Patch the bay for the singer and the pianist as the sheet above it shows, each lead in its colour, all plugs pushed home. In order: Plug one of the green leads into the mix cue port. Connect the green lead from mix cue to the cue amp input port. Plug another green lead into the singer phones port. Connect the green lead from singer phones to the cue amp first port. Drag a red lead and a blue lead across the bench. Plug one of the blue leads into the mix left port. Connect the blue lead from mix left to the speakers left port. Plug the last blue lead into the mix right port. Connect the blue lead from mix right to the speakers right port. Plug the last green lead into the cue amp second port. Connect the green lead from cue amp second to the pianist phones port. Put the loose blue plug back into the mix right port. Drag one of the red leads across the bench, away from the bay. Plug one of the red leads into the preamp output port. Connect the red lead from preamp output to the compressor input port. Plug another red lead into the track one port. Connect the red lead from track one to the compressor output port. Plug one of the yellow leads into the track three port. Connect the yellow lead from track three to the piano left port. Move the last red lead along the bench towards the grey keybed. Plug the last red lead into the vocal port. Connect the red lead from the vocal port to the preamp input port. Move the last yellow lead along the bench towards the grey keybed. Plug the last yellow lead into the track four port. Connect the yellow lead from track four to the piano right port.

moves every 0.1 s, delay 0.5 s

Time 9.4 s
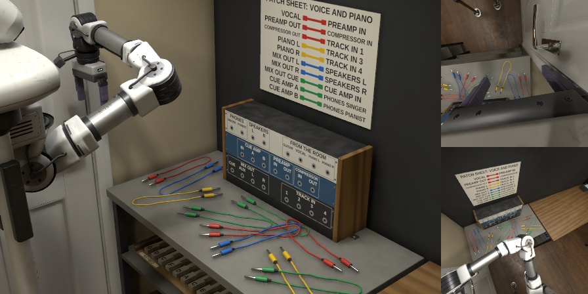C524 R403655675500600500430500571110e461617608

hold
B500497500
B500489500
B500479500
B500471500
B500467500
B500469501
B500475501
B500486500
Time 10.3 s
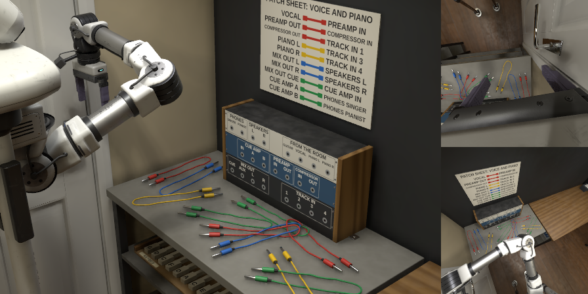C524 R405656673500600500430500571110e464617605

hold
hold
hold
hold
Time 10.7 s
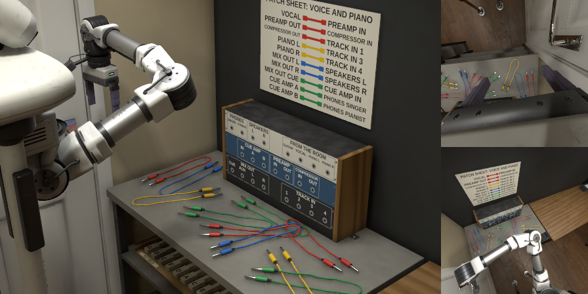C524 R414655664500600500430499571110e470617598

hold
hold
hold
hold
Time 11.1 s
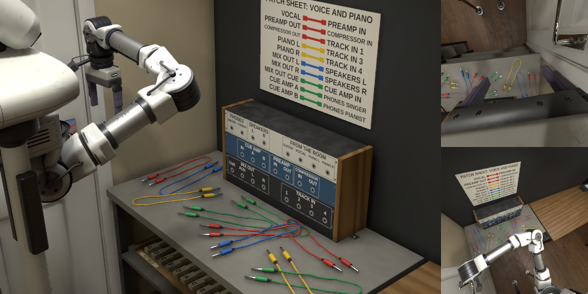C524 R415655663500600500430500571110e473617596

hold
R498499501500500501500
R495498503501500503500
R493497504501500504500
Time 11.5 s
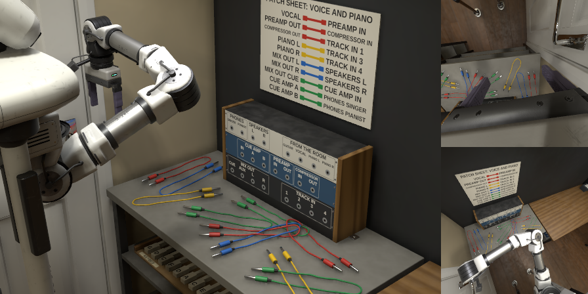C524 R415655663500600500430500571110e473617596

R491497505501500506500e502509505
R488496506502500507500e502512507
R485494507502500509500e502515509
R484492508502500510500e502515509
R482491509502500512500e502518510
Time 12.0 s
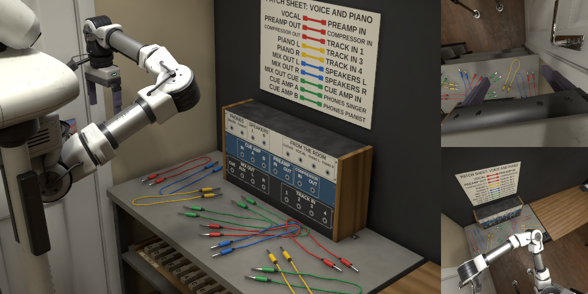C524 R413655664497600501430497571110e473618596

R481490509502500513500e501519511
R479488510502500515500e501521511
R479486511502501516500e500523513
R478484511502501518500e499528515
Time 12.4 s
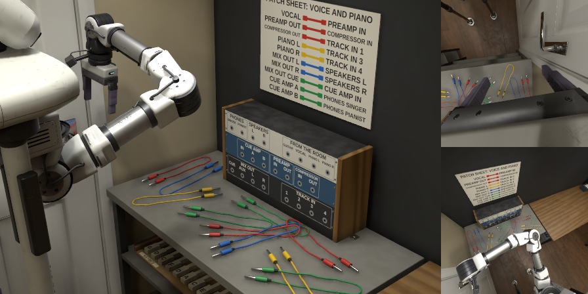C524 R409653666487599503431488571110e473622599

R479482511501501520500e498529515
R480480511500501521500e496530516
R481478512499501522500e494532517
R482477512499501524500e494535515
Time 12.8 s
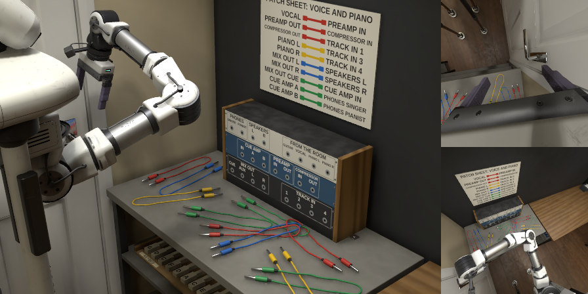C524 R400648670466594506435471571110e474631604

R485477513497502525500e492538515
R489476514496503526500e489539516
R492477515494502527500e487541515
R497477517493502529500e484542515
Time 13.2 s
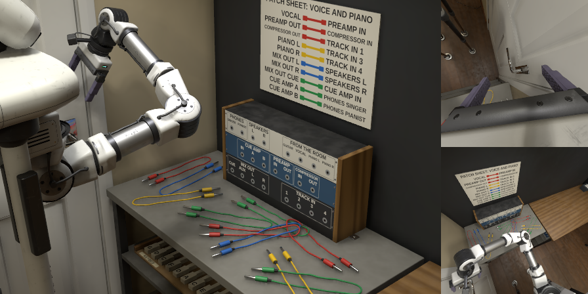C524 R393641674444582508445456571110e473640609

R501479518491502530500e481545514
R505482519488502531500e478546513
R507485520484502531500e473548512
R508487519478500532500e467548513
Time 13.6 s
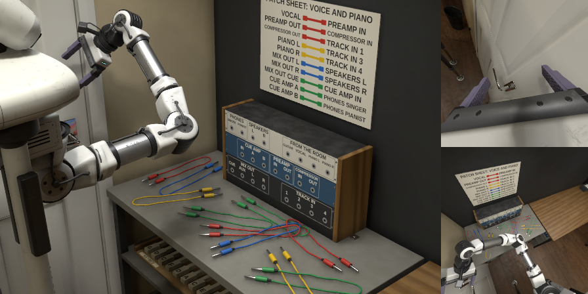C524 R387630680416554506468443576110e468658617

R505488514471495531500e459546515
R498488505466488527500e456538516
R491490499464483520500e457528516
R483493494464478512500e459519516
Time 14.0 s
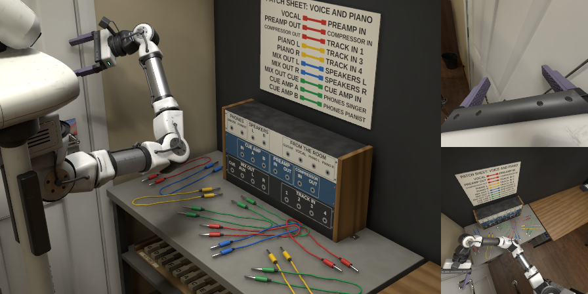C524 R389622688401516503494448585110e460676623

R476492487466474505500e459512517
R471490481468471502500e459507517
R471488476471468499500e459504516
R472489472473467497500e458503515
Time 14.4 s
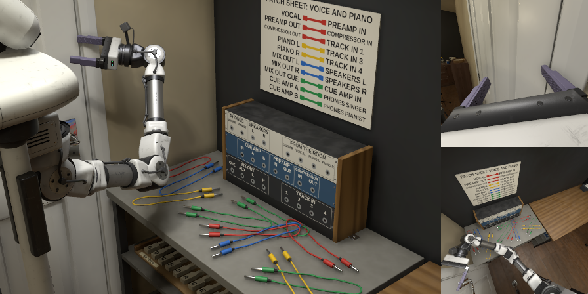C524 R391616689402480494498480598108e448689627

R476489472474466495500e458503512
R484491472475466494500e457503509
R493491470477465495500e455504507
R499489465481461498500e450506505
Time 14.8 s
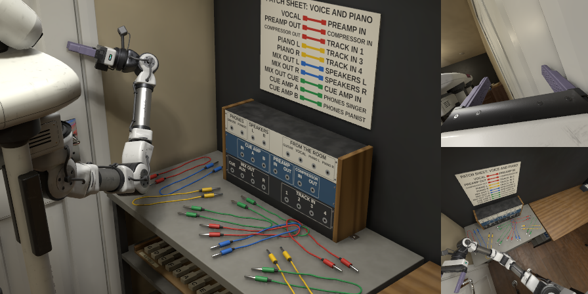C524 R387613685410464477467524591109e433696632

R510481459489457509500e443505503
R532474454500459526500e441503501
R562471455509468545500e449499499
R585477461509481557500e461500497
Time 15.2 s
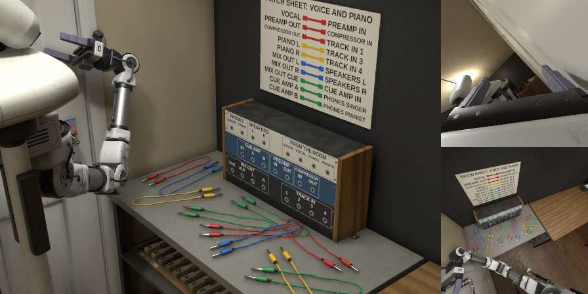C524 R381608672425454453434556551110e413699637

R592488471504489562500e468501495
R589499481498492561500e472502495
R585509490492492558500e475502494
R581517497487491553500e477502494
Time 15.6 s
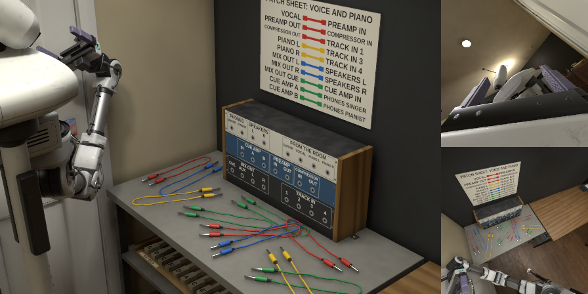C524 R393600656470437428406532511110e393702637

R574524504484489549500e478502493
R565530511481487544500e479502492
R557532517480484538500e479501492
R550534519479483533500e480501492
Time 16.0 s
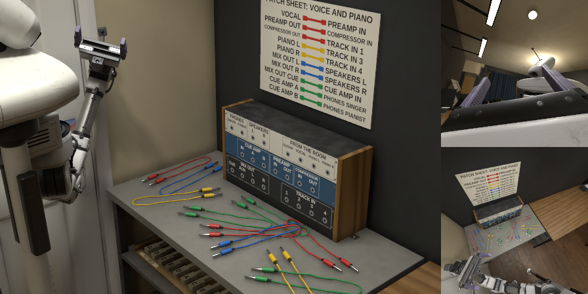C524 R428599647533438429412453500110e383702635

R544536519480482528500e481500493
R540537517483482524500e483498495
R538538513488483522500e485495497
R538541506493485521500e488491501
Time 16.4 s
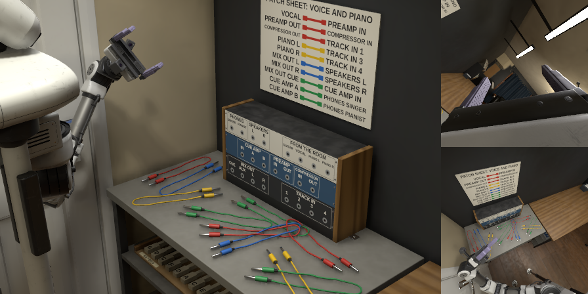C524 R455610651576457452454412507110e375703632

R539545500498487522500e490487504
R541551493503490523500e493483508
R540557489508492525500e496479511
R537564486513495527500e499477513
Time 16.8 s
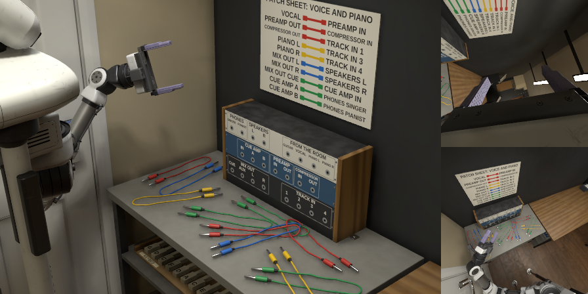C524 R471625658596479480483404521110e368703629

R531567486516497529500e502474515
R524568488519498529500
R516567492521498529500
R508564495522499528500
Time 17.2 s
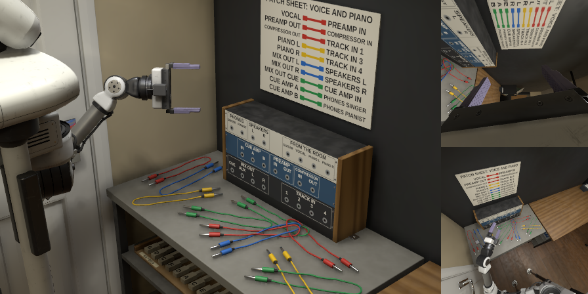C524 R485643658600505494506402519110e366700631

R501557500522499527500
R496550504522499525500e508472513
R492542507522499522500e508470512
R490535509521499520500e508474510
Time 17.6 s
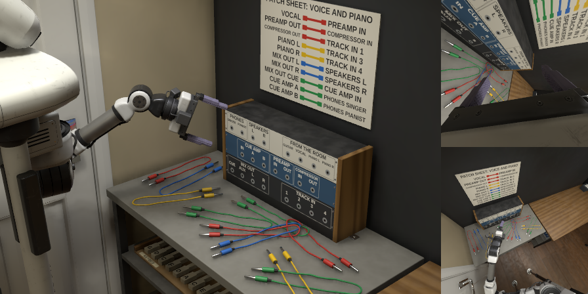C524 R497670653590543504543410497110e366690636

R488528511520499518500e508475509
R488522512519499516500e509479507
R488518512518499513500e507479506
R488513511517499512500
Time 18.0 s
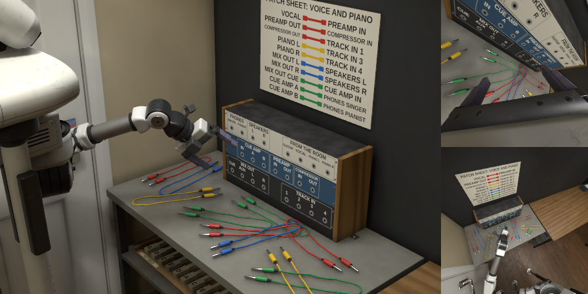C524 R496694654567570526574440471110e370676643

R488509511516499510500
R490505510514499509500e507484504
R491504509512500507500e506485502
R493502508511500506500e506488502
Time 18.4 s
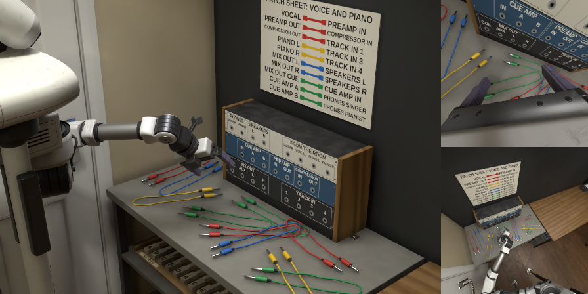C524 R492703658552574544584464460110e373670645

R493501507510500505500e505491501
R495501505508500504500e503491502
R496500504506500503500e504493501
R497500503504500503500
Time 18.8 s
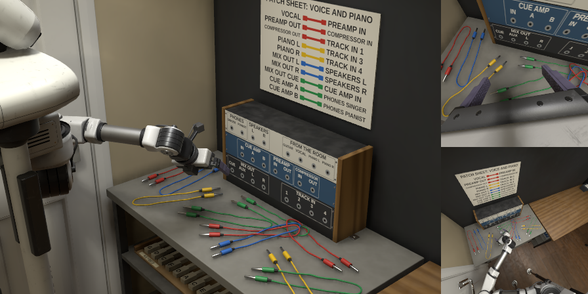C524 R487707662541568561588487455110e376661647

R498499502
hold
hold
hold
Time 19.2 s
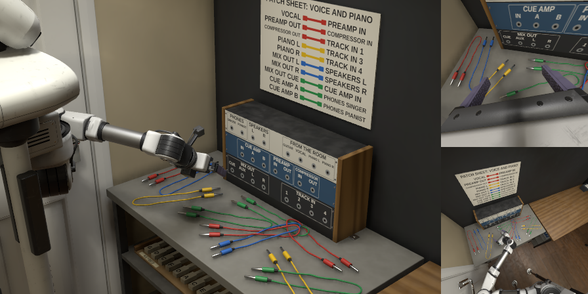C524 R485707665537563568589497454110e377658647

R500502500500496500460
R500504499501492500460
R500508499500488500460
R500511498500485500500
R500513498500482500460e533504505
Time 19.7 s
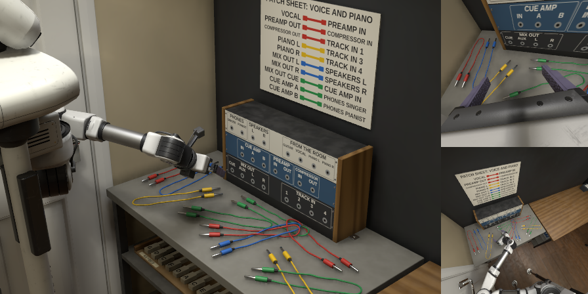C524 R485707665536562570589500454110e377657648

R500514498500481500460e539496504
R500513498500480500460e540491503
R500513497500480500463e539495501
R500513497500481500500e538496499
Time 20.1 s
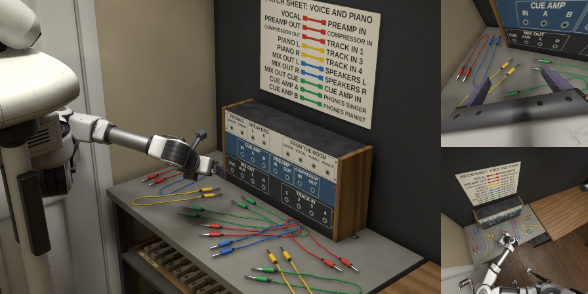C524 R484709665528562574594500465099e382659649

R500513497499481500500e535496498
R500513497499481500500e533497497
R500512496500481500500e532496496
R500513495500481500500e532498494
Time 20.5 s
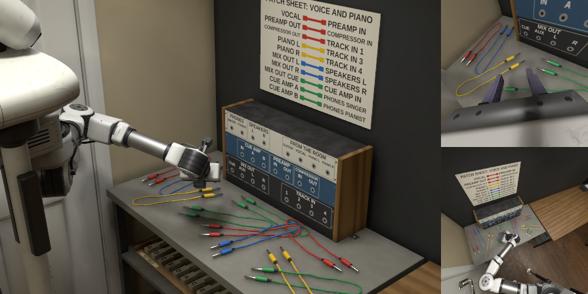C524 R484715664505561579600499495034e400659650

R500513495500481500500e530498494
R500513495500481501500e529500493
R500513495500481501500e529500492
R501512495500480500500e525500492
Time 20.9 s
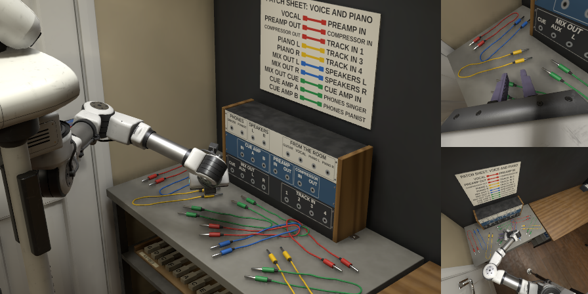C524 R484720663484562577598499521026e414658649

R500513495499481500500e524502491
R500513495499482500500e522501491
R501512495500483500500e521500491
R501509495500486499500e517501493
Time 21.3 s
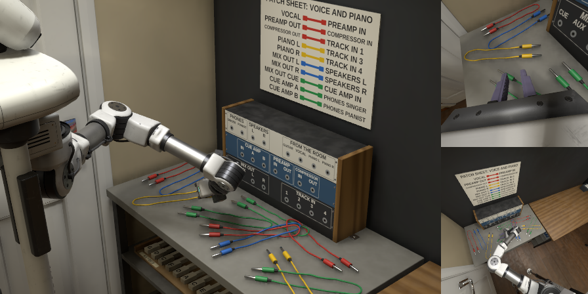C524 R485725661464561570589499546026e426657646

R501506497500490499500e511498495
hold
hold
R500501499
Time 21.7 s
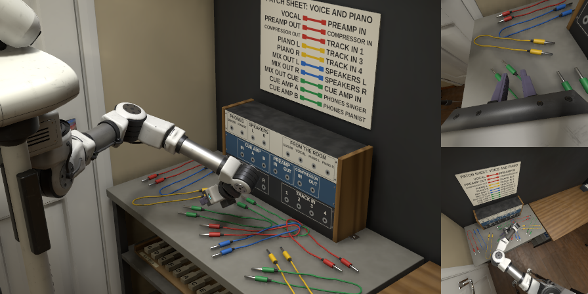C524 R484730659447561559574499567026e435658642

hold
hold
R497501502500500500504
R494502505e499493501
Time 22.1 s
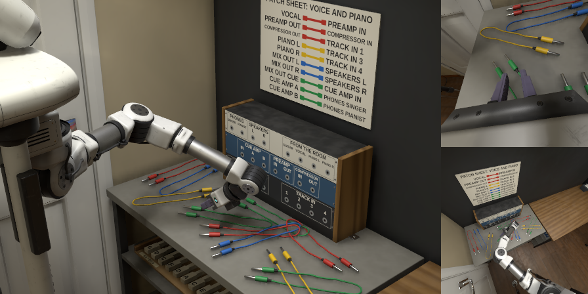C524 R485732658443562554567498574026e438657641

R493503506e499491501
R493503506e499491501
R493503505
R493503506
R494503506
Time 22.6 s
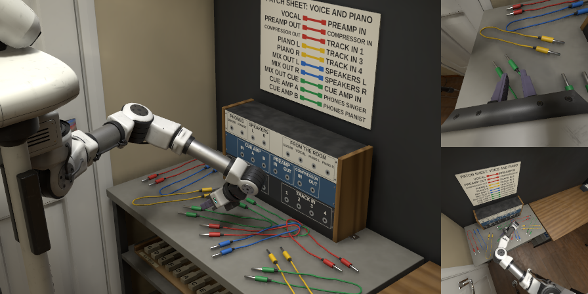C524 R484733659443562554568499574030e438657641

R494504506
R494504506
R493505505
R494506505
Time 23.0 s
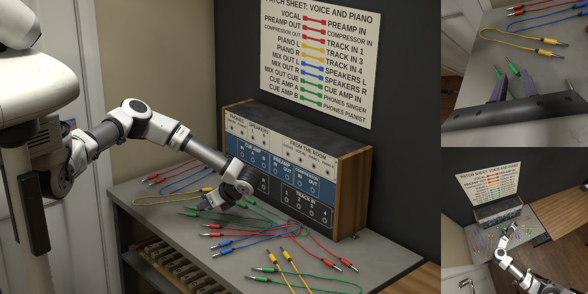C524 R481734661443562554568499574030e436654642

R494507505
R495507504
R496507504
R496507504
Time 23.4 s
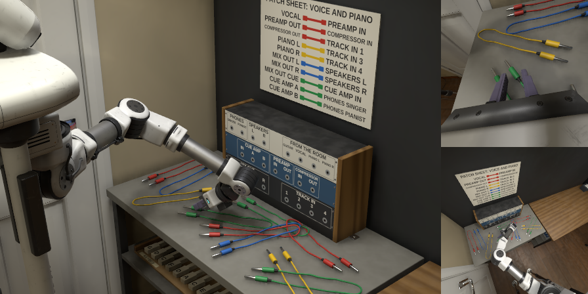C524 R478735663443562554568498574030e434655643

R496507504
R497505502
hold
hold
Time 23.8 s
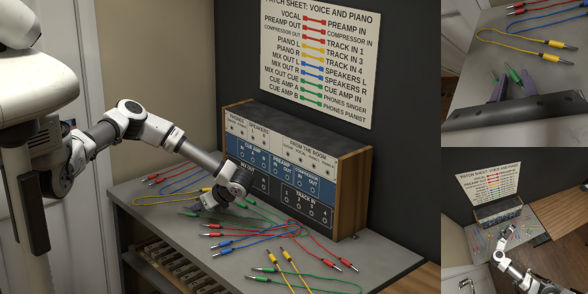C524 R476738665443562554568499574030e433656643

R498504502499500500470
hold
hold
hold
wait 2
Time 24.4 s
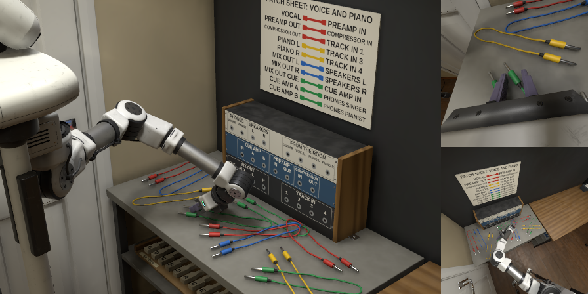C524 R476739666443562554568499574029e433657643

R499504502
hold
hold
R501495500500500500500
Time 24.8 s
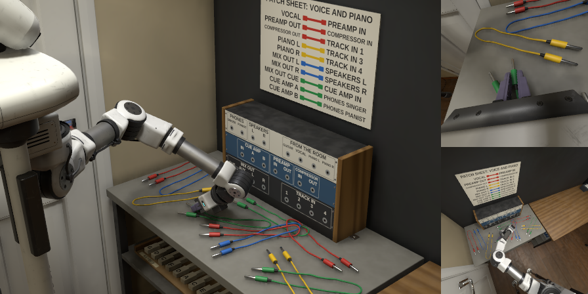C524 R475739666442562553568499574012e433657644

R504485497
R506472495500503500500
R507464495501507500500e500469499
R506462498501512500500e499457497
R505463501501516501500
R504464503501519501500
R504464503501520500500
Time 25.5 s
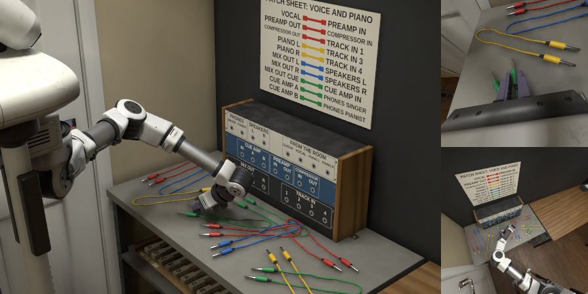C524 R476737666442562553568499574012e432655644

R505464503502520500500e478470500
R505464503502519500500e475472500
R504464503502519501500
R504464502501520501500e471475498
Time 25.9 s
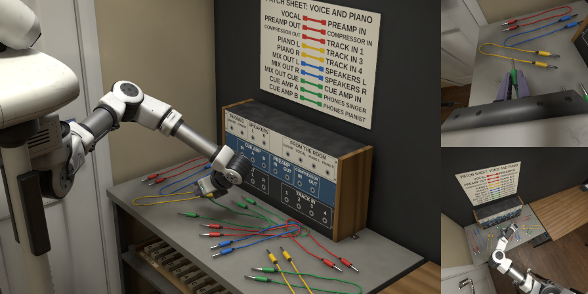C524 R479720665453561564580499560012e430637643

R505464502501520500500e465487502
R505464502501520500500e461498505
R506462502502520500500e459503506
R507460502502520500500e459506505
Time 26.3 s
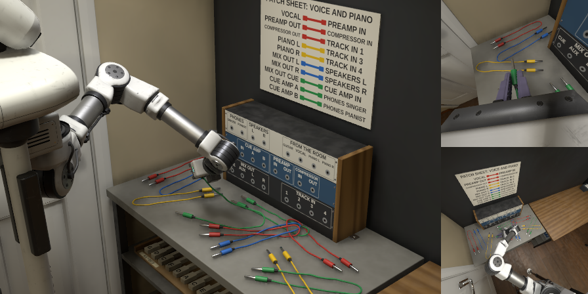C524 R481706666472559576593498536012e420625642

R508457503502519500500e459511505
R509454504502519500500e462506501
R511451505502520499500e464506499
R512449505502519499500e469499496
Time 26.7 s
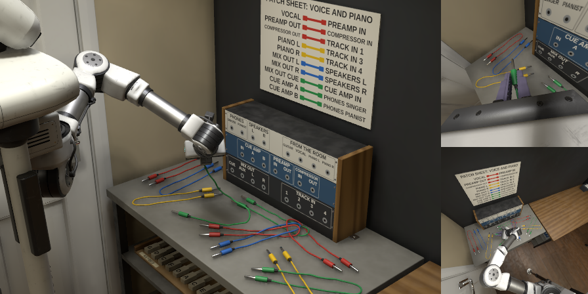C524 R483691666494558581600499508012e405621644

R512449505502518499500e474498495
R513449506502517500500e481504498
R514450506501516500500e487507500
R514451507501514500500
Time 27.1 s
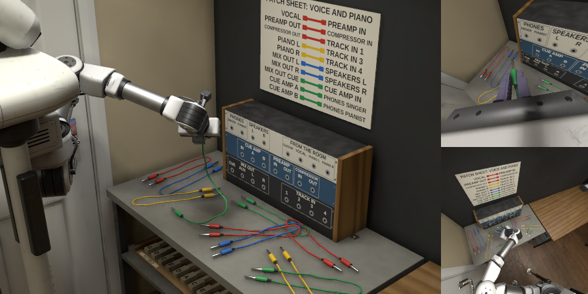C524 R485676667513557581599499485012e393624645

R514450507501513499500
R515450506501513499500
R515450507501512499500
R515451507501512499500
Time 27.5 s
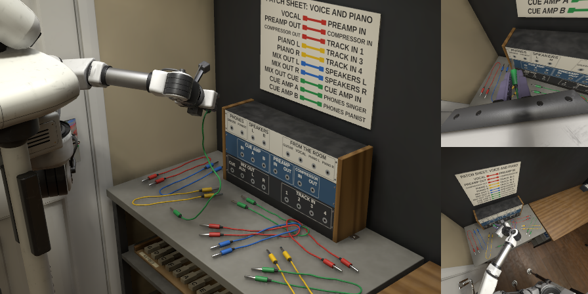C524 R491653669536555576590499457012e381625644

R515450507501512499500
R515451506501512499500
R515451506501511500500e520497502
R514454506501510500500e524502504
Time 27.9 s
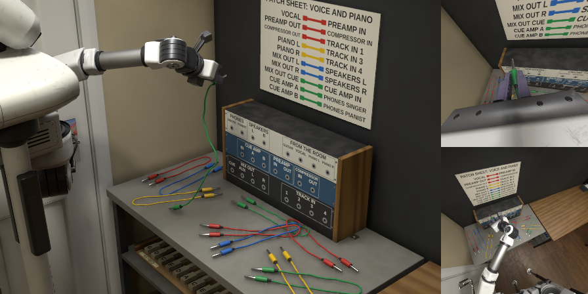C524 R497633672550554568581499441012e381622642

R511463505501508499500e521501503
R507474504501506499500
R504486502
hold
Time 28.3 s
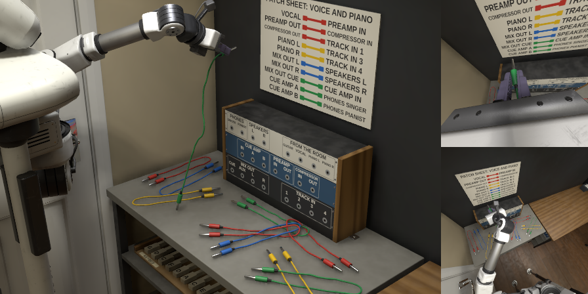C524 R503613675561553559570499429012e386619642

hold
hold
hold
hold
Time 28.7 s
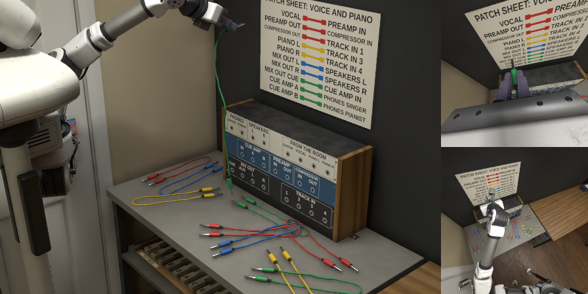C524 R507599677567552553562500422012e393618643

hold
hold
hold
hold
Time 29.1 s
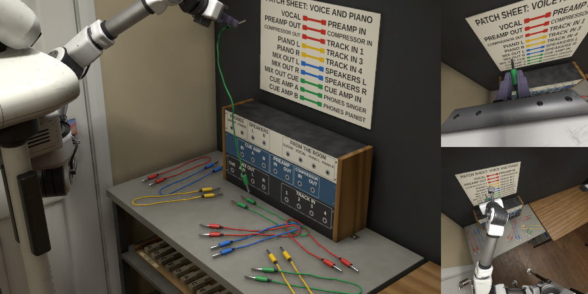C524 R507599677567552553562500422012e393618643

hold
hold
hold
hold
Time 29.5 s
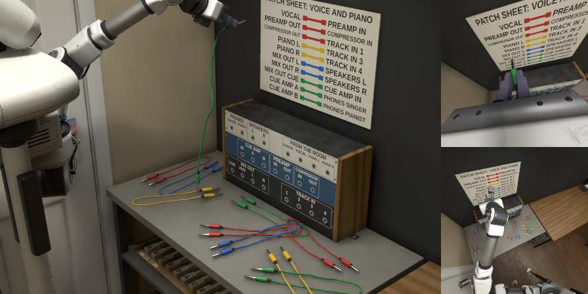C524 R507599677567552553562500422012e393618643

hold
hold
hold
hold
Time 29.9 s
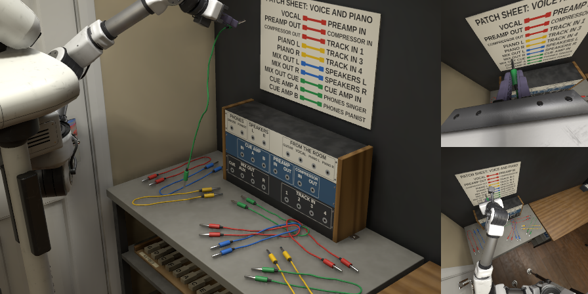C524 R507599677567552553562500422012e393618643

hold
hold
hold
hold
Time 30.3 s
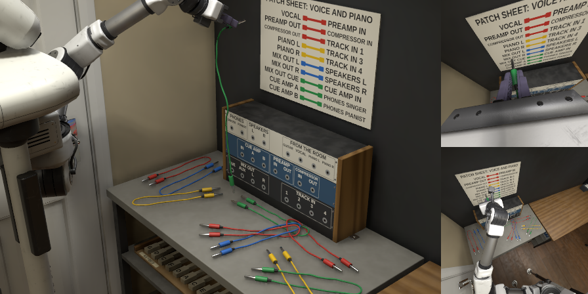C524 R507599677567552553562500422012e393618643

hold
hold
hold
hold
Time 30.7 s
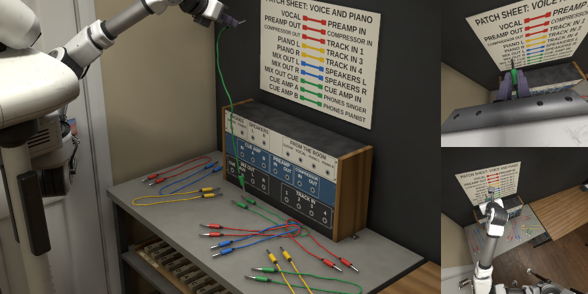C524 R507599677567552553562500422012e393618643

hold
hold
hold
hold
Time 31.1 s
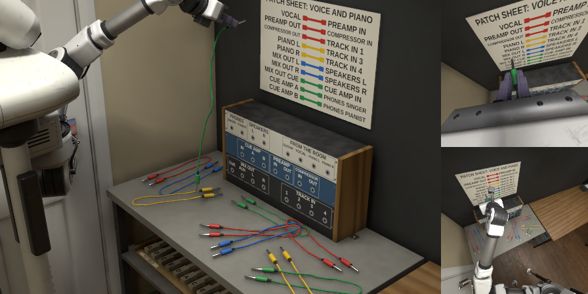C524 R507599677567552553562500422012e393618643

hold
hold
hold
hold
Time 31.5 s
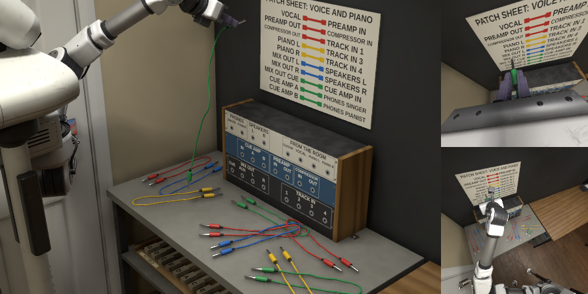C524 R507599677567552553562500422012e393618643

hold
hold
hold
hold
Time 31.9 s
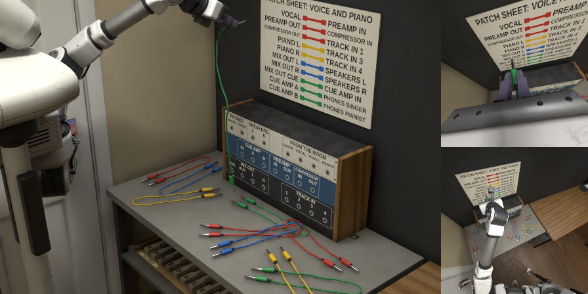C524 R507599677567552553562500422012e393618643

hold
hold
hold
hold
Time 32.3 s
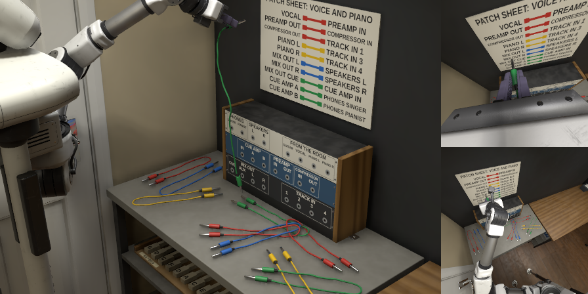C524 R507599677567552553562500422012e393618643

hold
hold
hold
hold
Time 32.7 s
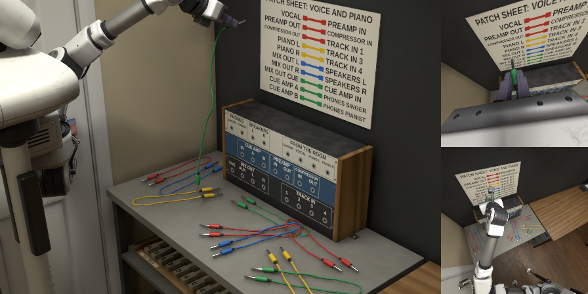C524 R507599677567552553562500422012e393618643

hold
hold
hold
hold
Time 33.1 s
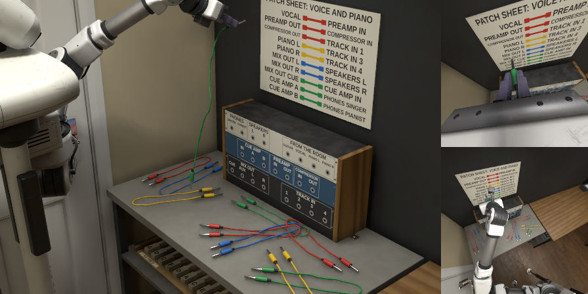C524 R507599677567552553562500422012e393618643

hold
hold
hold
hold
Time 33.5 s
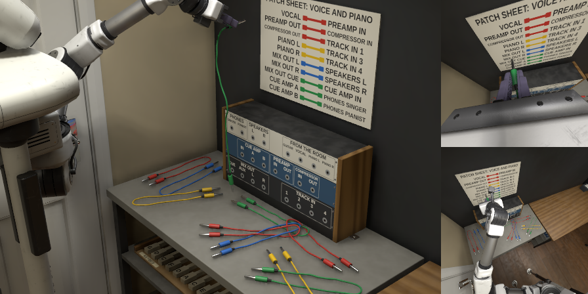C524 R507599677567552553562500422012e393618643

hold
hold
hold
hold
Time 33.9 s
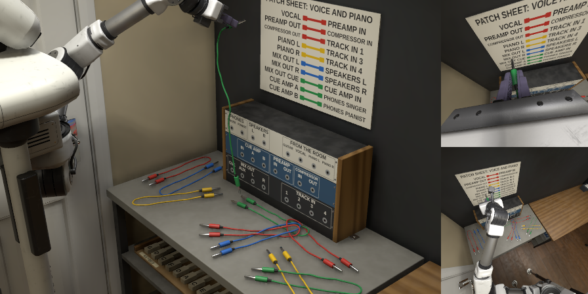C524 R507599677567552553562500422012e393618643

hold
hold
hold
hold
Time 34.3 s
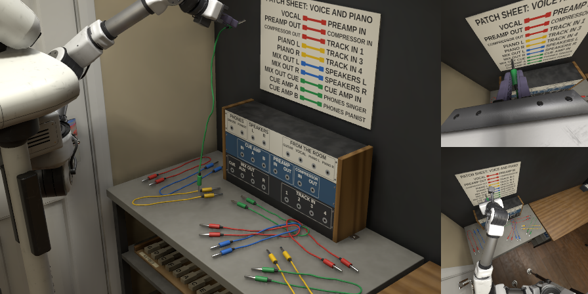C524 R507599677567552553562500422012e393618643

R499510499498500502500
R498522499497500504500
R497532498496500505500
R495536497496500505500
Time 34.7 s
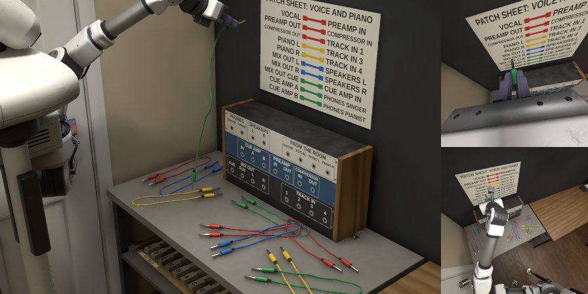C524 R507599677567552553562500422012e393618643

R489536492496500504500
R483535487
R479533483
R477532482499501501500
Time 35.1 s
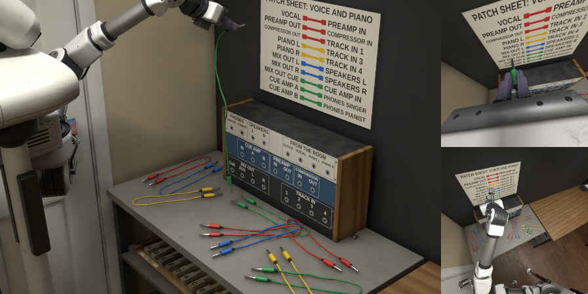C524 R507604676565555552562500422012e392620643

R476532482
R476534481500500501500
R475538480
R475543480
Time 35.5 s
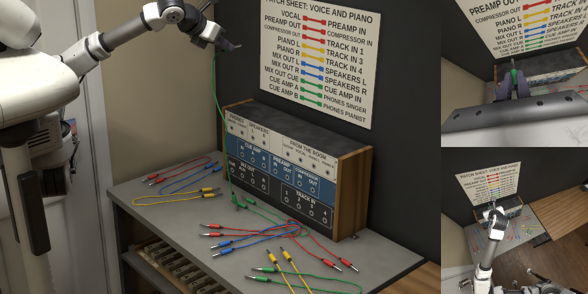C524 R502619673563560550562500422012e384627645

R474547480
R475549482
R477550487
R479552494
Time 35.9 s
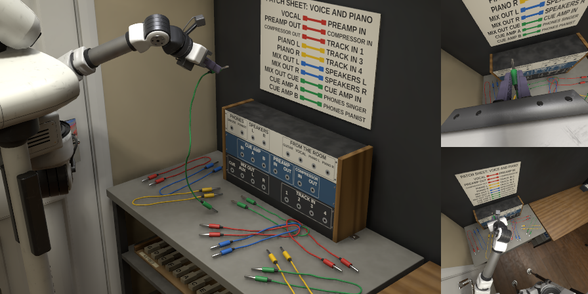C524 R493630666562561549562500422012e375632644

R482553503
R486553511
R490553518
R494553522
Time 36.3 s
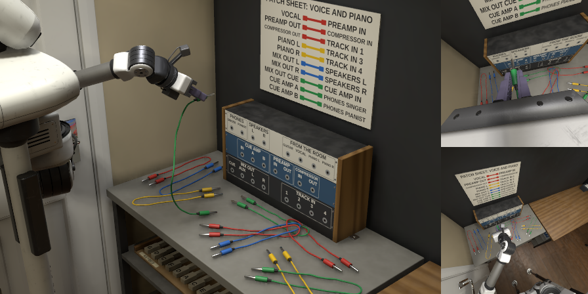C524 R482651657562560550562500422012e360647641

R499551526
R504549528
R509547530e506525498
R513546532e511523501
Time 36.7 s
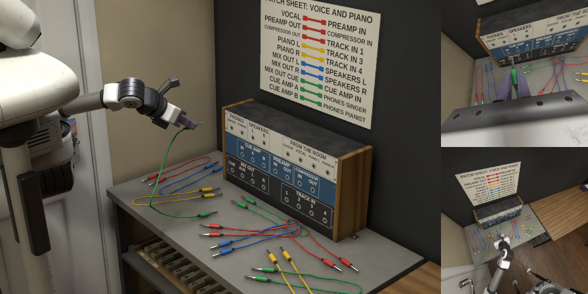C524 R475672659562561549562500422012e351662636

R516544533e515522503
R518543533e519520505
R518542533e521518505
R519541533500500499500e523517505
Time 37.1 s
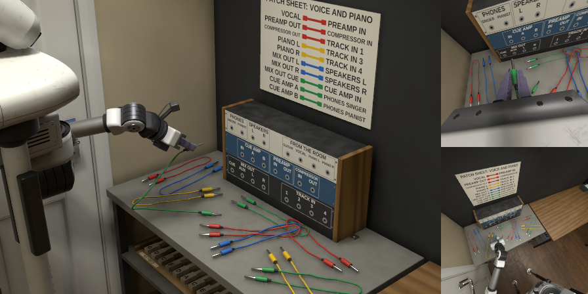C524 R475693670562561549562500421012e351675634

R519538532e524514506
R519532529e525511507
R518522523e524507507
R516512517e520504506
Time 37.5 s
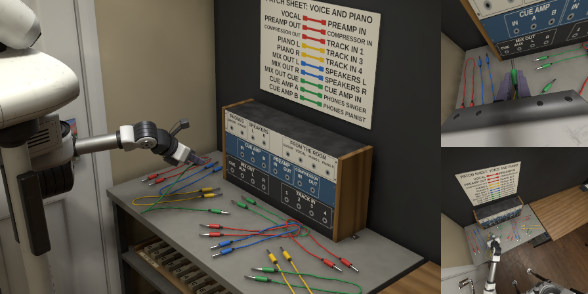C524 R481709681562561549562500421012e356681635

R510503510e513501504
R504500504e505500502
Re501499501
hold
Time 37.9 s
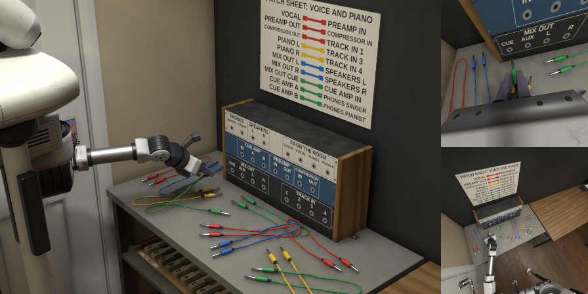C524 R489726695563561549562500421012e368688638

hold
R503500501
R506500503499499501500
R508501505
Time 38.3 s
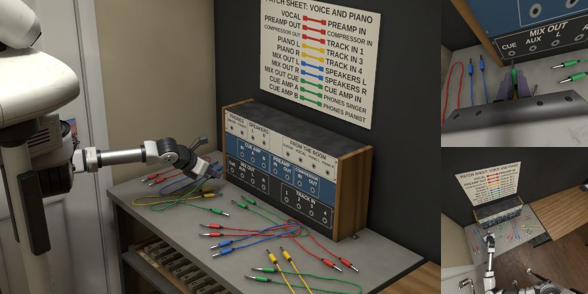C524 R493728698563561549562500421012e371688639

R508500505
R507500505
R506499505
R506500506
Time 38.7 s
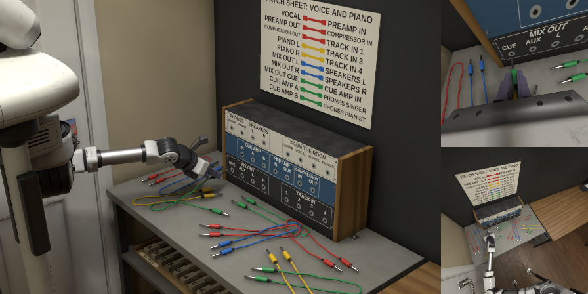C524 R493728699563561549562500421012e372688639

R507500506
R508499506
R507499506
R507499505
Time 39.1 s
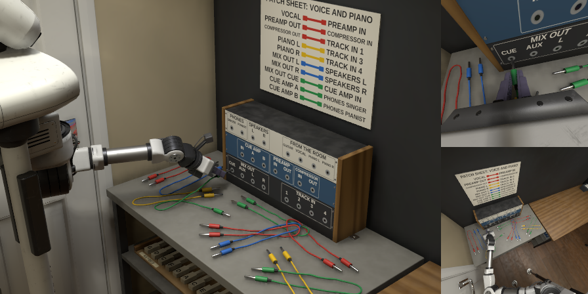C524 R497728701562562549562500422012e376687641

R508499506
R508499506
R509499507
R511500509
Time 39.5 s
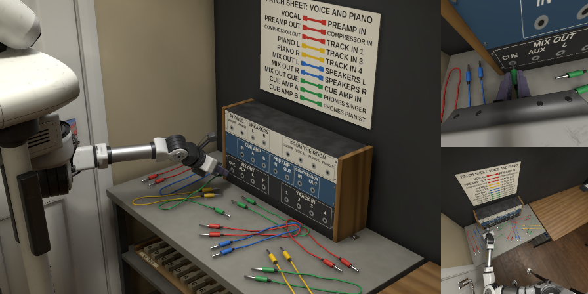C524 R499728703561562549563500422012e379686642

R510500508
R507499505
hold
hold
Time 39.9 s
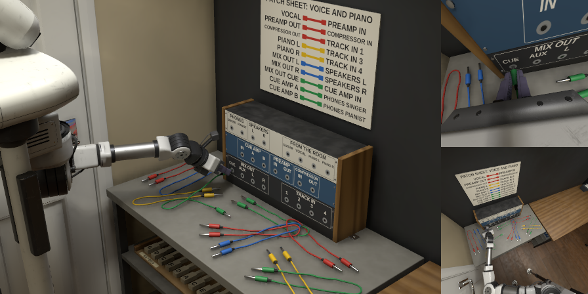C524 R501728705561563548562500422012e382685643

R503499503501500499510
R501499501501500499513
hold
hold
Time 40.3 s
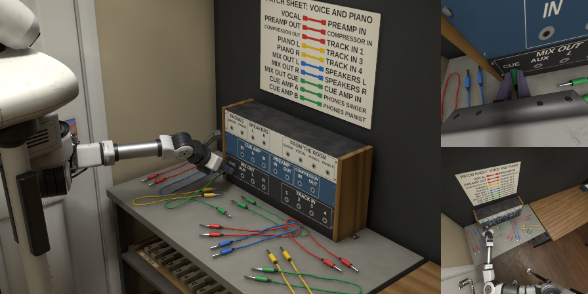C524 R503728706561563548562500422012e384685643

hold
hold
hold
hold
hold
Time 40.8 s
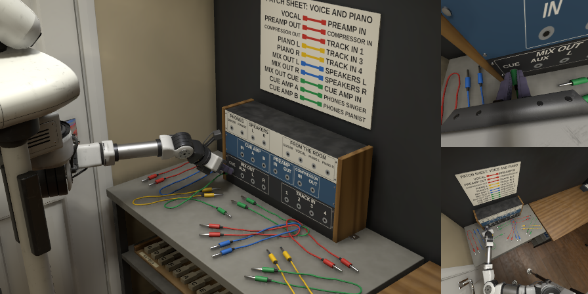C524 R503728706561563548562500422015e383685643

R494494495e492496500
R488488489e483493499
R480483480500504500500
R476483472500509500500
R476489468500515500500
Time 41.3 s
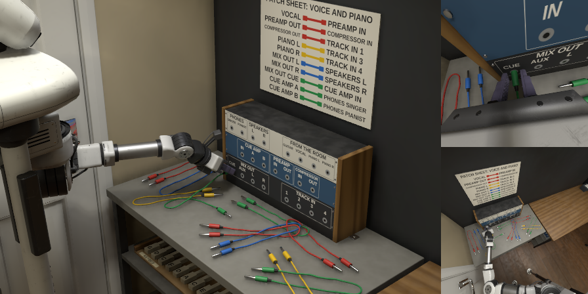C524 R503728706561562549562500422025e384685643

R480497467500518500500
R483502467500520500500
R484502467500520500500e474475495
R483502468500520499500
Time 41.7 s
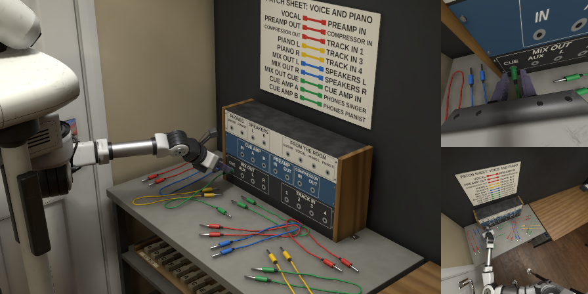C524 R499724702562562548561500421025e378683643

R484503468500520500500
R487505470500521500500
R491507473500521500500
R496510476500520499500
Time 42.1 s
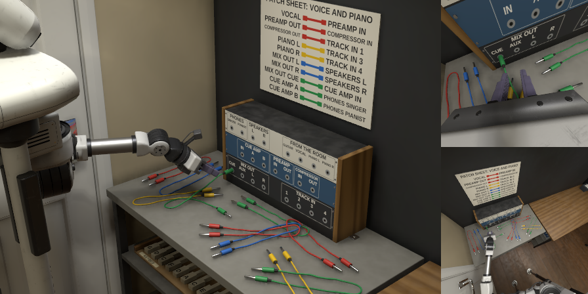C524 R490722689571562533542500409025e363678640

R500512479500520499500
R505515483500520500500
R508516486500518500500
R507513489501514500500
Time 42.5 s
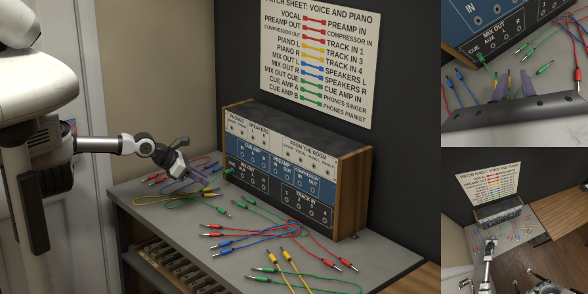C524 R483723675578562510512500401025e354672637

R505509492501510499500
R503504496500506499500
R501502499
hold
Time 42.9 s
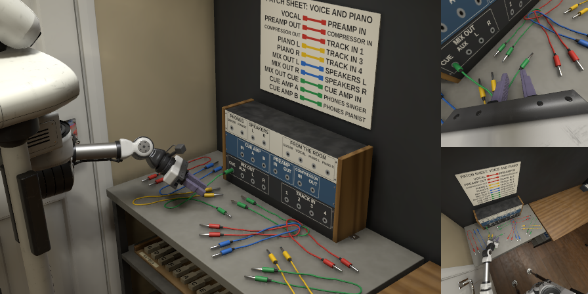C524 R484728667578561488485500401025e358682636

hold
hold
R503502499500500501509
R506503498
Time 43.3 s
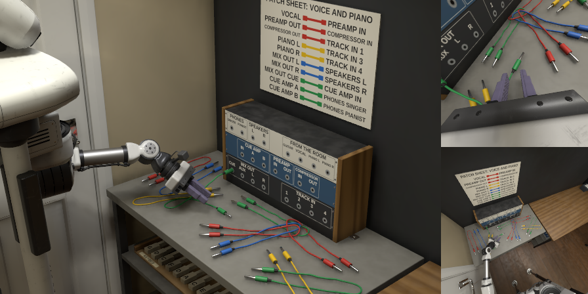C524 R486732664577560479473501404025e361686636

R508504497
R507504497
R507504497
R508504497
R508504497
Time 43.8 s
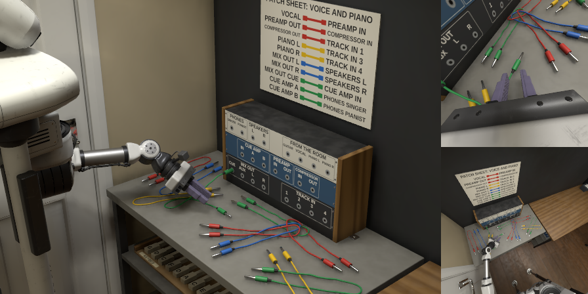C524 R486732664576561478472501404025e362686636

R508504497
R507504497500499501500
R507504497
R507504497
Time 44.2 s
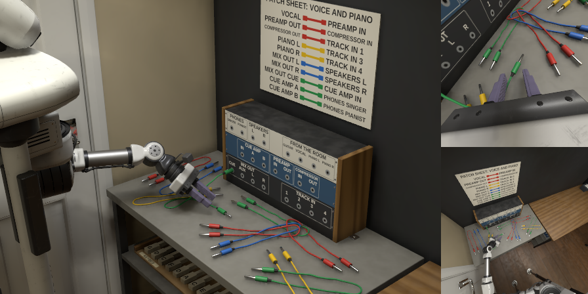C524 R489734663576561478472500404034e364686637

R507505498
R506506498
R506506498
R506507498
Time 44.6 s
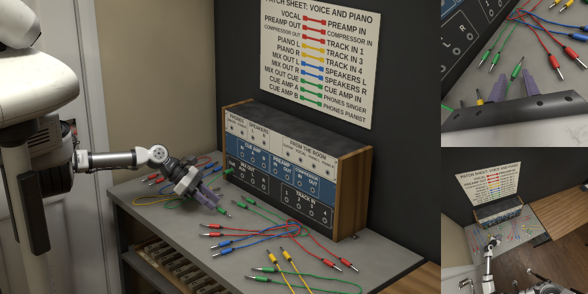C524 R492735662576561479473500404034e366686638

R505507499
R505507499
R505506499
hold
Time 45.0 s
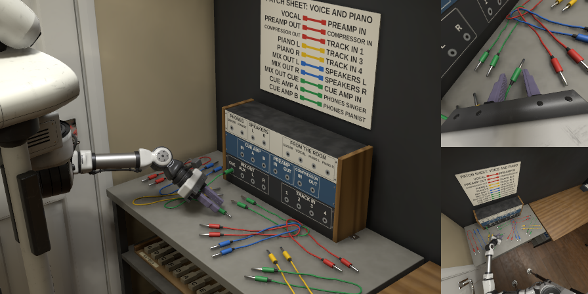C524 R495737661576562479473500404034e368687638

hold
R503505499500500500465
hold
hold
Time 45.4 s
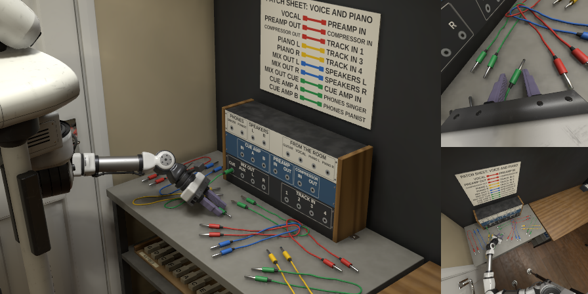C524 R497740660576562479473500404034e370688639

hold
hold
hold
hold
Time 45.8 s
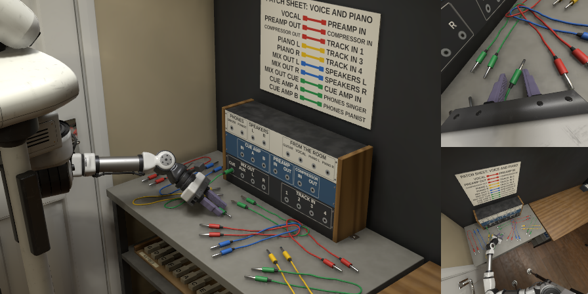C524 R497740660576561479473500404034e371688639

hold
hold
hold
R498497501
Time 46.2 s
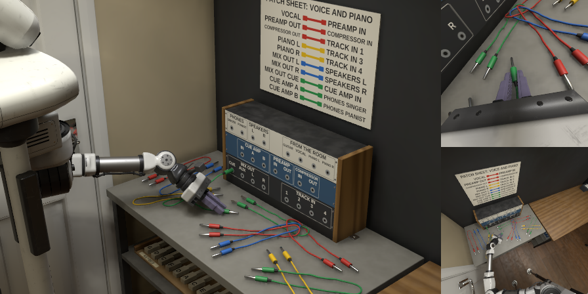C524 R497740660576561479473500404012e371688639

R493488503
R489477506501498503500
R487473507501496506500
R492478508501493511500
R498486509501490514500
R503489510501489515500
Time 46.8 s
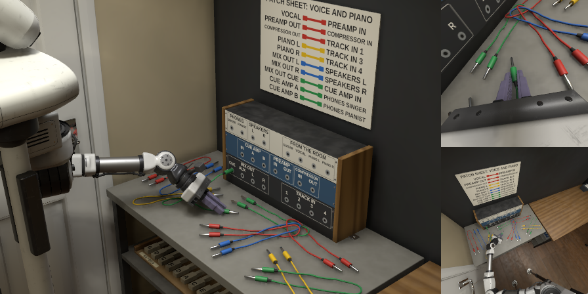C524 R497740660576561479473500404012e370688639

R502490510502488515500
R502489511502487514500
R502487513502485512500
R503485515501483509500
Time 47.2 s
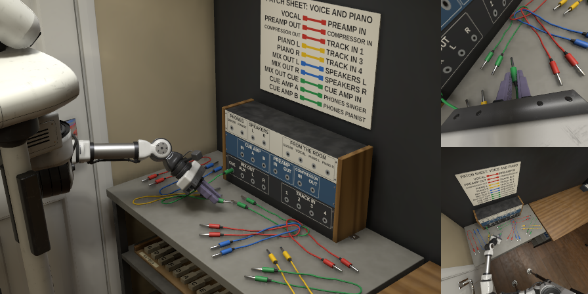C524 R493731663572568484479499402012e367677641

R503483516500482506500
R502483516500481503500
R502483516501481500500
R503484516502482497500
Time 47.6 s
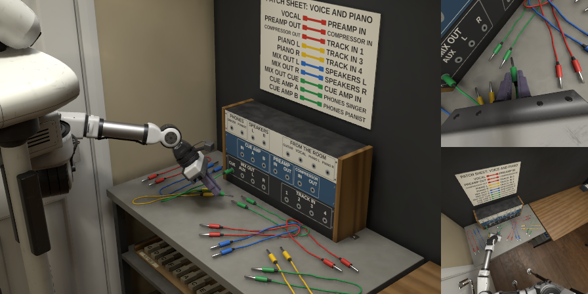C524 R494726667558581496495499400012e375657647

R503485515503483494500
R502488513504484491500
R502489512506486489500
R501490511507488487500
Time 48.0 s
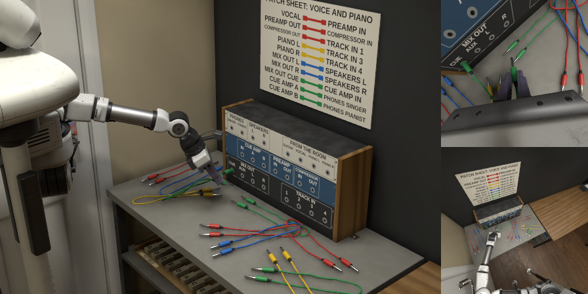C524 R495720673550586510520500402012e381645648

R502490510508489486500
R503491510508489487500
R504492511507490488500
R508496512505493491500
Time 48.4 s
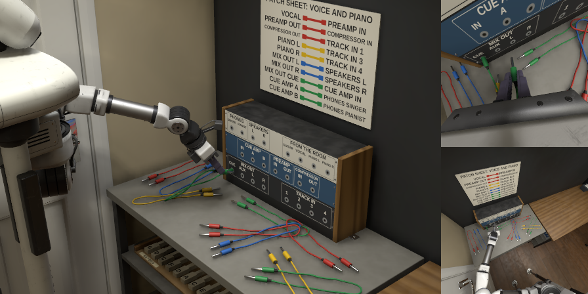C524 R496713679552582526543501410012e381639647

R511501512503496495500e507517503
R510502508e509505503
hold
hold
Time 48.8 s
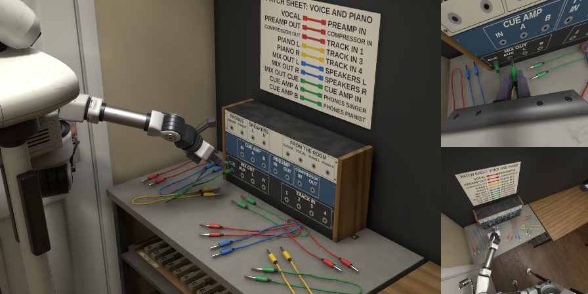C524 R497709684560566544559501419012e375650647

R500500500
hold
R502500502
R504500504500501499500
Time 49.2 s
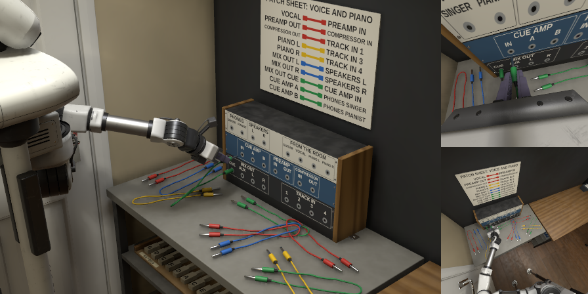C524 R500709688562561550563500422012e377654648

R506500505
R507500506
R507500506
R507500506
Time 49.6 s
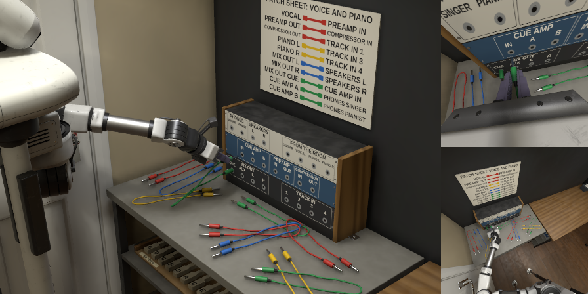C524 R501709688562561550562500422012e377654648

R507500506
R507500506
R507500506
R507500506
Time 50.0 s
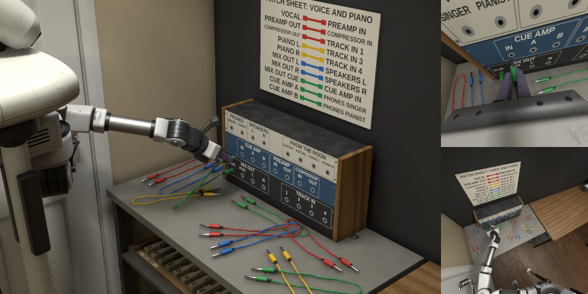C524 R503709690563560549562500421012e379655648

R509500507
R509500507e509498502
R509500508e510498502
R511501510e511500502
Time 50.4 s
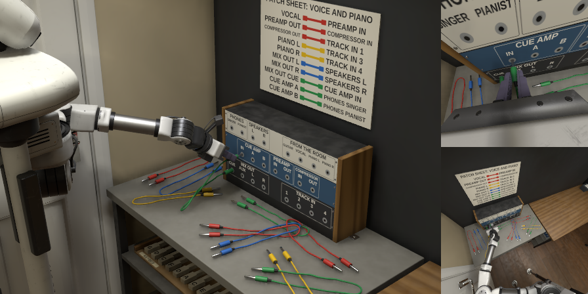C524 R506709692563560549562500421012e382655649

R509501508e507503501
Re505503501
hold
hold
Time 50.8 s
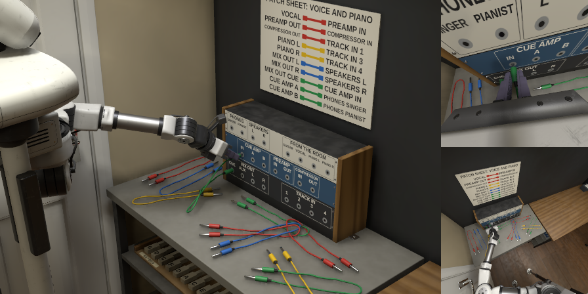C524 R508709694562561549562500421012e386653649

R503500503501500499510
R501500502501500499513
R501500501
hold
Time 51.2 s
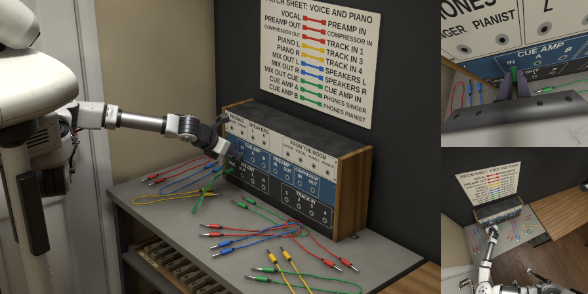C524 R509709695562561549562500421012e387653649

hold
hold
hold
hold
R493494495
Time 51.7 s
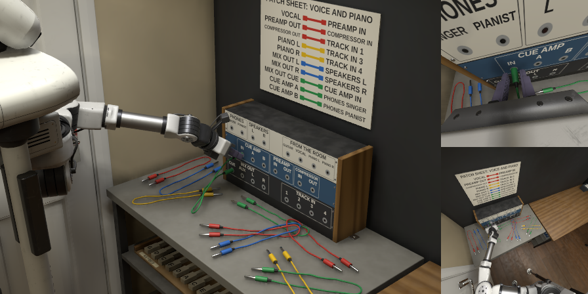C524 R510709695563561549562500421025e387654649

R487488489500499500500
R483484481500495500500e483493497
R485485475499490500500e490496498
R492491474499484500500e504502501
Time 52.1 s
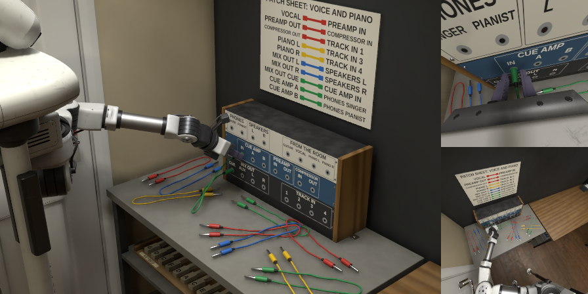C524 R510709695563560549562500421025e386654649

R499498476500481500500
R503502477500480500500
R503504478500480501500
R504506479499479501500
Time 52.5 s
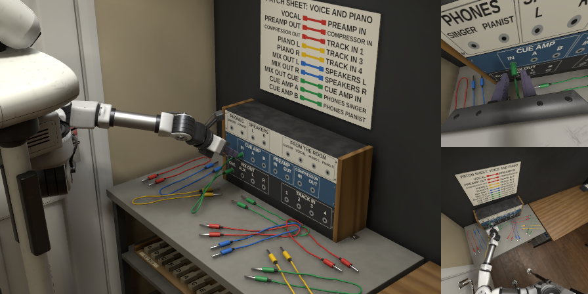C524 R504704688560560553567499426025e381652648

R505510480499479500500
R507515482500480500500e542510500
R508519484500480501500
R509522486500480501500e547510495
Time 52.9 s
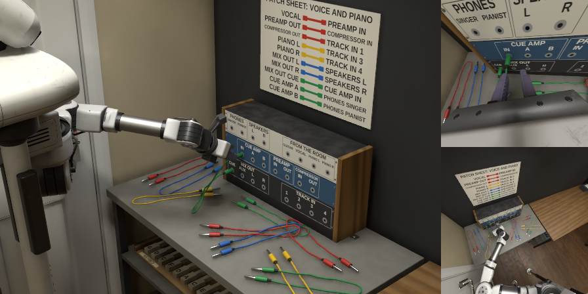C524 R504703679544560567584499446025e390656650

R510524486499480500500e550502492
R510526487499480500500e550494490
R510525487499480501500e552492486
R510526486500480501500e552494483
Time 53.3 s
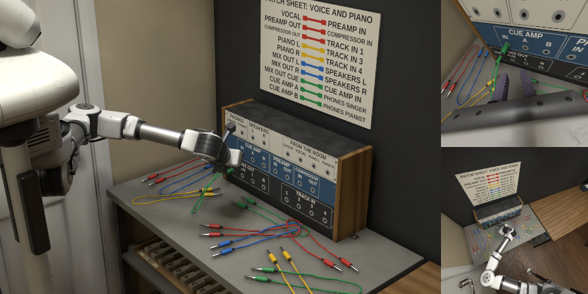C524 R506709672523561576596499471025e406660650

R510525486500480500500e548497481
R510525486499480500500e544502479
R510522487499482500500e541506478
R508519489499486500500e530509482
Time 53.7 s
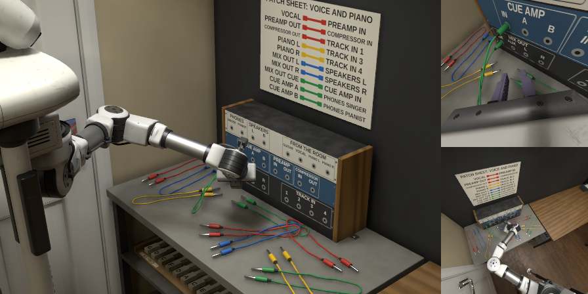C524 R510719666501562579600499499025e426660646

R505514492500490500500
R502506496
R501502498500498500500
hold
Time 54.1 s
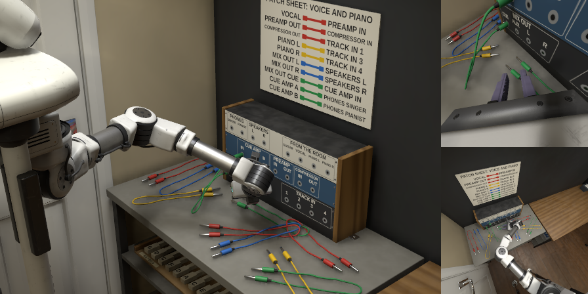C524 R514728661480562576596499526025e445660637

hold
hold
R499501504500500500505
R497502507500499500500
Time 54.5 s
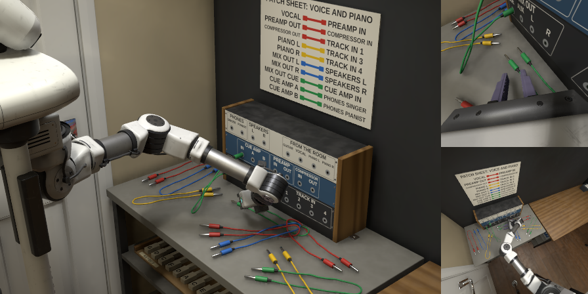C524 R516732659473562574594499535025e450663634

R497502509500498500500
R497502508500498500500
R497502508500498500500
R497503508500498500500
R497503508500498500500
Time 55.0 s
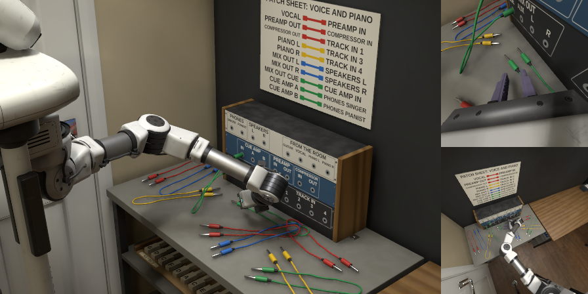C524 R516732660473562574593499536025e450663634

R497503507500498501500
R497503507
R498504507501499500500
R498505507
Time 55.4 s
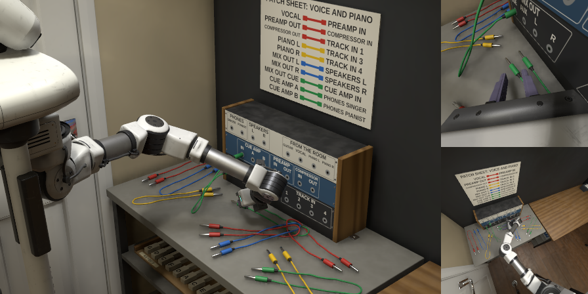C524 R514733664470562573592499539030e449664634

R498506506500499500500
R497507506
R497507505
R497507505
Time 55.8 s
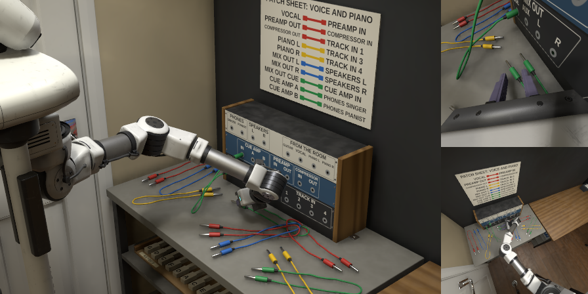C524 R513734666468561572591500540030e449664634

R498506505
R499504503
R500502501
hold
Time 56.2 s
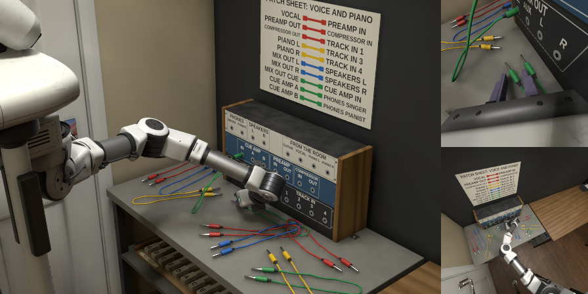C524 R512737669468561572591499541030e449666634

hold
R500502500
R500504500500500500469
hold
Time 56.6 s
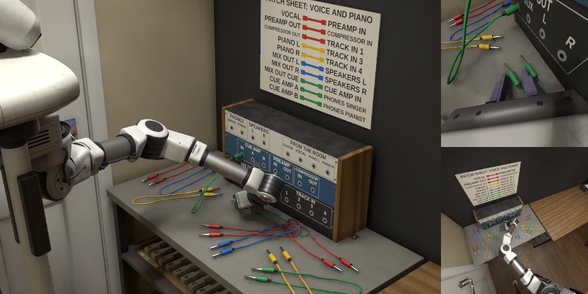C524 R511739670467561572591500541030e448667634

hold
hold
hold
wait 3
R499502501499502499500
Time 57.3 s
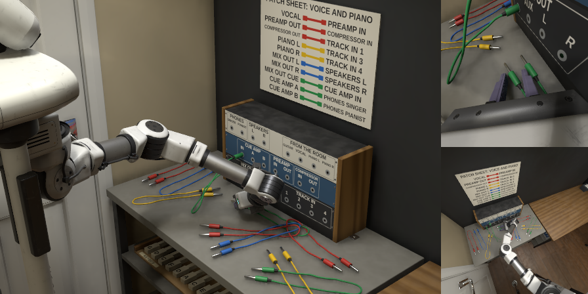C524 R511739670467561572591500542017e448667634

R498500502499503499500
R496498502500503499500
R495496503500503500500
R495495502500504500500
R495495502500504500500
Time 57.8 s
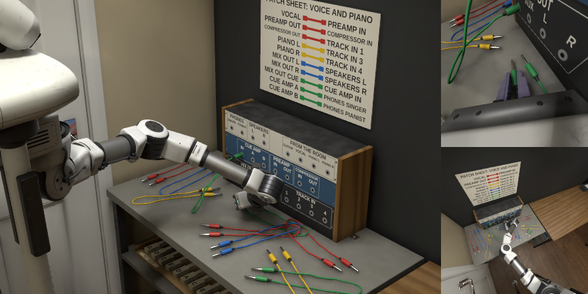C524 R511739670467561572591500542012e448667634

R495495501500503500500
R496495501500503500500
R496495501500503500500
R496495502500504500500
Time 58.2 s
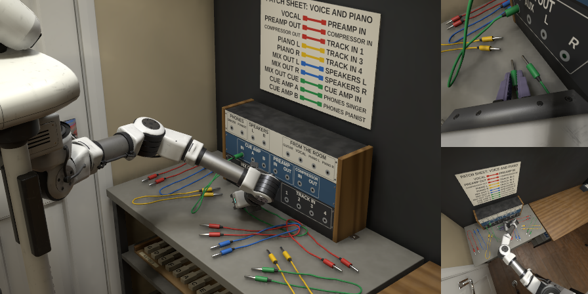C524 R510738671471561573593499537012e444665637

R497495501500504500500
R496495502500504500500
R497495501500503500500
R497495501500503500500
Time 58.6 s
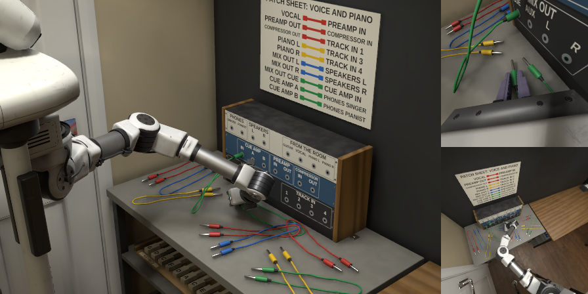C524 R508736671475561575595499533012e441663639

R498495501500503500500
R497495501500504500500
R498495500500504500500
R498496500500504500500
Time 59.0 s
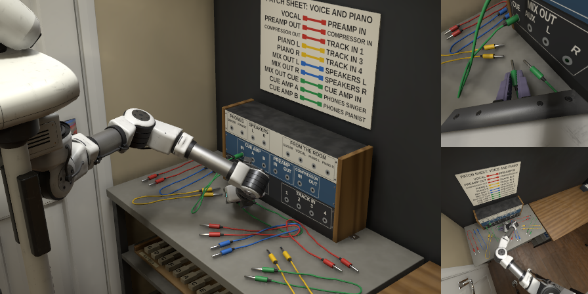C524 R507734672479561576596499527012e438660641

R499496501500503500500
R499495501500503500500
R500495500500504500500
R500495500500504500500
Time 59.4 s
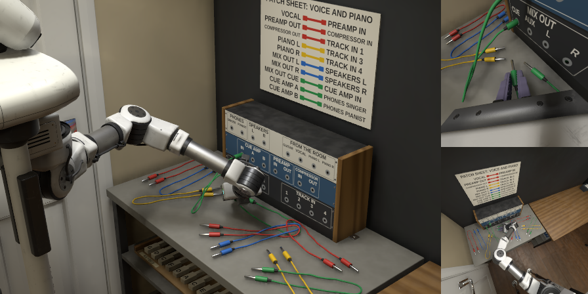C524 R506732672482561577597499523012e436659642

R500495501500503500500
R499495501500503500500
R499495500500504500500
R499496500500504500500
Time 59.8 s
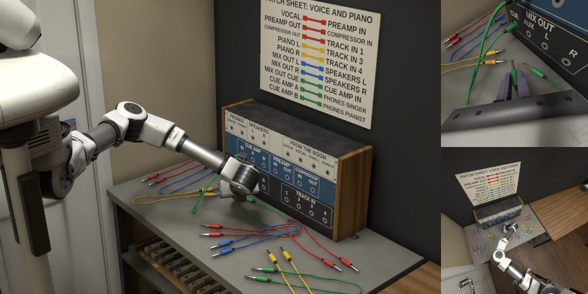C524 R505730672486562578598499518012e433656644

R500495500500503500500
R500495501500503500500
R500495500500504500500
R499496500500504500500
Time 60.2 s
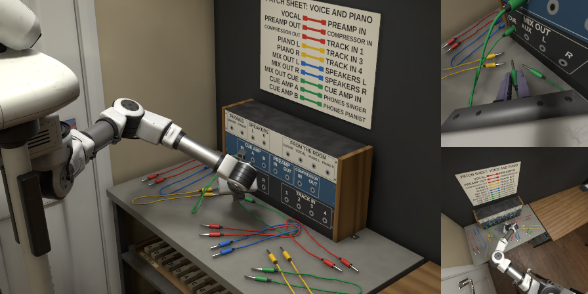C524 R505728672490561578599499513012e430654644

R499496500500504500500
R499495500500503500500
R499495501500503500500
R499495500500504500500
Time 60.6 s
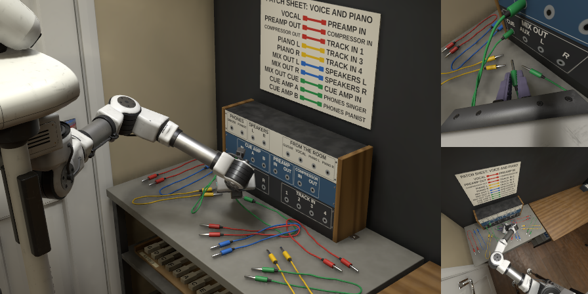C524 R505726672494561579600499509012e429653645

R499495500500504500500
R500495500500504500500
R500495501500503500500
R500496500500503500500
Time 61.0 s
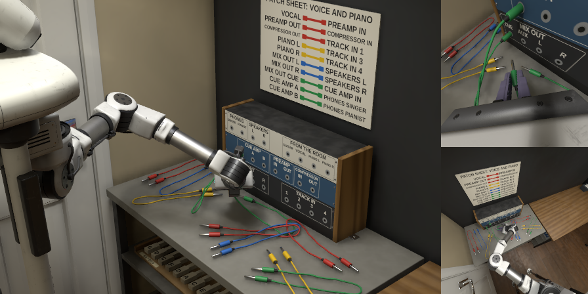C524 R504725672498561579600499504012e427651646

R499495500500503500500
R499495500500504500500
R499495500500504500500
R499496500500504500500
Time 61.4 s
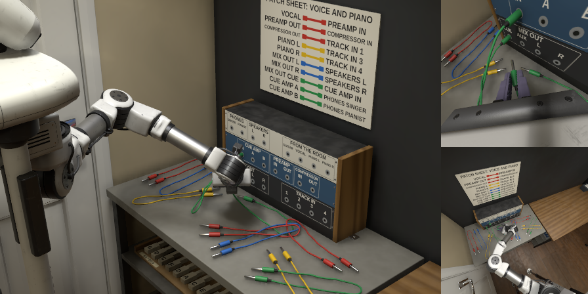C524 R504723673502561579600499498012e424648646

R500495501500503500500
R500495500500503500500
R500495500500504500500
R499496500500504500500
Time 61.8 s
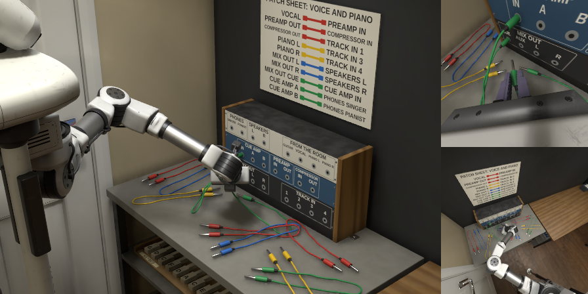C524 R504721673506561579600499493012e421646647

R499495501500504500500
R499495500500504500500
R499495500500503500500
R499495500500503500500
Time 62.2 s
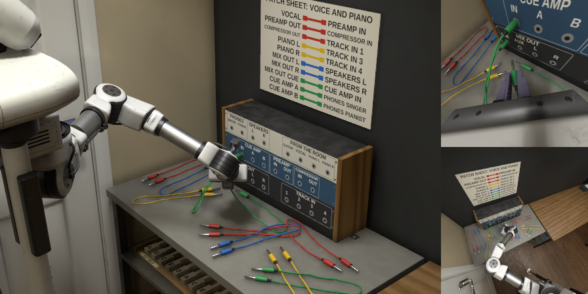C524 R504719673510561578599499488012e419644647

R500495500500503500500
R500495500500504500500
R500496500500504500500
R499496500500504500500
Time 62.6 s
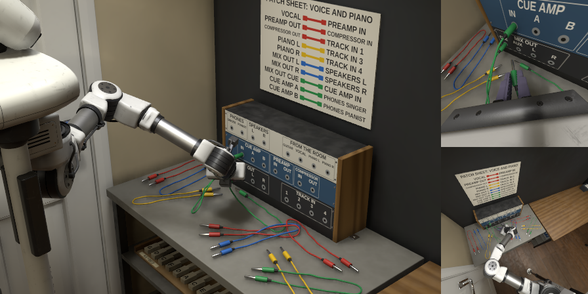C524 R504717673514561578599499483012e417643648

R499495500500503500500
R499495500500503500500
R500495500500504500500
R499495500500504500500e493493500
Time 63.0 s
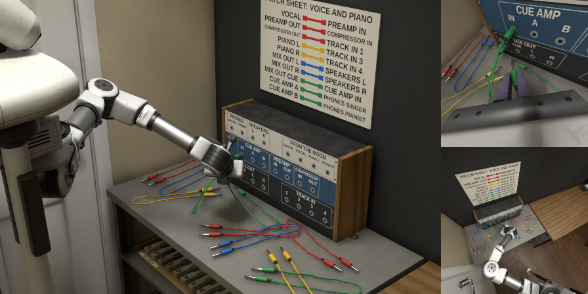C524 R503715673517561577598499479012e414641648

R499495500500504500500e493493500
R499496500500503500500e494494500
Re497497500
hold
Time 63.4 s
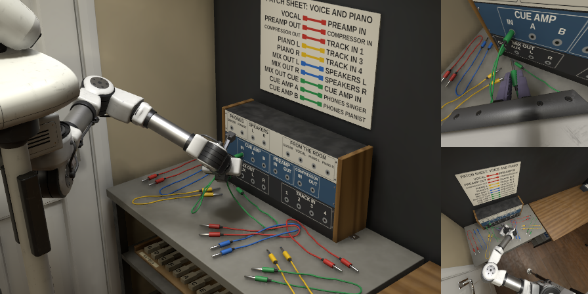C524 R503713673521561576596499474012e411639648

hold
hold
R500498500500502500500
R500496500500503500500
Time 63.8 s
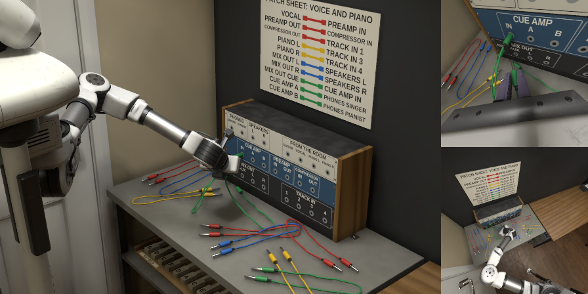C524 R503711673525561575595499469012e409637648

R499494500500504500500
R499495500500504500500
R499495500500504500500
R500496499500503500500
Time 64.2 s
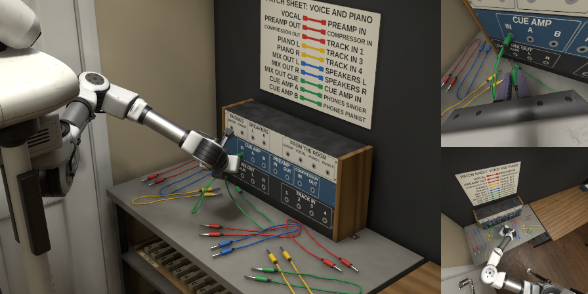C524 R503711673525561575595499469012e409637648

R500495500500503499500
R499495500500503500500
R499495500500504500500
R500495499500504500500
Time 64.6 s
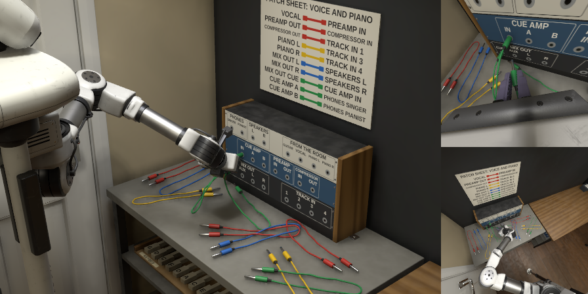C524 R503709673528561574593499464012e406635648

R499495500500504500500
R499495500500503500500
R499496500500503500500
R500496500500504500500
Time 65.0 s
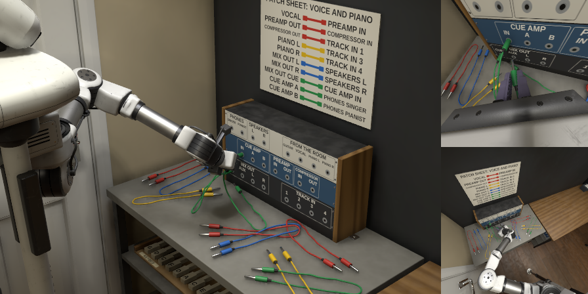C524 R502708673532561572592499460012e404634648

R499495500500504500500
R499495500500504500500
R499495500500503500500e494493498
R499494501500503500500e493493498
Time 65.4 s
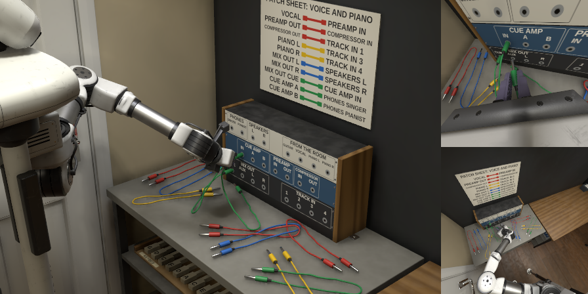C524 R502705673536561570589499455012e401632647

R499494501500503500500e493493498
R499494501500504500500e492494498
R499493501500504500500e492494498
R499493501500504499500e491495498
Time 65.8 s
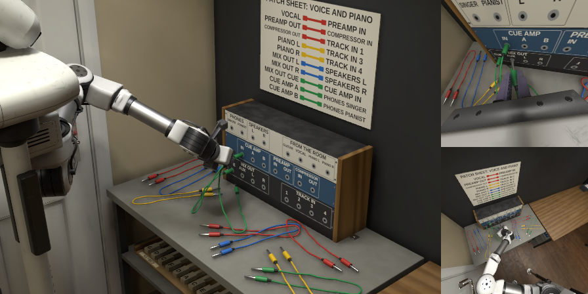C524 R502704673540561568587499450012e398630647

R498492502500504499500e490497498
R498493502500503500500e488503500
R498492502500503500500e488506501
R498492502500503500500e487506501
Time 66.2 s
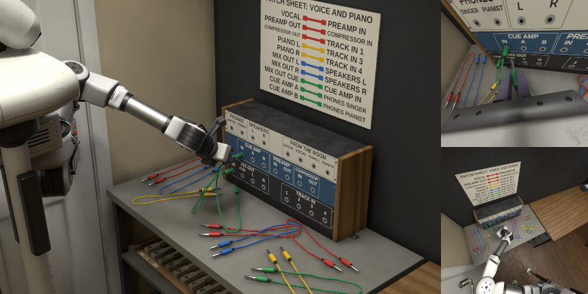C524 R501701673543561566584499446012e395627646

R498491503501504500500
R498491503501504500500
R498491504500503500500
R497491504500503500500e489502499
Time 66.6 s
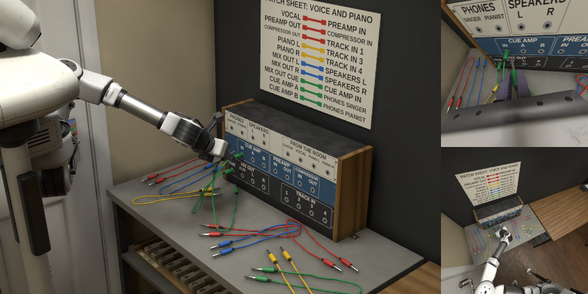C524 R501698674546561565582499443012e392627646

R497491504500503500500e488507500
R498492503500503499500e488508500
R498492504e491502499
R498491504500502500500
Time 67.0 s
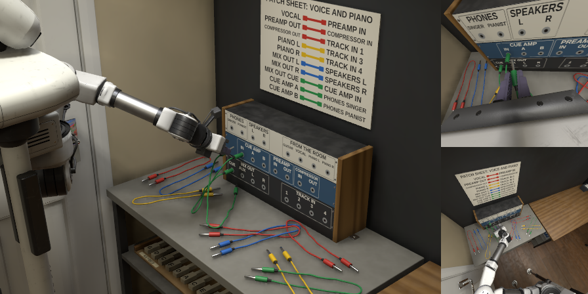C524 R500695675549561563579500439012e387627645

R497491504500502500500
R497492504500502500500
R497492505501502500500
R498491505501502500500e492503499
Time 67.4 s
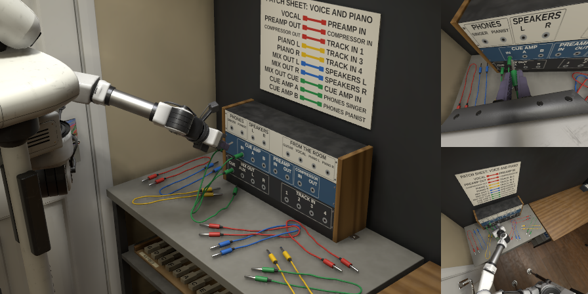C524 R499692676552561560576499435012e383629645

R498491504500502499500e491508500
R497492504500502499500e491508500
R498491504e493502499
R498492505500502500500
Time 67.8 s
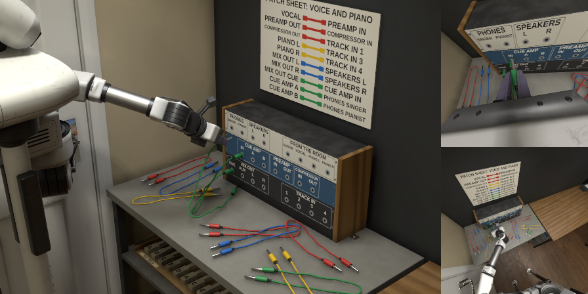C524 R498688678554560559574499433012e380627644

R498491505500502500500
R497491504500502500500
R498491503500502500500
R498492503500502500500
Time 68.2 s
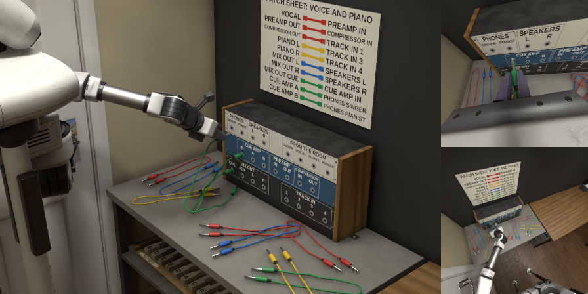C524 R497685679556560558573499431012e377629644

R498492504500502500500
R498491504501502500500e494503499
R499490504e494508501
R499491503500501499500e495508501
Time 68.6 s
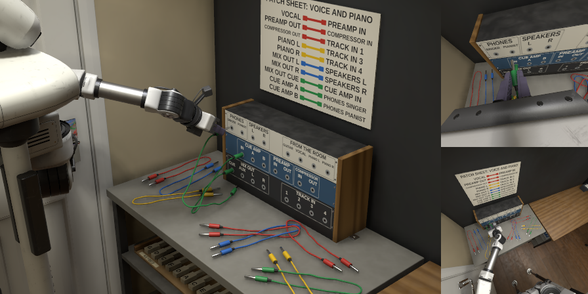C524 R496681681557560557571499430012e375627643

R499491503500502500500e496502499
R499490503e497498498
R499490503500502500500e498494497
R500490503
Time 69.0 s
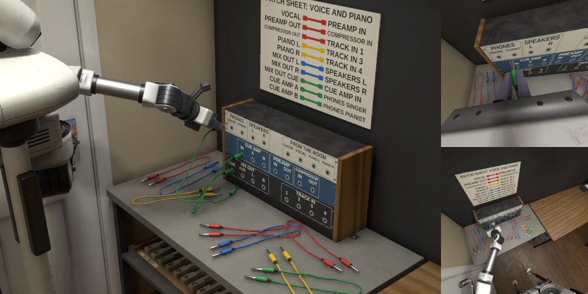C524 R495677683559559555569500427012e372627642

R500491502
R501491502500501500500
R501490502501502500500e497499499
R501490502e497504501
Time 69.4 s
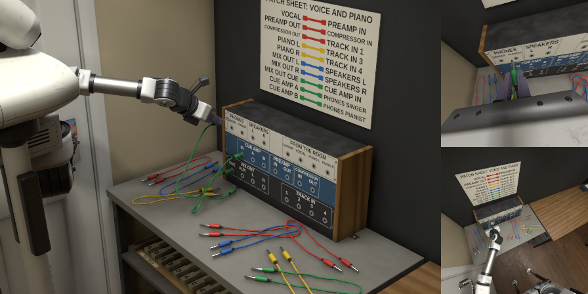C524 R495674684560559554567500426012e371627641

R500490501500501500500e497508502
R501491501500501500500e498508502
R501495501
hold
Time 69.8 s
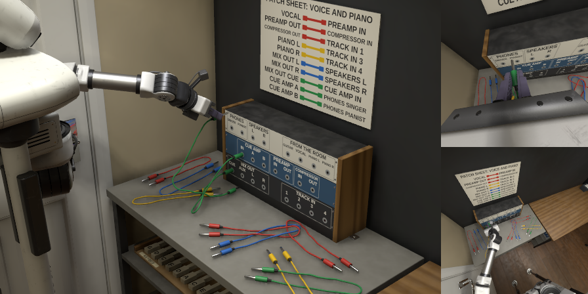C524 R495670685561559553566499425012e370625641

hold
hold
R500496500
R501492500500501500500
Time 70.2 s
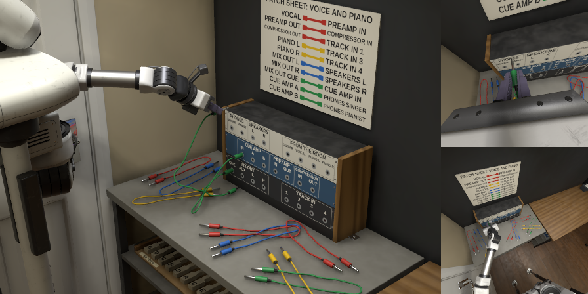C524 R495666685562559552564500423012e370628641

R502490501
R502490501500501500500
R503490500500501499500
R503490499
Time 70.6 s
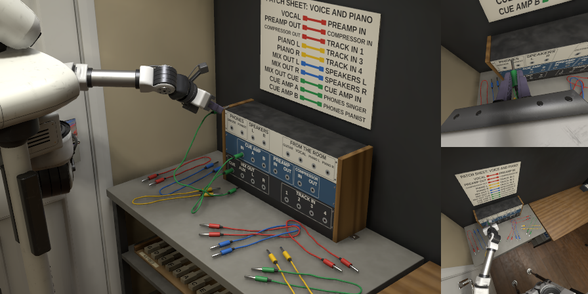C524 R495666686562559552564500423012e370628641

R503491500500501500500
R503491500
R503491500
R503490499
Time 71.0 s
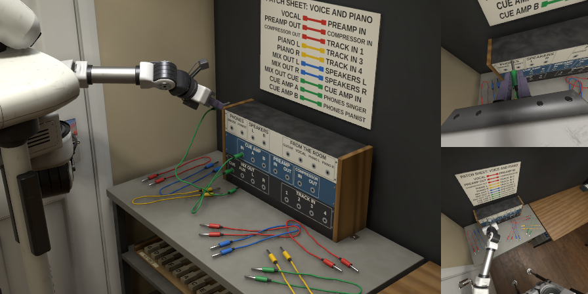C524 R496662686563559551563500423012e370626641

R503490499500501500500
R504491499e502503502
R504491499e503508504
R504492498e504508504
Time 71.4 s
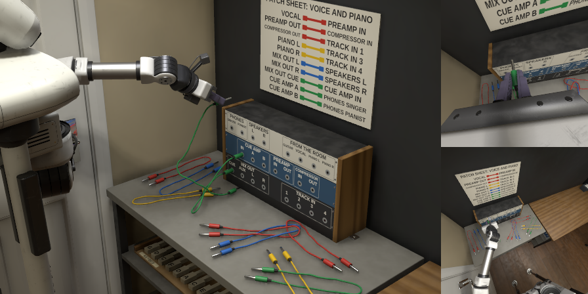C524 R497659686563558551563499422012e371625641

R504491498e504503502
R505491498
R505491498
R505492498
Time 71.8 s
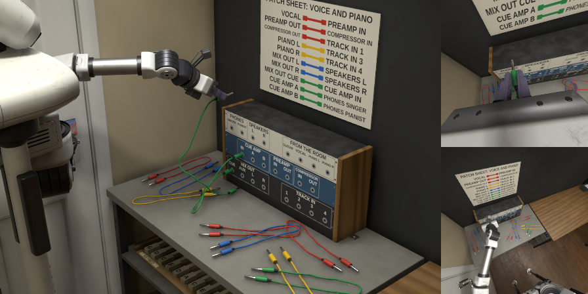C524 R499654685564558550562499421012e373625641

R504492498
R504491498
R505491497
R505492497
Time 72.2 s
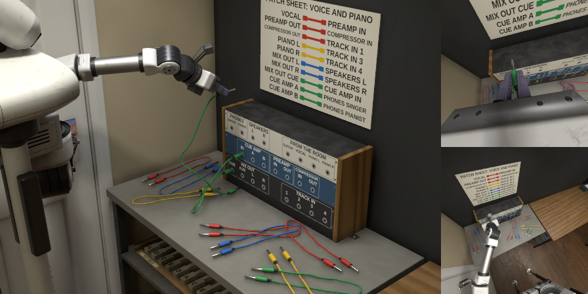C524 R500651685564558550562499421012e374625642

R505492498
R504491498e505504503
R505491498e506509505
R505492498e506509505
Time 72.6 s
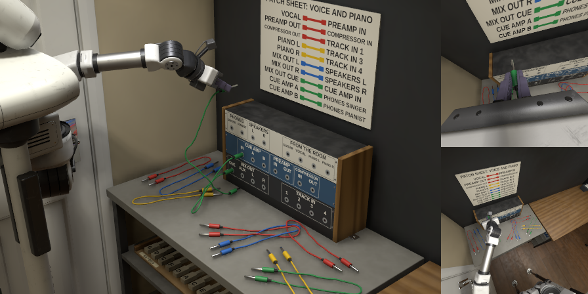C524 R502647684564558550562499421012e376623642

R505492498
R504492498
R505491497
R505491497501500499500
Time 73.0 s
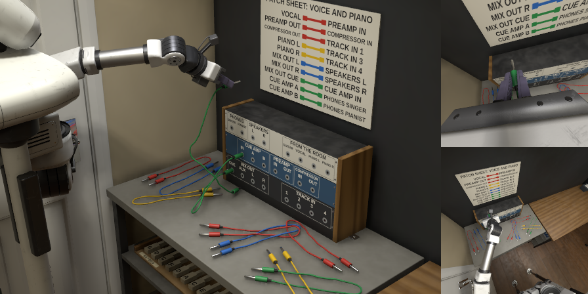C524 R504644683564558550562499421012e379624643

R505492498
R504492498
R505492498
R505491497
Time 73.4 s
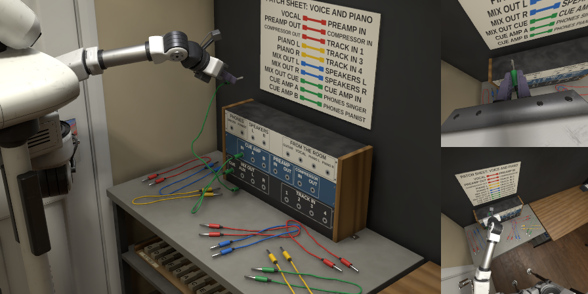C524 R506641682564558550562499421012e381624643

R505492497
R505492498
R505492498e506500501
R504491498e506505503
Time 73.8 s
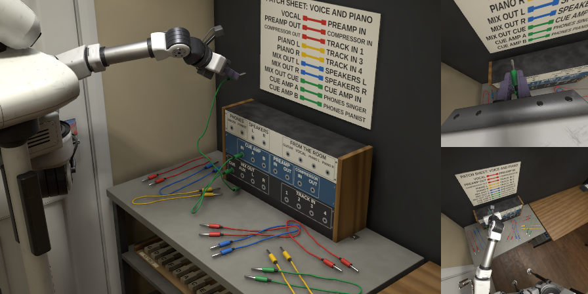C524 R508638681564557550562499421012e382623643

R504491497e507507504
R505492497500500499500e507505503
R505492498e506501501
R505491498e505498500
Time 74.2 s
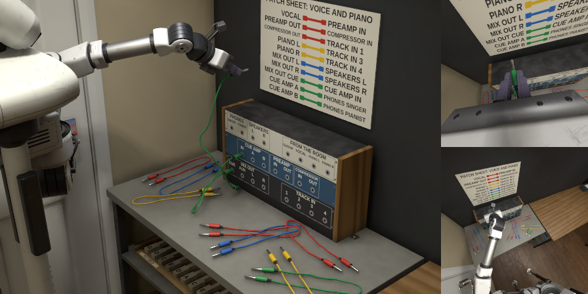C524 R510634680564557551562500422012e385621643

R505491497501500500500
R505491497
R504492498
R504492498
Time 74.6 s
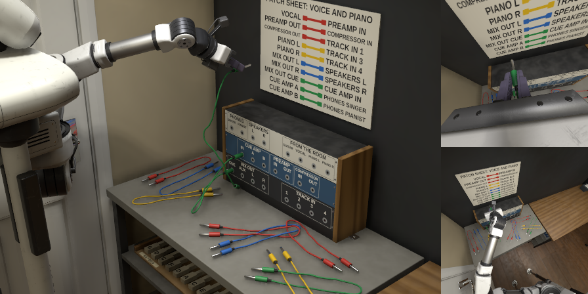C524 R512631679565557550562499421012e388623644

R504492497500500499500
R505491497
R505491497e506500500
R505491498e508504502
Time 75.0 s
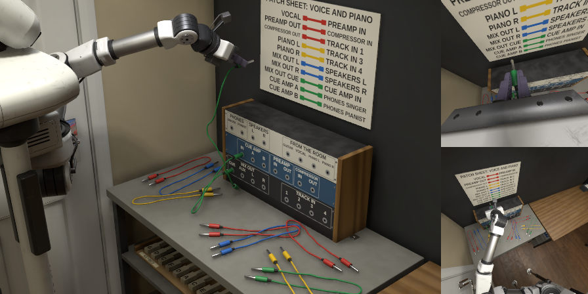C524 R514627678565556551562500421012e390621644

R505492498501500499500e508506503
R505492498e509506503
R505492497
R504491497
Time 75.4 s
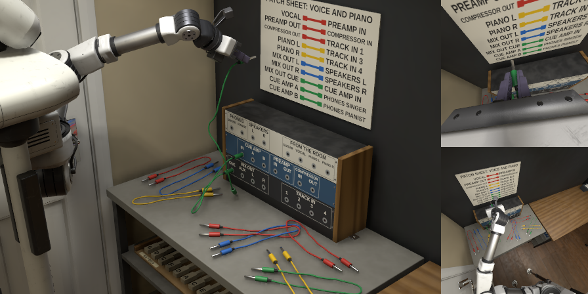C524 R516624677565556551562499422012e392620643

R504491497
R504491497501500499500
R505492497
R505491498
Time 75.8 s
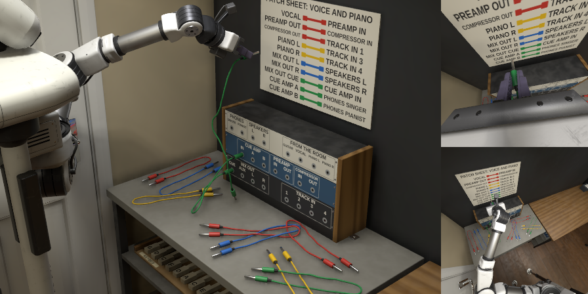C524 R518621676566555551562499421012e395622644

R505491498
R504492497500500499500
R503495497
hold
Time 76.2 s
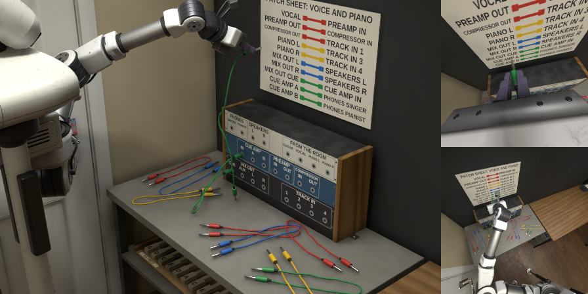C524 R519617675566554552562499421012e398620644

hold
hold
R501497500501500500500e503502501
R503493498e507504501
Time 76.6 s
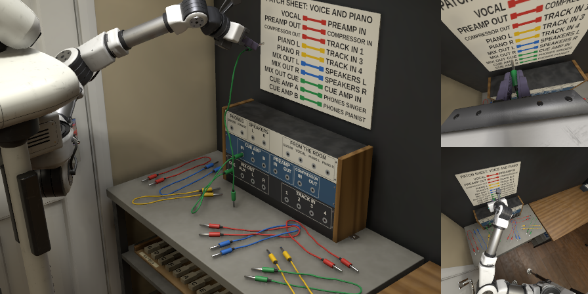C524 R521614674567553552562499421012e400619643

R505491497e511506502
R505492498e509504501
R503495499500500499500e505502501
Re501501500
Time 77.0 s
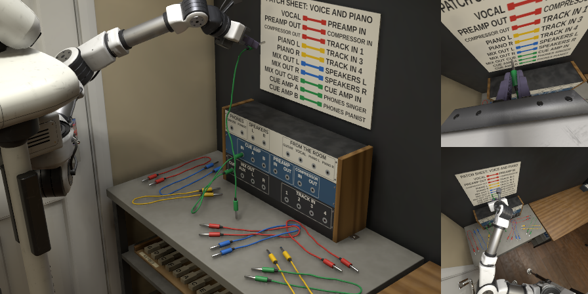C524 R522613673567553552562499421012e400619643

hold
hold
hold
hold
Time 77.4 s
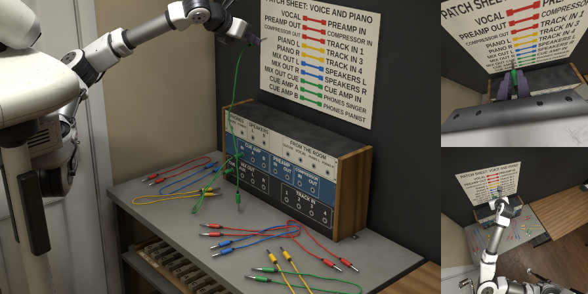C524 R523610673567553552562500421012e404620643

hold
hold
hold
hold
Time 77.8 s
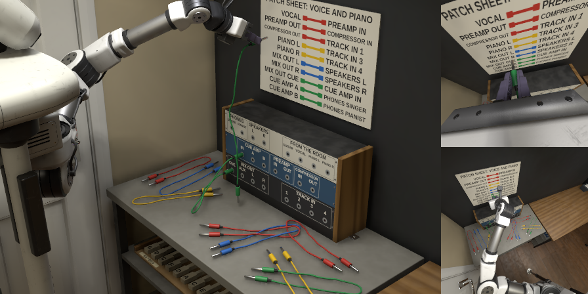C524 R523610673567552552562499421012e403620643

hold
hold
hold
hold
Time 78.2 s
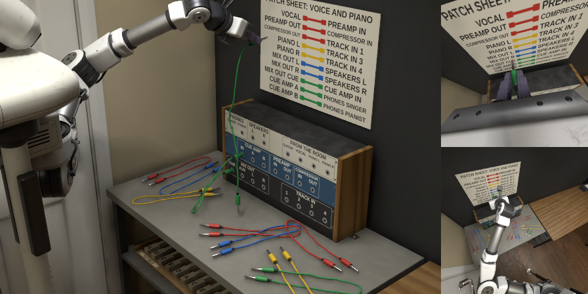C524 R523610673567552552562499421012e403620643

hold
hold
hold
hold
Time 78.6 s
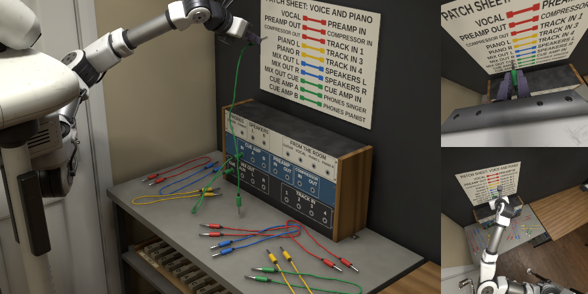C524 R523610673567552552562499421012e403620643

hold
hold
hold
hold
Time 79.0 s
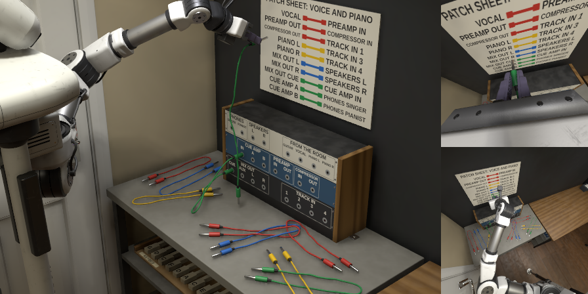C524 R523610673567552552562499421012e403620643

hold
hold
hold
hold
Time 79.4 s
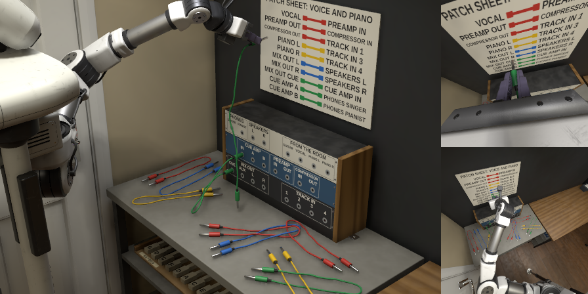C524 R523610673567552552562499421012e403620643

hold
hold
hold
hold
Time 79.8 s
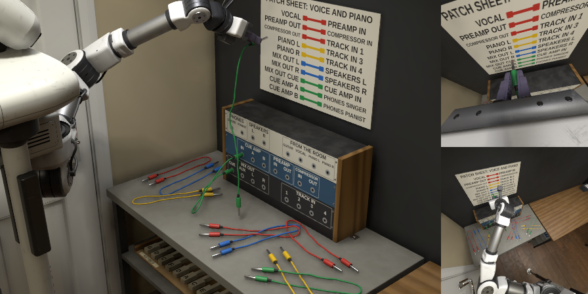C524 R523610673567552552562499421012e403620643

hold
hold
hold
R500505500498500503500
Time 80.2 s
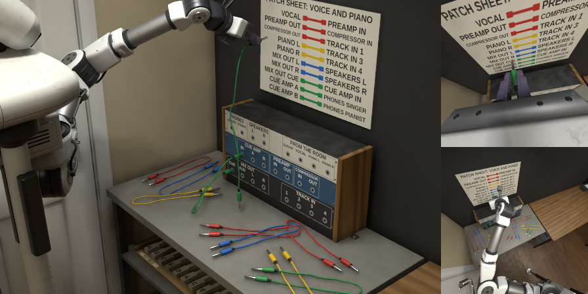C524 R523610673567552552562499421012e403620643

R499510499496500505500
R495514495495500506500
R488515491496500506500
R478515483
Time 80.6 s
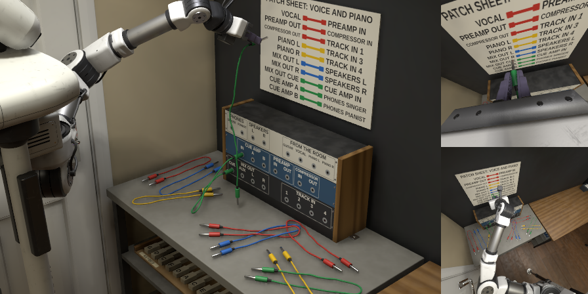C524 R523610673567552552562499421012e403620643

R470514477
R465514473
R464515472
R465520473
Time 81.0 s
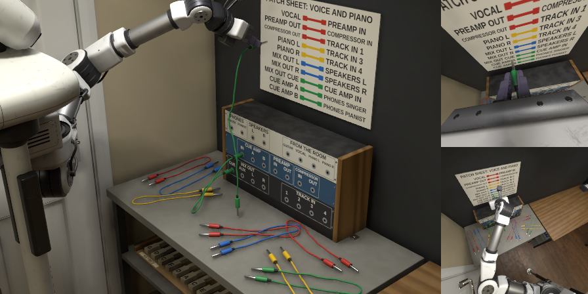C524 R523613672564558550562499421012e404620643

R466525473
R467532474
R468536475
R469541481
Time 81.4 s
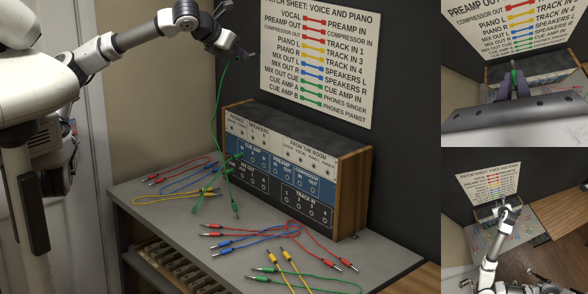C524 R512619664563560549562500421012e394622644

R470544487
R472546497
R476547507
R480547516
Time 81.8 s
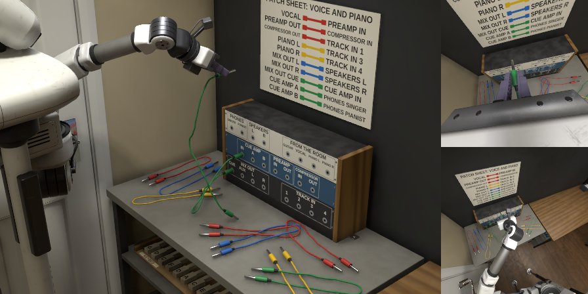C524 R497631651563560549562500421012e377629644

R483547523
R487545529
R492542534
R499537538
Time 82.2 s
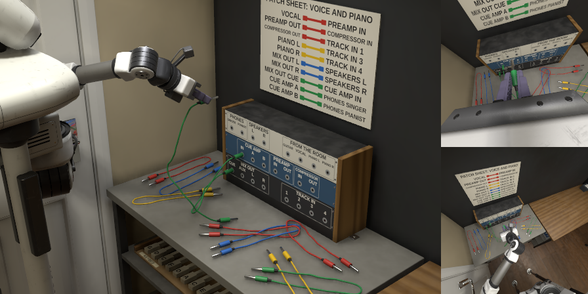C524 R485648648563561549562499421012e363641642

R505533542
R511527546
R515523548
R517520548501500499500
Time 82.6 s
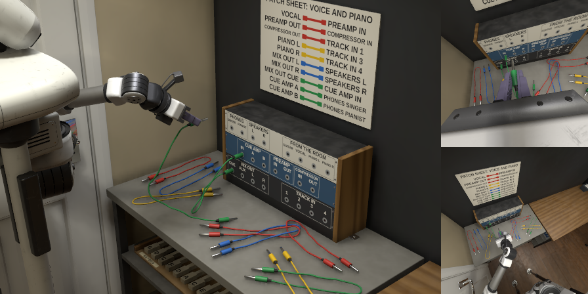C524 R479665656563561549562499421012e356652640

R517519547
R518517542
R519514535
R519509526e521500508
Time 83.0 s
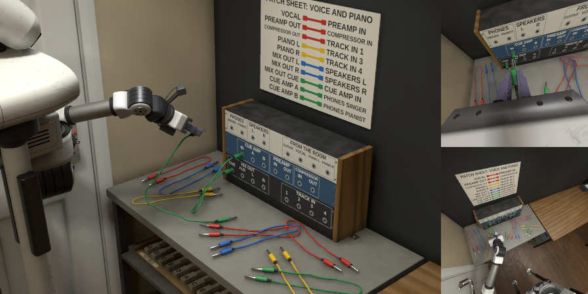C524 R481680675562561548562499421012e358663640

R516505518e519498507
R510502510e511498504
hold
R501499500
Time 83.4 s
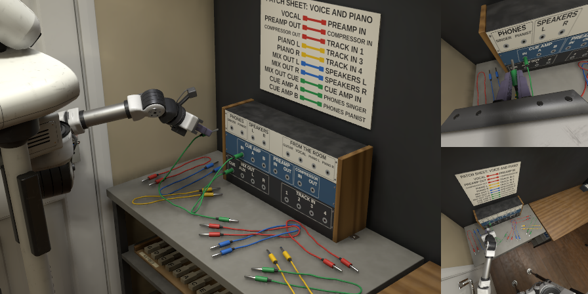C524 R488688693563561549561500421012e366667643

hold
hold
hold
R503499502499499500500
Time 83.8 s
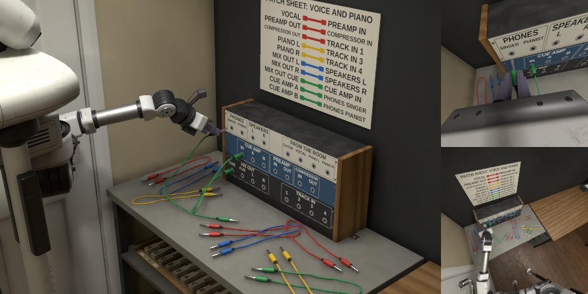C524 R493691699563560549562500421012e371667645

R506499504
R509499505
R508500505
R508500505
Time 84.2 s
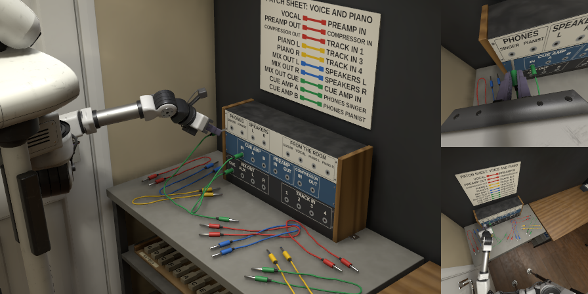C524 R494690699563560549562500421012e371667645

R507500506
R507499506
R508498507
R508499506
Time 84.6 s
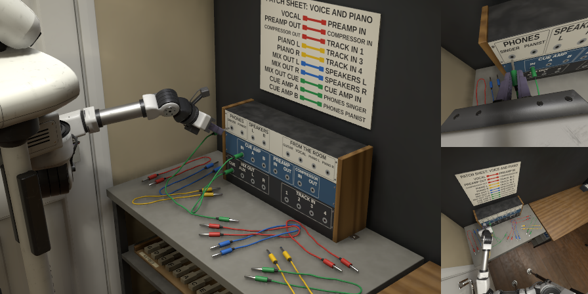C524 R496690700563561549562499422012e373666646

R508499506
R509499507
R509499507
R511499508
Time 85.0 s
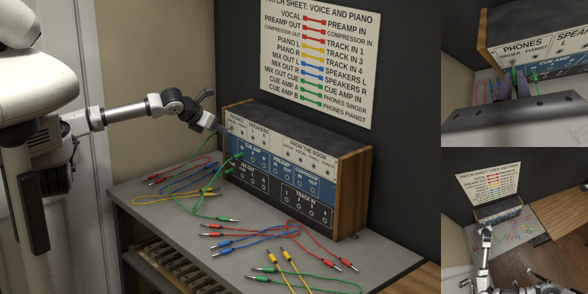C524 R499690703562561549562499422012e377666647

R511499509501500499500
hold
R505499504
hold
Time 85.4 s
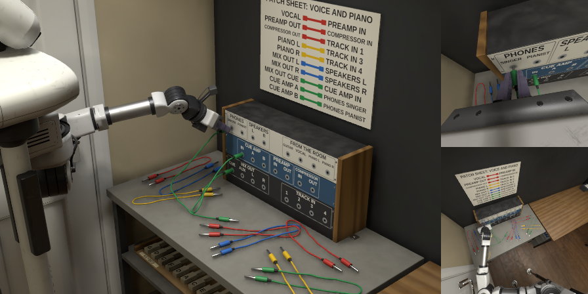C524 R501690705562562548562499422012e381665648

hold
R503499503501500499510
R501499501501500499513
hold
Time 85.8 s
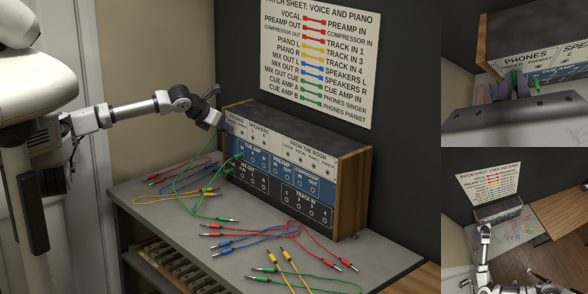C524 R503690706562562548562499422012e383665648

hold
hold
hold
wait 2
R493494494
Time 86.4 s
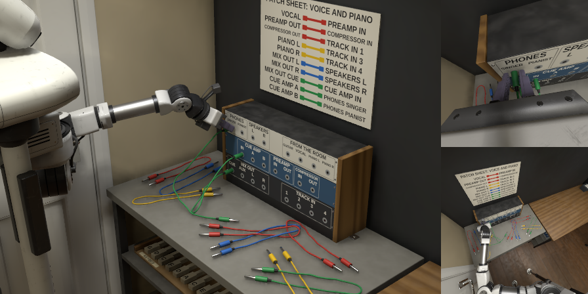C524 R504690706562562549562499422025e383665648

R485487487
R476482477500501500500
R470484467500502500500
R467491458500504500500e459497487
R467498453500505500500
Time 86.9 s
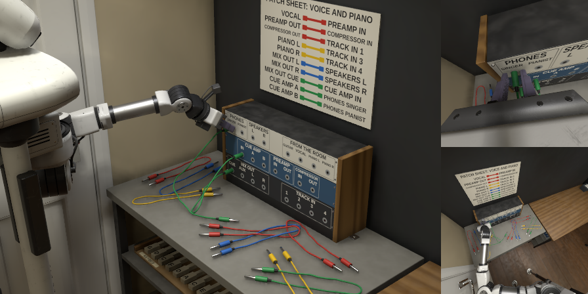C524 R503690706562561549562499422025e382665648

R468502452500506500500
R469504451500506500500
R471508450499506501500
R476514450499507501500
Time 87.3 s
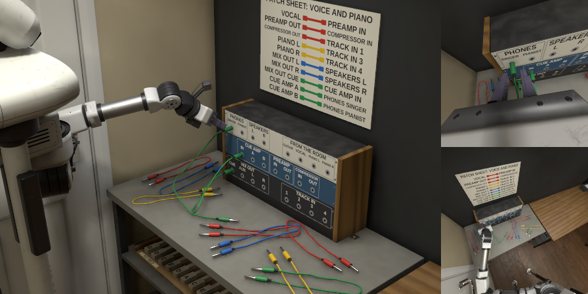C524 R493684696563561548561499421025e368663644

R489526454500508500500e480515483
R502538460500509500500e490524488
R512547468500508500500e501530493
R517550474499508500500
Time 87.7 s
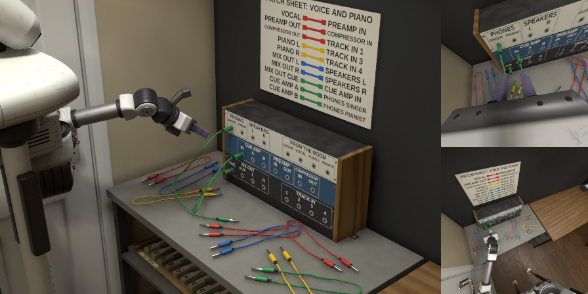C524 R482684679566560544555500417025e356665639

R517552478500507500500
R516552480500507500500
R514552482500506500500
R513549484500506500500e508524494
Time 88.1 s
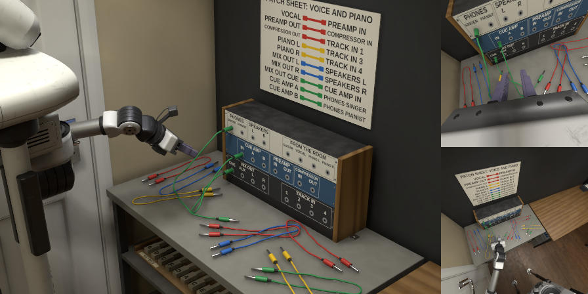C524 R477695659571561536545500411025e347675631

R510540487500505500500
R507528491
R503514495
R501505498500501500500
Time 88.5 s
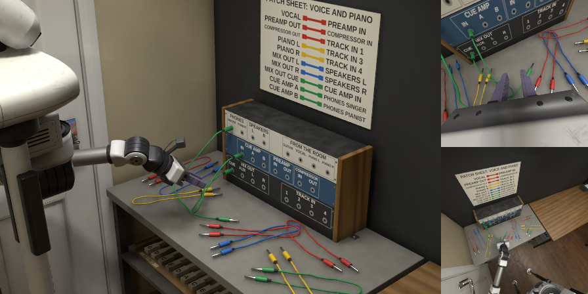C524 R484716650574560529536500407025e351689628

hold
hold
hold
R503501501500500501509
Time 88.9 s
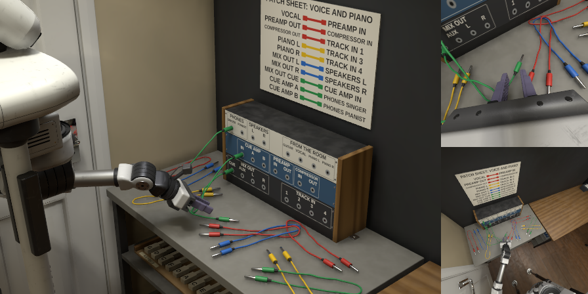C524 R488731645576560525531500405025e353695626

R506503502
R508504502
R509504502
R508504502
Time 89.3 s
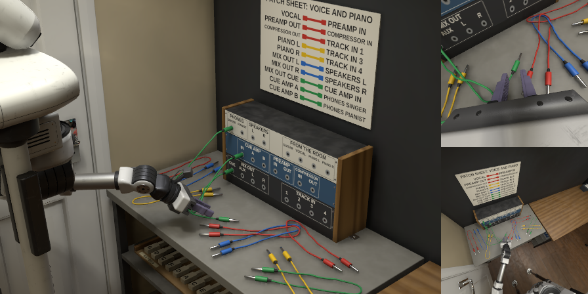C524 R488732645576560524530500405025e353695627

R508504503
R508504502499500500500
R509504502
R508505502
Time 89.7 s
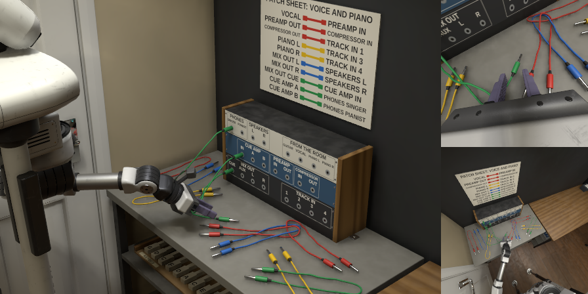C524 R491733646576561524530500405034e356696628

R507505502
R507506502
R507506502
R506507502
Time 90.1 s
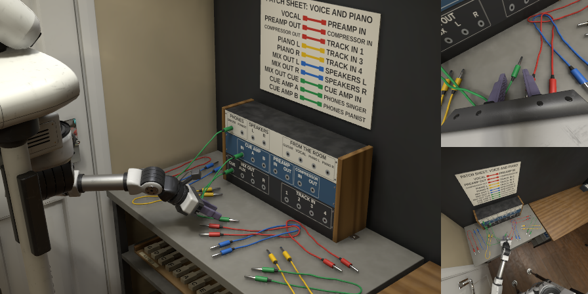C524 R493735647575561524530499405034e359697629

R505507502
R505508502
R506507501
hold
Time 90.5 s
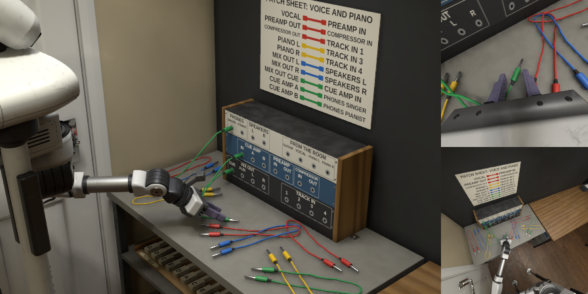C524 R497737648576561523530499405034e363699630

R502503500
hold
R501503501500500501465
hold
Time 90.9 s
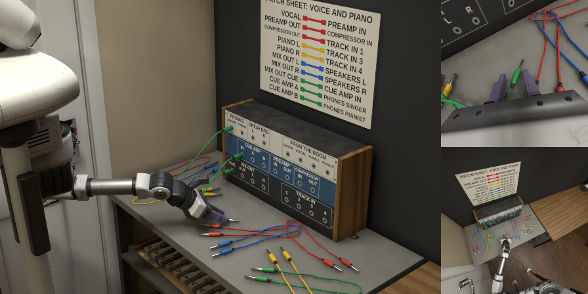C524 R499740648575561524530499405034e364700630

hold
hold
hold
hold
hold
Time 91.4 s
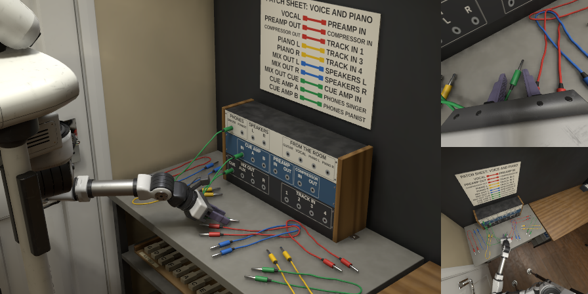C524 R499740648575561524531500405034e365701630

hold
hold
hold
hold
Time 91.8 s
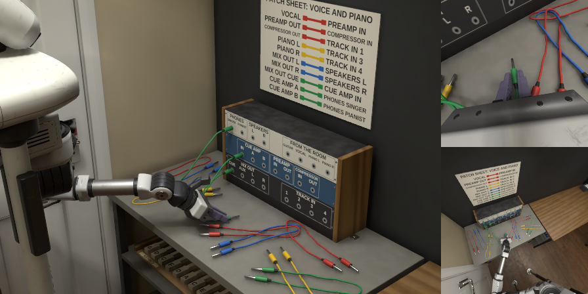C524 R499740649575562524530500405013e365701630

R496493498
R492483499500499500500e492489503
R491471505500497500500
R494465512500495500500
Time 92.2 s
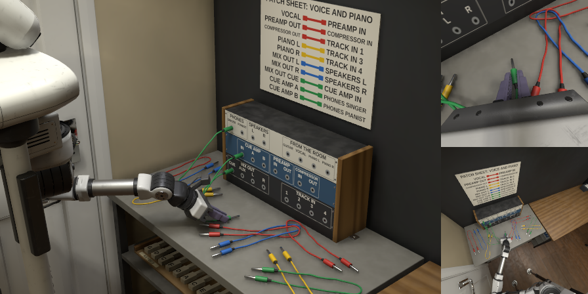C524 R499740649575561524531500405012e365701630

R502463524500491500500
R511463536500486500500
R516463542500484500500
R516464543500484499500e531488517
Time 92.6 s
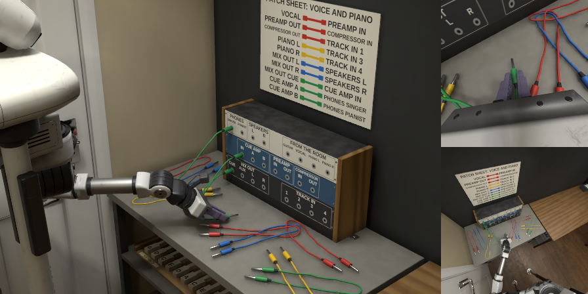C524 R497736648575561525531500405012e363697631

R516469540500485499500e530486516
R517476536500487499500
R518487528501492500500
R516496520501496500500
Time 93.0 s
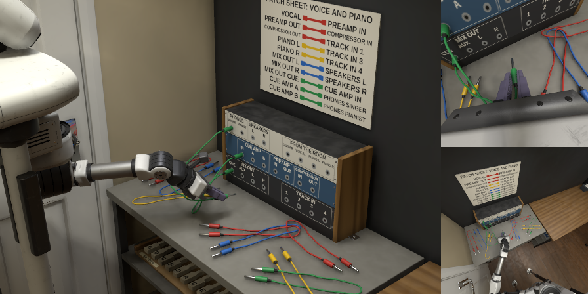C524 R499721659570562535545500411012e370694636

R510500510
R504501504
hold
hold
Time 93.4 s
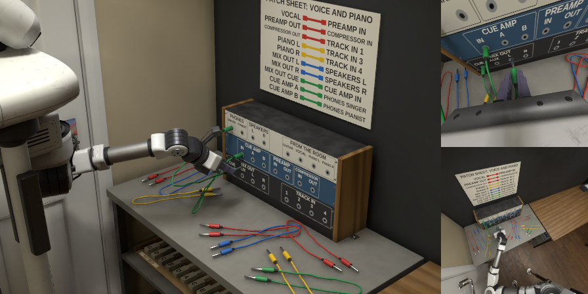C524 R505710673564562546560499420012e379689641

hold
hold
R503500501
R506501502
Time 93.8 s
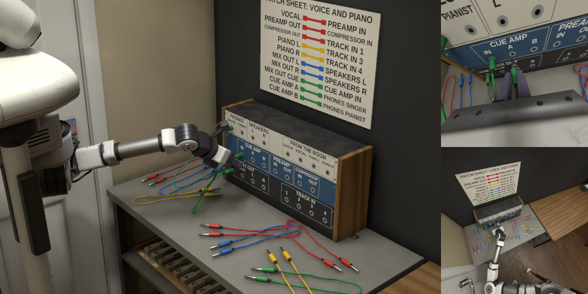C524 R509709679562561549562500422012e384688642

R508501503500501500500
R508500505
R508499505
R507500506
R507500506
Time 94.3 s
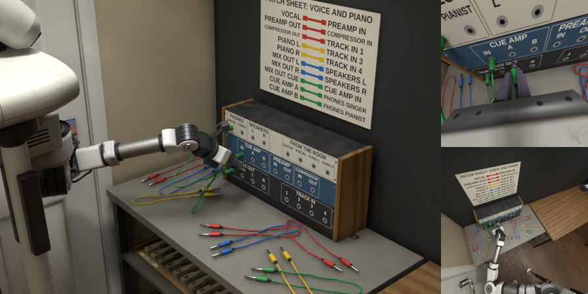C524 R511709679562561549562500422012e386688642

R507500505
R507500505
R508500506500500500500
R509500507
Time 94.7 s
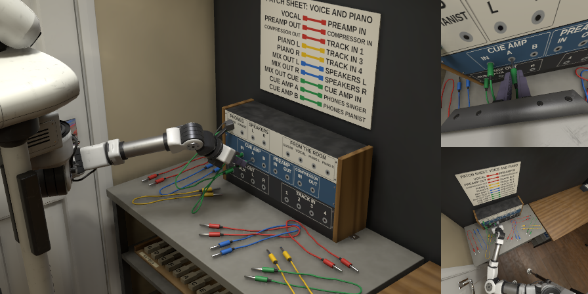C524 R513709681562561549562500421012e388688643

R508500506
R510500508
R510500508
R507500506
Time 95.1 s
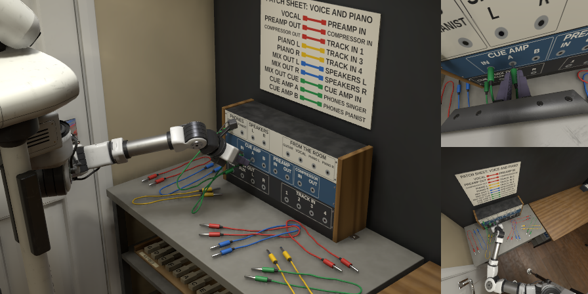C524 R516709683562562549562500421012e391687644

hold
hold
R503500502501500499510
R501500500501500499513
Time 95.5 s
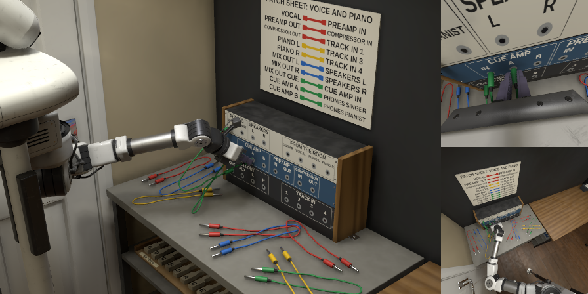C524 R518709685562562548562500421012e393686644

R500500500
hold
R501500500500500499500
hold
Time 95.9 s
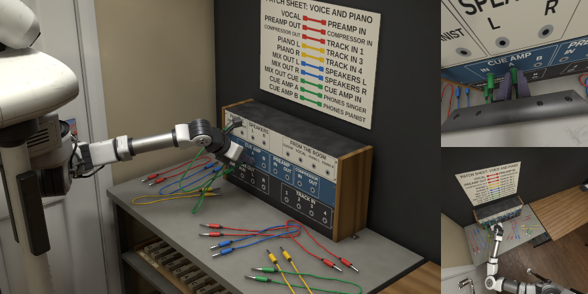C524 R518709685562562548562500421012e394686644

hold
hold
R494495496
R488489490e488495501
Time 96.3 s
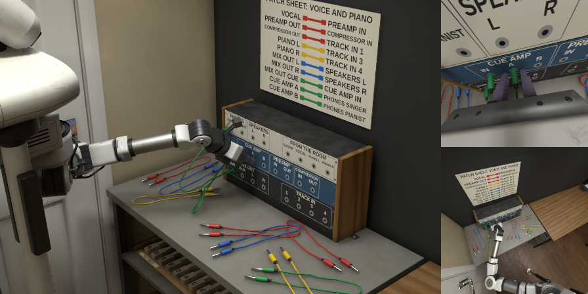C524 R519709685562562549562500421025e394686644

R483485479500500501500e484493501
R484486468499500502500
R492495457497500504500
R501505451496500505500
R509513449496500506500
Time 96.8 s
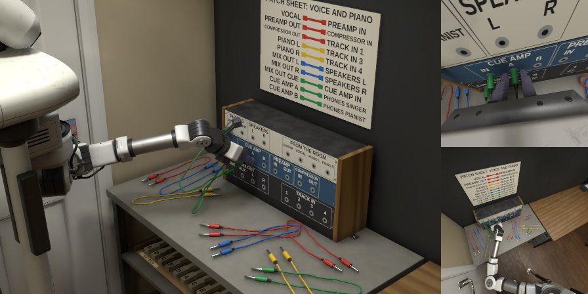C524 R517708684562561548562499421025e391686644

R512516450496500506497
R516518453495500507500
R520521456494500507500
R525525461494500507500
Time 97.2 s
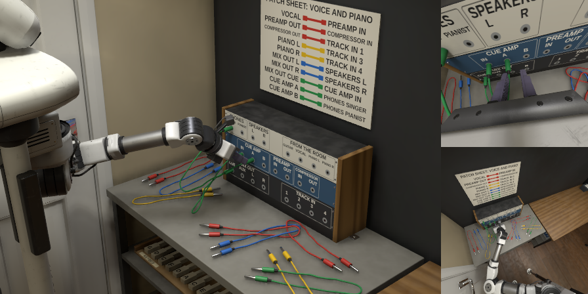C524 R512704673561563548562499422025e388685644

R528528465494500507500
R529527469495500507500
R528525472495501507500
R522520478496501505500
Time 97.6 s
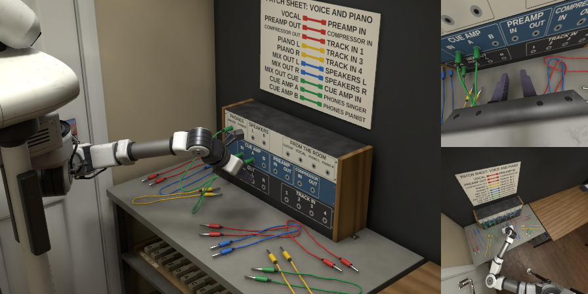C524 R517710653555571544562500422025e398686644

R515514485497500503500
R508507492
hold
hold
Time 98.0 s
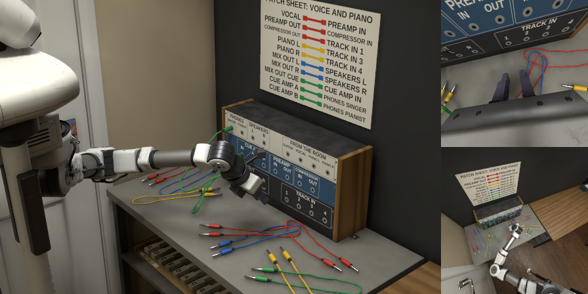C524 R528720638548579538562500422022e414688642

hold
R500500501500502500490
R501501502500503500500
R502502502500503500500
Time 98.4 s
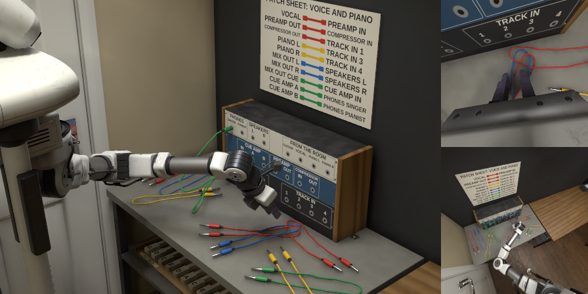C524 R535726632544583534562500422022e424689639

R503502502500503499500
R503501502501503499500
R502501502501504499500
R502501502500504499500
R502502502500503499500
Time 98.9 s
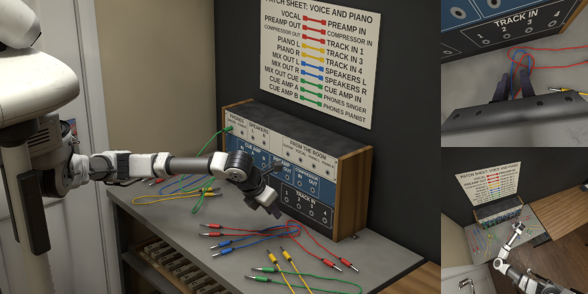C524 R535727632544583533560500420014e423689639

R502502502500503499500
R502501501500504499500
R502501502500504500500
R502501502501503500500
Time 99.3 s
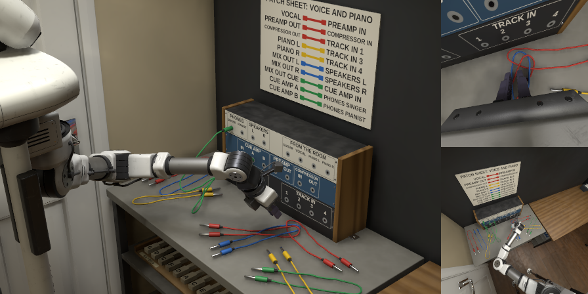C524 R536727633547582532556500417012e422689640

R502502502501503499500
R502502502500503499500
R502501502500504499500
R502501501500504499500
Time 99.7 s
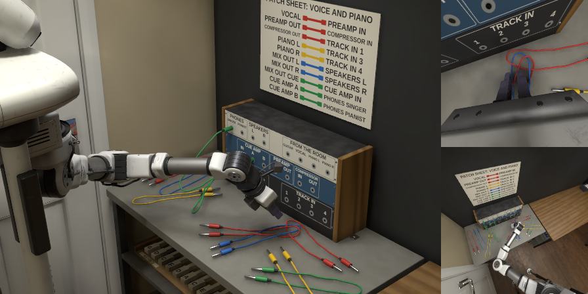C524 R537728633550582529552499414012e421690640

R502501501500503499500
R502502501500503500500
R502502502501503500500
R502502502501504499500
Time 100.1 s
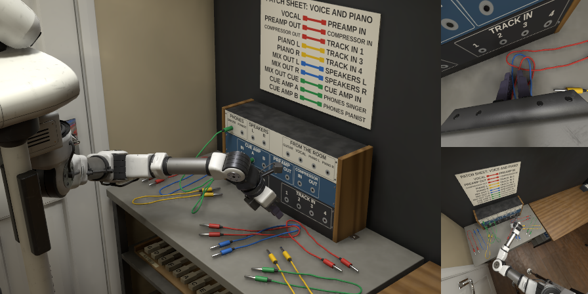C524 R537729634551581527548499412012e420690640

R502501502500504499500
R502501502500503499500
R502501502500503499500
R502502502500503499500
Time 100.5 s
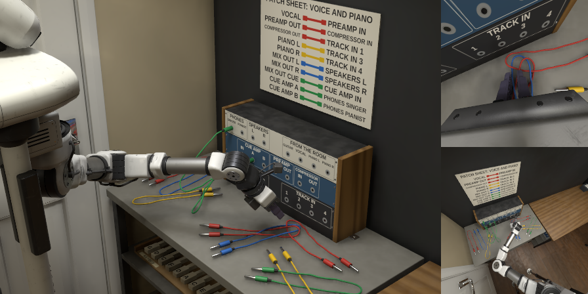C524 R538729635553581525544499410012e420690640

R502502502500504500500
R502501501500504500500
R502501501501503499500
R502501502501503499500
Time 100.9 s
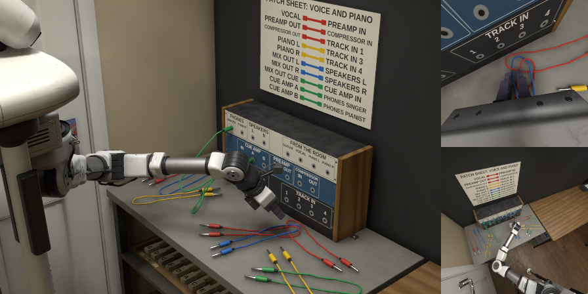C524 R539729635555580523540499408012e419690640

R502502502500503499500
R502501502500504499500
R502501501500504499500
R502501501500504499500
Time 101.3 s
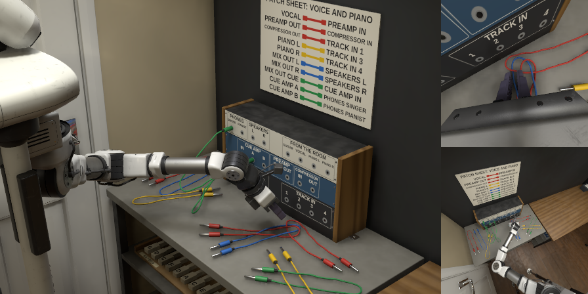C524 R540730636557580520535499406012e418690641

R502501502500503500500
R502502502501503500500
R502501502501503499500
R502502501500503499500
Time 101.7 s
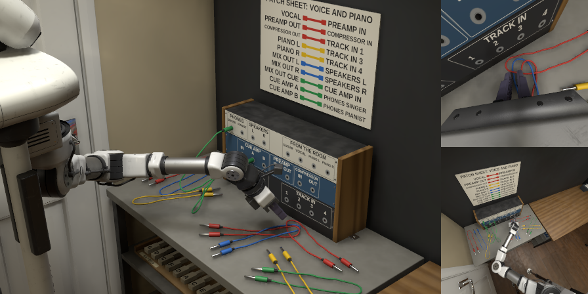C524 R541731637559579518530499405012e417690641

R502502502500503499500
R502502502500504499500
R502501502500504499500
R502501502500503500500
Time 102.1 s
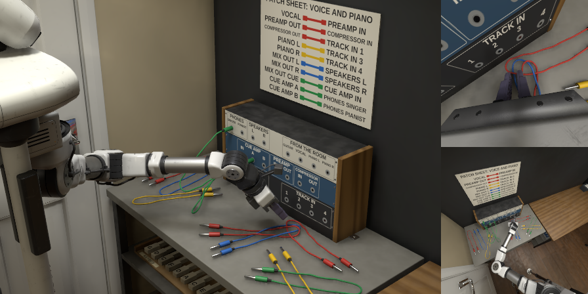C524 R542731638560578516526500403012e417689641

R502501502501503499500
R502502501501503499500
R501502501500504499500
R502501501500504500500
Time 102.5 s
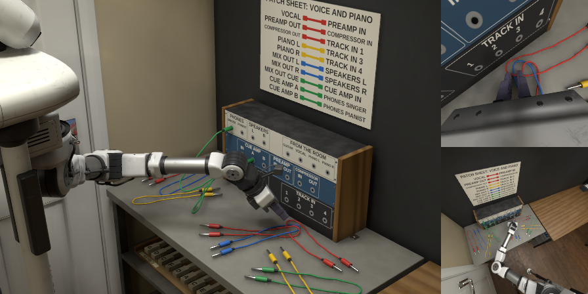C524 R542732638562578513521499402012e416690641

R502501502500503500500
R502501501500503499500
R502502502500503499500
R502502502501504499500
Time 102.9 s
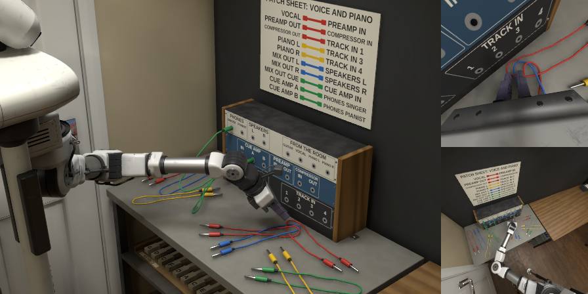C524 R543733639563577511517500401012e416689641

R501501501
hold
hold
hold
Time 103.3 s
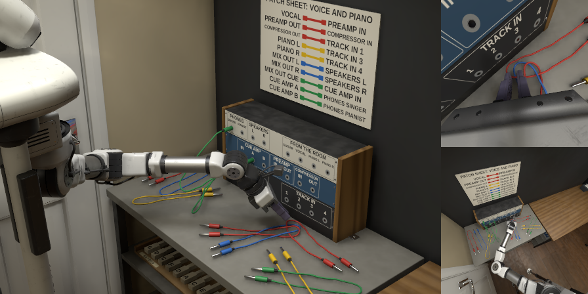C524 R544733639564577508513500401012e416689641

R503502500
R506505500
R508506500499500500500
R508506500
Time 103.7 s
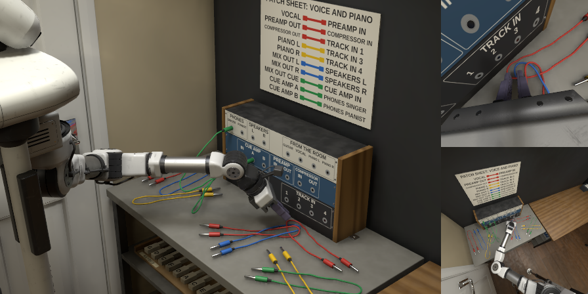C524 R544733640565576506509500400012e416689641

R507506500
R507506500500499501500
R506507500
R505508500
R503509501
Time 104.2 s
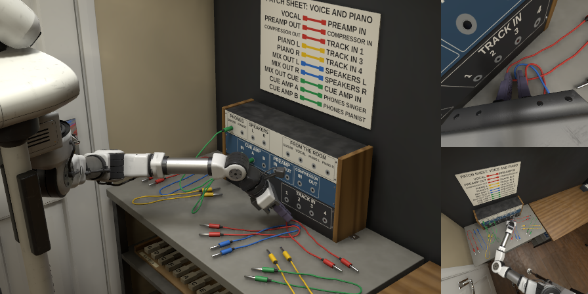C524 R547735640565576506509500400012e419690640

R503508501
R502505500
hold
hold
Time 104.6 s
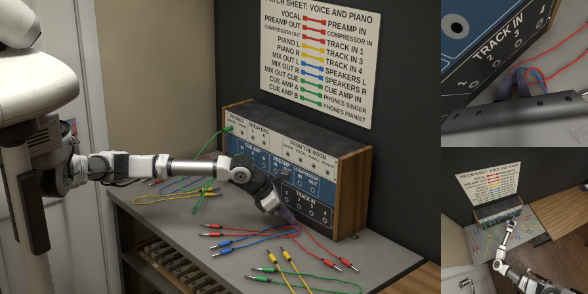C524 R549737640564577506510500400012e421690640

R501503500500500500487
hold
hold
hold
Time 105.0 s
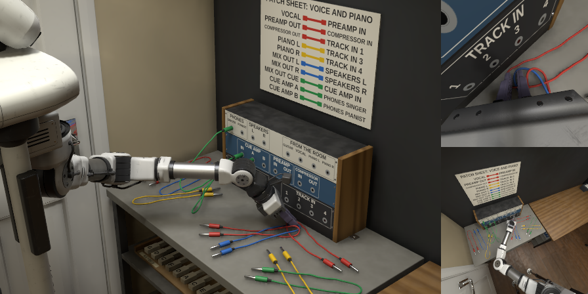C524 R550740640564576506510500400012e422691639

hold
hold
hold
hold
R500499497
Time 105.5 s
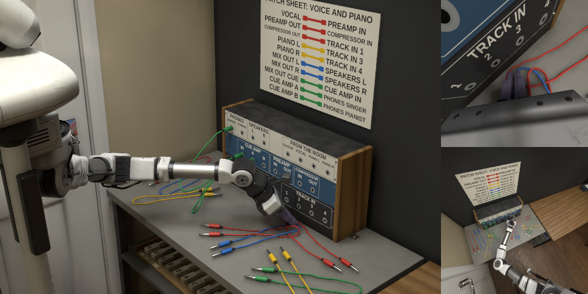C524 R550740641564576506510500400003e422691639

R499495496
R499491497
R498489499
R498490499
R497491499
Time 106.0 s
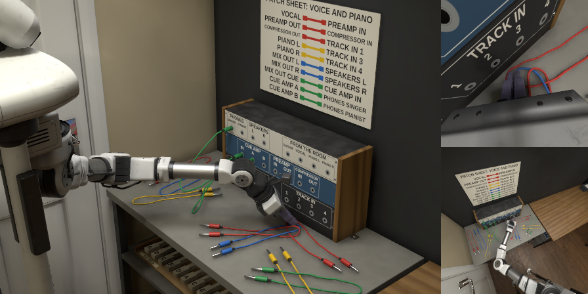C524 R550740641564576507510500401003e422691639

R497491498
R497490499
R498490498
R498490499e498493504
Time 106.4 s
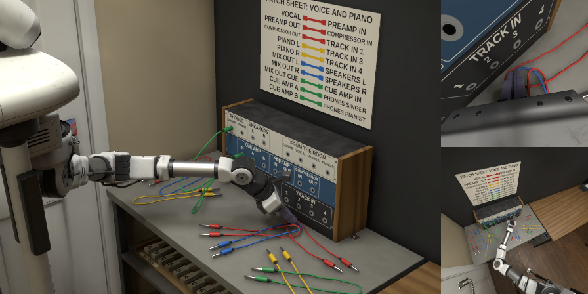C524 R549737639564576506510500400003e422690640

R498491498500501500500e498493504
R497491499
R497491498
R497490499
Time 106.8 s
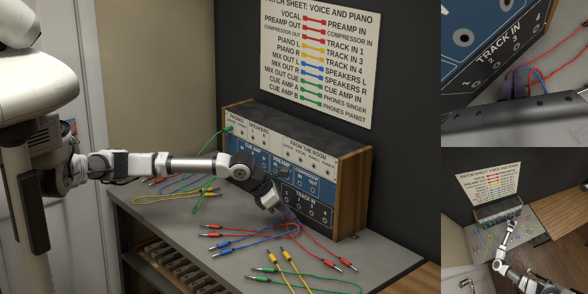C524 R548734639564576506510500400003e421689640

R497490499
R497491499500501500500
R497491498
R497491498
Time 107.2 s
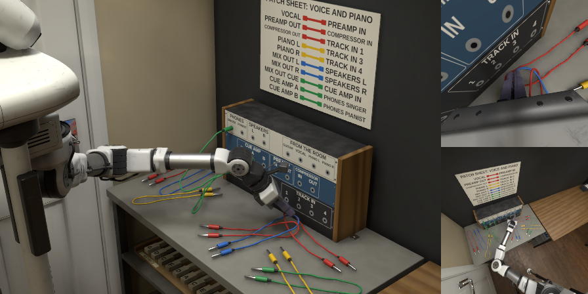C524 R547729638564576506509500400003e420686642

R497491499
R497491499500501500500
R497491499
R497490499500501500500
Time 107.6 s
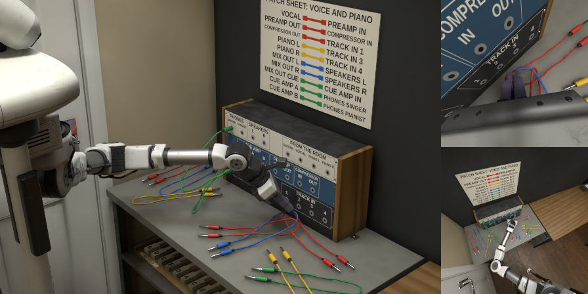C524 R546725638564576505508500400002e418684643

R496491499
R496491499500501500500
R496491498
R497491499500501500500
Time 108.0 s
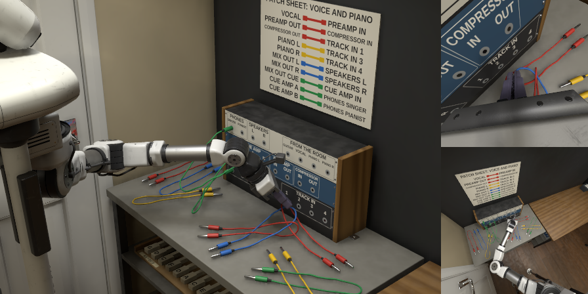C524 R545722637564576505508500400002e418683643

R497491499
R497491499500501500500
R496490498
R496491499500501500500
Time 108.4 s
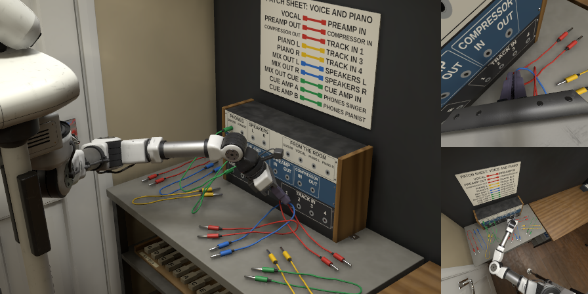C524 R543718637565576504507500400002e416681644

R496491499
R497491499500501500500
R497491499
R496491499499501500500
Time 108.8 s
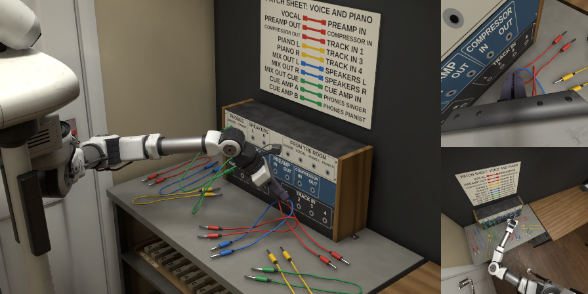C524 R542714636565576504506500400002e415679645

R496491499
R497490499500501500500
R497490499
R497491499500501500500
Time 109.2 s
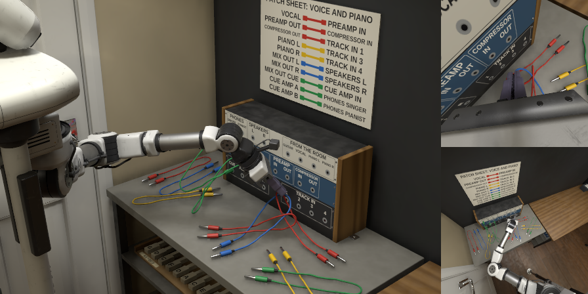C524 R541711636565576503504500400002e414678646

R497491499500501500500
R497491498
R497490498500501500500
R497491499500501500500
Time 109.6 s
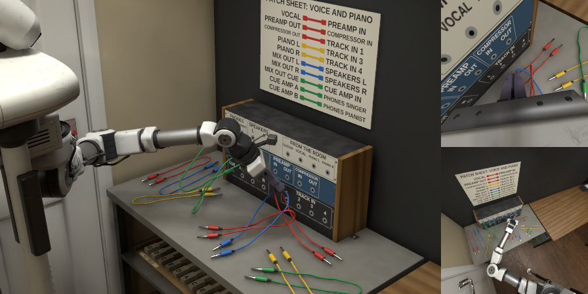C524 R539707635565576502504499400002e413676646

R497491500500501500500
R496491499
R496490499500501500500
R497490499
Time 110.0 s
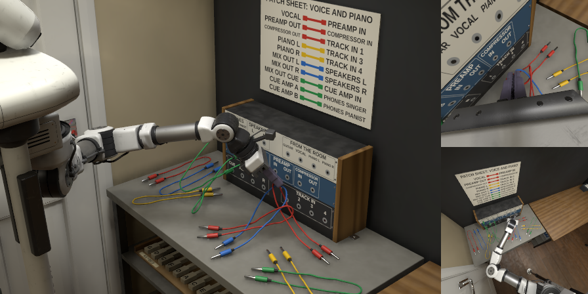C524 R538704635565576501502500400002e412675647

R498490499
R498491499500501500500
R497490499
R497490499
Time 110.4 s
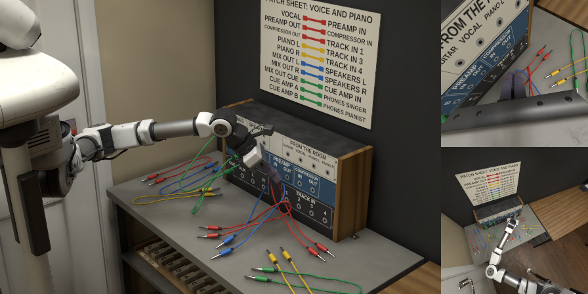C524 R537699634565576500501500400002e411672648

R497490499
R497491499500501500500
R497491499
R498491499
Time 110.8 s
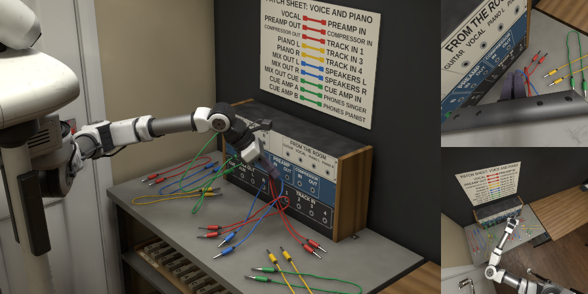C524 R536696634565576500500500400002e411671648

R498490499500501499500
R498490499
R498490499
R498490499
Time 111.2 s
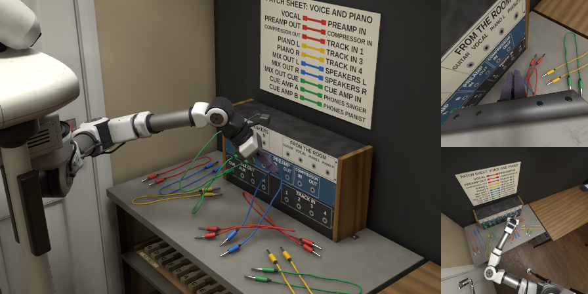C524 R534692634565576499499500400002e410669648

R498491499
R498491499500501500500
hold
R499497500
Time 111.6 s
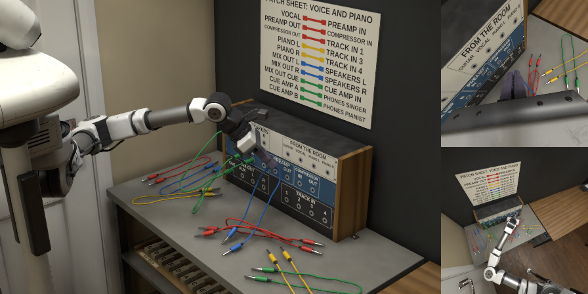C524 R534688633566575498498500400002e409667649

hold
hold
R499497500
R499493500
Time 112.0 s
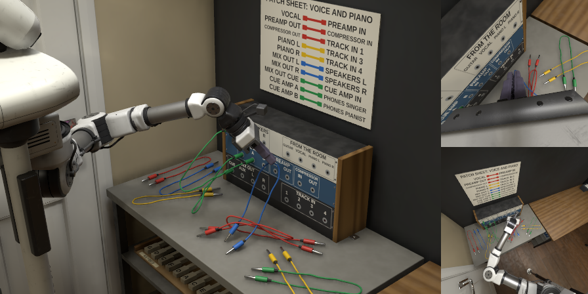C524 R533684633566575498497500400002e409665649

R498490500500500499500
R498490499500501499500
R498490499
R498490499
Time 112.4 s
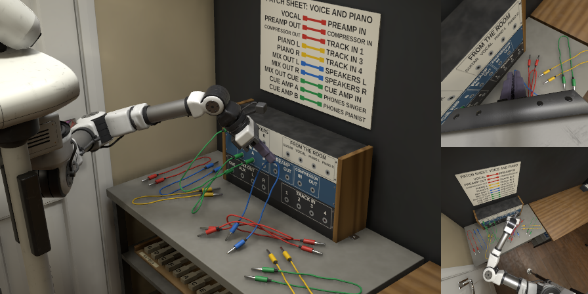C524 R533684633566575498497500400002e409665649

R499490500
R498490499
R498490499500501499500
R498490499
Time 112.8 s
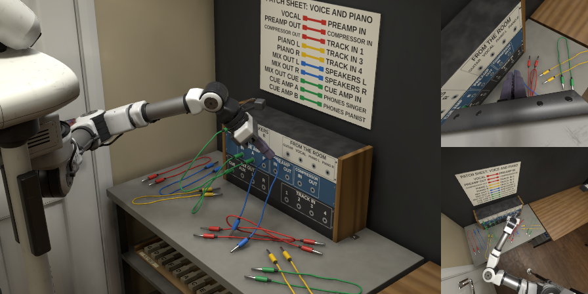C524 R532681633566575498497500400002e408664649

R499490500
R499490500
R499490499
R499490499500501499500
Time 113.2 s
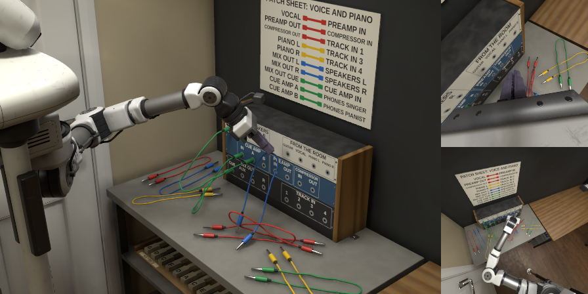C524 R531676632566575497496500400002e408661649

R499490500
R498490500
R498490500
R499490499
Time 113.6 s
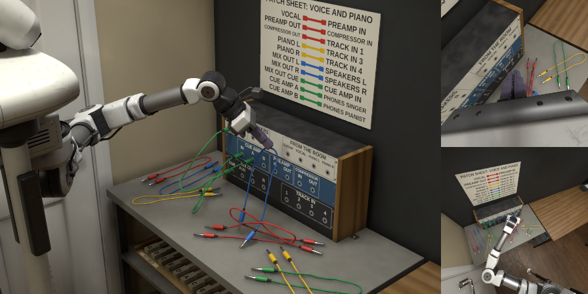C524 R531672632567574497495500400002e408659650

R499490499500501499500
R499490499
R499491500
R499491500
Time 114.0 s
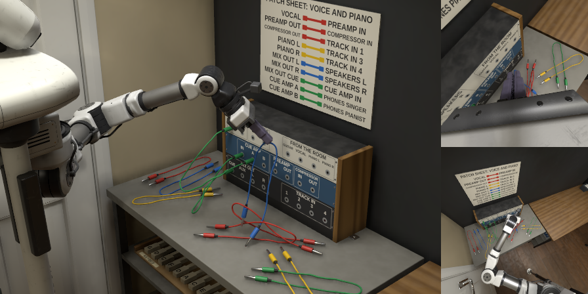C524 R530668632568573496495500400002e408658650

R499490499
R499489499500500499500
R499489499
R499490500
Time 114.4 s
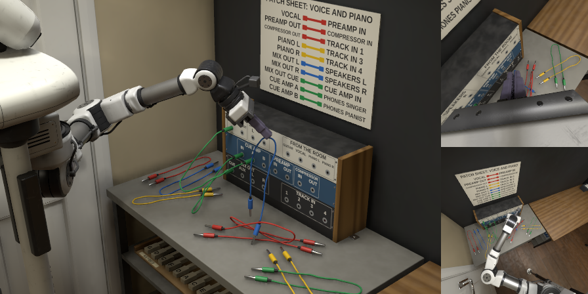C524 R530664632568573496494500400002e408656650

R499491500500501500500
R499491500
R499490499499501499500
R499490499
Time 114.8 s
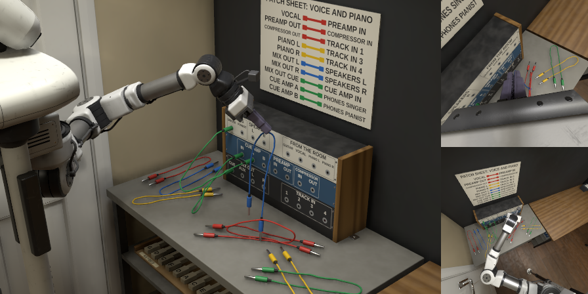C524 R529660631569572496494500400002e408654650

R499490500500500499500
R499490500
R499490499
R499490499
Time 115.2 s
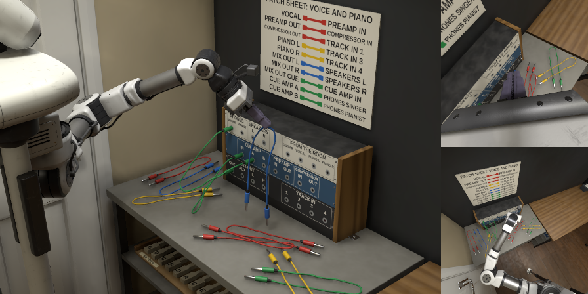C524 R529656631569572495493500400002e408652650

R499490499500501499500
R499490499
R499490500
R499490500
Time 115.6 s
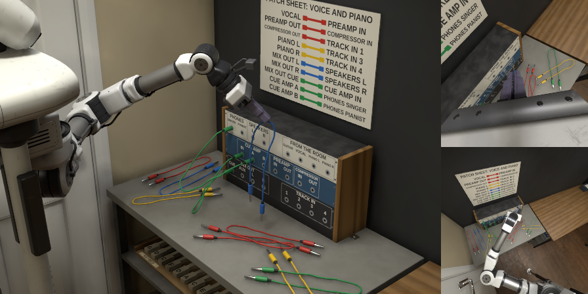C524 R529653631570571495492500400002e408651650

R499490500500500499500
R499490499500501499500
R499490499
R499490499
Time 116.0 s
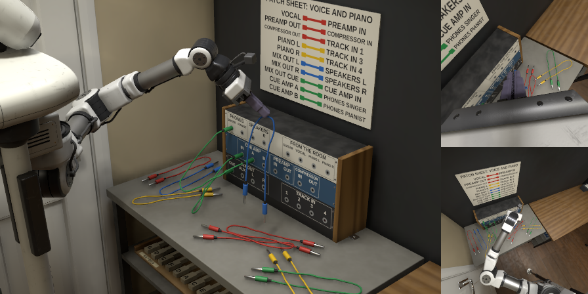C524 R528649631570571494492500400002e408649650

R499491499
R499490500500500499500
R499490500
R499490500
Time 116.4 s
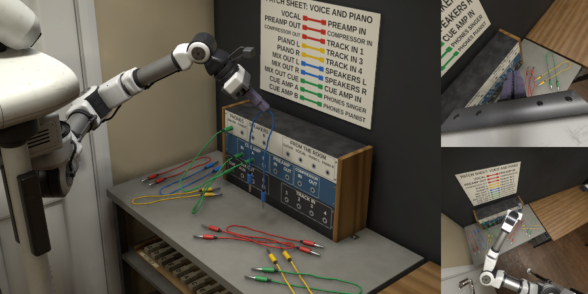C524 R528645631571570494491500400002e409647649

R499490499500501499500
R499490499
R499490499
R499490499
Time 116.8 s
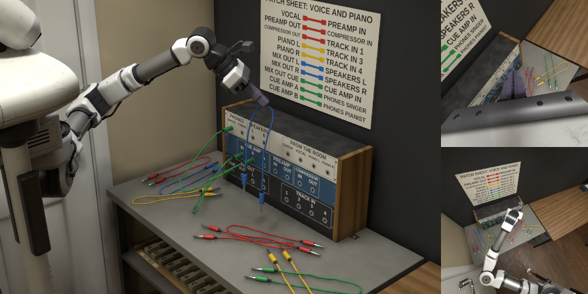C524 R527641630571570493491500400002e409645649

R499490500
R499490500500500499500
R499490500
R498490500500501499500
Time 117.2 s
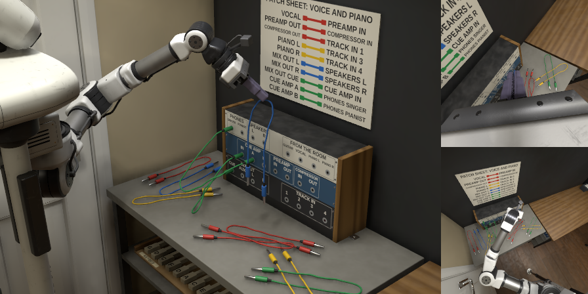C524 R527636630572569493490500401002e409643649

R498490500
R499490499
R499490499
R499491499
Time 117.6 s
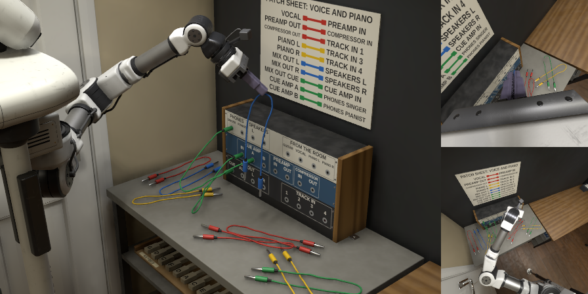C524 R527633630572569493490500401002e410641649

R499494500
hold
hold
hold
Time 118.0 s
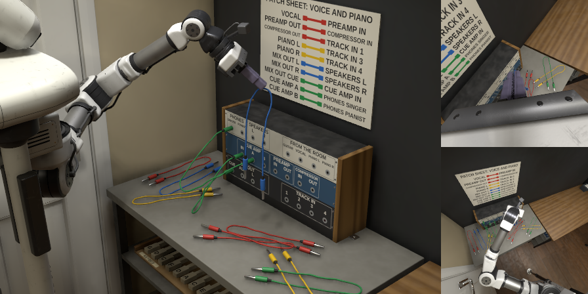C524 R526628630573568492489500401002e410639648

hold
hold
hold
hold
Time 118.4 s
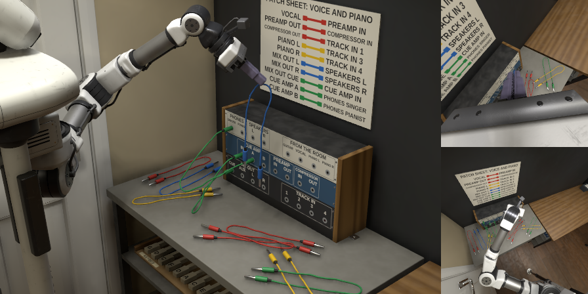C524 R526626630573568492489500401002e410638648

hold
hold
hold
hold
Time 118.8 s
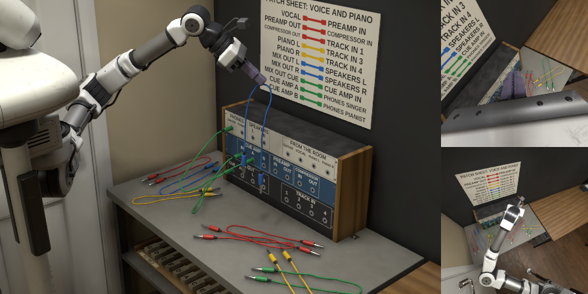C524 R526626630573568492489500401002e410638648

hold
hold
hold
hold
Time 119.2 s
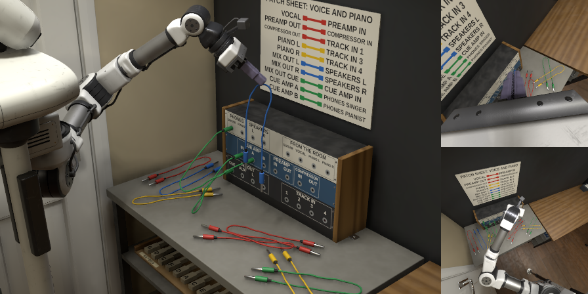C524 R526626630573568492489500401002e410638648

hold
hold
hold
hold
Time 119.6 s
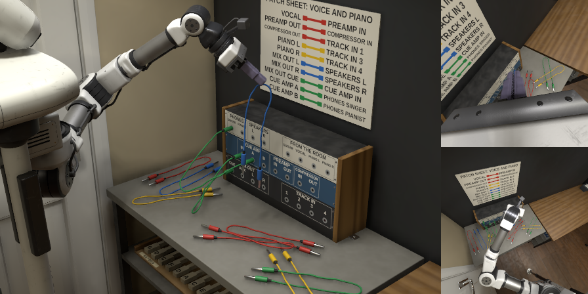C524 R526626630573568492489500401002e410638648

hold
hold
hold
hold
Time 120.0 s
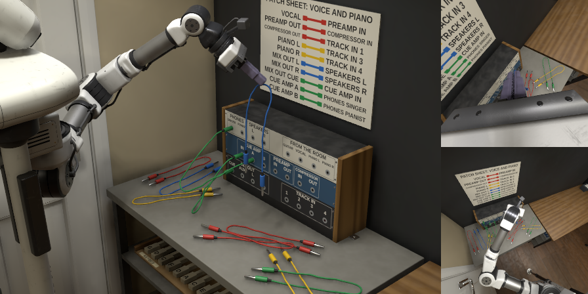C524 R526626630573568492489500401002e410638648

hold
hold
hold
hold
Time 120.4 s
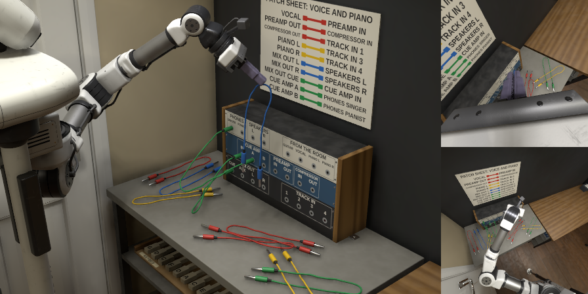C524 R526626630573568492489500401002e410638648

hold
hold
hold
hold
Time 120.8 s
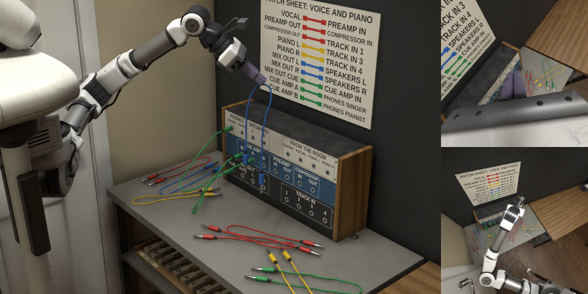C524 R526626630573568492489500401002e410638648

hold
hold
hold
hold
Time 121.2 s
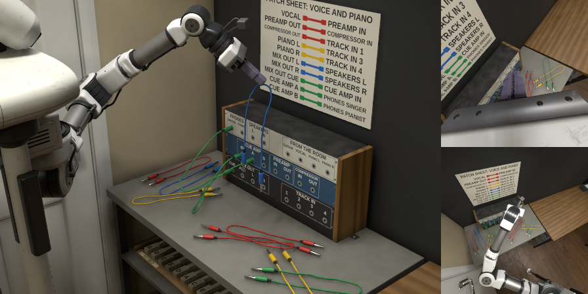C524 R526626630573568492489500401002e410638648

hold
hold
hold
hold
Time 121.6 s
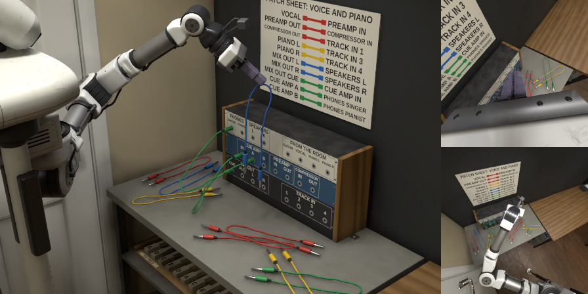C524 R526626630573568492489500401002e410638648

hold
hold
hold
hold
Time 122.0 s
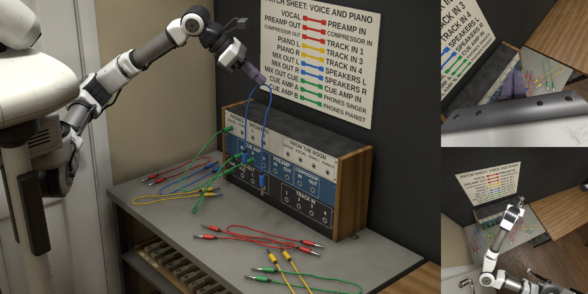C524 R526626630573568492489500401002e410638648

hold
hold
hold
hold
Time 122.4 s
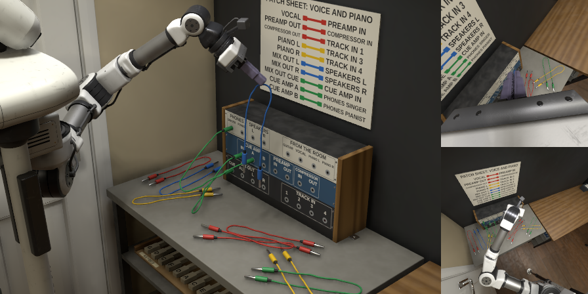C524 R526626630573568492489500401002e410638648

hold
hold
hold
hold
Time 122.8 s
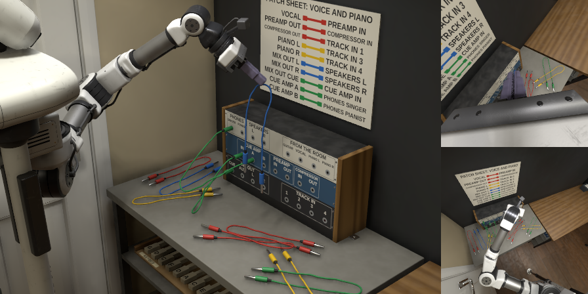C524 R526626630573568492489500401002e410638648

hold
hold
hold
hold
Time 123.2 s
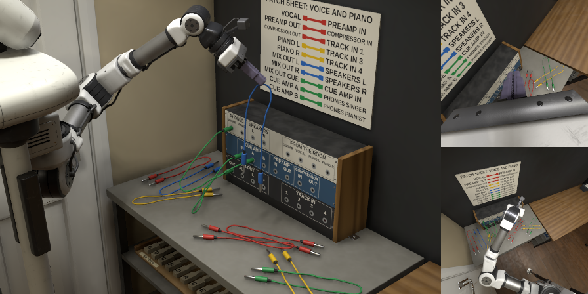C524 R526626630573568492489500401002e410638648

hold
R500506508500503500500
R499512517500505500500
R497521529500508500500
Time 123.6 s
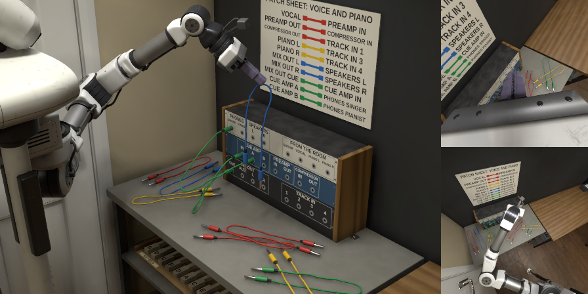C524 R526626630573568492489500401002e410638648

R496526537500511500500
R496530542500512501500
R496532542500512501500
R496534539501512501500
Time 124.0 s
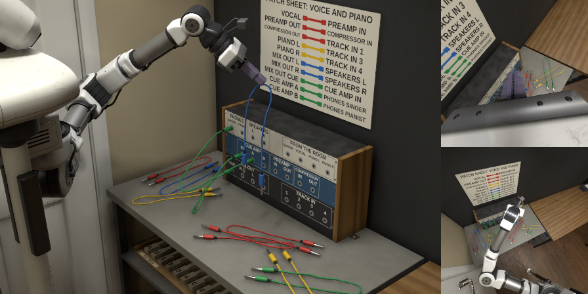C524 R526628631573568490486500401002e410640648

R495536536501511502500
R495537528502509504500
R495538519502506505500
R496540508503503506500e500517499
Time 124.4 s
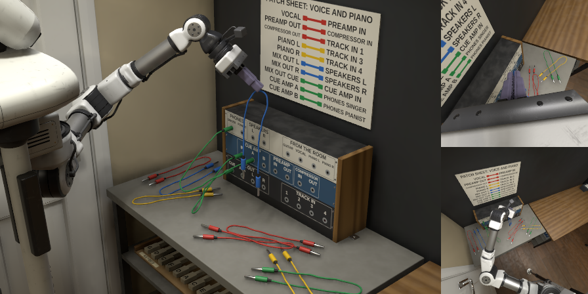C524 R524638646570568479472500404002e409650649

R496540500504501506500
R496536495503500505500
R495531495502500504500
R493527493
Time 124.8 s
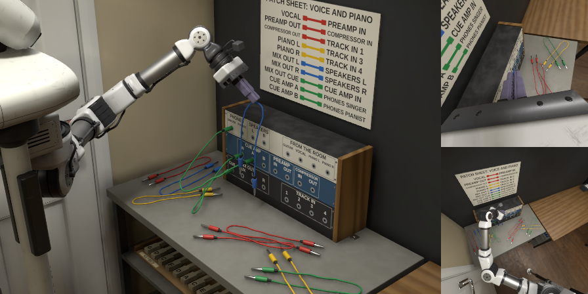C524 R522653659564571471458500409002e411656649

R491524489501500502500
R486523483
R482522478
R478522474
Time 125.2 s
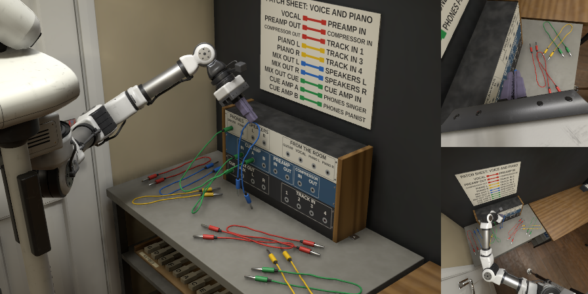C524 R521668659558577473457500410002e409663649

R477521472
R476522472
R477524472
R478525473
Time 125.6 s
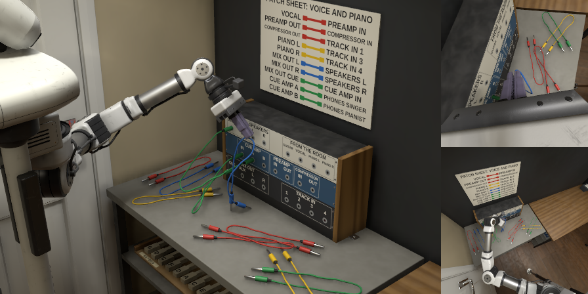C524 R516678654556578474457501410002e402670649

R480527475
R480529477
R481531478
R482532478e480526484
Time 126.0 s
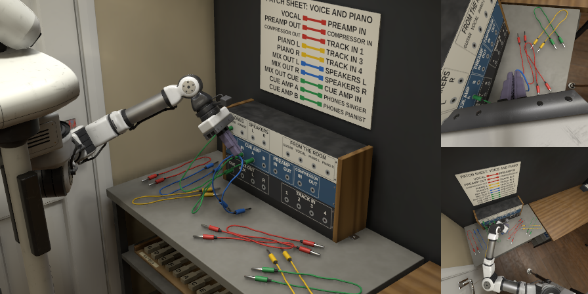C524 R507687643556578474457501410002e391679646

R483532479e481527482
R485532482
R486531484
R488530485
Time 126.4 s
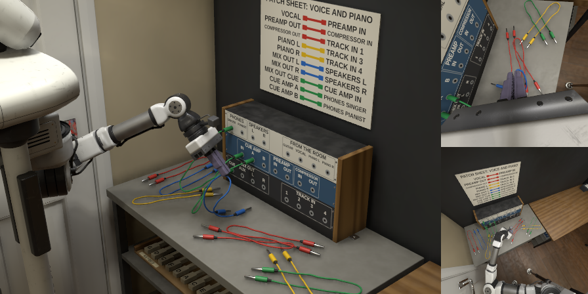C524 R499698633556578474457500410002e381689642

R488530486
R489530487
R489530487
R491527488
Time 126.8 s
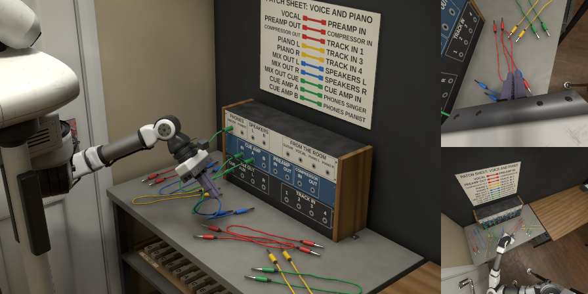C524 R492711625556578473457500410002e374699635

R492523490
R492520491
R492520491e490511485
R492518491
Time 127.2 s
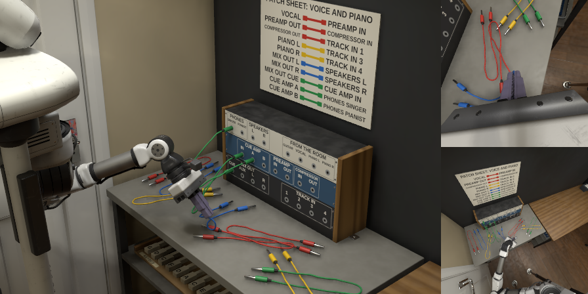C524 R487724619556578473457500410002e368706627

R493516492500500500528
R496510495
hold
hold
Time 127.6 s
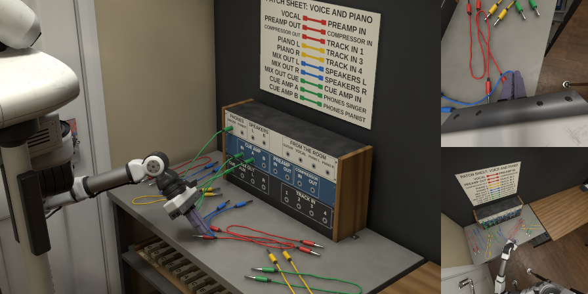C524 R484732615556578473457500410002e364709623

hold
hold
R499499500
R499493501
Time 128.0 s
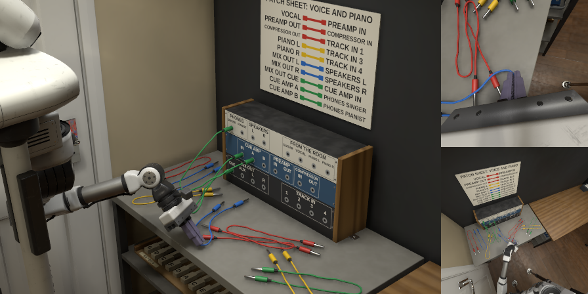C524 R482739612556578473457500410004e361712618

R498486501
R496476502
R494468502
R494464503e501489511
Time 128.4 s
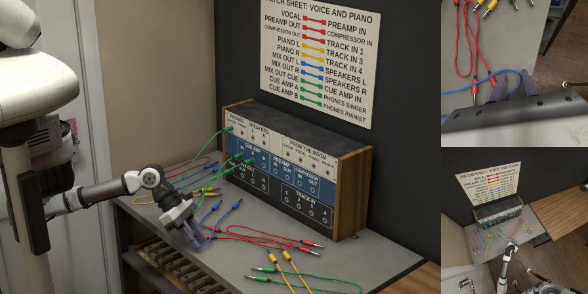C524 R482738612556578473457500410030e361712619

R494466503
R496473502
R497481501
R499490500
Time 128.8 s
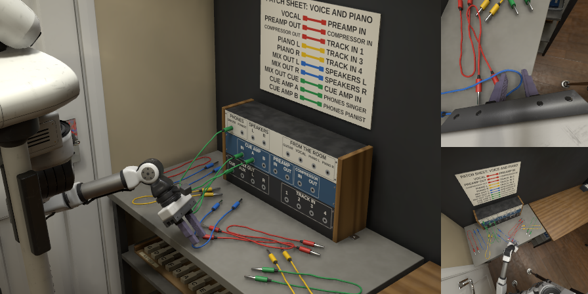C524 R480732613556578473457500410030e361708622

hold
R500500500
hold
hold
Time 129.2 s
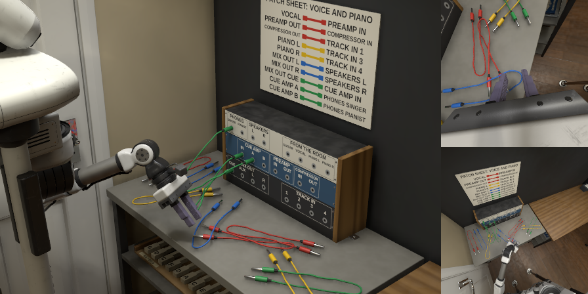C524 R478719614556578473457500410030e361704625

R499498502501497502476
R498496504501493504500
R496494507502488506500
R494493508502484508500
R492491510503482509500
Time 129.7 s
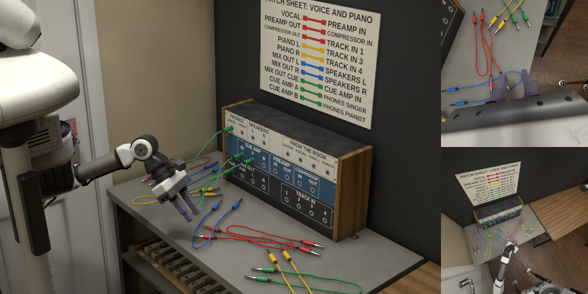C524 R478717614556578473457500410030e361704626

R492490510503482510500e509484514
R493490510503482510500
R493491509503482510500
R492491510503481509500
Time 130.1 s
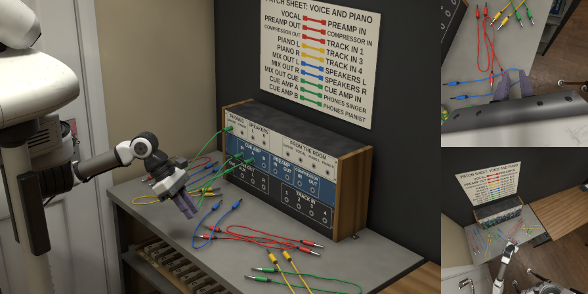C524 R477716616554582481468500405006e362700629

R491490510503481507500
R491489511503480505500
R492489511502480502500
R495490512501480500500
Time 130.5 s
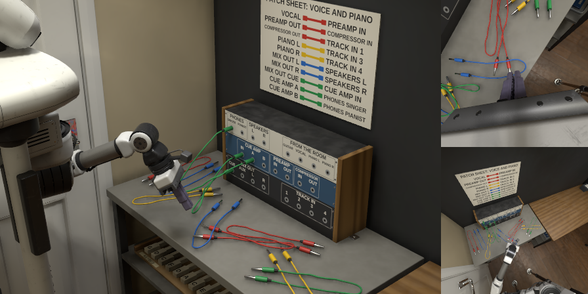C524 R474712620545589497493501400003e366693635

R499492515501480498500e501487506
R507494520502479497500e505479510
R515496524503479496500
R522498527503480496500
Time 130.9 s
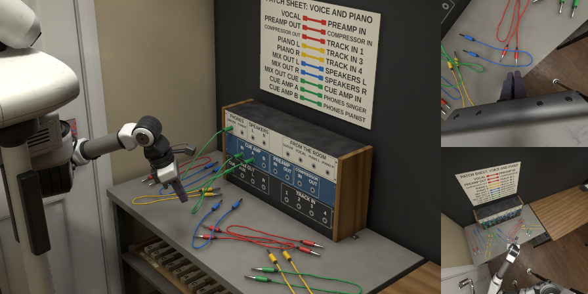C524 R471708624536593510516505401003e369687638

R526500529502480496500
R527500530503480495500
R528500530503480495500
R527503529504481495500
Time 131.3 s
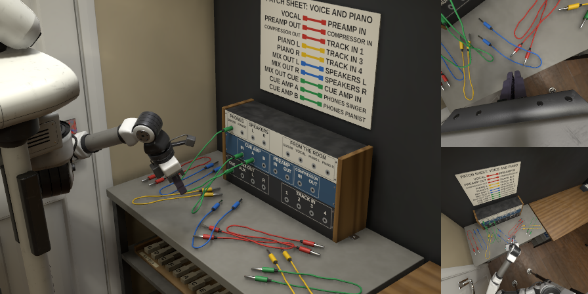C524 R471704631533591524547506412003e372680642

R525507527505481495500
R520516521506481495500e521495504
R515524516507482494500e516493503
R508534510509483494500e511492503
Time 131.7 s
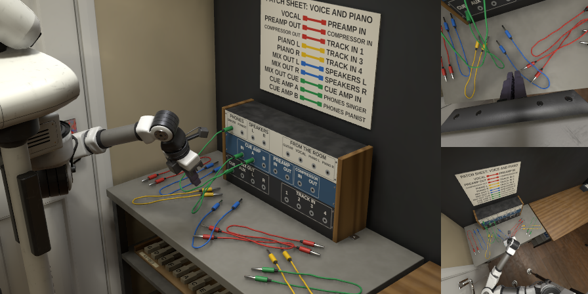C524 R480704641530589534567506426003e380680645

R504541504511484494500e512493503
R500541502512485494500e515488504
R498536502511485494500e521488503
R496528504511485495500e524490502
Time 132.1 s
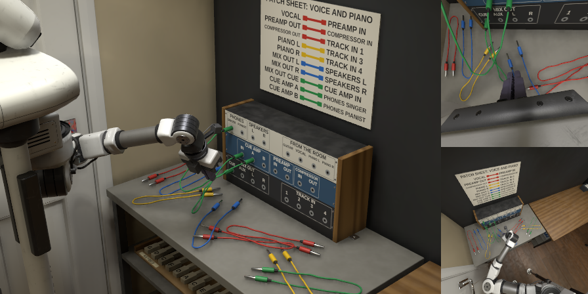C524 R490707652525585547585504447003e391679646

R496521504510486496500e525493501
R496514504508489497500e521494500
R497508503506492498500e515496500
R498502502504495499500e509497500
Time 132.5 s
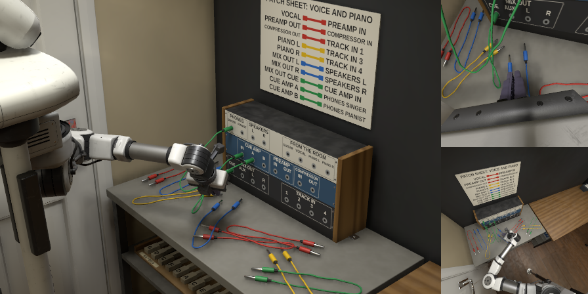C524 R492724655518573566596502471003e398674648

R499501500
hold
hold
hold
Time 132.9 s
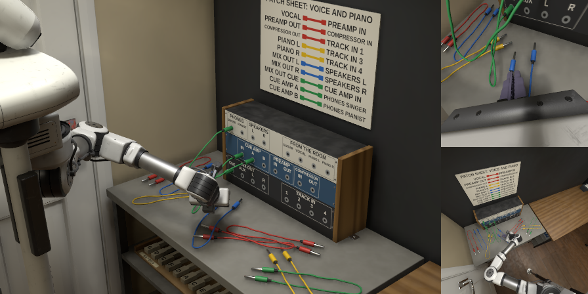C524 R491731656510564576599500487003e406672648

R500501503e500495501
R501502507e502492501
R501502509e502487502
R501502508499500500500e501488502
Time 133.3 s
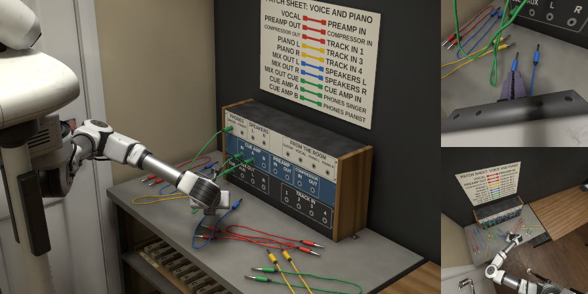C524 R490732657507561579600499491003e408671648

R500502508e501487502
R501503508e503489501
R501502508e503489501
R501502508e502490501
R500503508e500492501
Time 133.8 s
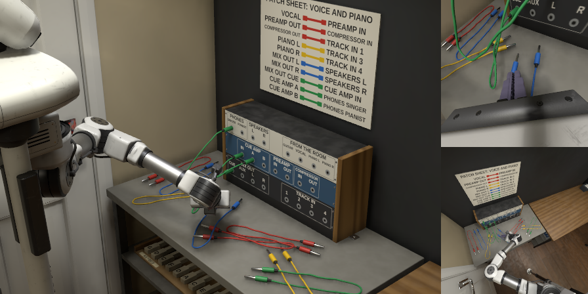C524 R490733659507561579600499492003e409667649

R501502508e500498500
R501502508e499500500
R501502507500500500527
R500501505
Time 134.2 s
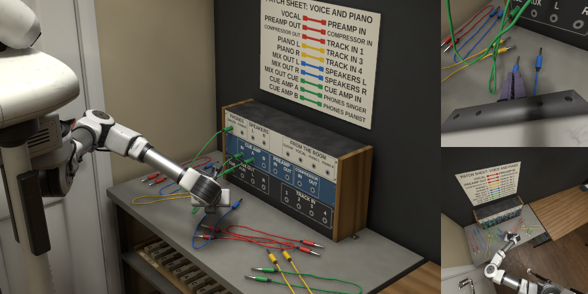C524 R491734663507561579600499492003e410663649

hold
hold
hold
hold
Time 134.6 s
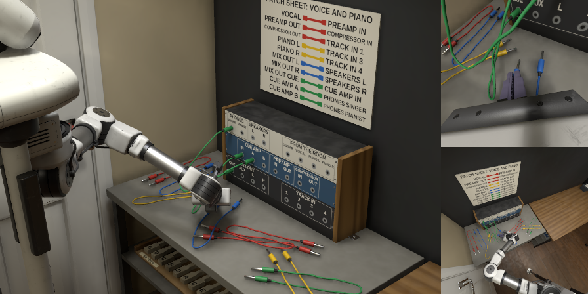C524 R491734666507562579600499492003e410662649

R500501500
R500504501
R500506502
R500508503
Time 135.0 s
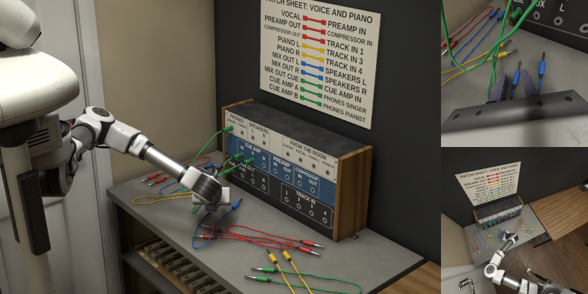C524 R491735667507561579600499492030e409662649

R501508503
R501508502
R501507502
R500505502
hold
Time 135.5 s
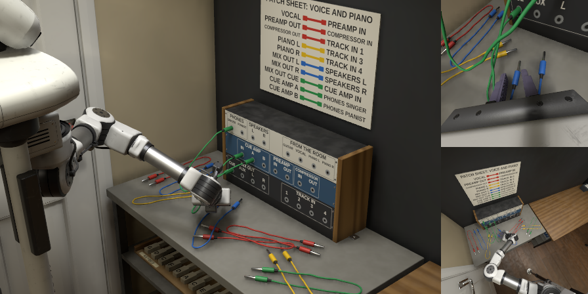C524 R491736667507561579600499492030e409663649

hold
R500502501499500500470
hold
hold
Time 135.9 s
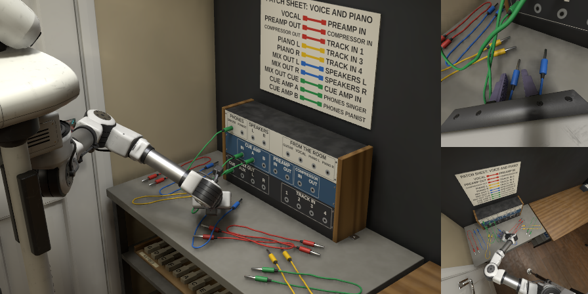C524 R491739668507561579600499491030e410665649

hold
hold
hold
hold
hold
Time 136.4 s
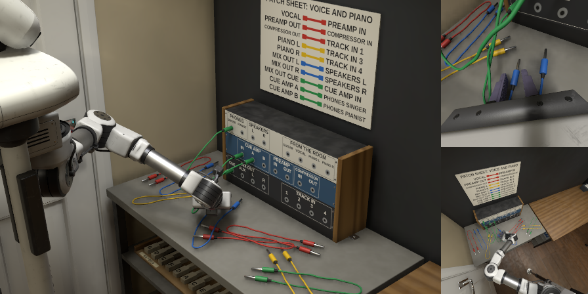C524 R491739668507562578600500492027e410665649

R500496494
R499490486
R499483480
R501481477500500501500e511484500
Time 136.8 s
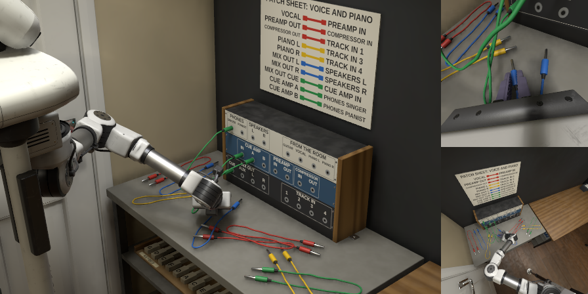C524 R491739668507562578600500492012e410665649

R508482479500502501500e518477499
R516484485500505501500e517477498
R520487498500510500500e505482500
R521489511500515499500e491483502
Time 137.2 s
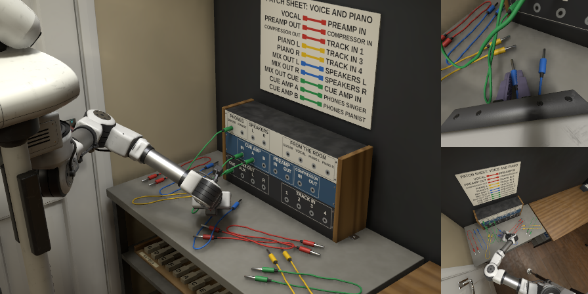C524 R491737665508562578600499491012e410663649

R520490520500519499500e484483502
R519491521500520500500
R515494519500520500500
R511495517500519499500
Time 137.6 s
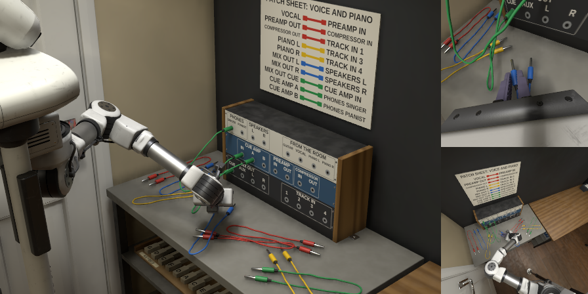C524 R495730658510562578599500487012e415655649

R507498515500519499500
R503500513500520499500
R501502512500520499500e471498500
R500503512500519499500
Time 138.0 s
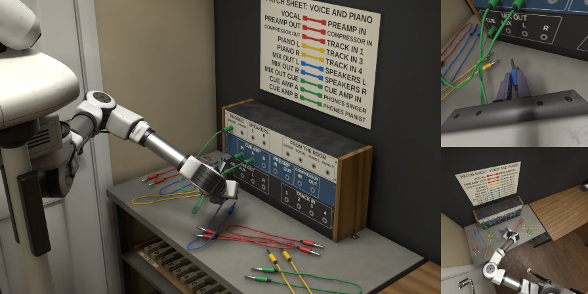C524 R503726665530562573593500462012e409649649

R502504513500517500500
R506505515500515500500
R511505515500509500500
R513505513500504499500
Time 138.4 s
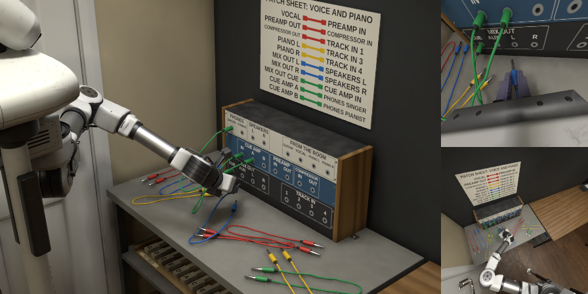C524 R505725670546562564581499442012e401647650

R510503507
hold
hold
hold
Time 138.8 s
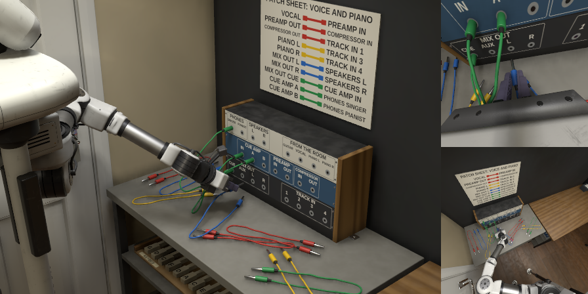C524 R506727675560562551565499424012e393646650

hold
hold
R503499503500500501500
R505499505501500501500
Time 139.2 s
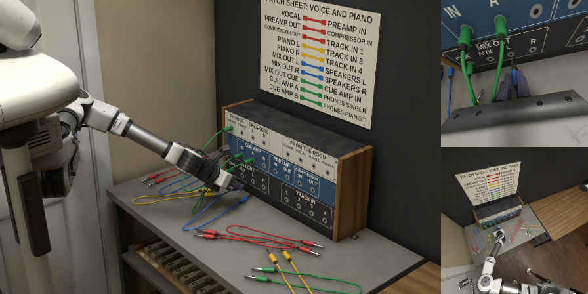C524 R510728679562561549562499422012e395647650

R507499506
R507500506
R508500506
R508500506
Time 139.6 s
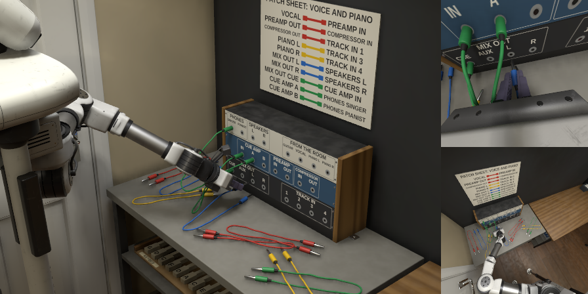C524 R510728679562561549562499422012e396647650

R507500506
R507499507
R507499506
R508499507
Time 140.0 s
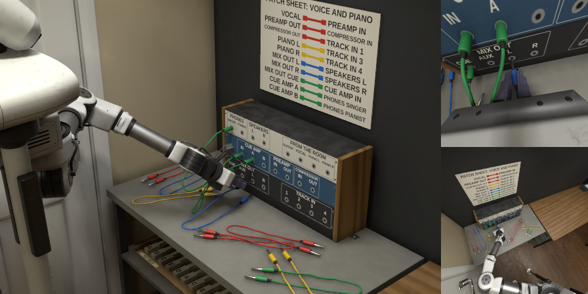C524 R513728681562561549562500422012e399647650

R509499508
R509499508
R511500510
R512500510
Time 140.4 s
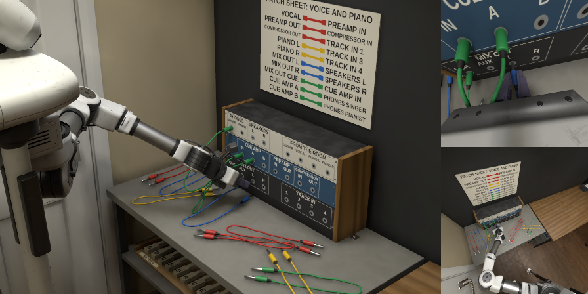C524 R515728683562562549562500422012e401647650

R509500508
hold
hold
R503500503501500499510
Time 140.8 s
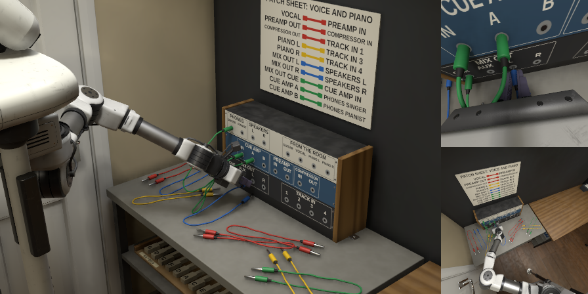C524 R518728685561562548562500422012e404647650

R501500502501500499513
R501500501
hold
R500500500
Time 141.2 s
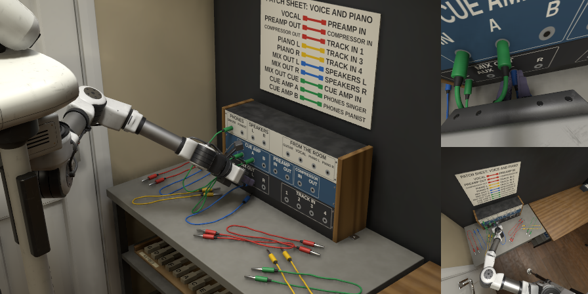C524 R519728686561562549562500422012e405648650

hold
hold
hold
hold
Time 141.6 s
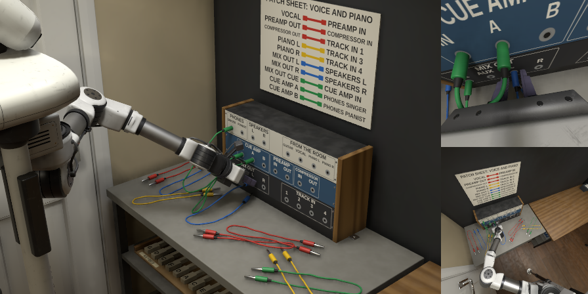C524 R519728686562561549562500422025e405648650

hold
R499501501
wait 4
R494494495e495490500
R487486489500500500481
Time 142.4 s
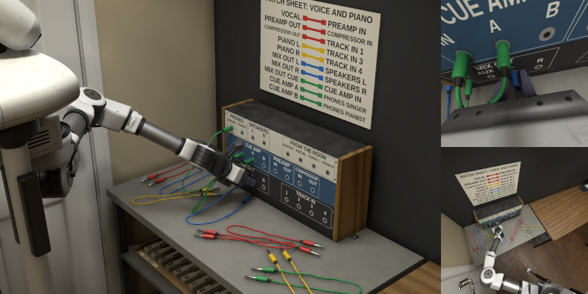C524 R519728686562561549562500422025e404649650

R479474484500498500500
R475466480500495501500
R476457478500491500500e483464493
R481456478500487500500
R491465478500483500500
R500477479500481500500
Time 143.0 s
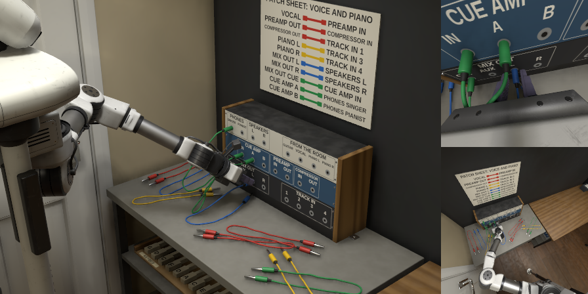C524 R516725684561561550563500422025e400643650

R508494481500479500500e539499499
R512508484500479500500
R513526488500480500500
R511541493500481500500
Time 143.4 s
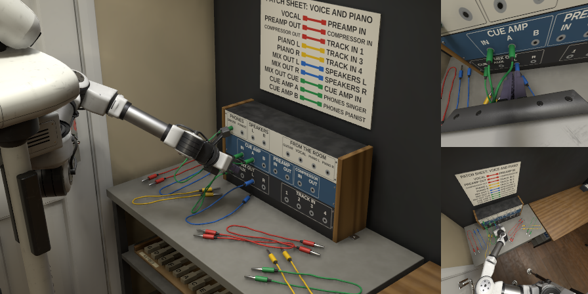C524 R507710676556561556571500430002e395633648

R507551498500484500500
R505551501500488500500e531538497
R502541502500491500500e523529496
R502528501500494500500e517521496
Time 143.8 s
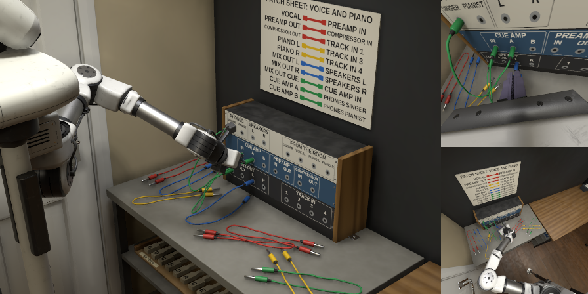C524 R509706669538561569587500452002e407632647

R501515500e508511498
hold
hold
R500500500
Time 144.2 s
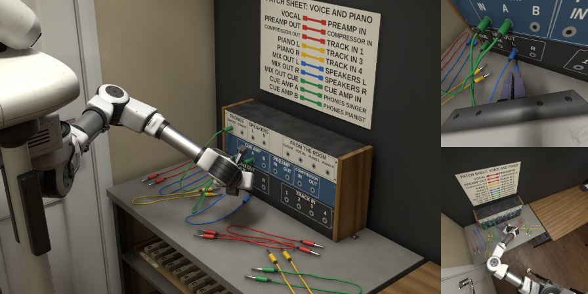C524 R512727668521561576596500474002e425650646

hold
hold
hold
R501499500
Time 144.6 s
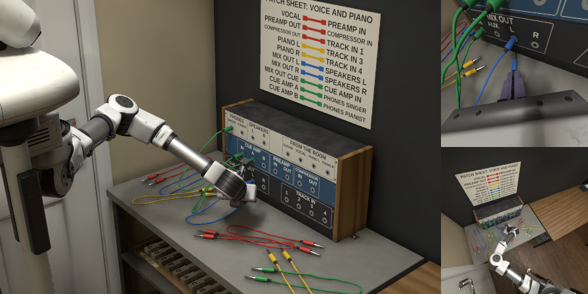C524 R513732668518561577597500478002e427653646

hold
hold
hold
hold
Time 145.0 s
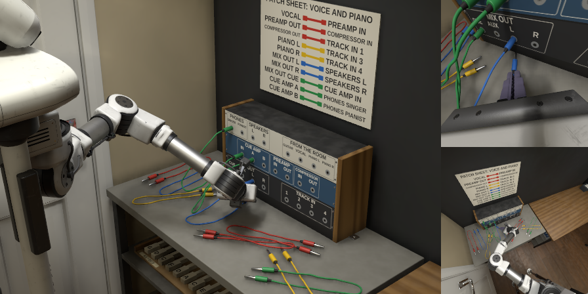C524 R513732668518561577597500477002e427653646

R500501503
R501502506
R501502508
R502502508
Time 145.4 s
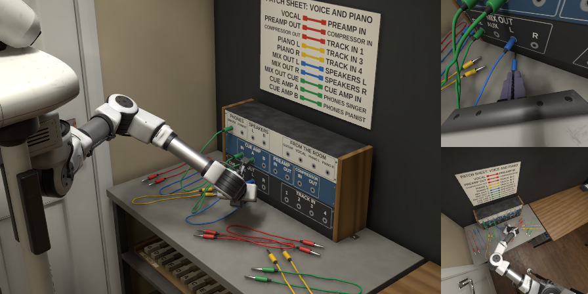C524 R513732668518561577597500477002e427653646

R502502509
R502502508
R501502508
R501502508
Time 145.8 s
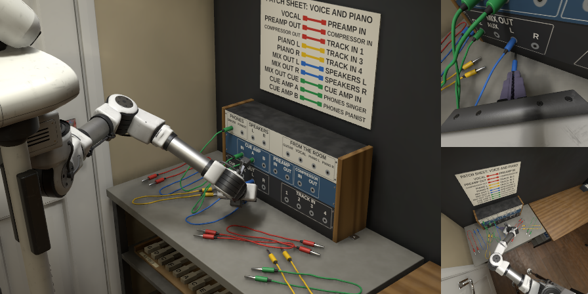C524 R513732669518561577597500477002e427653646

R501502508
R502502508
R502502508
R502502507500500500523
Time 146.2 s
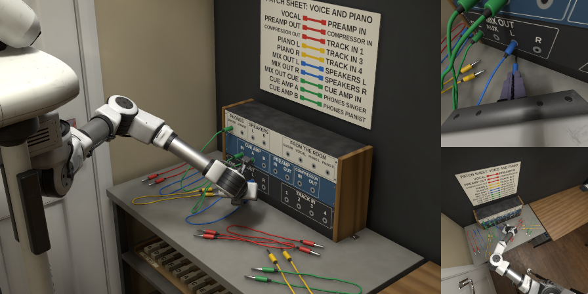C524 R514733672518561577597500477002e427654646

R501501505
hold
hold
hold
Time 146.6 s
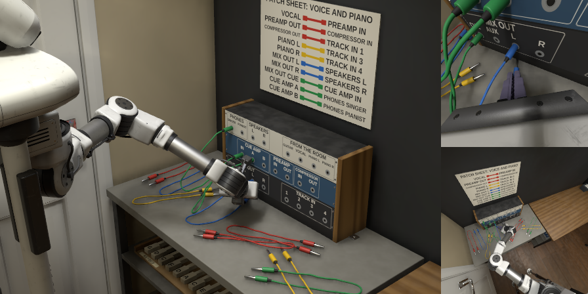C524 R515734676518561577597500477002e427654646

hold
hold
R500503501
R500506502
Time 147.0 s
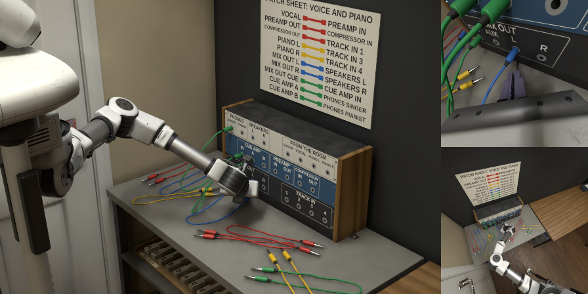C524 R515734677518561577597500477017e427655646

R501509502
R501508502
R501508503
R500507503
R500505502
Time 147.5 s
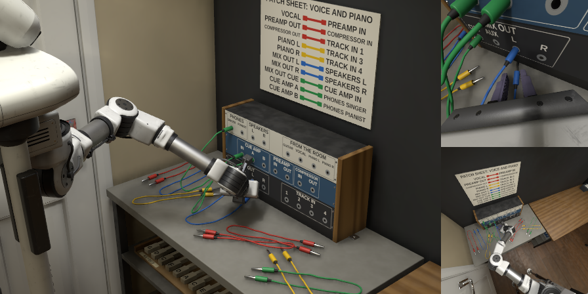C524 R515734678518561577597500477025e427655646

hold
R500500500500500500474
hold
hold
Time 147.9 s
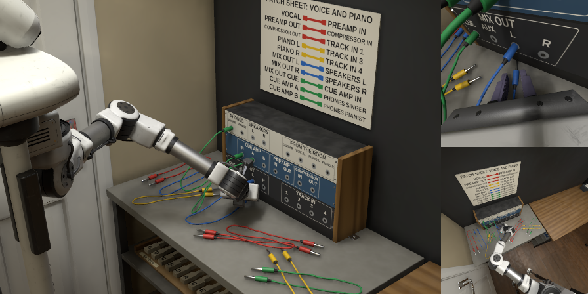C524 R515738679518561577597500477025e427657645

hold
hold
hold
hold
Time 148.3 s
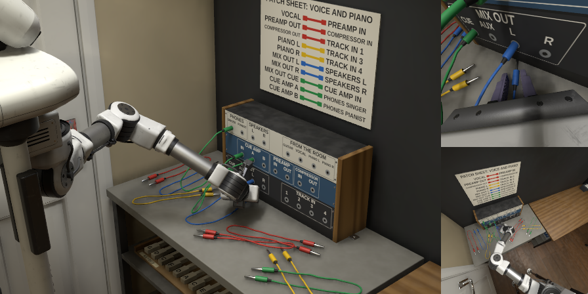C524 R515739679518561577597500477025e428658645

hold
R498494492
R496487484
R494478478500501500500
R492470479500503500500e490476503
R490460482500508500500e481466504
R489451487500512500500e470458504
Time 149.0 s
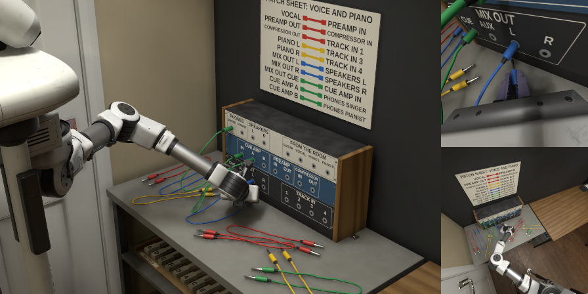C524 R515738678518561577597500477012e427658645

R488446492500515500500e463455502
R489445495500517500500
R490449500500519500500
R492456505500520500500e450473496
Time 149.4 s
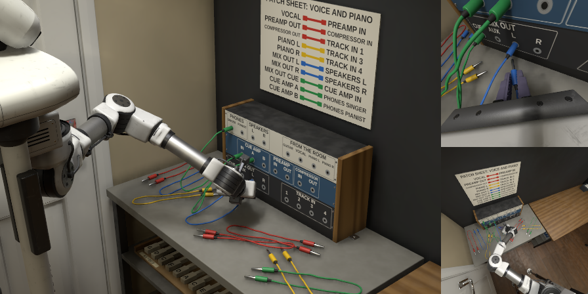C524 R513729670521561576597499474012e425652646

R494463511500521500500e448487497
R496469515500521499500e451497497
R499474518500519499500e460501497
R502479518500517499500e474498496
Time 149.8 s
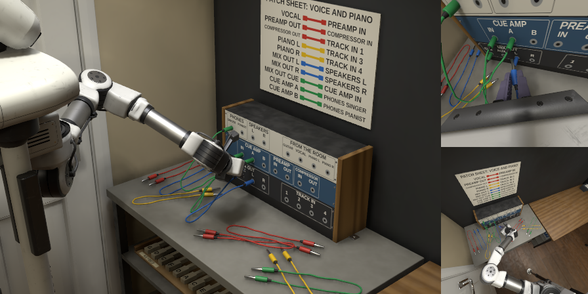C524 R508706667539561569587500451012e406631647

R509488517500512500500
R513496516501506500500
R511501510
hold
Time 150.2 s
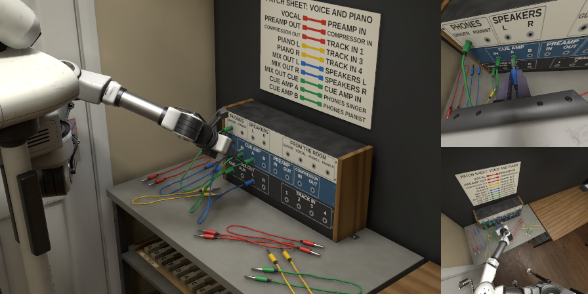C524 R506694671555561557573499431012e391627646

hold
hold
hold
hold
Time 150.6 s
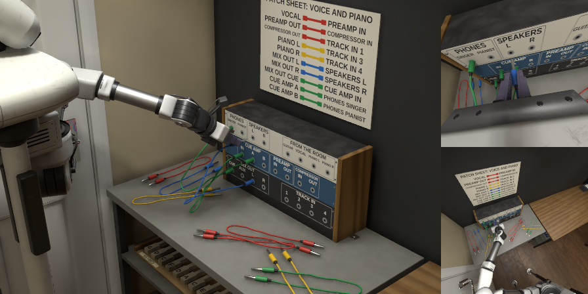C524 R509690678562561549562500422012e386627645

hold
R503500502499500501500
R506500505498500501500e505502501
R507500506498500501500e505508503
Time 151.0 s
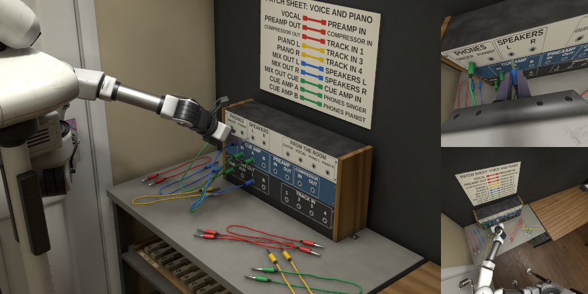C524 R510690679562561550562500422012e387627646

R507500505e504509503
R507499505e506508503
R508499506
R508500506
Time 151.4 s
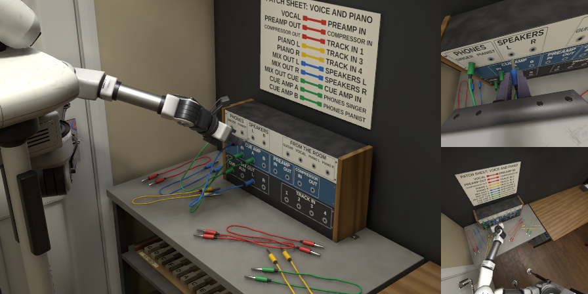C524 R510690679562561549562500422012e388627646

R508500506500500500500
R507500506
R508500507
R509500508
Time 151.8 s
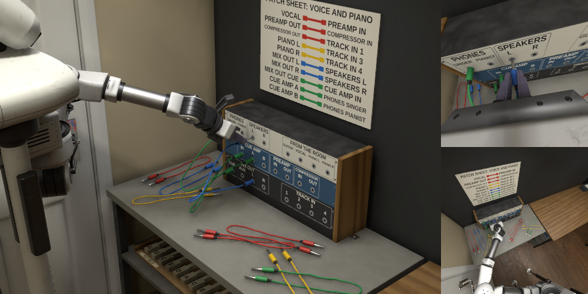C524 R513690682561563548562499422012e391630647

R509500507
R511500509
R513500510
R511500509
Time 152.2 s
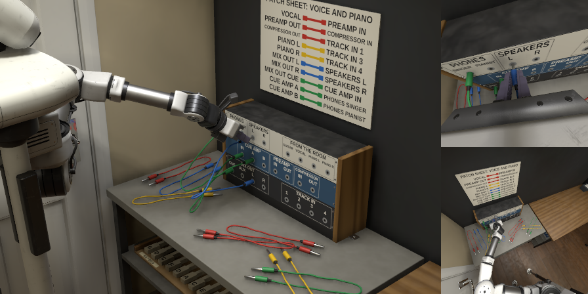C524 R516690684561564548562499422012e394631647

hold
hold
hold
R503499503501500498510
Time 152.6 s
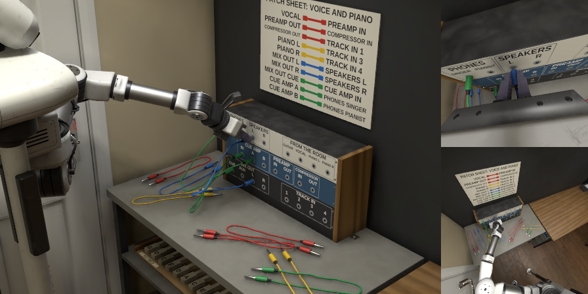C524 R518690685560565547562499422012e395631647

R502499501501500498513
R501499501
hold
hold
hold
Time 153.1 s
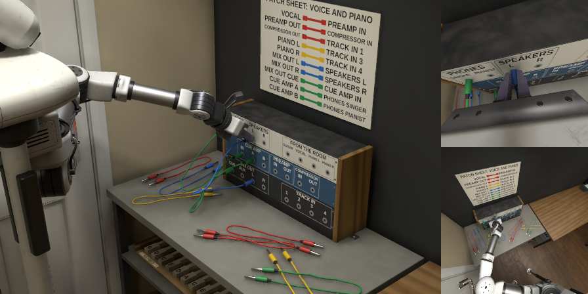C524 R519690686560564547562499422012e397631647

hold
hold
hold
R494494495
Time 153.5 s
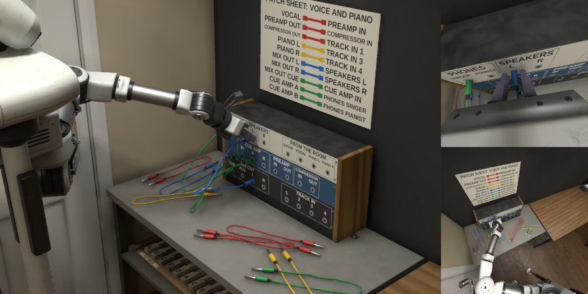C524 R519690686561563548562499422025e396632647

R485488491e485486495
R471483495
R461485505e461493493
R455492519500499500500e456507495
R455499529
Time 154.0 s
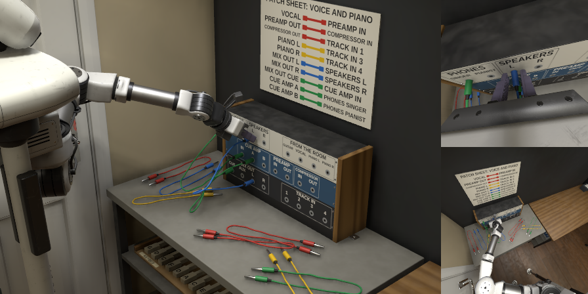C524 R518689685561563548562499422025e395632647

R455504535500499499500
R456506536
R459513536500498500500e475505493
R465520536501498500500e483509496
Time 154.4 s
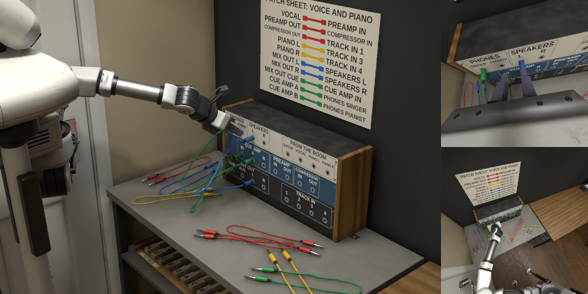C524 R507684685561563548563499422025e386627645

R475532535e493518502
R483541534e499528506
R492547530500499499500e507532509
R495549528
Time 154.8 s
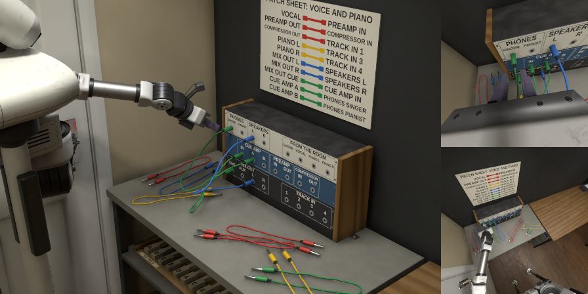C524 R489685699561562549563498423025e370631643

R497549527
R497549527501499500500
R498548527501498500500e518529508
R498546525e521524506
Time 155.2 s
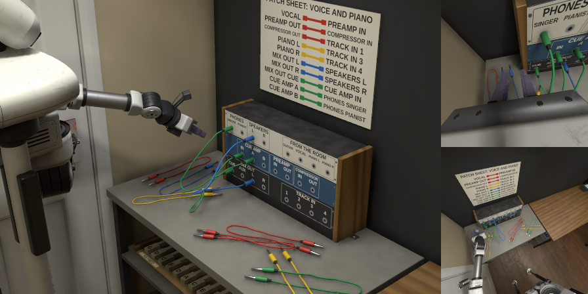C524 R479699713560562550565499424025e366637643

R498536520e519519505
R498526514
R499512508
hold
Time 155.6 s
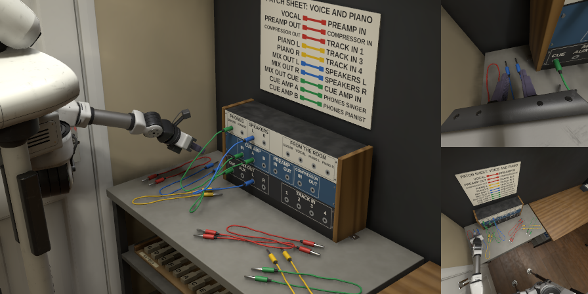C524 R478721725560561552566499425025e373654647

hold
hold
R502501503
R505503506
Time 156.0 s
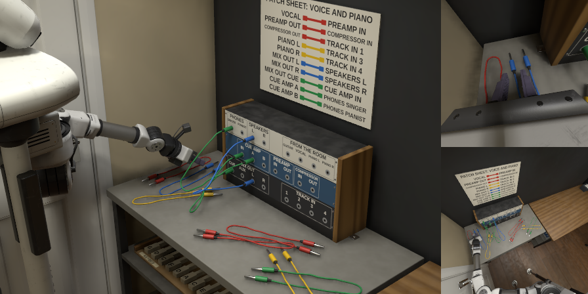C524 R477732731560561552566499425025e379659648

R507503507
R507503506
R506503507
R506504507
R507504506
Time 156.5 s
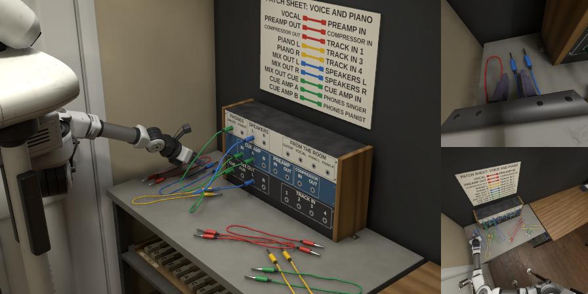C524 R478733732560561552566499425025e381659648

R506505506
R506506506
R505507506
R505507505
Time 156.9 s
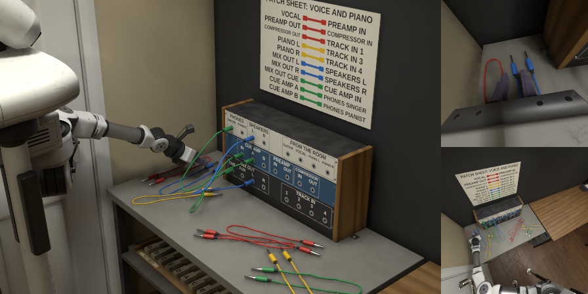C524 R480734735560561552566499425025e386660649

R505507504
R505507504
R504507505
hold
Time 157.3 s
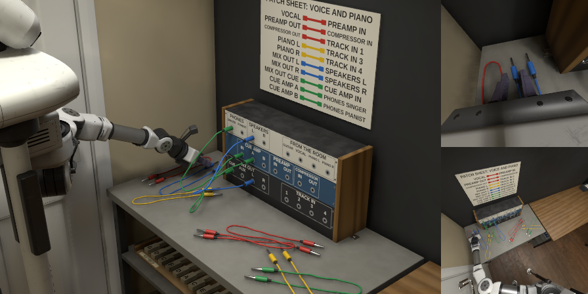C524 R483736737560561552566499425025e389664649

hold
hold
hold
R502503500500500500475
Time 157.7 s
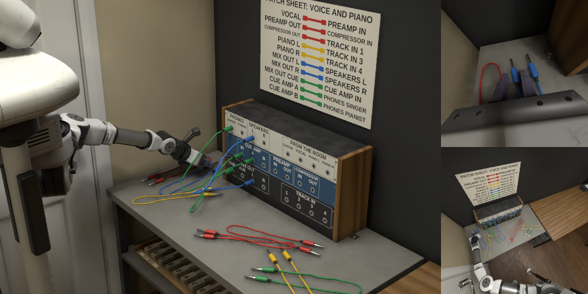C524 R485738739560561552566499425025e392667649

hold
hold
hold
hold
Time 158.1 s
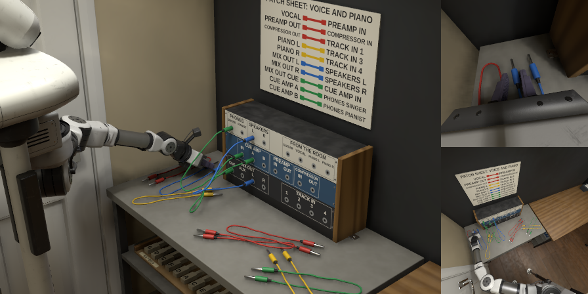C524 R485739740560561552566499425025e393668649

hold
hold
hold
R500501498
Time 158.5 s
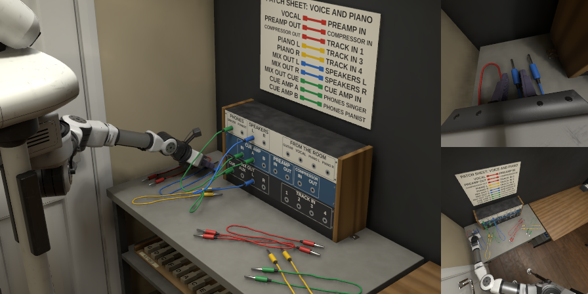C524 R485739740559561553567500426020e393668649

R500499498
R499496498
R497491497
R495486497
R495483496
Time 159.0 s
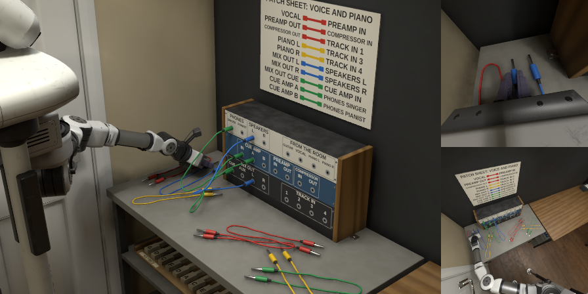C524 R485739740560561553567500425012e393668649

R495479495e491475501
R495475494e489474500
R494470494501500500500e486473498
R493467493e486472498
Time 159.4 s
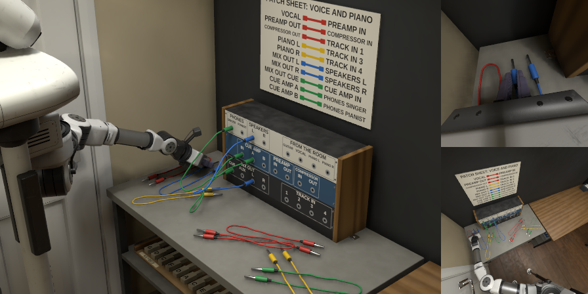C524 R485738739560561552566499425012e392666649

R493464492
R493459492500501499500
R492455491
R491451490
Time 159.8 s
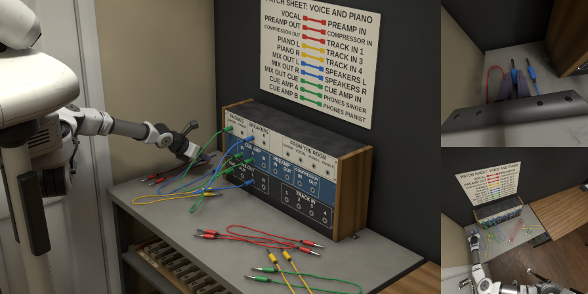C524 R483730737560561553566499425012e388657650

R492448489501501500500
R493446489
R493445489500501499500
R492444490500501499500
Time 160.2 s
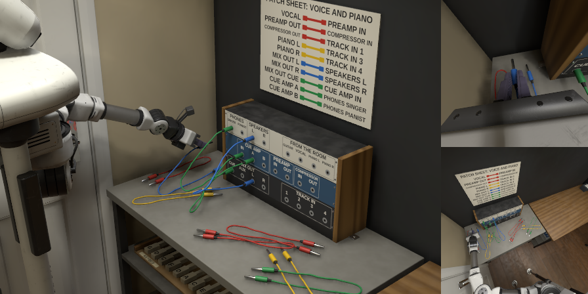C524 R479713734560560553566500425012e380643648

R492444490
R493444490501501499500e484483488
R494444490e484491490
R493444490500501499500e484498492
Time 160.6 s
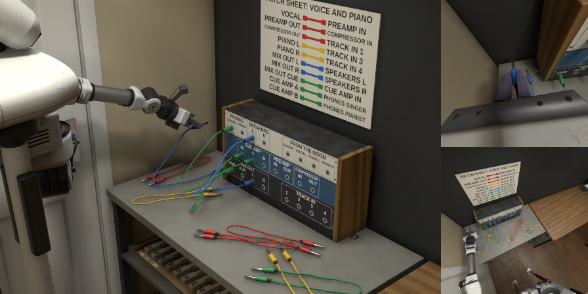C524 R476692730561559553566500425012e372630643

R492444490500501499500e486498493
R491444489501502499500e487499494
R490445487e488497493
R488447486501501499500e489495492
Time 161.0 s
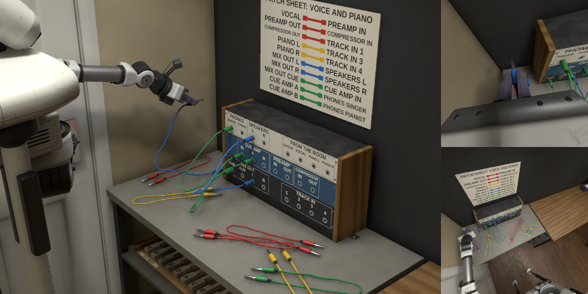C524 R473669725562558553565500424012e366623638

R487448485501500498500e489496492
R485449484501500498500e489496492
R484450482501501498500e490498493
R483451480502501498500e490498493
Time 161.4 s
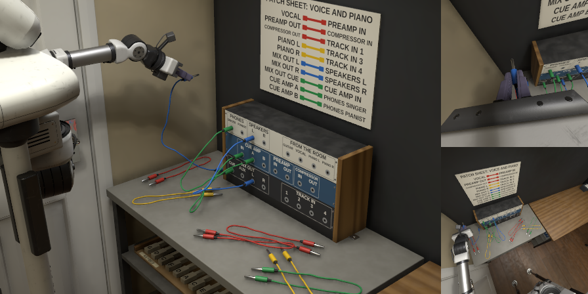C524 R470646721564557552563500423012e360622635

R483454477e489494490
R484456475502500499500e489489488
R487459472501500498500e491495492
R489463469501500498500e491497492
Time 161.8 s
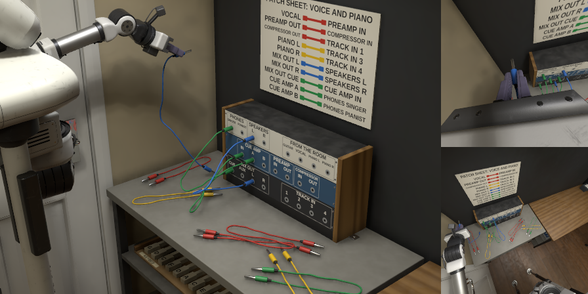C524 R464625714565555553563499423012e356620632

R493468467501501498500
R496471465502501499500e492494491
R500475462501500499500e495498495
R503479461501500498500e496497495
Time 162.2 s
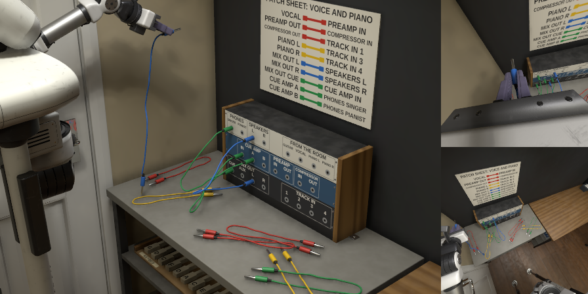C524 R458609706566552553563500422012e353618629

R507482460e500499499
R511484459501500499500e503497501
R517488458e510497506
R522491458e515496509
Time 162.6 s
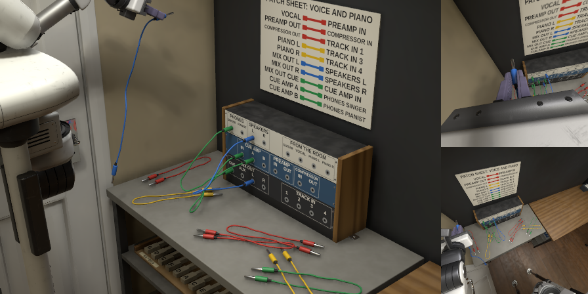C524 R455594691568549554562500422012e349616625

R528494459e523498515
R533498462e527494514
R537502467e533495516
R540505472e539497518
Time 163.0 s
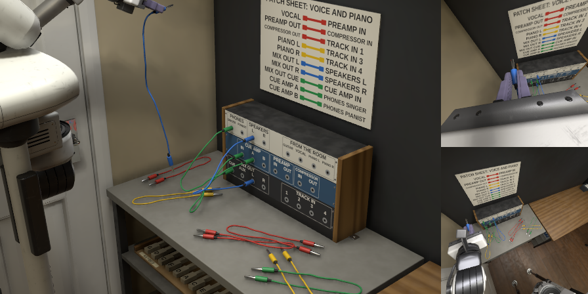C524 R457587677569547555563499422012e349615625

R541506478499501501500e546501521
R542508483e549503520
R543510489498500502500e548502516
R543512493e549504514
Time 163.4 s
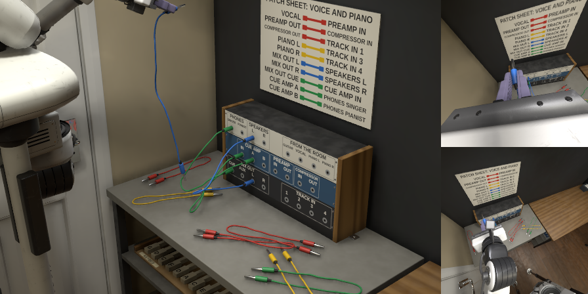C524 R470585659569547555563500422012e360613631

R544512498498500502500e546504510
R544514503498500502500e548510510
R543515508498500502500e544510507
R542517511498500502500e537507504
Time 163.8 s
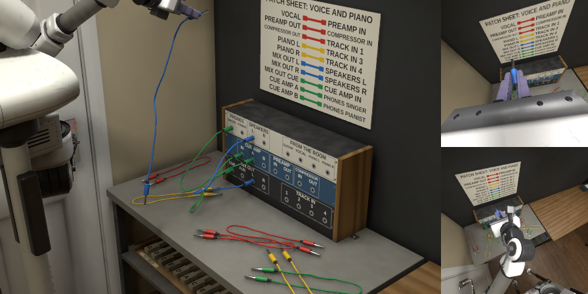C524 R484587651569548554562500422012e374613637

R538518514499500502500e530505501
R535519516499500503500e526504500
R532519517498500503500
R529517517498500502500
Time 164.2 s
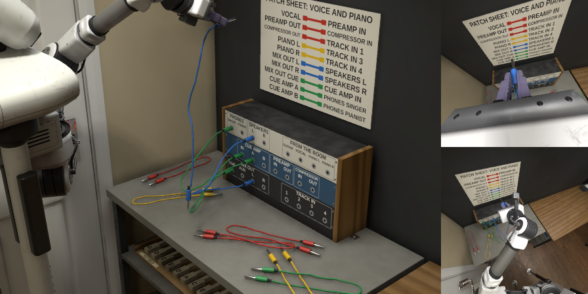C524 R504593650567552553562499422012e398617642

R525516515499500501500
R520514513499500501500
R512509507
R504503503
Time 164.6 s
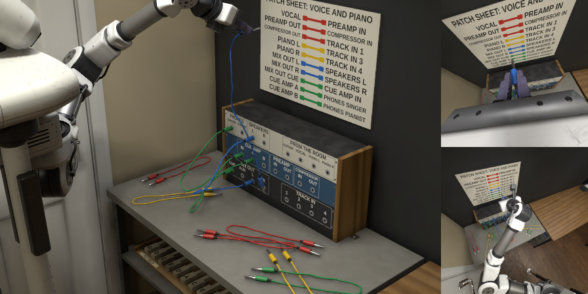C524 R518599655565555552562500422012e407618642

hold
hold
R500500500
R501501501
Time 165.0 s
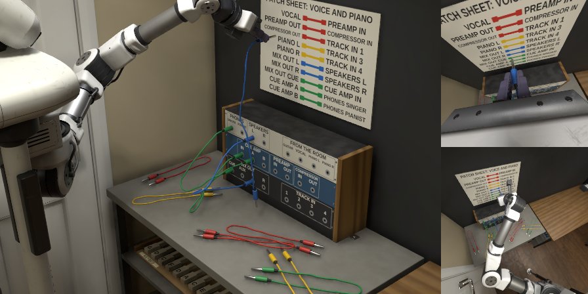C524 R529606662563559550563500422012e416620642

R506504503499500501500
R511508506
R512511506499500501500
R509510506
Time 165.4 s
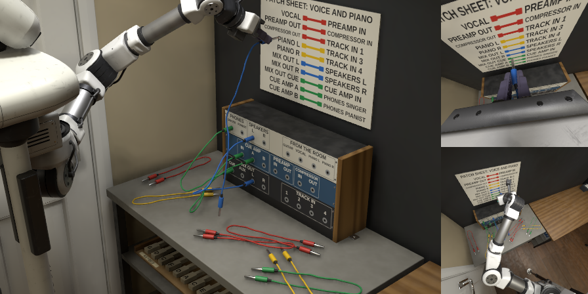C524 R529607662563559551563499422012e416620642

R505507503500500501500
R503506502
R501505501
R500504501499500500500
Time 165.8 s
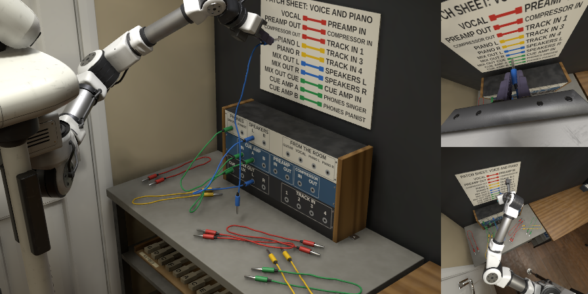C524 R532609663563560550563499422012e419621641

hold
hold
R500500499
hold
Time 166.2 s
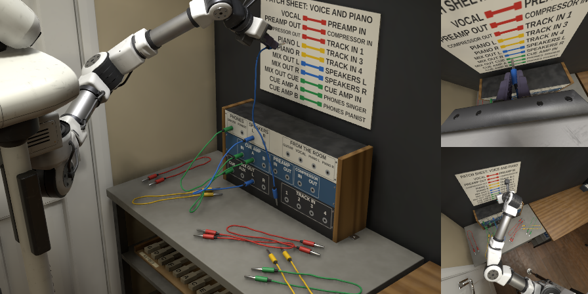C524 R534612665562560550563500422012e420622642

hold
hold
hold
hold
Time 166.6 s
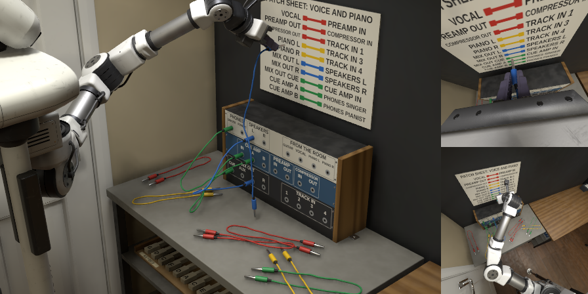C524 R534613665562561549563499422012e420622642

hold
hold
hold
hold
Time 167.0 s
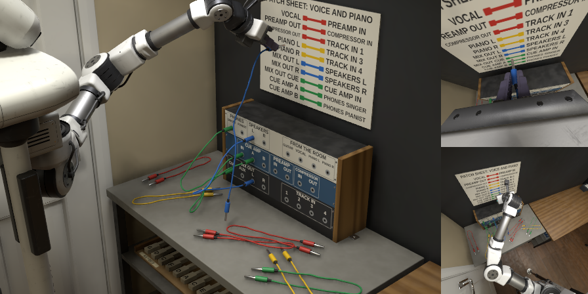C524 R534613665562561549563499422012e420622642

hold
hold
hold
hold
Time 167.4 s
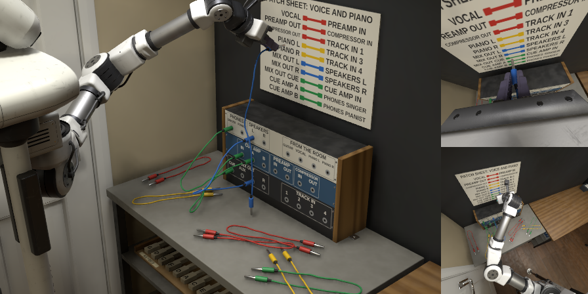C524 R534613665562561549563499422012e420622642

hold
hold
hold
hold
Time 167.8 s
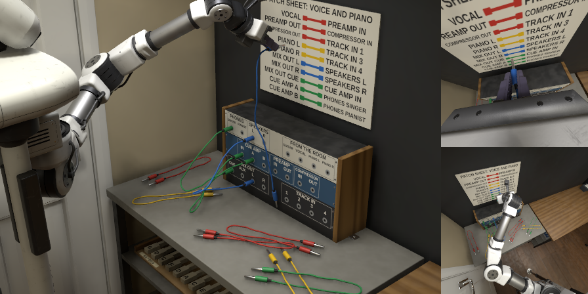C524 R534613665562561549563499422012e420622642

hold
hold
hold
hold
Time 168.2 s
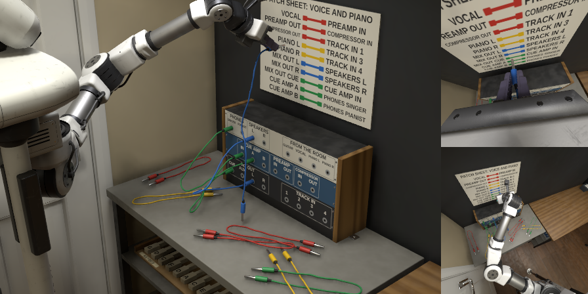C524 R534613665562561549563499422012e420622642

hold
hold
hold
hold
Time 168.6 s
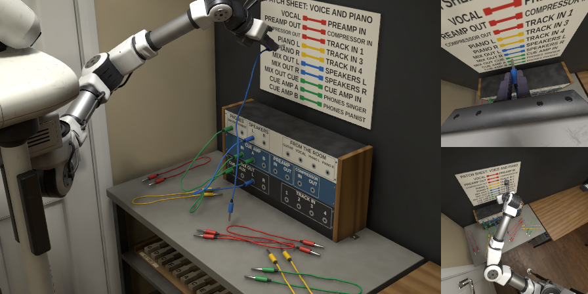C524 R534613665562561549563499422012e420622642

hold
hold
hold
hold
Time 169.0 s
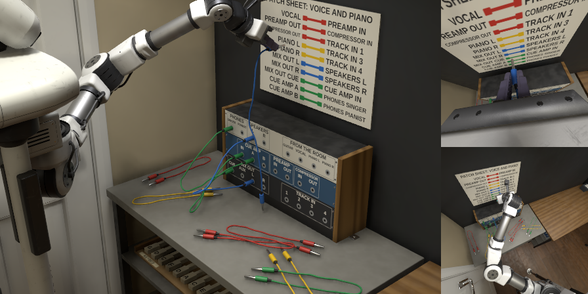C524 R534613665562561549563499422012e420622642

hold
hold
R500499500
hold
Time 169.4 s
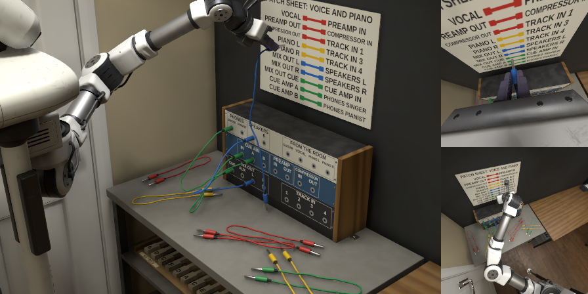C524 R534613665562561549563499422012e420622642

R500498500
R500498500
R500497500
R500497501
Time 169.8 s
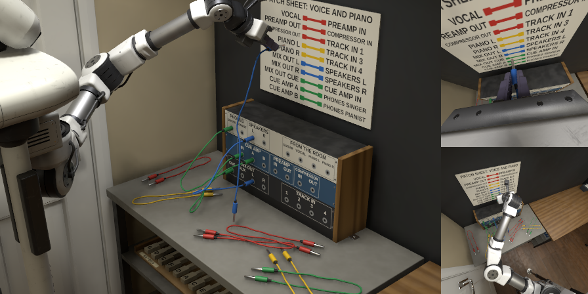C524 R534613665562561549563499422012e420622642

hold
R500498500
hold
R500500500
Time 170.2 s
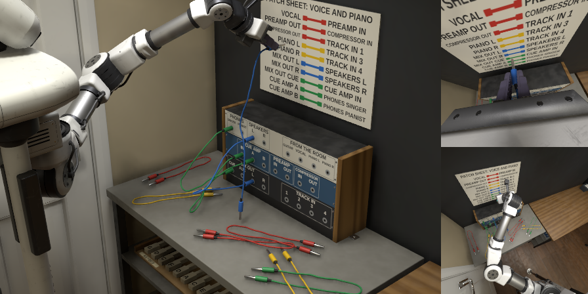C524 R534612665562561549563499422012e420622642

R497508498
R492516494
R483520487
R475520480
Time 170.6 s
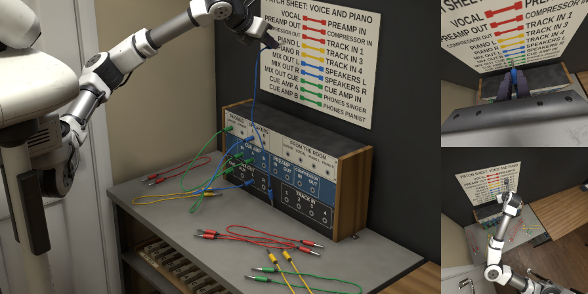C524 R534611665562561549563499422012e420621641

R469519475
R467521474
R467524474
R468529475e473517506
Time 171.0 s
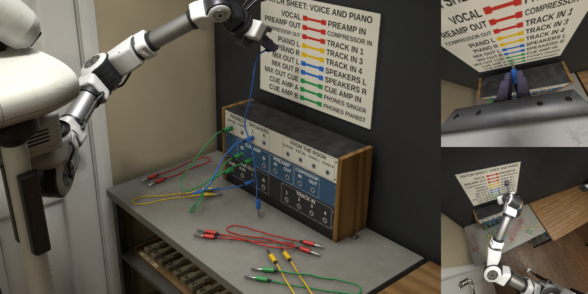C524 R532615663562561550563499422012e416624643

R470535476e474521506
R471541478e475523505
R473545480
R475548482
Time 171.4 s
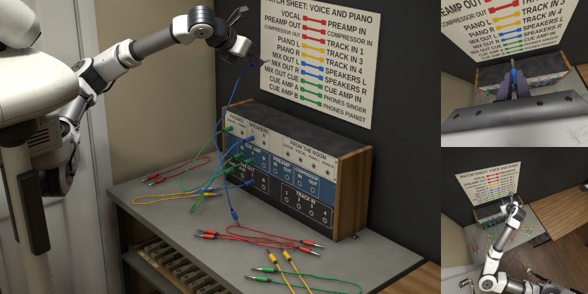C524 R520623654562560550563499422012e404628646

R479550487
R482552492
R486554499
R490555504
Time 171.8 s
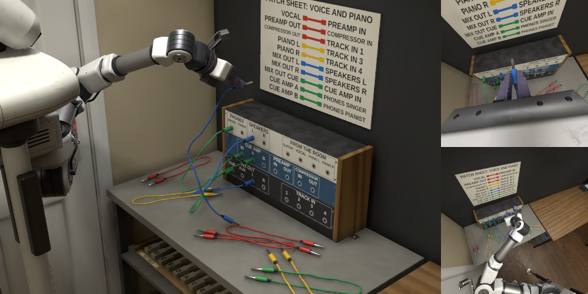C524 R508638644562560550563499422012e393637649

R494555508
R498555511
R503553514
R507552518
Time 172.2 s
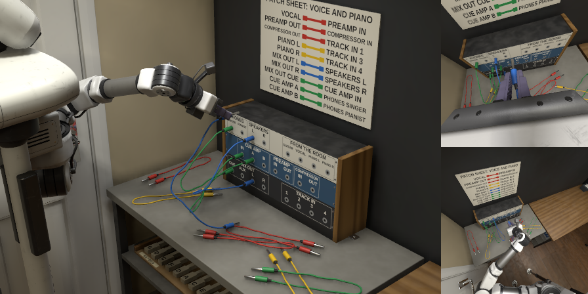C524 R500658639562561549563499422012e385649649

R512550520e500527496
R515549522e504525496
R518547523e507523497
R519547524501500499500e510525496
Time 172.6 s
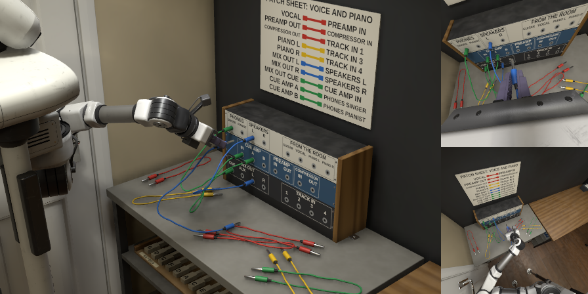C524 R498681643562561549562499422012e379663648

R519547524e511524496
R519546524e512522496
R519540524
R520533522
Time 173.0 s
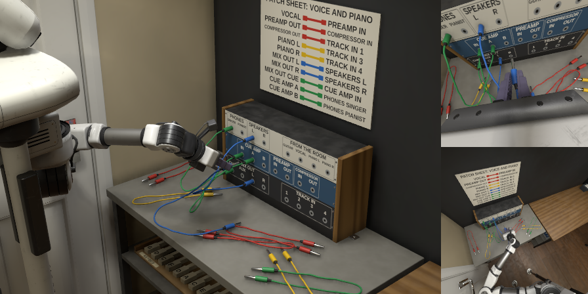C524 R503701651562561549563499422012e380674646

R519521519
R517512515
R510504509
hold
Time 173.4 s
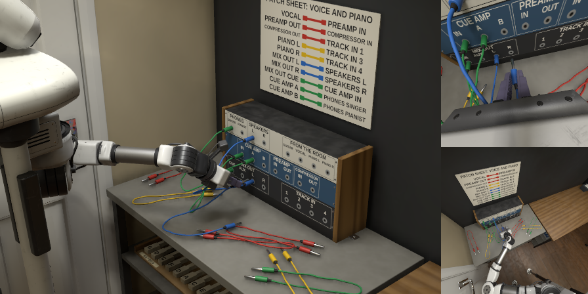C524 R509718660563560550562500422012e384681645

hold
hold
hold
R504500502
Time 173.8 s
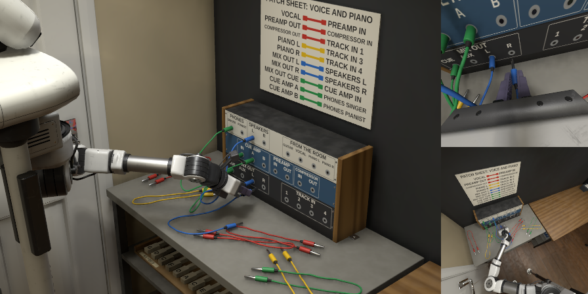C524 R518728668563560550562500422012e391686644

R507500504499500500500
R508500505
R507500506
R507500505
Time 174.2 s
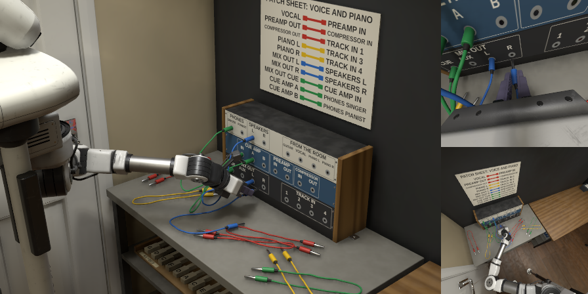C524 R518728668563560550562500422012e391686644

R507500505e507495502
R507500506
R507500506
R507499506
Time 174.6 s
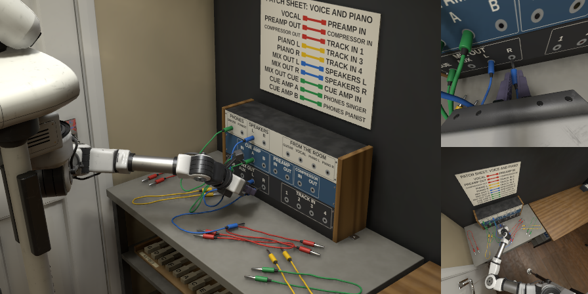C524 R520728670563560549562499422012e394686644

R508499507
R508500507
R509500507
R511500509
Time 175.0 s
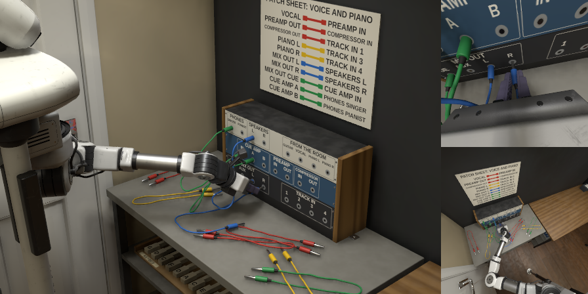C524 R523728672562561549562499422012e397684645

R510500509
R507500506
hold
hold
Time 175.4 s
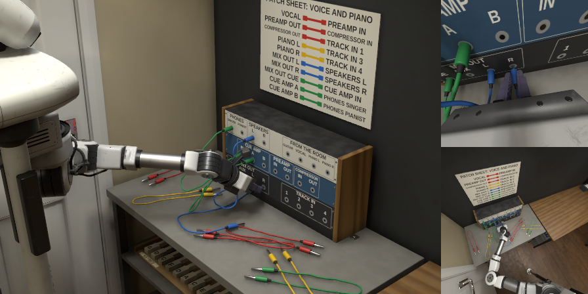C524 R525728673562561549562499422012e399684645

R503500503501501499510
R501500502501501499514
R501500501
hold
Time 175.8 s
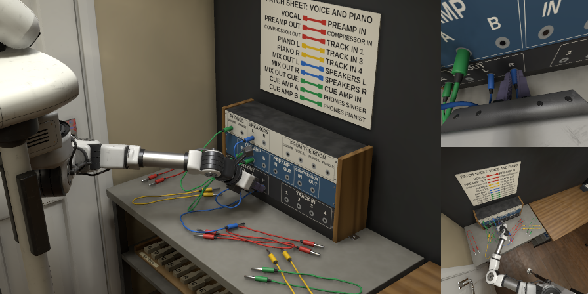C524 R527728675562561549562499422012e401683645

hold
hold
hold
hold
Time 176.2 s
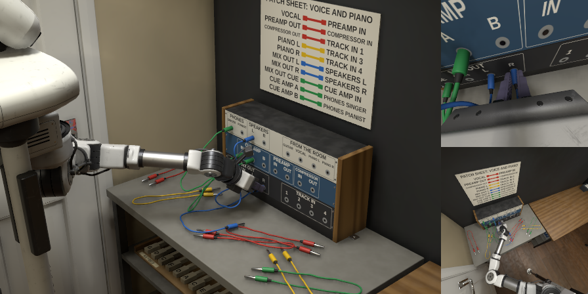C524 R527728675563561549562500421020e400683645

R494494496
R487488490
R479483480500499500500e479494502
R473483471e475496500
R470489463500498500500e475503497
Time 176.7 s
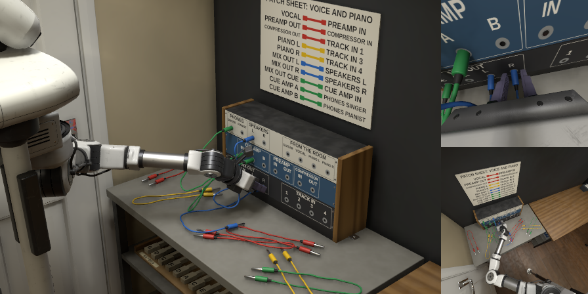C524 R527728675563560549562499421026e400684645

R469496459499497500500e479509494
R470502456499496501500e481512494
R471503456500496501500e485513493
R474503460500497501500e488512493
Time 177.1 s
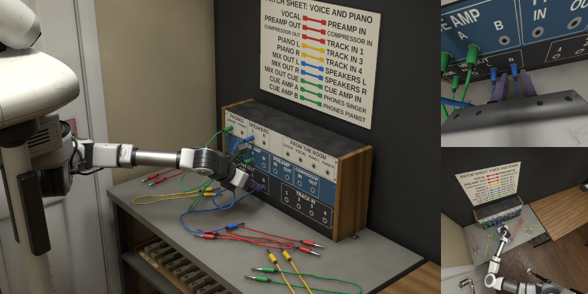C524 R519722668563560550562499422026e393682646

R478503464500497500500e495487504
R481505468e510443519
R485509473499498501500e529408526
R488513478e550394518
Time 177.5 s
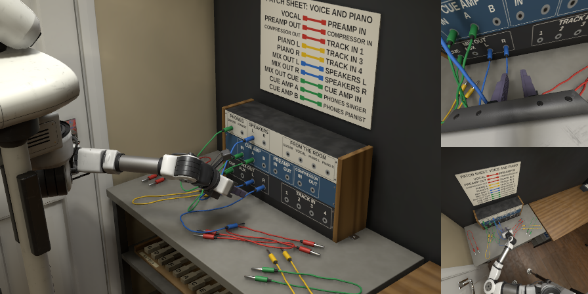C524 R507722651560561552566499425026e385686643

R490514481499498501500e567394504
R491514483499498501500e581402486
R494515487499498501500e594409467
R498516492499498502500e597424451
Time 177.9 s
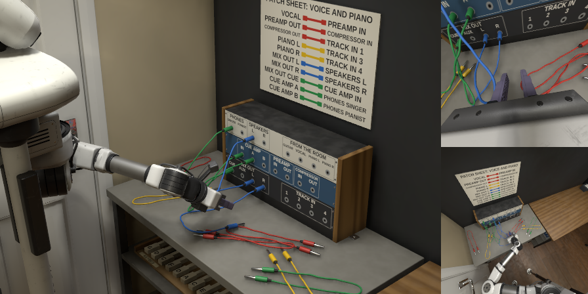C524 R499723638559560554568499427026e387669648

R501510498500498501500e571452456
hold
hold
hold
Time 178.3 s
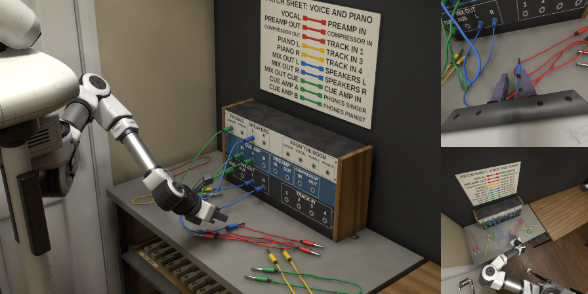C524 R496728632558561555570499428026e408638648

hold
hold
hold
hold
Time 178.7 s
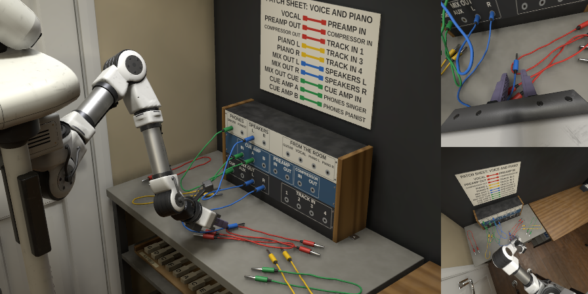C524 R496731631556561556571499429026e436617633

R500501499
Re504499498
hold
hold
hold
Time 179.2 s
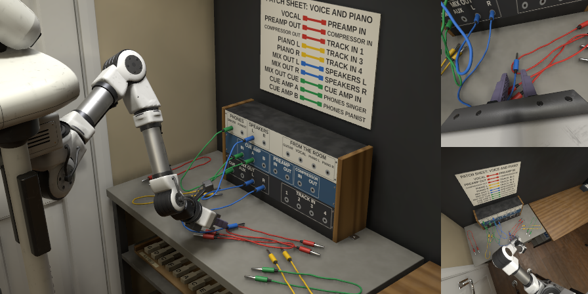C524 R496732631556561556571499429026e436617634

R502501503
R505503505
R506504506
R506504506
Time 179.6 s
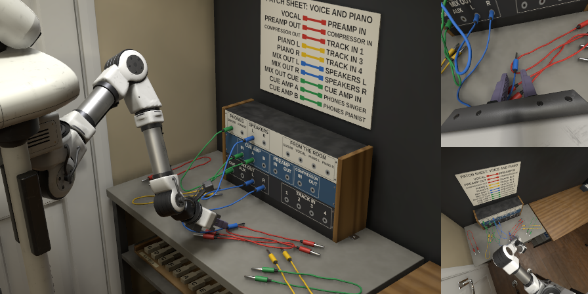C524 R496732630556561556571499429026e437617633

R506503506
R506503506
R506504505
R506505505
R506506504501499500500
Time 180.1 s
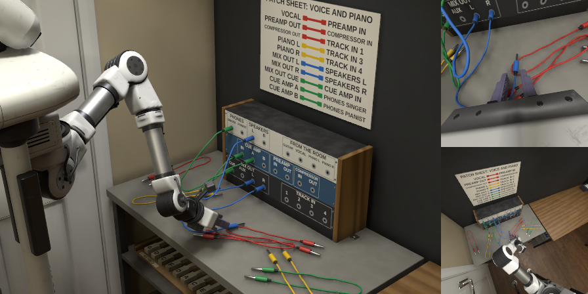C524 R498733632556561556571499429026e437618633

R505506504
R505506504
R504506504
R504507503
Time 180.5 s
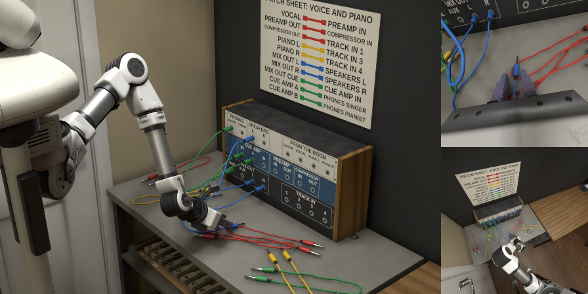C524 R500734634556561556571499429026e437620634

R504507504500500501500
hold
R501502501
hold
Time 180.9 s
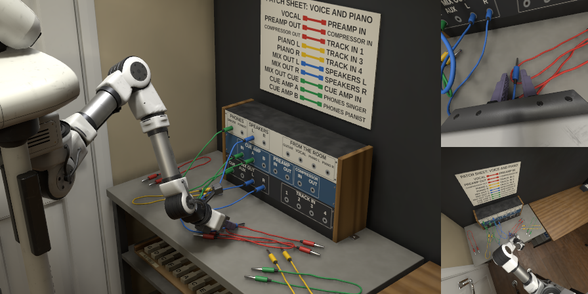C524 R502736636556561557572500430026e438622635

hold
R500501500499500500474
hold
hold
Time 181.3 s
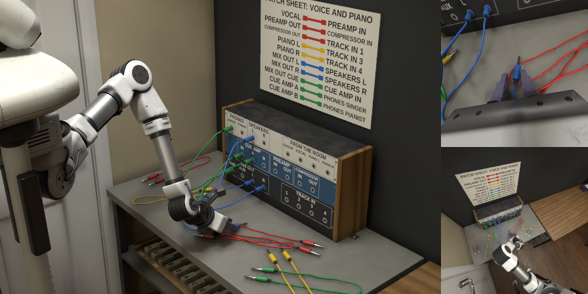C524 R504739638555561557572501430026e439625635

hold
R500501500500500500500
R501501500
hold
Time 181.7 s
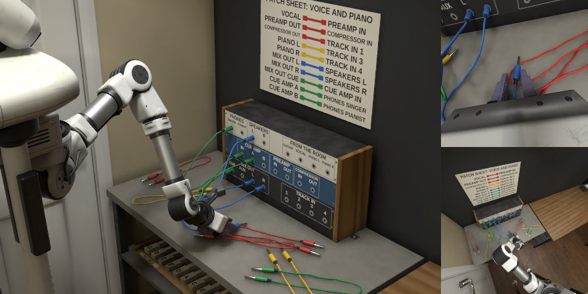C524 R504739638555561556571500430026e439625635

hold
hold
hold
hold
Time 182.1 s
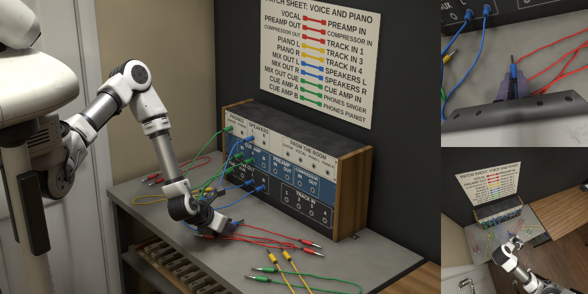C524 R504739638555561557571500430012e439625635

R496492497
R492483494e486489502
R489471494e473484506
R492466498e465485509
R507468511500502499500e463492511
R523476525500503499500e466505513
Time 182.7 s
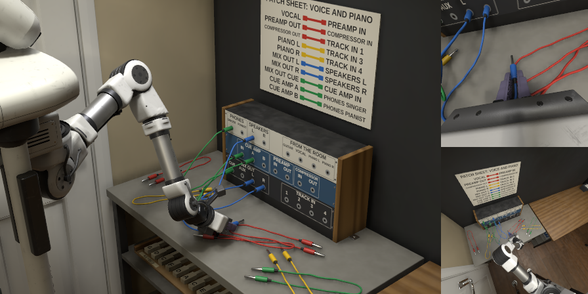C524 R504739637555561557571500430012e439625635

R535483534e471518516
R537485536500503500500e476525515
R529476535500503500500e472518513
R517463532500504499500e465508509
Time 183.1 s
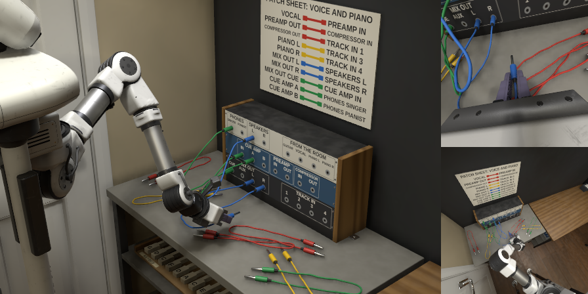C524 R500729635555562557572500430012e430619637

R504453527500504499500e457500506
R496450523500504499500e456499503
R493450521500504499500e455501502
R494453519501504499500e462504501
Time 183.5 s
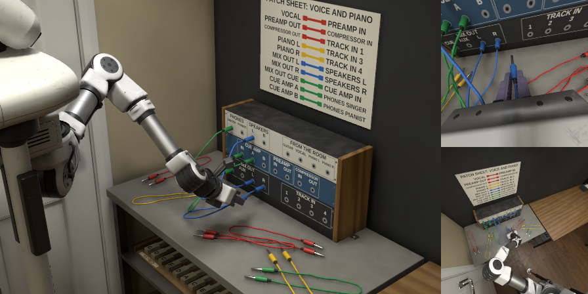C524 R513720649557562554569500427012e415626644

R499467518e476511503
R505483516500502500500e490515504
R505495510e498512503
R502499504
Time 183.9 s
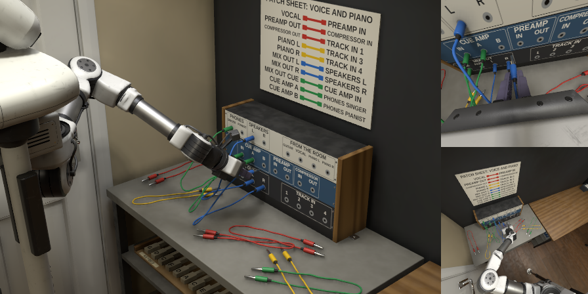C524 R515702659560561551565499424012e398625645

hold
hold
hold
hold
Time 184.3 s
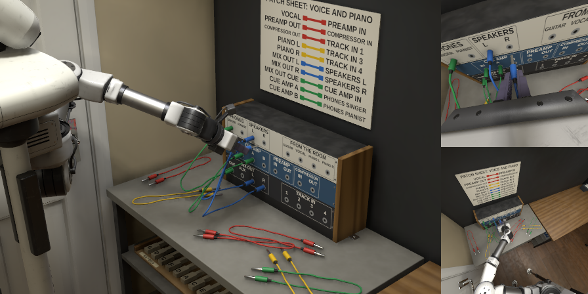C524 R515690666562561549562499422012e392630647

R504500502
R507500503
R508501505500499500500
R508501505
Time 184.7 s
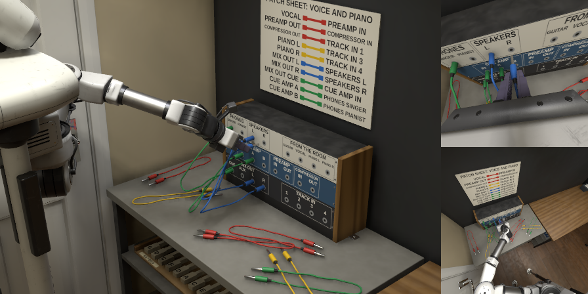C524 R515690667562561549562499422012e392630647

R508500505
R507500506
R507500506
R507500506
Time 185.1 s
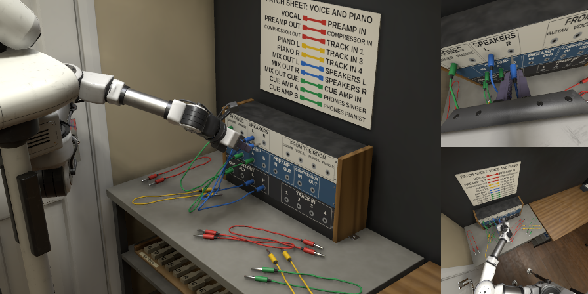C524 R517690667562561549562499422012e394630647

R508499506
R508499506
R511500509e509499500
R513500511
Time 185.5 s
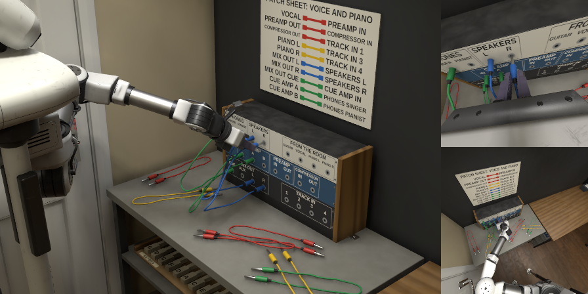C524 R519690669562561549563499422012e396631647

R515500513502500498500
R516500514
R516500513
hold
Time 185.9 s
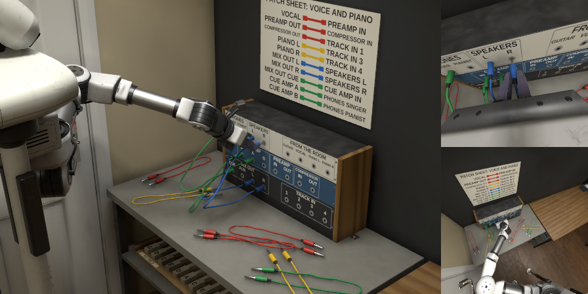C524 R521690671561562549563499422012e398631647

hold
hold
R509500508
R506500506
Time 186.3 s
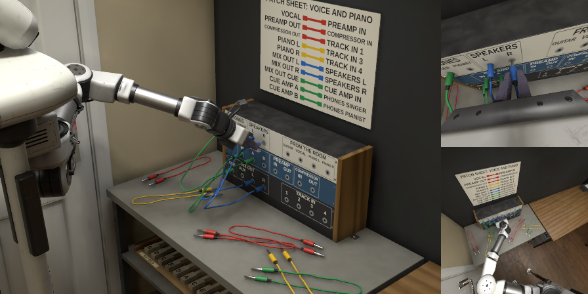C524 R522690671561563549563499422013e400630647

R503500503
R501499501501501498510
R501499500501501499507
hold
hold
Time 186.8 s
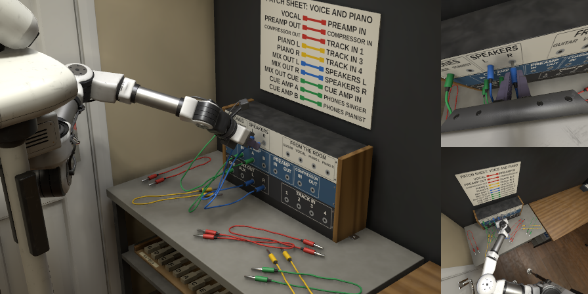C524 R522690672561562549563500422012e400631647

hold
R501500501
R501500502500500499481
R501500502
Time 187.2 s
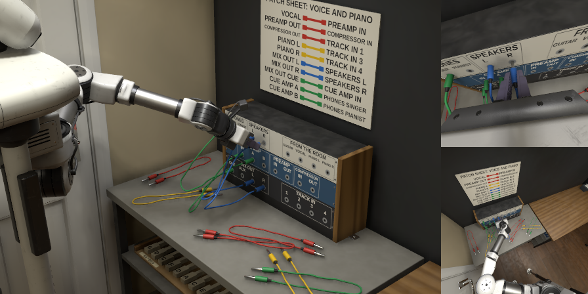C524 R523690672562561549562500422019e399631647

hold
hold
R501500501
R503500503
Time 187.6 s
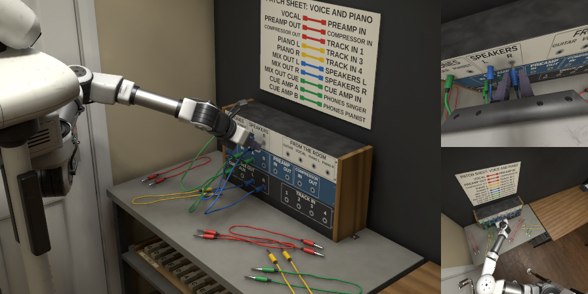C524 R523690672562561549562500422014e399632647

R506500505
R508500507
R510500509
R512500510
R514500512
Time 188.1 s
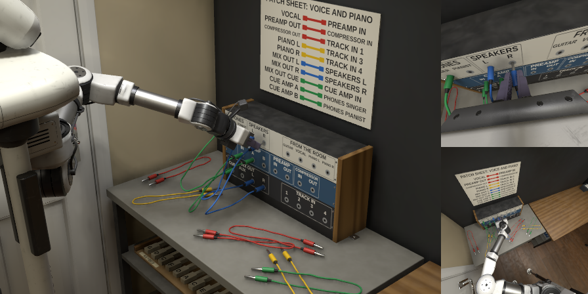C524 R523690672563560549562499422012e399632647

R513501511
R510502508e508502500
R510502508
hold
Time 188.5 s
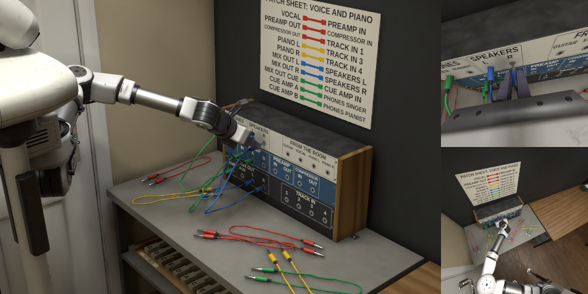C524 R523690673562562548562499422013e400632647

hold
hold
hold
hold
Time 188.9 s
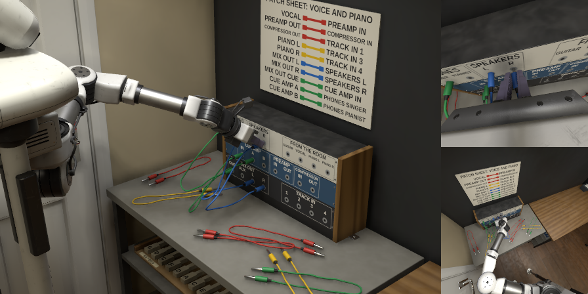C524 R526690675562561549562499422013e403632647

R502502502
R501502501501500499510
R500502500501500499506
hold
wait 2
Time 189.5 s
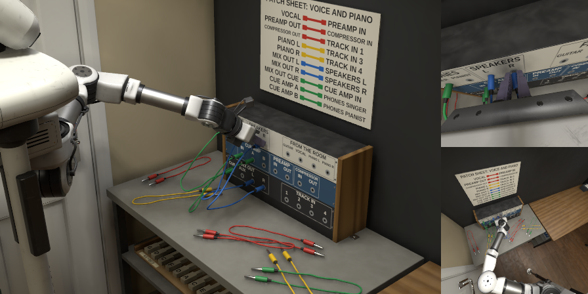C524 R527690676562561549562499422012e403632647

hold
hold
R498500499
R497500498
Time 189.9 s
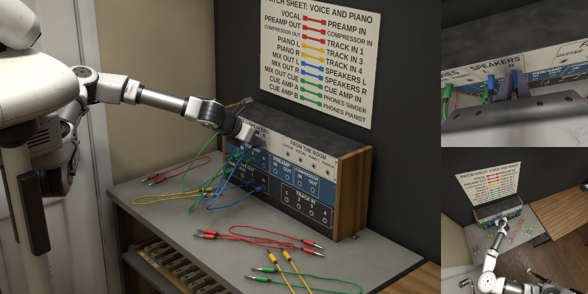C524 R527690675563560549562499422021e403632647

R496499497
R496499497
hold
R499500499
R500500499
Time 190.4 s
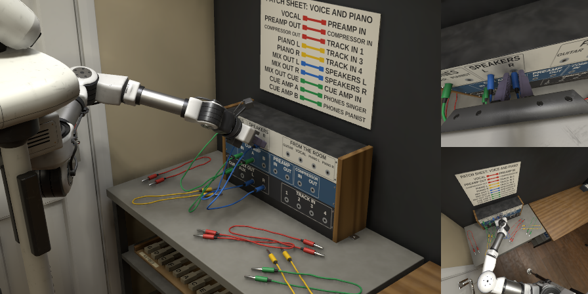C524 R527690675563560549562499422018e402632647

R500500499500500500481
hold
hold
hold
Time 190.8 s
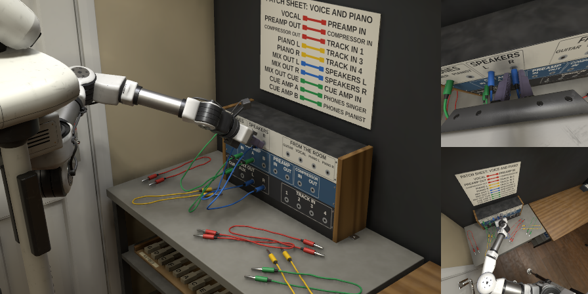C524 R525690674563560550562499422018e401632647

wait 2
R502500501
R504500504
R507500506
R509500508
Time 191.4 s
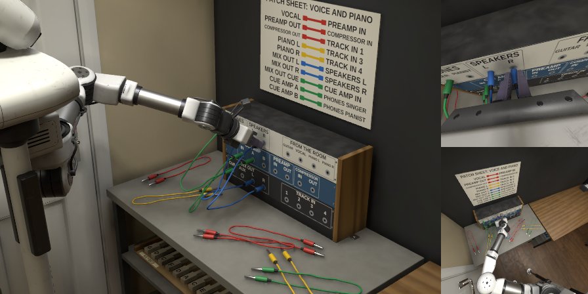C524 R525690674563560550562499422013e401632647

R509501507
hold
hold
hold
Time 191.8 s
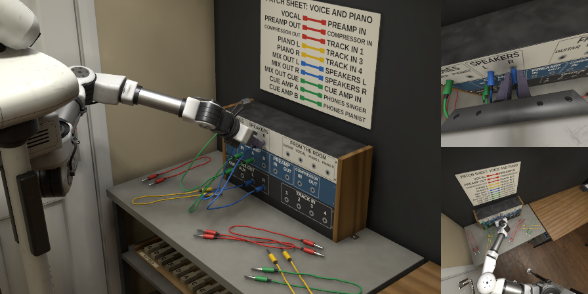C524 R526690675563561549562499422012e402632647

R503501503501500499510
R501501501501500499513
hold
R501500501
hold
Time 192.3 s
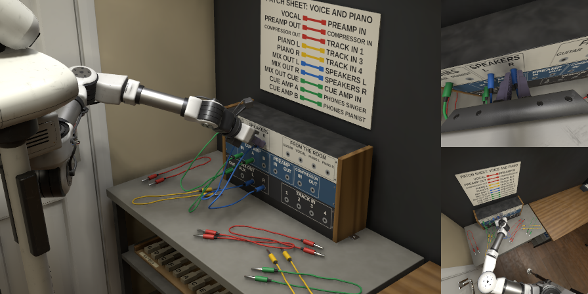C524 R526690675562561549562499422012e403632647

hold
hold
hold
hold
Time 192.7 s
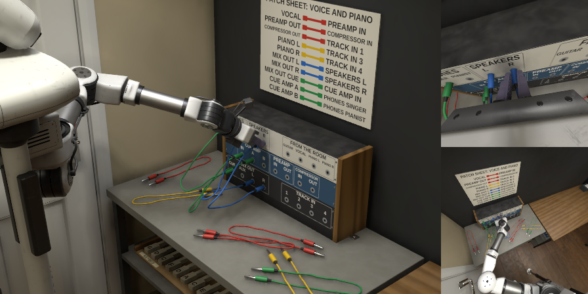C524 R527690675563560550562500422025e403633648

R494495495e495492498
R487489488
R477484478500498500500
R471485470500495500500
R468491462500492500500
R469498458500490500500e489504501
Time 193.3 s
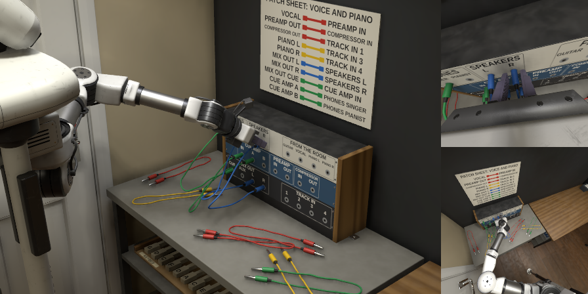C524 R527690675563560550562500422025e402633648

R469501456500489500500e496507502
R469502456500488500500
R469503455500487501500
R471504454500487501500
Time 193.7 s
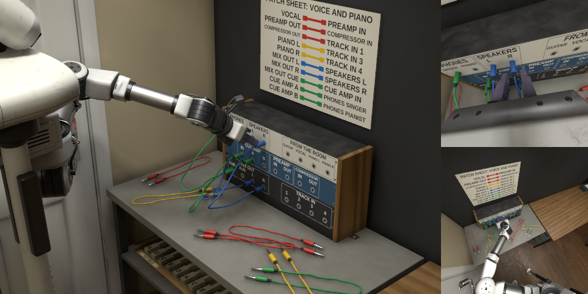C524 R517684666561560552566500425025e394627646

R477509454499485501500e536497499
R485513454499482500500
R498519457500481501500e573503493
R510523462500480501500e582506486
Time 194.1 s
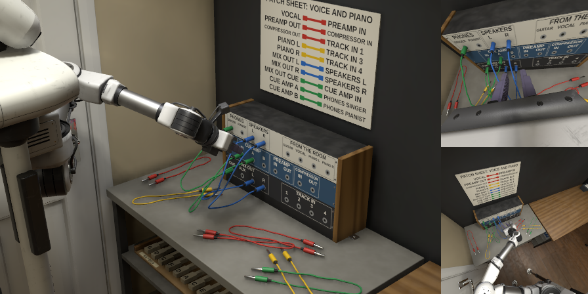C524 R504684648552560561576499435025e394628646

R519526467500479501500e583508479
R522527468499479501500e579503469
R523528469499480500500e572498462
R524527469500480500500e565500459
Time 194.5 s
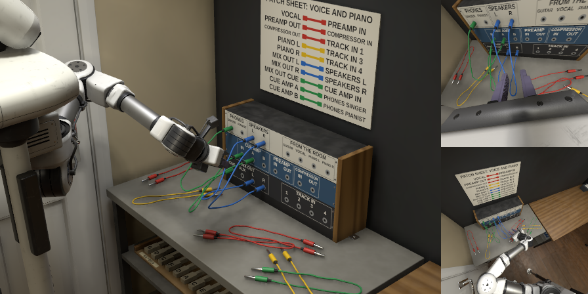C524 R496688630538560570588498453025e413629645

R524527469500481500500e559501455
R524527469499481500500e553505453
R524526469499480500500e547508453
R524527469499480500500e542514453
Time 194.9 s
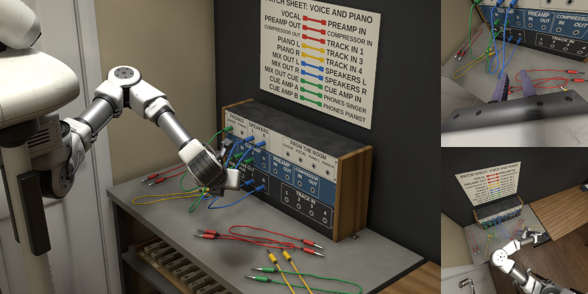C524 R504698616517561578598499480025e444630634

R524527469499481500500e538520453
R524527468499481500500e533523453
R525526468499481500500e530526451
R525526468499481500500e525533453
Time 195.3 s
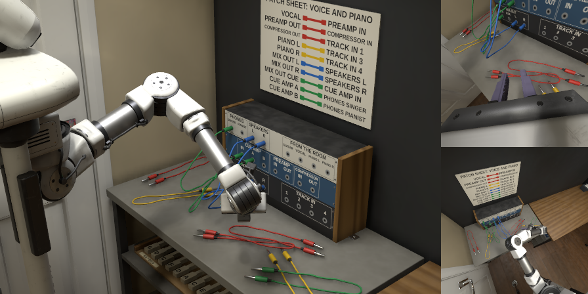C524 R513709604495561579600499507025e466632615

R524526469500481500500
R522525471500482499500
R518520477500486499500
R513514484499491499500
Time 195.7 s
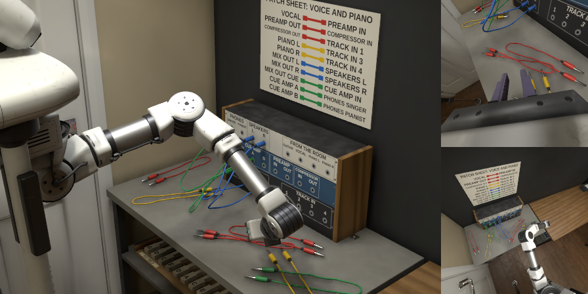C524 R522718593476561575595499531025e478638601

R507507493500496500500
hold
R500500500500500500500
hold
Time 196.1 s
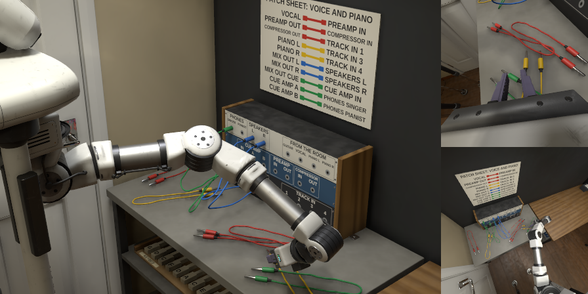C524 R533730579455561565582499558025e487657577

R500500500
R499501502500500500509
R496501504
R494502506
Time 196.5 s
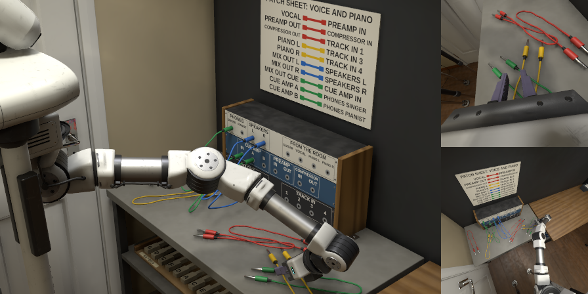C524 R535732576451561562578499562025e488660573

R494502506
R494502506
R494502505
R493502506
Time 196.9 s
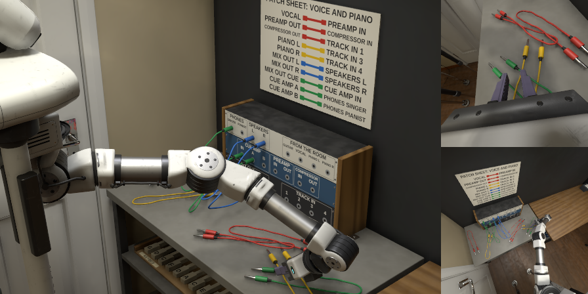C524 R535733576451562562578499562025e488660574

R494502506
R494502506500500499500
R494502506
R494503505
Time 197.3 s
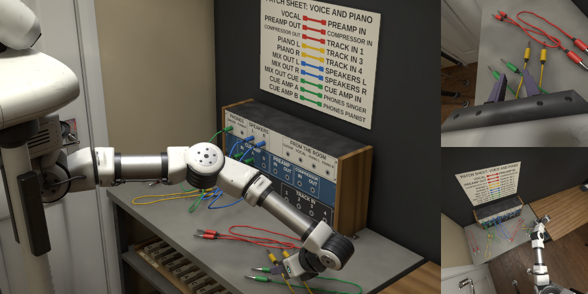C524 R533733578451562562578499562034e487659577

R495504506
R495505505
R495505505
R495506504
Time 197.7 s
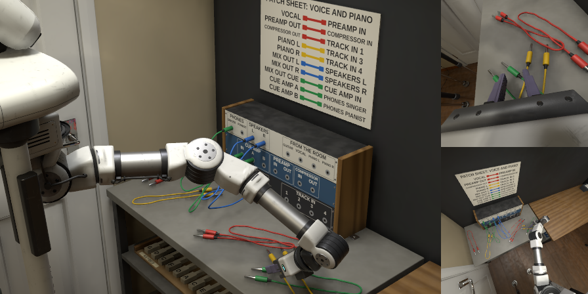C524 R530734581452562562578498562034e486657582

R496507505
R497507505
R497507504
R498505503
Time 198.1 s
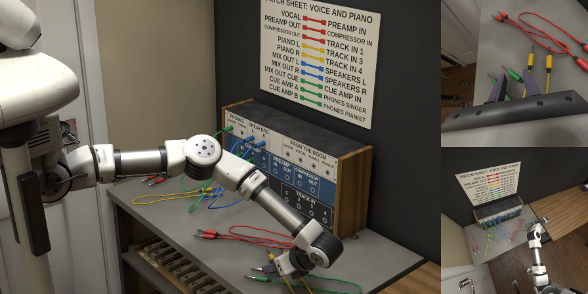C524 R528736583452562562578498562034e485657585

hold
hold
R499503501499500500466
hold
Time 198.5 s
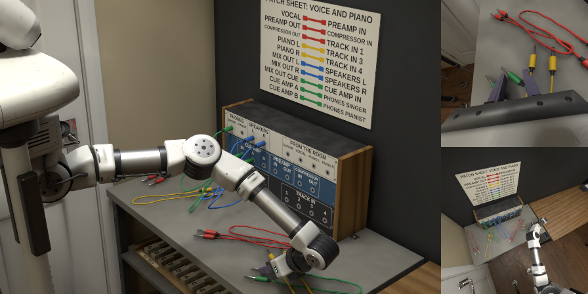C524 R526739585452562562578499562034e485658586

R499503502500500500500
hold
hold
hold
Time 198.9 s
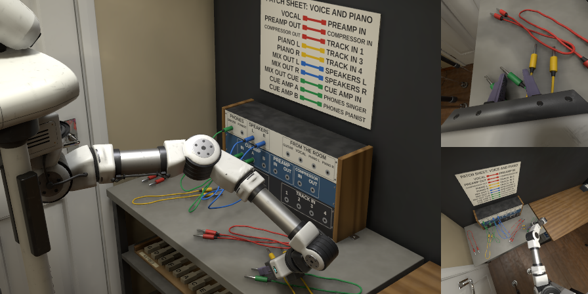C524 R526739585452562562578499562034e485659586

hold
hold
hold
R500503501
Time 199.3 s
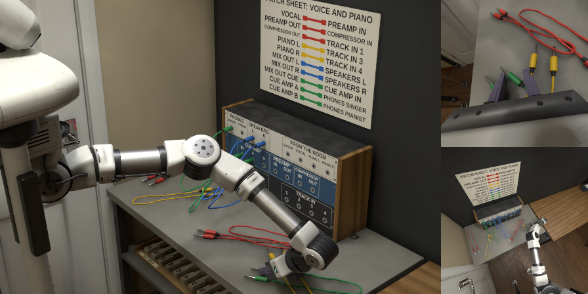C524 R526739585451562561578499563034e485659587

hold
hold
R500502501
R501500500
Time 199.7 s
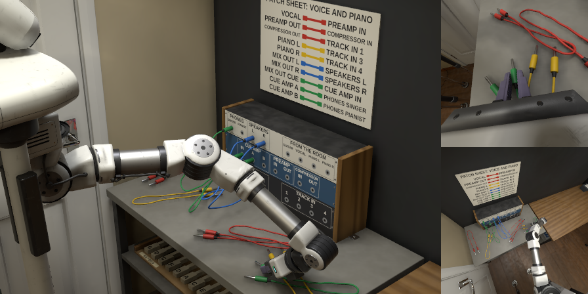C524 R525739585451562561578499563012e485659587

R502496500
R503492499500502500500
R503487498500503500500
R504484497500504500500
R506481498500505500500
R507478498501506500500
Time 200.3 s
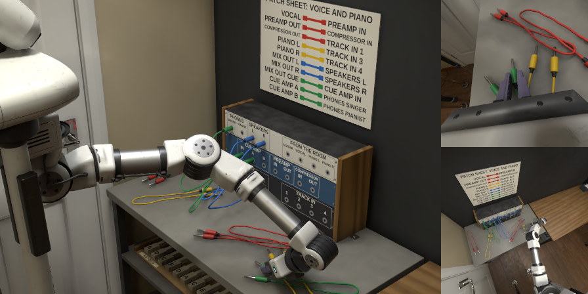C524 R526739585451562562578499563012e485659587

R508475497501508500500
R509473497501510500500
R510470497501511500500
R512467497501512500500
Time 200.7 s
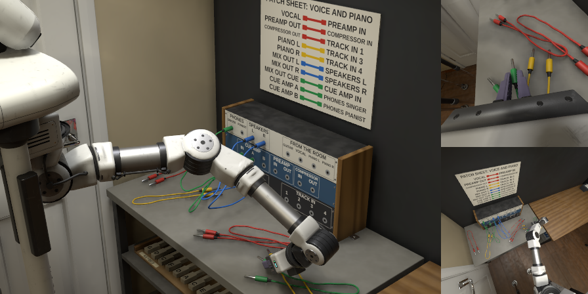C524 R527732585455562564581499558012e485654587

R514463497501514500500
R515461496501516500500
R515458496501517500500
R516456497501518500500
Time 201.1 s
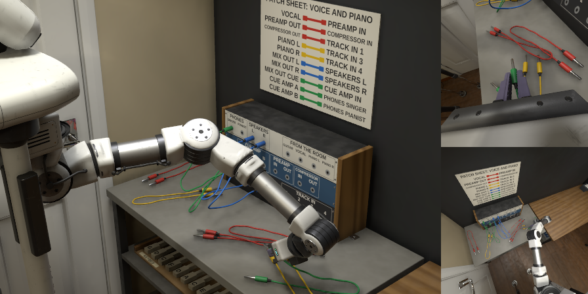C524 R531722583464561570588498547012e485646586

R517455498502519500500
R517455498502520500500
R517455497501520500500
R517454498501519500500
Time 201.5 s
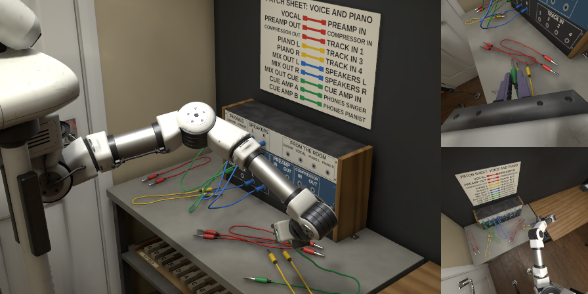C524 R536708582477561576595498530012e483637586

R516453498501519500500e485473508
R516451499501519500500e484479514
R515450499501518500500e485488520
R515450500501517500500e487495522
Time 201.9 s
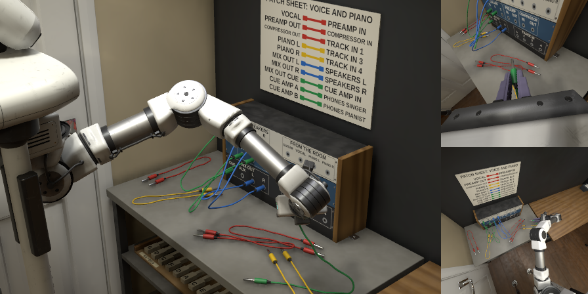C524 R544688581501559581600498500012e478621587

R514449501502517499500e488497522
R513448502502517499500e489500522
R512446502501516499500e489500519
R512446504501515500500e490501517
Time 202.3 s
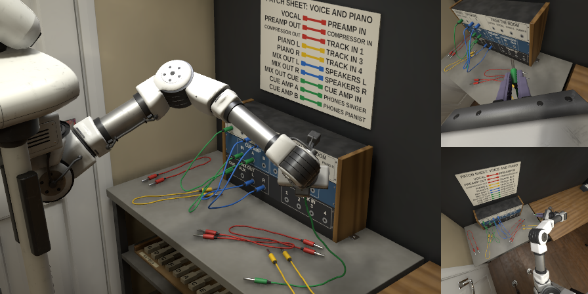C524 R549671580520558579597498477012e473613590

R511446507501514500500e491502516
R509448510501513499500e490500515
R507451514501512499500e491501514
R505455517501511499500e490501514
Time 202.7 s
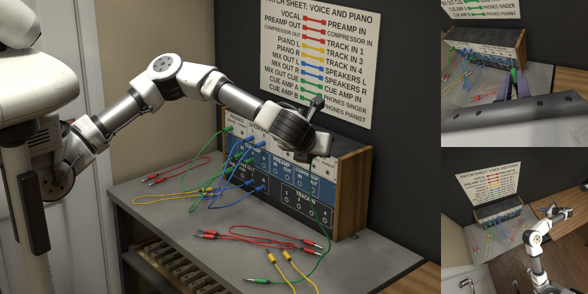C524 R555650580538557573589498455012e468611599

R504460521500510500500e490501514
R502463525500509500500e491504515
R500467529500507500500e489503515
R498472532500506500500e485500516
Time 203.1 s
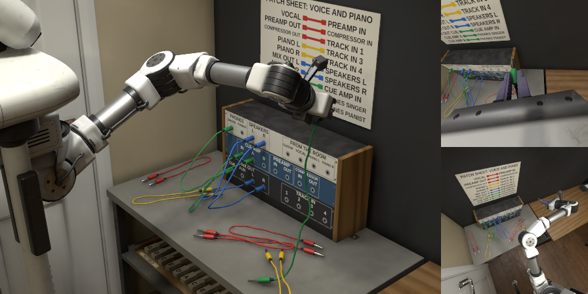C524 R559626584553556564578499437012e463612606

R497476536500506500500e483498517
R495479539500505500500e486505518
R493484543500504500500e489512519
R493488546500503500500e487512519
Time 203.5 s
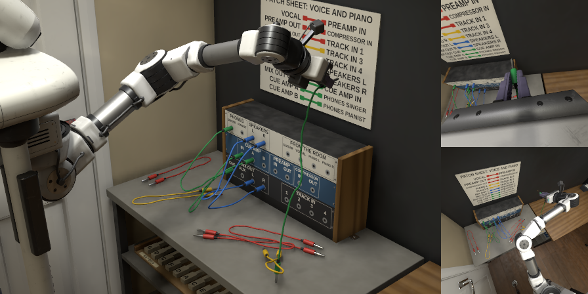C524 R560611594560556557569499428012e459613612

R491492550500502500500
R489495552500501501500
R489499552
R490502550499500501500
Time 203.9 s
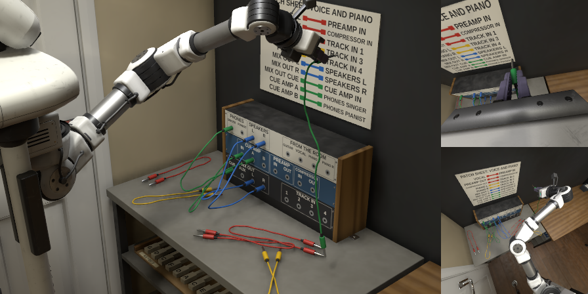C524 R558602609564557552564499423012e454614619

R490506547
R490506544499500500500
R491506540
R492506536499500501500
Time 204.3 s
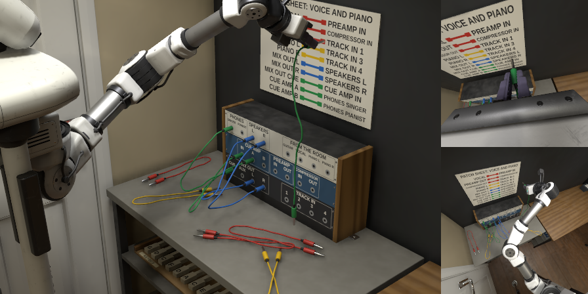C524 R554600630565557551562499422012e446617627

R493506531
R494505528
R495505524500500501500
R495506520
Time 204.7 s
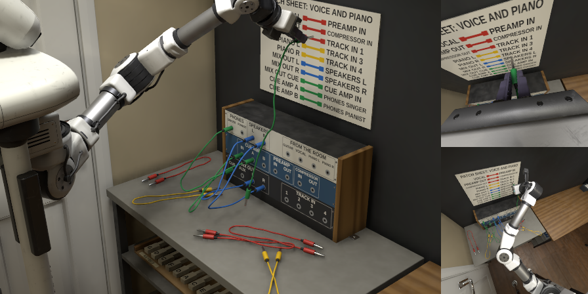C524 R550602646564558550562499422012e442620632

R496506516
R497505512499500500500
R499504508
R499505504
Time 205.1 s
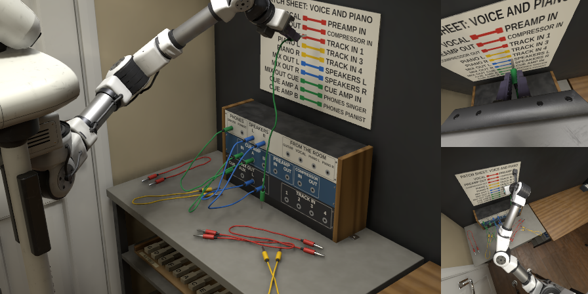C524 R548604658564559549562499422012e438622635

R499505502
R500503501500500501500
R500501500
hold
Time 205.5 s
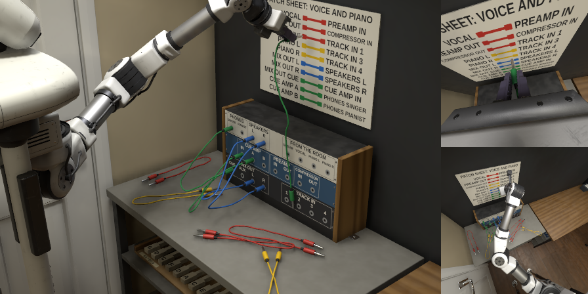C524 R546607665563560549562499421012e436624637

hold
hold
hold
hold
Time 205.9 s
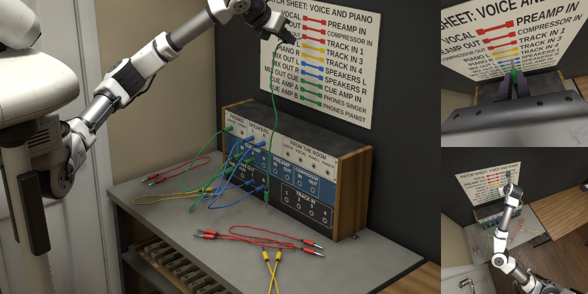C524 R546608665563561549562499421012e436625637

hold
hold
hold
hold
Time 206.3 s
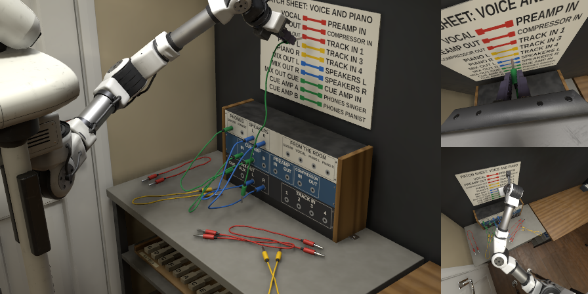C524 R546608665563561549562499421012e436625637

hold
hold
hold
hold
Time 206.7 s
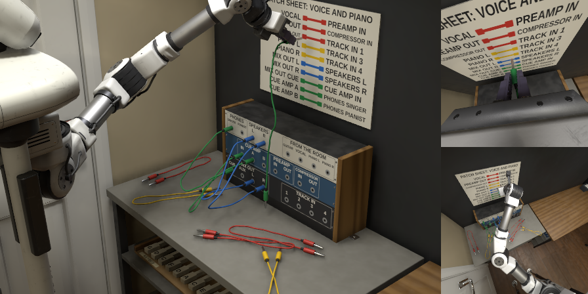C524 R546608665563561549562499421012e436625637

hold
hold
hold
hold
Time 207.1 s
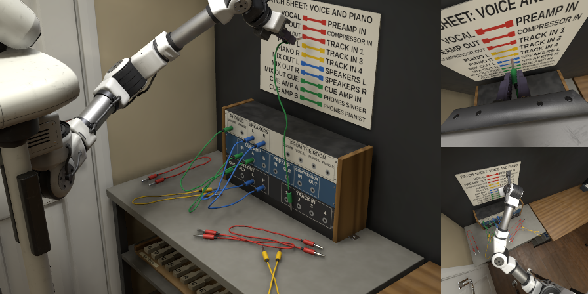C524 R546608665563561549562499421012e436625637

hold
hold
hold
hold
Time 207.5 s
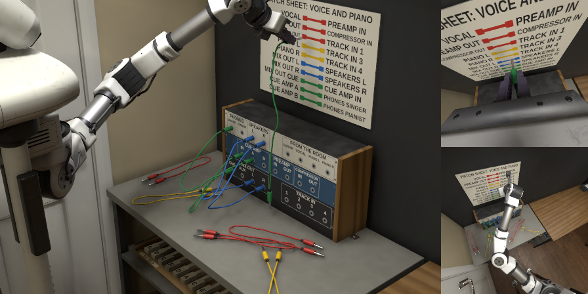C524 R546608665563561549562499421012e436625637

hold
hold
hold
hold
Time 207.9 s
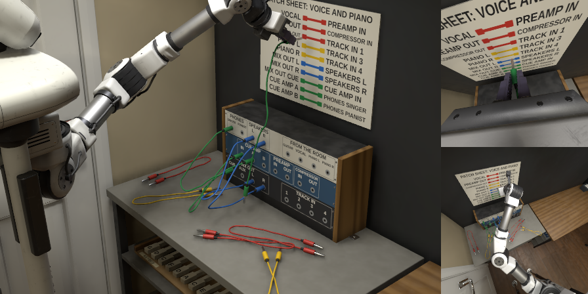C524 R546608665563561549562499421012e436625637

hold
hold
hold
hold
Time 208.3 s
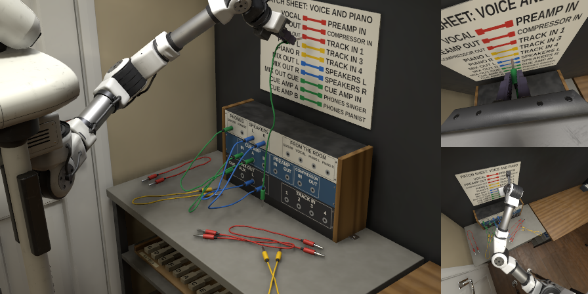C524 R546608665563561549562499421012e436625637

hold
hold
hold
hold
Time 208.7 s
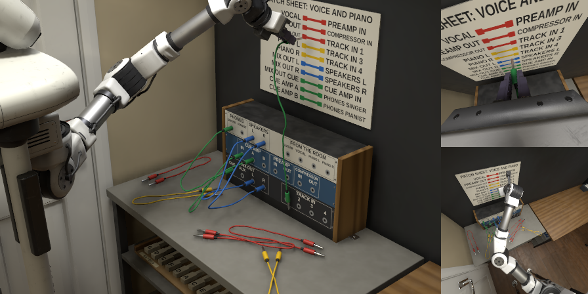C524 R546608665563561549562499421012e436625637

hold
hold
hold
hold
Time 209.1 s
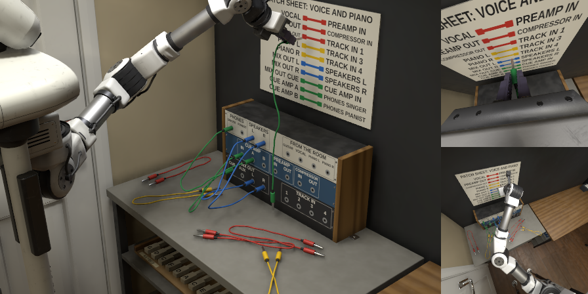C524 R546608665563561549562499421012e436625637

hold
hold
hold
hold
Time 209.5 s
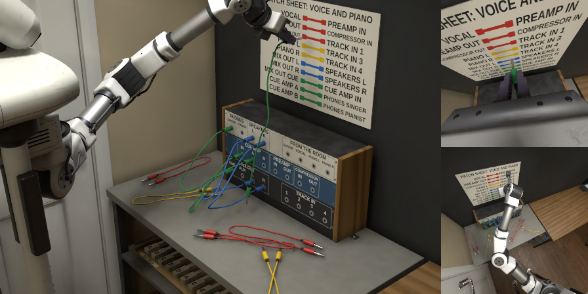C524 R546608665563561549562499421012e436625637

hold
hold
hold
hold
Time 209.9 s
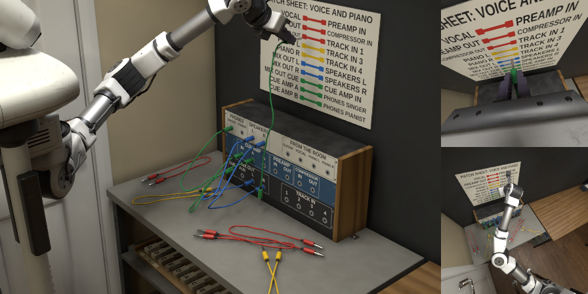C524 R546608665563561549562499421012e436625637

hold
hold
hold
hold
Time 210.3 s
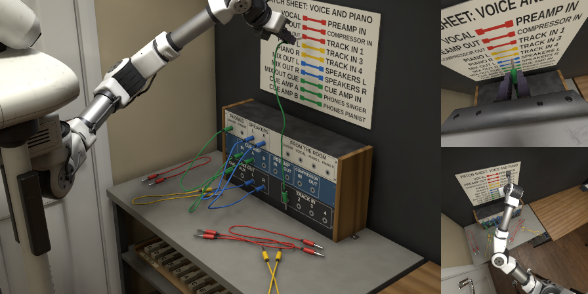C524 R546608665563561549562499421012e436625637

hold
hold
hold
hold
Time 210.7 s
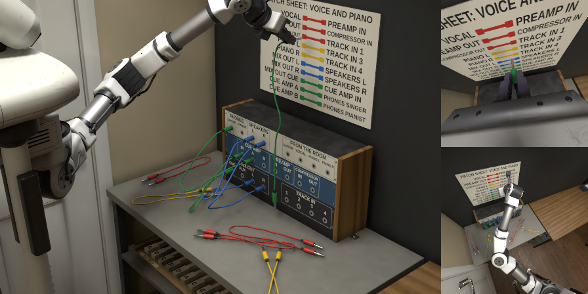C524 R546608665563561549562499421012e436625637

hold
hold
hold
hold
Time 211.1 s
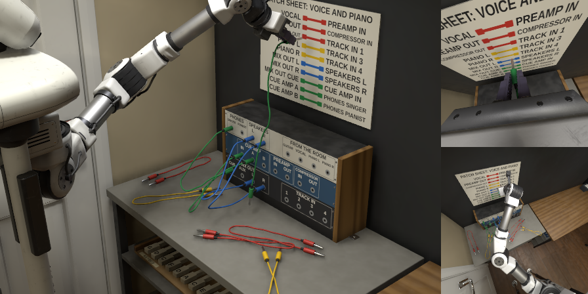C524 R546608665563561549562499421012e436625637

hold
hold
hold
hold
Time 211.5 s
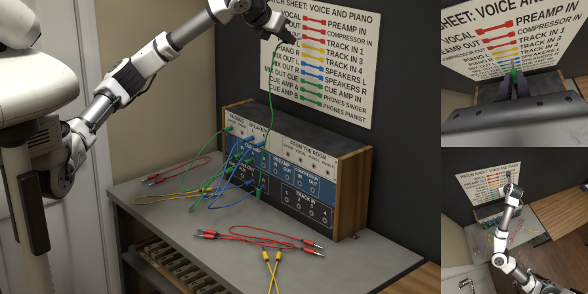C524 R546608665563561549562499421012e436625637

hold
hold
hold
hold
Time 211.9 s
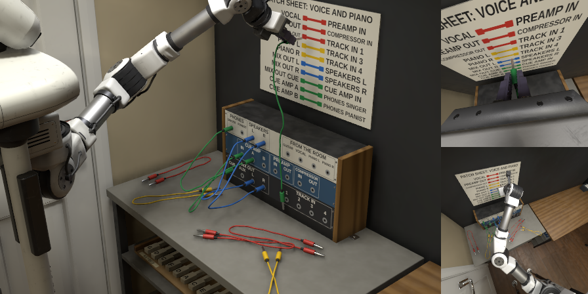C524 R546608665563561549562499421012e436625637

hold
hold
R500502500
R499507500e500508503
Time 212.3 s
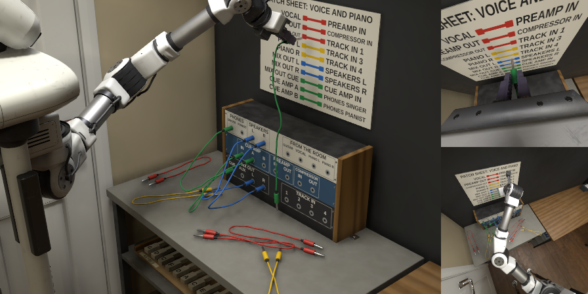C524 R546608665563561549562499421012e436625637

R498513501
R499513501
R499510501
R500505499
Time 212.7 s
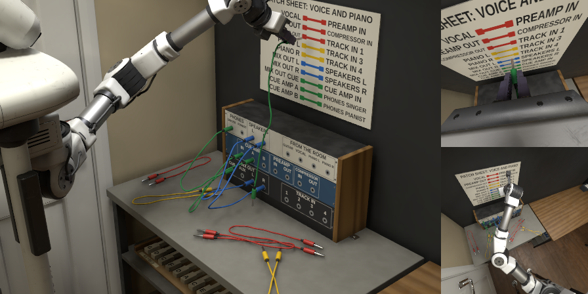C524 R546608665563561549562499421012e435625637

R500503500
R500502500
R500502500
R500502500
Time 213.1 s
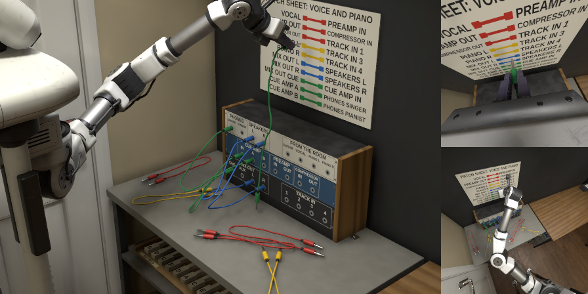C524 R546613666563561549562499421012e435628638

R500502500
R500502500
R500502500
R500503500
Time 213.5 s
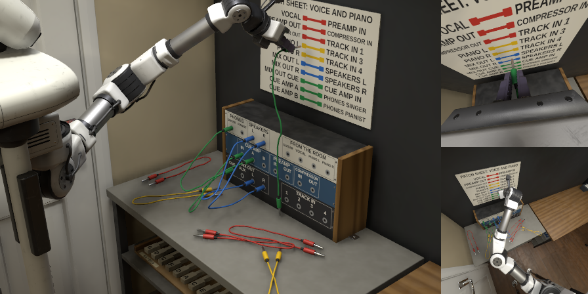C524 R546614665563561549562499421012e434629639

hold
R500502500
R498503499
R493506495
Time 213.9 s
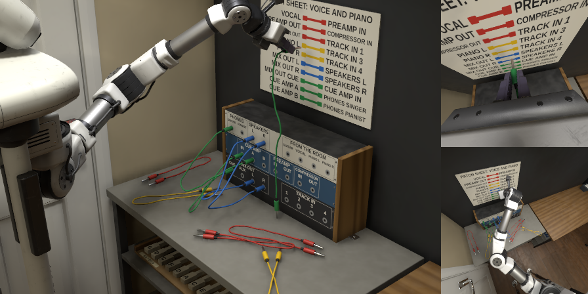C524 R546615665563561549562499421012e434630639

R487509490
R478513483
R470518477
R466522474
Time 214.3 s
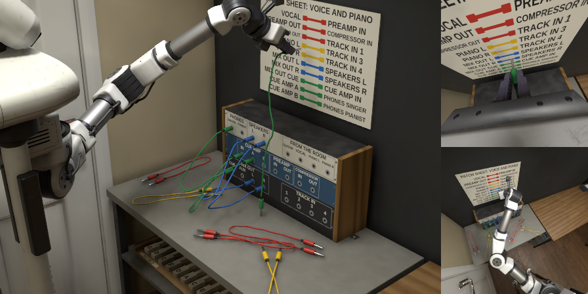C524 R546616665563561549562499421012e434630640

R466524473
R467528473
R467532474
R468538475
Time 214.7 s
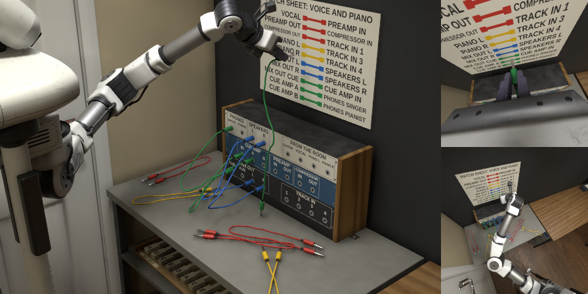C524 R539620660563560549562499421012e429633642

R469542476e477529506
R471546478
R472547481
R475551488
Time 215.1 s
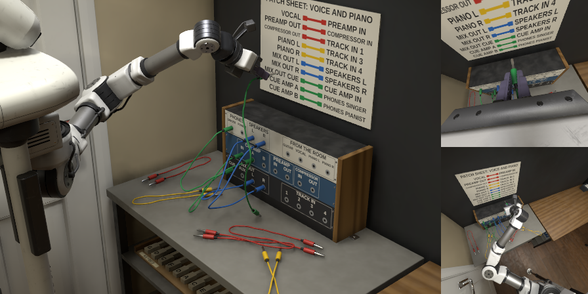C524 R524632648563560549562499421012e414642648

R478553496
R483555504
R487555510
R494554516
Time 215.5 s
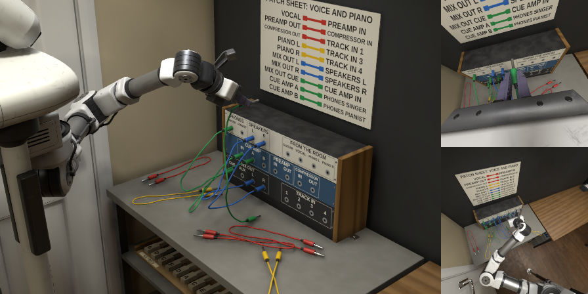C524 R512650639563560549562499421012e404654650

R500553520
R508551523
R514549526
R519546528500500499500e501522493
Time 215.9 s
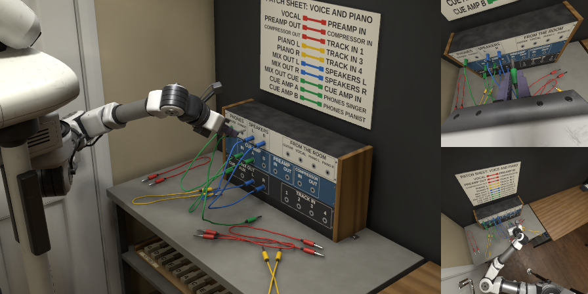C524 R505669639563561549562499421012e396665649

R520543531e503516495
R517534535
R513525537
R512515531
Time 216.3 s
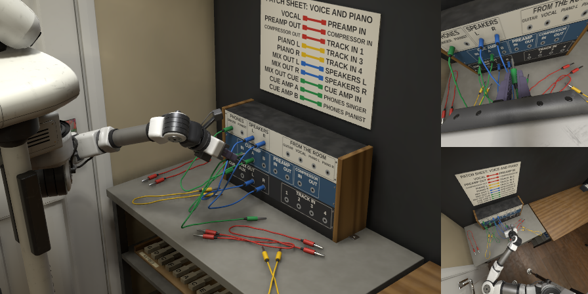C524 R507692649563561549562499421012e387681645

R513509521
R510503511
hold
hold
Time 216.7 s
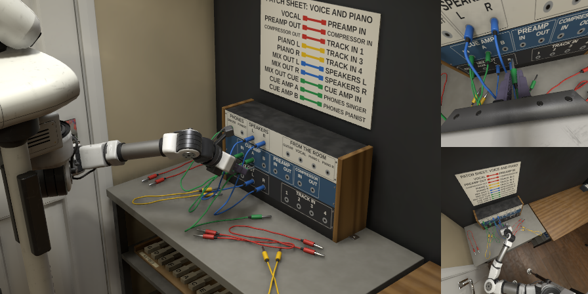C524 R514707662563561549562499421012e389687644

hold
hold
hold
R504501501
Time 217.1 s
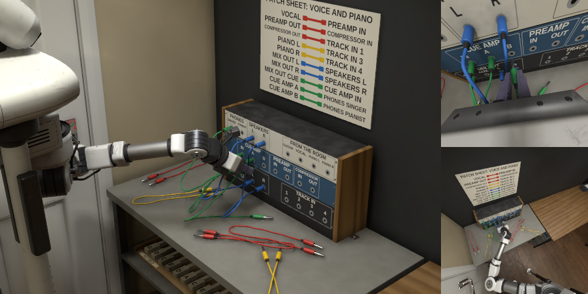C524 R518709668563560549562499421012e391687644

R507501503500499501500
R508501505
R507500506
R507500506
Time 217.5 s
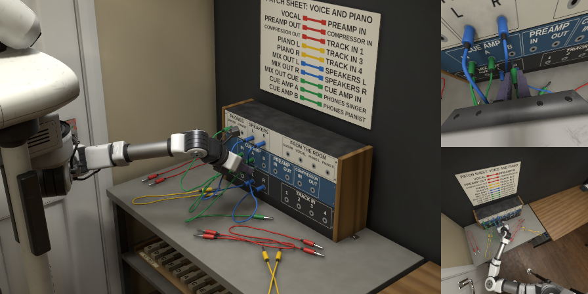C524 R517709668563560549562499421012e391687644

R508500506
R508500506
R508500506
R507500506
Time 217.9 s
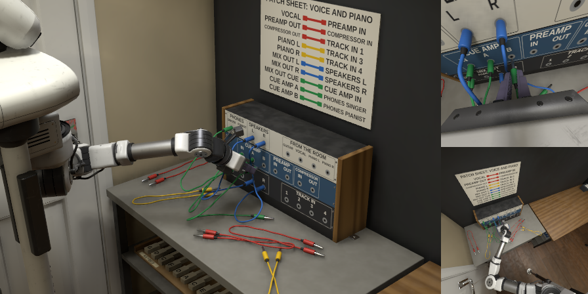C524 R520710670562561549562499422012e394686644

R508500506
R509500507
R509500507
R511500509501500499500
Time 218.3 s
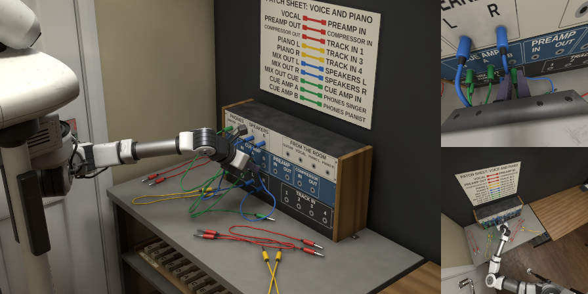C524 R523709672562561549562499422012e397686645

R513501511
R513501511
hold
hold
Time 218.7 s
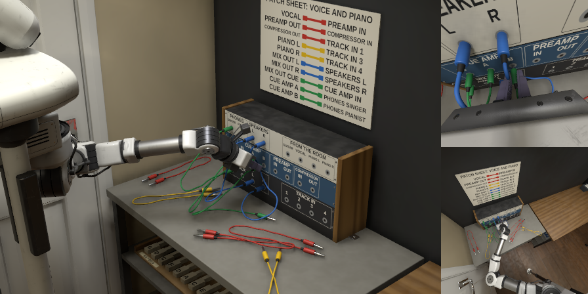C524 R524709673561562549563499422012e399685645

hold
hold
R503500502501501499510
R502500501501501499513
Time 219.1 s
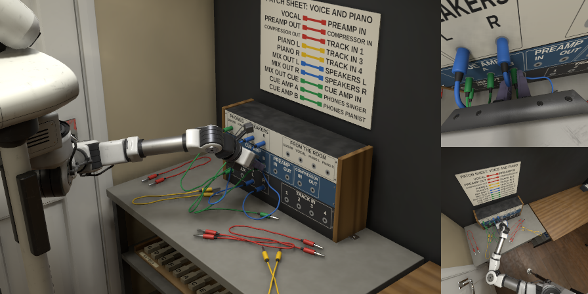C524 R527709675562561549563500422012e401684645

R501500501
hold
hold
hold
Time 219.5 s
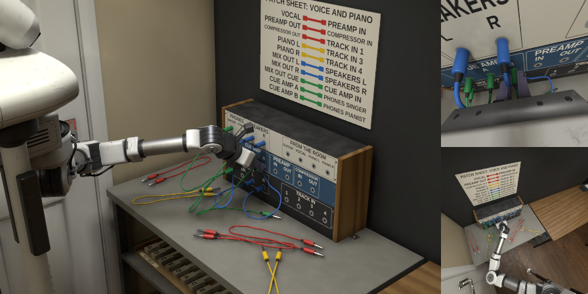C524 R527709675562561549563500422012e401684645

hold
hold
hold
hold
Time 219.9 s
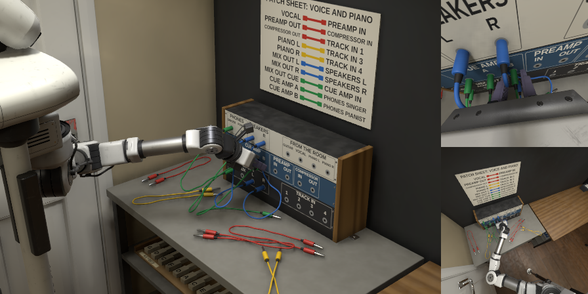C524 R527709675563560549562500422025e401685645

R494495496e495495502
R487487490500500500481
R480474484
R476465479500502500500
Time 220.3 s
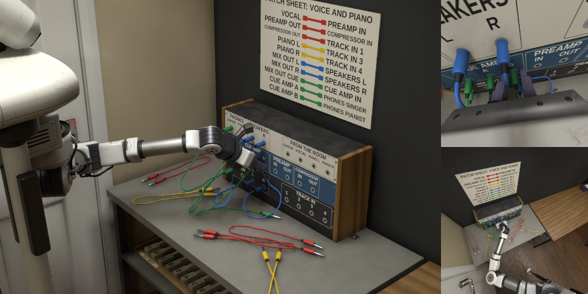C524 R527709675563560549562500422025e401685645

R477457478500505500500
R481455477500509500500
R494461473500514500500
R506476469501518500500
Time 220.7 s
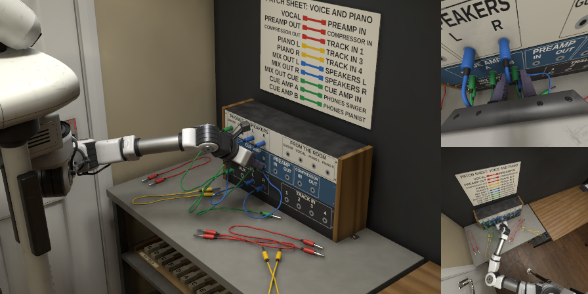C524 R524706672563560549562500422023e398683645

R514505473501518500500e499498500
R515531479500517500500
R509547489499514500500
R504553495500510500500
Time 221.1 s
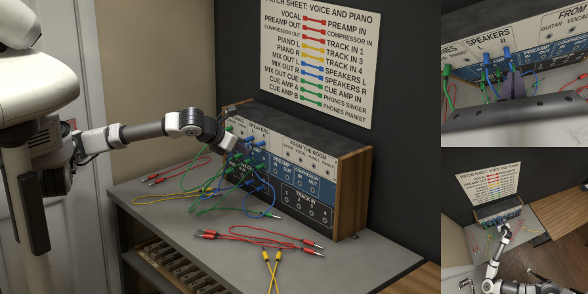C524 R515688662568561542553500415003e389676647

R501556499500507500500
R500557499500507500500
R500555500500507500500e493520491
R500551500500506500500e496516493
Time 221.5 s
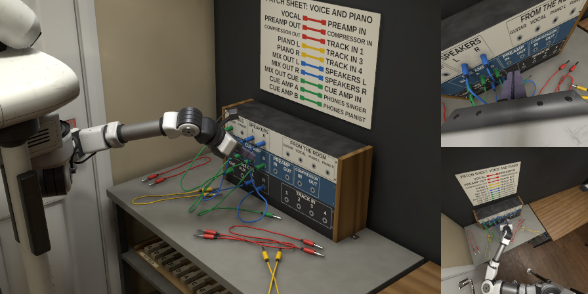C524 R520697653575561525532500405003e388679646

R500540500500504500500
R499529500500503500500
R500514500
R500505500
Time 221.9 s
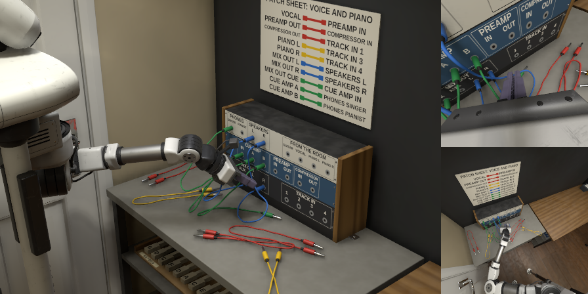C524 R521719653577561518522500402003e385689642

hold
hold
hold
hold
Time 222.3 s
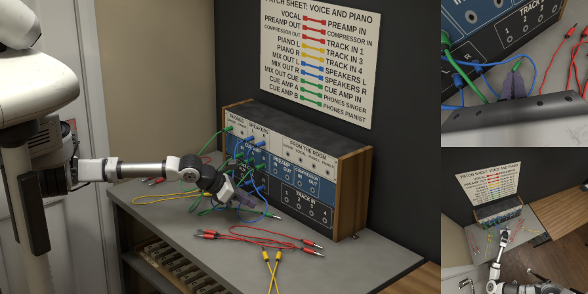C524 R520732653578561514517501402003e385693640

hold
R500499501
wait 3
R503502500500501500500
R507503500
R509504500500502500500
R509503500499502500500
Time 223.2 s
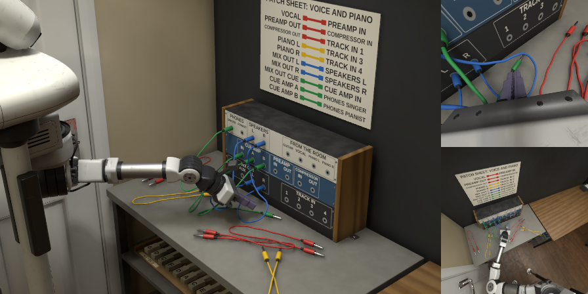C524 R521732653578561514518501402003e385693640

R509503501499502500500
R510503501500502500500
R509504501
R509503500500502500500
R509503501
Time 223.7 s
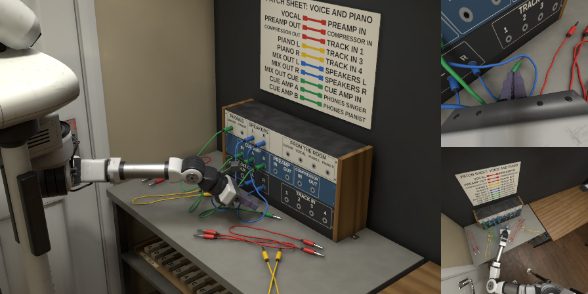C524 R523733653578561513516501401003e388693641

R509503501500502500500
R509504500
R508503501500501500532
R506502500499501500500
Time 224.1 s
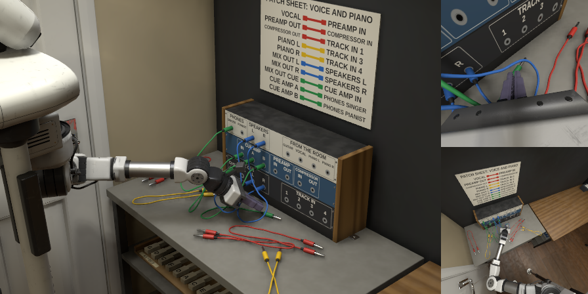C524 R526734653579561511513500401003e391692642

hold
hold
hold
hold
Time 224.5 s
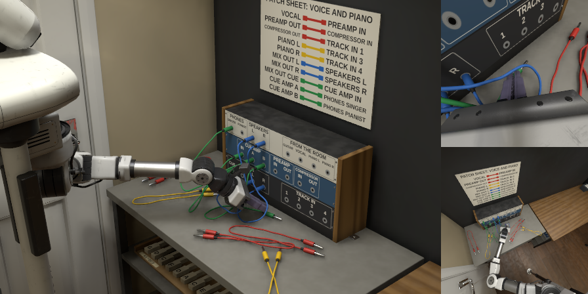C524 R530735654579561509511500401003e394691642

R500501500
R501503500
R502506500
R503508500
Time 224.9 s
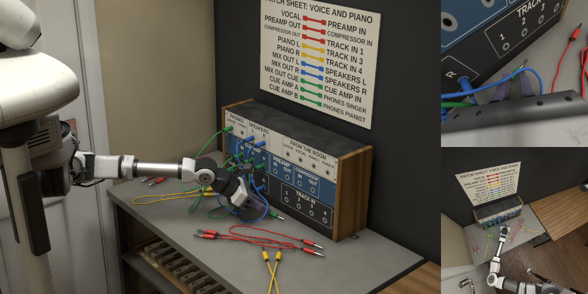C524 R531736654579561508510500401028e396691643

R503509500
R503509500
R504510499
hold
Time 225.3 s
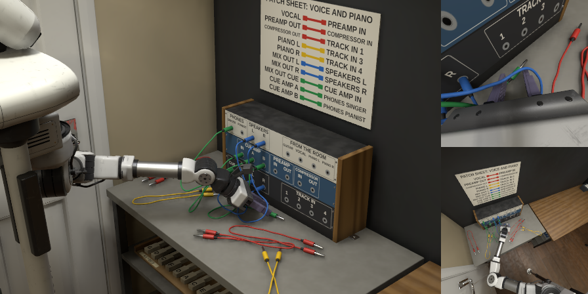C524 R532736654579561508511499401035e396691642

hold
hold
R501503499500500500465
hold
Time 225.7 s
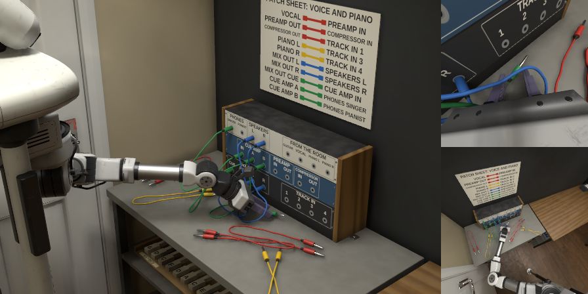C524 R532739654579561508511500401035e397692642

hold
hold
hold
hold
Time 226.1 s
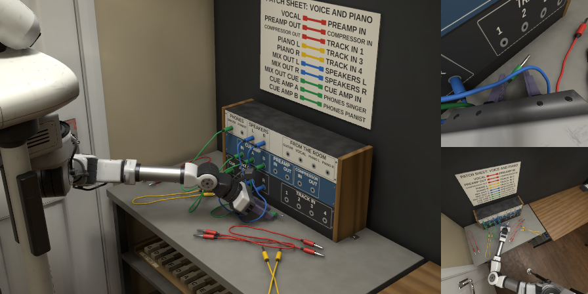C524 R533740654579561508511500401035e398693641

R502506501499500501500
hold
hold
R498504496500497502500
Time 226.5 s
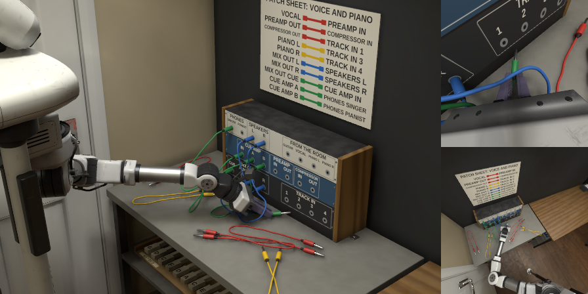C524 R533740654579560509511500401010e397693641

R494503492500495503500
R490501489499493503500
R488499488499492503500
R489498487499491502500e493513492
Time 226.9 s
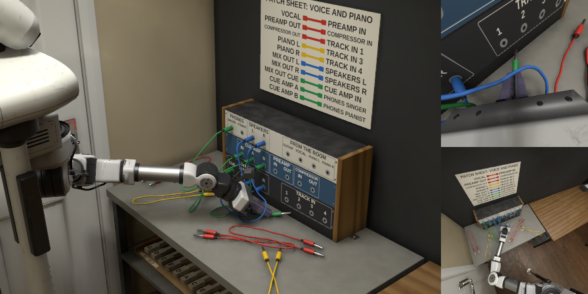C524 R533739654579560508510500401005e397693642

R492498488500491500500
R494500489500491499500
R496501490500492499500
R497502491501492499500
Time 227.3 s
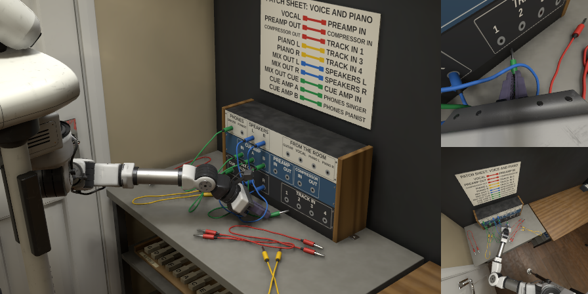C524 R531739651578562512516500401005e395696640

R498502493501494498519
R499501495500496499500
hold
hold
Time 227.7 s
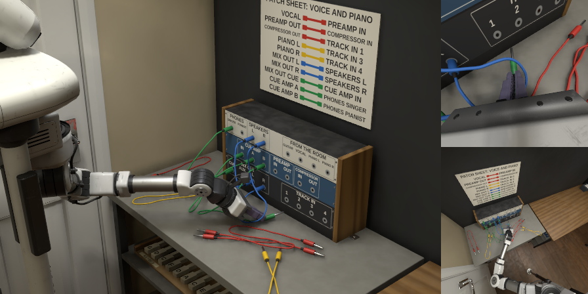C524 R527739646575563523529500404005e393705635

hold
hold
hold
hold
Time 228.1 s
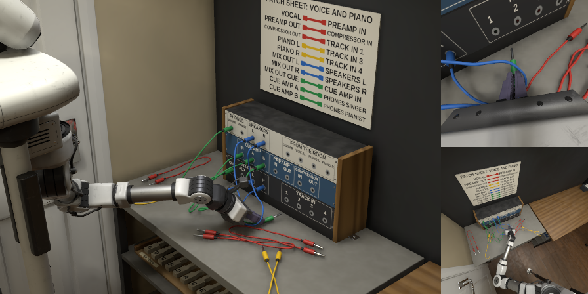C524 R526739643574561528536500407005e393709631

hold
R492494499
R483488498
R475481498500500501500
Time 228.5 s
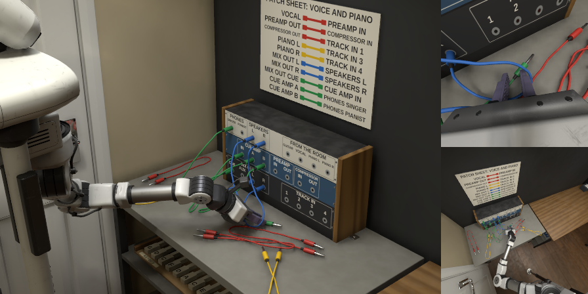C524 R526739643574561528536500407024e393709631

R472478496499500503482
R471476491498500505500
R476477486498500506500e488483509
R496486476e508491507
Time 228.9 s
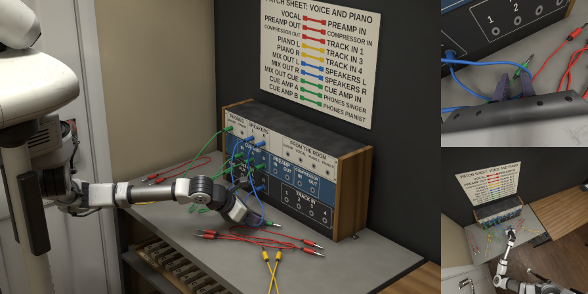C524 R525739643574561528536499407024e392709632

R518497468
R532505464499500501500
R536507469
R538509483
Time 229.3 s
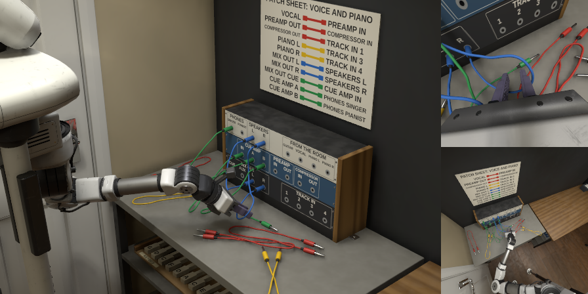C524 R514730641572564528536500407024e383705633

R538511497
R531512511
R521511522
R502506530e494492506
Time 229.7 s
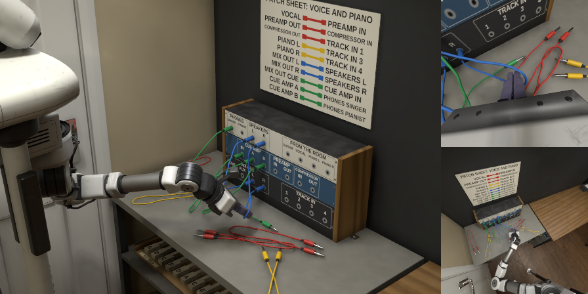C524 R520727630569567528537500407001e395705634

R484501535
R473499537
R472499535
R475499530500501499500
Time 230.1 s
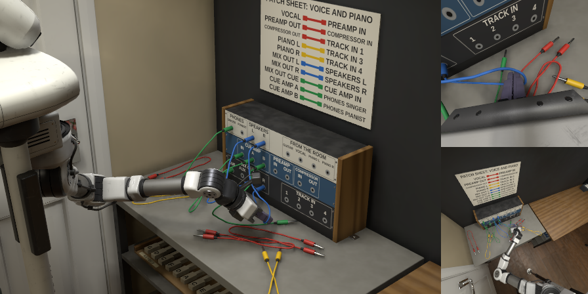C524 R533732632569567528537501407001e406705634

R478499520501502498500
R490499495502504497500
R501499472502505495500
R507499464502505495500e499511493
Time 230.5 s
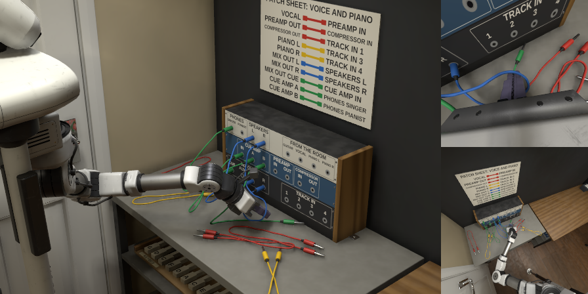C524 R527733645569567527537500407002e396702636

R506500471501504496500e500508494
R504499484501503498500e501504497
Re501503498
hold
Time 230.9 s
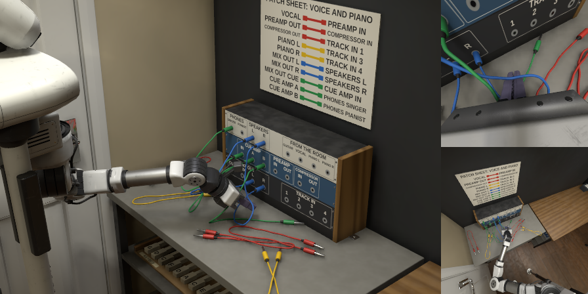C524 R520732651571565526534500406002e388702636

hold
hold
hold
R491497499499498502500
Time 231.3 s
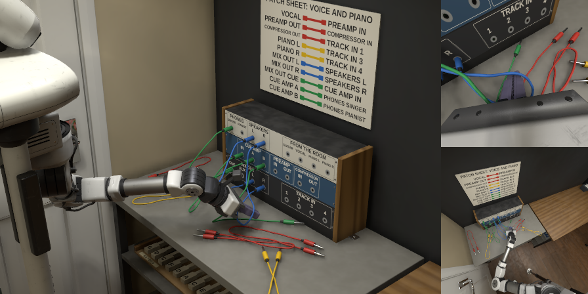C524 R522732639576561523528500404002e388706633

R480493498498496505500
R469489497497493508500
R463487496496492509500
R460487493495492510500
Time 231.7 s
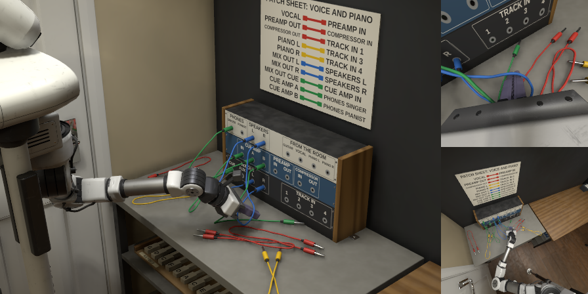C524 R522732639576561523528500404002e388706633

R459488491495494511500e485484506
R460490485495495512500e487483507
R462492480495497512500
R463494476495498512500
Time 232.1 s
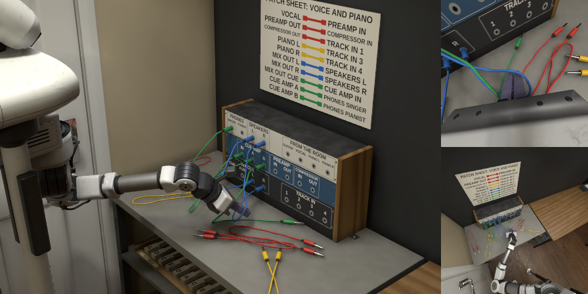C524 R512728638569568526536499407002e383704634

R462495472494499512500
R466494475495499510500
R476496485496499508500
R487499492
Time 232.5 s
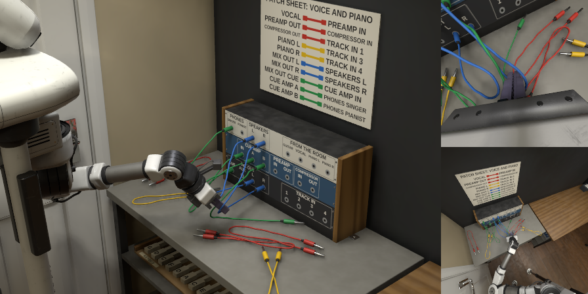C524 R498724634557577527542500409001e378700635

hold
hold
hold
hold
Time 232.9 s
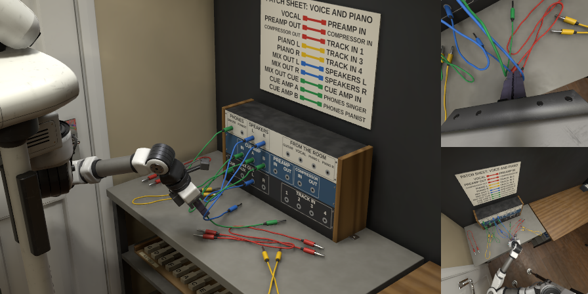C524 R483722624545587522544500410002e374695637

hold
hold
hold
hold
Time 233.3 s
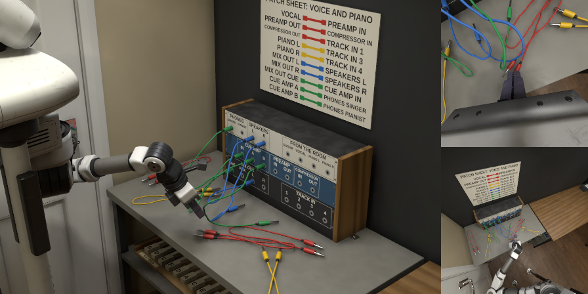C524 R482721623543588521544500410002e374695637

hold
hold
hold
hold
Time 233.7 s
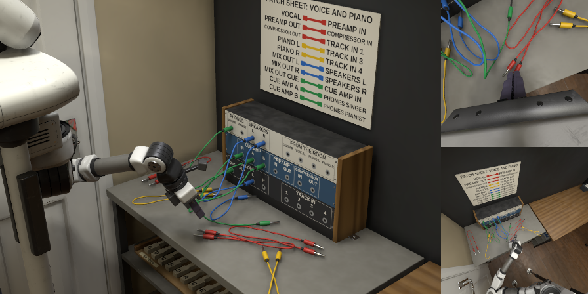C524 R482721624543588521544500410002e374695637

hold
R511502499501501498524
R523504498502501495500
R539506497504502492500
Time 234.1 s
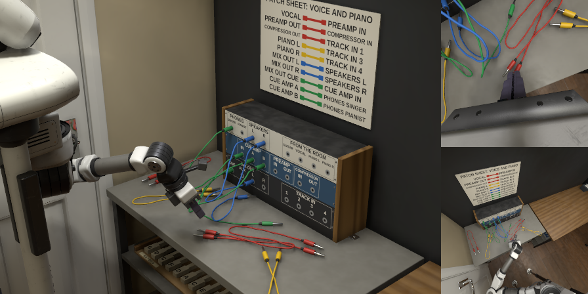C524 R482721624543588521544500410002e374695637

R549508499505503489500
R554511507506505486500
R552514517506505485500
R545515527506505484500
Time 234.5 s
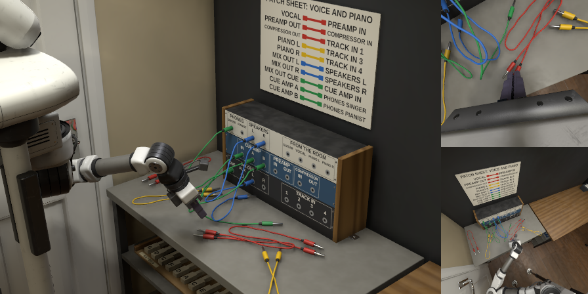C524 R486722623546586522544499410003e377696637

R538515532506506485500
R527512531505505488500
R518508523504503492500
R508504512502502495500
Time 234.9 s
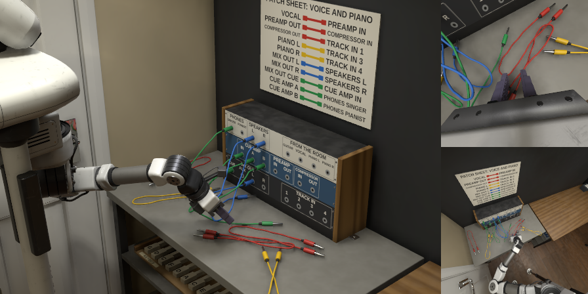C524 R504726625559577525539499408026e385699637

hold
R500501501
hold
hold
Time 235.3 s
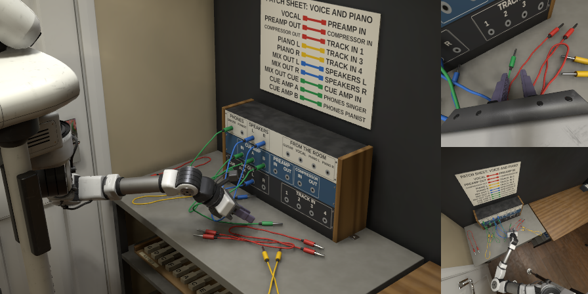C524 R519732637573563525532500405026e387705634

hold
R503501501500500500504
R506502502
R509503502
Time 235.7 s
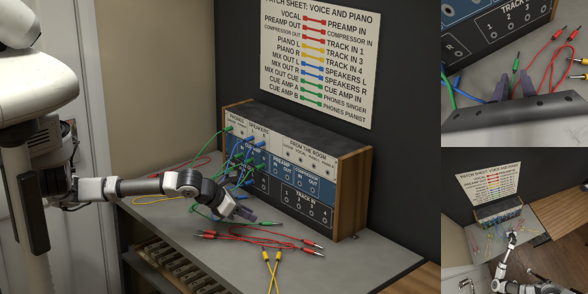C524 R519732638575561525531500405026e386705633

R509503502
R508503502
R508503502
R508503502
R508504502
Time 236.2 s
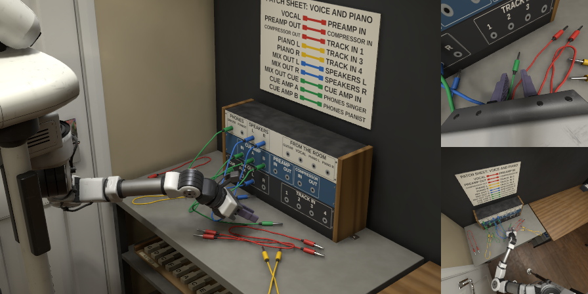C524 R521733639575561525531500405030e388706633

R508504501
R508505502
R507505502
R506506502
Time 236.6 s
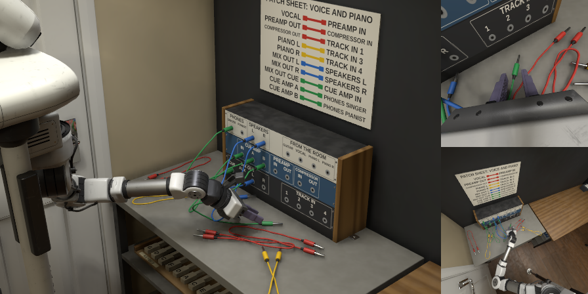C524 R524734639575561525531500405030e391706634

R506507502
R506507502e505500500
R506507502e505500500
R505506502e504501500
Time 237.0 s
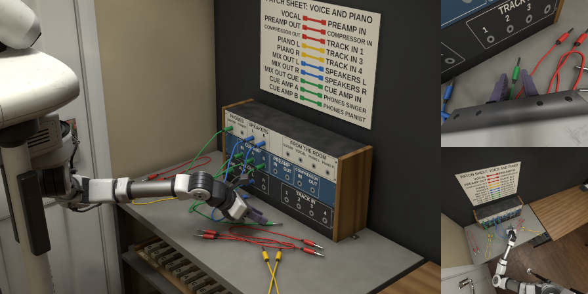C524 R528736640575561525531500405030e394706633

R503504501e502502499
Re500501500
hold
R500501500500500500470
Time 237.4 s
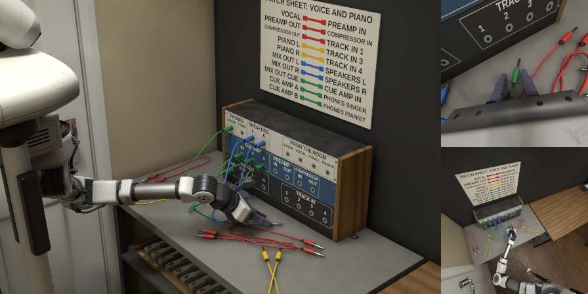C524 R530739641575561525531500405030e396707633

hold
hold
hold
hold
hold
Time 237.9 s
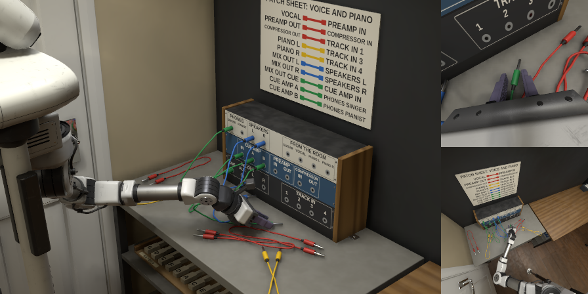C524 R531740641575561525531500405030e397707633

hold
hold
hold
hold
R496493498
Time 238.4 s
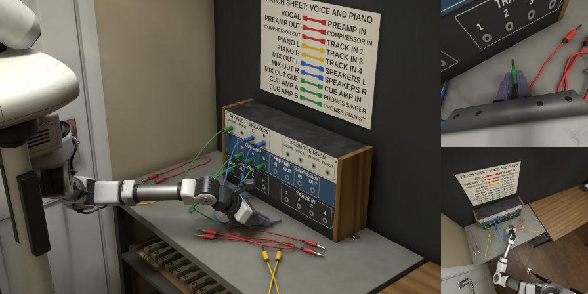C524 R531740641575561525532500405012e397707633

R490484497
R483474495500499500500
R478471490e483492504
R471471483500498500500e477494501
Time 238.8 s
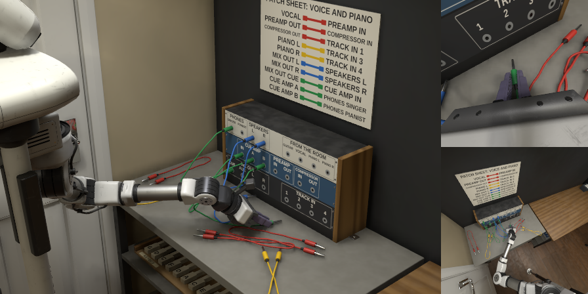C524 R531740641575561525531500405012e397707633

R465472478500498500500e474497498
R462470479500497500500e472498497
R461467484500496500500e474494499
R464462494500495500500
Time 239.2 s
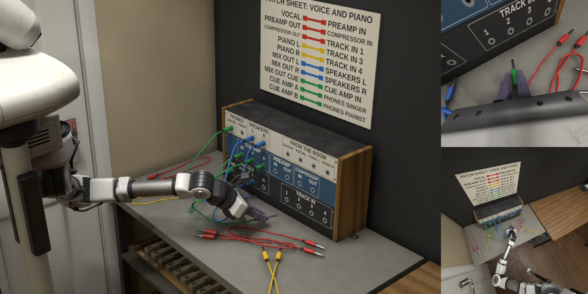C524 R526733640575561525532500405012e394706634

R468458504500495500500
R471455513500494501500
R474454519500494501500
R478455524500493500500
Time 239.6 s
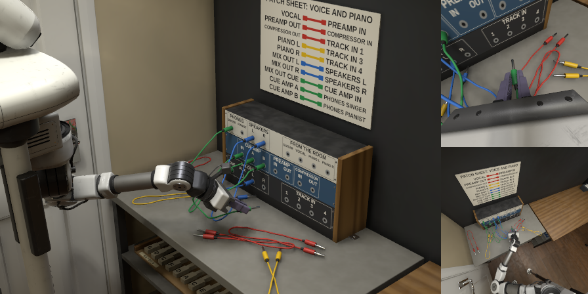C524 R512721632574561528535500406012e384705633

R483459530500493500500
R491465539500493500500
R500472547500493500500
R507479551500493499500
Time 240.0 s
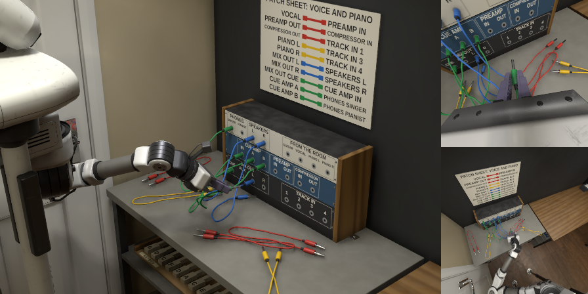C524 R498701635571561534543500410012e374696636

R511484552500493499500e511482510
R513486553500493499500
R512487553501493500500
R511493550501495500500
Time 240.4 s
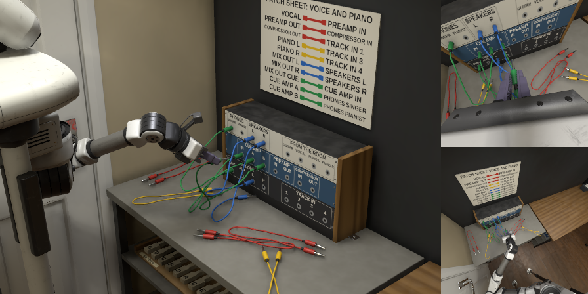C524 R494687650568561541552500414012e373687640

R510500545501497500500
R508511538500498499500
R505520531
R502525518
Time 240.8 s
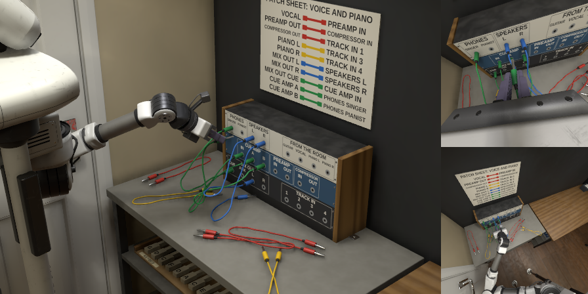C524 R499681671564561547560499420012e378681644

R500522507
R499514500
hold
hold
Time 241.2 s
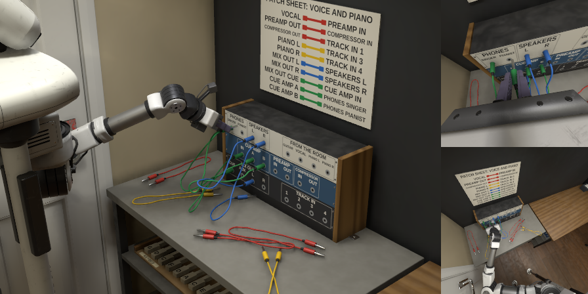C524 R502684687562561549562499422012e382681645

hold
R503500502
R506500504
R508501505
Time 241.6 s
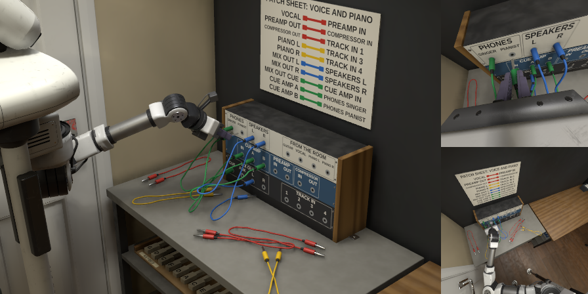C524 R502690689563560549562499422012e381684643

R508500505
R508500505
R507500506
R507500506
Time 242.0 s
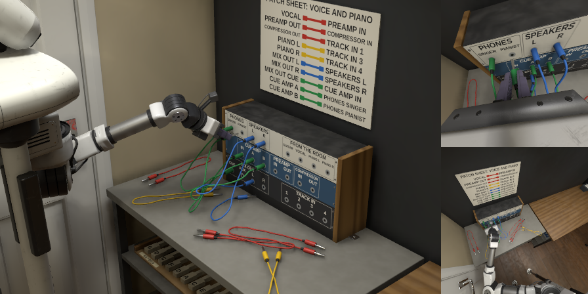C524 R503690689563561549562499422012e382684644

R508500506
R508500506
R508500506
R508500507
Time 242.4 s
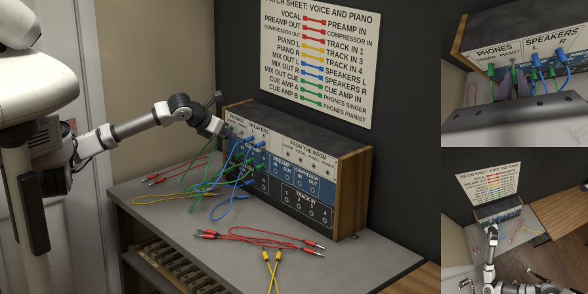C524 R506690692562561549562499422012e385683645

R509500507501501500500
R511500509
R512500510
R510500508
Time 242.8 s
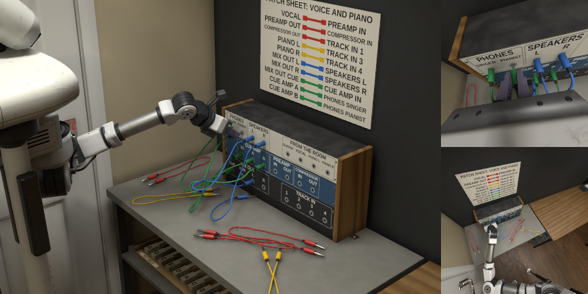C524 R508690694562561549562499422012e388682645

hold
hold
R503500503501500499510
R501500501501500499513
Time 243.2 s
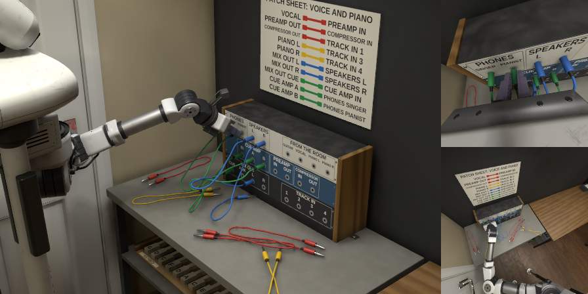C524 R510690695562562548562499421012e391680646

hold
R501500501
hold
hold
hold
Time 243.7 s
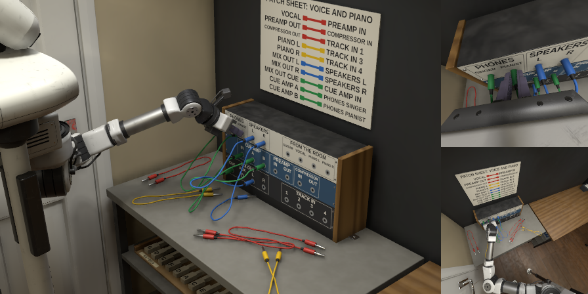C524 R511690696562562548562500421012e391680646

hold
hold
R494494495
R487487489
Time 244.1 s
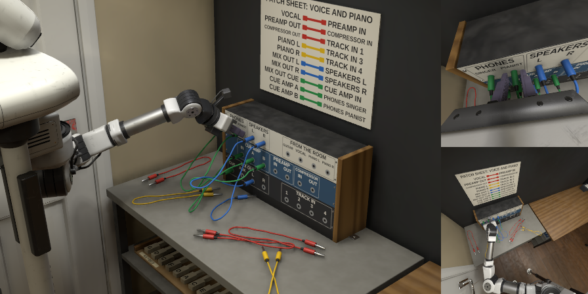C524 R511690696562561549562500421025e391681646

R480479480500499500500
R476477471499497501500
R476478462499494502500
R478482456498492502500
R482490451497489502500
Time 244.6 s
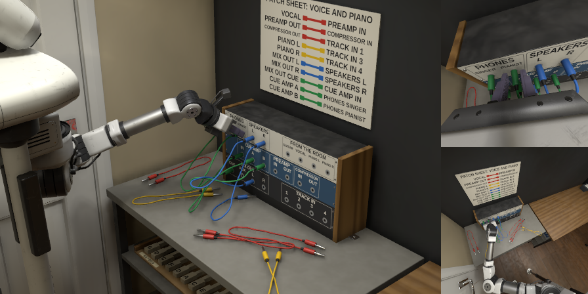C524 R510689695562561549562500421025e389680646

R485499450495486503500e507490504
R490510453494484504500e518492505
R494518458493482505500e527495505
R498525462492482505500e529490506
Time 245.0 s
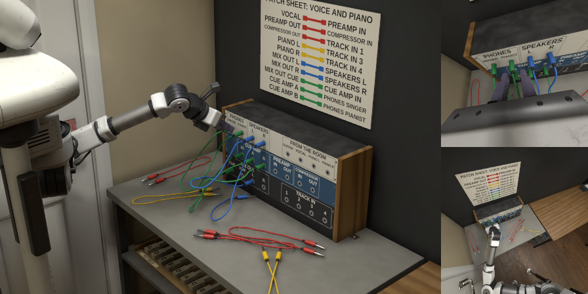C524 R500680682559562552566500425025e383678646

R500528464492482505500e530479507
R500530467492482504500e529475506
R500532470492482504505e530477504
R498537476492482504500e527481502
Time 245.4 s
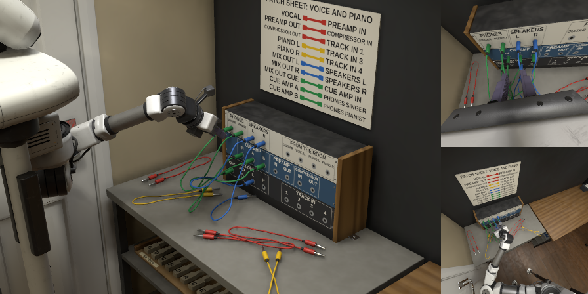C524 R495681663546568558579498439025e388676647

R496541482492482503500e522483501
R493547492493482502500e514483501
R491550500493483502500e509482501
R490551507493484502500e506492500
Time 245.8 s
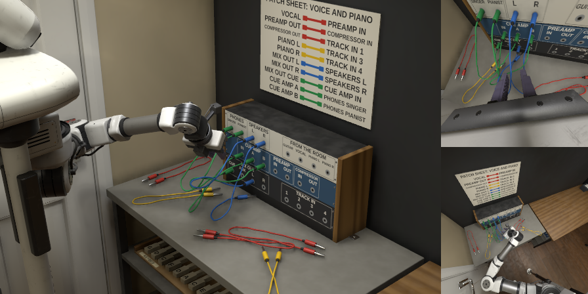C524 R495692649527576559592498461025e400667649

R491547510494486501500e502508499
R493538509495489500500e498516499
R495526506497493500500e497515499
R497513503499496500500
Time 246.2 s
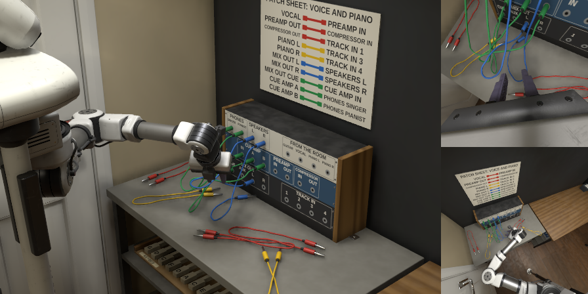C524 R492709644509582556599499486030e406661650

R499505501
hold
hold
R500502502
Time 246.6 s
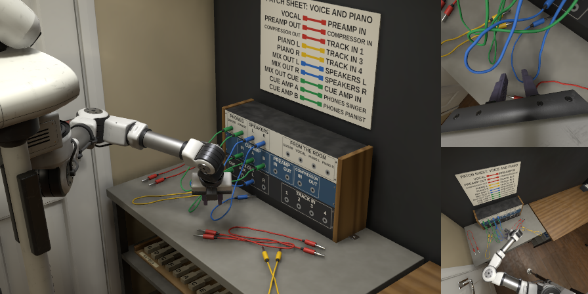C524 R489725647499586551600500503030e407663649

R500504504
R499506506
R499507506
R498507507
R499506506499501499500
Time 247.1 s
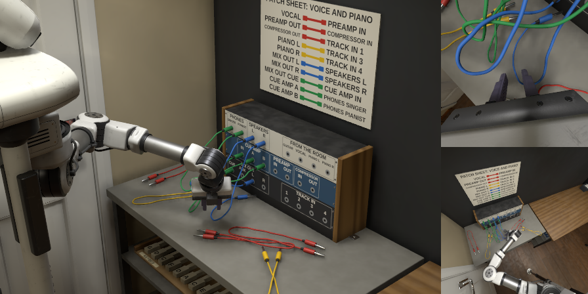C524 R489729648497586550600500506030e407666649

R499506506
R499507506
R499507505
R500507504
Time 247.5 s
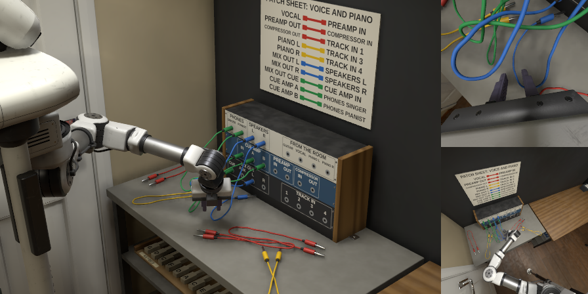C524 R488731650497586550600500506030e406667649

R500508503
R499509503
R499508503
R500508503
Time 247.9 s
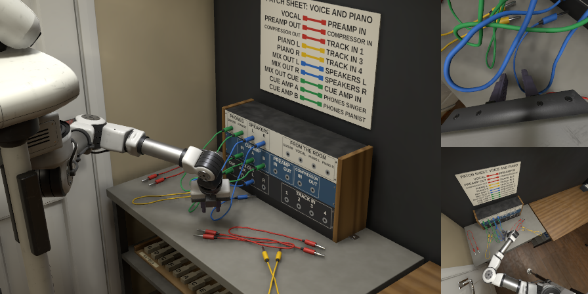C524 R488734652498587550600499505030e404667649

R500508502
R500508501
R500505501
R500503500
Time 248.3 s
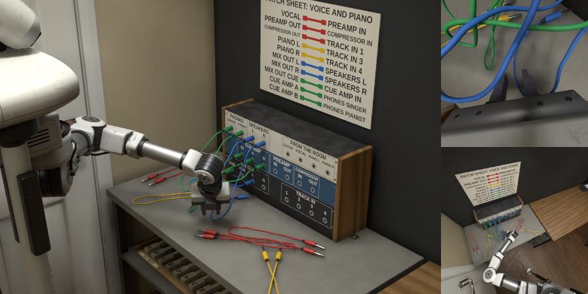C524 R488737654498587550600499505030e404669649

hold
hold
R500503500500500500469
hold
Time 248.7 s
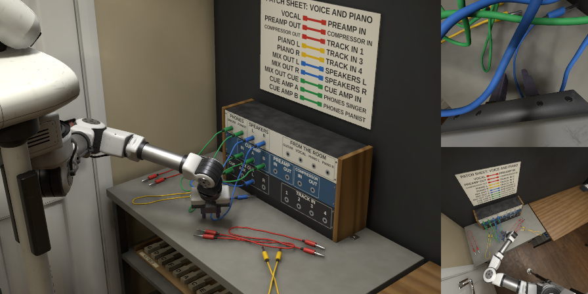C524 R488740654498587550600499505030e404670649

hold
hold
hold
hold
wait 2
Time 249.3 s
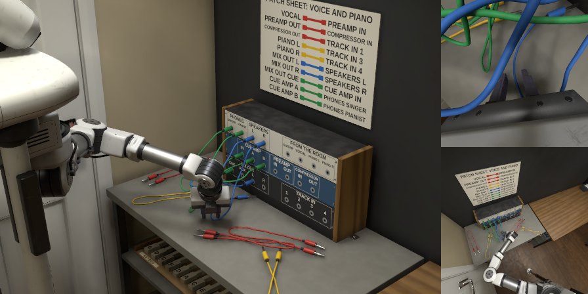C524 R488740654498586550600499505030e404670649

hold
hold
R504500492
R506497484
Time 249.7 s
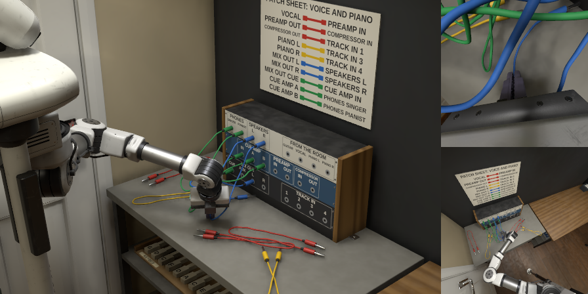C524 R487740654498587550600500505003e404670649

R507494476
R506491473
R508490473
R510489473
R513487474500501500500
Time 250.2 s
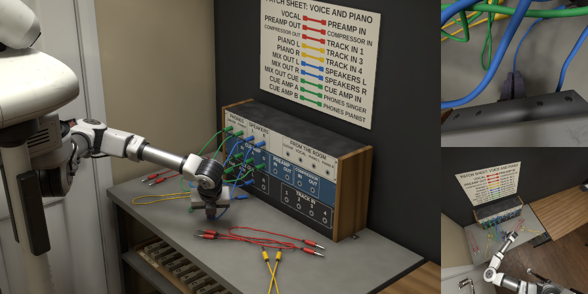C524 R488740653498587550600499505003e404670649

R515485474501502500500e526485498
R519483475501503500500e531476497
R522482477501503500500
R524480479501504500500e530483493
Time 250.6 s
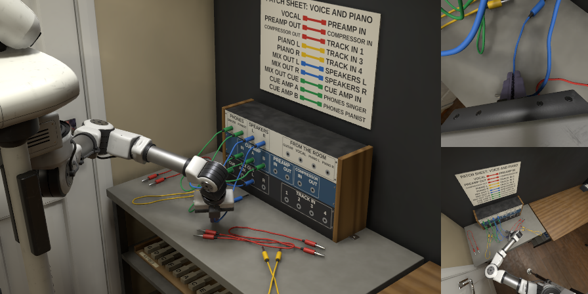C524 R491736642499587550600499505003e409671648

R524479481502504500500e531473492
R524477484502505500500e529472491
R525476486502505500500
R525475489503505500500
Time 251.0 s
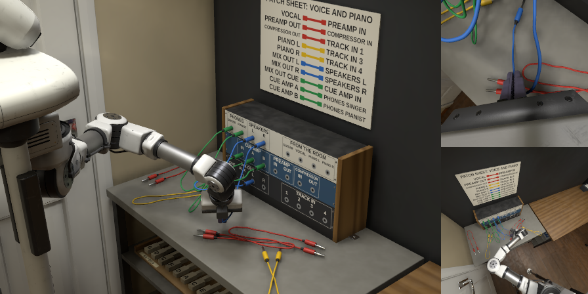C524 R499729631500586551600499502003e423664646

R525474492503505500500e521477490
R525472495504506499500e520467488
R525471498504507499500e516470489
R525471499504507499500
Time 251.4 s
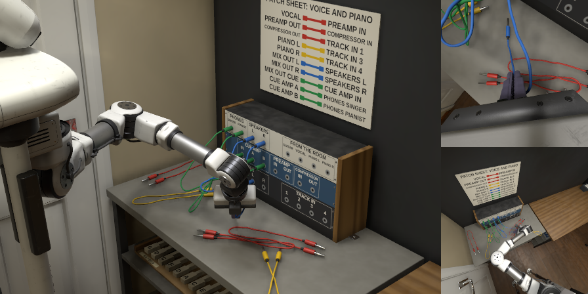C524 R508721625503585553600499496003e432656644

R524471502504507499500
R523471503504507499500
R522471504504508499500
R521471505503508499500
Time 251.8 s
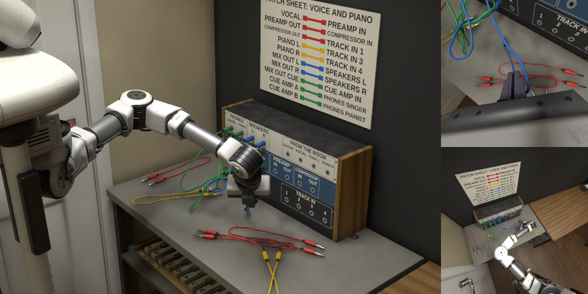C524 R518711622508582557599499489003e440647640

R520472506503508499500
R519473507503507499500
R518474507504507499500
R515475507503507498500
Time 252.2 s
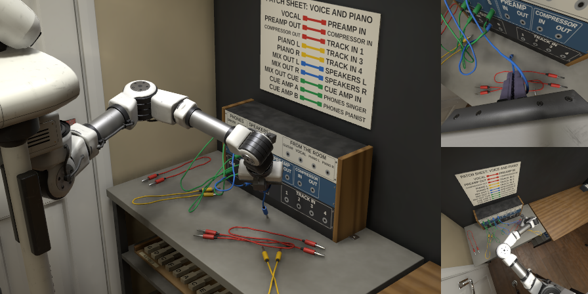C524 R527699623514579560598499479003e444639636

R512480506503506499500
R507488504
hold
R501499499
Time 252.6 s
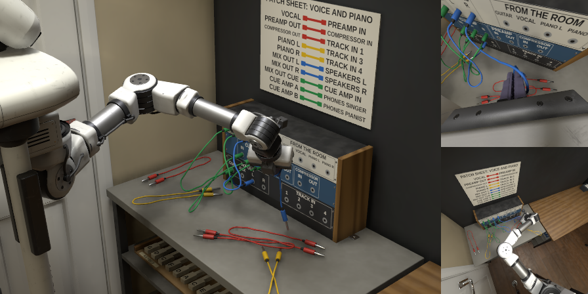C524 R535688625521576561595499469003e446634634

hold
hold
hold
hold
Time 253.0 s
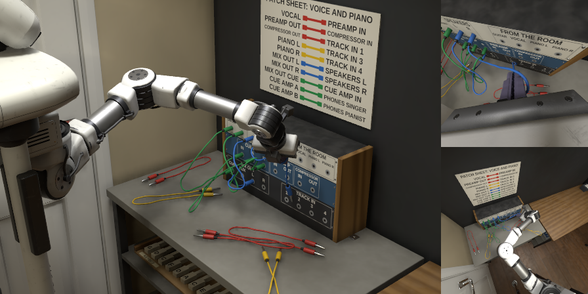C524 R539681628525574562593499463003e445630633

hold
hold
hold
hold
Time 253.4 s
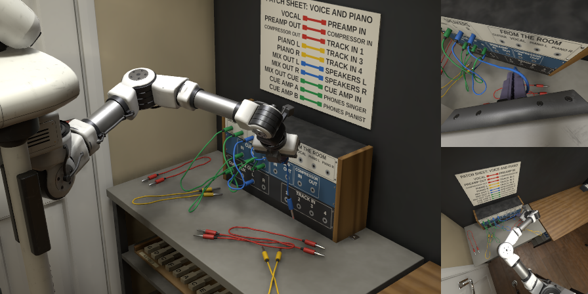C524 R540681627525574562593499463003e446630633

hold
hold
hold
hold
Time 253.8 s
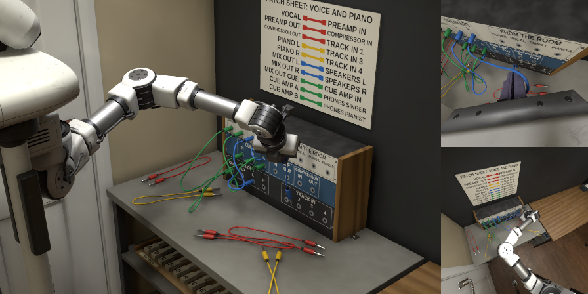C524 R540681627525574562593499463003e446630633

hold
hold
hold
hold
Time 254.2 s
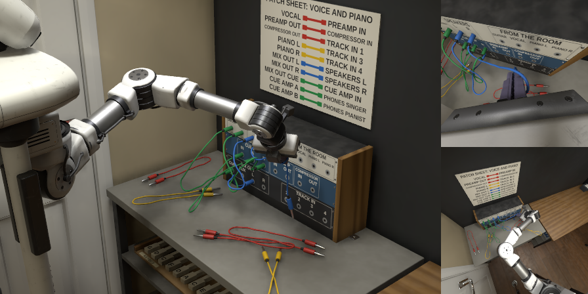C524 R540681627525574562593499463003e446630633

hold
hold
hold
hold
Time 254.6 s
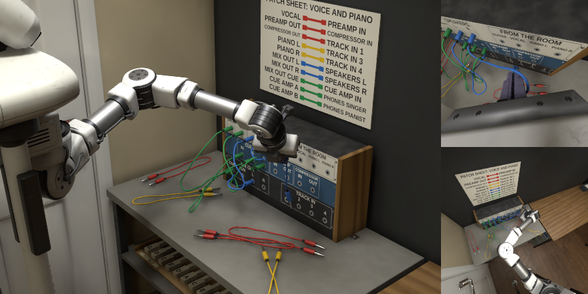C524 R540681627525574562593499463003e446630633

hold
hold
hold
hold
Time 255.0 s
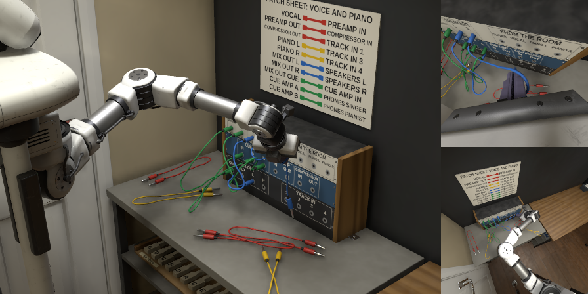C524 R540681627525574562593499463003e446630633

hold
hold
hold
hold
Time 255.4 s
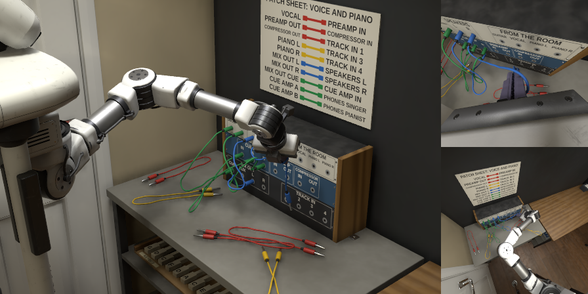C524 R540681627525574562593499463003e446630633

hold
hold
hold
R500507503
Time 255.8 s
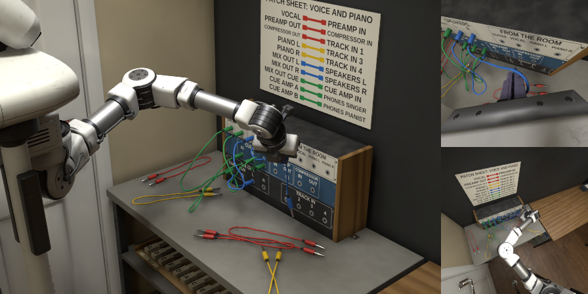C524 R540681627525574562593499463003e446630633

R499515506
R496521508499501500500
R493522507
R487523504498502500500
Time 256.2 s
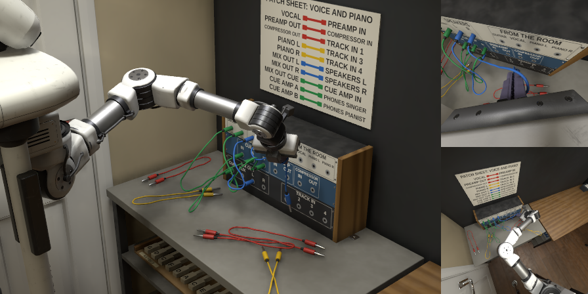C524 R540681627525574562593499463003e446630633

R482524501498502501500
R479524499497502501500
R479524498497502502500
R478523498497502502500
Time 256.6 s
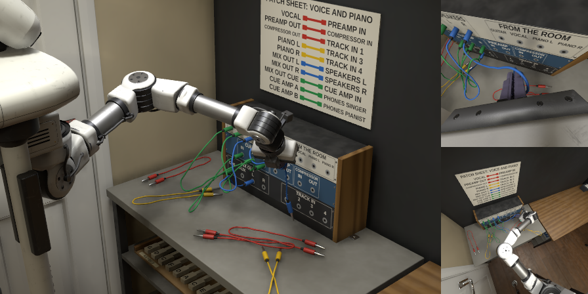C524 R538688630526575561593499462003e444634635

R478524499497502502500
R477525499496503501500
R477525499496503501500
R476524499497502502500
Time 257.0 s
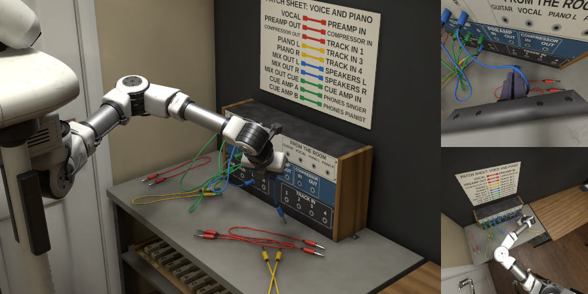C524 R531697630527577558592499460003e439637639

R476525499497502502500
R477525499497502502500
R478525500497502502500
R480523500497502502500
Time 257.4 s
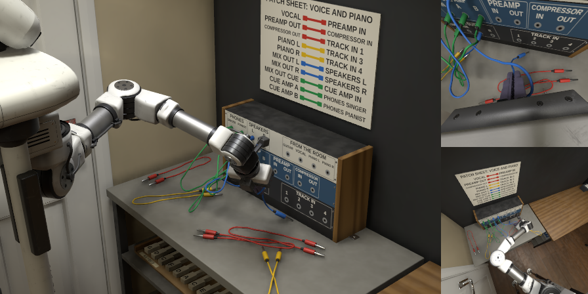C524 R521708629527580553590498456003e430642644

R482522500497503501500
R482522500498503501500
R483521500498503501500e486506503
R484521500498502501500
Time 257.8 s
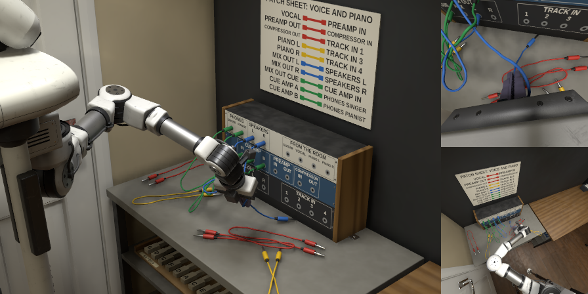C524 R512718629526583549589499454003e423646647

R484521501498502501500
R485520500499503501500
R487517500499503501500
R493510500
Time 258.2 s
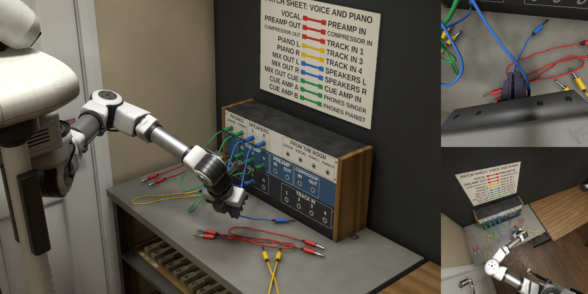C524 R505726629527585546587499451003e417650648

R497504500
hold
hold
hold
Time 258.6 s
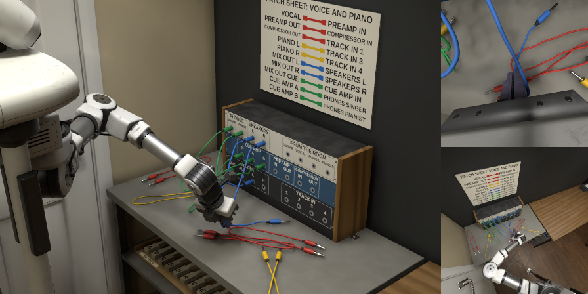C524 R499735629527586543585499447003e411653649

R499502507
R499503514
R498504518
R498503517500500500513
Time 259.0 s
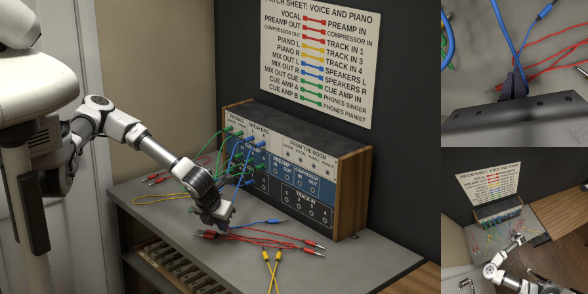C524 R498736630527586542585499447003e410654649

R498502511
hold
hold
hold
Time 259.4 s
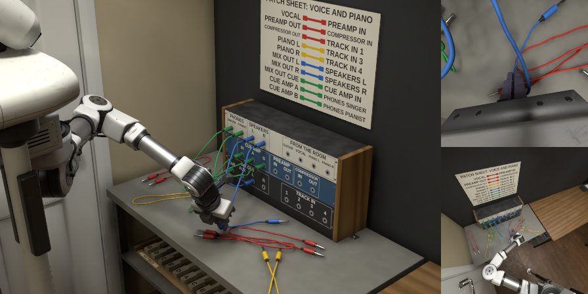C524 R498737634527586542585499447003e408654650

hold
R500499500
R498492499500501500500
R496484498500503500500
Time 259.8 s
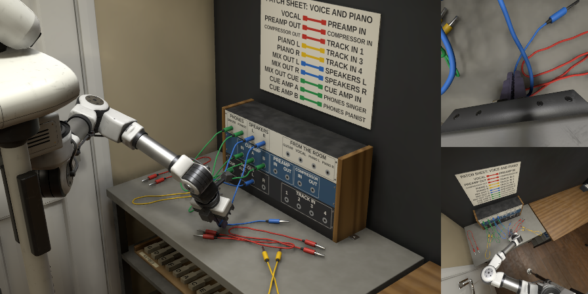C524 R497737636527586542585499447015e406654650

R495478496500505500500e490481500
R495477495500505500500e489479500
R496476492500507499500
R498478490501508499500
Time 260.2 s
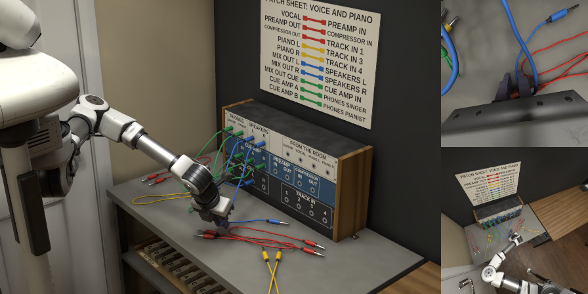C524 R497736636527586542585499447016e406653650

R502481487501510499500
R505484484501511499500
R506486483501511499500
R506487483501511499500
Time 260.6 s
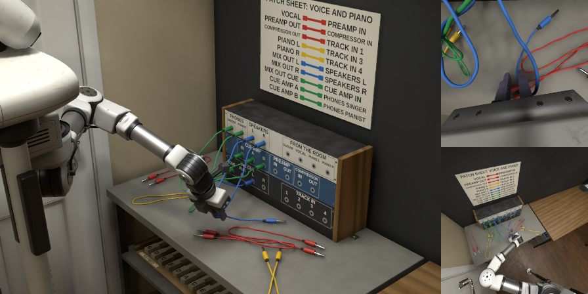C524 R495727634531586540580499440016e402645650

R506488485501510499500
R504490488501509499500
R502495493
R501498497500502500500
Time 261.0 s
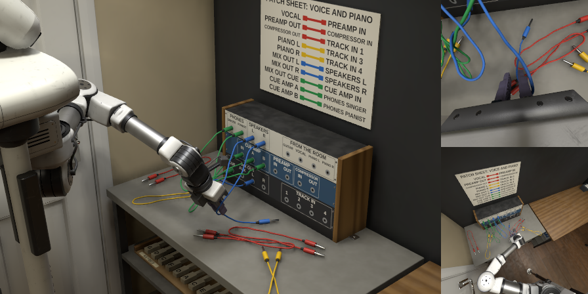C524 R496720628538585536571499429016e400641649

hold
hold
hold
R494497504
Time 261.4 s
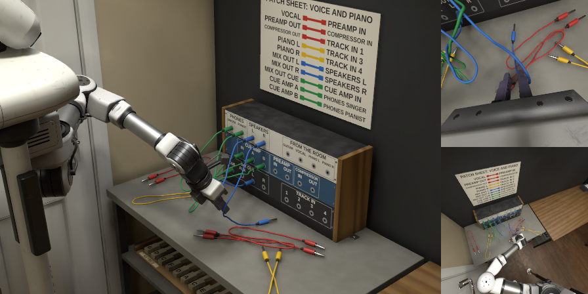C524 R498716624543584533562499422016e400639649

R489495508499500501500
R486492510499500502500
R485491510499500502500e481486496
R485488508
R485484506499500501500
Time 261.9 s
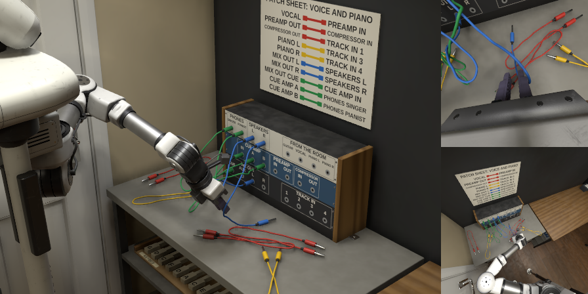C524 R498716624543584532562499421016e399638649

R486480502
R488478500
R490479499
R492483499
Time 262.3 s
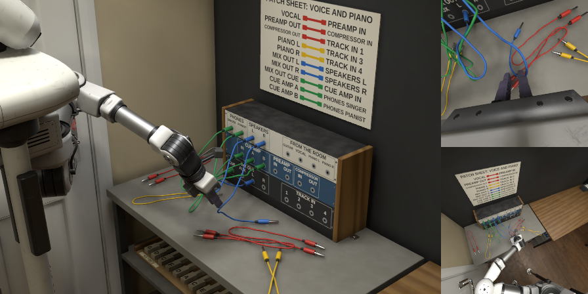C524 R492712627541586531562499421016e391633647

R495490499
hold
hold
hold
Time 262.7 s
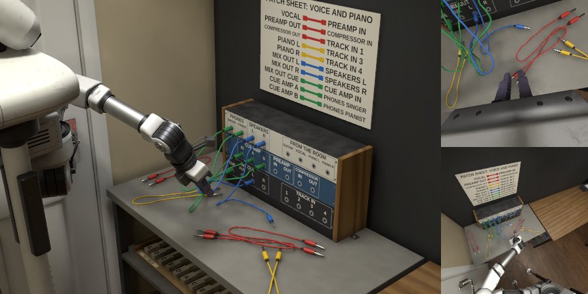C524 R487705628540586531562499421016e385629646

R506501500500504501530
R514502498500508501500
R523504497499513502500
R529505495499517502500
R533505495499519503500
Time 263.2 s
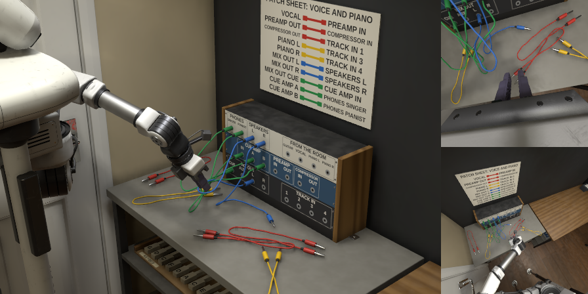C524 R485701627540586531562499421016e382626644

R534505495499520503500e527504504
R534505495499520503500
R534505495499520502500
R533506496500520503500
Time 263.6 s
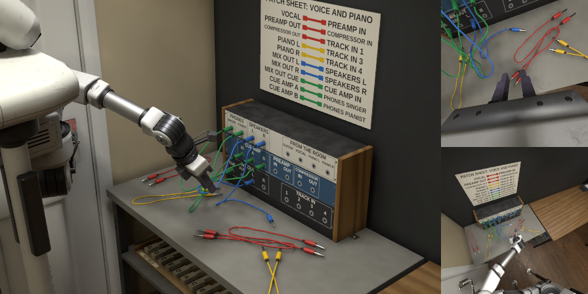C524 R490702627542587526554500416031e386627645

R530508500501520503500
R527511505502520504500
R523514509503520504500
R519516514504520504500
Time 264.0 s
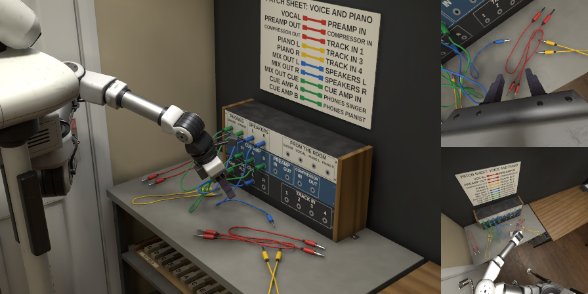C524 R504704625543589513529500404046e396629647

R515519518505519504500
R513520521506519505500
R513521521507519505500
R513521522507519505500
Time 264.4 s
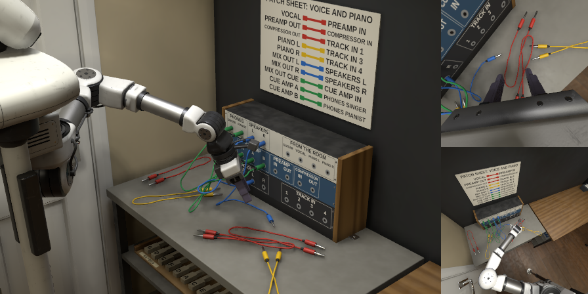C524 R516708625541591502501502400046e408634648

R513521522507518505500
R512520522506518505500
R511519520506517504500
R509516516505514503500
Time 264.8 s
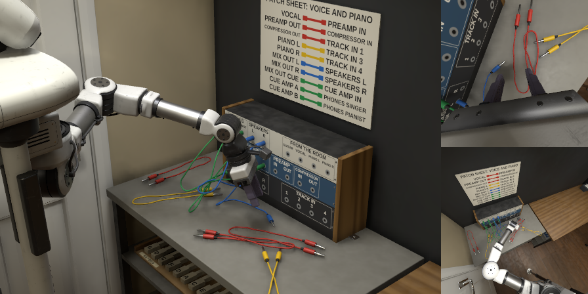C524 R524716632533594497470508405046e418642647

R507511511504510502500
R504505506
hold
R500500501500500500500
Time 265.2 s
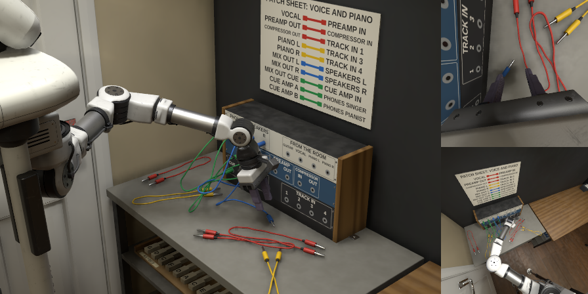C524 R528723640527596498449512415046e425647646

hold
R500500500
R501503501500500501497
R502509503499501501500
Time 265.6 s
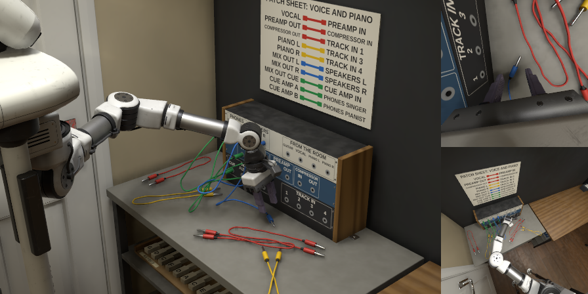C524 R531728645523597499437514424046e430650645

R503515504499502502500
R503518505498502502500
R503517504
R501516502
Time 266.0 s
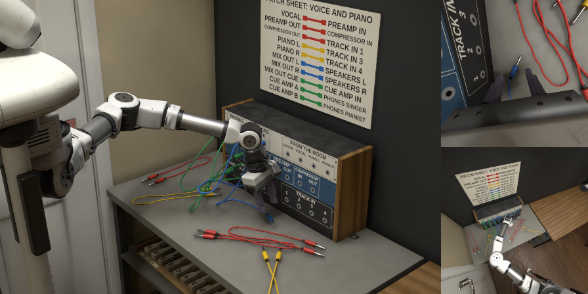C524 R531728645523597499436514424046e430650645

R500513501
R500512500
R500509500
R500505500
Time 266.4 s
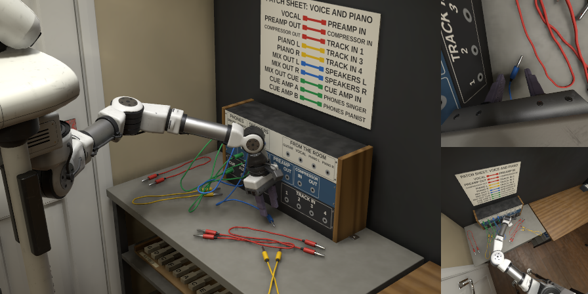C524 R532733647521598497435512425043e432654644

hold
R500500501500500500497
hold
hold
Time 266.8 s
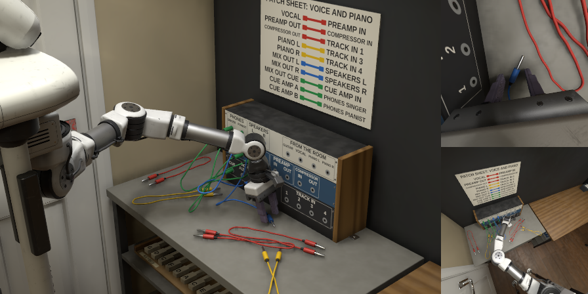C524 R532739647520598496434511425043e434657643

hold
hold
R500500500500500500496
hold
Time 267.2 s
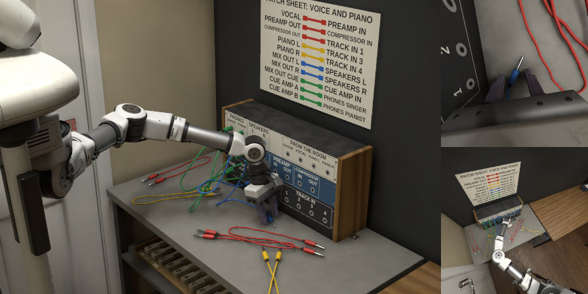C524 R532740648520598496434511425043e434658643

R500500500500500500497
hold
R500500500500500500497
hold
R500500500500500500497
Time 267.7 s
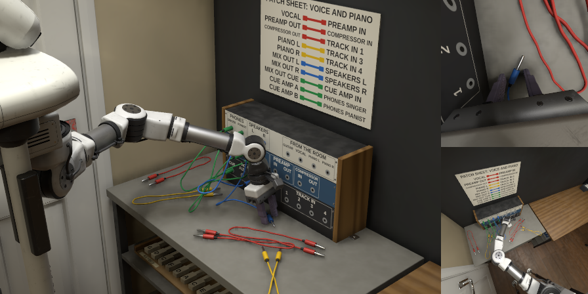C524 R532740648520598496434511425038e434658643

hold
R500500500500500500497
hold
R500500500500500500497
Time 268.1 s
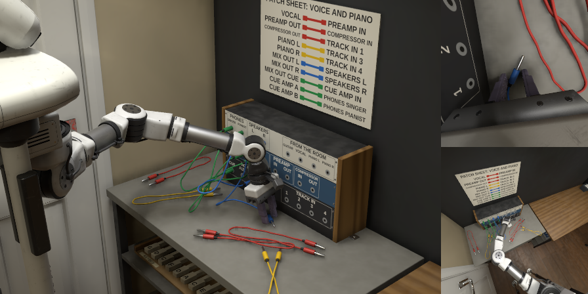C524 R532740648520598496434511425032e434658643

hold
R500500500500500500497
hold
R500500500500500500497
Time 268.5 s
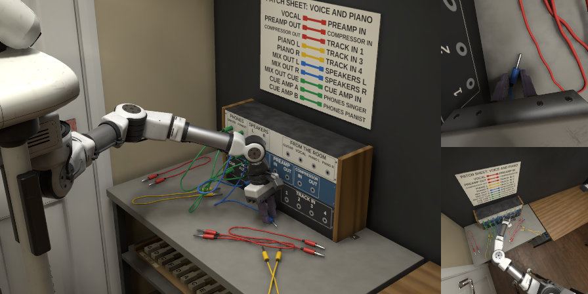C524 R532740648520598496434511425026e434658643

hold
R500500500500500500497
hold
R500500500500500500497
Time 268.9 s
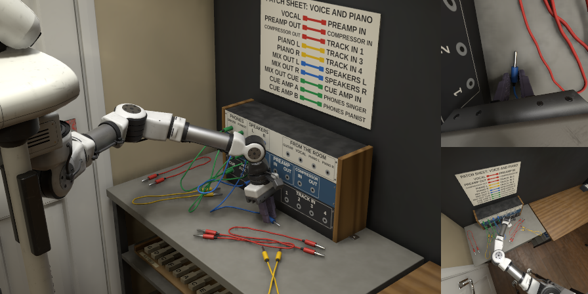C524 R532740648520598496434511425020e434658643

hold
hold
R500500500500500500496
R500500500500500500509
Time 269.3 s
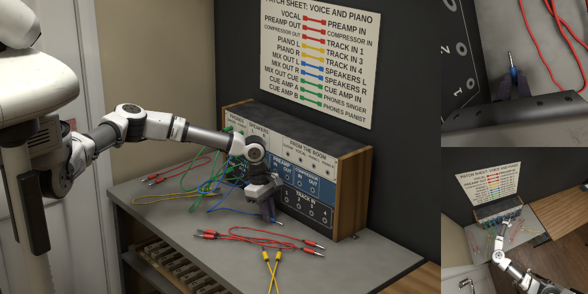C524 R532740648520598496434511425014e434658643

hold
hold
hold
hold
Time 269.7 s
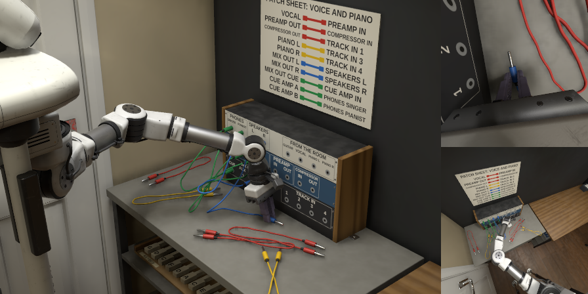C524 R532740648520598496434511425013e434658643

hold
hold
R501500499499498500500
R501500498499495499500
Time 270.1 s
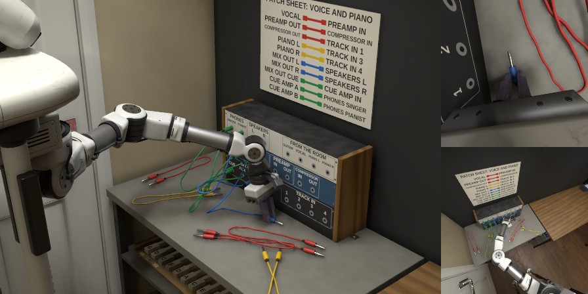C524 R532740648520598496434511425013e434658643

R501500497498492499500
R500500497498492499500
R500500498498492499500
R500499498498492499500
R501499498498492499500
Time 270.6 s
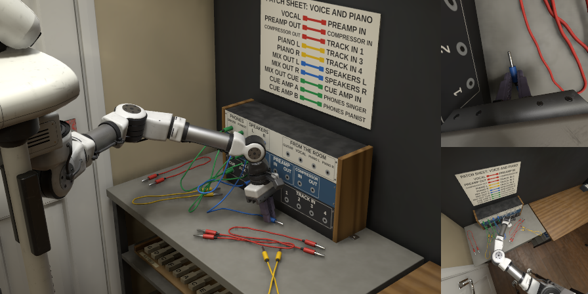C524 R532740647520598496436510424013e434658643

R501499498498492499500
R501500498498492499500
R500500498497491498500
R500500497497491498500
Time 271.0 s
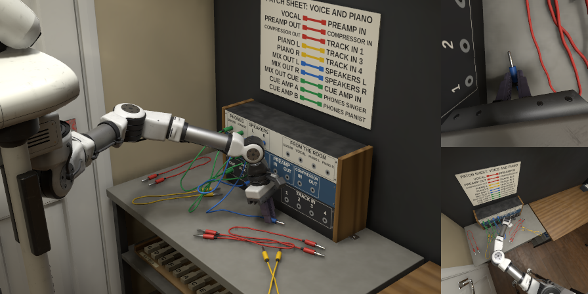C524 R533740646523597496445509417013e433658643

R500500497498492499500
R501499497498492499500
R501499498498492499500
R501499498498492499500
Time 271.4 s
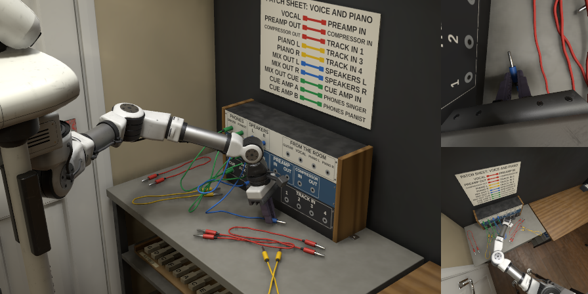C524 R533740645525597496456507410013e432658644

R500500498498492499500
R500500498498492499500
R500500498498492499500
R501499498498492499500
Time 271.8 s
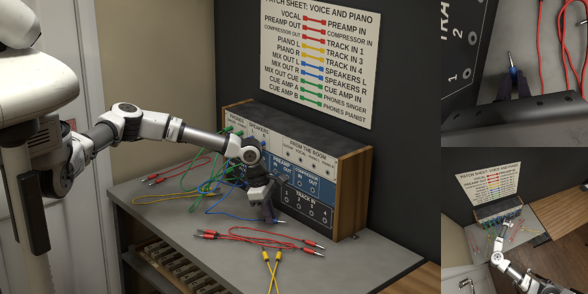C524 R533739644527596496467505406013e431658644

R501500498498492499500
R501500498498492498500
R500500498498492497500
R500499499499492497500
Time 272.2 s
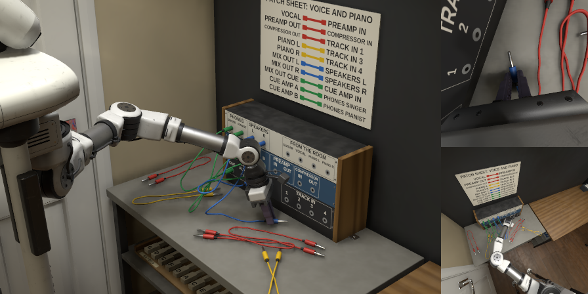C524 R533739643529596496478503402013e430657645

R500499500500492497500
R501500500501492496500
R500500500501492496500
R500500500501493496500
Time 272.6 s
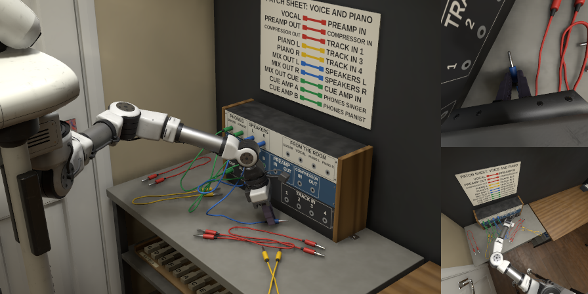C524 R534739643531595497488501401013e429657645

R500500500501493496500
R500500500500492496500
R500500500500492496500
R500499501501492496500
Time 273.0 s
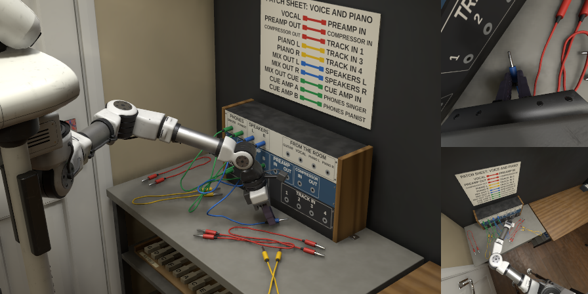C524 R534739643537593502501501400013e427656646

R500500501501493496500
R500500501501492497500
R500500500500492497500
R500500500500492496500
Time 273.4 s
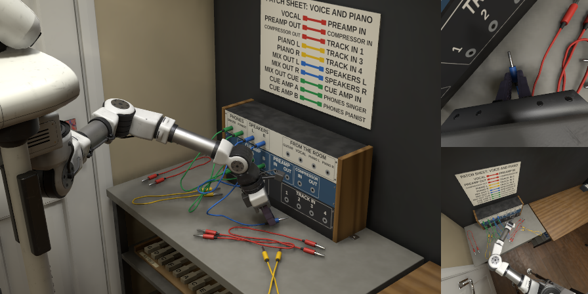C524 R534739643541591506511502401013e425655646

R500500501500492496500
R500500500501493496500
R500500500501493497500
R499501501501492497500
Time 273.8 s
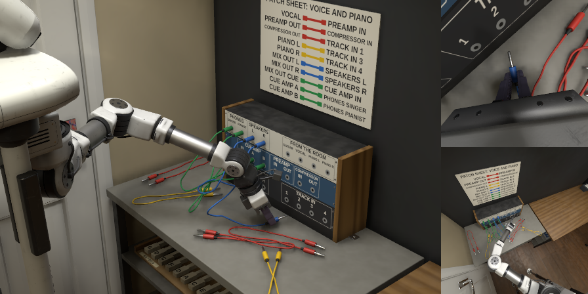C524 R534739643545589512522502403013e424655647

R500500501501492496500e500503500
R500500501501492496500
R500500500500493496500
R500501500501495495500
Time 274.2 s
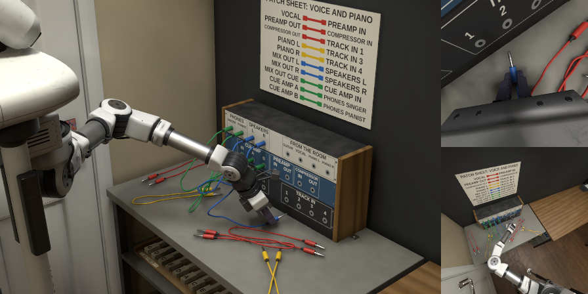C524 R534739643548586518532501405013e422656647

R500501500503497493500
R500500501504499493500
R500500500504500493500
R500500500503500493500
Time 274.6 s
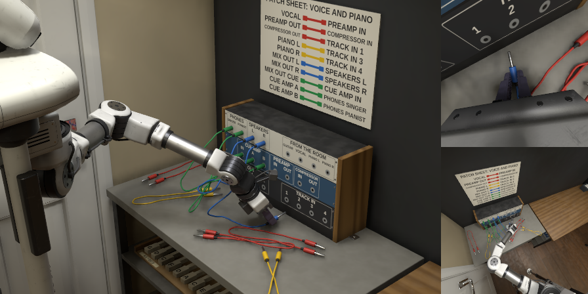C524 R533739644550584523541501409013e422657647

R500501500503500492500
R500501500504500492500e491514500
R500500500504500492500
R500500500504500493500
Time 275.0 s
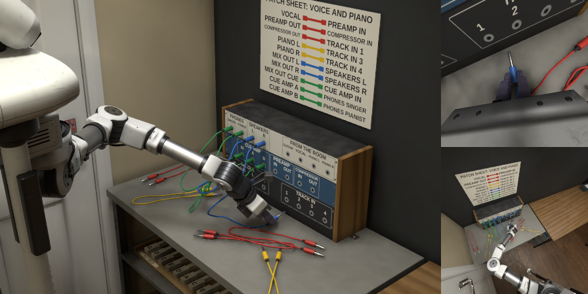C524 R533739644556578528544500410013e419661648

R500500500503500493500
R500501500503500494500
R500502500502500495500
R500502500501500497500
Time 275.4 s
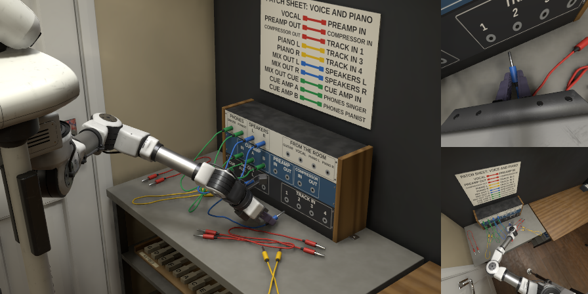C524 R533739643565569532544500410013e414668648

hold
hold
R500501500500500500510
R500501500500500500505
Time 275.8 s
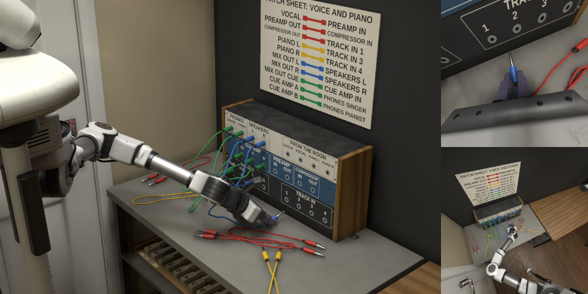C524 R533739643570563534544500410013e411673647

hold
hold
hold
hold
hold
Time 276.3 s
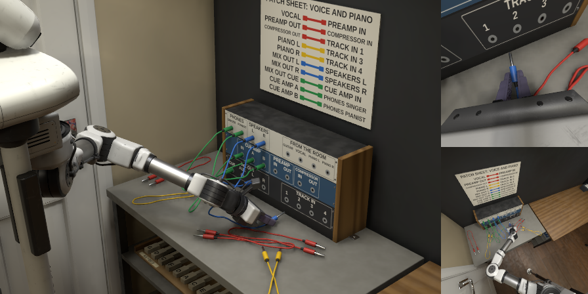C524 R533739643571561535544500410013e410675647

hold
R501501501500501500506
R502501501500502500500
R503501500500504500500
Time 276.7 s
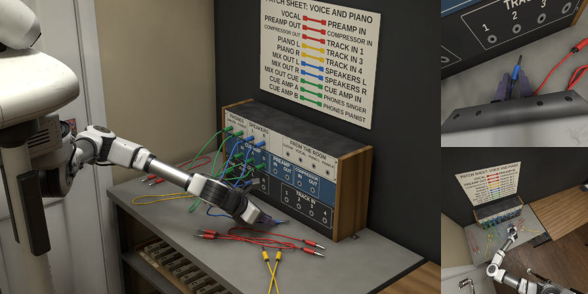C524 R533739643571561535544500410018e410675647

R504501500500504500500
R504501501500504500500
R504501500500504500500
R504502500500504500500
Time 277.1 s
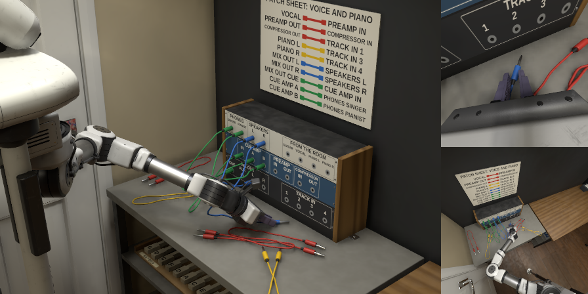C524 R533739643572561534543500410018e409675647

R505502500
hold
R503503500500501500500
R501503500500501500490
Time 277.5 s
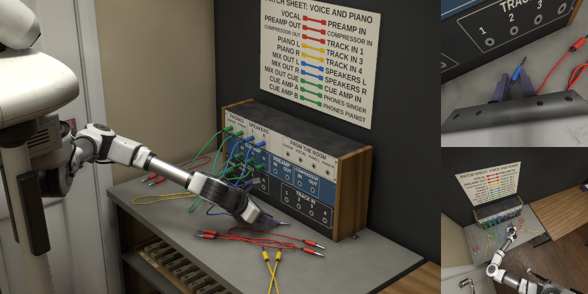C524 R535739643573561530538500407024e410673647

R501503500500500500490
R501503500499500500490
hold
R501503500499500500492
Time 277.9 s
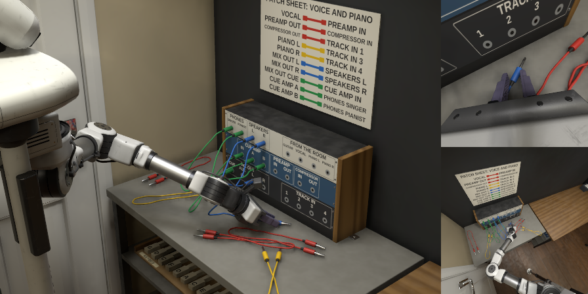C524 R536739643574561528536500407024e410673647

R501503500499500501493
R501503499499500501494
R500503499500500501494
R500503499500500500494
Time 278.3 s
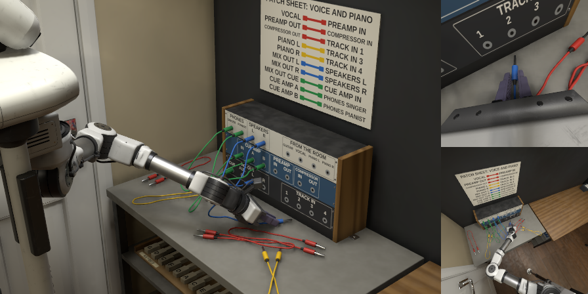C524 R536739643574560529536500407015e410673647

hold
hold
hold
hold
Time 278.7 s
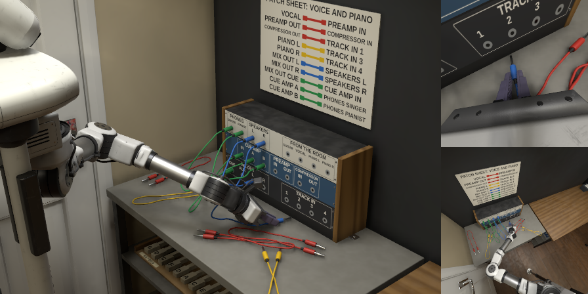C524 R536739643574561529536500407012e411673647

R501503500499498501509e504497500
R501502500499496501500
R501502500499495501500
R501502500499495500500
R501502501500495500500
R501502501500495500500
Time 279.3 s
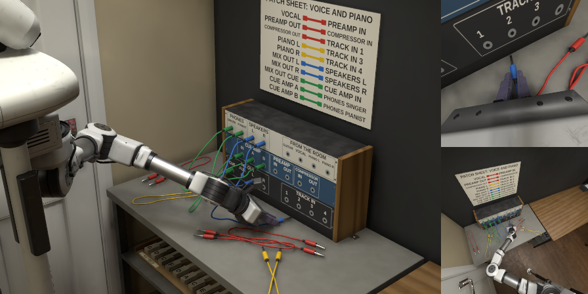C524 R536739643574560529536500407012e411673647

R501502501500494500509
R501502501499494500500
R501502501499495500500
R501502501499495500500
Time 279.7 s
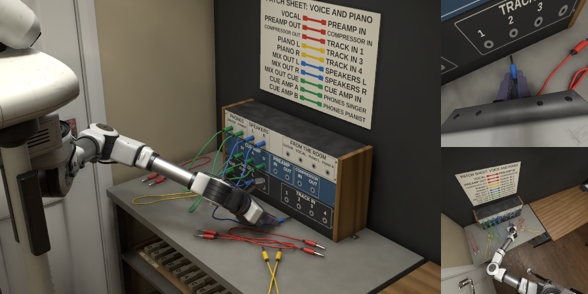C524 R536739643572561533542500409013e412675647

R501502501500494500500
R501502501500494500500
R501501501500495500500
R502501501499495500500
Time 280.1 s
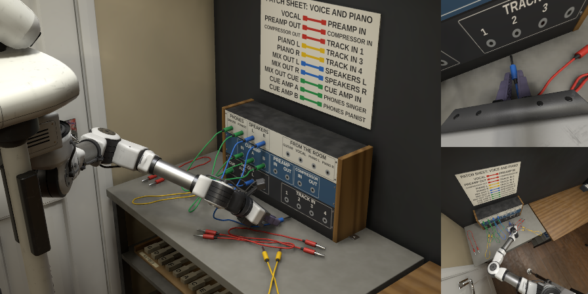C524 R536739644570561538548500412013e413677646

R504502503
R506502505e508497499
R508502507e509497499
R509502507
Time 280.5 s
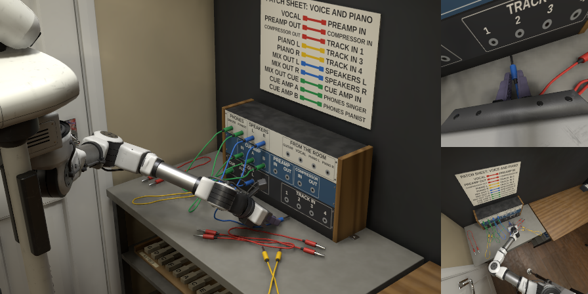C524 R537739644566561544555500417013e416679645

hold
hold
hold
R503502503500500500500
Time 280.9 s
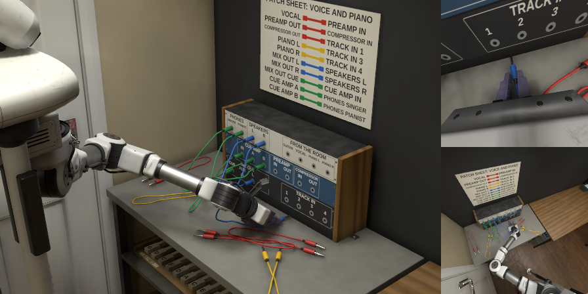C524 R538739645565561546558500419013e418679645

hold
hold
R503502502500500499490
hold
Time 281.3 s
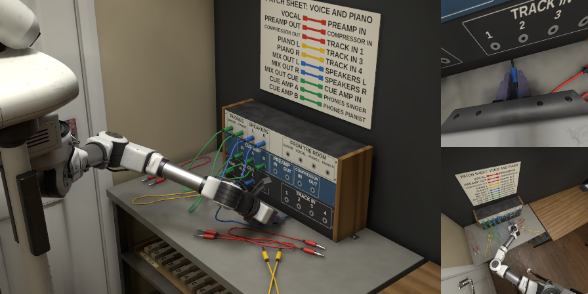C524 R539739646564561546558500419013e419679644

hold
hold
hold
hold
hold
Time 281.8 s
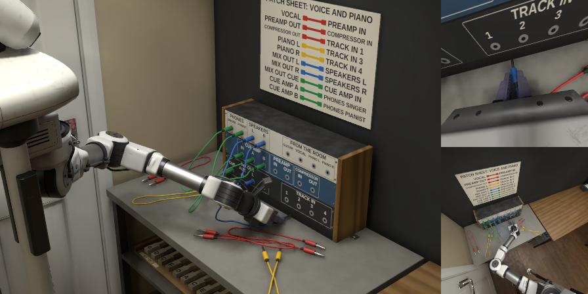C524 R539739646564561546559500419013e419679644

R496497500500499500500
R490492500500497500500
R483486502500496500500
R480484506501496500500
R480485514
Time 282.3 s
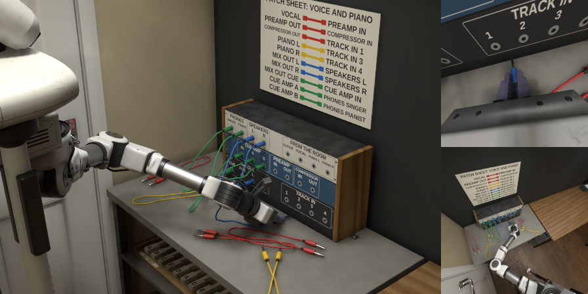C524 R539739646564561546558500419012e419679644

R482488520e478485507
R482489524
R482490524
R483492522
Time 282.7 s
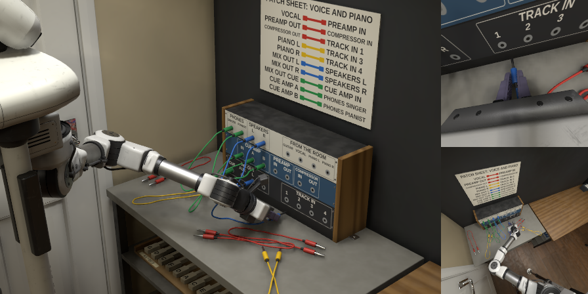C524 R534735647562561549562500422012e414677646

R485494520
R486497519e482492502
R486498520e482491502
R487498519e485493501
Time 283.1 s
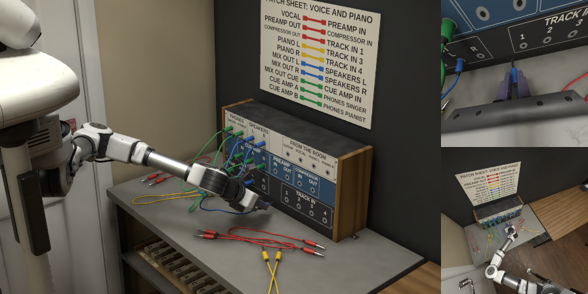C524 R526730656562561550563500422012e405672648

R489498516e487494501
R493499509
hold
hold
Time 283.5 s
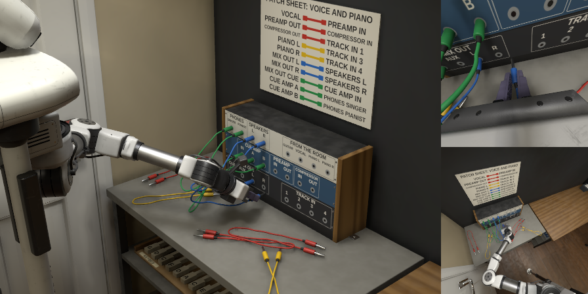C524 R520729664562561550563500422012e398669649

hold
R503500502499501499500
R506500505
R507500506
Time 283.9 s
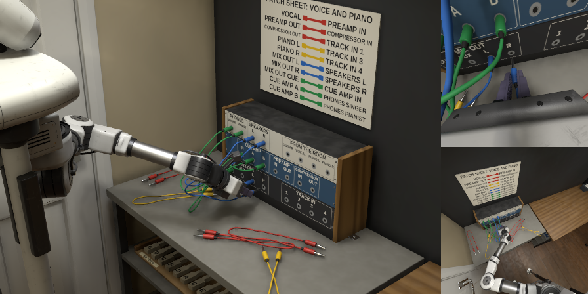C524 R517728668561561550563500422012e395668649

R507500506500500499500
R507500505
R507500506
R507500506
R508500506
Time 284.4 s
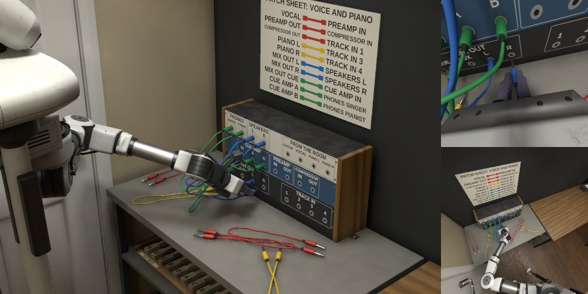C524 R519728669562561549562499422012e396668649

R508499506
R508499506e509497500
R508500507e508497500
R509500507e508497500
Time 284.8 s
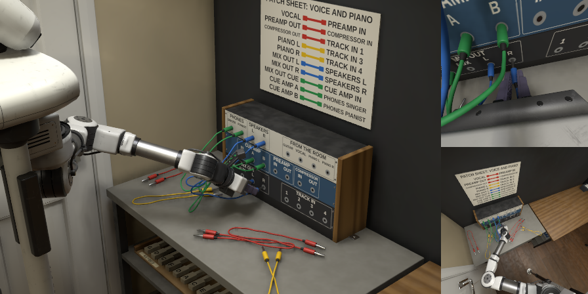C524 R522728672563561549562499422012e398668649

R511500508
R511500509
hold
hold
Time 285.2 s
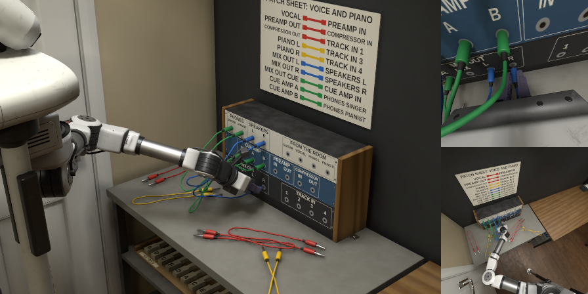C524 R524728673562561549562499422012e401667649

hold
R503500503501501499510
R501500501501501499514
hold
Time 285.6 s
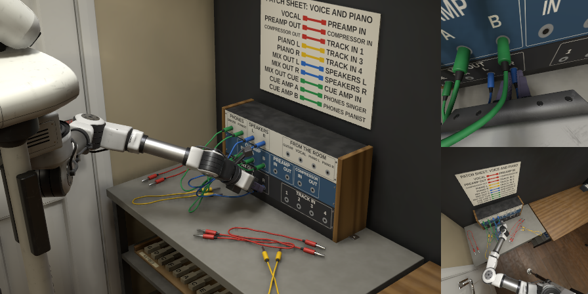C524 R526728675562561549562499422012e403667649

hold
R500500500
hold
hold
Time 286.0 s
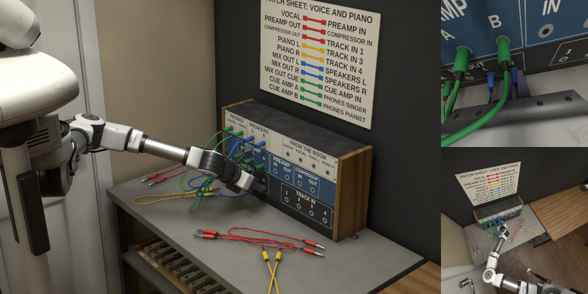C524 R526728675563561549562499422015e403667649

hold
R493494495
R488487488
R488481475499501501500e488486502
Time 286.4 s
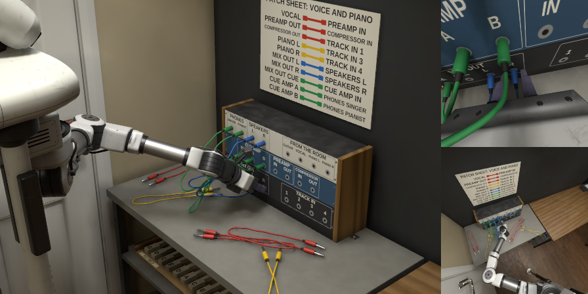C524 R526728675563560549562499421026e403667649

R494480462498502502500e497483502
R505485453497503504500e513485501
R515492448496503506500e527488500
R520496446495503508500e536488498
R519497445495503508500e540489496
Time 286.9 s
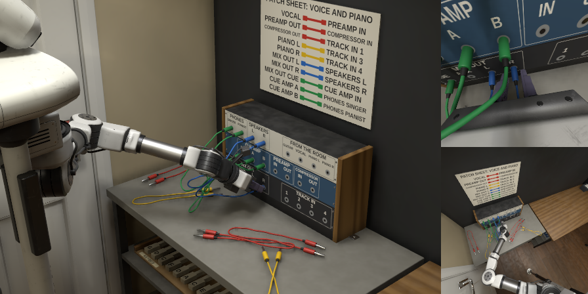C524 R523725672563560549562499421026e399665650

R516499445495502508500e538491495
R514504444494502509504
R514508444494502509500
R515511445494501509500
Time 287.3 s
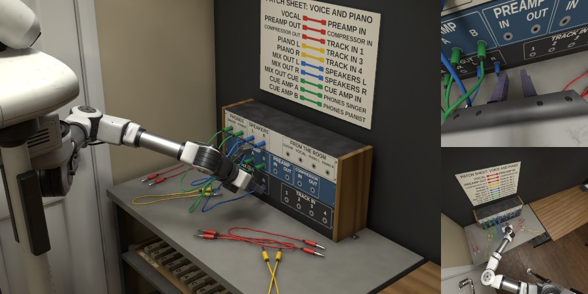C524 R525720656562565544559499419026e404661650

R514516447494501508500
R514518452494501508500
R511517463496501506500
R508512474497501504500
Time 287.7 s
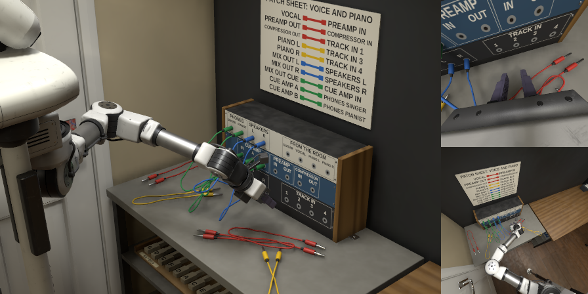C524 R532720633555575537557499418026e419657648

R503506486
R501502495499500501500
hold
hold
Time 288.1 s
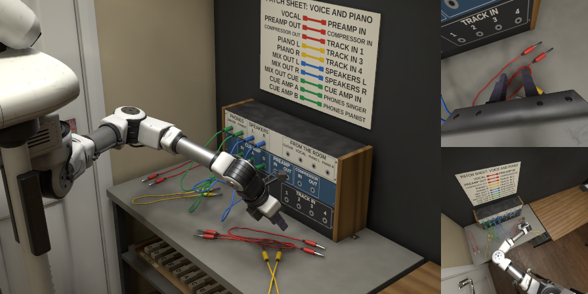C524 R538725612546583530556499417030e436660642

hold
R502503501
R504506502
R506508502
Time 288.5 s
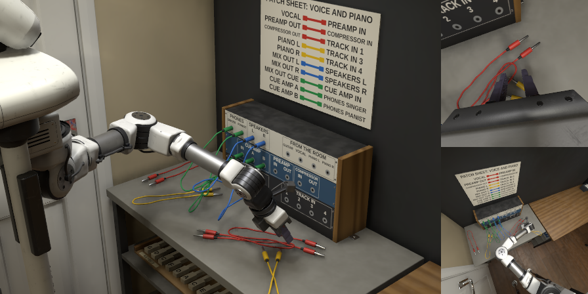C524 R540729605543586527555499417030e441662639

R506508502
R505508502
R504508503
R504508503
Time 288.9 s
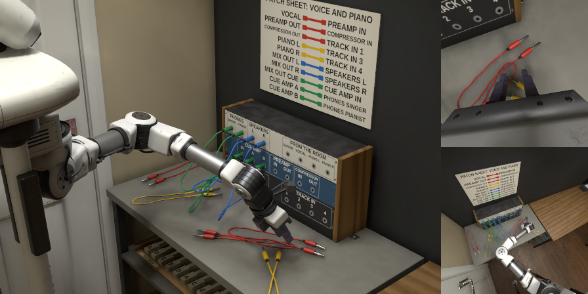C524 R540729605543586527555499417030e442663639

R504508502
R504508501
R503509502e505501497
R503509502501500500500
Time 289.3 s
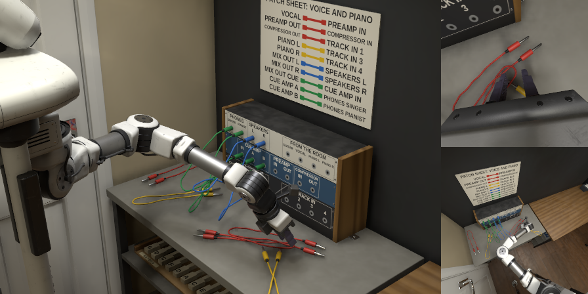C524 R542732606543586527555499417030e443664638

R502509501
R502509500
R501509501
hold
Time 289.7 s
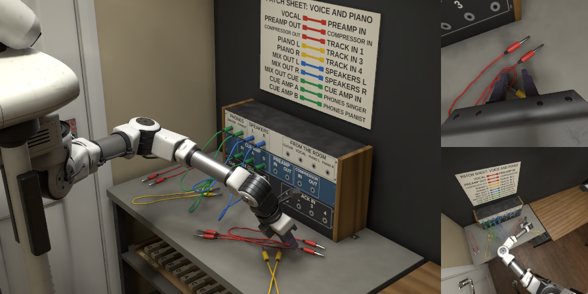C524 R544736607543586527555499417030e444666637

hold
R500503500499500501470
hold
hold
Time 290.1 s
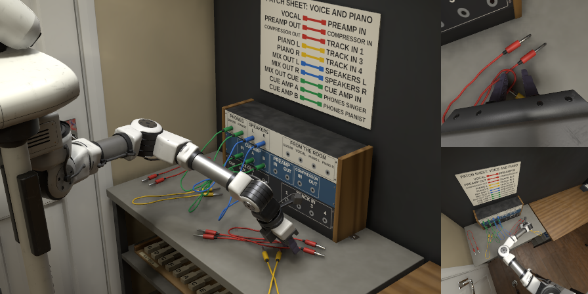C524 R545740608543586528555500417030e445667636

R500503500500500500500
hold
hold
hold
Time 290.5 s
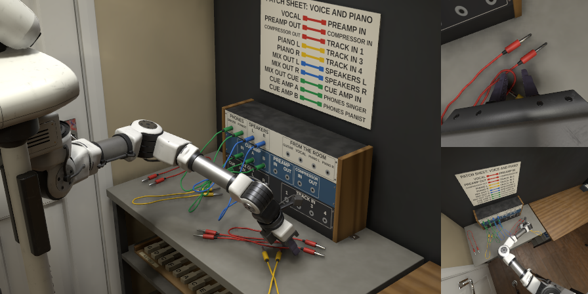C524 R545740608543586528555500416030e445668636

hold
R500493499
R499483500
R496472502
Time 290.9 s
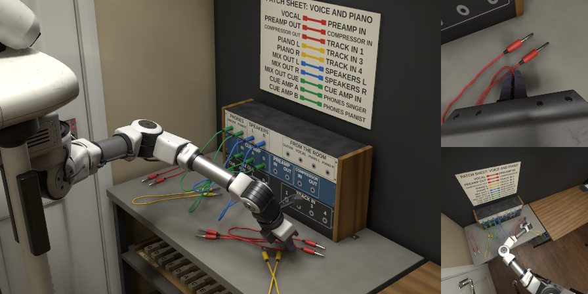C524 R544740608542586528555500417003e445667636

R494467503
R492464503
R491462505
R488460504
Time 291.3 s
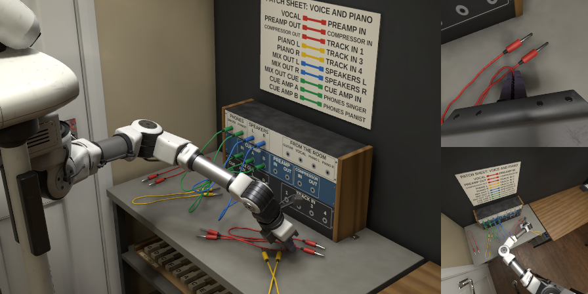C524 R545740608542586528555500416003e445667636

R487459505
R486458505500499500500
R487459505
R487459504501499499500
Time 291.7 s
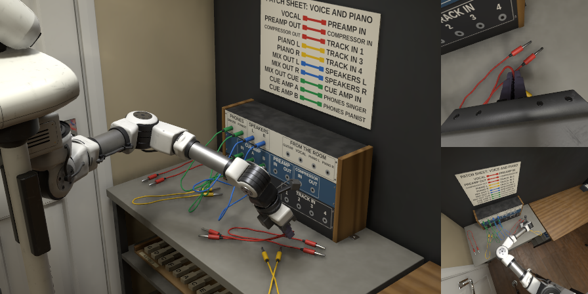C524 R542727609543586528555500417003e442661639

R488458504
R489457504501500499500
R490457504502500498500
R491457504502500497500
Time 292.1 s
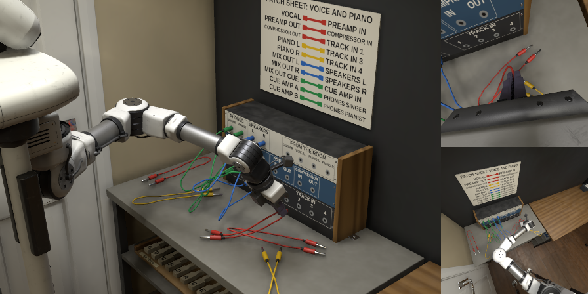C524 R537708611543586528556499417003e435650642

R492457503502500497500
R493457503502500497500
R493457503503500496500
R494456502503500496500
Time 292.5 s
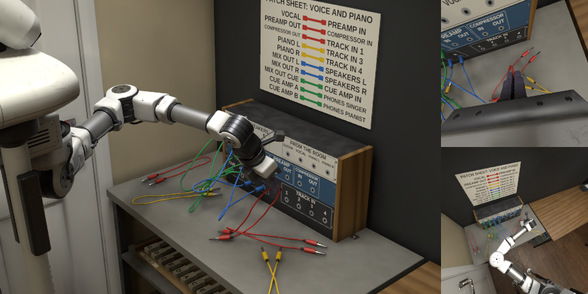C524 R532691612544585529556500417003e429641644

R495456502503500496500
R496456501503500495500
R495456501504500495500
R495455502504500495500
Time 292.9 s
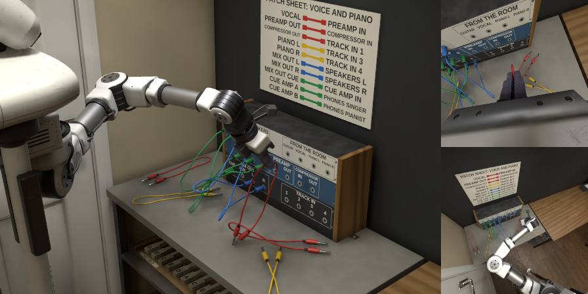C524 R529674614548582532556499417003e425633644

R496455502503500495500
R496456501503501495500e498494498
R496458501503501495500e501499499
R496465502503500496500e501498499
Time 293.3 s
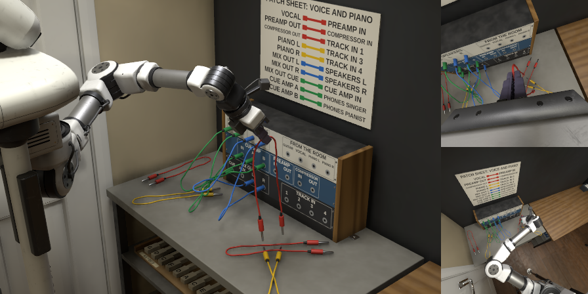C524 R527656614553577535556499417003e421625642

R497474502502500497500e499492497
R499485500
R500495500
hold
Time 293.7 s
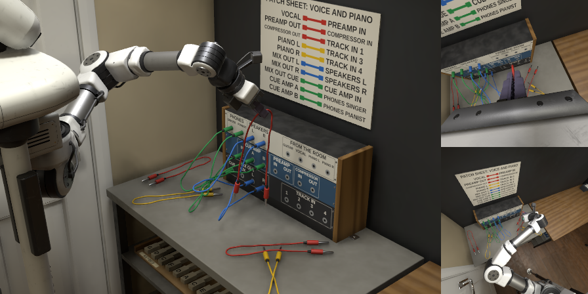C524 R525638615559572538555499416003e419621641

hold
hold
hold
hold
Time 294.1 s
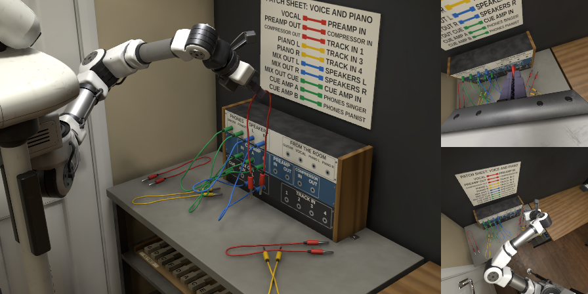C524 R524629615561569539555500416003e419619641

hold
hold
hold
hold
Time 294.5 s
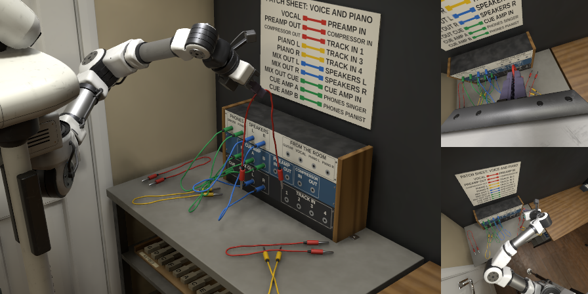C524 R524629615561569539555499416003e419619641

hold
hold
hold
hold
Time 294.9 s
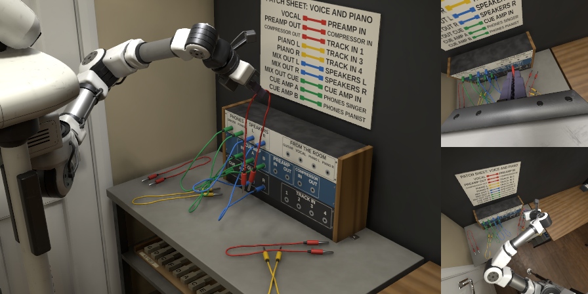C524 R524629615561569539555499416003e419619641

hold
hold
hold
hold
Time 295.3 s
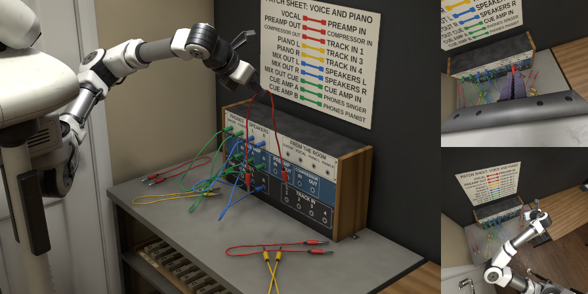C524 R524629615561569539555499416003e419619641

hold
hold
hold
hold
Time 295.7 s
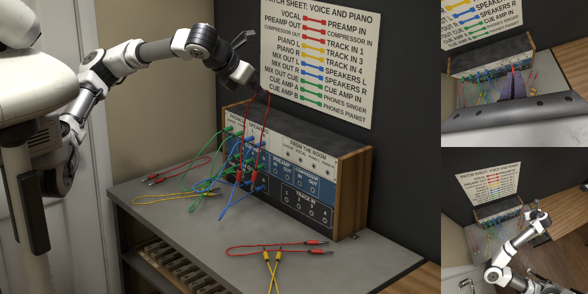C524 R524629615561569539555499416003e419619641

hold
hold
hold
hold
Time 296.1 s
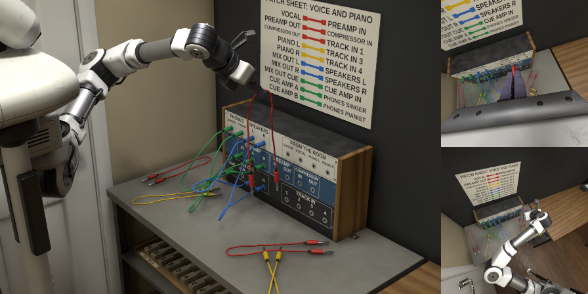C524 R524629615561569539555499416003e419619641

hold
hold
hold
hold
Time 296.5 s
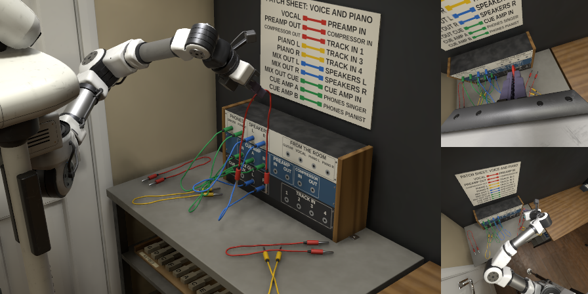C524 R524629615561569539555499416003e419619641

hold
hold
hold
hold
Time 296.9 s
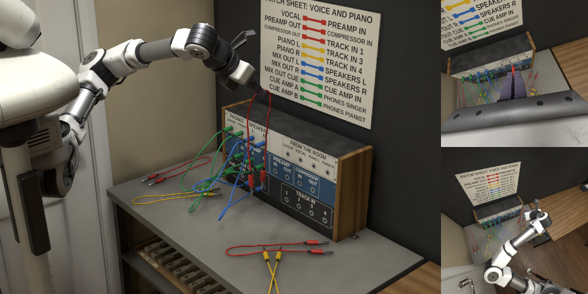C524 R524629615561569539555499416003e419619641

hold
hold
hold
hold
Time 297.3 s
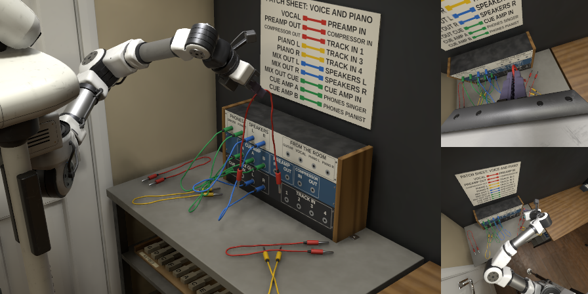C524 R524629615561569539555499416003e419619641

hold
hold
hold
hold
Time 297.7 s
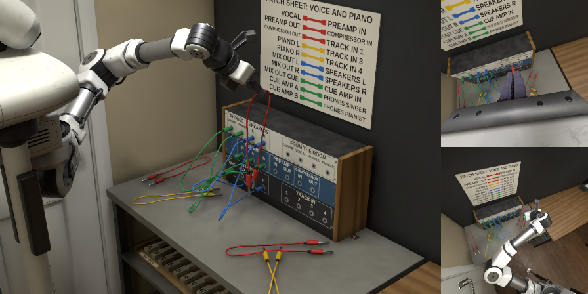C524 R524629615561569539555499416003e419619641

hold
hold
hold
hold
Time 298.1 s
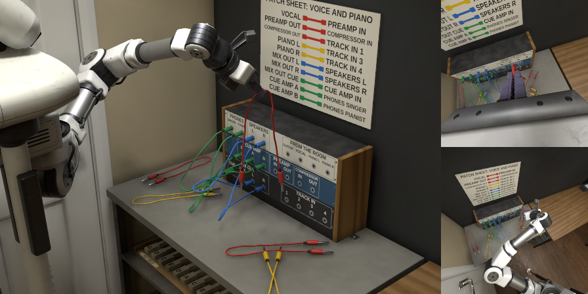C524 R524629615561569539555499416003e419619641

hold
hold
hold
hold
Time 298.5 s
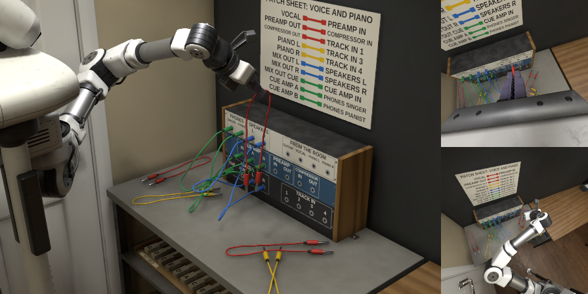C524 R524629615561569539555499416003e419619641

hold
hold
hold
hold
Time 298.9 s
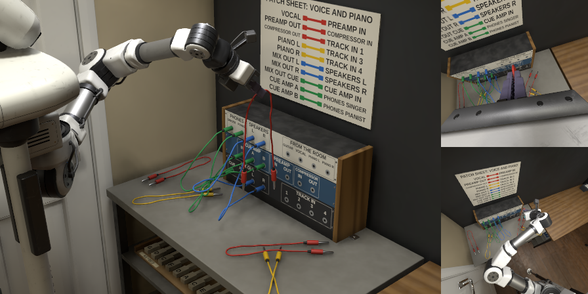C524 R524629615561569539555499416003e419619641

hold
hold
hold
hold
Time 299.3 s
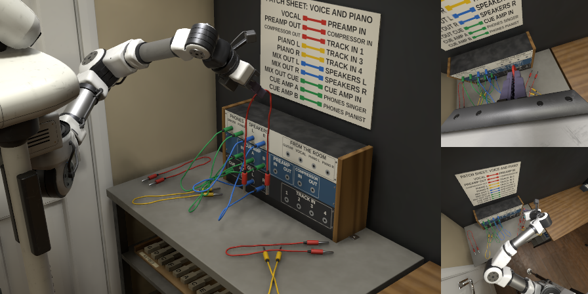C524 R524629615561569539555499416003e419619641

R502502502500503500500
R504505505501508500500
R507508509501513500500
R509511511500517500500
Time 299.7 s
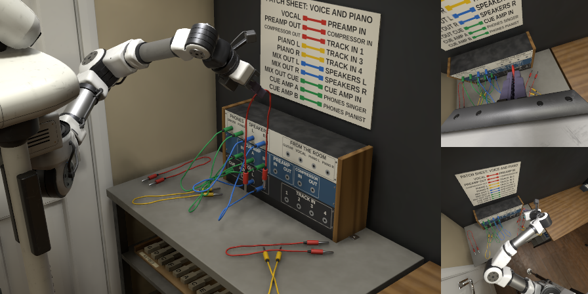C524 R524629615561569539555499416003e419619641

R511512513500519500500
R511513513500520499500
R510513513500520499500
R510513512500521500500
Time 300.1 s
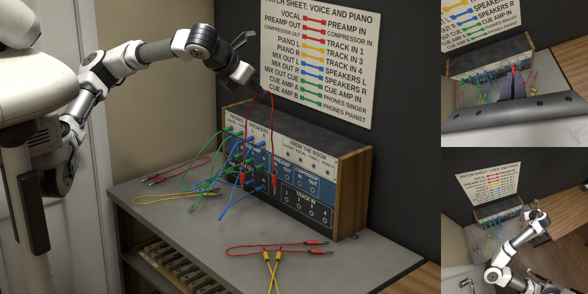C524 R525630616563569536549500413003e417623643

R510513513500521500500
R510513513500520500500
R509513513500520500500
R509513512501520500500
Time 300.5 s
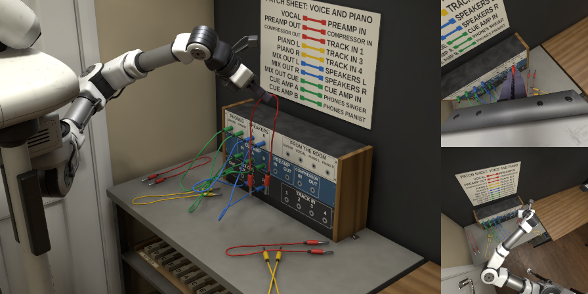C524 R529635621571569518524500403003e414635647

R509514512501520500500
R509514513500520500500
R508513513500520500500
R508514513501520500500
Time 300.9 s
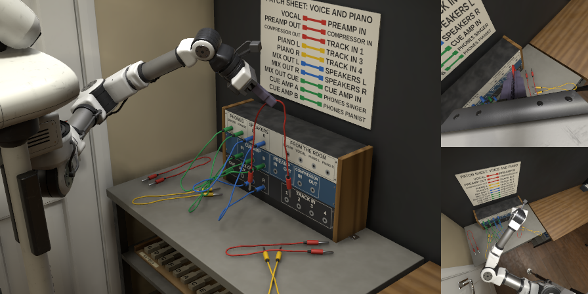C524 R533640626573569500499500400003e414643648

R507518512502519501500
R506523510502518502500
R503531507503514504500
R500537504504510505500
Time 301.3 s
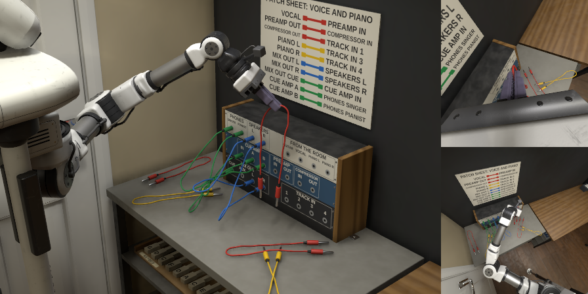C524 R536645631569569480471500404003e418651648

R498539500504505506500
R496537498504502506500
R495533496503500504500e495518500
R493530495502500502500e492519501
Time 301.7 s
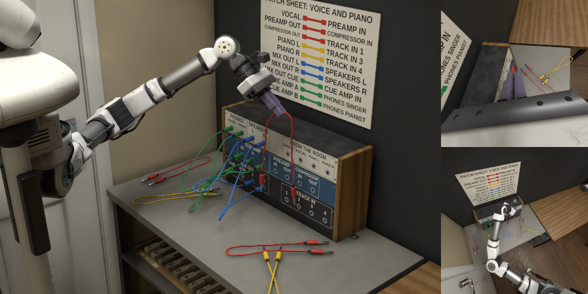C524 R539653636561570463447501415003e425655646

R489526491501500501500
R484524488
R478523483500500501500
R473522479
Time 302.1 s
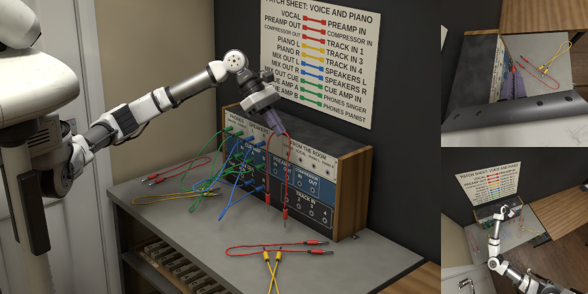C524 R539668636551576461439501421003e427659645

R471522477
R471522477
R472524478
R473526479
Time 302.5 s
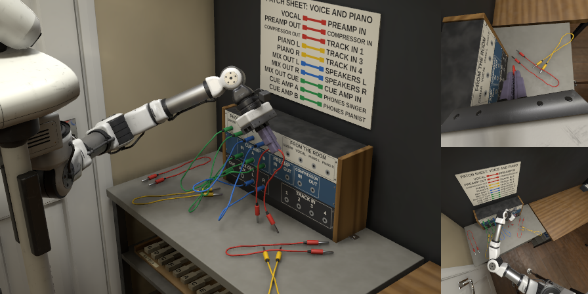C524 R533680632550578463439501421003e419669647

R474529480
R476530481
R477531482
R478532483
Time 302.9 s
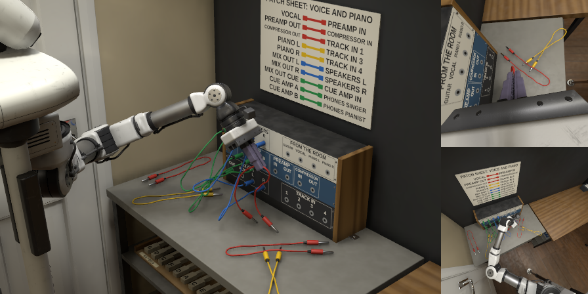C524 R523688624550578463439501421003e410675647

R480533484e478526487
R482532486
R484532487
R485531489
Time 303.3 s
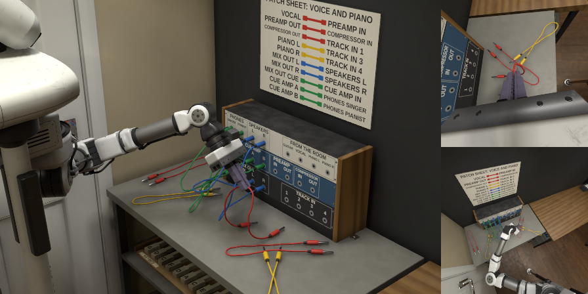C524 R512701615550578463439501421003e397687644

R486531489
R487530490
R488528490
R489525492
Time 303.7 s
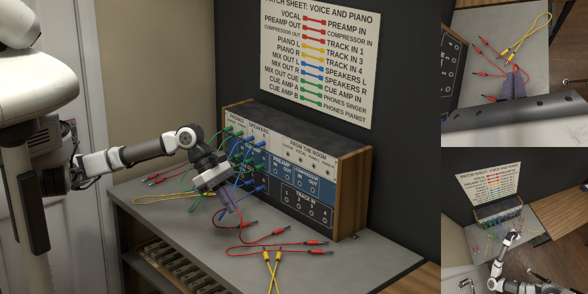C524 R505712609550578462439501421003e390695640

R490522492
R491521493
R491519493
R492517494500500500527e490510490
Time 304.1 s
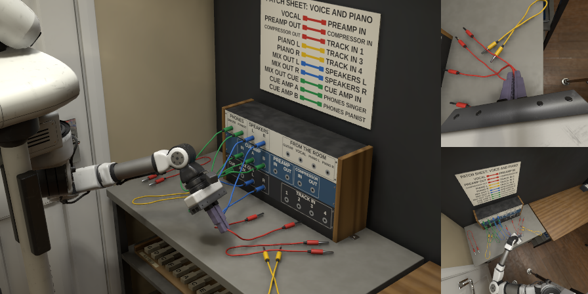C524 R499725605549578462439501421003e383702635

R495510496
hold
hold
hold
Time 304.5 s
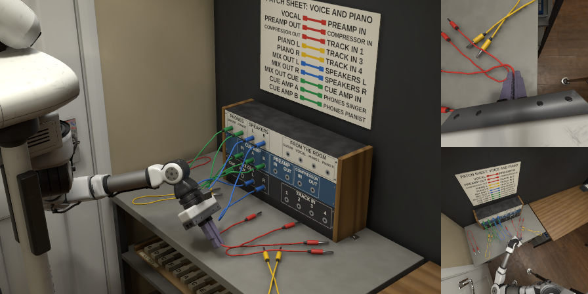C524 R494735601549578462439501421003e376707630

hold
R499499500
R499494501
R498486502
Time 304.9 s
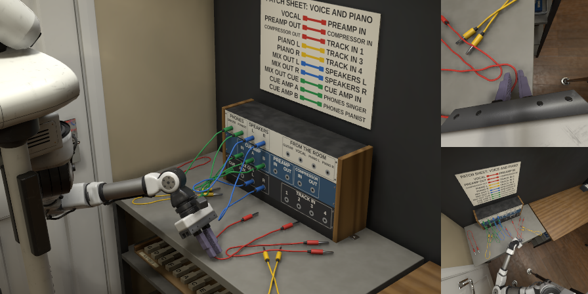C524 R492739600549578462439501421029e375709628

R496476503
R495468503
R495464504
R495465503e502488509
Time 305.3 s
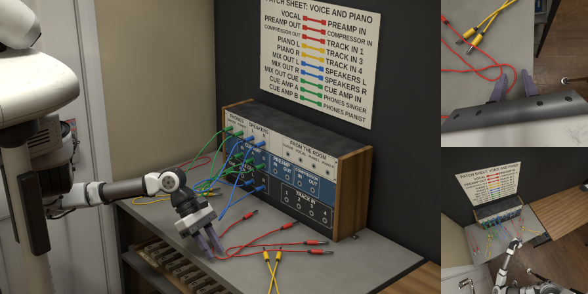C524 R492739600549578462439501421030e375709628

R496473503
R497481502
R499490501
hold
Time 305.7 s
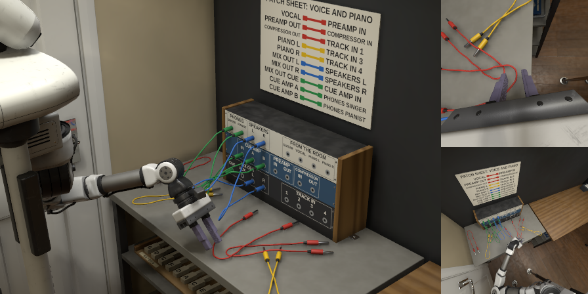C524 R491730601549578463439501421030e375705631

hold
hold
R502502504500496499496
R504503508500492498500
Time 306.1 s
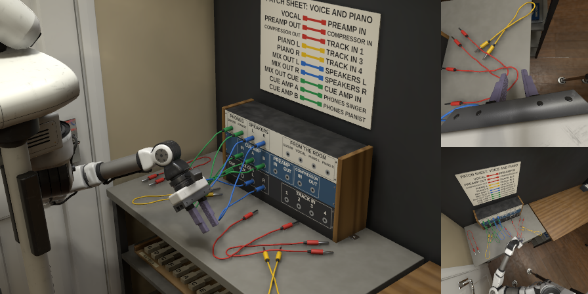C524 R489719602549578462439501421030e375701634

R507504513500488498500
R509505516500484497500
R511506518500481497500
R511507519500480496500
R511507520501480496500
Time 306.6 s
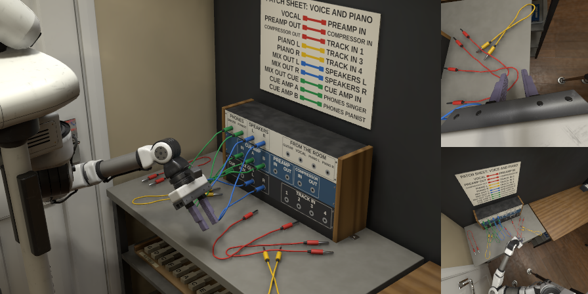C524 R490718602550578463440501420030e375701634

R510507520501480496500
R510506520500480497500e502518486
R510506520500480497500
R510506520500480496500
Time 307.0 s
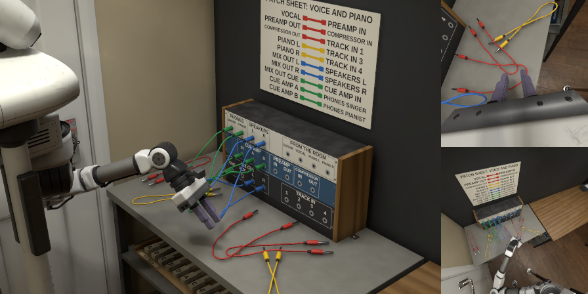C524 R494720609561576477461503408026e373705630

R509507520500480496500
R508507520500480496500
R508507520501481497500
R509506520501481497500
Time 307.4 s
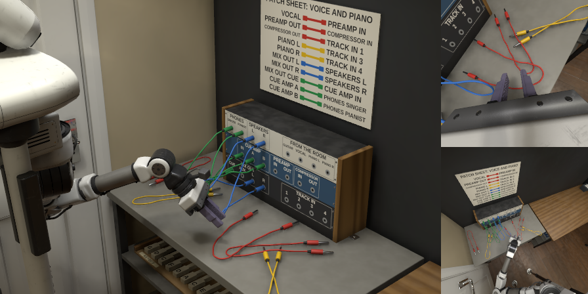C524 R498723617569573495488504401026e373712624

R509506520500480496500
R508506520500480496500
R507506519500481496500e514509494
R506505515500485497500e504480526
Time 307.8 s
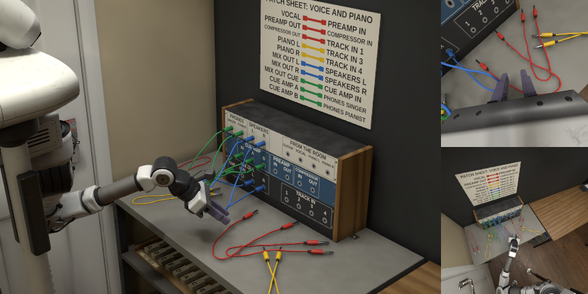C524 R501725624571569512513504401026e375717620

R504504510501489498500e497446556
R503503508501492499500e499420569
R503503506500493499500e510411564
R503503506499493499500e521409553
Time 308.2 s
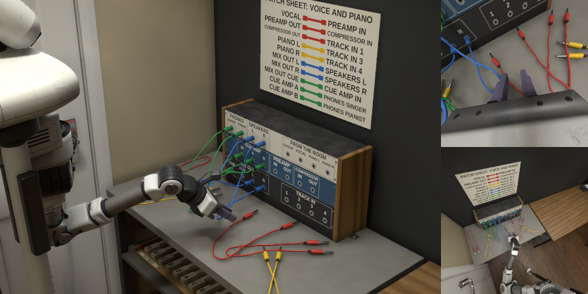C524 R505728633568566533542503409026e383725614

R503505507499491499500e535405542
R503504511499489498500e542413528
R504503513499488498500e537442514
R504503512499488498500e525478504
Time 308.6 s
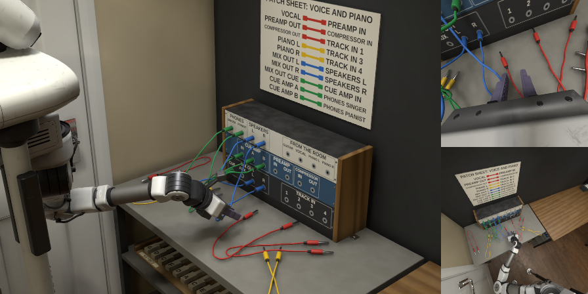C524 R507730638564563544555503417026e383698637

R503503509500490498500e515499500
R501502505500494499500
hold
hold
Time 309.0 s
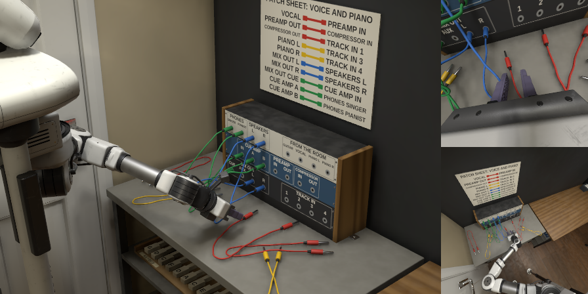C524 R508731641560562551564502423026e394671649

R503501503
R505503506
R506504507
R506504507
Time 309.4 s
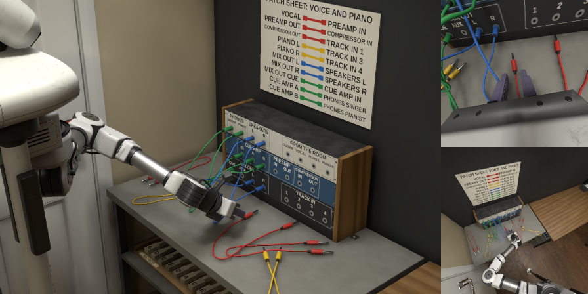C524 R509732645554561558574499433026e402666649

R507503507
R506503507
R506504506
R506505506
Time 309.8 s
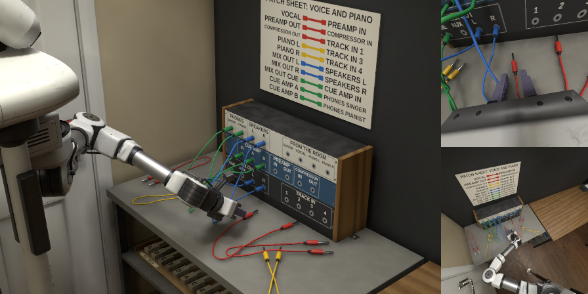C524 R510733646554561559574499433026e403667649

R506506506
R505506506
R504507505e504500500
R504507504e506498500
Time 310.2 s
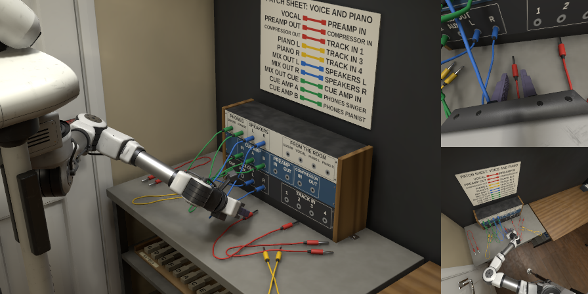C524 R512734649554561558574499433026e404667649

R504507505e508496500
R504507505e508495500
hold
R501502501
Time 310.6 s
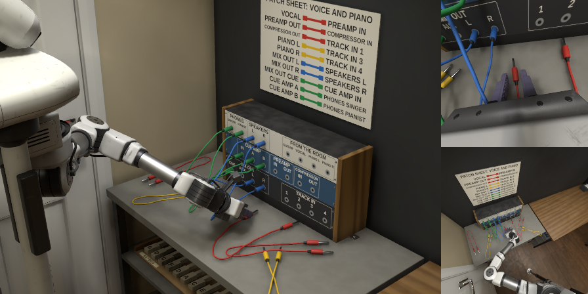C524 R515736651554561558574499433026e405669649

hold
R501501500500500500474
hold
hold
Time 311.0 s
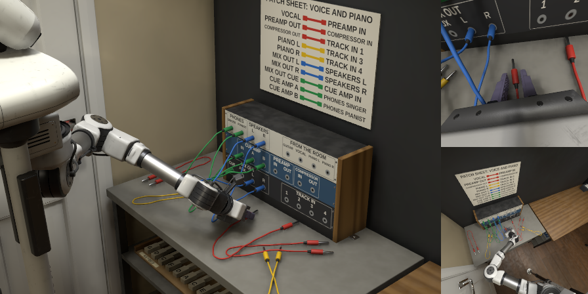C524 R516739653554561559574499433026e408667649

hold
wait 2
R500501500
hold
hold
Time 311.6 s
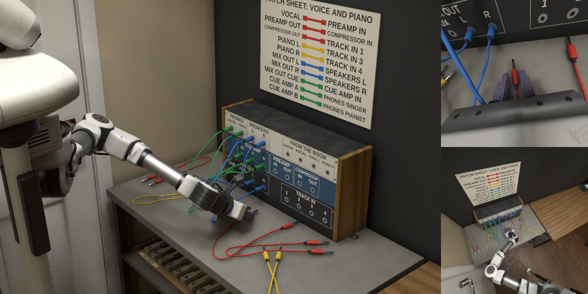C524 R516739653553561559574500433013e408667649

R497494497
R495486493
R496476491500501500500
R500470489500502500500e499479502
R509464489501505500500e505474501
R519461489501507500500e508471501
R525459489500508500500
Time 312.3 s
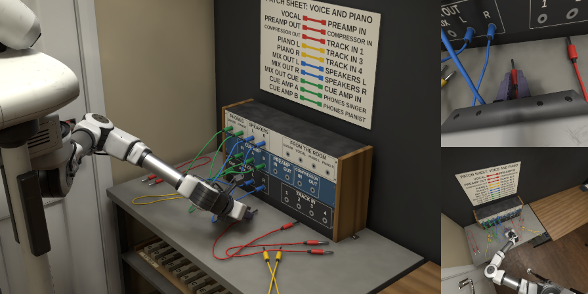C524 R516739653554561559574500433012e408667649

R527460491500508500500
R527467495500507500500
R526477500500505499500
R523488506500503499500e514491497
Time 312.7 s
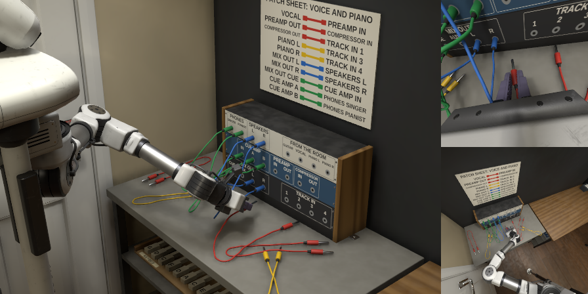C524 R516727649556560557572500430012e407659650

R518497508
R509501507
R503501502
hold
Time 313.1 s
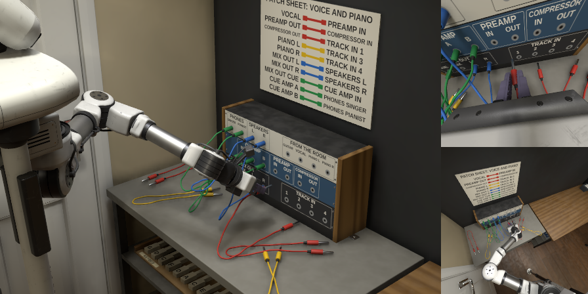C524 R528711645562560550563500423012e413649649

hold
hold
hold
R503500503
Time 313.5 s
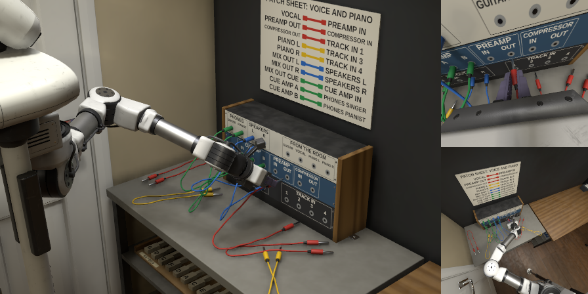C524 R534709648563560549562500421012e416648648

R505500505
R507500506
R507500506
R508500506
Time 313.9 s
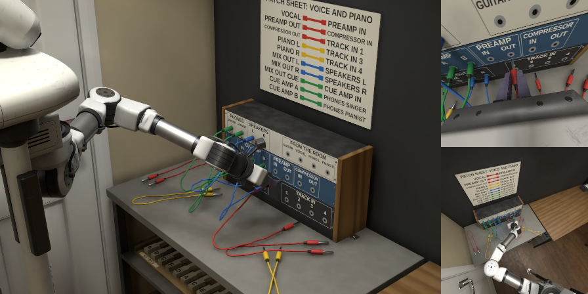C524 R534709648563560549562499422012e416648648

R507500506
R507500505
R507499506
R507500506
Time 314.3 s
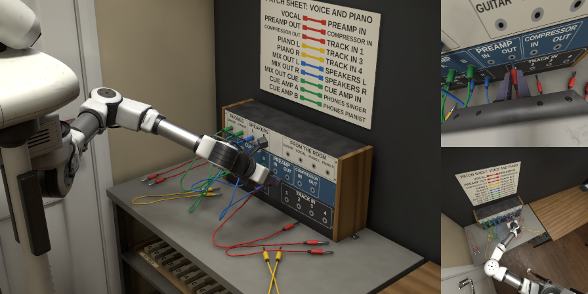C524 R536709650563560549562500422012e417648648

R509500507500500500500
R509500507
R509500508
R511500509
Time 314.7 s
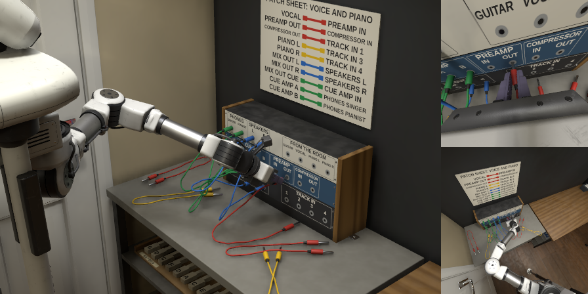C524 R539709652563560549562500422012e419648648

R511500509
R508500507e507498498
Re503498499
hold
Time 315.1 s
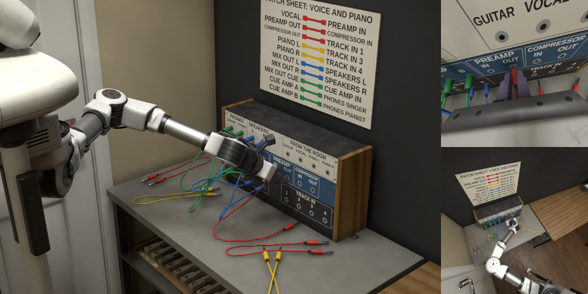C524 R541709653562561549562500422012e421649647

hold
hold
R503500503501500499510
R501500502501500499513
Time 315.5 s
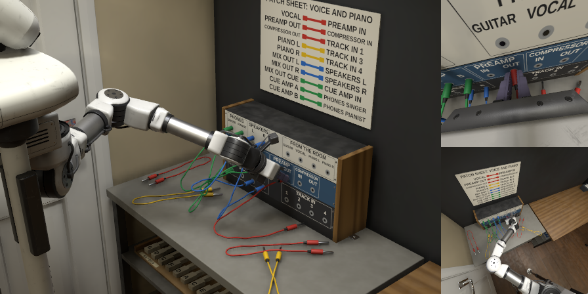C524 R543709655562562549562500422012e423648647

R501500501
hold
hold
hold
hold
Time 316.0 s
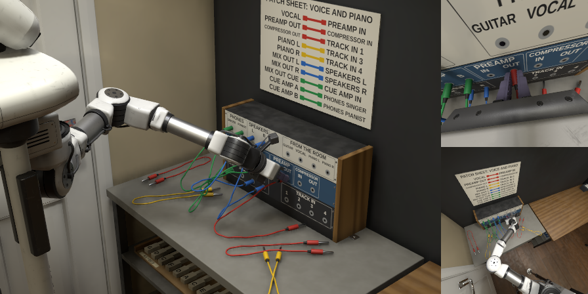C524 R543709655562561549562500422018e423648647

hold
hold
R494494495
R488488488
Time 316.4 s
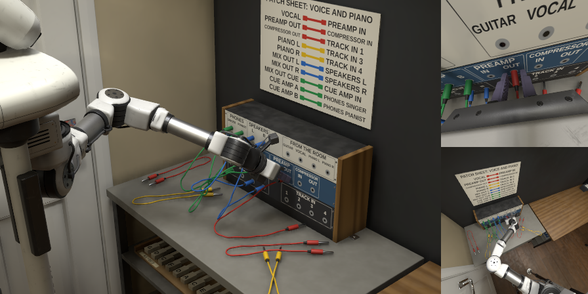C524 R543709655562561549562500422025e423648647

R483484476
R484487464500499501500e496487500
R491499456
R499515455500498501500
R503533464
R505544475500498500500e522530495
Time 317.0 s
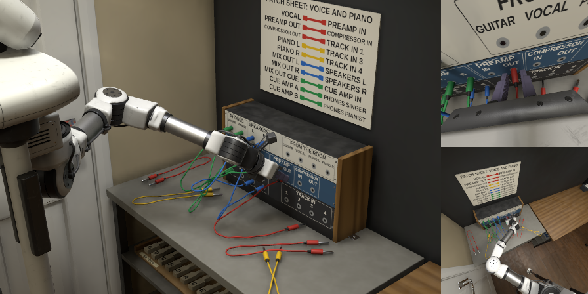C524 R540706652562561549562500422025e420646647

R505550485
R505549490499499500500e515531494
R504539494e510524495
R503527496e507516496
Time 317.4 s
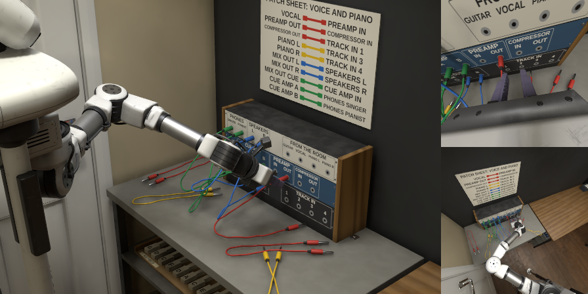C524 R537708635561561550564500423025e426649646

R501514498
hold
hold
hold
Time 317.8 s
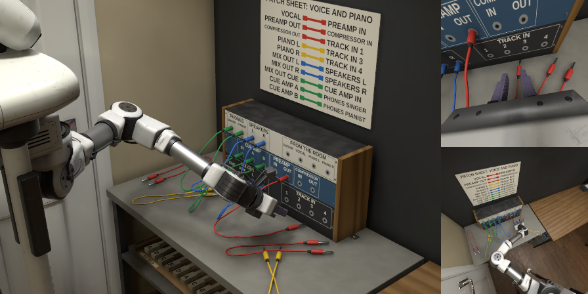C524 R539727629560561551565500424025e432661643

R503501502
R506502504
R507503505
R507503505
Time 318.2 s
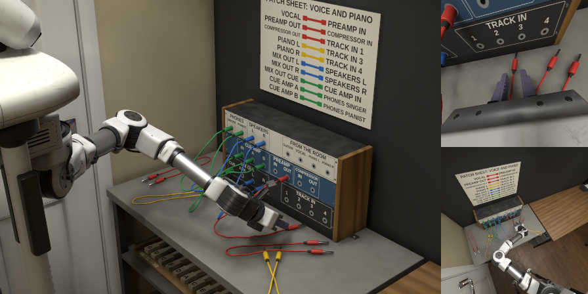C524 R540732629560561551565500424025e433663643

R507503505
R507502506
R506502506
R506503505501500499500
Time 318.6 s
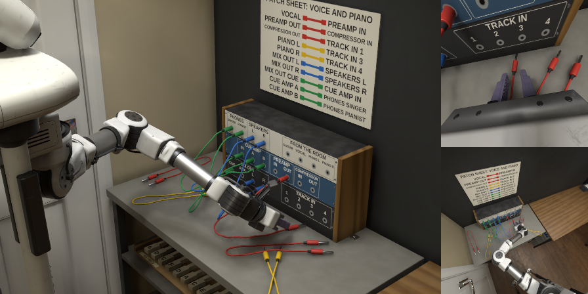C524 R541733630560561551565500424025e434663643

R506504505
R506505505
R505505505
R505506504
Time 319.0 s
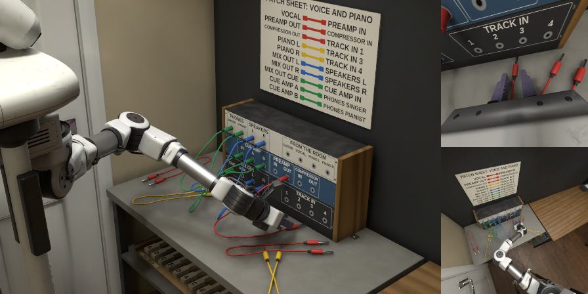C524 R544734632560562551565500424025e435664642

R505507503
R505507503e504500498
R504507503
R504506504
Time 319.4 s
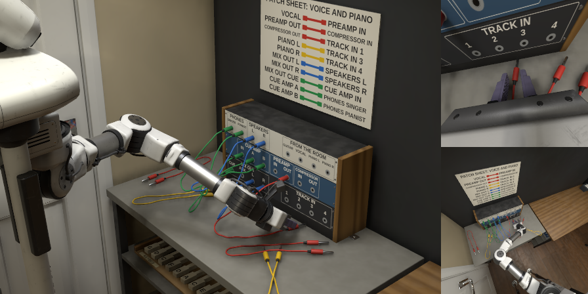C524 R546735634561561551565500424025e436666641

hold
hold
R500501501500500500475
hold
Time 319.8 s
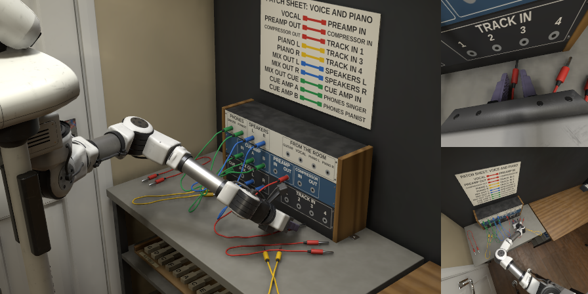C524 R548738635561561551565500424025e437667641

hold
hold
hold
hold
hold
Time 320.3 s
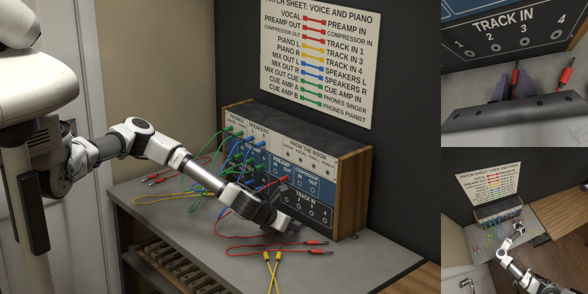C524 R549739636561560552565500424020e438667640

hold
hold
R494495495
R488487490
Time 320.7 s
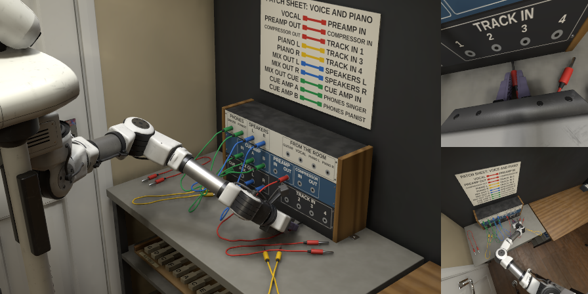C524 R549739636561560552565500424012e438667640

R483476489
R483467491
R484457496500501500500e484471509
R487451501501502500500e483465509
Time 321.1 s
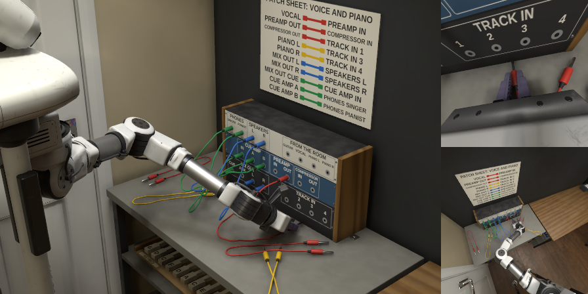C524 R549739636561560552565500424012e438667640

R491450506501502500500e483464507
R496456508500502500500e484470505
R504472511e494482501
R510489513e501493499
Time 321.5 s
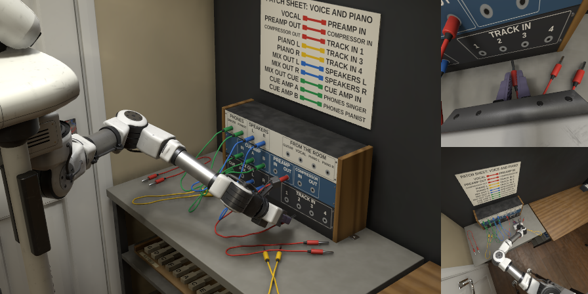C524 R541727632561560551564500423012e432660644

R510498509
R505500504
hold
hold
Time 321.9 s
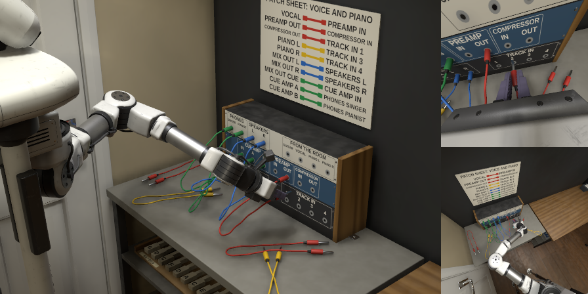C524 R539709635562560550562500422012e426648646

hold
hold
R502500502
R505500505500500499500
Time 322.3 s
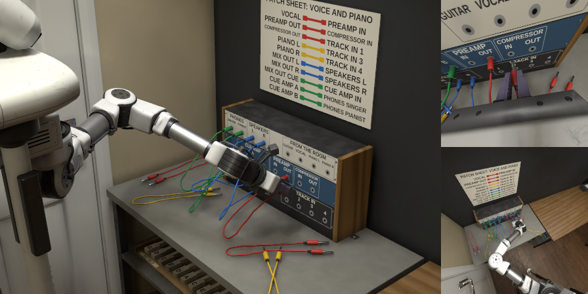C524 R542709637562560550562500422012e427648645

R507500506
R507500506
R506500505
R506500505
R507500505
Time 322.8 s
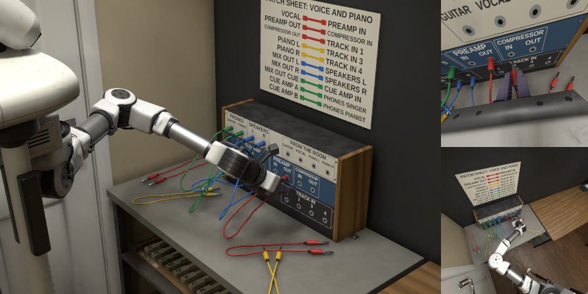C524 R543709638563560550562500422012e428648645

R508500505
R509499506
R507500506
R506500506
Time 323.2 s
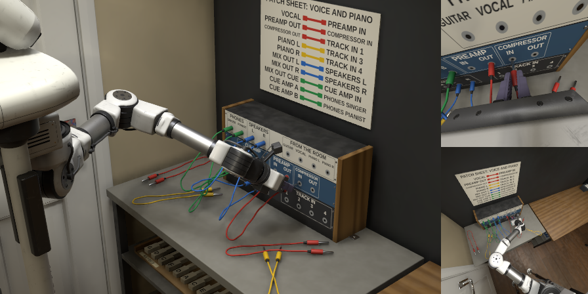C524 R545709641563560550562499422012e429649645

R508500507
R509500508e505498498
R509500507
R511500509
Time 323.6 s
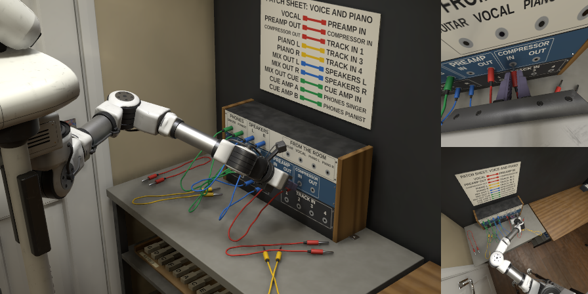C524 R548709642563560550562499422012e430649644

R511500510
R509501508
hold
hold
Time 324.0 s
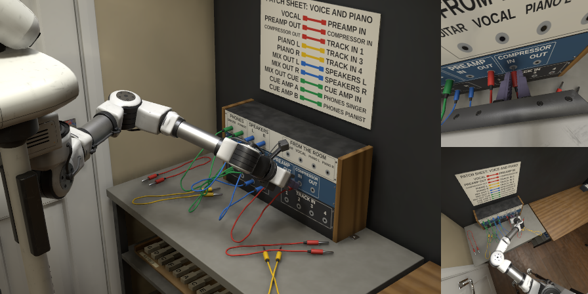C524 R550709644562561549562499422012e432648644

R505501505
R507501506
hold
hold
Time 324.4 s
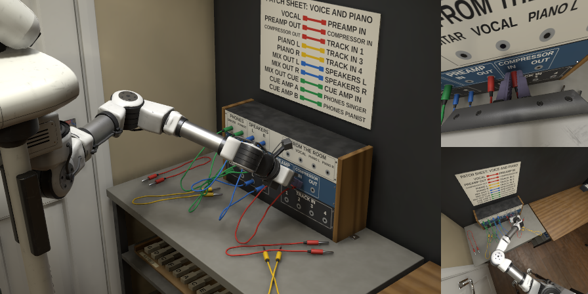C524 R552709645562560549562499422012e433649643

R504501504501500499510
R501501502501500498514
R500501501
hold
hold
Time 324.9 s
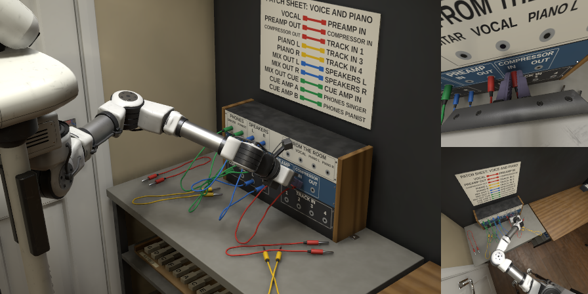C524 R552709645562561549562500422012e433649643

hold
hold
R500500500
hold
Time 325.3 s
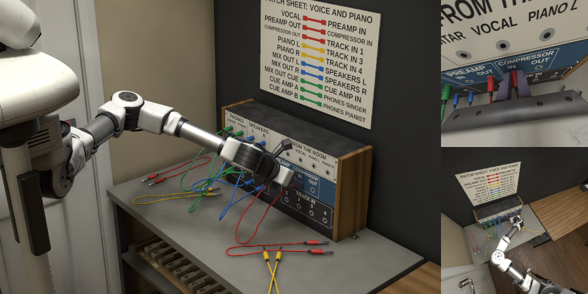C524 R552709646563560550562499422026e433650643

hold
R494494495
R488489489500501500500
R482484478500504500500e486485504
R481486469500508500500e484483504
R486492463500513500500e485490504
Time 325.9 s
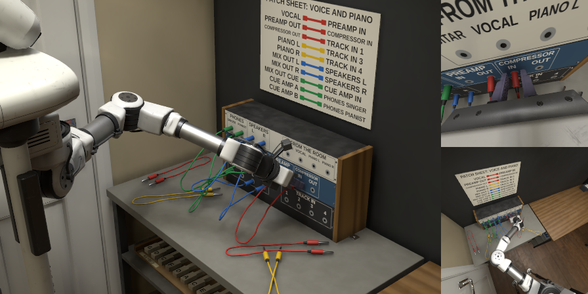C524 R552709646563559550562499422026e432650643

R494502462500517501500e490499503
R500512464500519501500e495505502
R502522468500519501500e497509502
R504534474500518501500e501517501
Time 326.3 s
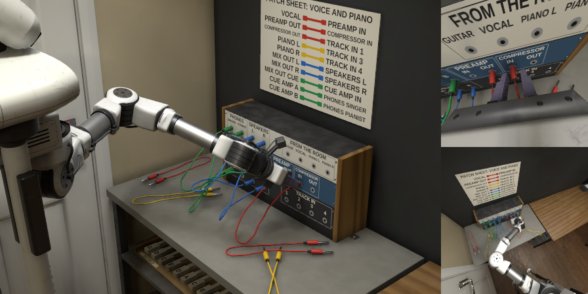C524 R547705640565559548560499420026e429647645

R507542478500518500500e503524501
R509546483500516500500e505527500
R508544487500514500500
R506536491500511501500
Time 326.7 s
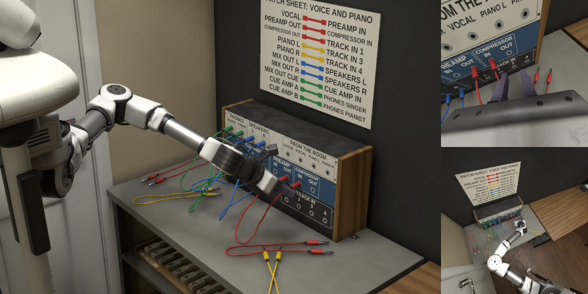C524 R545706625574560532540500408026e425645646

R505525494500508500500
R503513497
hold
hold
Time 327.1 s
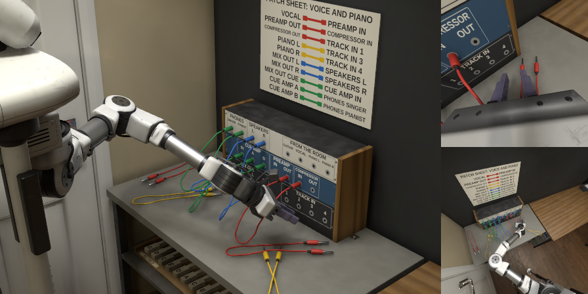C524 R547723617579560514517500402026e426653646

hold
R503501500
R506503500
R508504500e509497497
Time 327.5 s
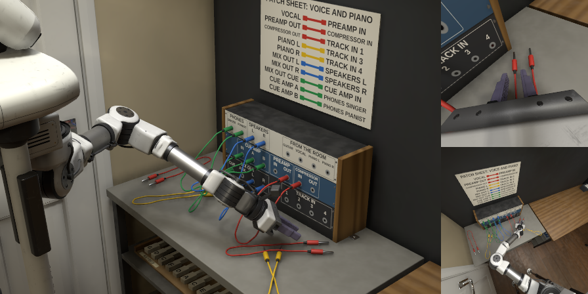C524 R549732614579560507508500400026e427661645

R509503501e509496497
R509503501e508499497
R508504500499500501500e507503497
R508504500e507502497
R509503500e507502497
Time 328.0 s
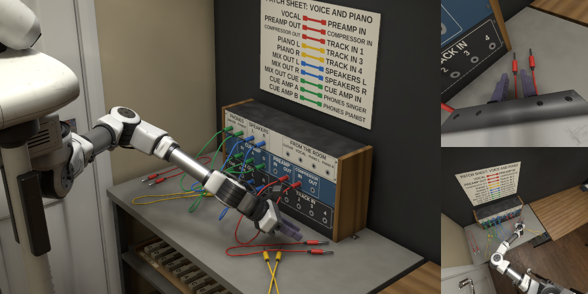C524 R551733614579560507508500400026e429661645

R508504501e507502497
R507505501e507502497
R507506500
R507506500
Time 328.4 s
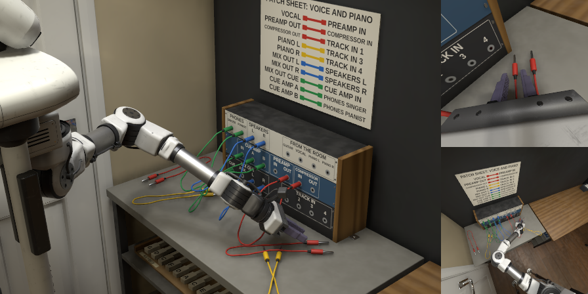C524 R554734615579561506508500400026e433661643

R506506500
R506507501
R506507501
R505507500
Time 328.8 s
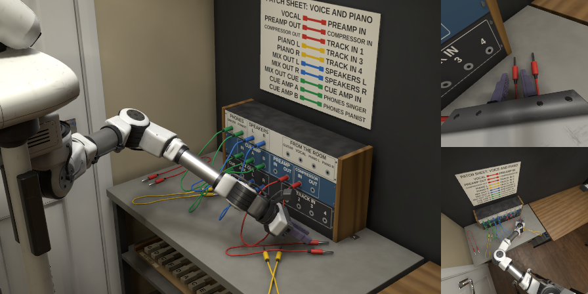C524 R557736615579561506508500400026e436662642

hold
R501503500
R501503500500500500474
hold
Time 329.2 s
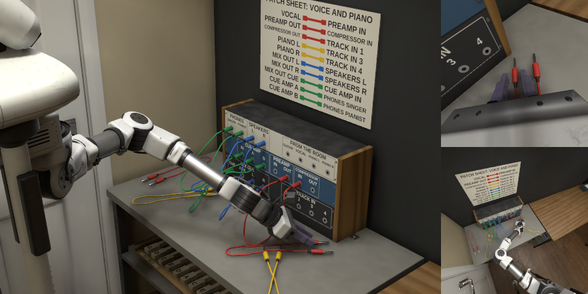C524 R560738615579561506508500400026e437664641

hold
hold
hold
hold
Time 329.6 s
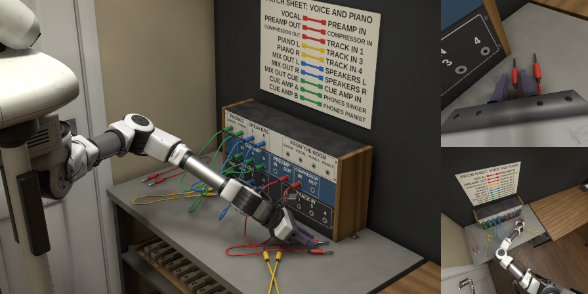C524 R560739615579561506508500400026e438665640

hold
hold
hold
hold
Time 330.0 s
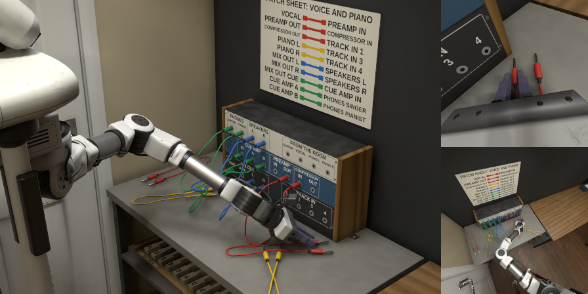C524 R560739616579561507508500400013e438665640

R499500499499497501500
R497497500499494501500
R495494501500491500500
R494492503500489500500
R493491502500488500500e498505500
R493491502500488500500e501502499
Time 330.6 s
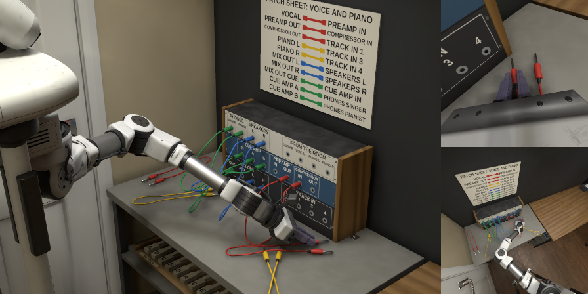C524 R560739615579561508510500400012e438666640

R493492503501488500500e501502499
R492492505501488500500e501503499
R490492509500487500500e500501500
R489493513500487500500
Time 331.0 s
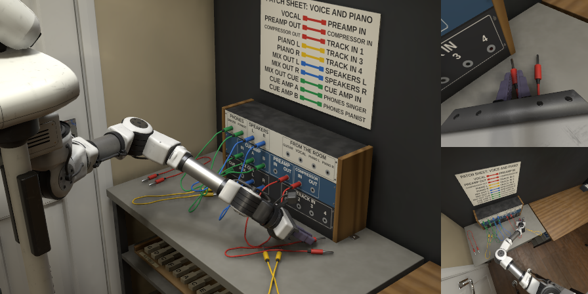C524 R558737616577561518523500403012e437668641

R488493516500487500500
R487493518500487500500
R485493521500487500500
R484494523500488500500e492497504
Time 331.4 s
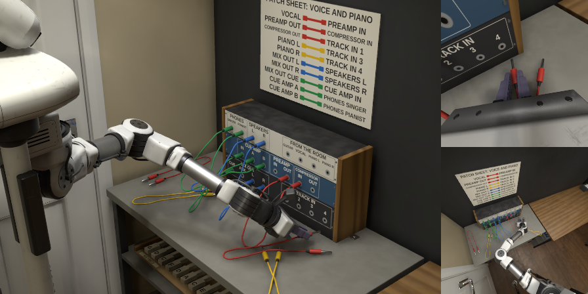C524 R555734617573561530537500407012e437668640

R483495525500492500500
R482496525500496500500
R482498525500498500500
R483498525
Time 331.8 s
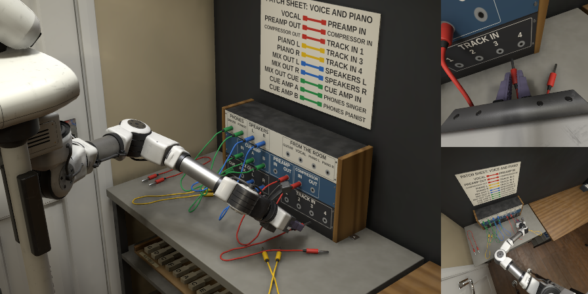C524 R550731624567561542554500416012e436669641

R483498525e477493508
R483498525e476491508
R484499522e480493506
R487500518e482495505
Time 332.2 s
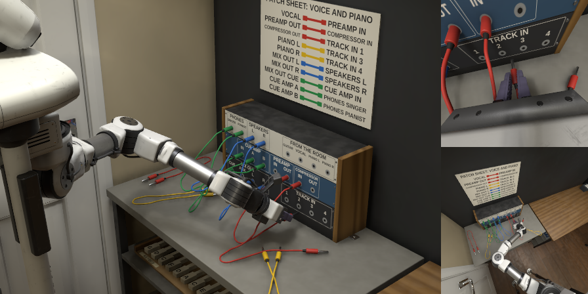C524 R543729634562561549562500421012e430668643

R492499511
hold
hold
hold
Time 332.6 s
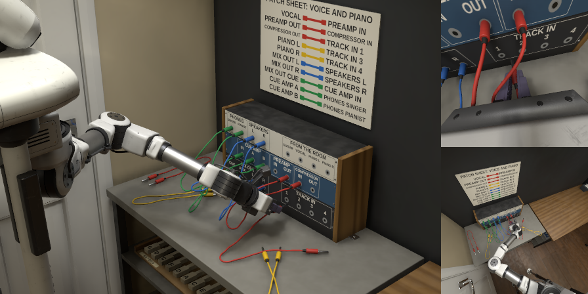C524 R536728644562561549562500422012e421665647

hold
hold
R503501502500500499500
R506501505
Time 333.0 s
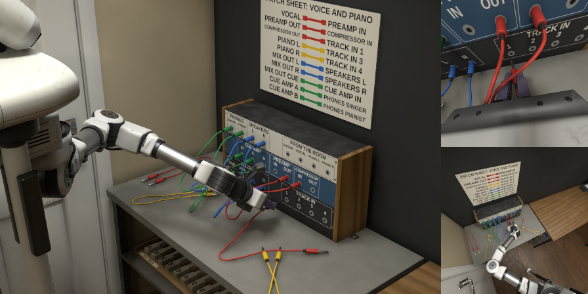C524 R533728647562561549562500422012e417664648

R508501506
R508500506
R508500505
R507500506
R507500506
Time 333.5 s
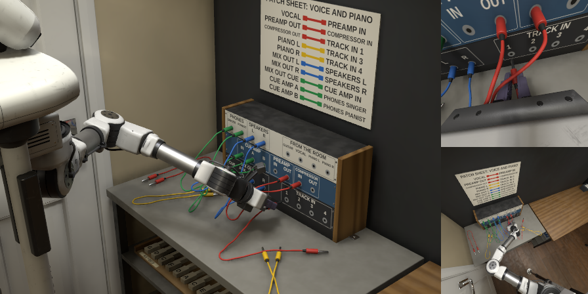C524 R534728648562561549562500422012e417664648

R507500506
R508500506
R508500507
R509500508e508499498
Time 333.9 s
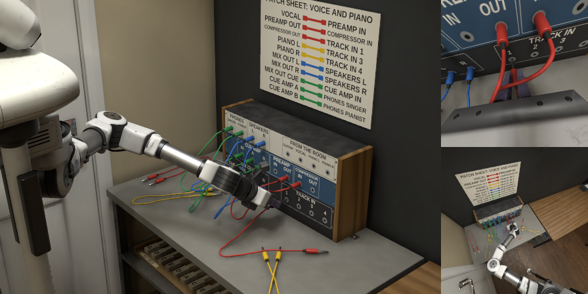C524 R537728650563560549562499422012e419665647

R509500508e508498498
R511500509e508498498
R511500509501500499500e507500498
R508500507
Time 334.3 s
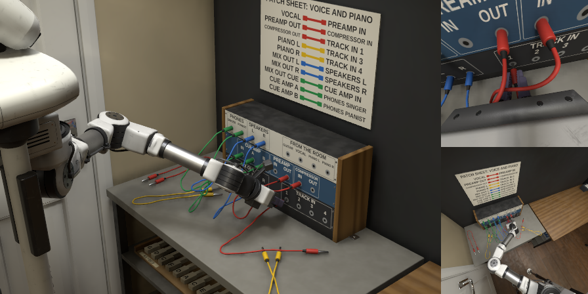C524 R540728653563561549562499422012e421665647

hold
hold
R503500503501500499510
R501500502501500499513
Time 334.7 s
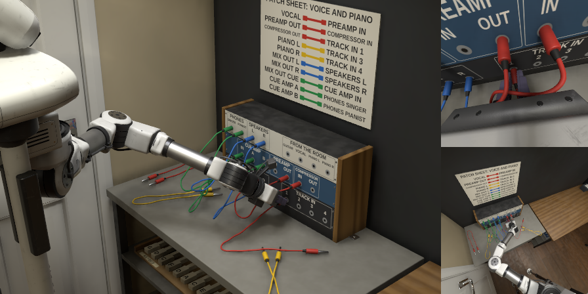C524 R543728655563561549562499422012e423664646

R501500501
hold
hold
hold
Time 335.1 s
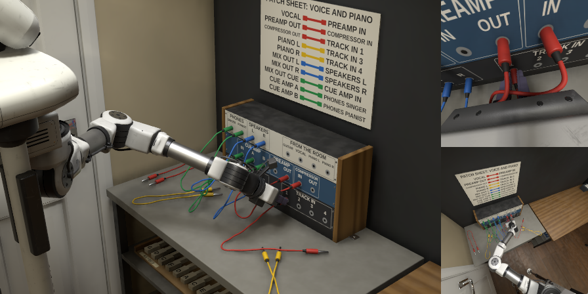C524 R543728655563561549562499422012e423664646

hold
hold
R494496495
R488491489
R486486477500501500500e492491503
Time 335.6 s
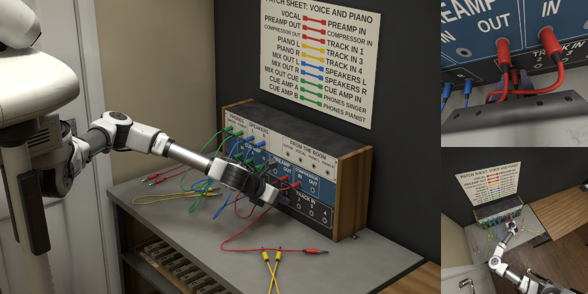C524 R543728655563560549562499422025e423665646

R490484466499503501500e497488502
R502489456498505503500e512488498
R515495453498507504500
R523500450498510504500
R523502452498512503500
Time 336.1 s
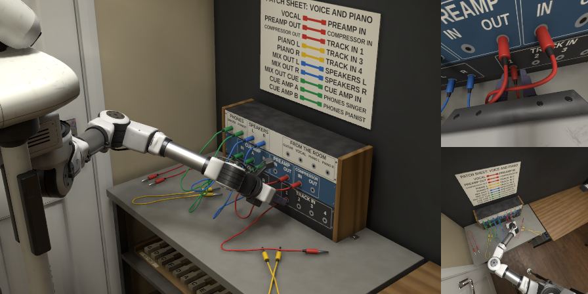C524 R539725650563560549562499421025e420663647

R515506460499515501500e514499495
R508508469500517499500
R502510477500518498500
R501511479500519498500
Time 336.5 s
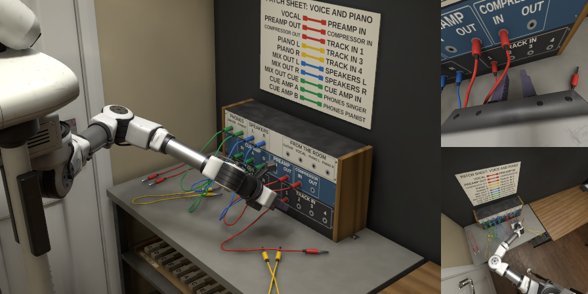C524 R543722632565564542554500416025e427660645

R500511480500519498500
R500511480501519498500
R499511481501518498500e495498502
R499510482501517498500e498496501
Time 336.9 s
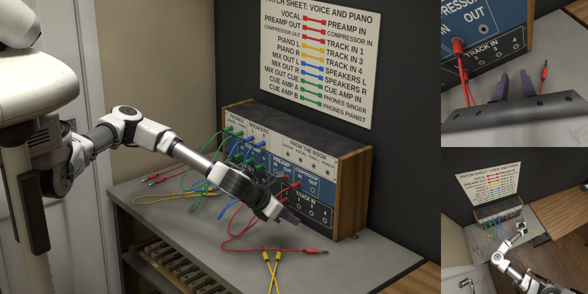C524 R548724619571564528537500407025e431660644

R499508486500514498500e497500501
R500505490500510499500e497502501
R500503495
R500500498500502500500
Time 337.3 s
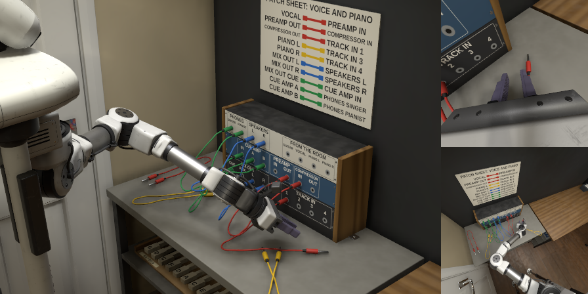C524 R548730610578562507509500400025e427662645

hold
R500500500
hold
hold
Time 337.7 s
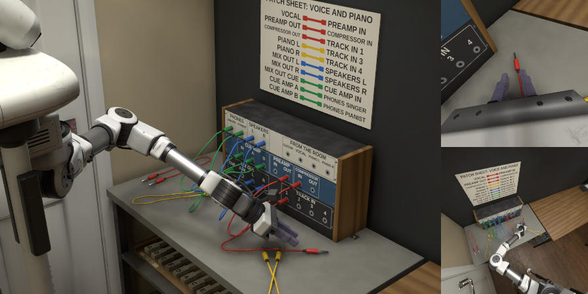C524 R547732606579561496494500400025e426662646

R503501499
R507503499
R509504499
R508504499
R508503498
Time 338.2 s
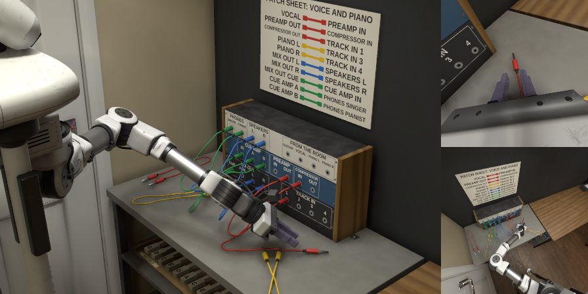C524 R547732606579561495494500400025e426662646

R508503498
R508503498
R508504499
R508504499
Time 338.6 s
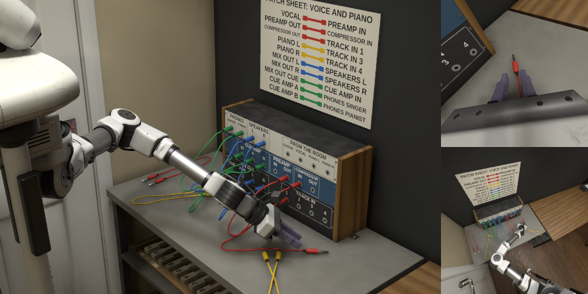C524 R550733605579561495494500400025e429663645

R507505499
R507506500
R507506499
R506507499
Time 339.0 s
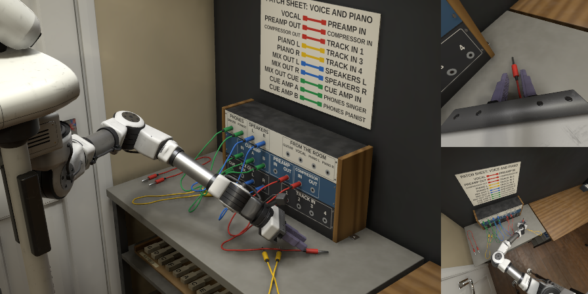C524 R554735605579561495494500400025e432664643

R506507499
R505507500e506501497
R505506500e506501497
R503504500
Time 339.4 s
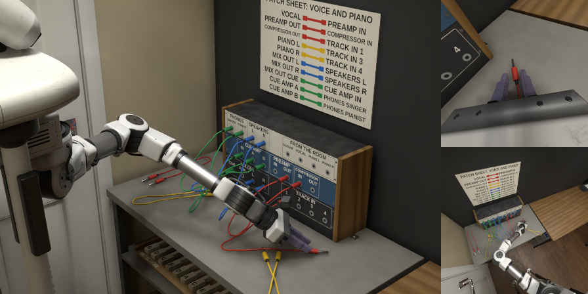C524 R556737604579561495494500400025e434666642

hold
hold
R501503500499500501475
hold
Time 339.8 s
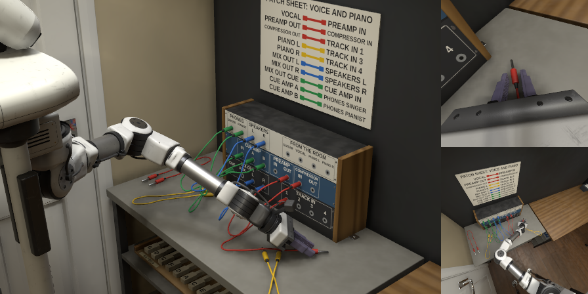C524 R559739604579561495494500400025e437667641

R501503500500500500500
hold
hold
hold
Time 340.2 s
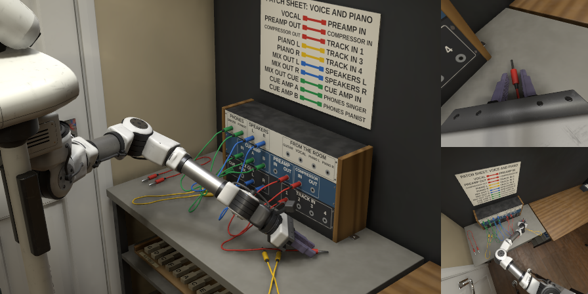C524 R559739604580560495494500400025e437668641

hold
hold
R496494499
R491485500
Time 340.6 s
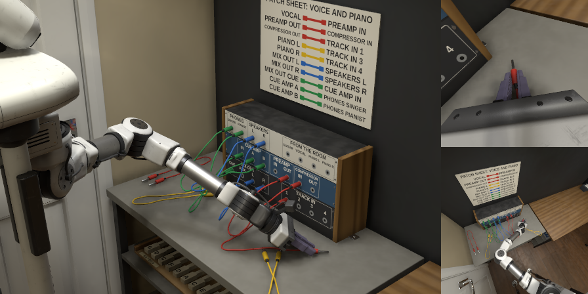C524 R559739604580560496494500400012e437668641

R487474505500497500500
R485470508500493499500e484487508
R488472513500487499500e487492506
R491476516500483500500e492499503
R493478517500481500500e497501501
R492478518500480500500
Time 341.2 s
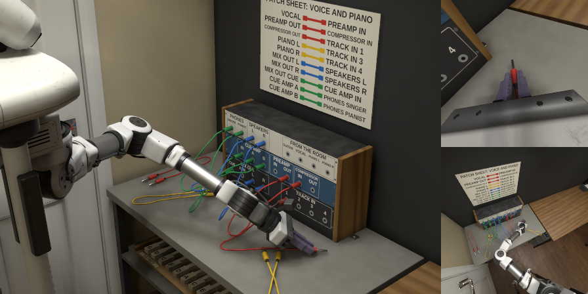C524 R557736604579561495494500400012e434664642

R492479518500480500500
R492479518500480500500
R492479517500481500500
R492479517500481500500
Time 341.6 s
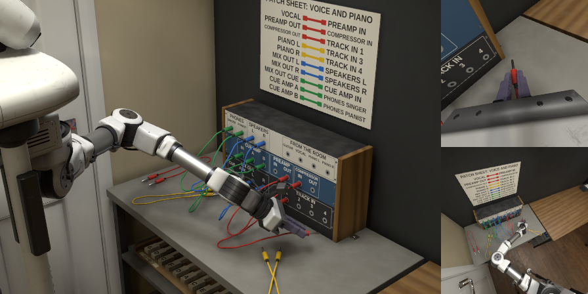C524 R552726609580560508510500400012e430662644

R495481518500482500500
R499484518500484500500e513492495
R506492518500489500500
R511498515500494500500
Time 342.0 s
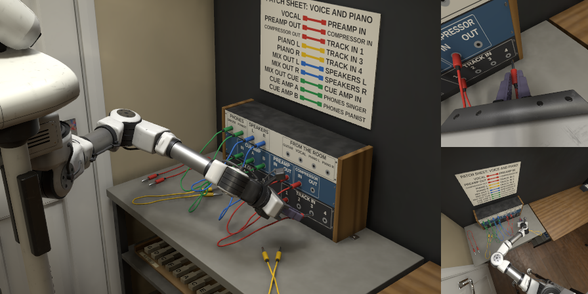C524 R549717616575560529536500407012e430662644

R509502509
hold
R500500501
hold
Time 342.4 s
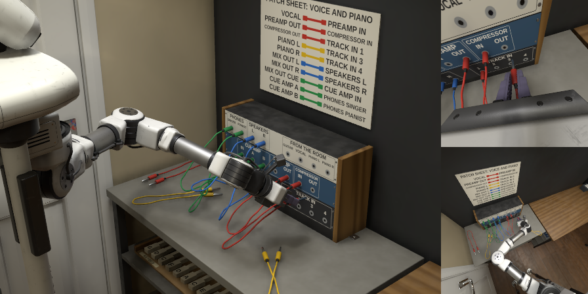C524 R547710623565560546558499419012e433660643

hold
hold
R501500500501500499500
R503500501502500498500
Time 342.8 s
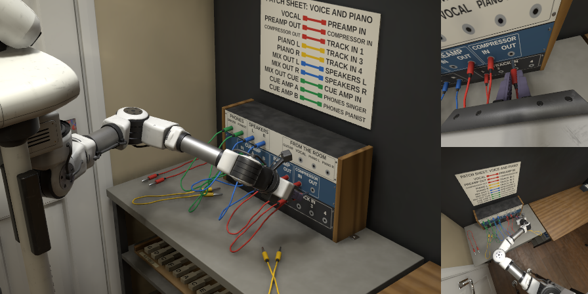C524 R550709627563560549562499422012e436660642

R504500502503500498500
R504500503502500498500
R504500504502500498500
R506500505
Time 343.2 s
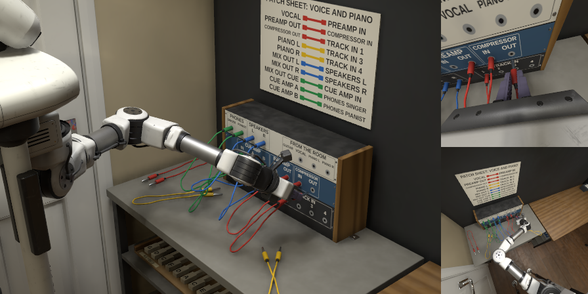C524 R550709627563560550562499422012e436660642

R507500505501501499500
R508500505
R507500506
R508500506
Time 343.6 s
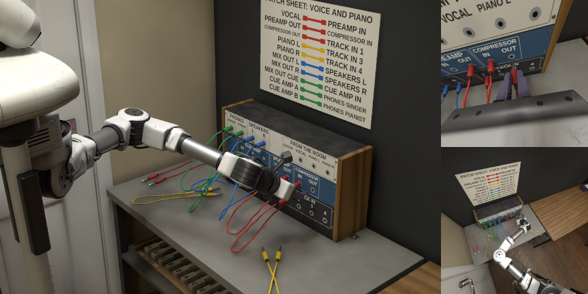C524 R552709629565556552562500422012e436661642

R508500505
R508500506
R509500507
R509500507
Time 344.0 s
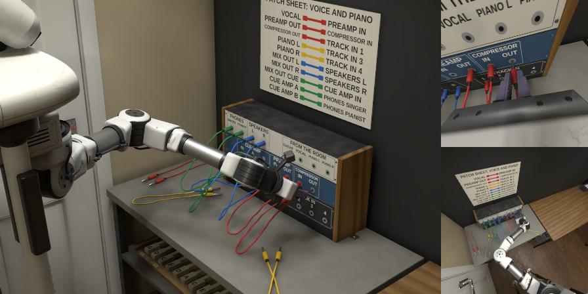C524 R554709631566555552562500421012e437661641

R511500508500500499500
R513501510
hold
R508500506
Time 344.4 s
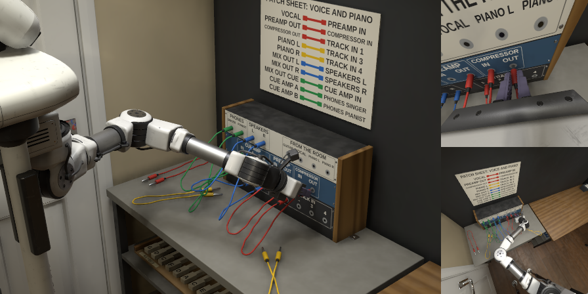C524 R557709633565555552562500421012e438661641

hold
hold
R503500502501500499510
R501500501501500499513e501497500
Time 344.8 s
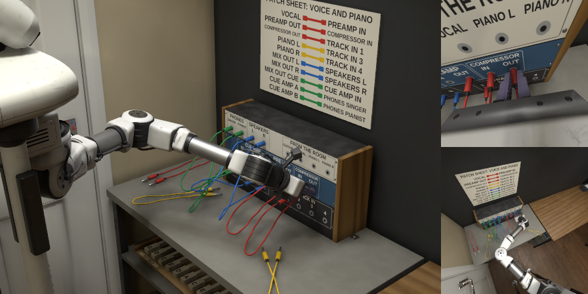C524 R559709634565556552562500422012e439661640

hold
hold
R501500500
hold
hold
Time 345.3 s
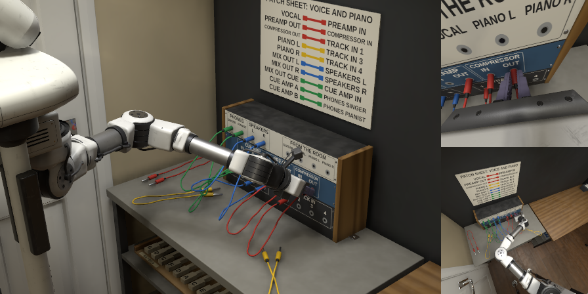C524 R559709634565556552562500422012e440662640

hold
R493494495
R486489488
R477485477500497500500
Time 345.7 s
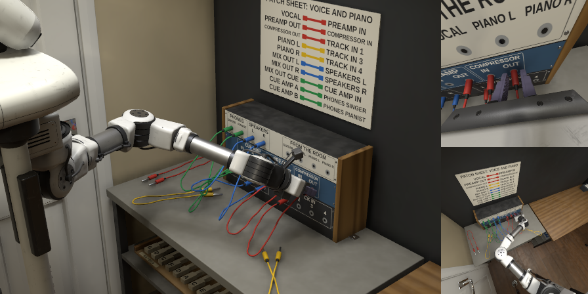C524 R559709634565555552562500422025e440661640

R471486468500494501500
R468491459499489501500e512496494
R469497455498486501500e521497489
R469501453498485501500e532486482
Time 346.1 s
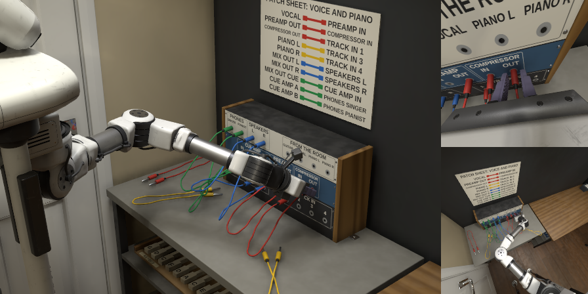C524 R558708633565555552562500422025e438660641

R469503453498484502500e537473478
R470508453499483502500e542468471
R473515455498482502500e544474465
R481531462498482502500e545485459
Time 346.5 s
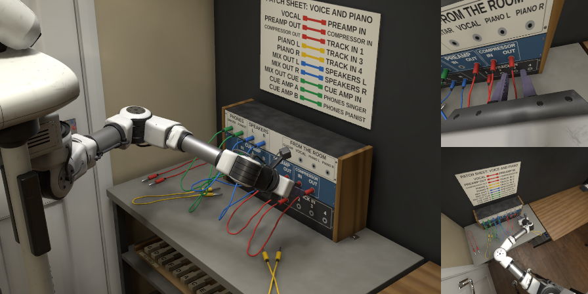C524 R546703620560556558570499428025e442658639

R490542472498483501500e542491457
R498550481499485501500e536500460
R502549489499488501500e526514470
R503540493498491501500e516522481
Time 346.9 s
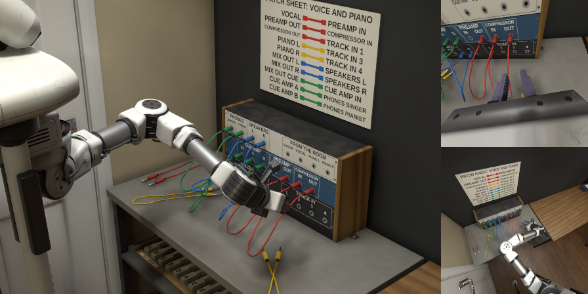C524 R534705601545558568584499445025e457648629

R502529496498494501500
R502515498499497500500
R501505499500499500500
hold
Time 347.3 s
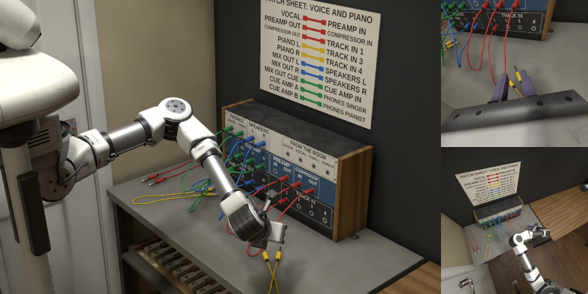C524 R531719591531560574593499463025e469646616

hold
R501501503
R502502506
R503503508
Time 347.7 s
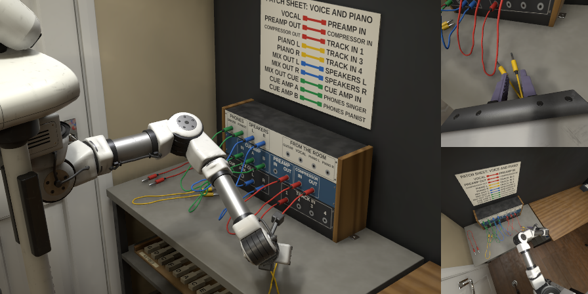C524 R532732589523561576596499472025e474654610

R503503508
R503503508
R503503508
R503503507
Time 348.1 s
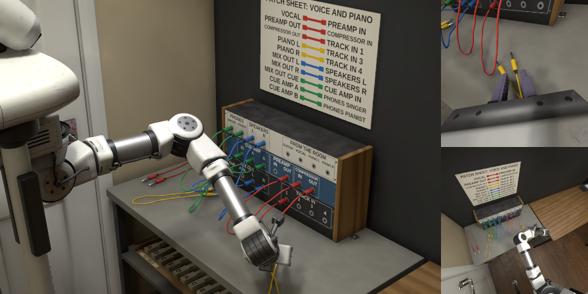C524 R532732590523561576596499472025e473654611

R503504507
R503505507499500501500
R503505507
R502505507
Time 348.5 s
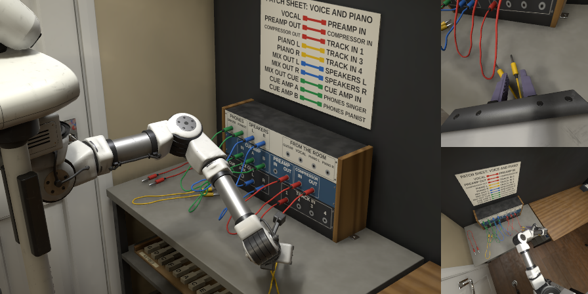C524 R533734593523561576596499472025e472654612

R502506506
R501507506
R502507505
R501507505
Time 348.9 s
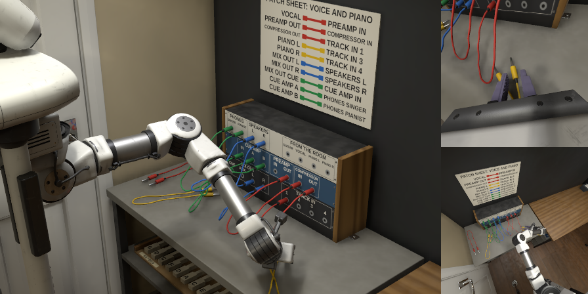C524 R534735596522562576596500472025e472655613

R501506504
R501504503
hold
hold
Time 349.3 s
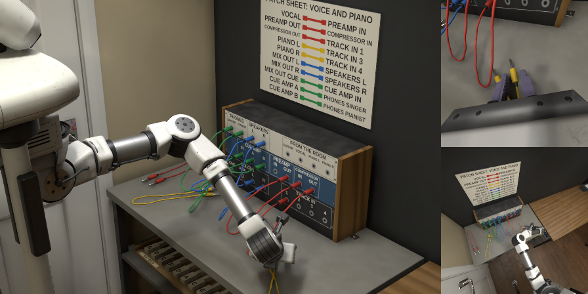C524 R535737598522562575596500472025e471656613

R501503502500500500474
hold
hold
hold
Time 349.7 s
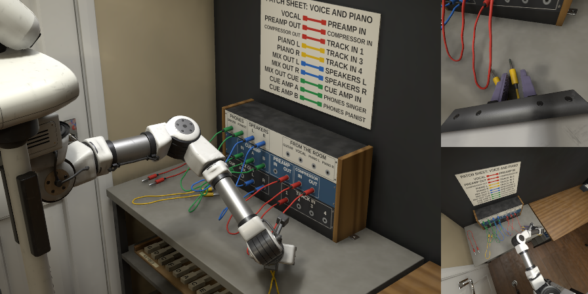C524 R535739599522562576596500472026e471657613

hold
hold
hold
hold
R503498500500503500500
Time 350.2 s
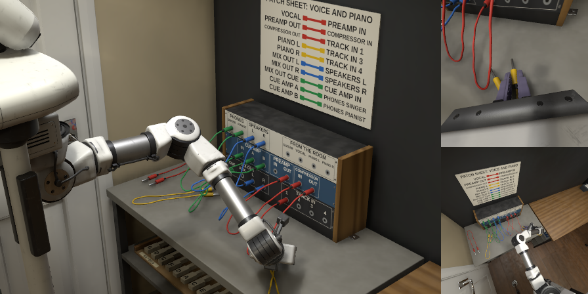C524 R535739600522561576596500472012e471657613

R505492499500507500500
R508487500500510500500
R510485501500512500500
R513487507500513500500
R515492513500514500500
R517494517500514499500
R517495517500514499500
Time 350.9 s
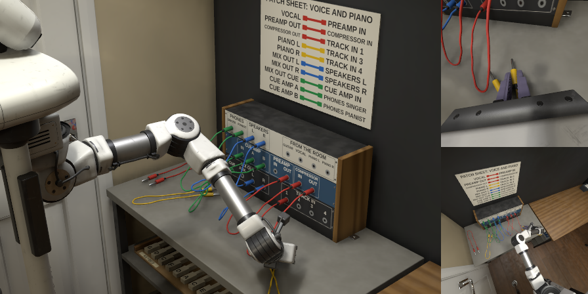C524 R537737599528561574594500465012e470654615

R518495517500514499500e488487512
R518496517500514500500
R517495517500514500500
R515496517500514500500
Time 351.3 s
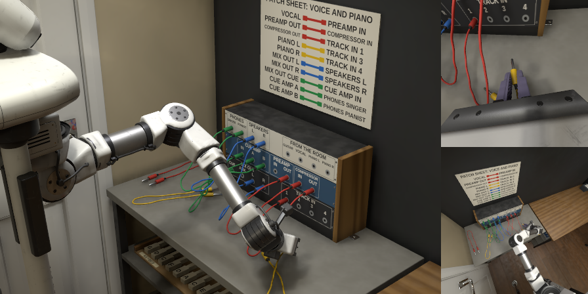C524 R542733603539561568587500450012e468650618

R512495521500513499500
R507495524500511499500
R499496525e482491513
R493497524500503500500e482491512
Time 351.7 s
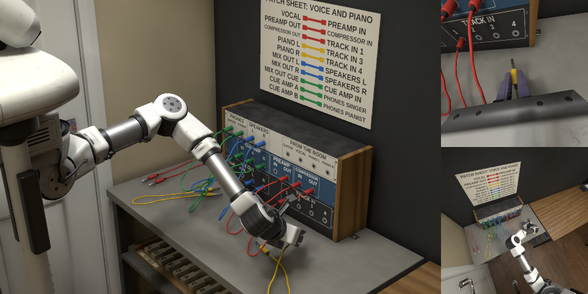C524 R550731611553561558574500432012e462644624

R491498522e486493509
R491498519
R495499511
hold
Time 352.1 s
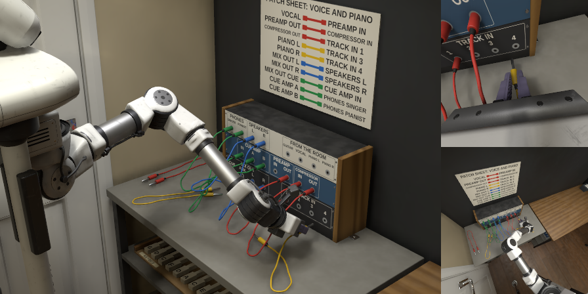C524 R553729620562561550563500422012e455641630

hold
R500500500
hold
hold
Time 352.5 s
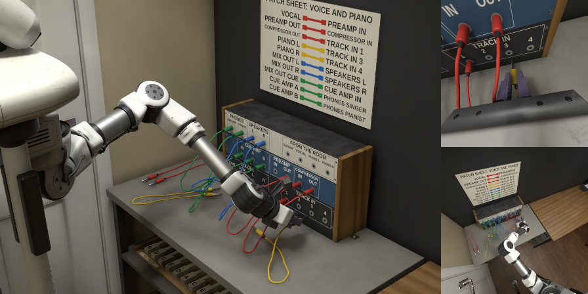C524 R550728627562561550562500422012e450639633

hold
hold
hold
hold
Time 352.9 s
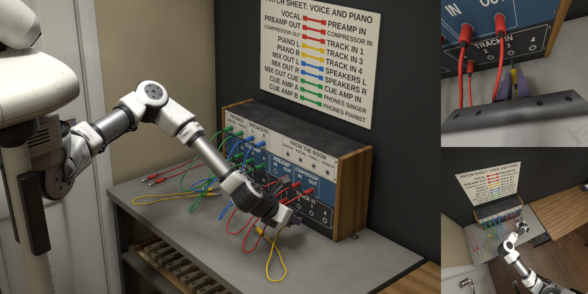C524 R550728627562561550563500422012e450639633

hold
R503499502500501500500
R506498505
R507498506
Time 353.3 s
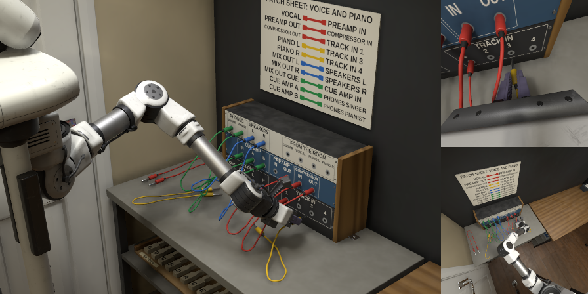C524 R550728627562561550563500422012e450639633

R508499506
R508500505
R508500506500500499500
R507500505
R508499507e502498498
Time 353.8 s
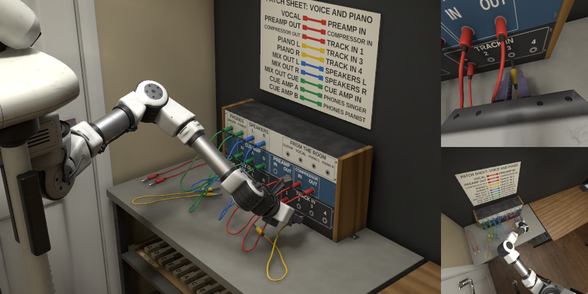C524 R551728629562561549562500422012e450639633

R508499506
R508499507
R509499508
R509499507
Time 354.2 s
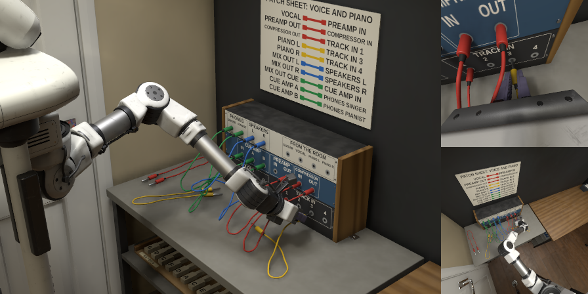C524 R554728631563560549562499422012e450641633

R511499509
R512499510
R509499507
hold
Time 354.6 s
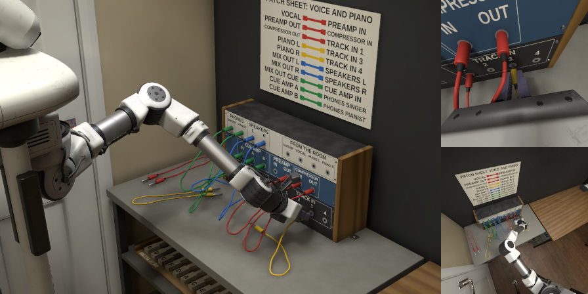C524 R557728633563561549562499422012e452640632

hold
R503499503500501499510
R501499501500501499514
hold
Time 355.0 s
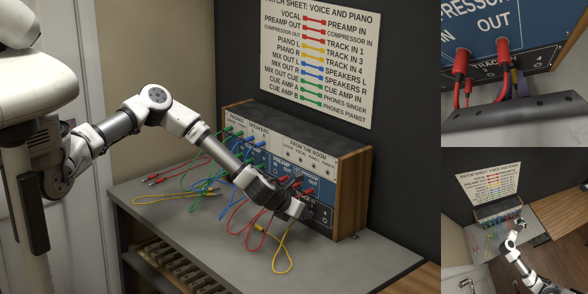C524 R559728635562561549562499422012e453641631

hold
hold
hold
hold
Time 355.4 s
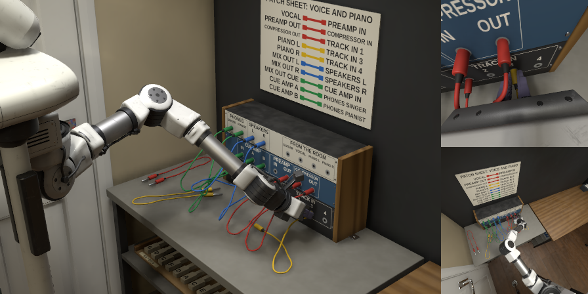C524 R559728635563561549562499421012e452641631

R492496495
R485490487500500500500e493485502
R481484476498496501500
R482482468497492503500
R489486463495487504500
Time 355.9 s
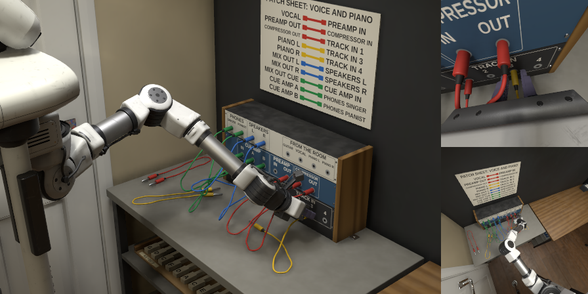C524 R559727635563560549562499421026e452641631

R497492463494483505500
R502497464493481506500e531503474
R502498466493481507504e530504473
R500500470493481506500e525506476
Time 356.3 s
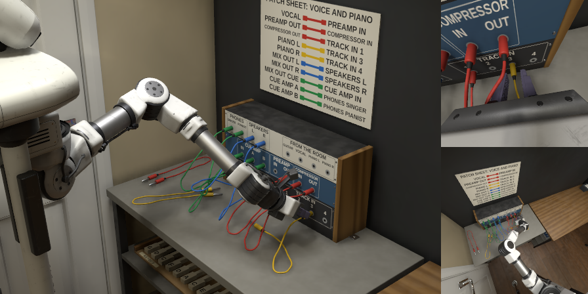C524 R553722626560562551566498425026e451635631

R497503476493481504500
R494506483493481503500
R492508488494480502500
R490509490494480502500
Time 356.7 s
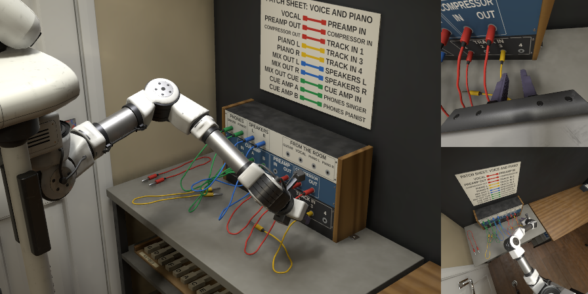C524 R552720614544570557580498440026e459635625

R489510490494480501500
R490510490494481501500
R490510491494481501500
R491510491494481501500
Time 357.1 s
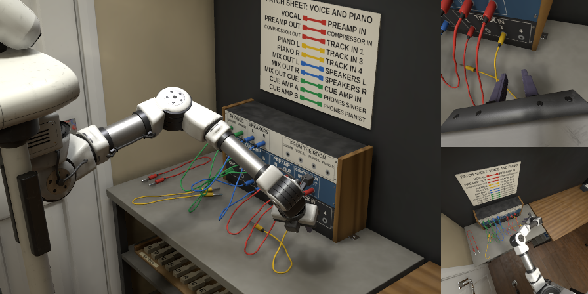C524 R550721604523578559594497467030e468640615

R491509491494482501500
R493507493495486501500
R495505495497490501500
R497502497498494501500
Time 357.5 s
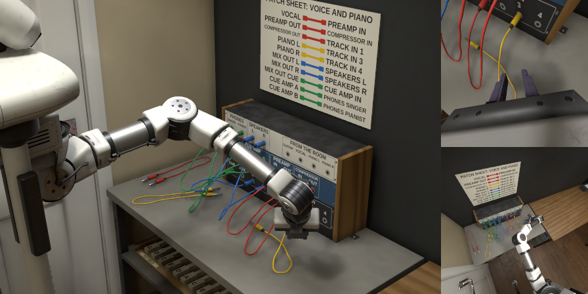C524 R547725601508582556600497491030e471644613

hold
R500500500500500500500
hold
hold
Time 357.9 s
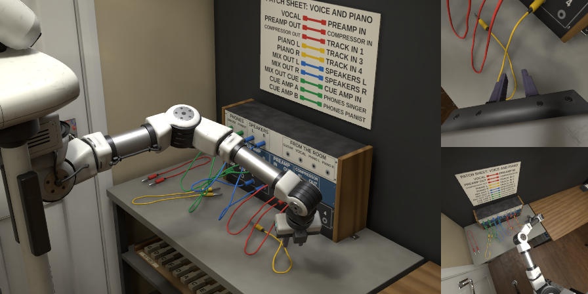C524 R543728597494586550599498515030e473649611

R500503503
R499506505
R498508506
R498508506
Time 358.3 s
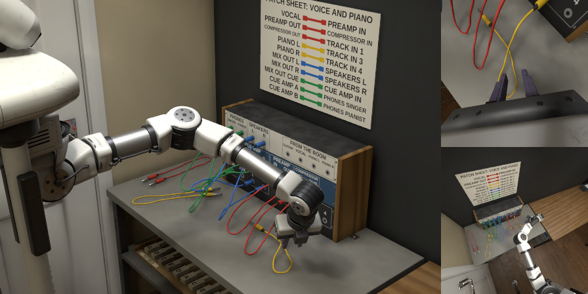C524 R543729597492587549599499517030e473649611

R498508506
R498508506
R498508505
R498508505
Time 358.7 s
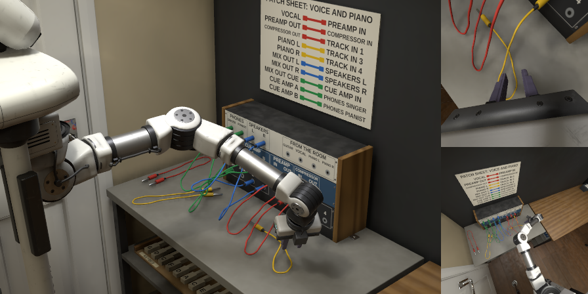C524 R543730598492587549599499517030e473650611

R499509505
R499509504
R499509503
R500509502
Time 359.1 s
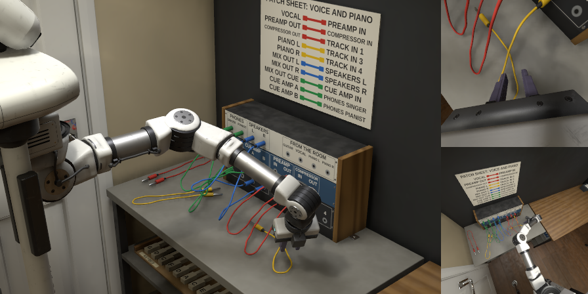C524 R542733600492587549599499517030e472651612

R500509502
R500509501
R499506501
hold
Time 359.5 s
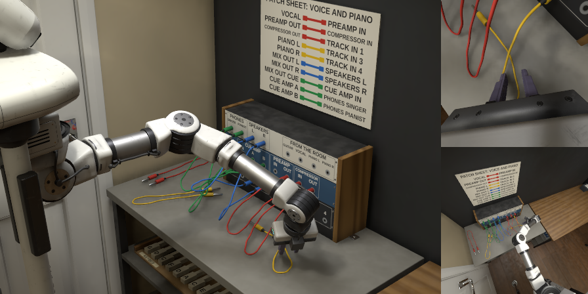C524 R541737602492587549599499517030e472654613

hold
R500505500500500500470
hold
hold
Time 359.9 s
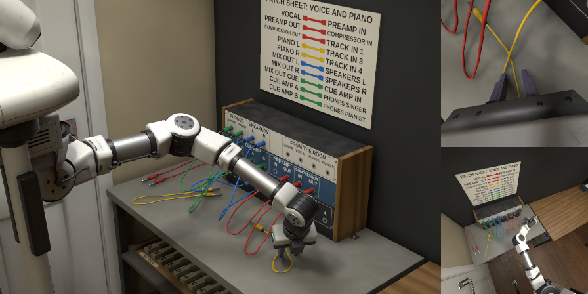C524 R541740603492587549599499517030e472655613

hold
hold
hold
hold
hold
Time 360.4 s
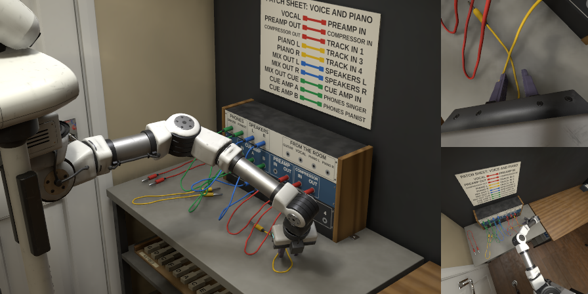C524 R541740603492586550599499517030e472655612

hold
hold
R505502495
R509498487
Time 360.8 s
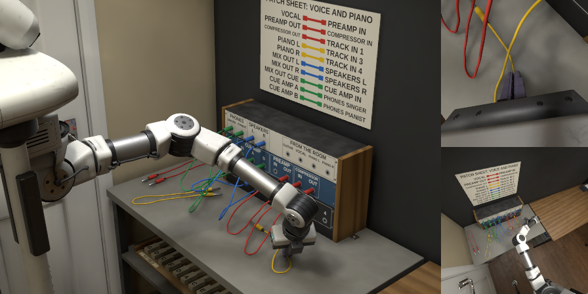C524 R541740603492586550599500517002e472655612

R511495478
R511492475
R513493473
R515495471
R517499469
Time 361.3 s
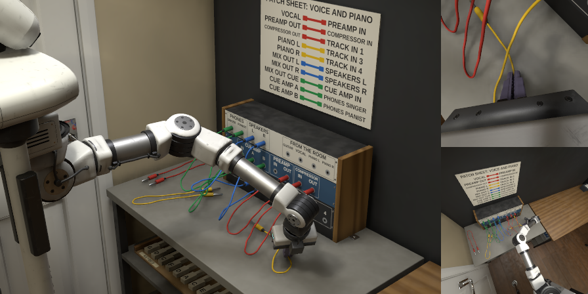C524 R542740601492586550599499517002e473655611

R517500469
R516501468500501500500
R515501468500502500500
R512502469500504500500
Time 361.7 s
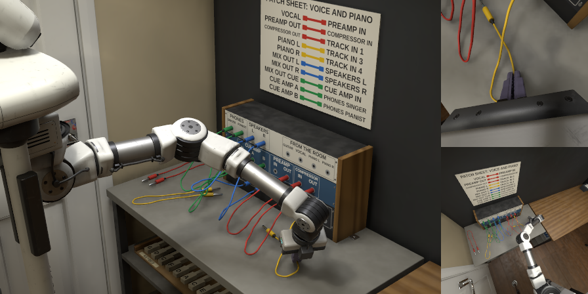C524 R548737590492587549599499517002e478656603

R508502472500505500500
R505502473500506499500
R503502474500506499500
R502502473500507500500
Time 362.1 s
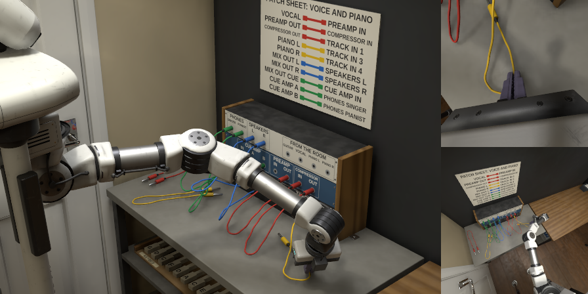C524 R553737579493587549599499516002e482658593

R501503474500508500500
R501503476500508500500
R500502480500506500500
R500501487500504500500
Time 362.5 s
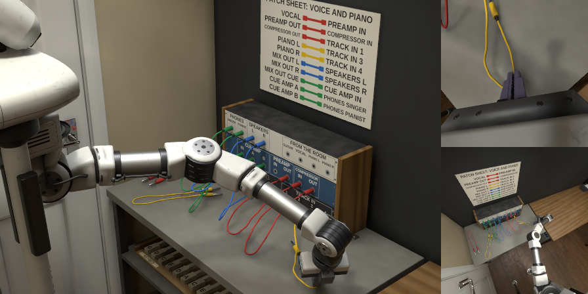C524 R556738567496587550600499509002e486659584

hold
hold
hold
R494499501499501500500
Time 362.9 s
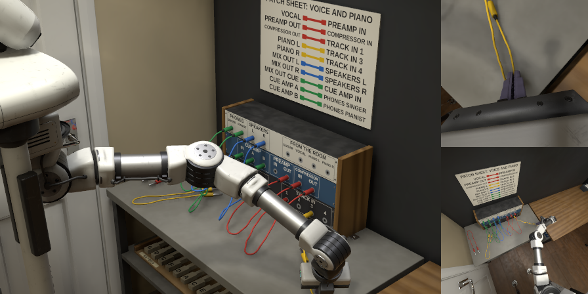C524 R557739557502586551600499498002e487660578

R488499508499502500500
R481498512499504500500
R476498513499506500500
R472499512499508500500
R470500509500509501500
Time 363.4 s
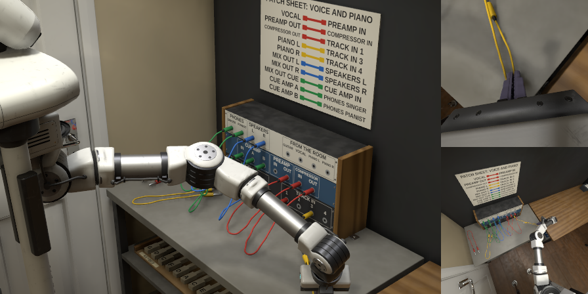C524 R557739557503586551600499496002e487659579

R470501507500510501500
R472501506500510500500
R474501507500510500500
R475502507500510501500
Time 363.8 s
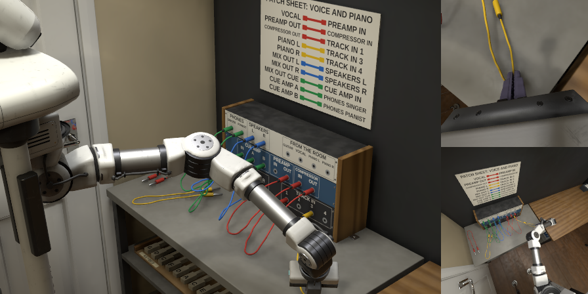C524 R549738561507586550599498489002e483655591

R479502507500509501500
R483501506500508500519
R490501504
hold
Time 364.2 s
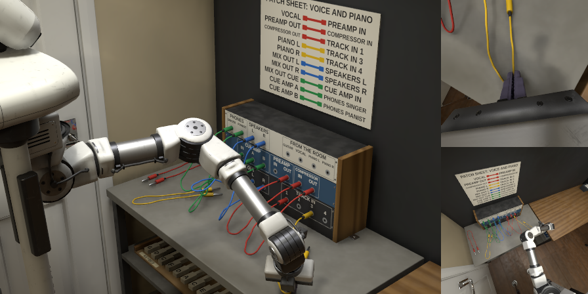C524 R539739563513586549597498477002e480652600

hold
R500500500
hold
R500498500
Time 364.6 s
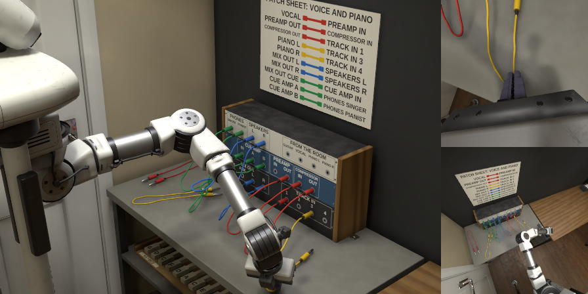C524 R529739566520586546593499463002e475649608

R501492500501500500500
R501485501502500500500
R503477502502500499500
R504473503503499499504
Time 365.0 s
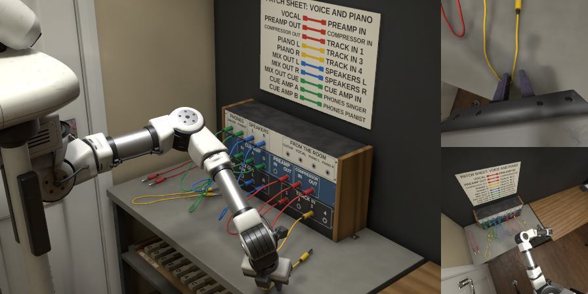C524 R529739567520586546593499463021e475649608

R508472505505498498500
R512474507507497498500
R516478509509496497500
R516482510510495497500
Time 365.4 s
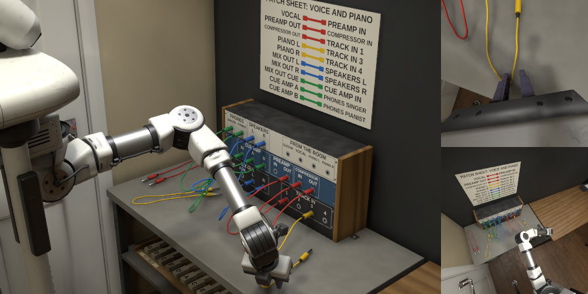C524 R529736567520586547593499463021e475647608

R514486509508496497500
R511490507506497497500
R506495504504498498500
hold
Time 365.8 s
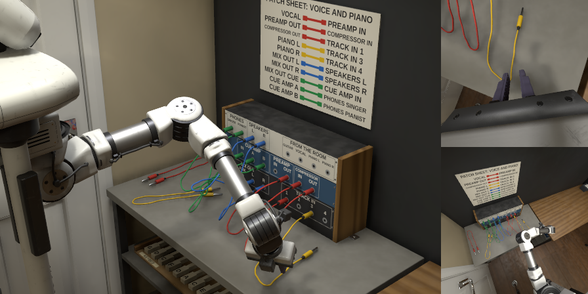C524 R533724569520581555594499466025e476640605

hold
R500500500
hold
R502501503500502500500
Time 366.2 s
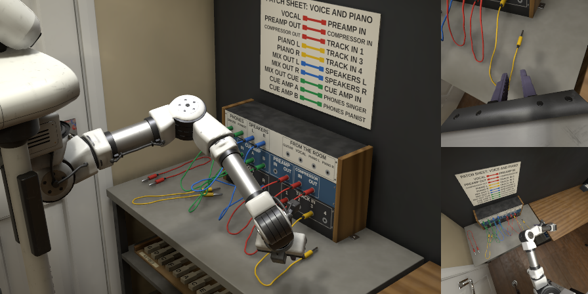C524 R538719572521575563595499470025e477639601

R504504507501504500500
R506509514503507499500
R509514520504511498500
R511516526505513497500e493498512
R513517528506515497500
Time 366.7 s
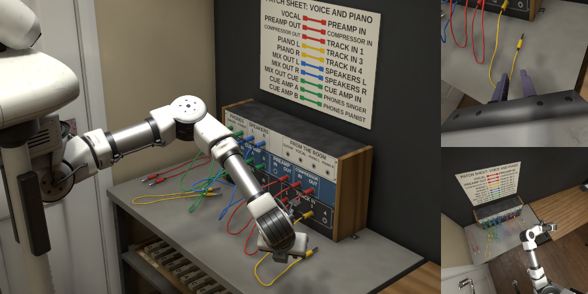C524 R539719572521574564596499471025e478639601

R513517527506515497500
R512517526505515497500
R510514522504512497500
R507510517503509498500
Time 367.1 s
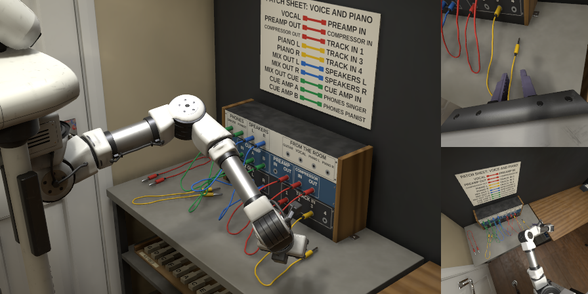C524 R542723579529570565592499460025e476639603

R505506509502506499500
R502503504
hold
hold
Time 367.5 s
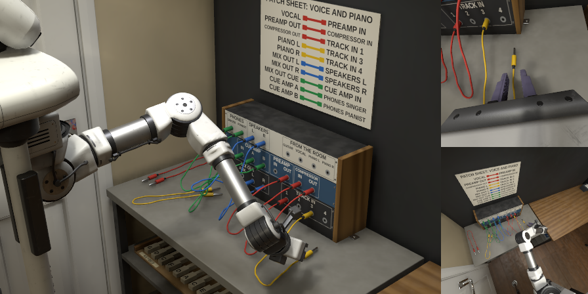C524 R547730590545564562582499442025e474639608

hold
R502501503
R505502506
R506503508
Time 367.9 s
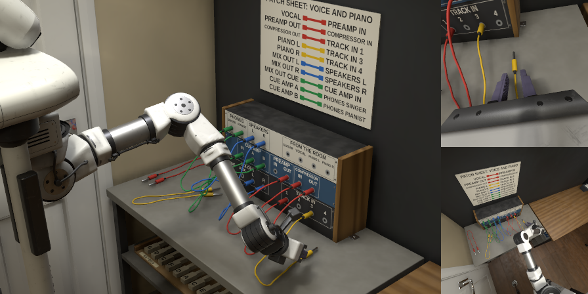C524 R548732593550562561577500437025e472640611

R506503507501500499500
R506503506
R506503506
R506503507
R505504507
R505505506
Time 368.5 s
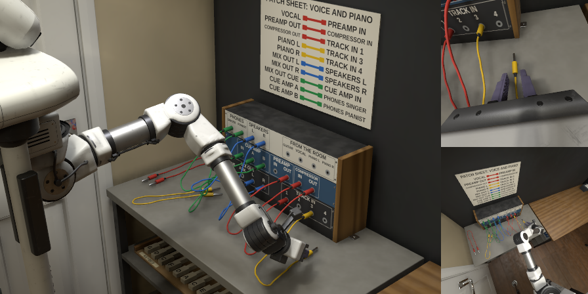C524 R550733595550562561577500437025e472641611

R504507505
R504507505e502504498
R504507505e502504498
R504506504e502504498
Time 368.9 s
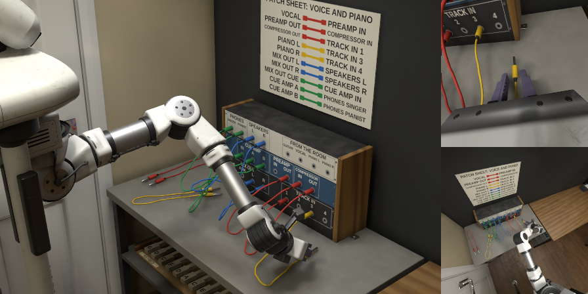C524 R552734598551561561577500437025e472643611

R503507504e501504499
R502505503
hold
hold
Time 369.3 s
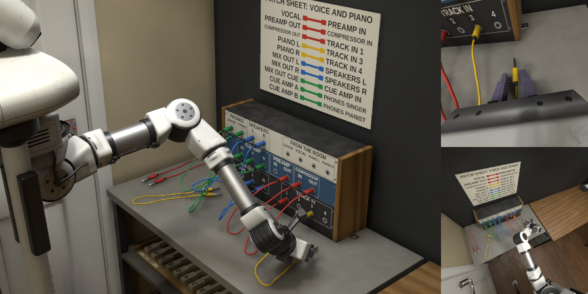C524 R554737600550561561577500437025e472644611

R500501500500500500474
hold
hold
hold
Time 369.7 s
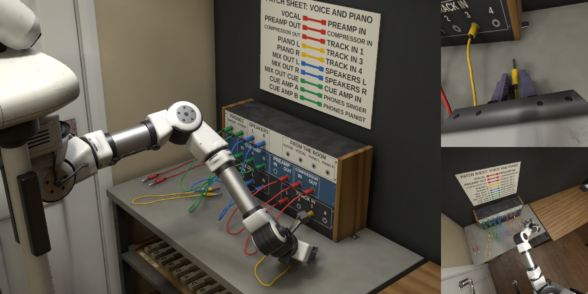C524 R555739602551561561577500437025e473646611

hold
R502501500
hold
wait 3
R497493496
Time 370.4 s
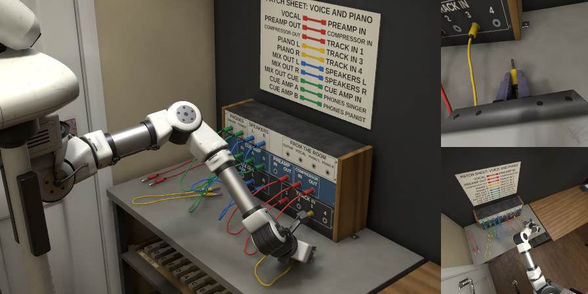C524 R555739602550561562577500437012e473646611

R494484493
R491473493
R489467496500501500500
R488460503500503500500e482473516
R488455510500504500500e474475524
R489452516500505500500e467478529
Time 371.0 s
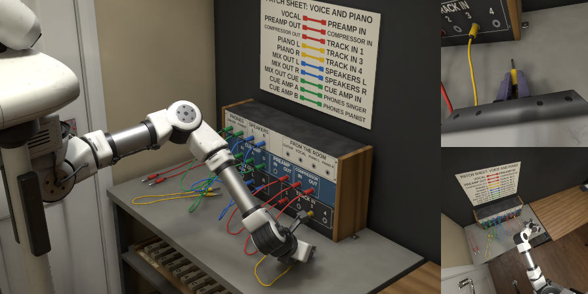C524 R554736600551561561577500436012e472644611

R490453518501506500500e465481528
R491454522501506500500e462484528
R493456526500506500500e460488528
R496460532500506499500e457497530
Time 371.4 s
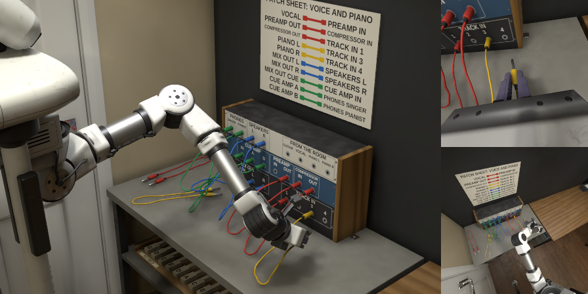C524 R550723600552561560576500435012e468636614

R499464535500507499500e458497526
R504472535500506499500e465506522
R508479532500505500500e476508515
R512491525
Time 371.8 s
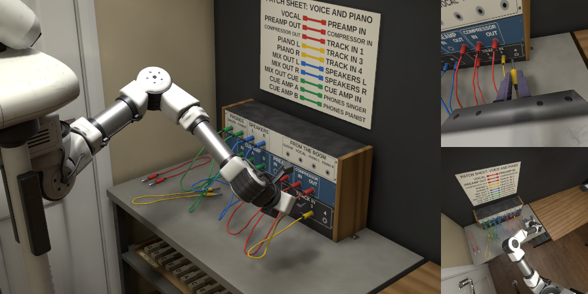C524 R546704608557561556570500429012e454628626

R513497518
R509501508
hold
hold
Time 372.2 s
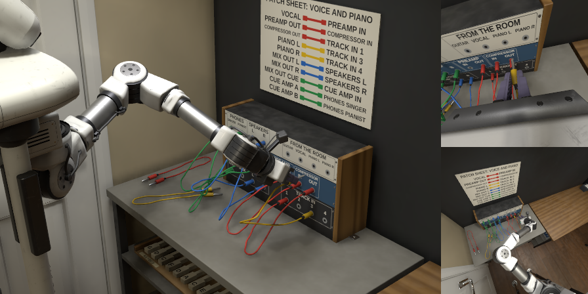C524 R546691621562561550564499423012e438627636

R500500500
hold
hold
R503500502501501499500
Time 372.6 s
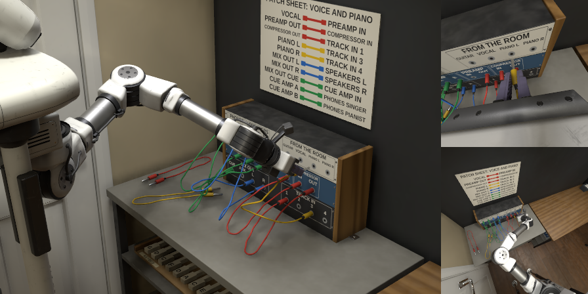C524 R550690627562561550563500422012e436629638

R506500505
R508500506
R508500506
R507500506
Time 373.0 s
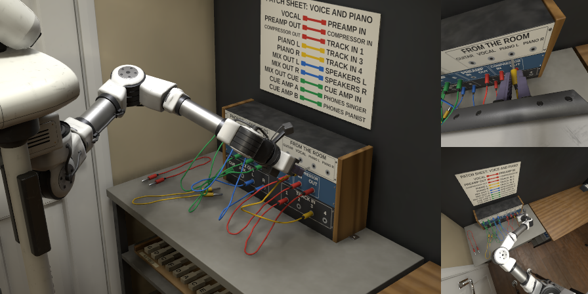C524 R550690627562561550563500422012e437629638

R507500506
R507500505
R508500506
R508500506
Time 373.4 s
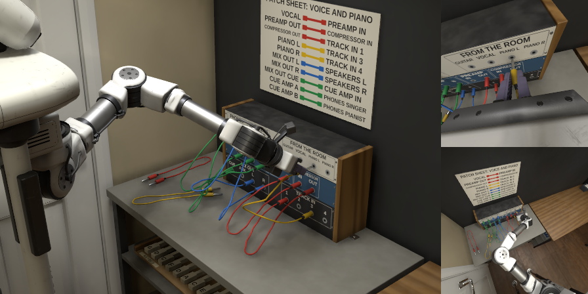C524 R552690629563560550562500421012e437630638

R509500507
R509500507
R509500507
R511500509
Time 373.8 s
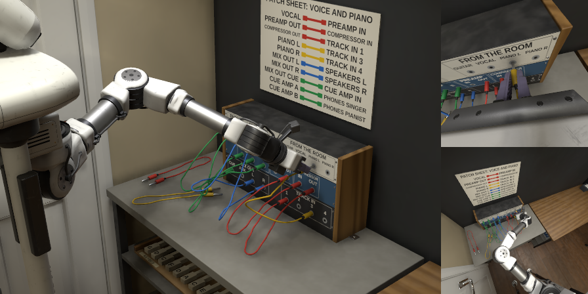C524 R555690632563560550562500422012e439631637

R512500509
hold
hold
R504500503501500499510
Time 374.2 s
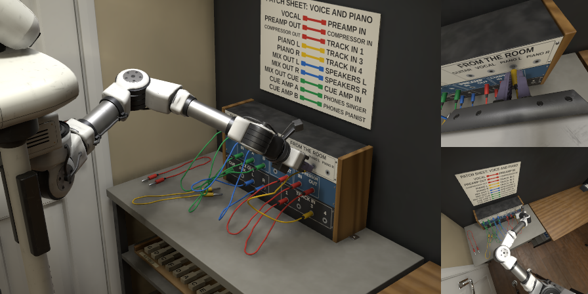C524 R558690633562561549562500422012e440632637

R502500501501500499514
R501500501e499497500
hold
hold
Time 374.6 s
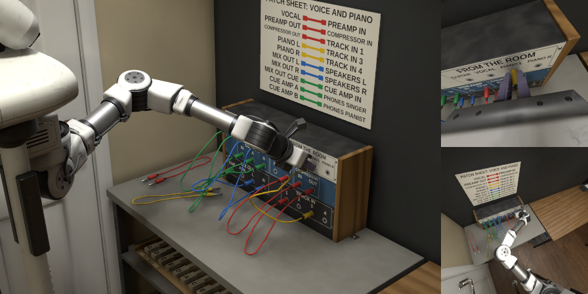C524 R559690635562561549562500422012e441633637

R500500499
hold
hold
hold
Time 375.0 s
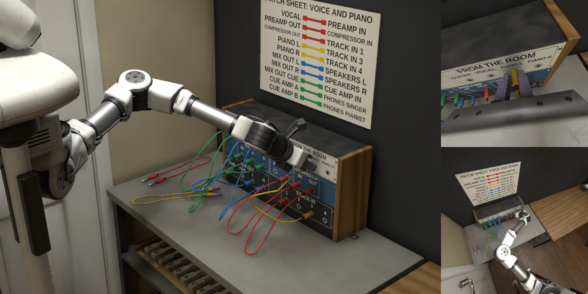C524 R559690635563560550562500422026e441632637

R493494495
R485487490
R473477488
R463473492e468484509
R456470500499500501500e458489513
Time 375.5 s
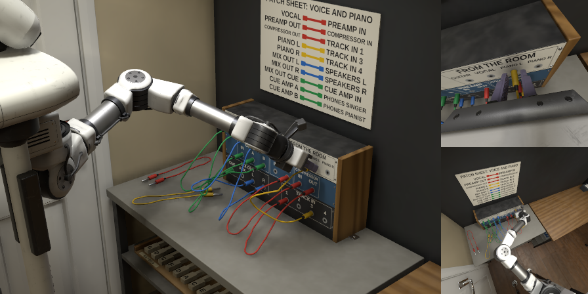C524 R559690635563560550562500422026e441632637

R453472508498500502500e453499516
R452474516498499502500e449503516
R451478522498498502500e447500512
R453484529498497502500e447496507
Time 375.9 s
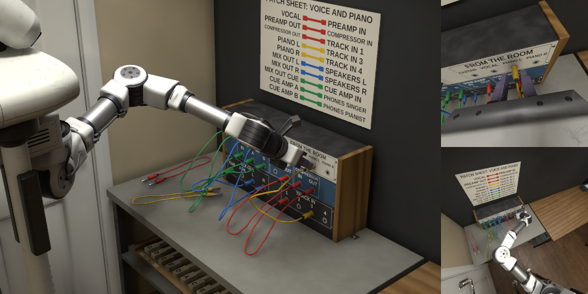C524 R552683631563560550562500422026e433626639

R455490535498496502500e449495503
R458496540499495502500
R460498543499494501500
R461500544499494501500
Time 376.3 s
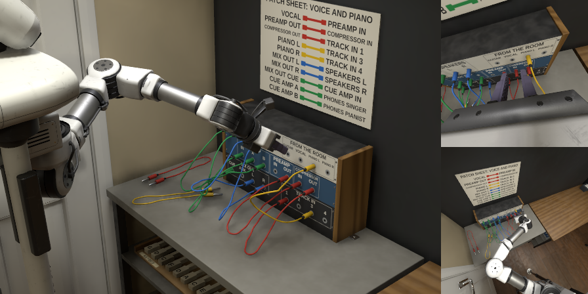C524 R535674633562562549562499422026e419626643

R461500545499494501500
R461500544499494501500e461500493
R461500544499494501500e464501492
R461500544499494501500e466503492
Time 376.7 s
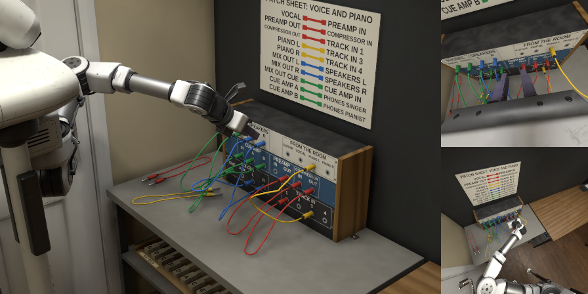C524 R517669647558564550566499425026e398625645

R462501544499494501500e469505492
R463503545499494501500
R465507546499493501500
R470513547498492501500
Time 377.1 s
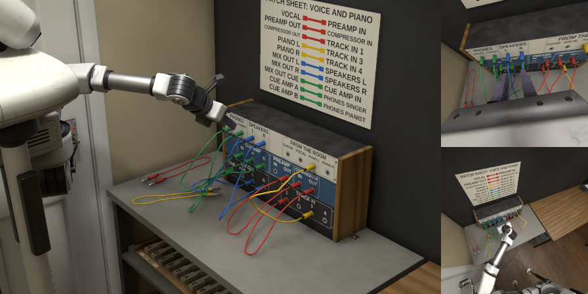C524 R501669664553566554572499431026e381627644

R475520547498491501500
R481527547499491501500
R487533546499491501500
R492537544499491501500
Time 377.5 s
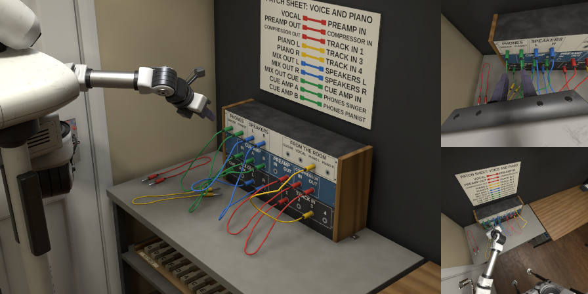C524 R486669682547567557578499437026e368628641

R495539543499491501500
R497540542499491500500e522521511
R499540541499491500504
R502542538499492501500
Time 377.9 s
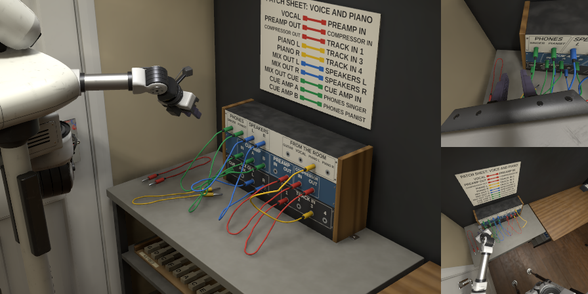C524 R474678703539569561585499447026e366636642

R507544536499494501500
R513546532498496501500
R517546529498498501500
R521546525497499501500
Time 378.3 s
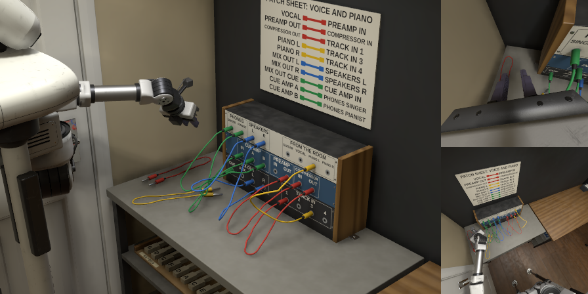C524 R472694721530571564591498459026e374645646

R521543522
R518535517498500500500
R513524512499500500500
R508511506499500500500
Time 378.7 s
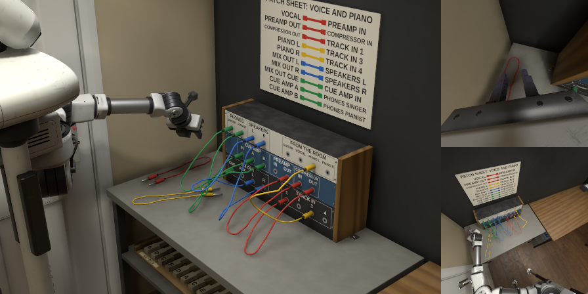C524 R475712735524573564594499466030e388656650

hold
R501500500
hold
R500500500
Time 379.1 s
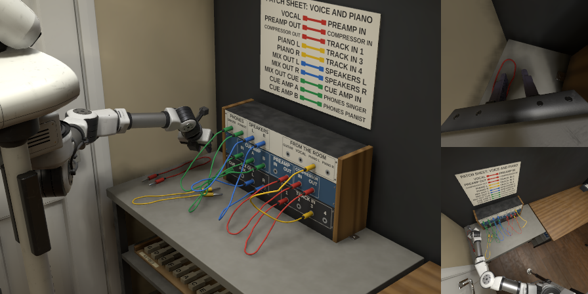C524 R481727743523576561594499466030e400664650

R501500502
R501502505
R502505506
R501506507
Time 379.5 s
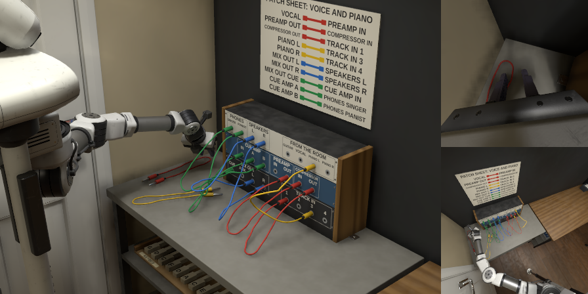C524 R483730744523576561594499466030e405666649

R501506507
R501505508
R502505508
R502505508
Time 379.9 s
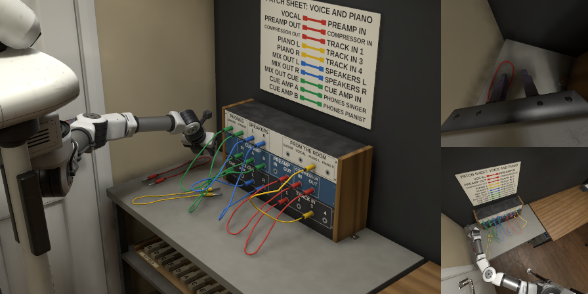C524 R484730745523576561594499466030e407667649

R502505507
R501506507
R501507506
R501508506500500501500
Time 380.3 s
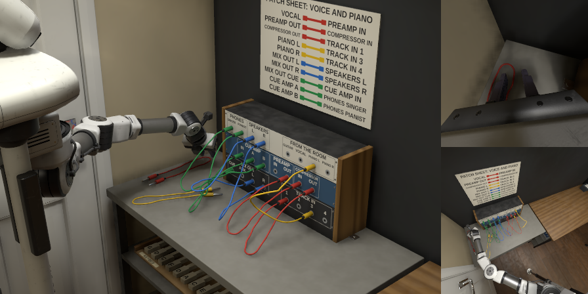C524 R484733749523576561594499466030e411669648

R501508505
R501508503
R500509502
R501509502
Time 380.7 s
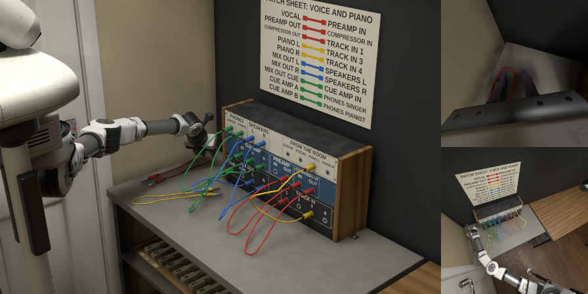C524 R485734751523576561594499466030e415670647

R501507502
hold
R500505501
hold
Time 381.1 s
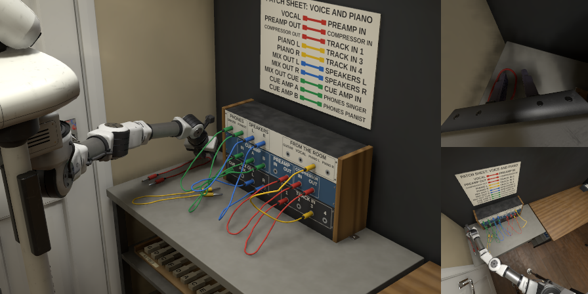C524 R485738753522576561594499466030e421673645

hold
R500505501500500500470
hold
hold
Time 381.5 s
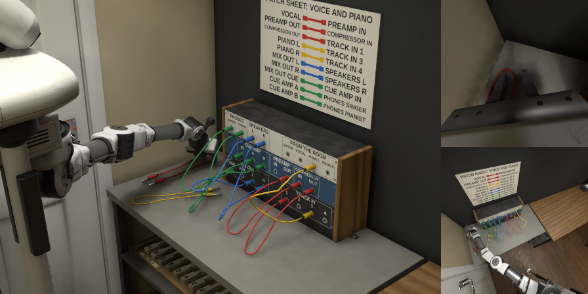C524 R485739753522576561594500466030e425674644

R500505501500500499500
hold
hold
hold
hold
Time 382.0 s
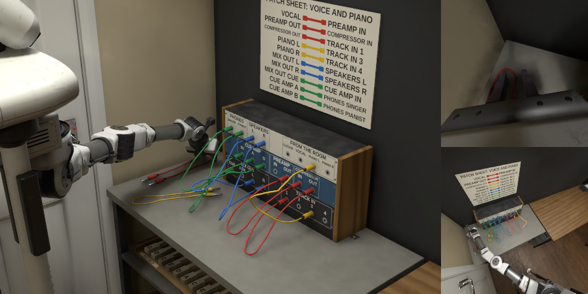C524 R485739754521576561594500467027e425674644

hold
hold
R503495497
R502485496
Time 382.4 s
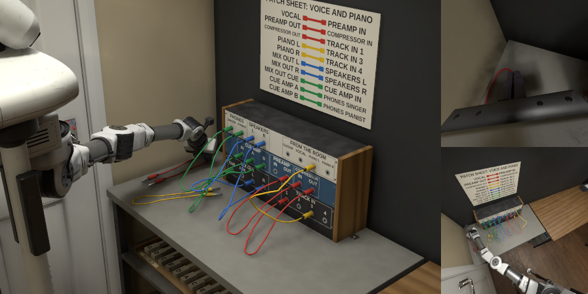C524 R484739754521576562594500467002e424674644

R497474496
R493469493501500500500
R490468490
R489469488
R486467485
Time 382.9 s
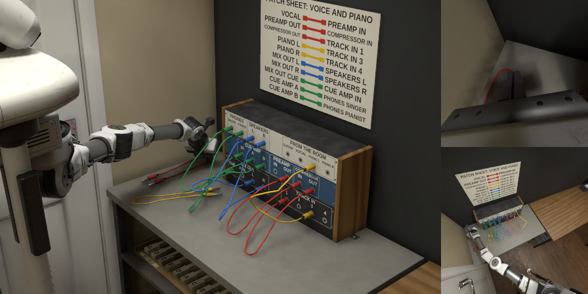C524 R485737753522576561594500466002e421672646

R482466482500500500500
R480466480
R480467479501500500500
R480467479
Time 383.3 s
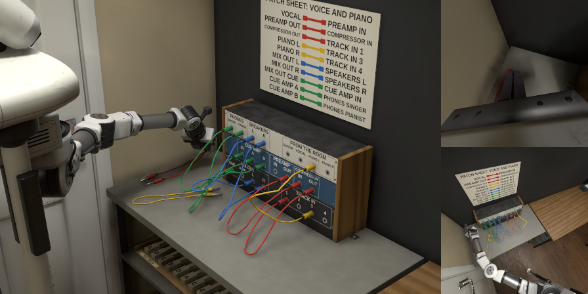C524 R482726750522575562594500467002e411666649

R480467479e467475495
R480466480500500499500
R481467480
R481466480501500499500
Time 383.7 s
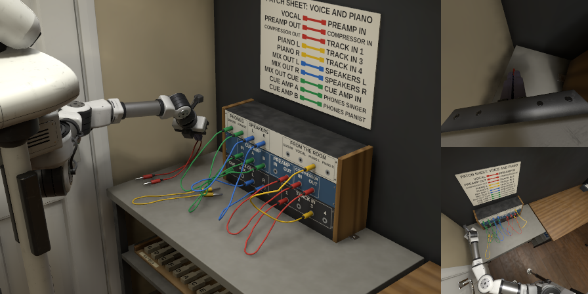C524 R475713743522575562594500467001e395657650

R482466480
R482466481501500500500
R482466482501500499500
R483467483502500499500
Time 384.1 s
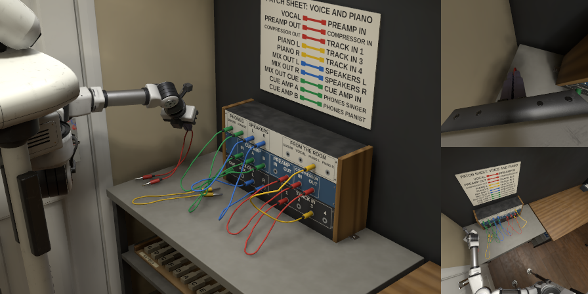C524 R466698733523574563594500467001e378646647

R483466483502501499500
R484466483502500500500
R484466484502500499500
R486465485503500499500e482479484
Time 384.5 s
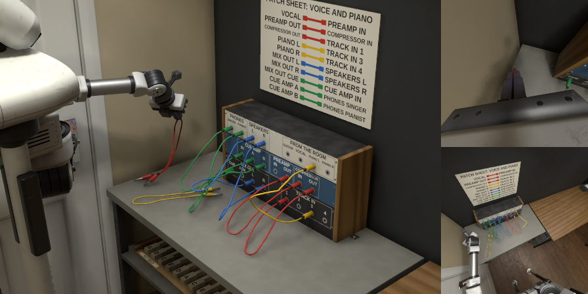C524 R460686726523573565594500467001e370640644

R487464485503500499500
R490462486503500499500
R492462487503501499500e488493490
R494461489503501499500e490501494
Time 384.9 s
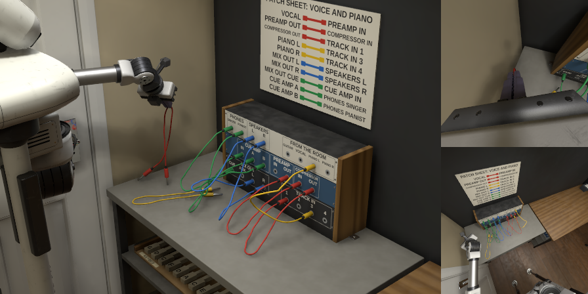C524 R453673719524571567594500467001e360632639

R496460490503501499500e494498495
R498460490503501499500
R500459490503501499500e500493497
R501459491503500499500e502499501
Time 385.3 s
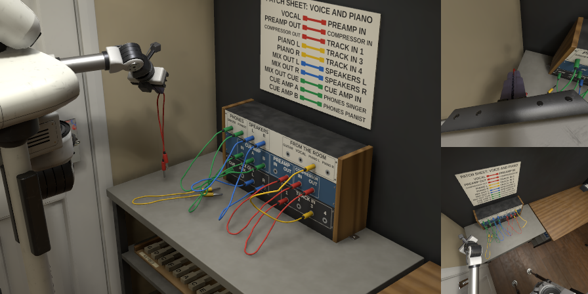C524 R448656713526567570594499466002e353624632

R501460492503501499500e502497500
R501460492503501499500
R501460492503501499500e504493499
R501465493503500499500e505501504
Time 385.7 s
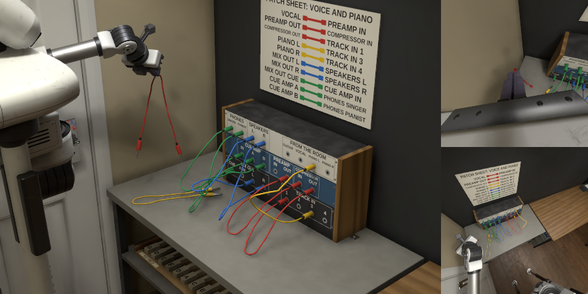C524 R447642709527564572594500465002e351623630

R501474495502500499500e504503504
R500486498
R500495499501500500500
hold
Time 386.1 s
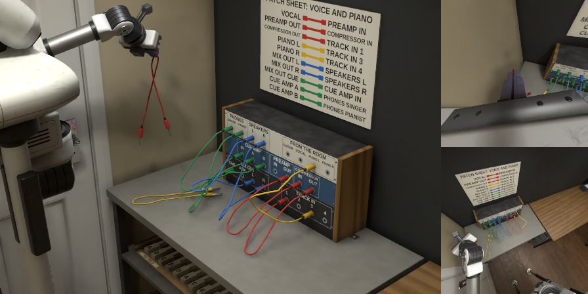C524 R447623705529560574593500464002e352620629

hold
hold
hold
hold
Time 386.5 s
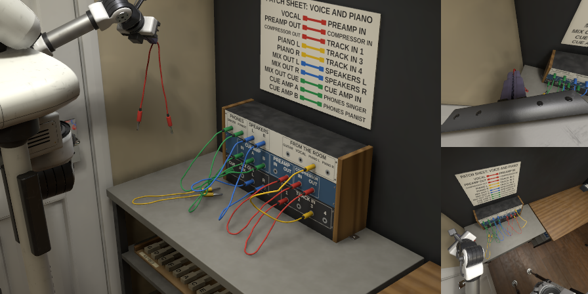C524 R447616704530558575593500464001e353620630

hold
hold
hold
hold
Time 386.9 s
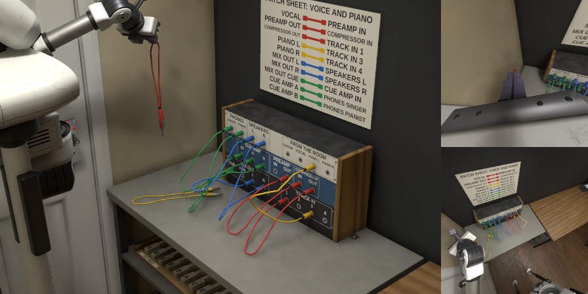C524 R447616704530558576593500464001e353620630

hold
hold
hold
hold
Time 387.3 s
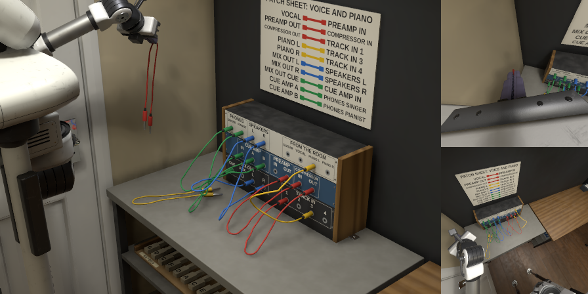C524 R447616704530558576593500464002e353620630

hold
hold
hold
hold
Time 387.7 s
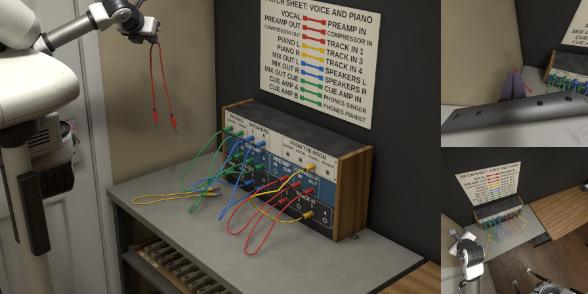C524 R447616704530558576593500464001e353620630

hold
hold
hold
hold
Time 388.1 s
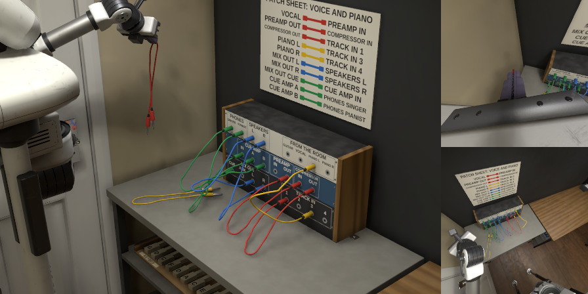C524 R447616704530558576593500464002e353620630

hold
hold
hold
hold
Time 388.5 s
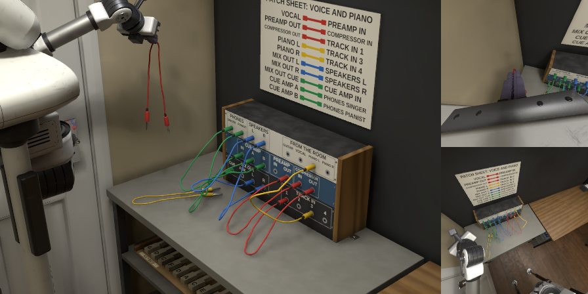C524 R447616704530558576593500464001e353620630

hold
hold
hold
hold
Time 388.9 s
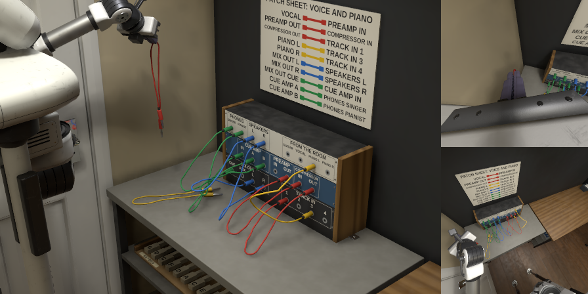C524 R447616704530558576593500464001e353620630

hold
hold
hold
hold
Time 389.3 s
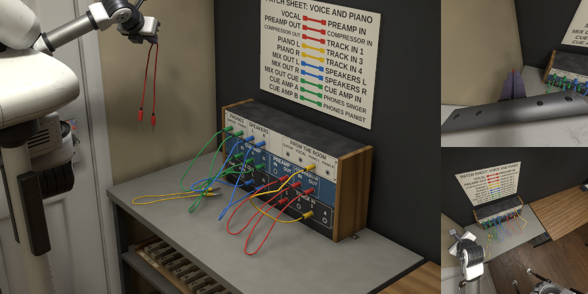C524 R447616704530558576593500464002e353620630

R501499498500501500500
R502499497
R503499494500502500500
R505499491500503500500
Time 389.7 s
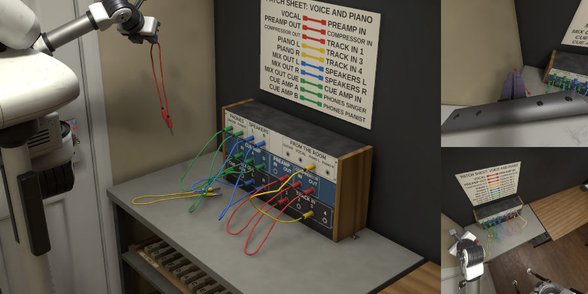C524 R447616704530558576593500464001e353620630

R507499487500504500500
R509498484500505500500
R512498480500506500500
R514497476500507500500
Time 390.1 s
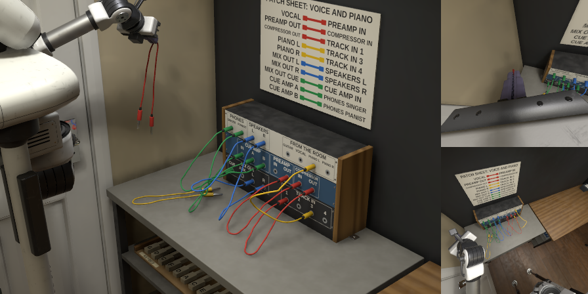C524 R448616703531558575593500462001e353620630

R517497472500509500500
R519497469500510500500
R521497466500511500500
R524497463499512500500
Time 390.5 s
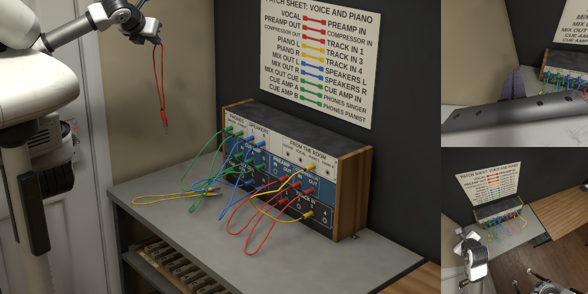C524 R452616696536558573590500456001e353620630

R527497459499514501500
R529497456500515501500
R531497453500516501500
R533497451499517500500
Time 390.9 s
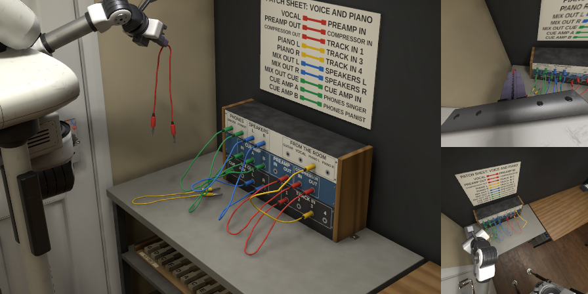C524 R458615686544558569584500446001e353620630

R534497451499518501500
R534498451500518501500
R535498452500518501500
R536499453499518501500
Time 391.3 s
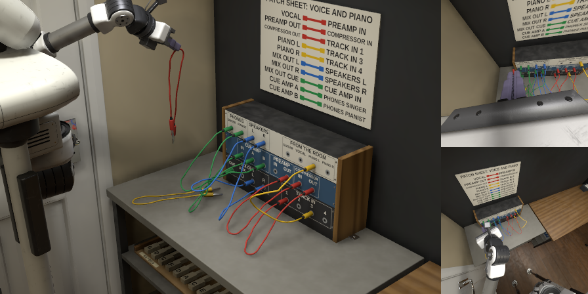C524 R471613667557559557571501429001e357620632

R537500453499518501500
R538501454499518501500
R539502455500518501500
R539502456500518501500
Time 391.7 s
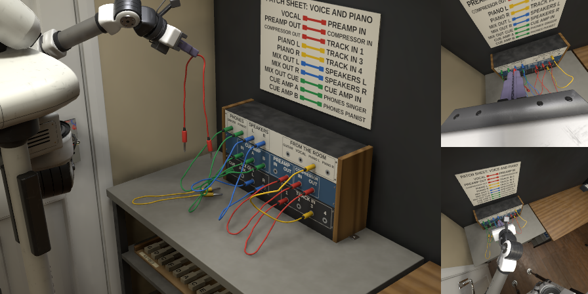C524 R483612649567560544554501416001e363619635

R540503458500518501500
R541504459499517501500
R542506461500517502500
R542506463500517502500e549504503
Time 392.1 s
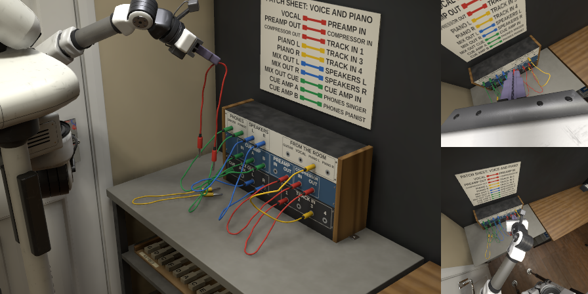C524 R500612628575562523528501404001e379617640

R542506465500516501500
R541507468500515501500
R538507471500513501500
R535506474500512501500
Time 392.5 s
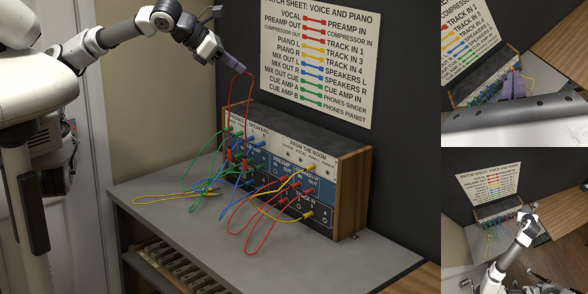C524 R514614614577563506507501400001e392616641

R532506477500511500500
R530506480500510500500
R526506483500509500500
R523506485500507501500
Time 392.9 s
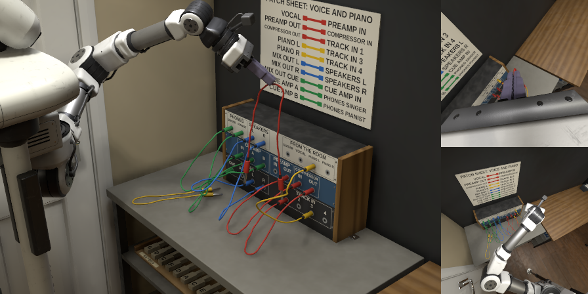C524 R531617600575565489485501401001e411617641

R520505488500506500500
R517504490500505500500
R513503493500504500500
R510502494500503500500
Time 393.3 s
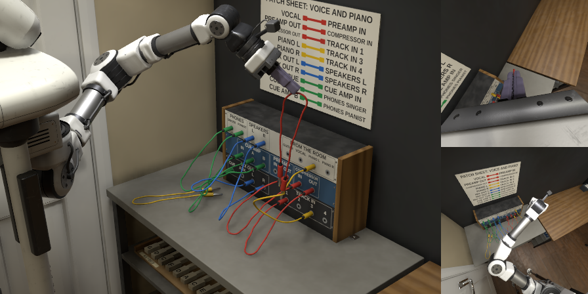C524 R544619591572566478470501405001e427619638

R507501496
R504501498500501500500
hold
hold
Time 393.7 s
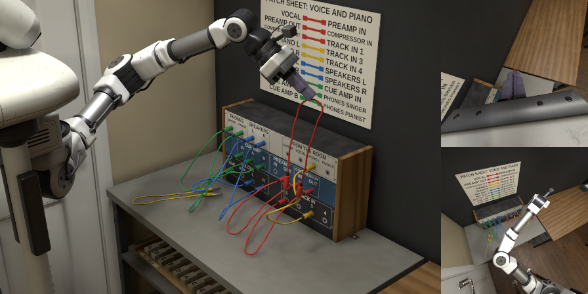C524 R553622586569566472462501408001e437622635

hold
hold
hold
hold
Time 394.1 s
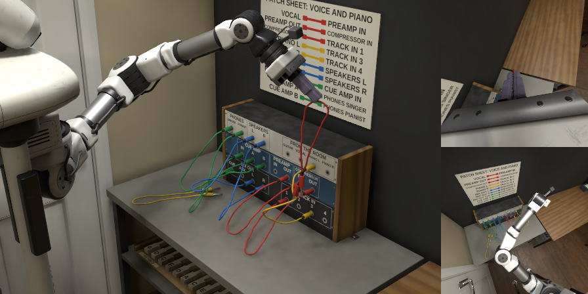C524 R555622585569566471460501408001e440622634

hold
hold
hold
hold
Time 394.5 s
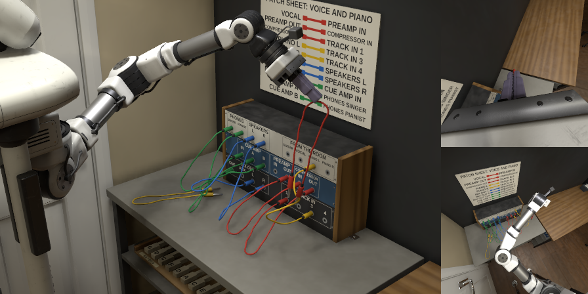C524 R555622585569566471460501408001e440622634

hold
hold
hold
hold
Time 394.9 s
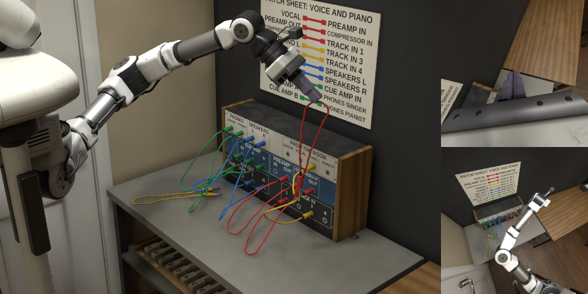C524 R555622585569566471460501408001e440622634

hold
hold
hold
hold
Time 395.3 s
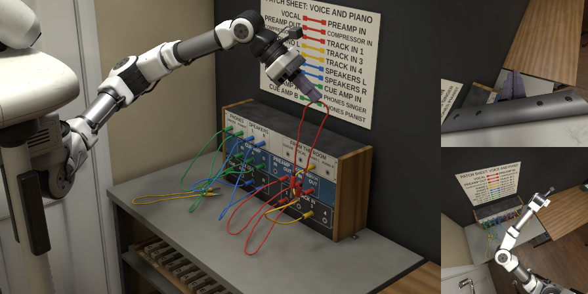C524 R555622585569566471460501408001e440622634

hold
hold
hold
hold
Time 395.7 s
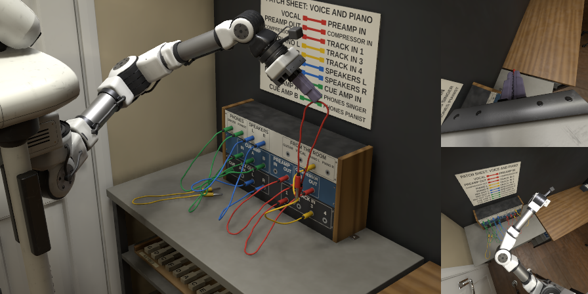C524 R555622585569566471460501408001e440622634

hold
hold
hold
hold
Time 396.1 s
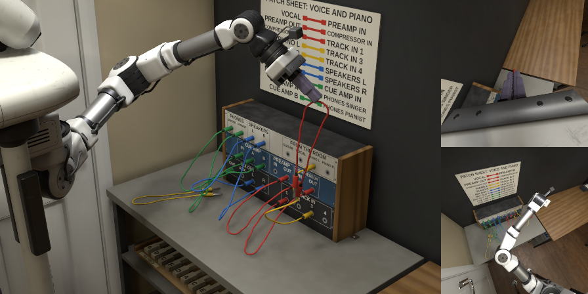C524 R555622585569566471460501408001e440622634

hold
hold
hold
hold
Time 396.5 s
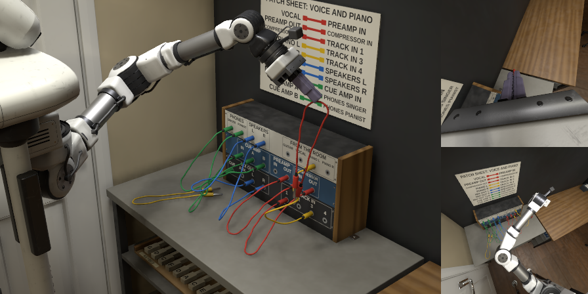C524 R555622585569566471460501408001e440622634

hold
R499492502500500499500
R497484505499500498500
R495478507499500497500
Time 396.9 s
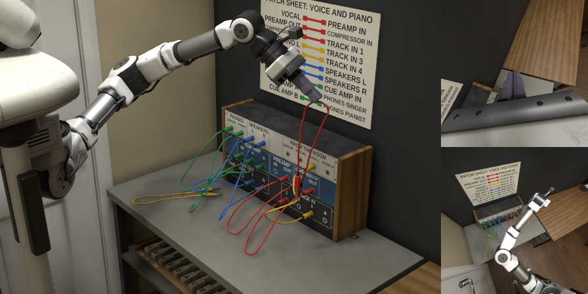C524 R555622585569566471460501408001e440622634

R494477507498500496500
R497477505499501497500
R501478503499501497500
R506482500499502498500
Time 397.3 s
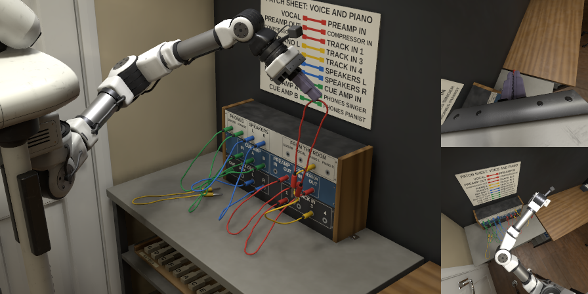C524 R554620585569566471460501408001e439622634

R509485498499503498500
R512487497499503498500
R512488497499502498500
R512489496499502498500
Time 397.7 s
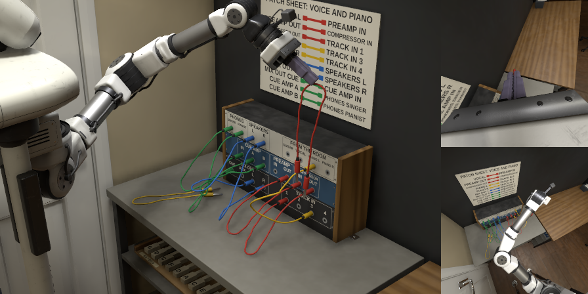C524 R553611588572562469459501409001e438620634

R511490496499503498500
R507494497500502499500
R503498499
hold
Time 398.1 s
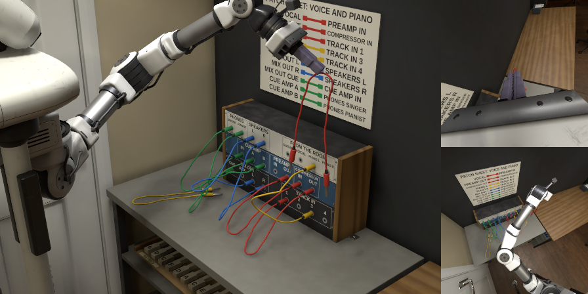C524 R557605587572560465456501410001e443619630

hold
hold
hold
hold
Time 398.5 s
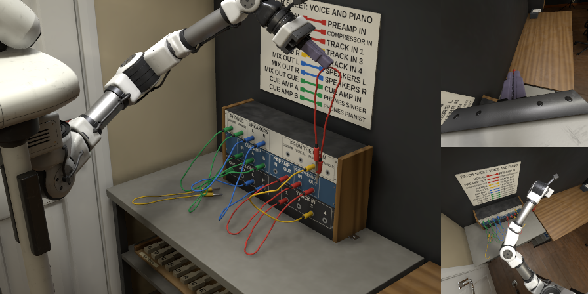C524 R560602586572558463454501411001e446618628

hold
hold
hold
hold
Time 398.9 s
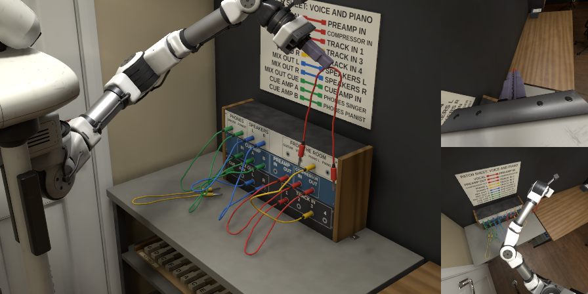C524 R560602586572558463454501411001e446618628

hold
hold
hold
hold
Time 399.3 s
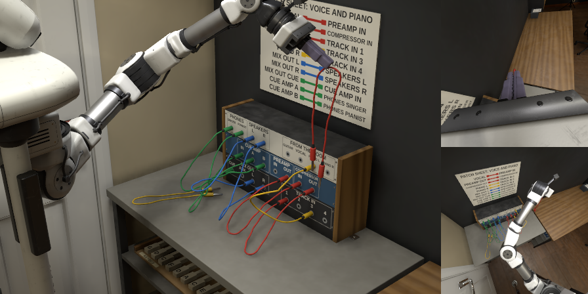C524 R560602586572558463454501411001e446618628

hold
hold
hold
hold
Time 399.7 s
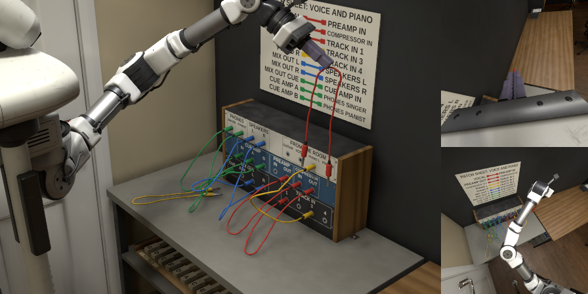C524 R560602586572558463454501411001e446618628

hold
hold
hold
hold
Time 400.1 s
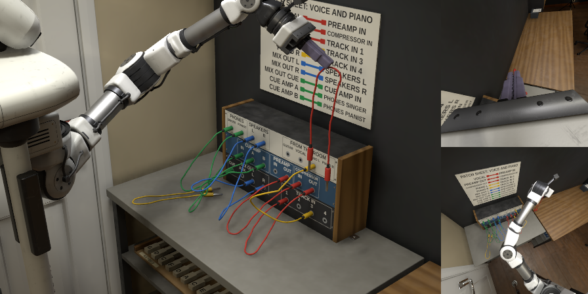C524 R560602586572558463454501411001e446618628

hold
hold
hold
hold
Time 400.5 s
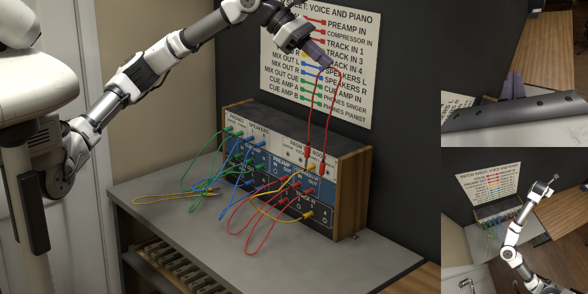C524 R560602586572558463454501411001e446618628

hold
hold
hold
hold
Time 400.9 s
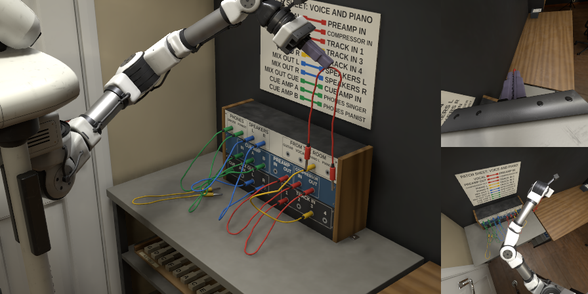C524 R560602586572558463454501411001e446618628

hold
R504509501500501501500
R509520501501502501500
R515535502501504502500
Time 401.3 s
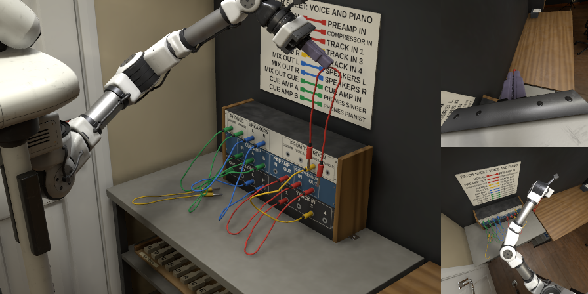C524 R560602586572558463454501411001e446618628

R518544502502505503500
R521550502502505504500
R522551501503505504500
R521552502503505504500
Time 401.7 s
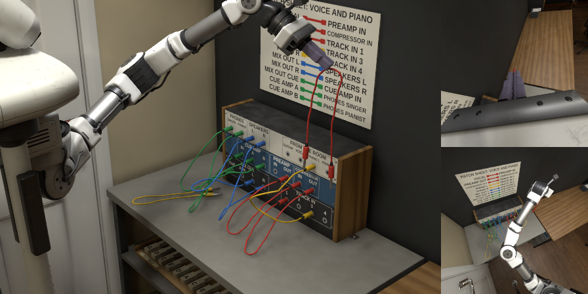C524 R562605586571559462453501412001e447620628

R520552502503505504500
R519551501502504504500
R517550501503504504500
R512548500503503505500
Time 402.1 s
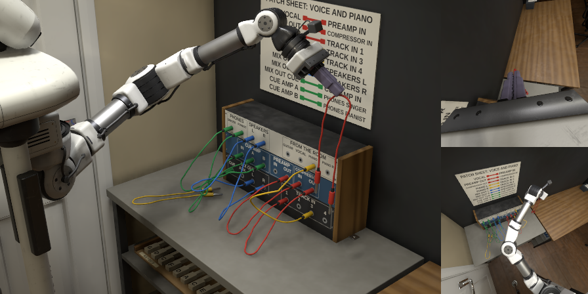C524 R570624586565564459446501416001e453629627

R507545499504502505500
R502543498505501505500
R498541497505501506500
R495536496503500505500
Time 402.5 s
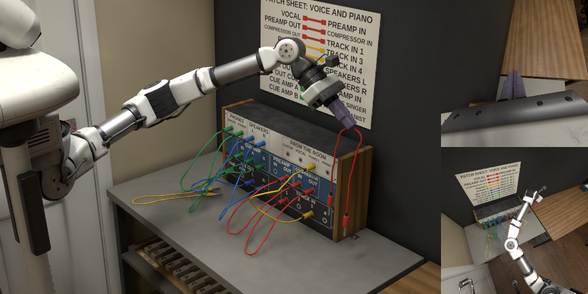C524 R577645587559569458441501419001e459638625

R494532496502500504500
R493528495502500502500
R490525492e495515507
R483524488501500501500e490515511
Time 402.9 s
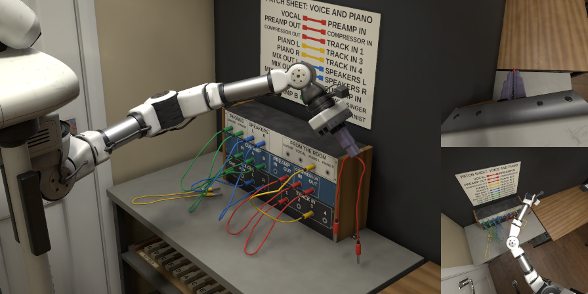C524 R579663586553575461439501421001e462643623

R477523483e485513514
R473522479e483508515
R471522477
R471522477
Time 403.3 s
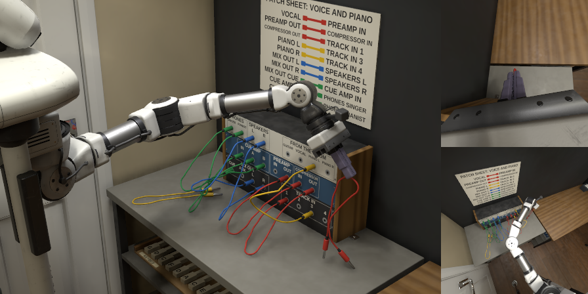C524 R576675584550578463439501421001e461648625

R472524478
R473526479
R474527480
R476529481
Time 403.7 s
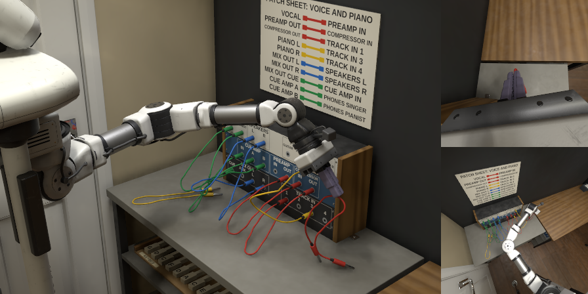C524 R567683577550579463439501421001e456652630

R477531482
R478532483
R479533483
R481533485
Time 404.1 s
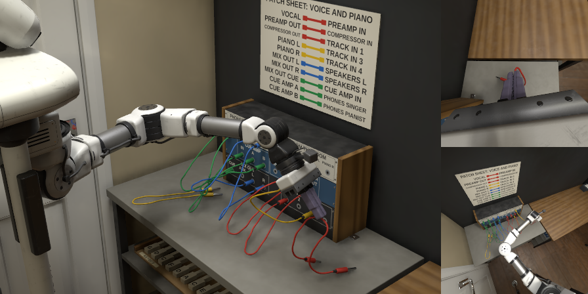C524 R555694568550579463439501421001e449656635

R483531486
R484530488
R485530489
R486531490
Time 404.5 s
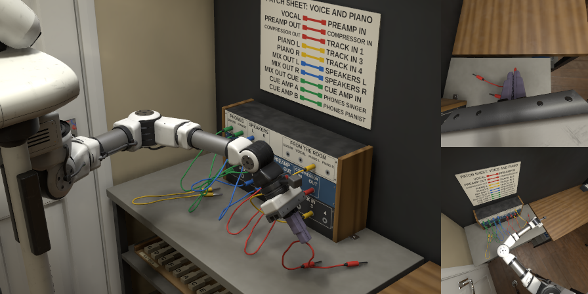C524 R546707560549579463439501421001e445661637

R487531490
R489527490
R490523491
R490521493
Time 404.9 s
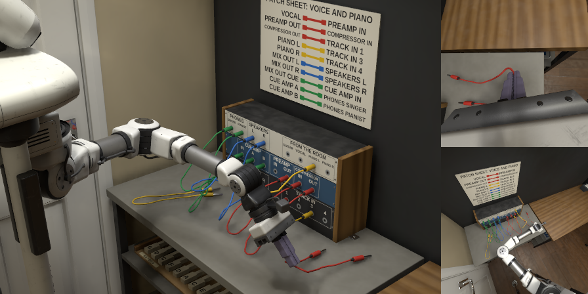C524 R539720555549579463439501421002e443668637

R490520493
R490519493
R492516493500500500528
R495510496
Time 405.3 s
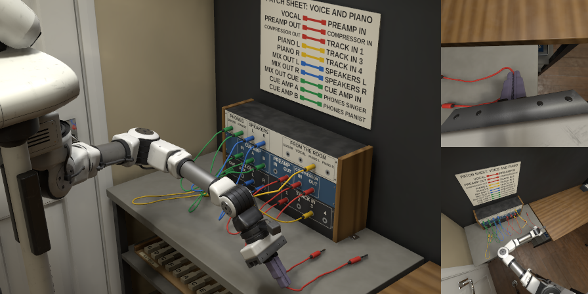C524 R534731551549579463439501421002e442675636

R498504498
hold
R500500500
hold
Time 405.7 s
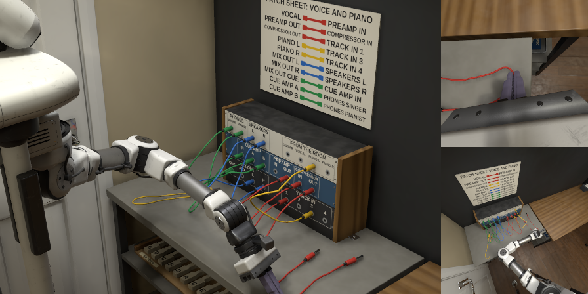C524 R531739549549579463439501421002e441680635

R500499501
R499493501
R498486502
R497475503
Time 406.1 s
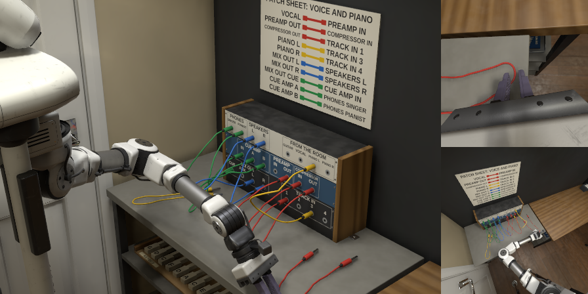C524 R530740548549579463439501421026e440681635

R495468503
R494464503
R495466504
R497472503
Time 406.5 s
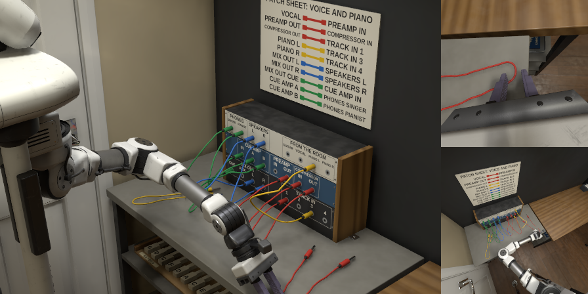C524 R530737549549579463439501421030e440679636

R498481502
R499490501
hold
hold
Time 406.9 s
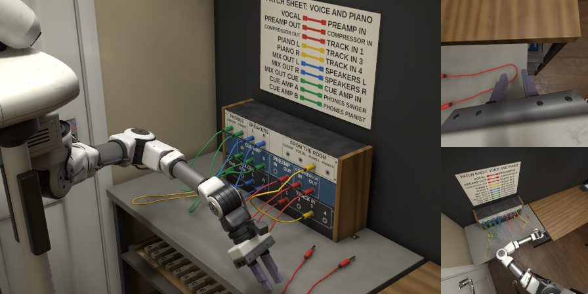C524 R528725550549579463439501421030e439674638

hold
R502502503500496499496
R504503506500492499500
R507504511500487498500
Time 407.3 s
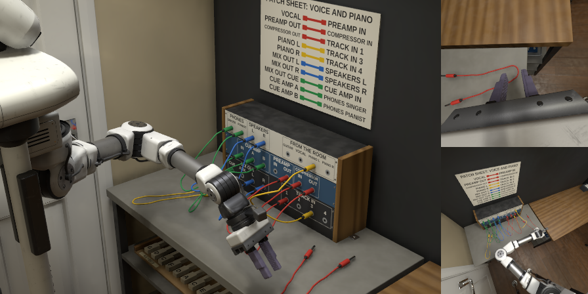C524 R527718551549579463439501421030e438669640

R510504514500484497500
R511505517500481497500
R511506517500480497500
R511506517501480497500e503514495
R510506517501480496500e504514494
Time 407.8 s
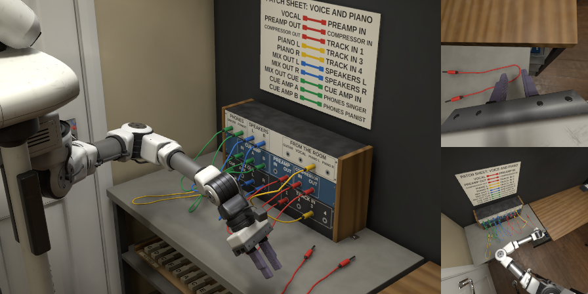C524 R528719552553578466445502417026e438670639

R510506518501480496500
R510506517500480497500
R510506517500480497500
R510506518500480497500
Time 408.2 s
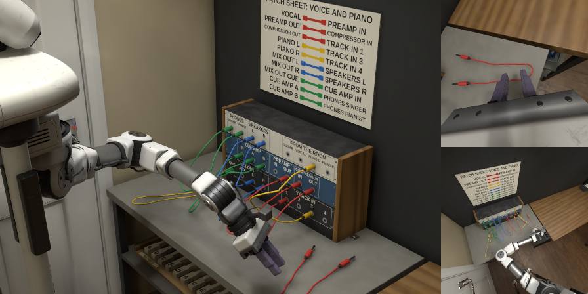C524 R533721559563576482468503405026e437676638

R509506518501480497500
R509506518501480497500
R508506517501480496500
R508506517500480496500e514501490
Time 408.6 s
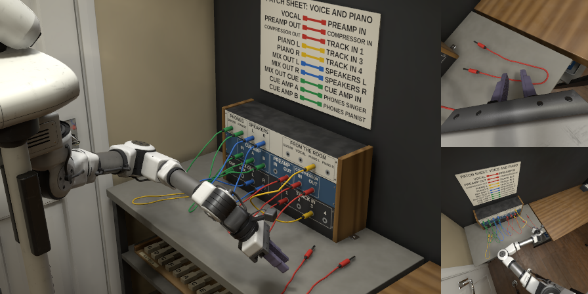C524 R537723566569573500495505400026e439682636

R508506517500480497500e520486493
R508506517501481497500e524476494
R507507516501481497500e525475492
R507506517501480497500e525476490
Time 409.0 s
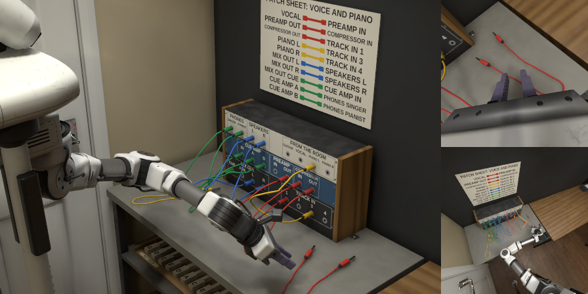C524 R540726573569570520523505403026e442688631

R507505517500480497500e525476488
R507506517500480497500e523479487
R506506516500481497500e522482485
R506506515500482498500e519486485
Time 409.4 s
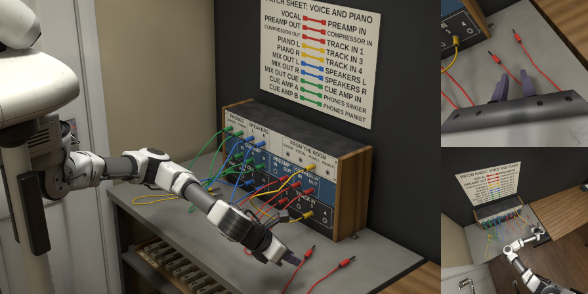C524 R544729581563566541552504415026e452682627

R504504512500486498500e515490487
R503503508500490499500e510494491
R501501504500495499500e506496495
Re502500498
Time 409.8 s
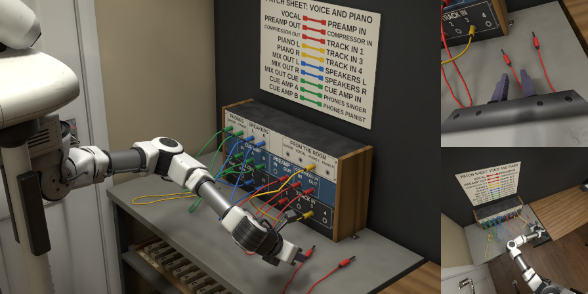C524 R546731587554563556571501430026e459675624

R500500500500500500500
hold
hold
hold
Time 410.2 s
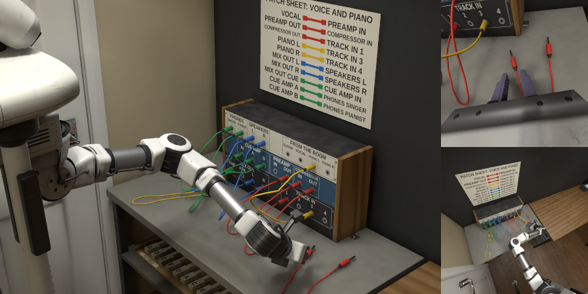C524 R548732591545562565583499444026e465671619

R502501502e502495499
R505502505e503491499
R506502507e503491499
R506502508e503491499
R505503508501500500500
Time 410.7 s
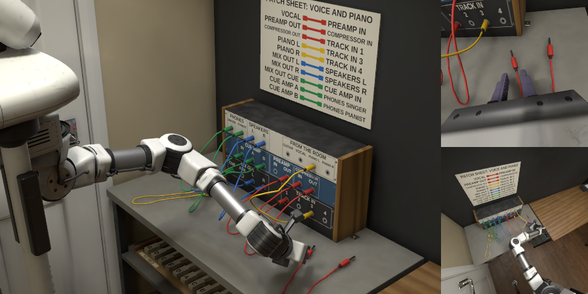C524 R548732591544562565583499444026e465671618

R505502508
R506503507
R506503507
R505504507
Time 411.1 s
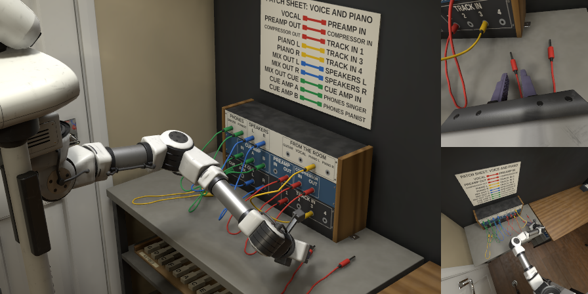C524 R550733594544562565583499444026e466668618

R505504507
R505505507
R504506506
R503507506
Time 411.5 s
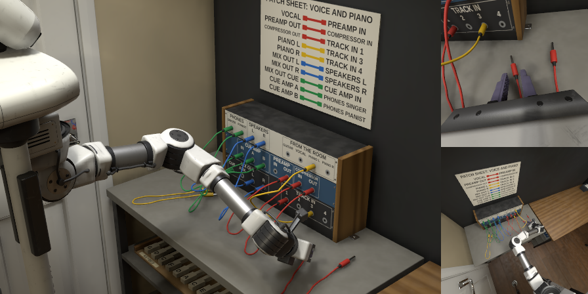C524 R552734596544561566583500444026e467667618

R503507505
R503507505
R503507504
R502505503
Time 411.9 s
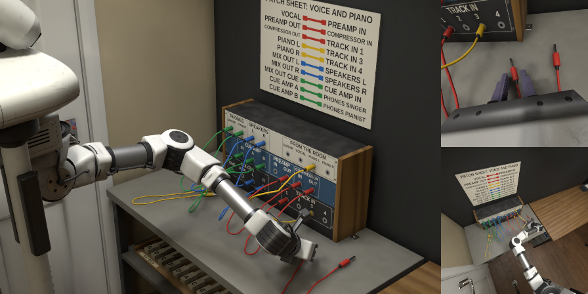C524 R554736599544561566583500444026e467668618

hold
hold
R501502501500500500474
hold
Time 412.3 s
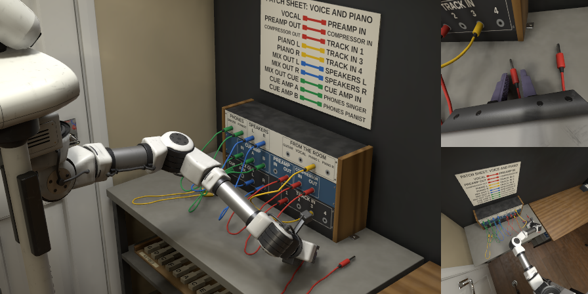C524 R556739602544561566583500444026e466670618

hold
hold
hold
hold
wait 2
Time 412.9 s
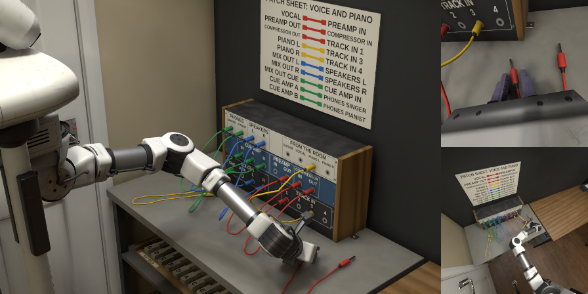C524 R556739602544561566583500445025e466670617

R498494496
R495484492
R493472491
R491465494500501500500
R491457500500502500500
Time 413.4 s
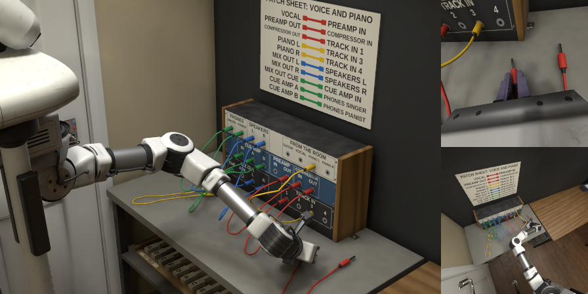C524 R556739602544561566583500445012e466670617

R491451506500503500500e488468516
R492447510501504500500
R492447510501504500500
R492448510500504500500
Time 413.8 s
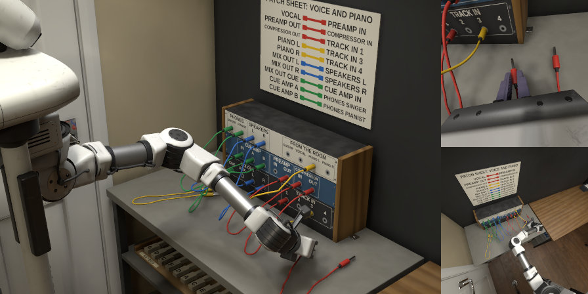C524 R554732599545561566583500444012e466667619

R492448512500504500500
R490451518500506500500
R486457524500507500500
R482469534500508500500
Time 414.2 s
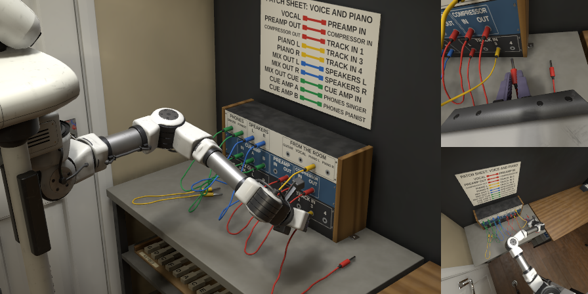C524 R550712601548560564580500440012e461655625

R480480541500509500500e448485526
R480492547500509499500e444493525
R482499547500509499500e446499521
R493508541500508500500e462506514
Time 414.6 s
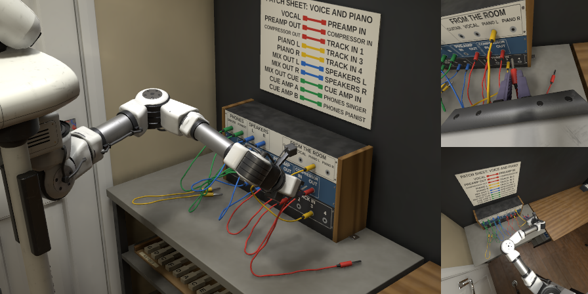C524 R546692607552560560576500435012e453644632

R506513533500505500500e482508507
R514514523e499510502
R515509516
R510504508
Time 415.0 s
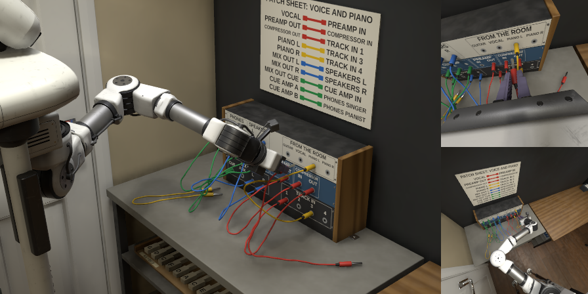C524 R537685626560560552566499425012e427638644

R504501503
hold
hold
R502500502500501500500
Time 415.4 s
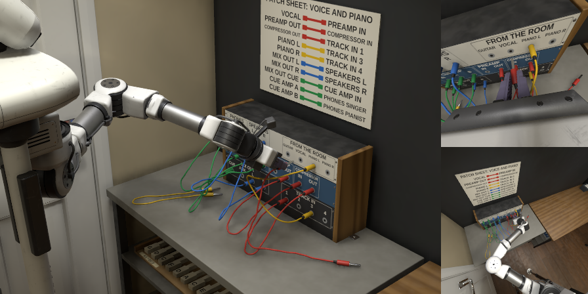C524 R540689636562560550562499422012e423640646

R505500505
R507500507
R507500506
R507500506
R507500505
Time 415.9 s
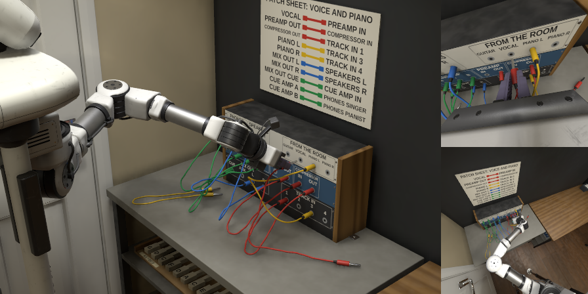C524 R542690638563560549562500422012e424642646

R507500505
R508499506
R507500506
R508499506
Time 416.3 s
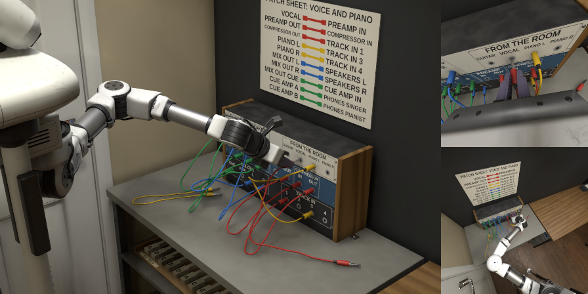C524 R545690640563560549562500421012e425642645

R509500506
R509500507
R510500508
R511500509
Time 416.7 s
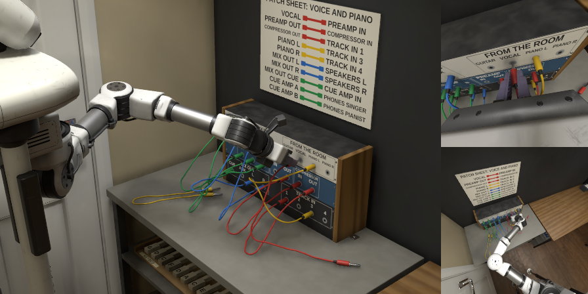C524 R548690642563561549562500421012e427643645

R508500506
hold
hold
R503500502501500499510
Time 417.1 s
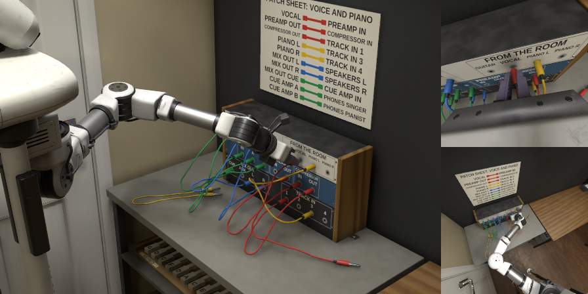C524 R550690644562561549562500422012e429643644

R501500501501500499514
hold
R501500500
hold
hold
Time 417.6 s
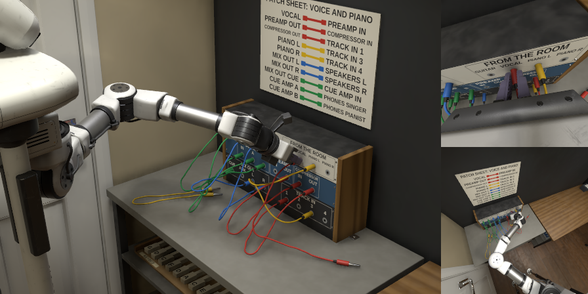C524 R551690644562561549562500422012e430643644

R499500500
hold
hold
hold
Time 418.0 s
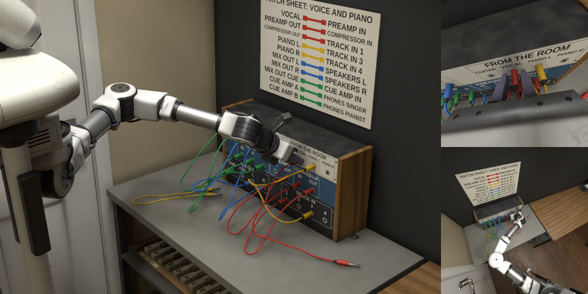C524 R551690645562560549562500422026e430643644

R494494495
R489489489500501500500e492488501
R486484477501505500500
R488484468501510500500
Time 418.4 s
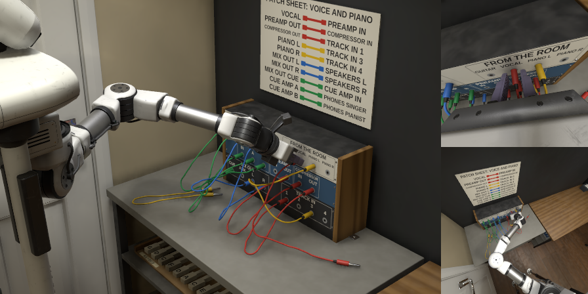C524 R551690645563560549562500422026e429643644

R497490461500514501500
R506497461500517501500
R512503460500519500500
R513506461500520500500e505503499
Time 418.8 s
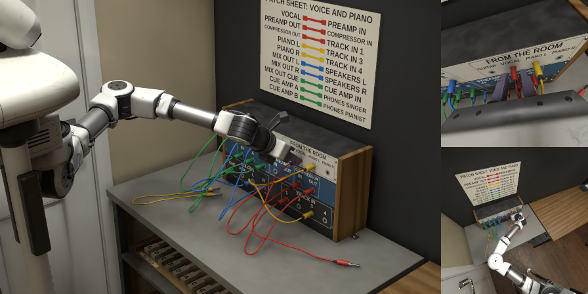C524 R548687642563560549561500421026e428642644

R513513462500520500500e506504499
R514521465500519500500
R515533469499519500500
R516540474499518500500
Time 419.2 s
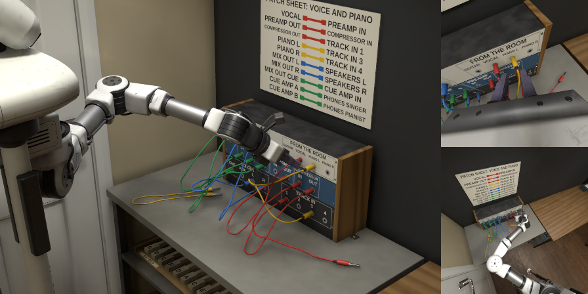C524 R548684626571560535544501410026e425638645

R515546478500517500500
R514548480500516500500e514524496
R513550481500515500500e517521494
R513549482500514500500e518518492
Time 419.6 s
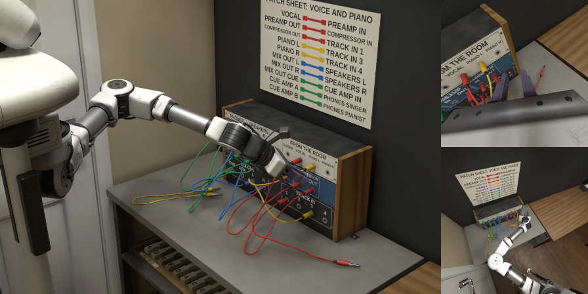C524 R554692610579560512515501401026e429643644

R513548482500514500500
R512544484500513500500
R509535487500511501500
R507524492500507500500
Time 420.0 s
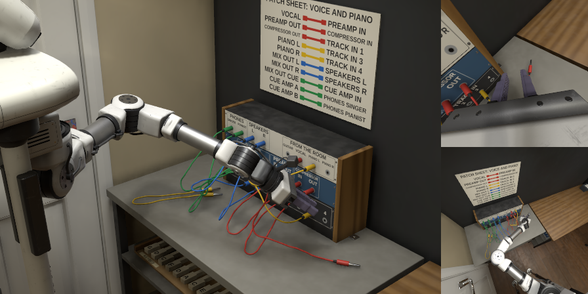C524 R560711602579561494492501400026e435653643

R504511496500504500500
hold
R500499500
hold
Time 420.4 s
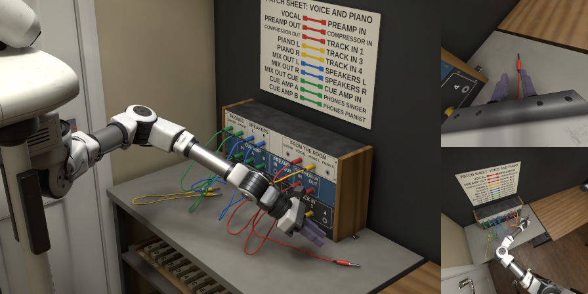C524 R564728596577561482476501403026e441658640

hold
R503502499
R507503498
R509504497
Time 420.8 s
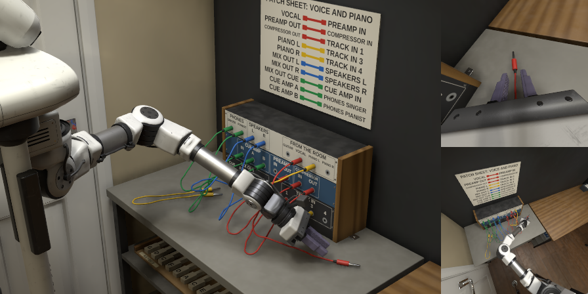C524 R566732594576561477471501404026e445658637

R509503497
R508503497
R508503498
R508504497499500500500
R508504498
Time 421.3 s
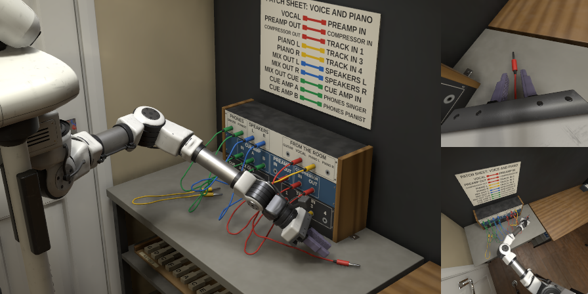C524 R567733594576561478471501404026e446658636

R508504498
R508504498
R507506498e508501494
R506506498e506502495
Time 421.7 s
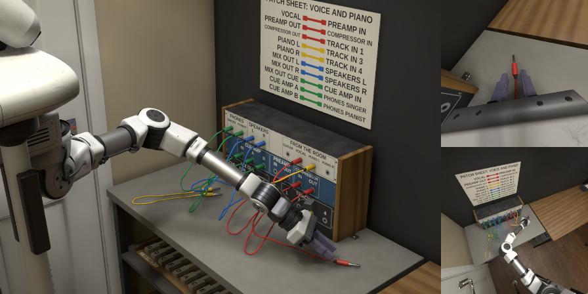C524 R571734592576561477471501404026e450659634

R506507498e508503494
R506507498
R506508498
R505506498
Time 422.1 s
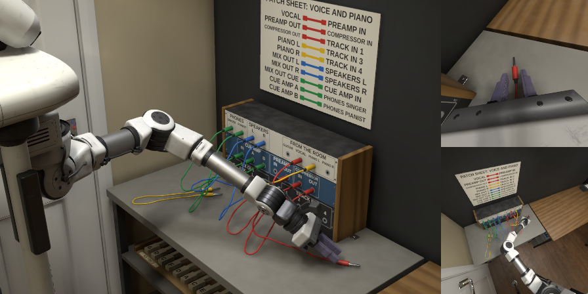C524 R574736591576561477471500404026e454659631

R503504500
hold
hold
R501503499500500500474
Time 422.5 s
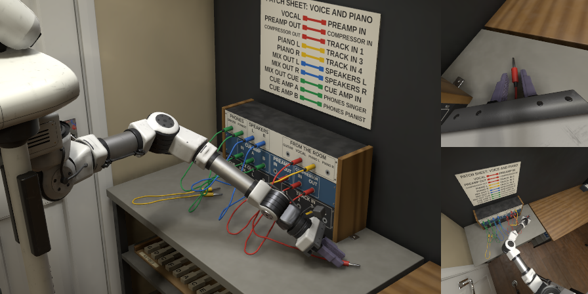C524 R577739590576561477471500404026e457661629

hold
hold
R501503499
hold
hold
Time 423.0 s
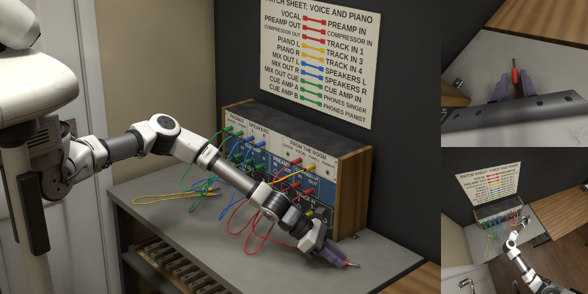C524 R577739591576561477471500404026e457661628

hold
hold
R496495500
R491486502
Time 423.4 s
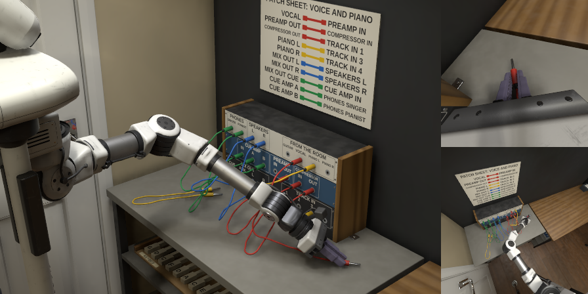C524 R577739591576560477471501404012e457662628

R487474507500498500500
R483467509500496500500e478486517
R481461513500493499500
R480456516500491499500
R478454518499489500500e470487517
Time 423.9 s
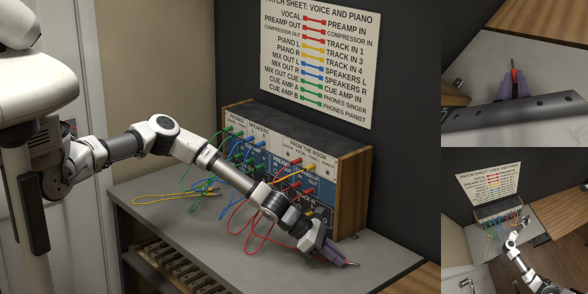C524 R577738591576561477471500404012e457661629

R478452518499487500500e473480515
R478453518500487500500
R478453519500487500500
R477454520500487500500e477474507
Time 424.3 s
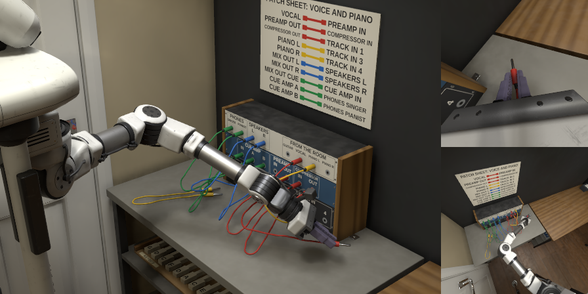C524 R570725595578560483478501402012e448657636

R476455521500486500500
R474460525500484500500
R471468531500482500500e474480505
R468481537500481500500e473486505
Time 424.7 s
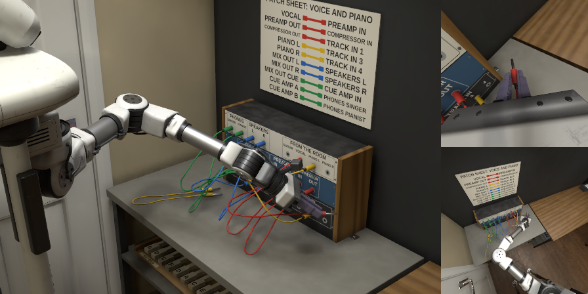C524 R561706602580560496495500400012e436651642

R468491540500481501500e474492505
R468498542499480501500e475497505
R468501542500480500500e477498504
R468502543500480500500e477500504
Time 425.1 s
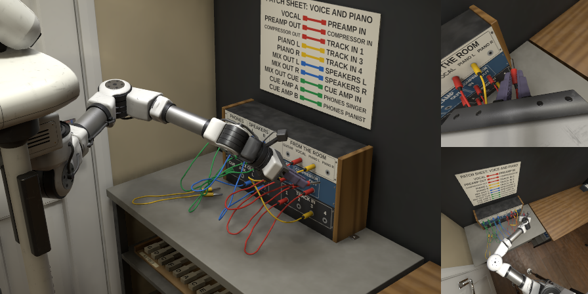C524 R550688612579560513516500401012e426641645

R470502543500482500500e478500503
R478504543500486500500e482501502
R487507543500491500500e484503502
R496511541
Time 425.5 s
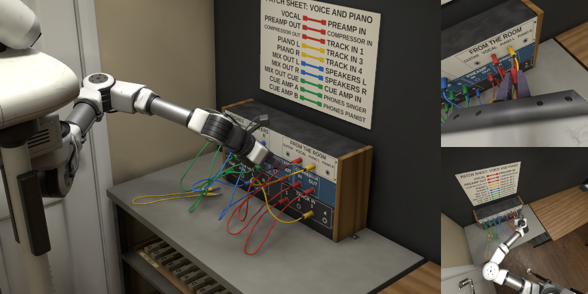C524 R537685628573560533542499409012e415637647

R499516537
R501524524
R500531513
R499536503e502521502
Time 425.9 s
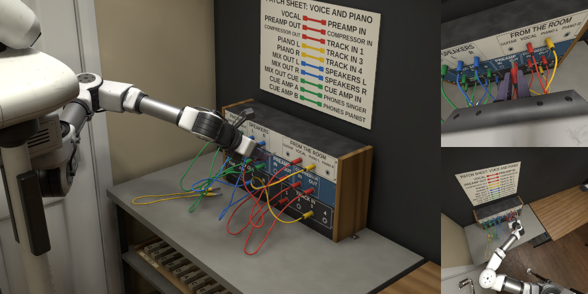C524 R526686647563560549562499421012e405638648

R498536500
R499531499
R499524499
R500514499
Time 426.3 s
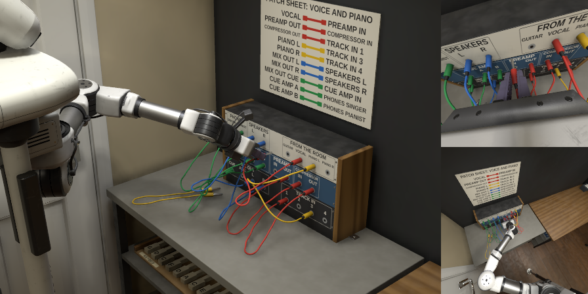C524 R526695658563560549562499422012e403644650

hold
hold
hold
hold
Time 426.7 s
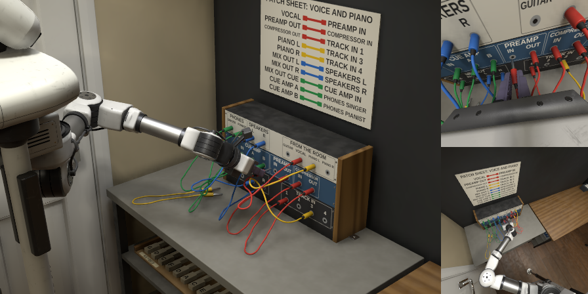C524 R525708658563560549562499422012e403652650

R503500502
R505500505501500500500
R507500506
R508500506
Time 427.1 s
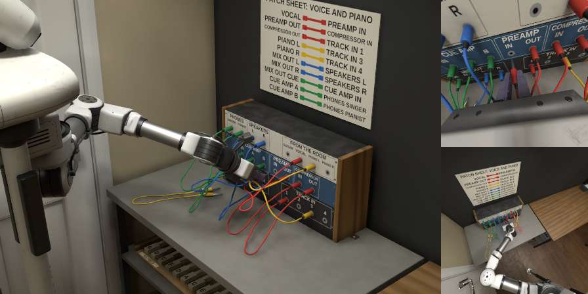C524 R525709658563560549562499422012e403653650

R508499506
R507499506
R507500506e506497500
R507500506
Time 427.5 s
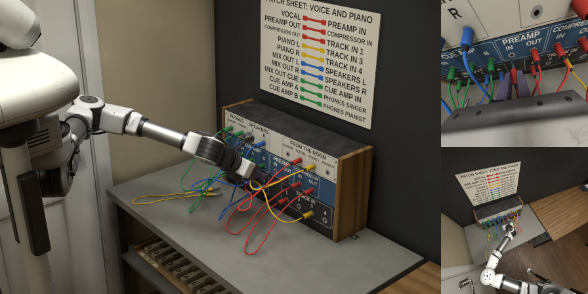C524 R527709659563560550562500422012e405654650

R507500506
R508500507
R509500508
R508500508
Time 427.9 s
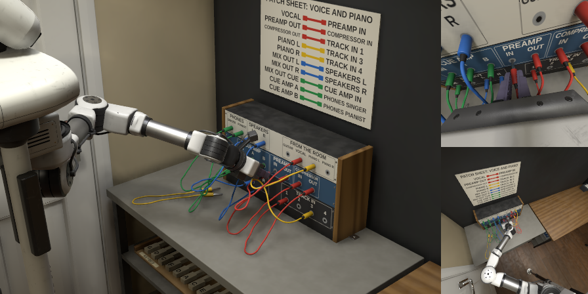C524 R530709662563560549562500422012e407653650

R510500509
R511501510
hold
R505500505
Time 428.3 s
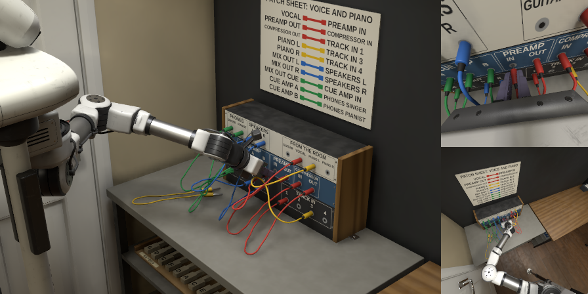C524 R532709663563560549562500422012e409653650

hold
hold
R503500503501500499510
R501500502501500499513
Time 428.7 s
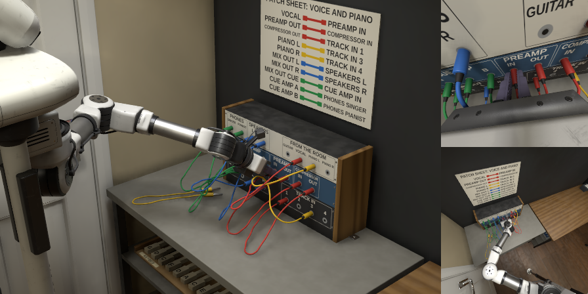C524 R535709665562561549562500422012e411653649

R500500501
hold
hold
hold
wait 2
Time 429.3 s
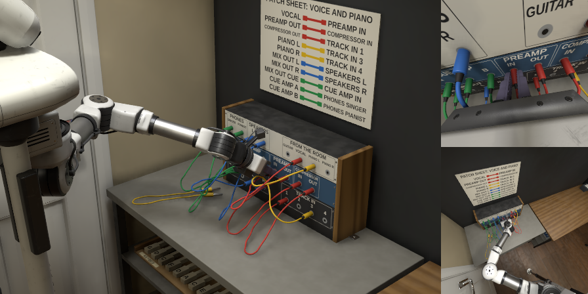C524 R535709665563560549562500422012e411653649

hold
R494494495
R486487489e489489501
R476476483500499501500e482480501
R470469479499498502500e478473500
R467462478498497502500e477468498
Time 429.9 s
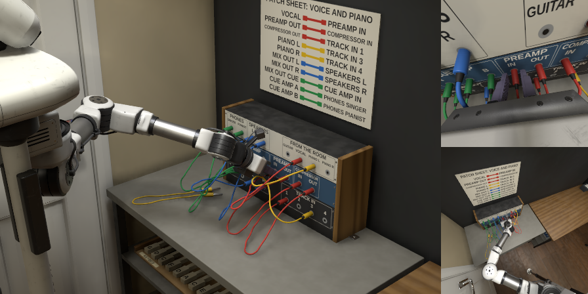C524 R535709665563560550562500422025e411654649

R466461479497495503500
R462462483496493504500
R457466487495491505500
R452474495494487505500
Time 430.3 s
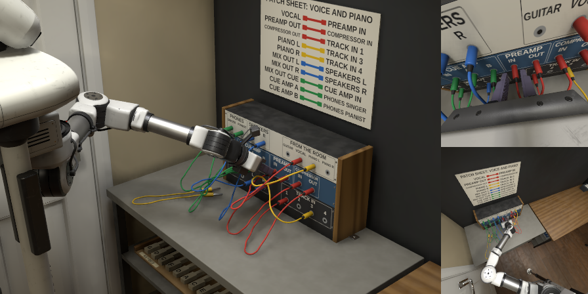C524 R528703660562560550563500422025e404647650

R448483503494483504500e471477491
R447492510493481504500
R448498513493480504500
R450501514493480504500
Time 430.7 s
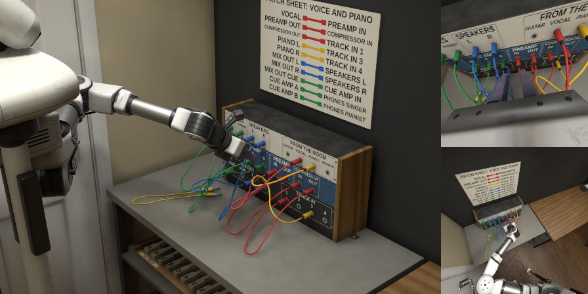C524 R516689653557564552567500426025e397637649

R450502514494480504500
R449506514494480503500
R449511514494480503500
R450518514494480503500
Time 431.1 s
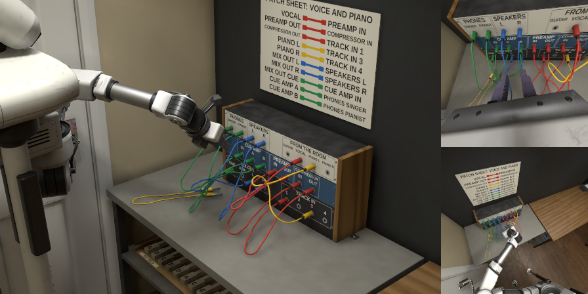C524 R493681654540572557583498444025e382628645

R451524514494480502500
R453530513495480501500
R454535512495481501500
R457538511496482501500
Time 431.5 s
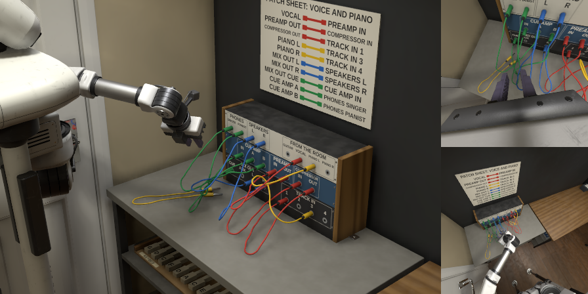C524 R473683659521578559595497469025e371627642

R459540510496483500505
R462542509497486500500
R465545508497488500500
R470546506498492500500e487520495
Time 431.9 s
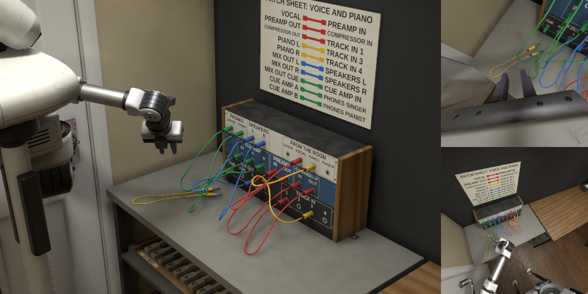C524 R453693664504583556600498496025e361632639

R476545504499495500500
R483537502
R489527501500499500500
R494514501
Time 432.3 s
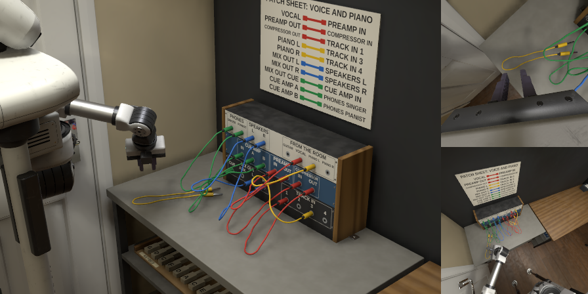C524 R439707668493585551599499516025e355638637

R498505500
hold
hold
R500501502499499500500
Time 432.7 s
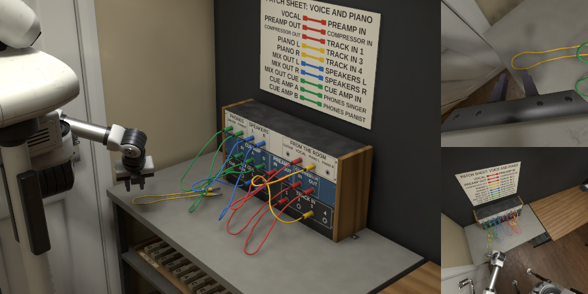C524 R428725670488586549597499525030e350646635

R499502503499497500500
R499503504500497500500
R500503503500497500500
R499503503500497500500
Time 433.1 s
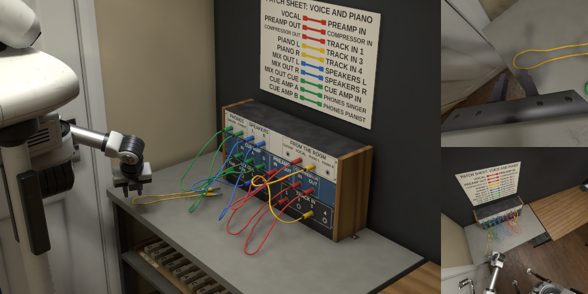C524 R427729670488586549597499525030e349648635

R499503503500496500500
R499503503500496500500
R500503503500497500500
R499502504500497500500
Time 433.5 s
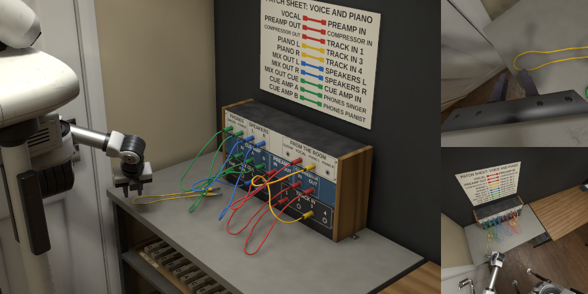C524 R427730671486587548596499529030e350649636

R499503504500497500500
R499503503500496500500
R499503503500496500500
R499502503500497500500
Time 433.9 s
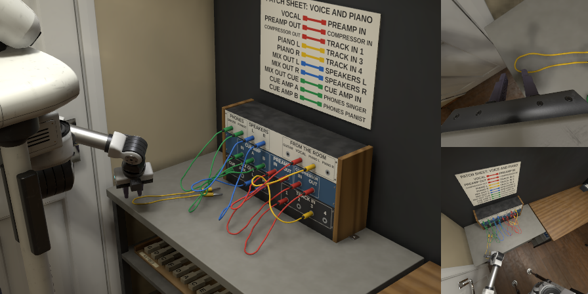C524 R426731672484587547594499533030e351651637

R499503504500497500500
R499503503500497500500
R499503503500496500500
R500502503500496500500
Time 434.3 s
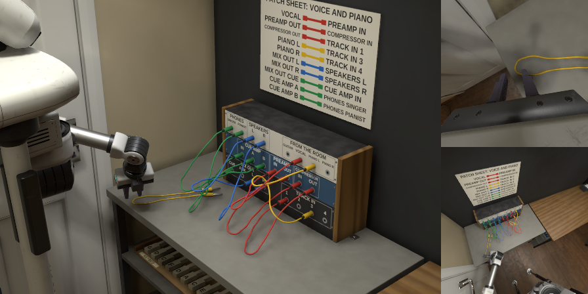C524 R426732674482587546592499538030e352652637

R500503504500497500500
R499503504500497500500
R499503503500497500500
R499503503500497500500
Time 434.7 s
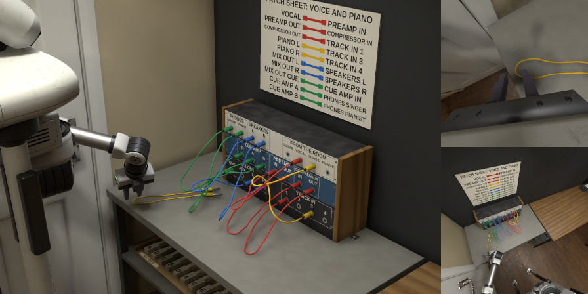C524 R425733675480587546591499541030e352653638

R499504503500497500500
R499506503500497500500
R499508503500497500500
R499509503
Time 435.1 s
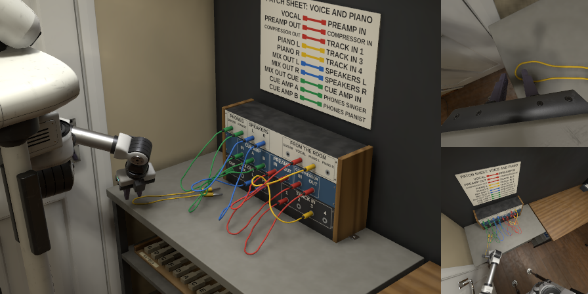C524 R425734677478587544589499546030e354654638

R499510502
R499509501
R499508501
R500505501
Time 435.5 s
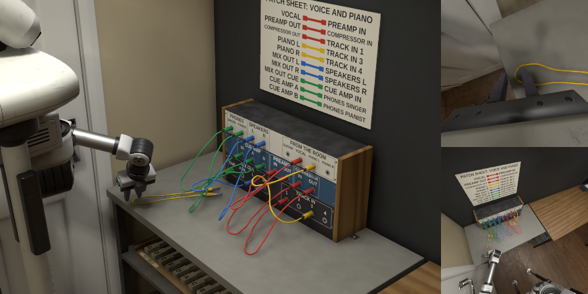C524 R425736678476587543587499550030e355656639

hold
hold
R500503501499500499469
hold
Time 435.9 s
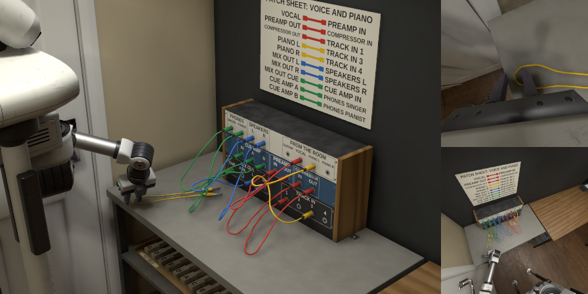C524 R424740678475587543586499550030e355658639

hold
hold
hold
hold
R502503502
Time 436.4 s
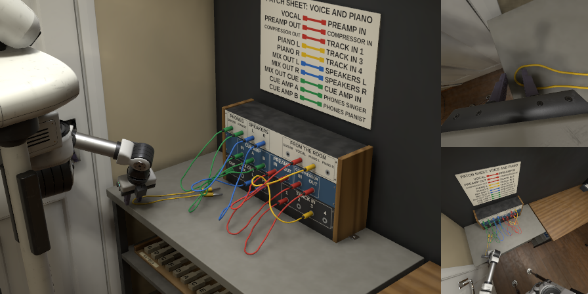C524 R424740678475587543586500551031e355658639

hold
hold
hold
R499498502501504500500
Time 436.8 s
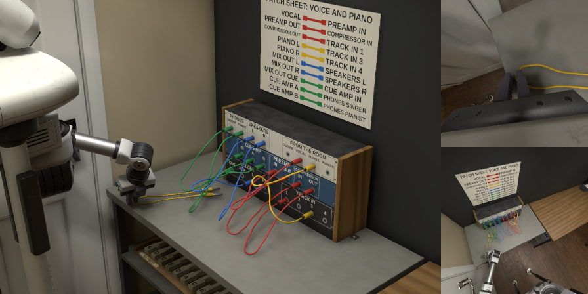C524 R424740678475587542586500551004e355658639

R496493502501507500500
R493487503500510500500
R492483502500510500500
R492481502500511500500
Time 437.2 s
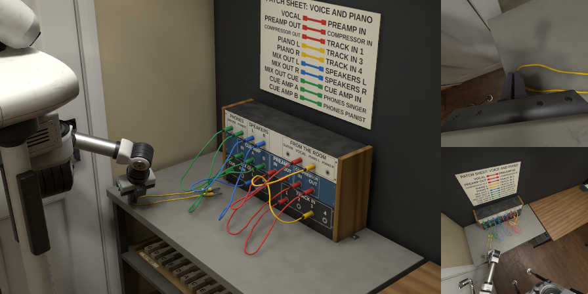C524 R424740678475587542586500551003e355658639

R492480502500511500500
R492476505500510500500
R492471507500508499500
R493466509500505499500
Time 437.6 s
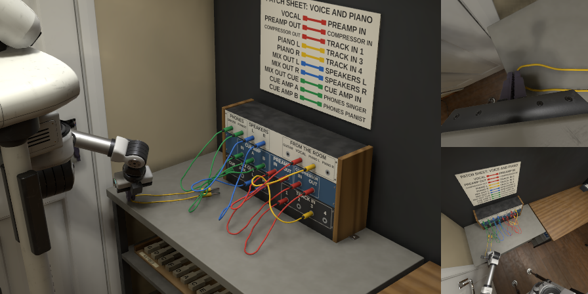C524 R422736679481587546592499540003e350654636

R494463511500503500500e493474490
R496462512
R496462513
R497462512501500500500
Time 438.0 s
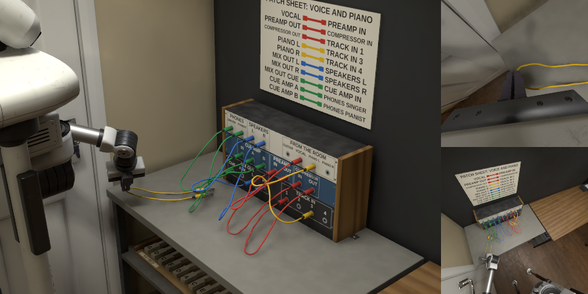C524 R419728681487587548596499528003e345648633

R498462512501501500500
R500462511501502500500
R502462510501503500500
R504461510502504501500
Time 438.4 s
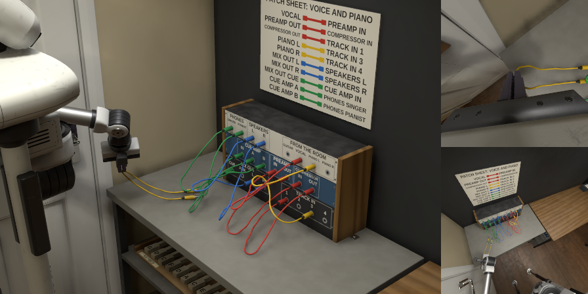C524 R417711686489587548597499524003e342636628

R505461510503505501500
R507461509503506500500e500496498
R509461508504507500500e499503500
R511462508504507500500
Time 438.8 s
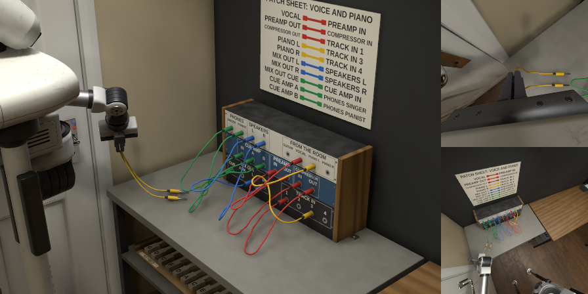C524 R417697689490586549597499523003e341631626

R512462507505508501500
R512461506505508500500
R513461505505508500500e502497501
R512460505505507500500e503504505
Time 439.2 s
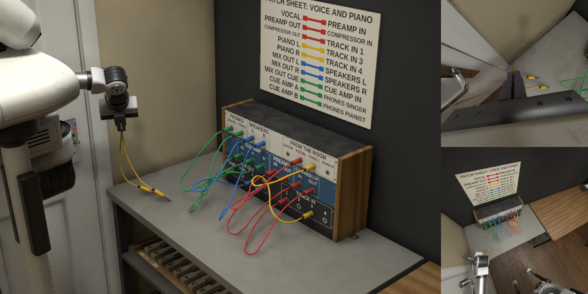C524 R419681693493585553599498515003e342625624

R513461504505507500500e504502505
R512461503505507500500
R512461501505507500500
R512460500506507499500e505493500
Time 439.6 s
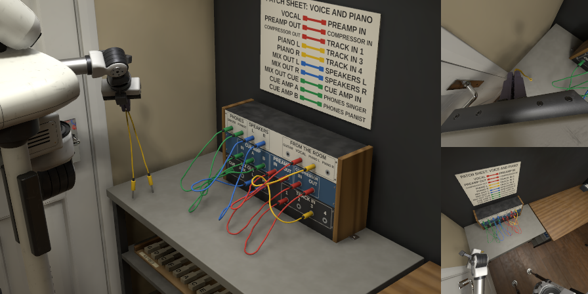C524 R424666696499581559600498504003e343623624

R512460500506507499500e506503506
R511461500506506499500e506503506
R511461500506506499500
R512460499506506499500
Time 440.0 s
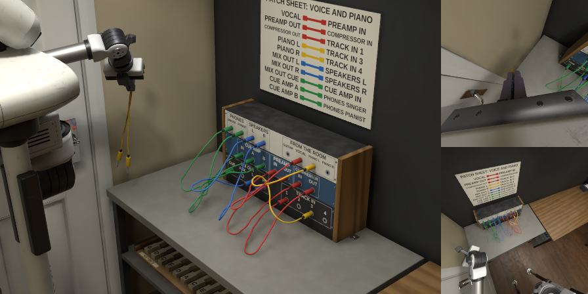C524 R429648697506576564600499493003e345621625

R512459499506506499500
R512460499506506499500e510499507
R511461499506506499500e510504510
R510468499505505499500
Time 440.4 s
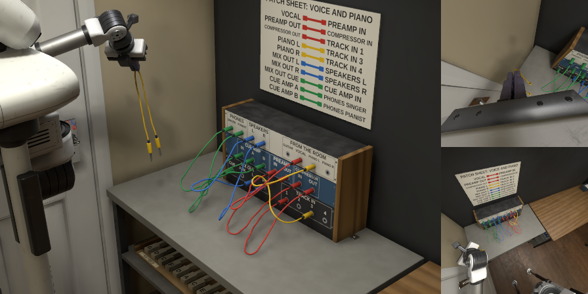C524 R434632697513571570599498484003e347621626

R507475499504504499500
R504485499
R502494500501501500500
R501500500501500500500
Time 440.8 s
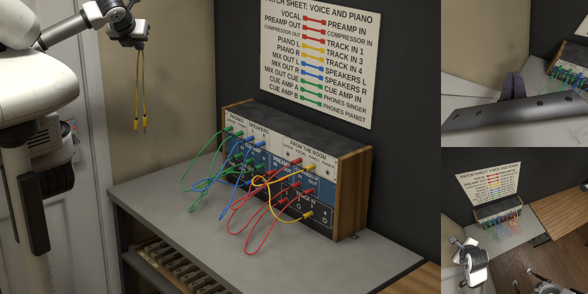C524 R439616697520565573597498475003e351619628

R500501500
hold
hold
hold
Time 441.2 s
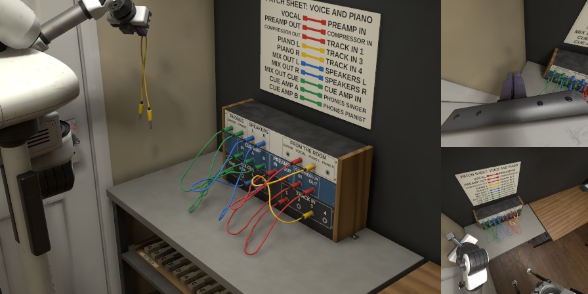C524 R441609696523562575596499471003e353617629

hold
hold
hold
hold
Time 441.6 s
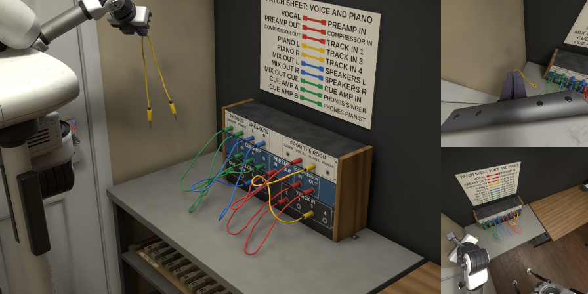C524 R441609696523561575596499471003e352617628

hold
hold
hold
hold
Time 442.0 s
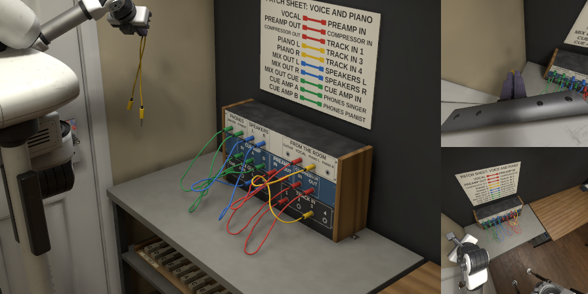C524 R441609696523561575596499471003e352617628

hold
hold
hold
hold
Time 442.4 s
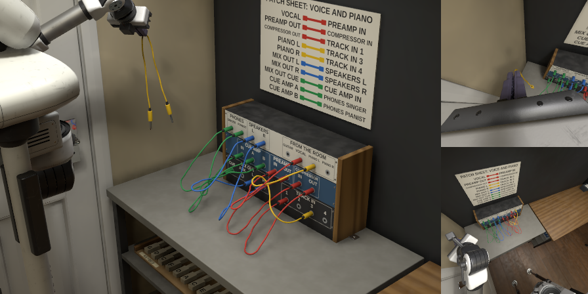C524 R441609696523561575596499471003e352617628

hold
hold
hold
hold
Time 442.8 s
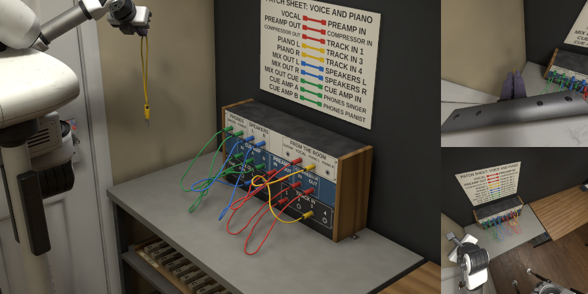C524 R441609696523561575596499471003e352617628

hold
hold
hold
hold
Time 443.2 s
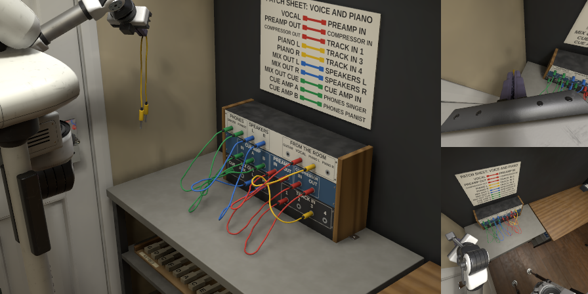C524 R441609696523561575596499471003e352617628

hold
hold
hold
hold
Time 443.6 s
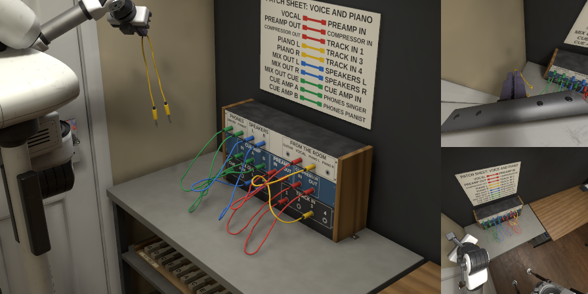C524 R441609696523561575596499471003e352617628

hold
hold
hold
hold
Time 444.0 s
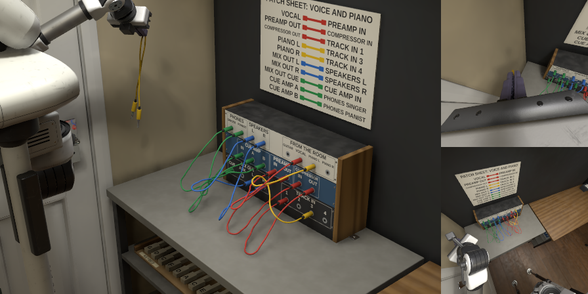C524 R441609696523561575596499471003e352617628

hold
hold
hold
hold
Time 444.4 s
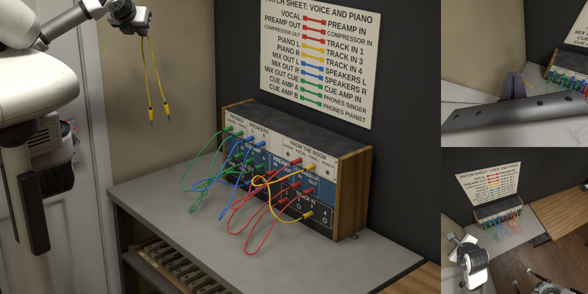C524 R441609696523561575596499471003e352617628

hold
hold
hold
hold
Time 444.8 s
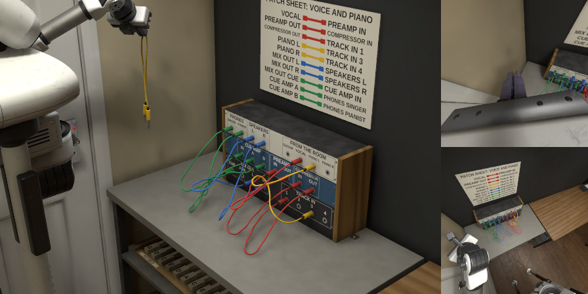C524 R441609696523561575596499471003e352617628

hold
hold
hold
hold
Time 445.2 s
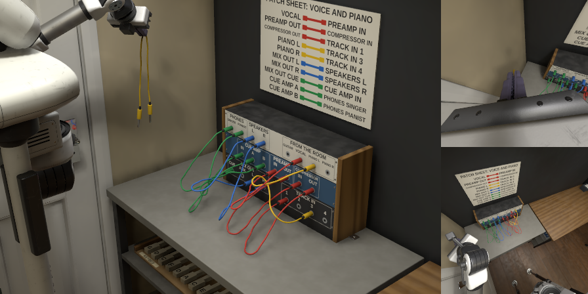C524 R441609696523561575596499471003e352617628

hold
hold
hold
hold
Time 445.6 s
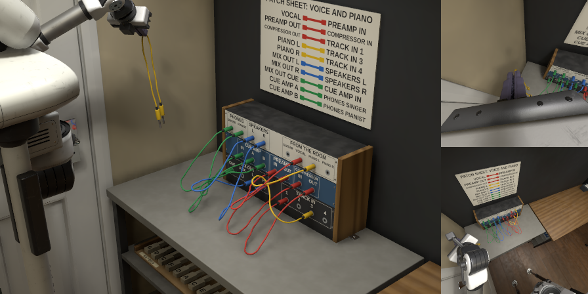C524 R441609696523561575596499471003e352617628

hold
hold
hold
hold
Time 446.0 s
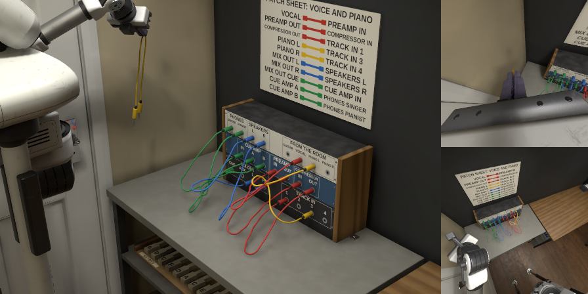C524 R441609696523561575596499471003e352617628

hold
hold
hold
hold
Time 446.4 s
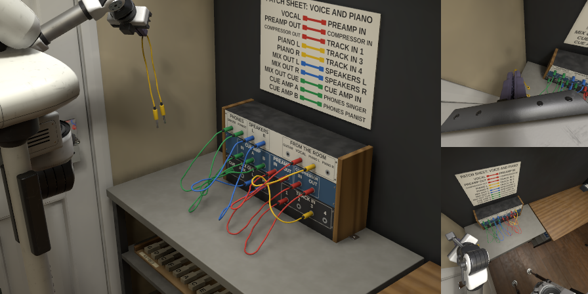C524 R441609696523561575596499471003e352617628

R501499499500501500500
R502499497
R505499495500502500500
R508498492500504500500
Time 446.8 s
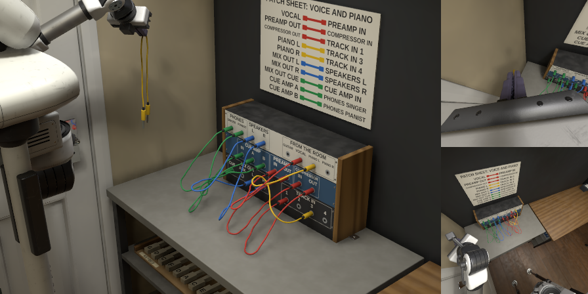C524 R441609696523561575596499471003e352617628

R511497488501506500500
R513497485501507499500
R516496482501508499500
R519496479501509499500
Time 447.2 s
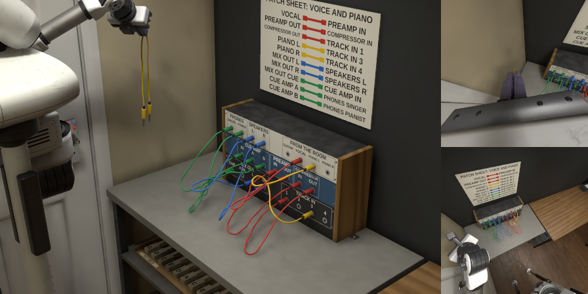C524 R442609695524561575595499470003e353617628

R522495475501511499500
R524495472501512499500
R527495469501514500500
R530495466501515500500
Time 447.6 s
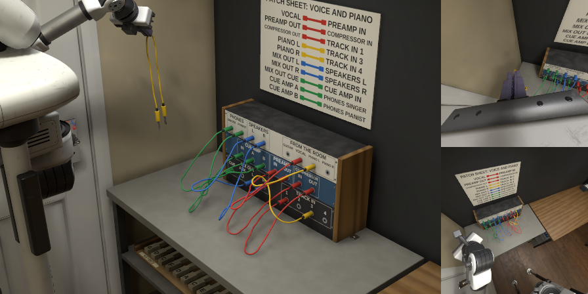C524 R447607690532560573592499461003e353618629

R534495462501517499500
R536494458501518499500
R537495455501519499500
R538494454501519499500
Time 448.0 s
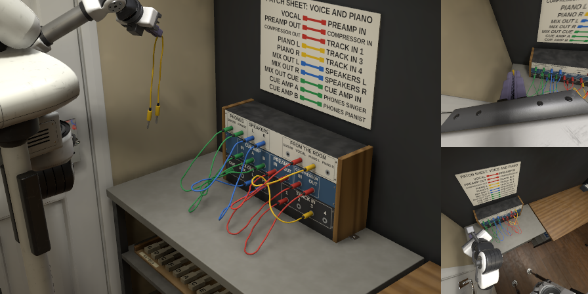C524 R455606680542559569586498449003e354618630

R539496453500519500500
R540496453500519500500e529500512
R540497453500520500500e531501512
R540498453500520500500e534501512
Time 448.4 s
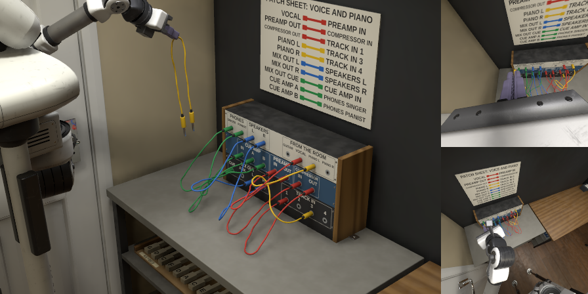C524 R471603662559557556569499428003e360619634

R540498454500519500500
R540499454500519500500
R541500455500518500500
R541501456500518499500
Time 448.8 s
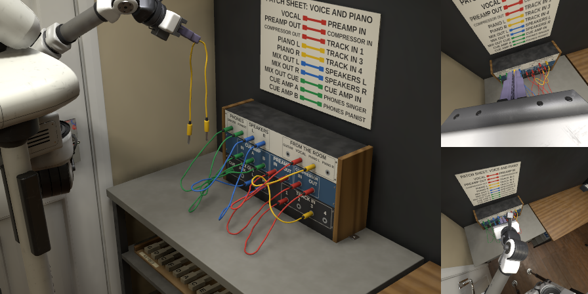C524 R487602643572557539548499412002e371618638

R542501457500518500500
R543502459500518500500
R544502460500518500500
R544503463500517499500
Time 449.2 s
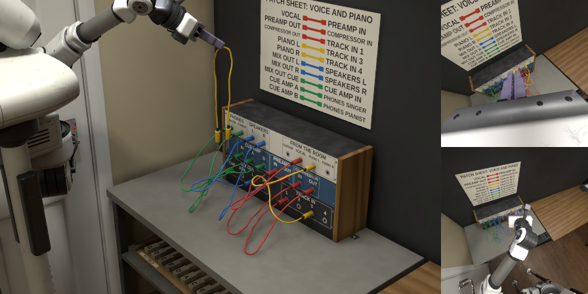C524 R501601627579558521526500403002e382617641

R544503465500516500500
R542503467500515500500e549506493
R540502470500514500500
R537503474500513499500
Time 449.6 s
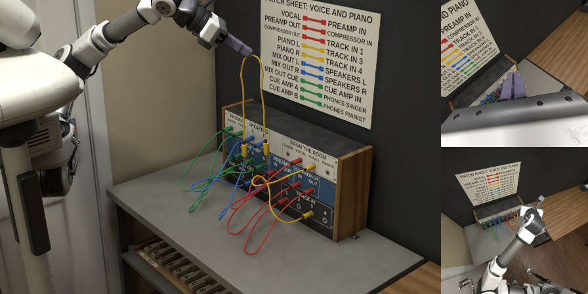C524 R521602608581558499498500400002e404616642

R534503478500511499500
R531503480500510499500
R528502483500509500500
R525502486500508500500
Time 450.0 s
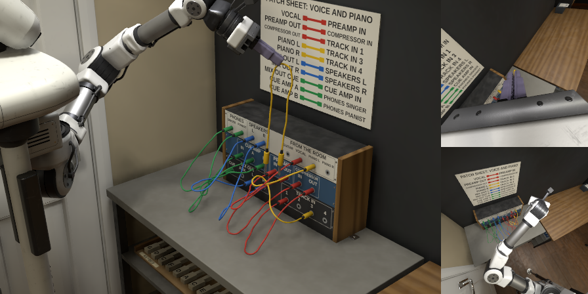C524 R538603594579558481477500403002e424618639

R521502488500506500500
R518502490500505500500
R514501493500504499500
R511501495500503499500
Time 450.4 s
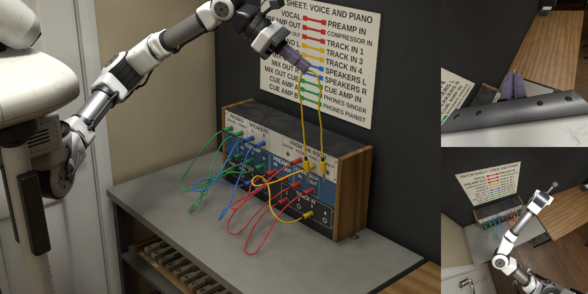C524 R550605587576558471464500407002e434620635

R507501497500502500500
R505500497
hold
hold
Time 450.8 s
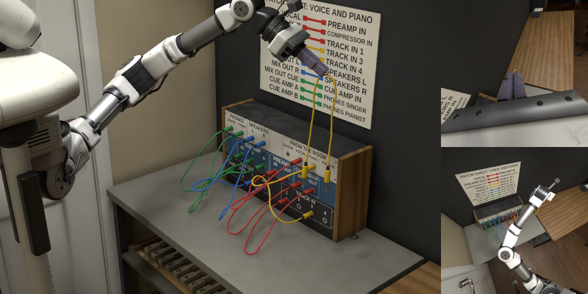C524 R559605582573558464455500410002e446621630

hold
hold
hold
hold
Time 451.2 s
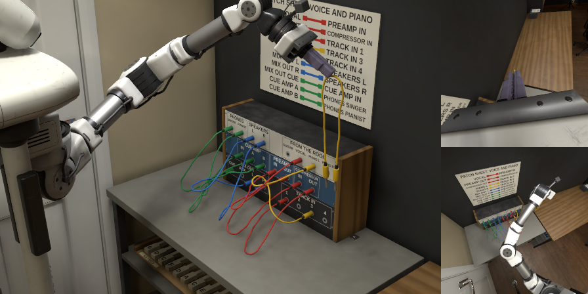C524 R561606581572558462454500411002e448622628

hold
hold
hold
hold
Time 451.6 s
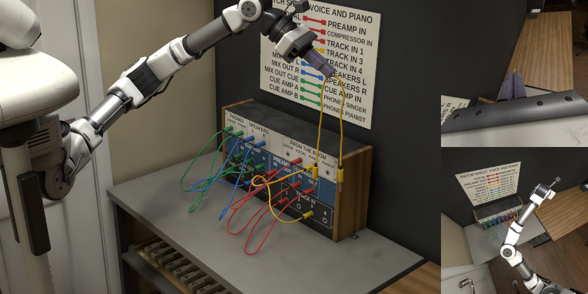C524 R561606581572558462454500411002e448622628

hold
hold
hold
hold
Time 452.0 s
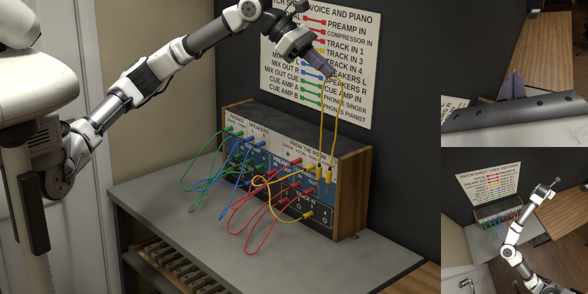C524 R561606581572558462454500411002e448622628

hold
hold
hold
hold
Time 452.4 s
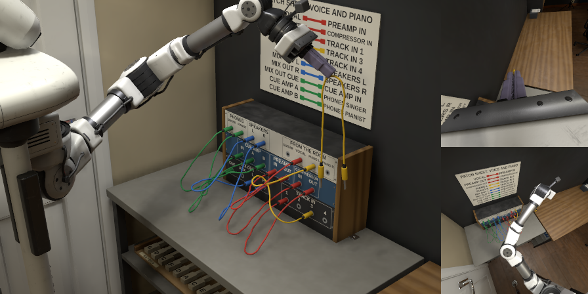C524 R561606581572558462454500411002e448622628

hold
hold
hold
hold
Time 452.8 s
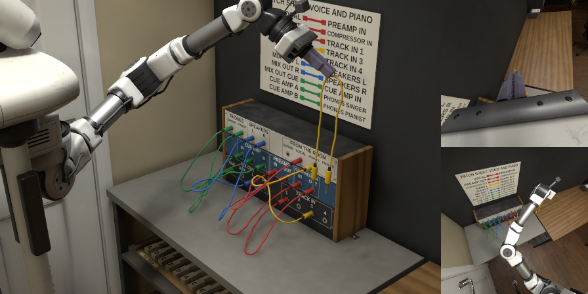C524 R561606581572558462454500411002e448622628

hold
hold
hold
hold
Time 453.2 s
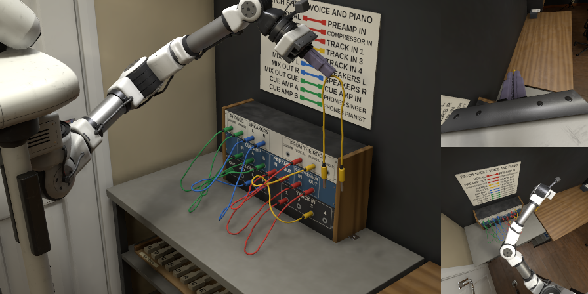C524 R561606581572558462454500411002e448622628

hold
hold
hold
hold
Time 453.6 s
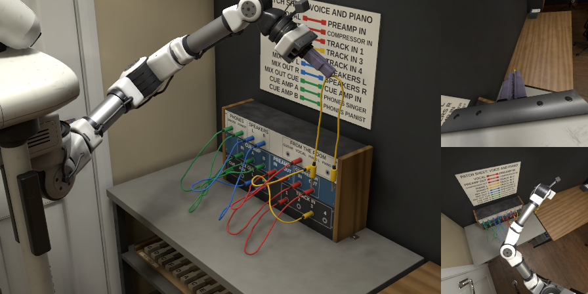C524 R561606581572558462454500411002e448622628

hold
R503510503501502500500
R507521506501503501500
R512536509501504503500
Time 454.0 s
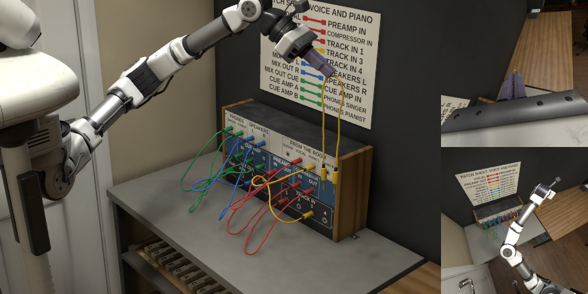C524 R561606581572558462454500411002e448622628

R515545511502505504500
R517551513503506504500
R518553514503506504500
R517554513503506504500
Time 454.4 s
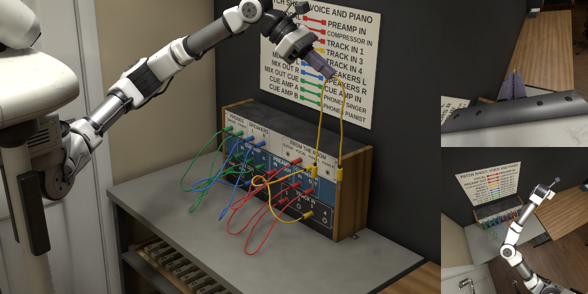C524 R561608581572559462452501412002e448622628

R515554512503505505500
R512551510504504505500
R509547507504503505500
R504545503504502505500
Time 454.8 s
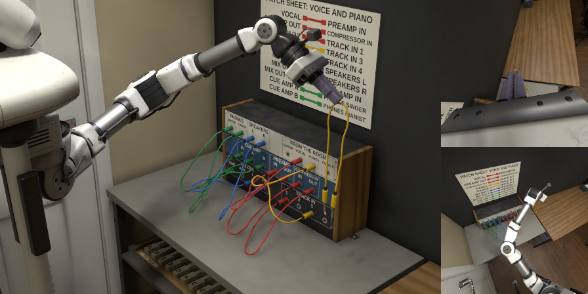C524 R569629587565564458445501416002e453633629

R500543500504501506500
R497541497504501506500
R495536496504501505500
R493532495503500503500
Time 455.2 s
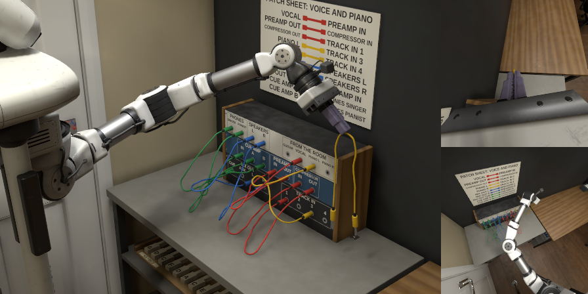C524 R573647590558569457440501420002e456640628

R492528494
R487526490501500501500e492515508
R481525485e487517511
R475523480500500501500
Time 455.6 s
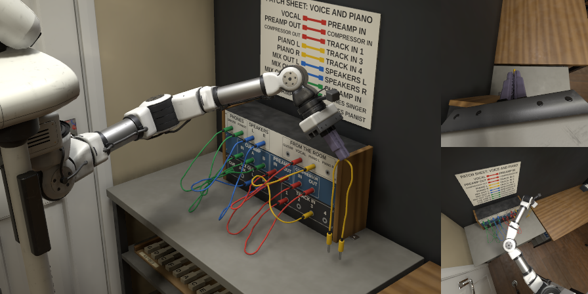C524 R573665590552576460439500421002e458646628

R471521478
R470522477
R471523477
R472525477
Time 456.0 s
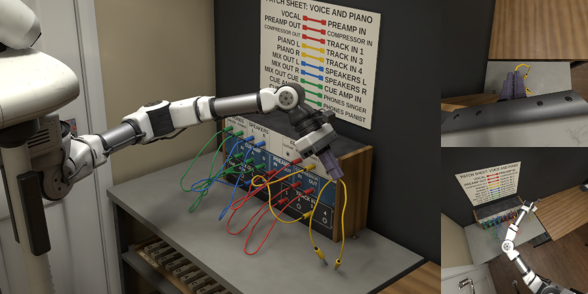C524 R569676587550578462439501421002e455651630

R473527478
R474530480
R476531481
R477532482
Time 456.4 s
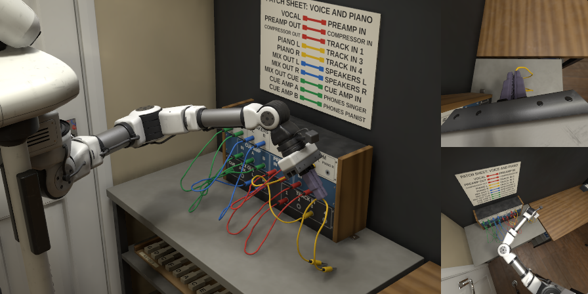C524 R556686577550578462439501421002e447657636

R478533482
R479533484
R482533485
R484532487
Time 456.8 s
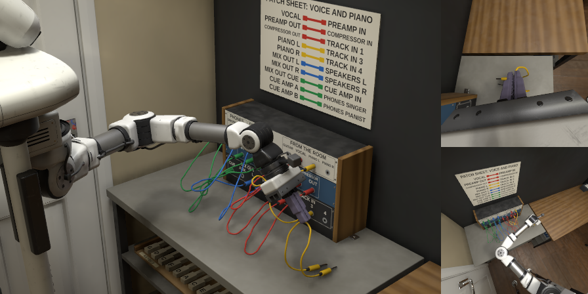C524 R546698569550578462439500421002e441662639

R485532488
R486531489
R486531489
R488528490
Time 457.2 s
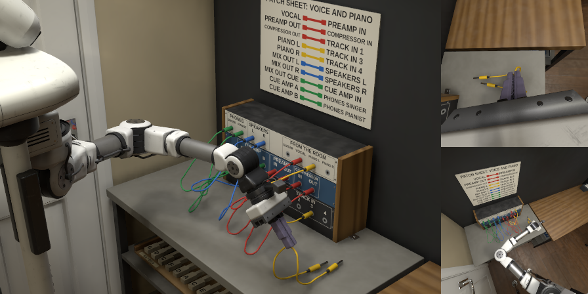C524 R538710563549578462439500421002e438667640

R489525492
R490522493
R490521493
R490519492
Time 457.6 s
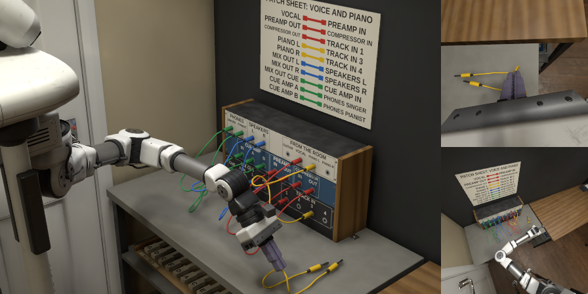C524 R532724557549578462439500421002e435676639

R492517493500500500527
R495510495
hold
hold
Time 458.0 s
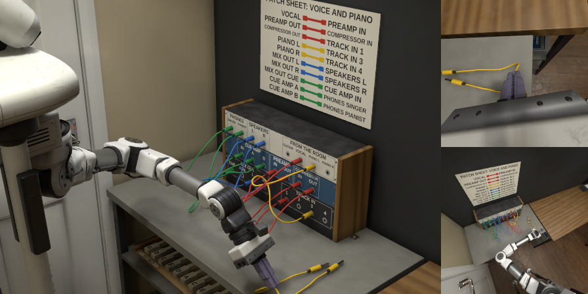C524 R527733554549578462439500421002e433682638

hold
hold
R500499500
R499494501
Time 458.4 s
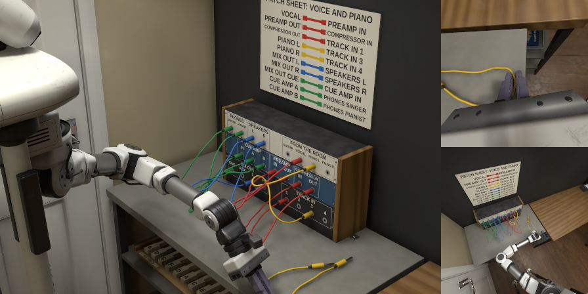C524 R525738552549578462439500421023e432685637

R498486502
R496475503
R495468504
R495465504
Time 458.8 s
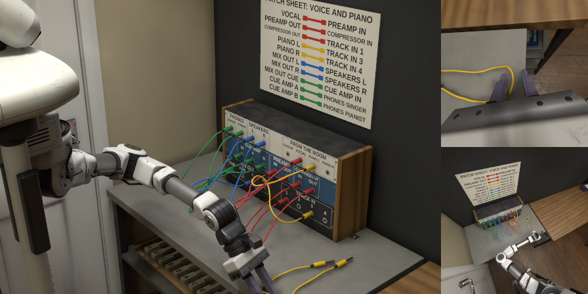C524 R525738552549578462439500421029e432685637

R495466504
R496473503
R497481502
R499490501
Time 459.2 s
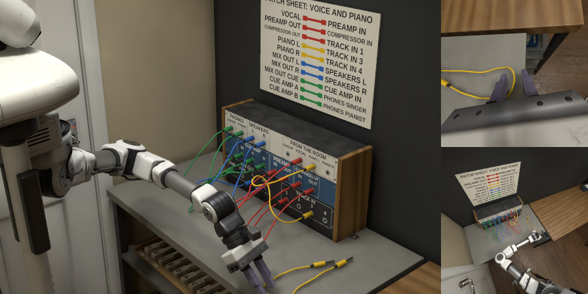C524 R524729553549578462439500421029e431681639

hold
hold
hold
R504502503500496499496
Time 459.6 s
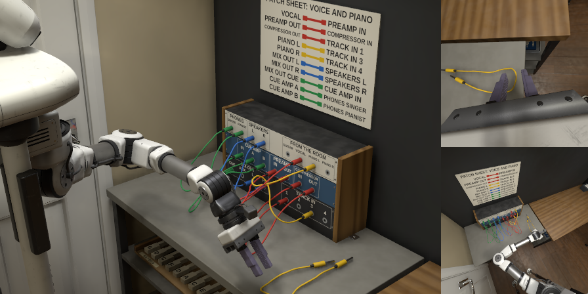C524 R522718554549578462439500421029e431675642

R508504507500492498500
R512506512499487497500
R516508516499484496500
R518509518499481496500
R519510519500480495500
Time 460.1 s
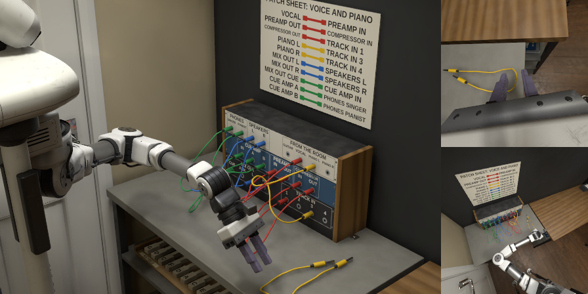C524 R522717554549578462439500421029e431674642

R519510519500480495500
R519510519499480495500
R519509519499480495500e505521490
R518509519499480495500
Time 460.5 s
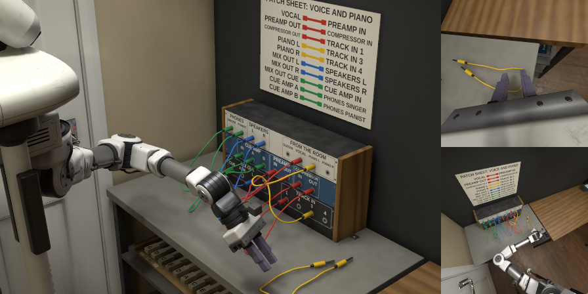C524 R528720561561575474458502409025e430681640

R518509519500481495500
R517509519500481495500
R517510519499480495500
R517510519499480496500e514505490
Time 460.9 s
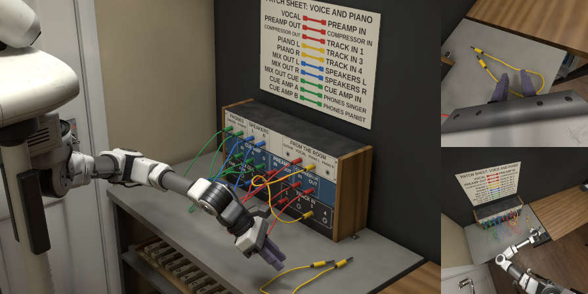C524 R535724567569571489481503402025e430688637

R516510518499481496500e527470502
R515509517500482496500e535447508
R512506514500485496500e530455504
R508504510500490498500e521474498
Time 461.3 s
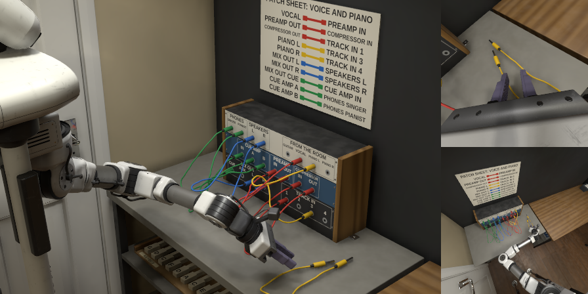C524 R542727575575566508508503400025e433696632

R504502506500495499500e510489498
Re504496499
hold
hold
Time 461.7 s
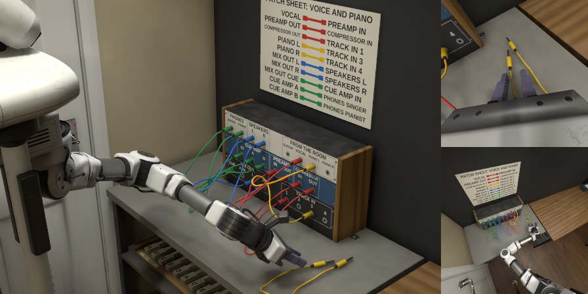C524 R549731583574561528536500407025e445684631

hold
R503502501
R506503503
R508504504
R508503504
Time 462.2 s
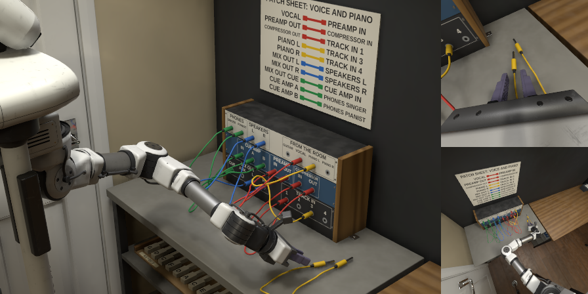C524 R550732584573561532540500408025e447681631

R508503504
R508503504
R508504503
R508504504499499500500
R507504503
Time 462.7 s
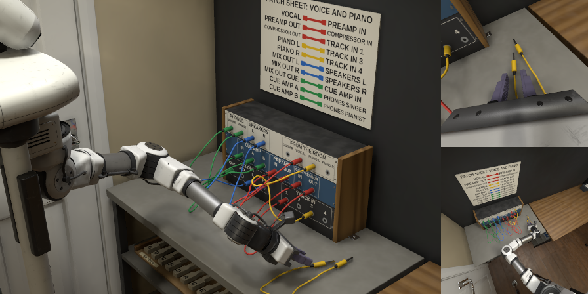C524 R552733585573561532540500408025e448682631

R507504504
R507505503
R507506503
R506507502
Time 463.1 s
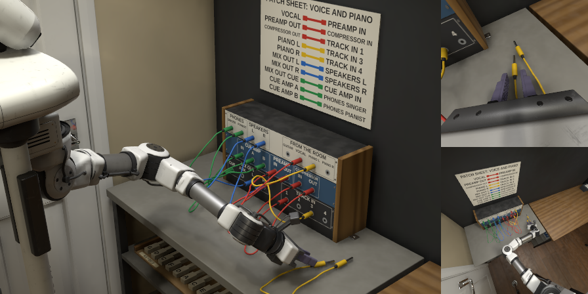C524 R556734587573561532540500408025e449682629

R505507502
R505507503
R505507502
R503505502
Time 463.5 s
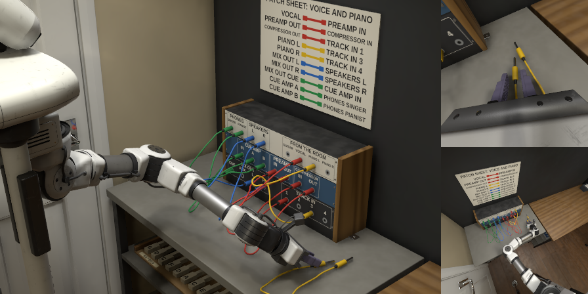C524 R559736588573561532541499409025e450683628

hold
hold
R501502500500500501475
hold
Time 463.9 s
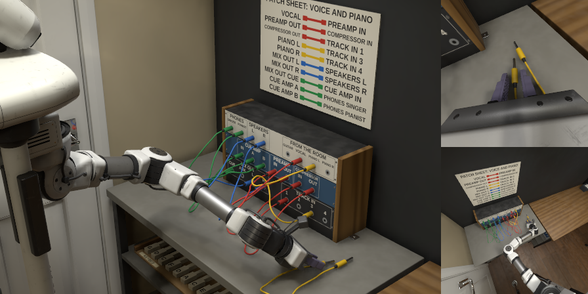C524 R561739589573561532541499409025e451685627

hold
hold
hold
hold
hold
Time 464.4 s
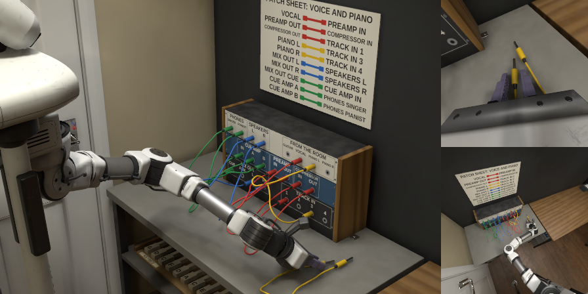C524 R561739589572561532541500409025e451684627

hold
R496494498e499494503
R491485498e497488507
R487476506500497500500
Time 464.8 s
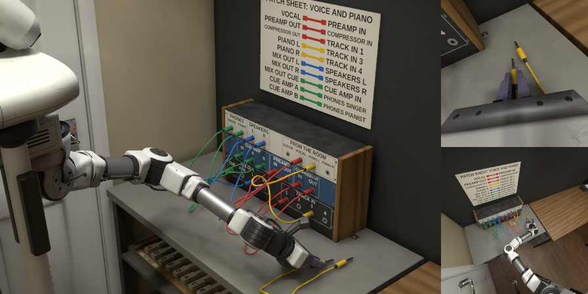C524 R561739590572561532541500409012e451684627

R485474519500493500500
R487479536500488500500
R491487549500486500500
R497493552500486500500
R502496546500489500500
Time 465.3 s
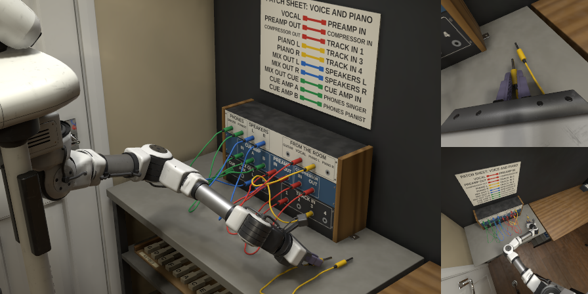C524 R559736589572561532541499409012e451682628

R507499533501493500500e501495501
R511502522501496500500
R509502510
hold
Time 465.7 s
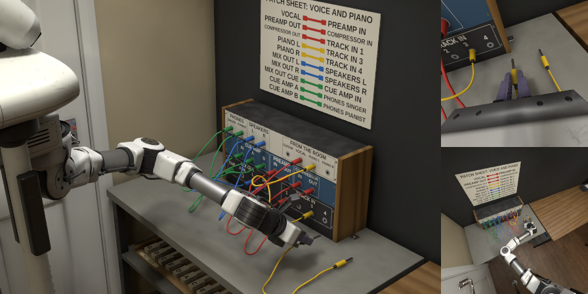C524 R554728604566561543555499416012e446679633

R500500500
hold
hold
hold
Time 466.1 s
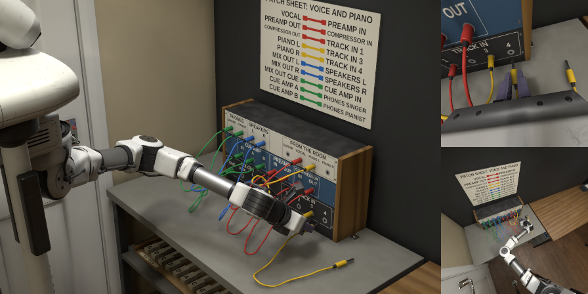C524 R558728617562561549562500422012e445678634

R503499502
R506499504500501500500
R508499505
R508500505
R508500506
R507500506
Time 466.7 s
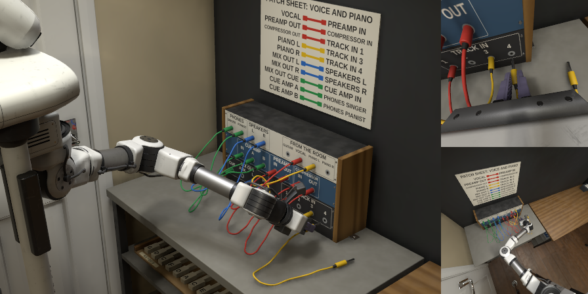C524 R558728617562561549562500422012e445678634

R507500506
R508499506
R508499506
R509499506500500499500
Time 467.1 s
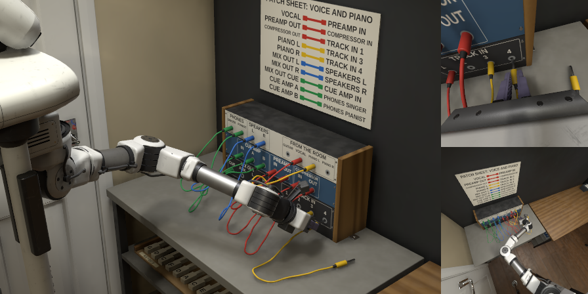C524 R561728619562561549562500421012e446677633

R509500507
R509500507
R511500508
R512500509
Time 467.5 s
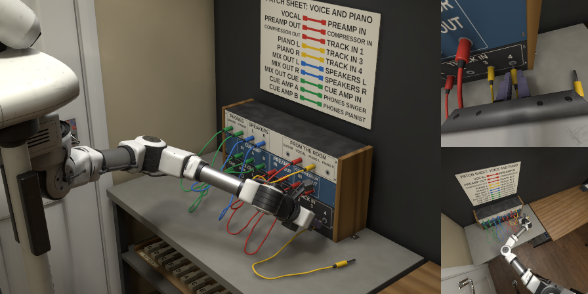C524 R563728621562561549562500421012e447677632

hold
hold
hold
R503500503500501499510
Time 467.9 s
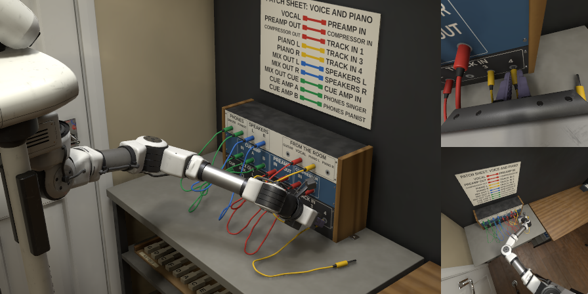C524 R566728624562561549562499422012e449677631

R501500501500501499513
hold
hold
hold
hold
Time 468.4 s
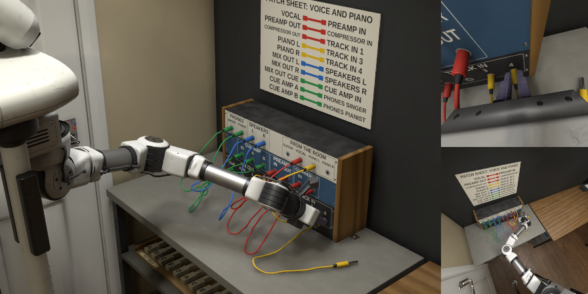C524 R567728624562562549562500422012e449677631

hold
hold
hold
hold
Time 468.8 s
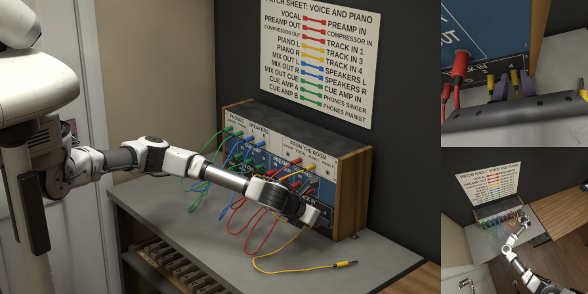C524 R567728624563561548562499421025e449677631

R499501500
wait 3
R495495495
R489489490
R483484480500502500500e492492508
R480484471500503500500e493491507
R482491461500506500500
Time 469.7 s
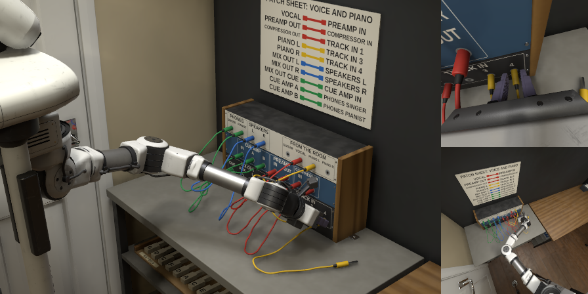C524 R567728624563561548562499421025e449677631

R489500454500509500500
R498509450500511500500
R506513451500512500500
R512517455500512500500
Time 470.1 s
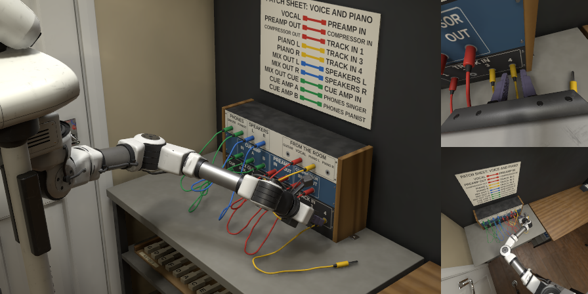C524 R562724619564561547560499420025e447676633

R517518462500511500500e518505485
R516516472500509500500
R512511482500506500500
R506507491
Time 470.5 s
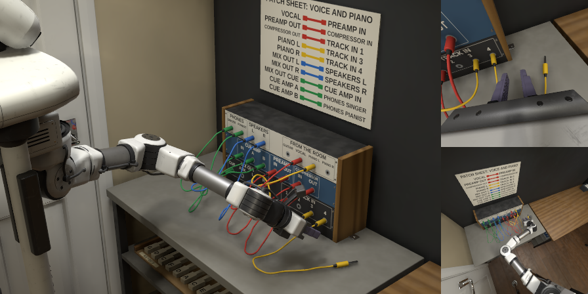C524 R559725598570561538548499412025e448677632

hold
hold
hold
hold
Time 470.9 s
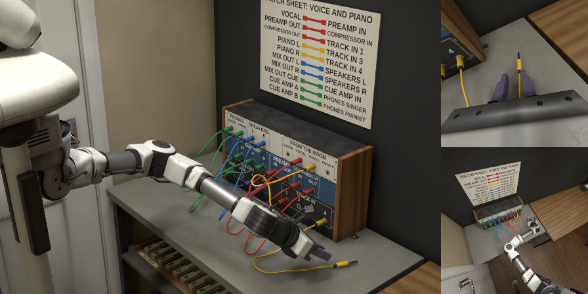C524 R565731587574561529537499407025e454679627

hold
R500499501
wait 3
R503502501
R506503502
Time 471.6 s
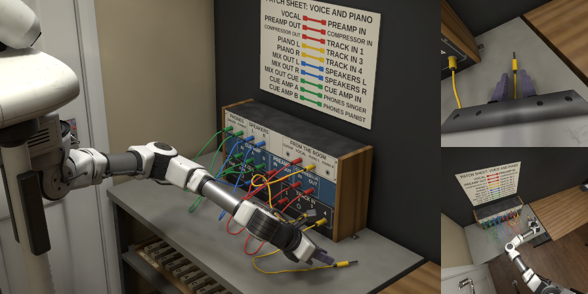C524 R566732585574561528536499407025e455680626

R508504502
R508503502500501500500
R508503502
R508503503
R508504502
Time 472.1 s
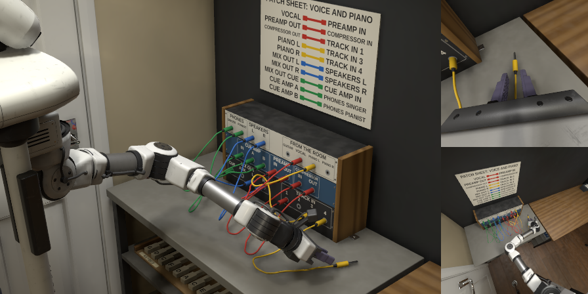C524 R566732586574561528536499407025e455680626

R508504503
R507505502
R507505502
R506506502
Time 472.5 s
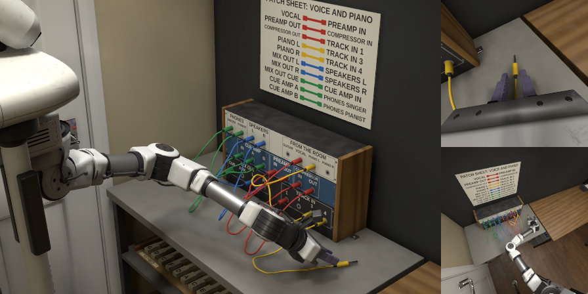C524 R570733587574561528536499407025e456680625

R506506502
R505507502
R506507502
R505507502
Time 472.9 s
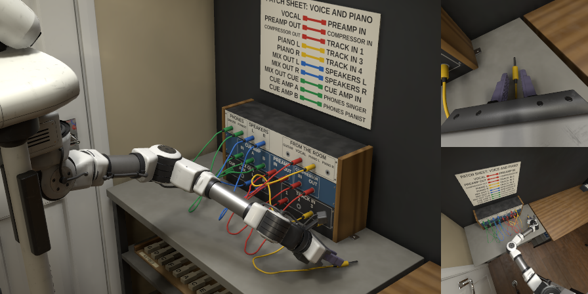C524 R573735588574561528535499406025e458681623

R505506502
hold
hold
R501502501
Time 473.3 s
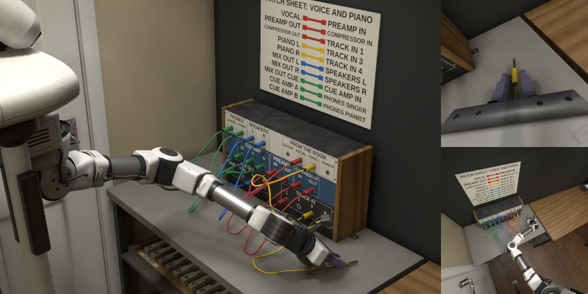C524 R576738589574561528535499406025e459682621

hold
hold
R501502501500500500475
hold
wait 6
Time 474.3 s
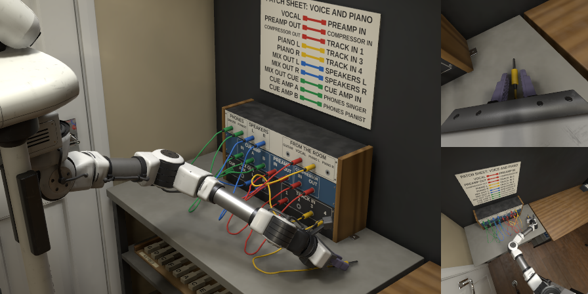C524 R577739589574561528535500407025e459683620

hold
hold
R496494497
R492486496e498490507
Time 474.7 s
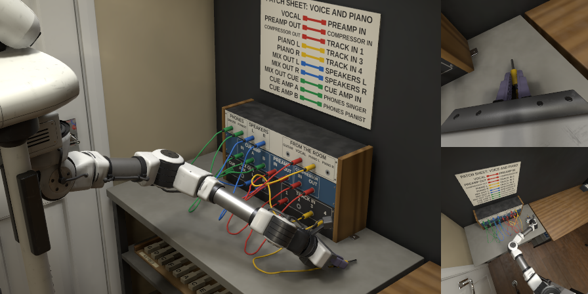C524 R577739589574561528536500407012e459683620

R488475499500499500500
R485469504501498500500
R483464511501496500500
R483461519500494500500
R482458524500492500500e488478516
R482457526500491500500e489475515
R482457526500491500500
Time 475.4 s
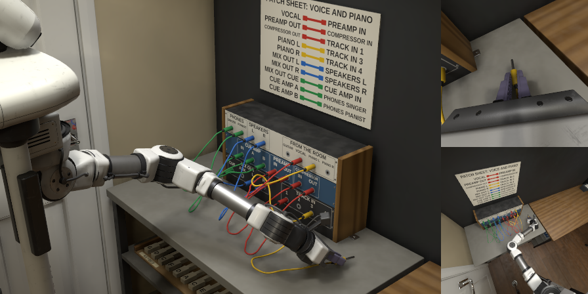C524 R573733589574561528536500407012e457678624

R482458526500491500500
R481458526500491500500
R482459526500491500500
R487463526500492500500
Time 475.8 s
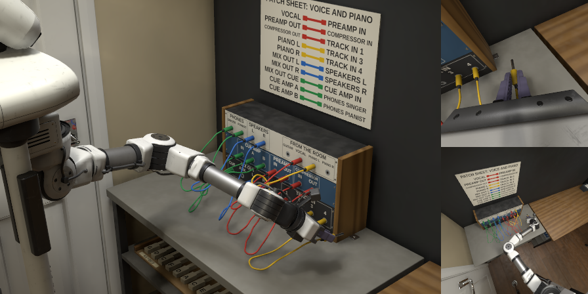C524 R567719595572560534543500410012e453673629

R494471525500493500500
R503484522
R509495516500498500500
R509500509
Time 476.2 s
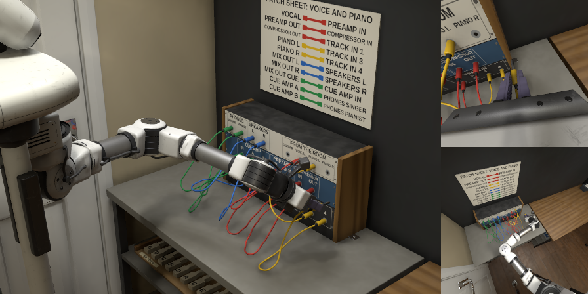C524 R558700606567560543555499416012e447662636

hold
R500500500501500500500
hold
hold
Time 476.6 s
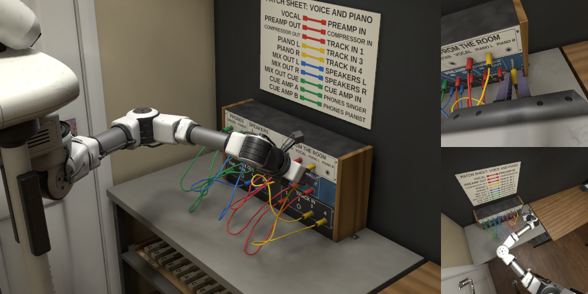C524 R557690616563560548561499421012e445658637

hold
R503500502
R506500504500499500500
R508500506
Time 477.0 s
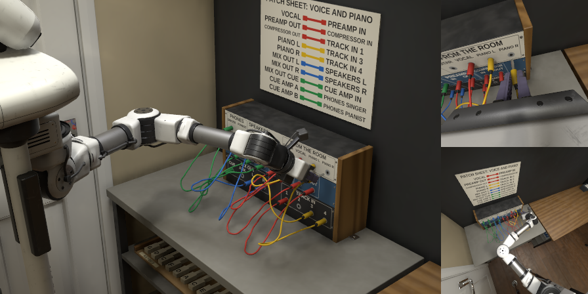C524 R558690617563560549562499421012e445658637

R508500506
R507500506
R507500505
R507500505
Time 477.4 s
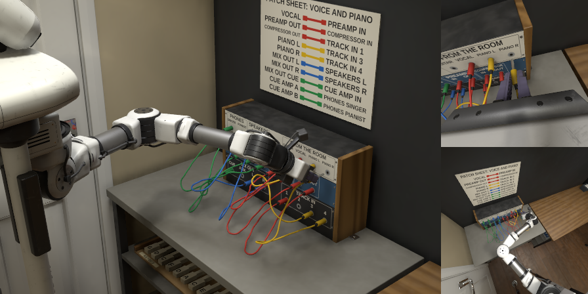C524 R559690617563560549562500421012e446658637

R507500506
R507500506
R508500507
R509500507
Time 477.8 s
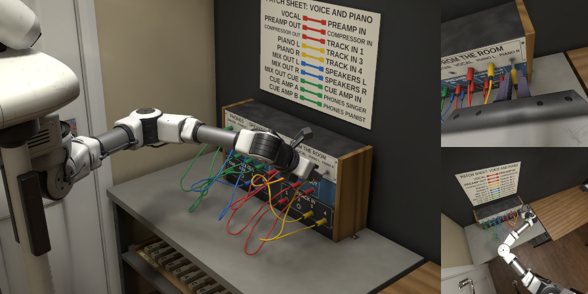C524 R562690620563560550562500422012e447658636

R509500508
R511500509
R512500510
R509500508
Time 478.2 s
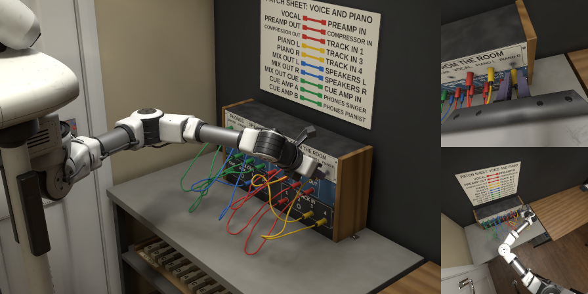C524 R565690622562560550562500422012e449658635

R506500505
hold
hold
R503500503500500498510
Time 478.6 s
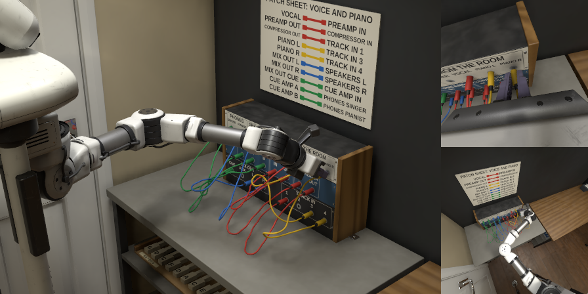C524 R567690624562561549562500422012e450658634

R501500501500500498513
hold
R501500501
hold
hold
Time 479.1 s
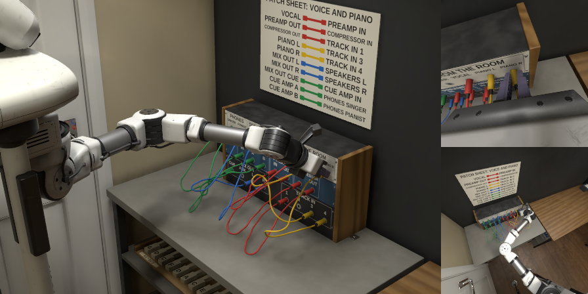C524 R567690624562561549562500422012e450658634

hold
hold
hold
hold
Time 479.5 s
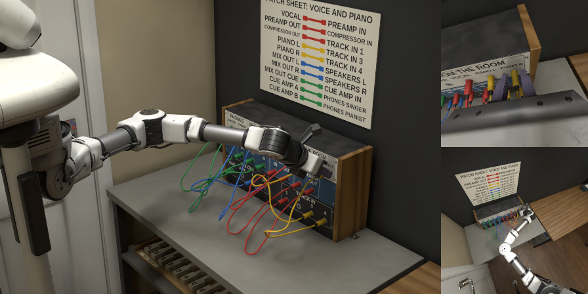C524 R568690624563560549562499422025e450658634

R500500499
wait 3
R494495496
R487489491e496490505
R478481485
R470476483
R462475484
R457476487
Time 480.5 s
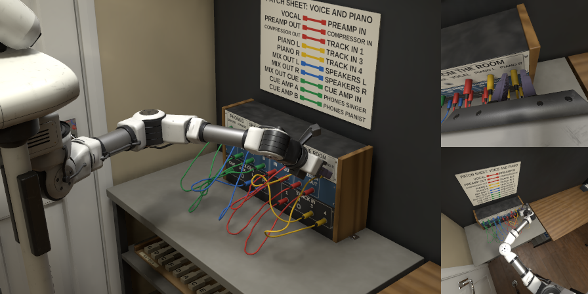C524 R567690624563560549562499422025e450658634

R455478489500500501500
R454478489
R454479489
R454478489
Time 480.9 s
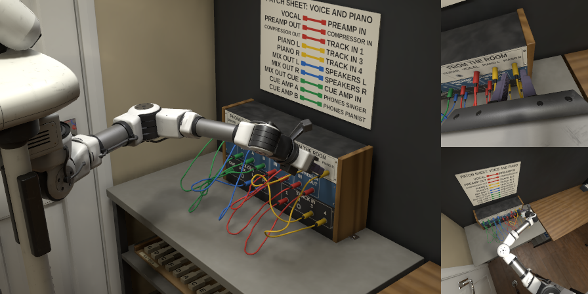C524 R558682618563560549562499422025e444653638

R454478489
R454479489
R455480490
R459481491e476479504
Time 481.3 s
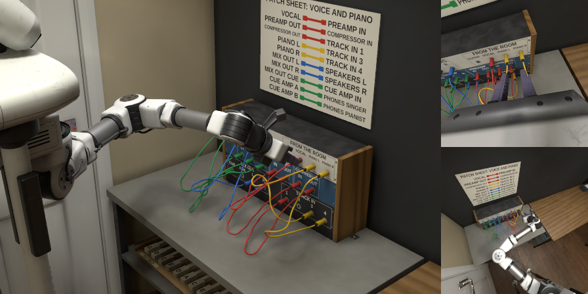C524 R539673613563560549562499422025e433649643

R468484493e477472502
R477489495500500501500e483477500
R488495497
hold
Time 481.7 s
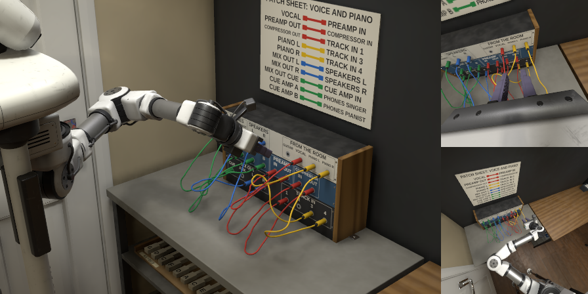C524 R521665609563560549562499422025e424645646

hold
hold
hold
hold
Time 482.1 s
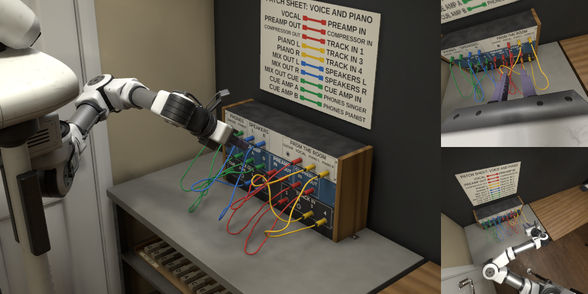C524 R509659606563561549562500422025e417637647

hold
hold
hold
hold
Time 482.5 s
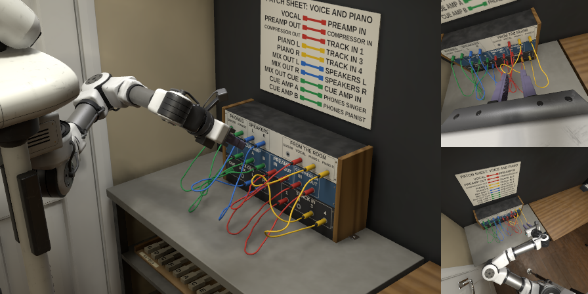C524 R509659606562561549562500422025e417637647

hold
hold
hold
hold
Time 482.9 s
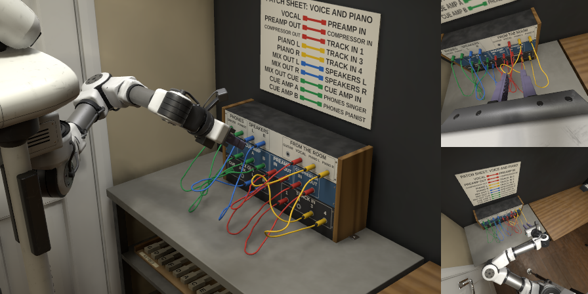C524 R509659606562561549562500422025e417637647

hold
hold
hold
hold
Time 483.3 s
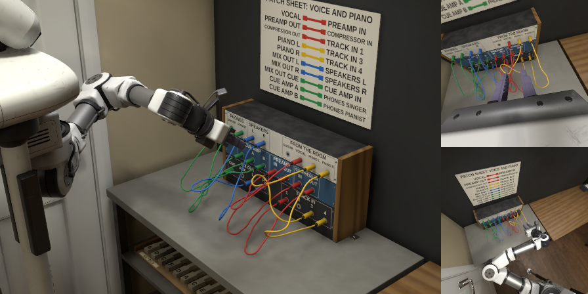C524 R509659606562561549562500422025e417637647

done
